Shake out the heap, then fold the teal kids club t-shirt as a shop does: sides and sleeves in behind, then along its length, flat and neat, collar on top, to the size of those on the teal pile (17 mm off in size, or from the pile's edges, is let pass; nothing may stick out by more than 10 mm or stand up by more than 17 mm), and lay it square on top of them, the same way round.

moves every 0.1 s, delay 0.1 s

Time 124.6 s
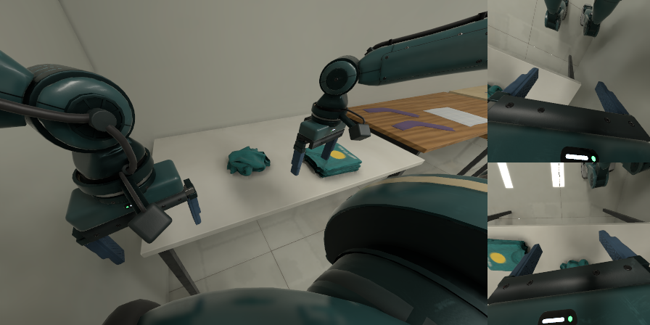C539 R546570333500600499416500446110e603493289 L467567281500600500416499446110e435468228 E468539

hold
B501499499
B504495497
B508489494
B512483491
B515478488
B518474486
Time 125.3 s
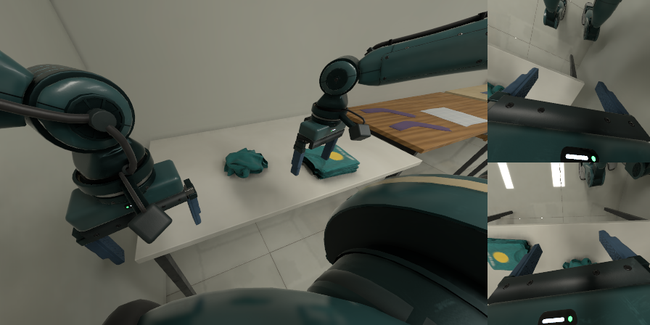C539 R546570333500600499416500446110e603493289 L467567281500600500416500446110e435468228 E468539

B521470484
B523466482
B525464480
B526463479
B526462479
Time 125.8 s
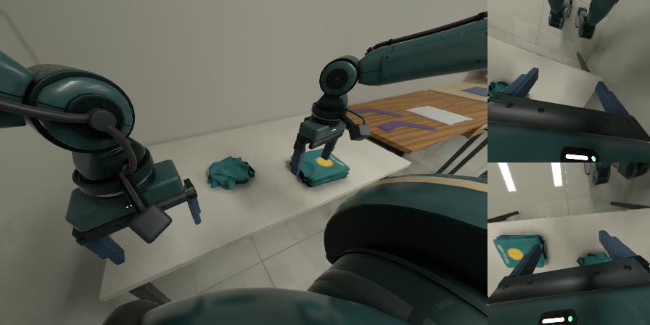C539 R546570333500600499416500446110e603493289 L467567281500600500416499446110e435468228 E468539

B525462479
B525462480
B524465481
B523467482
B521471484
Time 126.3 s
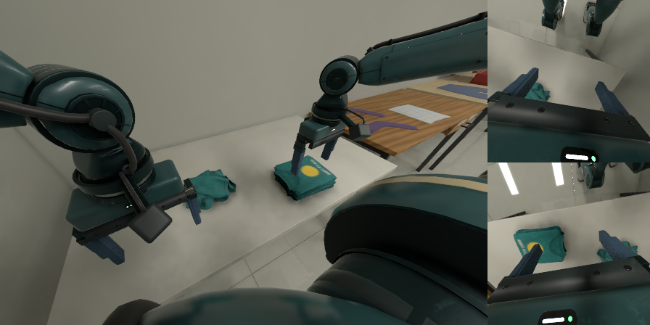C539 R546570333500600499416499446110e603493289 L467567281500600499416499446110e435468228 E468539

B518475486
B514480489
B510485491
B507490494
hold
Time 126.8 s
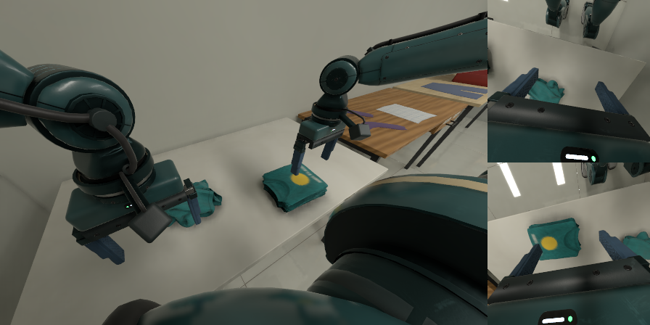C539 R546571333500600499416499446110e603493289 L467567281500600499416499446110e435468228 E468539

hold
hold
hold
hold
E501501
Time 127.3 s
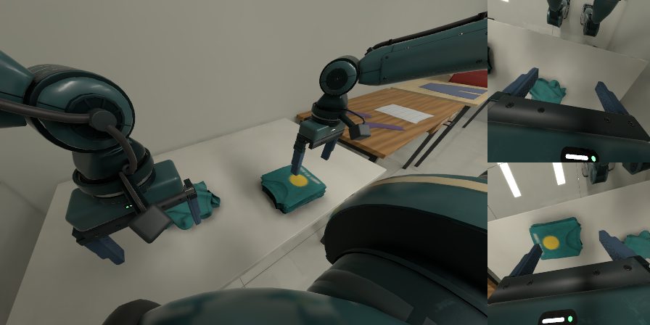C539 R546570333500600499416500446110e603493289 L467567281500600500416499446110e435468228 E468539

E517506
E545516
E578527
E601535
E605536
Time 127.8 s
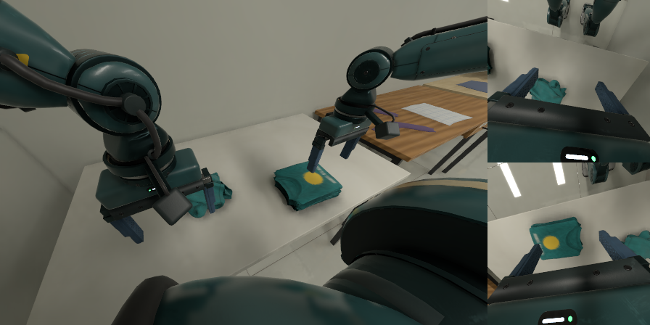C542 R561569326500600499409500459110e611492275 L475565286500600500409499459110e436467238 E476542

E586529
hold
hold
hold
hold
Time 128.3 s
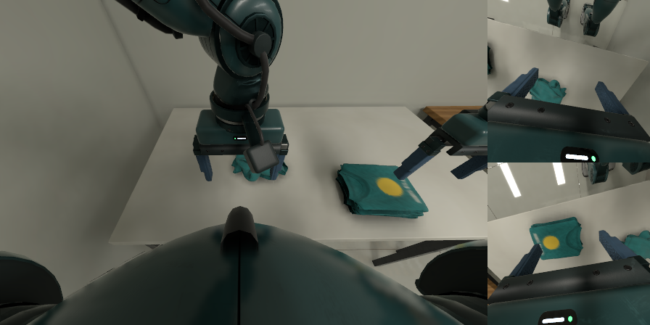C550 R595566296500600499400500498110e620489230 L500562293499600500400499498110e446464265 E499550

hold
hold
hold
R494504506501500500460 L491500502501500500460e489501503
R486510514502500500460 L482500504501500500460e477503506
R477516523502500500460 L470500507502500500460e464505506
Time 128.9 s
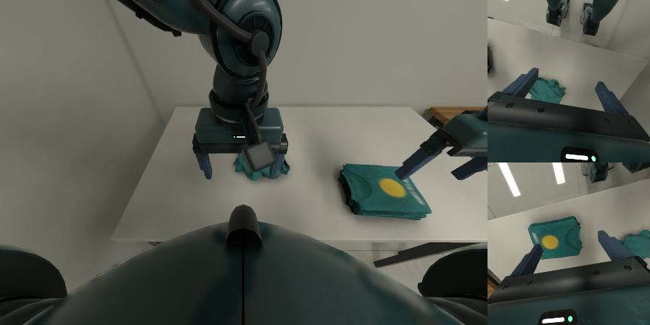C550 R594567297499600500400499499102e620488230 L498562294499600501400499499106e444464266 E500550

R472519529503500500460 L462499509503500500460e455508505
R469521531504500500461 L458499509504500500468e450511504
R468521531504500500500 L458499509504500500500e448515503
R468522532504500500500e487502549 L458499509503500500500e448520501
R468522533504500501500e491512547 L458499510503500501500e448524499
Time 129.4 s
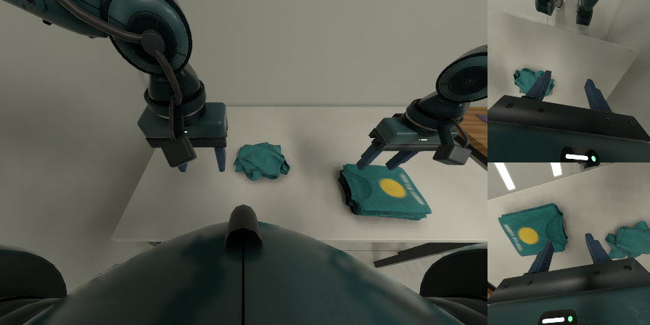C550 R579578312500600505400500499057e616486252 L479562298500600506400500499061e421469268 E500550

R469522532504500501500e493519544 L458499509503500501500e448529496
R469521531504500500500e493522543 L458499509503500501500e449533494
R468521532505500500500e492526542 L458500509504500500500e450537491
R468521532505501501500e486522539 L458500509504501501500e454540488
R469521532504501501500e478516538 L458499509503500501500e458544485
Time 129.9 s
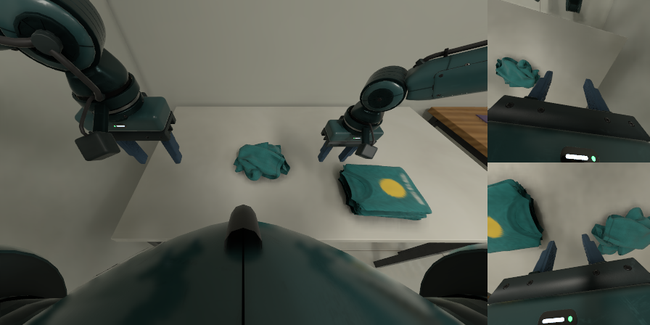C550 R563589328500599512400500500050e611495276 L457561303501599513400501500060e393486265 E500550

R469520531504500500500e477518535 L459499508503500501500e463545484
R474517526504500500500e481516528 L466499507e472538486
R502495495499500500500e503496495 L496501500500500501500
R513488486
hold
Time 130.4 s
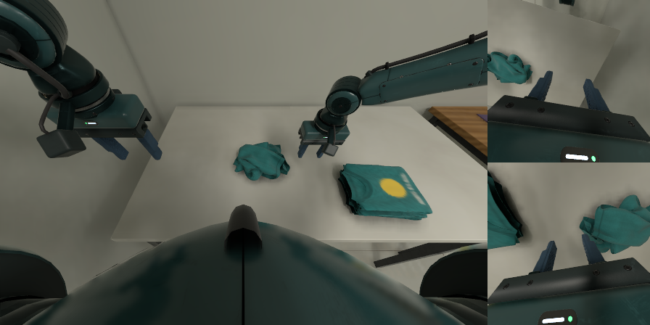C550 R555594335500599514400500501050e602501289 L448561305500599515400500500060e382497261 E500550

L497500501
hold
hold
R498499500 L499501500 B500499500
R495499500 B500497500
R493500500 B500494500
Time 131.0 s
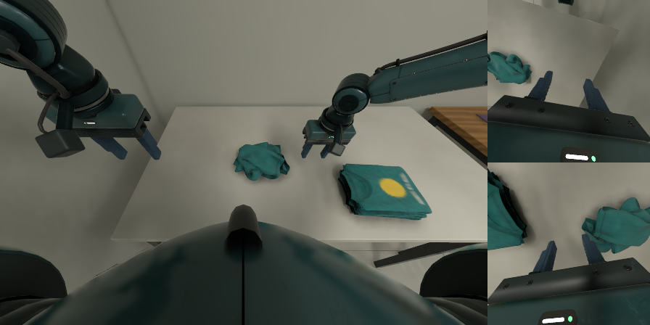C550 R555594335500599514400500500050e604500286 L448560305499599515400499500060e382497262 E500550

R491500500 B500491500
R490500500 B500489500
R488500500 B500487500
R486500500 B500486500
R485500500 B500485500
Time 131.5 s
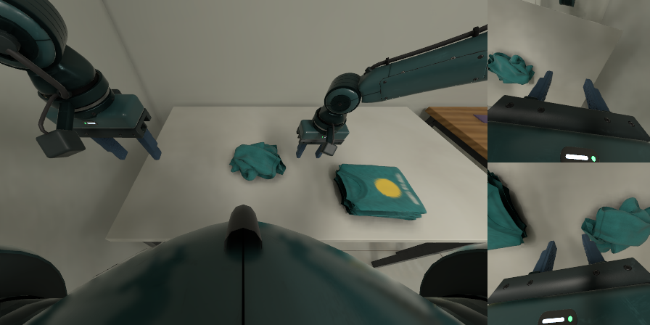C550 R551593335500599514400500501050e601499289 L448561305499599515400499500060e382497262 E500550

R485500500e492501507 B500484500
R484500500e496508508 B500484499
R484500500e499512508 B500484499
R486500500e499513508 B500485500
R487500500e500513507 B500486500
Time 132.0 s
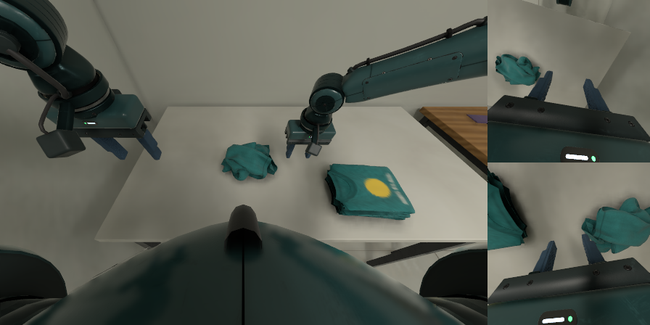C550 R543593335500599514400500500050e597501293 L448561305499599515400499500060e382497262 E500550

R488500500e500512507 B500488500
R490500500e500511506 B500490500
R492500500e499509505 B500492500
R494501500e499507503 B500494500
R496500500e500504502 B500496500
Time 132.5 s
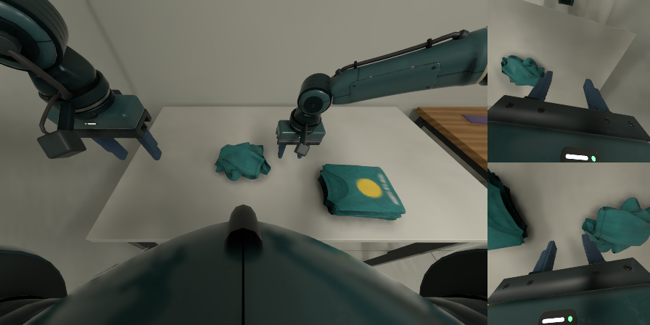C550 R537594335500599514400500500050e597507296 L448561305499599515400499500060e382497262 E500550

hold
hold
hold
hold
hold
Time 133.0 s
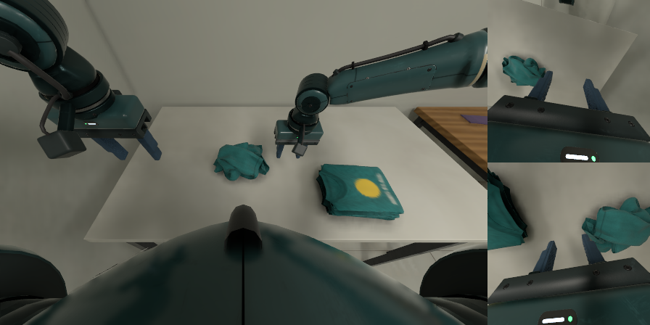C550 R536594335500599514400500500050e597508297 L448561305499599515400499500060e382497262 E500550

hold
R502499501
R506498502500501500500
R512496503501502500500
R518494503501504499500e509492490
R523491504501505499500e510490488
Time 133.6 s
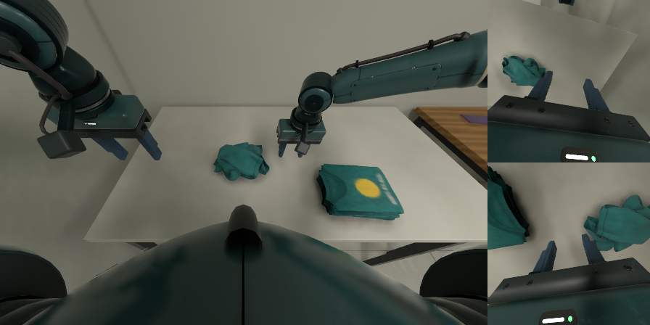C550 R538593336500599514400500502050e599508295 L448561305499599515400499500060e382497262 E500550

R527490504501505500500e513489485
R532488504501506500500e517489481
R536487503501507501500e519490477
R538486501501508502500e521491474
R540485499502509503500e522492470
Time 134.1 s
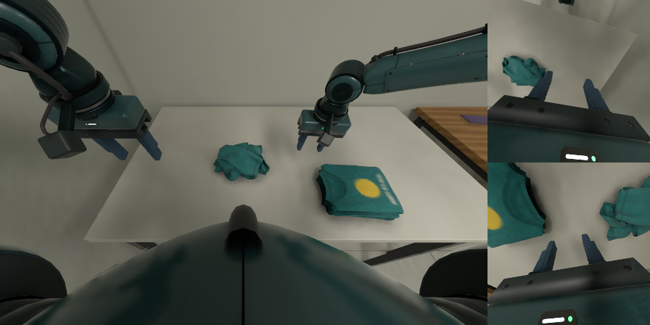C550 R553587338502599516401500512050e607503286 L448561305499599515400499500060e382497262 E500550

R540485496502510504500e523494467
R539487493501510505500e524498465
R537488491501509507500e524501464
R533490489501509510500e524505461
R528493487502509512500e523511461
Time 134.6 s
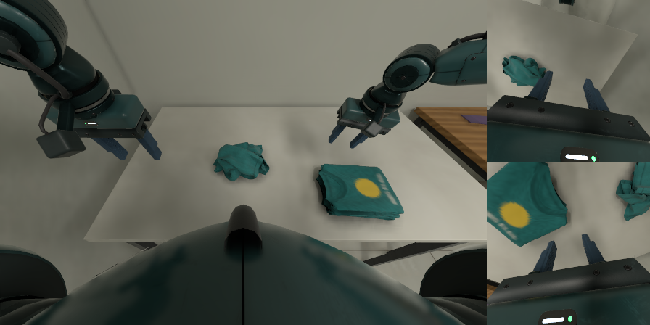C550 R574580335495598519405490529050e619501269 L448561305499599515400499500060e382497262 E500550

R521496485502508513500e522517461
R514497485502507515500e520521463
R506498486501506516500e518525467
R498498487501505517500e515528472
R492498488501503518500e512530476
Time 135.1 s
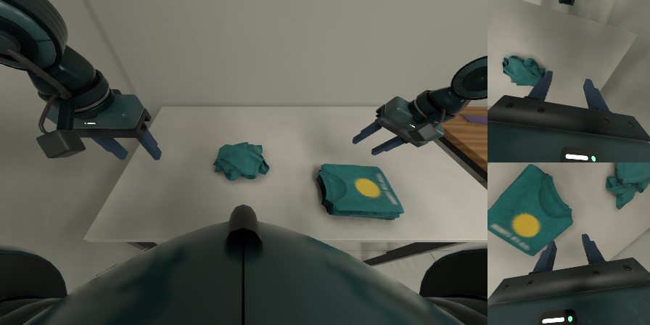C550 R583577328473593524416465540050e631510249 L448561305499599515400499500060e382497262 E500550

R491499492501503517500e510532480
R494502498502502515500e508534485
R498506503502502512500e505536493
R499510507502501509500e504536498
R497514510501500507500e502538504
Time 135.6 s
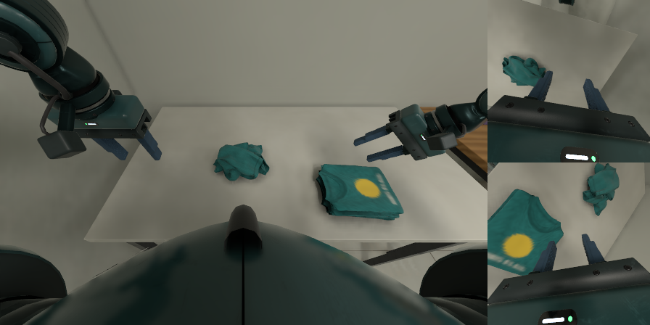C550 R580578325451582528430443542050e636528240 L448561305499599515400499500060e382497262 E500550

R492515512502498507500e499536509
R486514513501496506500e497533514
R481513514501494505500e495528520
R475510514502493503500e493525523
R472510514502492502500e491522526
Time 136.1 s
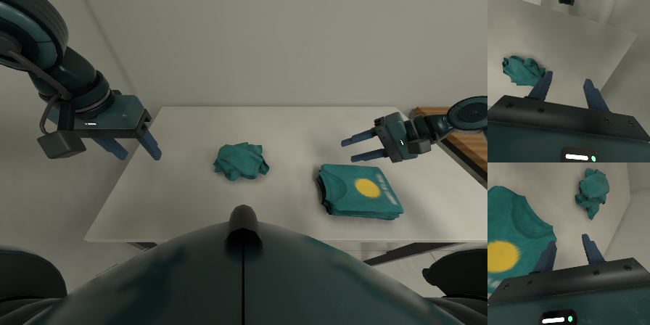C550 R574585331438574528436433538050e635546246 L448561305499599515400499500060e382497262 E500550

R470508514502491501500e490518528
R468506513502490500500e488513532
R468504512502489499500e488508531
R470502511502489498500e488503530
R471501510503490497500e487501529
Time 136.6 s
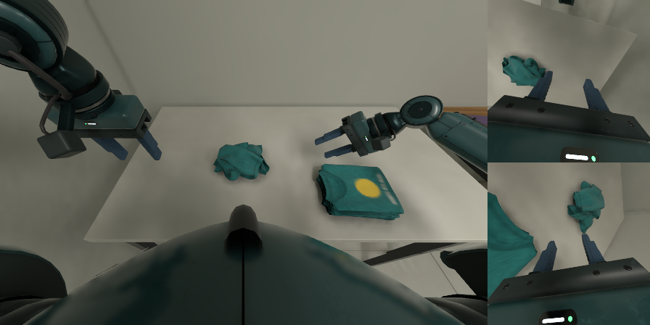C550 R560589338433572520433431526050e629554261 L448561305499599515400499500060e382497262 E500550

R472500509503491496500e487500527
R475500508503491495500e488496525
R478499507503491495500e488493524
R481499506503492495500e489492521
R484499505502493495500e490493518
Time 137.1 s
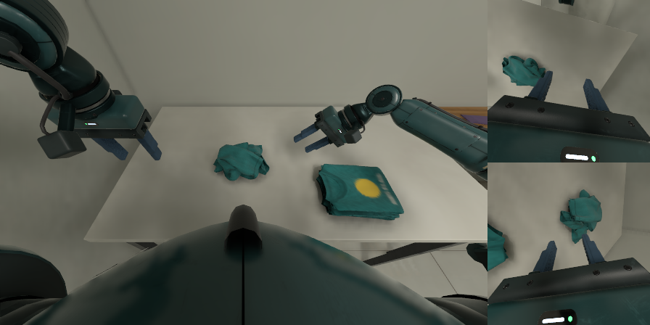C550 R544589343436576511424435508050e622553275 L448561305499599515400499500060e383497262 E500550

R487498505502494496500e491494515
R489498504502495496500e492493513
R492499503502496496500e494493510
R494499502e496494507
R496499502501499498500
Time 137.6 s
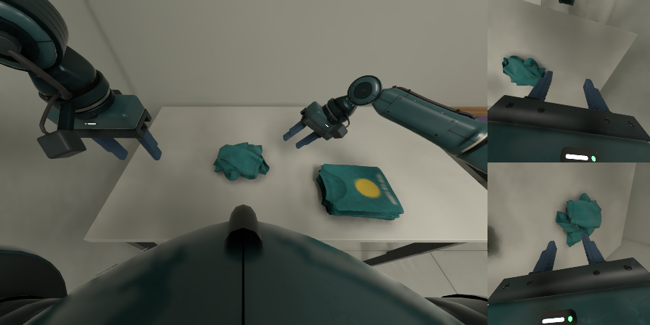C550 R538588345442581507419442497050e618550283 L448561305499599515400499500060e383497262 E500550

R498500501501499499500
hold
hold
hold
R497505501499500503492
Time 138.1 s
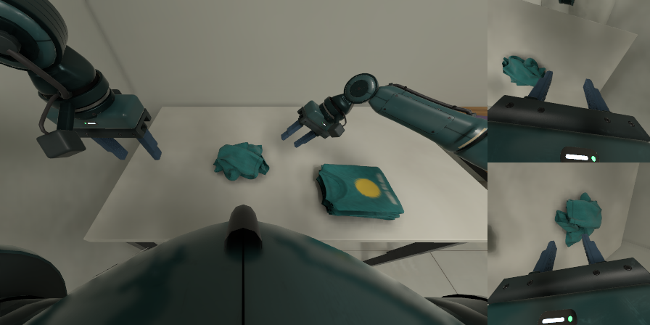C550 R537588345443582507418443495050e617549284 L448561305499599515400499500060e382497262 E500550

R493512501498500506500
R488521502497500510500
R484526504496499512500
R483528504496499513500
R484527504497500513500
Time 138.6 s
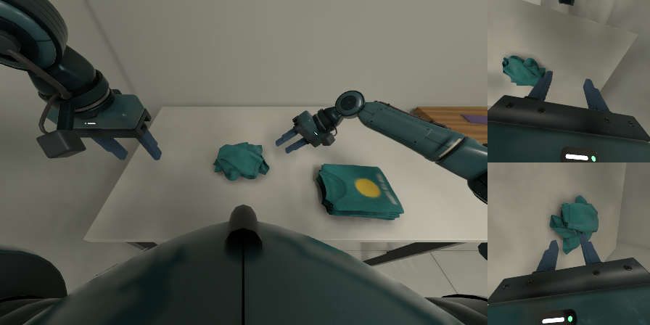C550 R531597347431572503427431498042e615555285 L448561305499599515400499500060e382497262 E500550

R487523503497500511500
R491516502498500508500
R495508502499500505500
hold
hold
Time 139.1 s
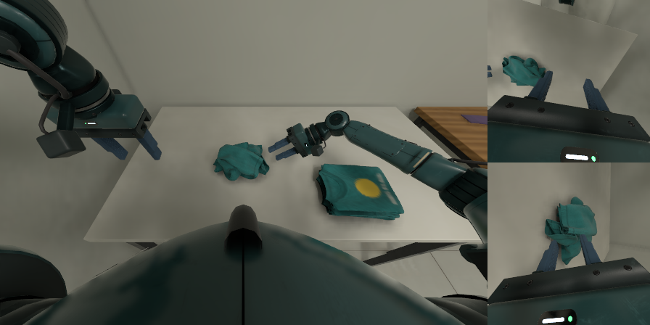C550 R526606348421561500439421500042e610564285 L448561305499599515400499500060e382497262 E500550

hold
R499501499502498498482
R498501499504495495500
R496501499506492493500
R494501498508489492500
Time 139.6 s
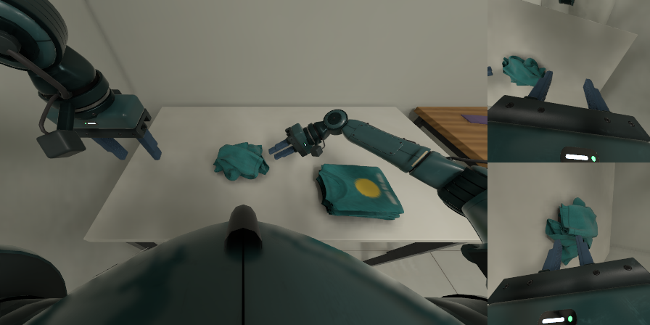C550 R526606348423564499437423496028e610564286 L448561305499599515400499500060e382497262 E500550

R494502498509488491500
R495501499510489490500
R495501498509489490500
R495501498509488491500e493490510
R495502499509488491500
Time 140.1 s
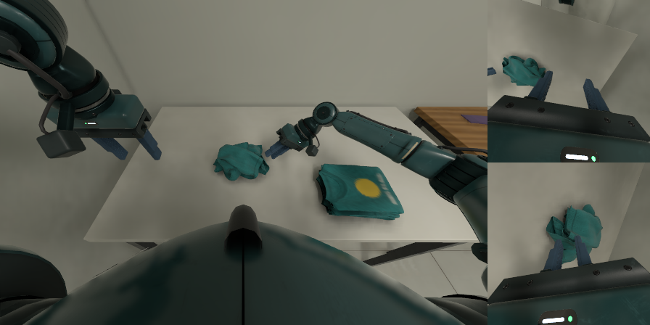C550 R523607347436577496428438469024e606561290 L448561305499599515400499500060e382497262 E500550

R494501500510489490500
R494502499509489490500
R495501499509488491500
R495501499509488491500
R495501499509489490500
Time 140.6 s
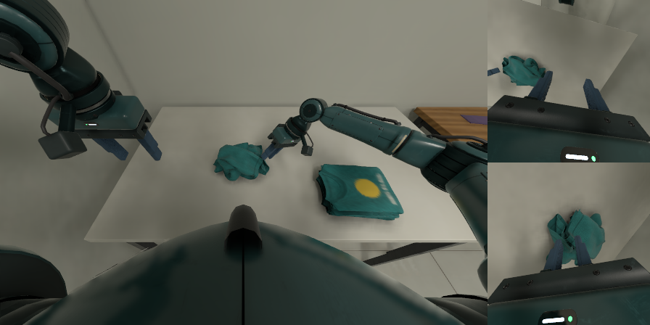C550 R520608346450587498429458444024e602557295 L448561305499599515400499500060e383497262 E500550

R495501499509488490500
R495500500509488491500
R495500500510488491500
R495501500510489490500
R495501500509489490500
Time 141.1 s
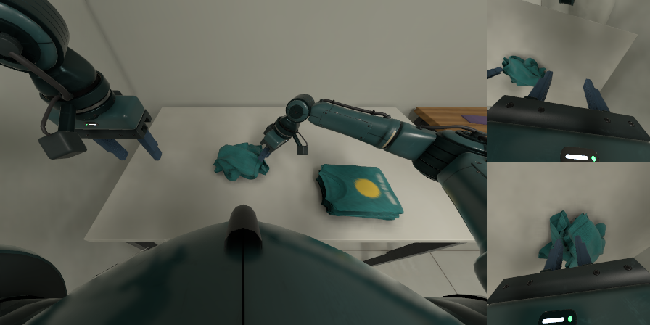C550 R517608346466594505438481424024e598554299 L448561305499599515400499500060e382497262 E500550

R494500500509489491500
R496500500507491493500
R497500501505493495500
R499500501503496497500
hold
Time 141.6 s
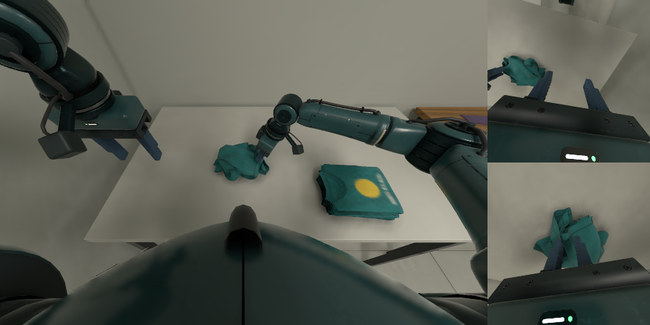C550 R515608346476596512449498414024e594552302 L448561305499599515400499500060e382497262 E500550

hold
hold
R499503500
R499506501
R499509501
R499511502
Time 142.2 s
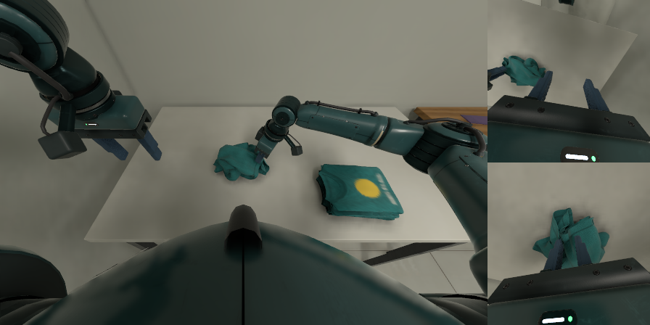C550 R515610346477597513450499413024e593552302 L448561305499599515400499500060e382497262 E500550

R499512502
R499512502e497502501
R499511502
R499507501
R499504500
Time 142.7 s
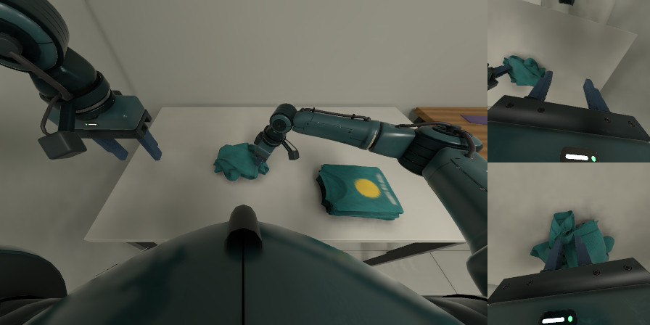C550 R514616347477597513450499413024e592554303 L448561305499599515400499500060e382497262 E500550

hold
hold
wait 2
R500500500500500500476
hold
hold
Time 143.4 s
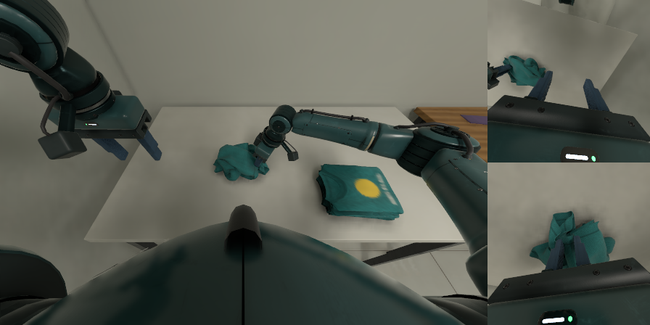C550 R514617347477597513450499413016e591555303 L448561305499599515400499500060e382497262 E500550

hold
hold
hold
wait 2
R500493501
R500485501
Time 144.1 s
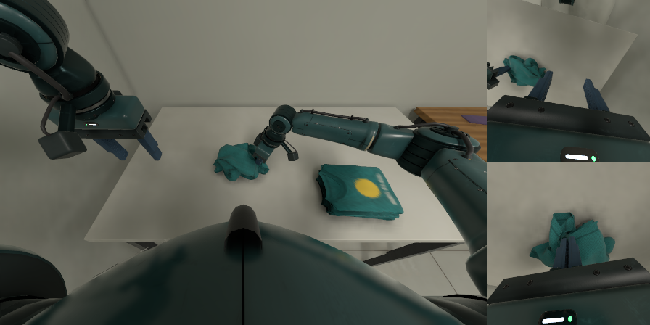C550 R514616347477597512450499413003e591555302 L448561305499599515400499500060e382497262 E500550

R499476500501500501500
R498470500501500502500
R498467500501500502500
R498467501501500503500
R498467501502499504500
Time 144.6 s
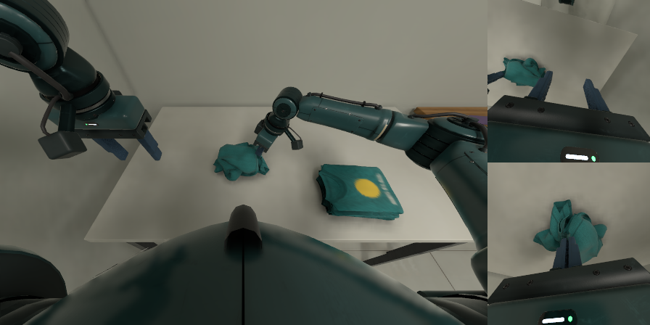C550 R513602347475596514450499413003e593550303 L448561305499599515400499500060e382497262 E500550

R497466501503498504500
R497466500503497505500e506486499
R497467500502497505500e506485499
R497466501502497505500
R497466501503498505500
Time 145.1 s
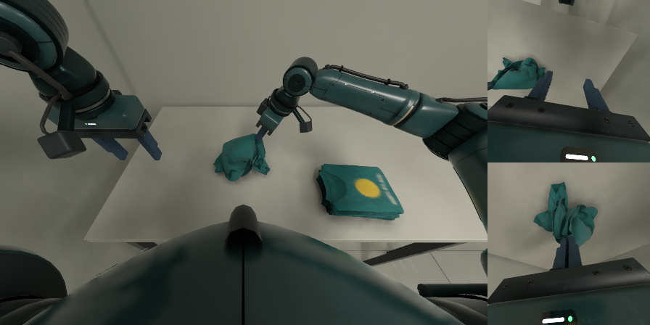C550 R512586348467593517453499412003e596543302 L448561305499599515400499500060e382497262 E500550

R497467500503498505500
R497468500503497505500
R498474501502498504500
R498481501501499503500
R499490500
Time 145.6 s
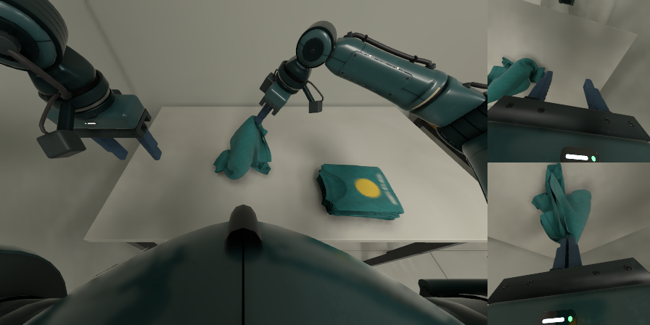C550 R511570348459589519457499410003e598538302 L448561305499599515400499500060e382497262 E500550

R499496500
hold
R500500500
hold
hold
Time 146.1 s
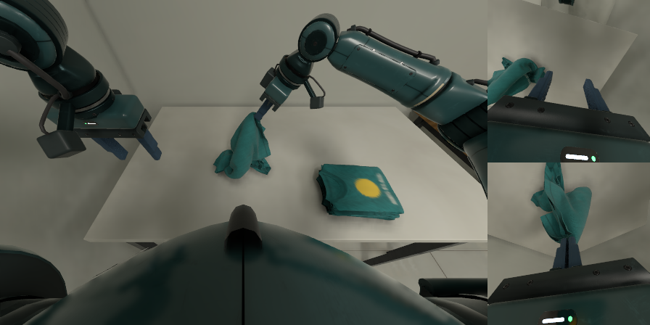C550 R510567348457588519457499410003e598537302 L448561305499599515400499500060e382497262 E500550

hold
hold
hold
hold
hold
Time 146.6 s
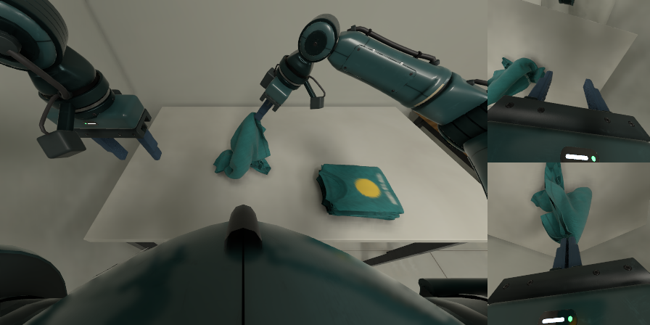C550 R510567348457588519457499410003e598537302 L448561305499599515400499500060e382497262 E500550

hold
hold
hold
hold
hold
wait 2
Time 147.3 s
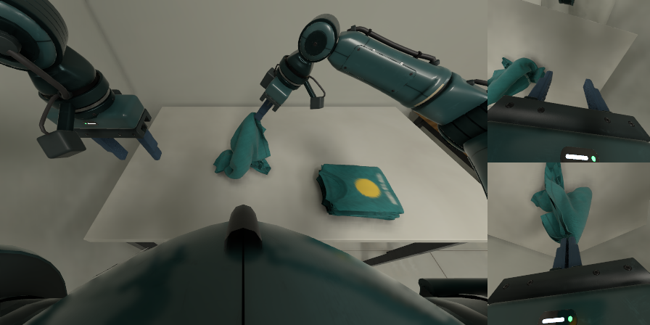C550 R510567348457588519457499410003e598537302 L448561305499599515400499500060e382497262 E500550

hold
hold
hold
hold
R500498500
R499491500501499501500
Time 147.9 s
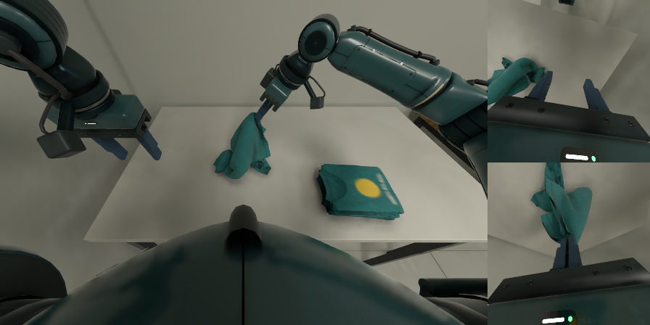C550 R510567348457588519457499410003e598537302 L448561305499599515400499500060e382497262 E500550

R499481500501498503500
R499468499502498504500
R499458499502498505500
R498454499502497505500e499482500
R498454499502497506500e498480500
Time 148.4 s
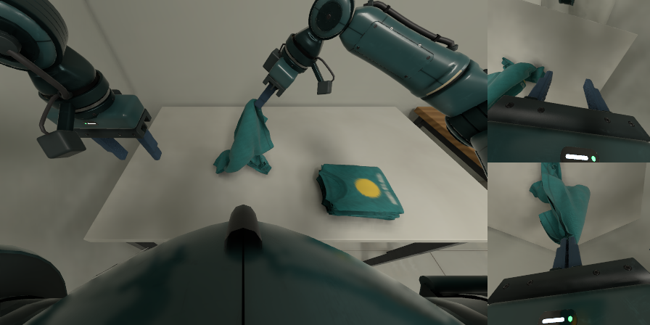C550 R510555348452586520459499409003e598534302 L448561305499599515400499500060e382497262 E500550

R498454500502497506500
R498454499502497506500
R498454499502498505500
R498454499502498505500
R498454499502497506500
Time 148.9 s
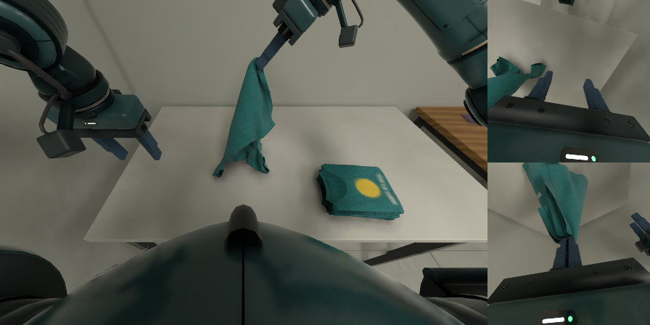C550 R509531348443580520464498407003e596524302 L448561305499599515400499500060e382497262 E500550

R498454499503497506500
R498454500503497506500e492480499
R498454499502498506500
R498454499502498506500
R498454499502497506500
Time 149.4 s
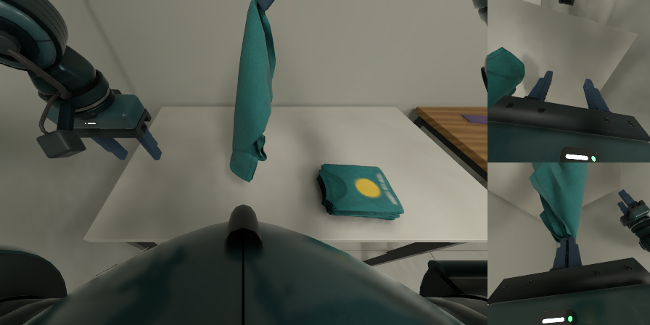C550 R508506347435573521469499405003e591514302 L448561305499599515400499500060e383497262 E500550

R499455499502497505500
R498456499502498505500
R498463499502498505500
R499474500
R500486500501499502500
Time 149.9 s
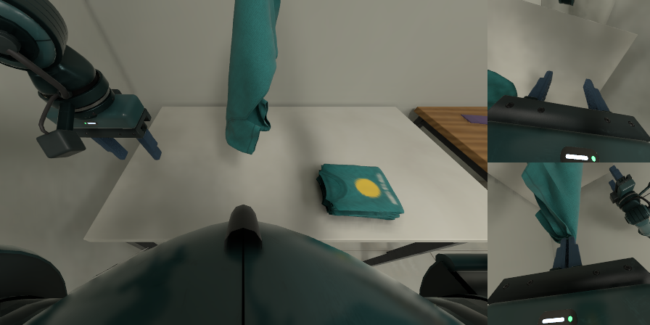C550 R507484347427566520473499404003e583504302 L448561305499599515400499500060e383497262 E500550

hold
hold
hold
hold
E501495
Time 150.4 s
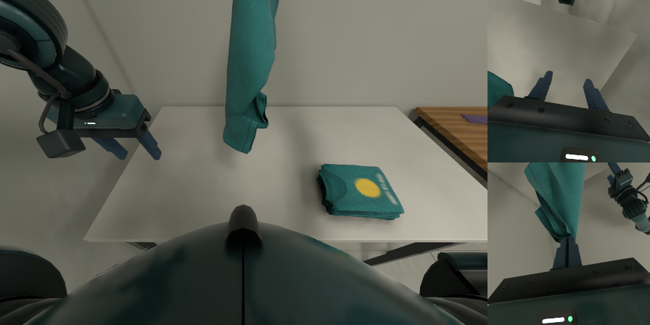C550 R507480347426564520474499403003e582502301 L448561305499599515400499500060e382497262 E500550

E501474
E500443
E500415
E500404
E500414
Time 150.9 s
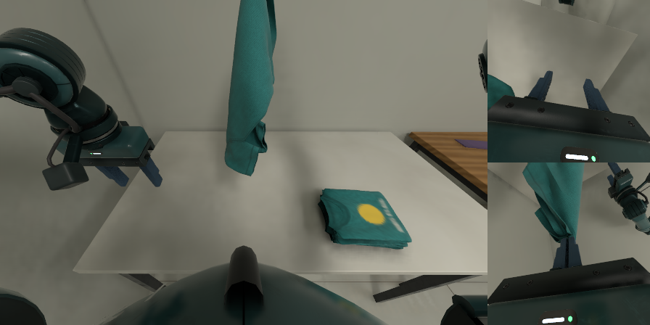C539 R507484344426564520474499403003e582506299 L448565302499599515400499500060e383501259 E500540

E500443
hold
hold
hold
hold
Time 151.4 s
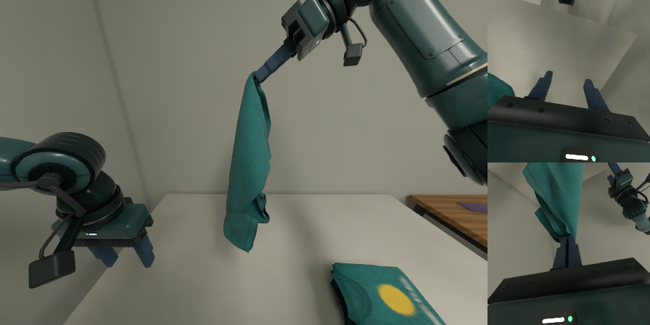C522 R507492342426564520474499403003e582514296 L448572300499599515400499500060e383508257 E500522

hold
hold
hold
hold
hold
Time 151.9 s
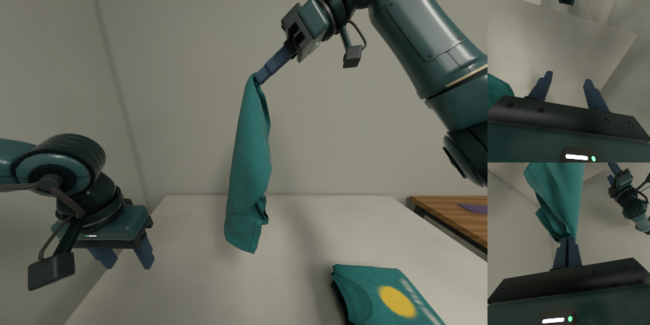C522 R507492342426564520474499403003e582514296 L448572300499599515400499500060e383508257 E500522

hold
hold
hold
hold
hold
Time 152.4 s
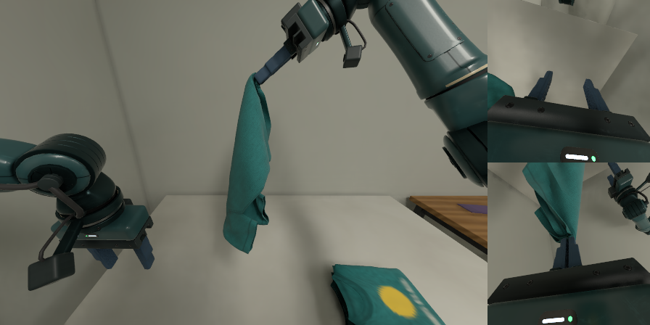C522 R507492342426564520474499403003e582514296 L448572300499599515400499500060e383508257 E500522

hold
hold
hold
hold
hold
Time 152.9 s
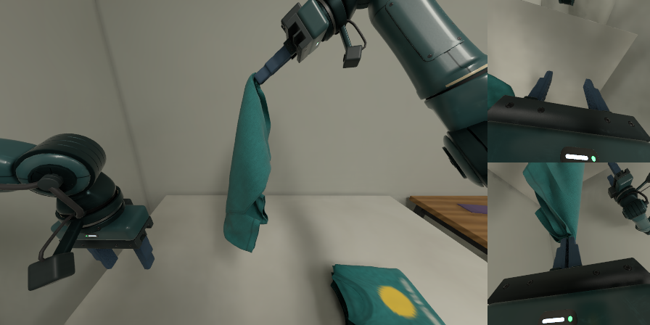C522 R507492342426564520474499403003e582514296 L448572300499599515400499500060e383508257 E500522

hold
hold
hold
hold
hold
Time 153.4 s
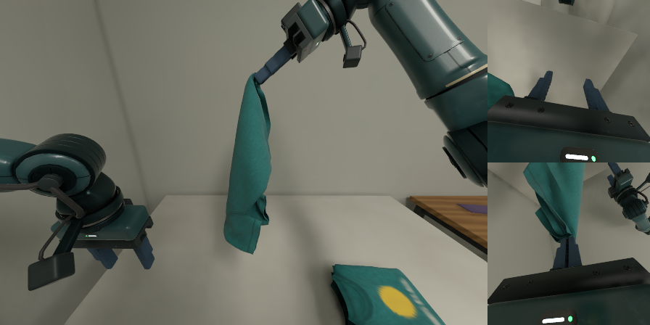C522 R507492342426564520474499403003e582514296 L448572300499599515400499500060e383508257 E500522

hold
hold
hold
hold
hold
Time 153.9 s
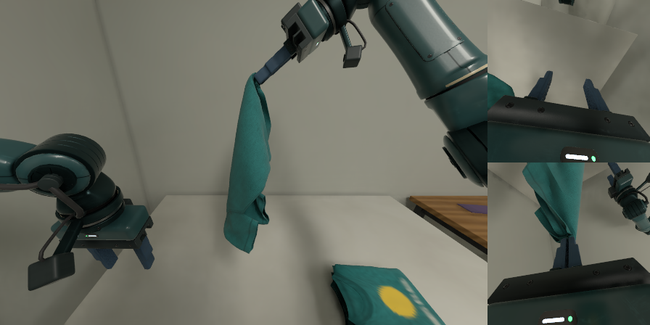C522 R507492342426564520474499403003e582514296 L448572300499599515400499500060e383508257 E500522

hold
hold
hold
hold
hold
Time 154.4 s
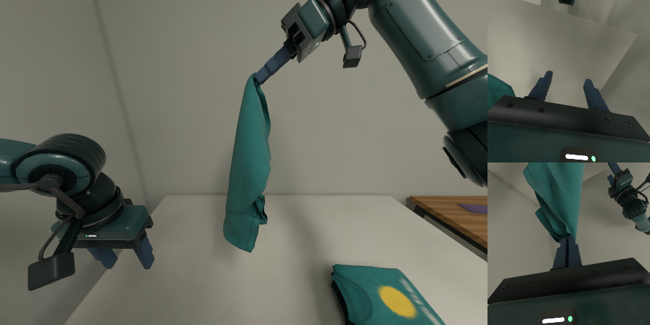C522 R507492342426564520474499403003e582514296 L448572300499599515400499500060e383508257 E500522

hold
hold
hold
hold
hold
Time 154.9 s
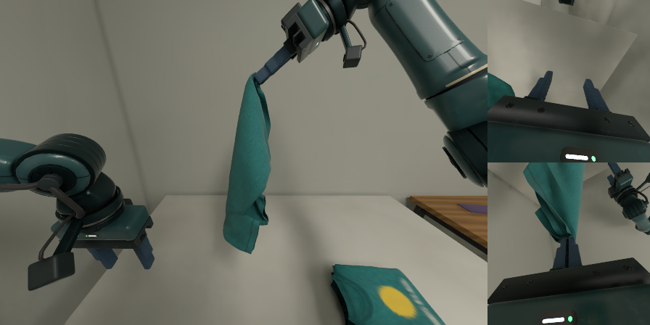C522 R507492342426564520474499403003e582514296 L448572300499599515400499500060e383508257 E500522

hold
hold
hold
hold
hold
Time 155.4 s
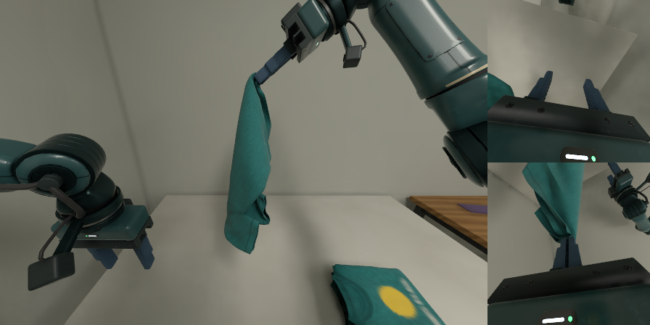C522 R507492342426564520474499403003e582514296 L448572300499599515400499500060e383508257 E500522

hold
hold
hold
hold
hold
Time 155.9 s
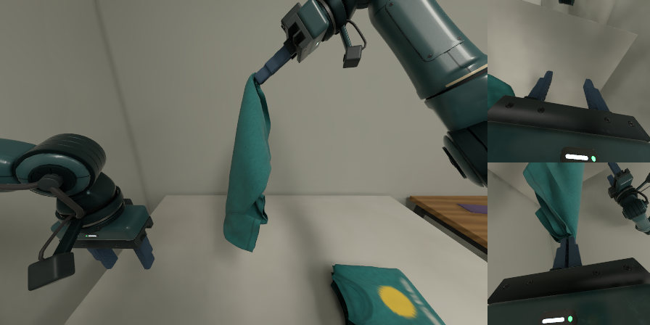C522 R507492342426564520474499403003e582514296 L448572300499599515400499500060e383508257 E500522

R500501501500503500500e505498497
R501502501499507500500
R502502501498511499500
R502503501498514499500
R502504502498516499500
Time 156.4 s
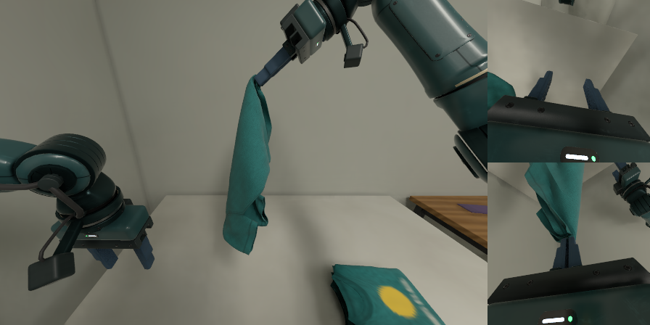C522 R508493343429565527463498407003e584513295 L448572300499599515400499500060e382508257 E500522

R502505501497516499500
R503504501497516499500
R503504501497516499500
R503505501498516499500
R503505501498516499500
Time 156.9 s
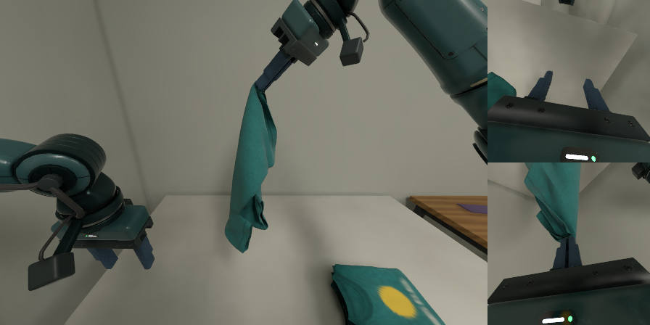C522 R509495343441568543438495422003e587511293 L448572300499599515400499500060e383508257 E500522

R503504501497516499500
R503504501497516498500
R502505501497515498500
R502505500498515499500e498490495
R503505500498516499500
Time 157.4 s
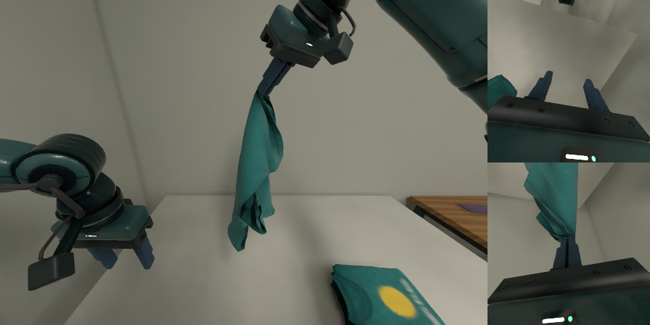C522 R510498344457572554418494443002e587508291 L448572300499599515400499500060e383508257 E500522

R504504500497516499500
R503505500497516499500
R503505500497516499500
R503505499498516499500
R504504499497516498500
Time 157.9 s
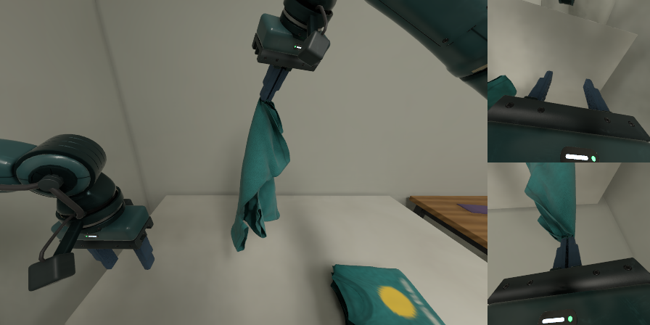C522 R512501344475575561405493470002e584503289 L448572300499599515400499500060e383508257 E500522

R504504499497516498500
R503505499497515499500
R503505499498515499500
R504505499498516499500e489491497
R504505499497516499500e488490496
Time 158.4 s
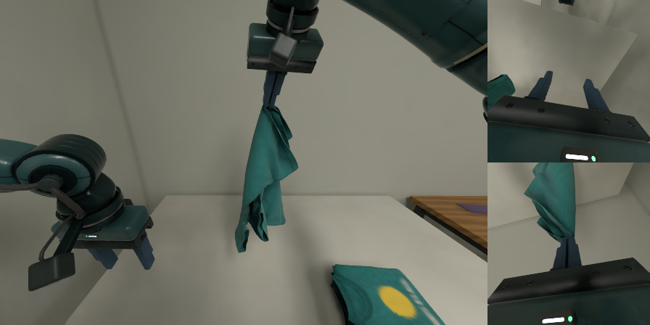C522 R514503343494578562400495497002e578499288 L448572300499599515400499500060e383508257 E500522

R503504498497516499500e487489494
R503504498498516498500e487487492
R503504498498516498500e486486491
R503505498497515499500e486487491
R503505498497515499500e485488491
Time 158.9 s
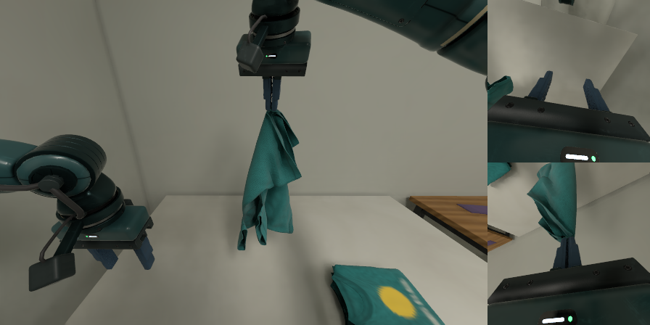C522 R516506343514581557404498527002e572493285 L448572300499599515400499500060e383508257 E500522

R502503498498513499500e487490492
R501502498499509499500
R501502499499505500500
hold
hold
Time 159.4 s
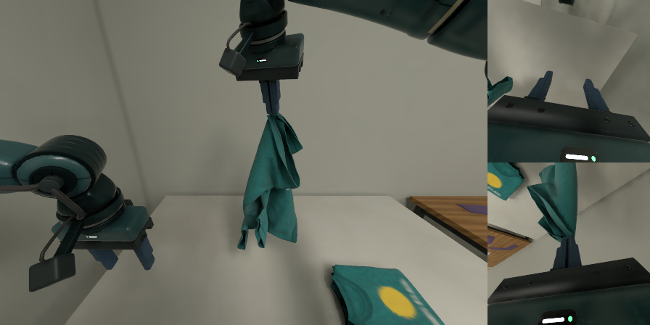C522 R517507342524582551410500543002e566490282 L448573300499599515400499500060e383508257 E500522

hold
hold
hold
hold
hold
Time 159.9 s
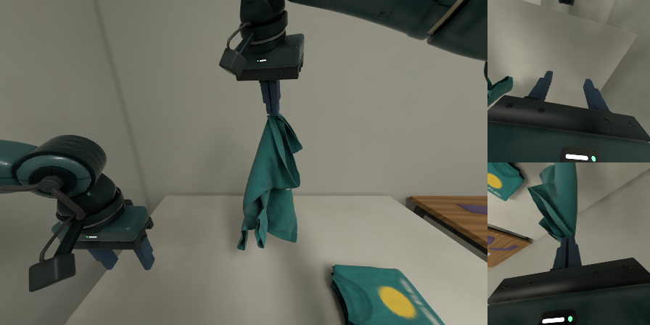C522 R517507342524582551410500543002e566490282 L448573300499599515400499500060e383508257 E500522

hold
hold
hold
hold
hold
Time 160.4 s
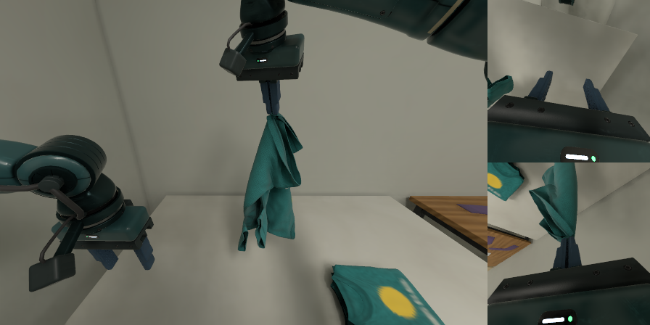C522 R517507342524582551410500543002e566490282 L448573300499599515400499500060e383508257 E500522

hold
hold
hold
hold
hold
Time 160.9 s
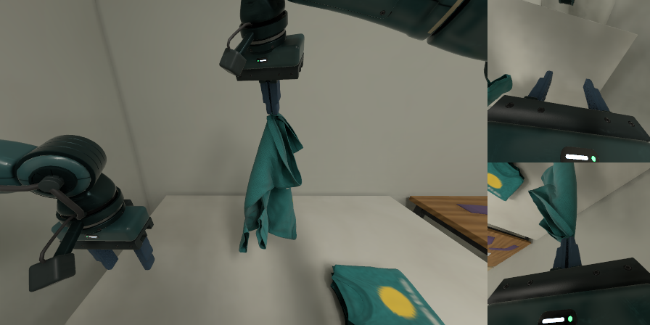C522 R517507342524582551410500543002e566490282 L448573300499599515400499500060e383508257 E500522

hold
hold
hold
hold
hold
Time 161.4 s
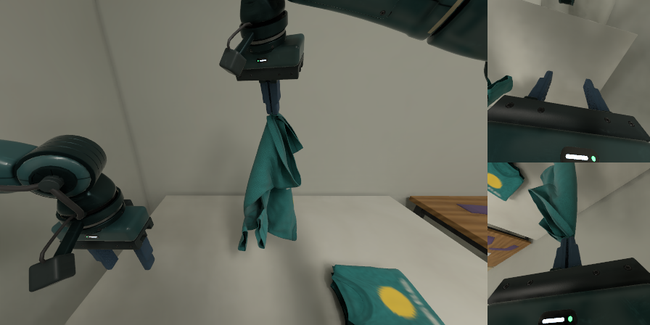C522 R517507342524582551410500543002e566490282 L448573300499599515400499500060e383508257 E500522

hold
hold
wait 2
R501500501500502502500e499497496
R501500502500505504500e499495494
R502501503500509507500
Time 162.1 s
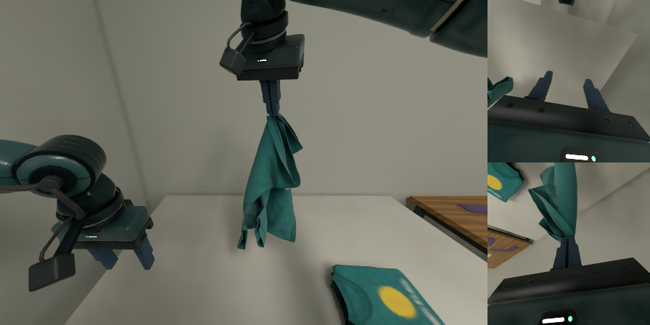C522 R517507342524583551410498545002e566489282 L448572300499599515400499500060e383508257 E500522

R503502504500512508500e500498498
R503503504500513509500e501500499
R503503504501513510500e501501501
R503504504500512510500
R504505505500512510500
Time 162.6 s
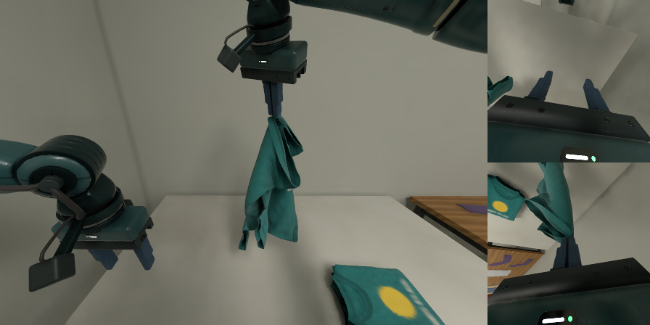C522 R518508344521586547422486560002e566489281 L448573300499599515400499500060e383508257 E500522

R503506505500513510500
R503506505500513509500
R502505504500512509500
R502506505500512510500
R503506505500513510500
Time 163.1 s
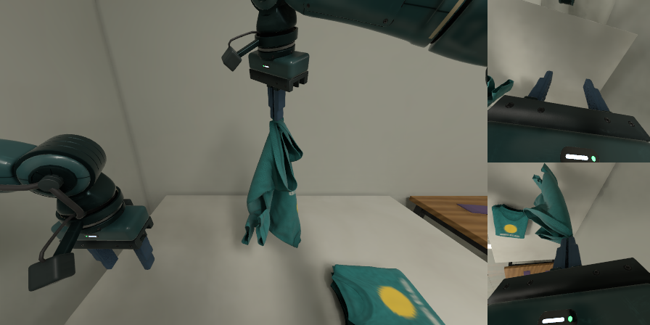C522 R520511347515589542443473578002e568491283 L448572300499599515400499500060e383508257 E500522

R503506505500513509500
R503506505501513507500
R503507505502514505500e501500500
R504508505502515504500e499499499
R504509505502516503500
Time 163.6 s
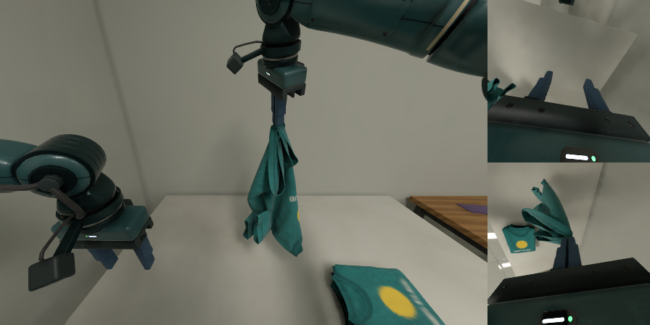C522 R522515350513591540468466588002e570492284 L448572300499599515400499500060e382508257 E500522

R505510505502516502500
R505511506502516502500
R505512505502515502500
R504512505502515502500
R504512505502515502500
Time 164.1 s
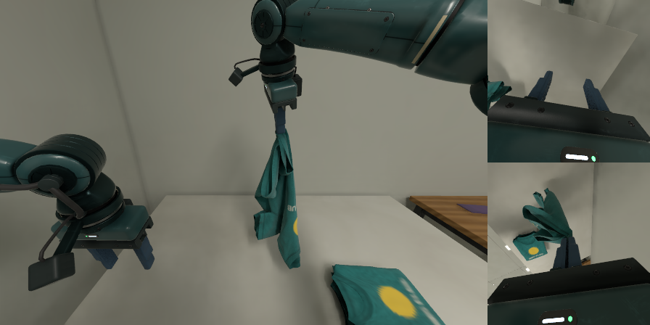C522 R524520352520590539492462592002e569493286 L448572300499599515400499500060e383508257 E500522

R504513505502515502500
R504511504502513502500
R502508503502509502500
R501504502501505501500
hold
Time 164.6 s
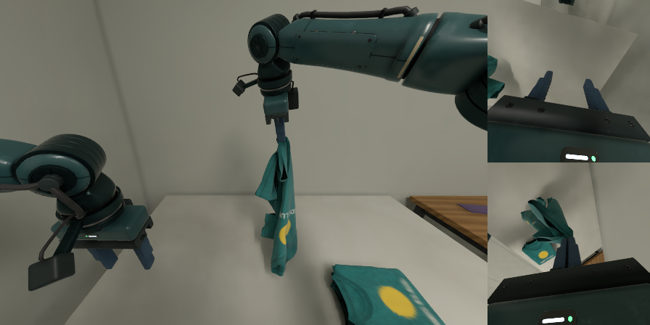C522 R526526354526589537516459590002e568495287 L448572300499599515400499500060e383508257 E500522

R500500500
hold
hold
hold
hold
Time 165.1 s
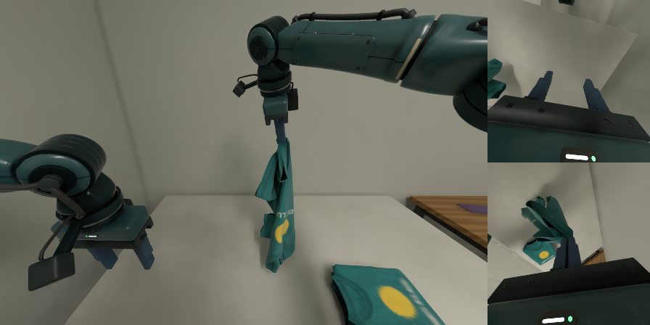C522 R526526355526589536517459589002e568495288 L448572300499599515400499500060e383508257 E500522

hold
hold
hold
hold
hold
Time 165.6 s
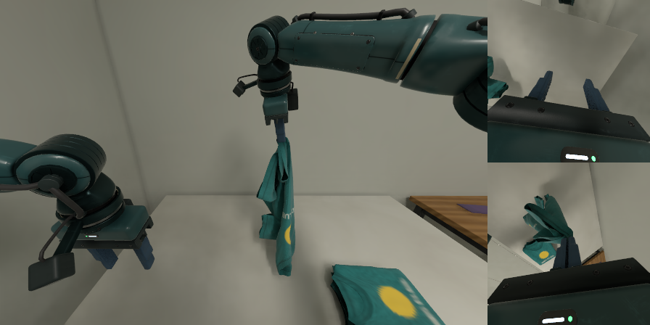C522 R526526355526589536517459589002e568495288 L448572300499599515400499500060e383508257 E500522

hold
hold
hold
hold
hold
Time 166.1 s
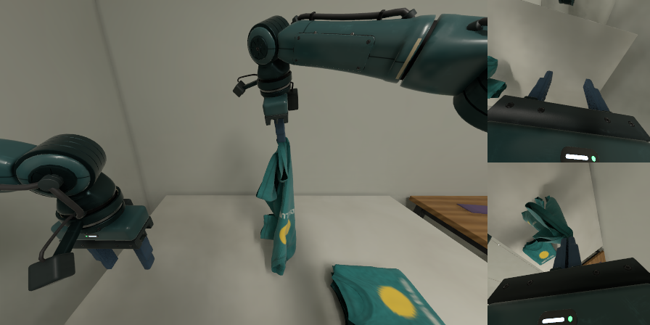C522 R526526355526589536517459589002e568495288 L448572300499599515400499500060e383508257 E500522

hold
hold
hold
hold
hold
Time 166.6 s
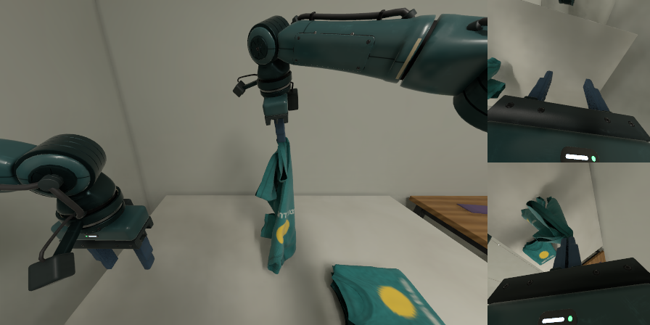C522 R526526355526589536517459589002e568495288 L448572300499599515400499500060e383508257 E500522

hold
hold
hold
hold
hold
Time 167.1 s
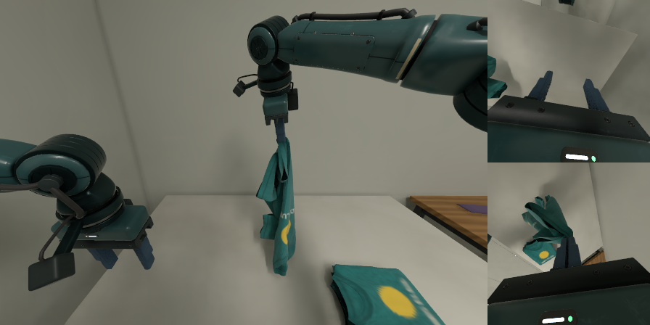C522 R526526355526589536517459589002e568495288 L448572300499599515400499500060e383508257 E500522

hold
hold
hold
hold
hold
hold
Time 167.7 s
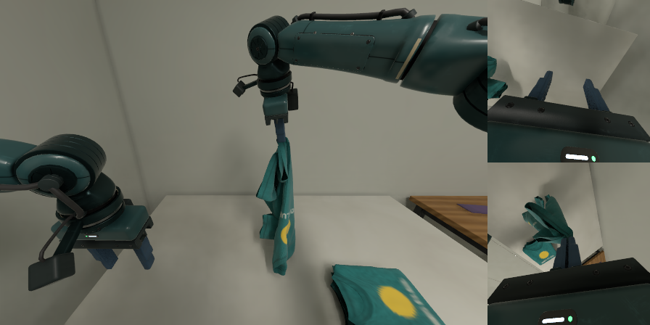C522 R526526355526589536517459589002e568495288 L448572300499599515400499500060e383508257 E500522

hold
hold
hold
hold
hold
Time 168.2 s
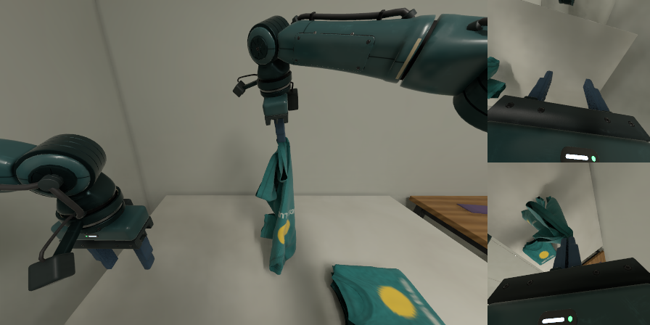C522 R526526355526589536517459589002e568495288 L448572300499599515400499500060e383508257 E500522

hold
L501500499
L505501498499499497500
L512501496497497494500
L519501494494495490500
L526500491492493487500
L533499488490491484500
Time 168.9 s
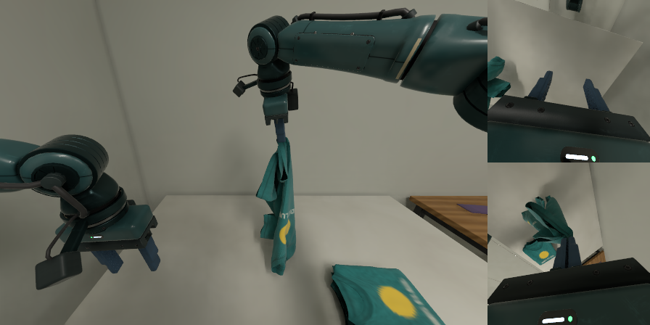C522 R526526355526589536517459589002e568495288 L452573299505599512400505497060e383509258 E500522

L539496486488488481500
L545491485484486478500
L549485485481483476500
L553478485477481474500
L554471487473478473500
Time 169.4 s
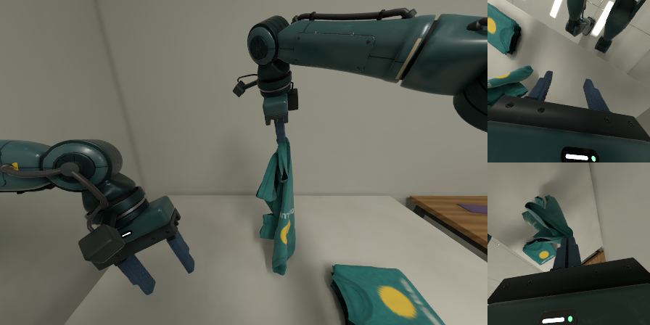C522 R526526355526589536517459589002e568495288 L474569291540591492412536468060e384512264 E500522

L554463492469476472500
L551455498465474472500
L547448506460473472500
L540445515455473473500
L533443527451472474500
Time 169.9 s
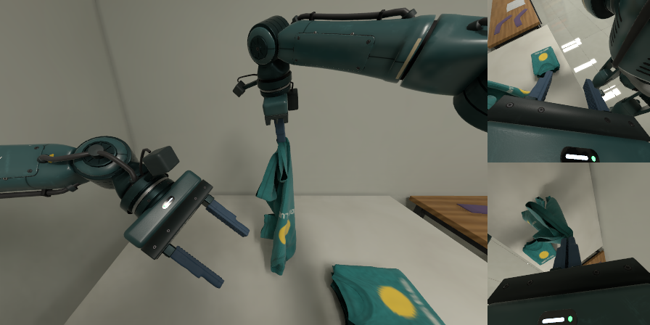C522 R526526355526589536517459589002e568495288 L498552288579557478452537421060e385518271 E500522

L524446537447473475500
L514452546444474476500
L505462553442475477500
L498473559440477478500
L492487561439480480500
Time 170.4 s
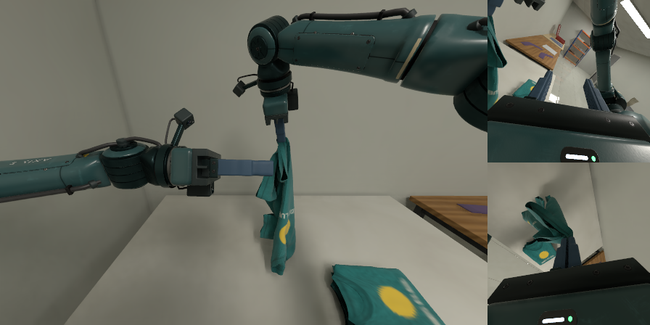C522 R526526355526589536517459589002e568495288 L512525305600502498498460408060e387529279 E500522

L487501560439482481500
L484513555439483482500
L483524548441485483500e503527506
L484533540442487484500e503527505
L485539530445489486500e502528503
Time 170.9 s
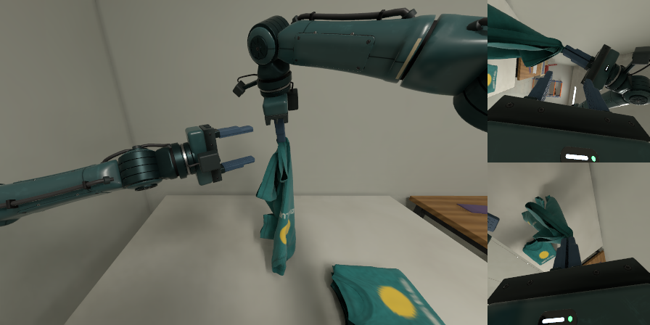C522 R526526355526589536517459589002e568495288 L506524337590492543489401505060e388542283 E500522

L487541520449491488500e501524501
L490541512453493489500e502521501
Re499498498 L493538505457494490500e502519501
L494535499460495492500e502516500
L495529495466496494500e503514500
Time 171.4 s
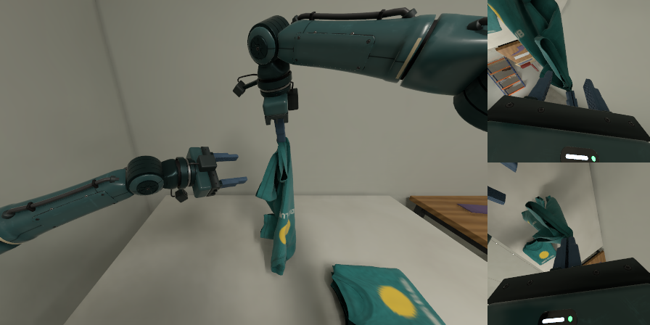C522 R526526355526589536517459590002e567495287 L500545347583519552465446577060e389554284 E500522

L496525493471498495500e500513498
L498520493476499495500e501510499
L498514493482499496500e501508499
L499510494487499498500e500505499
L500506496492500499500e501503500
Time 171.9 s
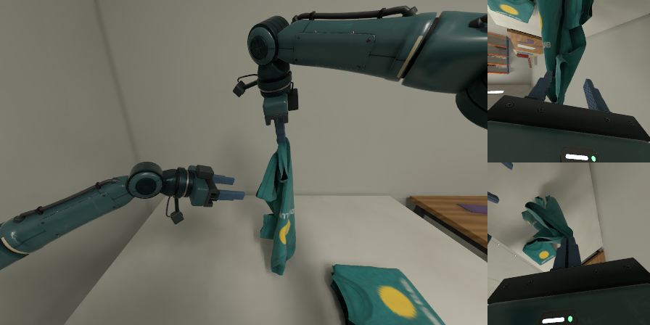C522 R526526355526589536517459589002e567495287 L498557344584535541458493591060e390560283 E500522

hold
L500500500
hold
hold
L505502502500500500492
L510504504
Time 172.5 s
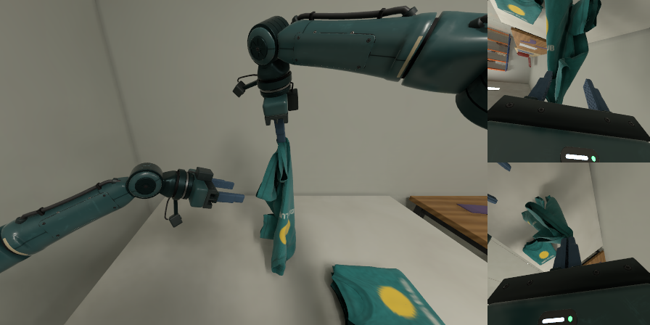C522 R526526355526589536517459589002e567495287 L498559343584537539458500591060e390561283 E500522

L517507506
L521508507
L524509508
L524510508
L523510508501499501500
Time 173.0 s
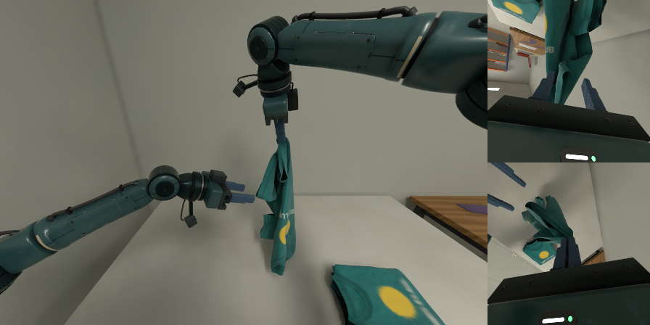C522 R526526355526589536517459589002e567495287 L505561345584537539458500591052e397563289 E500522

L522509508
L518507507
L513505505
L507503503
hold
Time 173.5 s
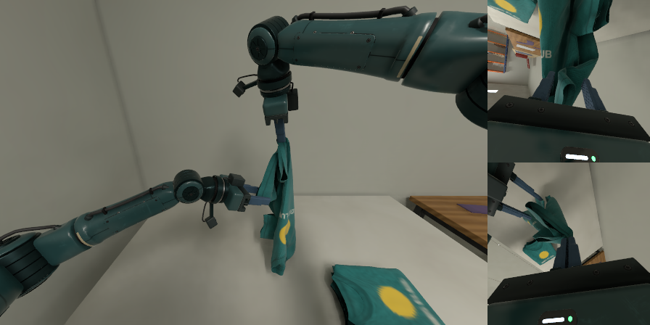C522 R526526355526589536517459589002e567495287 L517566350584538540457499590052e406565294 E500522

L500500500
hold
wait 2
L500500500500500500460
L500500500500500500460
L500500500500500500460
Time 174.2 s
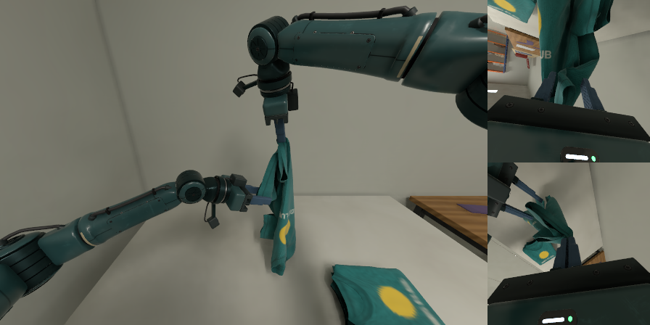C522 R526526355526589536517459589002e567495287 L517566350584538540457499590044e406565295 E500522

L500500500500500500461
hold
hold
hold
hold
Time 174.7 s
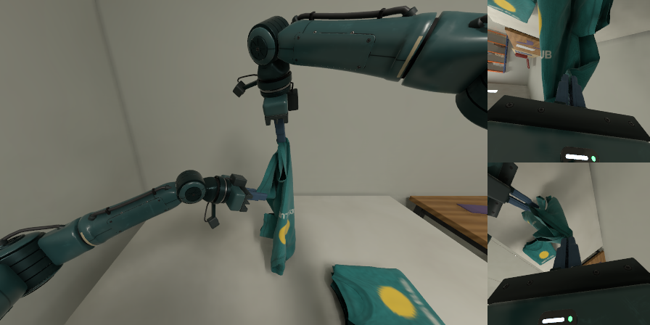C522 R526526355526589536517459589002e567495287 L517566350584538540457499590004e406565295 E500522

hold
hold
hold
hold
hold
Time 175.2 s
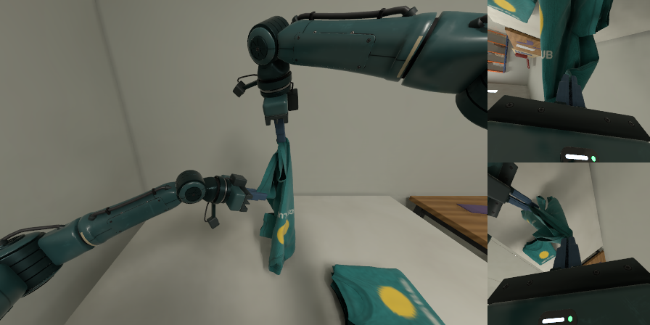C522 R526526355526589536517459589002e567495287 L517566350584538540457499590003e406565295 E500522

L494495499499501501500
L487490498499503503500
L480484497498504505500
L476480496497505506500
L474476496497506507500
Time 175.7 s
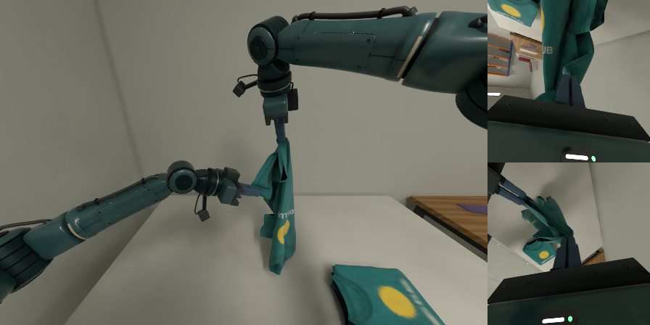C522 R526526355526589536517459589002e567495287 L511562349583543535461499592003e403562294 E500522

L474475496497506507500
L477474496497505507500
L479474497497505508500
L480472497497505508500e500476502
L481472497498505508500e500476502
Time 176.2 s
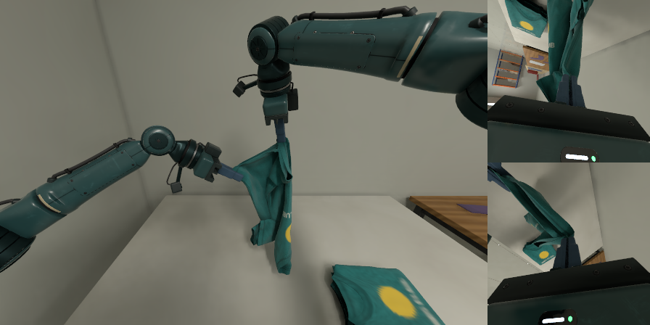C522 R526526355526589536517459589002e567495287 L499549347579555525470499596003e400552293 E500522

L481471497498505507500e502477501
L482470497498505507500
L483470497498505508500
L485468498498505508500
L489474498498504506500
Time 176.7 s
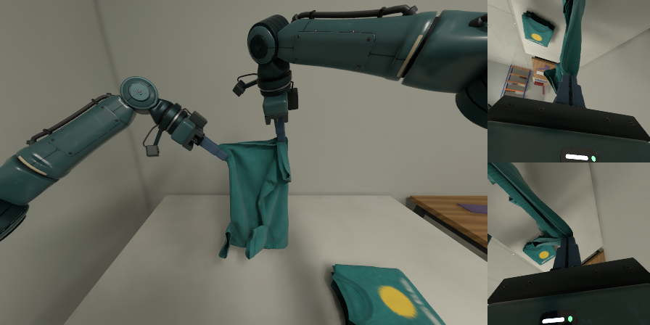C522 R526526354526590536517459590002e567495287 L489533345573567516479499598003e402539294 E500522

L491481499499503504500
L495490499
L498496500500500501500
hold
hold
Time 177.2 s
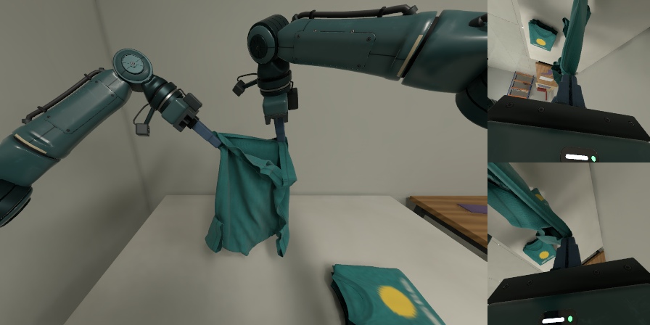C522 R526526354526590536517459589002e567495287 L486526345569571512483500598003e405533295 E500522

hold
hold
hold
hold
hold
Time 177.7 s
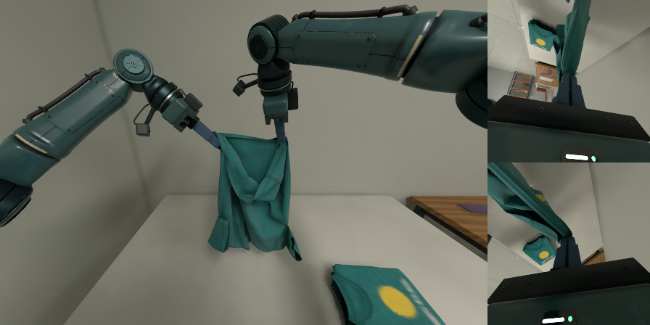C522 R526526354526590536517459589002e567495287 L486526345569571513482500598003e406533295 E500522

hold
hold
hold
hold
hold
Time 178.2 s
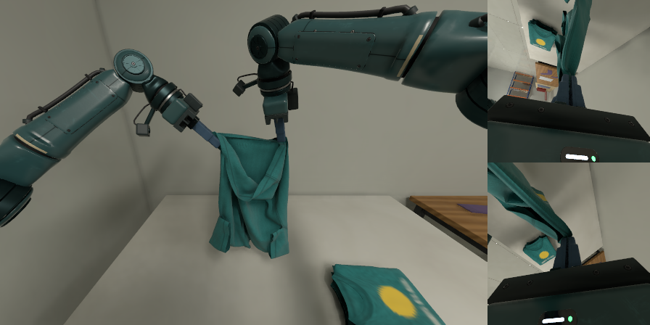C522 R526526354526590536517459589002e567495287 L486526345569571513482500598003e406533295 E500522

hold
hold
hold
hold
hold
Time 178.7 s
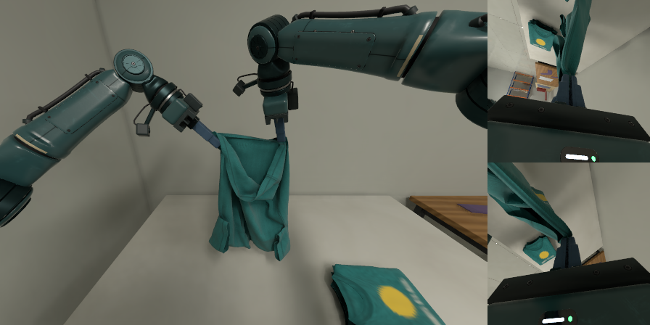C522 R526526354526590536517459589002e567495287 L486526345569571513482500598003e406533295 E500522

hold
hold
hold
hold
hold
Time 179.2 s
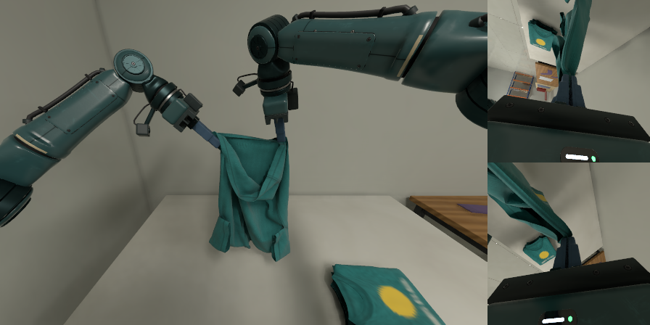C522 R526526354526590536517459589002e567495287 L486526345569571513482500598003e406533295 E500522

hold
hold
hold
hold
hold
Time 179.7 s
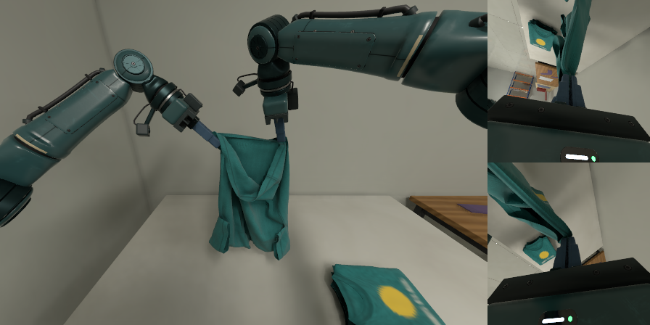C522 R526526354526590536517459589002e567495287 L486526345569571513482500598003e406533295 E500522

hold
hold
hold
hold
hold
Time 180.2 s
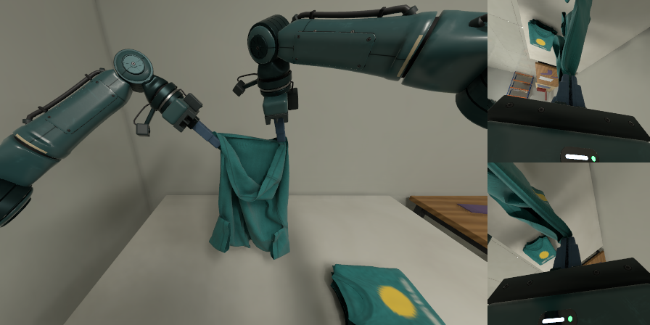C522 R526526354526590536517459589002e567495287 L486526345569571513482500598003e406533295 E500522

hold
hold
hold
hold
hold
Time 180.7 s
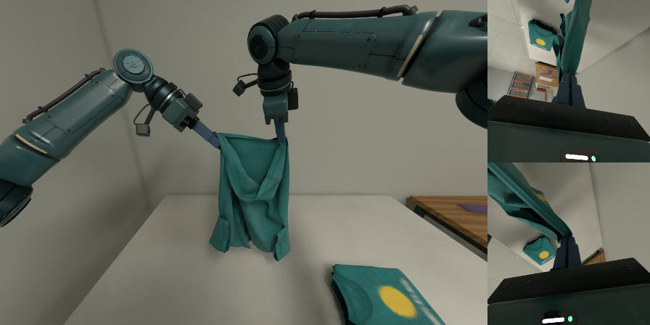C522 R526526354526590536517459589002e567495287 L486526345569571513482500598003e406533295 E500522

hold
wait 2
R500500500500500500540
R500500500500500500540
R500500500500500500540
R500500500500500500540
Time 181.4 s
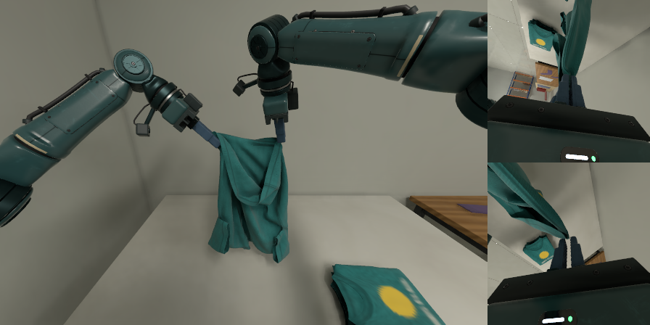C522 R526526354526590536517459590013e567495287 L486526345569571513482500598003e405533295 E500522

R500500500500500500533
hold
hold
hold
hold
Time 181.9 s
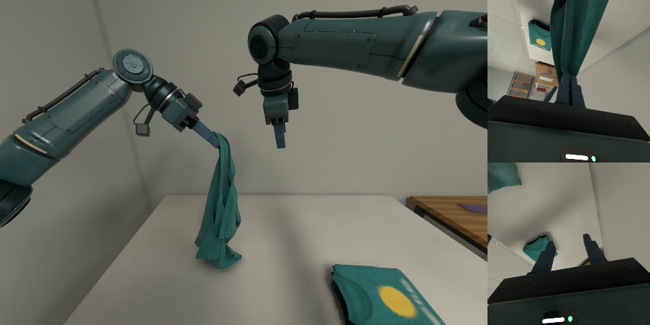C522 R526526355526590536517459590055e567495287 L486526345569571513482500598003e405533295 E500522

hold
hold
hold
R503500499499496499500 L499498499498498500500
R507499499499492499500 L498495499495496500500
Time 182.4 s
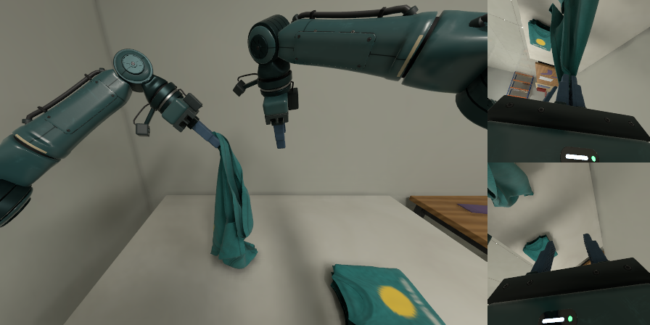C522 R526526355526590536517459590055e567495287 L486526345569571513482500598003e405533295 E500522

R513498499499487498500 L497492498491493500500
R516497499498484497500 L497491498489492500500
R516498498497483497500 L497490498488491501500
R515499497497482498500 L497491498488490501500
R515499497498482498500e523501494 L497491498488490501500
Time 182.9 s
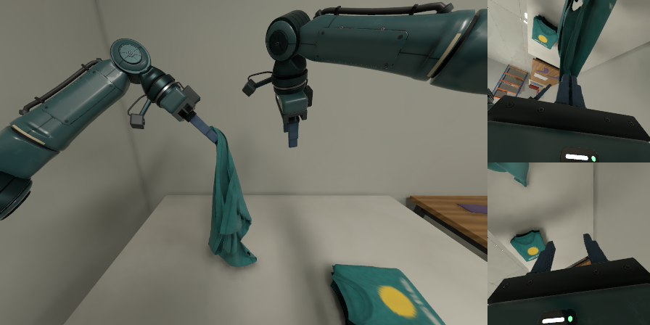C522 R532525354521590539494462592055e576495286 L485522344567573510471515594003e407529295 E500522

R515499497498482497500 L497491498488490500500
R513500497498482497500 L498491498488490500500
R511501497498483497500 L498493498488490501500
R511501497499483497500 L498493499488489500500
R511501496500482497500 L498493499488488500500e502490497
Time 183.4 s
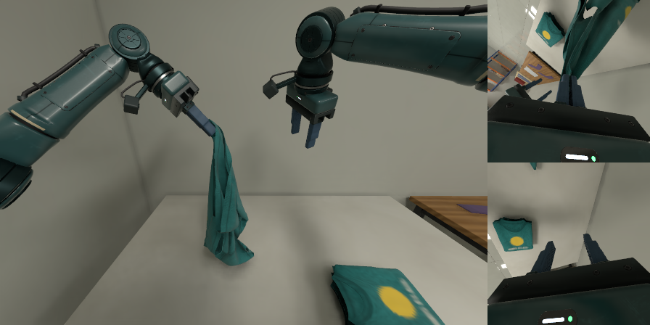C522 R539525352512591541463466586055e587498283 L484518343565576506454533582003e410525295 E500522

R511503496501482497500 L499493499489488500500
R510505496502482497500 L499492498489488500500
R510507496502482496500 L499493499489488499500
R510508495501482496500e519508492 L499493499489488499500
R510508494501483497500e519508491 L499494499489488499500
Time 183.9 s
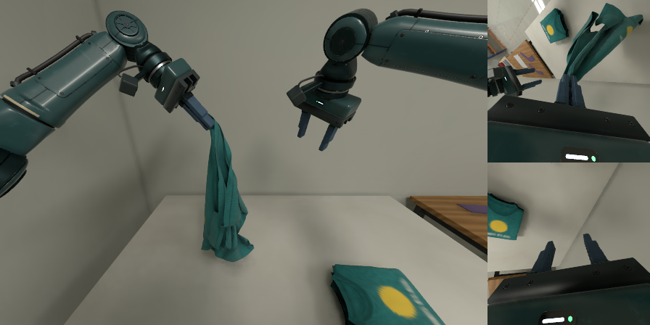C522 R544527351504589544438467571055e598502280 L483515342564577504439547564003e411520294 E500522

R509509494501483497500e519510492 L499493499488488500500
R508511494502482497500e518512493 L499493499488488500500
R507512495502482497500 L499494499489488500500
R507512494501483497500 L499495499489488499500
R506512494501483497500 L500495499489488499500
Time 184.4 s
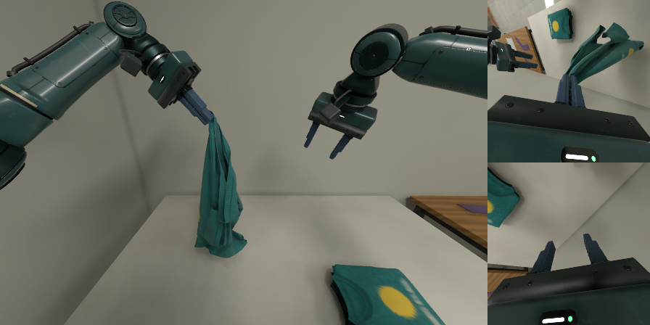C522 R549533347493588547415470543055e608508276 L482511342564577502427559535003e413517294 E500522

R505512494501482497500 L500496499489488499500
R503512494502482497500 L500497499489488500500
R501512494502483497500 L499497499489487500500
R500511495503484497500 L499498499488487500500
R499511495505485498500 L500498499488487500500
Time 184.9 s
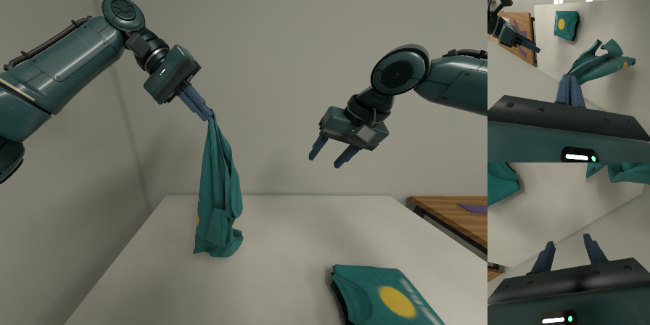C522 R551539344483587546404475513055e615515273 L482509341564577501423564506003e413515293 E500522

R498510496506486500500 L500499500489486500500
R499511496507487501500 L500499500489486500500e497495496
R499511496508487500500 L499499499488486500500
R498511496508487500500 L500499499488486500500
R498511496507487501500 L500499499489486500500
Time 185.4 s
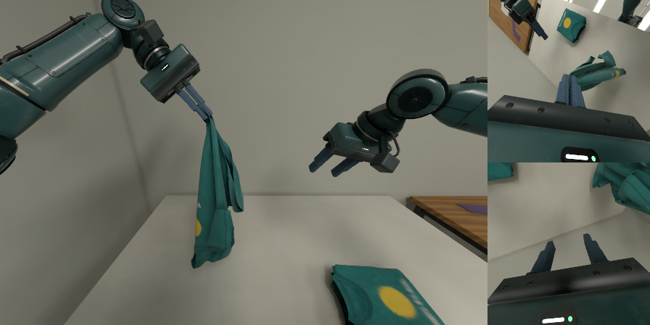C522 R550545342472582550404476485055e621522269 L482509341564577500426561474003e413513292 E500522

R498512496507487501500 L500499500489486500500
R498512496507487500500 L500499499488486500500
R498512496508488500500e508509488 L500499499488486500500
R497512495508488501500 L500499500488486500500
R497512495507487501500 L500499500489486500500
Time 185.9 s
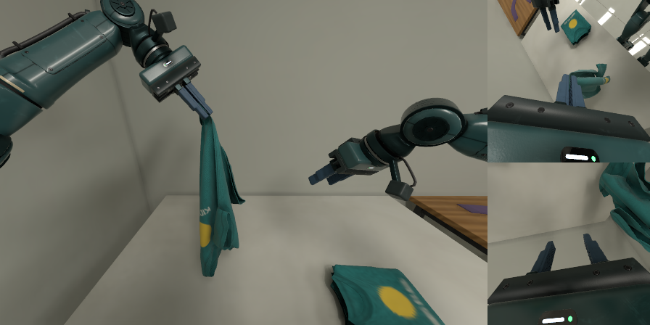C522 R549551340459575552411479460055e627529263 L482508341563577500436552444003e413512292 E500522

R498513495507487500500 L500499499489486501500
R498514496507487500500 L500500499489485501500
R497514495508487500500 L500500499488485500500
R497514495508487501500 L500500499488486500500
R496514495507487501500 L499499500488486500500e500495497
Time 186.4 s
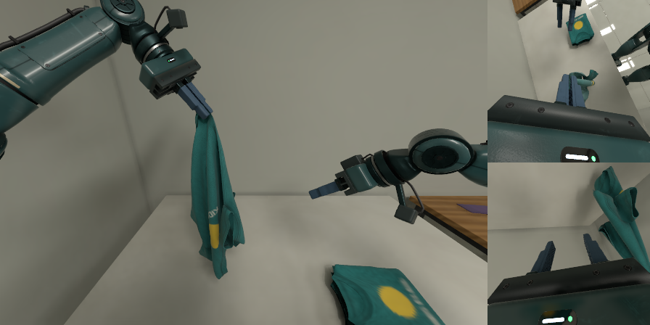C522 R548558337446568551423485438055e630535258 L482508340562578501454537419003e413511291 E500522

R496514495507487500500 L500499500489486500500
R497514495507488500500 L500499500489486500500
R496515495508487500500 L500500499488486500500
R496515495507487500500 L500500499489486500500
R497512496506490500500 L500500500491489500500
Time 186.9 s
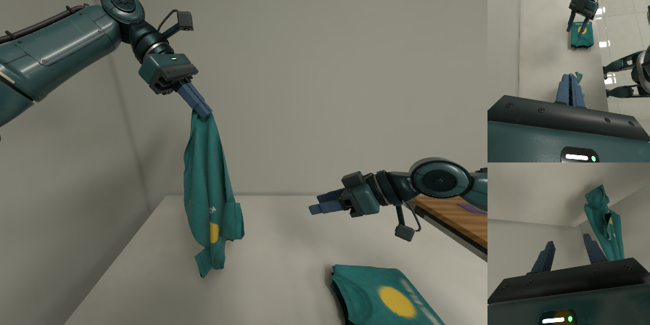C522 R546565335434560545440494420055e632541254 L482508340562578500477518404003e413509290 E500522

R498508498504493500500 L500500500493492500500
R498505499502496500500
hold
hold
hold
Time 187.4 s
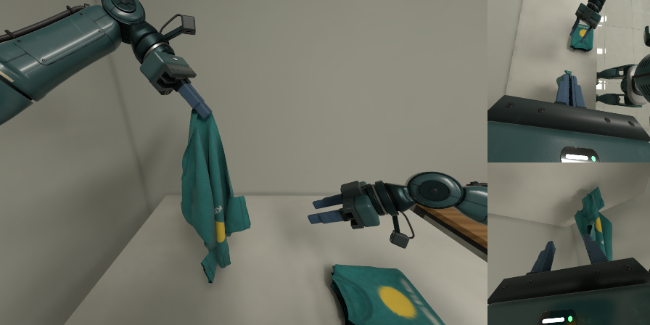C522 R544569333429557541450499414055e632543254 L482508340562578500489508401003e413509289 E500522

hold
hold
hold
hold
hold
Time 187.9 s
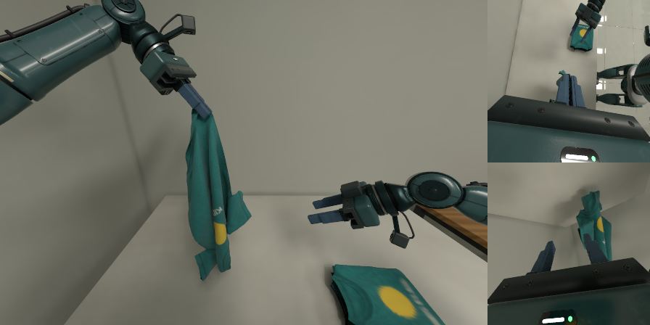C522 R544569333429558541449499414055e632543254 L482508340562578500489509401003e413509289 E500522

hold
hold
hold
hold
hold
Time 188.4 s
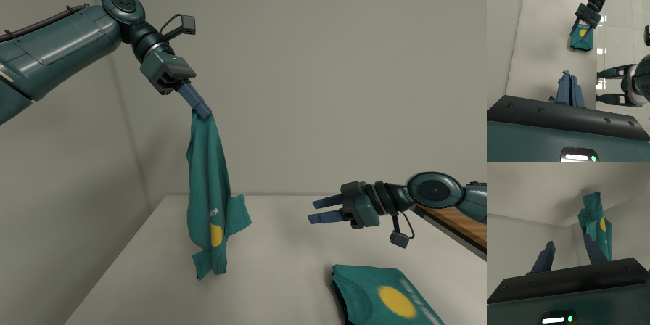C522 R544569333429558541449499414055e632543254 L482508340562578500489509401003e413509289 E500522

hold
hold
hold
hold
hold
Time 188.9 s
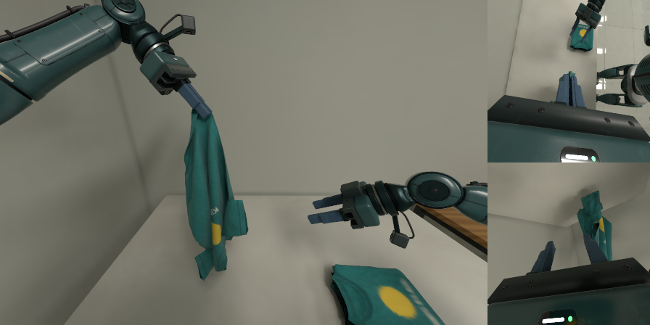C522 R544569333429558541449499414055e632543254 L482508340562578500489509401003e413509289 E500522

hold
hold
hold
hold
hold
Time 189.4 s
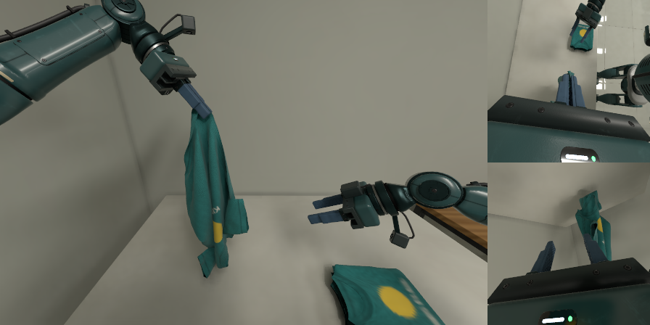C522 R544569333429558541449499414055e632543254 L482508340562578500489509401003e413509289 E500522

hold
hold
hold
hold
hold
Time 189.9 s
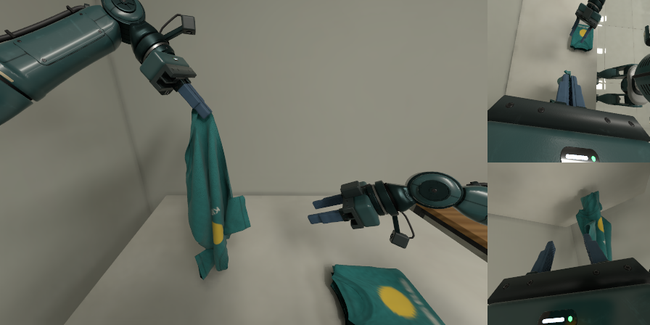C522 R544569333429558541449499414055e632543254 L482508340562578500489509401003e413509289 E500522

hold
hold
hold
hold
hold
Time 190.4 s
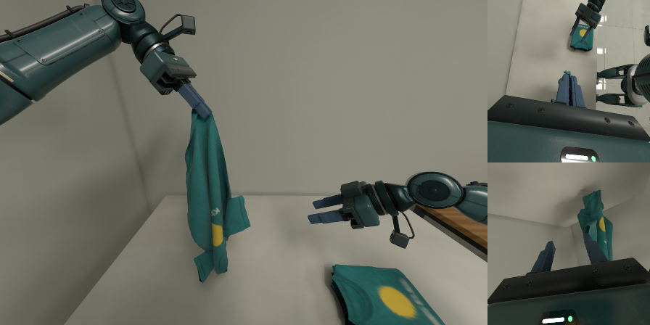C522 R544569333429558541449499414055e632543254 L482508340562578500489509401003e413509289 E500522

hold
hold
hold
hold
hold
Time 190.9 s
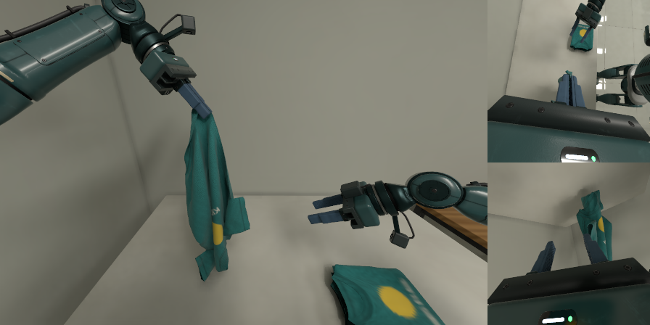C522 R544569333429558541449499414055e632543254 L482508340562578500489509401003e413509289 E500522

hold
hold
hold
hold
hold
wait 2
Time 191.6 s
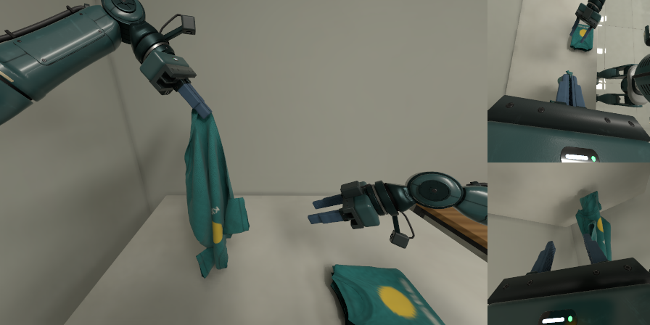C522 R544569333429558541449499414055e632543254 L482508340562578500489509401003e413509289 E500522

hold
hold
hold
hold
hold
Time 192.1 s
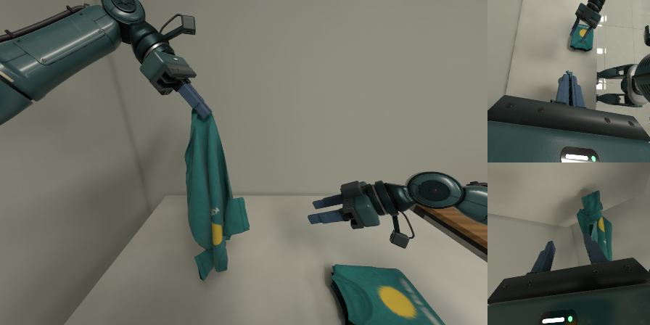C522 R544569333429558541449499414055e632543254 L482508340562578500489509401003e413509289 E500522

hold
hold
hold
hold
hold
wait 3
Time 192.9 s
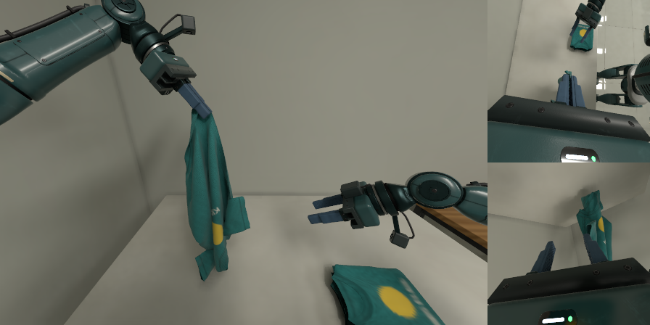C522 R544569333429558541449499414055e632543254 L482508340562578500489509401003e413509289 E500522

hold
hold
hold
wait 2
R492502500501497502500
R483505501501493504500
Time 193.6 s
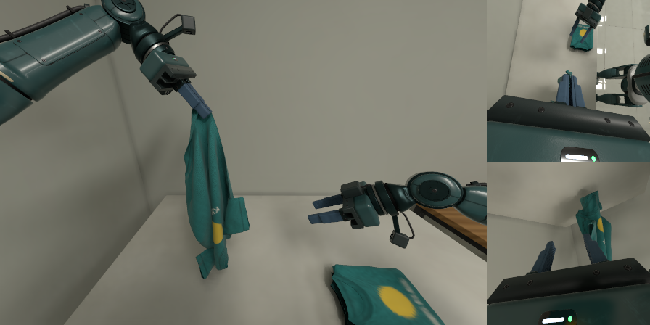C522 R544569333429557541450499414055e632543254 L482508340562578500489509401003e413509290 E500522

R472509503501488505500
R464512504502485506500
R461513504503484507500e485510533
R461512504503484508500e484511532
R461512503503484508500
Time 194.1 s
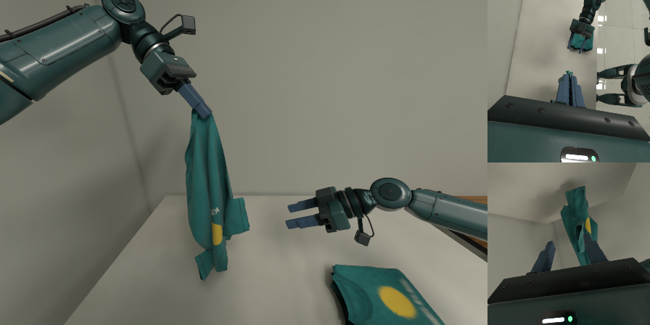C522 R528574335415548524472498404055e628546266 L482508340562579500489509401003e413509289 E500522

R463512503502485508500
R470510503502488506500
R478507502502491504500
R488503500501495503500 L500499499
hold
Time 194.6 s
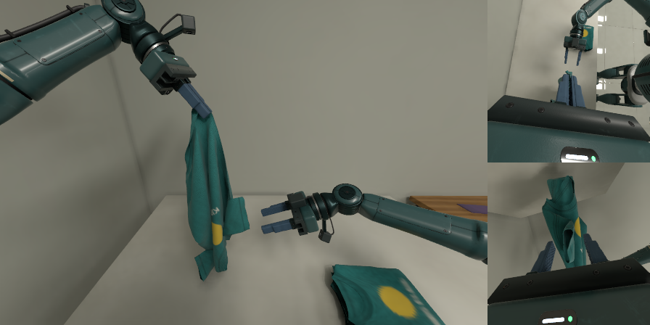C522 R512579336407537505494500400055e618554280 L482508340562578500489509401003e413509289 E500522

R501500500500500500500
hold
hold
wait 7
R495502500
R490504501
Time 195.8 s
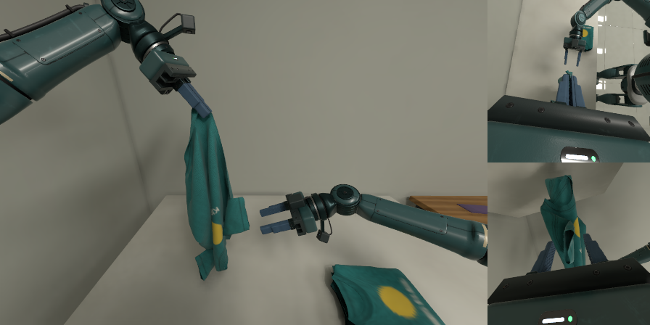C522 R512579336407537505494499400055e617555281 L482508340562578500489509401003e413509289 E500522

R483507501
R479508502
R478509501e487501513
R479508501
R482507501
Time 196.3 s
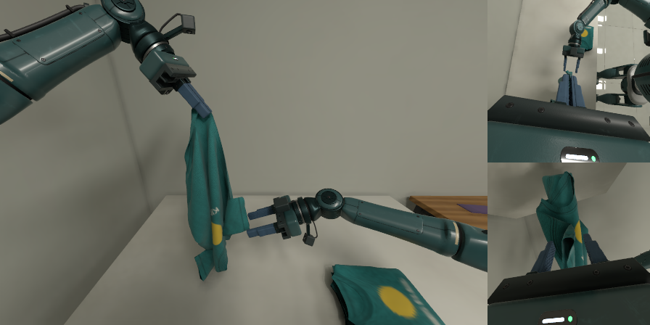C522 R502583336407537505495499400055e612557286 L482508340562579500489509401003e413509289 E500522

R487505501 L500500500
R493503501
hold
hold
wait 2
R500500500500500500460
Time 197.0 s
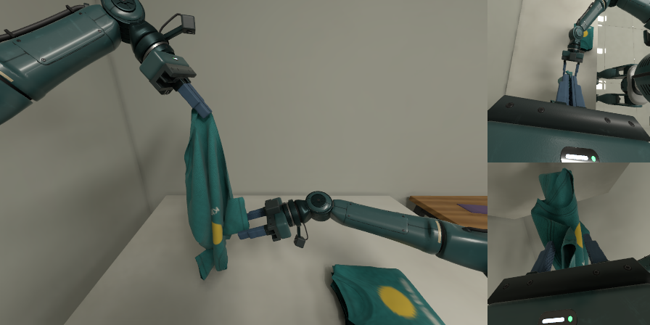C522 R497585337407537505494499400055e608558289 L482508340562578500489509401003e413509289 E500522

R500500500500500500460
R500500500500500500460
R500500500500500500460
R500500500500500500467
hold
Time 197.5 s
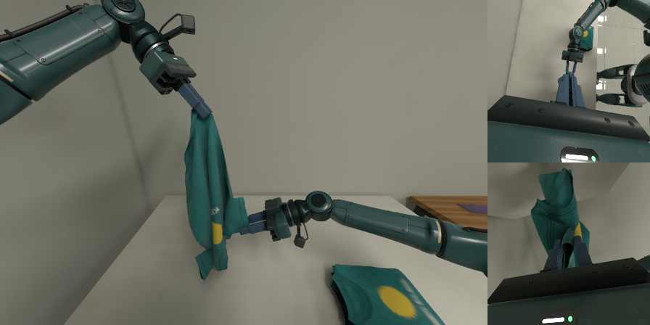C522 R497585337407537505494499400020e608558289 L482508340562578500489509401003e413509289 E500522

hold
hold
hold
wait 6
R507496500500500496500 L493500500499499500500
R515491500500500492500 L484500500499499499500
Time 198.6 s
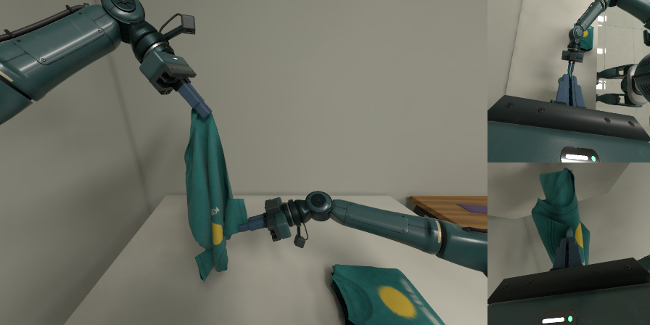C522 R497585337407537505494500400003e608558289 L482508340562578500489509401003e413509289 E500522

R523483501500500488500 L475501500499498498500e484503493
R527479501499499484500 L470503500499498498500e481504492
R529475502499499482500 L469504500498498499500
R528473502499499482500e501462496 L471506499498499499500
R527470502499499483500e499465496 L473509499498499498500
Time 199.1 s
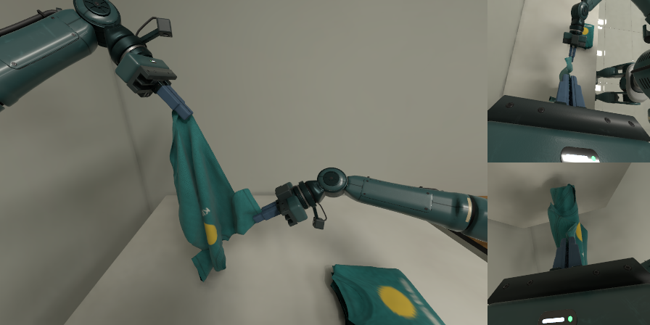C522 R508578337416554504495500400003e612543287 L471509340564577500491507401003e405511286 E500522

R524467502499499483500e494465498 L474512500499498498500
R520467501499499483500 L476515500499498499500
R518465501499499483500 L479516500498498499500
R517463501499499483500 L482517500498499498500
R514463502499499483500 L484518500499499498500
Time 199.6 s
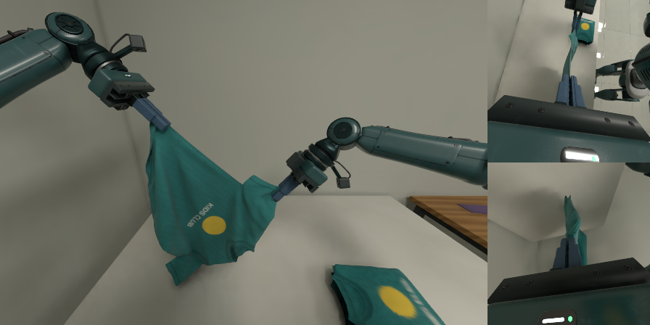C522 R521559338439579502497500400003e609525285 L457515340566575500495504400003e396517283 E500522

R511463502499499483500e476467503 L486520500499498499500
R509461501499499483500e472466503 L489521500498498499500
R506461501499499484500e470469503 L493521500498498498500
R504461502500499484500e466471503 L497520500
R501462502500499484500e461473503 L499521500499498499500
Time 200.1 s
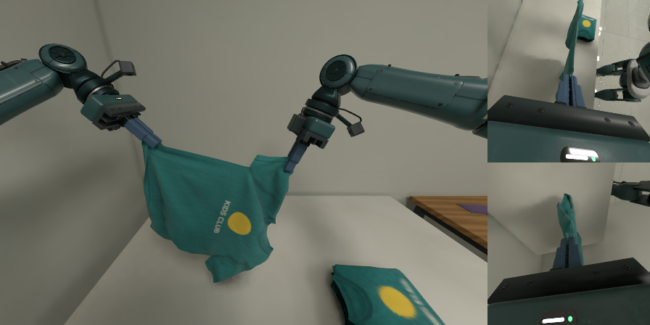C522 R527541339463593500498500400003e596509287 L451525340568573500497502400003e389524279 E500522

R499462502500499484500e458475502 L499521500499498499500
R498469501499500487500e462480501 L499517500499499498500
R498477500499500491500 L500512500499499499500
R499488500500500495500 L500507500
hold
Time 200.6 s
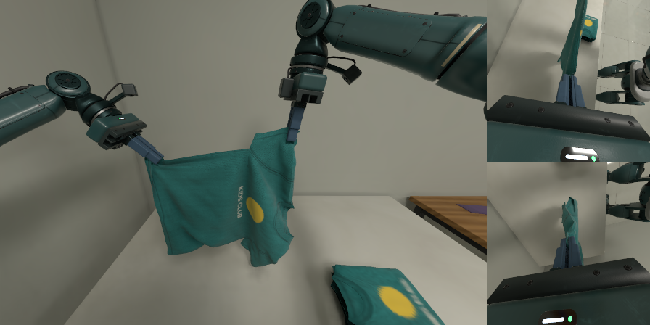C522 R527523340488599499499499400003e577498288 L450535340571571500500501400003e386529277 E500522

hold
hold
hold
hold
hold
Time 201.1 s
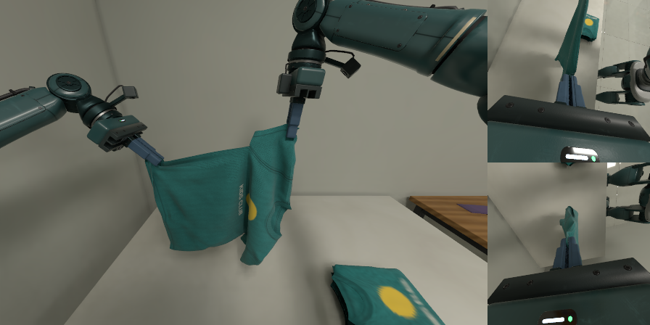C522 R527521340491600500499500400003e576497288 L450536340570571500500500400003e385529277 E500522

hold
hold
hold
R502500504503499501500 L502500504503500500500
R505500509507499501500 L504500508506500501500
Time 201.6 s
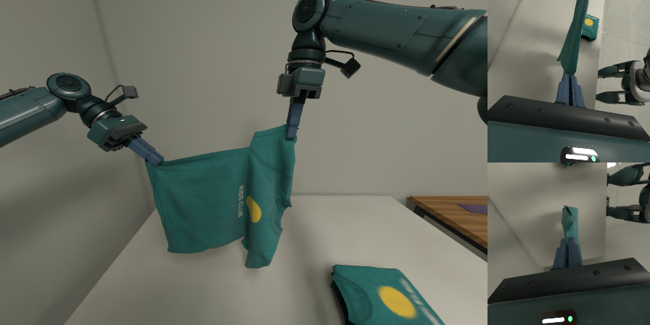C522 R527521340491600500499500400003e576497288 L450536340570571500500500400003e385529277 E500522

R509499514512500501500 L507500513510500502500
R511499517515500502500 L509499517513499503500
R511499519517499502500 L510499519514499503500
R511499519517499502500 L510498519514499502500
R511499519517499502500e523502489 L510499519515499502500
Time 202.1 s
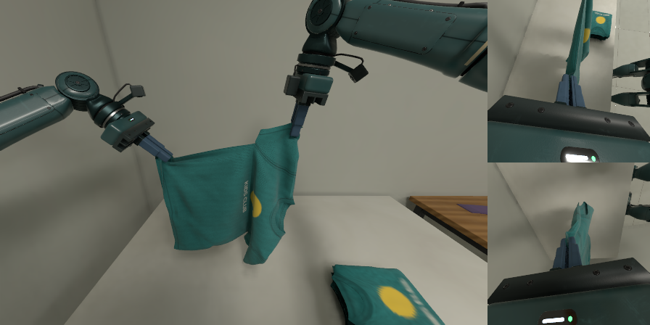C522 R531521348488597521500521402003e584498285 L454536347568572514500518402003e387529279 E500522

R512498519517500503500e523502489 L510499519515499502500
R512498519517500503500 L510499519515500503500
R512498518517500502500 L509498519514499503500
R510499515514500501500 L507498516511499502500e503497502
R507499510510500501500 L505499511508499501500
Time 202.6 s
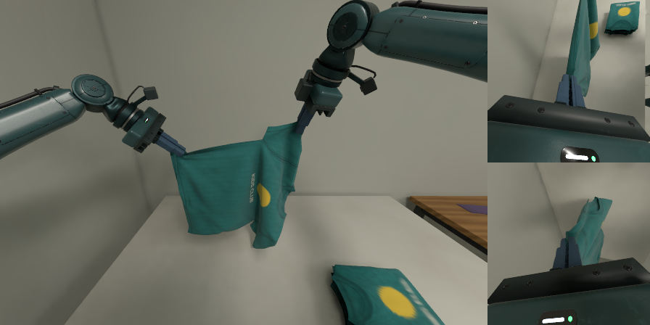C522 R536521357484587546500546411003e595500281 L459535356565569531500541409003e388529280 E500522

R503499505 L503499505505500501500
hold
R500500501501500500500
R500500500 L499500500
hold
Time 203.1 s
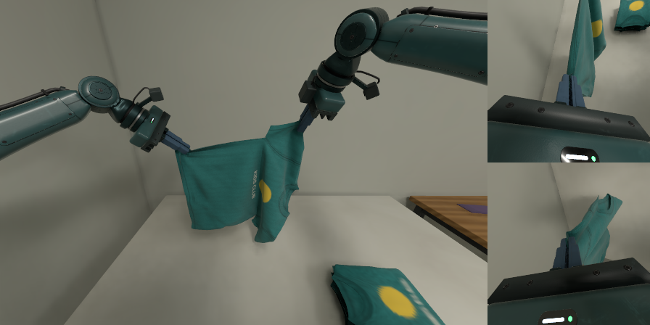C522 R539520360483581556499557418003e598502279 L461535360564567538500550413003e389528281 E500522

hold
hold
hold
L499501500
hold
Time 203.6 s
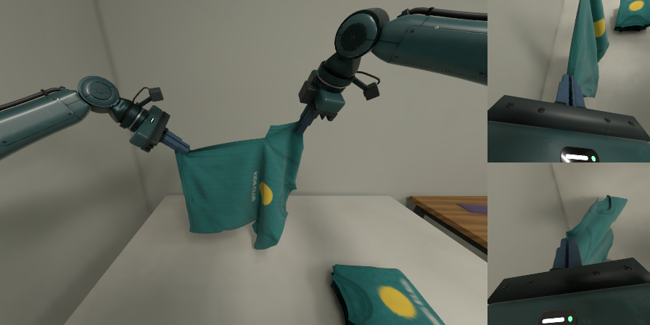C522 R539520360483581556499557418003e598502279 L461535360564567538500550413003e389528281 E500522

hold
hold
hold
R501476506 L500476506
R501453513e472484505 L500452513
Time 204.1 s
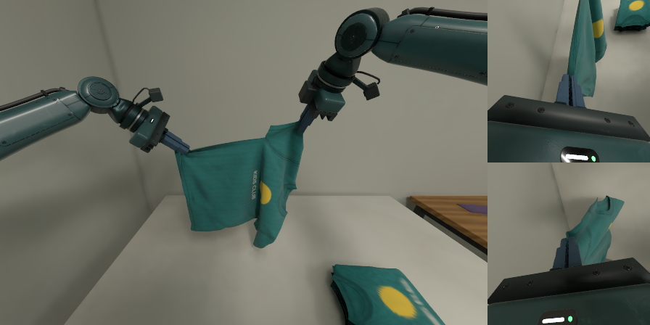C522 R539520360483581556499557418003e598502279 L461535360564567538500550413003e389528281 E500522

R500440515e459479507 L500440515
R501448514500500500500e458482507 L500448513
R500467509 L500467508
R501494502 L500494502
R501524494 L499525495
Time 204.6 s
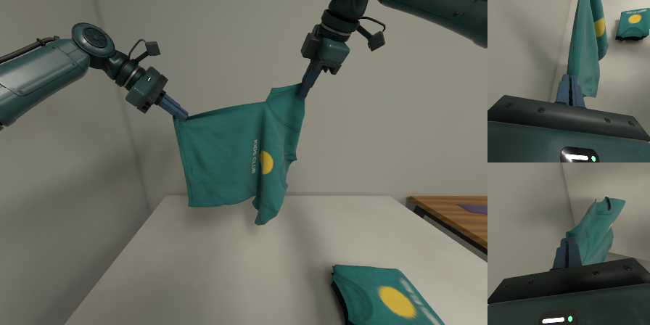C522 R539497367482581555500556417003e581494283 L461511366564567538499550413003e402516287 E500522

R501546488 L499547488
R500557485e541518491 L499558485e466529483
R499552486e532516492 L500553486e473524483
R500530491e517509495 L500531491
R500503498 L500504498
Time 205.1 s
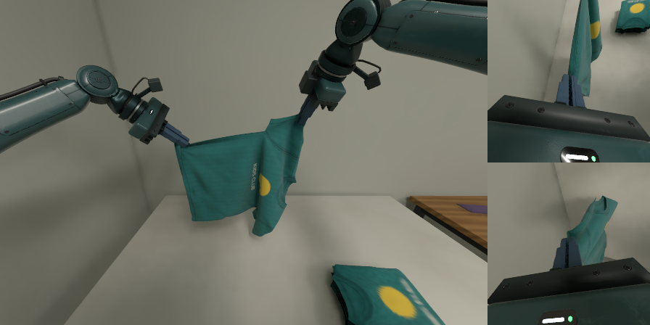C522 R539515362483581556499557418003e597500279 L461530361564567539500550413003e390527281 E500522

R501473507 L499473507500500500500
R501452513 L500451513
R501442515 L500443515
R500450513 L500451513
R500473507e476489502 L500473507
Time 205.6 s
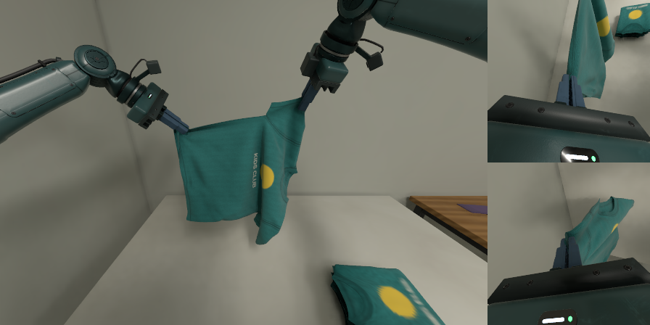C522 R539504365482581555499556417003e587497282 L461518364564567538499550413003e397521286 E500522

R501501501e502498497 L500500500
R501529493e528508493 L500530493e478515490
R501549487e541516492 L499551488e468525485
R500558485e541519492 L499559485e467529483
R499548487e529515494 L499548486
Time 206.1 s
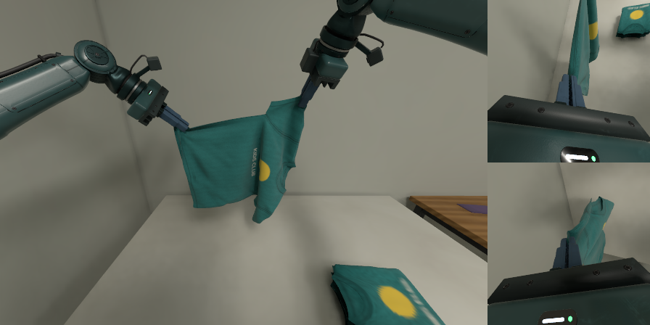C522 R539507364483581556499557418003e590497281 L461522364564567539500550414003e395522284 E500522

R500526492 L500526492
R500496500 L500497500
R501467509 L500467509
R501448514 L500448514
R501441515e458480507 L500442515
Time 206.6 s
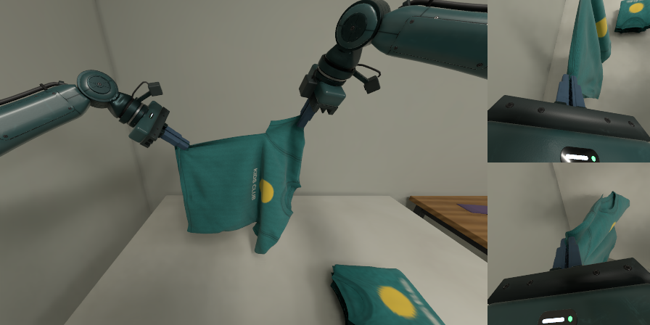C522 R539515362482581556499557418003e595500280 L461529362564567538500550413003e391526282 E500522

R500455511e463484504 L500455511
R500477506 L500477505
R501507500 L499507499
R501534492 L499535492e476518490
R501553486 L499554487e467528485
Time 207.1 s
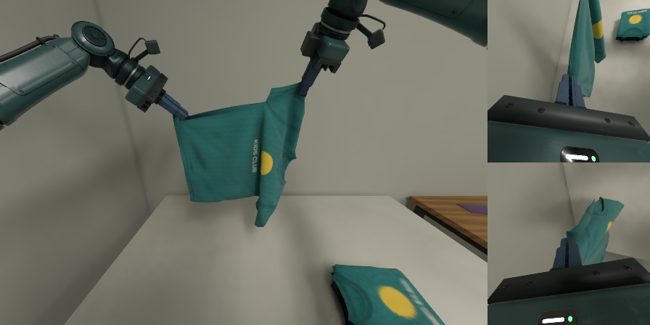C522 R539498366483581556499557418003e582494282 L461512366564567538500550413003e401517287 E500522

R500558484 L500558485e468529482
R499544488 L500544488
R500521494 L500522493
hold
hold
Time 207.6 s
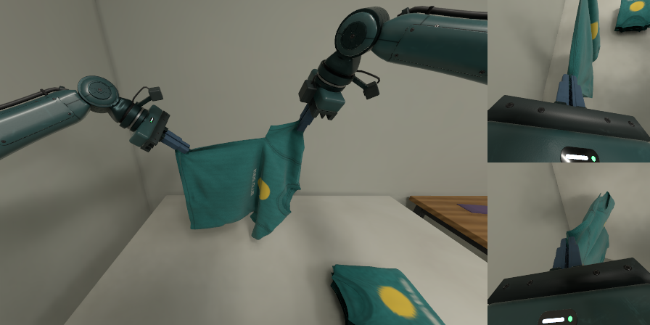C522 R539520360483581556499557418003e598502279 L461535360564566539500550414003e389528280 E500522

R500500500
hold
hold
hold
hold
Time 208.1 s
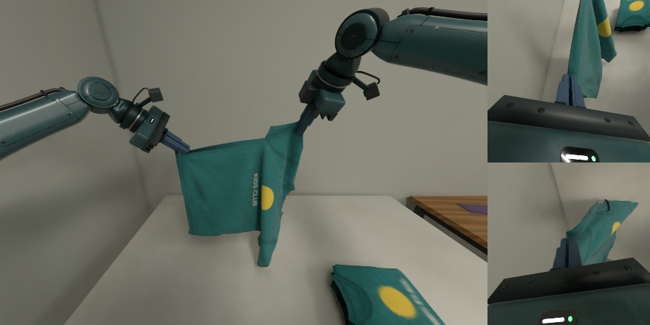C522 R539520360483581556499557418003e598502279 L461535360564567538500550413003e388528280 E500522

hold
hold
hold
hold
hold
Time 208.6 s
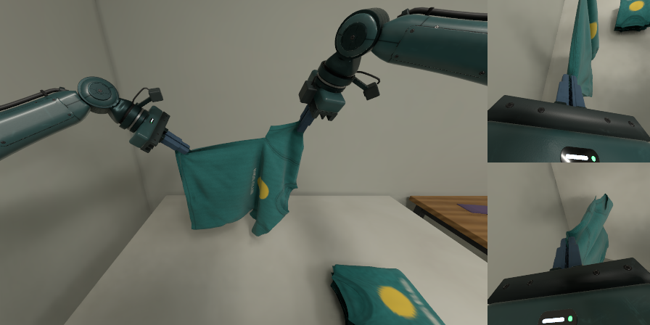C522 R539520360483581556499557418003e598502279 L461535360564567538500550413003e389528280 E500522

L499500500
hold
hold
hold
hold
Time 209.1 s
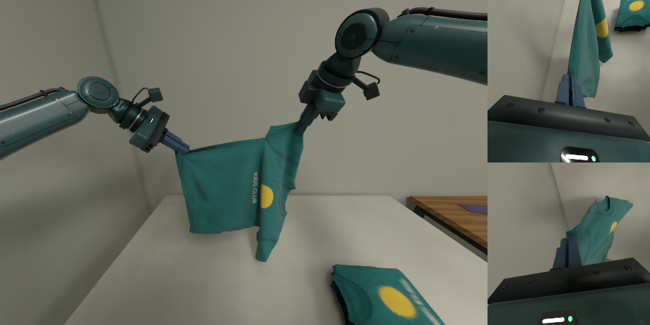C522 R539520360483581556499557418003e598502279 L461535360564567538500550413003e388528280 E500522

hold
hold
hold
hold
hold
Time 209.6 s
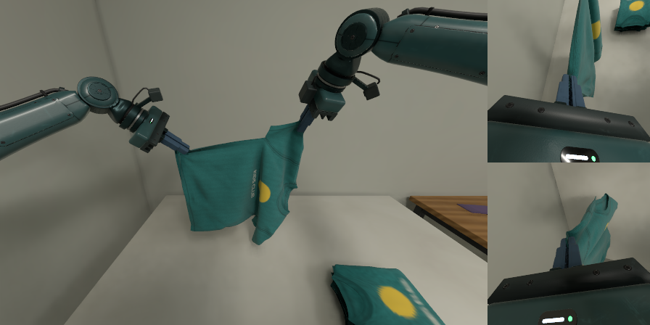C522 R539520360483581556499557418003e598502279 L461535360564567538500550413003e388528280 E500522

hold
hold
hold
hold
hold
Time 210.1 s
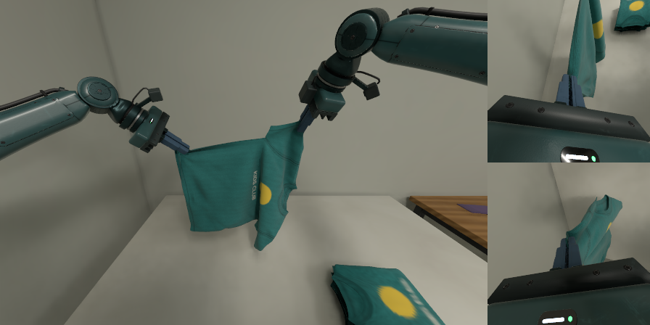C522 R539520360483581556499557418003e598502279 L461535360564567538500550413003e388528280 E500522

hold
hold
hold
hold
hold
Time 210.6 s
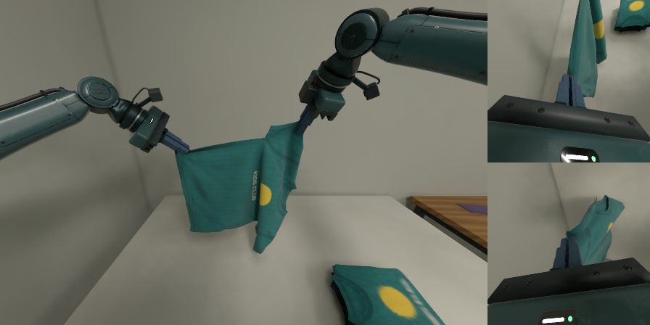C522 R539520360483581556499557418003e598502279 L461535360564567538500550413003e388528280 E500522

hold
hold
hold
hold
hold
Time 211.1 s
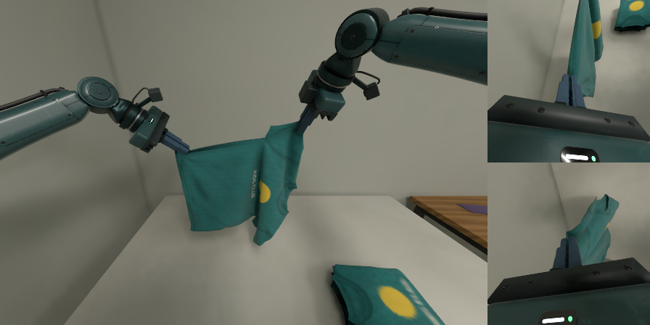C522 R539520360483581556499557418003e598502279 L461535360564567538500550413003e388528280 E500522

hold
hold
hold
hold
hold
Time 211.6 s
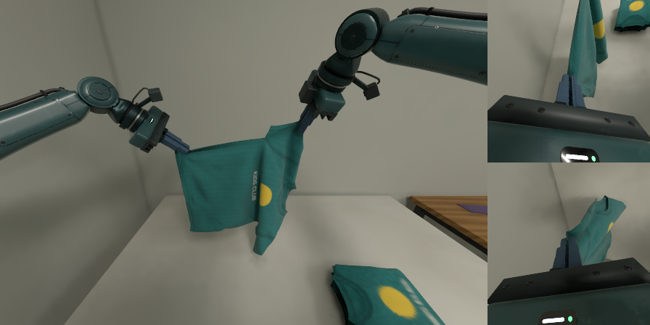C522 R539520360483581556499557418003e598502279 L461535360564567538500550413003e388528280 E500522

R503499509502500500500 L503500511502500500500
R507499519503500500500 L506500524503500500500
R511501531504500500500e494504508 L510501537504500501500
R513501537506500500500e493505509 L511501545506499501500
R513502536507500500500 L511500545507499500500
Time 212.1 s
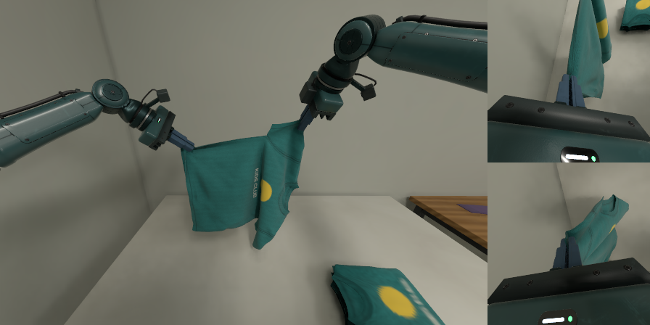C522 R541520368482579559499559420003e597503282 L463535369564565540499553415003e394528286 E500522

R512502534507500500500 L510499543507499500500
R511502531507500500500 L509499539507500500500
R511503529507501500500 L508499536507500500500
R509503525507501500500 L507499532507499500500
R508504522507500500500 L506499528508499501500
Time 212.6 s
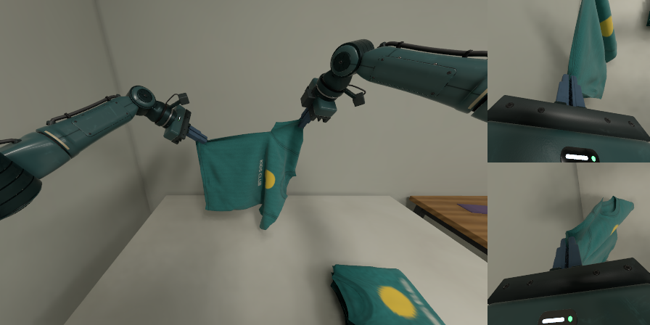C522 R547522385482572567499568427003e593507287 L469534390564560547499562422003e411529297 E500522

R506505518507500500500 L504499524507499501500
R506506515507500500500e503504501 L504499520507500500500
R505506513507500500500 L504499516507500500500
R504506510507500500500 L502500513507499500500
R503508507507501499500 L501499509506499500500
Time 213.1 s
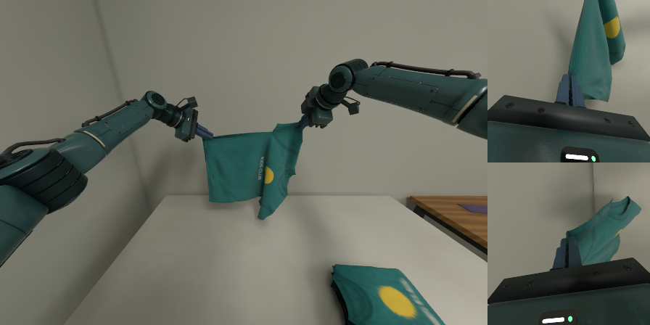C522 R550524394482563575499577436003e594511289 L472534402564554554499571430003e424529302 E500522

R502510504506501499500 L501500506506500500500
R500514500504500500500 L500506501
R499520496 L498516497502500500500e480509496
R498526493 L497526493
R496529490 L496530490
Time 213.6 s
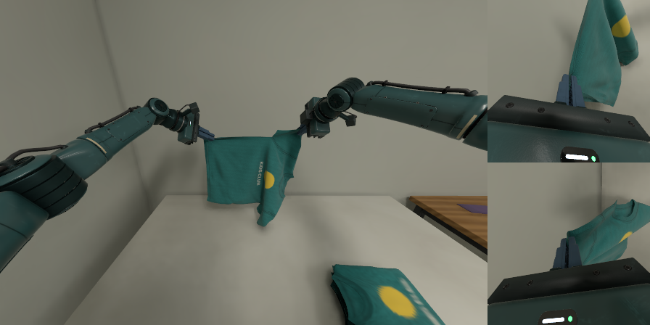C522 R550530396483557580499582442003e598514288 L472535405564550559500576436003e420532302 E500522

R495526489 L494528489
R493522489 L493523489
R490518488e504499496 L490519488
R486517487 L486517487
R482514486 L482515485
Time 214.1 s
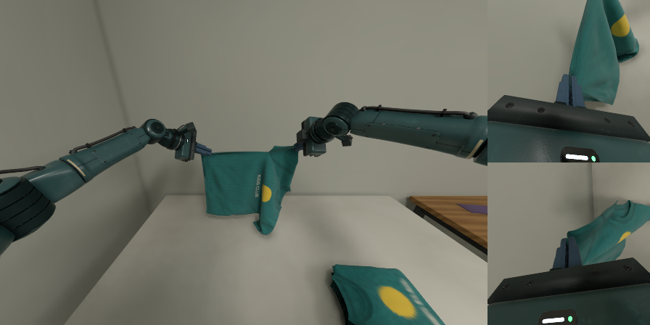C522 R548543391483557580499582442003e603516286 L469549399564549559500577436003e407540297 E500522

R479514485 L479514485
R476513484 L476512483e475504484
R475511483 L475510483
R478507485 L478507485
R483505489 L483506489
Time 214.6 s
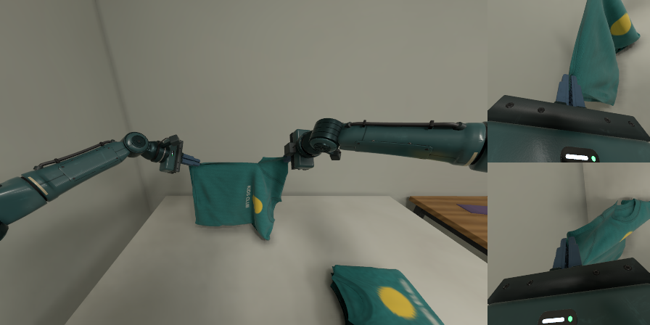C522 R537551383483557580499582442003e601516287 L459557391564549559500577436003e395544289 E500522

R491502495 L491502495
hold
hold
L500500500
hold
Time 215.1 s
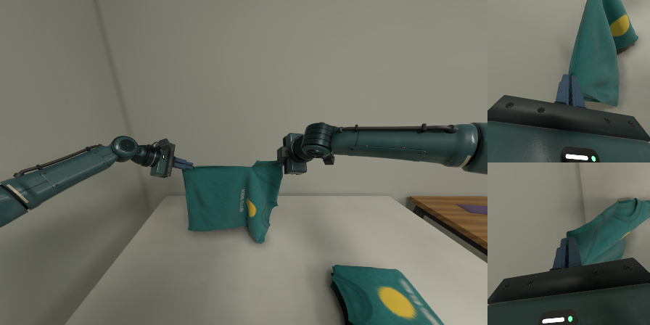C522 R531553379483557580499581442003e600515288 L453559388564549559500577436003e391546286 E500522

hold
hold
hold
hold
hold
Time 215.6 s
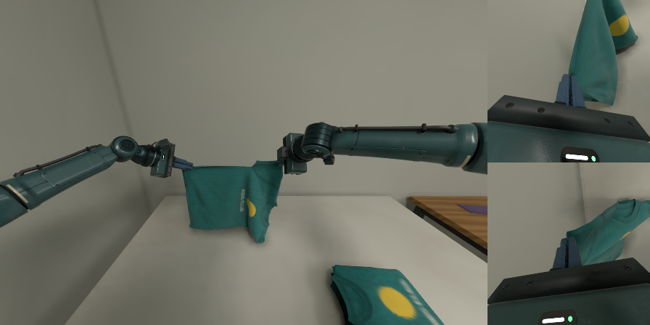C522 R532553379483557580499581442003e600515288 L453559388564549559500577436003e391545286 E500522

hold
hold
hold
hold
hold
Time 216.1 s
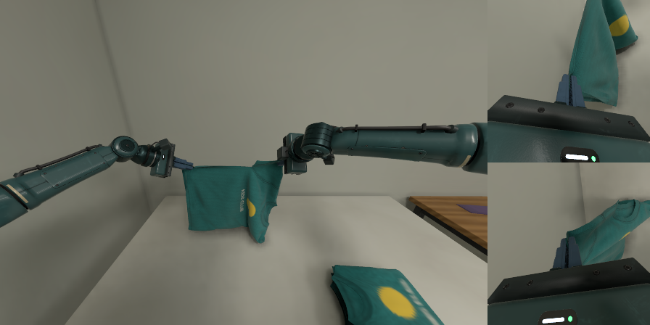C522 R532553379483557580499581442003e600515288 L453559388564549559500577436003e391545286 E500522

hold
hold
hold
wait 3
R498502496 L498502496
R495505491499500500500 L495506492
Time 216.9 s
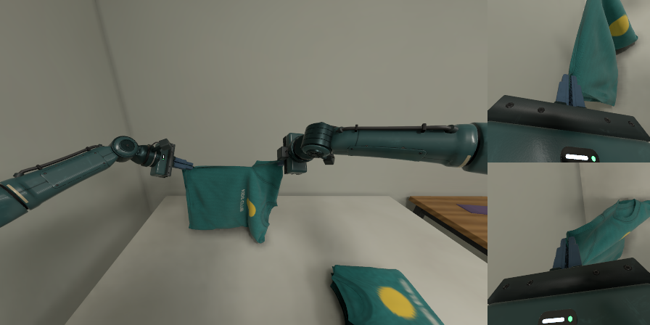C522 R532553379483557580499581442003e600515288 L453559388564549559500577436003e391545286 E500522

R492509486498500500500 L492510487499500500500
R490512483498500500500 L490512484498500500500
R490514482497500500500 L490513482498500500500
R490514482497500500500e499499499 L490514482498500500500
R491514482497500500500e498498499 L490514483498500500500
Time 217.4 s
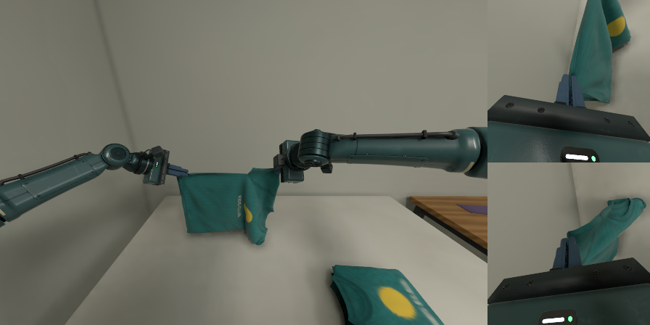C522 R528558372483560578499580439003e600516288 L449564381564550558500575434003e385548280 E500522

R491515481497500500500 L490515483498500500500
R491515481497500500500 L491515482498500500500
R491516481497500500500 L492515482498500501500
R492515482497500500500 L492515482498500501500e490500485
R493515482 L493516482498500500500e491499486
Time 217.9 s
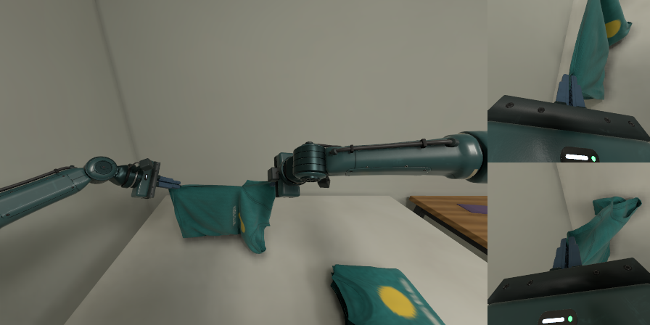C522 R523565362483564575499576435003e599515289 L445571372564553556500573432003e379550272 E500522

R493515482498500500500 L493515483498500500500
R493516481497500500500 L493516482497500500500
R494516482497500500500 L494516483497500500500
R494516482497500500500 L495516483
R494516482497500500500 L495516482498500500500
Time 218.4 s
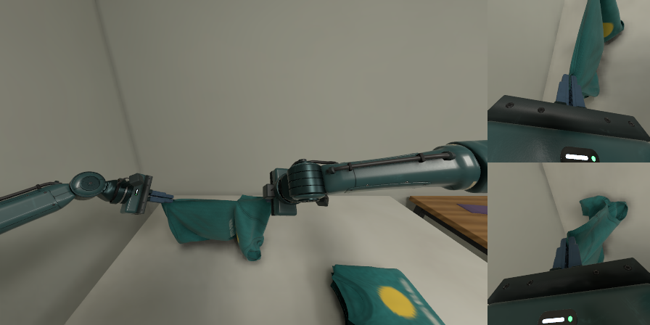C522 R519573353483567572499573432003e598517290 L441580363564555554500570429003e375550264 E500522

R494516482497500500500 L494516482497500500500
R494517482497500500500e495502504 L494517483497501500500
R495517482497500500500e494502504 L495517483498501500500
R495517482497500500500e496503504 L495517483498500500500
R495517482497500500500 L496517483497500500500
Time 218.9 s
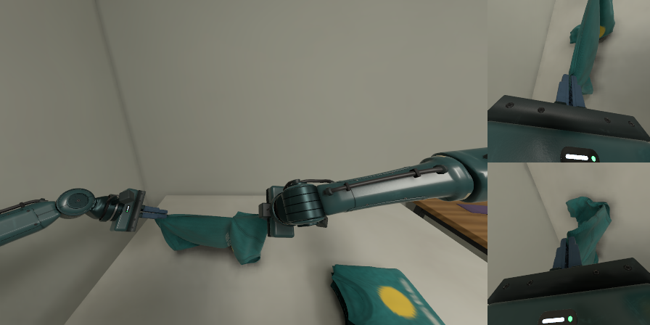C522 R517581344483570569499570429003e596519292 L439587354564557551500567426003e372552257 E500522

R496518482497500500500 L496518483497500500500
R496518482497500500500 L496518483497500500500
R496518482497500500500 L496518482
R496517482497500500500 L497517483498500501500
R497514486 L498514486498500501500
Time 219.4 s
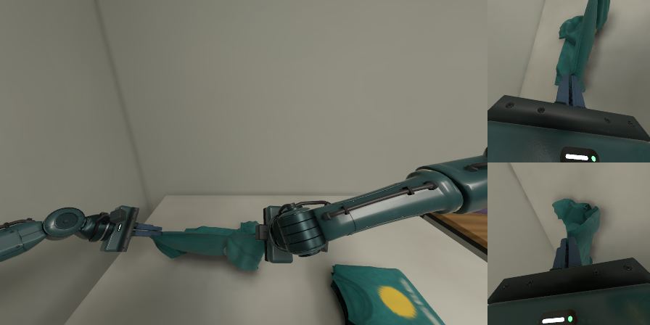C522 R514591334483574565499566425003e594522295 L436597345564559549500564423003e369552250 E500522

R499511490498500500500 L498510491498500500500
R500506495 L499506495
hold
hold
L500500500
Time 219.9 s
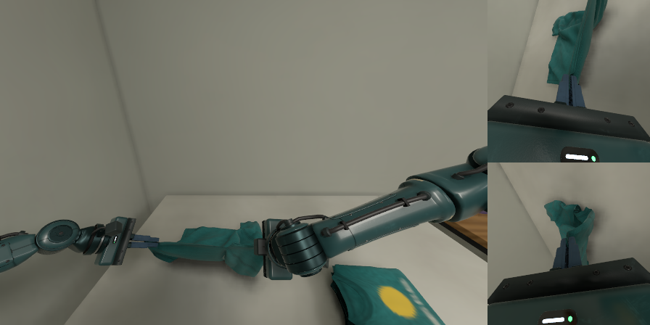C522 R513596329483576563499564423003e592525297 L436602340564560548500562421003e369552247 E500522

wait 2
E500510
E500535
E500566
E500589
E500591
E500570
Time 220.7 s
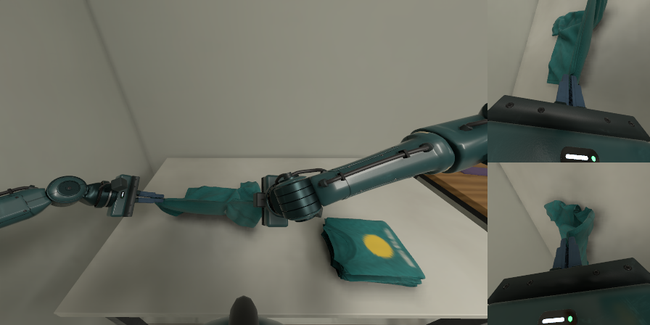C537 R514589331483576563499564423003e592518298 L436596342564560547500562421003e369546249 E500537

hold
hold
hold
hold
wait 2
R500501499
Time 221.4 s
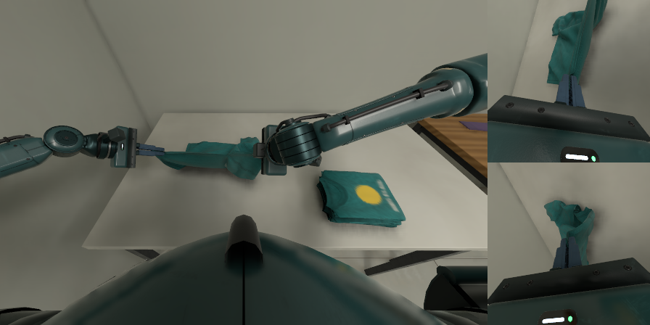C548 R514585333483576563499564423003e592514301 L436591344564560547500562421003e369542252 E500548

R500504496498499500500 L499504496499500500500
R500508491497499501500 L499508492497500500500
R500513486495499502500 L500513487496500500500
R500517482493499502500e501506501 L500516483495500500500
R500519481492499501500 L500517481495500500500
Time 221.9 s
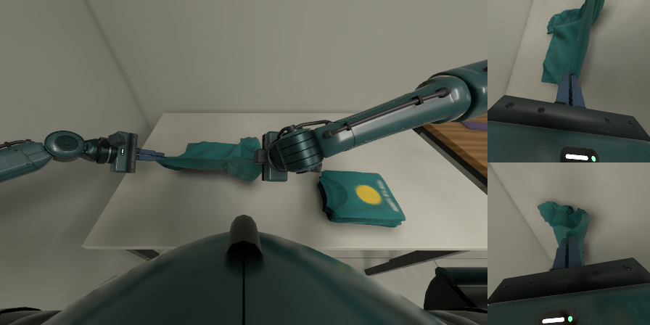C548 R514588330481578560499561421003e593516301 L436594342564562545500559419003e369542251 E500548

R500519479492499501500 L499517480495500500500
R500519479493499502500 L500517480494500500500
R501518480493499502500 L500516480494500500500
R500518480492499502500 L500516481494500500500
R500518479492499502500 L500516481495500500500
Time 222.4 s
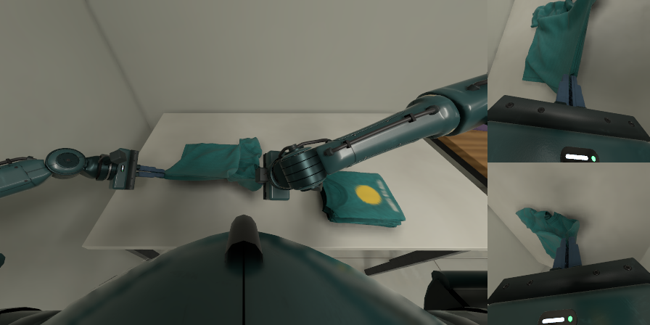C548 R514599318478585548499549413003e594521302 L436604330564566539500551414003e368542247 E500548

R500518479493499502500 L500515480495500500500
R501518479493499502500 L499515480494500500500
R501517479492499502500e503508500 L499514480494500500500
R500517479491499503500 L500514480493500500500
R500517479490499504500 L500514479493500501500
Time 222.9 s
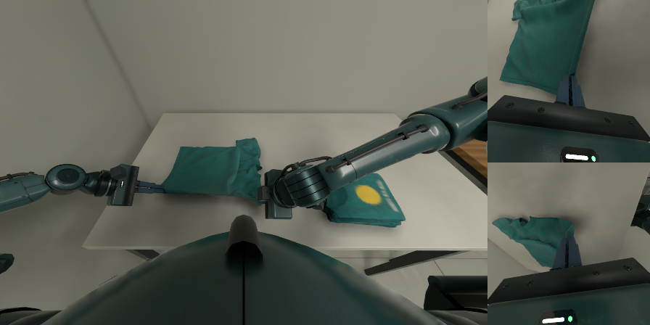C548 R514607308474589537499538407003e596527302 L436611321564569533500543410003e367541243 E500548

R500517479490499504500 L500514479492500501500
R500517478490498504500 L501514479492500500500
R500516478490498504500 L501513479492500500500
R500516477490499504500 L501512479493500500500
R501516478491499504500 L501512479493500500500
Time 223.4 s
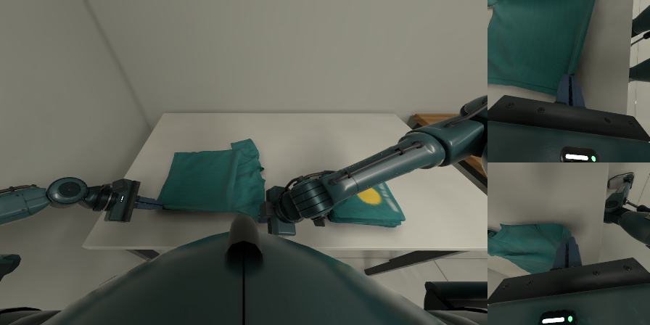C548 R514617296466592518499519402003e599534300 L436619309564574522500529404003e367541241 E500548

R500513482492499503500 L501510483494500500500
R500509487494499503500 L500507488495500500500
L500503493
R501501498
L500501499
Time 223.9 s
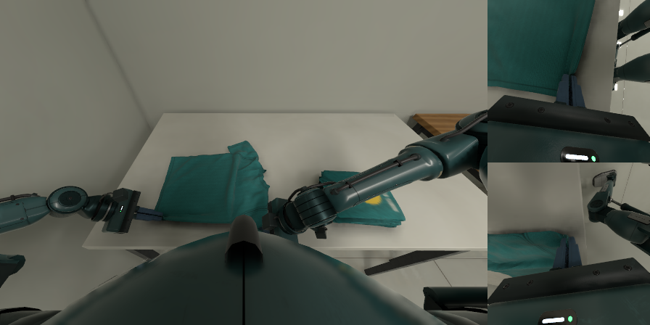C548 R514622289462592508500509400003e602540299 L437623303564575517500521402003e367541240 E500548

R500500500
hold
R500500500499500500500
R500500497498500500500
R499500495496500500500 L500501499499500500500
R499501491494500500500 L500501497
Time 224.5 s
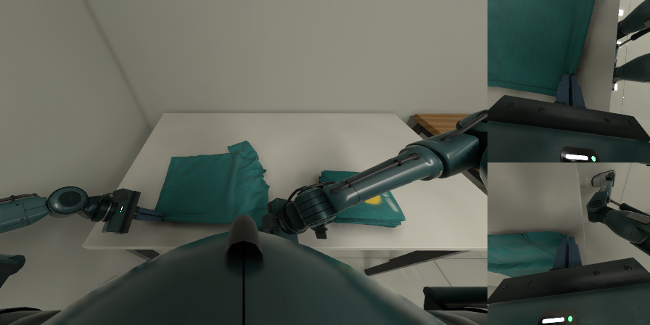C548 R514622288462592507500507400003e602539299 L437623302564575516500521402003e367541240 E500548

R499501489493500500500 L501501496
R499501487492500500500e496495503 L501501496499500501500
R499500487492500500500 L501502496498500501500
R499500487491500500500 L501502496498500500500
R499500486491500500500 L501501495
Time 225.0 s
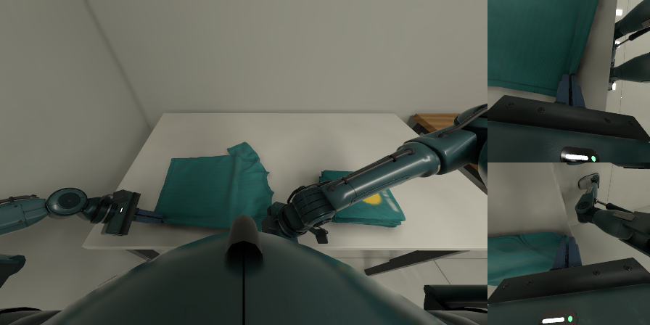C548 R513622282462592495499494400003e600538300 L437623301564575515500520402003e367540240 E500548

R499501487492500500500 L501502495
R498501487492500500500 L501502496498500500500
R499500490493500500500 L501502496
R499500493495500500500
R500500496
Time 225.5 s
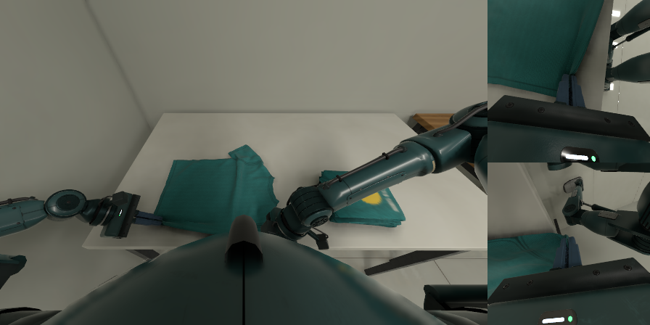C548 R513622276462591483499481402003e599538300 L437623299564575514500518402003e367540239 E500548

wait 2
L500502499
R500499501
R500494501499499499500 L500500499498500501500
R500489501498499498500 L500498499496500501500
R499483503497499497500 L500495501495500501500
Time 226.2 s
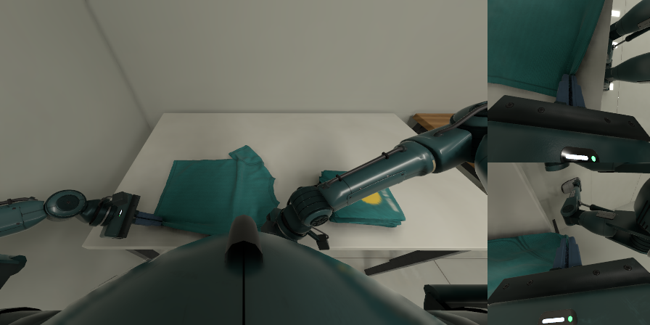C548 R513622275462591481499479402003e599537301 L437623299564575514500518402003e367540239 E500548

R500479505497499497500 L500493502494500501500
R500477507496499497500 L500492503493500501500
R500478509496499496500e498481500 L500493503493500501500
R500480512496499496500e496483500 L500493503493500501500
R500481514496499496500 L500493504494500501500
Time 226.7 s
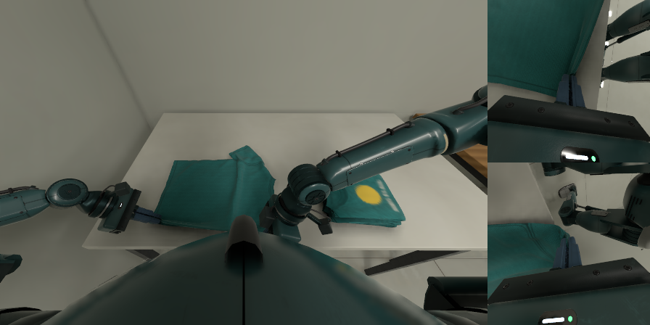C548 R513611279468591475499473404003e598528301 L437620299563578505500506400003e367541241 E500548

R500482517496499497500 L501494505494500501500
R500483518497499497500 L501495505494500501500
R500486519497499496500 L500495505493500501500
R500487520497498496500 L500496506494500501500
R500489521497498497500 L500497506494500501500e502500513
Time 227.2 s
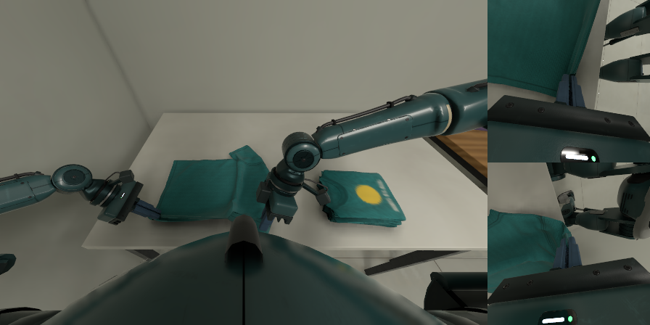C548 R513602287475592469499468405003e596523301 L437616302561579496500495400003e367542245 E500548

R501491522497499497500 L500497506494500501500
R501493523497499497500 L500497506494500502500
R500495523497499497500 L500499506494500502500
R500496524497499497500e487499506 L500499506494500501500
R500497524497499496500 L500499506494500501500
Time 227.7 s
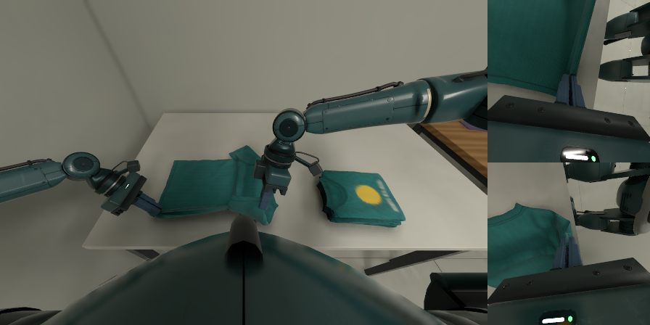C548 R513597299481591463500463407003e593523303 L437615305559580487500484401003e369543252 E500548

R501499524497498496500 L500500506494500501500
R500501524497498497500 L501500506494500501500
R500503524497499497500 L500501506494500501500
R501505523497499497500 L500502506494500501500
R501506523497499497500 L500502506494500501500
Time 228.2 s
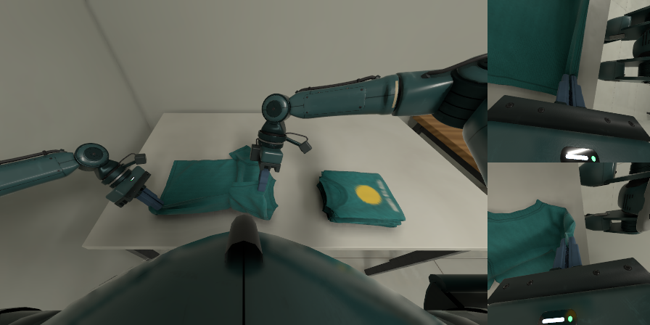C548 R513597310487590458500458409003e585525306 L438615308558579479500474403003e371545258 E500548

R500507523497498497500e480505507 L500502506494500501500
R500509522497498497500 L500503506494500501500
R500511521497498496500 L500504505494501501500
R501514520497499496500 L500505505494501501500
R501515519497498497500 L500505505494500501500
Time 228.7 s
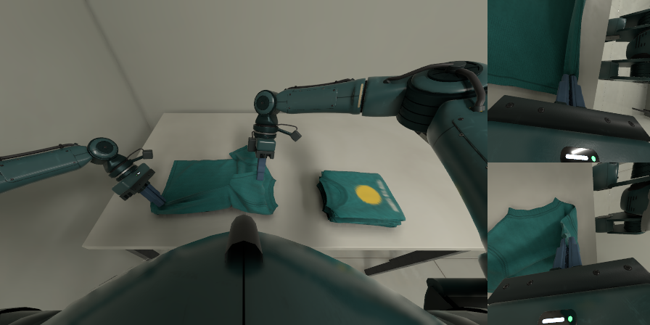C548 R513601323494588452500452412003e575529310 L438616311556577469500463407003e374547265 E500548

R501517518497498497500 L500506504493500501500
R500518516497498496500 L500506503493501501500
R500520513497498496500 L500506503493501501500
R500521511497498497500 L500506503493500501500
R500522509497498497500 L500507502493500502500
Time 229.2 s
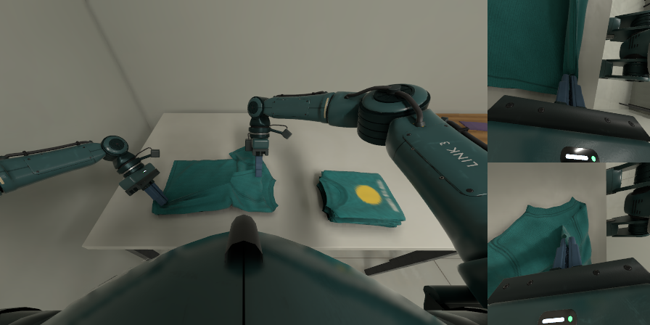C548 R513610332501585447500447415003e563538312 L438619313555574460500452412003e378550272 E500548

R500522507497498496500 L500507501494501502500
R500520504497498497500 L500506501495501501500
R500515502498498498500 L499505501496500500500
R500508500 L500503500
L500502500499500501500
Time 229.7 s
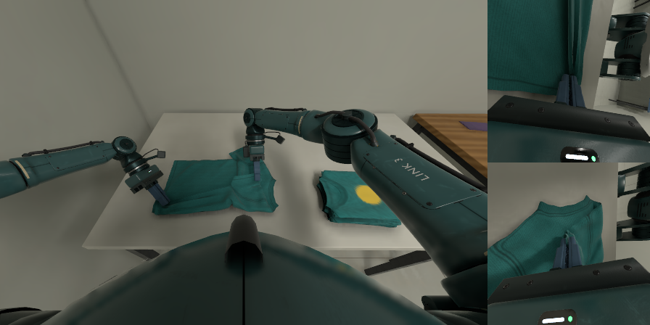C548 R513620335507581442500442418003e551549310 L438622314553570452500443418003e382553277 E500548

hold
hold
hold
R499500499499500499500
R497500498499499498500 L500502501499500500500
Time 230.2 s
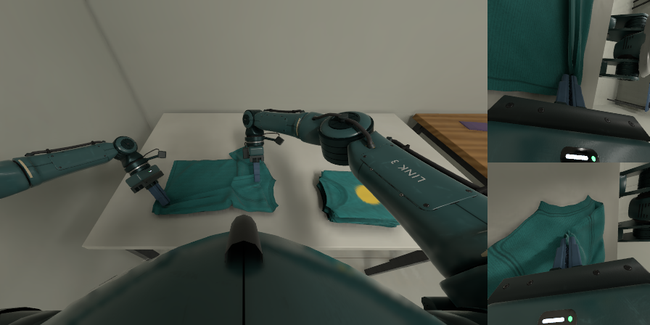C548 R513621335508582443500442418003e550549310 L437622314553570451500443418003e382553277 E500548

R495501497499498498500 L499502502
R494501495498498497500 L500502503499500500500
R493501494498498496500 L500502504499500500500
R493501495498497496500 L500502504498500500500
R493501495498497497500 L499503504
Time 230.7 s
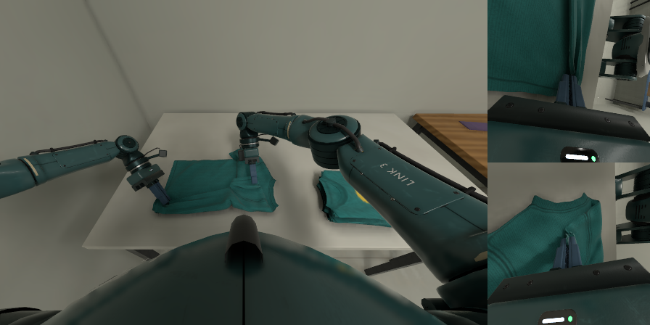C548 R510621333514579441499440420003e545551309 L437622316553568450500441420003e383554279 E500548

R493501495498497497500 L500503504498500501500
R495501496 L500503503
R496501497499499498500
L499503501500500500500
hold
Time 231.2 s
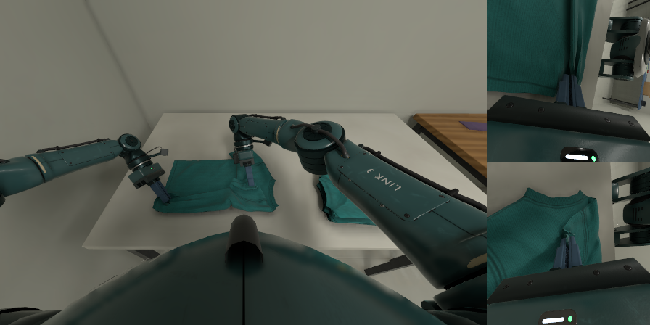C548 R508622331519577440500439421003e539553307 L437622317553567448500438421003e385554281 E500548

hold
hold
R500494499501499499500 L500501499503500501500
R500488498503499499500e514480508 L500498497505500500500
R499480495505499499500 L500494495507500500500
R499476492506499499500 L499491494509499499500
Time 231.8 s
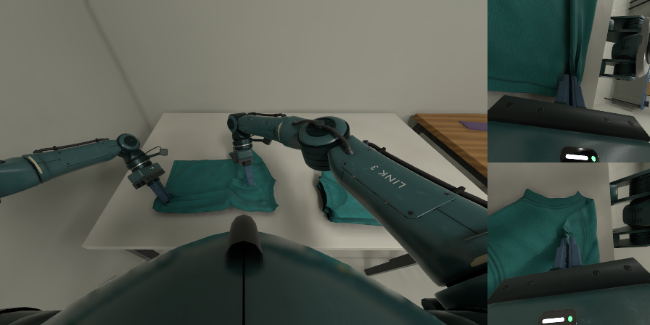C548 R507619331521578442500440420003e541549309 L437622316553569450500441419003e384554279 E500548

R499475490507499498500 L499490494510499499500
R500478489507499498500 L499491494510500499500
R499481488508499498500 L500493494509500500500
R499483486508499498500 L500495493509500500500
R499486484509499498500 L500496493509500499500
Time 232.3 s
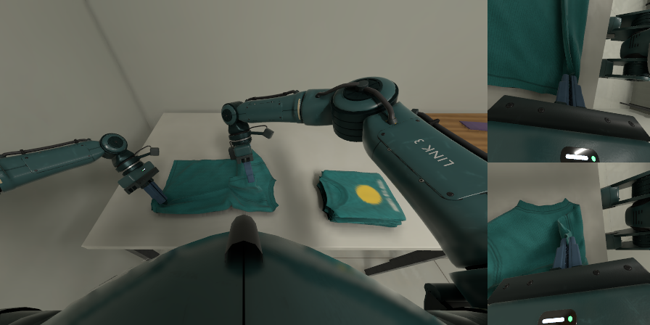C548 R507607325525585453500452413003e552534311 L437617313554575462500455411003e377549270 E500548

R499487482510500498500e510473498 L499497493509500499500
R498488480510500497500 L499497493509500499500
R499489478510499497500 L499497493509500499500
R498491476510499497500 L500498493509500499500
R499492475510499497500 L500498493509500500500
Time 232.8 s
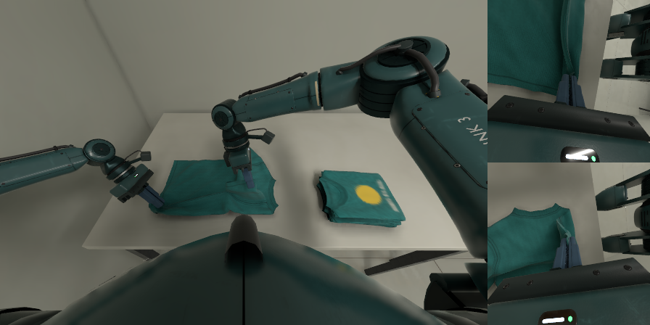C548 R507601315529590469499468405003e556521310 L437616309555580475500471404003e372546261 E500548

R499494475510499497500 L500498493509500500500
R498496475510499498500e493480494 L499499492509500499500
R498498476510500499500e492482494 L499500492510500499500
R499501477509500499500e491485494 L499500492510500500500
R499504478509500500500 L500501492510500500500
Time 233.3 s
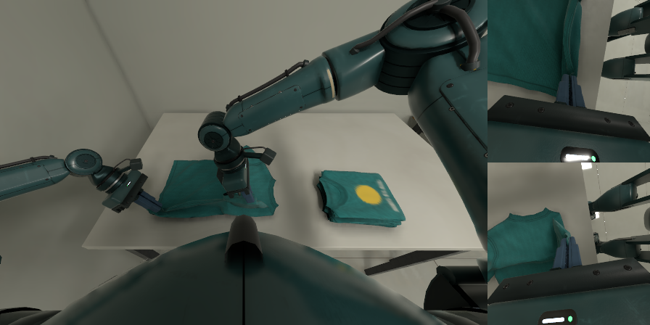C548 R506598304533593485500484401003e554511308 L437615306556582488500485401003e369543251 E500548

R499506478509500500500 L500502492510500499500
R499509478509500500500 L500502492510500499500
R498511478508500500500 L499502492510500499500
R498514478508500500500 L499503492510500500500
R499515479508500500500 L499504491509500500500
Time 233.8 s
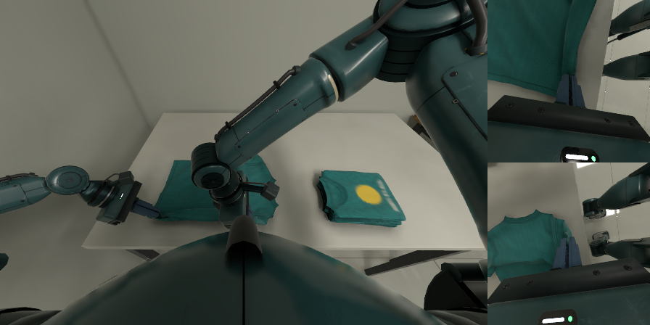C548 R506602291533594502500502400003e547506305 L437616301557582504500505400003e367540242 E500548

R499514482507500500500 L500504492508501500500
R499510487506501500500 L500503495506500500500
R499506494e492505500 L500501498503500500500
R500502498
hold
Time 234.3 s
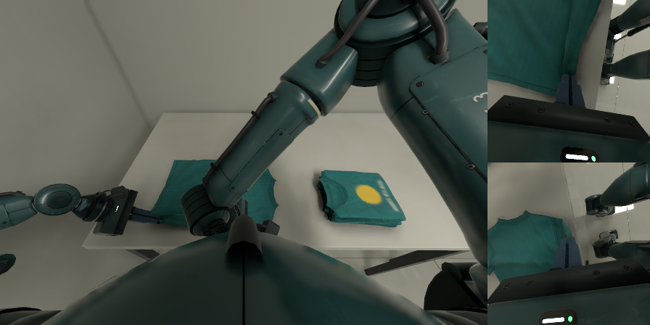C548 R506608283534593513499514401003e537508303 L437617298557581514500517402003e367538236 E500548

hold
hold
R500496504498500500500 L500499501498500500500
R500492508497500500500 L500498503496500500500
R500488513495500500500 L500497505494500500500
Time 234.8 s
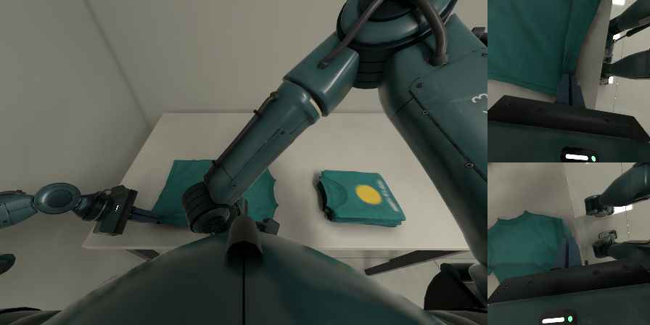C548 R506607283534593512499513401003e539508304 L437617298557581513500516401003e366538236 E500548

R500486516494500500500 L500496506492500501500
R500486519493500500500 L500497507491500501500
R500488519493499500500 L501498507491500501500
R500491520492498501500 L501498508491500500500
R500492521492497501500 L500498508491500500500
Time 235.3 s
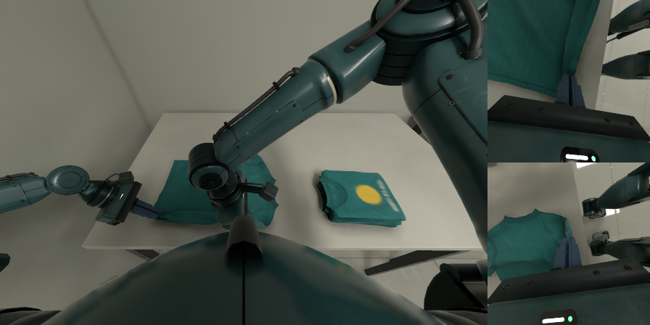C548 R505600293533594500500500400003e548508306 L437616302556583500500501400003e367541243 E500548

R501494522492497502500 L500499507490500500500
R500495523492496502500e512506503 L500499507490500500500
R500496524492496502500 L500499507490500500500e505503520
R500497523492496502500 L500500507490499500500
R501500522492496503500 L500501507490500501500
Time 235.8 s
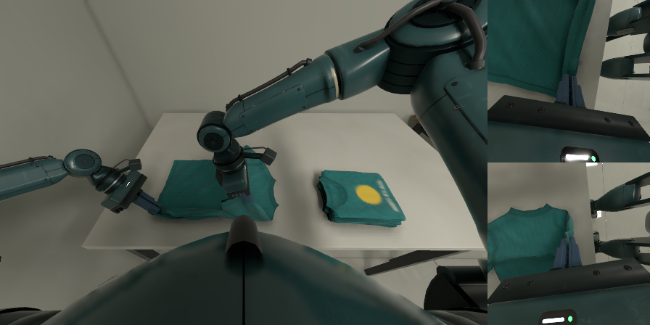C548 R505598305531594487506485401003e555512308 L437615306556582486500483401003e369544252 E500548

R501503522492495503500 L501501507489500501500
R500507522492495503500 L501502508489500501500
R500509522492495503500 L501503508489500501500
R501510521492495502500 L500504507490500501500
R500511520491495502500 L500504507490500501500
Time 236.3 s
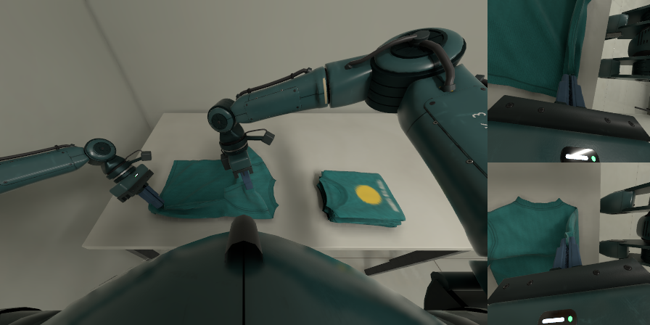C548 R505600315527593477515472405003e558520310 L437616309555579472500466406003e373547263 E500548

R500513518491496503500 L500505507490500501500
R500515517492496504500 L500506507490501501500
R501517516492496503500e490519501 L500506506491501501500
R500519515492497503500e486522501 L500506505491500501500
R500520513492497503500e486523500 L500506505492500501500e511506515
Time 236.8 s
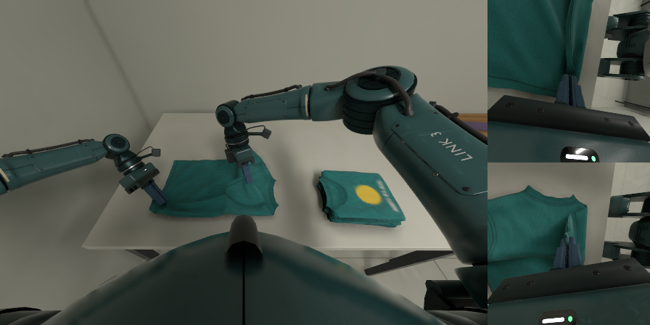C548 R505608325525589462525457413003e554531312 L437619313553573456500449414003e378550272 E500548

R500521511493497502500 L500506505494500500500e510504514
R500521509493497501500 L500506505495500500500
R500522507494497501500 L500507503496500500500
R500518506496497501500 L500506502496500500500
R500513504497498500500 L500505502
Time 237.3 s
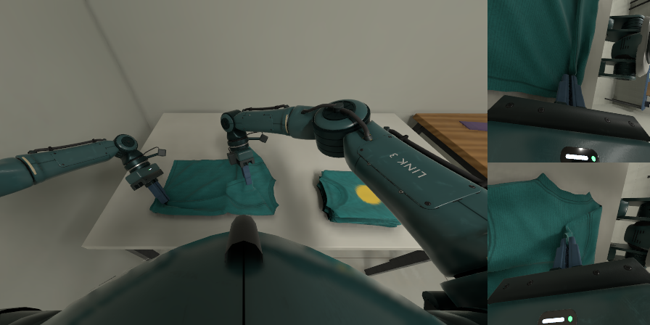C548 R505618330524585453530447420003e545544310 L437621315553568450500441420003e383553279 E500548

R500507502 L500503501499500500500
hold
hold
hold
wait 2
R500499501500500500515 L500502502500500501515
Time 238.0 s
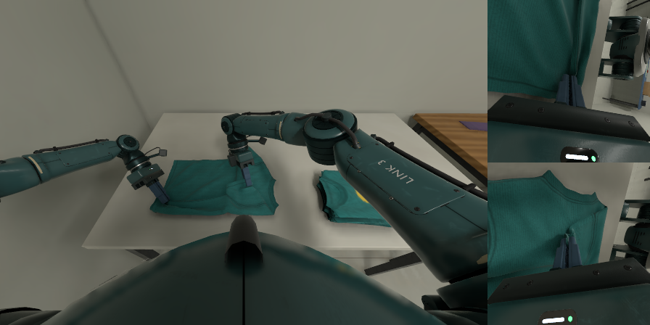C548 R505621331525584451531446422003e542548309 L437622316553567448500438421003e384554280 E500548

R500499503 L500501503
hold
L499504501
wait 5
R499500501
hold
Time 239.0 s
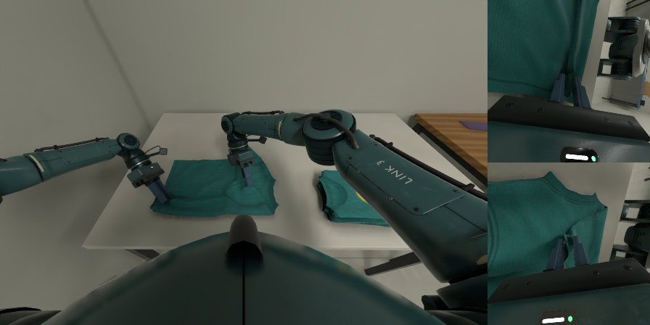C548 R505621332525584451531446422018e541548309 L437621317553566447500438422016e385554281 E500548

hold
hold
hold
R498498505 L497502504
R496496510 L496500508
R494493514 L495496513
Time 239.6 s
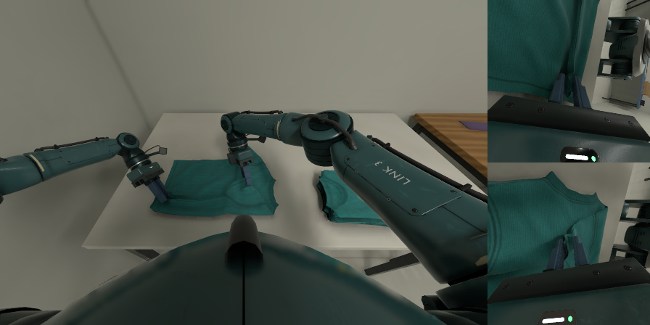C548 R504620333525584451531446422018e540548309 L436621318553567447500438421017e385554281 E500548

R494491516 L495492516
R496489516503502502500 L495489517504501502500
R498489516506504503500 L496489516508503505500
R500488518509506503500 L497489517510504507500
R499490516509506503500 L498489517510503507500
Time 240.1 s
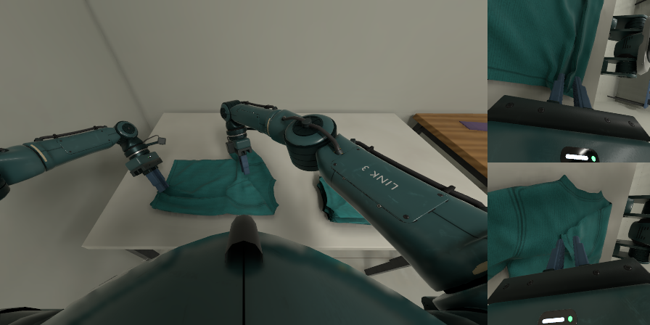C548 R503615341521586454530449419018e532549306 L434617325550571450501443418018e387552284 E500548

R499489516509506504500 L497489516510503507500
R499489515508506504500 L497488516511504507500
R500488515508506504500e515482505 L498487515510504507500
R499488514509506504500 L498486515510503506500
R501487513509506503500 L498486515510503506500
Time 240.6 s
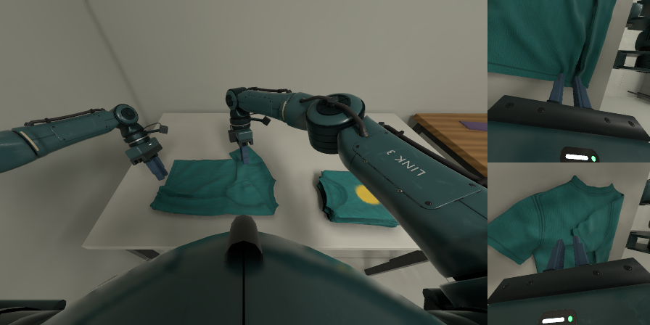C548 R502609350510594468523466409018e541541310 L433610334536586463501460408018e387546285 E500548

R501488511508505504500 L498486514510503507500
R501489509507504503500 L498488511508503506500
R500492507505503502500 L498491507506502504500
L499495504
R500499501
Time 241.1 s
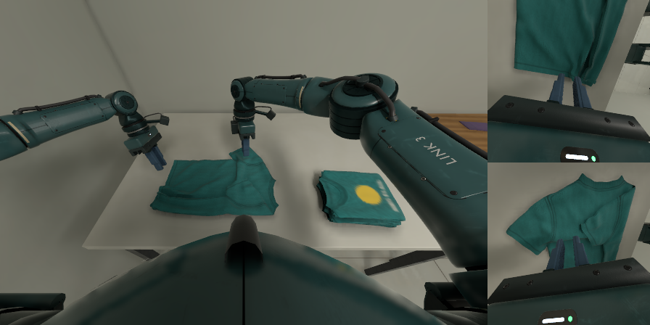C548 R502604354504598479517478404018e549533311 L432605339526593474500474404018e386542285 E500548

hold
hold
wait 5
R501500500
hold
R500499500e503502500 L500499500e499502500
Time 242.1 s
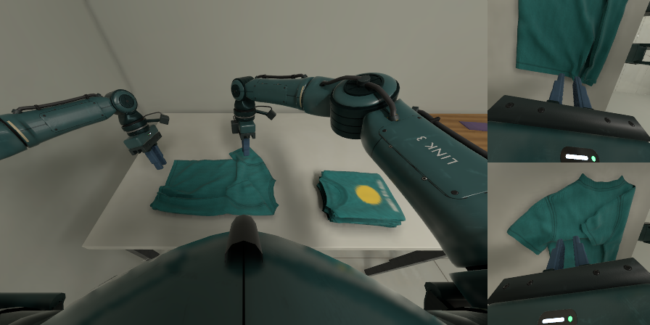C548 R502604354503598479517479404018e549533311 L432604340526593475500474403018e386541285 E500548

Le499505500
Re503507500 Le498510500
Re502505499 Le499508499
Re502503499 Le499507499
Re501504499 Le500506500
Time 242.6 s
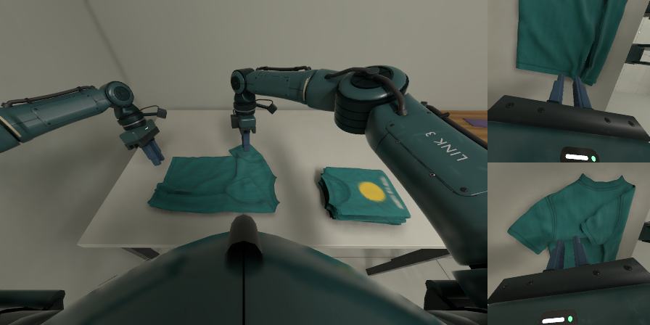C548 R502598354503598479517479404018e550530311 L432598340526593475500474403018e386539285 E500548

Re501504499 Le500505500
Re501505499 Le500505500
Re501504499 Le499506499
Re501504499 Le500506500
Re501504499 L501500500e500506501
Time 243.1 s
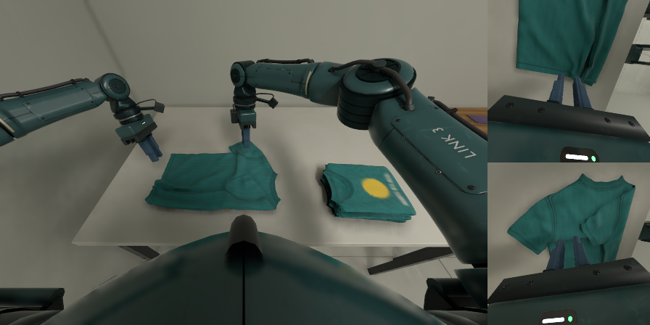C548 R502594354503598479517479404018e551528311 L432594339526593475500474403018e386537285 E500548

Re501504499 Le500506501
Re501504499 Le500505501
Re501504499 Le499505500
Re500503498 Le499505500
R500501500e500505498 L500501500e500506499
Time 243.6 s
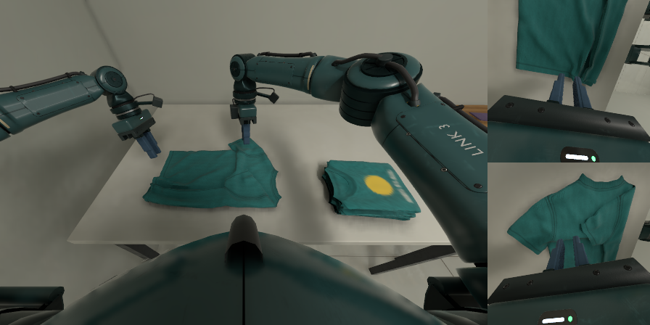C548 R502590354503598479517479404018e551526311 L432590339526593475500474403018e386536285 E500548

Re500507498 Le500508500
hold
Re501503499 Le501503500
hold
hold
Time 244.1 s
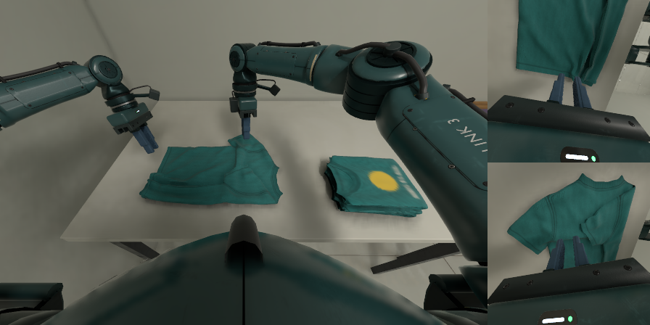C548 R502585354503598479517479404018e551523310 L432585339526593475500474403018e386534285 E500548

Re500500499 Le500501500
hold
R500500501501501501508 L500500499500500500482
R500500503502504502500 L501500494502500501500
R501501507503507503500 L501501488504501503500
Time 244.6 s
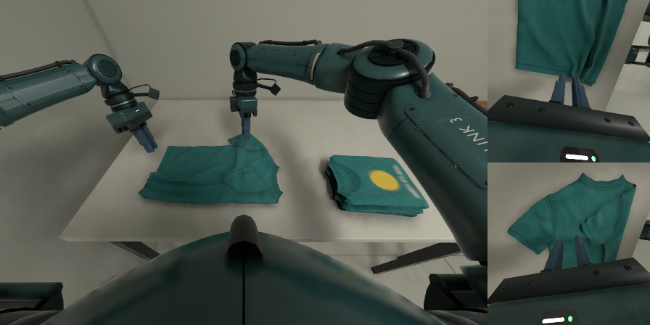C548 R502584355502598480516480403026e551523310 L432584339525594475500474403009e386533285 E500548

R502502511504510504500 L502502483505501505500
R502503514505512505500 L502503480506501506500
R502503516506513506500 L502505479506501507500
R502504518506513506500 L502506479506501507500
R501505519506513506500 L502507481506501506500
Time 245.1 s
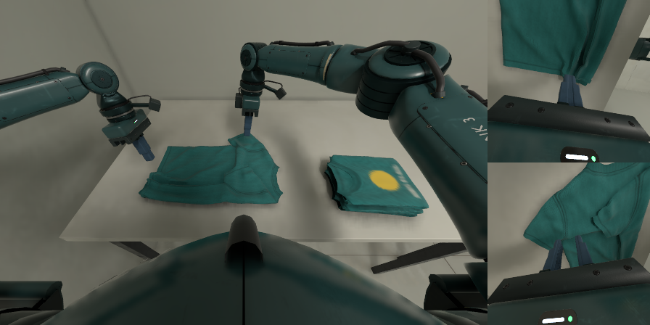C548 R503585361491599489498489401026e557523311 L433586329515598485500485401000e380533278 E500548

R501506519506513506500 L501508482507501506500
R502506520507514506500e509500500 L500509483507501507500
R503506521507514506500 L500509484506501507500
R502506521506513506500 L500510485505501506500
R501508521505513507500 L499512485504500504500
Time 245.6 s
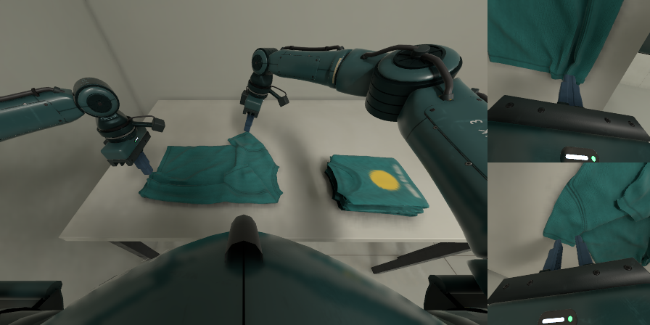C548 R504588372479598504474498403026e561524311 L433590320503600497500497400000e376533271 E500548

R502511522504514507500 L499517486503500502500
R503512522504513507500 L499520488e497504493
R501511518503510505500 L500519491e498503496
R501508513502507504500 L500514494e499503498
R500504507 L500507496e500502499
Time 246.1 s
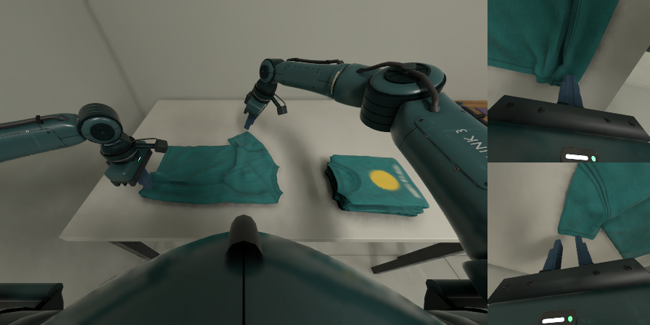C548 R505594382471594515454500411026e562530312 L433599314500600500500500400000e374535267 E500548

L500502499
R500500500
hold
L500501500
L500503500
L500505500
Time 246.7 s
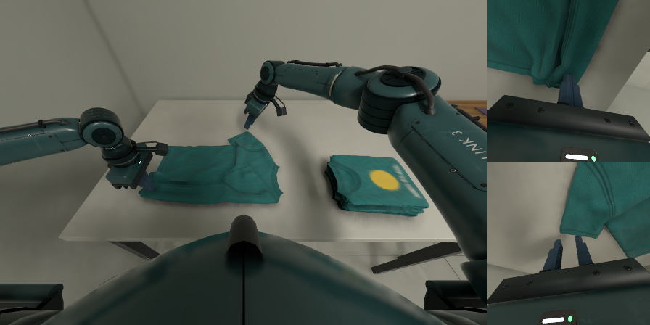C548 R505594383470594516453500412026e562531312 L433600314501600500500500400000e374536267 E500548

L500508500
L500509500
L500508499
L500506500
hold
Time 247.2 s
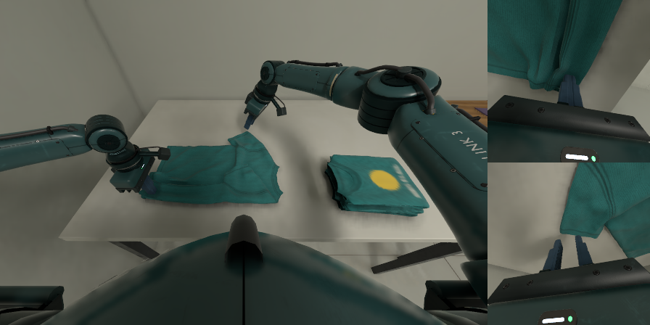C548 R505594383470594516453500412026e562531312 L433604314501600500500500400000e374537267 E500548

L500501500
hold
hold
L500502500
L500503500
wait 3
L500503499
L500502497
L501502495
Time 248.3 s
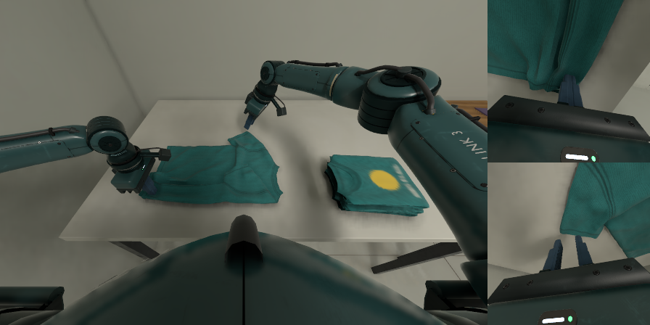C548 R505594383470594516453500412026e562531312 L433605314500600501500501400000e374537268 E500548

L501502494
L501502493
L501502493
L501502493
L501502493
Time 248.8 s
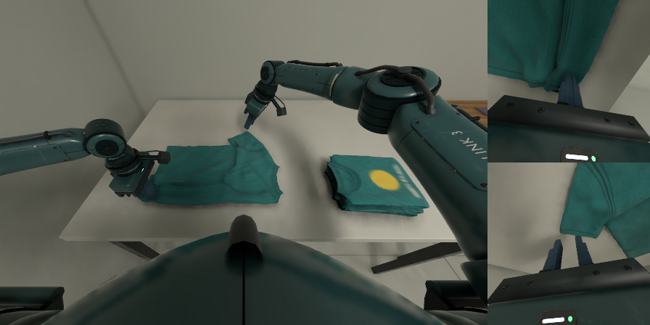C548 R505594383470594516453500412026e562531312 L434605311501600501500501400000e373537266 E500548

L501502494
L501502495
hold
hold
hold
L500492499
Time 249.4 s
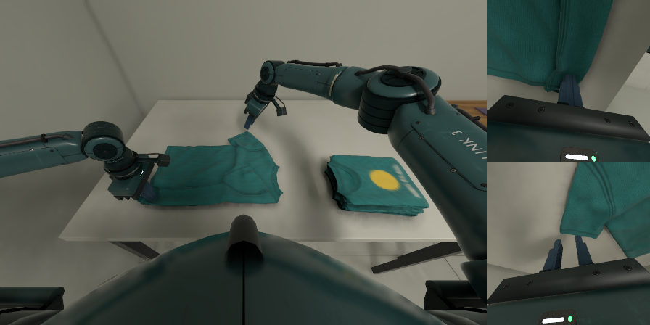C548 R505594383470594516453500412026e562531312 L434605309501600501500501400000e373537265 E500548

L500483500
L500477505
L499477511
L499480524
Re500500500 L498484536e511491521
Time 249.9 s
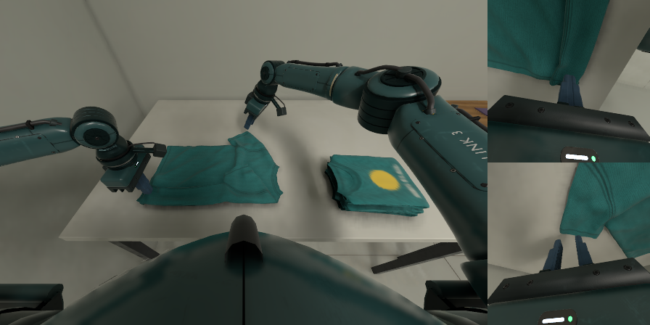C548 R505594383470594516453500412026e562531312 L434598310501600500500500400000e373535266 E500548

L498489544e515490526
L497492548e518494529
L498495547
L498499543
L498503541
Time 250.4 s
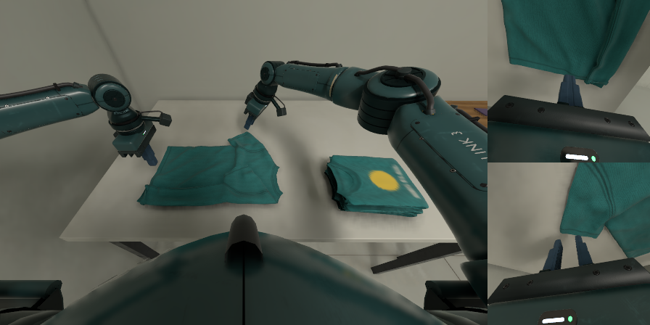C548 R505595383470594516453500412026e562531312 L433591333501600500500500400000e381533278 E500548

L499505541
L499508539500500501500
L499510538
L499510532
Re499500500 L500509523e515501513
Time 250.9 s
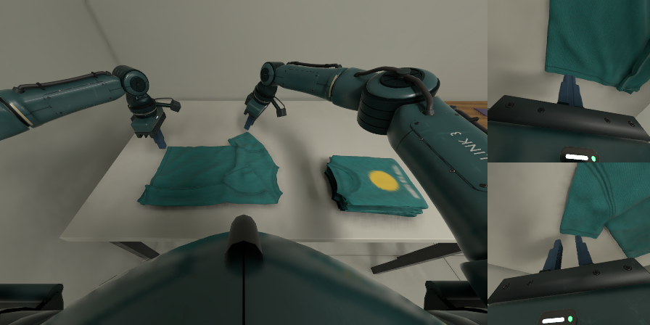C548 R505595383470594516453500412026e562531312 L432593352500600499500499400000e392535291 E500548

L500505512
hold
hold
hold
R499504500500501500504 L499503501500500500528
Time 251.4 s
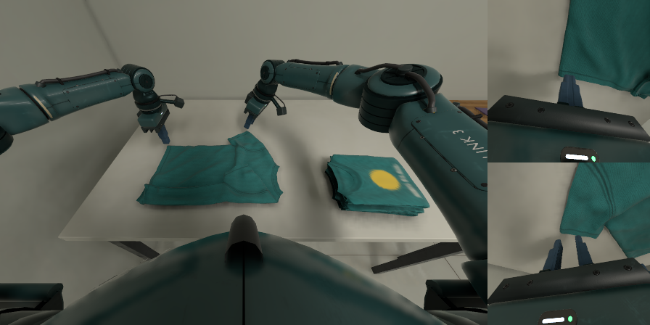C548 R505594383470594516453500412026e562530312 L432595360500600500500500400000e396534295 E500548

R499507499 L499507501
R498511498500500500497 L499510502
R499513498 L498512502
R499512498 L498511502
R499509499 L499508501
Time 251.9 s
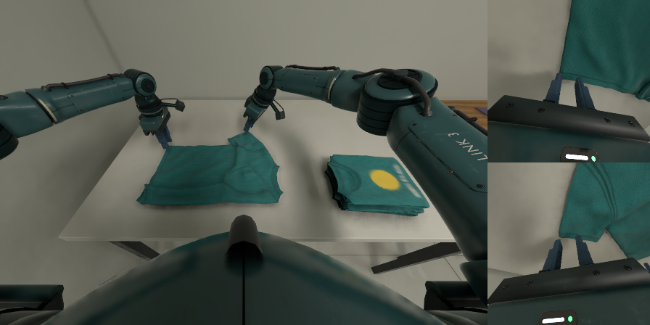C548 R504598382470594516452500412027e562532312 L432599361500600499500499400028e396536295 E500548

R499505499 L500504500
hold
R500500500
hold
hold
hold
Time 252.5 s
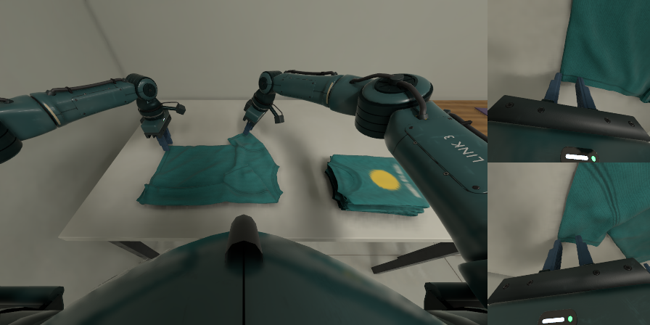C548 R504600382470594516452500412027e562534312 L432601361500600500500500400028e397537295 E500548

hold
L500499500
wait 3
R500502500 L500502500
R500505500 L500505500
R500508500 L500508500
R500509500 L500509500
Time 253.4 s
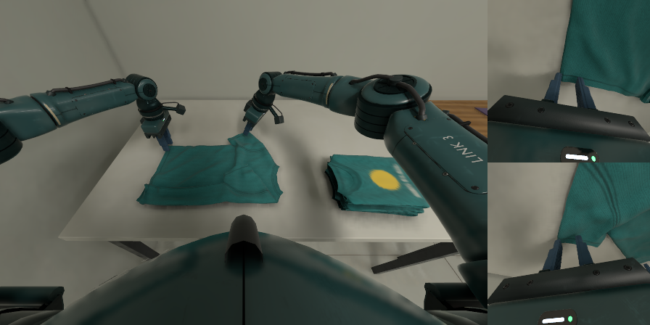C548 R504601382470594516452500412027e561534312 L432602361500600500500500400028e397537295 E500548

R500508500 L500508500
R500506500 L500506500
R500503500
hold
hold
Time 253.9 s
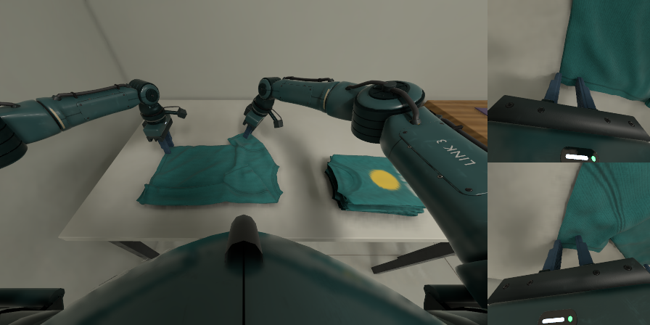C548 R504605382470594516452500412027e561536312 L432605361500600500500500400028e397539295 E500548

R500502501 L500503500
R500503501
R500502500 L500503500
hold
hold
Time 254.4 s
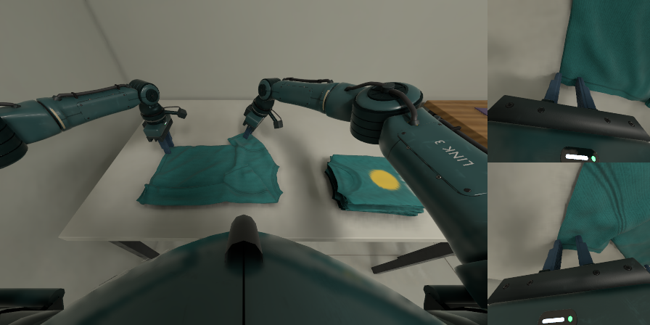C548 R504605382470594516452500412027e561537312 L432605361500600500500500400028e397539296 E500548

hold
R500502500
R500503500
hold
R500503500
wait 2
R500503500500500500490 L500503500500500500490
R500502500500500500490 L500502500500500500490
R500502500500500500490 L500502500500500500490
R500502501500500499492 L500502501500500500491
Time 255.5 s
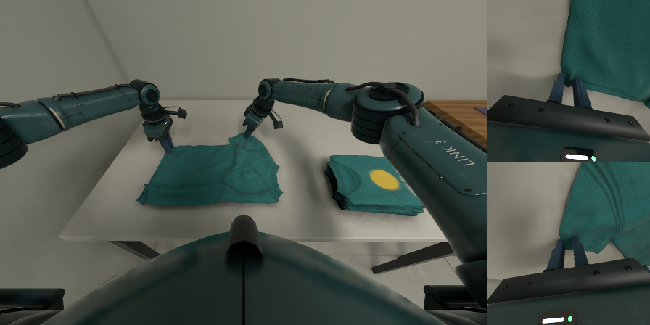C548 R504605382469594517452500412017e561537312 L432605361500600500500500400018e397539296 E500548

R500502501500500499493 L500502501501500500491
hold
R500502500500500500495 L499502500500500500495
hold
hold
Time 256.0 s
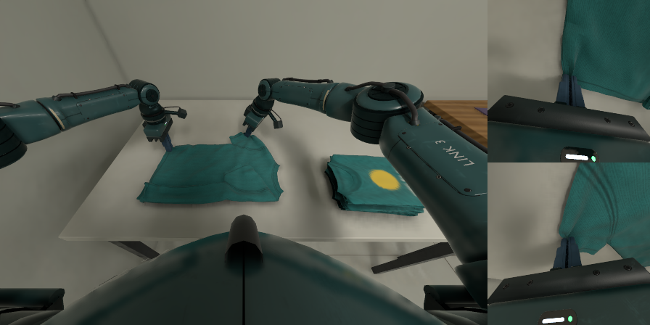C548 R504605382470594517452500412002e561537312 L432605361500600500500500400002e397539295 E500548

hold
R500502500499500500500
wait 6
R500497500501499499500 L499500500501500500500
R500491499501497498500 L499498500502500500500
R500483497502496498500 L499494499503500500500
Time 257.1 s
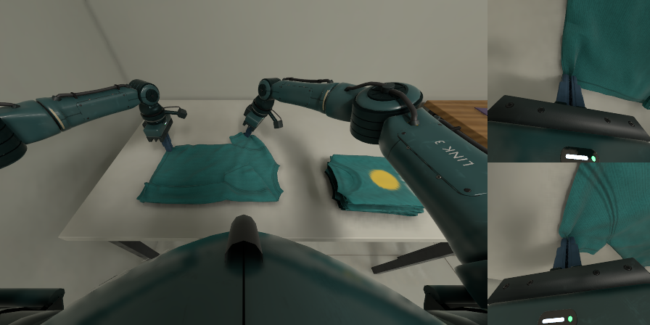C548 R504605382470594517453500412002e561536312 L432605361500600500500500400002e397539295 E500548

R500477495503495497500e506480500 L500490498504500500500
R500476493503494497500e508478498 L500489498505500500500
R500477492503494497500e508480498 L500491497505500500500
R500480489503494497500e510480497 L500492497504500500500
R500479486503494497500 L500492496504500500500
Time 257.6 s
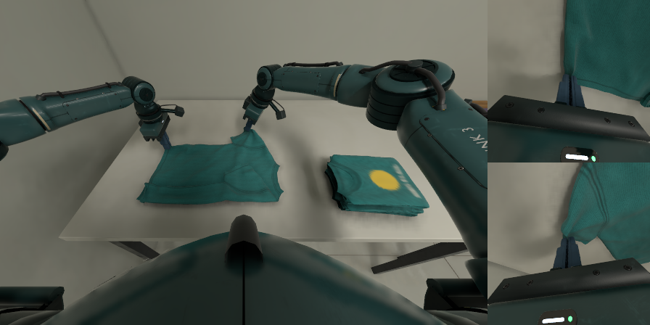C548 R504595379473594519461507408002e565528311 L432601360500600508500508400002e393537292 E500548

R500481484503494497500 L500492494504500500500
R500483483503494497500 L500493494505500500500
R499484481503494497500 L500494494505500499500
R499485480503494498500 L500495493504500500500
R499487479503494498500 L500495493504500500500
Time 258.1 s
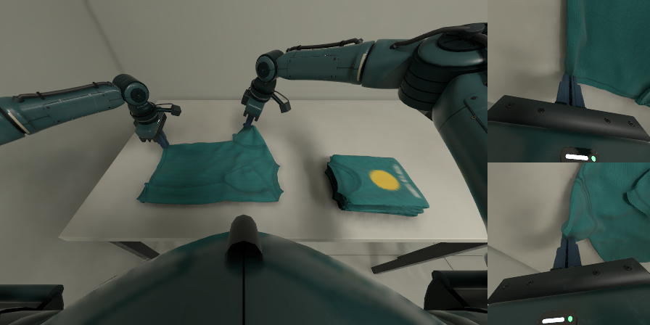C548 R504585371476595522472515405002e571518309 L432597357500599516500516401002e388535287 E500548

R500489479503494498500 L500495493504500500500
R500491478503494497500e510484492 L500496492504500500500
R500493477503494498500e509484492 L500497492504500500500
R499494476503494498500 L500498492504500500500
R500495476503494498500 L500498492504500500500
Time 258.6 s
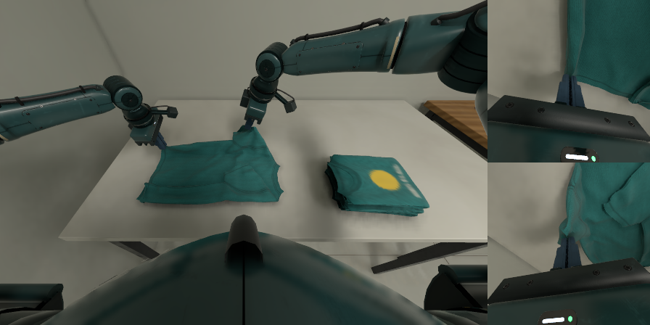C548 R504579359477594525483521404002e577509305 L432594353500597523500523403002e384535282 E500548

R499497475504494498500 L500499492504500500500
R500500476504494498500 L500499492504500500500
R499502476503494498500 L500500492504500500500
R499502476503494498500e504490494 L500501491504500500500e493497490
R500503477504494499500e504489493 L500501491504500500500
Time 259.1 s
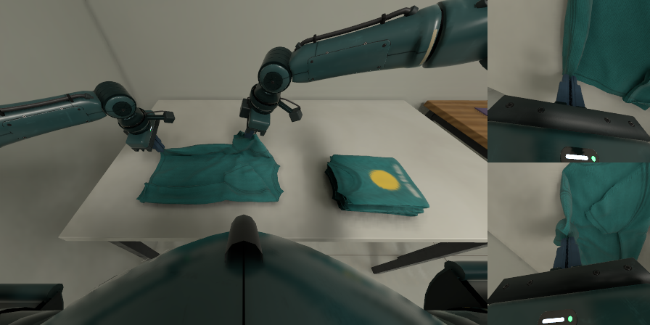C548 R504578347477593529494528404002e582504301 L432594349500595531500531405002e380535278 E500548

R500505477504494499500 L501500492504500500500
R500508477504494499500 L500502492504500500500
R499510477504494498500 L499504493505500500500
R499511478504493498500 L499504493505500500500
R499513480504493499500 L500504493504500500500
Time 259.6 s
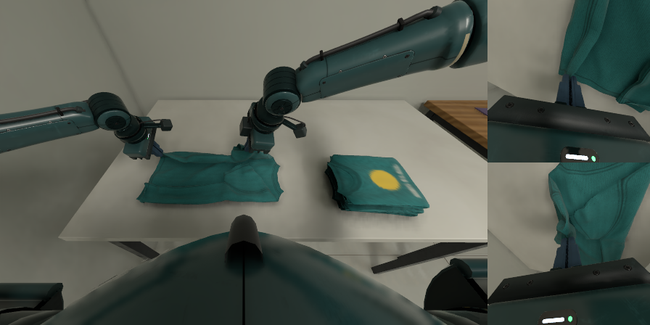C548 R504581336476591533504534406002e583500299 L431595345500593537500537407002e377535273 E500548

R500516482504493499500 L500505493504500500500
R500518483505493499500 L501506494505500500500
R500519485505493499500e496504504 L500506495505500500500
R500520487505493499500 L500506496505500500500
R499521490505492500500 L500507496505500500500
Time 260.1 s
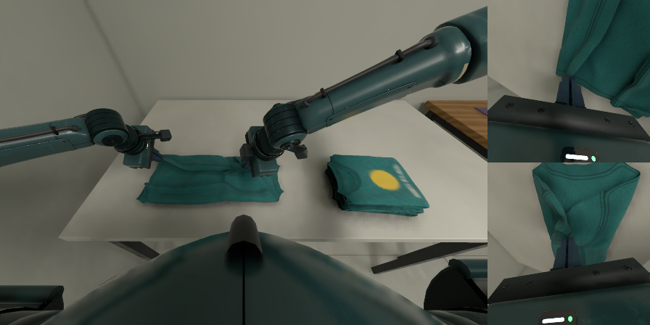C548 R504590325473589537517543411002e582502300 L431597342500589545500545411002e375537268 E500548

R500522493505492500500 L500508497505500500500
R500519496504494500500 L500507498505501500500
R500514497503496500500 L500504499
R500508499502498500500 L500502500502500500500
hold
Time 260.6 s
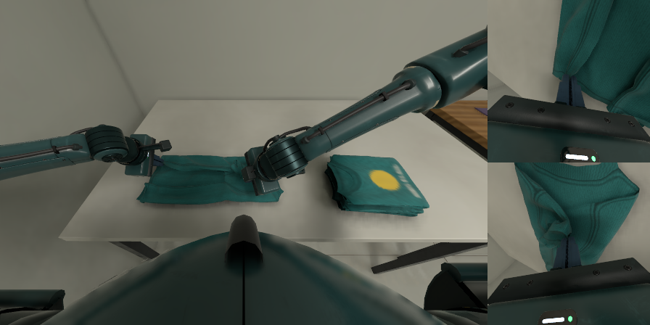C548 R503600321469586541528549417002e582509303 L432601340500585552499552415002e373539266 E500548

hold
R500499500
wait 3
R500499500
hold
hold
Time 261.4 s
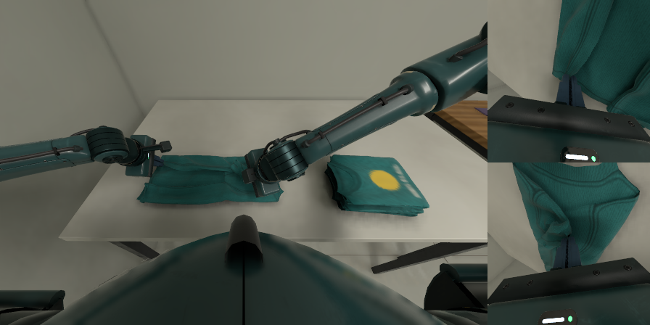C548 R504600321469586541528550418002e582510303 L431601340500585553500553415002e373539266 E500548

hold
R500500499500498500500 L500499498
R499499497500497500500 L500499496501500500500
R499498495500495500500 L500498494502500500500
R499497493500494500500 L500498492502500500500
R500497492500494500500 L500497491503500500500
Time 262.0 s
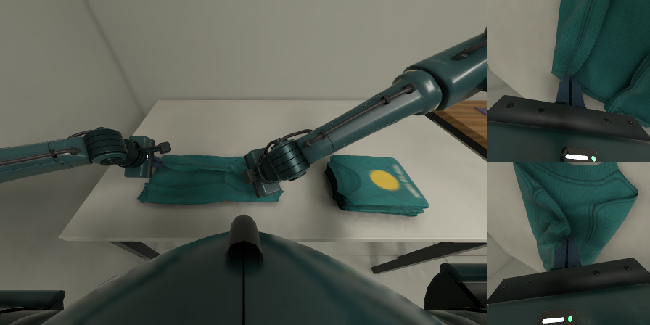C548 R503600320467586540531550419002e583509303 L431601339500584554500554416002e373539264 E500548

R500498493500494500500 L500498492
R500498495500495500500 L500498494502500500500
R500498496500496500500 L500499495
hold
L500500499
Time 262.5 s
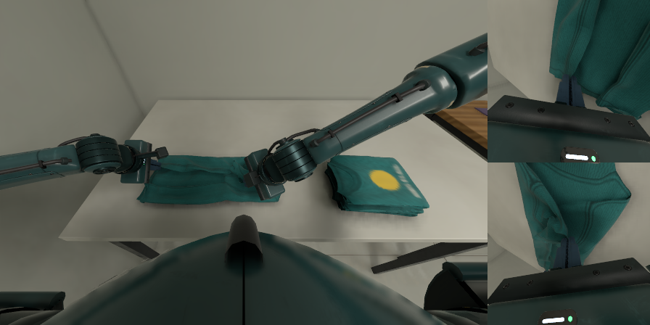C548 R503598317463586537538550422002e585507302 L431600335500582557500557418002e371539261 E500548

hold
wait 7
L500497499501500500538
L500494498
L500492498500500500500
L500493498
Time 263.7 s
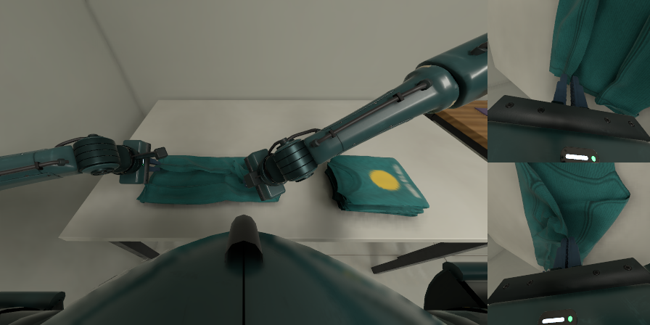C548 R503598317463586536539550423002e585507302 L431599335500582558500558418009e371539260 E500548

L500495498
L500497498
hold
hold
hold
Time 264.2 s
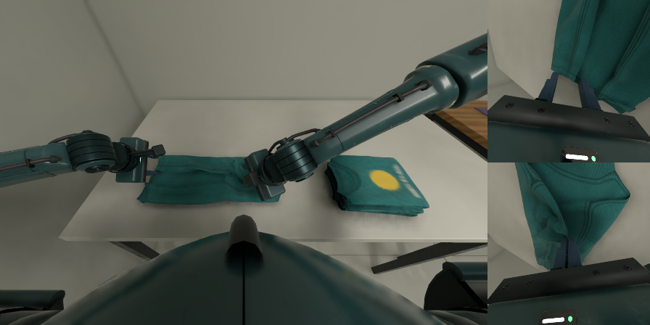C548 R503598317463586536539550423002e585507302 L431596334500582557500557418040e371538259 E500548

L500497500497500499500
L500492499493500498500
L501486498489501497500
L502483496486502497500
L502481496484502496500
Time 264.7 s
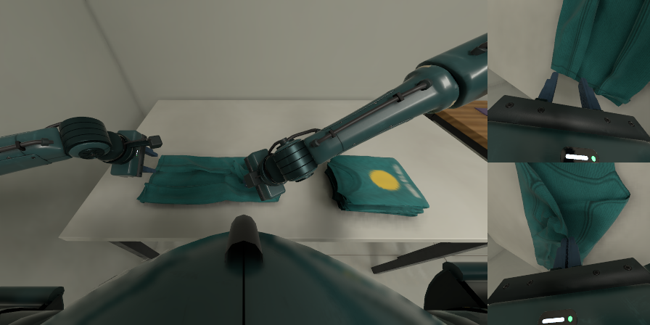C548 R503598317463586536539550423002e585507302 L432592333503588547500547412040e371537260 E500548

L502482496484501496500
L502485497487501497500e503490508
L501489497491501498500
L500494498495501499500
hold
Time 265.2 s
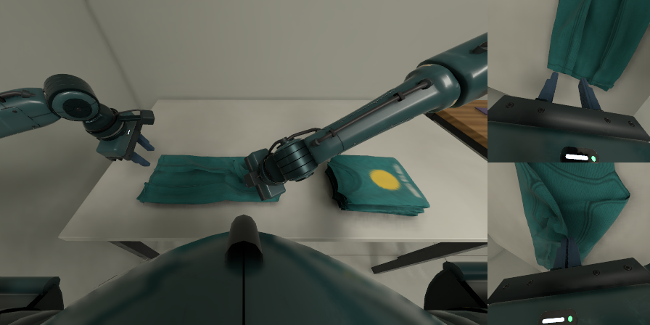C548 R503598317463586536539550423002e585507301 L432584331509596526500527404040e373532264 E500548

hold
R500500499500500500528
R500500498 L500500500
R500499498e497497500
R501498498
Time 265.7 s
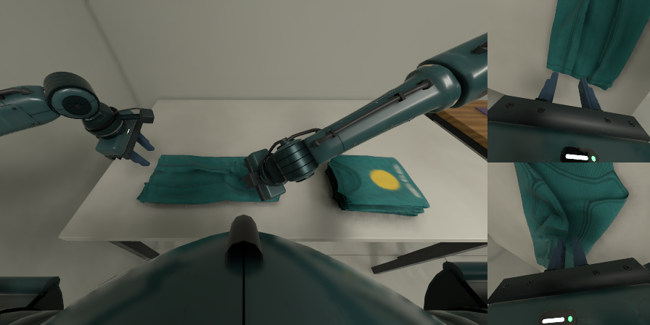C548 R503598316463586536539550423019e585507301 L432584331509596526499526403040e373532264 E500548

R501498497 L500500500
R502497497
hold
R500499500
hold
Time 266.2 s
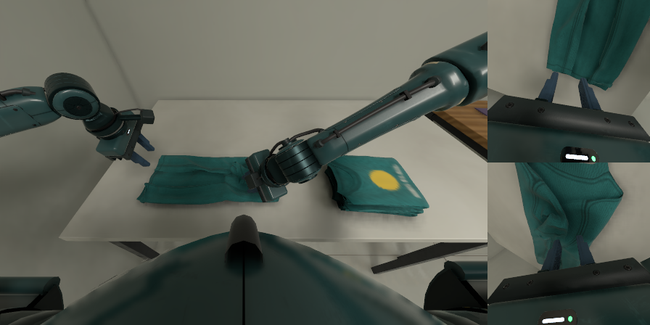C548 R504597315463586536539550423030e585506301 L432584331509596526499526403040e373532264 E500548

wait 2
R501493498
R502486496
R503481496499501499500
R502481497497502499500
R501484501494506498500
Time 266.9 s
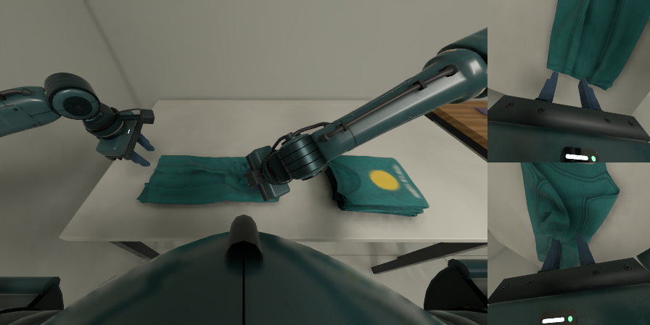C548 R505593314464586536539549422030e586502298 L432584331509596526499526403040e373532264 E500548

R499488504490509498500
R496490509488511497500
R495492513487512497500
R493494517487512497500e487500504
R491495521488511498500e487506508
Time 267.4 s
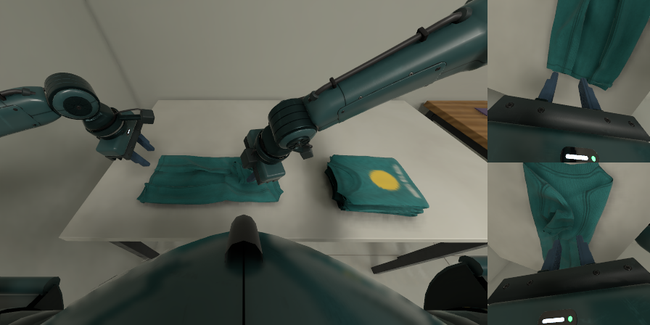C548 R504586317473593526527533410030e582494296 L432584331509596526500526403040e373532264 E500548

R488496525488511498500e484512512
R487497528488511497500
R488499526489509498500
R490499520493507499500
R494500511497504499500
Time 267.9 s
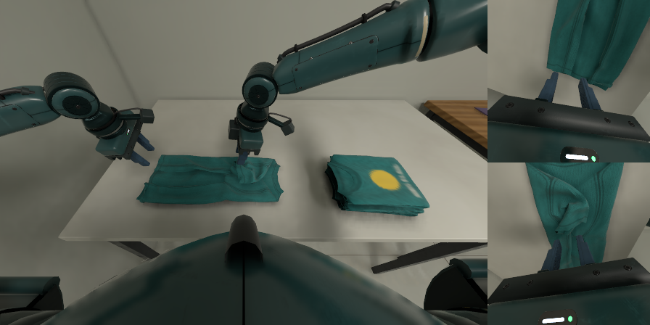C548 R498584330481598510510512401030e574500302 L432584331509596526500526403040e373532264 E500548

hold
R500500500500500500500
hold
R500500501500500500496
R500501502499503499500
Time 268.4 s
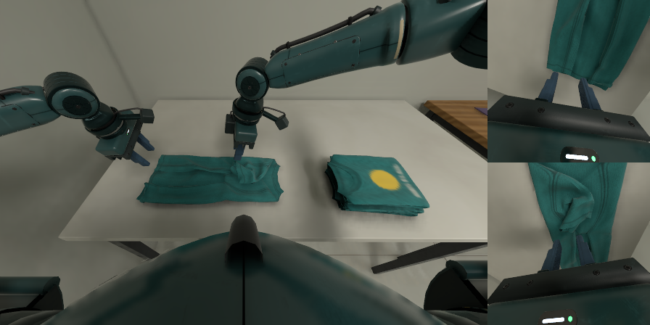C548 R496584333482598507507508401030e571502303 L432584331509596526499526403040e373532264 E500548

R499501503499507498500
R498503503498511497500
R497505504497513497500e485497501
R497507504497514497500
R497507504497515496500
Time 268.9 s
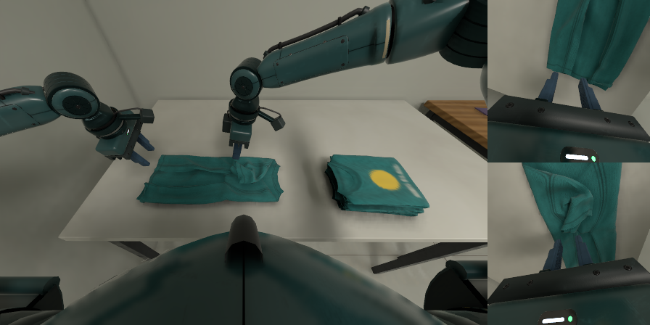C548 R495585334486599506493505400026e567502304 L432584331509596526499526403040e373532264 E500548

R498509503497515496500
R498510503497515496500
R499511503497515496500
R499511502496515496500
R499511501497515497500
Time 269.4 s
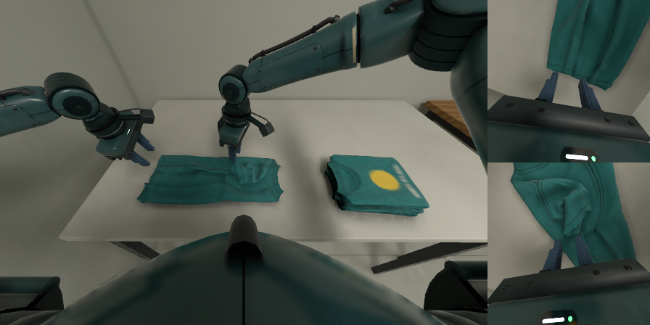C548 R494590336495600504466502406026e559504305 L432584331509596526499526403040e373532264 E500548

R500512501497514497500e488504501
R500514501498509498500
R500515501
R500517501
R500518501
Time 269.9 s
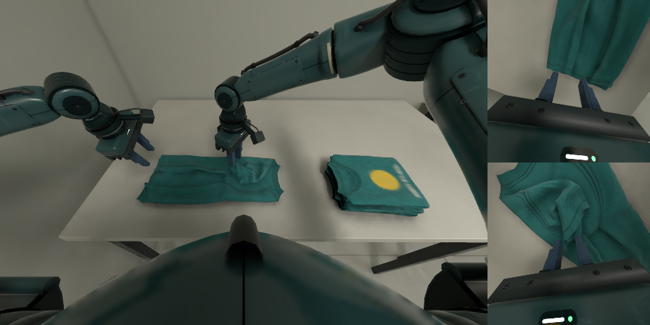C548 R494597337500600500449500414026e554507306 L432584331509596526499526403040e373532264 E500548

R500516501
R500511500
R500506500
hold
hold
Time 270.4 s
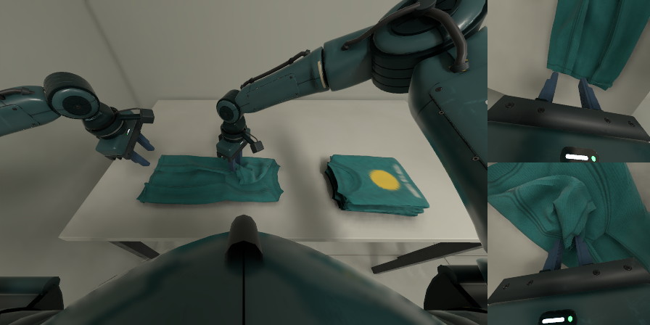C548 R494603337500600500449500414026e553511308 L432584331509596526499526403040e373532264 E500548

hold
R500500500500500500490
R500500500500500500490
R500500500500500500490
R500500500500500500492
R501500500500500500493
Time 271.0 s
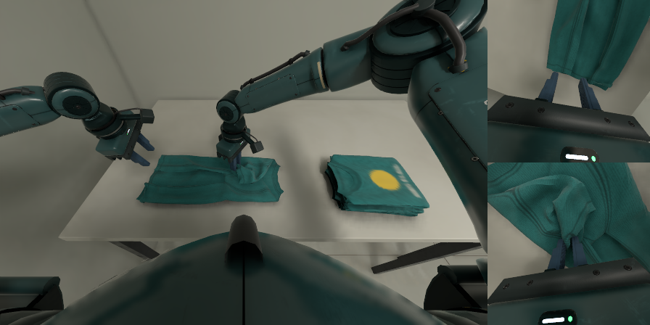C548 R494603337500600500449500414014e553511308 L432584331509596526499526403040e373532264 E500548

R501500500500500500495
R500500500
hold
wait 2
R500496500500499500500
R500492499500497500500
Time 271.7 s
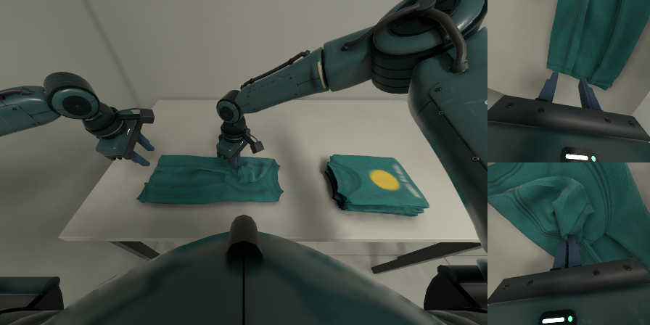C548 R494603337500600500449500414003e553511308 L432584331509596526499526403040e373532264 E500548

R500487498500496500500
R500486496500495500500
R499487495500494500500
R499490495501493500500
R499492493503491499500
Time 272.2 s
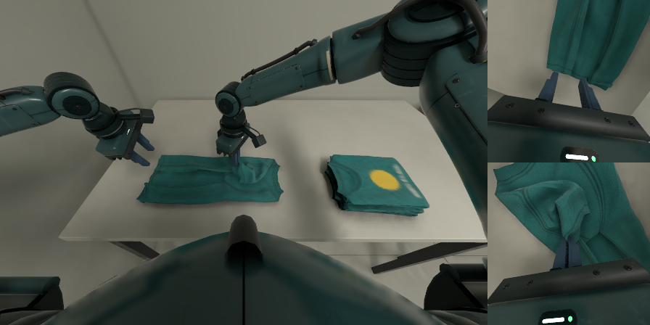C548 R494598336500600500456500410003e555508307 L432584331509596526499526403040e373532264 E500548

R499494492505490498500
R498496490506489498500
R498497488506489498500
R498498488506489498500
R498499488506489498500
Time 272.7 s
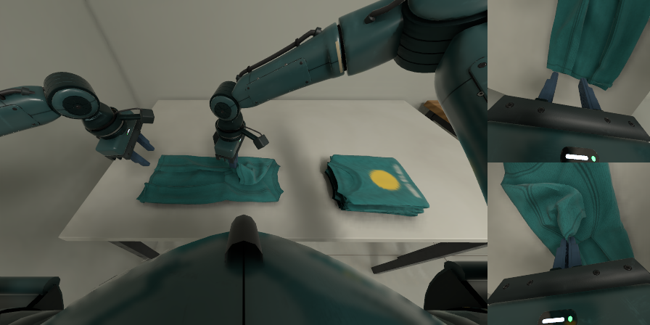C548 R493595332501600507471507405002e554503304 L432584331509596526499526403040e373532264 E500548

R498501489506489499500
R498503490506489499500e494490494
R498506490506489499500
R497508490506489499500
R498508492505491500500
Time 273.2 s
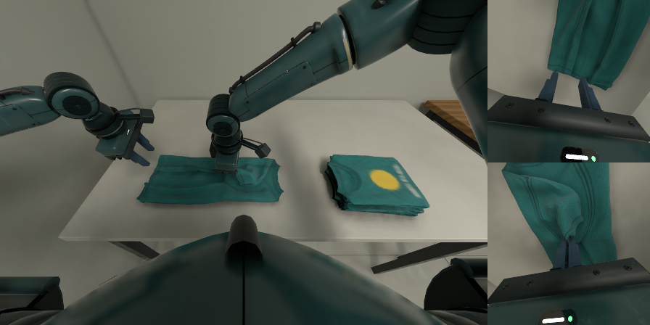C548 R492596325501598520493520402002e552498302 L432584331509596526499526403040e373532264 E500548

R499506495504493500500
hold
hold
R500500500
hold
hold
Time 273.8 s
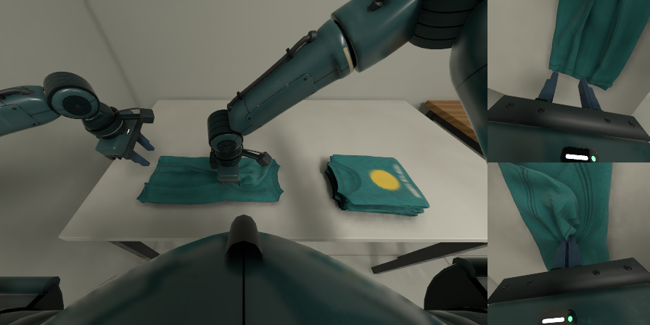C548 R492598323499597525503525403002e550497301 L432584331509596526499526403040e373532264 E500548

R498500499501500499500
R496500498501500497500
R494500498500500494500
R492501498500500493500
R491502498500500493500
R492502497501500493500
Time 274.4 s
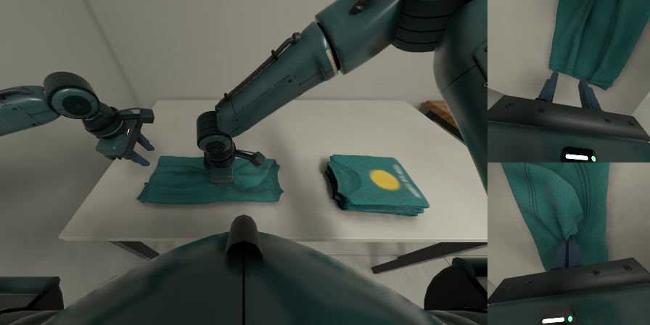C548 R490598322504596526504526403002e544498300 L432584331509596526499526403040e373532264 E500548

R492501498501501493500e484509501
R492502499502502493500e484512502
R492503500503503493500e483513501
R493503501503503493500e482512500
R493502500502503494500e486511500
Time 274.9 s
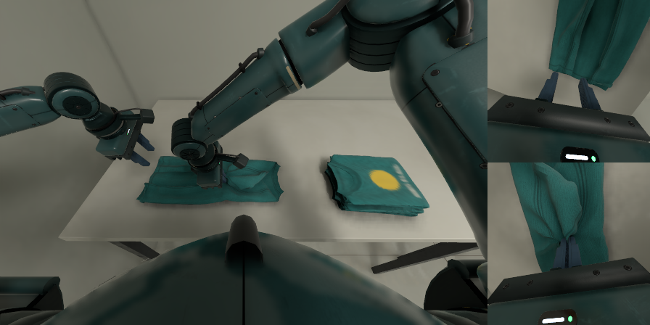C548 R485599321519594528505528404002e535503300 L432584331509596526499526403040e373532264 E500548

R495502500502502496500e491510501
hold
hold
hold
hold
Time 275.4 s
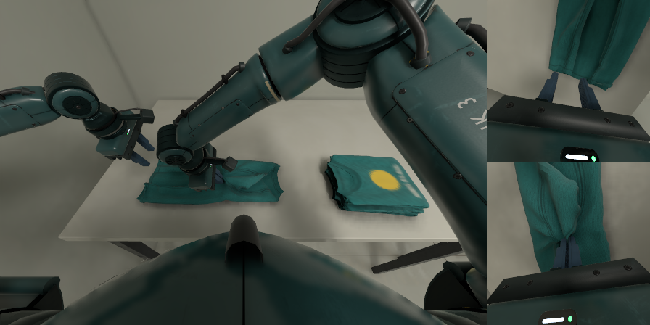C548 R483600321525592530504530405002e531507301 L432584331509596526499526403040e373532264 E500548

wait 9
R502499500499500502500
R505497500498500506500e521501508
R509494501497500510500e535502512
R511492501495499512500e542500511
R512490502495499513500
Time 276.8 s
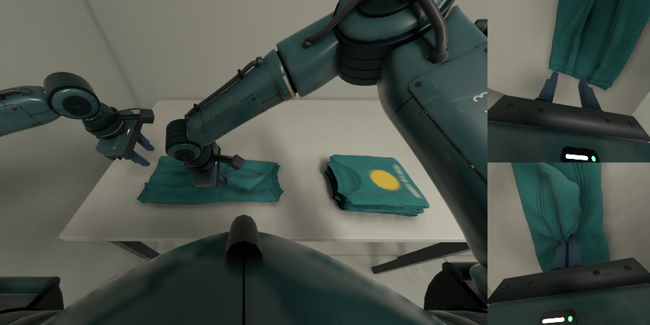C548 R485599321520594528503528404002e539507303 L432584331509596526500526403040e373532264 E500548

R512490503495499513500
R512489504495499513500
R512488504495499513500
R512487505496499513500
R511485507496499514500
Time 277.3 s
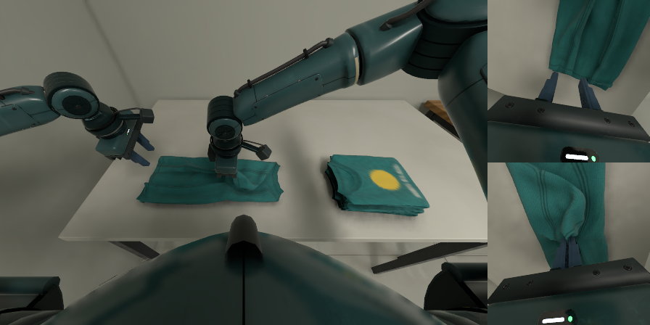C548 R491593323495598519498519402002e561506306 L432584331509596526499526403040e373532264 E500548

R512483509496499514500
R512482512497499513500
R511482514497499513500
R510483516497499513500e533510492
R510485517496499513500
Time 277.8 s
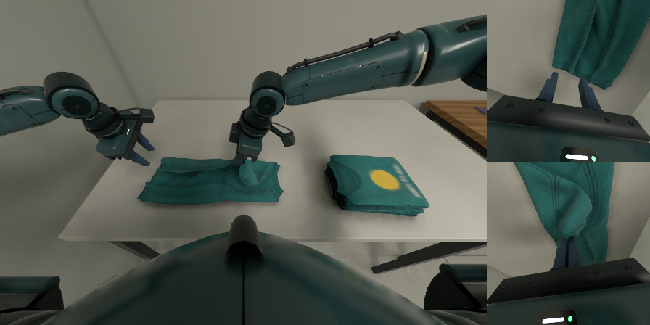C548 R497584328471595512497512401002e583510303 L432584331509596526499526403040e373532264 E500548

R508486519497499514500
R507488521497499513500
R507489523497498512500
R506490525497498511500
R506491527497498512500
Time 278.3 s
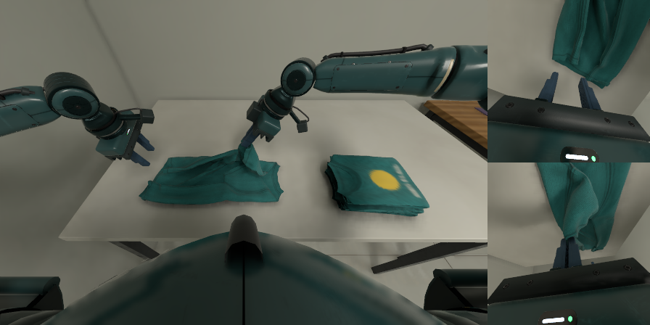C548 R501577338449586506497505400002e595519301 L432584331509596526499526403040e373532264 E500548

R504492527498498512500
R503494527498499511500e499517503
R502498527500501508500e496512504
R501502527503503505500e495510504
R501506527505504503500e495508503
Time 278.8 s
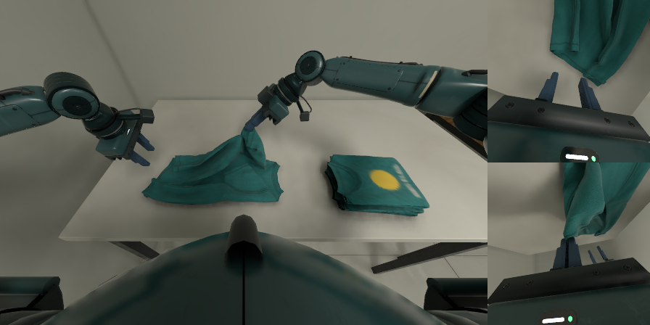C548 R503574352434575502499501400002e596529302 L432584331509596526499526403040e373532264 E500548

R501509527505505503500e494509504
R501513527505505502500e494508503
R501515526505505502500
R501515521504505502500
R501511515503504501500
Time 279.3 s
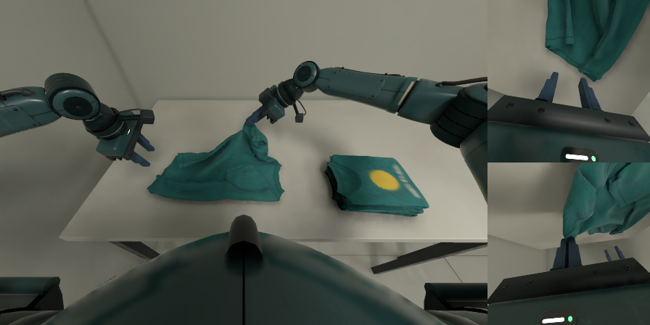C548 R504580366431571513491509401002e592534304 L432584331509596526499526403040e373532264 E500548

R501506508502502500500
hold
hold
hold
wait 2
L505500505498497500484
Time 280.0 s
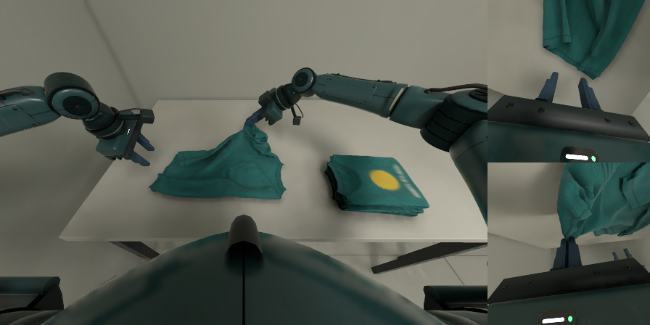C548 R504582371431570518487512402002e591536305 L432584331509596526499526403040e373532264 E500548

L511501510495495501500
R500501500 L517503515493492501500
L520505517491490502500
L521506516490489502500
L520508515489489502500
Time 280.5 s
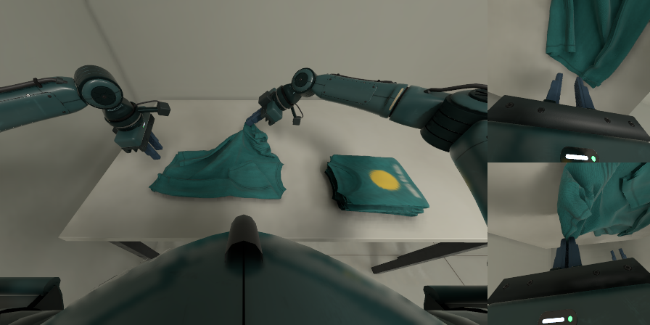C548 R504583370431570518487512402002e591536305 L437585335506598519508519402024e379531276 E500548

L517510512490489502500
L515511510491490502500
L513515509494493501500
L511519507
L507519505
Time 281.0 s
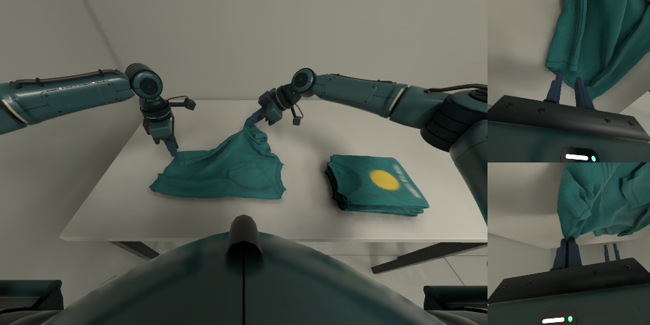C548 R504583370431570518487512402002e591536305 L447590343500600500527500404024e392531291 E500548

L505516503500500500500
L503509502
hold
hold
hold
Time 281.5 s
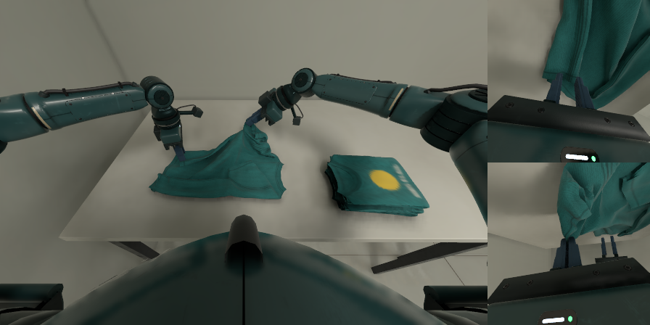C548 R504583370430570517487512402002e591536305 L450597344500600500527500404024e394534293 E500548

L500502500
L500504500
L500506499
L500508500
L500509500
L500509500e500501501
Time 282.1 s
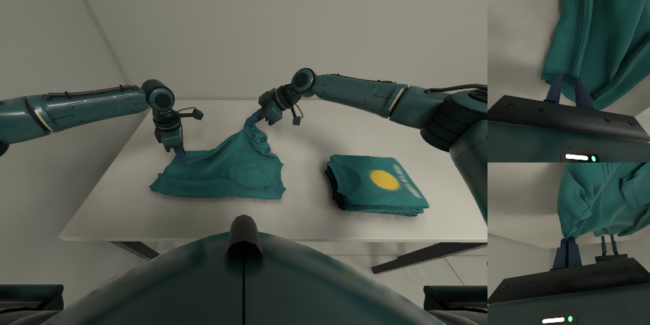C548 R504583370431570517487512402002e591536305 L450599344500600500527500404024e394535293 E500548

L500509499e501500501
L500508499
L500507499
L500505500
L500503500
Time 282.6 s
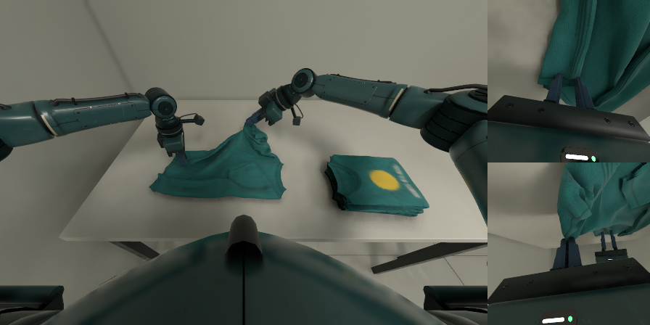C548 R504583370431570517487512402002e591536305 L450604344500600500527500404024e395537294 E500548

hold
hold
L500501500500500500490
L500501500500500500490
L500501500500500500491
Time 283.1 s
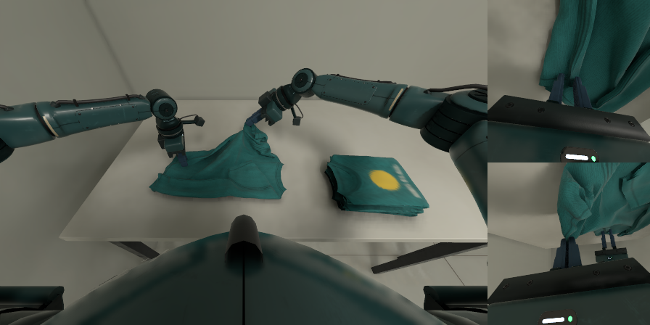C548 R504583370431570517487512402002e591536305 L450604344500600500527500404015e395537294 E500548

L500501500500500500493
L500500500500500500495
hold
hold
hold
hold
hold
hold
hold
hold
hold
hold
hold
L500501500
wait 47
L498498501500501500500
L497496501
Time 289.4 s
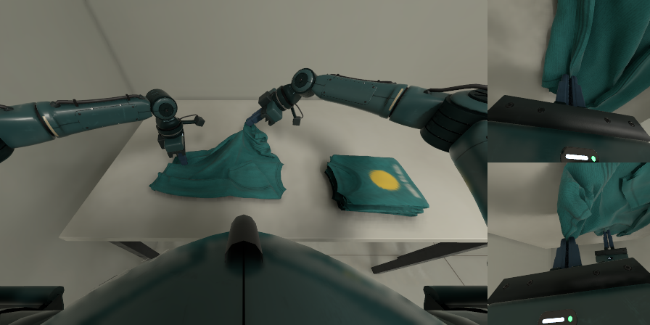C548 R504583370430570517487512402002e591536305 L450604344500600500527500404004e395537294 E500548

L496492502500502500500
L495489503500503500500
L495488504500503500500
L495489503500503500500
L496490502500503500500
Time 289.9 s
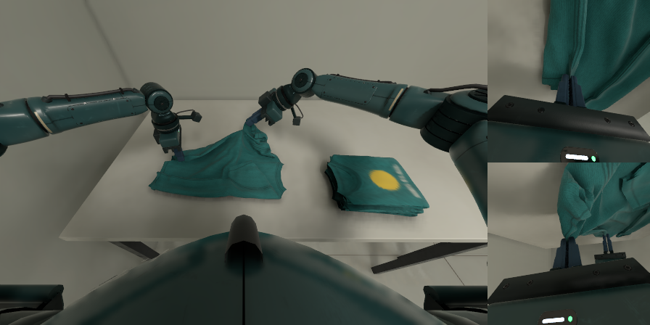C548 R504583370430570517487512402002e591536305 L448601345500600500524500403004e394535293 E500548

L496492502
hold
hold
hold
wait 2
R498501500 L499501499500501500500
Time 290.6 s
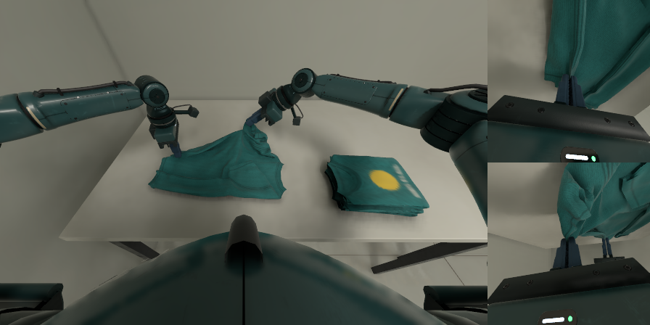C548 R504583370431570517487512402002e591536305 L446597346500600500521500402004e393534292 E500548

R496503500501500499500 L498501499
R493505500501500497500 L496502498500502500500
R491506499500500496500 L495503497500502500500
R490507499500500496500 L494504496500502500500
R490507499500500496500 L494504497500503500500
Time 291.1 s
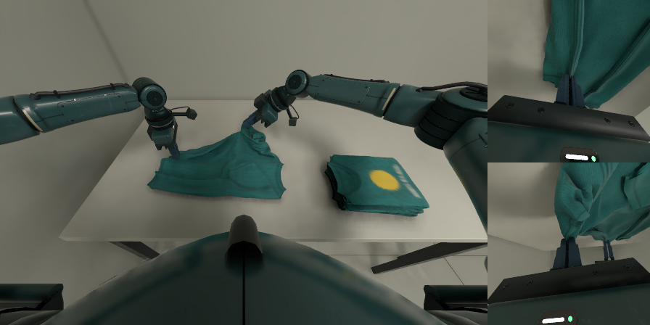C548 R500585370433572518488513402002e589536306 L445598345500600500518500402004e392535291 E500548

R491506500500500496500 L495503497500503500500
R490506499500500496500 L495503496500502500500
R490507499500500496500 L495503496500502500500
R490507499500501496500 L494503497500503500500
R491507499500501496500 L494503497
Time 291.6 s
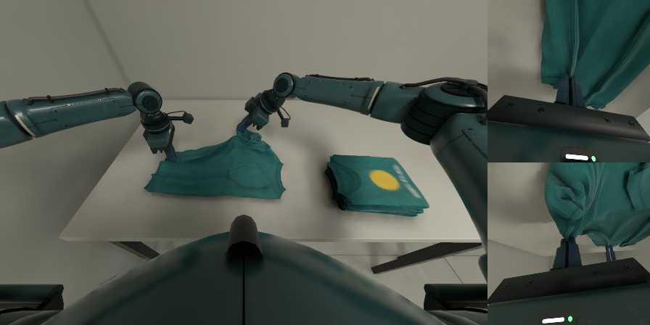C548 R496588370438577518489514402002e583535308 L442600343500600500514500401004e390535289 E500548

R491507499500500496500 L494503497500502500500
R492505500500500497500 L496503497500502500500
R494504500500500498500 L497502498
R497502500
hold
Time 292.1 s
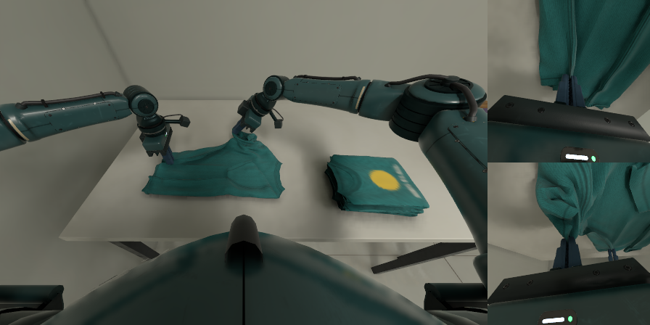C548 R491591369443580518489514402002e578534309 L440601342501600500511500401004e388536287 E500548

hold
hold
hold
L500500500500501500527
hold
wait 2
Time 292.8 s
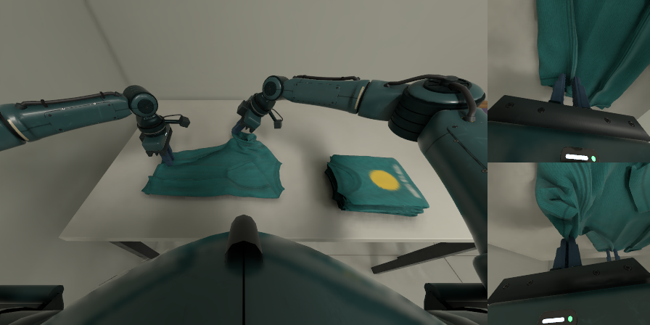C548 R491591369443580518489514402002e577534310 L440601342501600500510500400015e388536287 E500548

hold
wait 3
L499497500
L499493500
L499488500
L499485500
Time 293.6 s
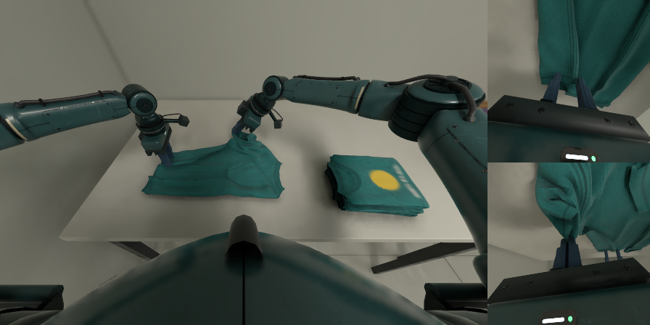C548 R491591369443580518489514402002e577534309 L439600342501600500510500400031e388536287 E500548

L499484500
L499485500e500490499
Re500496499 L499488500e500493500
L499491500e500496500
L499495500
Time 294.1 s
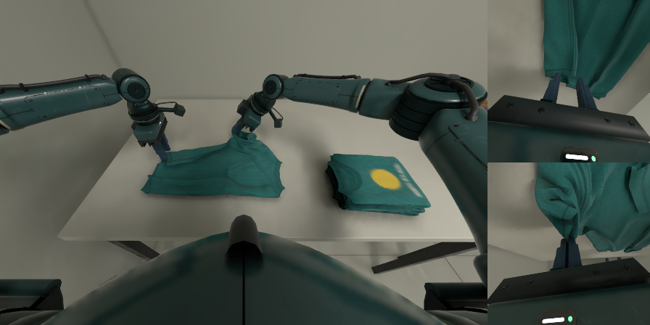C548 R491591369443580518489514402002e577533309 L439591342500600500510500400031e387531286 E500548

hold
hold
hold
L501501498502499501503
L502502496506497502500
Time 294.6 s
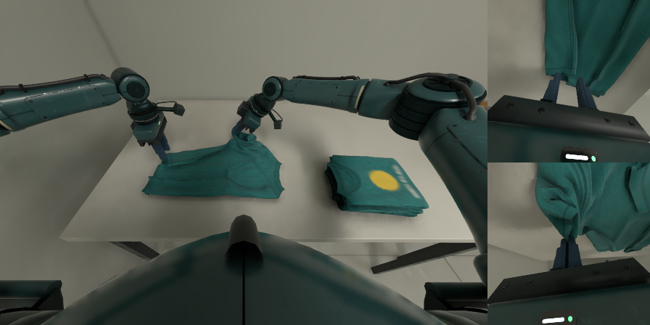C548 R491592369443580518489514402002e577533310 L438591342500600500510500400031e387532286 E500548

L503504494510496502495
L504505493513496502500
L504507493514495502500
L503507495514495503500
L502507498514495503500
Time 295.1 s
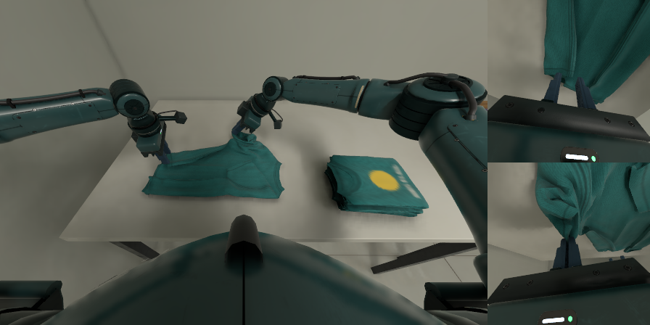C548 R491592369443580518489514402002e577533310 L440593339497599516515516403029e383533282 E500548

L501508499514495502500
L501508500512496502500
Re500501500 L501509501509497502500e498521497
L500510502505498501500e499529497
L497512502e498522496
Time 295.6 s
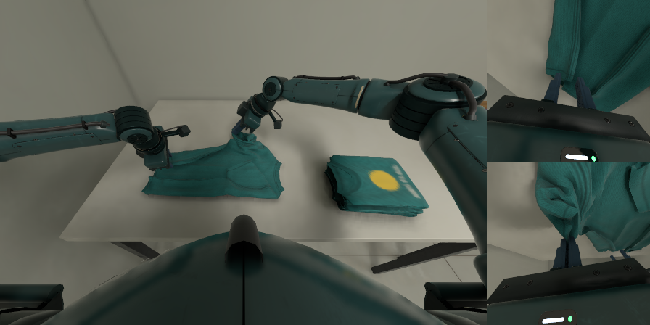C548 R491592369443580518489514402002e577533310 L441597338490591539522541411029e381538280 E500548

L497510503e501511499
L499508504e500505500
L500505503
L500502501
hold
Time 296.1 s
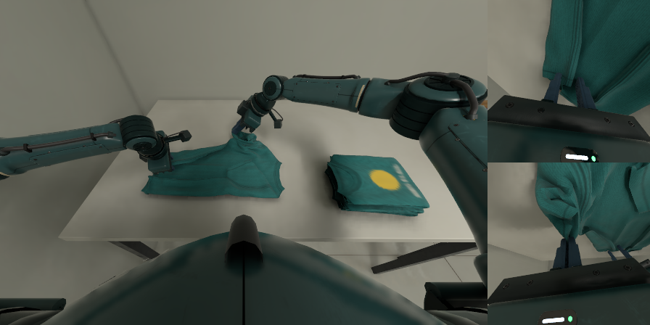C548 R491591369443580518489514402002e577533310 L440602340489591541523542412029e381544279 E500548

hold
L500500500500500500471
hold
hold
hold
hold
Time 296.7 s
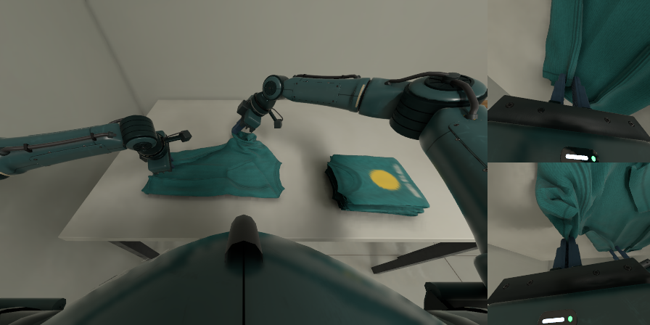C548 R491591369443580518489514402002e577533310 L440602340489591541523542412010e381544279 E500548

hold
hold
hold
R500500500500500499500 L499496501498501500500
R499500500500501499500 L497492503496502499500
R498500501500501499500 L495487506494503499500
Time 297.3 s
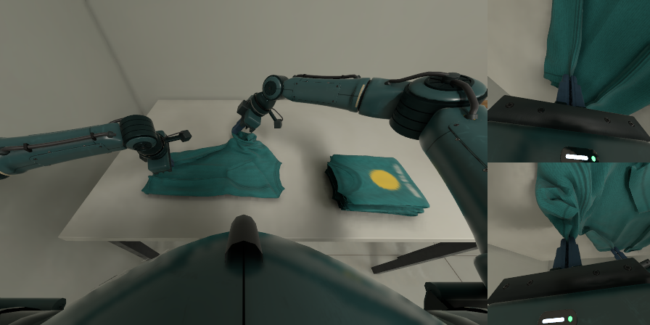C548 R491591369443581518489514402002e577533310 L440601340490591540523541412002e381543279 E500548

R498500501500502498500 L494485508492504498500
R498500501500502498500 L495485509491505498500
R498500501500502498500 L495488510490505498500
R497500502500502498500 L495491512491505498500
R497500502499503498500 L494494514491505498500
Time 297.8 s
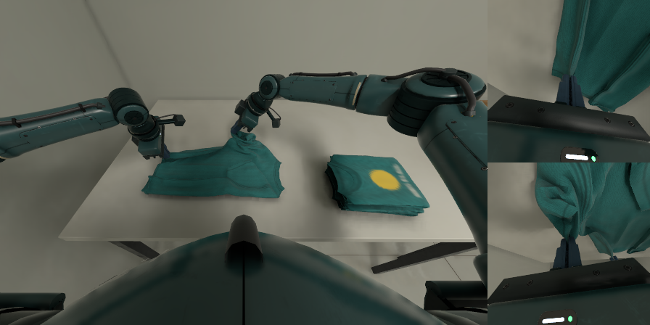C548 R490591370446582519487515402002e575531310 L437594344495596527517527405002e382540281 E500548

R497501501499503498500 L494495515491505499500
R498502502498503498500 L494495517491505499500
R498502503498503498500 L495496518491505500500
R498502503499504499500 L495497518491505500500
R498502503499504499500 L496498518491504499500
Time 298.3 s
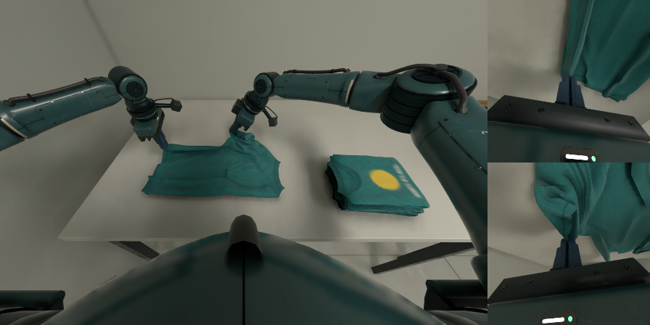C548 R489592371451585520482513402002e571530311 L434591352499599511509511401002e388539287 E500548

R497502503499503498500 L496500518491504499500
R497504504498504498500 L497502517492503500500e521497517
R497505505498505499500 L497505517494502500500e522497518
R497507505498505499500 L497508518495502500500
R497508505498505499500 L497510517494502500500
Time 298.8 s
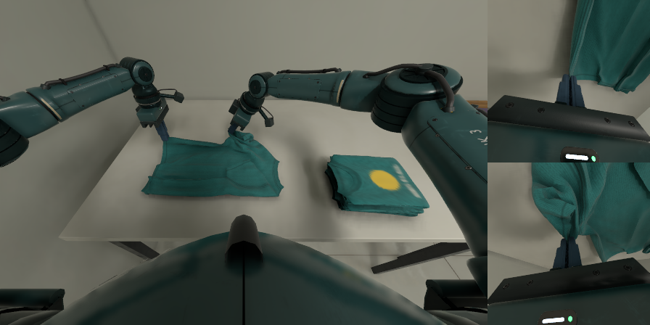C548 R488593373454586521476511403002e567530311 L433592361500600496503496400002e399538297 E500548

R497509506498505499500 L498512515494501501500
R497509507498506499500 L499513514495501501500
R497511507497507500500 L499514512496501501500
R497513507497507501500 L499515511496501500500
R498512506498506501500 L499513509
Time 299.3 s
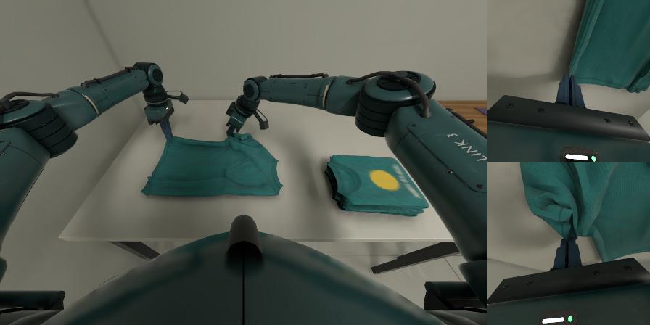C548 R486598376458588522466507406002e561533312 L432598370500599486500486401002e413541305 E500548

R498509504499505500500 L500510506499500500500
R499505502 L499505503
L500502501
hold
hold
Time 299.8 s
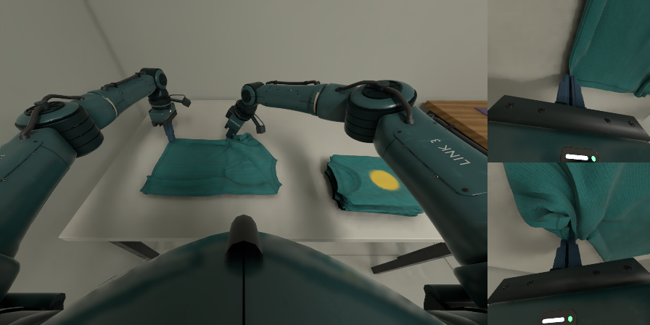C548 R485602378459588523460505409002e558536312 L432603373500599483499483401002e421543307 E500548

L500500500499500500500
R500500500500500501523 L500500500
R499499500
R498498500
hold
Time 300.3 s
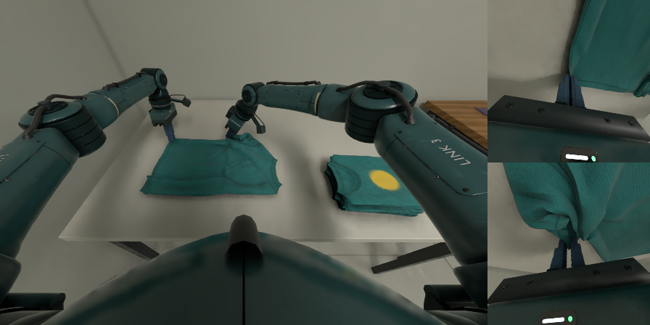C548 R485602378458588523460505409014e558536312 L432603373500598482499482402002e422543308 E500548

R498498500
R499497500
R499497500
hold
hold
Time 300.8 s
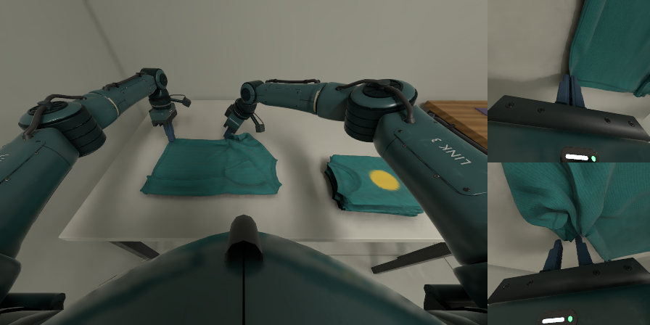C548 R484601378458588523460505409025e558536312 L432603373500598483499483402002e422543308 E500548

hold
R499494500
R500488500e500490500
R500482501
R500480501
R501480501
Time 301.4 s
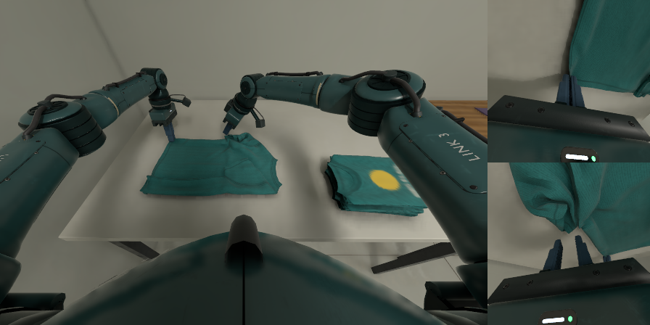C548 R484595378458588523460505409025e558532312 L432602373500598483499483402002e422543308 E500548

R502483501499501499500
R507485502498502499500
R512488502497503500500
R520490503497504500500
R523491502497504500500
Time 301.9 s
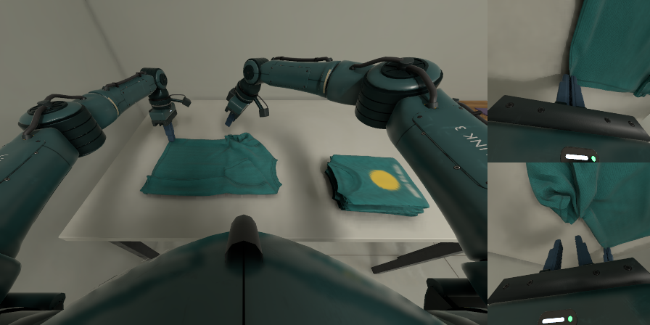C548 R488587379459589522457502410025e559528311 L432602373500598483499483402002e422543308 E500548

R522494502498503499500e513491498
R517497501498502499500e510494498
R509499501
hold
hold
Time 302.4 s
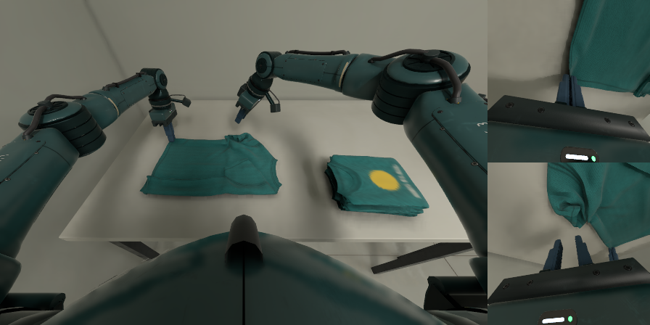C548 R496585380461590521453500412025e565526311 L432603373500598483499483402002e422543308 E500548

R500500500
L500500499
R501500498 L500500497 B502500500
R500500494 L500500495 B505500500
R500500491 L500500492 B508500500
R500500489 L500500489 B511500500
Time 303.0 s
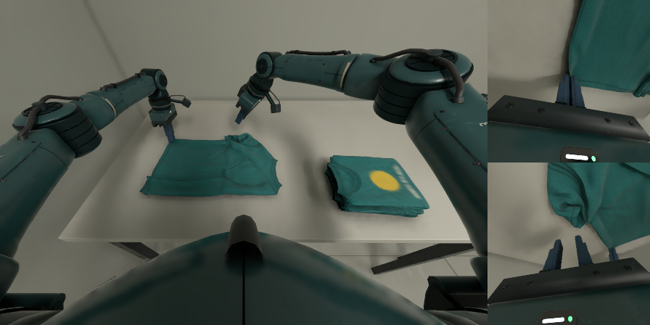C548 R496585379461590521453500412025e566525311 L432603372500599483499483401002e419543307 E500548

R500500488 L499500487 B513500500
R499500487 L500500486 B514500500
R500500487 L500501486 B514500500
R500500487 L500500487 B513500500
R500500489e506492497 L500500490 B511500500
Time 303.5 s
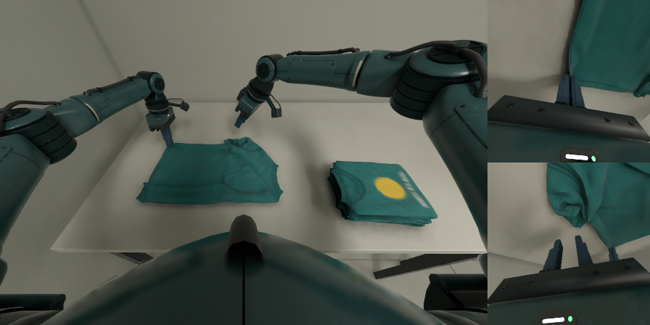C548 R496585372461590521453500412025e571522310 L432603365500599483499483401002e409543303 E500548

R500500492 L500500492 B508500500
R500499495 L500500495 B505500500
R500501497500500500500
R500500499
hold
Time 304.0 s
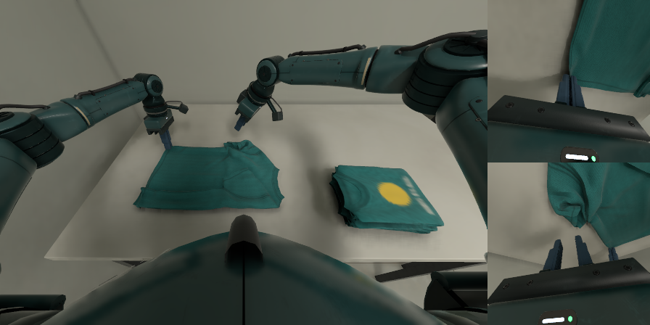C548 R496585368461590521453500412025e573520309 L432603361500598482499482402002e405544300 E500548

hold
L500500500
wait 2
R500501499500497499497
R500502498500493497507
R499504497501488496500
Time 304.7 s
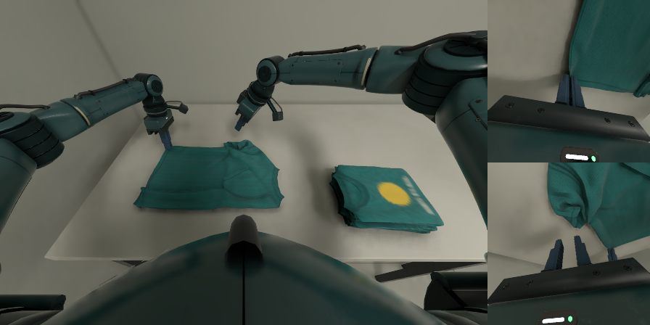C548 R497585368462590520455500411022e573520309 L432603361500598482499482402002e405544300 E500548

R498505497501485495500
R499506497501484494500
R500505497501484493500
R500505496501484494500
R499505496501484494500
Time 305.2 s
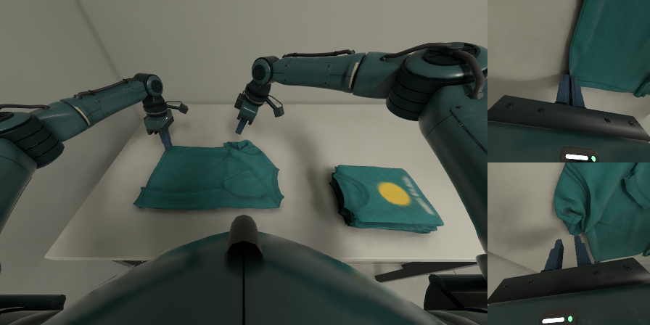C548 R496588367467594511481505402022e570523310 L432603361500598483499483402002e405544300 E500548

R500505497501484494500e489500501
R500505497501484494500
R500504497501484494500
R499505496501484494500
R500505497501484494500
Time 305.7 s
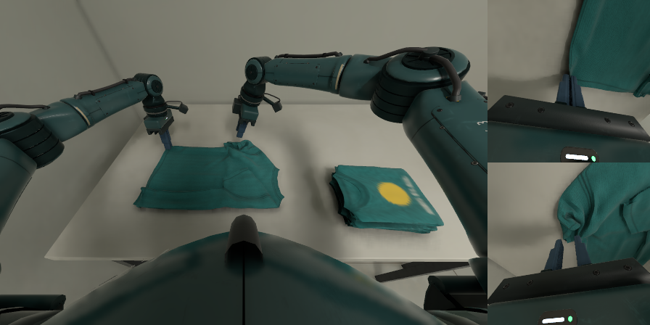C548 R496590365474596505508507401022e564525311 L432603361500598483499483402002e405544300 E500548

R500505497501484494500
R500505498501484494500
R500505497502484494500
R500505497501484494500
R500505497501484493500
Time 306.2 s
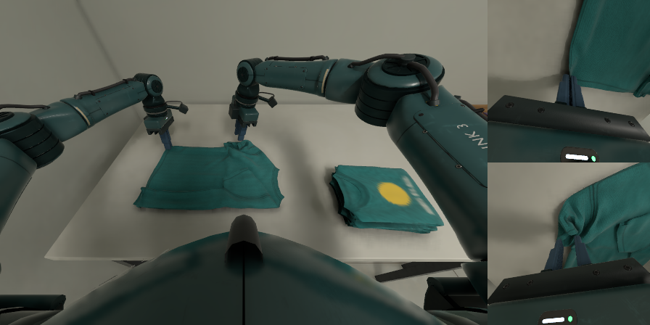C548 R496593363484599501541507409022e559527311 L432603361500598482499482402002e405544300 E500548

R500505498501484493500
R500504498501484494500e489500499
R500504498501484494500e489497498
R500504498501485494500
R500504498501487495500
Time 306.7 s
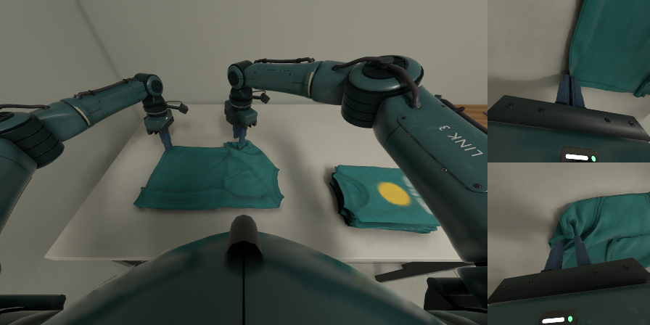C548 R496595362496600499566502425022e552527311 L432603361500598482499482402002e405544300 E500548

R500503499501491497500
R500501499501495498500
hold
R500500500
hold
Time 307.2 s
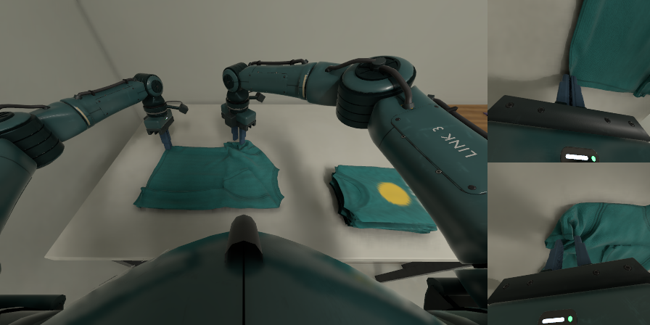C548 R496596362500600500574500433022e550528311 L432603361500598483499483402002e405544300 E500548

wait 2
R500502500500500500504
R500505500
R500508500
R500509501
R501510501
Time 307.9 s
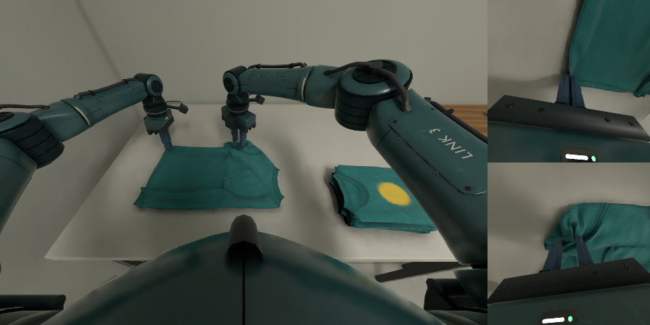C548 R496598362500600500574500433026e550529311 L432603361500598482499482402002e405544300 E500548

R501510501
R501510501
R500509501
R500508500
R500506500
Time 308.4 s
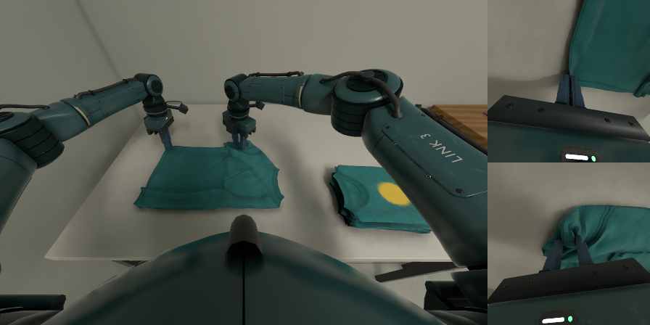C548 R496603362500600500574500433026e549532311 L432603361500598483499483402002e405544300 E500548

R500504500
hold
hold
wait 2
R500499500500500500490
R500499500500500500490
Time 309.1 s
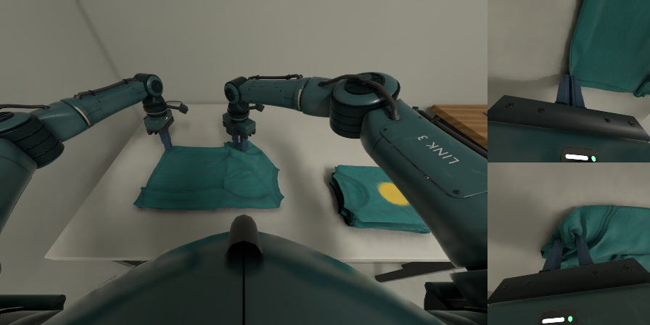C548 R496605362500600500574500433026e549533311 L432603361500598483499483402002e405544300 E500548

R500500500500500500490
R500501500500500500492
R500500500500500500493
R500500500
hold
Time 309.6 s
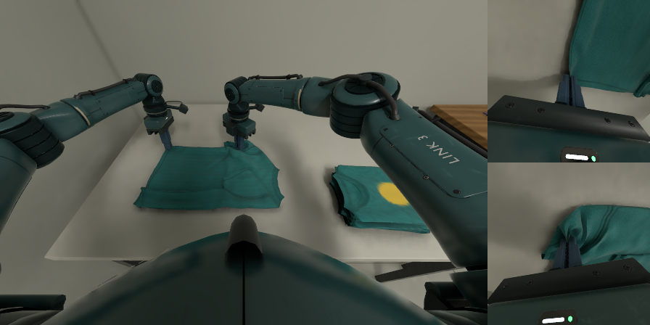C548 R496605362500600500574500433003e549533311 L432603361500598482499482402002e405544300 E500548

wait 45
R500495501499503501500
R500490501499506501500
R500485502498510502500
R501483502498513503500
R501485504498515503500
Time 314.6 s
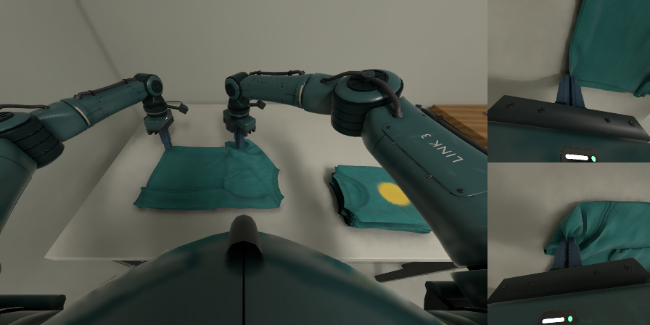C548 R496601363499600499569500427003e549532311 L432603361500598482499483402002e405544300 E500548

R501489504498515503500e501495500
R500493504498515503500e499495500
R502496505499516503500
R502497505499516503500
R501497505499516504500
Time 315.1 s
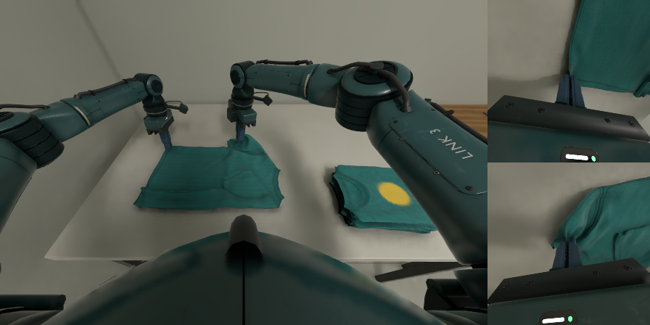C548 R497596365493600497546501411003e551529311 L432602361500598482499482402002e405544301 E500548

R501498506499516504500
R502498506499517504500
R503498506499517504500
R503499506499516504500
R503499506499516504500
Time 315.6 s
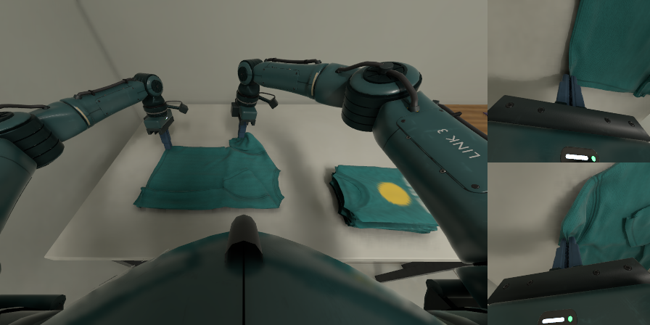C548 R498594368485599499517501402003e554529311 L432602361500598483499483402002e405544300 E500548

R503499506499516503500
R502499505499513503500e503496500
R502500504500509502495e502497501
R501500503500505501500
hold
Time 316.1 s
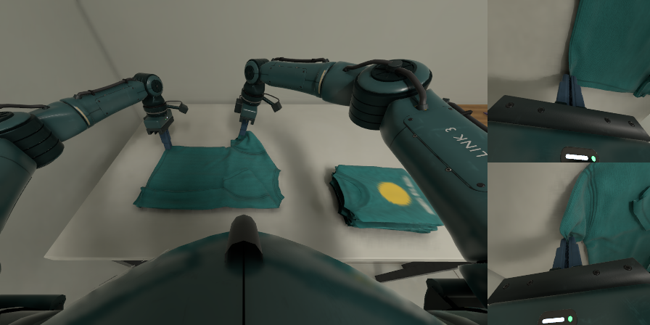C548 R499594370480598501494500400003e557529312 L432602361500598482499482402002e405544300 E500548

R500500500
hold
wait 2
R501500501500503501500
R501500503501507501500
R502501504501511502500
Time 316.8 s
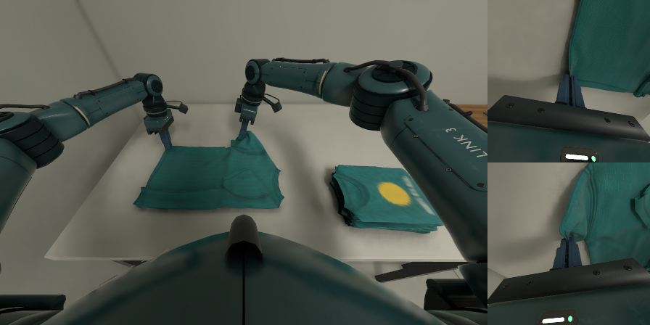C548 R499594371479598502490500401003e557529312 L432602361500598482499482402002e405544300 E500548

R502502505501514503500
R503503506501515503500
R503503507501515503500
R502504507501516504500
R502505506501516504500
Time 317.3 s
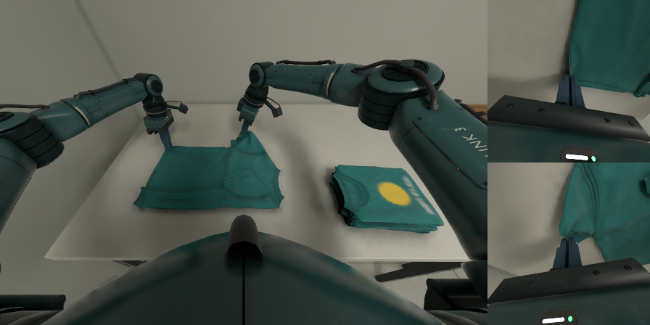C548 R500595373476597509469501405003e561529311 L432602361500598482499482402002e405544300 E500548

R502505506501515503500e504496499
R502505507502515503500
R501506507502515503500
R502508506502515503500
R502509507502516503500
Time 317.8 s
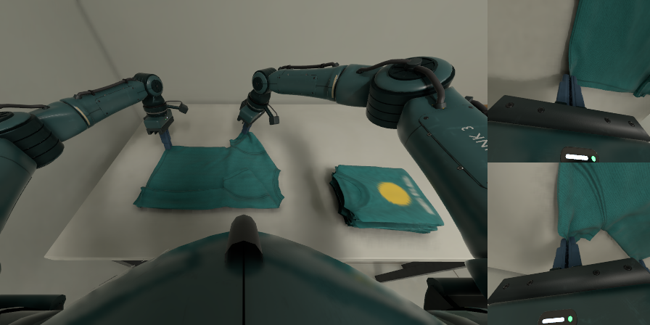C548 R501598377474595519442500419003e564528311 L432602361500598482499482402002e405544301 E500548

R502510507502515502500
R502509505502512502500
R501507504502509501500
R501504502501505501500
hold
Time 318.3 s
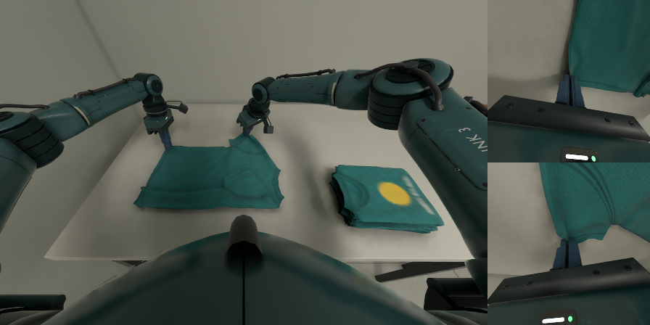C548 R502602380475593528425500434003e564529311 L432602361500598483499483402002e405544300 E500548

R500500500
hold
R500499500
R500495499501498501500 L500498499
R500490497503495503500 L500496498
R501484495504492505500e519490497 L500492497501500500500
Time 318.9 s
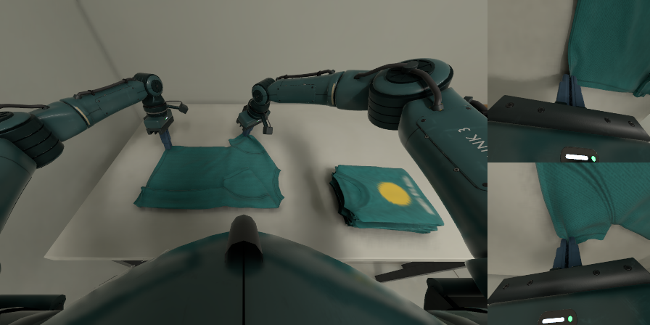C548 R502602380475592529424500435003e565528311 L432602361500598482499482402002e405544300 E500548

R501480492505489506500e524488495 L500491496502500500500
R501478491506488506500 L500490496
R501479490506487507500 L500491496501500500500
R501480490506487507500 L501492495501500500500
R501482489506487507500 L500493494501500500500
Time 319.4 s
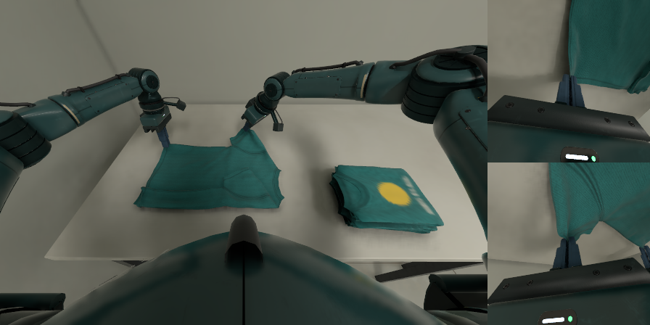C548 R502594377462587531436499423003e577524309 L432598360500599485500485401002e402542298 E500548

R500484488505487507500 L499494494502500500500
R500485487503487507500 L500494494503500500500
R500485486502487507500 L500494494503500500500
R501485485502486507500 L501494494503500500500
R501486484502486507500 L500495493503500500500
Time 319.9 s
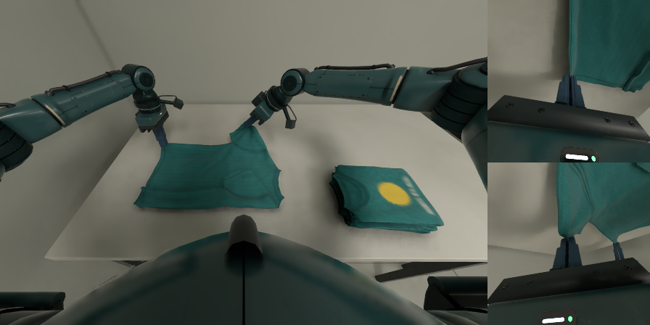C548 R503584370443578526458499409003e589527305 L432595356500599489499489401002e397541295 E500548

R501488483502486507500 L500496493503500499500
R500489482503487507500e514508493 L500497492503500499500
R500490481503487506500 L500497491503500500500
R500491480502486505500 L500497491504500500500
R500492479502485505500 L500497491505500500500e488496488
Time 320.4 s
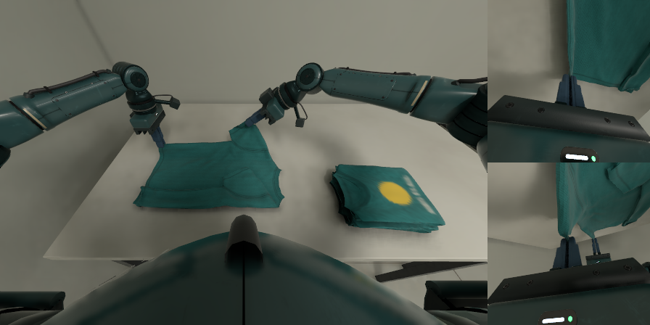C548 R503577361430569515478500402003e597532301 L432592353500600495500495400002e391540291 E500548

R500494477502486504500 L500499491505500500500e489496489
R500494475502486503500 L500498490506500500500
R500496474502486503500 L500499488506500500500
R500495474502486503500 L500498488506500500500
R500497477502489502500 L500499490504500500500
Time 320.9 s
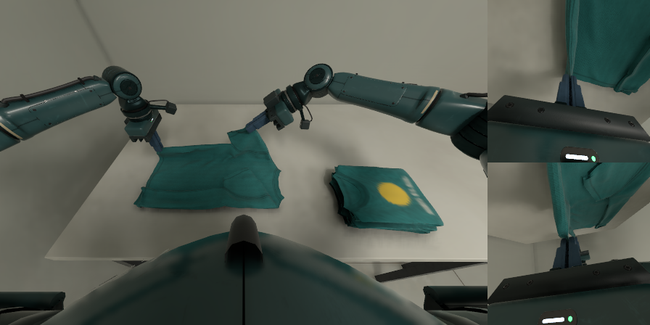C548 R503574350423564499504503400003e601537299 L432592348500600504500504400002e385540284 E500548

R500499483501492502500 L500500492503500500500
R500500491500495501500 L500500496
R500500497
hold
hold
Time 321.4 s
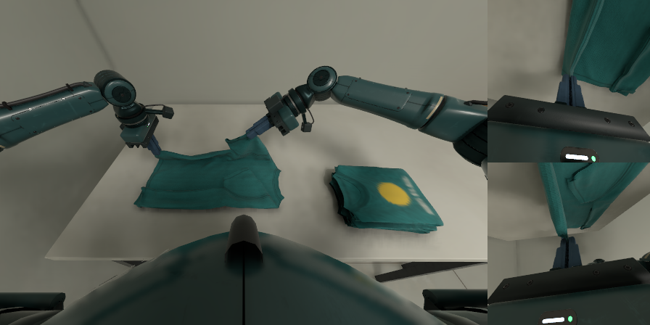C548 R503573341422561488519505402003e603539298 L431591343500599510500510401002e382540281 E500548

hold
hold
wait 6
R500500496502499499500 L500500498502500500500
R500501491505497498500 L500500496504500500500
R500502486508496497500 L500500493506500500500
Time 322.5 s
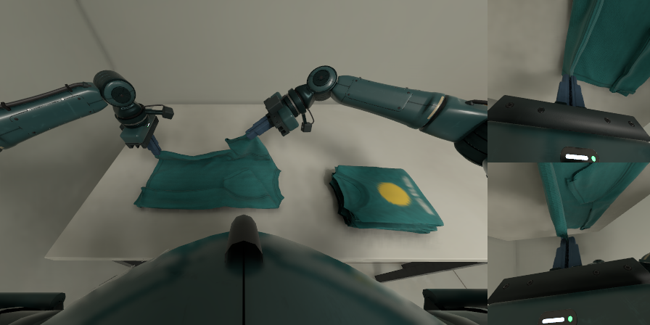C548 R503573340423562489520507402003e603538297 L432591343500599512500512401002e382540280 E500548

R499504483510495496500 L499501492507500500500
R499506482511495495500e507490494 L500501491508500500500
R500506482511495495500 L500501492508500500500
R500507482511495495500 L500502492508500500500
R500508482511494495500 L500502492508500500500
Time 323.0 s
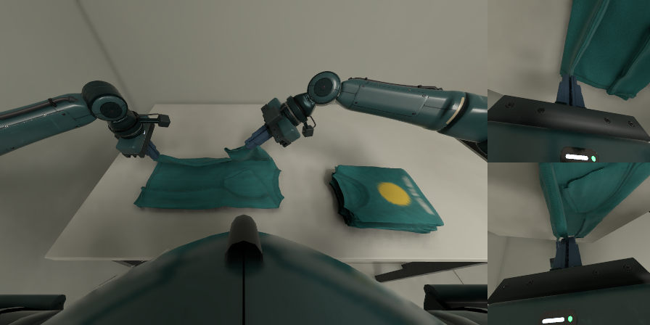C548 R503575332428569494528521406003e607535295 L432592339500597524500524403002e378540273 E500548

R500509483511494495500 L500503492508500500500
R500510483511495495500 L499504492507500500500
R500513483511495495500 L500505493507501500500
R499515483511495495500 L500505493507501500500
R500517484511495494500e500494500 L500506493507500500500
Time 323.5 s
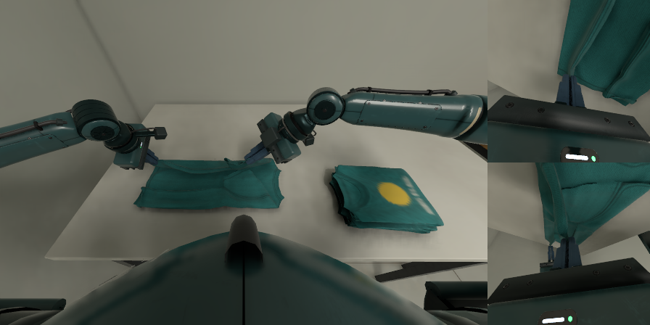C548 R503581322435576503540538417003e609532293 L432594335500592538499538408002e374541266 E500548

R500517485511494494500e499493501 L500507494507500500500
R499516487511494495500 L500506495506500500500
R499517489511495495500 L500506496506500500500
R500517491511495495500 L500505497506500500500
R500517492511495495500 L500505498505500500500
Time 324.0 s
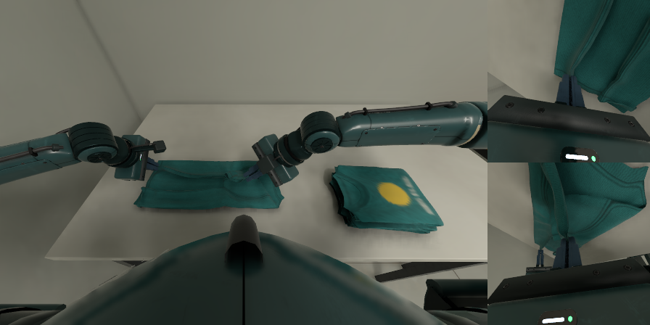C548 R503590315441580513552549430003e608531294 L432597332500587549500549413002e371542261 E500548

R500517493511495495500 L499506498504500500500
R499517494511495495500 L500506498505500500500
R500514496509496496500 L500504499504500500500
R499510497507497497500 L500503500503500500500
R500505499
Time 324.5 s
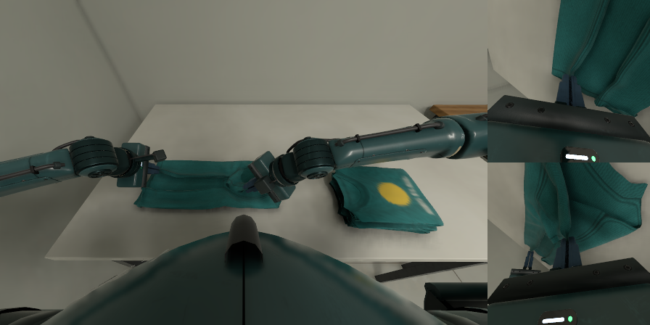C548 R503598312446581523561556444003e606534296 L431599331500583555500555417002e371543258 E500548

R500502500501499499500
hold
R500500500
hold
R500500499 L500500499501500500500
R500501498 L500501497
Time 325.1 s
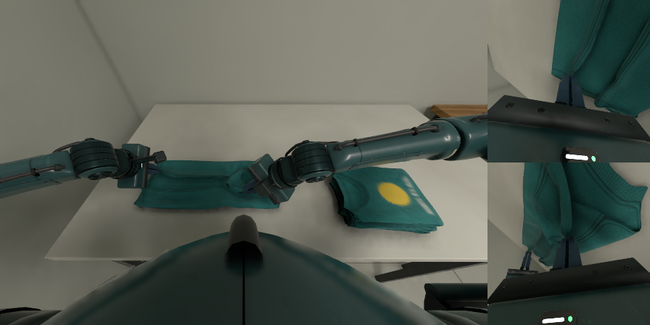C548 R503599312447581524562557446003e605535297 L431600331500583556500556417002e370543257 E500548

R500501496 L500502495502500500500
R500502495 L500502494503500500500
R499502495 L500502493504500500500
R499502495 L500502492503500500500
R500501496 L500501494502500500500
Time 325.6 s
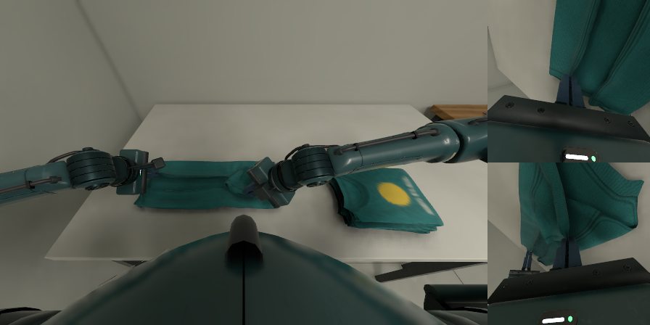C548 R503600310447581524562557446003e605536297 L431601329500580559500559420002e370543255 E500548

R500501497 L500500496502500500500
hold
L500501499
hold
hold
R500501498 L500500497
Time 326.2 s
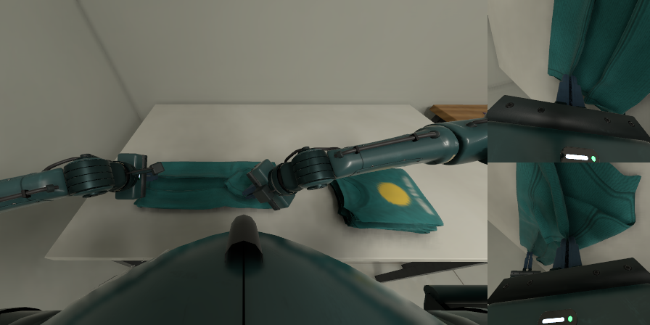C548 R503600308447581524562557446003e605537297 L431601327500579562500562421002e369543253 E500548

R500501497 L500501494
L500501495
hold
hold
hold
R500500500500500500515 L500499500500500500518
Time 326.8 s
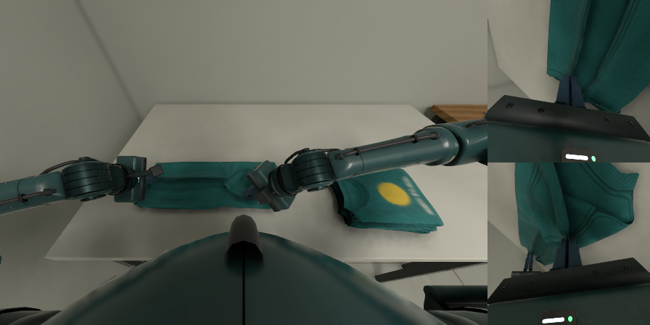C548 R503600308447581524562557446003e605537297 L431601325500579562500562421002e369543252 E500548

hold
L500500500
hold
hold
hold
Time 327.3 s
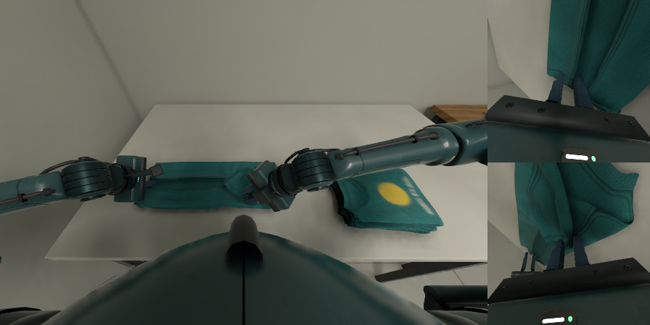C548 R503600308447581524562557446018e605537297 L431601325500579562500562421020e369543252 E500548

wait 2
R503494497 L500494497
R506487495 L499487495499501501500
R510480497498504497500 L497480497495504503500
R511478500496507493500e498473500 L496478502490506504500
R511477502495509491500 L494478508487508505500e502491512
R511479501494510490500 L495480510485510505500
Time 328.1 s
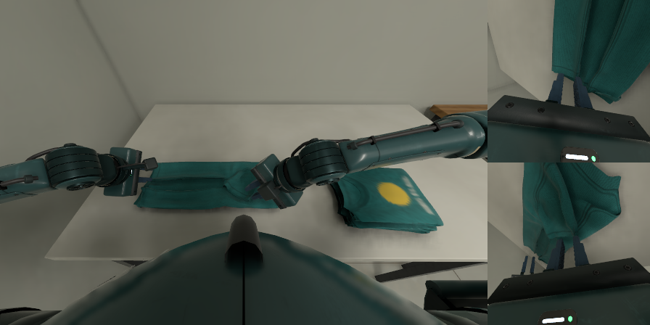C548 R506594306450583524562554443018e606530295 L431595324500582558495558418020e368541251 E500548

R513481502493511491500 L495482511486511505500
R515483502492511492500 L495486510487512504500
R517483502491512493500 L495488510489513504500
R518484503491513494500 L495488510489513504500
R520485504491513494500 L495490511489513504500
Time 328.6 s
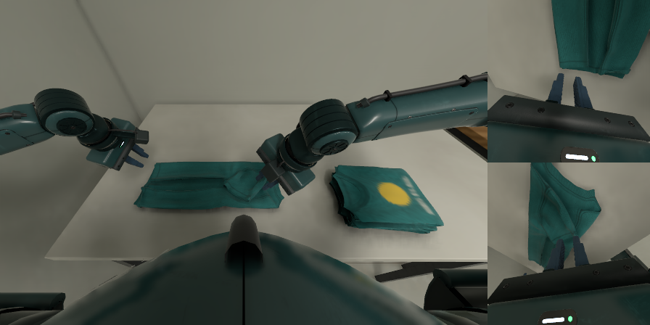C548 R514583307470593520556534424018e604519295 L428585330502594534472534410020e371538260 E500548

R522486504490512494500 L495491511489513503500
R525487504490512493500 L494493511489514503500
R525489505491512493500 L494494511489513504500
R521491504493510495500 L496497510491511503500
R516494503495508497500 L497499507494508502500
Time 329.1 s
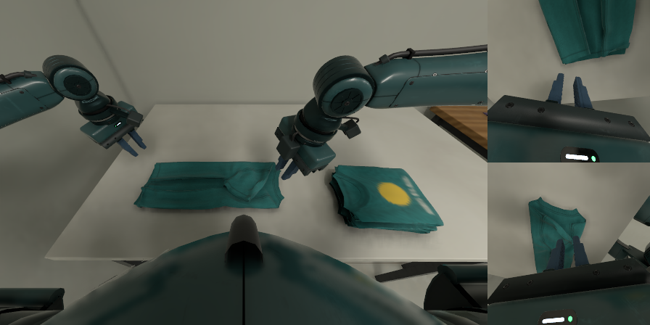C548 R526576310485598509539515409018e608515291 L425581335501599514449513415020e375536270 E500548

R509497502497504498500 L498500504497504501500
hold
hold
hold
hold
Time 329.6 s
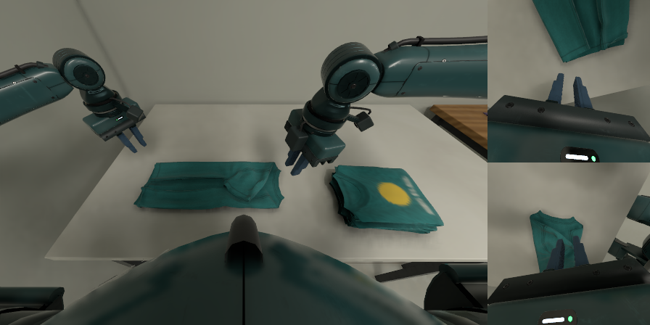C548 R530574311489599505533509406018e609515289 L424580337500600508442507419020e377536274 E500548

L501500501 B500500502
L503500503500501500500 B500500504
L505500504 B500500506
L507500505500502500500 B500500508
L509500505500502500500 B500500511
L511500506500503500500 B500500513
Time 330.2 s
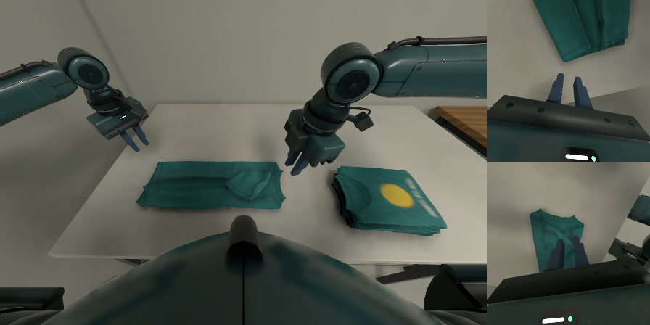C548 R530574311489599505533509406018e609514289 L426580339501600508441507420020e379536276 E500548

L512500507500503500500 B500500514
L513500508500503500500 B500500515
L515500509500503500500 B500500517
L516500510501504500500 B500500519
L517501510501504500500e511497514 B500500521
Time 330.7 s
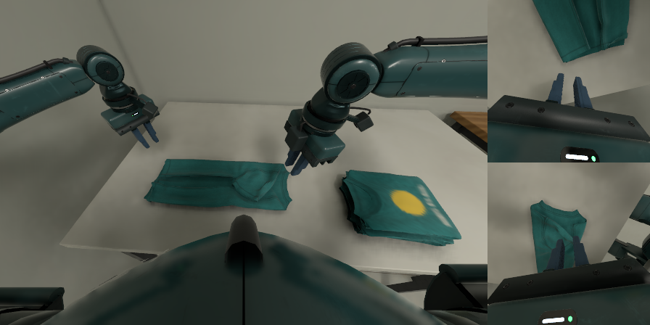C548 R530574311489599505533509406018e609514289 L432580343501600508437507423020e383536281 E500548

L518501510500504500500e512497515 B500500522
L520500510500505500500e515497514 B500500522
L521500510500505500500 B500500523
L521499510500505500500 B500500524
L522499509500505500500 B500500525
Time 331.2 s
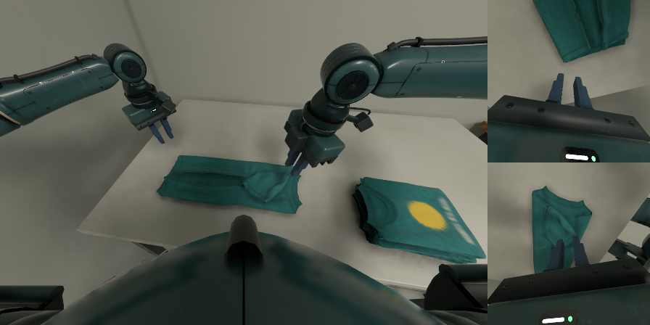C548 R530574311489599505533509406018e609514289 L442580348501600509431507428020e389535289 E500548

L522500509500505500500 B500500525
L523501509500505500500 B500500525
L523501509500505500500 B500500525
L522500508501505500500 B500500525
L522500508501505500500 B500500524
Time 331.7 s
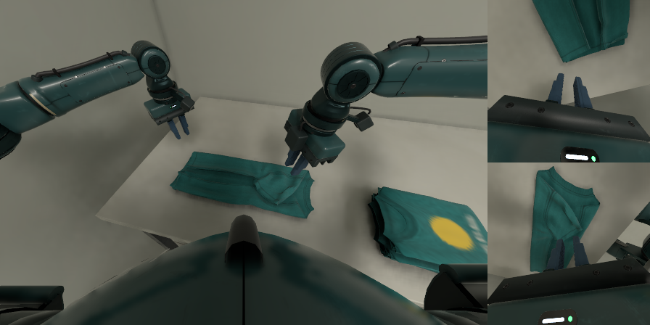C548 R530574311489599505533509406018e609514289 L454581353502600508424507435020e398535296 E500548

L522500507500504500500 B500500523
L521500506500504500500 B500500523
L520500505500504500500 B500500522
L519500505500504500500 B500500521
L518500505500504500500 B500500519
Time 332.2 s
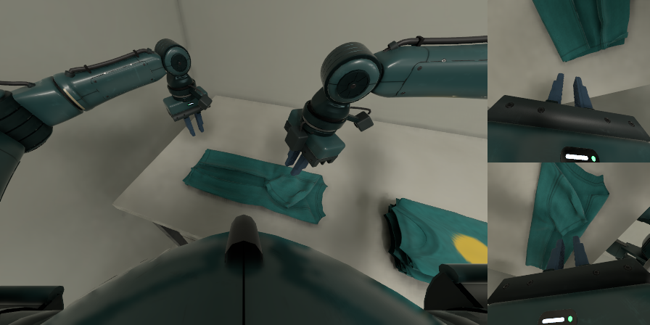C548 R530574311489599505533509406018e609514289 L465580356502600508419507441020e407535302 E500548

L517500504500504500500e512496505 B500500518
L515500503500503499500 B500500516
L514499503500503500500 B500500515
L512500503500503500500 B500500512
L510500502 B500500510
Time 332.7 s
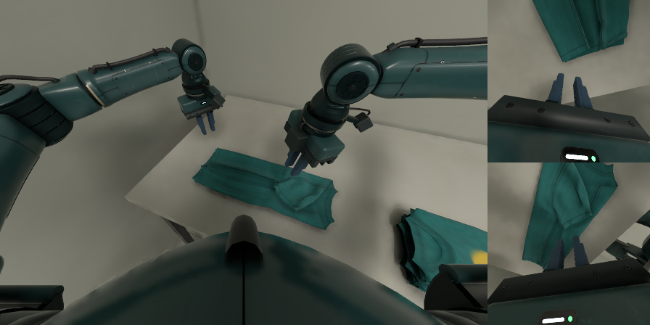C548 R530575311489599505533509406018e609515289 L474581358503600508416507446020e414535305 E500548

L508500502501501500500 B500500508
L506500501500501500500 B500500507
L504500501500501500500 B500500505
hold
L501500500
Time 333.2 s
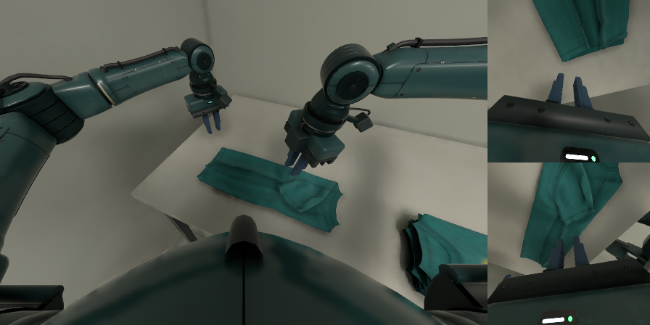C548 R530575311489599505533509406018e609515289 L477581359503600508414507449020e418535307 E500548

hold
hold
R499500500500501500520 L500500500500501500518
R496500501500504500500 L500500500500507500500
R493501502500508499500 L501501501500515500500
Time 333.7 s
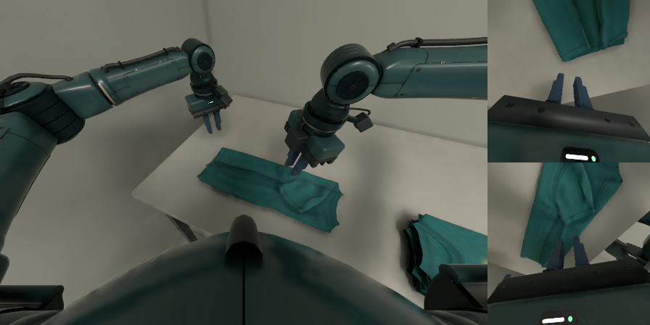C548 R530575311489599505533509406022e609515289 L478581359503600508414507449022e418535307 E500548

R488501503499513498500 L501501501499524501500
R484502504499517498500 L502502501499531501500
R483502504499519498500 L502502501499535501500
R483502504500519498500 L501502501499535501500
R484502503500519498500 L501502501499535502500
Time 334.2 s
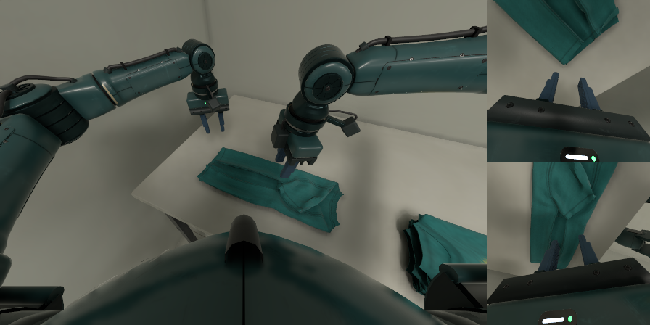C548 R523575312493600507509507401038e601512295 L478581359505600505401506492038e419536307 E500548

R484502503499519498500e477491510 L501502501499536502500e505497502
R484503504499520498500e476491509 L502502501499536501500
R484503504499520498500 L501502501499535501500
R484503503499519498500 L501503501499535501500
R485503503500519498500 L502503501500535501500
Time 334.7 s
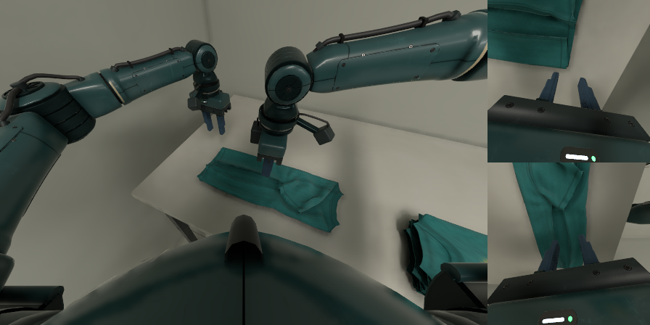C548 R516577314499600507477507403038e588508300 L479582360505600501412504547038e422535308 E500548

R485504503500519499500 L502503501500536500500
R485504503501519500500 L502503501500535499500
R485504503501519500500 L502504502500535498500e501499500
R485505503501520500500 L503504501501535498500
R485505502501520500500e480496503 L503504501501535498500
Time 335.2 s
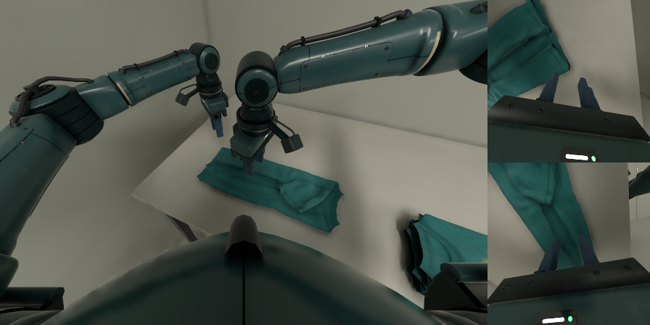C548 R507579316504600507443508418038e578507304 L480584360504600497463504593038e424536309 E500548

R485505502501519500500e480496503 L503504501501535498500
R485505503501519500500e481498503 L502504501500535497500
R486506503501520500500e482500503 L502505501500536497500
R486506503501520501500e483501502 L502506501500535498500
R487505503501519501500 L502505500501535498500
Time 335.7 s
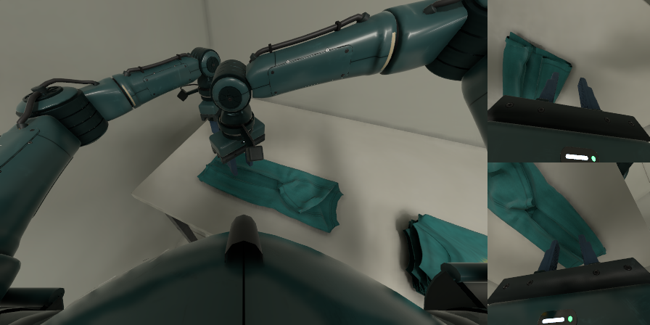C548 R499582317507600506417510444038e567506305 L481587361507600495527503596038e426538309 E500548

R488505503501519500500 L502505499502535498500
R488505503501519500500 L502506500502535497500
R488505503501518500500 L502506500502535497500
R489505503501518500500 L502507499502535497500
R489505503502519500500 L502507498502536497500
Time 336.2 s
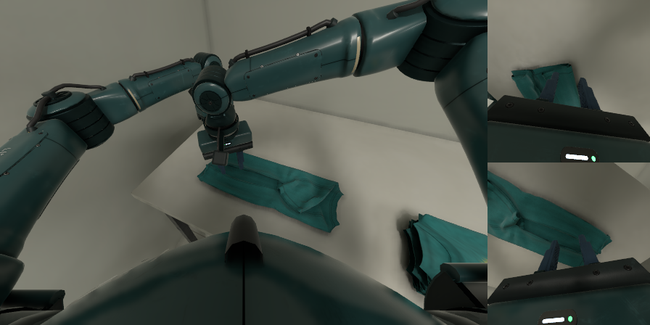C548 R493584319509599506403510476038e559507306 L482589361507600493578498562038e427540309 E500548

R489505503502519501500e486499499 L501507499503536497500e499502499
R490505504502518501500e487499499 L501507499503535496500e498501499
R491505504501518500500e487501499 L501508498502535496500e499503498
R490506503501518500500 L502509498502535497500e501505500
R491506503501518500500 L501509498502533497500e501506500
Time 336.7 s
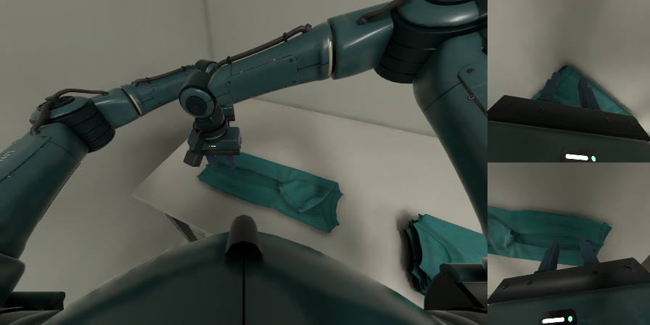C548 R488587320510599505401510507038e552507306 L483593360509599493599492509038e427542309 E500548

R493504502501515501500 L501507498502527497500e498503499
R495503502501510501500 L500505499502520498500
R498502501501505500500 L501502499501511499500
hold
R500500500 L500500500500501500500
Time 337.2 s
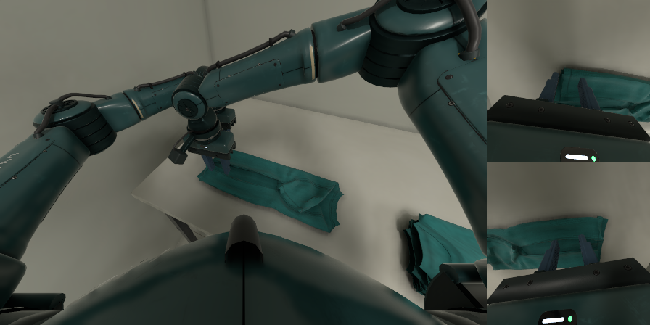C548 R484589322511599504406509532038e547508306 L484596359509599492591488460038e426543309 E500548

hold
hold
L500503500500500500503
L499505499501499499500
L497509499502499499497
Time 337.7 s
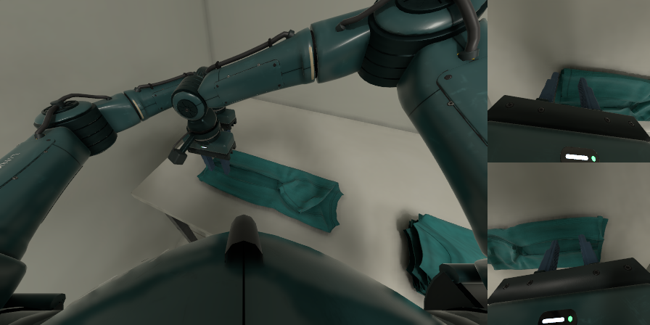C548 R484589322512599504406510533038e547508306 L484597359509599492590488459039e427543309 E500548

L496510499502500499500
L497510499
L498507499501500500500
hold
L499501500
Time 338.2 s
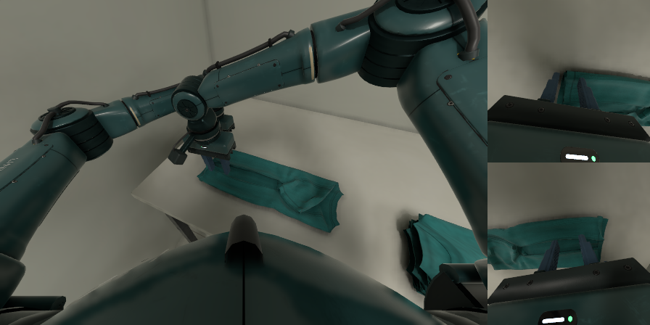C548 R484589322512599504406510532038e547508306 L482601359511599495591488459036e424546308 E500548

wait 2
L500502500
L500503500
L500505500
L500506500
L500506500
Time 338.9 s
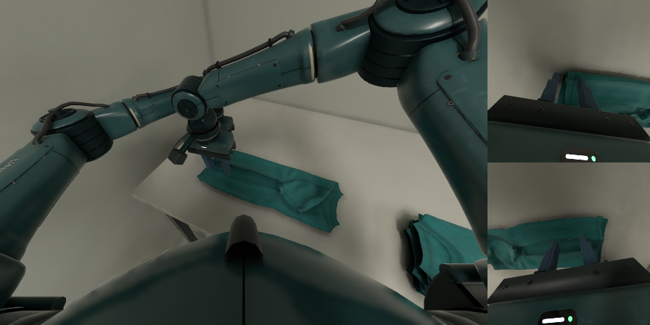C548 R484589322512599504406510532038e547508306 L482603359511599495591488459036e423547308 E500548

L500504500
L500502500
hold
hold
L500501500
L500502500
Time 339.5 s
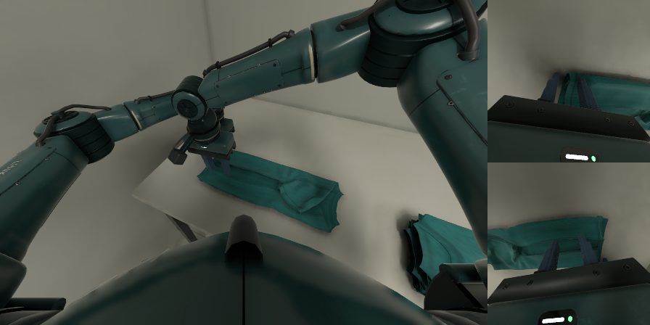C548 R484589322512599504406510532038e547508306 L482604359511599495591488459036e424547308 E500548

hold
hold
hold
L500501500
L500502500
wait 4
L501502500499500498464
L503503499498500496500
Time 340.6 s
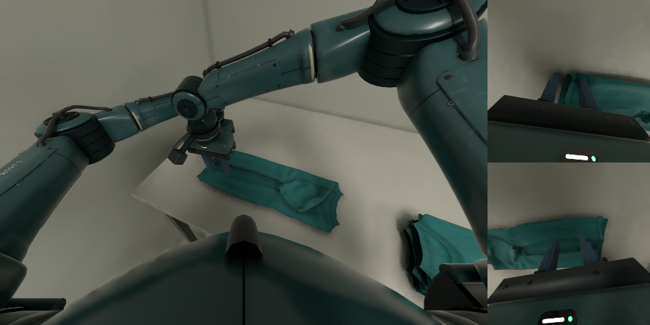C548 R484589322512599504406510532038e547508306 L482605359511599495591488459036e424548308 E500548

L505503498498500495500
L506503497498500495500
L507504497497500493500
L507504497496500492500
L506504497496501492500
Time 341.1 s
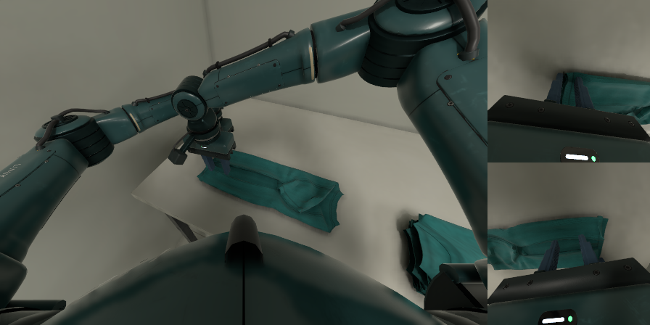C548 R484589322512599504406510532038e547508306 L483605359519598492590479461019e423549307 E500548

L506504497496501491500
L504503498496500491500
L502503498497500492500
L502504498
hold
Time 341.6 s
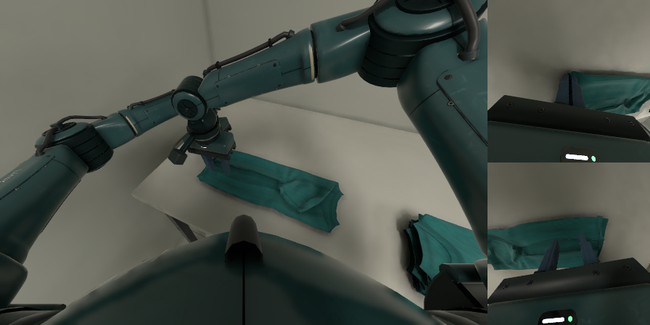C548 R484589322512599504406510532038e547508306 L485605358531594487586466462003e421552306 E500548

hold
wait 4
R498501501500501500500 L502503498497500498500
R496503503500502501500 L502502498496500496500
R494505504500502501500 L502501498495500494500
R492506505501502501500 L501499499494500494500
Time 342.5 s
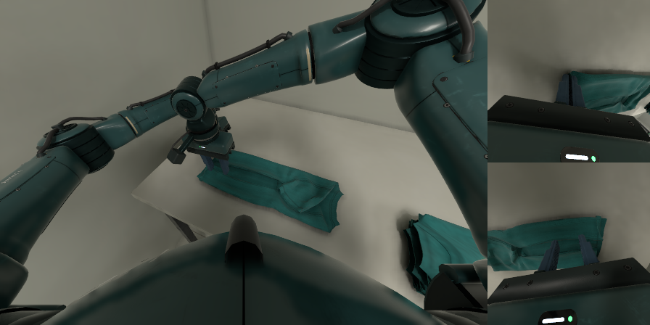C548 R483590322511599504406509534038e547509306 L485604358535592484584461463003e421553306 E500548

R491506505501503501500 L500497499493500493500
R491507505501503502500 L500496500493499493500
R491507506501503502500 L499495500494499493500
R492507505501503501500 L500495500494500493500
R493505505 L500495500495500494500e509511500
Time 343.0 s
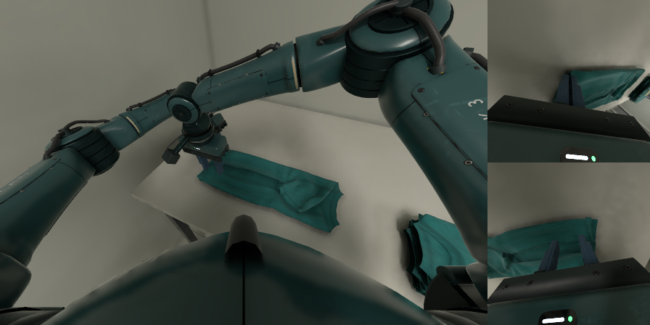C548 R478593325509599505408506539038e543512306 L485602358546585474579447469003e423555306 E500548

R495503504501502501500 L500498500496500496500e512520497
R497502502 L499500499497499498500
hold
hold
hold
hold
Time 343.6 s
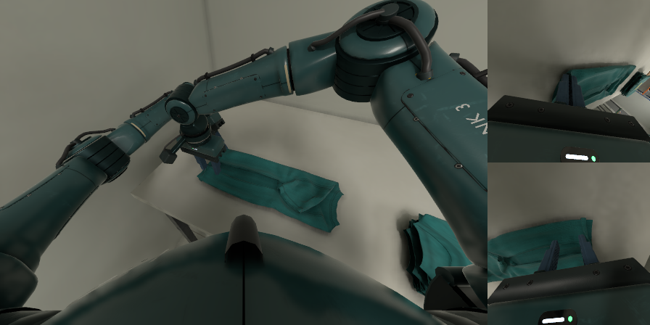C548 R476594326508599506409505541038e541514306 L485601358551581470576442472003e426560305 E500548

hold
R497501501499500499500
R494502503498500498500
R491505505497500498500
R490508505497500497500
R490509505497500497500
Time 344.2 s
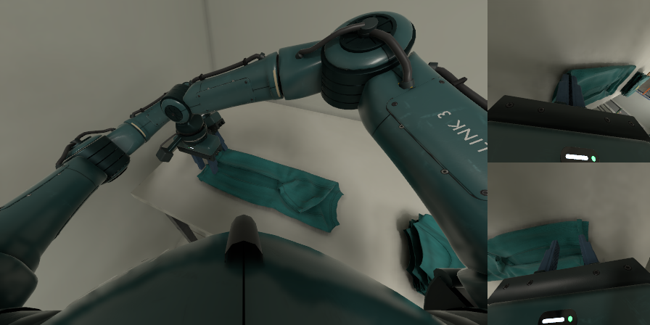C548 R474596328510599503409508541038e537516306 L485601358551581470576442472003e426560305 E500548

R491510504497500497500
R493511503498500497500
R495512502498500498500
R497511501499500499500
R498509501500500499500e496513501
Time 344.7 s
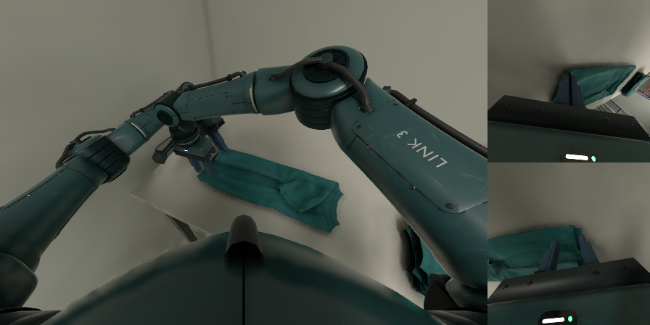C548 R470601329515599498410515540038e529524305 L485601358551581470576442472003e426560305 E500548

R499505501
hold
R500500500500500500500
R500500500
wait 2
R500502500
R500503500
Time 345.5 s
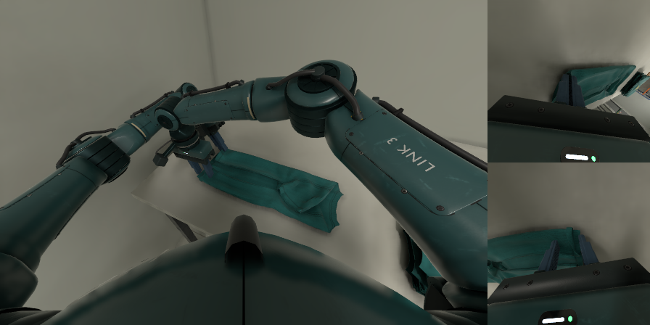C548 R470603329516599498410516540038e528528305 L485602358551581470576442472003e426560305 E500548

R500505500
R500506500
R500505500
R500504500
hold
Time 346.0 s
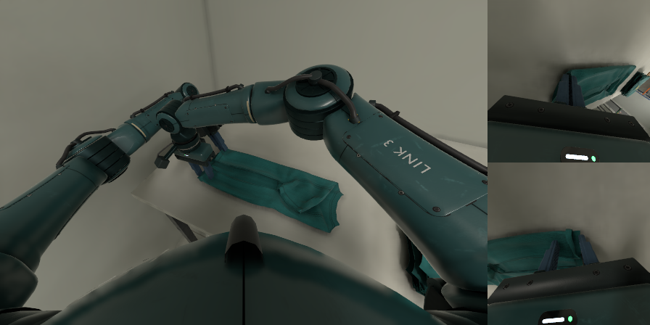C548 R470606330516599498410516540038e528529305 L485602358551581470576442472003e426560305 E500548

hold
hold
R500501500
R501502500
hold
R500502500
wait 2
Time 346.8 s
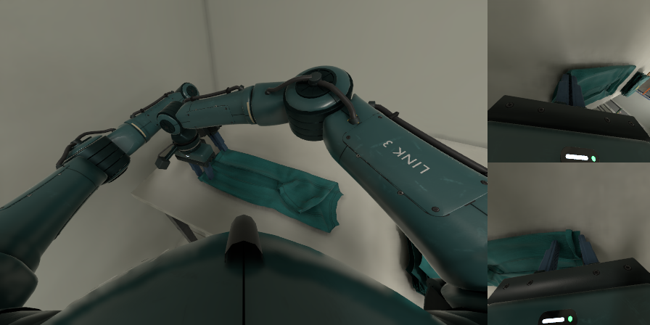C548 R469606330516599498410515540038e528529305 L485602358551581470576442472003e426560305 E500548

R502502499500500499490
R504502499499500499490
R505502498499500498490
R505502498499500498490
R505502498499500497490
R505501498498500496490
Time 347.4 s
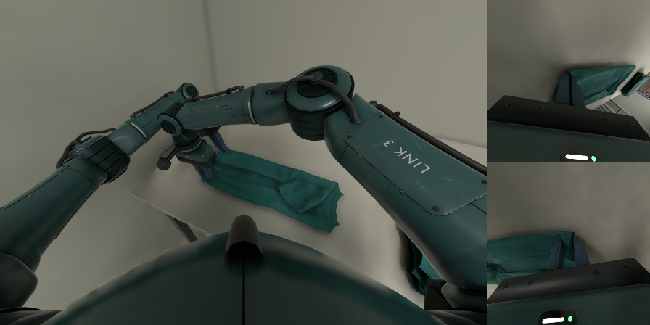C548 R471606329518598497410518540018e529529306 L485602358551581470576442472003e426560305 E500548

R504501498498500497491
R503502499499500497495
R502502499499500498495
R501502499499500498500
hold
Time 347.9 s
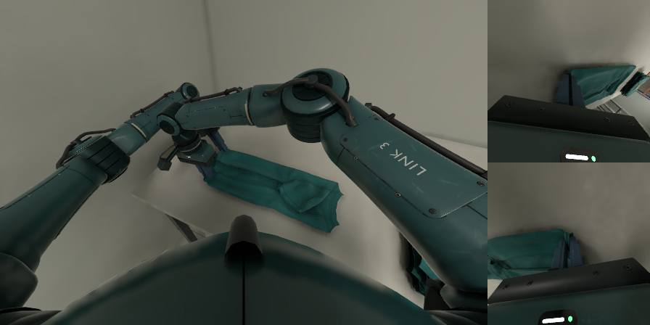C548 R473606328523597496411523540006e527530305 L485602358551581470576442472003e426560305 E500548

hold
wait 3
R501496499 L501497500
R501489499501500500500 L502492500
R502481499502500499500 L503486500500501501500
R503475498503499499500 L504483499
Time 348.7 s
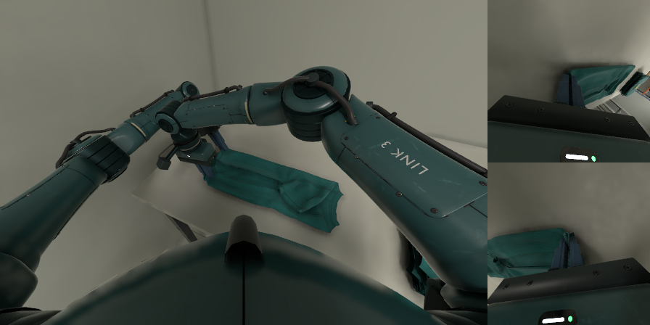C548 R473604328524597496411524540006e527529305 L485600358551581470576442472003e426560305 E500548

R504473498503499500500 L506481497500501501500
R505474498503500500500 L507480497499500501500
R507474497502500501500 L508478497500500502500
R509475496501500502500 L510477496501500503500
R511476495500500502500 L511476495502500504500
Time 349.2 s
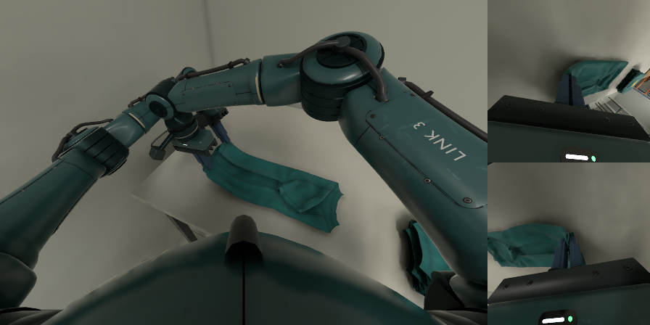C548 R475591327524597501411522540006e532519305 L488590356548582469578444471003e427555307 E500548

R513477494501500502500 L513476495502500504500
R514478493501500502500 L514477494501500503500
R515479493501500502500 L516478494501500503500
R516481493501500502500e522483498 L517480493502501504500
R517482493501500503500e524483497 L517482493502501506500
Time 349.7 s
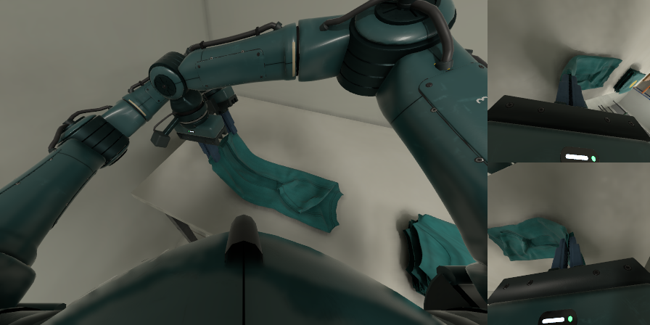C548 R482579324520598503410517541006e543511306 L495578353542586472581450470003e430550309 E500548

R518483492501500503500 L518483492502500506500
R519484491501500503500 L519484492503499506500
R520486491501500503500 L520486491503500505500
R520487491501500503500 L521487491502500505500
R521489491501500502500 L521488491502500506500
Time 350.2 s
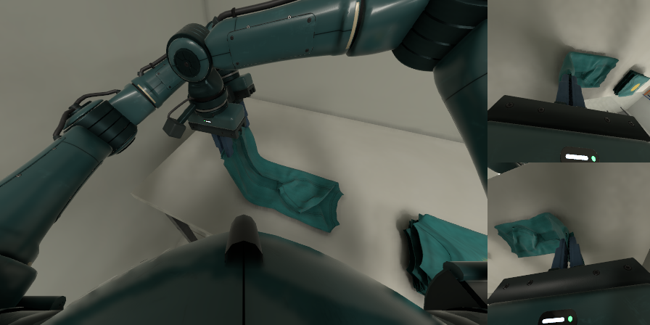C548 R491571320515599505409512541006e557503304 L503570350534591476586460468003e437544311 E500548

R521490490501500502500 L522490491503500507500
R522491490501500503500 L522491491504500507500
R522493490501500503500 L522493490503500507500
R518495492501500503500e523494492 L518494492502500505500
R513497494 L513497494502500504500
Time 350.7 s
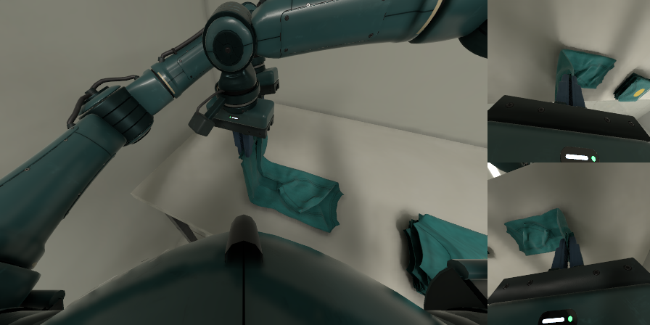C548 R502565315510599507409506541006e572500301 L514565345523595480590471466003e447538311 E500548

R507498497500500501500 L506498497
hold
hold
hold
hold
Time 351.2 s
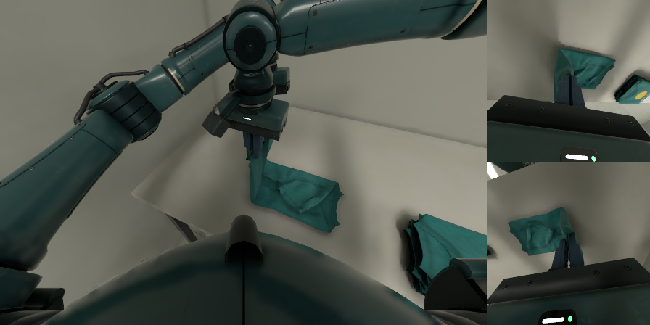C548 R507564313507599508409503541006e577498300 L519563342518597482591476465003e451536311 E500548

hold
hold
hold
hold
hold
L501500500
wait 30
L499500500
R499500500 L498500500 B500500499
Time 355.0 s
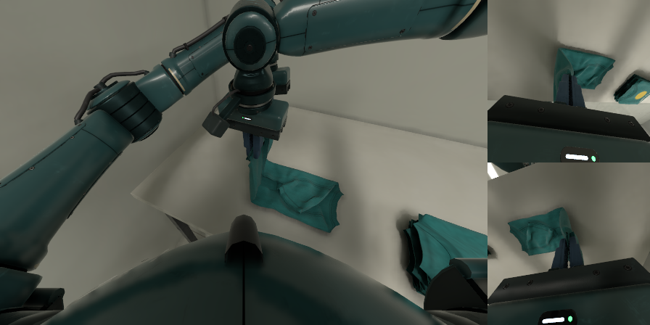C548 R507564313507599508409503541006e577498300 L519563342519597482591476465003e451536311 E500548

R498500500500499500500 L497500501 B500500497
R497500500 L496500501500499500500 B500500495
R496500500500499500500 L495500501 B500500494
R495500500500499500500 L494500501500498500500 B500500492
R494500500500498500500 L492500501 B500500491
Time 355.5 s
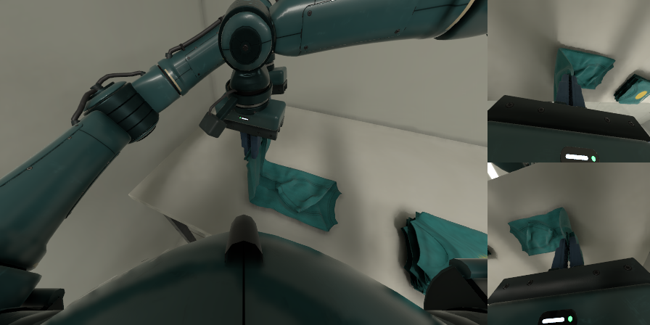C548 R505564313507599508408503540006e576498300 L517563343519597483591476466003e449536311 E500548

R493500500500497500500 L491500501500498500500 B500500489
R492500501500497500500 L490500501500497500500 B500500488
R491500501500497500500 L488500501500497501500 B500500486
R490500500500497500500 L487500501500497501500 B500500485
R490500499500497500500 L487500501500497500500 B500500484
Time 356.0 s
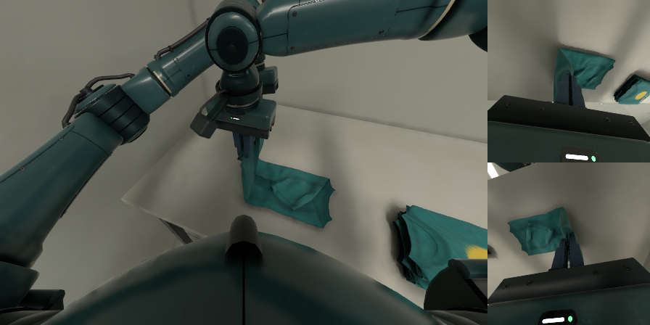C548 R501564313507599508406504535006e572499301 L512563343519597484593477471003e444538311 E500548

R489499500500497500500 L485500501500497500500 B500500483
R488500500500496500500 L484500501499497500500e482500498 B500500481
R488500499500496500500 L483500500499496500500 B500500480
R487500499500496500500 L483500500500495500500 B500500479
R486500499500496500500 L482500500500496500500 B500500478
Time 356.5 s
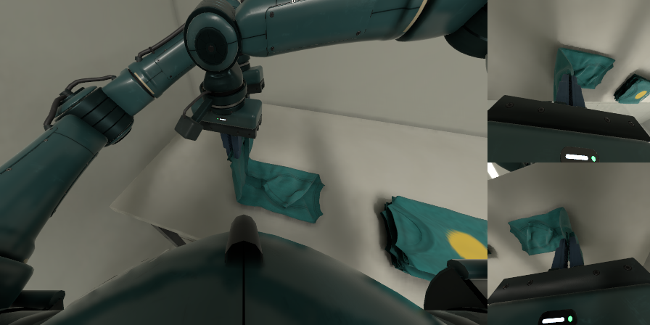C548 R496564313507599509405504530006e567499302 L505563344521597484594476476003e437538311 E500548

R486500499500496500500 L481500500500496501500 B500500477
R486500498500495501500 L480500500500496501500 B500500477
R485500498500495501500 L480500499500495500500 B500500477
R485500498500495500500 L479500499500495500500 B500500476
R485500497500495500500 L479500498500495500500 B500500475
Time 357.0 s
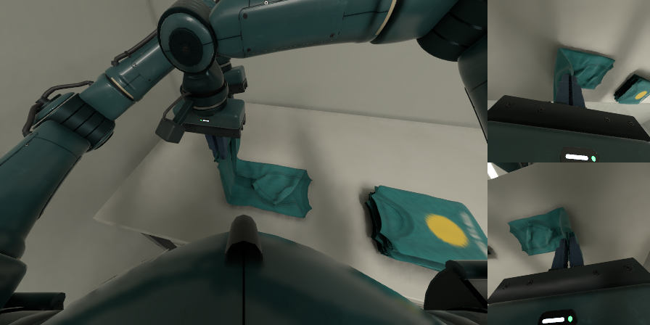C548 R488564312505599509402503521006e559500304 L494564343522597487596476485003e426540309 E500548

R485500497500495500500 L480500498500495500500 B500500474
R484500497500495500500 L480500498500495500500 B500500475
R484500497500495500500e485498498 L479500497499495501500 B500500475
R484500496501495500500 L478500497499495501500 B500500474
R485500496501495500500 L479500496500495500500 B500500474
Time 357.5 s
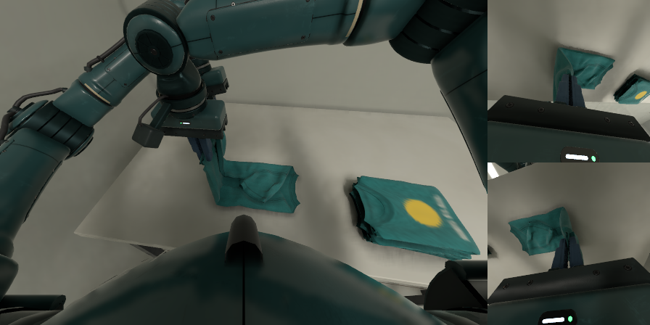C548 R479565310505599510401504512006e552501304 L483564342523597488597477494003e417542306 E500548

R485500496500495500500 L479500496500495500500 B500500475
R485500496500496500500 L480500496500496500500 B500500476
R485500495500495500500 L480500496500496500500 B500500476
R486500495500495501500 L481500495500495500500 B500500476
R487500495500496501500 L481500495500495500500 B500500476
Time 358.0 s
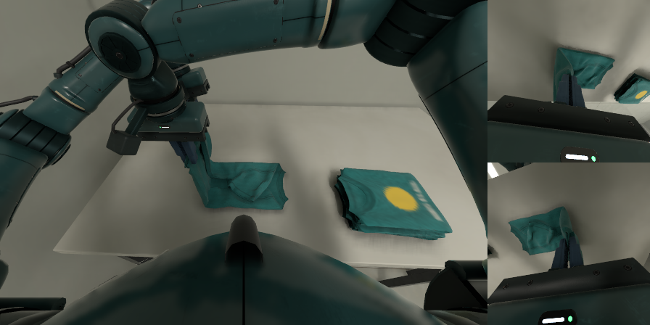C548 R472565308504599510400504503006e544501303 L472564340524597491597476502003e407544301 E500548

R487500495500496500500 L482500495500496501500 B500500477
R487500495500496500500 L482500495500496501500 B500500478
R488500495500496500500 L483500495500496500500 B500500479
R488499495500496500500 L484500495499496500500e484498489 B500500480
R489499495500496500500 L485500495499496500500e487497491 B500500481
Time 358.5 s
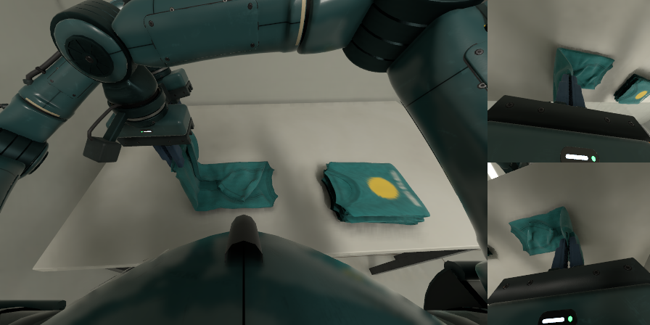C548 R465565305503599511400503496006e538502302 L463564337525597493597476510003e399545296 E500548

R490500496500496500500 L487499495500497500500 B500500483
R491500496500497500500 L488500495500497500500 B500500484
R492500496500497500500 L488500496500497500500 B500500485
R493500496 L489500496500497500500 B500500486
R493500496500498500500 L491500496 B500500488
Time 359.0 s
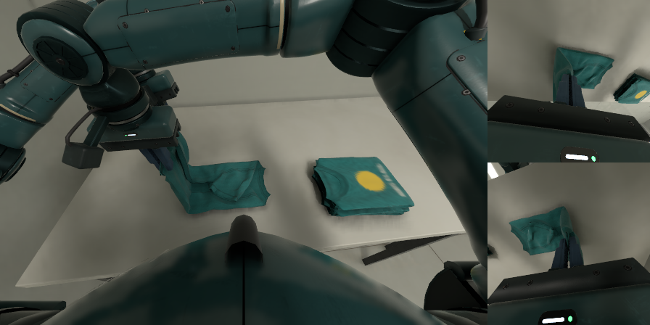C548 R460564303502599511401503489006e534503301 L456564335525597494596476516003e394545292 E500548

R494500497500498500500 L492500496500498501500 B500500489
R495500498500498500500 L493500497 B500500490
R496500498 L494500498500498500500 B500500492
R496500498500499500500 L495500498 B500500494
R497500498500499500500 L496500498 B500500496
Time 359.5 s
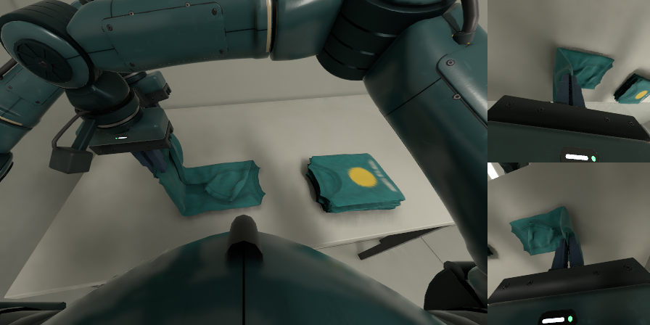C548 R457564302502599511401503487006e531504299 L452564334525597495595477518003e391545289 E500548

R499500499500499500500 B500500497
R500500500
L500500500
hold
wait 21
R503496500 L503496500500500502500
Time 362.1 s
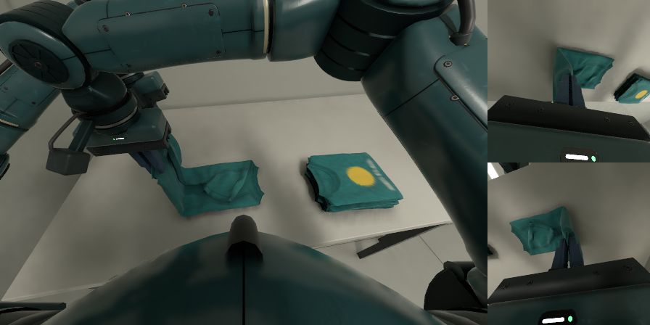C548 R457564301502599511401503486006e531504299 L451564333525597495595476519003e390545289 E500548

R507492500500500501500 L508492501500500505500e509488510
R512489501501499502500 L513489502500501508500e513480514
R516488501501499502500 L516488502500501510500e516475516
R518491502500499503500 L518491502500501511500e518475515
R519495502500500504500 L520495503500501511500e522476516
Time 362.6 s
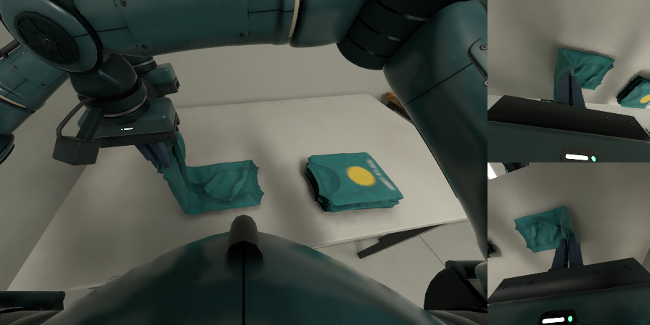C548 R461560302500599512401501485006e536501300 L456559334515599494597486518003e395538294 E500548

R520499503500500505500 L521499504500501510500e523479515
R521502503499500506500 L521502504499500509500e523480513
R522504504498500506500 L522503504499500509500e525479512
R523505504499500507500 L523504503499500509500e528480512
R522505504499500507500 L522505503499500509500e529482511
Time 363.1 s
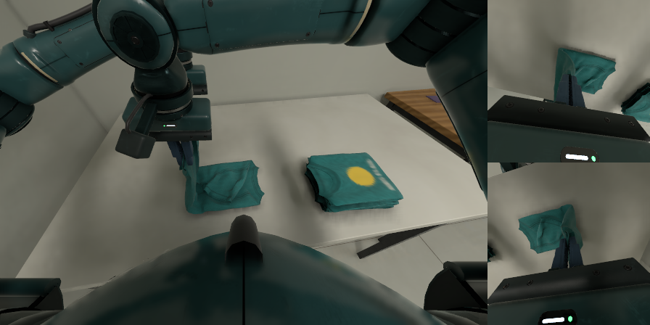C548 R473560304489599510402491485006e552502304 L468559335495600493598506517003e407526301 E500548

R521505503499500507500 L521506503499500508500e529481509
R521508503499500506500 L520508503499500508500e529484508
R520510503499500507500 L520509503499500508500e530487507
R519513503499500507500 L519512503499500508500e531488506
R519514503499500507500 L519514503499500508500e532490505
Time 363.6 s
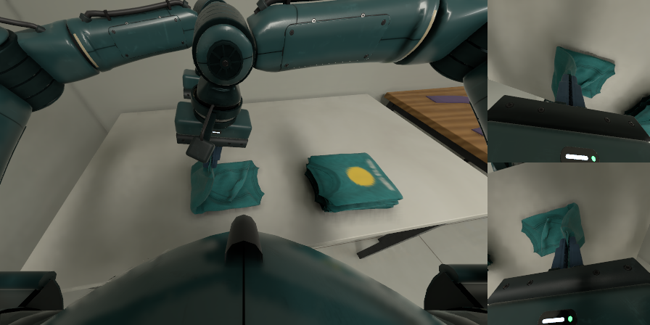C548 R483564305478597509403479485006e570507305 L478563337481598491596520517003e422518306 E500548

R518515503499500507500 L518515503499500507500e532491504
R517516503499500507500 L517516503499500507500e532494503
R516517503499500507500 L515516503499501508500e533495502
R514517503499500507500 L514517502499501508500e531501502
R514518502499500507500 L514518502499500507500
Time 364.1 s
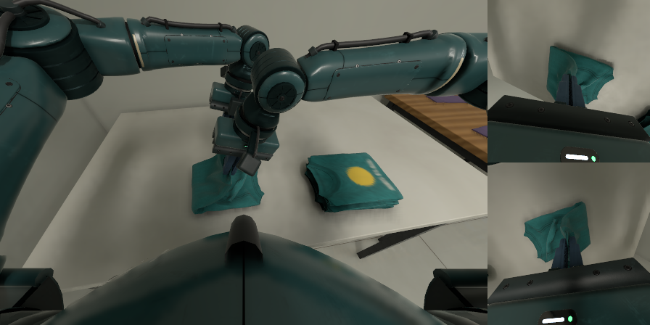C548 R493573307464593507407465485006e587516304 L488572339466593488592535516003e439514308 E500548

R514520502499500507500 L513519502499500507500
R513521502499500507500 L512520502499500507500
R511521502499500507500 L511520502499500507500
R510521502499500507500 L510522501499500508500
R509521502499500507500 L508522501499500508500
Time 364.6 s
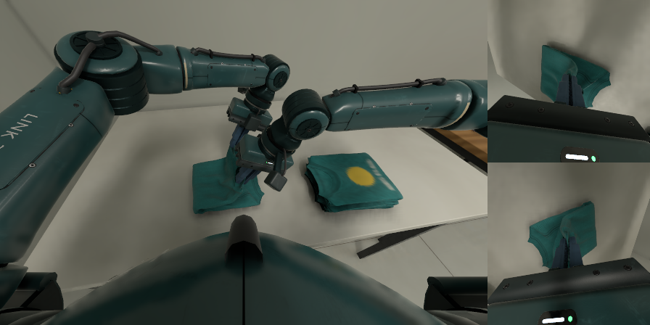C548 R499582308453588505412454486005e599527300 L494581340456589486587546516003e454520309 E500548

R508522501499500508500 L507522501499500508500
R506522501499500508500 L505521501499500507500
R504518501499500506500 L504518500500501506500
R503514501499500504500 L502513500500501504500
R501507500 L501507500500500502500
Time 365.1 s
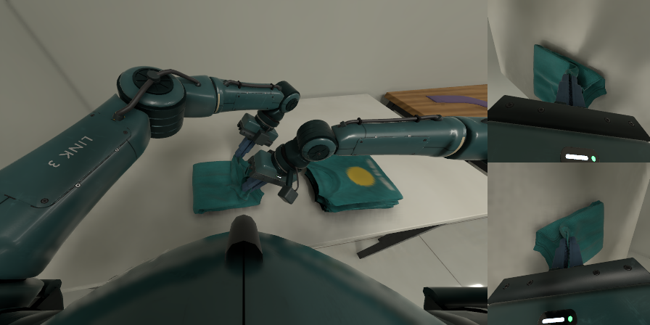C548 R502593308442581503419443487005e608538294 L497592340445582485581557514003e466530308 E500548

hold
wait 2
R500500500
R501501500500500501500 L501500500500500501500
R502502500500500502500 L502501501500500502500
R505503500500501503500 L504503501499500503500
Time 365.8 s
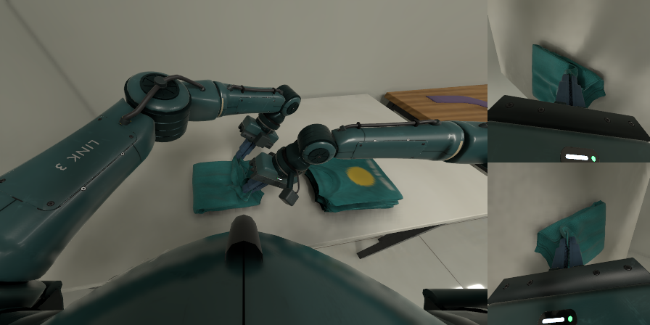C548 R503595308440580503420441487005e609539293 L498594340443581485580559515003e468532307 E500548

R507505501500501505500e510504490 L505505501499500504500
R507507501500501506500e511505489 L506507501500501505500
R507507501500501506500 L506507501501501505500
R506508500500501505500 L505507500501501504500
R505508501500501505500 L503507499501501503500e506515496
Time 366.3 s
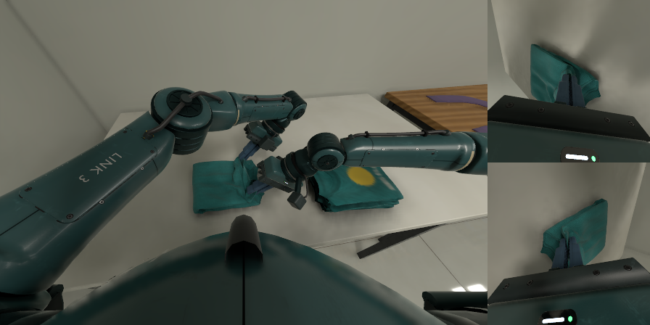C548 R505597309435576504425435488005e614542289 L500596341438577485576564514003e477537304 E500548

R504508501500501504500 L501507499e501516499
R503506501500500504500 L500504500500500501500
R502504500
R501502500
hold
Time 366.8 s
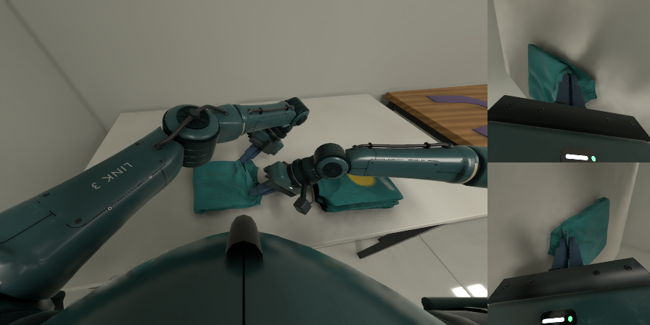C548 R507601309429570504430429489005e617545285 L501599341435575486574566514003e479542303 E500548

hold
R500500500500500500514 L500500500500500500514
hold
hold
hold
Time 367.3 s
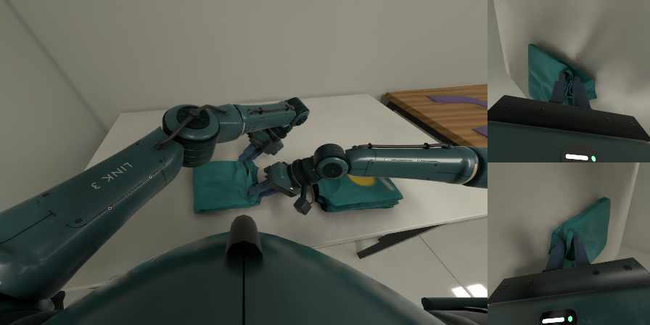C548 R508601309429570504430429489019e617545285 L501599341435575486574566514017e479542303 E500548

hold
hold
hold
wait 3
R502499500 L503500500500500497500
R504498500500500499500 L506500501501500495500
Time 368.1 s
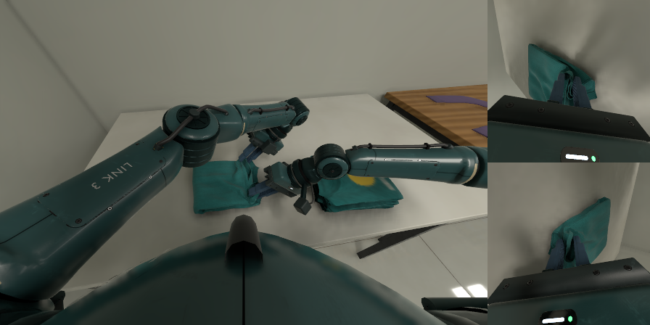C548 R508601309429570504430429489019e617545285 L501599341435575486574566514017e479542303 E500548

R507496501501500497500 L508498502501500492500
R510494502501500496500 L511496502501500490500
R512491502501500494500 L512493503502500489500
R513490502501500492500 L513491502502500489500
R512488501501500491500 L511489502502500489500
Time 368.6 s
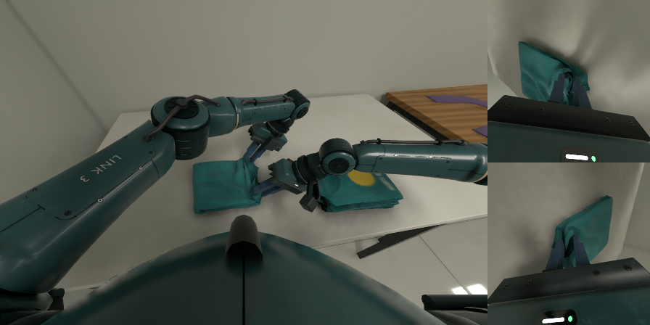C548 R512598309433574505426434488019e618542283 L506597341447584488583554515017e475539305 E500548

R511487500501500490500 L509487502502500489500
R509485500502500490500 L506485502501500490500
R507485500502500489500 L503485501501500491500
R506484499501500489500 L501485502501500492500
R505483498501500489500 L500485502501500493500
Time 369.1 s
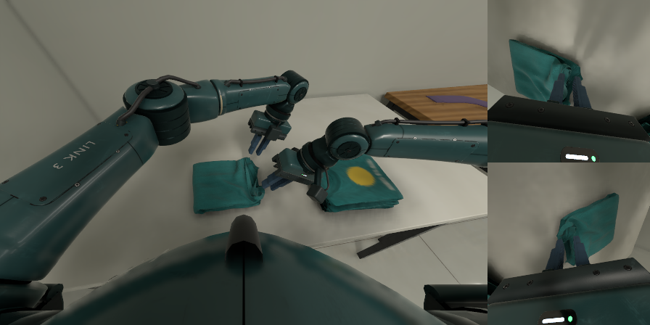C548 R517591310447584508416448486019e618535284 L510590342463593491591538516017e466534308 E500548

R505482498502500489500 L499484502501500493500
R504482497502500489500 L498483502501500493500
R503484497501500491500e490480507 L497486502501500494500
R502488498501500493500 L498490502501500496500
L500495501500500498500
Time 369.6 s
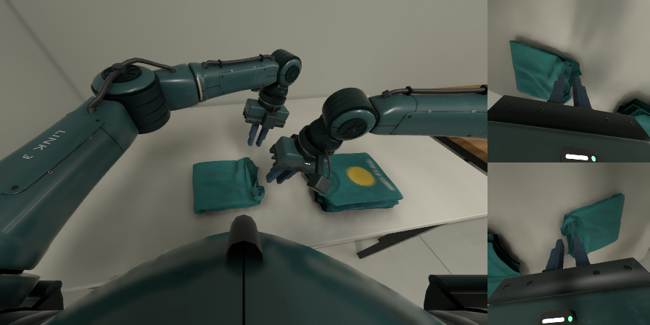C548 R520582309464593510407466485019e613526288 L509582343475597493595526516017e458529310 E500548

hold
R500500500
hold
L499500500
hold
R500500500500498500540 L498500499500498499540e495495500
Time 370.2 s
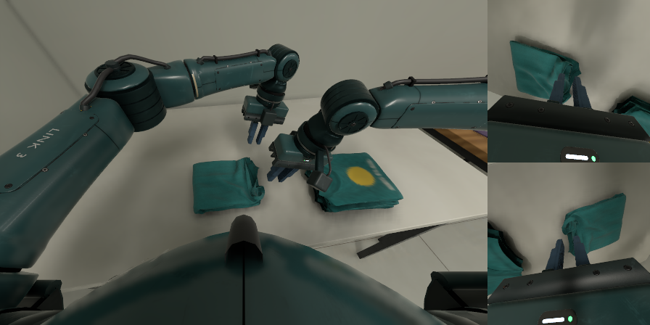C548 R520581308467594511406469485019e612524289 L509581343477597493596524516017e457529310 E500548

R500500500501495499540 L494500498501494498540e487496501
R499500501502491499540 L489501496502490496540
R499500501503486499540 L484501494503486494540
R499500501504483500540 L482501492503484493540
R499500501504483500540 L482501491503483493540
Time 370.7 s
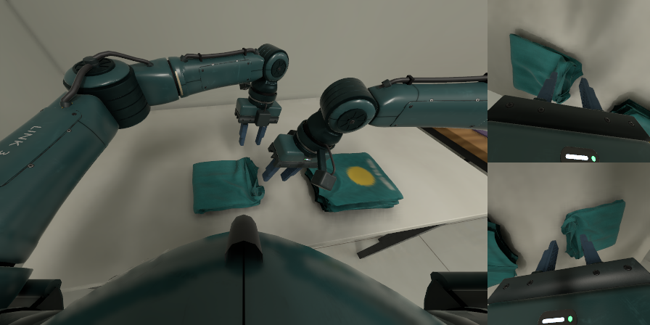C548 R520581309467594509409470472048e612524289 L505581342483598493594518529047e447528311 E500548

R499500502504483499540 L482501491503483493540
R499500502504483499540 L482501492503483493539
R498500503504483499535 L483501492503483492500
R498500503504483499500 L484501492503483492500
R498500503504483499500 L483502492503483493500e467500491
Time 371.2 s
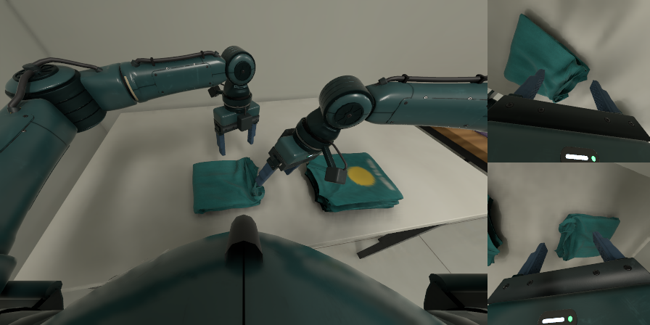C548 R519581310465594505422474443093e612526290 L496581337498600496582504558092e427530309 E500548

R498500503504483499500 L484502492502483493500
R498500503504483500500 L484501491501482493500
R497501504504483500500e497500503 L484502490499482494500
R496501505505483501500e496499503 L484503489498483495500
R495501505505482501500 L484503488497483495500
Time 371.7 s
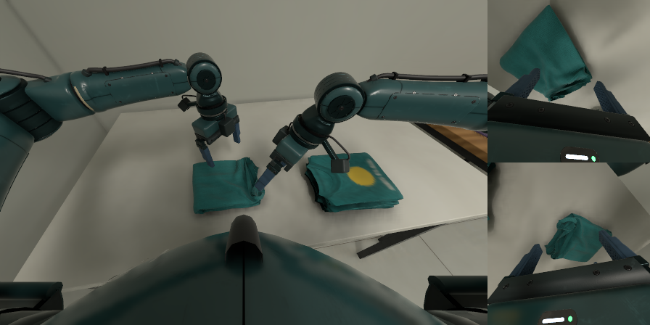C548 R518581311465594501441479422110e610527292 L488582333511599501561493579104e411532304 E500548

R494502506505482501500 L484504488497482495500
R493502507505483501500 L485505488497482495500
R493503508505483501500 L486506488497482494500
R492503507505483501500 L486506489497483494500
R490504507505483500500 L486507490497483495500
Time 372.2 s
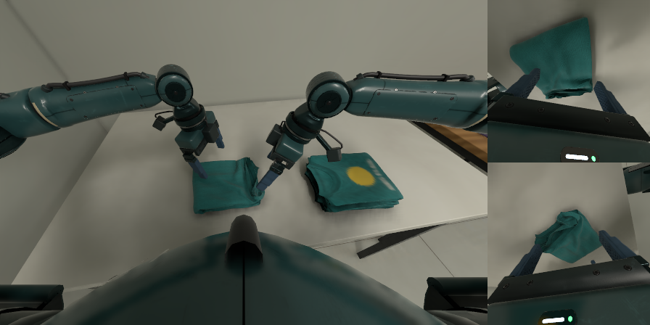C548 R515582315463593498472487405110e607528294 L479585326521598501529492596104e398535296 E500548

R489504508506483500500 L487508490496482495500
R488505508505483501500 L489509491497483495500
R487506508505484501500 L490510493497484495500
R482510509504486500500 L491513494497486495500
R474516508504490498500e472503517 L492517495498490496500e488505487
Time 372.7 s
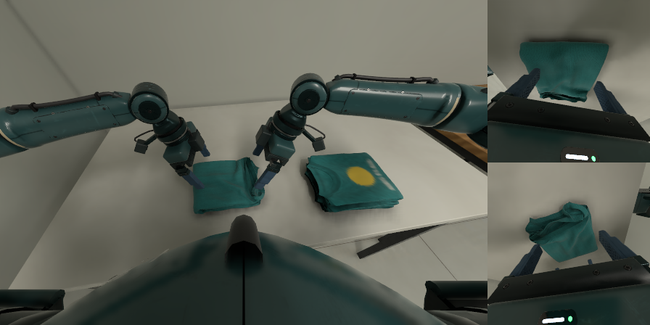C548 R509584319463593494503495400110e601531299 L473589322529596504497496600104e388539288 E500548

R471519507503494498500e468503517 L494518496498493497500
R473517505503496499500 L495516497499496498500
R482512503501497499500 L497511498499497499500
L499505500
R499501500
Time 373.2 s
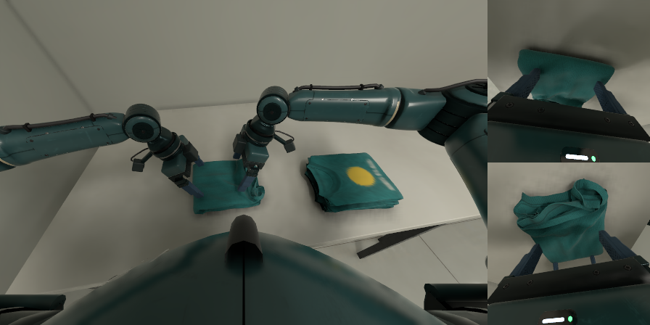C548 R496592322466594494516500401110e587534306 L470597320534594505485500599104e384542283 E500548

hold
R500500500
L500501500
L500502500
L500505500
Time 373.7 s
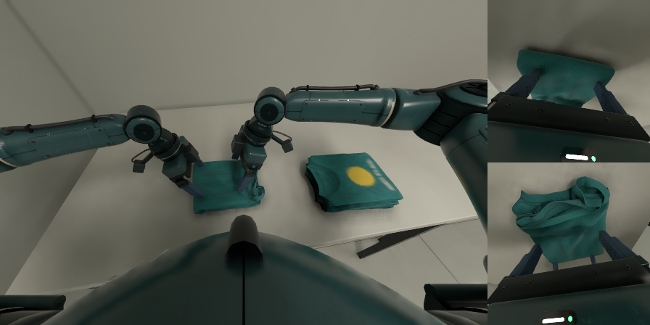C548 R496593322466594494516500401110e587534306 L470598320534594505484500599104e384542283 E500548

L500507500
L500509500
L500509500
L500508500
L500506500
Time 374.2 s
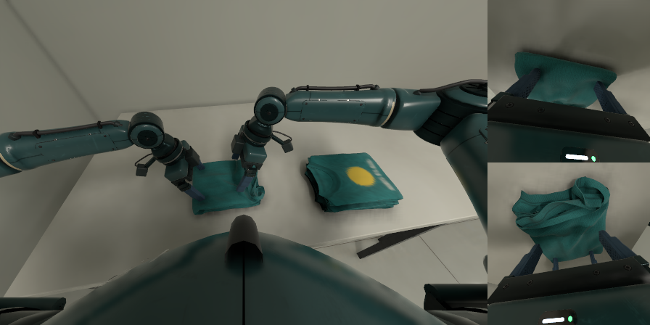C548 R496593322466594494516500401110e587534306 L470601320534594505484500599104e384544283 E500548

L500504500
hold
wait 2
L499502500
L499503500
hold
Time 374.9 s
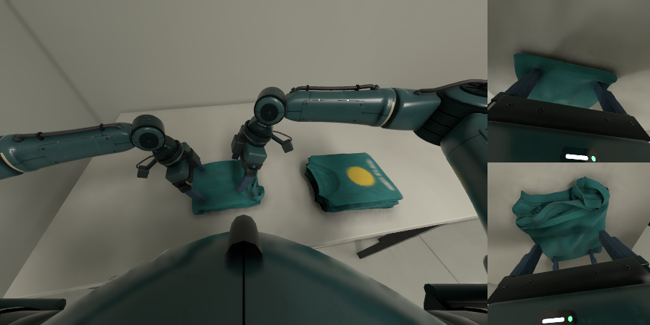C548 R496593322466594494516500401110e587534306 L470603320534594505484500599104e384544283 E500548

hold
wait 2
R498503500
R496506500
R494510500
R494512500
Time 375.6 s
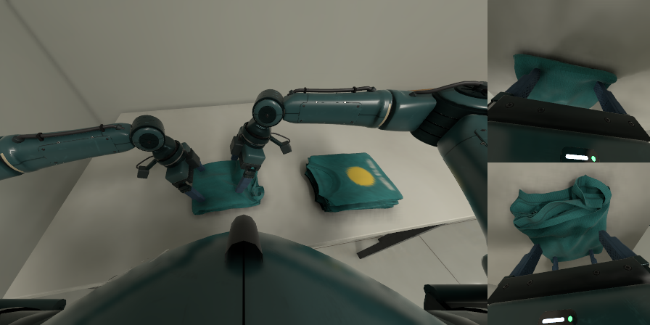C548 R495594322466594494516500401110e586535307 L470603320534594505484500599104e384545283 E500548

R496512500
R498511501
R501509501
R504508501
R508507501
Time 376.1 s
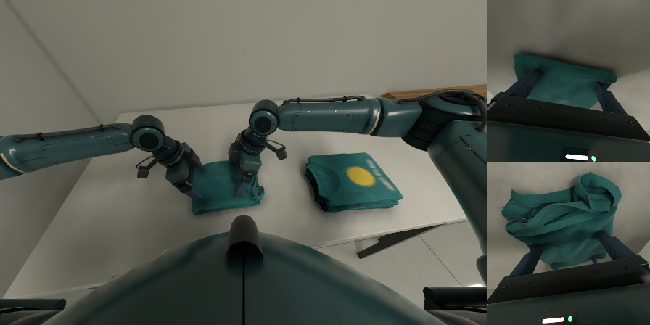C548 R493600322466594494516499401110e584538307 L470603320534594505484500599104e384545283 E500548

R511507502
R513505502
R513504502
R513503502
R512503502e509497496
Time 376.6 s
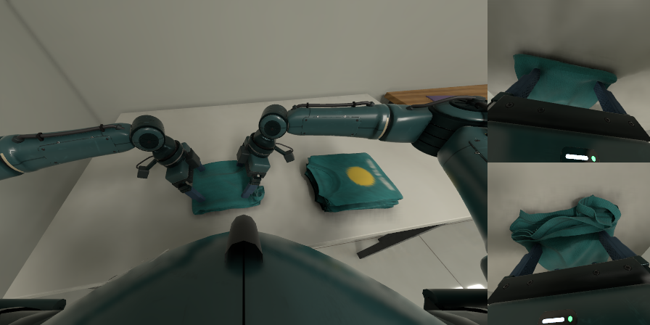C548 R499603323466594494516500401110e589540306 L470603320534594505484500599104e384545283 E500548

R513502502
R513501502501500500500
R513502502
R512502502
R512502502
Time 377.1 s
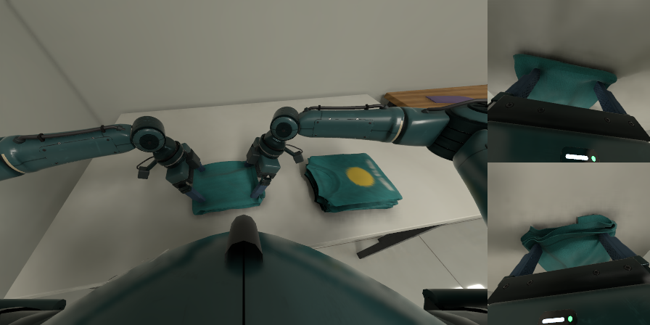C548 R506604324466594495516501401110e595540303 L470603320534594505484500599104e384545283 E500548

R512501502
R513501502
R513501502
R512501502
R512501502
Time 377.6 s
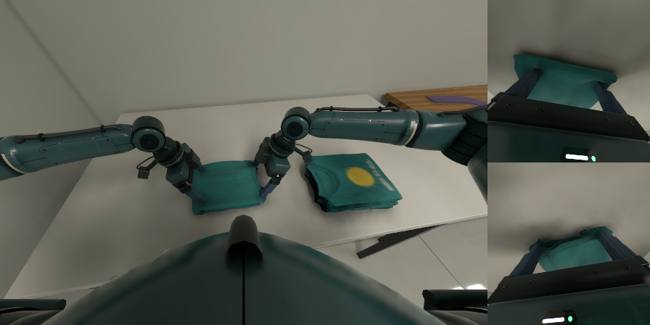C548 R513605325466594495516500401110e600540300 L470603320534594505484500599104e384545283 E500548

R512500502
R513499502
R512498502
R511496502
R509493502
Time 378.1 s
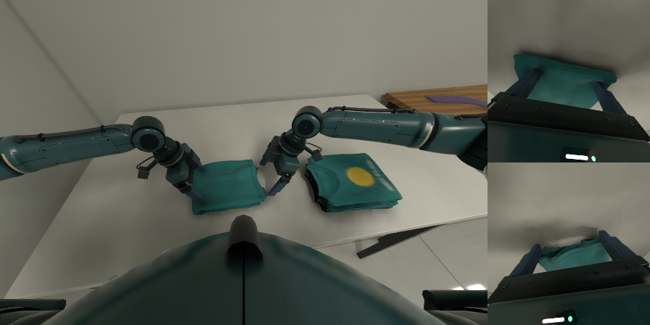C548 R519604326466594495516500401110e604540297 L470603320534594505484500599104e384545283 E500548

R509491502
R507490501
R505489501
R503488500
R501488500
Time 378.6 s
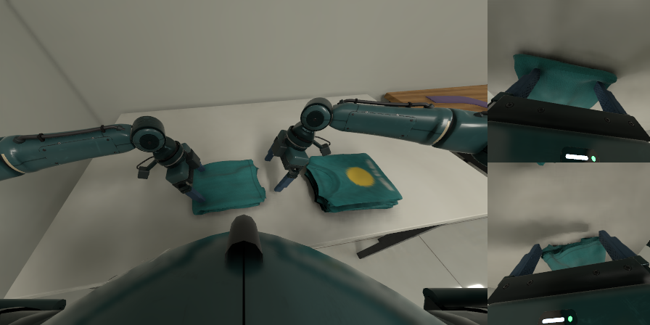C548 R523599327466594495516500401110e607538295 L470603320534594505484500599104e384545283 E500548

R499488500e500492501
R498488500e498491501
R497488499
R497488499
R496488500
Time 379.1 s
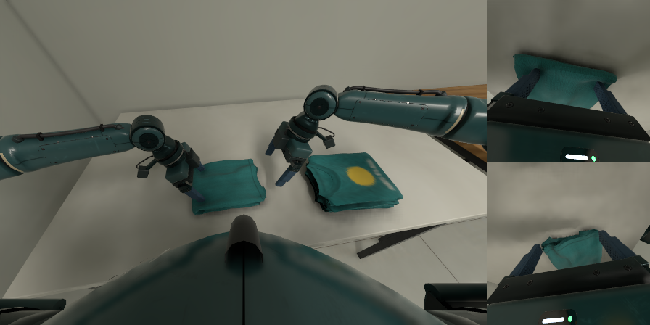C548 R522592326466594495516500401110e607534294 L470603320534594505484500599104e384545283 E500548

R494488500
R494490500
R495493499
hold
R499499500
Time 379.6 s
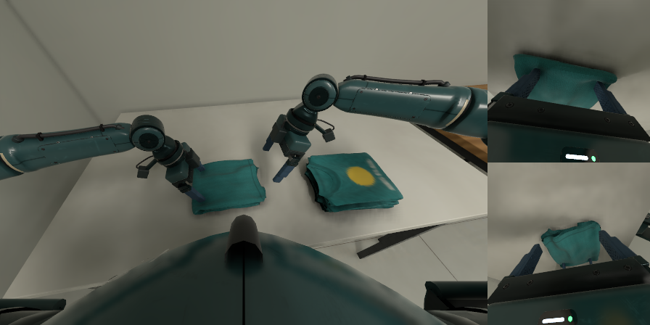C548 R520587326466594495516500401110e606532296 L470603320534594505484500599104e384545283 E500548

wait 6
E493499
E472497
E440494
E405491
E376488
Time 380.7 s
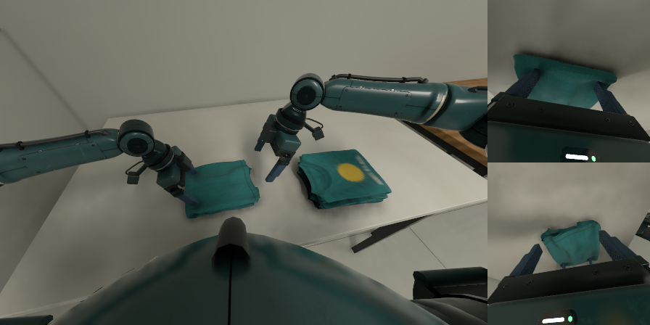C548 R514587327467594493521500402110e602532301 L465603318534594507479500598104e381545276 E497548

E358486
E353486
E363487
E385489
E417492
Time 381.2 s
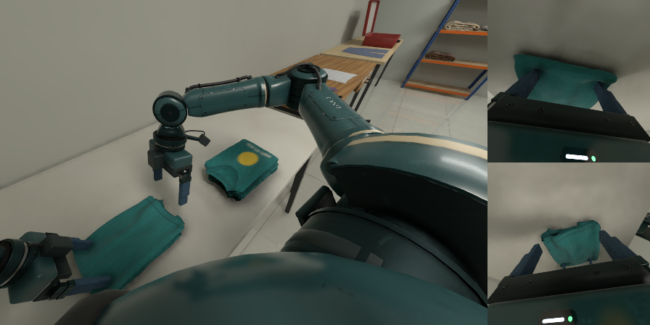C544 R445589309480594472581500442110e527533349 L414604269520594528419500558104e381546182 E455544

hold
hold
hold
hold
hold
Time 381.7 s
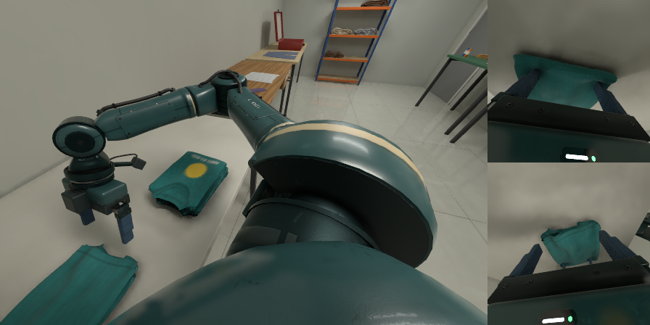C542 R424589290488594468594500467110e492534351 L406605243512594532406500533104e399547150 E438542

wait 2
L500496499
L500490498
L500486498
L500486499
L499491500
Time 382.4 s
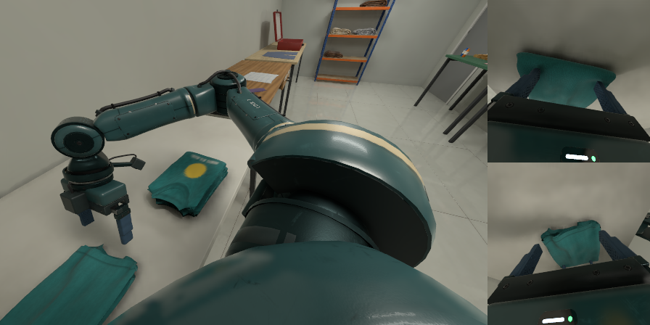C542 R424589289489594468595500467110e492534351 L406602242511594532405500533104e399546149 E438542

hold
hold
L500500500
R500500500500501500460 L500500500501501500460
R500500500500504499460 L499498499501504501460
R501500499501507498460 L497495498502507502460
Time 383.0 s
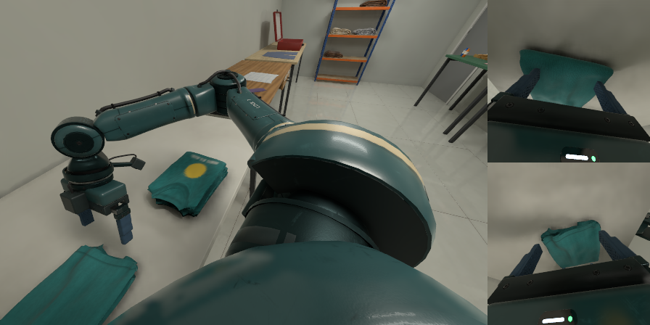C542 R424589289488594468594500467106e492534351 L406599242512594532406500533103e399545148 E438542

R503499498502512496460 L494491497503511504460
R504498498503516495460 L492490496504515505460
R504498498503518495460 L492490496505517506460
R504499498503518495460e496489497 L492491496505517506460
R504499498503518495465 L492493496505516506468
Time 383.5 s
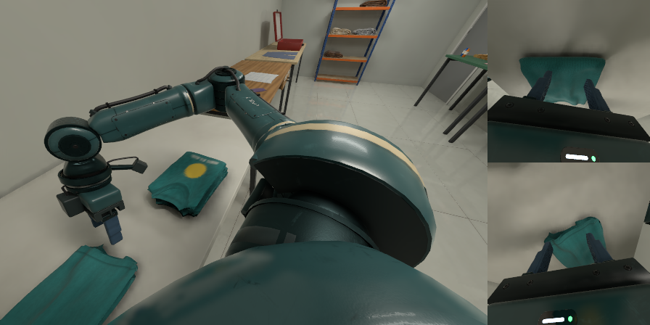C542 R426589289488596474584496446061e490532350 L403595240512593536415491552058e400544145 E438542

R504498497503517495500 L491495496505517506500
R504499497503517495500 L491498496505517506500
R503499497503516497500 L491499496506516506500
R503499496504516498500 L491500497507516506500e505499490
R503499496504516498500 L491500497507516506500
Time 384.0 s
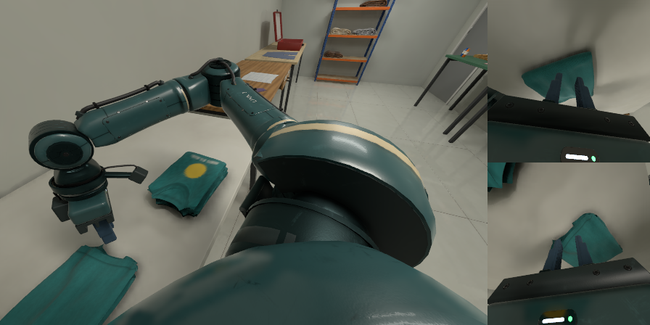C542 R428588287489598483563494423026e488527349 L399593238514590541436477573026e403544141 E438542

R503499496504516498500 L490501497507516507500
R503499496503516498500 L490501497508515507500
R503499496503516498500 L491501497508516507500
R503500496503516498500e492490493 L491501498508516507500
R503500496504516498500 L491502498508516506500
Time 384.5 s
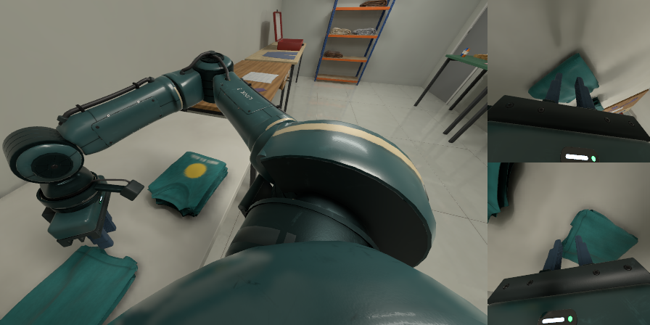C542 R429588285489599492541498409026e484524346 L394593237516586548460461583026e405545137 E438542

R503499495504516498500 L492502497507516506500
R503500495504516498500 L493502497508516507500
R503500496504516499500 L493502498508515507500
R503500496504516500500 L494504499509514507500
R503500495505517500500 L494505499510514508500
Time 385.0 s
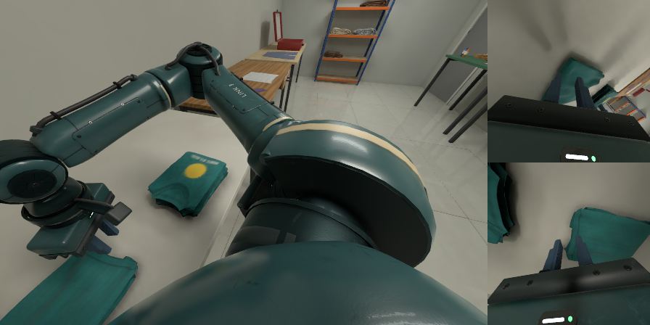C542 R431588283491600503512504401026e479520341 L390594236521581555490446583026e407547135 E438542

R503501495505517500500 L495507498510514508500
R503502495505517500500 L495508498510513507500
R503502496504514500500 L497507499508511506500
R502501497503510500500 L498505500506508505500
R501500499502505500500 L499503500503505503500
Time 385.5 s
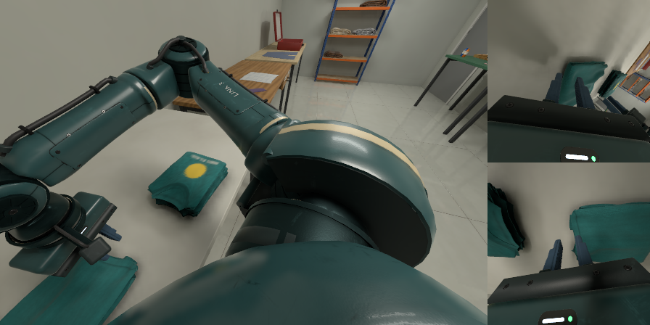C542 R432588281494599514480513403026e473517336 L387597235525573563519432571026e408550134 E438542

R500500500
L500500500500500500500
hold
E501500
E516501
E543504
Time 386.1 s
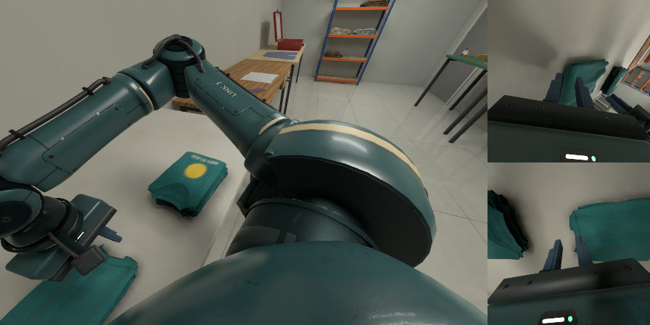C542 R433588281494598517476515404026e473517335 L387598236526572564524430568026e408551134 E438542

E578507
E610511
E633513
E645514
E643514
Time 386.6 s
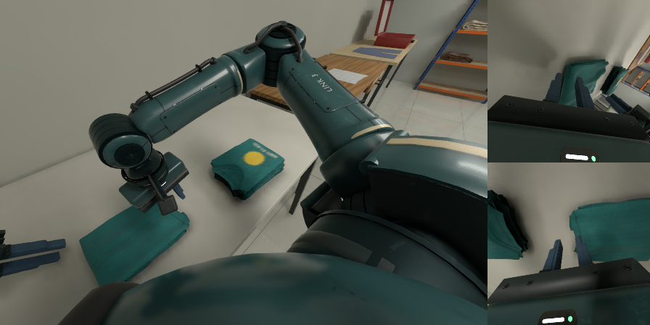C545 R465587307503598517434515426026e525516337 L403597288553572545552431549026e376550188 E466545

E628512
E600510
E564506
hold
hold
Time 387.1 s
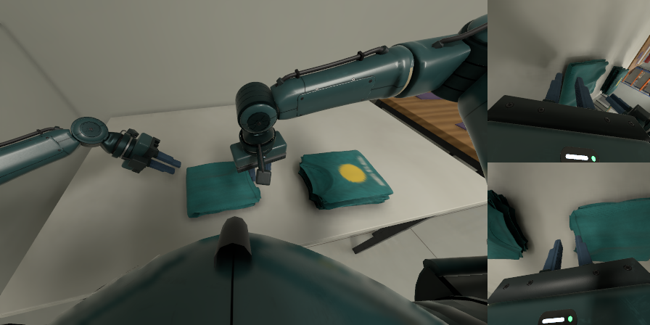C548 R513586315512598513405515473026e580515307 L451596332569572509571431513026e374549263 E498548

hold
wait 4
L501500500 B500500501
L503500501500501500500 B500500503
L505500502 B500500505
L506500503500502500500 B500500507
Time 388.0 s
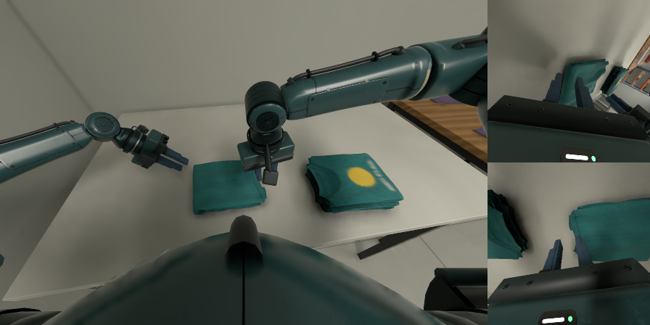C548 R516586314512598513404515476026e583515305 L455596334569572507571431511026e375549267 E500548

L507500503500502500500 B500500509
L510500504500502500500 B500500512
L511500505500502500500e506500511 B500500514
L513500505500503500500e507501512 B500500516
L514500505500504500500e508501513 B500500518
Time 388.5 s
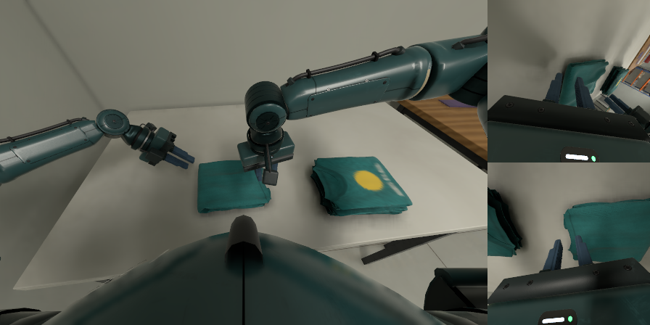C548 R516586314512598513404515476026e583515304 L460596336569572504572431508026e378550272 E500548

L515500505500504500500 B500500519
L516500505500504500500 B500500520
L518500505500504500500 B500500522
L519500506500505500500 B500500523
L520500506500505500500 B500500523
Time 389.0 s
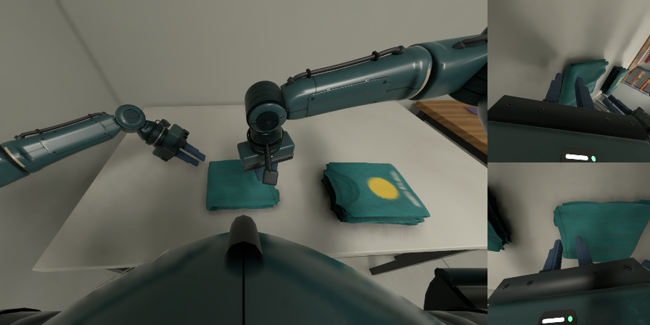C548 R516586314512598513404515476026e583515304 L468596338569572499572431503026e383551280 E500548

L520500505500505500500 B500500524
L521500505500505500500 B500500525
L521500504500505500500 B500500525
L521500504500505500500e515499515 B500500524
Re499497499 L520500504500504500500 B500500524
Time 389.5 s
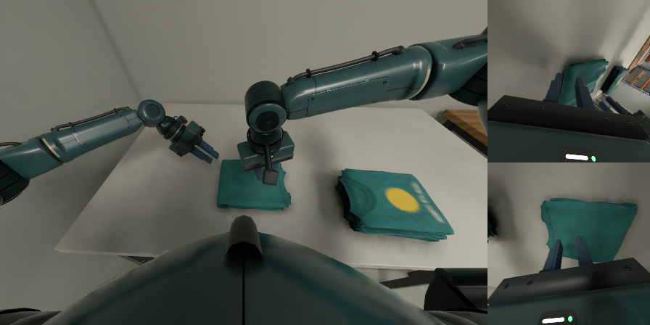C548 R516586314512598513404515476026e583515305 L478596341569572493572431497026e391553287 E500548

L520500504500504500500 B500500524
L519500503500504500500 B500500524
L519500502500505500500 B500500522
L517500502500504500500 B500500521
L517500501500504499500 B500500519
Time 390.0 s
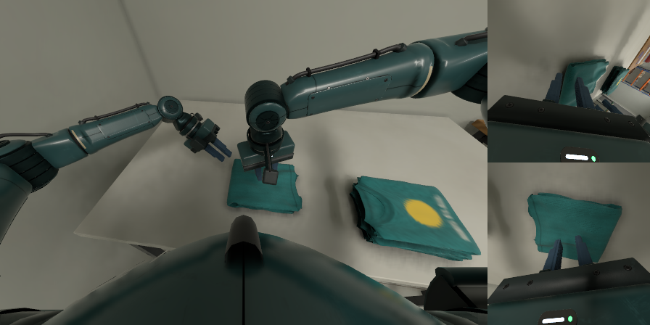C548 R516586314512598513404515476026e582514305 L488596342568572487572431491026e399553294 E500548

L515500501500503499500 B500500518
L514500501500503500500 B500500516
L512500501501503500500 B500500514
L510500500501503500500 B500500512
L508500500500502500500 B500500510
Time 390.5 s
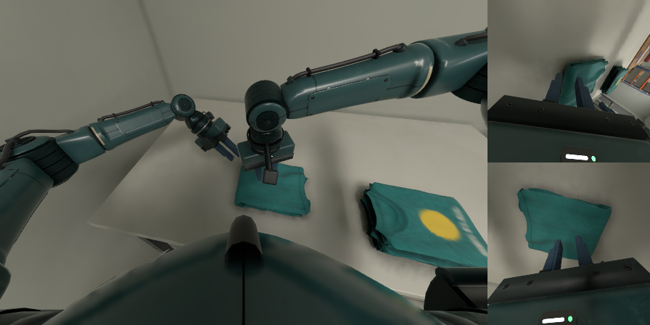C548 R516586314512598513404515476026e583514304 L496595343568572483570430486026e406555299 E500548

L507500500 B500500509
L505500501500501500500 B500500506
B500500504
L501500500
hold
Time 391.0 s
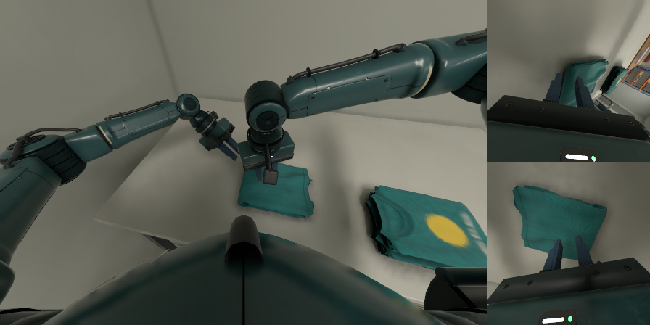C548 R516586314512598513404515476026e582514305 L499595343567572481570430484026e408555300 E500548

hold
hold
R497500499500502498500 L500500500
R493500498499505495500
R488501497499508492500
R485501497499510490500
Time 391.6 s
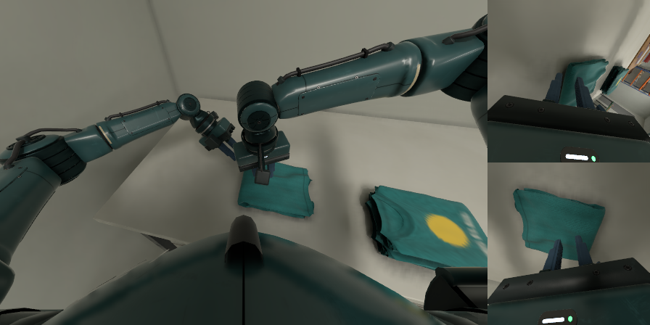C548 R514586314517598511404519480026e579513306 L499595343567572481570430484026e408555300 E500548

R484502497499511489500
R483502497498511489500
R484503496498512489500
R484504497499511489500
R483505498500509488500
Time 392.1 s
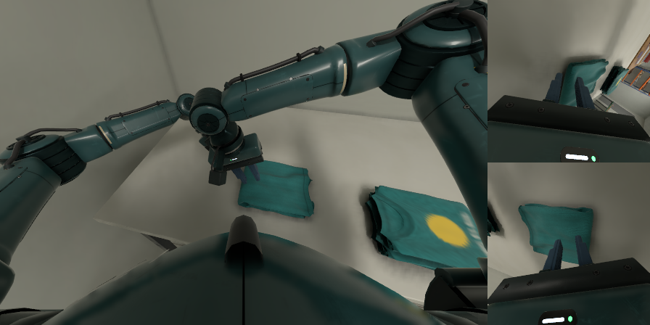C548 R506587312538592503408538499026e559513309 L499595343567572481570430484026e408555300 E500548

R482506498500508486500
R481509498500508486500
R482512498500507486500
R486514498501507486500
R490515498501506486500
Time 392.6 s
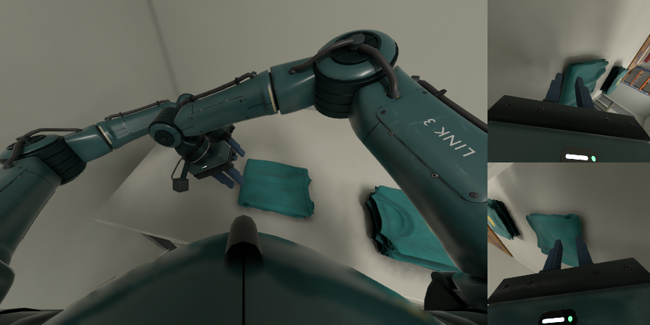C548 R496591311560580496421560512026e536520307 L499595343567572481570430484026e408555300 E500548

R495514498500504490500
R498513498500501494500
R500508499
hold
hold
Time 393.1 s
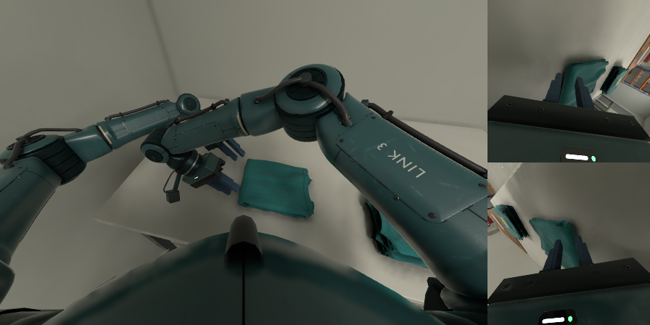C548 R494597310570571494430570516026e524528304 L499595343567572481570430484026e408555300 E500548

hold
R503500500499500500500e501496500 L502501499
R505501499 L505501499
R507502499499501499500 L508503498
R508503498 L509504497500500499500
R508504498 L509505497
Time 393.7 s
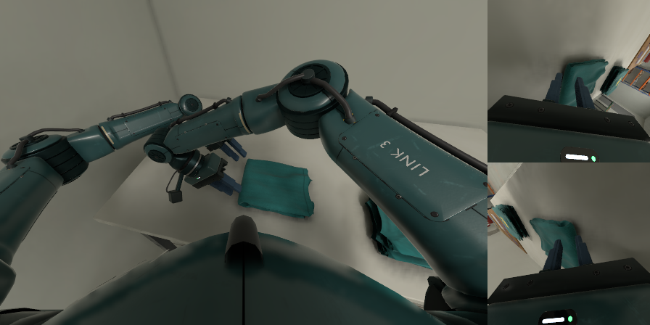C548 R496598310570571493430570515026e525527304 L500596343567572481570430484026e409555300 E500548

R507505498 L509506498
R507506499499501500500 L507507498
R506507499 L506508498
R504506499 L504507499
R502505499 L502506500
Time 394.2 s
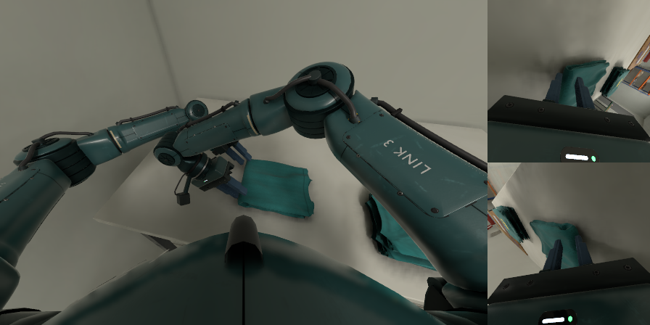C548 R500601309570571491431570515026e528528305 L505599341568571481569430484026e412558301 E500548

R501503500
hold
hold
hold
R500502500 L500502500
R500503500 L500503500
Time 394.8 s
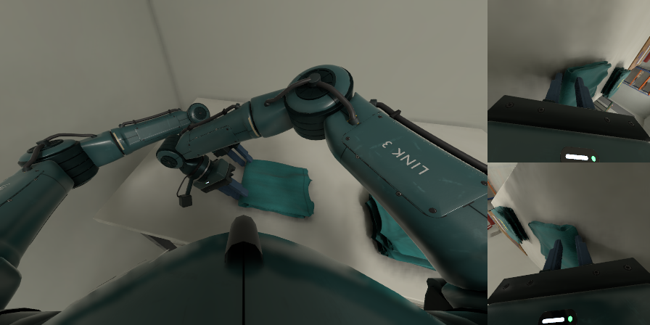C548 R500602309570571491431570515026e529529306 L505601341568571481569430484026e412558301 E500548

R500504500 L500504500
R500503500 L501504500
hold
hold
R501502500500500500490 L502504500499500500475
R502503500500500500490 L503504499
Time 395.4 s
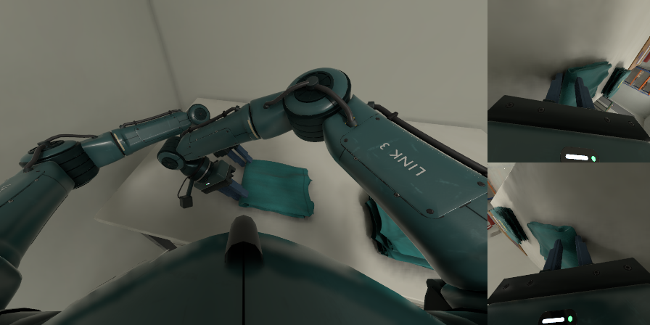C548 R500603309570571491431570516025e529530306 L506601341568571481569430484025e412559301 E500548

R503503500500500500490 L505503499
R503502499500500500492 L504501499
R503502499500500500495 L503502499
R502502500 L502503499
R502502500 L502503500
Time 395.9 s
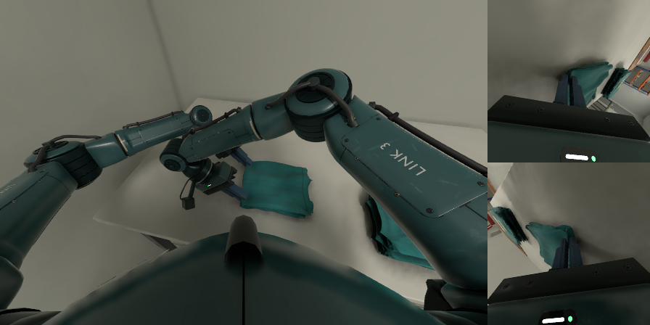C548 R502604309570571491431571516005e529530306 L507603341568571481569429485006e413560301 E500548

L502502500
R501502500
R501502500500500500490
hold
hold
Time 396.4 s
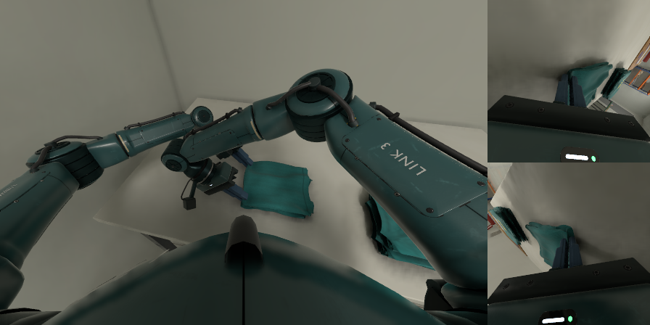C548 R502604309570571491431571516004e530531306 L508603341568571481569429485006e414560301 E500548

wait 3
R500497500 L500498500
R500492499501499502500 L501493500501500502500
R501485499502499503500 L501486501501500503500
R501480500502499504500 L501480500501500504500e500483505
R501478500502500506500 L501477500501500505500e502479507
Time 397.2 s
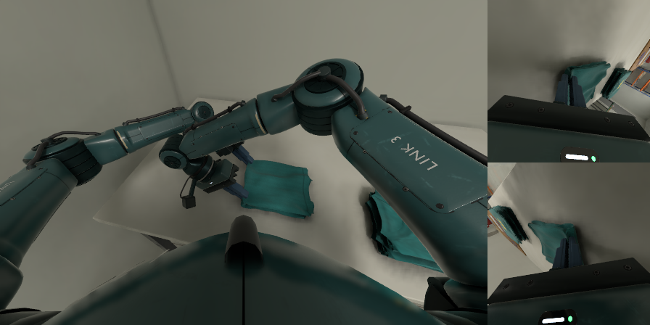C548 R502601309569572493429569516004e531528306 L508600341567572481570431484006e414558302 E500548

R501478500502500507500 L501478501502500508500
R502478500502500508500e519478501 L502478500502500509500
R502478500502500509500e520477500 L503477500502500509500
R501479499502500510500 L502478500502500509500
R499479500502500510500 L500479501502500510500
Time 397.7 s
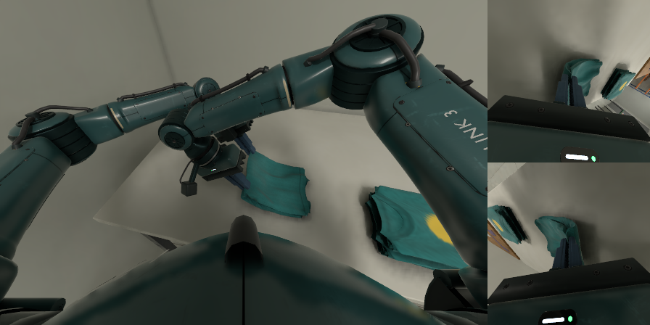C548 R503589309557582497420557518004e540517307 L509587340555582484580443482005e416546305 E500548

R498479500502500510500 L498480501502500511500
R498480500502501511500 L498480501502500511500
R498480501503500511500 L498480500503500511500
R498480501503500511500 L498480500503500512500
R497480500502500511500 L498480501503500512500
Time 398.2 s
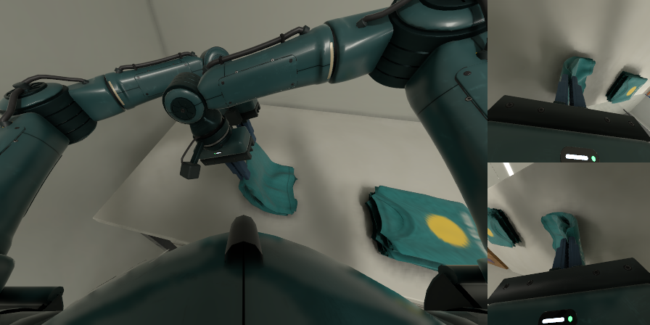C548 R502578309540591501410540520004e552509307 L508577341538592488590460480005e422535308 E500548

R497481500502500512500 L498480501502500512500e517475502
R497482501503500512500 L497482501502500511500e516475501
R497483501503500512500 L497482501502500511500e516478500
R497483501502500511500 L496482501503500511500
R497483501502500511500 L497483501503500512500
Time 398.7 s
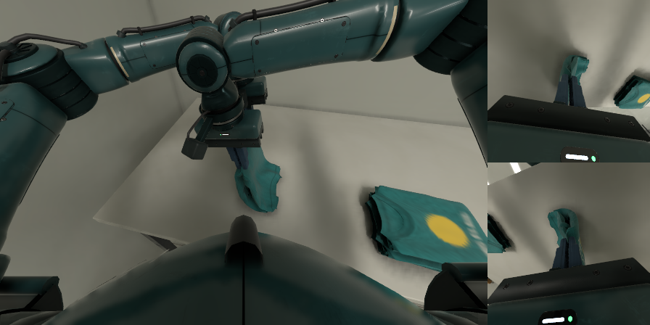C548 R501568309520598505404519521004e563504305 L506567341518598492596481479005e430523309 E500548

R496484501503500511500 L496484501503500512500
R495484501503500512500 L495484501502500512500
R495484501503500512500 L495484501502500511500
R495486501502500511500 L495485501502500511500
R496488501502500509500 L496488501502500509500
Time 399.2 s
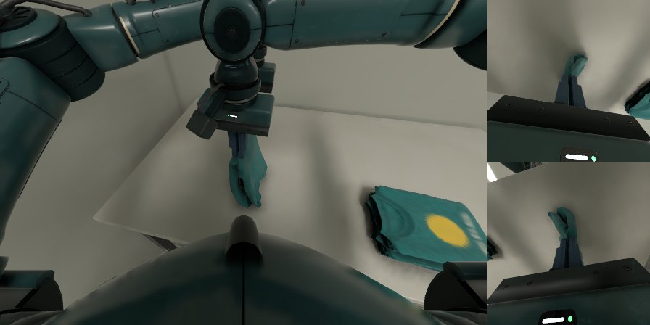C548 R498560309500600510402498522003e573503303 L504559342497600497598502478005e439515308 E500548

R497492501501500507500 L497492501502500507500
R498495501 L498496500
L499498500
hold
hold
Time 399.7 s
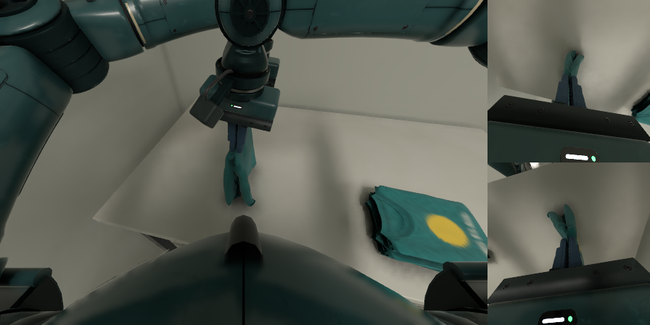C548 R497557310492599511403490522003e577503302 L503555342489599499597511479005e443511307 E500548

hold
hold
L501501500
hold
L500501500
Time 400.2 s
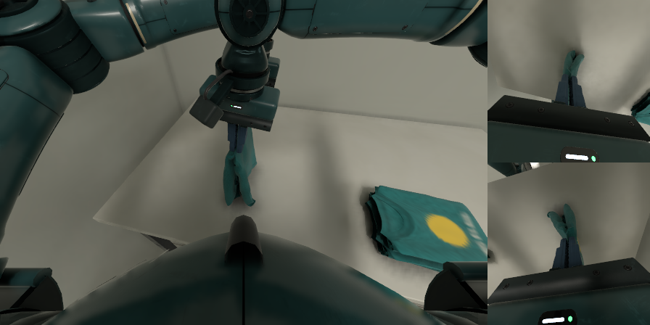C548 R497557310492599511403490522003e577503302 L503556342489599499597510478005e443511307 E500548

hold
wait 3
R499500500501500502500 L500499500500500502500
R499499500502500504500e505498497 L499499500501500503500
R499498500502500505500 L499498501501500505500
R498498501502500507500 L498498501502500507500
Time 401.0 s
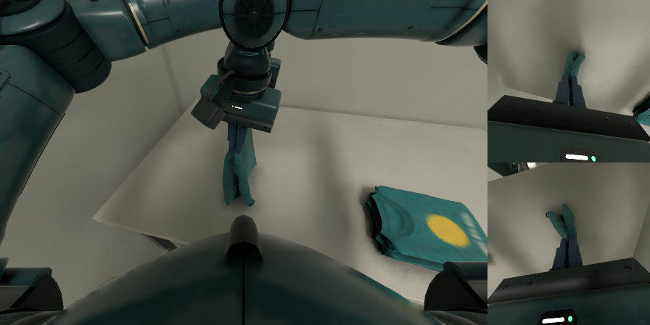C548 R497556310489599512403486521003e578503302 L503555342486599500597513479005e444511307 E500548

R497498501502500508500 L498498500502500508500e511490496
R497498500502500508500 L498498500502501508500
R497497500502500507500 L498497500502500508500e512490495
R497498501502500507500 L498497501502500508500
R498498501502500506500 L498497501501500506500e510491495
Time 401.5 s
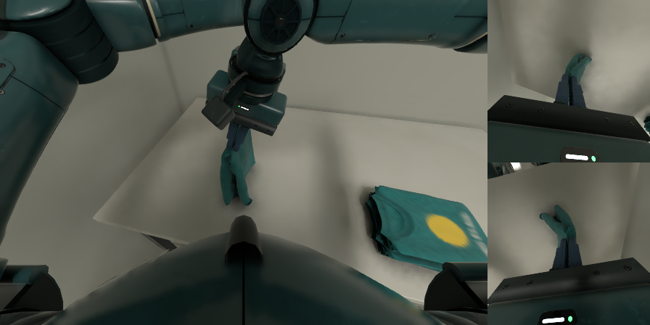C548 R495555310476596515406473521003e584505301 L502554342473596503594527479005e450507306 E500548

R498499501502500505500 L498498501501500504500
L499499500
L500501500500500501500
hold
L500500500
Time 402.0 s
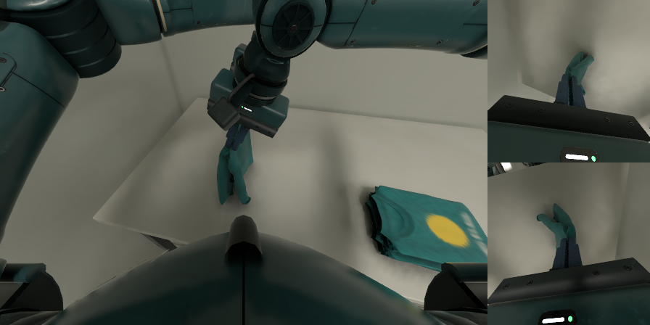C548 R495555310471594517408468520003e586506300 L501554342467594504592533479004e453505304 E500548

hold
hold
hold
R500498500 L500498500e500495498
R500492500e500492499 L500493500e500490499
R500484500e500484499 L500485500e500484500
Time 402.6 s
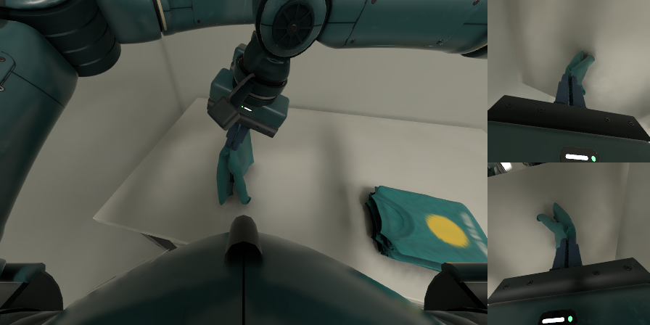C548 R495555310471594517408468520003e586506300 L501554342468595504592533479004e453505304 E500548

R500478499e500478499 L500478500e500479500
R500473499e500476499 L500473500e501476499
R500474500e500477499 L500473500e501477499
R500478500e500480500 L500478500e500479500
R500481500e500480500 L500481500e500480500
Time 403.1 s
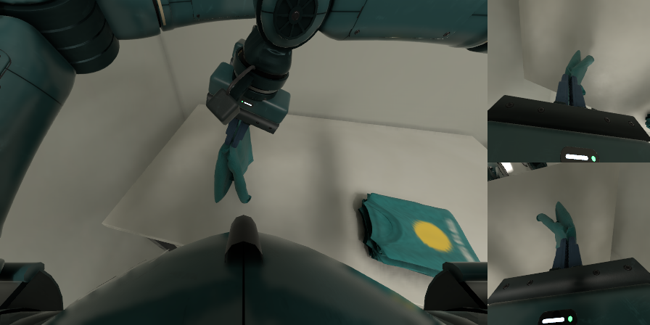C548 R495553310471594517408468520003e586506300 L501552342467594504592533480004e453505304 E500548

R500481500e500480500 L500481500e500480500
R500480500e500480500 L500480500e500480500
R500483500e500482501 L500483500e499481501
R500490500e501486501 L500490500e499486502
R500497500
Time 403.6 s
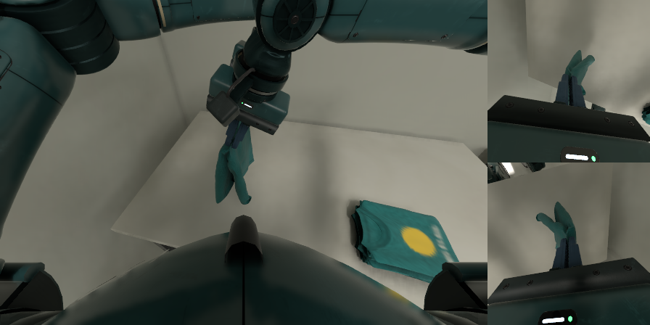C548 R495554310471594517408468520003e586506300 L501553342468595504592532479004e453505304 E500548

hold
hold
hold
hold
hold
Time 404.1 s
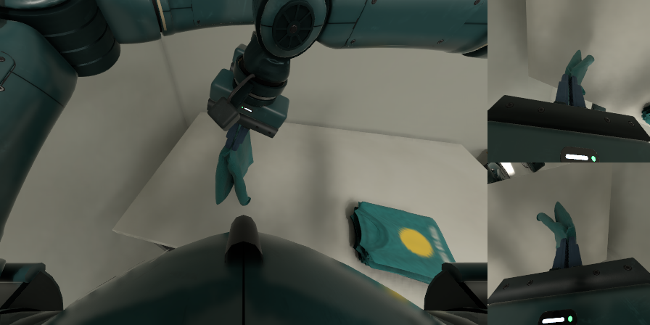C548 R495555310471594517408468520003e586506300 L501554342468595504592532479004e453505304 E500548

B500499500
B499497499
B497493498
B495488498
B493483497
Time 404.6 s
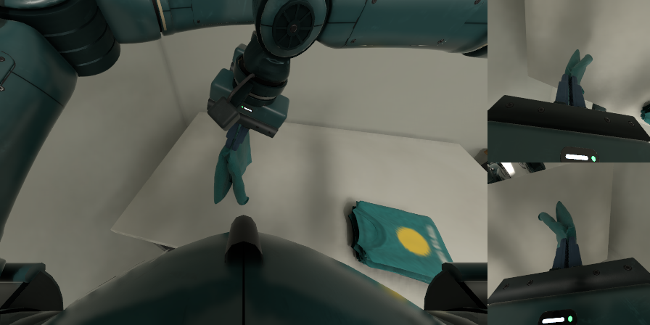C548 R495555310471594517408468520003e586506300 L501554342468595504592532479004e452505304 E500548

B491479496
B490476495
B489473494
B487469493
B486467493
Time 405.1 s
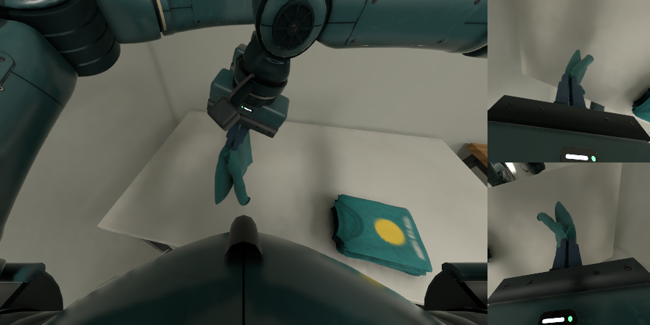C548 R495555310471594517408468520003e585506301 L501554342468595504592532479004e451505305 E500548

B485465493
B485463493
B484462492
L501500500 B484461492
B484460492
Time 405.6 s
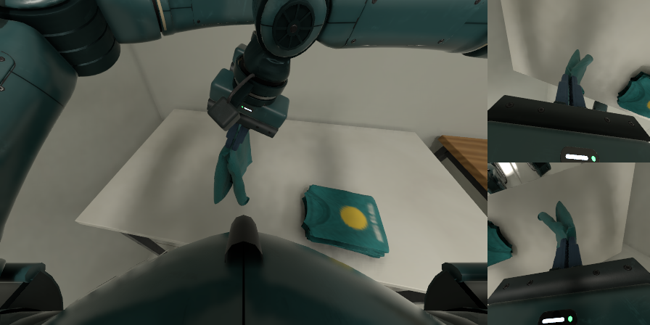C548 R495555310471594517408468520003e584506301 L501554342467595504592533479004e450505305 E500548

B484460492
B484462492
B484463492
B485465493
B486466493
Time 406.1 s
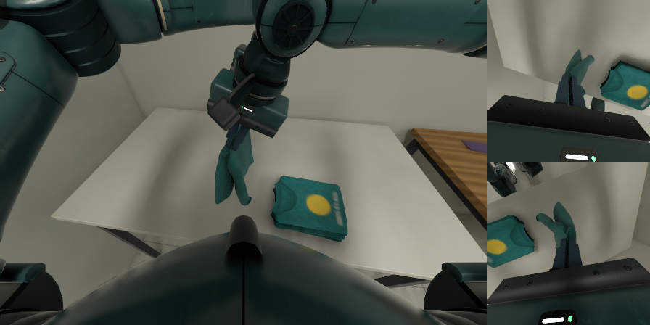C548 R495555310471594517408468520003e584506301 L501554342468595504592533480004e451505305 E500548

B487469493
B489472494
B490476495
B491479496
B493482496
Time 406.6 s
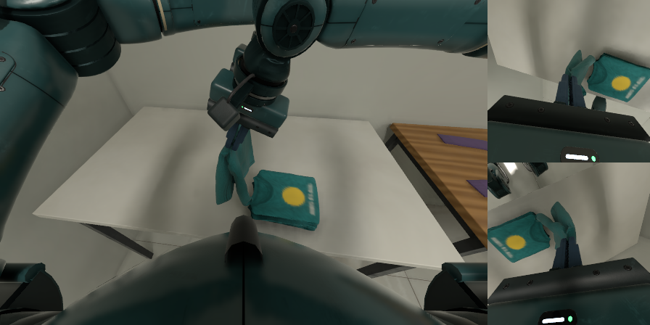C548 R495555310471594517408468520003e585506301 L501554342467594504592533480004e452505304 E500548

B495487497
B496491498
hold
hold
hold
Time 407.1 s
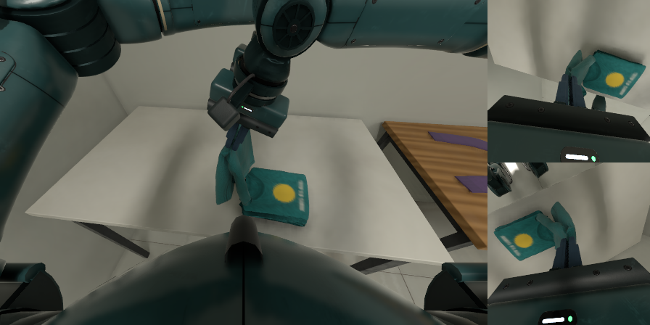C548 R495555310471594517408467520003e586506300 L501554342467594504592533480004e453505304 E500548

hold
hold
hold
hold
hold
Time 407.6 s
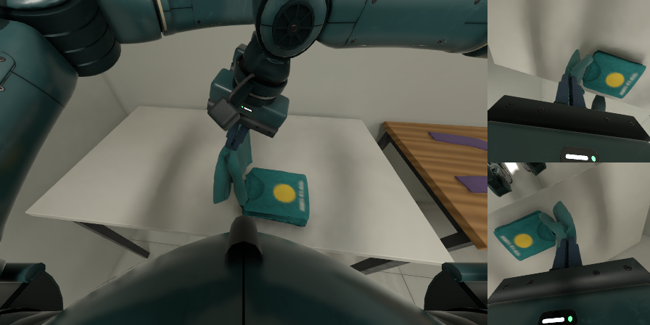C548 R495555310471594517408468520003e586506300 L501554342468595504592533480004e453505304 E500548

hold
hold
hold
hold
hold
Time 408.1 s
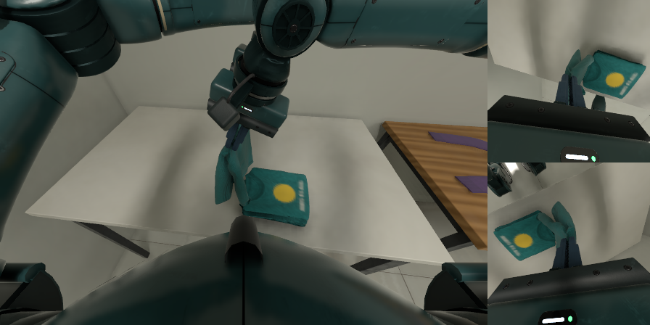C548 R495555310471594517408468520003e586506300 L501554342468595504592533480004e453505304 E500548

hold
hold
hold
hold
hold
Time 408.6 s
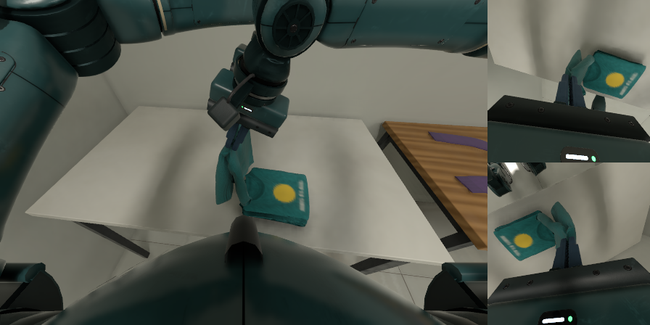C548 R495555310471594517408468520003e586506300 L501554342467595504592533480004e453505304 E500548

hold
hold
hold
hold
hold
hold
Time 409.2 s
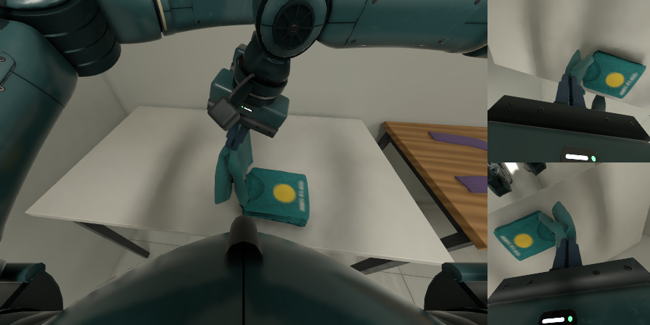C548 R495555310471594517408468520003e586506300 L501554342467595504592533480004e453505304 E500548

hold
hold
hold
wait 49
R499503500 L499503500
R499506501500499500500 L498507501500499500500
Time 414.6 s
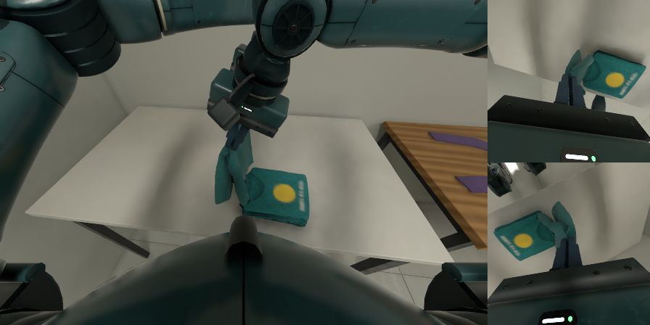C548 R495555310471594517408468520003e586506300 L501554342468595504592533480004e453505304 E500548

R498511502500498500500 L497511502500498500500
R498513502500498500500 L497513502500498500500
R498515501500498500500 L497515501500498500500
R499515501500498501500 L498515501500498500500
R499515501500498501500 L499515501500498500500
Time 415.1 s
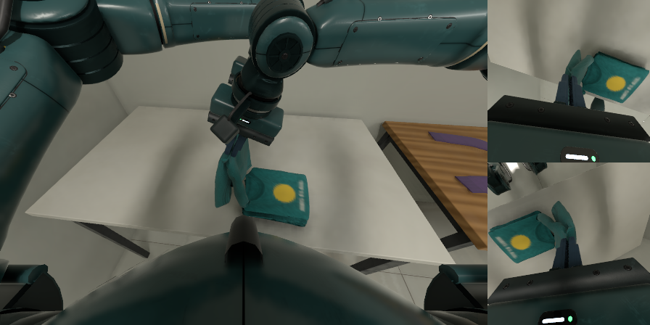C548 R494561311470594516407468517003e585508302 L500560343467595503593533483004e452507305 E500548

R500515501 L500516500
R500516500 L500516500
R500517500 L501516500
R501514500 L501514500e501504501
R502510500 L503511499
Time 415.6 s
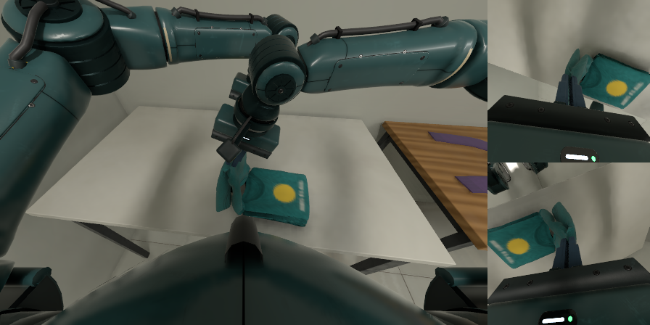C548 R494570311470594516407467516003e586513303 L500569343467595502593532484004e451512307 E500548

R507507499500500500500 L507507498
R512505498 L512504498
R516503497e515499493 L516503498
R518502497 L518503497
R517501497500500499500 L517502497500500499500
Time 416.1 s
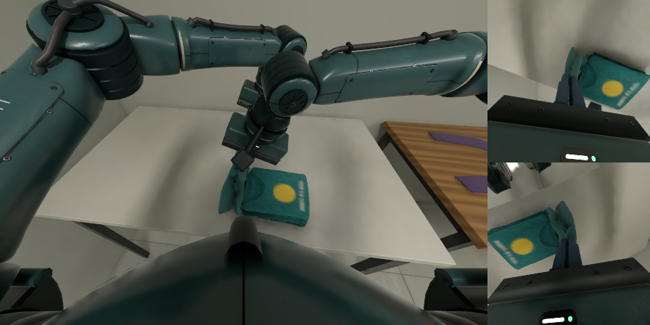C548 R499573310470594516407467516003e590515302 L505572342467594502593533484004e455513307 E500548

R516502497 L516501497
R515502497499500498500 L515501497500500498500
R516501498 L515501497
R516501497500500498500 L516501498500500499500
R515501497 L515501498500500499500
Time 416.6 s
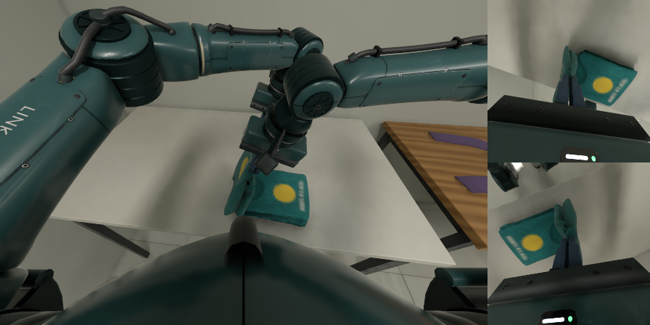C548 R508573309472595515406469516003e598516298 L513572341469595502594531484004e462515306 E500548

R514502498500500499500 L514502497500500498500
R513504498499500499500 L513504498
R513507498499500498500 L513507498500500499500e512503497
R512509498 L512509498499500499500e511504497
R509509499 L509509499
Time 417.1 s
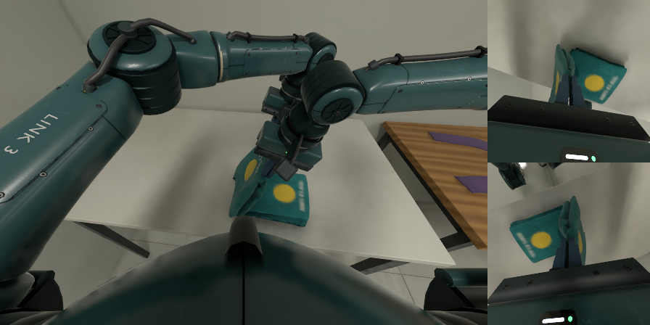C548 R514575308474595515405472516003e603517295 L520574340471596502594529484004e469518305 E500548

R506507499 L506508499500500499500
R503504500 L503504500
hold
hold
hold
hold
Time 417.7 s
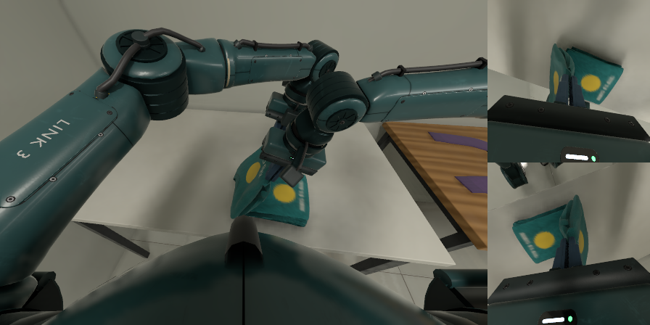C548 R517578307474596515405472516003e606519293 L523577339472596501595527484004e471519305 E500548

hold
hold
L499499500
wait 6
R499495500500500499500 L500496500500500499500
R499490500500500498500 L499490500500500498500
R498484500500500497500 L498484500499500497500
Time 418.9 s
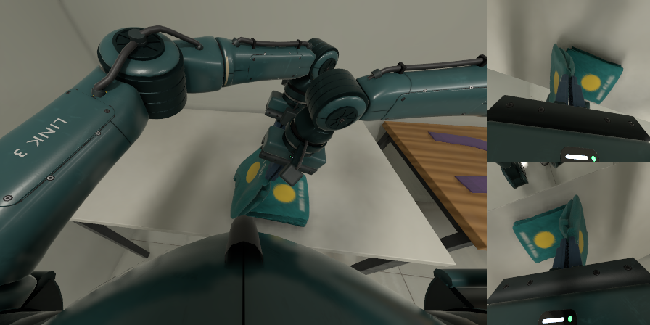C548 R517577307475596515405473516003e605519294 L522576339473596501595527484004e470519305 E500548

R499480500499500497500 L499480500499500497500
R501478499499500496500 L501478500499500496500
R503478499499500495500e493482498 L503478500499500495500
R506478499499500494500 L506478499499500494500
R509479498499500494500 L509478498499500494500
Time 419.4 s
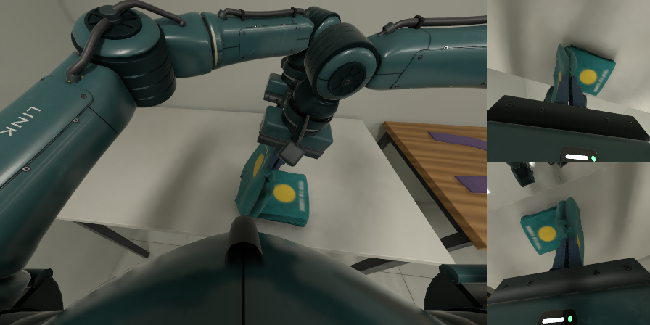C548 R517567307482598514403480516003e602512294 L523565339480598500597519484004e467515305 E500548

R512480498499500493500 L512480498499500493500e502490496
R513482497499500493500 L514483498499500493500
R515484497498500492500 L516484498499500492500
R518486497498500491500 L518486497499500491500
R517489498499500493500 L517489498499500492500
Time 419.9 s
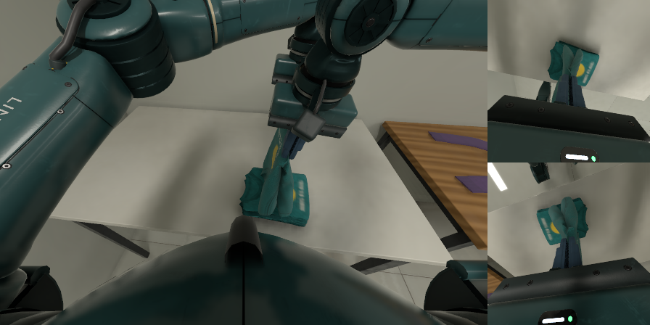C548 R523557306494599512402492516003e602505291 L529556338491600498598508484004e468510303 E500548

R513493498499500495500 L513493498499500495500
R507497499 L507497499499500497500
R503499499
R500500500500500499500
R500500500
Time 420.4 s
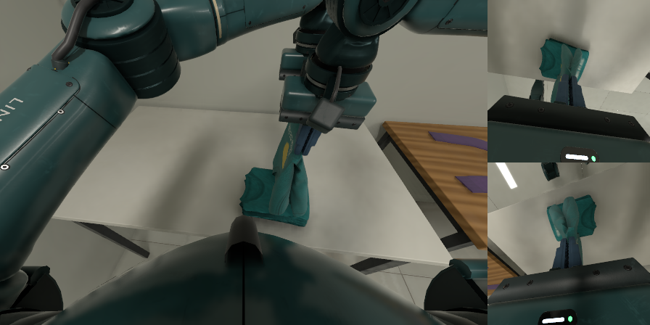C548 R529554305501599510401500516003e603504289 L534553338500600496599499484004e470510302 E500548

hold
hold
B501502500
B503507500
B505512500
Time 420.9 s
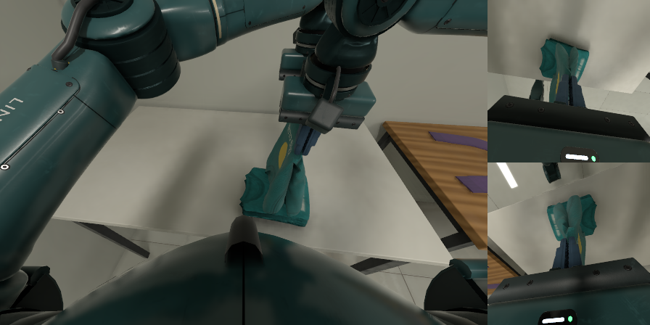C548 R529554305502599510401500516003e602504290 L534553338500600496599500483004e470510302 E500548

B508518500
B510523500
B513528500
B514532500
B515535501
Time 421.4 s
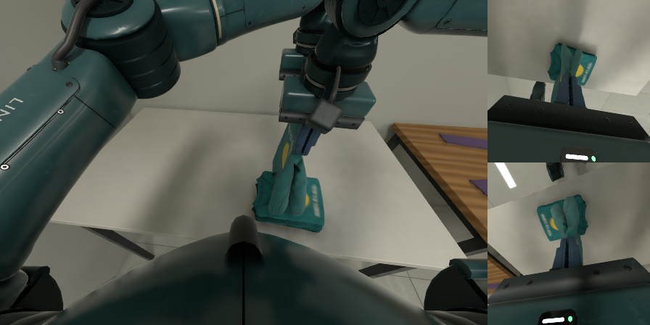C548 R529554305502599510401500516003e604504289 L534553338500600496599500483004e472510301 E500548

B516536501
B516537500
L501500500 B516537500
B515535500
B515533500
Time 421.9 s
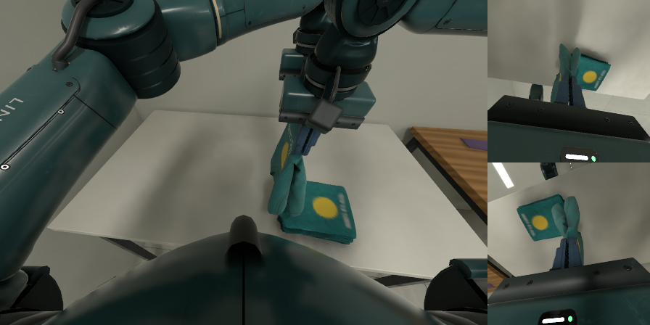C548 R529554305502599510401500516003e602504289 L534553338500600496599499484004e470510302 E500548

B514530500
B512526500
B509522500
B507517500
B505511500
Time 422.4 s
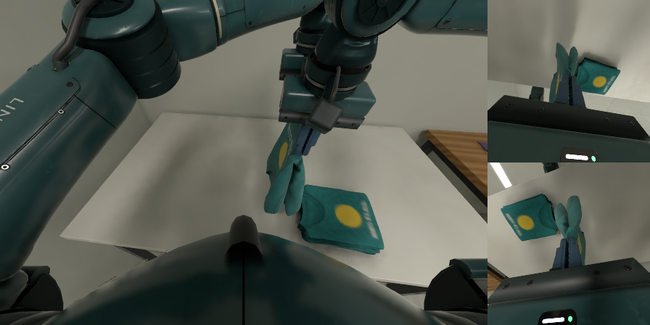C548 R529554305502599510401500516003e603503289 L535553337500600496599499483004e471510302 E500548

B503505500
hold
hold
hold
hold
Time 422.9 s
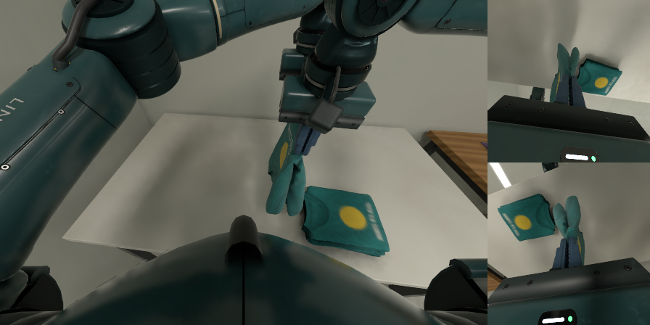C548 R529554305502599510401500516003e602504290 L534553337500600496599499483004e470510302 E500548

hold
hold
hold
hold
hold
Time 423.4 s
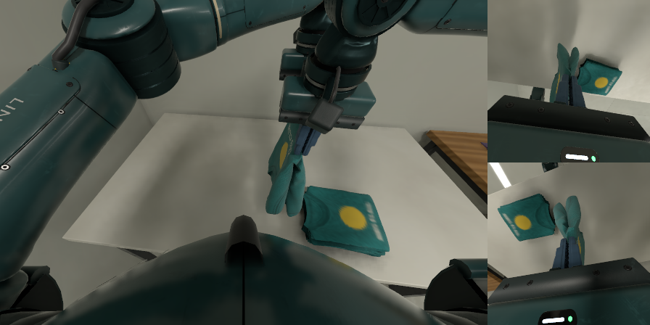C548 R529554305502599510401500516003e602504290 L535553337500600496599499483004e470510302 E500548

hold
hold
hold
hold
hold
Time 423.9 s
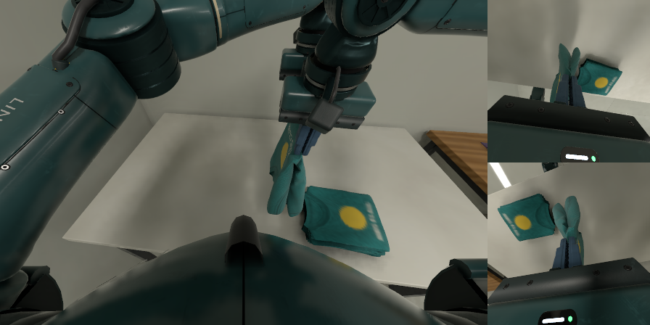C548 R529554305502599510401500516003e602504290 L534553337500600496599499483004e470510302 E500548

hold
hold
hold
R502504500500500499500 L500504500500500499500
R504509500500499498500 L500509501500499499500
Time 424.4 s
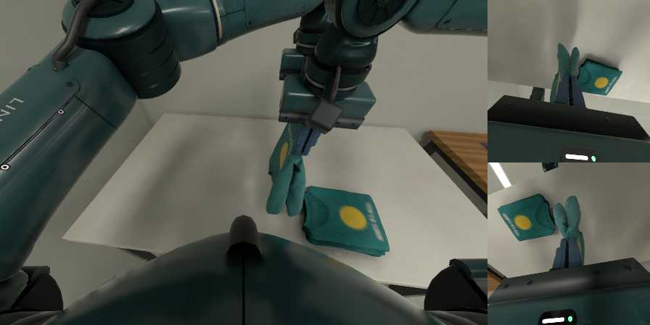C548 R529554305502599510401500516003e602504290 L534553337500600496599499483004e470510302 E500548

R506515501499498497500 L500515501500498498500
R507518501499498497500 L501519502500497497500
R506520500500498497500 L501520502499497496500
R504521500500498496500 L501521501499498496500
R502522500500498497500 L500522500500499497500
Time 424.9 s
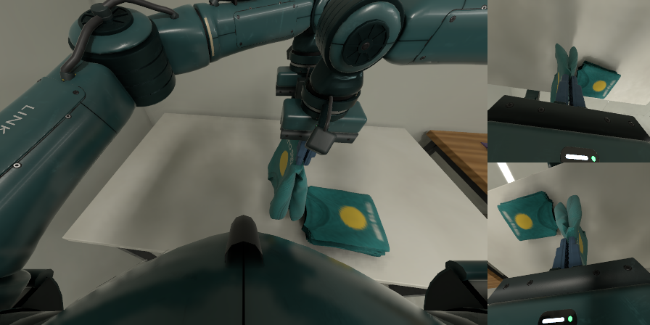C548 R532563306506599510401505513003e603507291 L535562338505600496599494487004e466514305 E500548

R501523500499499497500 L500523500500499498500
R501523500 L500523500500499498500e493509504
R499522500500500498500 L500522500500500498500e492508503
R498518500500500498500 L498518500500500498500e493508504
R495512500500500497500 L495513501500500497500e488506504
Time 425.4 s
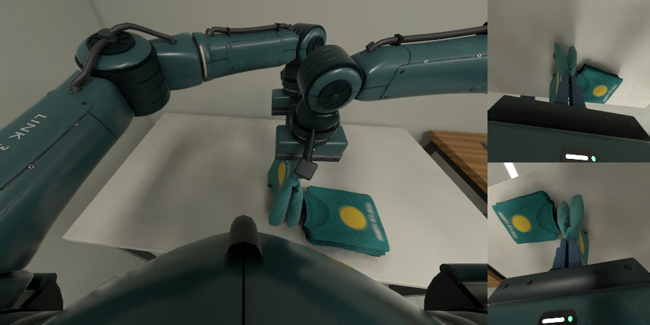C548 R532575306511599509401510512003e601511294 L535573338509599496599490488004e462520307 E500548

R489507502500500497500 L488507502499500497500
R481505502500500497500 L482505502499500497500
R477504503499500497500 L478504503500500497500
R477504502499500497500e471495513 L477504502500500497500
R478504502500500497500 L478504502499500497500
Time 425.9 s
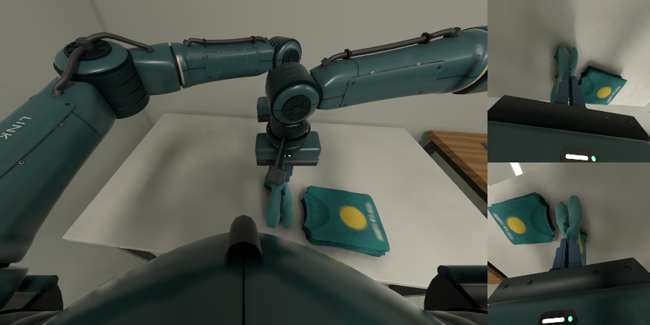C548 R524578307516598508402515512003e591512300 L527577339514599495598485488004e452522310 E500548

R479504502500500498500 L479504502499500497500
R480505503500500498500 L480505503500500497500
R481505503500500498500 L480505503500500497500
R481506502500500497500 L481506502
R482507502499500497500 L482507502499500498500e480503498
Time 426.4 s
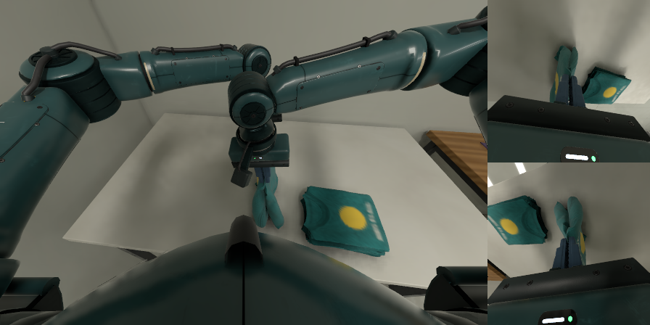C548 R513581308521598508403520512003e577511306 L516580340520598495597480489004e438525310 E500548

R483509502 L482510502499500498500e482502498
R483510502500499498500 L483511502499500497500e481507498
R486509501 L487510501e485506498
R490507501500500498500 L490507501e489505498
R496504501 L495504501
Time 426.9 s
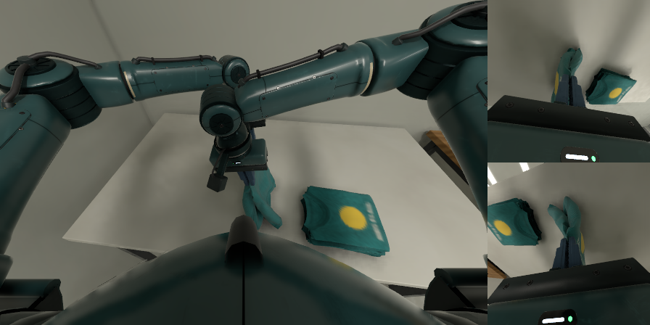C548 R505585309524597508403524511003e565514308 L508585341523597493596476489004e429527309 E500548

R499502500
L500500500
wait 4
R501499500 L500500500500500499500
hold
hold
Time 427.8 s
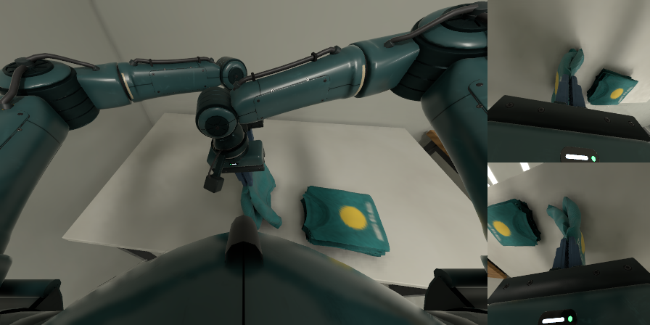C548 R504586309525596507404524511003e563514309 L507585341523597493596476489004e428528309 E500548

hold
hold
R496503500 L496502501
R491506501500500499500 L491506501500500499500
R485510502500500498500 L485510502500500498500
R481513502500500498500 L481513502500500498500
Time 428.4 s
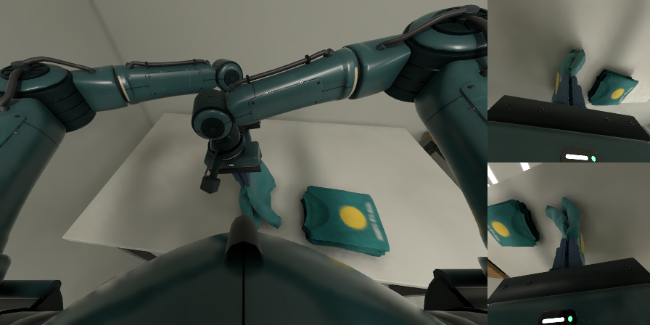C548 R502587309526596507404525511003e561515309 L505586342525597493596475489004e426529309 E500548

R480515502500500498500 L480515502500500498500
R480515502500500498500 L480515502500500498500
R481515502500500498500 L481516502500500498500
R482515502500500498500e476509499 L481516502500500498500e485507493
R482517502e477509498 L481517502e486506494
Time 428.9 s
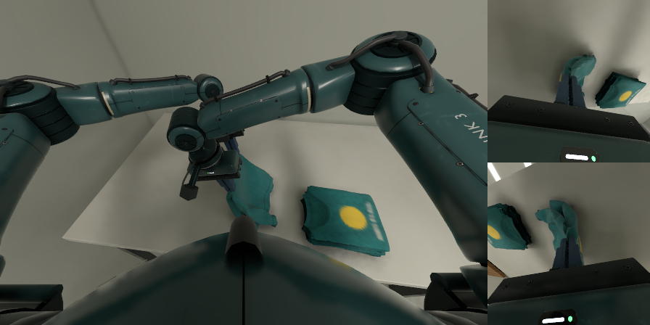C548 R492595310530595507405529511003e549520310 L495594343528596493595471489004e416534306 E500548

R482517502 L481517502
R482518502 L482518502500500499500
R482518502500500499500 L482518502
R483518502 L482518502
R483518502 L483519501
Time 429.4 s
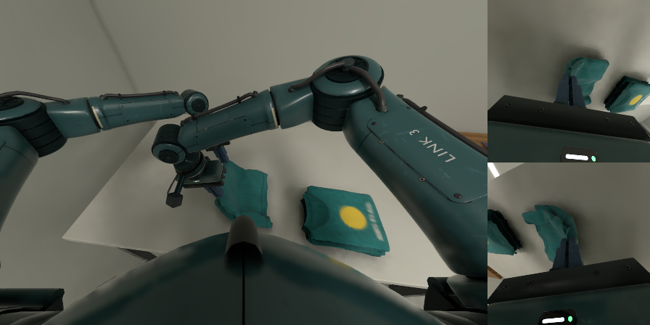C548 R482605311532595507406531511003e537527308 L485603344530595493595469489004e409538303 E500548

R484519502500499501500 L484520501500500501500
R484520502500499502500 L484520502
R484520502500500502500 L484520502500500502500
R485521502500500502500 L484520502500500502500e496505497
R486521502501500503500e492523496 L485521501500500503500e499504499
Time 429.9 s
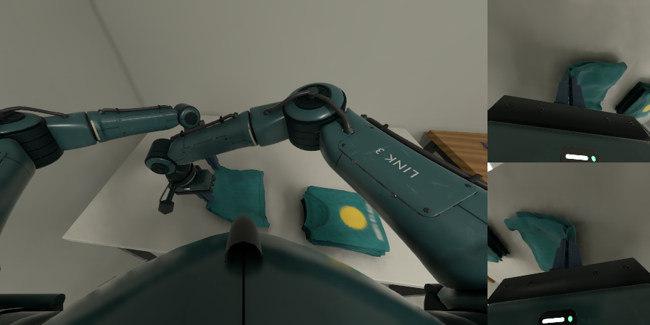C548 R475614312530595507405529511003e529535306 L477613345529596493595471489004e406543301 E500548

R487521502501500503500e495528496 L486521502501500503500
R490518501501500503500e498524497 L490518501501500503500
R493513501e499516497 L493513500500500502500
R497507501500500501500 L496507500500500502500
hold
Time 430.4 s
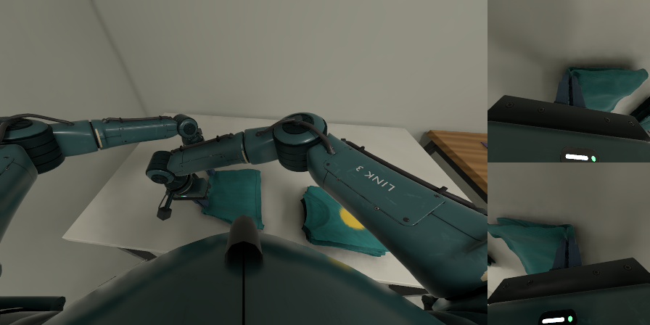C548 R469624313526596508404525511003e526546304 L471623346524597494596475489004e405546300 E500548

R500501500500500501500
hold
hold
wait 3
L501501500
hold
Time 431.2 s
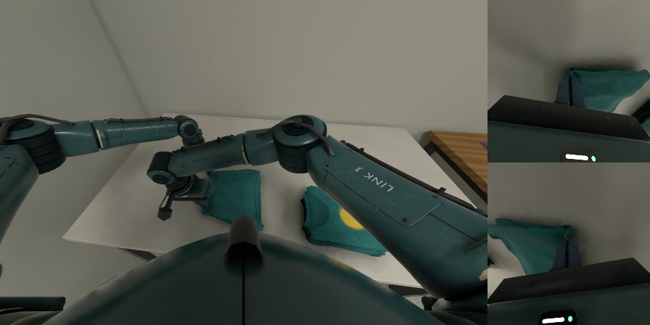C548 R468624313525597507404524511003e526547304 L471623346523597494596476489004e405546300 E500548

hold
hold
R500500500500500500517 L500500500500500500518
hold
hold
hold
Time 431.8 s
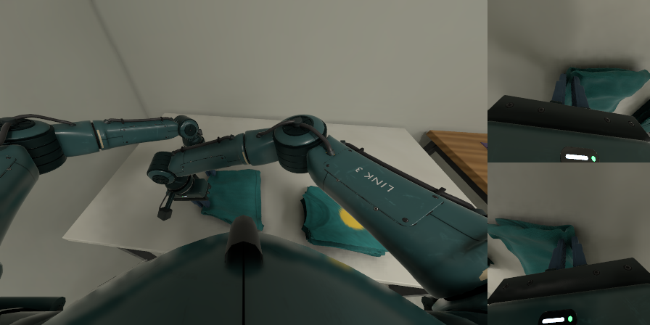C548 R469624313525597507404524511018e526547304 L471623346523597494596476489016e406546300 E500548

hold
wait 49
R498494500 L498495501
R496487501 L497488501
R496481501501500501500 L497481501
R498478500501500503500 L498478500500500501500
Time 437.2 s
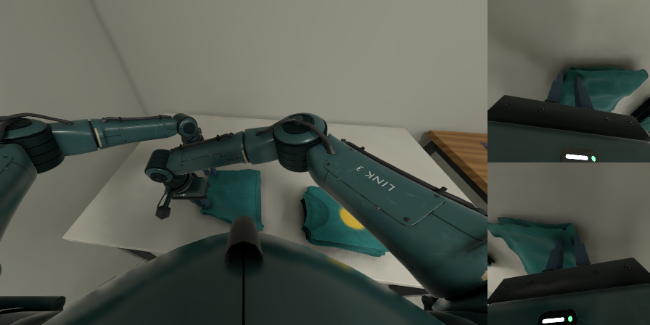C548 R468621313525597507404524511020e526546304 L471621346523597494596476489022e405545300 E500548

R503478499501500505500 L501478499500500503500
R508479498502500507500 L505479499500500505500
R513480497502500508500 L509481498500500505500
R518482496502500509500e535485511 L512482498501500505500e511486507
R524484494502500509500e540485510 L515484497501500505500e513485508
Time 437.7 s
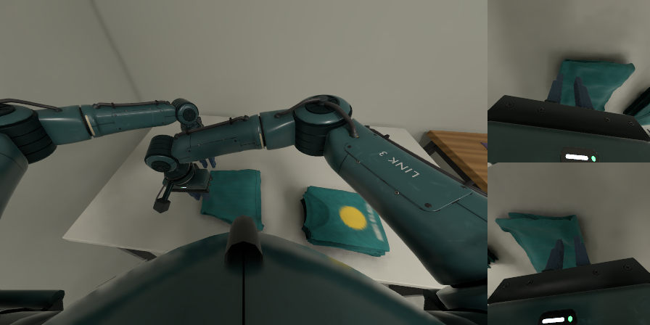C548 R470610312515598510402514511020e535539308 L472610345518598494598482489022e406540301 E500548

R528487492502500508500 L518486496500500505500
R526491493501500506500 L517490497500500504500
R521494495501500504500 L514493498
R511497497500500502500 L507496499500500501500
R504499499500500501500 L502499499
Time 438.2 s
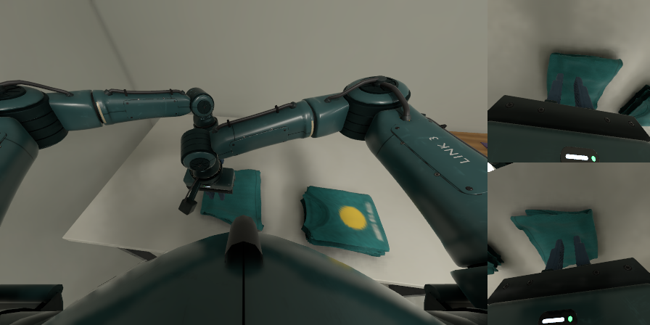C548 R482605309503599513401501511020e554534312 L479604344511599495599489489022e412534305 E500548

hold
hold
hold
L500500500
R505499500500498500510 L503500499500500501512
R514496499501494500500 L507500498501500502500
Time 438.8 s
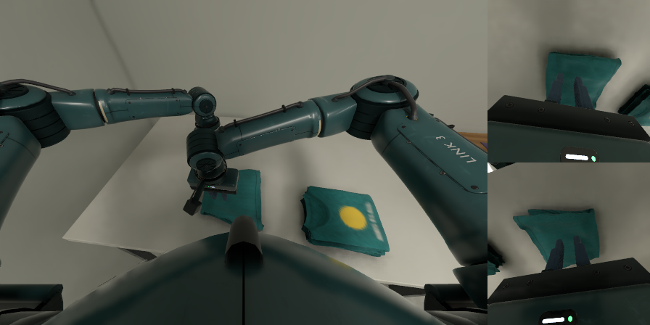C548 R484604309501599514401500511020e556534312 L480603343510599495599490489022e413534305 E500548

R527493497501490501500 L513501496501500503500
R538490495501486502500 L519502493501500505500
R544489495502483502500e552488492 L522503492501500506500
R544489495502481502500e552487487 L522502492502500506500
R543491495501481502500 L520503491502500506500e524495506
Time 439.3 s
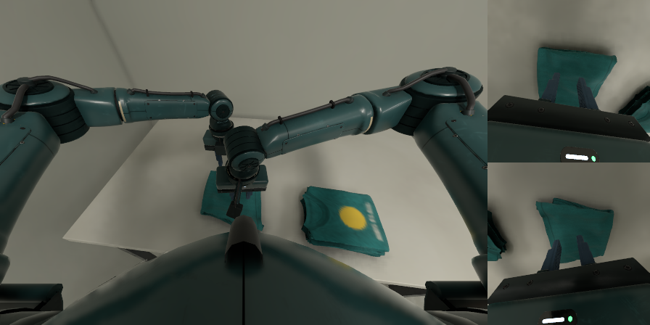C548 R501600307495599516401497488030e574531310 L489605340502600497599498488034e421534308 E500548

R541493495501482501500 L520504491501500506500
R539494496502482502500 L520502492501500506500
R538497495502482502500 L519504490501500506500
R537498496502482503500 L519505490501500507500
R536498497503482503500 L519506490501500507500
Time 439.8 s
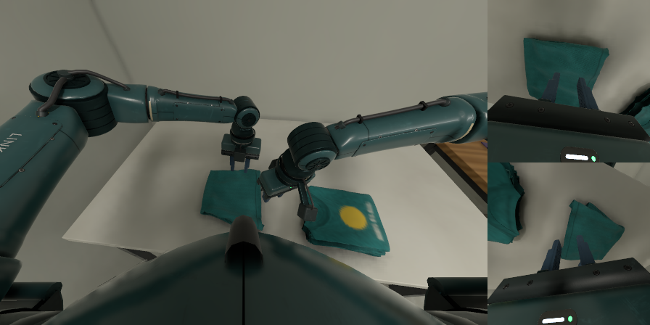C548 R520596305486598516409494459030e601528298 L498605336492600499599508489034e434532310 E500548

R535499499503482503500 L519506489502500507500
R534499499503482503500 L518506489502500507500
R532499499503482503500e533501456 L517506489501500507500
R531499499503482503500e528502456 L516507490501500507500
R528499500503482503500 L514507491501501507500
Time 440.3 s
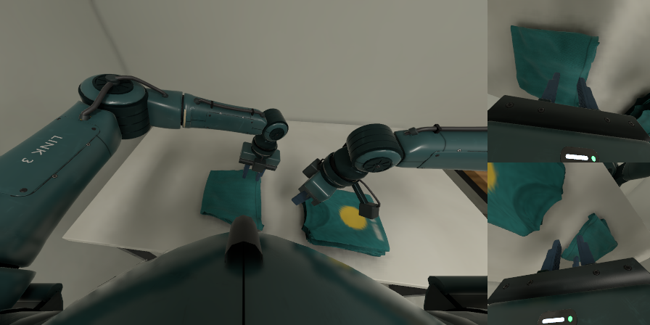C548 R539595304474595514430491429030e623531276 L508609330478597502597522489034e449534311 E500548

R526499501503482503500 L512507492502501507500
R523500501504482504500 L510507493502500506500
R521500502505483505500 L508508494501500505500
R519501502506483506500 L508508496500500504500
R519501503506483506500 L508508496500500504500
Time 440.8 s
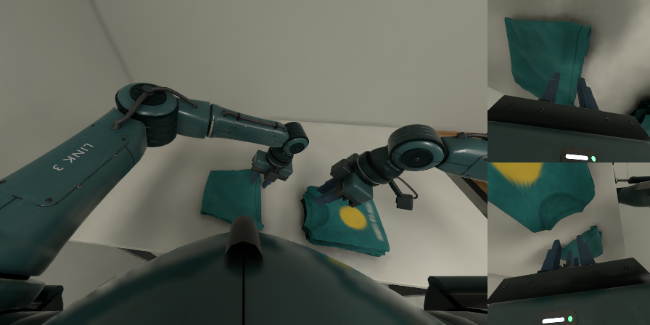C548 R552595304462592511457492410030e633534257 L514613326467594504594533489034e461536309 E500548

R517502503506483506500 L506508496500500504500
R515502504506484507500 L505508497501500504500
R511503503505486506500 L503507498501500503500e511501496
R508502503504488504500 L502506498500500502500
R505501502503492503500 L501504500500500502500
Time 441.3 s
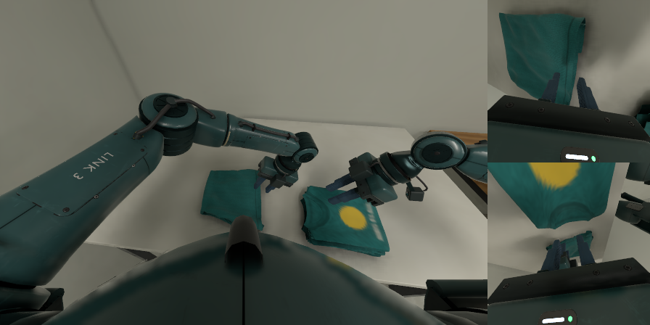C548 R559596306449586507484498401030e635536246 L516617325461592505591540489034e469540307 E500548

hold
L500501500
hold
hold
L499502500
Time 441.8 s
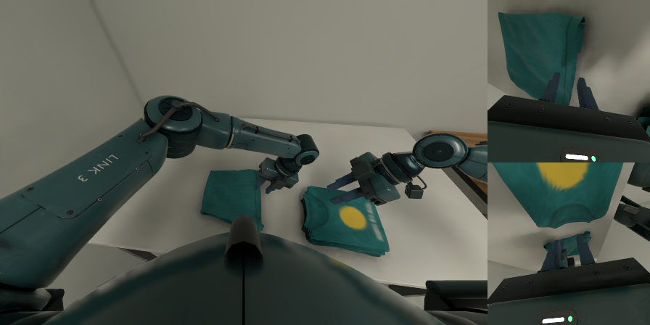C548 R560597306447584506488500401030e635536245 L517618325459591505591541489034e471540306 E500548

L497505500
L495509500
L494511500
L495510499
L496507499
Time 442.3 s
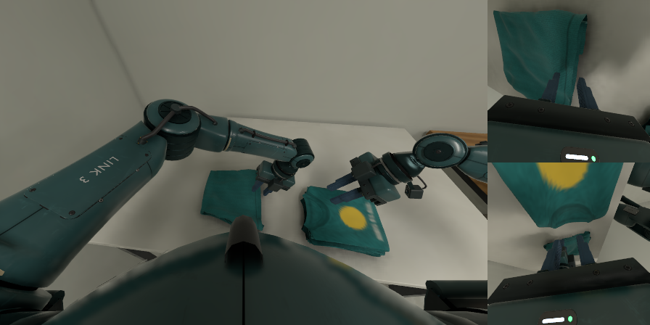C548 R560597306447585506488500401030e635536245 L515622325459591505591541489034e470542307 E500548

L498504500
hold
L500500500
hold
L500500500
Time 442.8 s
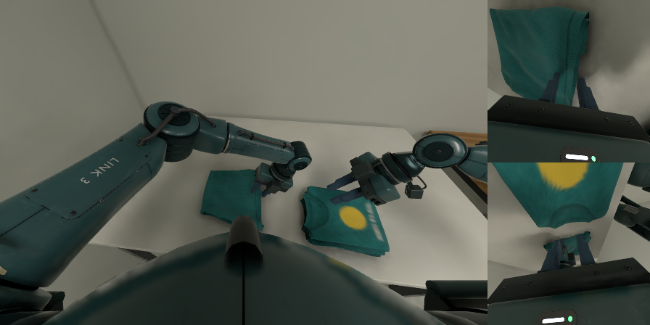C548 R560597306447585506488500401030e635536245 L514624324459591505591541489034e469543307 E500548

L500502500
L500504500
L500505500
L500504500
L500503500
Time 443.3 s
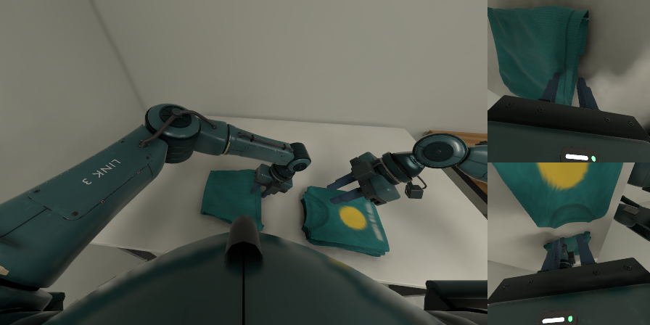C548 R560597306447585506488500401030e635536245 L514625325460591505591541489034e469544307 E500548

hold
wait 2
L500501500
hold
L500501500
Le497503500
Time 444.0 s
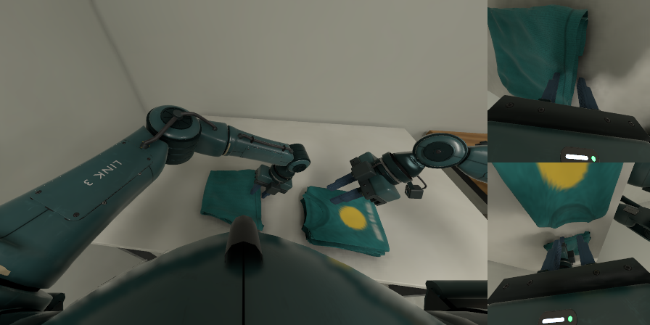C548 R560597306447585506488500401030e635536245 L514626325460591505591541489034e469545307 E500548

hold
hold
L500501500500500500490
L499502500500500500490
L499502500500500500490
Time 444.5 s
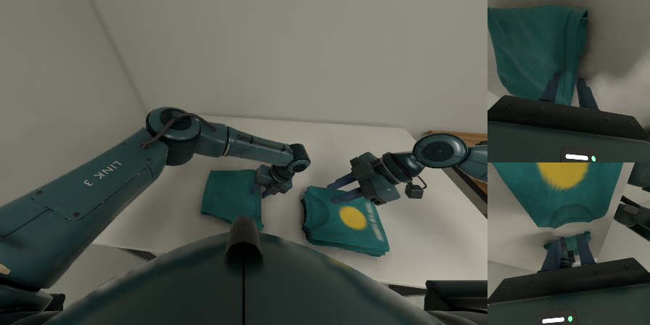C548 R560596306447585506488500401030e635536245 L514626325460591505591541489033e469545307 E500548

L499502500500500500490
L499502500500500500490
L499502500500500500493
L500501500500500500493
L500501500
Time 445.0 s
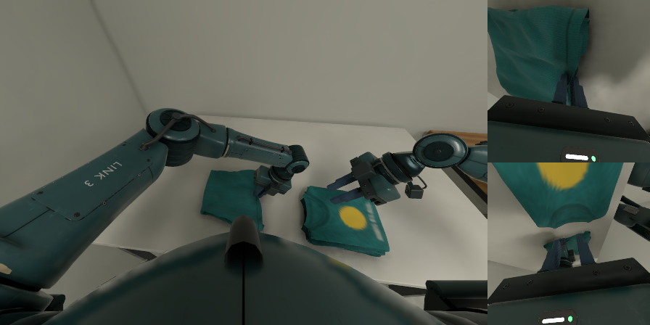C548 R560596306447585506488500401030e635536245 L513627325460591505591541489005e468546307 E500548

hold
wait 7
L499497500
L499494500500500499500
L498490501500500498500
L498487501500500497500
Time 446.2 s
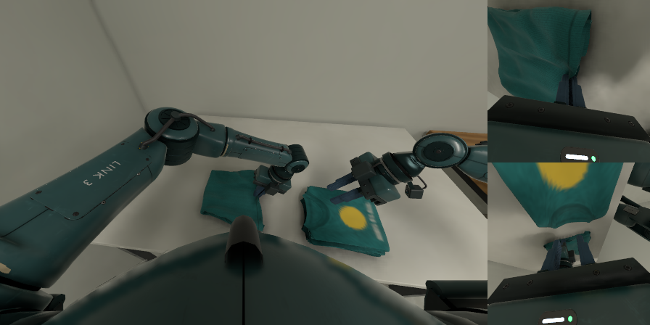C548 R560597306447585506488500401030e635536245 L513626324460592505591540489004e468545307 E500548

L497485500500500496500
L496485500499500496500
L496485501499500496500
L496486501499500497500
L497489501500500497500
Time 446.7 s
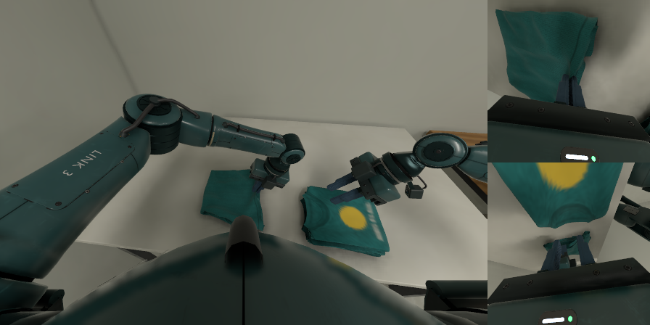C548 R560596306447584506488500401030e635536245 L511619325466594504593534489004e461540309 E500548

L498492500500500498500
hold
L499498500
hold
hold
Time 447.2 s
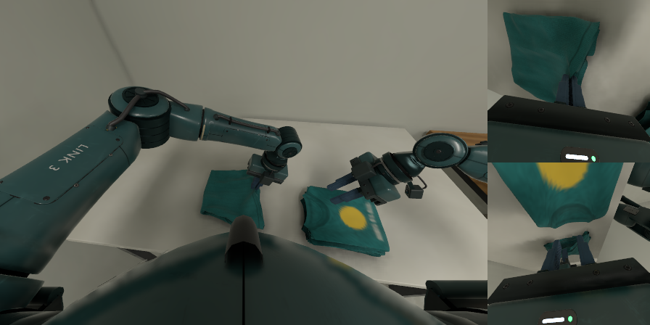C548 R560597306447585506488500401030e635536245 L510615325469595504594531489004e457538310 E500548

L497493500499500498500
L494485501499500497500
L489476502500500496500e478481502
Re500500500 L485470502500500495500
L482468502499500494500
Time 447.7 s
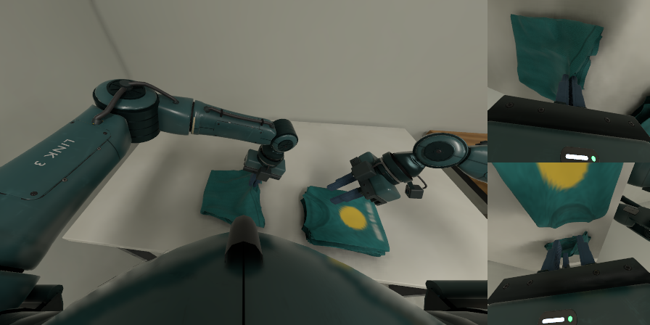C548 R560596306447585506488500401030e635536245 L508609325473596504595528489004e452533311 E500548

L479470502499500494500
L477474502499500494500
L475474504499499494500
L473476504498500494500
L470478503499500493500
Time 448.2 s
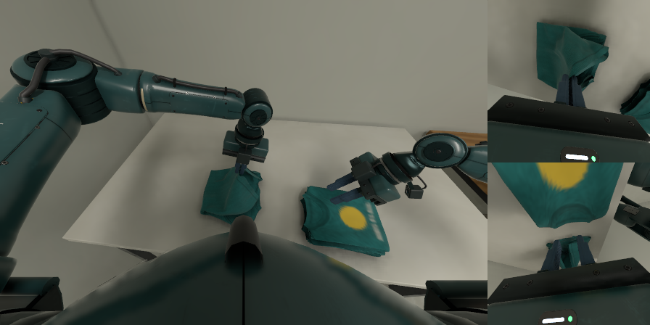C548 R560597306447584506488500401030e635536245 L497594327484599503598517489004e433525310 E500548

L469482503499500493500
L468485504499500493500
L467488504498500492500
L466490504498500491500
L464492504499500491500e459503477
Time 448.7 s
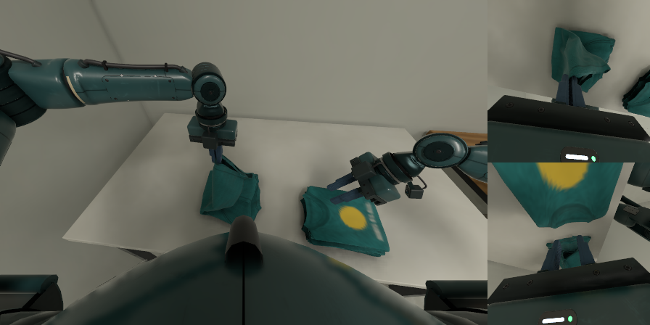C548 R560597306447584506488500401030e635536245 L480585328497600501599503488004e411523303 E500548

L464495504499500491500e461504475
L465498504499500491500e465507475
L465502504499500490500e466511473
L465507503499500490500e470512473
L465511503498500490500
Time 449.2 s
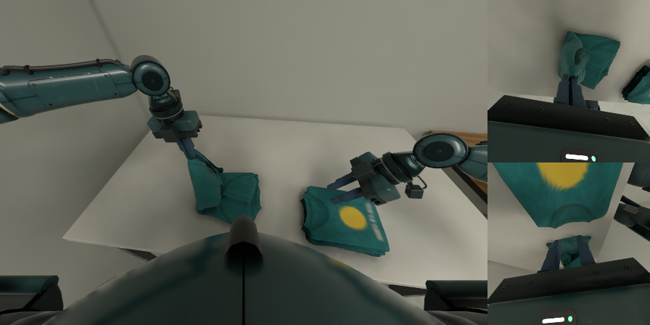C548 R560597306447584506488500401030e635536245 L462583331515599499598485488004e391527290 E500548

L466513504498500491500
L467514504499499491500
L469516503499500491500
L470518503499500491500
L471521503499500491500
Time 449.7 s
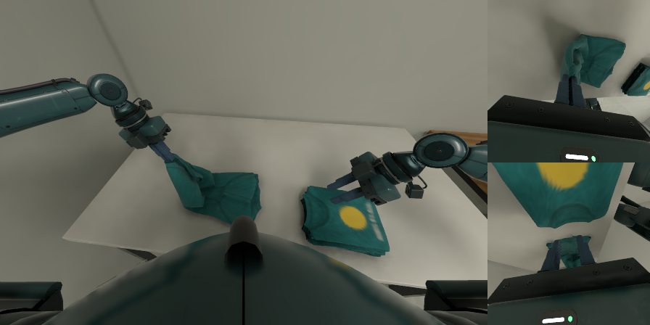C548 R560596306447584506488500401030e635536245 L446588332530595497595469489004e379534276 E500548

L472524503499500491500
L473525502499500491500
L475525502499500492500
L482519502500500494500
L490513501500500496500
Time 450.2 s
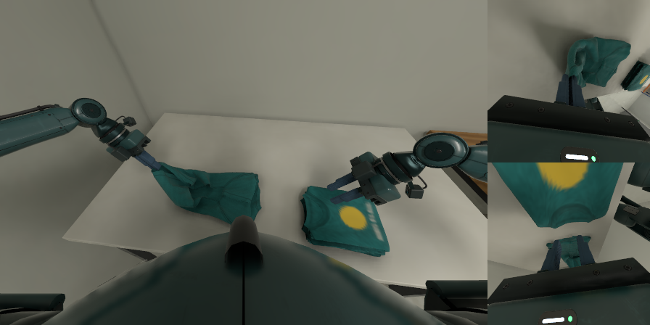C548 R560596306447585506488500401030e635536245 L431601334547588494587452490004e375540269 E500548

L494509501500500497500
L494509500e500514497
L495508501500500498500e501528494
L494509500499500498500e504538494
L496508502500501498500e508542495
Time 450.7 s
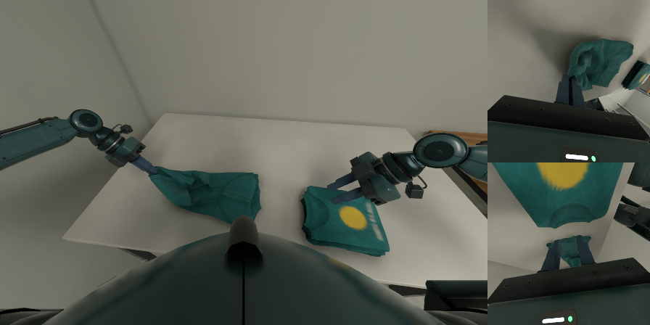C548 R560596306447584506488500401030e635536245 L427606335552585494585448489004e375547267 E500548

L497507502500501498500e512544496
L495508500499499498500e516547494
L495506499499499498500e517541495
L496504499e517533498
L498501500500499500500e514524499
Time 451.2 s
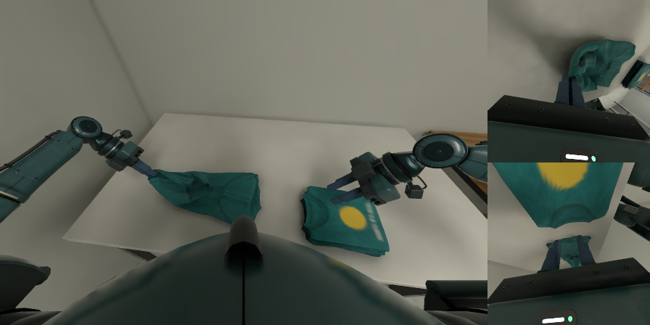C548 R560597306447585506488500401030e635536245 L424611335556583493582444490004e381570264 E500548

L499501500500499500500e508513500
hold
R500500500
hold
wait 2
L498503500499499501500
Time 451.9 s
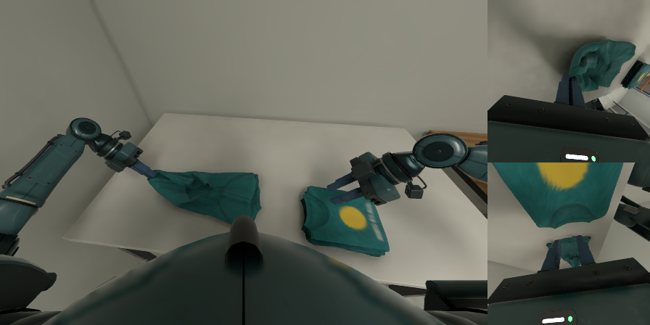C548 R560597306447585506488500401030e635536245 L423611335556583494582444491004e385576264 E500548

L495506500498497503500
L492510501497495506500
L490514501496493507500
L489516501496493507500
L490517500497493507500
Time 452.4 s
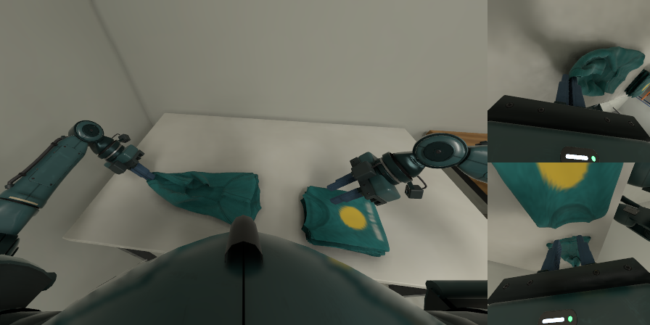C548 R560597306447585506488500401030e635536245 L420616335550587494587450500004e385576264 E500548

L492517500498494507500
L492517500498495506500
L494515501499497504500
L496512501499498503500
L498507500
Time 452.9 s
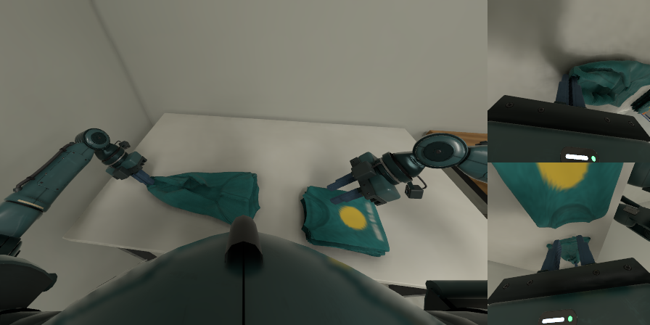C548 R560597306447585506488500401030e635536245 L416624336541591495591459509004e385577263 E500548

L499502500500499501500
hold
hold
L500500500500500500518
hold
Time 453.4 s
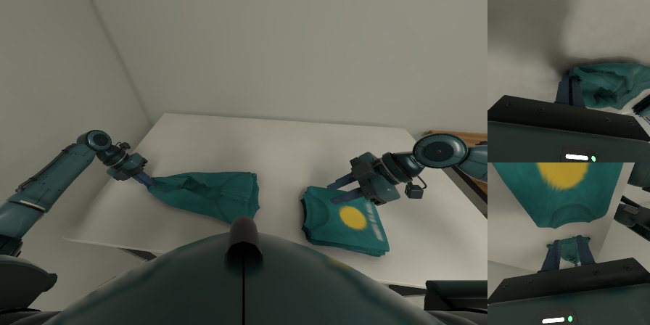C548 R560597306447585506488500401030e635536245 L415625336540591495591460511004e385577263 E500548

hold
hold
hold
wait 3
L497493500500500501538
L493486501500499502500
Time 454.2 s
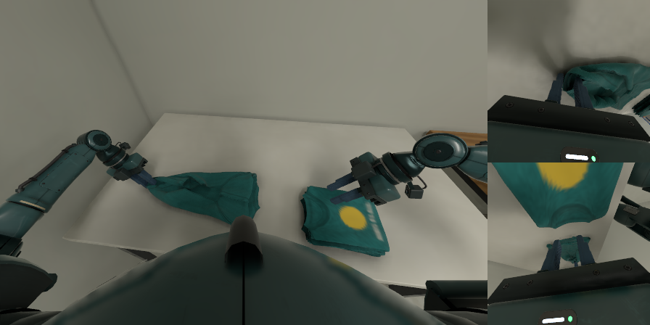C548 R560597306447585506488500401030e635536245 L415625336540591495591461511022e385577263 E500548

L493481501499495504500
L496481501498490506500
L500482501497486507500
L502485501496484507500
L503488501495483507500
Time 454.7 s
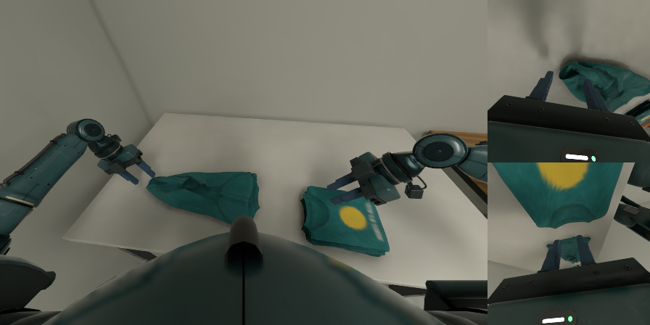C548 R560597306447585506488500401030e635536245 L413616336532595498592470526060e383574264 E500548

L504489501495483507500
L505489501496483507500
L504490500496483507500
L503490500497483506500
L504490501499483506500
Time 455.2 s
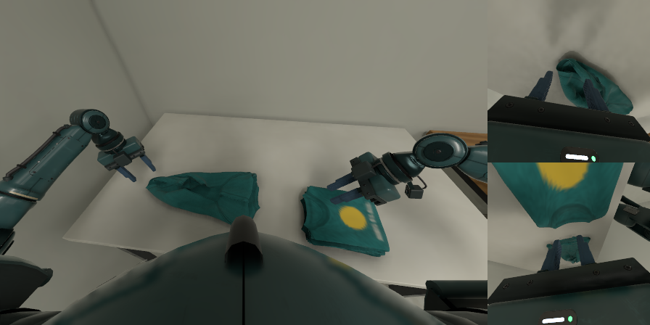C548 R560597306447585506488500401030e635536245 L415610336521598498582484555060e384573266 E500548

L503489501500483506500e499495503
L503489501500482507500e497491504
L502490501500482507500e497491505
L503491501500482506500e498492506
L503490501500482506500e498490506
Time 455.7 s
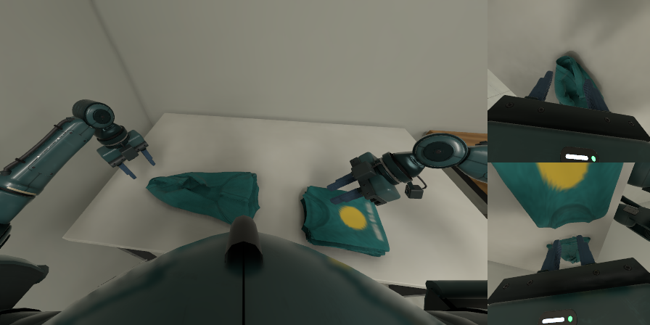C548 R560596306447585506488500401030e635536245 L417605337509600502561493579060e383570268 E500548

L503490500500482506500e498488507
L503491500500483506500e499488508
L502492500500483506500e500488509
L502491500500483506500e501489509
L503492500500483506500e502489510
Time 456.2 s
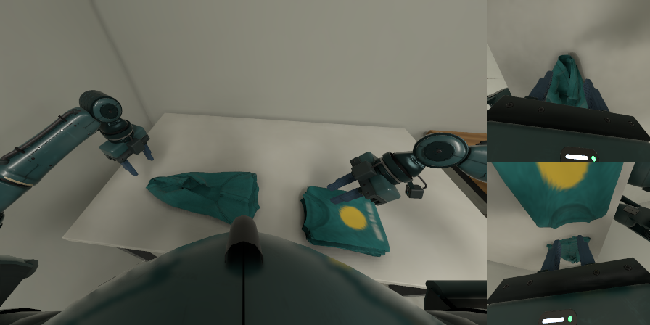C548 R560596306447585506488500401030e635536245 L418600337497600503534498594060e383564272 E500548

L503494500499486505500e502491509
L502496500500490504500e502494507
L501498500500494502500e501497503
hold
hold
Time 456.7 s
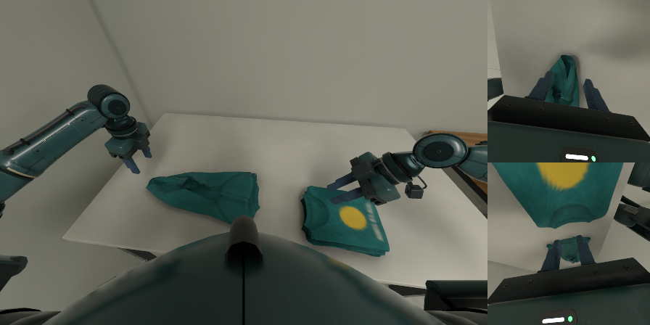C548 R560597306447585506488500401030e635537245 L419598337489599501515500599060e383561275 E500548

hold
L502501500501497500472
L505501500501492501500e500498502
L509502499502487502500e501495505
L511503499503484503500e502494506
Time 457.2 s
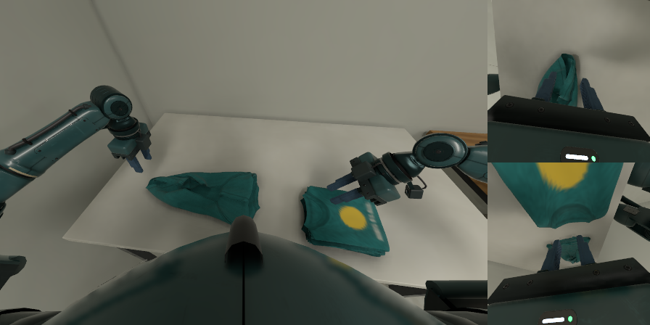C548 R560596306447585506488500401030e635536245 L420598337489599501507499600042e383560276 E500548

L512503500504483503500e503495506
L512503500504482502500e505499507
L512504499504482502500e504497507
L512504499504482503500e505497508
L512504500504482503500e507499509
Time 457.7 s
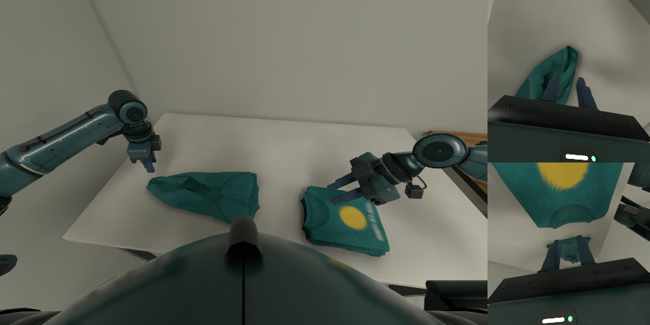C548 R560597306447585506488500401030e635536245 L427600336483598503476492597032e385558279 E500548

L512504499503482502500e507499509
L511504499503482502500e506496509
L511504499504482503500e506495509
L511505500504482503500e506494509
L511505500505482502500e508498509
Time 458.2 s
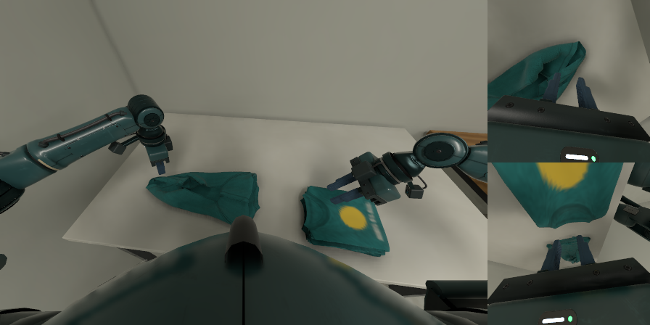C548 R560596306447585506488500401030e635536245 L433602336477597503446484583032e388557284 E500548

L511504500505482503500e508498509
L511505499506483503500e508497509
L511504500507483503500e508493510
L511505499507483503500e508495509
L511505500506483503500e509497509
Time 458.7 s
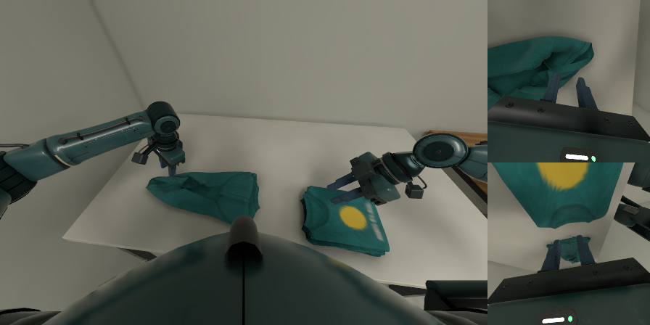C548 R560596306447585506488500401030e635536245 L438605336471595505424473560032e392554289 E500548

L511506499506483503500e511498510
L511505500506483503500e511497510
L510505499506483503500e511495510
L510506500507483503500e512493511
L510506500507483503500e513493511
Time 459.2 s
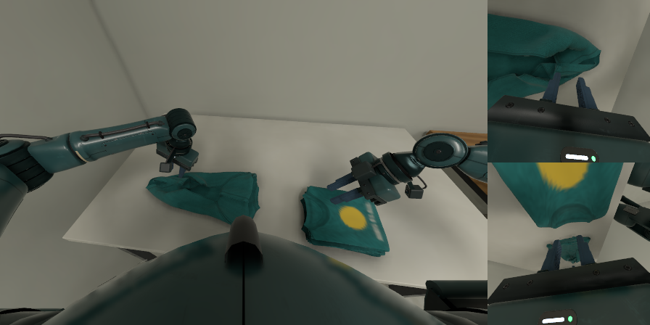C548 R560597306447585506488500401030e635536245 L444608335464593505412464530032e398553294 E500548

L509505499505486502500e511494509
L506503499503490501500e508497506
L503502500502495501500e504499503
L501500500
hold
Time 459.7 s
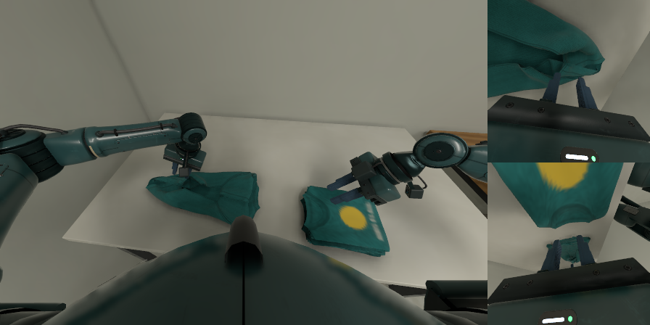C548 R560596306447585506488500401030e635536245 L447610335460591505409459511032e403550298 E500548

hold
L499504500500500501500
L499507501
L500511501500500502500
L500513501500500503500
L499515500500500504500
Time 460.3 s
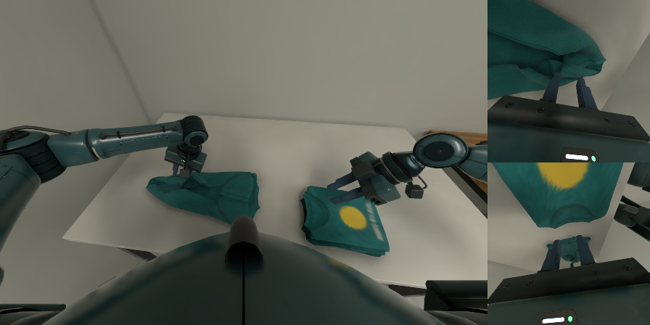C548 R560596306447585506488500401030e635536245 L447611335459591505410458510032e404551298 E500548

L499516501501500504500
L498516500
L497514501
L496511500
L496509500
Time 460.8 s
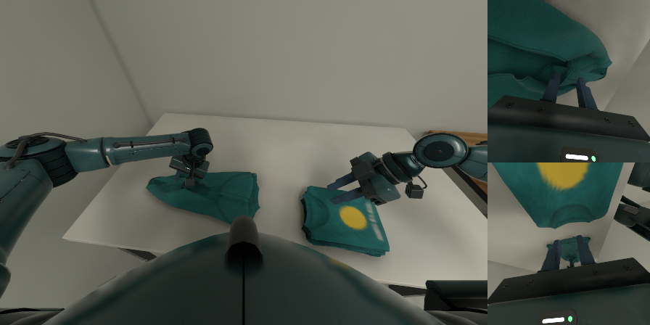C548 R560596306447585506488500401030e635536245 L446619336454588505412453510032e406555299 E500548

hold
hold
hold
hold
L499501500500500501490
L498501500500500501490
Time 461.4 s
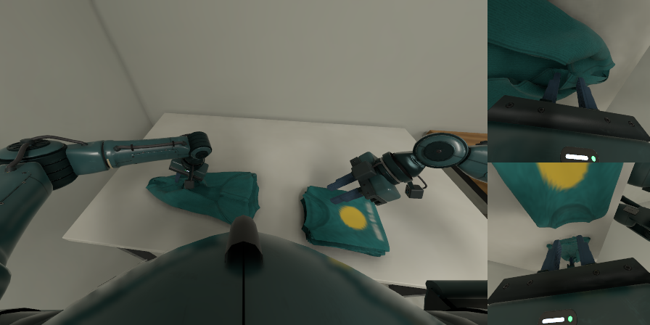C548 R560596306447585506488500401030e635536245 L445622336454589505412454510032e406556298 E500548

L498501500500500500490
L498501501500500500490
L498501501500500500490
L498501500500500500494
L498501500500500500495
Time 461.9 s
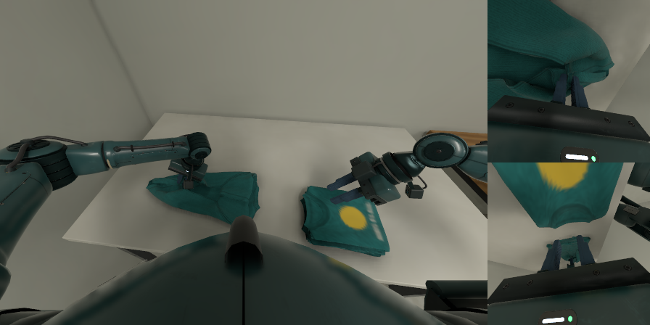C548 R560596306447585506488500401030e635536245 L444623336453588505412453510006e406556298 E500548

L498501500
hold
hold
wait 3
L500498500499501499500
L499495501499502498500
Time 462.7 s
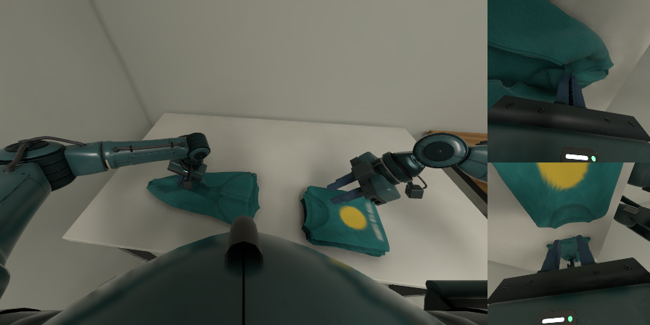C548 R560596306447585506488500401030e635536245 L443623336453588505412453510004e405556298 E500548

L498492502499503496500
L498491502498503496500
L497490502498503496500
L497490502498503495500
L498492501498503496500
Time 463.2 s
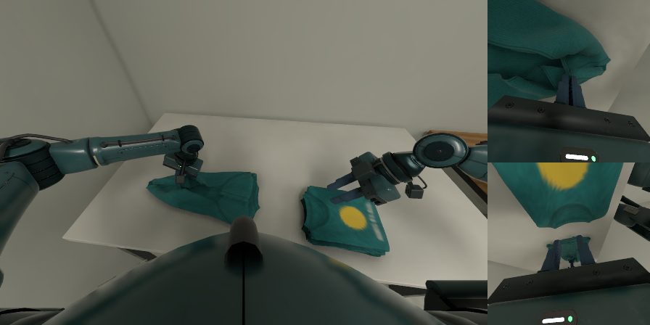C548 R560596306447584506488500401030e635536245 L442619337459591505410459516004e402554296 E500548

L499494501498502497500
L500497501
hold
hold
L497495499500500499500
L494490499500499497500
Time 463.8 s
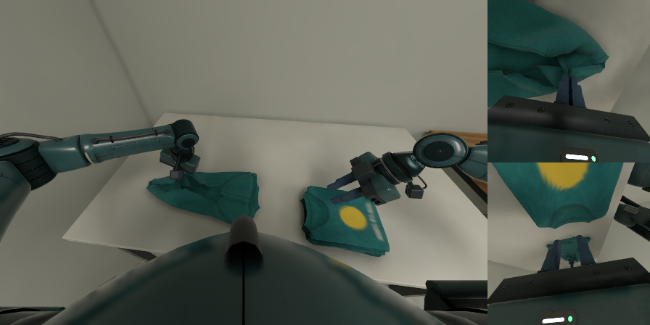C548 R560596306447585506488500401030e635536245 L442617337463593504409463519004e399552295 E500548

L490485499501497495500
L488482499501496494500e483488489
L485481499500496494500
L484483498500496493500
L483484498500497492500
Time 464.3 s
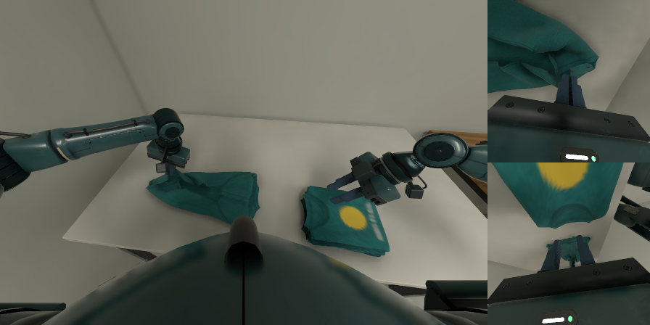C548 R560596306447584506488500401030e635536245 L437609337471596503406471515004e392548290 E500548

L482484499500498491500
L480485499499499490500
L479486499499500490500
L479488499499500490500
L480492499498500490500
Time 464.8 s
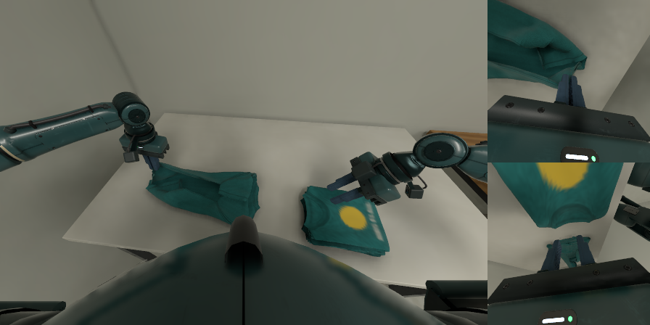C548 R560596306447584506488500401030e635536245 L427601336487599502402487512004e382545280 E500548

L481499499498499488500
L483505499499499487500
L484510499499500487500
L486514499499500487500
L489518499498500489500
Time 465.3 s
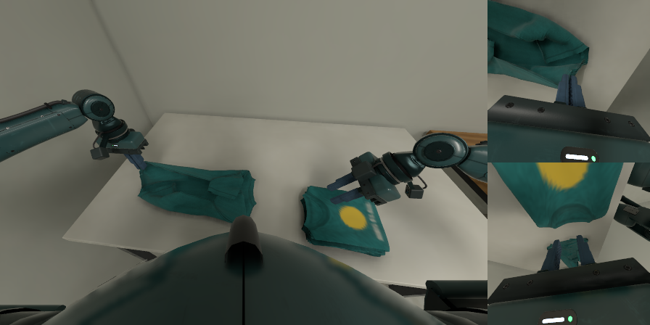C548 R560596306447584506488500401030e635536245 L418601336509600499401509512004e376544270 E500548

L491520499499500491500
L494523500499500492500
L495525499499500493500
L497526499499500495500
L498525500500500496500
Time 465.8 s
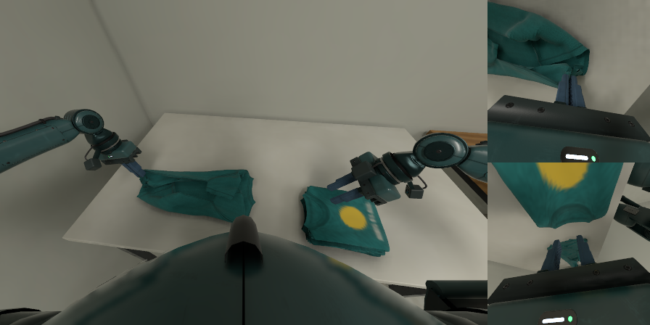C548 R560596306447585506488500401030e635536245 L414610335525597497404525511004e375548267 E500548

L499520500500500497500
L499514500500500498500
L500508500
Le500497501
hold
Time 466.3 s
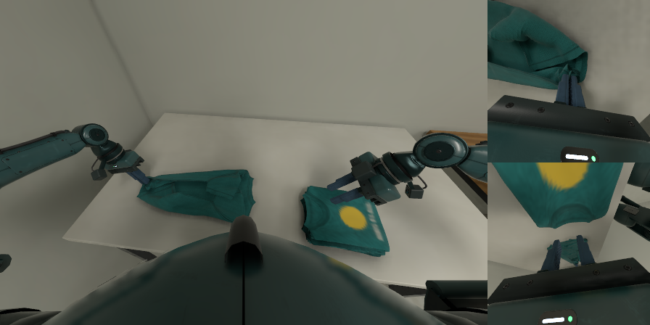C548 R560596306447585506488500401030e635536245 L413621335531595496406531511004e376551267 E500548

hold
hold
L500497501501503500500
L500493502502507501500
L501489505503512502500
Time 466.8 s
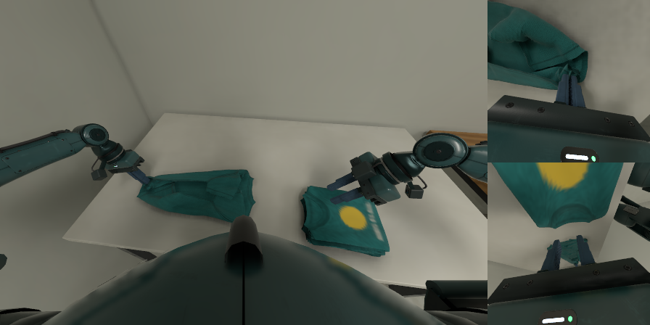C548 R560596306447585506488500401030e635536245 L413620336530595496406530514004e375550267 E500548

L501486507504516503500
L501486508505517504500
L501487509505517504500
L501489509505517503500
L500491510504517503500
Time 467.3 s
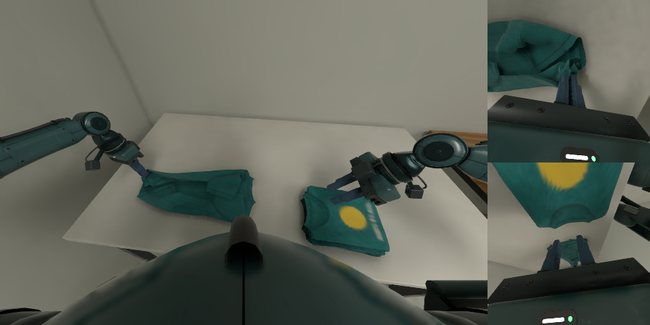C548 R560596306447585506488500401030e635536245 L413614339524597496411523539004e377549270 E500548

L500492511504518504500
L501493513503518504500
L500494514503517504500
L500494515503517504500
L500494515503518504500
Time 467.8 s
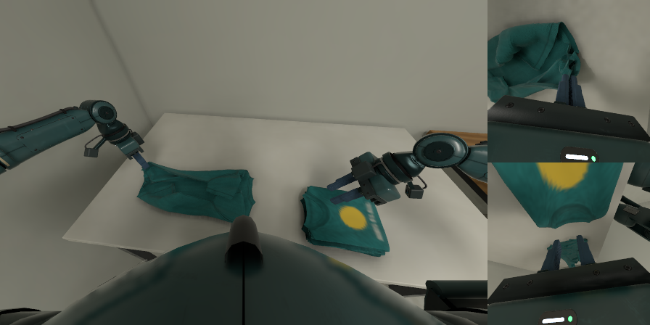C548 R560596306447585506488500401030e635536245 L413610346516599497429513569004e380548276 E500548

L501495515503518503500
L500497516503517503500
L500499516503517504500
L500501516502517504500e511497513
L500504516502518504500e512497515
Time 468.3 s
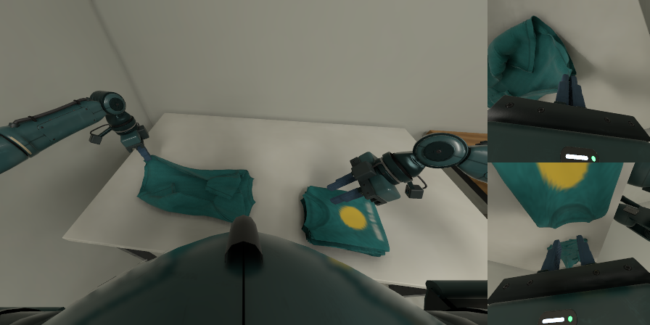C548 R560596306447585506488500401030e635536245 L414608354508600498454505589003e385548282 E500548

L500507517502518504500
L499509516501518504500
L499510516501518504500
L499512516501517503500
L500515516501515503500
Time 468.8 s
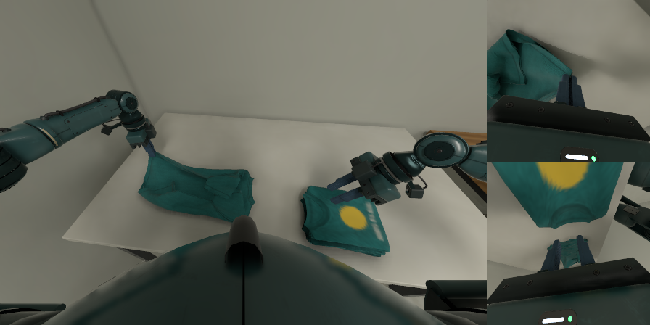C548 R560596306447585506488500401030e635536245 L413612363501600499485501599003e392548290 E500548

L500516515501512504500
L500515513501509503500
L500512509500506502500
L500507504500503501500
hold
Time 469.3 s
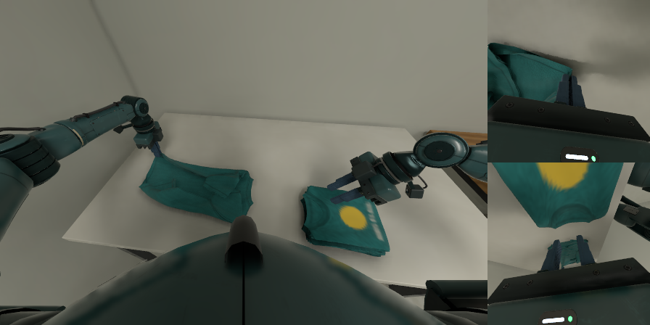C548 R560596306447585506488500401030e635536245 L413619369497600500502500600003e400551296 E500548

hold
hold
L499497498501501500500
L499493495503501499500
L499490490505502498500
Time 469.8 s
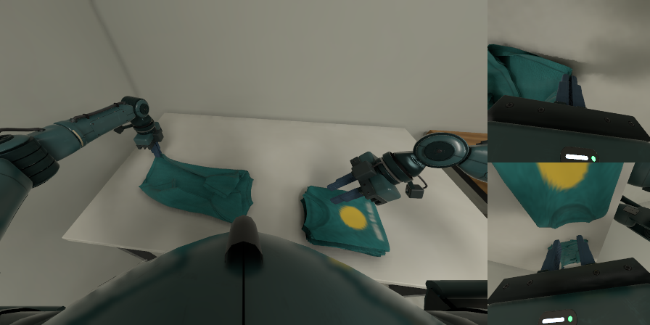C548 R560596306447585506488500401030e635536245 L413619369497600500503500600003e400552296 E500548

L498489487505502498500
L498490485506502498500
L498492484508502498500
L498495483509502498500
L498496483510502498500
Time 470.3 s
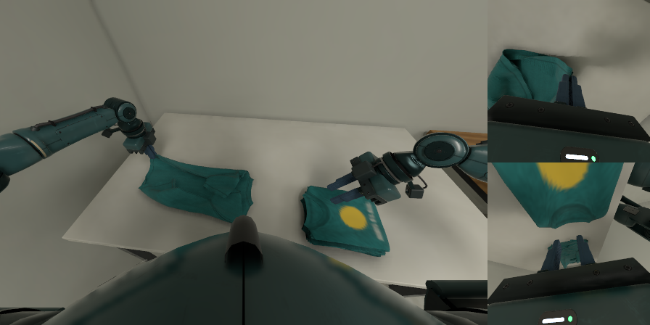C548 R560596306447584506488500401030e635536245 L412614362500599512506488599003e387549285 E500548

L498498483511501498500
L498500483512501498500
L498505483513501498500
L499508484513500498500
L499510485512500498500
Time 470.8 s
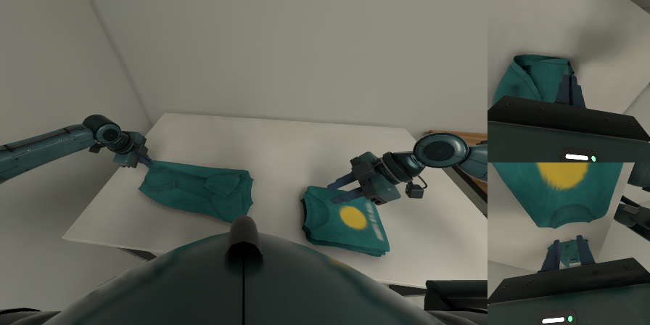C548 R560596306447584506488500401030e635536245 L411614352504594534508465594003e376549269 E500548

L499511487511500498500
L499513488511501499500
L500514489510501499500
L500513492508500499500
L500510495506500499500
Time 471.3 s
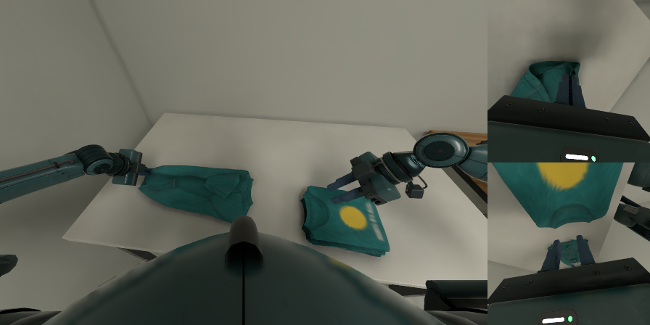C548 R560596306447584506488500401030e635536245 L411621346506585552507448585003e371548257 E500548

L500505497
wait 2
L500501500
hold
L500501498501500500500
L499501495502500500500
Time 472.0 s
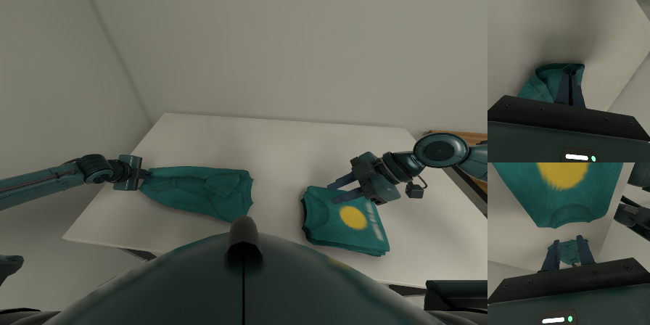C548 R560596306447585506488500401030e635536245 L411623345507583555506444583003e370549255 E500548

L499502493502500500500
L499502493502500499500
L500501496
hold
hold
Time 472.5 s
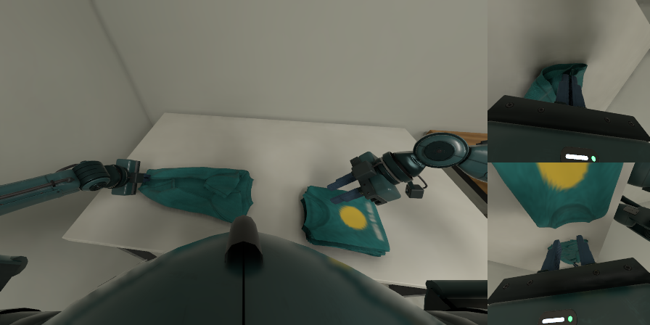C548 R560596306447585506488500401030e635536245 L411624342507581558506442581003e370548252 E500548

hold
hold
L500500500500500500517
hold
hold
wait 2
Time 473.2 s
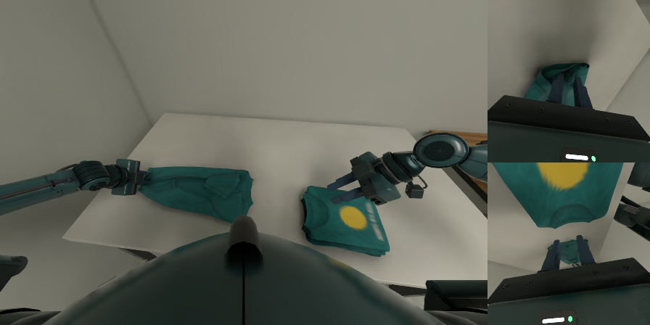C548 R560596306447585506488500401030e635536245 L411623342507581558506442581020e370548252 E500548

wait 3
L499494496499500501510
L499489493497499501500
L500484494495494500500
L501484497493489499500
L504484499492486498500
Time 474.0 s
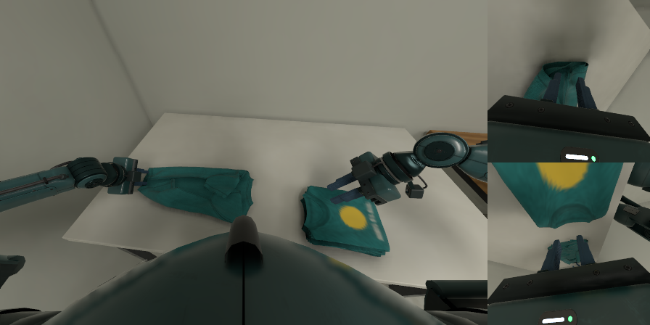C548 R560596306447585506488500401030e635536245 L410620340505584555503445584030e369546251 E500548

L506486499492485498500e503498513
L508487499492484498500
L509490499492484499500
L510492499492484499500
L510494499493484499500
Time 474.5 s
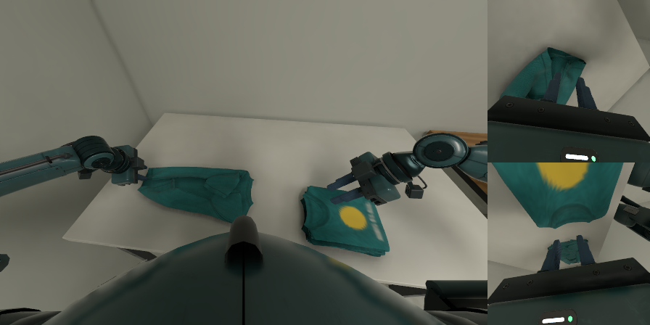C548 R560596306447585506488500401030e635536245 L413613339494591542478458588030e371547258 E500548

L511494499495483500500
L511495499497483502500
L513496499498482502500
L514496499498482502500
L515496499498483502500
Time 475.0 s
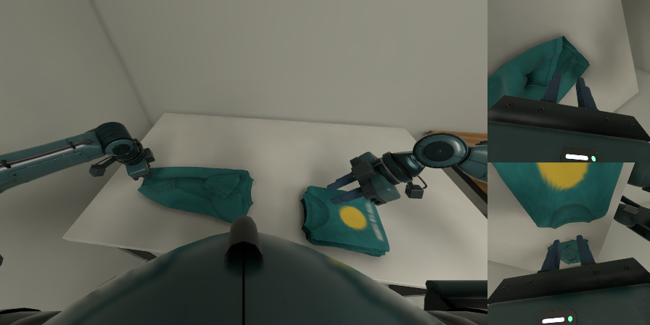C548 R560596306447585506488500401030e635536245 L419610338483594530452465581030e376550268 E500548

L515497499498483503500
L515498498497483503500
L515498498498483502500
L514499498499482502500e516501520
L512500499500482502500e516502518
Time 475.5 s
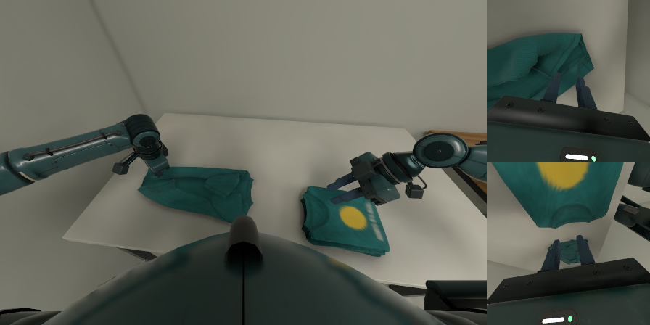C548 R560596306447585506488500401030e635536245 L427608338471594519431465563030e384553280 E500548

L511501499501483502500
L511503499502483502500
L510504500504483503500
L510505500504483503500
L509506499504483502500e513503511
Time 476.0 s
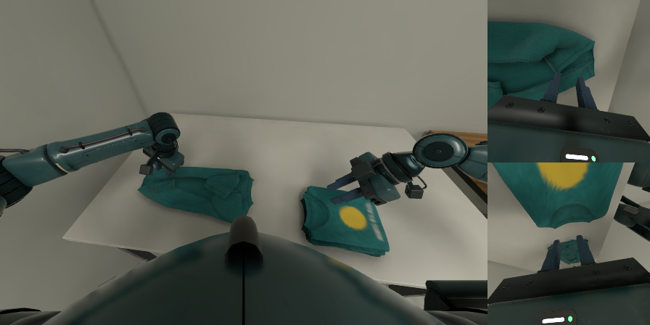C548 R560597306447585506488500401030e635536245 L433609337462592511416461538030e392556288 E500548

L508507499504483502500e512498511
L507506500503486502500e510495510
L505505500502490501500e508497507
Le503499503
hold
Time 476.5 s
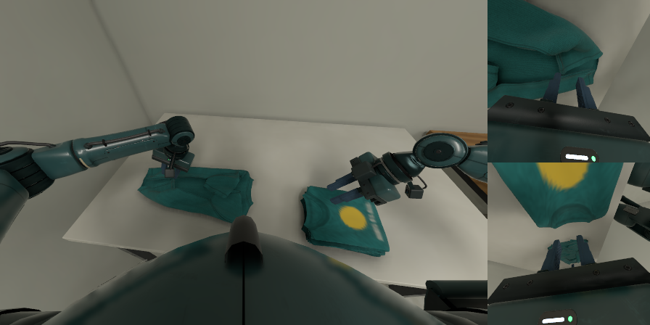C548 R560597306447585506488500401030e635536245 L437612337457590505411456512030e397556293 E500548

L500500500500500500500
hold
L500500500500499500500
L500501500500496500500
L500503500500493500500e504497504
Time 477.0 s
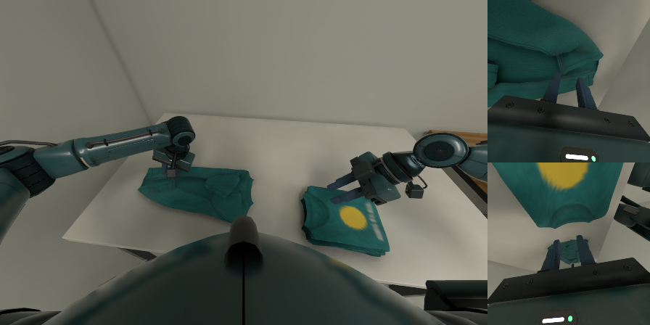C548 R560596306447585506488500401030e635536245 L437612337457590504411456510030e398555293 E500548

L500506500500489500500e504493505
L499508500500485500500
L499510499500483500500
L499511499500483500500
L499512498500483500500
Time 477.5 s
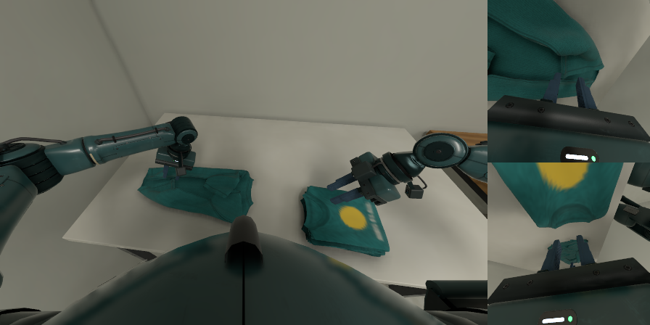C548 R560596306447585506488500401030e635536245 L436615337457590495410456491030e400555295 E500548

L498512498500484500500
L497514498500490500500
L496514499
L496512499
L497509499
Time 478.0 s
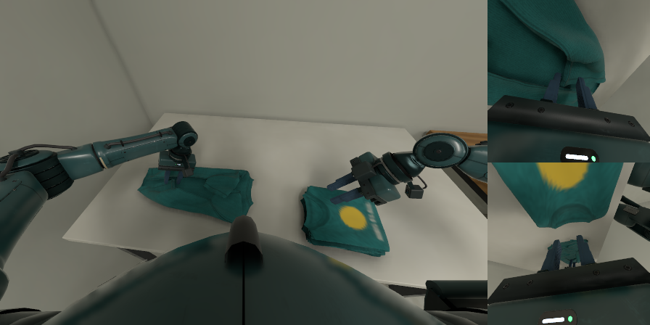C548 R560596306447585506488500401030e635536245 L435623336459590486415456472030e402560295 E500548

L499505499
hold
L500500500
hold
L500500500500500500470
L499501500
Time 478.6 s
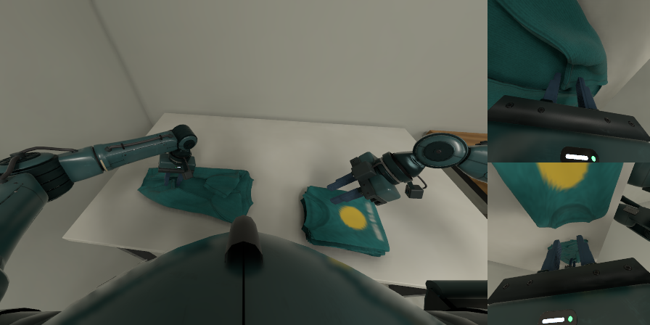C548 R560596306447585506488500401030e635536245 L435625336459590486414456472030e402561294 E500548

L499502500
L499502500
L499502500
L499502499
L499502499
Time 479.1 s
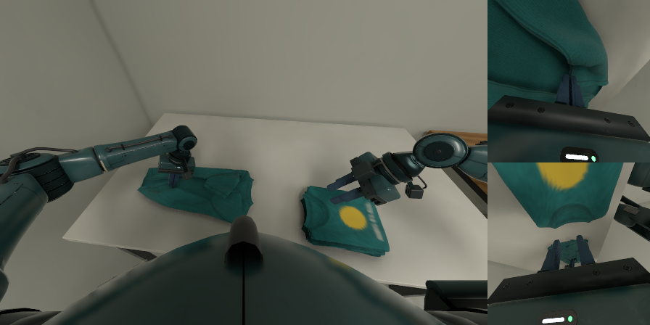C548 R560596306447585506488500401030e635536245 L434625336459590486414456472002e402561294 E500548

hold
L499502500
hold
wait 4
L499498499
L498495499501499498500
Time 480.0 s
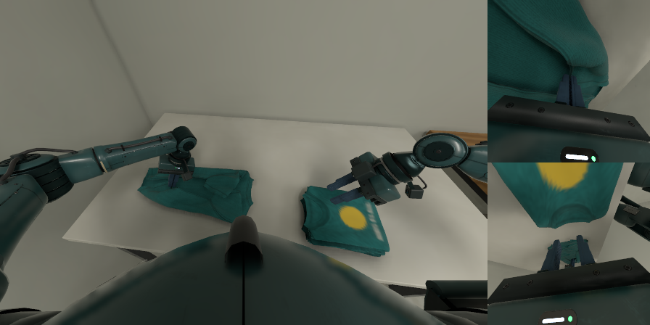C548 R560596306447585506488500401030e635536245 L434626336459590486414456472002e402561294 E500548

L498491499502498497500
L497488499502497496500
L497487499502497496500
L497487498501498495500
L498489498501498496500
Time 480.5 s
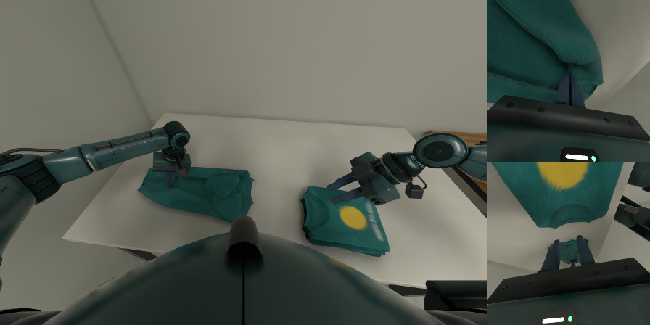C548 R560596306447584506488500401030e635536245 L433621335464592487413462468002e397559291 E500548

L498492499
L499497500500499499500
L500499500
hold
L500500500
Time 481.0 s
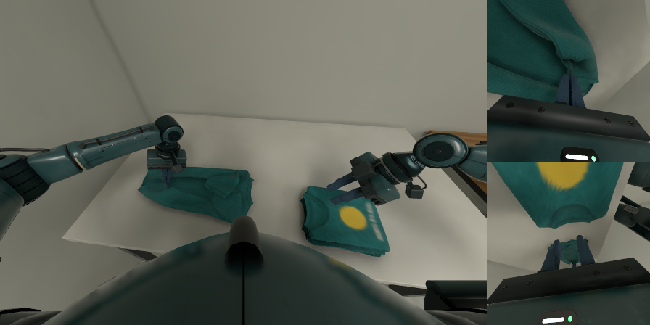C548 R560596306447585506488500401030e635536245 L432618334468594487413466466002e395558290 E500548

hold
L499499500
L497494498501497499500
L495488495502494497500e489492493
L491482492503490495500e483489488
L488479488503488495500
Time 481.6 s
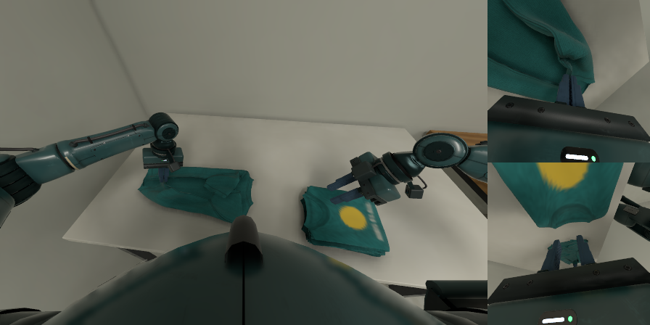C548 R560596306447584506488500401030e635536245 L430615333471595487414468460002e393556288 E500548

L486480487503486494500
L486484486503486494500
L485491485503485495500
L485497484504484495500
L484500482505483495500
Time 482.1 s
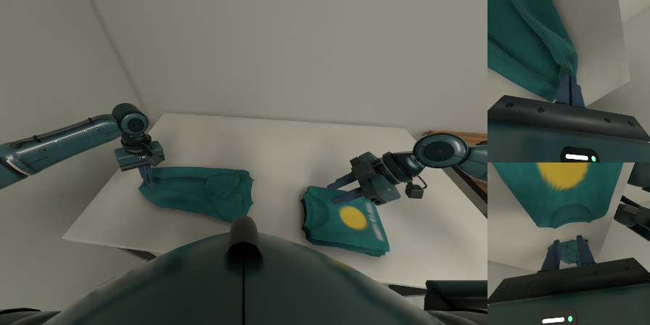C548 R560596306447584506488500401030e635536245 L423607326484598487424480438002e382552278 E500548

L483501482506483495500
L483501481506483495500
L484501481506483495500
L485502480505484496500
L487504480505484496500
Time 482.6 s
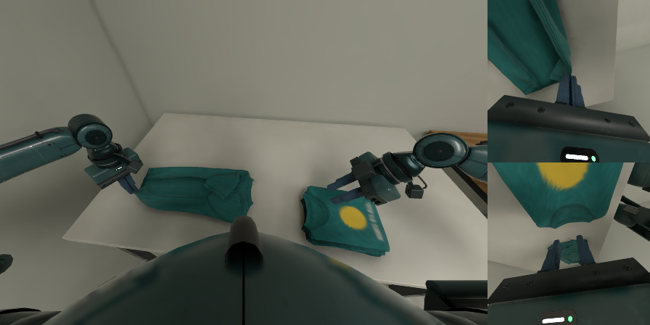C548 R560596306447584506488500401030e635536245 L415607317495600494443492418002e372548260 E500548

L488507481506484497500
L488512481507485498500
L490516481507486498500
L491518481506486498500
L493516485505488498500
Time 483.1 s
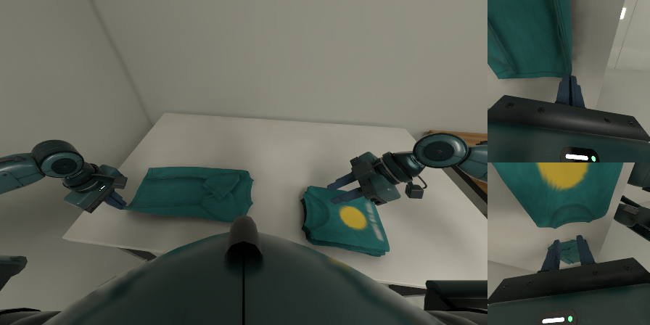C548 R560596306447584506488500401030e635536245 L409613306501600505471506404002e367541243 E500548

L496512489504492498500
L498507494502496499500
hold
hold
hold
L500497503498498501500
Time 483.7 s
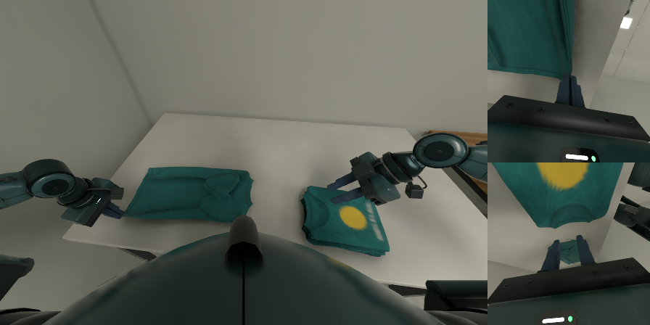C548 R560596306447585506488500401030e635536245 L407618302502599510481510402002e366537237 E500548

L500494507495497501500
L501491512492497501500
L501490514490496501500
L501493515489496502500
L501497516488496502500
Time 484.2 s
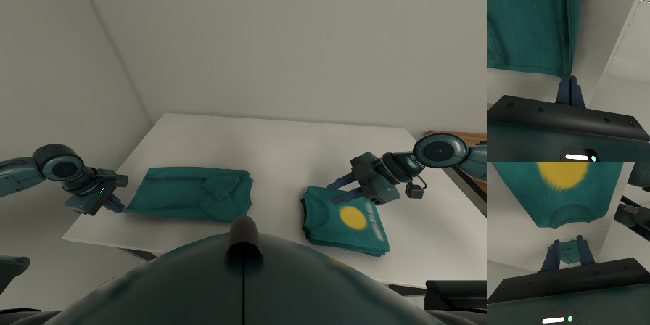C548 R560596306447585506488500401030e635536245 L407615305501600502485502401002e367542244 E500548

L501499517488497502500
L501501517487497502500
L501503517486498502500e514512534
L501504516486498501500
L501505516487498501500
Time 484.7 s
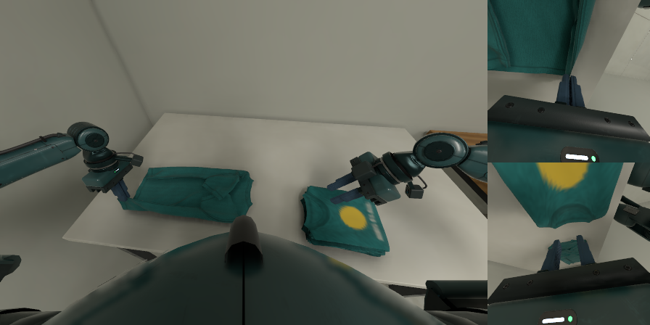C548 R560596306447585506488500401030e635536245 L408614315498597477491477403002e373550262 E500548

L501508515487499501500
L501510514487499502500
L502512513487499502500
L502513512488499501500
L501514510490500501500
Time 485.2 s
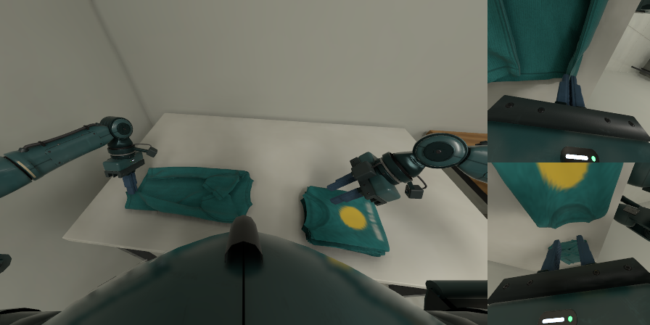C548 R560597306447585506488500401030e635536245 L408618323497589454494454412002e384556278 E500548

L500512507492500501500
L500510504494500501500
L500505502
L500502501
hold
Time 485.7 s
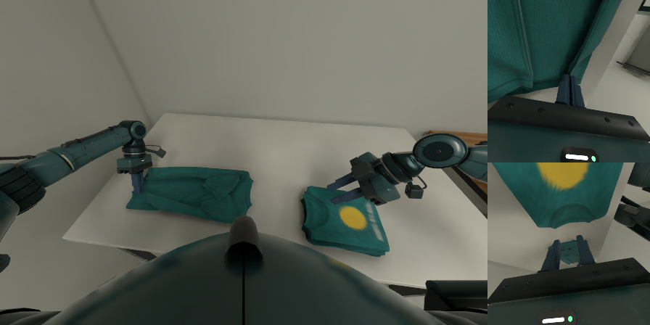C548 R560597306447585506488500401030e635536245 L409624326496582442495442419002e393560287 E500548

hold
R495500501497502498495
R489501502494504496500
R482501504491507494500 L500500500
R477501505489509493500
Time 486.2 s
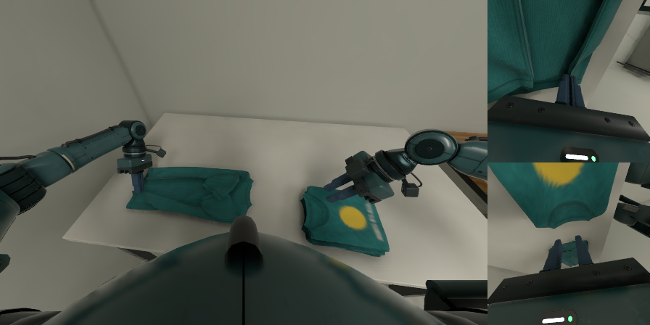C548 R557597307450587503484495401025e635536249 L409624326496582443495442418002e393560287 E500548

R474501506487510492500
R473502506486510492500e482489547
R472502507487510492500
R471501507487510492500
R469501506487510493500
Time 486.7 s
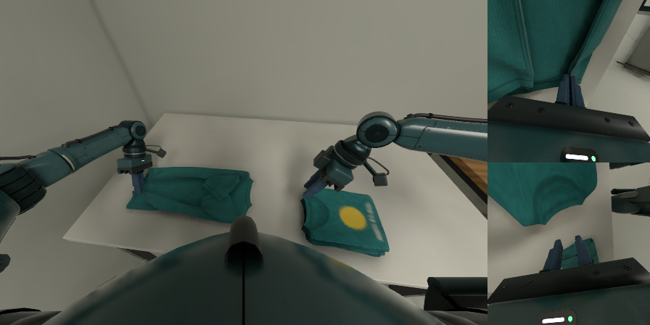C548 R544598310463593490465476409025e626532272 L409624326496582443495442418002e393560287 E500548

R469502506487511493500
R467502507489512495500e470495534
R466503509492514497500e472496528
R463507511494516499500e472499525
R461510512495517500500
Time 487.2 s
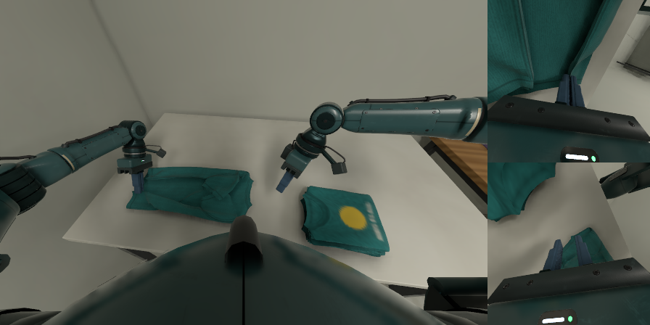C548 R526599314469593479443464426025e610529292 L409623326496582443495442418002e393560287 E500548

R460513512495518500500
R460515511495518500500
R461517510495517500500
R462519508496517501500
R465521506497514501500e470509514
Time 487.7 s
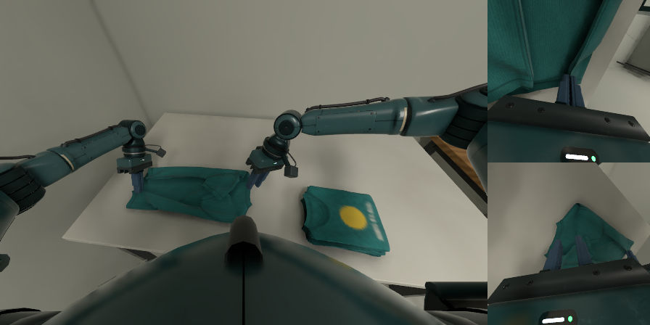C548 R508606319464591480425459448025e594533303 L409623326496582443495443418002e393560287 E500548

R468523505497511501500
R474521504498508500500
R483517502499505500500
R491509501
R497503501500501500500
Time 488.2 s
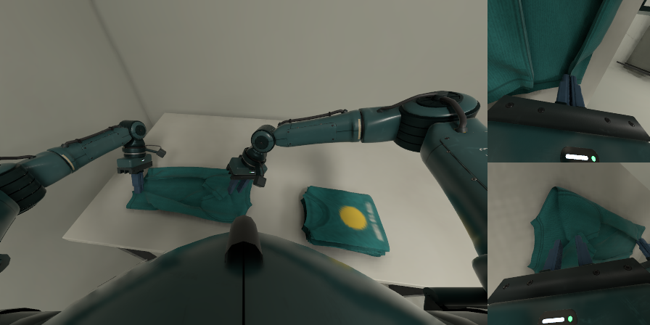C548 R492617321460590483417457465025e581539308 L409623326496582443495442418002e393560287 E500548

hold
hold
R500503500
R500507500500499501500
R499511499500498500500
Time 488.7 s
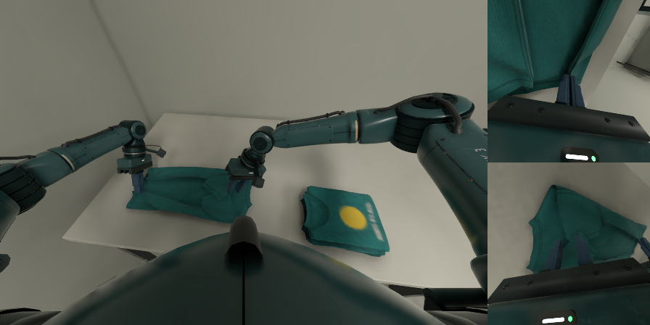C548 R492618321460590483417457466025e580539309 L409623326496582443495442418002e393560287 E500548

R498513499500497500500
R497515499
R497515499
R498512499
R498508498
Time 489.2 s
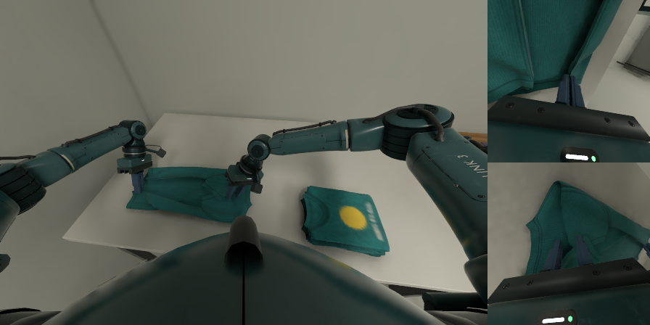C548 R490625321460590482418456463025e578544309 L409623326496582443495442418002e393560287 E500548

R499505499
hold
R500501500
hold
R500501500500500500475
hold
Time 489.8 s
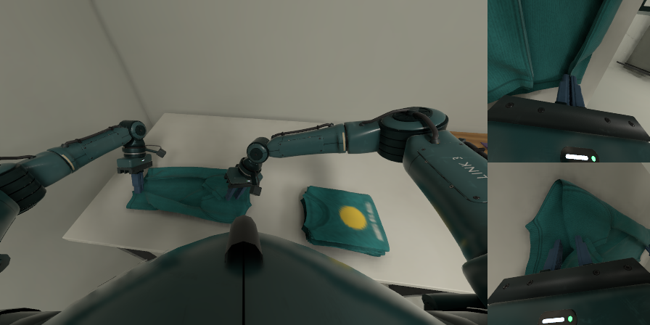C548 R490626321460590482418456463025e577546309 L409623326496582443495442418002e393560287 E500548

R499502500
R499502499
R499502499
R499501500
R499501500
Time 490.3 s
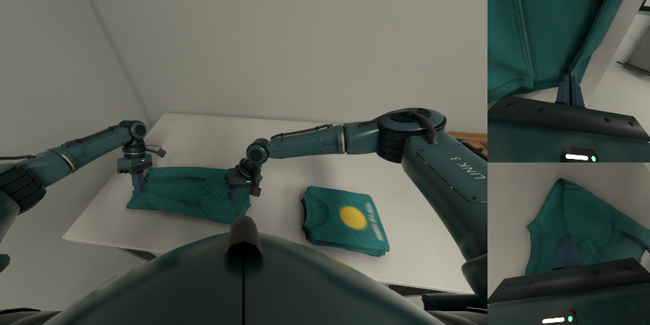C548 R490627320460590482418456463000e577546309 L409623326496582443495442418002e393560287 E500548

R499501500
hold
R500501500
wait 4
R500498498499499500500
R500494497499498499500e499494501
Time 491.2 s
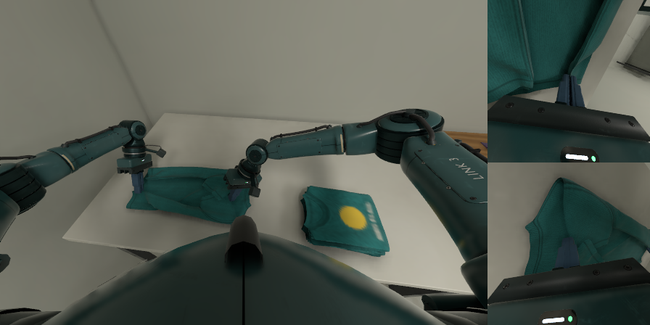C548 R489628320460590482418456463000e576547309 L409623326496582443495442418002e393560287 E500548

R501491496498497499500e497492502
R501489494498496499500e499494501
R501490494498497499500e501497500
R501492496498498499500e501497500
Re498497501
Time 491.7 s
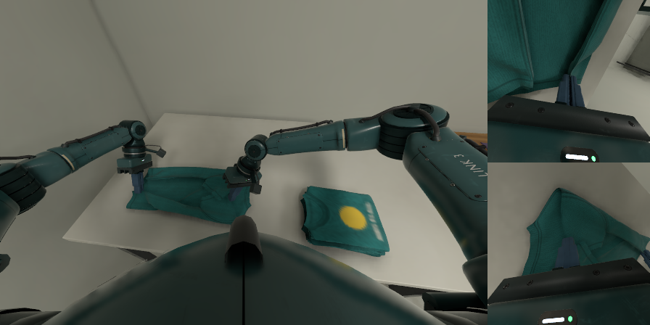C548 R490624318463590477419457460000e576544309 L409624326496582443495442418002e393560287 E500548

hold
hold
R499501502502501498526
R498503505504502497500
R498506506506503495500
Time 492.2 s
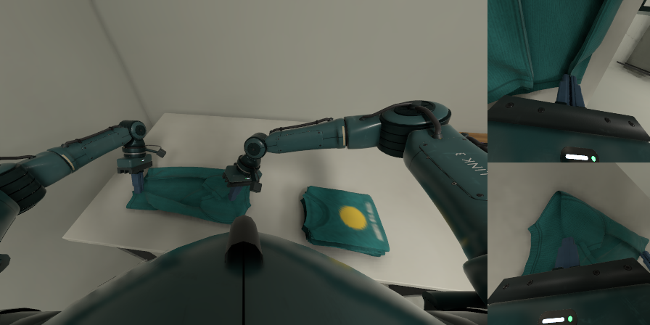C548 R490623318464590476419457460000e575543310 L409623326496582443495442418002e393560287 E500548

R499508505506504495500
R500508502504503497500
R500506501
R500504500
hold
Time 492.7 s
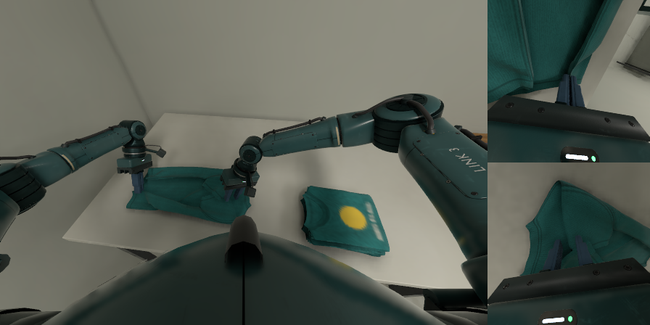C548 R489626320469594486415466461026e572541311 L409623326496582443495442418002e393560287 E500548

hold
hold
R501501500
hold
R500502500
hold
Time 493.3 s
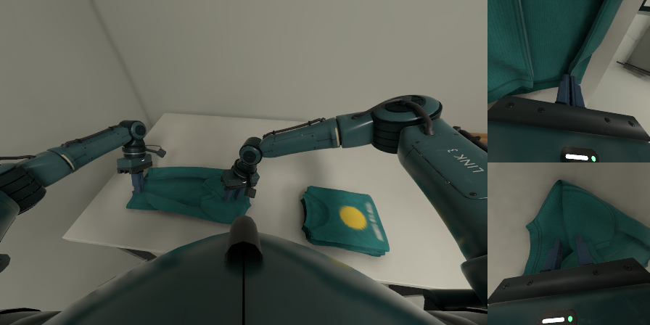C548 R489627320469594486415466461026e572541311 L409623326496582443495442418002e393560287 E500548

R500502500
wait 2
R500500499501500497500
R499499499502501495500
R498498497504501492500
R498497496504501490500
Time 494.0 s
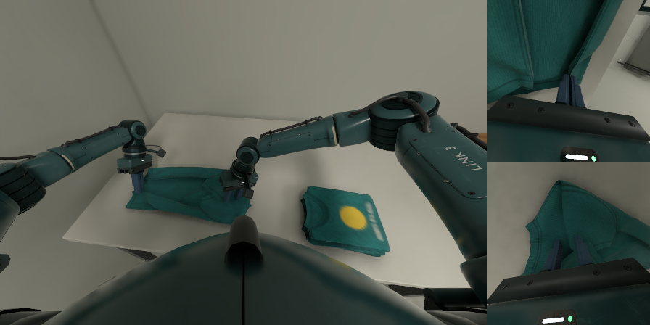C548 R489627320472595487413469461026e570540311 L409623326496582443495442418002e393560287 E500548

R498499496505501489500
R498501496505502489500
R499503496504502491500
R499503497502501494500
R500502499501500497500
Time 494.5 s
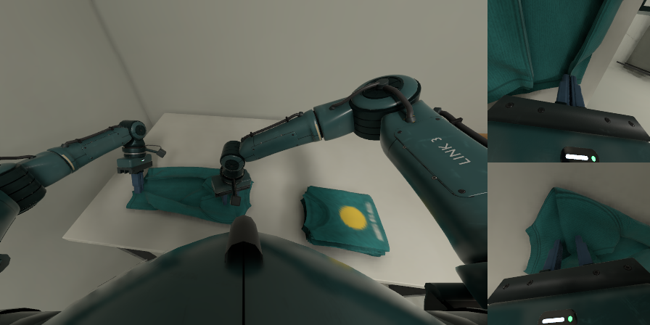C548 R489627317490599496408490462026e559534312 L409623326496582443495442418002e393560287 E500548

hold
hold
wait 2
R500502500
hold
R500502500
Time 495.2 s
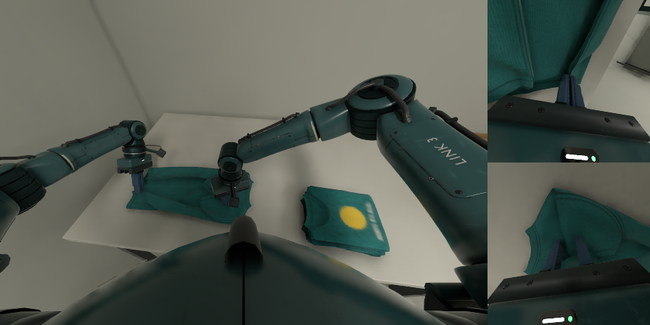C548 R489628317492600497408491462026e557534312 L409623326496582443495442418002e393560287 E500548

hold
R500501500
hold
hold
R500501500
hold
R500501500
hold
hold
R500501500
R500502500
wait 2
R500502500500500500490
R501501500500500500490
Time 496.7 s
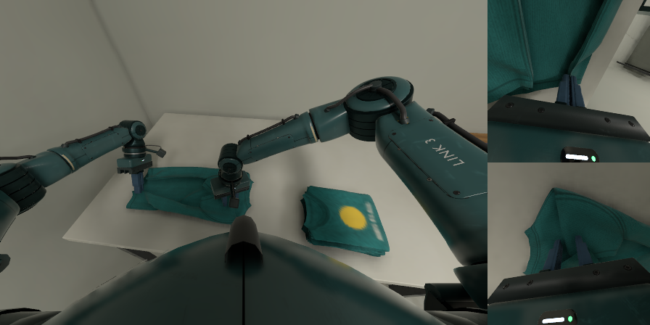C548 R489629317492600497408491462026e557535312 L409623326496582443495443418002e393560287 E500548

R501501500500500500490
R500501500500500500491
R500501500500500500492
R500501500500500500493
hold
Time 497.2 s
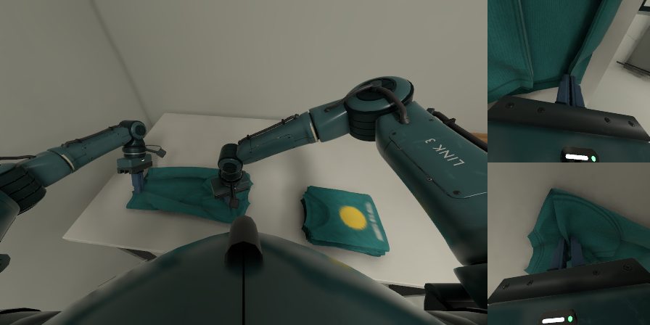C548 R489629317492600497408492462007e557535312 L409623326496582443495442418002e393560287 E500548

R501501500500500500495
hold
R500501501
hold
hold
R501501500
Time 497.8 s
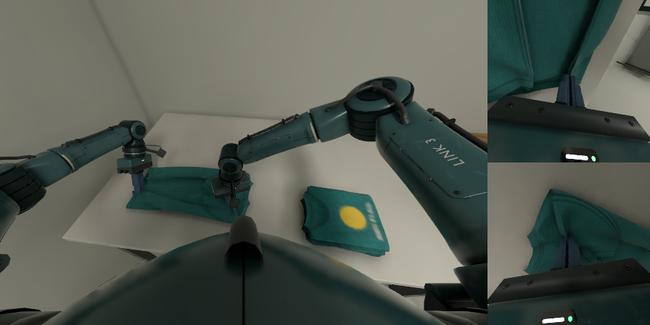C548 R489629317492600497408491462002e557535312 L409623326496582443495442418002e393560287 E500548

hold
R502500501
hold
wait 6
R500498498e497496500
R501495496e498493500
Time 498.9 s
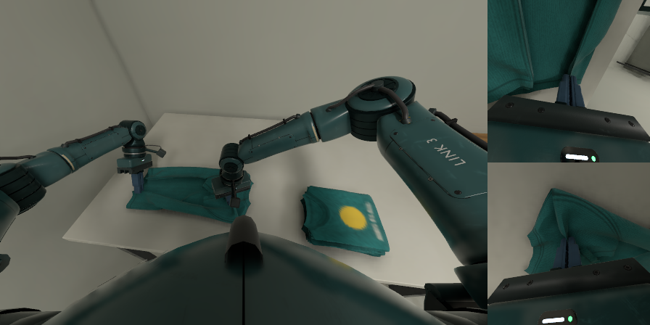C548 R489628318492600497408491462002e558535312 L409623326496582443495442418002e393560287 E500548

R501491494
R501488492
R501486492500499500500
R501485493499497500500
R500485493499495500500
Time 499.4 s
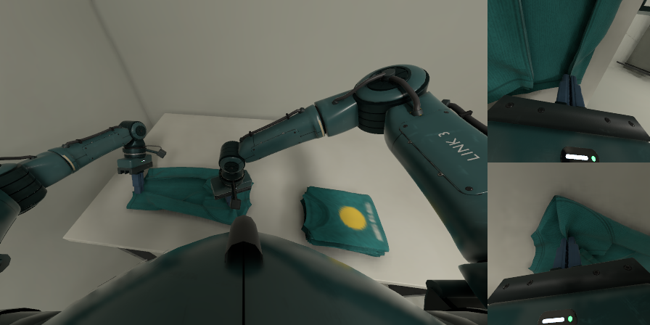C548 R490624314492600497408492461002e559531312 L409624326496582443495442418002e393560287 E500548

R500485494500494500500
R500488496500494500500
R501492497500496500500
R500496498
R500498499500499499500
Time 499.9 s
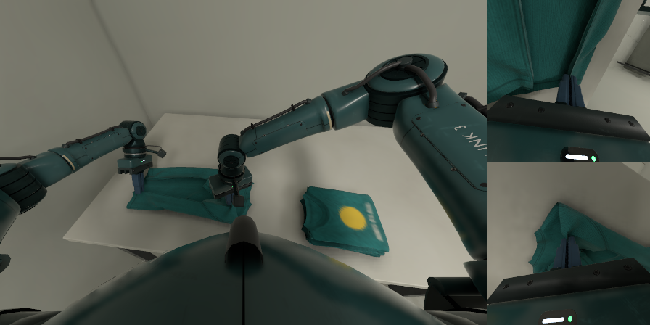C548 R490617312492600496412491453002e561527311 L409624326496582443495442418002e393560287 E500548

hold
hold
hold
R500499500502498502500 L500499499501500500500
R499497499504496503500 L500498499e495493498
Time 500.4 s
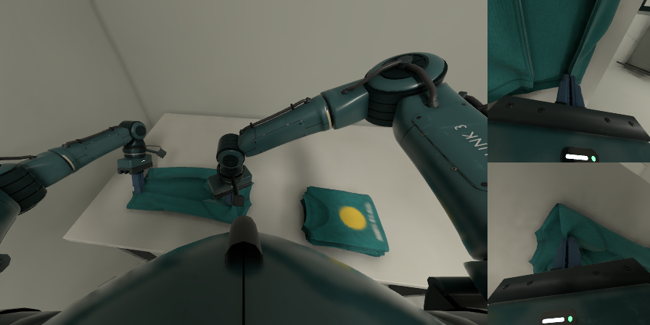C548 R490617312493600496412492453002e560527311 L409624326496582443495442418002e393560287 E500548

R500495499506493504500e503490498 L500496498503500499500
R499495498508491504500e503488498 L499495498504500499500
R500494498509490505500 L499494497504500500500
R500494498509491505500 L500495497503500500500
R500494499509491505500 L500495497503500500500
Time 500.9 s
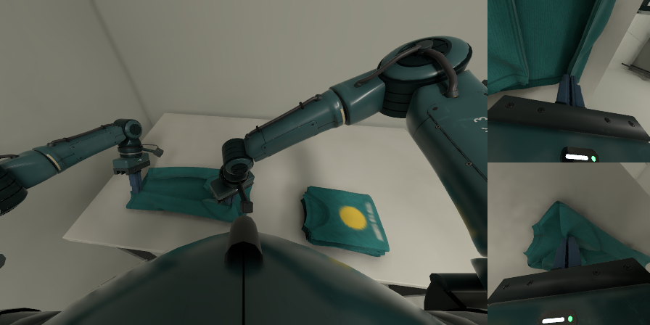C548 R490614311485599507421492439002e563522311 L409621325497585448495448415002e389557284 E500548

R499495499509490505500 L499496497504500500500
R499495499509490505500 L499496497504500500500
R499494500509491505500 L499496497504500499500
R500494500509491505500 L499495497504500499500
R500495500509491505500 L499496496504500500500
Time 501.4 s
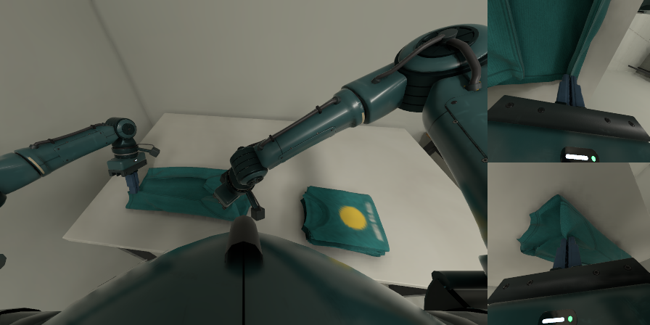C548 R489611310475595518431496427002e566519310 L408619324497588453494453412002e385555280 E500548

R500495500508490505500 L500496497504500500500
R499495500507490506500e513501498 L500497497504500500500
R499496500505490508500e516503497 L499497497504500499500
R499496500504491509500 L499497496504500499500e493493493
R500495500504491509500 L500496496504500500500
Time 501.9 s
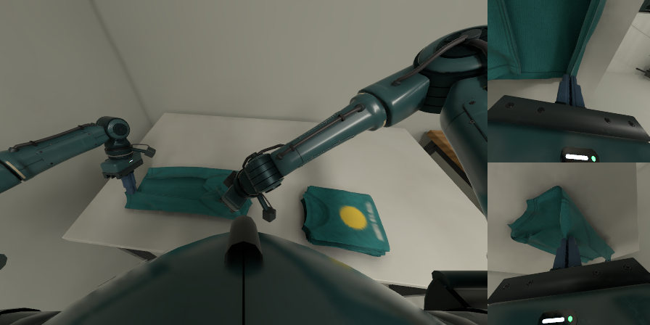C548 R489608310460588525446499416002e573519309 L408617322497592460494460409002e381554275 E500548

R500495500505490509500 L499496497504500500500
R500496500505490509500 L499497497504500500500
R499496500504490509500 L499497496504500500500
R500496500504490509500 L500498496504500500500
R500496500504490509500 L499498496504500499500
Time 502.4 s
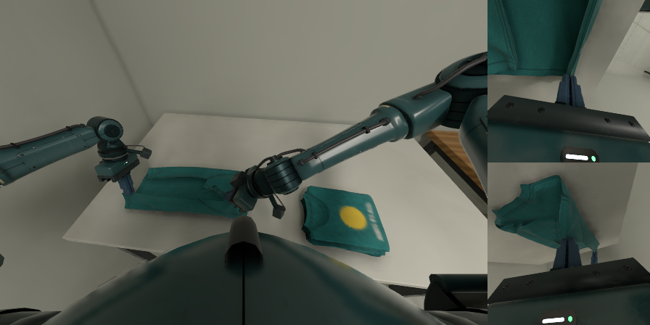C548 R488606310440577522463498407002e584524306 L408615320498594467494467406002e377551271 E500548

R500496499504490509500 L499498496504500499500
R500496500504491509500 L499497497504500500500
R500497500503492507500 L500498497503500500500
R501497500502494505500 L500499498502500500500
R500498500501497503500
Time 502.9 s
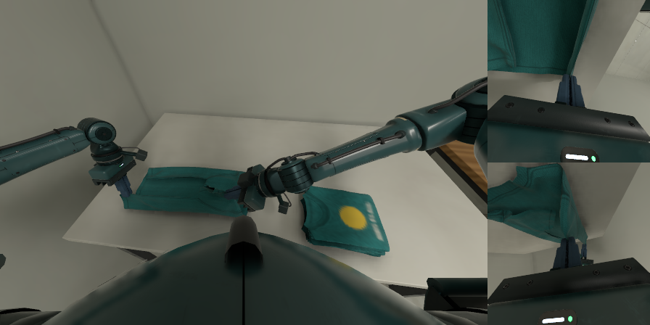C548 R488604310427567517477499403002e593530303 L407614318498596473494473404002e375549266 E500548

R500500500
hold
hold
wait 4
R500498503498501499500 L500500501
R500497506496502499500 L500500502498500500500
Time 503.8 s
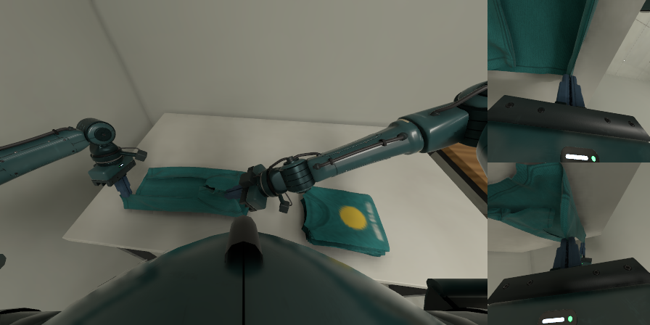C548 R489604310425565515480500402002e595531303 L407614318498596474494474404002e374549266 E500548

R500497509493504498500 L500500503497500500500
R500497511491505498500 L501500504496500500500
R501497512490506497500 L501501503496500500500
R501499512490506497500 L501501503496500500500
R501501511491506497500 L500502504496500501500
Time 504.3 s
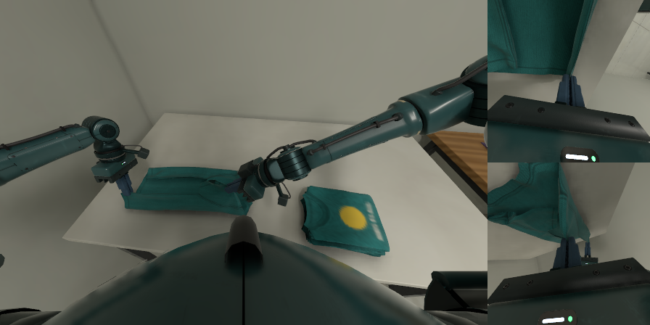C548 R489603314428568513473490404002e589520304 L408614319498595469494469405002e376550269 E500548

R500503511490506497500 L500502504496500501500
R500504510490506498500 L500502504497500500500
R500504510490506498500 L500502503497500500500
R501504509490506497500 L500503503497500500500
R501504510491506497500e474486499 L501503503497500501500
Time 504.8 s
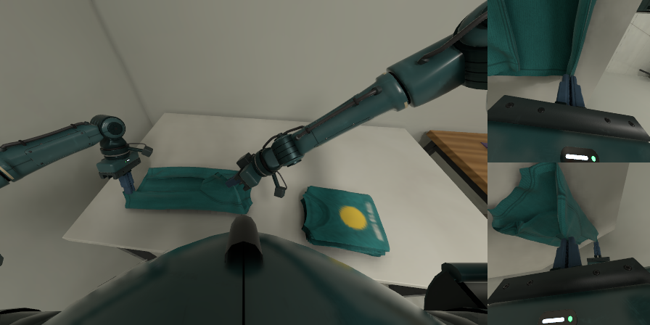C548 R489604320433574507461473412002e575507304 L408615321498593462494462408002e379552273 E500548

R501505509491506497500e490501502 L500503503497500501500
R502506509490506498500e496506503 L501502504497500500500
R501506508489507497500e495505503 L501502504497500500500
R501506507490507497500e494505503 L500503503497500500500
R501506507490507497500e495505503 L500503503497500500500
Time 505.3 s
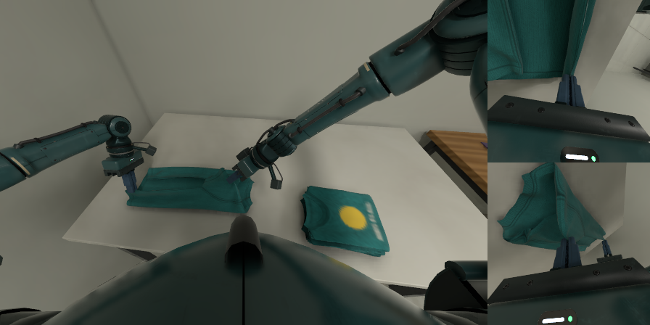C548 R490607325438578501450461422002e567505305 L408617323497590457494457410002e382553277 E500548

R501506508490506497500e495507503 L501502503497500500500
R500506507490506497500e495507503 L500502503497500501500
R500506506490506498500e495507503 L500503503497500501500
R501506507490507498500e495509504 L500503503497500500500
R501507507490506498500e496510504 L501503503497500500500
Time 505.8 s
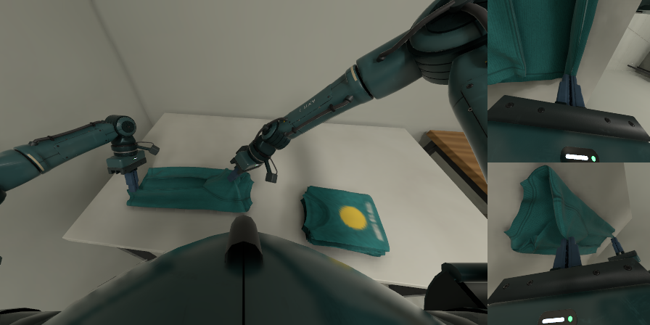C548 R490610329442581493440451436002e564508307 L408618325497588452495452412002e385554281 E500548

R501507506490506497500e496511504 L501503502497500500500
R501508506490506497500e496511504 L500503502497500500500
R500508505490506497500e495512504 L500503502497500500500
R500509505491506497500e495512504 L500503502496500501500
R501510505491507497500e496514504 L500504502496500501500
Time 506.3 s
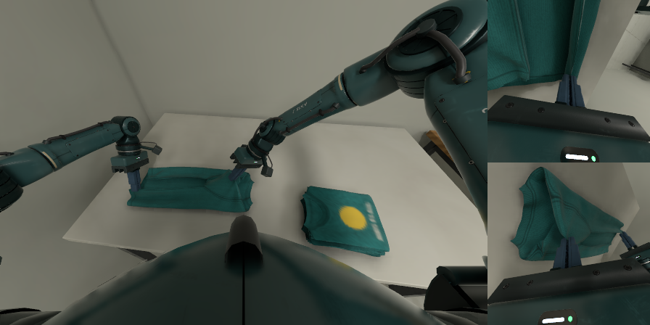C548 R490614332444582485431445453002e562514309 L408620326497585447495447415002e389556284 E500548

R501510505491507498500 L500503502497500500500
R501508504492505498500 L500503501498500500500
R500506503494503499500 L500502501498500500500
hold
R500501501499501500500
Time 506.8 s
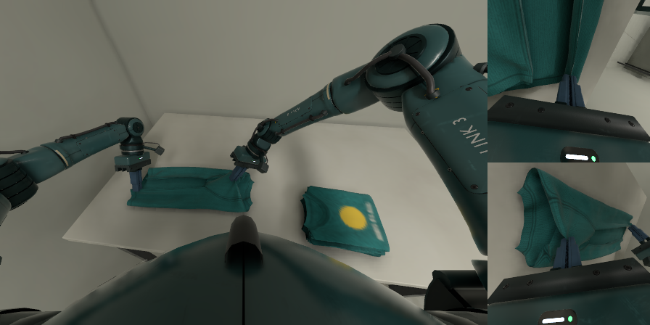C548 R491618334446581478425442468002e559520310 L408621327497582443495443418002e392557287 E500548

hold
R500500500
hold
L500501500
R500501500
R500503501 L500502500
R500505501 L500503501
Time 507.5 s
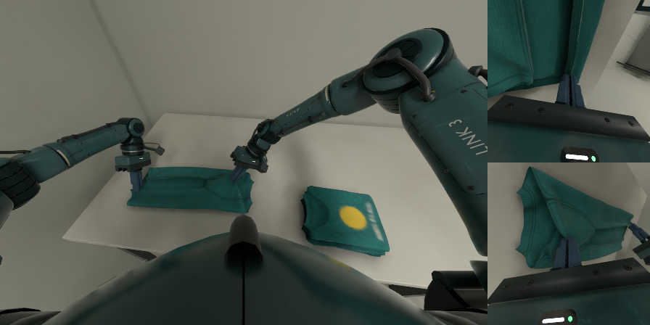C548 R491619335446581478425441469002e559520310 L408621327497582443495443418002e392557287 E500548

R501507501 L500504501
R501507502 L500504501
R500507502 L500504500
R500506501 L500503500
R500504501 L500502500
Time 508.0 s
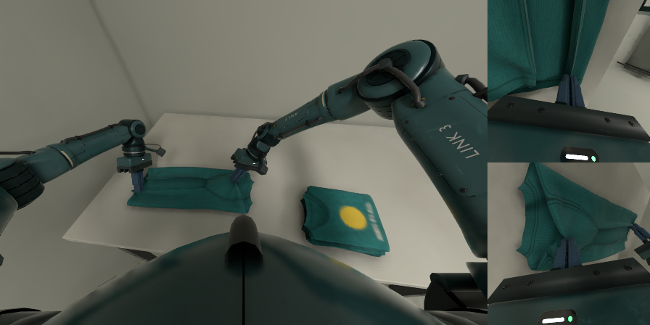C548 R491622335446581477425441469002e559523311 L408623327497582443495443418002e393558288 E500548

hold
hold
hold
R500500500500500500515 L500500500500500500514
R500500500500500500514
hold
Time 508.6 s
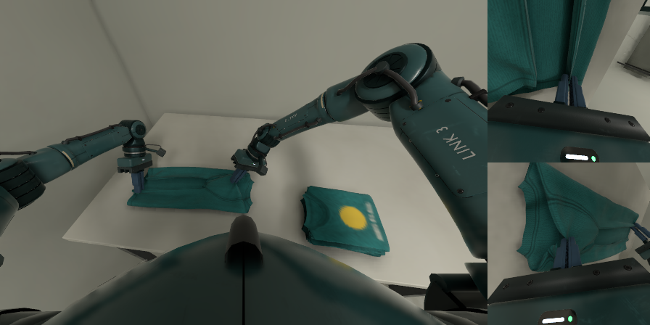C548 R491623335446581478425441469002e558524311 L408624327497582443495443418010e393558288 E500548

hold
hold
hold
hold
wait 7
R504497501 L500497504
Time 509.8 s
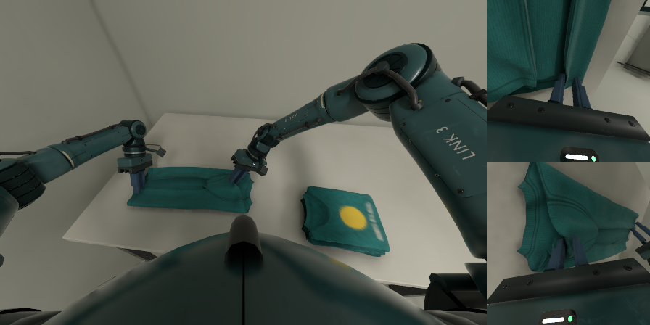C548 R491623335446581478425441469016e558524311 L408624327497582443495443418016e393558288 E500548

R508493502 L500493507
R512488503500500498500e511490498 L501488510501501500500
R513485503501500497500e511486497 L501485511503500500500
R512482503502500495500e505481496 L501482511506500500500
R512480503503500493500e501478495 L501480509507500500500
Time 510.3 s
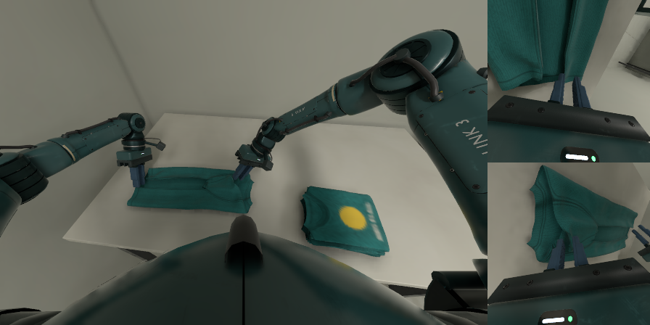C548 R495619336448582478424443469016e562521310 L409620331496583444495444417016e395557290 E500548

R509480503503499493500e501479494 L501478508508500499500
R505487502 L500479506508500499500
R501496501501499499500 L500486504
R500500500
hold
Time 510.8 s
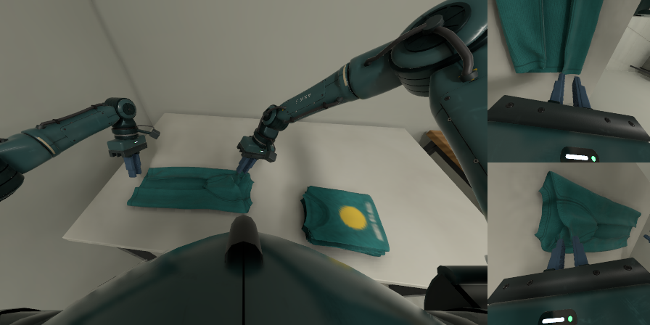C548 R499611338455587481420451466016e563513308 L409609335497589455494455411016e390552287 E500548

R500500500
hold
R498500500500500501500
R494498502501501503500
R488496504502503506500
R481493505503505509500e503501500
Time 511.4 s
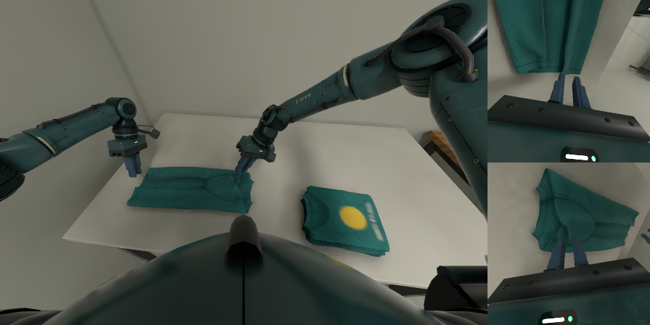C548 R498611338453586482421450466016e563513308 L409609335497589455494455411016e390552287 E500548

R476489507504507511500e503501500
R472485511506509513500e505502500
R470482514506512514500e508503500
R470479517507515515500e509505501
R473476520507517515500e511505500
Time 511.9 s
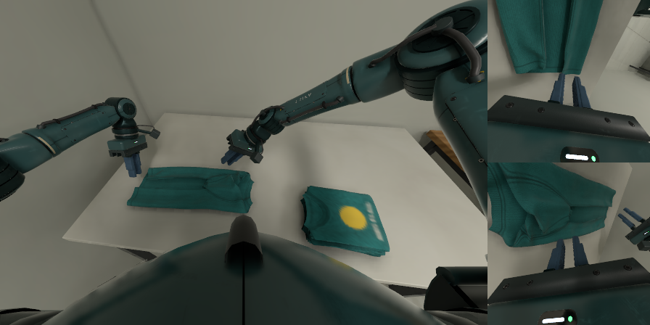C548 R483603344433574499429435473016e565514308 L409609335497589455494455411016e390552287 E500548

R478474523507519514500e512506500
R484473525506522512500e512507500
R492474526505524510500e513507500
R501478524503526507500e515507499
R510482521501526503500e515508499
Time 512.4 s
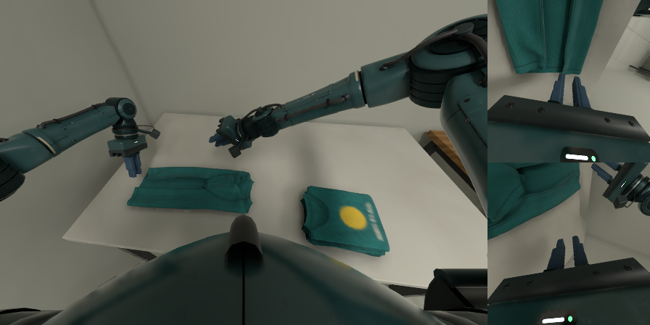C548 R474591355425559531436424489016e571517309 L409609335497589455494455411016e390552287 E500548

R518490514498525498500e514509499
R524494508495525495500e513509499
R529499500492523492500e515508498
R533503491489520489500e514508498
R535505482486516486500e514506497
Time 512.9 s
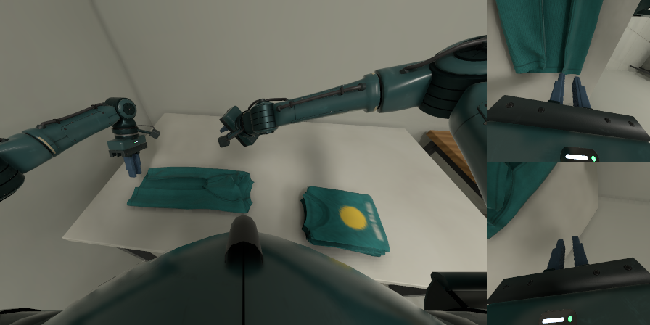C548 R486586360451566558434429526016e578521308 L409609335497589455494455411016e390552287 E500548

R535506473484513485500e513506497
R535505466483509484500e512506497
R534503462483506483500e512506497
R534501459482503483500e510506497
R531499459482500484500e510505497
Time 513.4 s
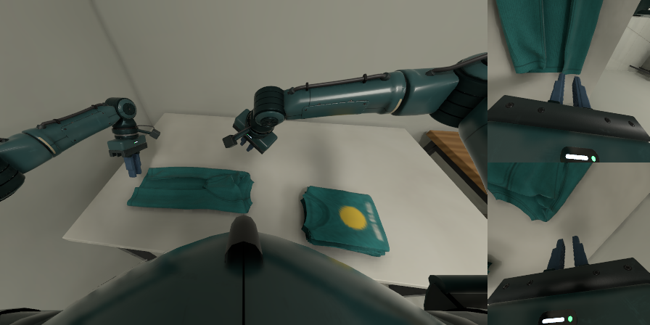C548 R504588344483589541425461554016e585524306 L409609335497589455494455411016e390552287 E500548

R530496460483498485500e509503497
R527493462484496486500e507505498
R525492466486495488500e506505498
R521492472488496490500e506503498
R518493477490496492500e504501498
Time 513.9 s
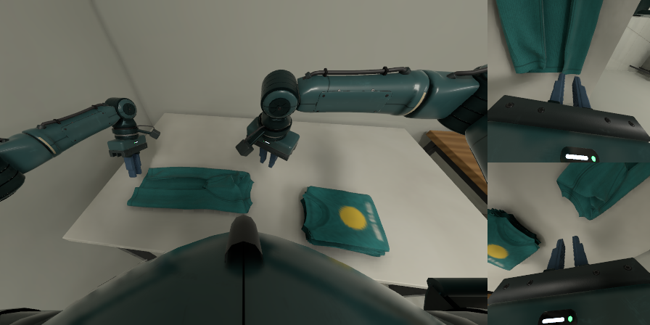C548 R519585324505599515417496555016e590527305 L409610335497589455494455411016e390552287 E500548

R514494482492496494500e504501498
R510495488495497496500e501501499
R505497494497499497500
R502499498
hold
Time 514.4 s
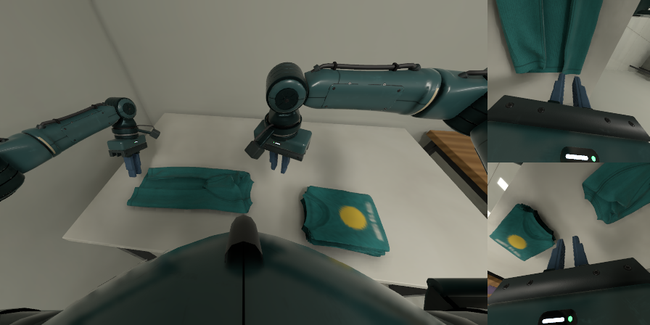C548 R524582317513599505414509551016e592527304 L409609335497589455494455411016e390552287 E500548

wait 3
L500500502501502500500
L501501505502504500500
L502502508504507500500
L503502511505510500500
L503502515506513501500
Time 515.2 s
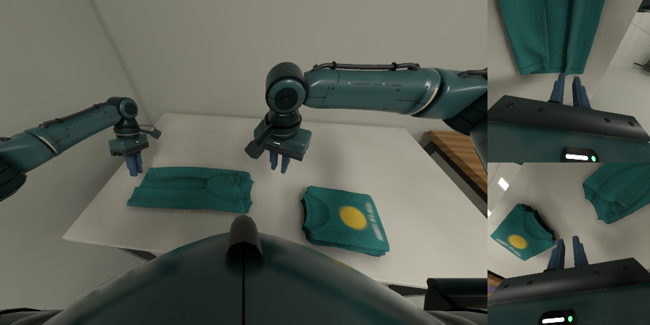C548 R524582317513599505414509551016e592527304 L409610336495590458489457410016e391552288 E500548

L505502518507516501500
L506502522508520502500
L507501526509523502500
L509499530510527503500e509495509
L511497534511530504500e509493509
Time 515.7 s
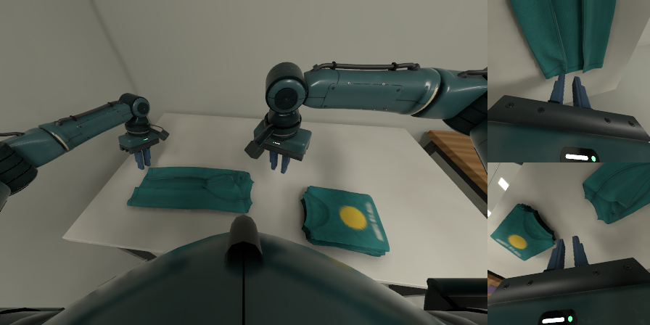C548 R524582317513599505414509551016e592527304 L412611347482595474462468413016e394551291 E500548

L514494538511533506500e511492510
L517491540511536507500
L522487543511540509500
L527482546511543512500
L534477547511545515500
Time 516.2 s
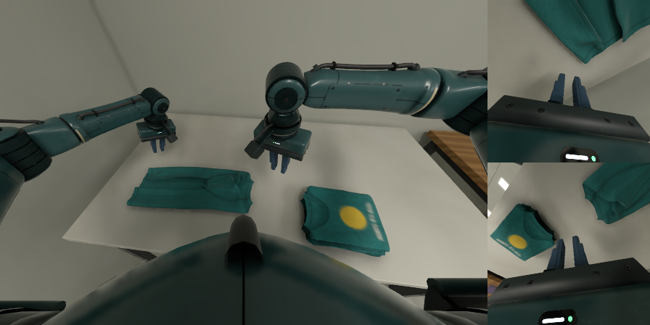C548 R524582317513599505414509551016e592527304 L420607366466593510419476446016e400547297 E500548

L540472547512547518500
L548467546512549522500
L555463543512551526500
L564459539513552530500e519490510
L569459535516553532500e515493507
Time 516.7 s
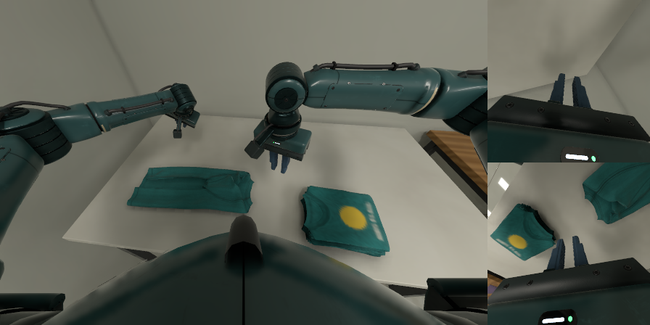C548 R524582317513599505414509551016e592527304 L442592390466573560416448515016e410542303 E500548

L563468527517550527500e506493503
L551480518516545521500e498494500
L544485511515540515500e494495498
L548479509516537511500e499496500
L553468508517534506500e504496502
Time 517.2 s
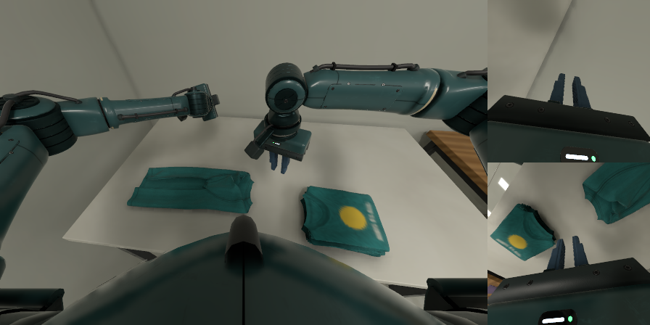C548 R524582317513599505414509551016e592527304 L470578402501544590472414542016e413538305 E500548

Re500502500 L556462505517533504500e508496503
L555463498516532504500e509495504
L552467491515532505500e510495504
L547475484513532508500
L542483479511532510500
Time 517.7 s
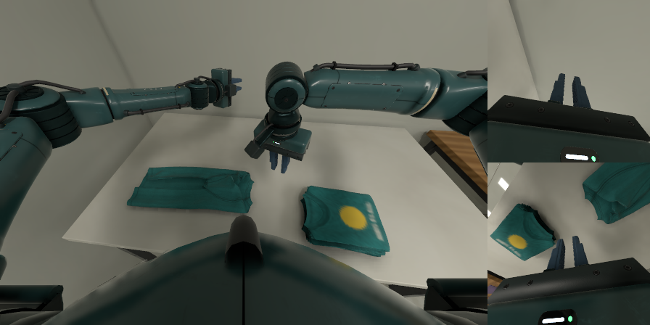C548 R524582317513599505414509551016e592527304 L498561404552520583504402521016e417535306 E500548

L536491474509531512500
L530498471508529514500e510496503
L522504470507527516500e510498504
L515511470505526517500e511498504
L508516471503525518500e511494502
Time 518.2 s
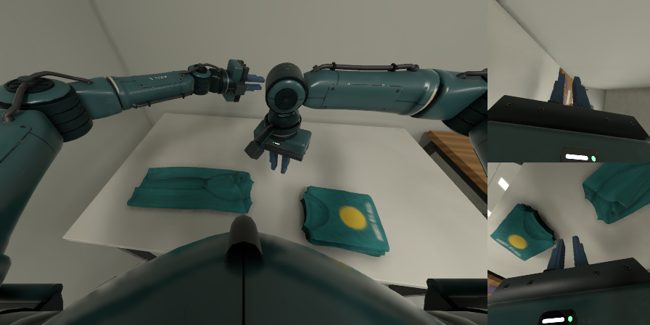C548 R524582317513599505414509551016e592528304 L519555389586525544532406490016e422534308 E500548

L501518473501523519500e512495503
L495518475500521520500e511496502
L489520477499519520500e511496502
L484520479498517520500e510497502
L480517482498515519500e508496501
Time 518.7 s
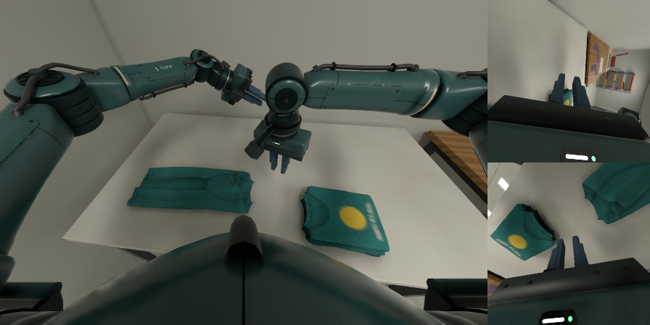C548 R524582317513599505414509551016e592527304 L519565376584554510554422470016e428531310 E500548

L478515483497513519500e508496501
L477514485497512518500e509495501
L476511487496510517500e509494501
L476509488496509516500e508496501
L478506490496507515500e508497501
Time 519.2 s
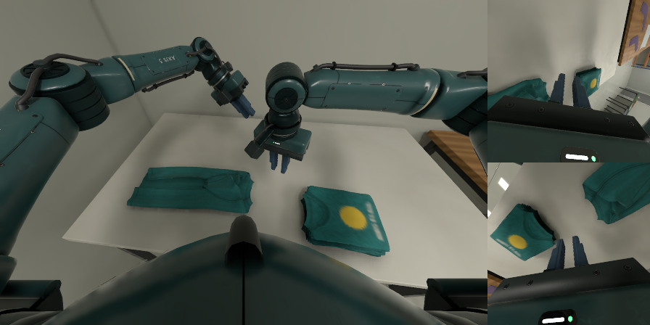C548 R524582317513599505414509551016e592527304 L507572367561578490569441458016e432528310 E500548

L479504492496506513500e506500500
L481503493497505512500
L483503494497504510500
L486501495497503508500
L489500496498502506500
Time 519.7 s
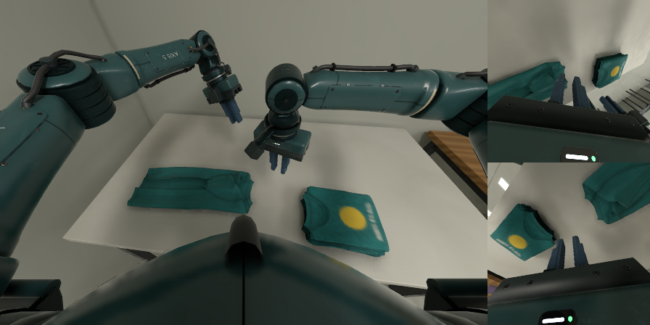C548 R524583317513599505414509551016e592528304 L496575363540589479576455454016e435528310 E500548

L492500497498501505500
L495500498
hold
hold
hold
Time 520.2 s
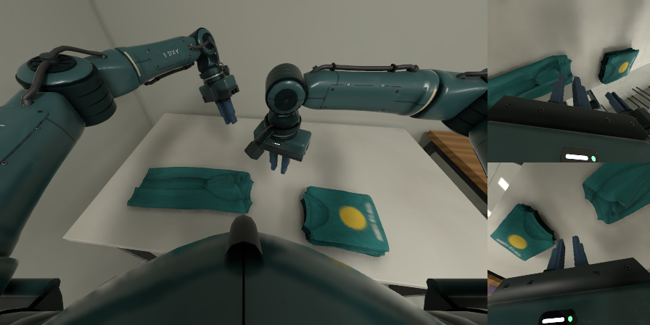C548 R524582317513599505414509551016e592528304 L493575362534591476579459454016e436527310 E500548

B500501502
B502505512
B505512528
L498501501500500500500 B508520545
L497501501 B509526558
B510530567
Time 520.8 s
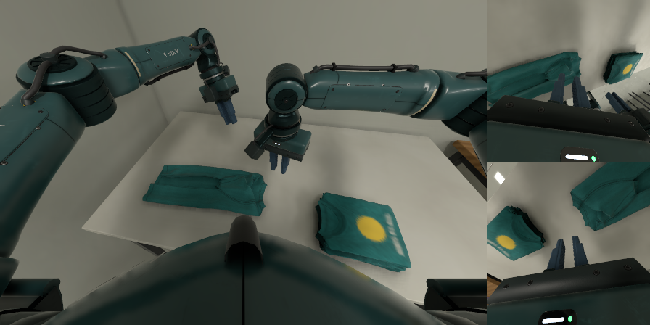C548 R524583317513599505414509551016e595528301 L492575362533591476579459454016e439527311 E500548

B511532571
B511532572
B510529567
B509525558
B507519545
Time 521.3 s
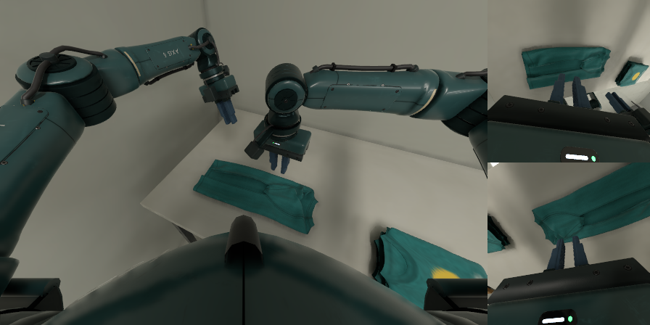C548 R525583317513599504414509551016e595528301 L493575362534591476579459454016e439527311 E500548

B505513529
B502506512
hold
hold
hold
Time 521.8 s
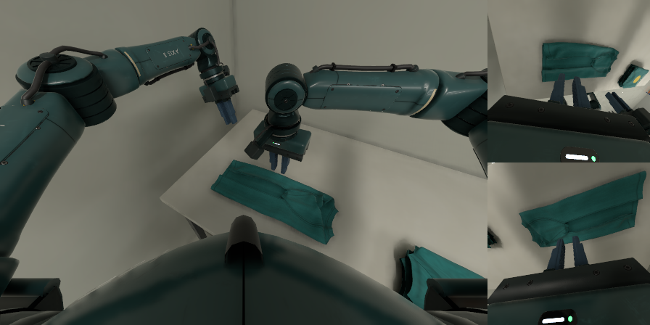C548 R524582317513599505414509551016e592528304 L493575362534591476579459454016e436527310 E500548

hold
hold
hold
hold
R500502500 L500502500
R500508500e500508500 L500508500e500508500
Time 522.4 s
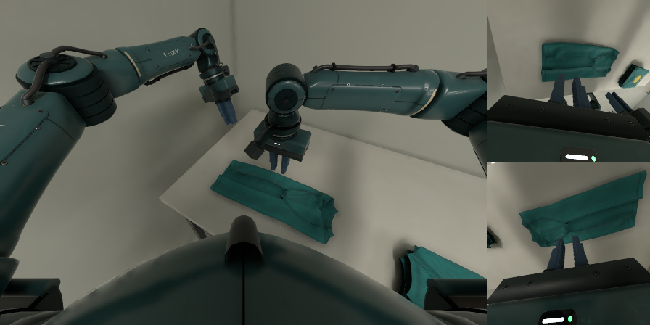C548 R524583317513599505414509551016e592528304 L493575362533591476579459454016e436527310 E500548

R500517500e500517500 L500517500e500517500
R500524500e500523500 L500524500e500523500
R500527500e500525500 L500527500e500525500
R500527500e500525500 L500527500e499525500
R500522500e500522500 L500523500e500522500
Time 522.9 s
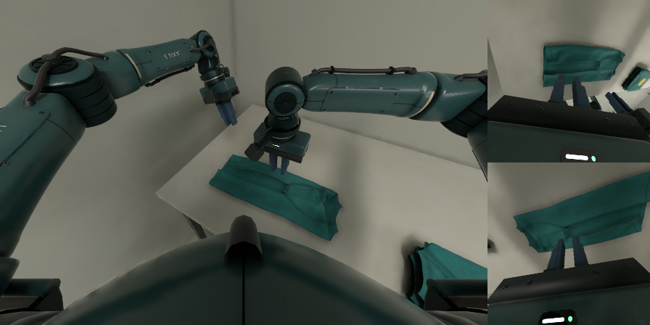C548 R524584317513599505414509551016e592527304 L493577362533591476579459454016e436526310 E500548

R500521500e500521500 L500521500e500521500
R500520500e500521500 L500520500e500521500
R500517500e500519500 L500516500e500519500
Re500512500 L500508500e501512500
R500502500
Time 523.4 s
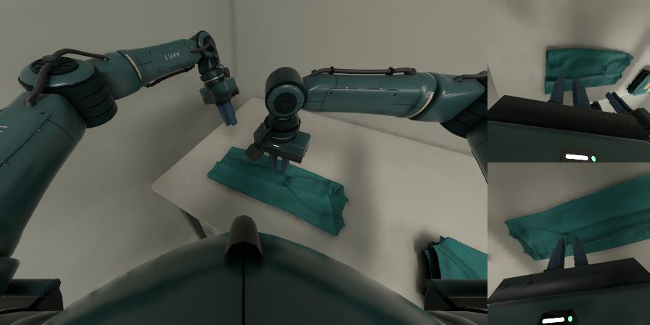C548 R524584317513599504414509551016e592527304 L493576362533591476579459454016e435527310 E500548

hold
hold
hold
R492501502500500500520
R483501505
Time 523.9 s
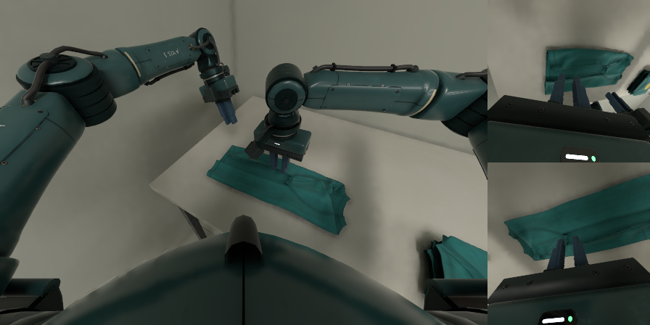C548 R524582317513599505414509551016e592528304 L493575362533591476579459454016e436527310 E500548

R473502508500500499500
R467503510499500499500
R465505511
R465507512500500499500
R466508512500500499500
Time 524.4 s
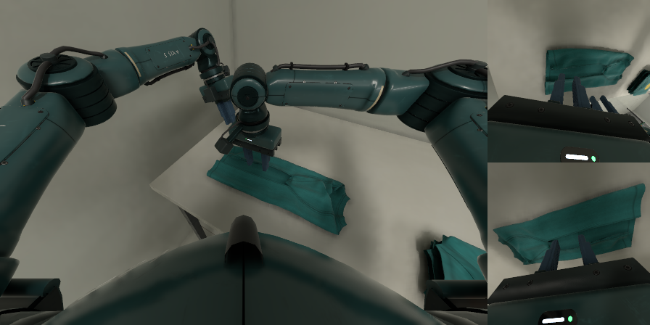C548 R509584322514599503415511551036e578529309 L493575362533591476579459454016e436527310 E500548

R466509512
R467510513500499500500e466501503
R469510513500499499500e464503502
R470512513499500499500e466507500
R471515513499500499500e466508498
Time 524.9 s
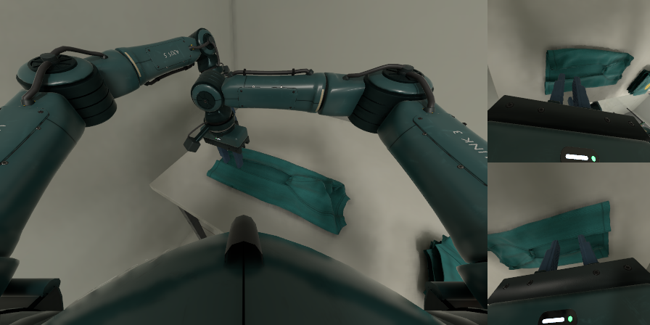C548 R492589329517599503415513550036e558531312 L493576362533591476579459454016e436527310 E500548

R472519514
R473519514500500499500
R478518511500500499500
R485514508500500499500
R493508505
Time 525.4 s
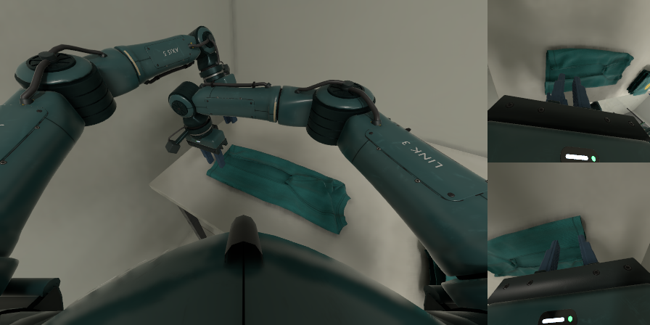C548 R478597335519598501415516550036e540535310 L493574362533591476579459454016e436526310 E500548

hold
hold
hold
R498502499
R497504499
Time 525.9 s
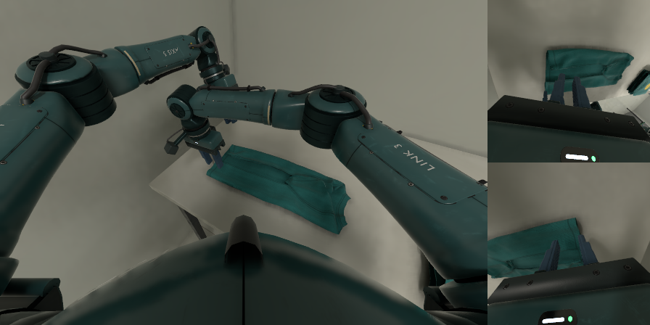C548 R477599336519598501415516550036e537537309 L493574362533591476579459454016e436526310 E500548

R495508498
R494509498
R495509497
R497507498
hold
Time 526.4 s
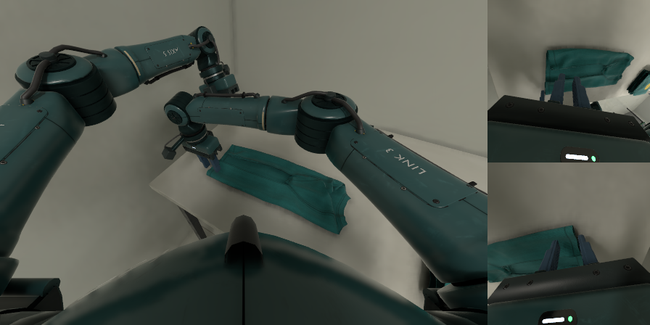C548 R475602335519598501415515550036e535539308 L493574362533591476579459454016e436526310 E500548

R499501500
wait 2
R500501500
R500503500
R500505500
R500507500
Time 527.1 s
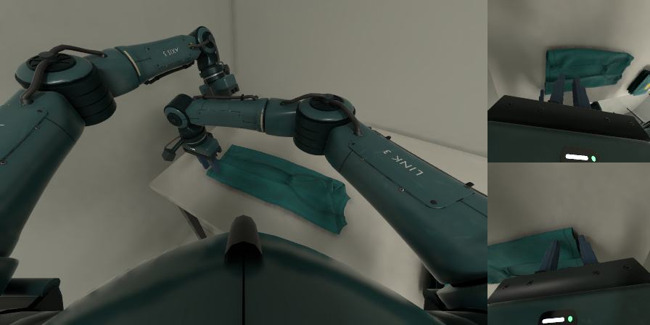C548 R474604335519598501415515550036e534540308 L493574362533591476579459454016e436526310 E500548

R500506500
R500505500
hold
hold
hold
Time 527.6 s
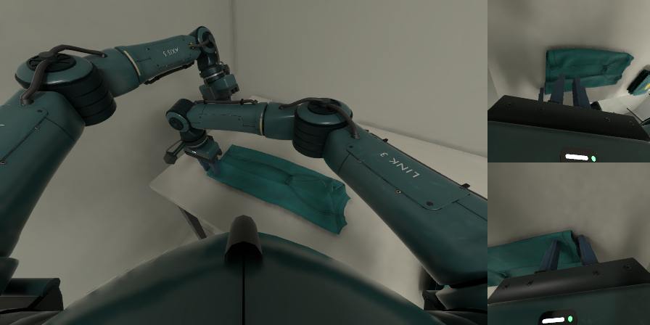C548 R475606335519598501415515550036e534541308 L493574362533591476579459454016e436526310 E500548

R500501500
hold
R500501500
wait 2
R500501500
R500502500
R500502500
hold
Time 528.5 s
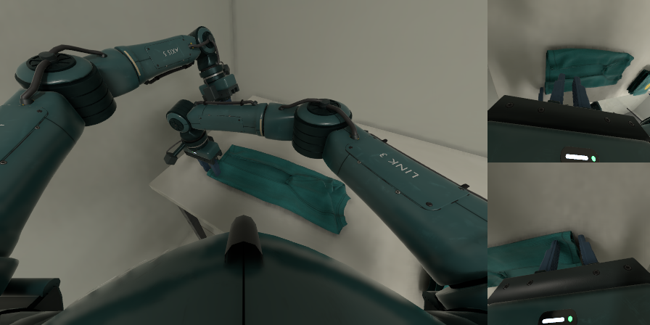C548 R474607335519598502415515550036e534542308 L493574362533591476579459454016e436526310 E500548

hold
R501502499498500498464
R503502498497500496500
R504502497497500495500
R505502497497500495500
R505502497497500495500
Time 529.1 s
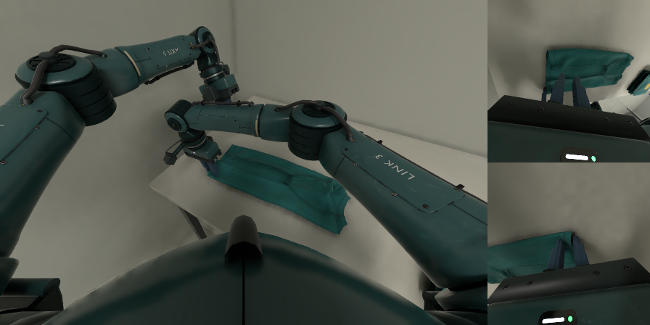C548 R475607334523597498416521550013e532542307 L493575362533591476579459454016e436526310 E500548

R504502497497500495500
R503502498497500495500
R504502498497500495500
hold
hold
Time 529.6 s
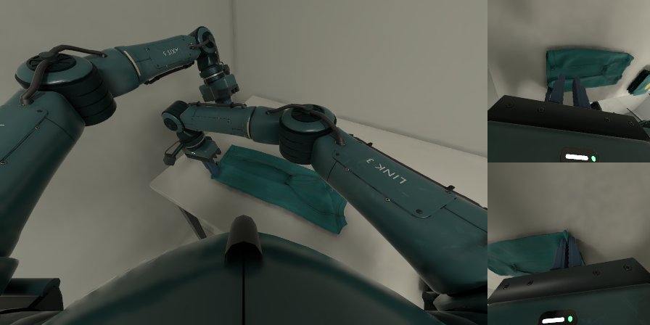C548 R477607333531595494418530548003e528543305 L493574362533591476579459454016e436526310 E500548

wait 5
R500502500501500502500 L499501501500500500520
R500501500503500504500
R500500501504500507500 L498503501501500501500
R500499501506500510500e525493510 L498505500501500502500
R500498501506500511500 L498507500
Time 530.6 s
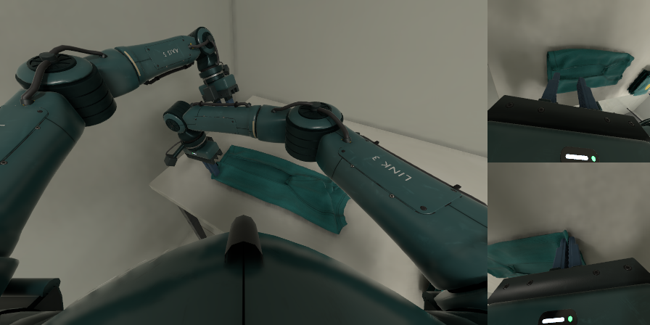C548 R477607333527596497416524549003e531542307 L492575362533591477579460453036e435527310 E500548

R500497500506500512500 L499509500501500502500
R500497500506500512500 L499511501502500502500
R500497501507500511500 L499512500502500503500
R500498501507500511500 L500516500503500505500
R499498500506500511500 L500520500503500506500
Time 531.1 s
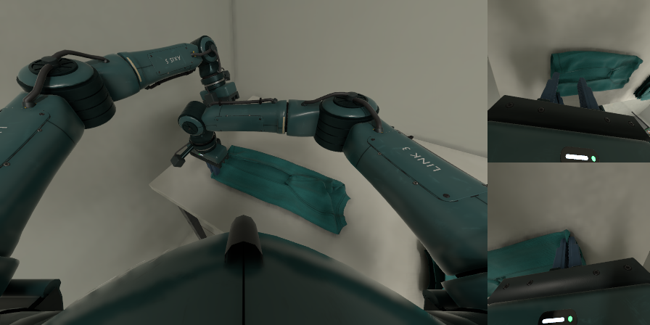C548 R477606333506599509414501551003e546540311 L492580362529593479580464453036e435528310 E500548

R500499500506500510500 L501523499504500507500
R499499500505500508500 L500524499504500507500
R499500500503500505500 L501525498505500507500
L501525499505500508500
L501522499504500507500
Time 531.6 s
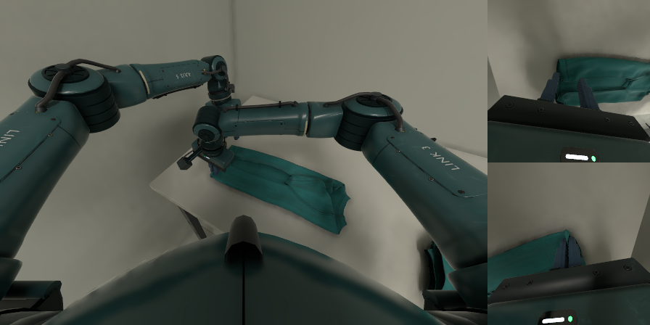C548 R477605333491598518415483550003e556541312 L492592362518597486584477451036e436530311 E500548

L501516499503500505500
L500509500
R500500500
hold
hold
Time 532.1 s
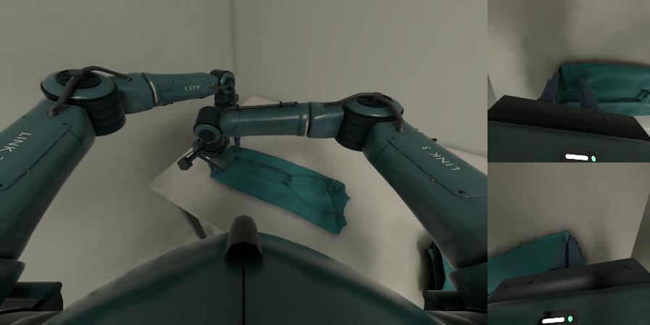C548 R477605333491598518415483550003e556541312 L492599361510599490585486450036e438532311 E500548

L500501499
L500503499
L500506499500500501500
L500507499
L501506498501500501500
L500505499
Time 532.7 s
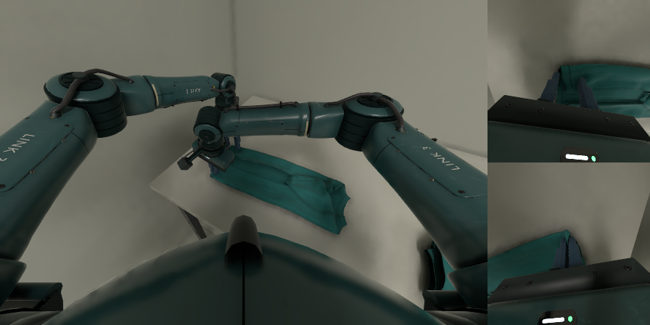C548 R477605333491598518415483550003e556541312 L492602361510599490586487450036e438533311 E500548

L500502500
hold
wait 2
L500500500
L500501500
L500502500
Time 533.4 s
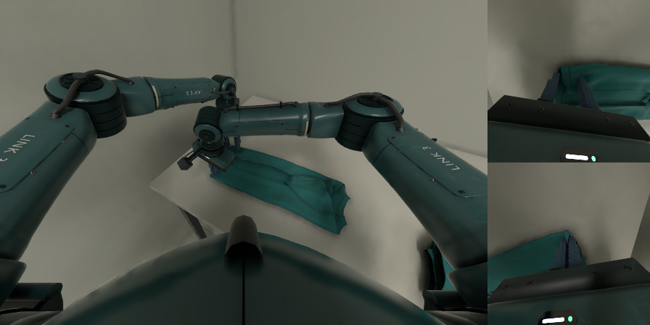C548 R477605333491598518415483550003e556541312 L492602361509599491586487450036e438533311 E500548

L500504500
L500506500
L500506500
L500504500
L500503500
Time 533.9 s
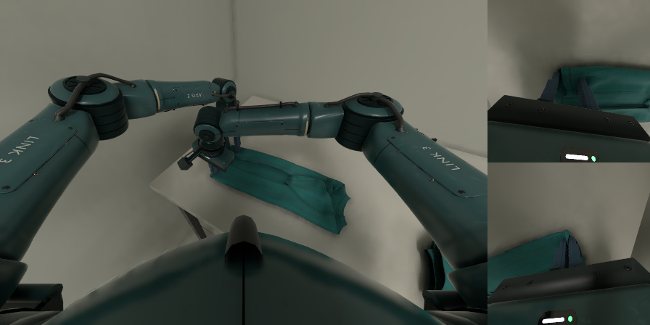C548 R477605333491598518415483550003e556541312 L492605361509599491586488450036e438534311 E500548

hold
hold
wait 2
L500502500
hold
hold
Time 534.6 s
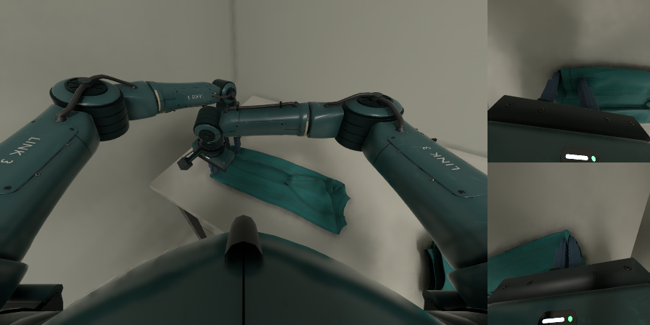C548 R477605333491598518415483550003e556541312 L492606361509599491586487450036e438535311 E500548

hold
L500501500
L500502500
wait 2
L501502499498500498490
L502502498497500495490
L502502498496500493490
L502502498496500493490
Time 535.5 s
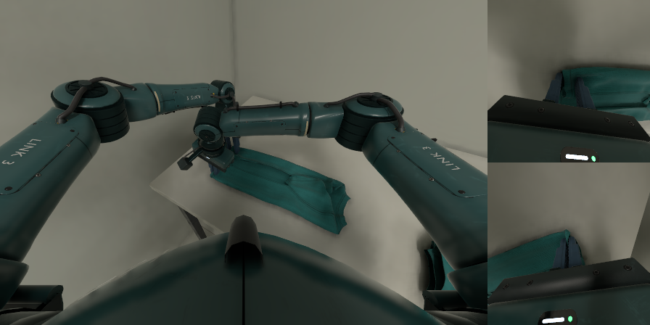C548 R477605333491598518415483550003e556541312 L493606360514598489585483450022e437536311 E500548

L502502498495500493490
L503502498495500493492
L502502498496500493494
L502502498496500494500
L501502499497500496495
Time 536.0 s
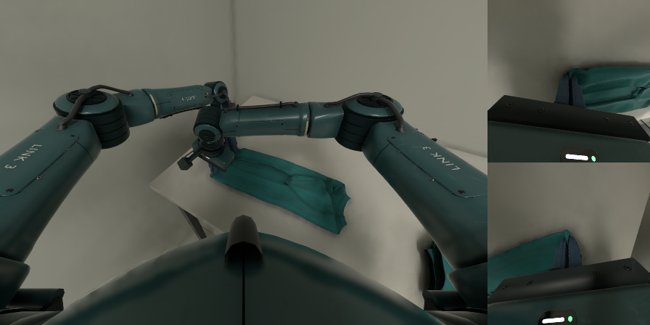C548 R477605333491598518415483550003e556541312 L494606360526595482582469452004e436539311 E500548

hold
hold
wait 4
R500498501 L500498500500500499500
R501495501499500499500 L500494500499500498500
R501491500499500498500 L500488501499500498500
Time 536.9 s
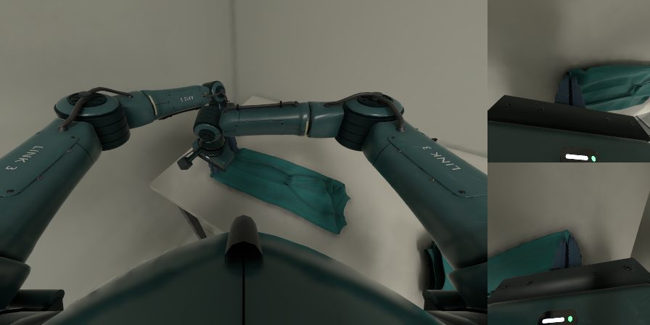C548 R477604333491598518415483550003e556541312 L494605360528594480581465453003e435540311 E500548

R501488499499500498500 L500483501499500498500
R502486499499500498500 L501480500
R504485499499500498500 L503481499499500499500
R505484498499500498500 L505482499
R505483498 L506483498
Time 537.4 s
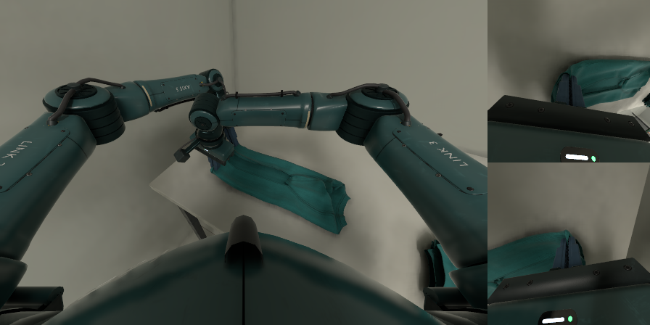C548 R478598333495599516414487550003e555537312 L495596360531593478580462453003e434537311 E500548

R504485498499500499500e502489500 L505486497
R504489498499500499500e501489500 L504490498
Re500493500 L502495499
hold
R500500500
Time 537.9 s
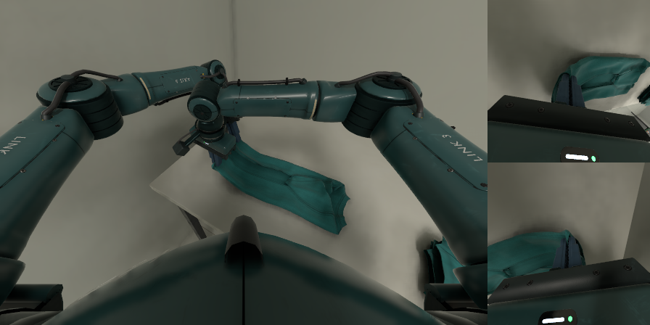C548 R480592332496599514414490550003e556533312 L497591359531593478580462453003e435534311 E500548

hold
L500500500
R501499500 L500499500
R502495499 L502495499
R505490497 L506490498501500501500
R509485495501500501500 L510484496501500502500
R512480493501500502500 L512480496502500503500
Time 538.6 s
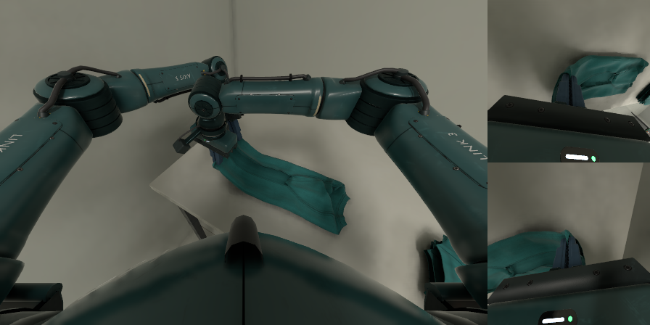C548 R482590331496599515414489550003e558532312 L498589358530593479580464453003e435533311 E500548

R513479492501500502500 L514479495502500503500
R513480492501500502500 L515480494502500503500e510483499
R514481492 L515481493501500502500
R516483491501500501500 L515482493501500502500
R516484491501500502500 L517484493502500503500
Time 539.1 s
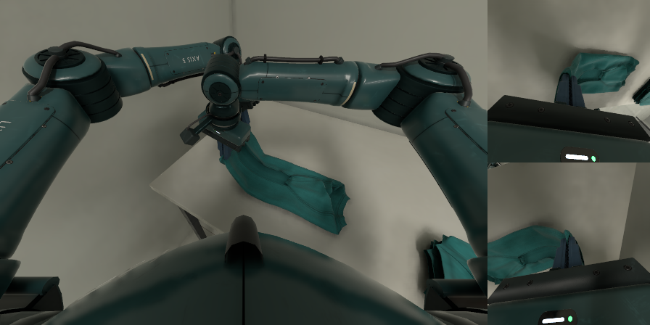C548 R489579327493598517415485550003e567527311 L505578355525595482582469452003e439525310 E500548

R517484491501500503500 L517484492502500504500
R518486490501500502500 L518485491502500504500
R518486490501500502500 L519486491502500504500
R519487490501500502500 L520487491502500504500
R520488490501500502500 L520488490503500504500
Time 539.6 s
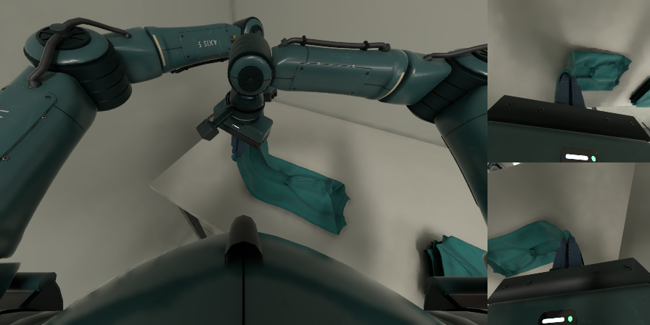C548 R498571322489598519415481550003e578524308 L515571350518597485584477451003e447519309 E500548

R521490489501500502500 L520489490503500504500
R520492488501500502500 L520491490503500504500
R521493489501500502500 L521492491503500504500
R521494489501500502500 L521493490503500505500
R521494489501500502500e526496486 L521494489503500505500
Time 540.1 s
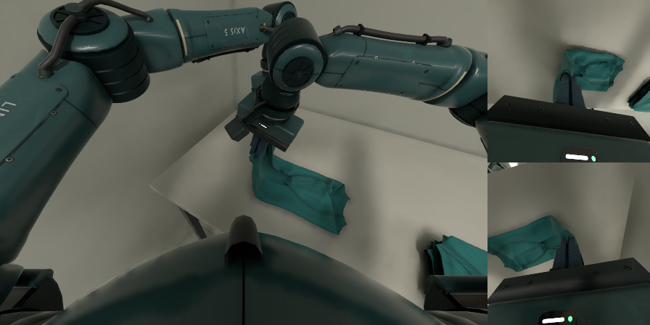C548 R508567317485597521416477549003e591523304 L524566346511599490585485450003e457514307 E500548

R521495489501500502500e526497485 L521495490503500505500
R518497490501500502500 L517497492502500504500
R513499493 L513498494501500503500
R506500496 L507499497
R502500499500500500500
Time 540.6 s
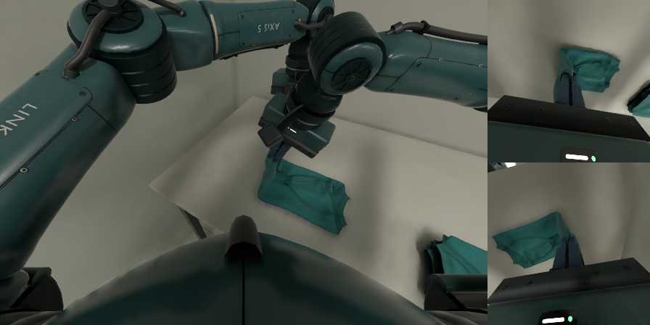C548 R518565312482596523417473549003e602523297 L534564341503600494586494450003e468513304 E500548

R500500500
hold
hold
hold
hold
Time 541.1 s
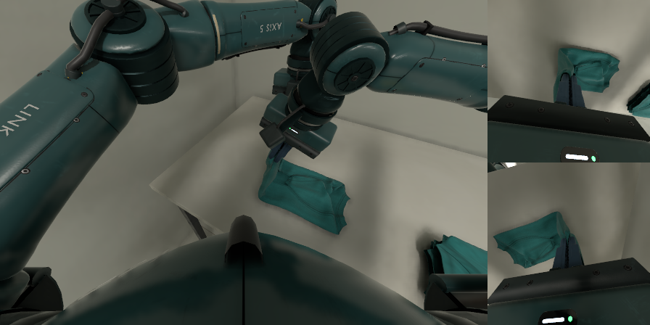C548 R518565312482596523417473549003e603523297 L534564341503600494586494450003e469513303 E500548

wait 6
R499500500 L499500500 B500500499
R498500501 L497500501 B500499498
R496500501500499500500 L495500502501499500500 B500499496
R495500501 L494500502 B499498494
R493500501500498500500 L492500502500499501500 B499498493
R492500502 L490500502500498501500 B499498492
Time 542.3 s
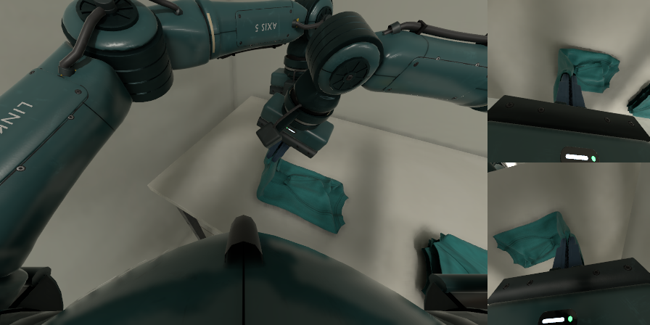C548 R517565312482596523417473548003e601523297 L533564341503600495587494450003e467512304 E500548

R491500502500498501500 L488500503500498500500 B499497490
R489500502500497501500 L486500504500498500500 B499497488
R488499502500497500500 L485500503500497500500 B499496487
R486500503500497500500 L484500504500497500500 B499496486
R485500503501497500500 L481500504500497500500 B499496484
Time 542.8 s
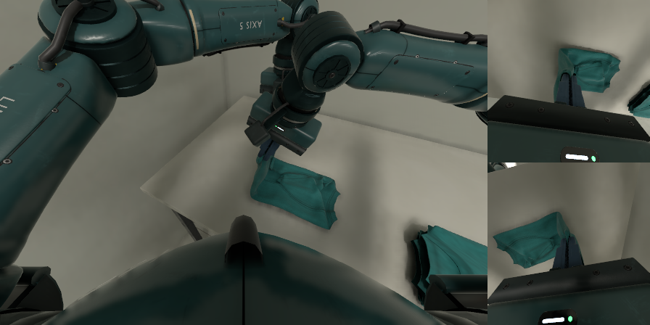C548 R511565313481596522415473544003e597523301 L526564343503600495589495454003e461511305 E500548

R484500502501497500500 L481500504500497500500 B498496483
R483500502500496500500 L479500504500496500500 B498495482
R482500502500496500500 L477500504500496500500 B498494481
R481500502500496501500 L476500504500496501500 B498494480
R480500502500496501500 L476500504500495501500e480494499 B498494479
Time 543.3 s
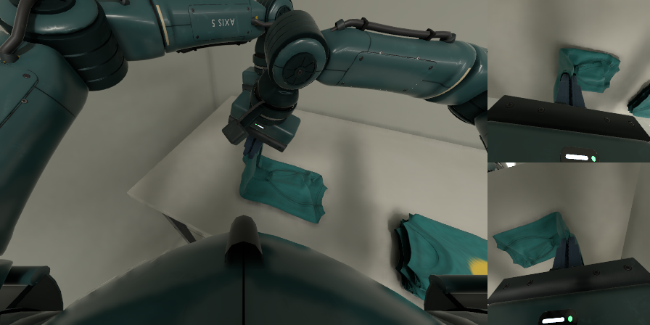C548 R503565314480596521412473539003e589522304 L516564345504600495591494460003e450510307 E500548

R479500501500495500500 L475500503500495500500 B498494478
R479500501500495500500 L473500503500495500500 B498494477
R478500501500495500500 L472500502499495500500 B498494476
R477499500500495501500 L472499502500495500500 B498494476
R476500500500495501500 L471500501500495500500 B498493475
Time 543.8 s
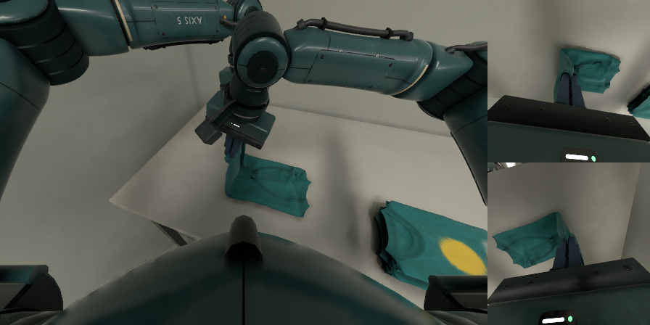C548 R493565315478596519409473532003e580522307 L504564346504600495594495467003e439508306 E500548

R476500500500495500500 L470500501500495501500 B498493475
R476500499500495500500 L470500501500495501500 B497493474
R476500498500495500500e479495502 L470500500500495500500 B497493474
R476500498500495501500e480498502 L470500499500495500500 B498493475
R476499498501494501500e479500502 L470500498500495500500 B498493475
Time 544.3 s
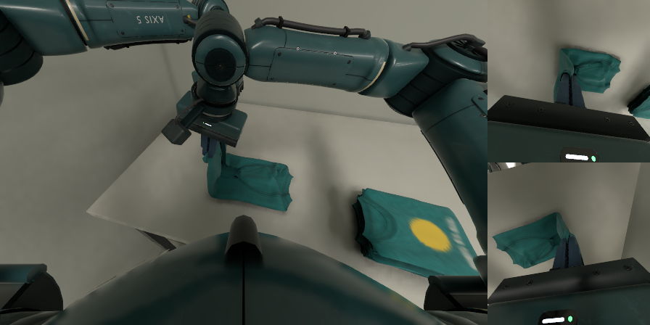C548 R479565314476596516406473523003e567522310 L487564347505600496597495477003e425507303 E500548

R476500498500494501500e479500501 L470500498499495500500 B498493475
R477500496500495500500e478499500 L470500497499495500500 B497493474
R477499496500495500500 L471500497500495501500 B497493475
R477499496500495500500 L472500497500495501500 B498493475
R478500496500495501500 L473500496500495500500 B498493476
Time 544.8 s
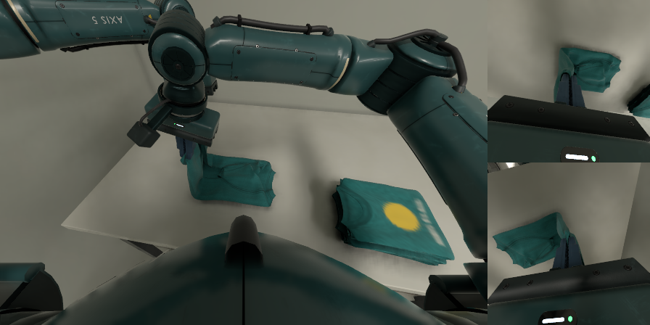C548 R467565313475596514405473514003e556521310 L471564346505600496599494486003e412507298 E500548

R479500496500495501500 L473500496500495500500e480498488 B498494477
R480500495500495500500 L474500495500495501500e482497487 B498494478
R480500494501496500500 L475499495500496500500 B498494478
R481500495501496500500 L476501496500496500500 B498494479
R482499496500496500500 L477500495500496500500 B498495480
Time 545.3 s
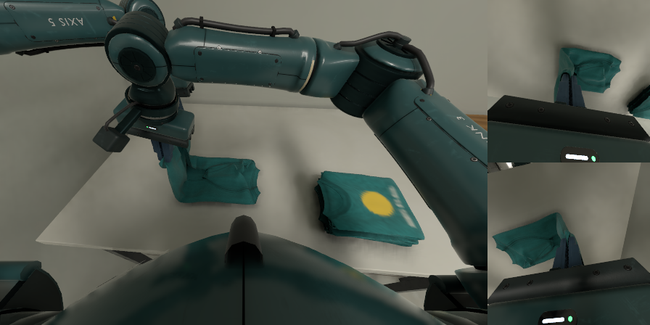C548 R456565310474596512404473505003e545522309 L457564344505600496600494495003e401507292 E500548

R483500495500496500500 L478500495500496501500 B498495481
R484501495500497501500 L480500495500496501500 B498495482
R485500495500497501500 L482500495499497500500 B499495484
R487499496500497500500 L483500495500497500500 B499496485
R488500496500497500500 L484500496500497500500 B499496486
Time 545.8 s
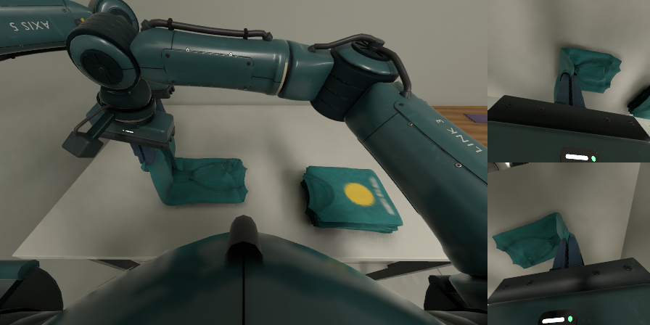C548 R447565308472596510404472499003e537522308 L446564341505600497600495501003e394508286 E500548

R489500496500497500500 L486500496500497500500 B499497487
R491500496 L488500496 B499497489
R492500497500498500500 L489500497500498500500 B499497491
R493500497 L491500497 B499498492
R494500498500498501500 L494500497500499501500 B499498494
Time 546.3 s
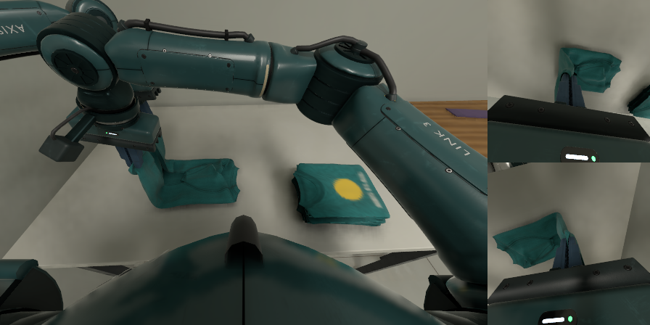C548 R442565306473596509404473495003e532522306 L439564339506600497600494506003e389510282 E500548

R495500499 L495500498500499501500 B500499495
L497500499
R499500499 L498500500 B500500498
hold
hold
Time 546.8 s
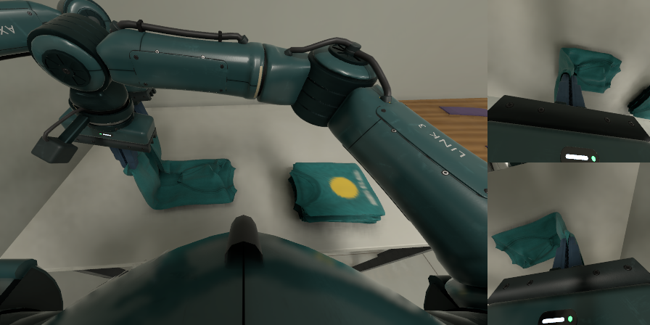C548 R440565305472596509404472493003e530523305 L437564338505600497600495507003e388510280 E500548

hold
hold
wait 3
R500501500e500499501 L500501500e500498500
Re501496501 Le499495501
Re501494501 Le499492501
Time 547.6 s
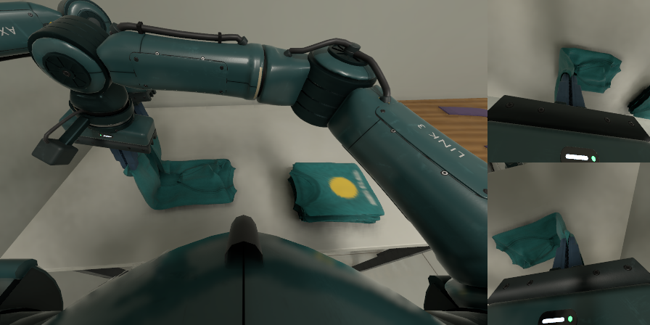C548 R440566305472596509404472493003e530523305 L437565338505600497600495507003e388511280 E500548

Re501493502 Le499490501
R500501500e501492502 Le498489501
Re501490502 Le498487502
Re501490502 Le499487502
Re501490501 Le499487502
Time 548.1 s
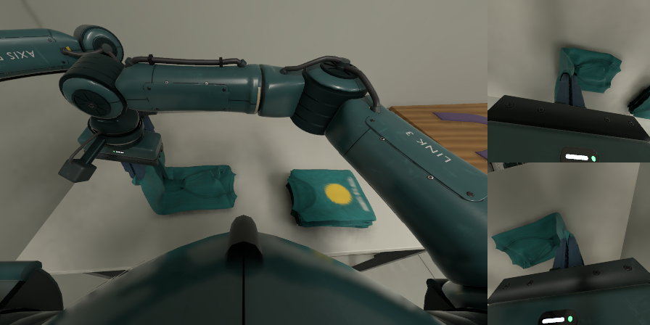C548 R440575305472596509404472493003e530528306 L437574338505600497600495507003e387515281 E500548

Re500491501 Le499487502
Re500491501 Le499487502
R500500500e500492501 L500500499e500490502
R500499500e500494500 Le500492501
Re500496500 Le500494501
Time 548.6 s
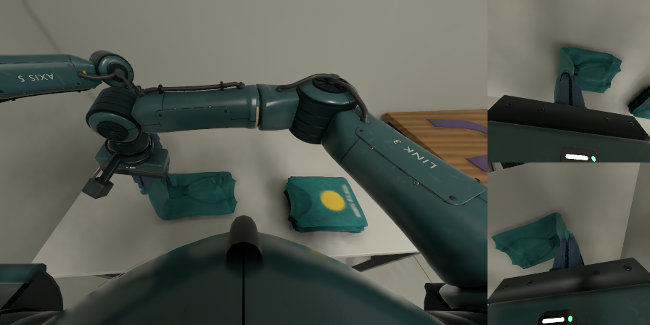C548 R440584305472596509404472493003e531532307 L437583338505600497600495507003e386517282 E500548

hold
hold
hold
hold
hold
R501500500 L501499501500500501500
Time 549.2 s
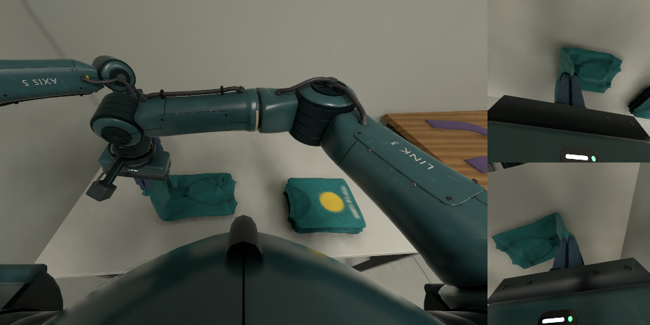C548 R440586305472596509404472493003e531533307 L437585338505600497600495507003e386517282 E500548

R505500501500500501500 L504499501500500503500
R510500501500500502500 L509499502500500505500
R516499502500500503500 L516500502500501507500
R520499503500501504500 L521500503499501509500
R522499503499501504500 L523500504499501511500
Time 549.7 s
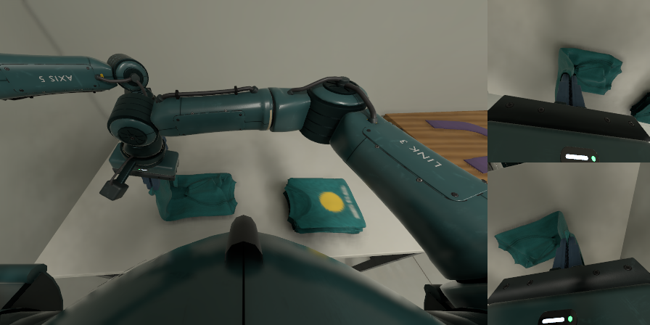C548 R445586306469595509405469493003e536534308 L442585339497600497600503507003e390516286 E500548

R522500503499500504500 L522499504499500511500
R522500503500500504500 L521499503500500511500
R522500503500500505500e531503504 L521499503500500510500
R521500503499500505500e530502503 L521500503499501510500
R521502503499500505500 L521502503499501510500
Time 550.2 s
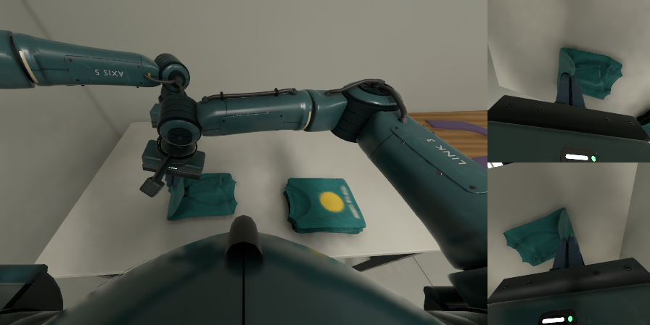C548 R456586307461592509408461494003e551536312 L453584340478598496597522506003e406512297 E500548

R521505502499500505500 L521505503499500509500
R521508503500500505500 L521508503500500509500
R520511503500500505500 L520510503500500509500
R520513503500500505500 L519512503500500509500
R520514502499500505500 L518514502499500509500
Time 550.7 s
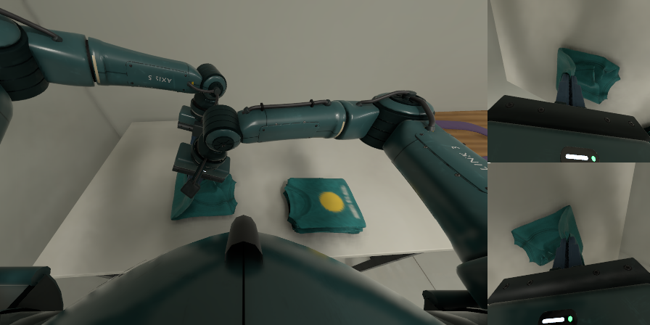C548 R467589309453588508412453495003e567540311 L464588342462592494592538506003e423513305 E500548

R518514502499500505500 L518514502500500509500
R517515503500500505500 L517514502500500508500
R516515503500500505500 L516514503500500508500
R515516502500500505500 L515516502500500507500
R515517502500500505500 L515517502500501506500
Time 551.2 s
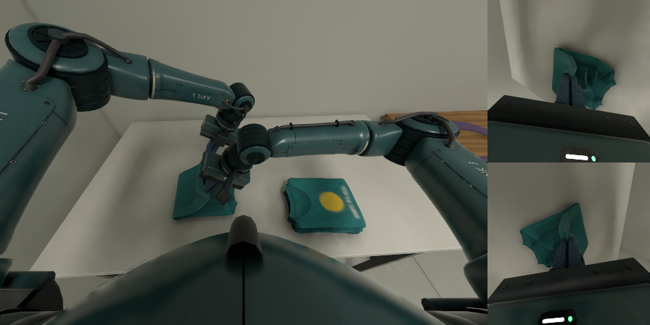C548 R476597310445583507417445495003e581548308 L472596343449586493585552505003e440519309 E500548

R514519502500500505500e520511490 L514518502500501506500
R513519502500500504500 L513519502500500507500
R512520502500500504500 L512520502500500507500
R512520502499500505500 L511520502499500507500
R512521502499500505500 L511520502499500506500
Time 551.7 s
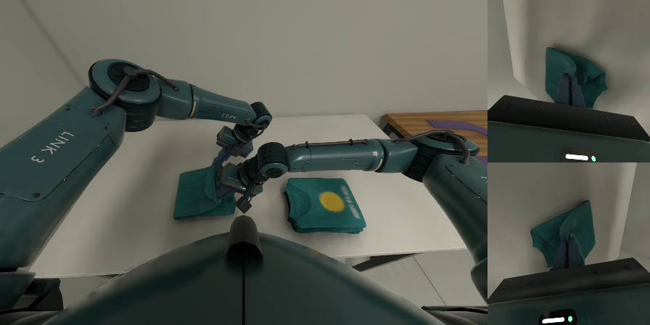C548 R483607311438578507421438495003e591554302 L479605344439579493579561505003e455529310 E500548

R511520502500500504500 L510520501500500505500
R508517501500500503500 L507517501501501504500
R505512500500500503500 L504513501e509518498
R502507500 L502507500500500501500
L500502500
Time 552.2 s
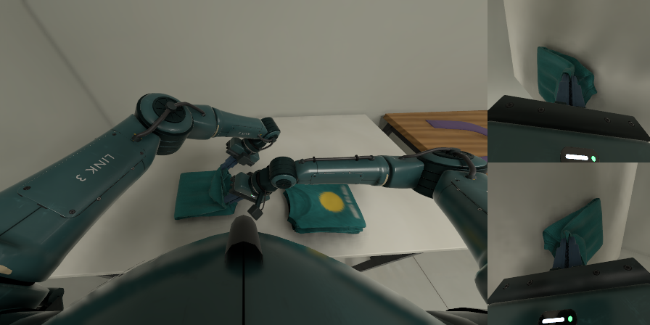C548 R487615312433574506426433495003e597560297 L483614345434574493574567504003e465540308 E500548

R500500500
hold
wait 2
R496496499500500499500 L497496500500500499500
R491492499500500498500 L493492500500500498500
R485487498500500497500 L487486499500500496500
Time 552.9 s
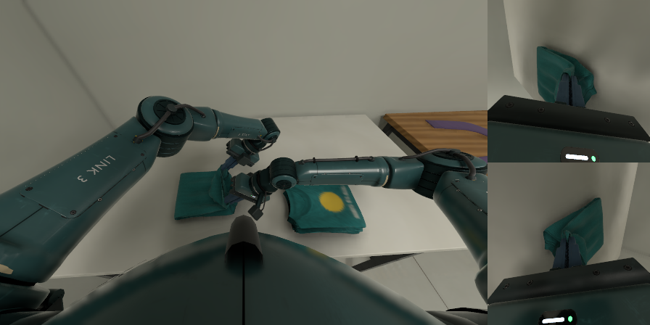C548 R487615311433574506425434495003e597560297 L483614345434575493574567505003e465541308 E500548

R481484497500500496500 L484483499500500494500
R480482496500500495500 L483481499500500493500
R480482497500500494500 L482481498500500493500
R481482497500500494500e472484515 L483481498500499493500
R480481497501500493500 L483481498500499492500
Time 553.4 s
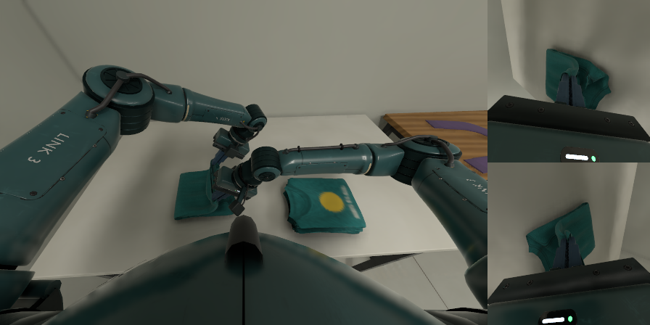C548 R478607310440580506420440495003e586557304 L475605344442581494581558505003e450530311 E500548

R481481497501500493500 L483481498500500492500
R481481498500500493500 L483481498500500491500
R481482498500500493500 L482482498500500491500
R479484497500500493500 L481484498500500491500
R479486497501500493500 L480486497500500491500
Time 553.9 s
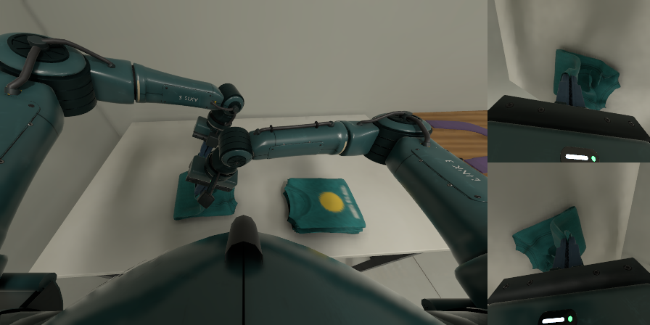C548 R468598309450587507413451495003e570548310 L466595343455589494589545505003e431520309 E500548

R478488497501500493500 L480488498501500491500
R478489497500500493500 L478489498501500491500
R477490497500500493500 L476490498500500490500
R476491497500500493500e465484498 L475492497500500490500
R476492497501500493500 L476493497501500490500e466498481
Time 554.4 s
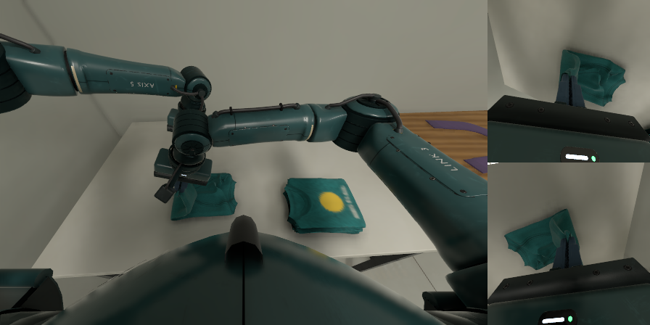C548 R456591307462592508408462495003e552541311 L455589342470595495595530505003e413516302 E500548

R480494498501500494500 L480495498500500492500
R485496498500500496500 L485496499500500494500
R493499499 L492499499
hold
R500500500
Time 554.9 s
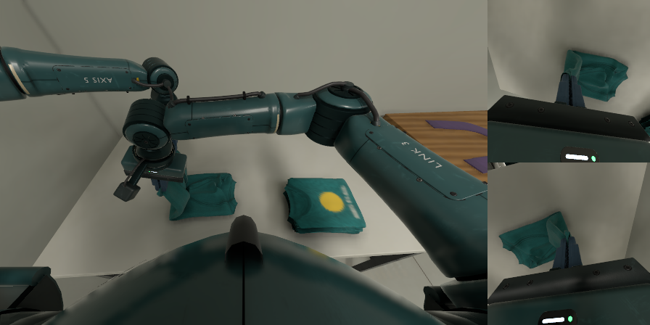C548 R447589306470595508405471495003e539536309 L446587341483598495598517505003e400516295 E500548

hold
hold
hold
R505500500500500501500 L504500501500500502500
R510501501500500503500 L509501501500500504500
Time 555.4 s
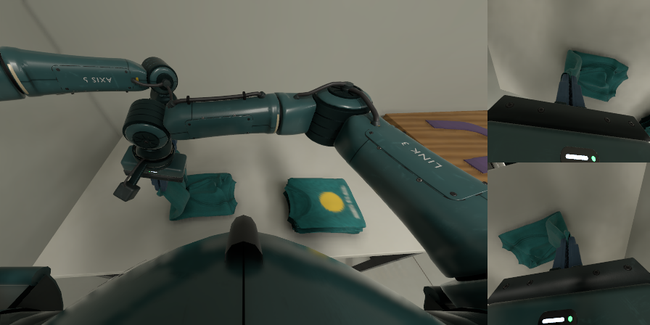C548 R447589306470595509405470495003e539536309 L446586341483598495598518505003e400516295 E500548

R515503502500500505500 L515503502500500506500
R518505502500500506500 L519504502500500508500
R520506503500500507500 L520505503499500509500
R520506502499500507500 L520505503499500510500
R519507502499500506500 L519507503500500509500
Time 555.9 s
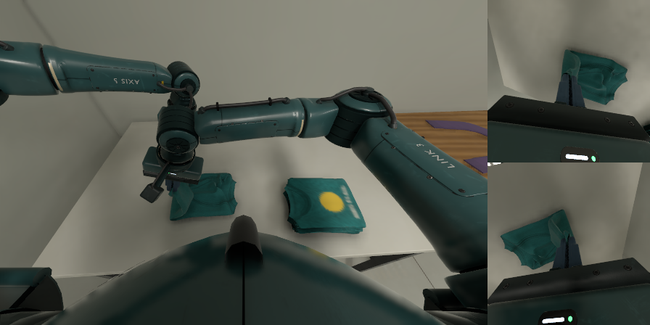C548 R455590307461592509408462495003e551539311 L453588342471596495596529505003e411516301 E500548

R518508502499500506500 L518508502500500509500
R517510502500500506500 L517509502500500508500
R517511502500500506500 L518510502500500508500
R516512502500500505500 L517512502500500508500
R516514502500500505500 L517513502499500508500
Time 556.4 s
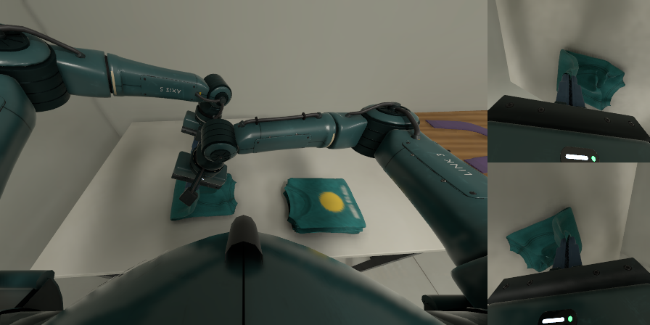C548 R464595308451587508413451495003e566546311 L463592343456590494590544506003e427518307 E500548

R515515502500500505500 L516515502499500507500
R514515502499500506500 L515515502500500507500
R513515502499500506500 L514515502500501507500
R513515502500500505500 L514515502500501507500
R513516502500500505500 L513516502500500506500
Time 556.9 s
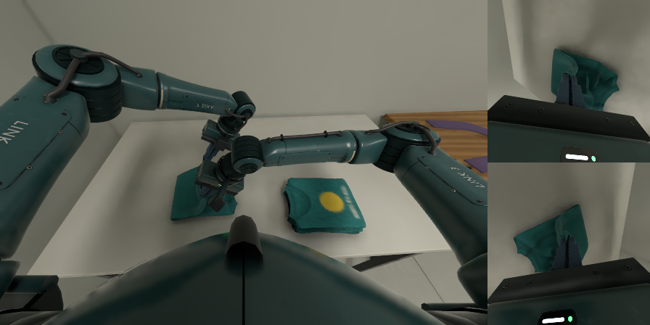C548 R472602309443582507418443496003e579553307 L471600344445583493583556505003e443525311 E500548

R512517502500500505500 L513517502500500506500
R511518502500500505500e516509491 L512518502500500506500
R510518502500499505500e515508491 L511518501500500505500
R509518502500500504500 L509519501500500504500
R509518501500500503500 L508519501500501503500
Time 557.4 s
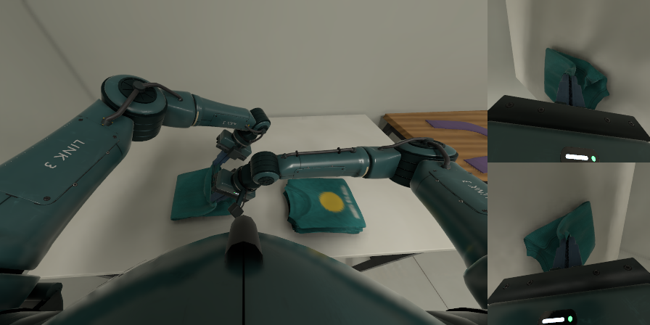C548 R478611310436576507423436495003e588559302 L478609345436577492577564505003e457535310 E500548

R506515501500500502500 L506517501500501502500
R504510501 L504512501500500502500
R502506500500500501500 L502506500
R501502500 L501502500
hold
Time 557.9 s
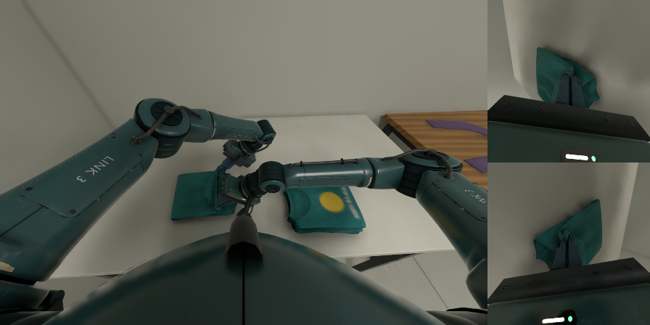C548 R481618311433574507426433495003e591563299 L480616345433574492574567504003e464543308 E500548

hold
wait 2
R500501500 L500501500
R500503500 L501503500
R501505500 L503505500
R502506500499500501500 L504506500500500501500
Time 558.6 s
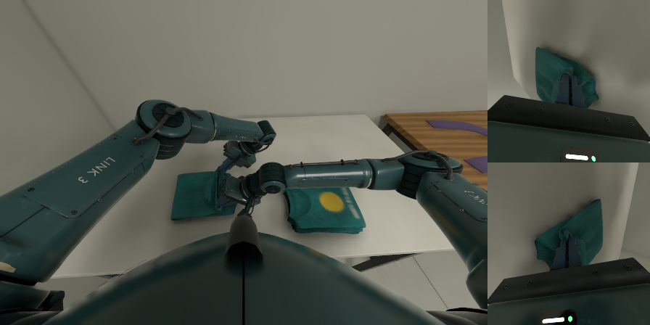C548 R481619311433574507426433495003e591564299 L481617346433574492574567504003e464543308 E500548

R502506500 L504506500
R502506500500500501500 L504506501500500501500
R501505500 L503505500
R501504500500500501500 L502504500e501507498
Le500506500
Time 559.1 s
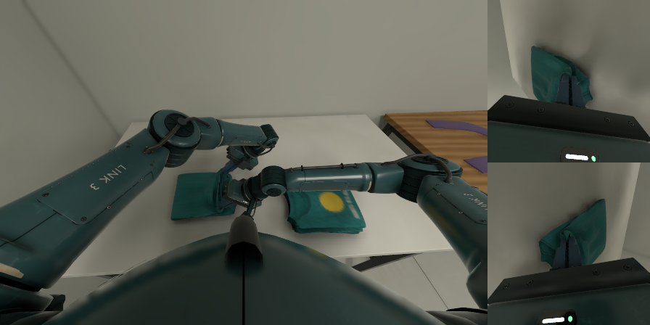C548 R482621311432573506427432496003e592565298 L483620346432573492573568504003e468547307 E500548

L500501500500500501500
R500500500
hold
hold
R500500500500500500515 L500500500500500500514
R500500500500500500511 L500499500500500500511
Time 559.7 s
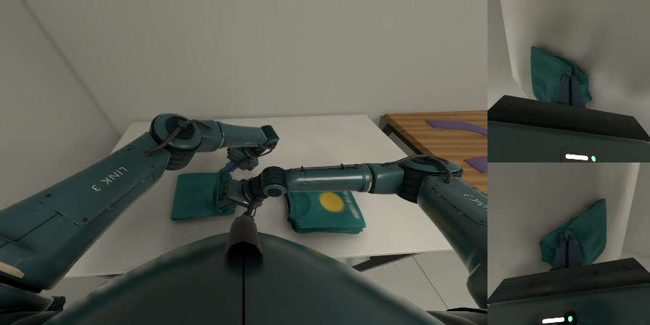C548 R482622311432573506427432496003e592565298 L483621346432573492573568504003e468548306 E500548

hold
hold
hold
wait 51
R504499500500500499500 L503499501500500498500
R508497501500500498500 L508498501500500497500
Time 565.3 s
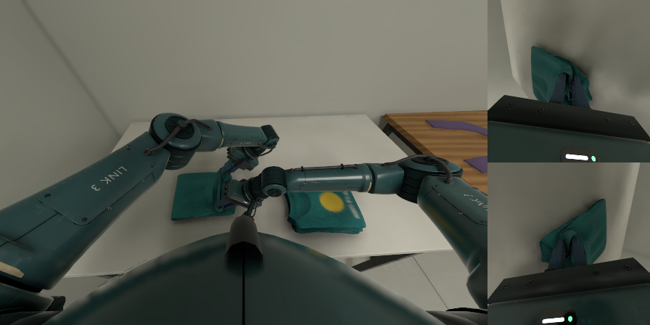C548 R482622311432573506427432496014e592565298 L483620346432573492573568504014e468548306 E500548

R513495501500500496500 L512495501500500495500
R515493500500500495500 L514493500500500494500
R515491500501500493500 L513491501501500492500
R514490501501500492500 L512491501501500491500
R513489501500500490500 L511490501501500489500
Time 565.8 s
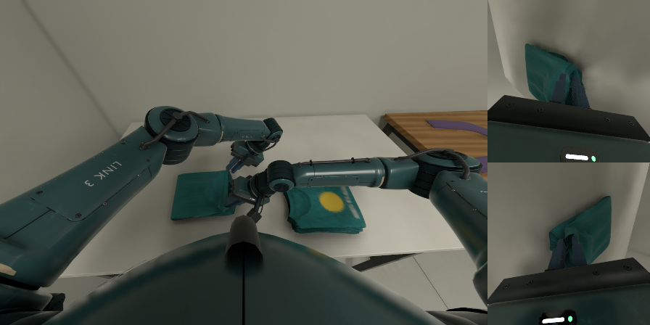C548 R489618311439579507421439495014e596561297 L489617346440580493580560505014e467545307 E500548

R512489500500500489500e496480509 L511489500500500488500
R511487499501500489500 L509488501500500488500
R510487499501500489500 L508487501501500488500
R507488499500500491500 L506488500501500490500
R504491500500500493500 L504491500500500493500
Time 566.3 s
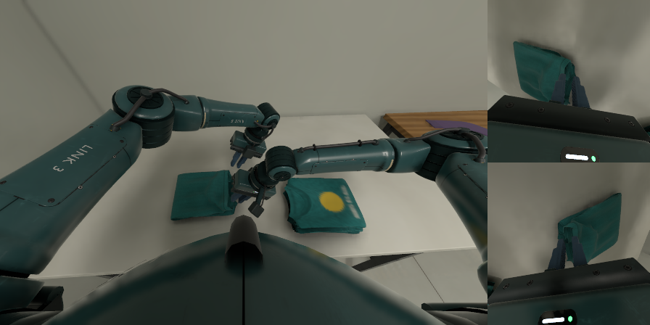C548 R495612311455589508411455495014e595552301 L494610346459591495591542505014e459538310 E500548

R502495500500500496500 L502495501500500496500
R501499500
L500500500
hold
hold
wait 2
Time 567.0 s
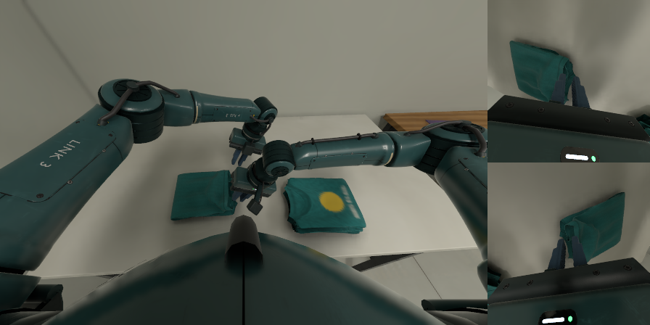C548 R496610311459591508409459495014e593549303 L495609346463593495593537505014e455535311 E500548

R499500501
hold
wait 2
R501500500500499500540 L493499498501496499540
R501499500501497499540 L484498497502493497540
R502498500501496499540 L474497497504489494540
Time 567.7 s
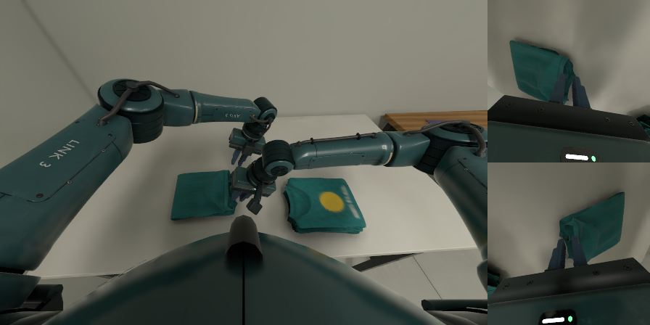C548 R496610311459591508409459494016e593549303 L494609346463593494593537507020e453535311 E500548

R502498500501495498540 L469497495505486492540
R502498500502495498540 L467496494505484491540
R501499500502495498540 L468497493505484491540
R501499500502495499540 L470497494505484491540
R501499501502495499540 L472498494505484492539
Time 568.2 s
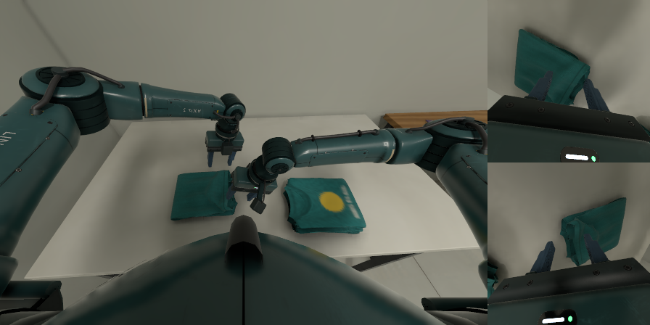C548 R497609311461592507409462485061e593547303 L479607343478597495592522533065e429530310 E500548

R500499501502494498540 L474499493505484492500
R500500501502493498500 L477500493504484492500
R499500502503490498500 L478500493502483492500
R498500503504488499500 L479501491500482493500
R496499503504486499500 L480502490499483493500
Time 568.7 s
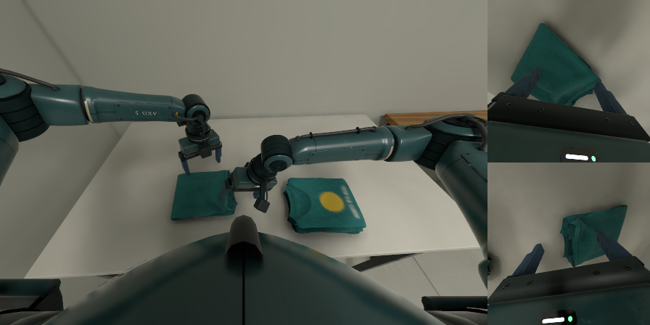C548 R497609312462592506410465472106e592546304 L466606340494600499580506560104e408529302 E500548

R495500504504486498500 L481504489499483493500
R494500505504486498500e490494505 L481504489499483493500
R493500505504486499500e489493505 L482504489499483493500
R492499506505486499500e491496504 L484504489499483493500
R491500507505486499500e490498504 L485505489499482493500
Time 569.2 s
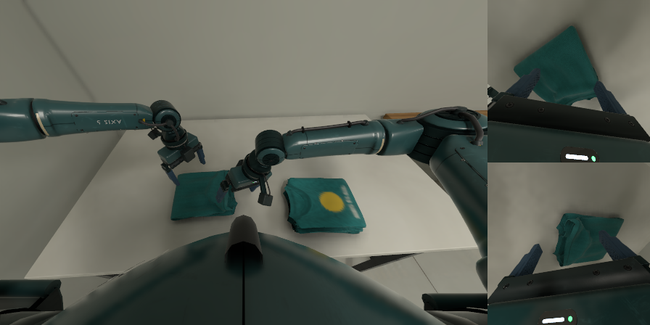C548 R494609314463593504420470448110e588544306 L456608335508600498558498582104e394531293 E500548

R490501507504486498500 L486506490499482493500
R489500507504486498500 L488505491499483493500
R489499507504486499500 L491505492499483493500
R490500507505486499500 L494504493499483494500
R489500506505485499500 L497504495499486495500
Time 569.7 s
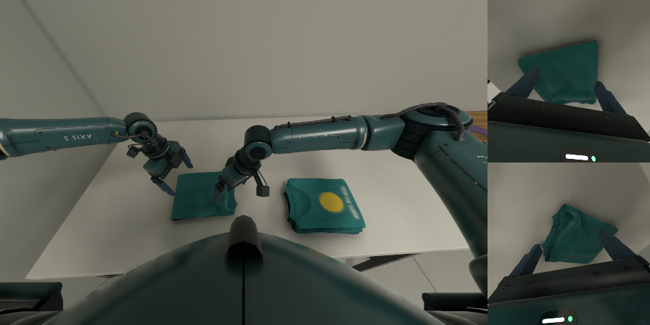C548 R489610318465594502436477427110e582544308 L449611330521598500528494596104e383535282 E500548

R489500507505484499500 L498504496499489495500
R488501507505483500500 L498504496498491496500
R487502507505483500500 L498503496498493497500
R486502507505482500500 L499503496498494498500
R485502507506482500500 L499504496498494498500
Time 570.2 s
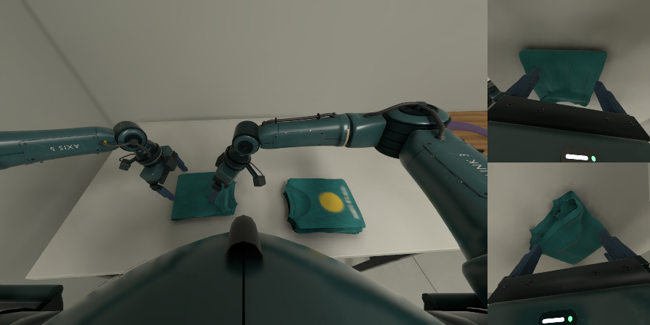C548 R483610321466594500460485410110e575544310 L448613327528596503508495600104e380537277 E500548

R484503508506482500500 L499504497498494498500
R482504507505482500500 L499504497499494498500
R481506506505482500500 L499505498499493498500
R480507505506483500500e477502502 L499506498498493497500
R478509504505485501500 L500507499498495498500e499501499
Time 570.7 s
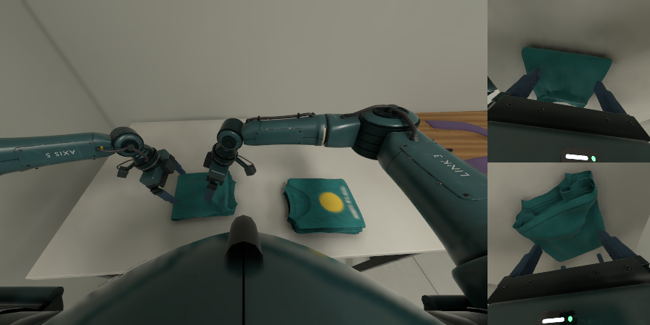C548 R475612325466594497489493401110e565546311 L448615326531595503498497600104e378538275 E500548

R476511504504487501500 L500508500499496498500e501501501
R477515502502492500500 L501509500e501500502
R481516501 L500510499e501503501
R489511500
L500502500
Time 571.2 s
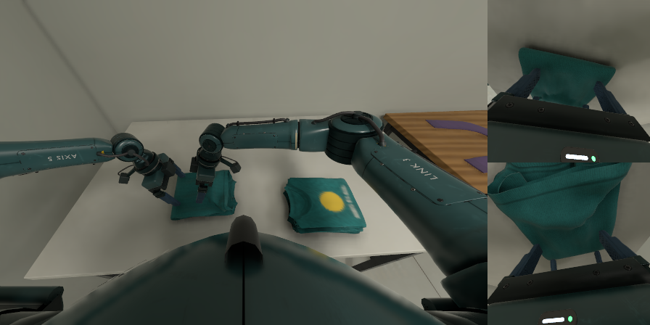C548 R463617326466594496511500401110e552549310 L448618325534594504490500599104e378538275 E500548

L500501500
hold
R500500500
L500502500
L500504500
L500508500
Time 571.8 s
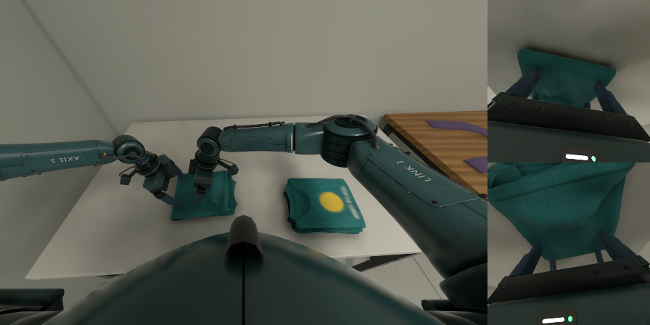C548 R461619326466594496510500401110e551551310 L448620325534594504490500600104e379539275 E500548

L500509500
L500508500
L500506500
L500504500
hold
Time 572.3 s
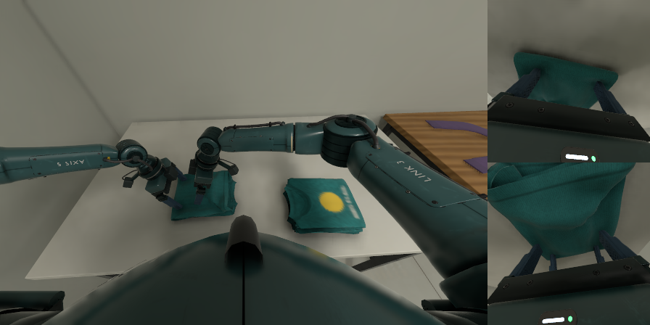C548 R461619326466594496510500401110e551551310 L448624325534594504490500600104e379541276 E500548

hold
hold
L500501500
L500502500
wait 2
L500501500
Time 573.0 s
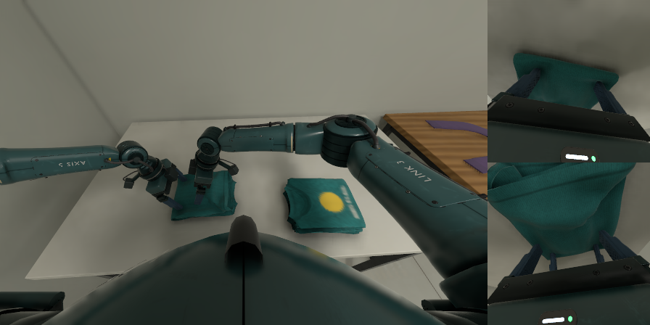C548 R461619326466594496510500401110e551551310 L448625325534594504490500600104e379541276 E500548

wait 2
R500503500
R501506500
R501509500
R502510501
R502509500
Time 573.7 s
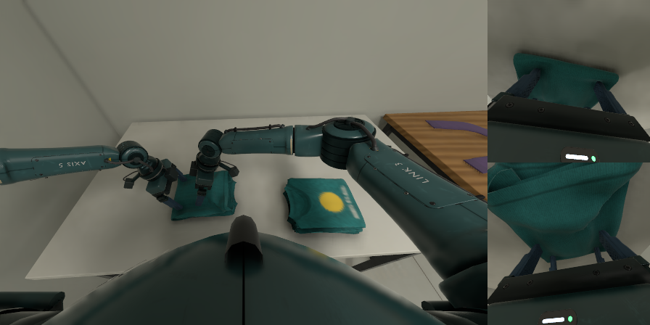C548 R462622326466594496510500401110e551552310 L448625325534594504490500600104e379541276 E500548

R504507500
R506504500
R508502501
R510501502
R512501501
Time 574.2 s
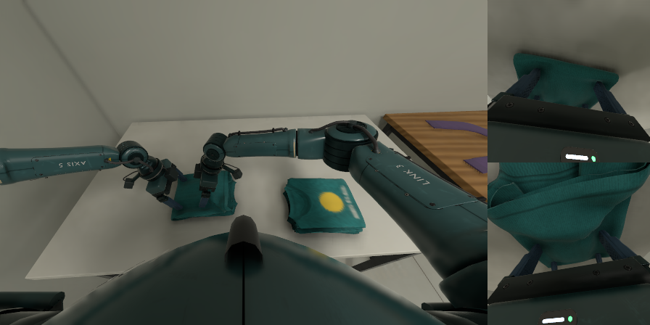C548 R465624327466594496510500401110e553553310 L448625325534594504490500600104e379541276 E500548

R512501501
R511501501
R510501501
R510501501
R510501501
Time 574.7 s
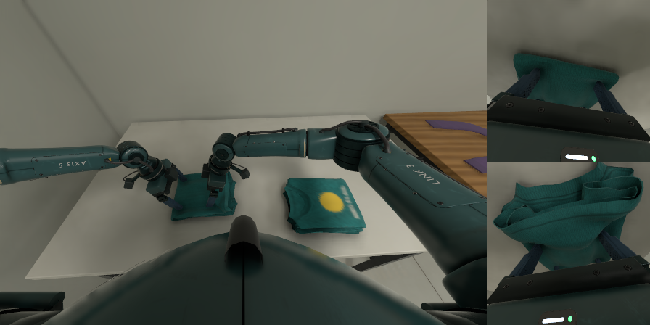C548 R470625327466594496510500401110e559553310 L448625325534594504490500600104e379541276 E500548

R510501501
R510501501
R511501501
R511501501
R510501501
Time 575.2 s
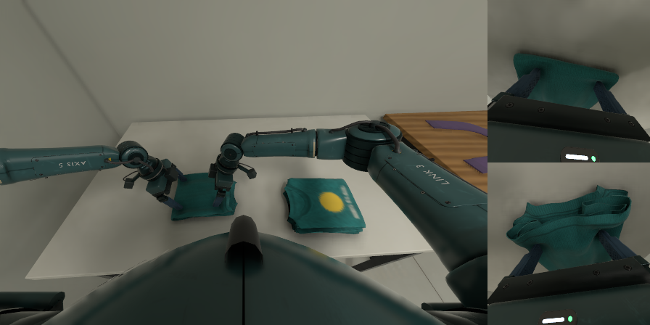C548 R476625328466594496510500401110e564554310 L448625325534594504490500600104e379541276 E500548

R510501501e509497500
R510501501e509496500
R511501502
R510501501
R510501501
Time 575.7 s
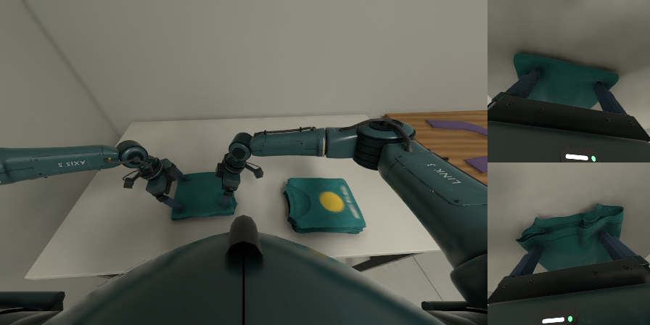C548 R481625328466594496510500401110e569552310 L448624325534594504490500600104e379541276 E500548

R510501501
R508501501
R506501500
R503501500
hold
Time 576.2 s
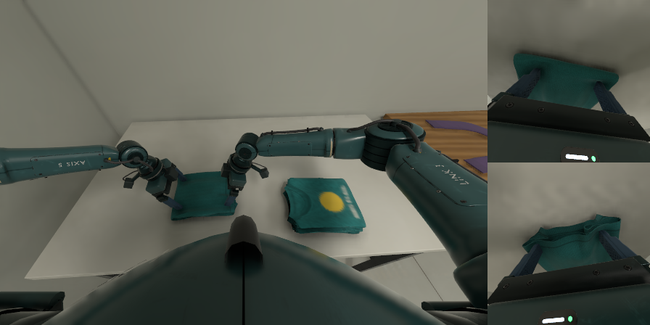C548 R485626329466594496510500401110e573552309 L448624325534594504490500600104e379541276 E500548

hold
R500500500
R500498500500500500490 L500499500500500500490
R502490500500500500490 L500492500500500500490
R503482500500501500490 L500484500500500500490
R505480500499506500490 L500482501501504502490
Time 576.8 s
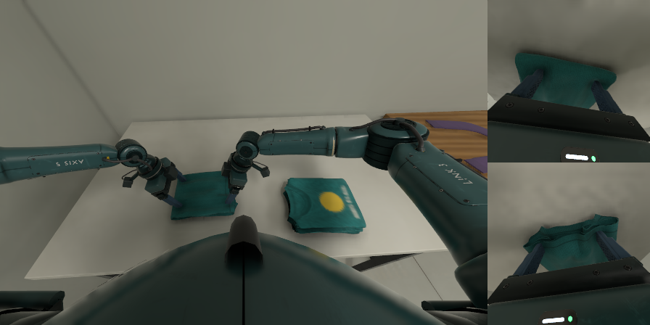C548 R486623329466594496510500401099e573552309 L448622325534594504490500600093e379540276 E500548

R506483498497512499460 L501484502502509504460
R507486495495516499460e508488500 L503488504503513504460
R507489492495517499460 L504491506503514504465
R506492490495517499468 L505493507503513505500
R506494489495517499500 L506494508503513505500e510493514
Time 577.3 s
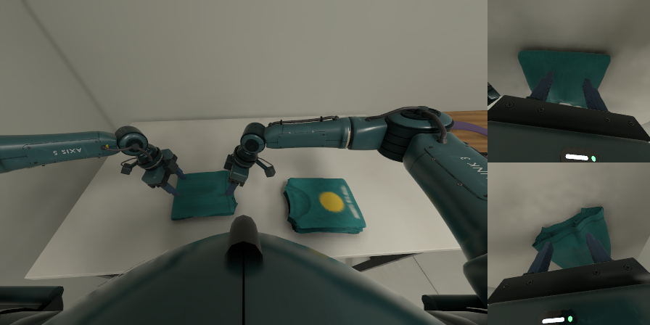C548 R489615326467594498486494401059e578546309 L449615327528596502509495599052e380537278 E500548

R505495489495517499500 L507495508503514505500
R504497489495517499500 L507496509503514505500
R502499489495517499500 L507498508503514505500
R502499491496517499500 L508499508502515505500
R501499492496516498500 L508499507501516505500
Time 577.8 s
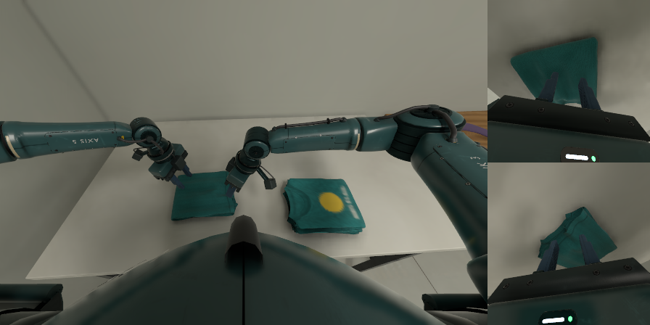C548 R491614320469595500456486411040e581545308 L452614331520598501534492594040e385536285 E500548

R501500492496516499500 L508499507500517505500
R500500493496516499500 L509499508500517505500
R500500493496516499500 L510499508501517505500
R500500493496516499500e499498501 L511499508501517505500
R500500492496516499500e498498501 L511499508501517506500e520495515
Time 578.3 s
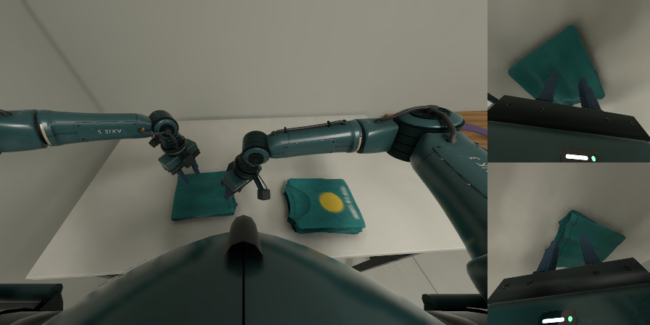C548 R492614317471596503432482429040e581545308 L457614335511599498562495579040e393535292 E500548

R500500493496516499500e498499501 L513499508500517506500
R500500494496516499500 L514499508500517505500
R500501494496515499500 L514500507500517505500
R500500494496515499500 L515500507501517505500
R500501494497515499500 L517500507500517505500
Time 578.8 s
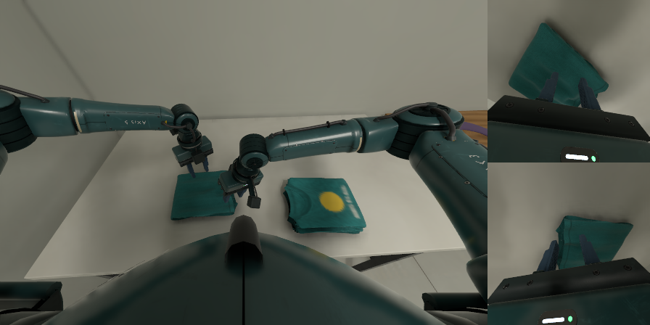C548 R492613313474597504414479453040e580544309 L464612339500600497583502556040e404533300 E500548

R500501495497515499500 L518501506499517506500
R498503496497514499500 L522503506498517506500
R497505497498512500500 L524506505497516506500
R496508497498512500500 L528508505496516506500
R496510497498512499500 L529509505497516507500
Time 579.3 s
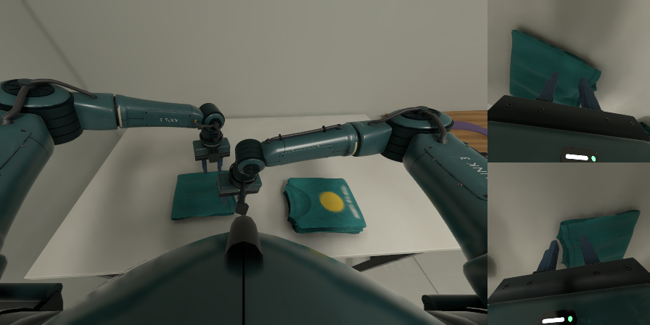C548 R491615311477597506405478477040e578546309 L475614342488599495595513528040e419534307 E500548

R496509498499510499500 L525508504498513506500
R497507499499507499500 L518506503498509504500
L509502502499505501500
R499501499500501500500 L504501500
L500500500500500500500
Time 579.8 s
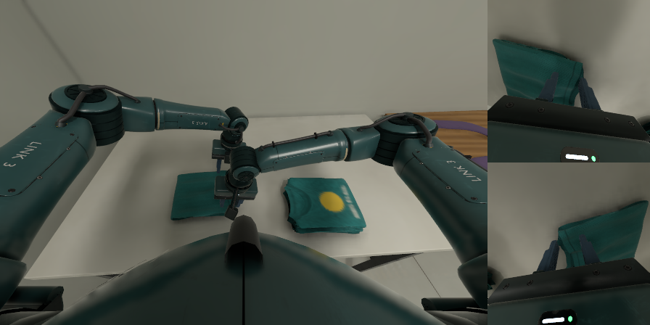C548 R490618310479598506403480490040e575549309 L485617344480598494597521510040e435537311 E500548

R500500500
hold
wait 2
R499502500 L500502500500500501500
R498504500500500501500 L499504501
R497507501e498502500 L499507501500500502500
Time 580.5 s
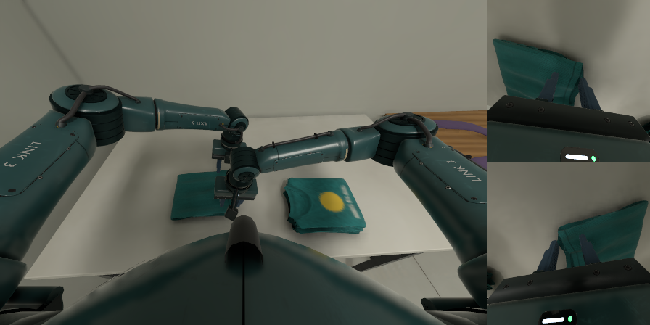C548 R489619310479597507403479490040e575549309 L485617344479598494597521510040e435537311 E500548

R498508501500500501500e498502500 L499508502500500503500
R498507501 L499508501500500503500
R498506501 L499506501500500503500
hold
hold
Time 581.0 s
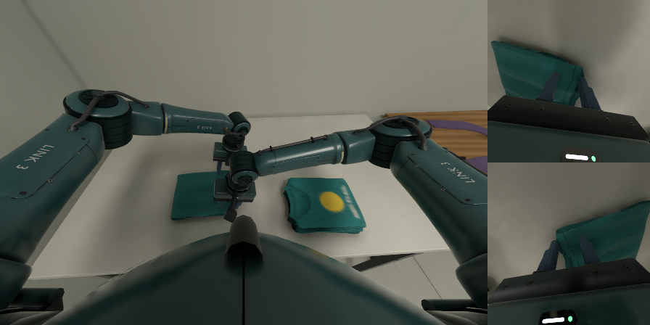C548 R488622311477597507403478490040e574551309 L484621345475597494596526510040e438540311 E500548

hold
hold
R500502500 L500502500
R500504500 L500504500
R500507500 L500506500
R500508500 L500507500
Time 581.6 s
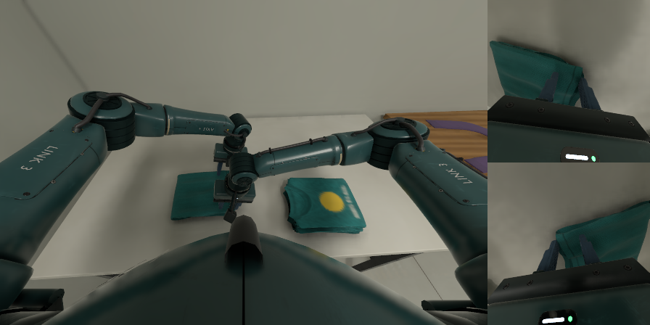C548 R488623311477597507403478490040e573551309 L484622344474596494596526510040e439540311 E500548

R500507500 L500506500
R500505500 L500505500
hold
hold
hold
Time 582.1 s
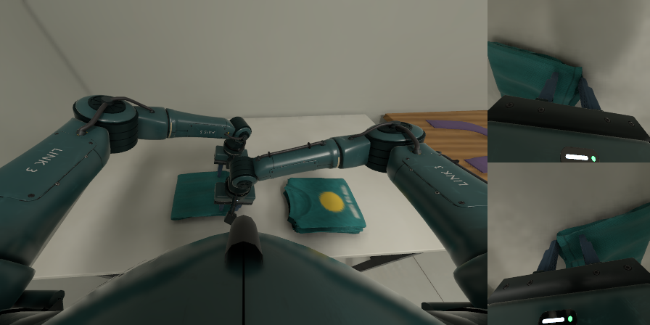C548 R488626311477597507403478490040e573553309 L484625345474596494596526510040e440542311 E500548

hold
R500501500 L500501500
R500502500 L500502500
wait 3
R500501500 L500501500
R500502500 L499502500
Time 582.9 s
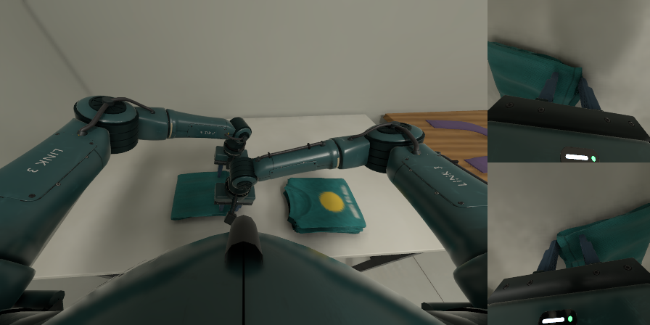C548 R488627311477597507403478490040e573553308 L484625345474596494596526510040e440542311 E500548

hold
hold
L500501500
hold
hold
R500501500 L500501500
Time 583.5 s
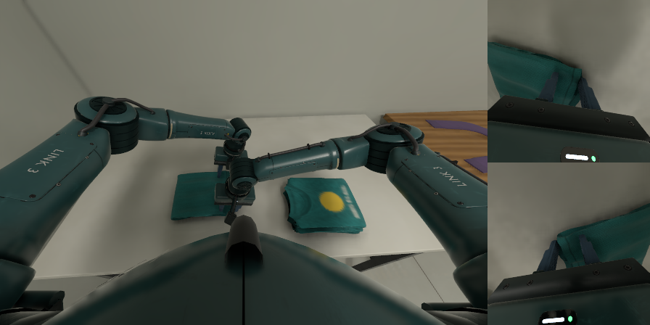C548 R488627311477597507403478490040e573554308 L484626345474596494596526510040e440543311 E500548

R500502500 L500502500
hold
hold
R500502500 L500502500
R500503500 L500503500
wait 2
R500503500500500497500 L500504500500500497500
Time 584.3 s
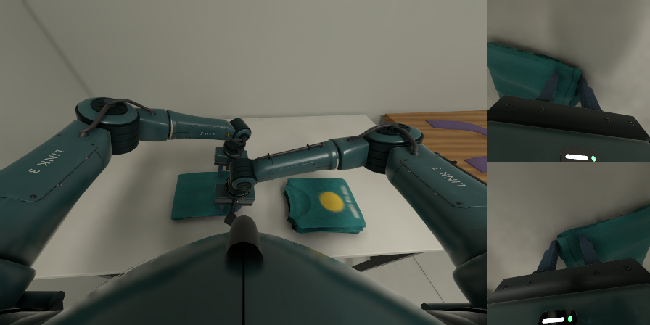C548 R488627311477597507403478490040e573554309 L484626345474597494596526510039e440543311 E500548

R500503500500500495500 L500504500500500495500
R500503500500500495500 L499503500500500496500
R500502500500500498500
hold
hold
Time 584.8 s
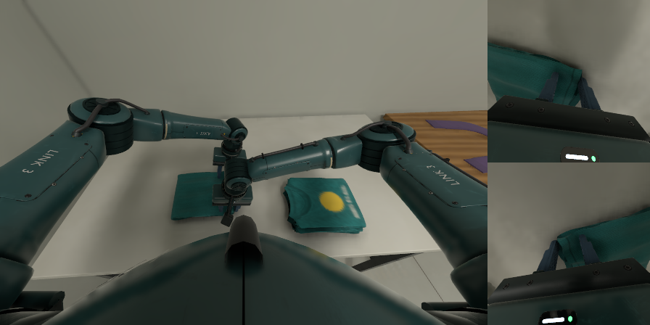C548 R488628311483598507402484490040e570553309 L484626345479598494597521510039e437543311 E500548

R499502500500500501490 L498503500500500501490
R497502500499500502490 L497502500500500503490
R496502500499500503492 L496502500500500504500
R497502500500500503500 L496502500500500504497
R498502500500500502500 L496502500500500503500
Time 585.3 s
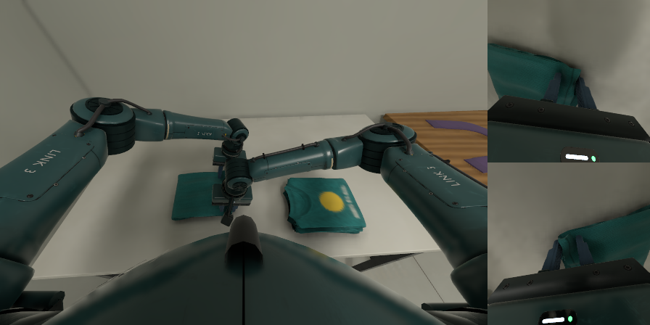C548 R487628311480598507402481490028e570554309 L483626345477597494597524510030e438543311 E500548

R499502500500500501497
hold
hold
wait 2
R499503500499500501490 L498502500499500503490
R497503500499500503500 L497502500499500505490
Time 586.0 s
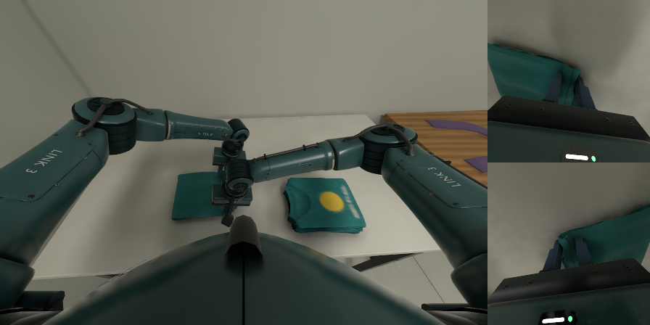C548 R486628311478597507403479490026e571554309 L482626345474596494596526510027e438543311 E500548

R497503501499500504500 L496502499499500506490
R497503500500500504497 L496502499500500505497
R498503500500500503500 L497502500500500503500
hold
hold
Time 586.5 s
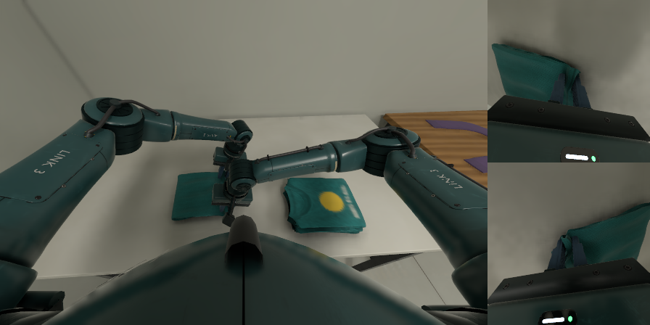C548 R485628311472596506404473490015e573556308 L481626345467594494594534510016e442543311 E500548

hold
hold
R500503500499500500503
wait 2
R501504500500501499497
hold
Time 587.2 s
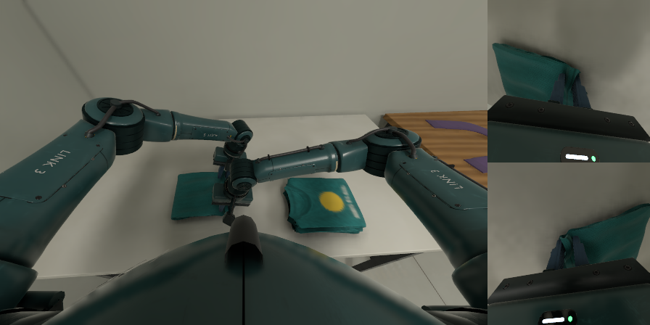C548 R485627311471596506405472490018e573556308 L481626345467594494594534510016e442543311 E500548

R501504500500500500500
R500503500
hold
R500503500500500500492 L499502500500500501492
R499504500499500501492 L498502500499500501492
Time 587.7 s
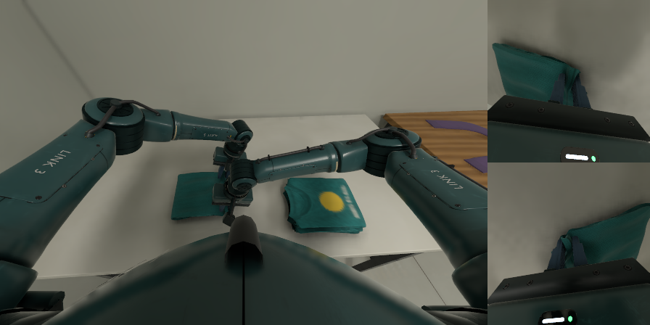C548 R485627311471596506405472490015e573556308 L481626345467594493594534510016e442543311 E500548

R499504500499500502495 L498503500499500502493
L499503500500500502495
R500504500500500502500 L498503500500500502495
Re503501499
R500505500499500501500
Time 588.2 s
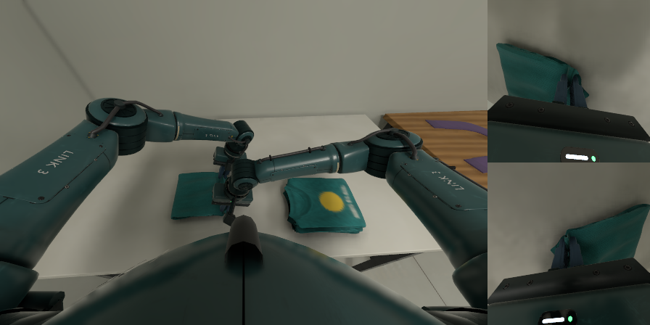C548 R484627311469595506405469490006e574557308 L480626345464593493593537510007e443543311 E500548

hold
hold
hold
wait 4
R500501499500500500500 L499500500
R500498499 L499497500
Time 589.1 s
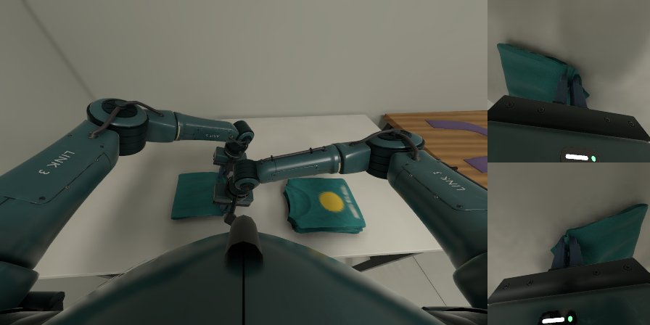C548 R484627311467594505406467490006e575557307 L480626345463593493592537510007e443543311 E500548

R500493500 L499492500
R499489500499500501500 L499488500
R498486500 L499486500
R498485500500500501500 L499485500
R498485500500500501500e501490502 L498485500
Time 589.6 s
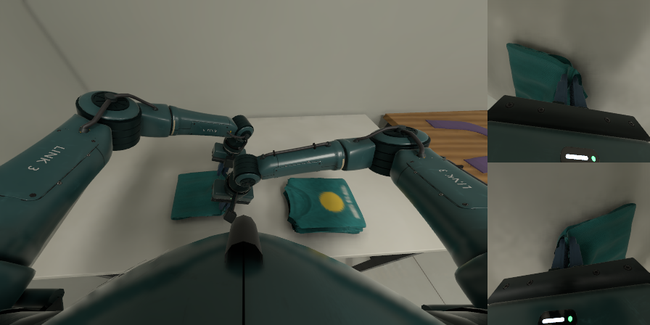C548 R483622310465594505406466490005e576555307 L480621344464593493592537510007e442540311 E500548

R498486500500500502500 L497485500
R497489500 L498488500
R498492500 L498492500
hold
hold
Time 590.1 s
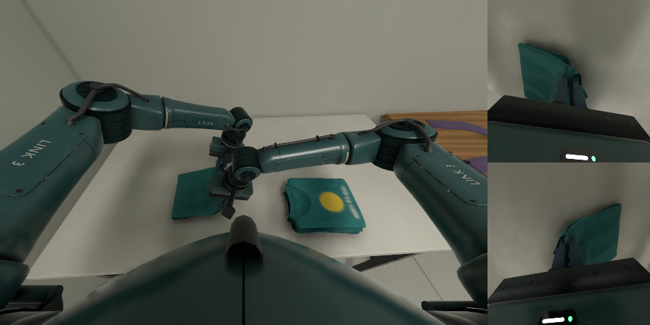C548 R482617310464593505407464490005e576551308 L479615344464593493592537510007e439536311 E500548

R500500500
L500500500
hold
R499499500 L500499500
R498495500 L499495500
R497490500500500499500 L498491500500500499500
R496484499500500498500 L496485500500500497500
R495480499500500497500 L495480499500500496500
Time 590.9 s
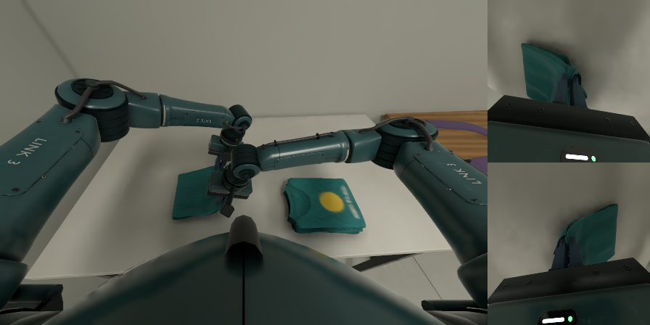C548 R482614310464593505407465490005e576550309 L478613344464593493593537510007e438535311 E500548

R494478499500500497500 L495477500500500496500
R494478500500500497500 L495477500500500496500
R495478500500500497500 L495478500501500496500e486483496
R495477499500500496500e489482503 L495478500501500496500
R496477499501500495500e487480504 L496478500500500495500
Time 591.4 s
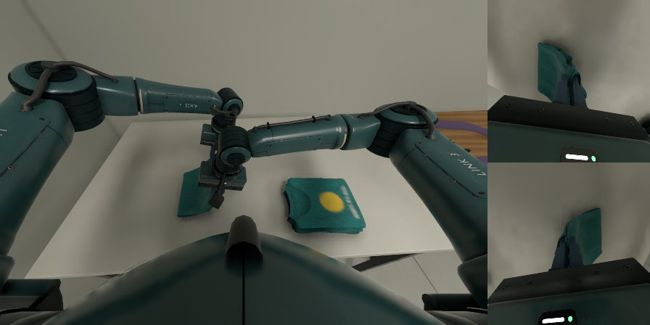C548 R479603310469595505405470490005e571543310 L475602344471595494595530510007e430527309 E500548

R495477500501500495500e486480503 L496477500500499494500
R496478499500500495500 L495478499500499494500
R497476500500500495500 L497475501501500494500
R499478499501500495500 L499478500501500494500
R500477500501500495500 L500477500500500494500
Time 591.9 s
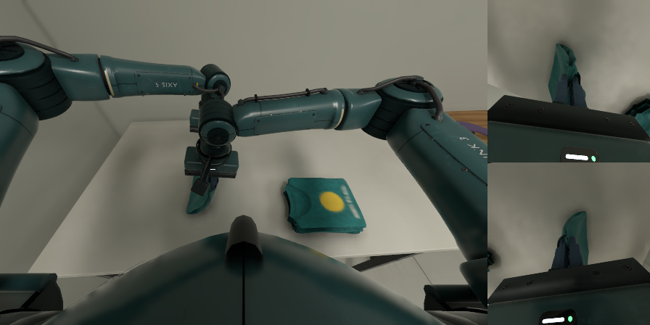C548 R477591310478597506403479490005e564534312 L473589344480598495597520510007e422521307 E500548

R502477499500500494500 L502478500500500495500
R504477499500500494500 L505477500500500495500
R507477499501500495500 L507477500500500495500
R508477499501500495500 L508477500501500495500
R510478500500500495500 L510478500501500495500
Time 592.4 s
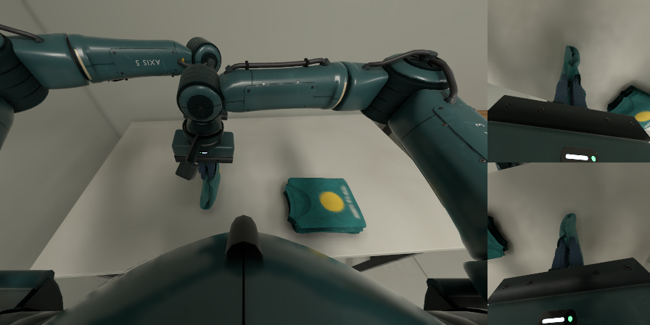C548 R479579309487599507401488490005e561525311 L475577344490599495599510510007e418517304 E500548

R510479500500500496500 L511479500500500496500
R512481500500500496500 L512480501500500496500
R514482500500500496500 L514481501
R516482500500500496500 L516483501500500497500
R517483501501500497500e511486496 L518484501500500497500
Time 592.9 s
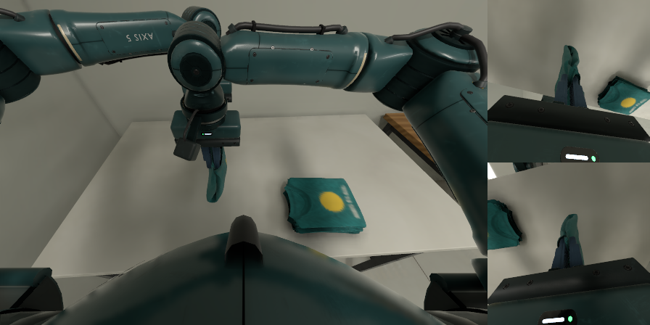C548 R484568309495600508401496489005e562519310 L481566344497600496599503510007e420513304 E500548

R515487501500500497500 L516487501
R511491500 L512491500501500499500
R506496500 L506495500
L502498500500500499500
hold
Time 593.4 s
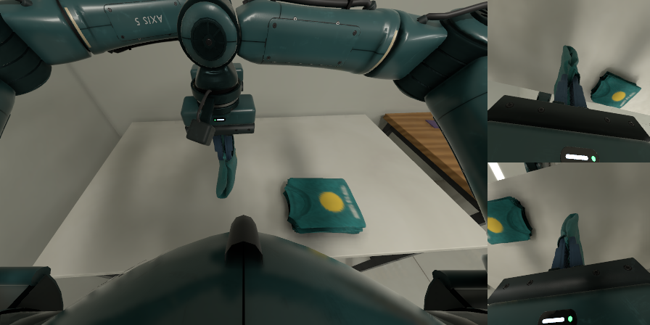C548 R491562310499600508401500489005e566515308 L487561344500600497599500510007e425511305 E500548

R500500500
hold
hold
hold
hold
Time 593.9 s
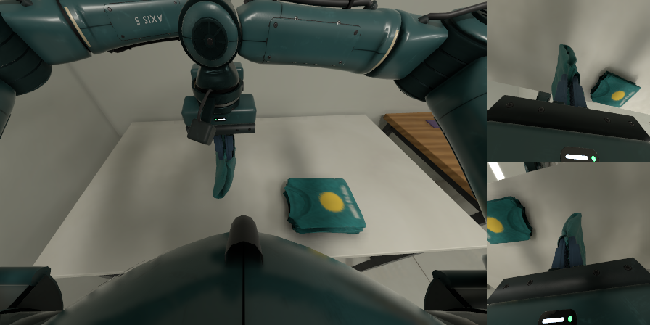C548 R491562310499600508401500489005e567515308 L488561344500600496599500510007e425511305 E500548

hold
hold
B499497500
B498492500
B497486500
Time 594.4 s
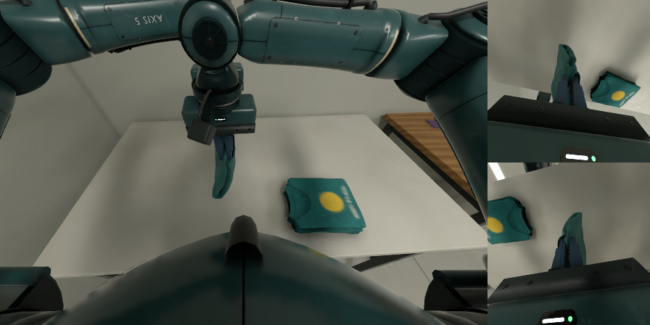C548 R491562310499600508401500490005e567515308 L488561344500600496599500510007e425511304 E500548

R501499500501500500500 B495480500
B494475500
B493471501
B492468501
B491466500
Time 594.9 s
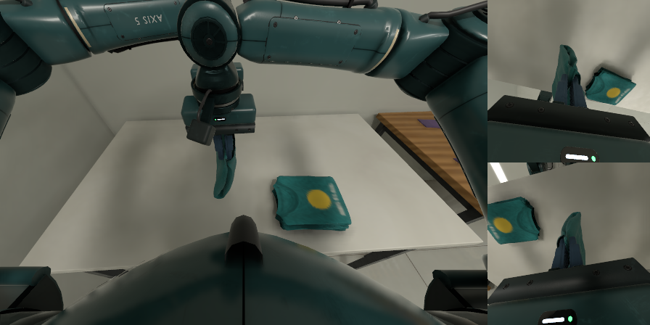C548 R491562310499600509401500490005e567515309 L488561344500600496599500510007e425511305 E500548

B491464500
B491463500
B491462501
B491463501
B491465500
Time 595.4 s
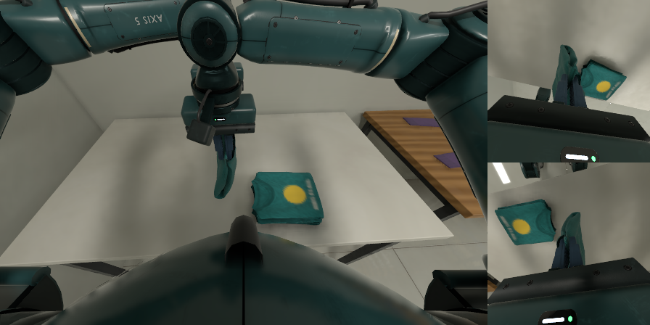C548 R491562310499600509401500490005e566515308 L488561344500600496599500510007e425511305 E500548

B492467500
B493470500
B494474501
B495480500
B496485500
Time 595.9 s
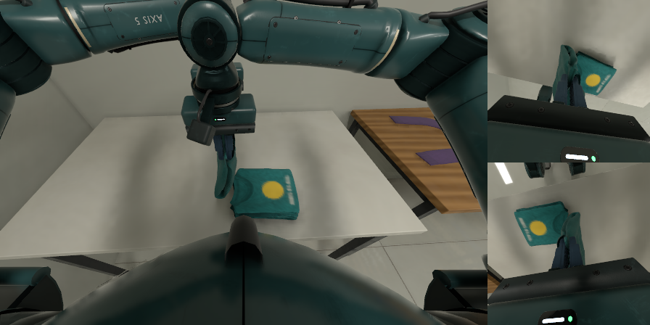C548 R491562310499600509401500490005e568515308 L487561344500600496599500510007e426511304 E500548

B497490500
hold
hold
hold
hold
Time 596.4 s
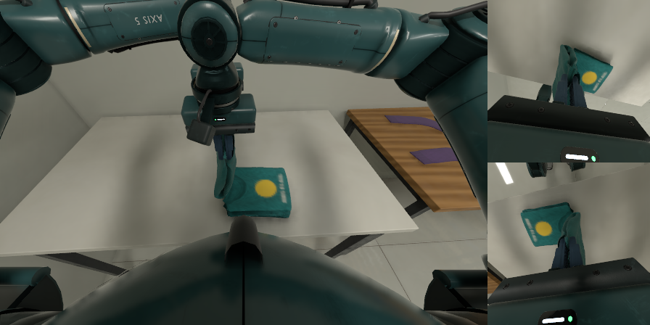C548 R491562310499600509401500489005e566515309 L488561344500600496599500510007e424511305 E500548

hold
hold
hold
hold
hold
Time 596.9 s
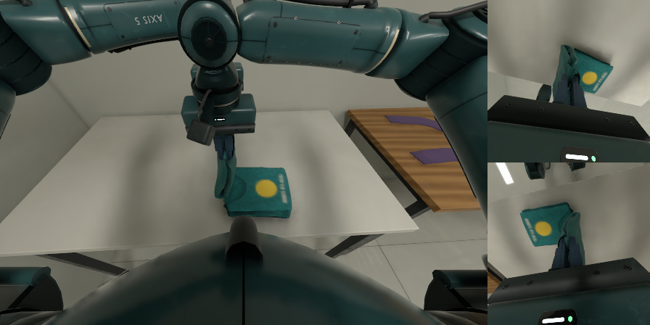C548 R491562310499600509401500490005e567515308 L488561344500600496599500510007e425511305 E500548

R505500500 L506500500
R510500499500501499500 L512500499500501499500
R517500498500502499500 L521500499500502499500
R522500498500503498500 L526500499500502498500
R525500499500503498500 L529500499500503498500
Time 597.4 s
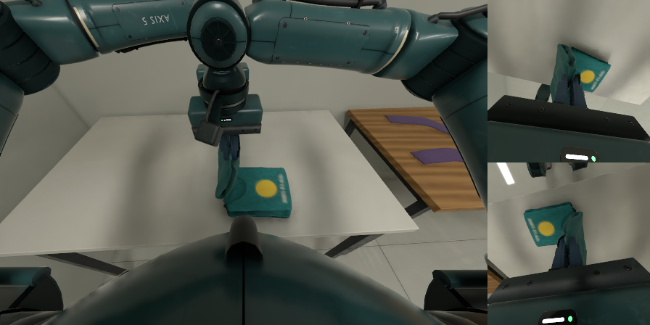C548 R494562309499600509400500490005e570515308 L491561344501600496600499509007e428511305 E500548

R526500499500503498500 L529500499501503498500
R525500498500503498500 L528500499501503498500
R526501498500503498500 L528500499500502498500
R526501499500502498500 L529501499500502498500
R526501500499502497500 L529501499500503498500
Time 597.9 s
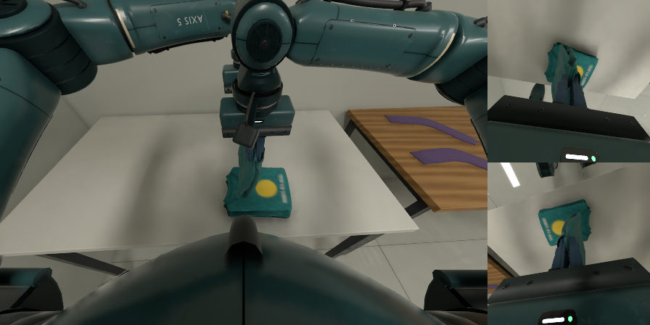C548 R508562309503600509400503496005e581515306 L507561343504600496600496504007e440512307 E500548

R526500499499503497500 L529501499501503498500
R526501499500503498500 L528500500501502498500
R528501499500502497500 L529501500500501497500
R529501500500501496500e522500489 L530501500500501496500
R530501500500500495500e523497487 L531501500500501496500
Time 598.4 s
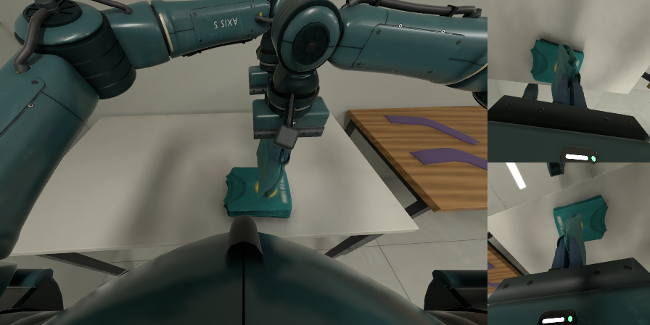C548 R520563308507599509400507500005e593517301 L521561343507600497600493500007e453514308 E500548

R531501500500500495500 L531501500500500495500
R532502500500500495500e522498485 L531503500500500495500
R530503500500500495500e519494484 L529503500501500495500
R527503500500500495500e517494485 L527503500501500495500
R524505500500500495500 L524505500500500495500
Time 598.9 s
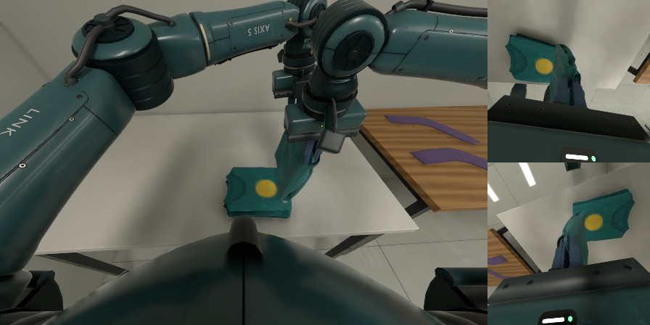C548 R536564309514599509401515500005e604515294 L537562343514599496599486500007e466517306 E500548

R521512500500501495500 L521512501500500495500
R518518500500501494500 L518518501500500494500
R513519500500500495500 L512519501501500495500
R508515500500500496500 L508516500501500496500
R504509500 L504509500
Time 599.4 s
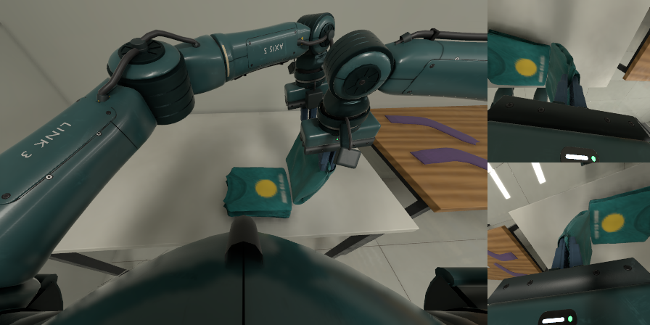C548 R548569309524597508403524501005e609518290 L548568343524597496597476500007e472522305 E500548

hold
hold
hold
hold
hold
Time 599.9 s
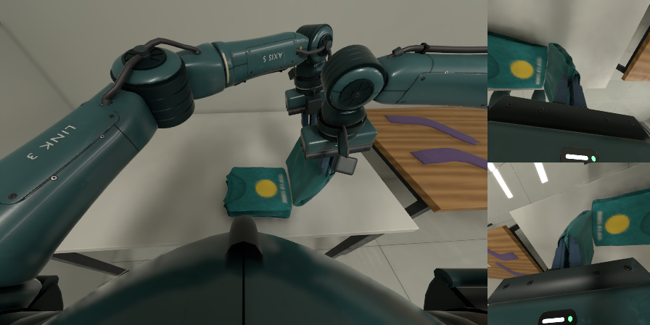C548 R549573309526596508403526501005e609519290 L550571343526597497597474500007e471523305 E500548

L499499501
hold
hold
hold
hold
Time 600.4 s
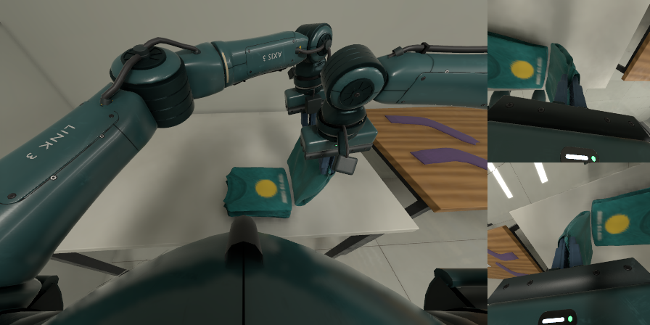C548 R549573309526596508403526501005e609519290 L549571343526597497597474500007e471523305 E500548

hold
hold
hold
hold
R499501500 L500502499
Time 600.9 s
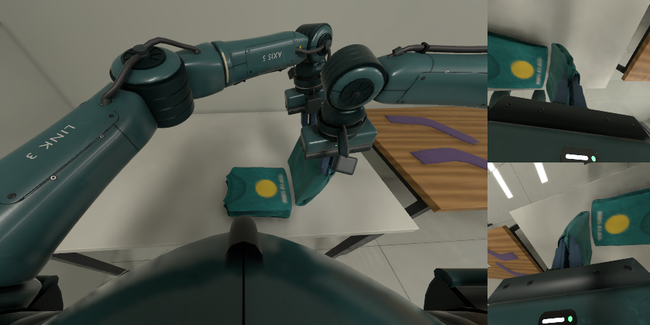C548 R549573309526596508403526501005e609519290 L549571343526597497597474500007e471523305 E500548

R499502499500500499500 L499503499
R499503499 L498505499499500499500
R499504499500500499500 L498506499
R498504499500500499500 L499508498500500499500
R498504498500500498500 L499508498500500499500
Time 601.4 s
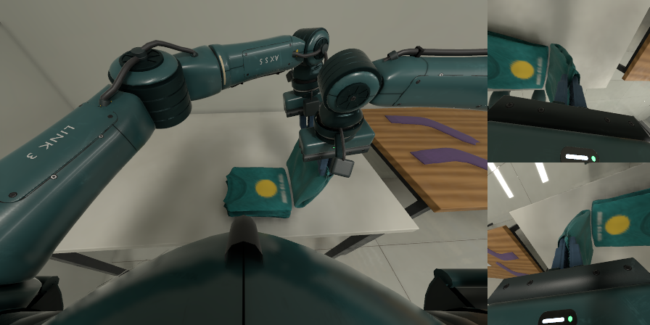C548 R549574308526596509404526501005e609519291 L549573343527596496596473500007e470524306 E500548

R498504498 L498507499500500498500
R498504498500500499500 L498506499
R499503499500500499500 L499506499
R499502499 L499504499500500499500
L499502500
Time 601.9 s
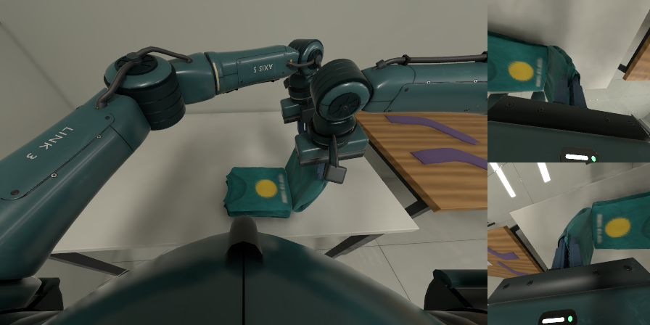C548 R548576307529595509404529500005e607520293 L548577342528596496596471500007e467526307 E500548

hold
hold
R501500500
hold
hold
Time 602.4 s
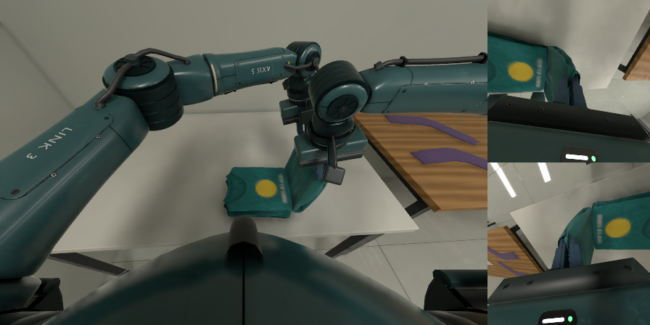C548 R548576307529595509404529501005e606520293 L548577342529596496596471500007e466526308 E500548

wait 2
R499500500
R497501500500500499500e496494502 L497501500
R494501500500500498500e490490505 L494501500500500498500
R489502500500500497500e485486508 L490502500500500497500
R486503500500500496500 L487503500500500496500
R485503500500500496500 L486504500500500496500
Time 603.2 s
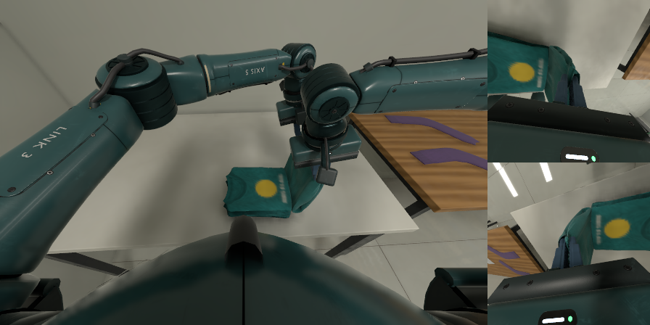C548 R546577307531595509405531501005e603516295 L546578342531595496595469500007e461527309 E500548

R485503500500500496500 L486503500500500496500
R485503500500500496500e477492511 L486502500500500496500
R485503500500500496500e475485508 L486503500500500496500
R485502500500500496500e476487507 L486503500500500496500
R486502499500500496500 L486503500500500496500
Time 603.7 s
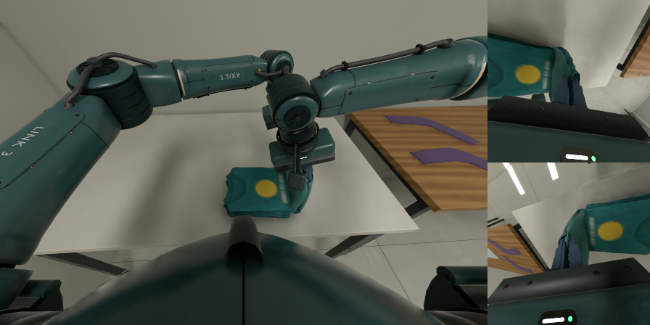C548 R538579307538592509408538501005e590512301 L538579342538592497593462500007e450528311 E500548

R486502500500500496500 L486502500500500495500
R486503500500500496500 L487503500500500495500
R486504500499500496500e474494506 L487503500500500496500
R486504500500500496500e472488503 L487504500500500496500
R486504500500500496500e474491503 L487505499500500496500
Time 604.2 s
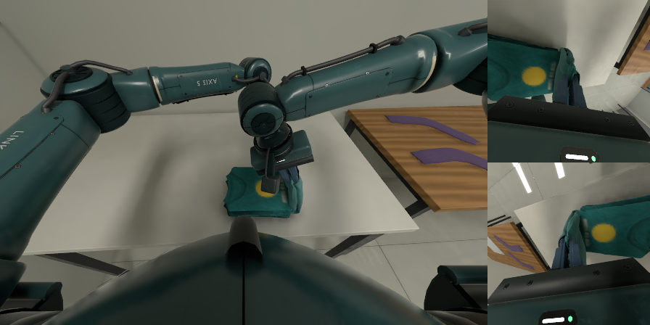C548 R530580307545589508411545500005e578510305 L531581342545589497589455500007e438531311 E500548

R486506499500500496500 L487506499500500496500
R487507500500500496500 L488506500500501496500
R487507500500499496500 L488507500499501496500
R487508500500499496500 L488507500499500496500
R488508500500500496500 L488508500500499496500
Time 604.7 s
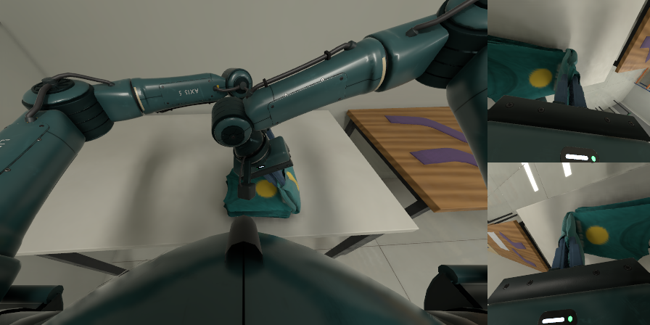C548 R523583307551585508414551500005e565509307 L525584342551586496586449499007e429535310 E500548

R490507500500500497500 L490507500500500497500
R493505500500500498500 L493505500500500497500
hold
R499501500
L500500500
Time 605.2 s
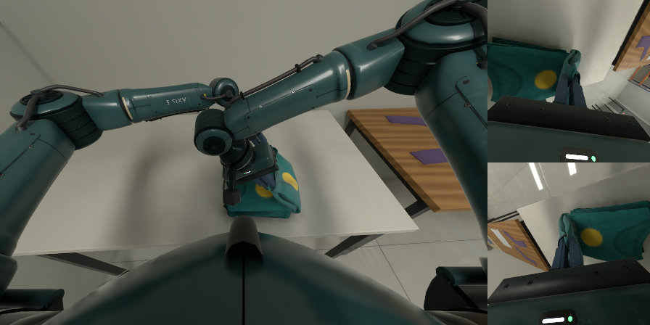C548 R519586307555583508417555500005e558512308 L520587342556583496583444500007e423539308 E500548

R500500500500500499500
hold
hold
hold
R497500500e495496498 L497500500
R493500500500500499500e488494497 L494500500500500499500
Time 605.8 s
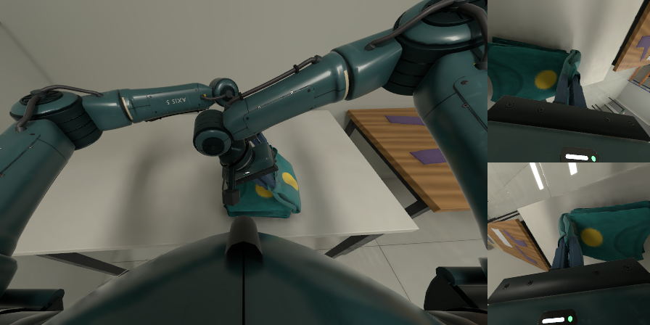C548 R519586307556583508417556500005e557512308 L520587342556583496583444500007e423539308 E500548

R490501499500500497500e482494497 L491501500500500497500
R488502499500500497500e479496497 L489502500500500496500
R487503500500500497500e480500498 L488503500500500497500
R488503500500500497500e482504499 L488503500500500497500
R489504500500500497500e483506500 L490504500500501497500
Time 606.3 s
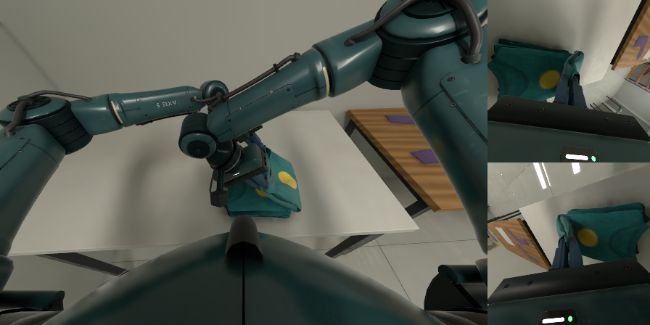C548 R514587307559580508419559500005e549510307 L516587342559581496581441500007e417540306 E500548

R490505500500500497500e484505499 L490505500500500497500
R491507500500500497500e485507499 L491506500500500497500
R491509500500500497500 L491508499500500497500
R491510500 L492509499
R492510500500500498500 L492511500500500498500
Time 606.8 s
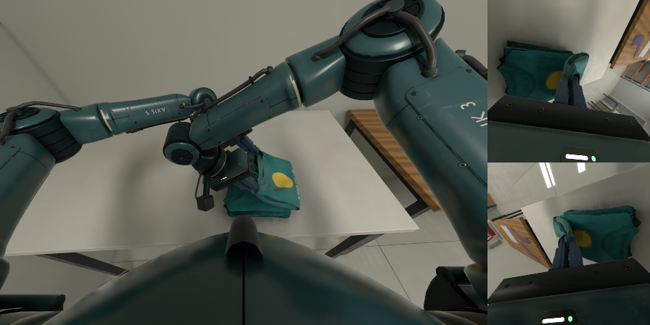C548 R509590307563577508423564500005e541513306 L510590342563577496577437500006e412544304 E500548

R493511500500500498500 L493512500500500498500
R493512500500500498500 L493511500500500497500
R493512500500500498500 L493511500
R493511500500500498500 L494511500500500498500
R494511500500499498500 L495511500500500498500
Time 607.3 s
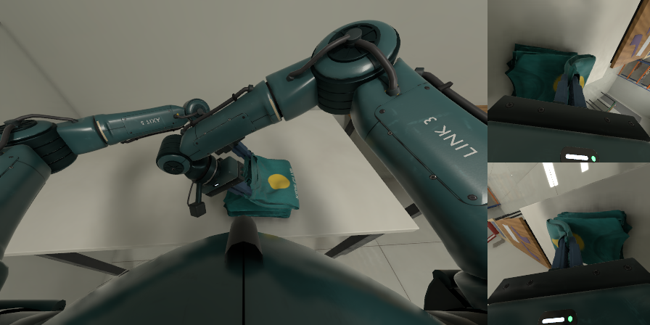C548 R505595307566575508425566500005e534519306 L507595342566575496575434500006e408548301 E500548

R495512500500499498500e492514500 L494511500500500498500
R495512500501500498500 L494511500
R495512500 L495511500500500498500
R496510500500500499500 L497509500
R497507500 L498507499
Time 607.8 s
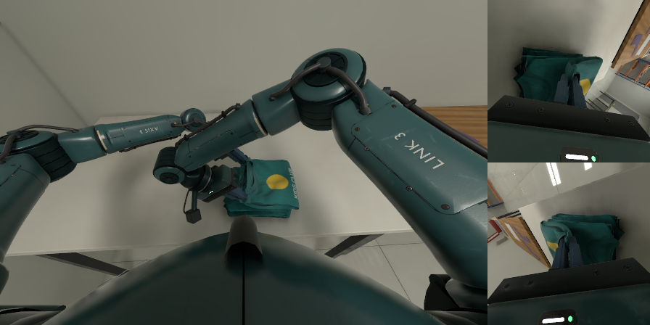C548 R502602307568572509427569501005e529525305 L504602342569573496573431499006e406552299 E500548

R499503500500500499500
hold
L500500500
R500500500
hold
L500500500
hold
R499500500
R497500500500500501500 L498500500
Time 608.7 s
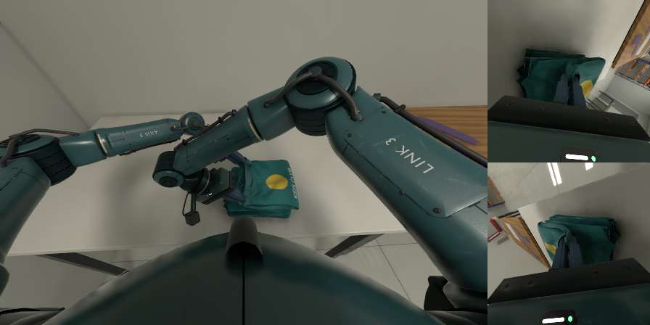C548 R501604307569572509428569500005e528527305 L503603342569572496572431500006e406554299 E500548

R495501501500500502500 L496500501
R492501501500500503500 L493500501
R490502501500500504500 L492501501
R492502502500500504500 L493502501500500499500
R494503502500500503500 L495503501
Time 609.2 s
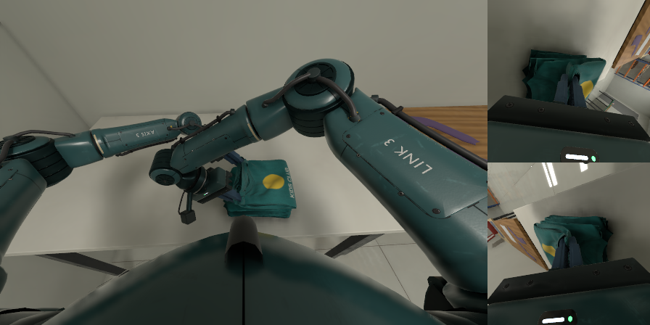C548 R497605308566575508425566500005e528527305 L501604342569572496572431500006e404554298 E500548

R496506502500500502500 L496505501
R497508501500500502500 L496507501500500499500
R498508501 L497508501
R499506500 L499507501
R500504500
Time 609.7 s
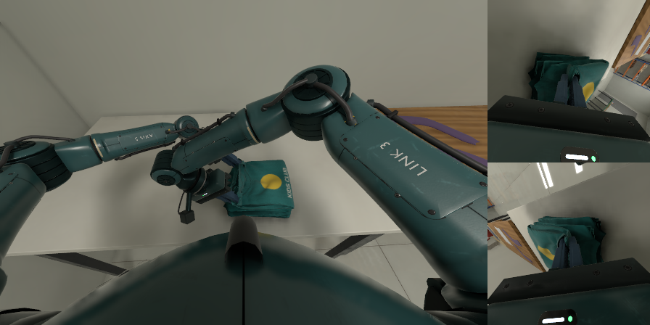C548 R496608308563577508422563500005e527529305 L499607343570571496571430500006e403556297 E500548

hold
L500500500
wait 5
R500501500 L500501500500500499500
R499502500 L499503500
R499504500 L499504500
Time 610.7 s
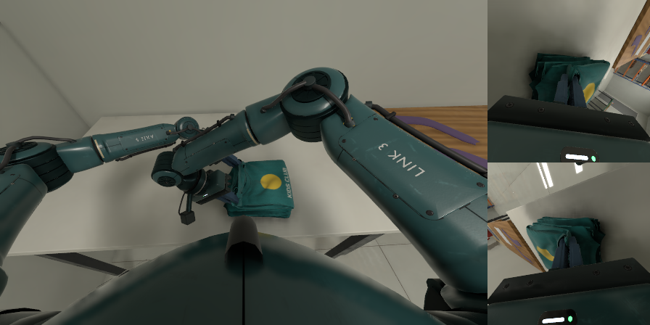C548 R496609308563577508422563500005e527530305 L499607343571571496571429499006e403556296 E500548

R499505500 L499504500500500499500
R500505500 L499505500
R500503500 L499504500500500499500
R500502500
L500502500
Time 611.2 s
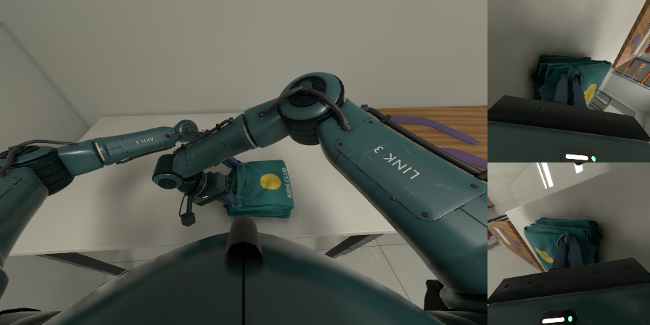C548 R496610308563577508423563500005e527531305 L498609343572570496570428499007e403558296 E500548

hold
hold
R500501500500500501515 L500501500500500500511
R500500500500500501513
R500500501500500500500
hold
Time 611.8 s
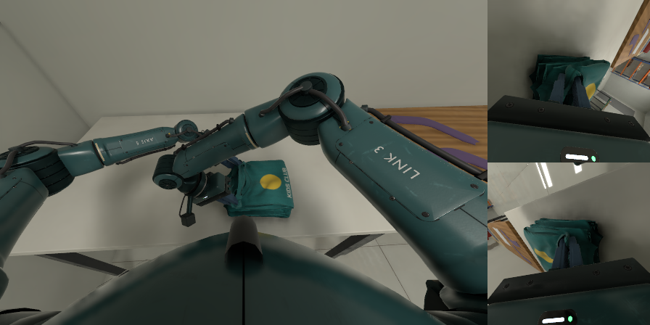C548 R495611308562578508422563500005e527531305 L499609343572569496569428499017e403558296 E500548

R500501500
hold
hold
hold
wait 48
R497499500500500502500 L495501500
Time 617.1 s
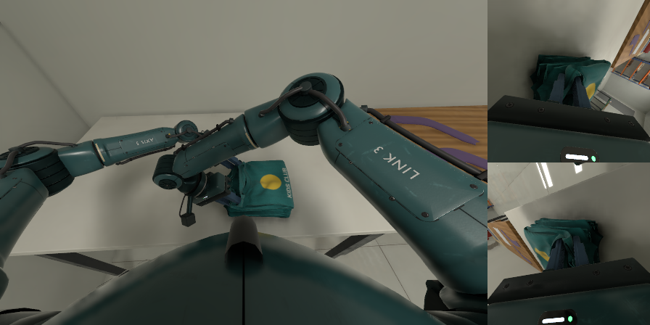C548 R495611308563577508422563500018e527531305 L499609343572569496569428499017e403558296 E500548

R493498500500500504500 L491500500499500501500
R489497500500500505500 L487498500500500502500
R486496500500500507500 L485497500500500503500
R485494500500500508500 L484495500500500504500
R486493500500500509500 L484493500500500506500
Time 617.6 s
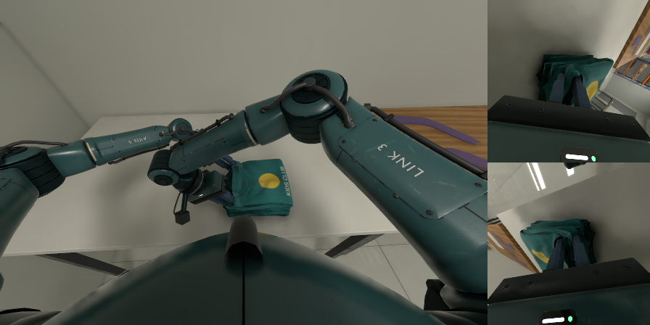C548 R490609308555583508417556500018e527530305 L493608343570571496571430500018e400557294 E500548

R487492500500500509500 L485491500500500508500e494481501
R487491500500500510500 L485490501500500509500e496481502
R488490500500500509500 L487489501500500510500
R489489500500500509500 L488488501500500511500
R491487500501500509500e509489502 L490487500500500512500
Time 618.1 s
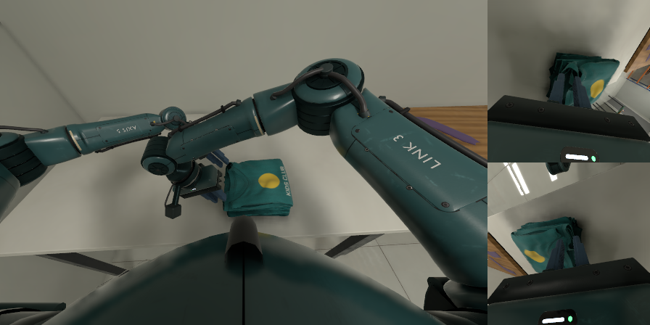C548 R484605308541591508409541500018e531527306 L485604343558581497581442500018e398549294 E500548

R492486501501500509500e511488502 L491486500499500512500
R494488500500500507500e508490501 L493488501500500509500
R496491500499500505500e507493501 L495491501500500507500
R497496500e504499501 L497496500
R499499500500500501500e503501501
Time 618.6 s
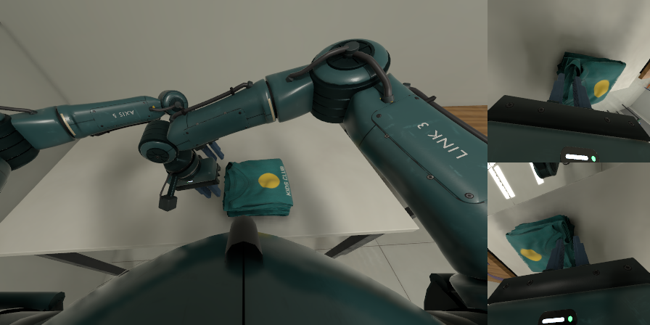C548 R480599308529595508404529500018e535522307 L481598343544590497590456500018e399541297 E500548

R500500500 L500500500
hold
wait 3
L501500500
hold
hold
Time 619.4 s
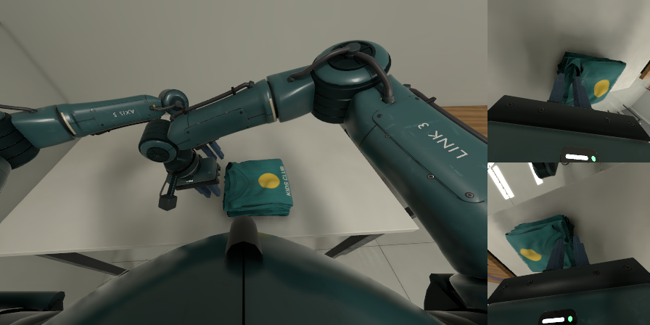C548 R480599308529595508404529500018e536522307 L481598343544590496590456500018e399541297 E500548

hold
R508498502500500502540
R516496504499499505540
R526493507499498508540
R533492509499498510540
R537491510498498511540e560493503
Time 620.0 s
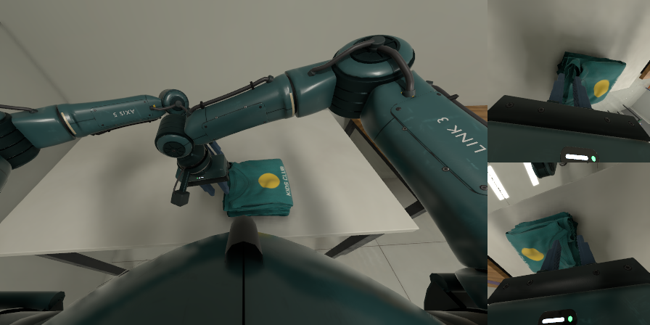C548 R485598309524597508403524499032e545521309 L482598343544590496590456500018e400541297 E500548

R536491509498497511540e558494498
R529492507498498508540
R521494506499499506540
R510497503499499503538
R503499501
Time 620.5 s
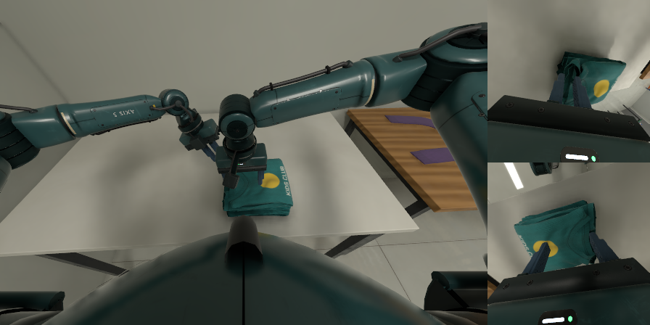C548 R501593314507600506400507495077e572519309 L481598343544590496590456500018e399540297 E500548

hold
hold
R506500502500497501500
R513500504500493501500
R520501507500489502500
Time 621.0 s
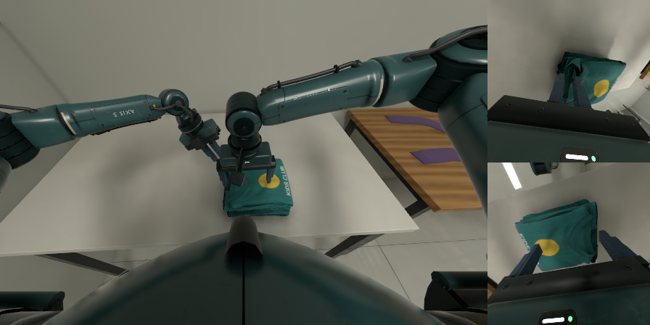C548 R504593314504600505400505492110e575519308 L482598343544590496590456500018e400540297 E500548

R524501508500486503500
R522500507500487503500
R516500505500490502500
R508500503
R503500501499498500500
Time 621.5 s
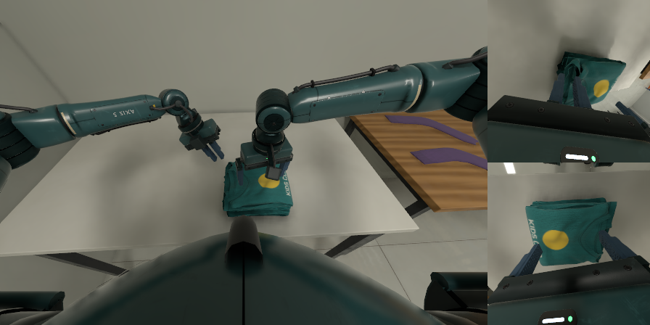C548 R513593318499600505404500473110e587521305 L481598343544590496590456500018e399540297 E500548

hold
R500500500500500500500
L500500499500500500540
R502500501500497500500 L500500499499497500540
R506500502500493501500 L500499500497493501540
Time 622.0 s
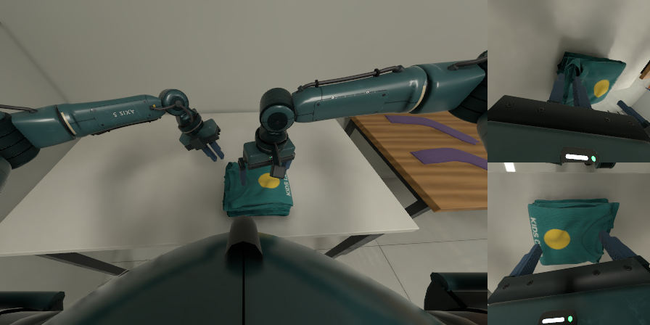C548 R515593318498600505405500470110e588521304 L482598343544590496590456500018e399540297 E500548

R510500503501490502500 L500498500495488502540
R512501504501487503500e517501492 L501497499494485502540
R513501505500485504500 L502497498494483502540
R512501505500485504500 L502497498494483502540
R512501504501485503500 L502497497494483502540
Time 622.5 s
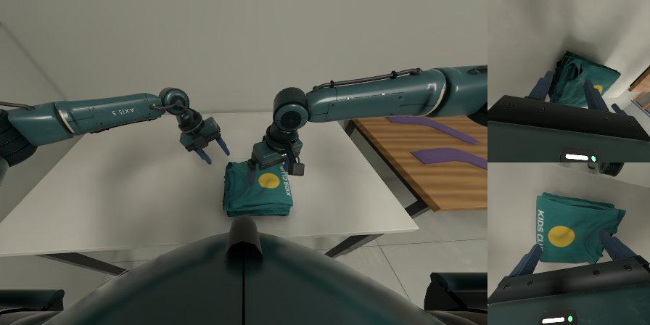C548 R520593320493600505412496452110e595522301 L482597342542591498589460523064e400539297 E500548

R511501504501485503500 L502497497493483502500
R511501504501485503500 L503498496493483502500
R510502504501485503500 L504498496493483502500
R510502504500485503500 L504499495494483502500
R509502504500486503500 L504499495494484502500e502492501
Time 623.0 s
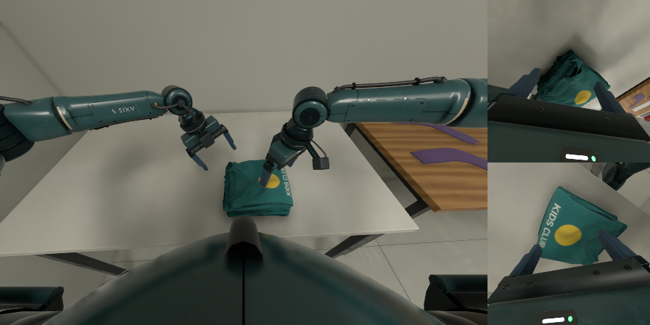C548 R525594322486599503429492430110e603526297 L483595341539592499578468554104e400536298 E500548

R508501504502485504500 L505500495494484501500
R508502504504484504500 L506499494494483501500
R509502504504483504500 L508500492494483501500
R508502505504483504500e511503491 L510500491494483501500
R508503505504483504500e509503492 L512500489494483500500
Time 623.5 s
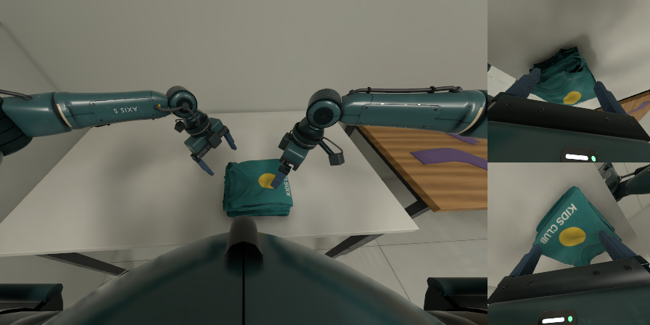C548 R529595324479598502450491414110e609529293 L485595338537593500561476576104e402534299 E500548

R508503504504483504500 L514500488494483500500
R507503503504483504500 L516499488494483501500
R506503503504483504500 L518500489494483501500
R504504503504482504500 L520500490494483500500
R503505503504483504500 L521500491494483500500
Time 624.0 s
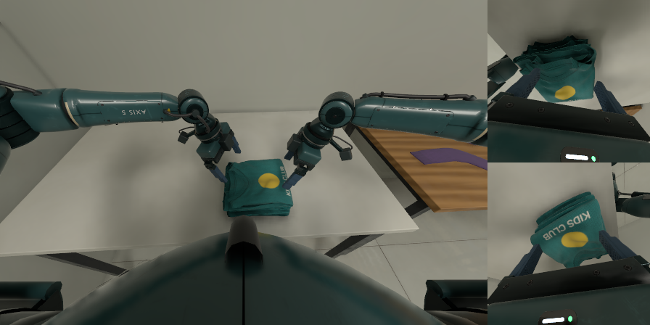C548 R533596326471596500482495402110e614532289 L494595331535594501532487594104e406532301 E500548

R502506502504487503500 L524500492495485501500
R501507501503491502500 L527502494496488501500e523495510
R500509501501495501500 L535507496497491500500e530500512
R500511501 L541511497497493499500e537504513
R500511500 L538511498498496499500
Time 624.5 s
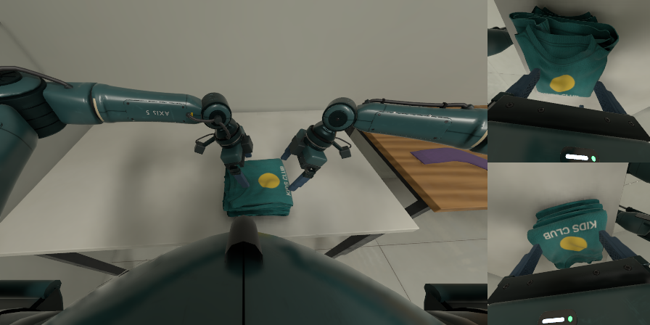C548 R534599327466594499504500400110e615535287 L507596328534594502508495600104e418530306 E500548

R500508500 L529509499499497500500
L515505499
R500501500 L505502500
hold
hold
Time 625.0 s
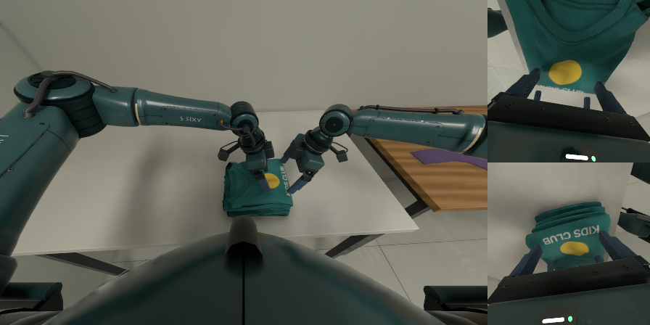C548 R534603327466594498504499400110e615537288 L520600327534594501503498600104e429532310 E500548

R500502500
R500505500
R500508500
R500509500
R500510500
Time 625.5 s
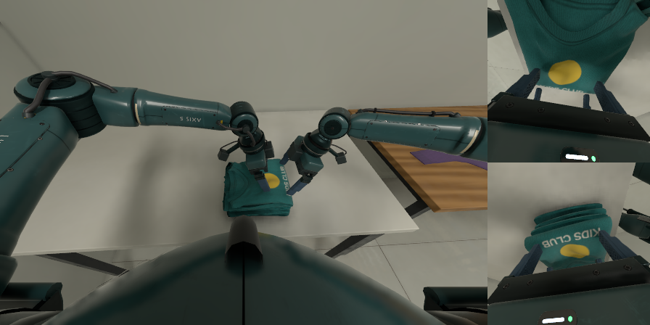C548 R534605327466594498504499400110e615537288 L520600327534594501503498600104e429532310 E500548

R500510500e499502501
R500511500e498501502
R500510500
R500508500
R501507500
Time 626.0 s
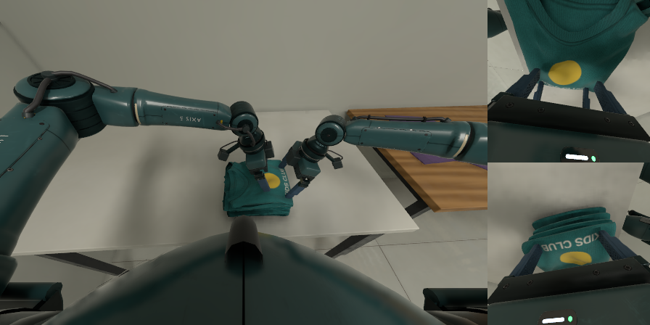C548 R534610327466594498504500400110e614539289 L520600327534594501503498600104e429532310 E500548

hold
hold
hold
L500503500
L500507500
L500510500
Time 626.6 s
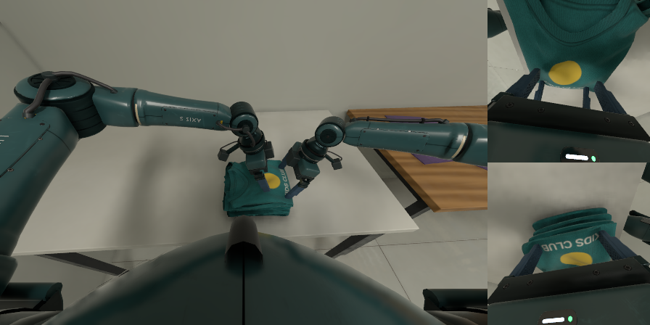C548 R534611328466594499504500400110e614539289 L520601327534594501503498600104e429532310 E500548

L500512500
L500512500
L500511500
L500508500
L499506500
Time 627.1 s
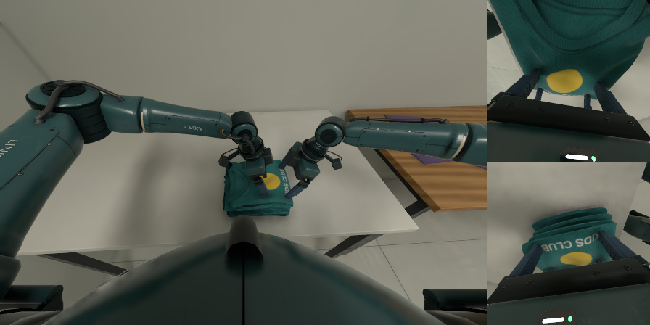C548 R534611328466594499504500400110e614539289 L520607327534594501503498600104e430535310 E500548

L496504500
L492503500
L489503500
L488503499
L488502499
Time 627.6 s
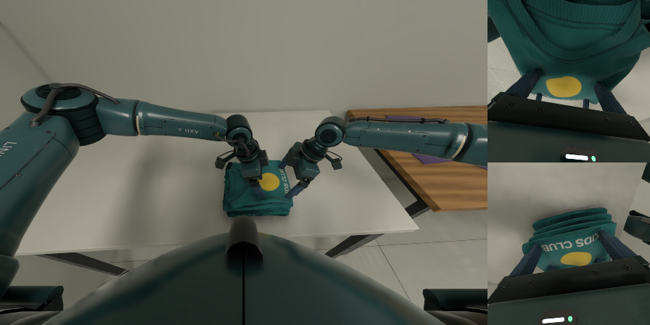C548 R534611328466594499504500400110e614539289 L516608327534594501503498600104e427536310 E500548

L488501499
L488501500
L489501500
L489501501
L489502500
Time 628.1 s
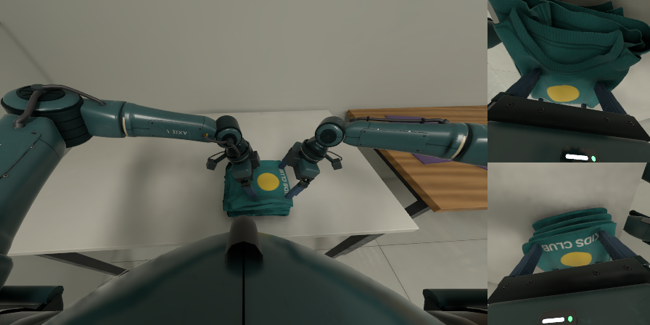C548 R534611328466594499504500400110e614539289 L510609327534594501502498600104e422536308 E500548

L489502500
L489501500
L489501500
L489501500
L489502500
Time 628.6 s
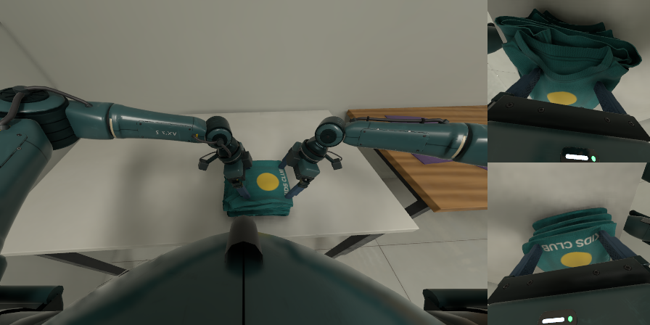C548 R534611328466594499504500400110e614539289 L505609326534594501502498600104e417536306 E500548

L489502500
L489502500
L489502500
L488502500
L489502500
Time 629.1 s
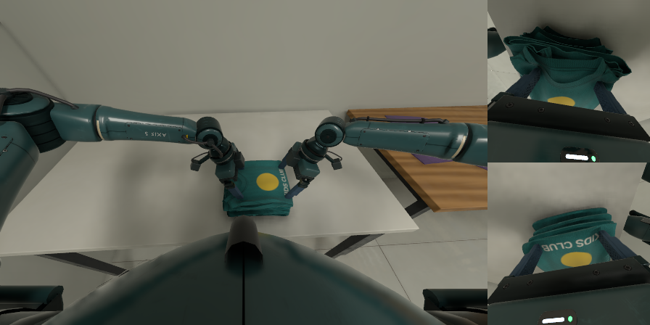C548 R534611328466594499504500400110e614539289 L499609326535594501502498600104e412536304 E500548

L489502500e491497496
L489502499e491497496
L488502500e492496495
L489502500e492500496
L488502501e492499495
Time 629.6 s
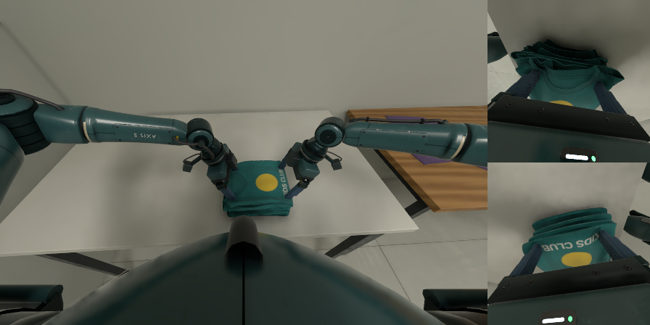C548 R534611328465594499504500400110e614539289 L494610326535594501502498600104e407535302 E500548

L488502500e491501495
L490501500e493501496
L493502500e496501497
L496502500e498500499
Le500500500
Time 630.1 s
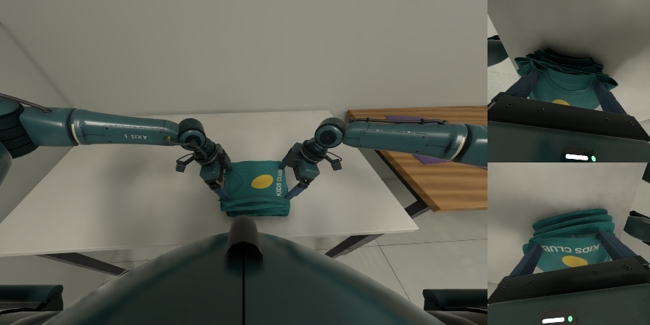C548 R534611327466594499504500400110e614539289 L490610326535594501502498600104e403536300 E500548

hold
hold
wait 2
R500498499
R501494499
R501490500
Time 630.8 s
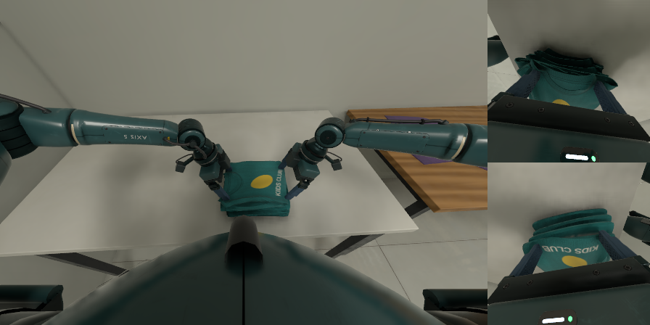C548 R534611327466594499504500400110e614539289 L489610326535594501502498600104e403536300 E500548

R501485501500500500500
R501483500
R501483500
R502484500
R502485500
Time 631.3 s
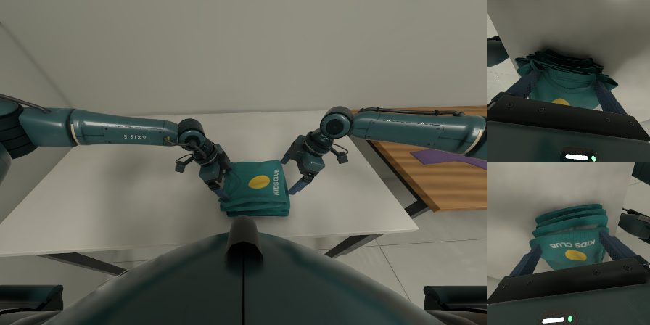C548 R535604327466594499504500400110e615537287 L489610326534594501502498600104e403536300 E500548

R502487500
R501490500
hold
hold
hold
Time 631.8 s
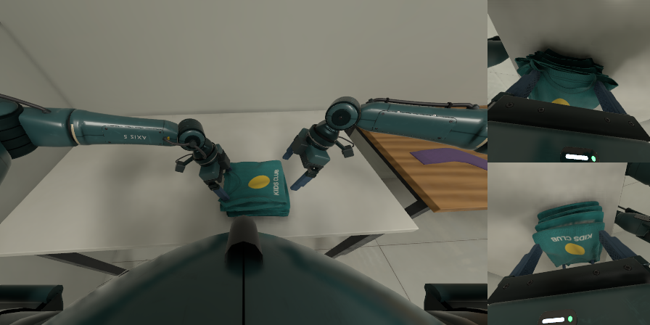C548 R536598327466594499504500400110e616535286 L489610326534594501502498600104e403536300 E500548

L502501501
L505500501
L507497501
L508493501
L506490501
L503488500
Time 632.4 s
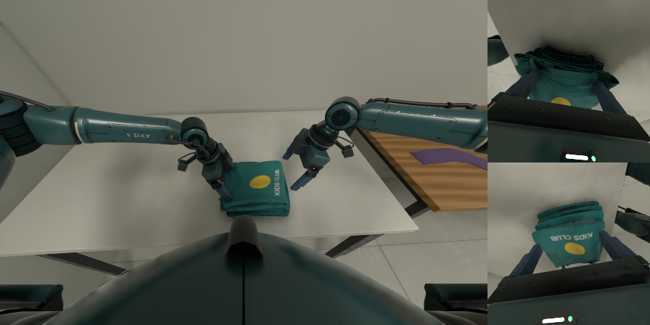C548 R536598327466594499504500400110e616535286 L491609326534594501503498600104e405535301 E500548

L500488500
L499488501
L498488501
L497488500
L496489499
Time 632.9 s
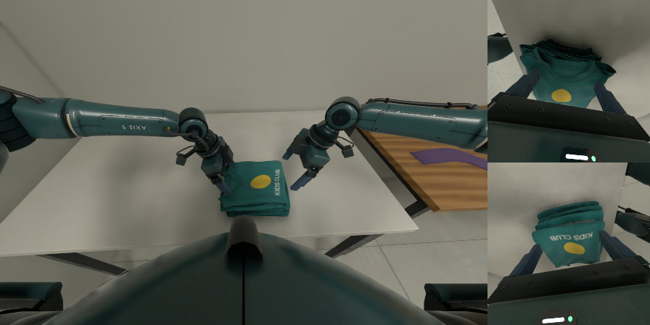C548 R536598327466594499504500400110e616535286 L492603326534594501503498600104e404532300 E500548

L495490499
L494490500
L493490500
L494492500
L495494500
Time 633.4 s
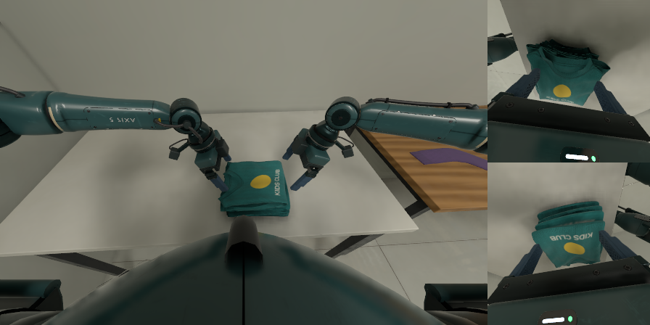C548 R536598327466594499504500400110e616535286 L489597326534594501503497600104e401530298 E500548

hold
hold
hold
R498499500499503499500 L498500500
R495497499498508498500 L494499501
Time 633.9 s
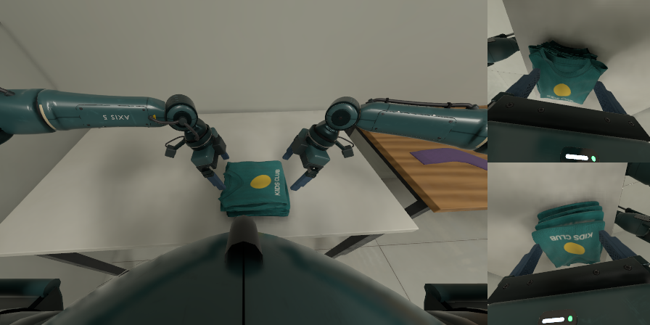C548 R536598327466594499504500400110e616535286 L487596326534594502503497600104e400529297 E500548

R492496498498512497500 L490498501
R490496498497515496500 L488497502
R489495497497517496500e489491510 L487497502
R488495497496518496500e489489510 L487497503
R488495497497517496500 L487497502
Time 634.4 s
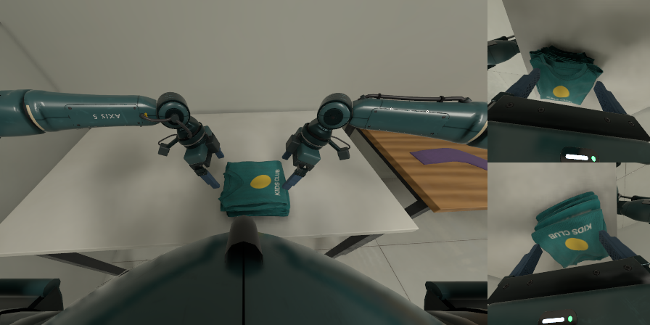C548 R532596326471596501482496402110e613532290 L483594326534594502503497600104e396529295 E500548

R489495497496517496500 L487497502
R489495497496517496500 L487497502e492497493
R489495497496517496500 L487497503e494496494
R489495497497517495500 L486497503
R489495497497517496500 L487498502
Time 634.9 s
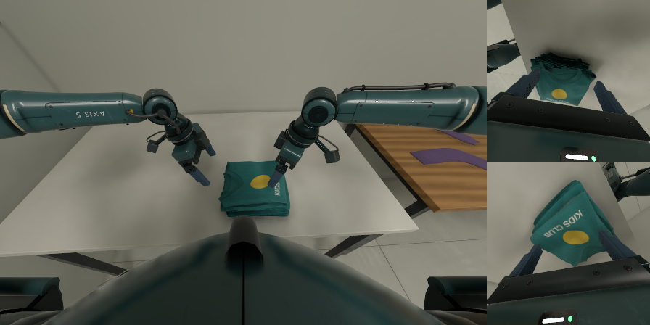C548 R526594325479598503455493411110e606527295 L477593328534594502503497600104e392528291 E500548

R491496497497514497500 L489498502
R494497498498510498500 L493498501
R497498499
L499500500
hold
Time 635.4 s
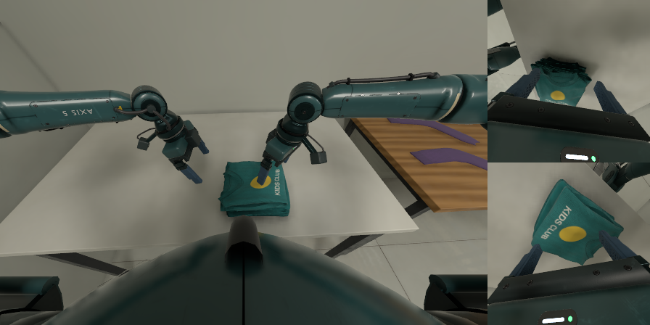C548 R522592323486599503434493425110e600525299 L471592329534594502503497600104e389528288 E500548

hold
hold
R497501499499504499500
R495501497499508498500
R491500496500513497500
R489500495500517497500e485491507
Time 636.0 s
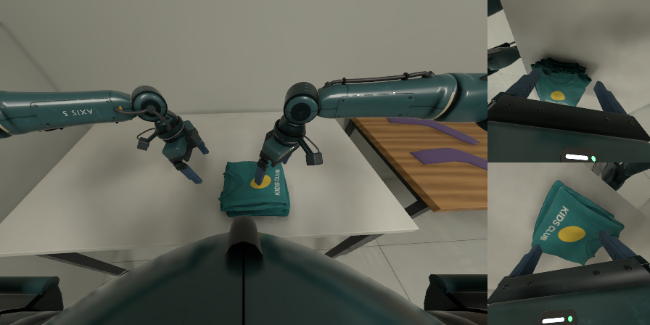C548 R521592323488599503428493431110e599525299 L471592329534594502503497600104e389528288 E500548

R488500494499519496500
R488500494499518496500
R488500494499518496500
R489500494500518497500
R491499495500515497500
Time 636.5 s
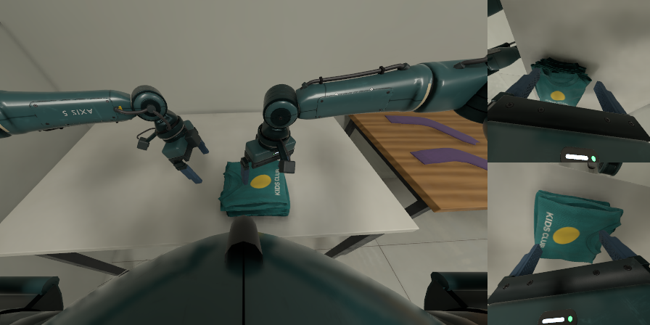C548 R514592320496600505409499458110e590521304 L471592329534594502503497600104e389528288 E500548

R493500496500510498500
R496500498500505499500
hold
hold
hold
hold
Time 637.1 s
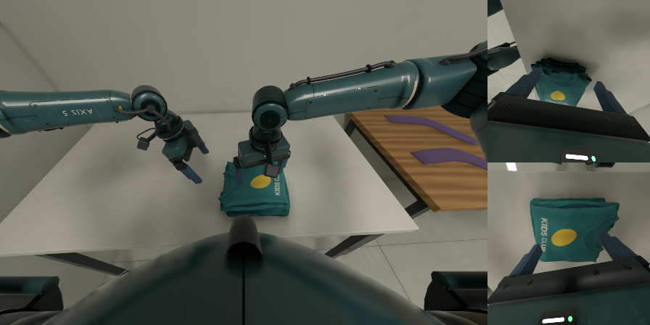C548 R512592318500600505405501470110e585520305 L471592329534594502503497600104e389528288 E500548

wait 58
R502500500500497500460
R505501500500492501460
R508502500500487502460
R509503499500483502460
R510503499500482501460
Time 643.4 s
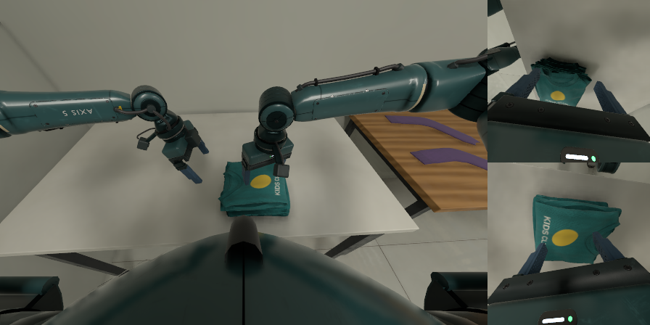C548 R514592318497600505410499457083e588521304 L471592329534594502503497600104e389528288 E500548

R510503499500481501460e514501494
R509504499500481502466
R509504499500482502500
R508504499500482502500
R508504499500481502500
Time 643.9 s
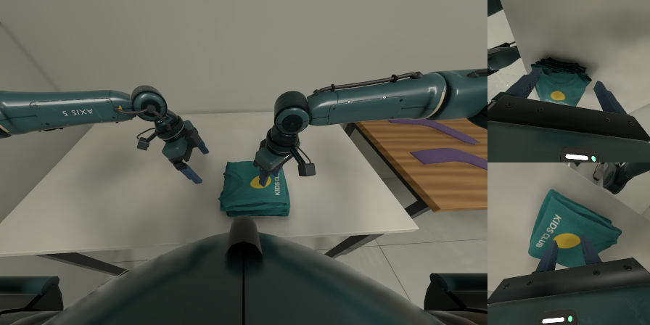C548 R519594318492600503429497430038e595523302 L471592329534594502503497600104e389528288 E500548

R507504499500481502500
R508504499501481502500
R508504500501482502500
R508504500502482502500
R507504500502482501500e508502495
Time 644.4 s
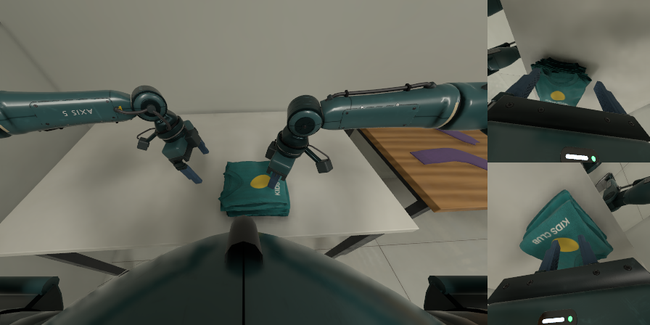C548 R523596317488599501457495410036e601526299 L471592329534594502503497600104e389528288 E500548

R507504499502481501500e507501495
R507505499502481502500e509504494
R506506499502481502500e507505495
R504508500502482502500e507506496
R503510500502483502500e505506497
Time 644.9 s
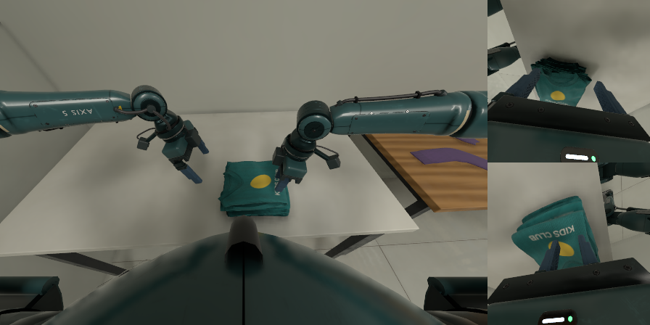C548 R527599317484599500490498400036e605528296 L471591329534594502503497600104e389528288 E500548

R501514500502489501500
R501517500501495500500
R500511500
hold
hold
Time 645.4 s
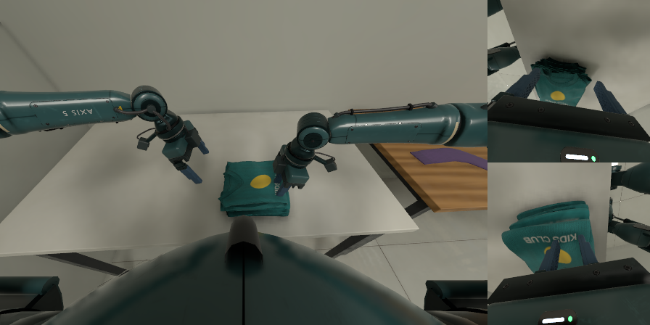C548 R527605317483598499504500400036e606532295 L471592329534594502503497600104e389528288 E500548

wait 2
R500502500
R500504500
R500506500
R500507500
R500508500
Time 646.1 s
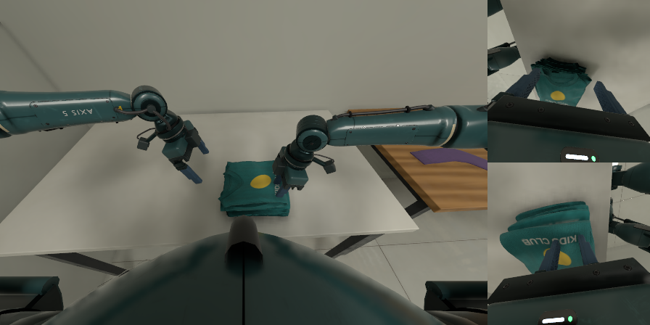C548 R527607317483599499504500400036e606532296 L471592329534594502503497600104e389528288 E500548

R500508500
R500507500
R500505500
hold
R500501500
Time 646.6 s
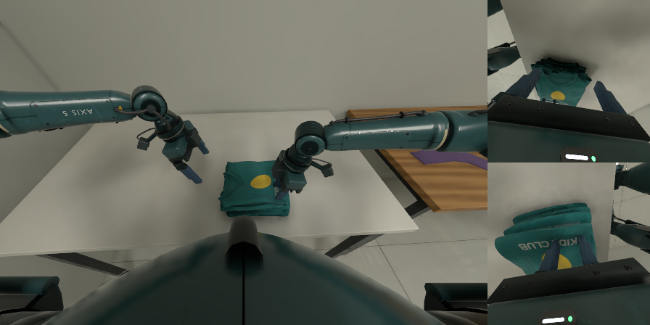C548 R527610317483598499504500400036e606534296 L471592329534594502503497600104e389528288 E500548

hold
hold
R500501500
R500502500
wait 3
R501501500
hold
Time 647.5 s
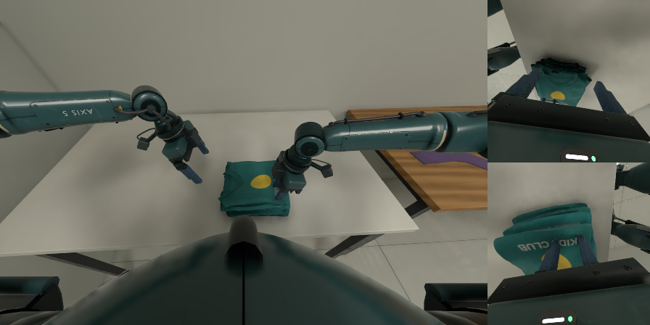C548 R527611317483598499504500400036e606535296 L471592329534594502503497600104e389528288 E500548

R503501500
R504501500
R504501500
R504500500
R504500500
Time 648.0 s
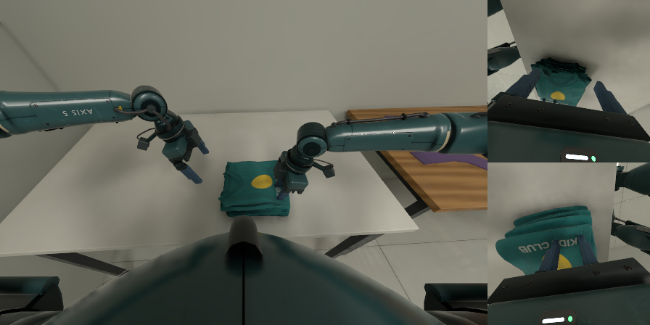C548 R529611317483598499504500400036e607535295 L471592329534594502503497600104e389528288 E500548

R504500500
hold
R502500500
hold
hold
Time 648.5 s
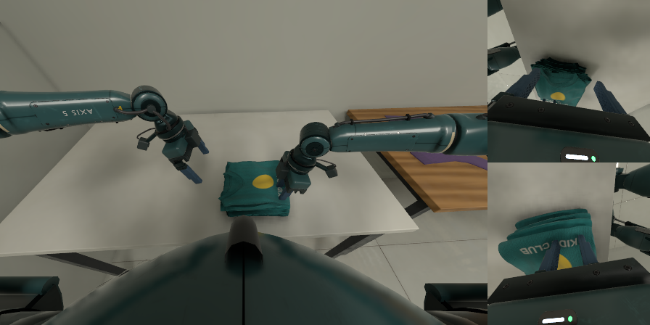C548 R530611317483598499504500400036e608535294 L471592329534594502503497600104e389528288 E500548

hold
R501501501
R502501501
R503501500
R504501500
R504501500
R504501500
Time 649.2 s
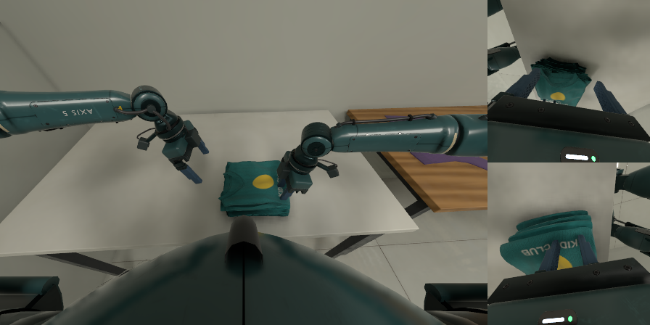C548 R531611317483598499504500400036e609535294 L471592329534594502503497600104e389528288 E500548

R503501500
R503501500
hold
hold
hold
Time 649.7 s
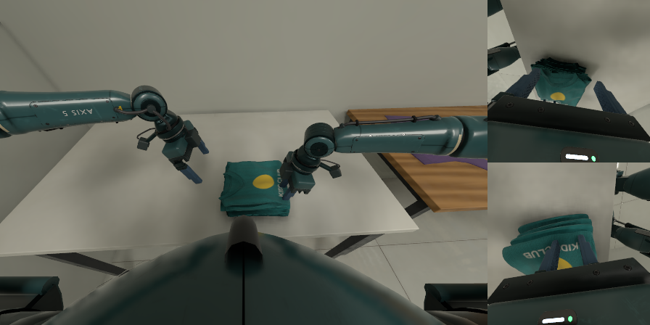C548 R533611317483598499504500400036e610535293 L471592329534594502503497600104e389528288 E500548

L504500495500500500460
L509501490500500500460
L514503485500500500460
R500500500 L517505482500500500460
L519508480500500500460
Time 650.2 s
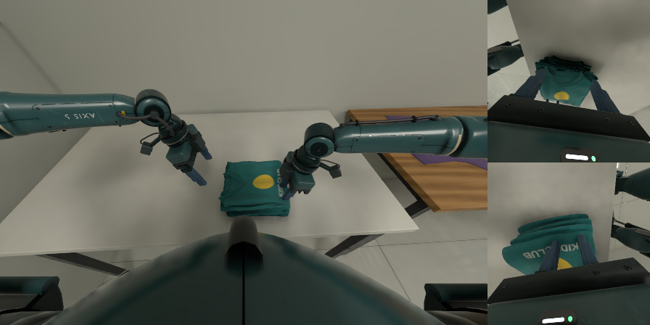C548 R533611317483598499504500400036e610535293 L475593324534594502503497600082e390528289 E500548

L519510481500500500460
L518511482500500500460
L517512483500500500460
L516514484500500500460
L515516486500500499468e512504509
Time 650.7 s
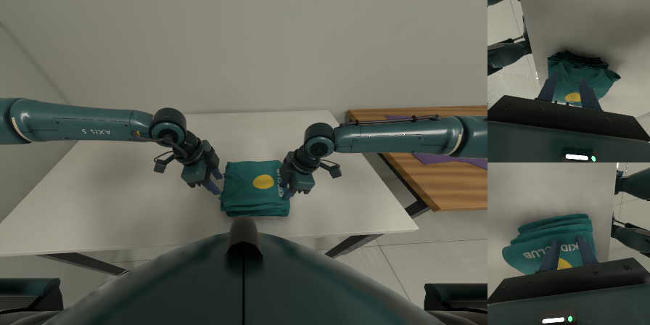C548 R533611317483598499504500400036e610535293 L485598314534594502503497600037e394529293 E500548

L512515489
L508512492500500500500
L504507495
hold
L500500500
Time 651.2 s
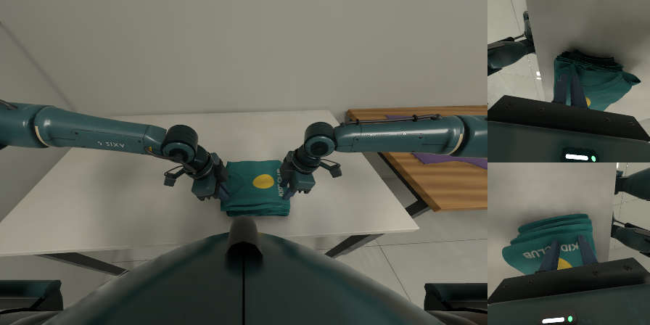C548 R533611317483598499504500400036e610535292 L489604310534594502502498600009e399531297 E500548

hold
hold
hold
L500500501
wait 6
L499502500
L499504500
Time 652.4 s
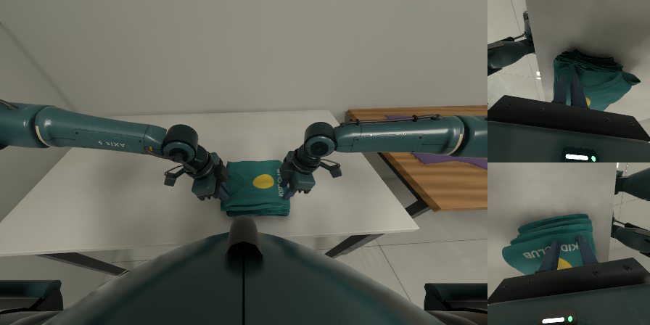C548 R533611317483598499504500400036e610535292 L489604310534594501503498600009e399531297 E500548

L500506500
L500507500
L500508500
L500508500
L500507500500500500497
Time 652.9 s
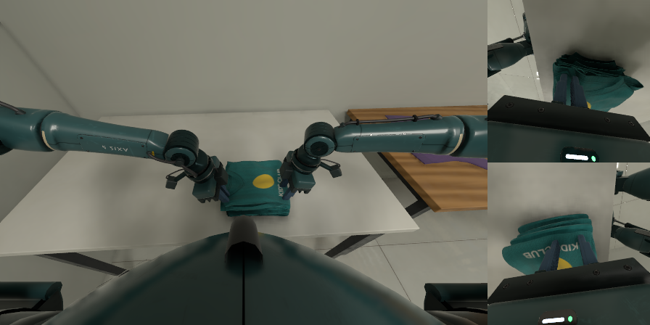C548 R533611317483598499504500400036e610535293 L489607310534594501502498600009e399533297 E500548

L500505500
L500503500500500500504
hold
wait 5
L500501501
hold
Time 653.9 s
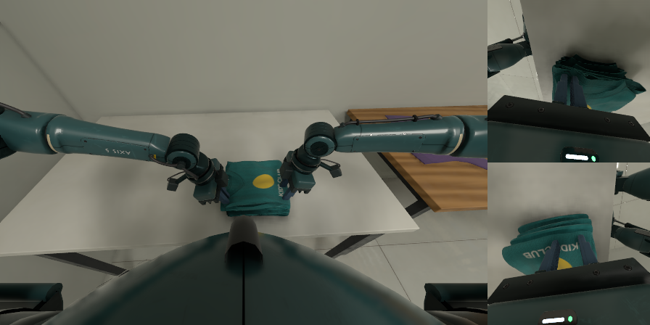C548 R533611317483598499504500400036e610535293 L489609310534594501502498600008e399534297 E500548

L500501500
hold
hold
L500501500
L500502500
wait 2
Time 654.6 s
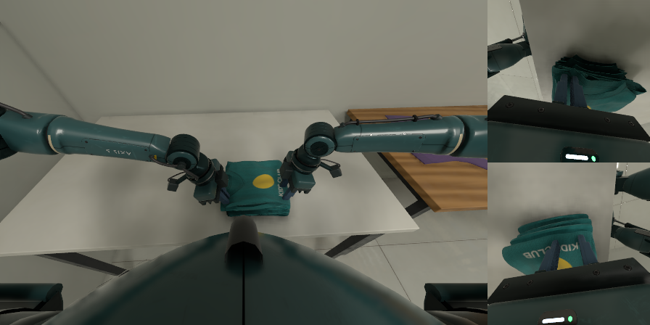C548 R533611317483598499504500400036e610535293 L489610310534594501502498600008e399535297 E500548

hold
L500501500
L500502500
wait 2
L501501500
L502501500
L503501500
L503501501e502504502
L504501501e500510500
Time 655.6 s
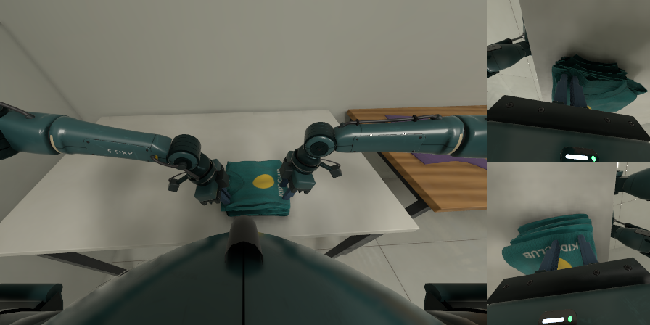C548 R533611317483598499504500400036e610535293 L489610310534594501502498600008e400535298 E500548

L504501500e501513500
L503501500e501510500
L503501500e501508500
hold
hold
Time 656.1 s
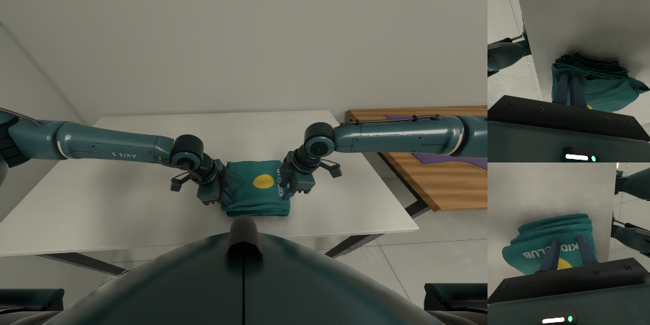C548 R533611317483598499504500400036e610535293 L491610310534594501502498600008e400539297 E500548

hold
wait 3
R500496500 L501496500
R500490500 L501491500
R500485500500502500500 L501486501
R500482500500505500500 L500483501
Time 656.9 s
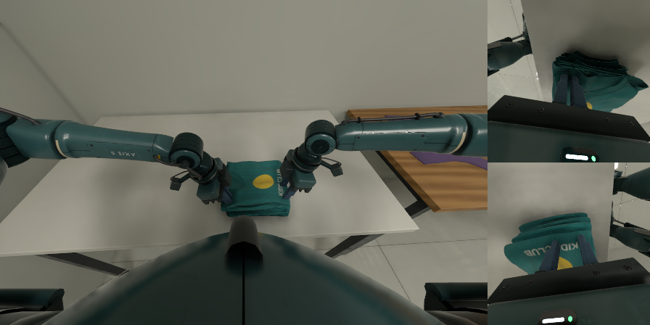C548 R533609317483598499504500400036e610534292 L491608310534594501503498600008e400539297 E500548

R500482500499509499500e498488500 L498483501
R499483500498512498500 L496484501
R497484500498514498500 L494485502
R496484500498515498500 L492485504
R495485500498515498500 L489487504
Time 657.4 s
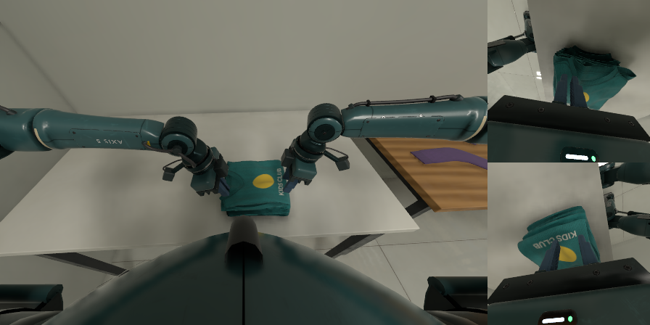C548 R532599317485599500484498401036e610529292 L489599311534594502503497600008e398535296 E500548

R495486501498515498500 L486488505
R494488501499514499500 L484489505
R493489500499514499500 L484491505
R494492500499511499500 L486494505
R495494501499508499500 L489496504
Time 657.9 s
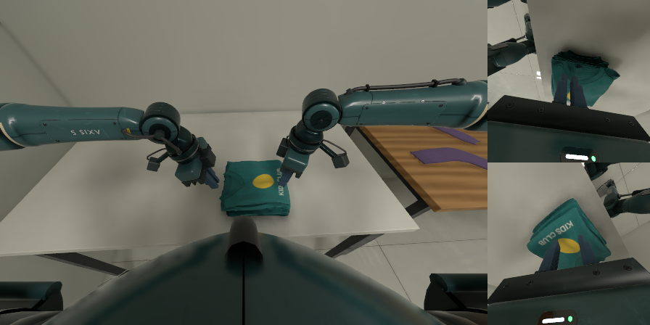C548 R529592317488599501459496409036e607525294 L481593313534594501503497600008e392532291 E500548

R498497500499505499500 L494498502
hold
hold
L500500500
hold
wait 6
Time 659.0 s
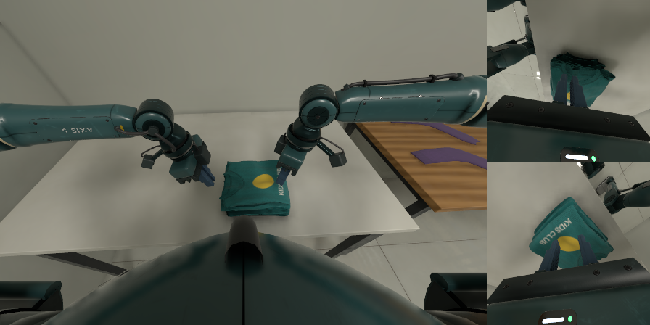C548 R528591317490599501453496412036e605524295 L479592314534594502503497600008e390532289 E500548

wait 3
R498500500500503500540 L495498501500500500540e497495497
R497499500500506499540 L490496501500500500540
R495498500500510499540 L484493501500500500540
R494498500499513499540 L479492500499500500540
R493497500499515499540 L477490501500500500540
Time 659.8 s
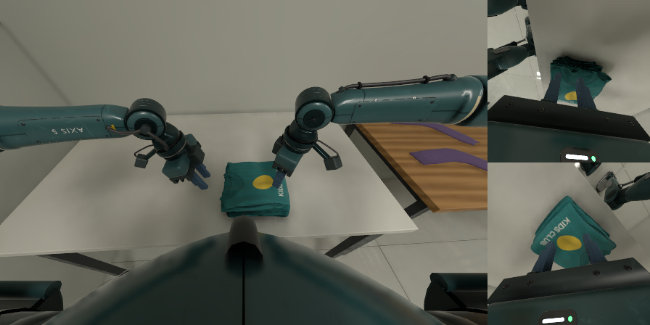C548 R527592317491600502446496416053e604524296 L476592314534594501502498600029e387532286 E500548

R493497499499515498540 L477491501500500500540
R493497499500515498538 L477491501500500500533
R494497500500515499500 L477491501
R494497500499515499500e492493503 L477490501
R494497500499514499500 L479490501
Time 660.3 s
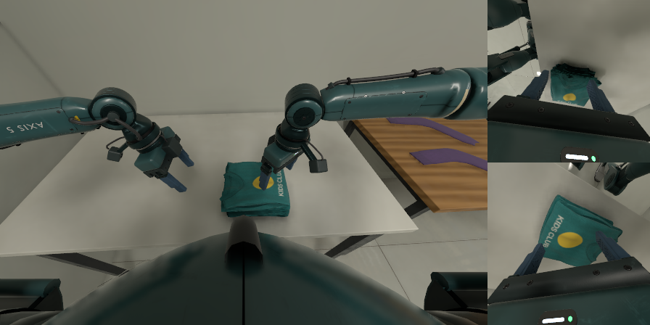C548 R523590317494600503424497436103e599522299 L462586315534594502502497600078e379531276 E500548

R495497500500511499500 L482492501
R496498499500508499500 L487495500
L493498500
R499500500500502500500
hold
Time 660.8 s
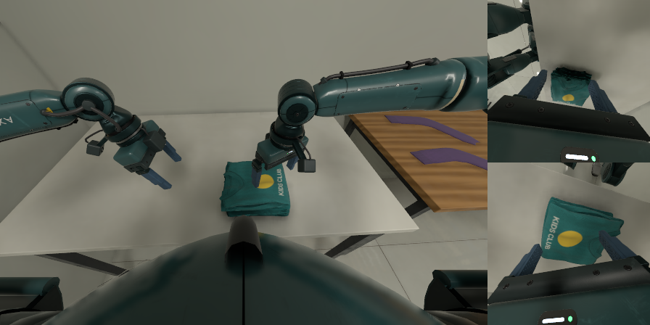C548 R521589317496600503415499448109e596519300 L455583315534594502502497600080e376531270 E500548

hold
hold
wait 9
R498500498499502500460
R495501495499505499460
R491502493499509499460
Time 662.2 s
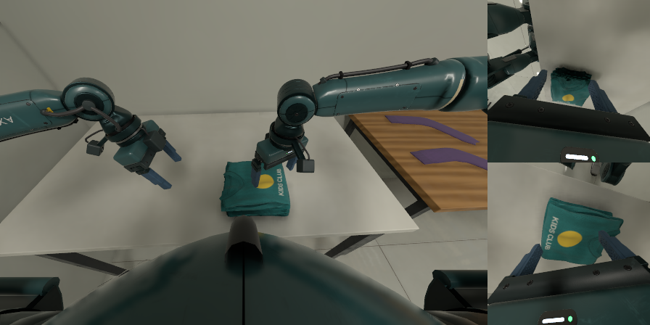C548 R521589316496600503413498450103e596519300 L455583315534594502502497600080e375531270 E500548

R489504492499512499460
R490506491499513499460
R491508491499513499463
R491509492498512500500
R492510494498512500500
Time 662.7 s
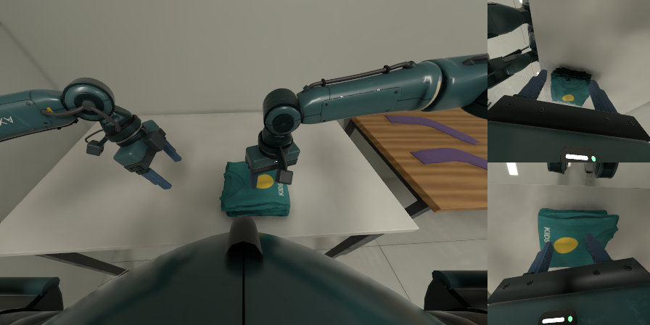C548 R516591312499600502405500468063e590519303 L455583315534594502502497600080e376531270 E500548

R494511495499512499500
R495511495499512499500e491501504
R495514496499511500500
R496516497500509500500
R498516498500507500500
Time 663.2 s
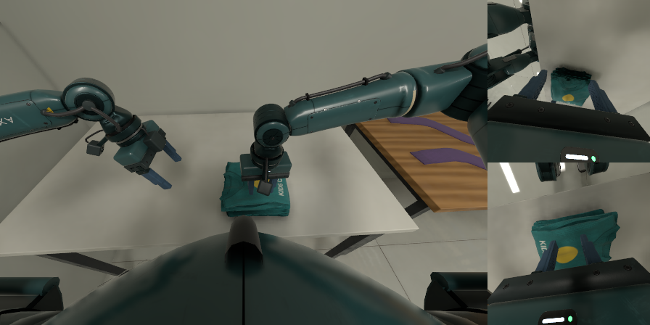C548 R513597310500600500401500489044e585521306 L455583315534594502502497600080e376531270 E500548

R499512498500505500500
R499506499
hold
hold
hold
R500502500
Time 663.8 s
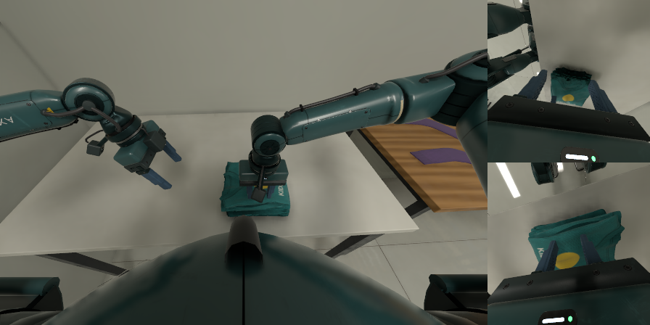C548 R512602309500600500400500496044e584524307 L455583315534594502502497600080e376531270 E500548

R500504500
R500507500
R500509500
R500509500
R500509500
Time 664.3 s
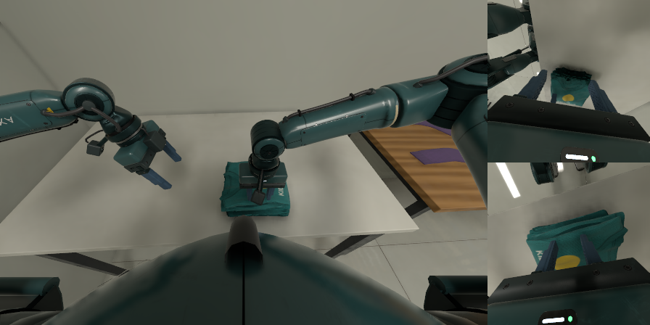C548 R512605309500600500400500496044e583525307 L455583315534594502502497600080e376531270 E500548

R500509500
R500509500
R500507500
R500505500
R500503500
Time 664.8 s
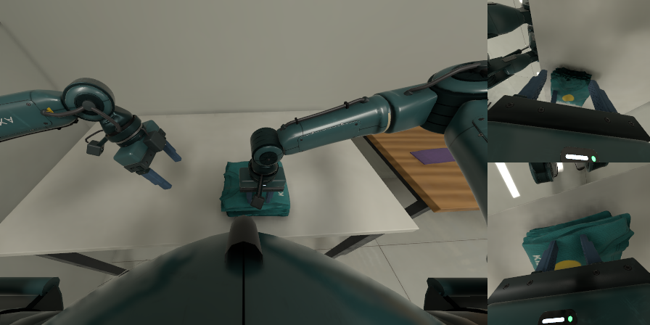C548 R512610309500600500400500496044e583528308 L455583315534594502502497600080e376531270 E500548

hold
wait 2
R500502500
R500503500
hold
hold
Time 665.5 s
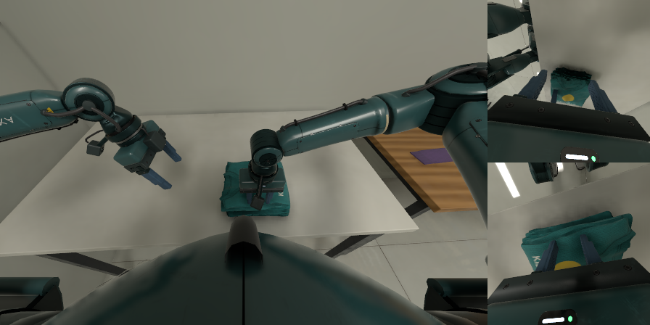C548 R512610309500600500400500496044e583529308 L455583315534594502502497600080e376531270 E500548

hold
hold
R500502500
R500503500
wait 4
R500502500
R500503500
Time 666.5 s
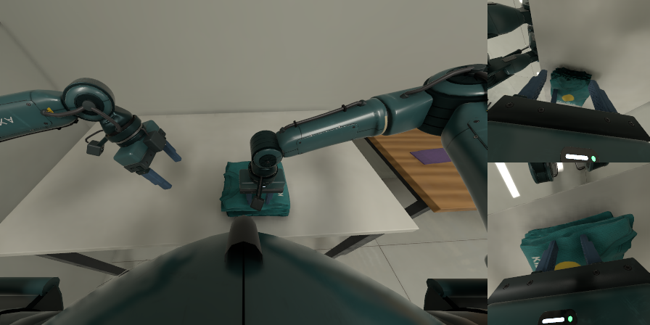C548 R512611309500600500400500496044e582529308 L455583315534594502502497600080e376531270 E500548

R500503500
hold
hold
R501497500
R501492500e500493499
R500485500e502487498
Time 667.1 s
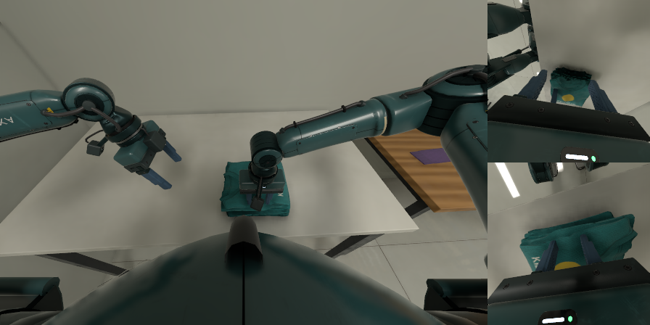C548 R512611309500600500400500496044e583529308 L455583315534594502502497600080e376531270 E500548

R500480500
R500477501501499500500
R500477502501498500500
R499477504501497500500
R500478506501496500500
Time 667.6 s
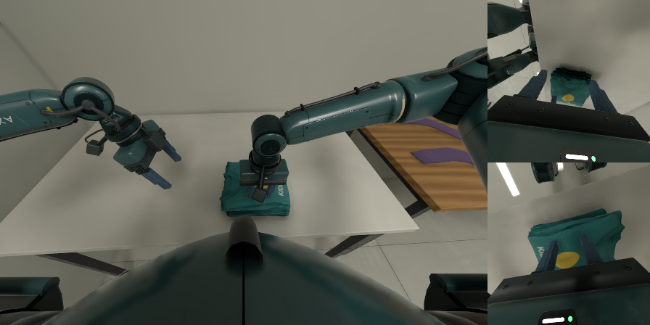C548 R512601309500600501400500495044e584522306 L455583315534594502502497600080e376531270 E500548

R499479509501496500500
R500480511501497500500
R499483509501497500500
R500488507501498500500
R500493504501499500500
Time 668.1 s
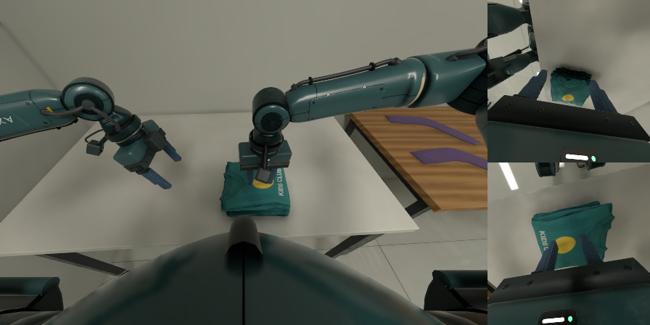C548 R512591313500600502401500489044e585518305 L455583315534594502502497600080e376531270 E500548

R500498502
hold
hold
R500501500500500500540
R500501500500500500540
R500500500500500500540
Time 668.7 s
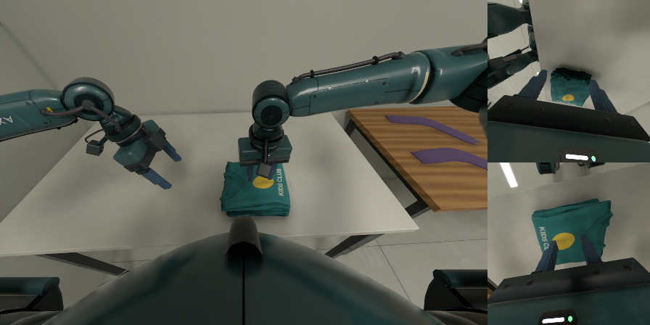C548 R512589315500600503401500488044e585517305 L455583315534594502502497600080e376531270 E500548

R500500500500500500540
R500500500500500500540
R500500500500500500538
hold
hold
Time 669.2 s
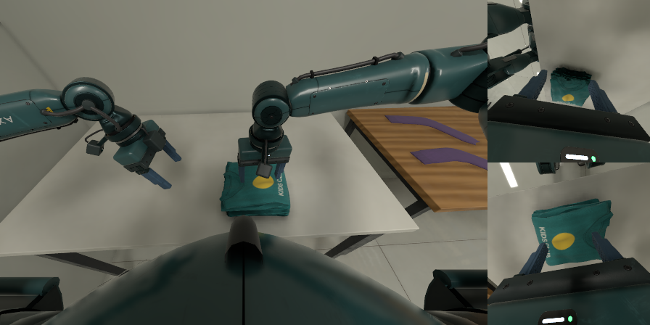C548 R512589315500600503401500488090e585517305 L455583315534594502502497600080e376531270 E500548

hold
hold
hold
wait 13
R510498499
R521496499e519497491
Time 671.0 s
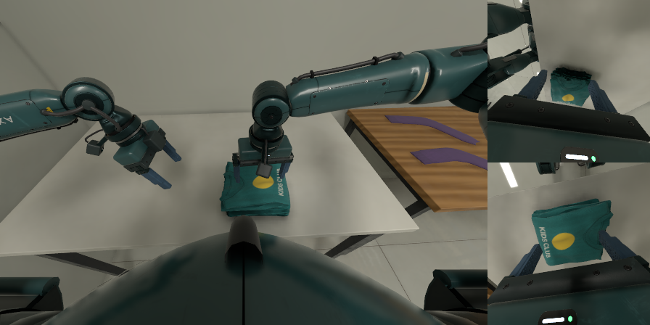C548 R512589315500600503401500488110e585517305 L455583315534594502502497600080e376531270 E500548

R535494500e531496484
R543492499e539497478
R547491499e542499473 L500500500
R548491498
R549491499
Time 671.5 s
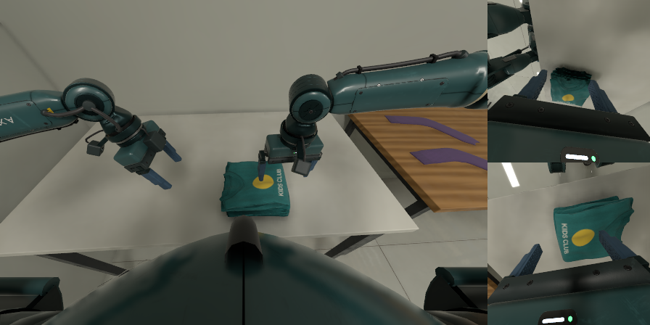C548 R530586314499600503401500488110e602516295 L455583315534594502502497600080e376531270 E500548

R548491499
R548491499
R546491498
R538493499e523506469
R528495499e513501478
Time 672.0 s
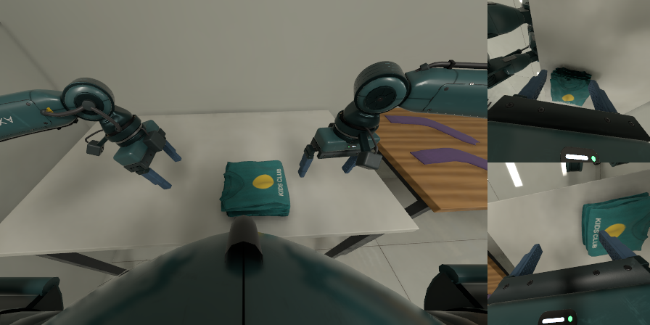C548 R555581314499600503401499487110e621520277 L455583315534594502502497600080e375531270 E500548

R515497500e507500488
R505499500e502501497
hold
hold
hold
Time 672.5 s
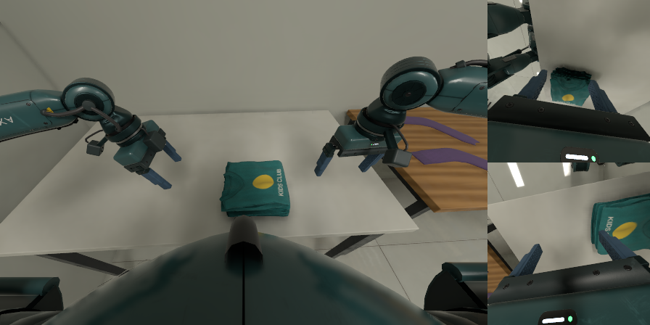C548 R562580314499600503401500487110e625521271 L455583315534594502502497600080e376531270 E500548

hold
hold
hold
hold
hold
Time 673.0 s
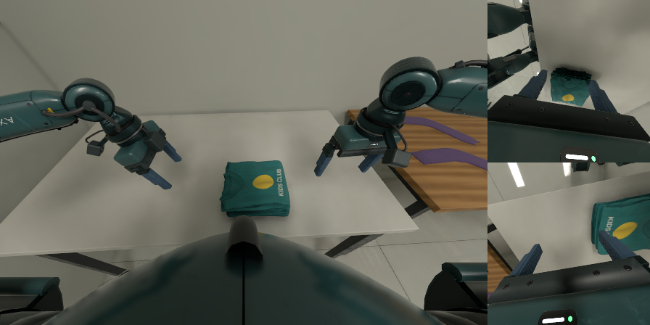C548 R562580314500600503401500488110e625521271 L455583315534594502502497600080e376531270 E500548

hold
hold
hold
hold
hold
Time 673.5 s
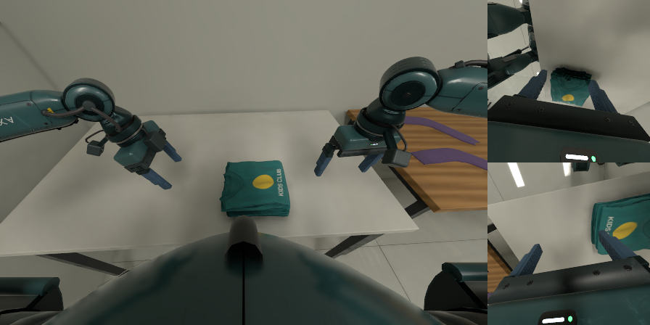C548 R562580314500600503401500488110e625521271 L455583315534594502502497600080e376531270 E500548

done
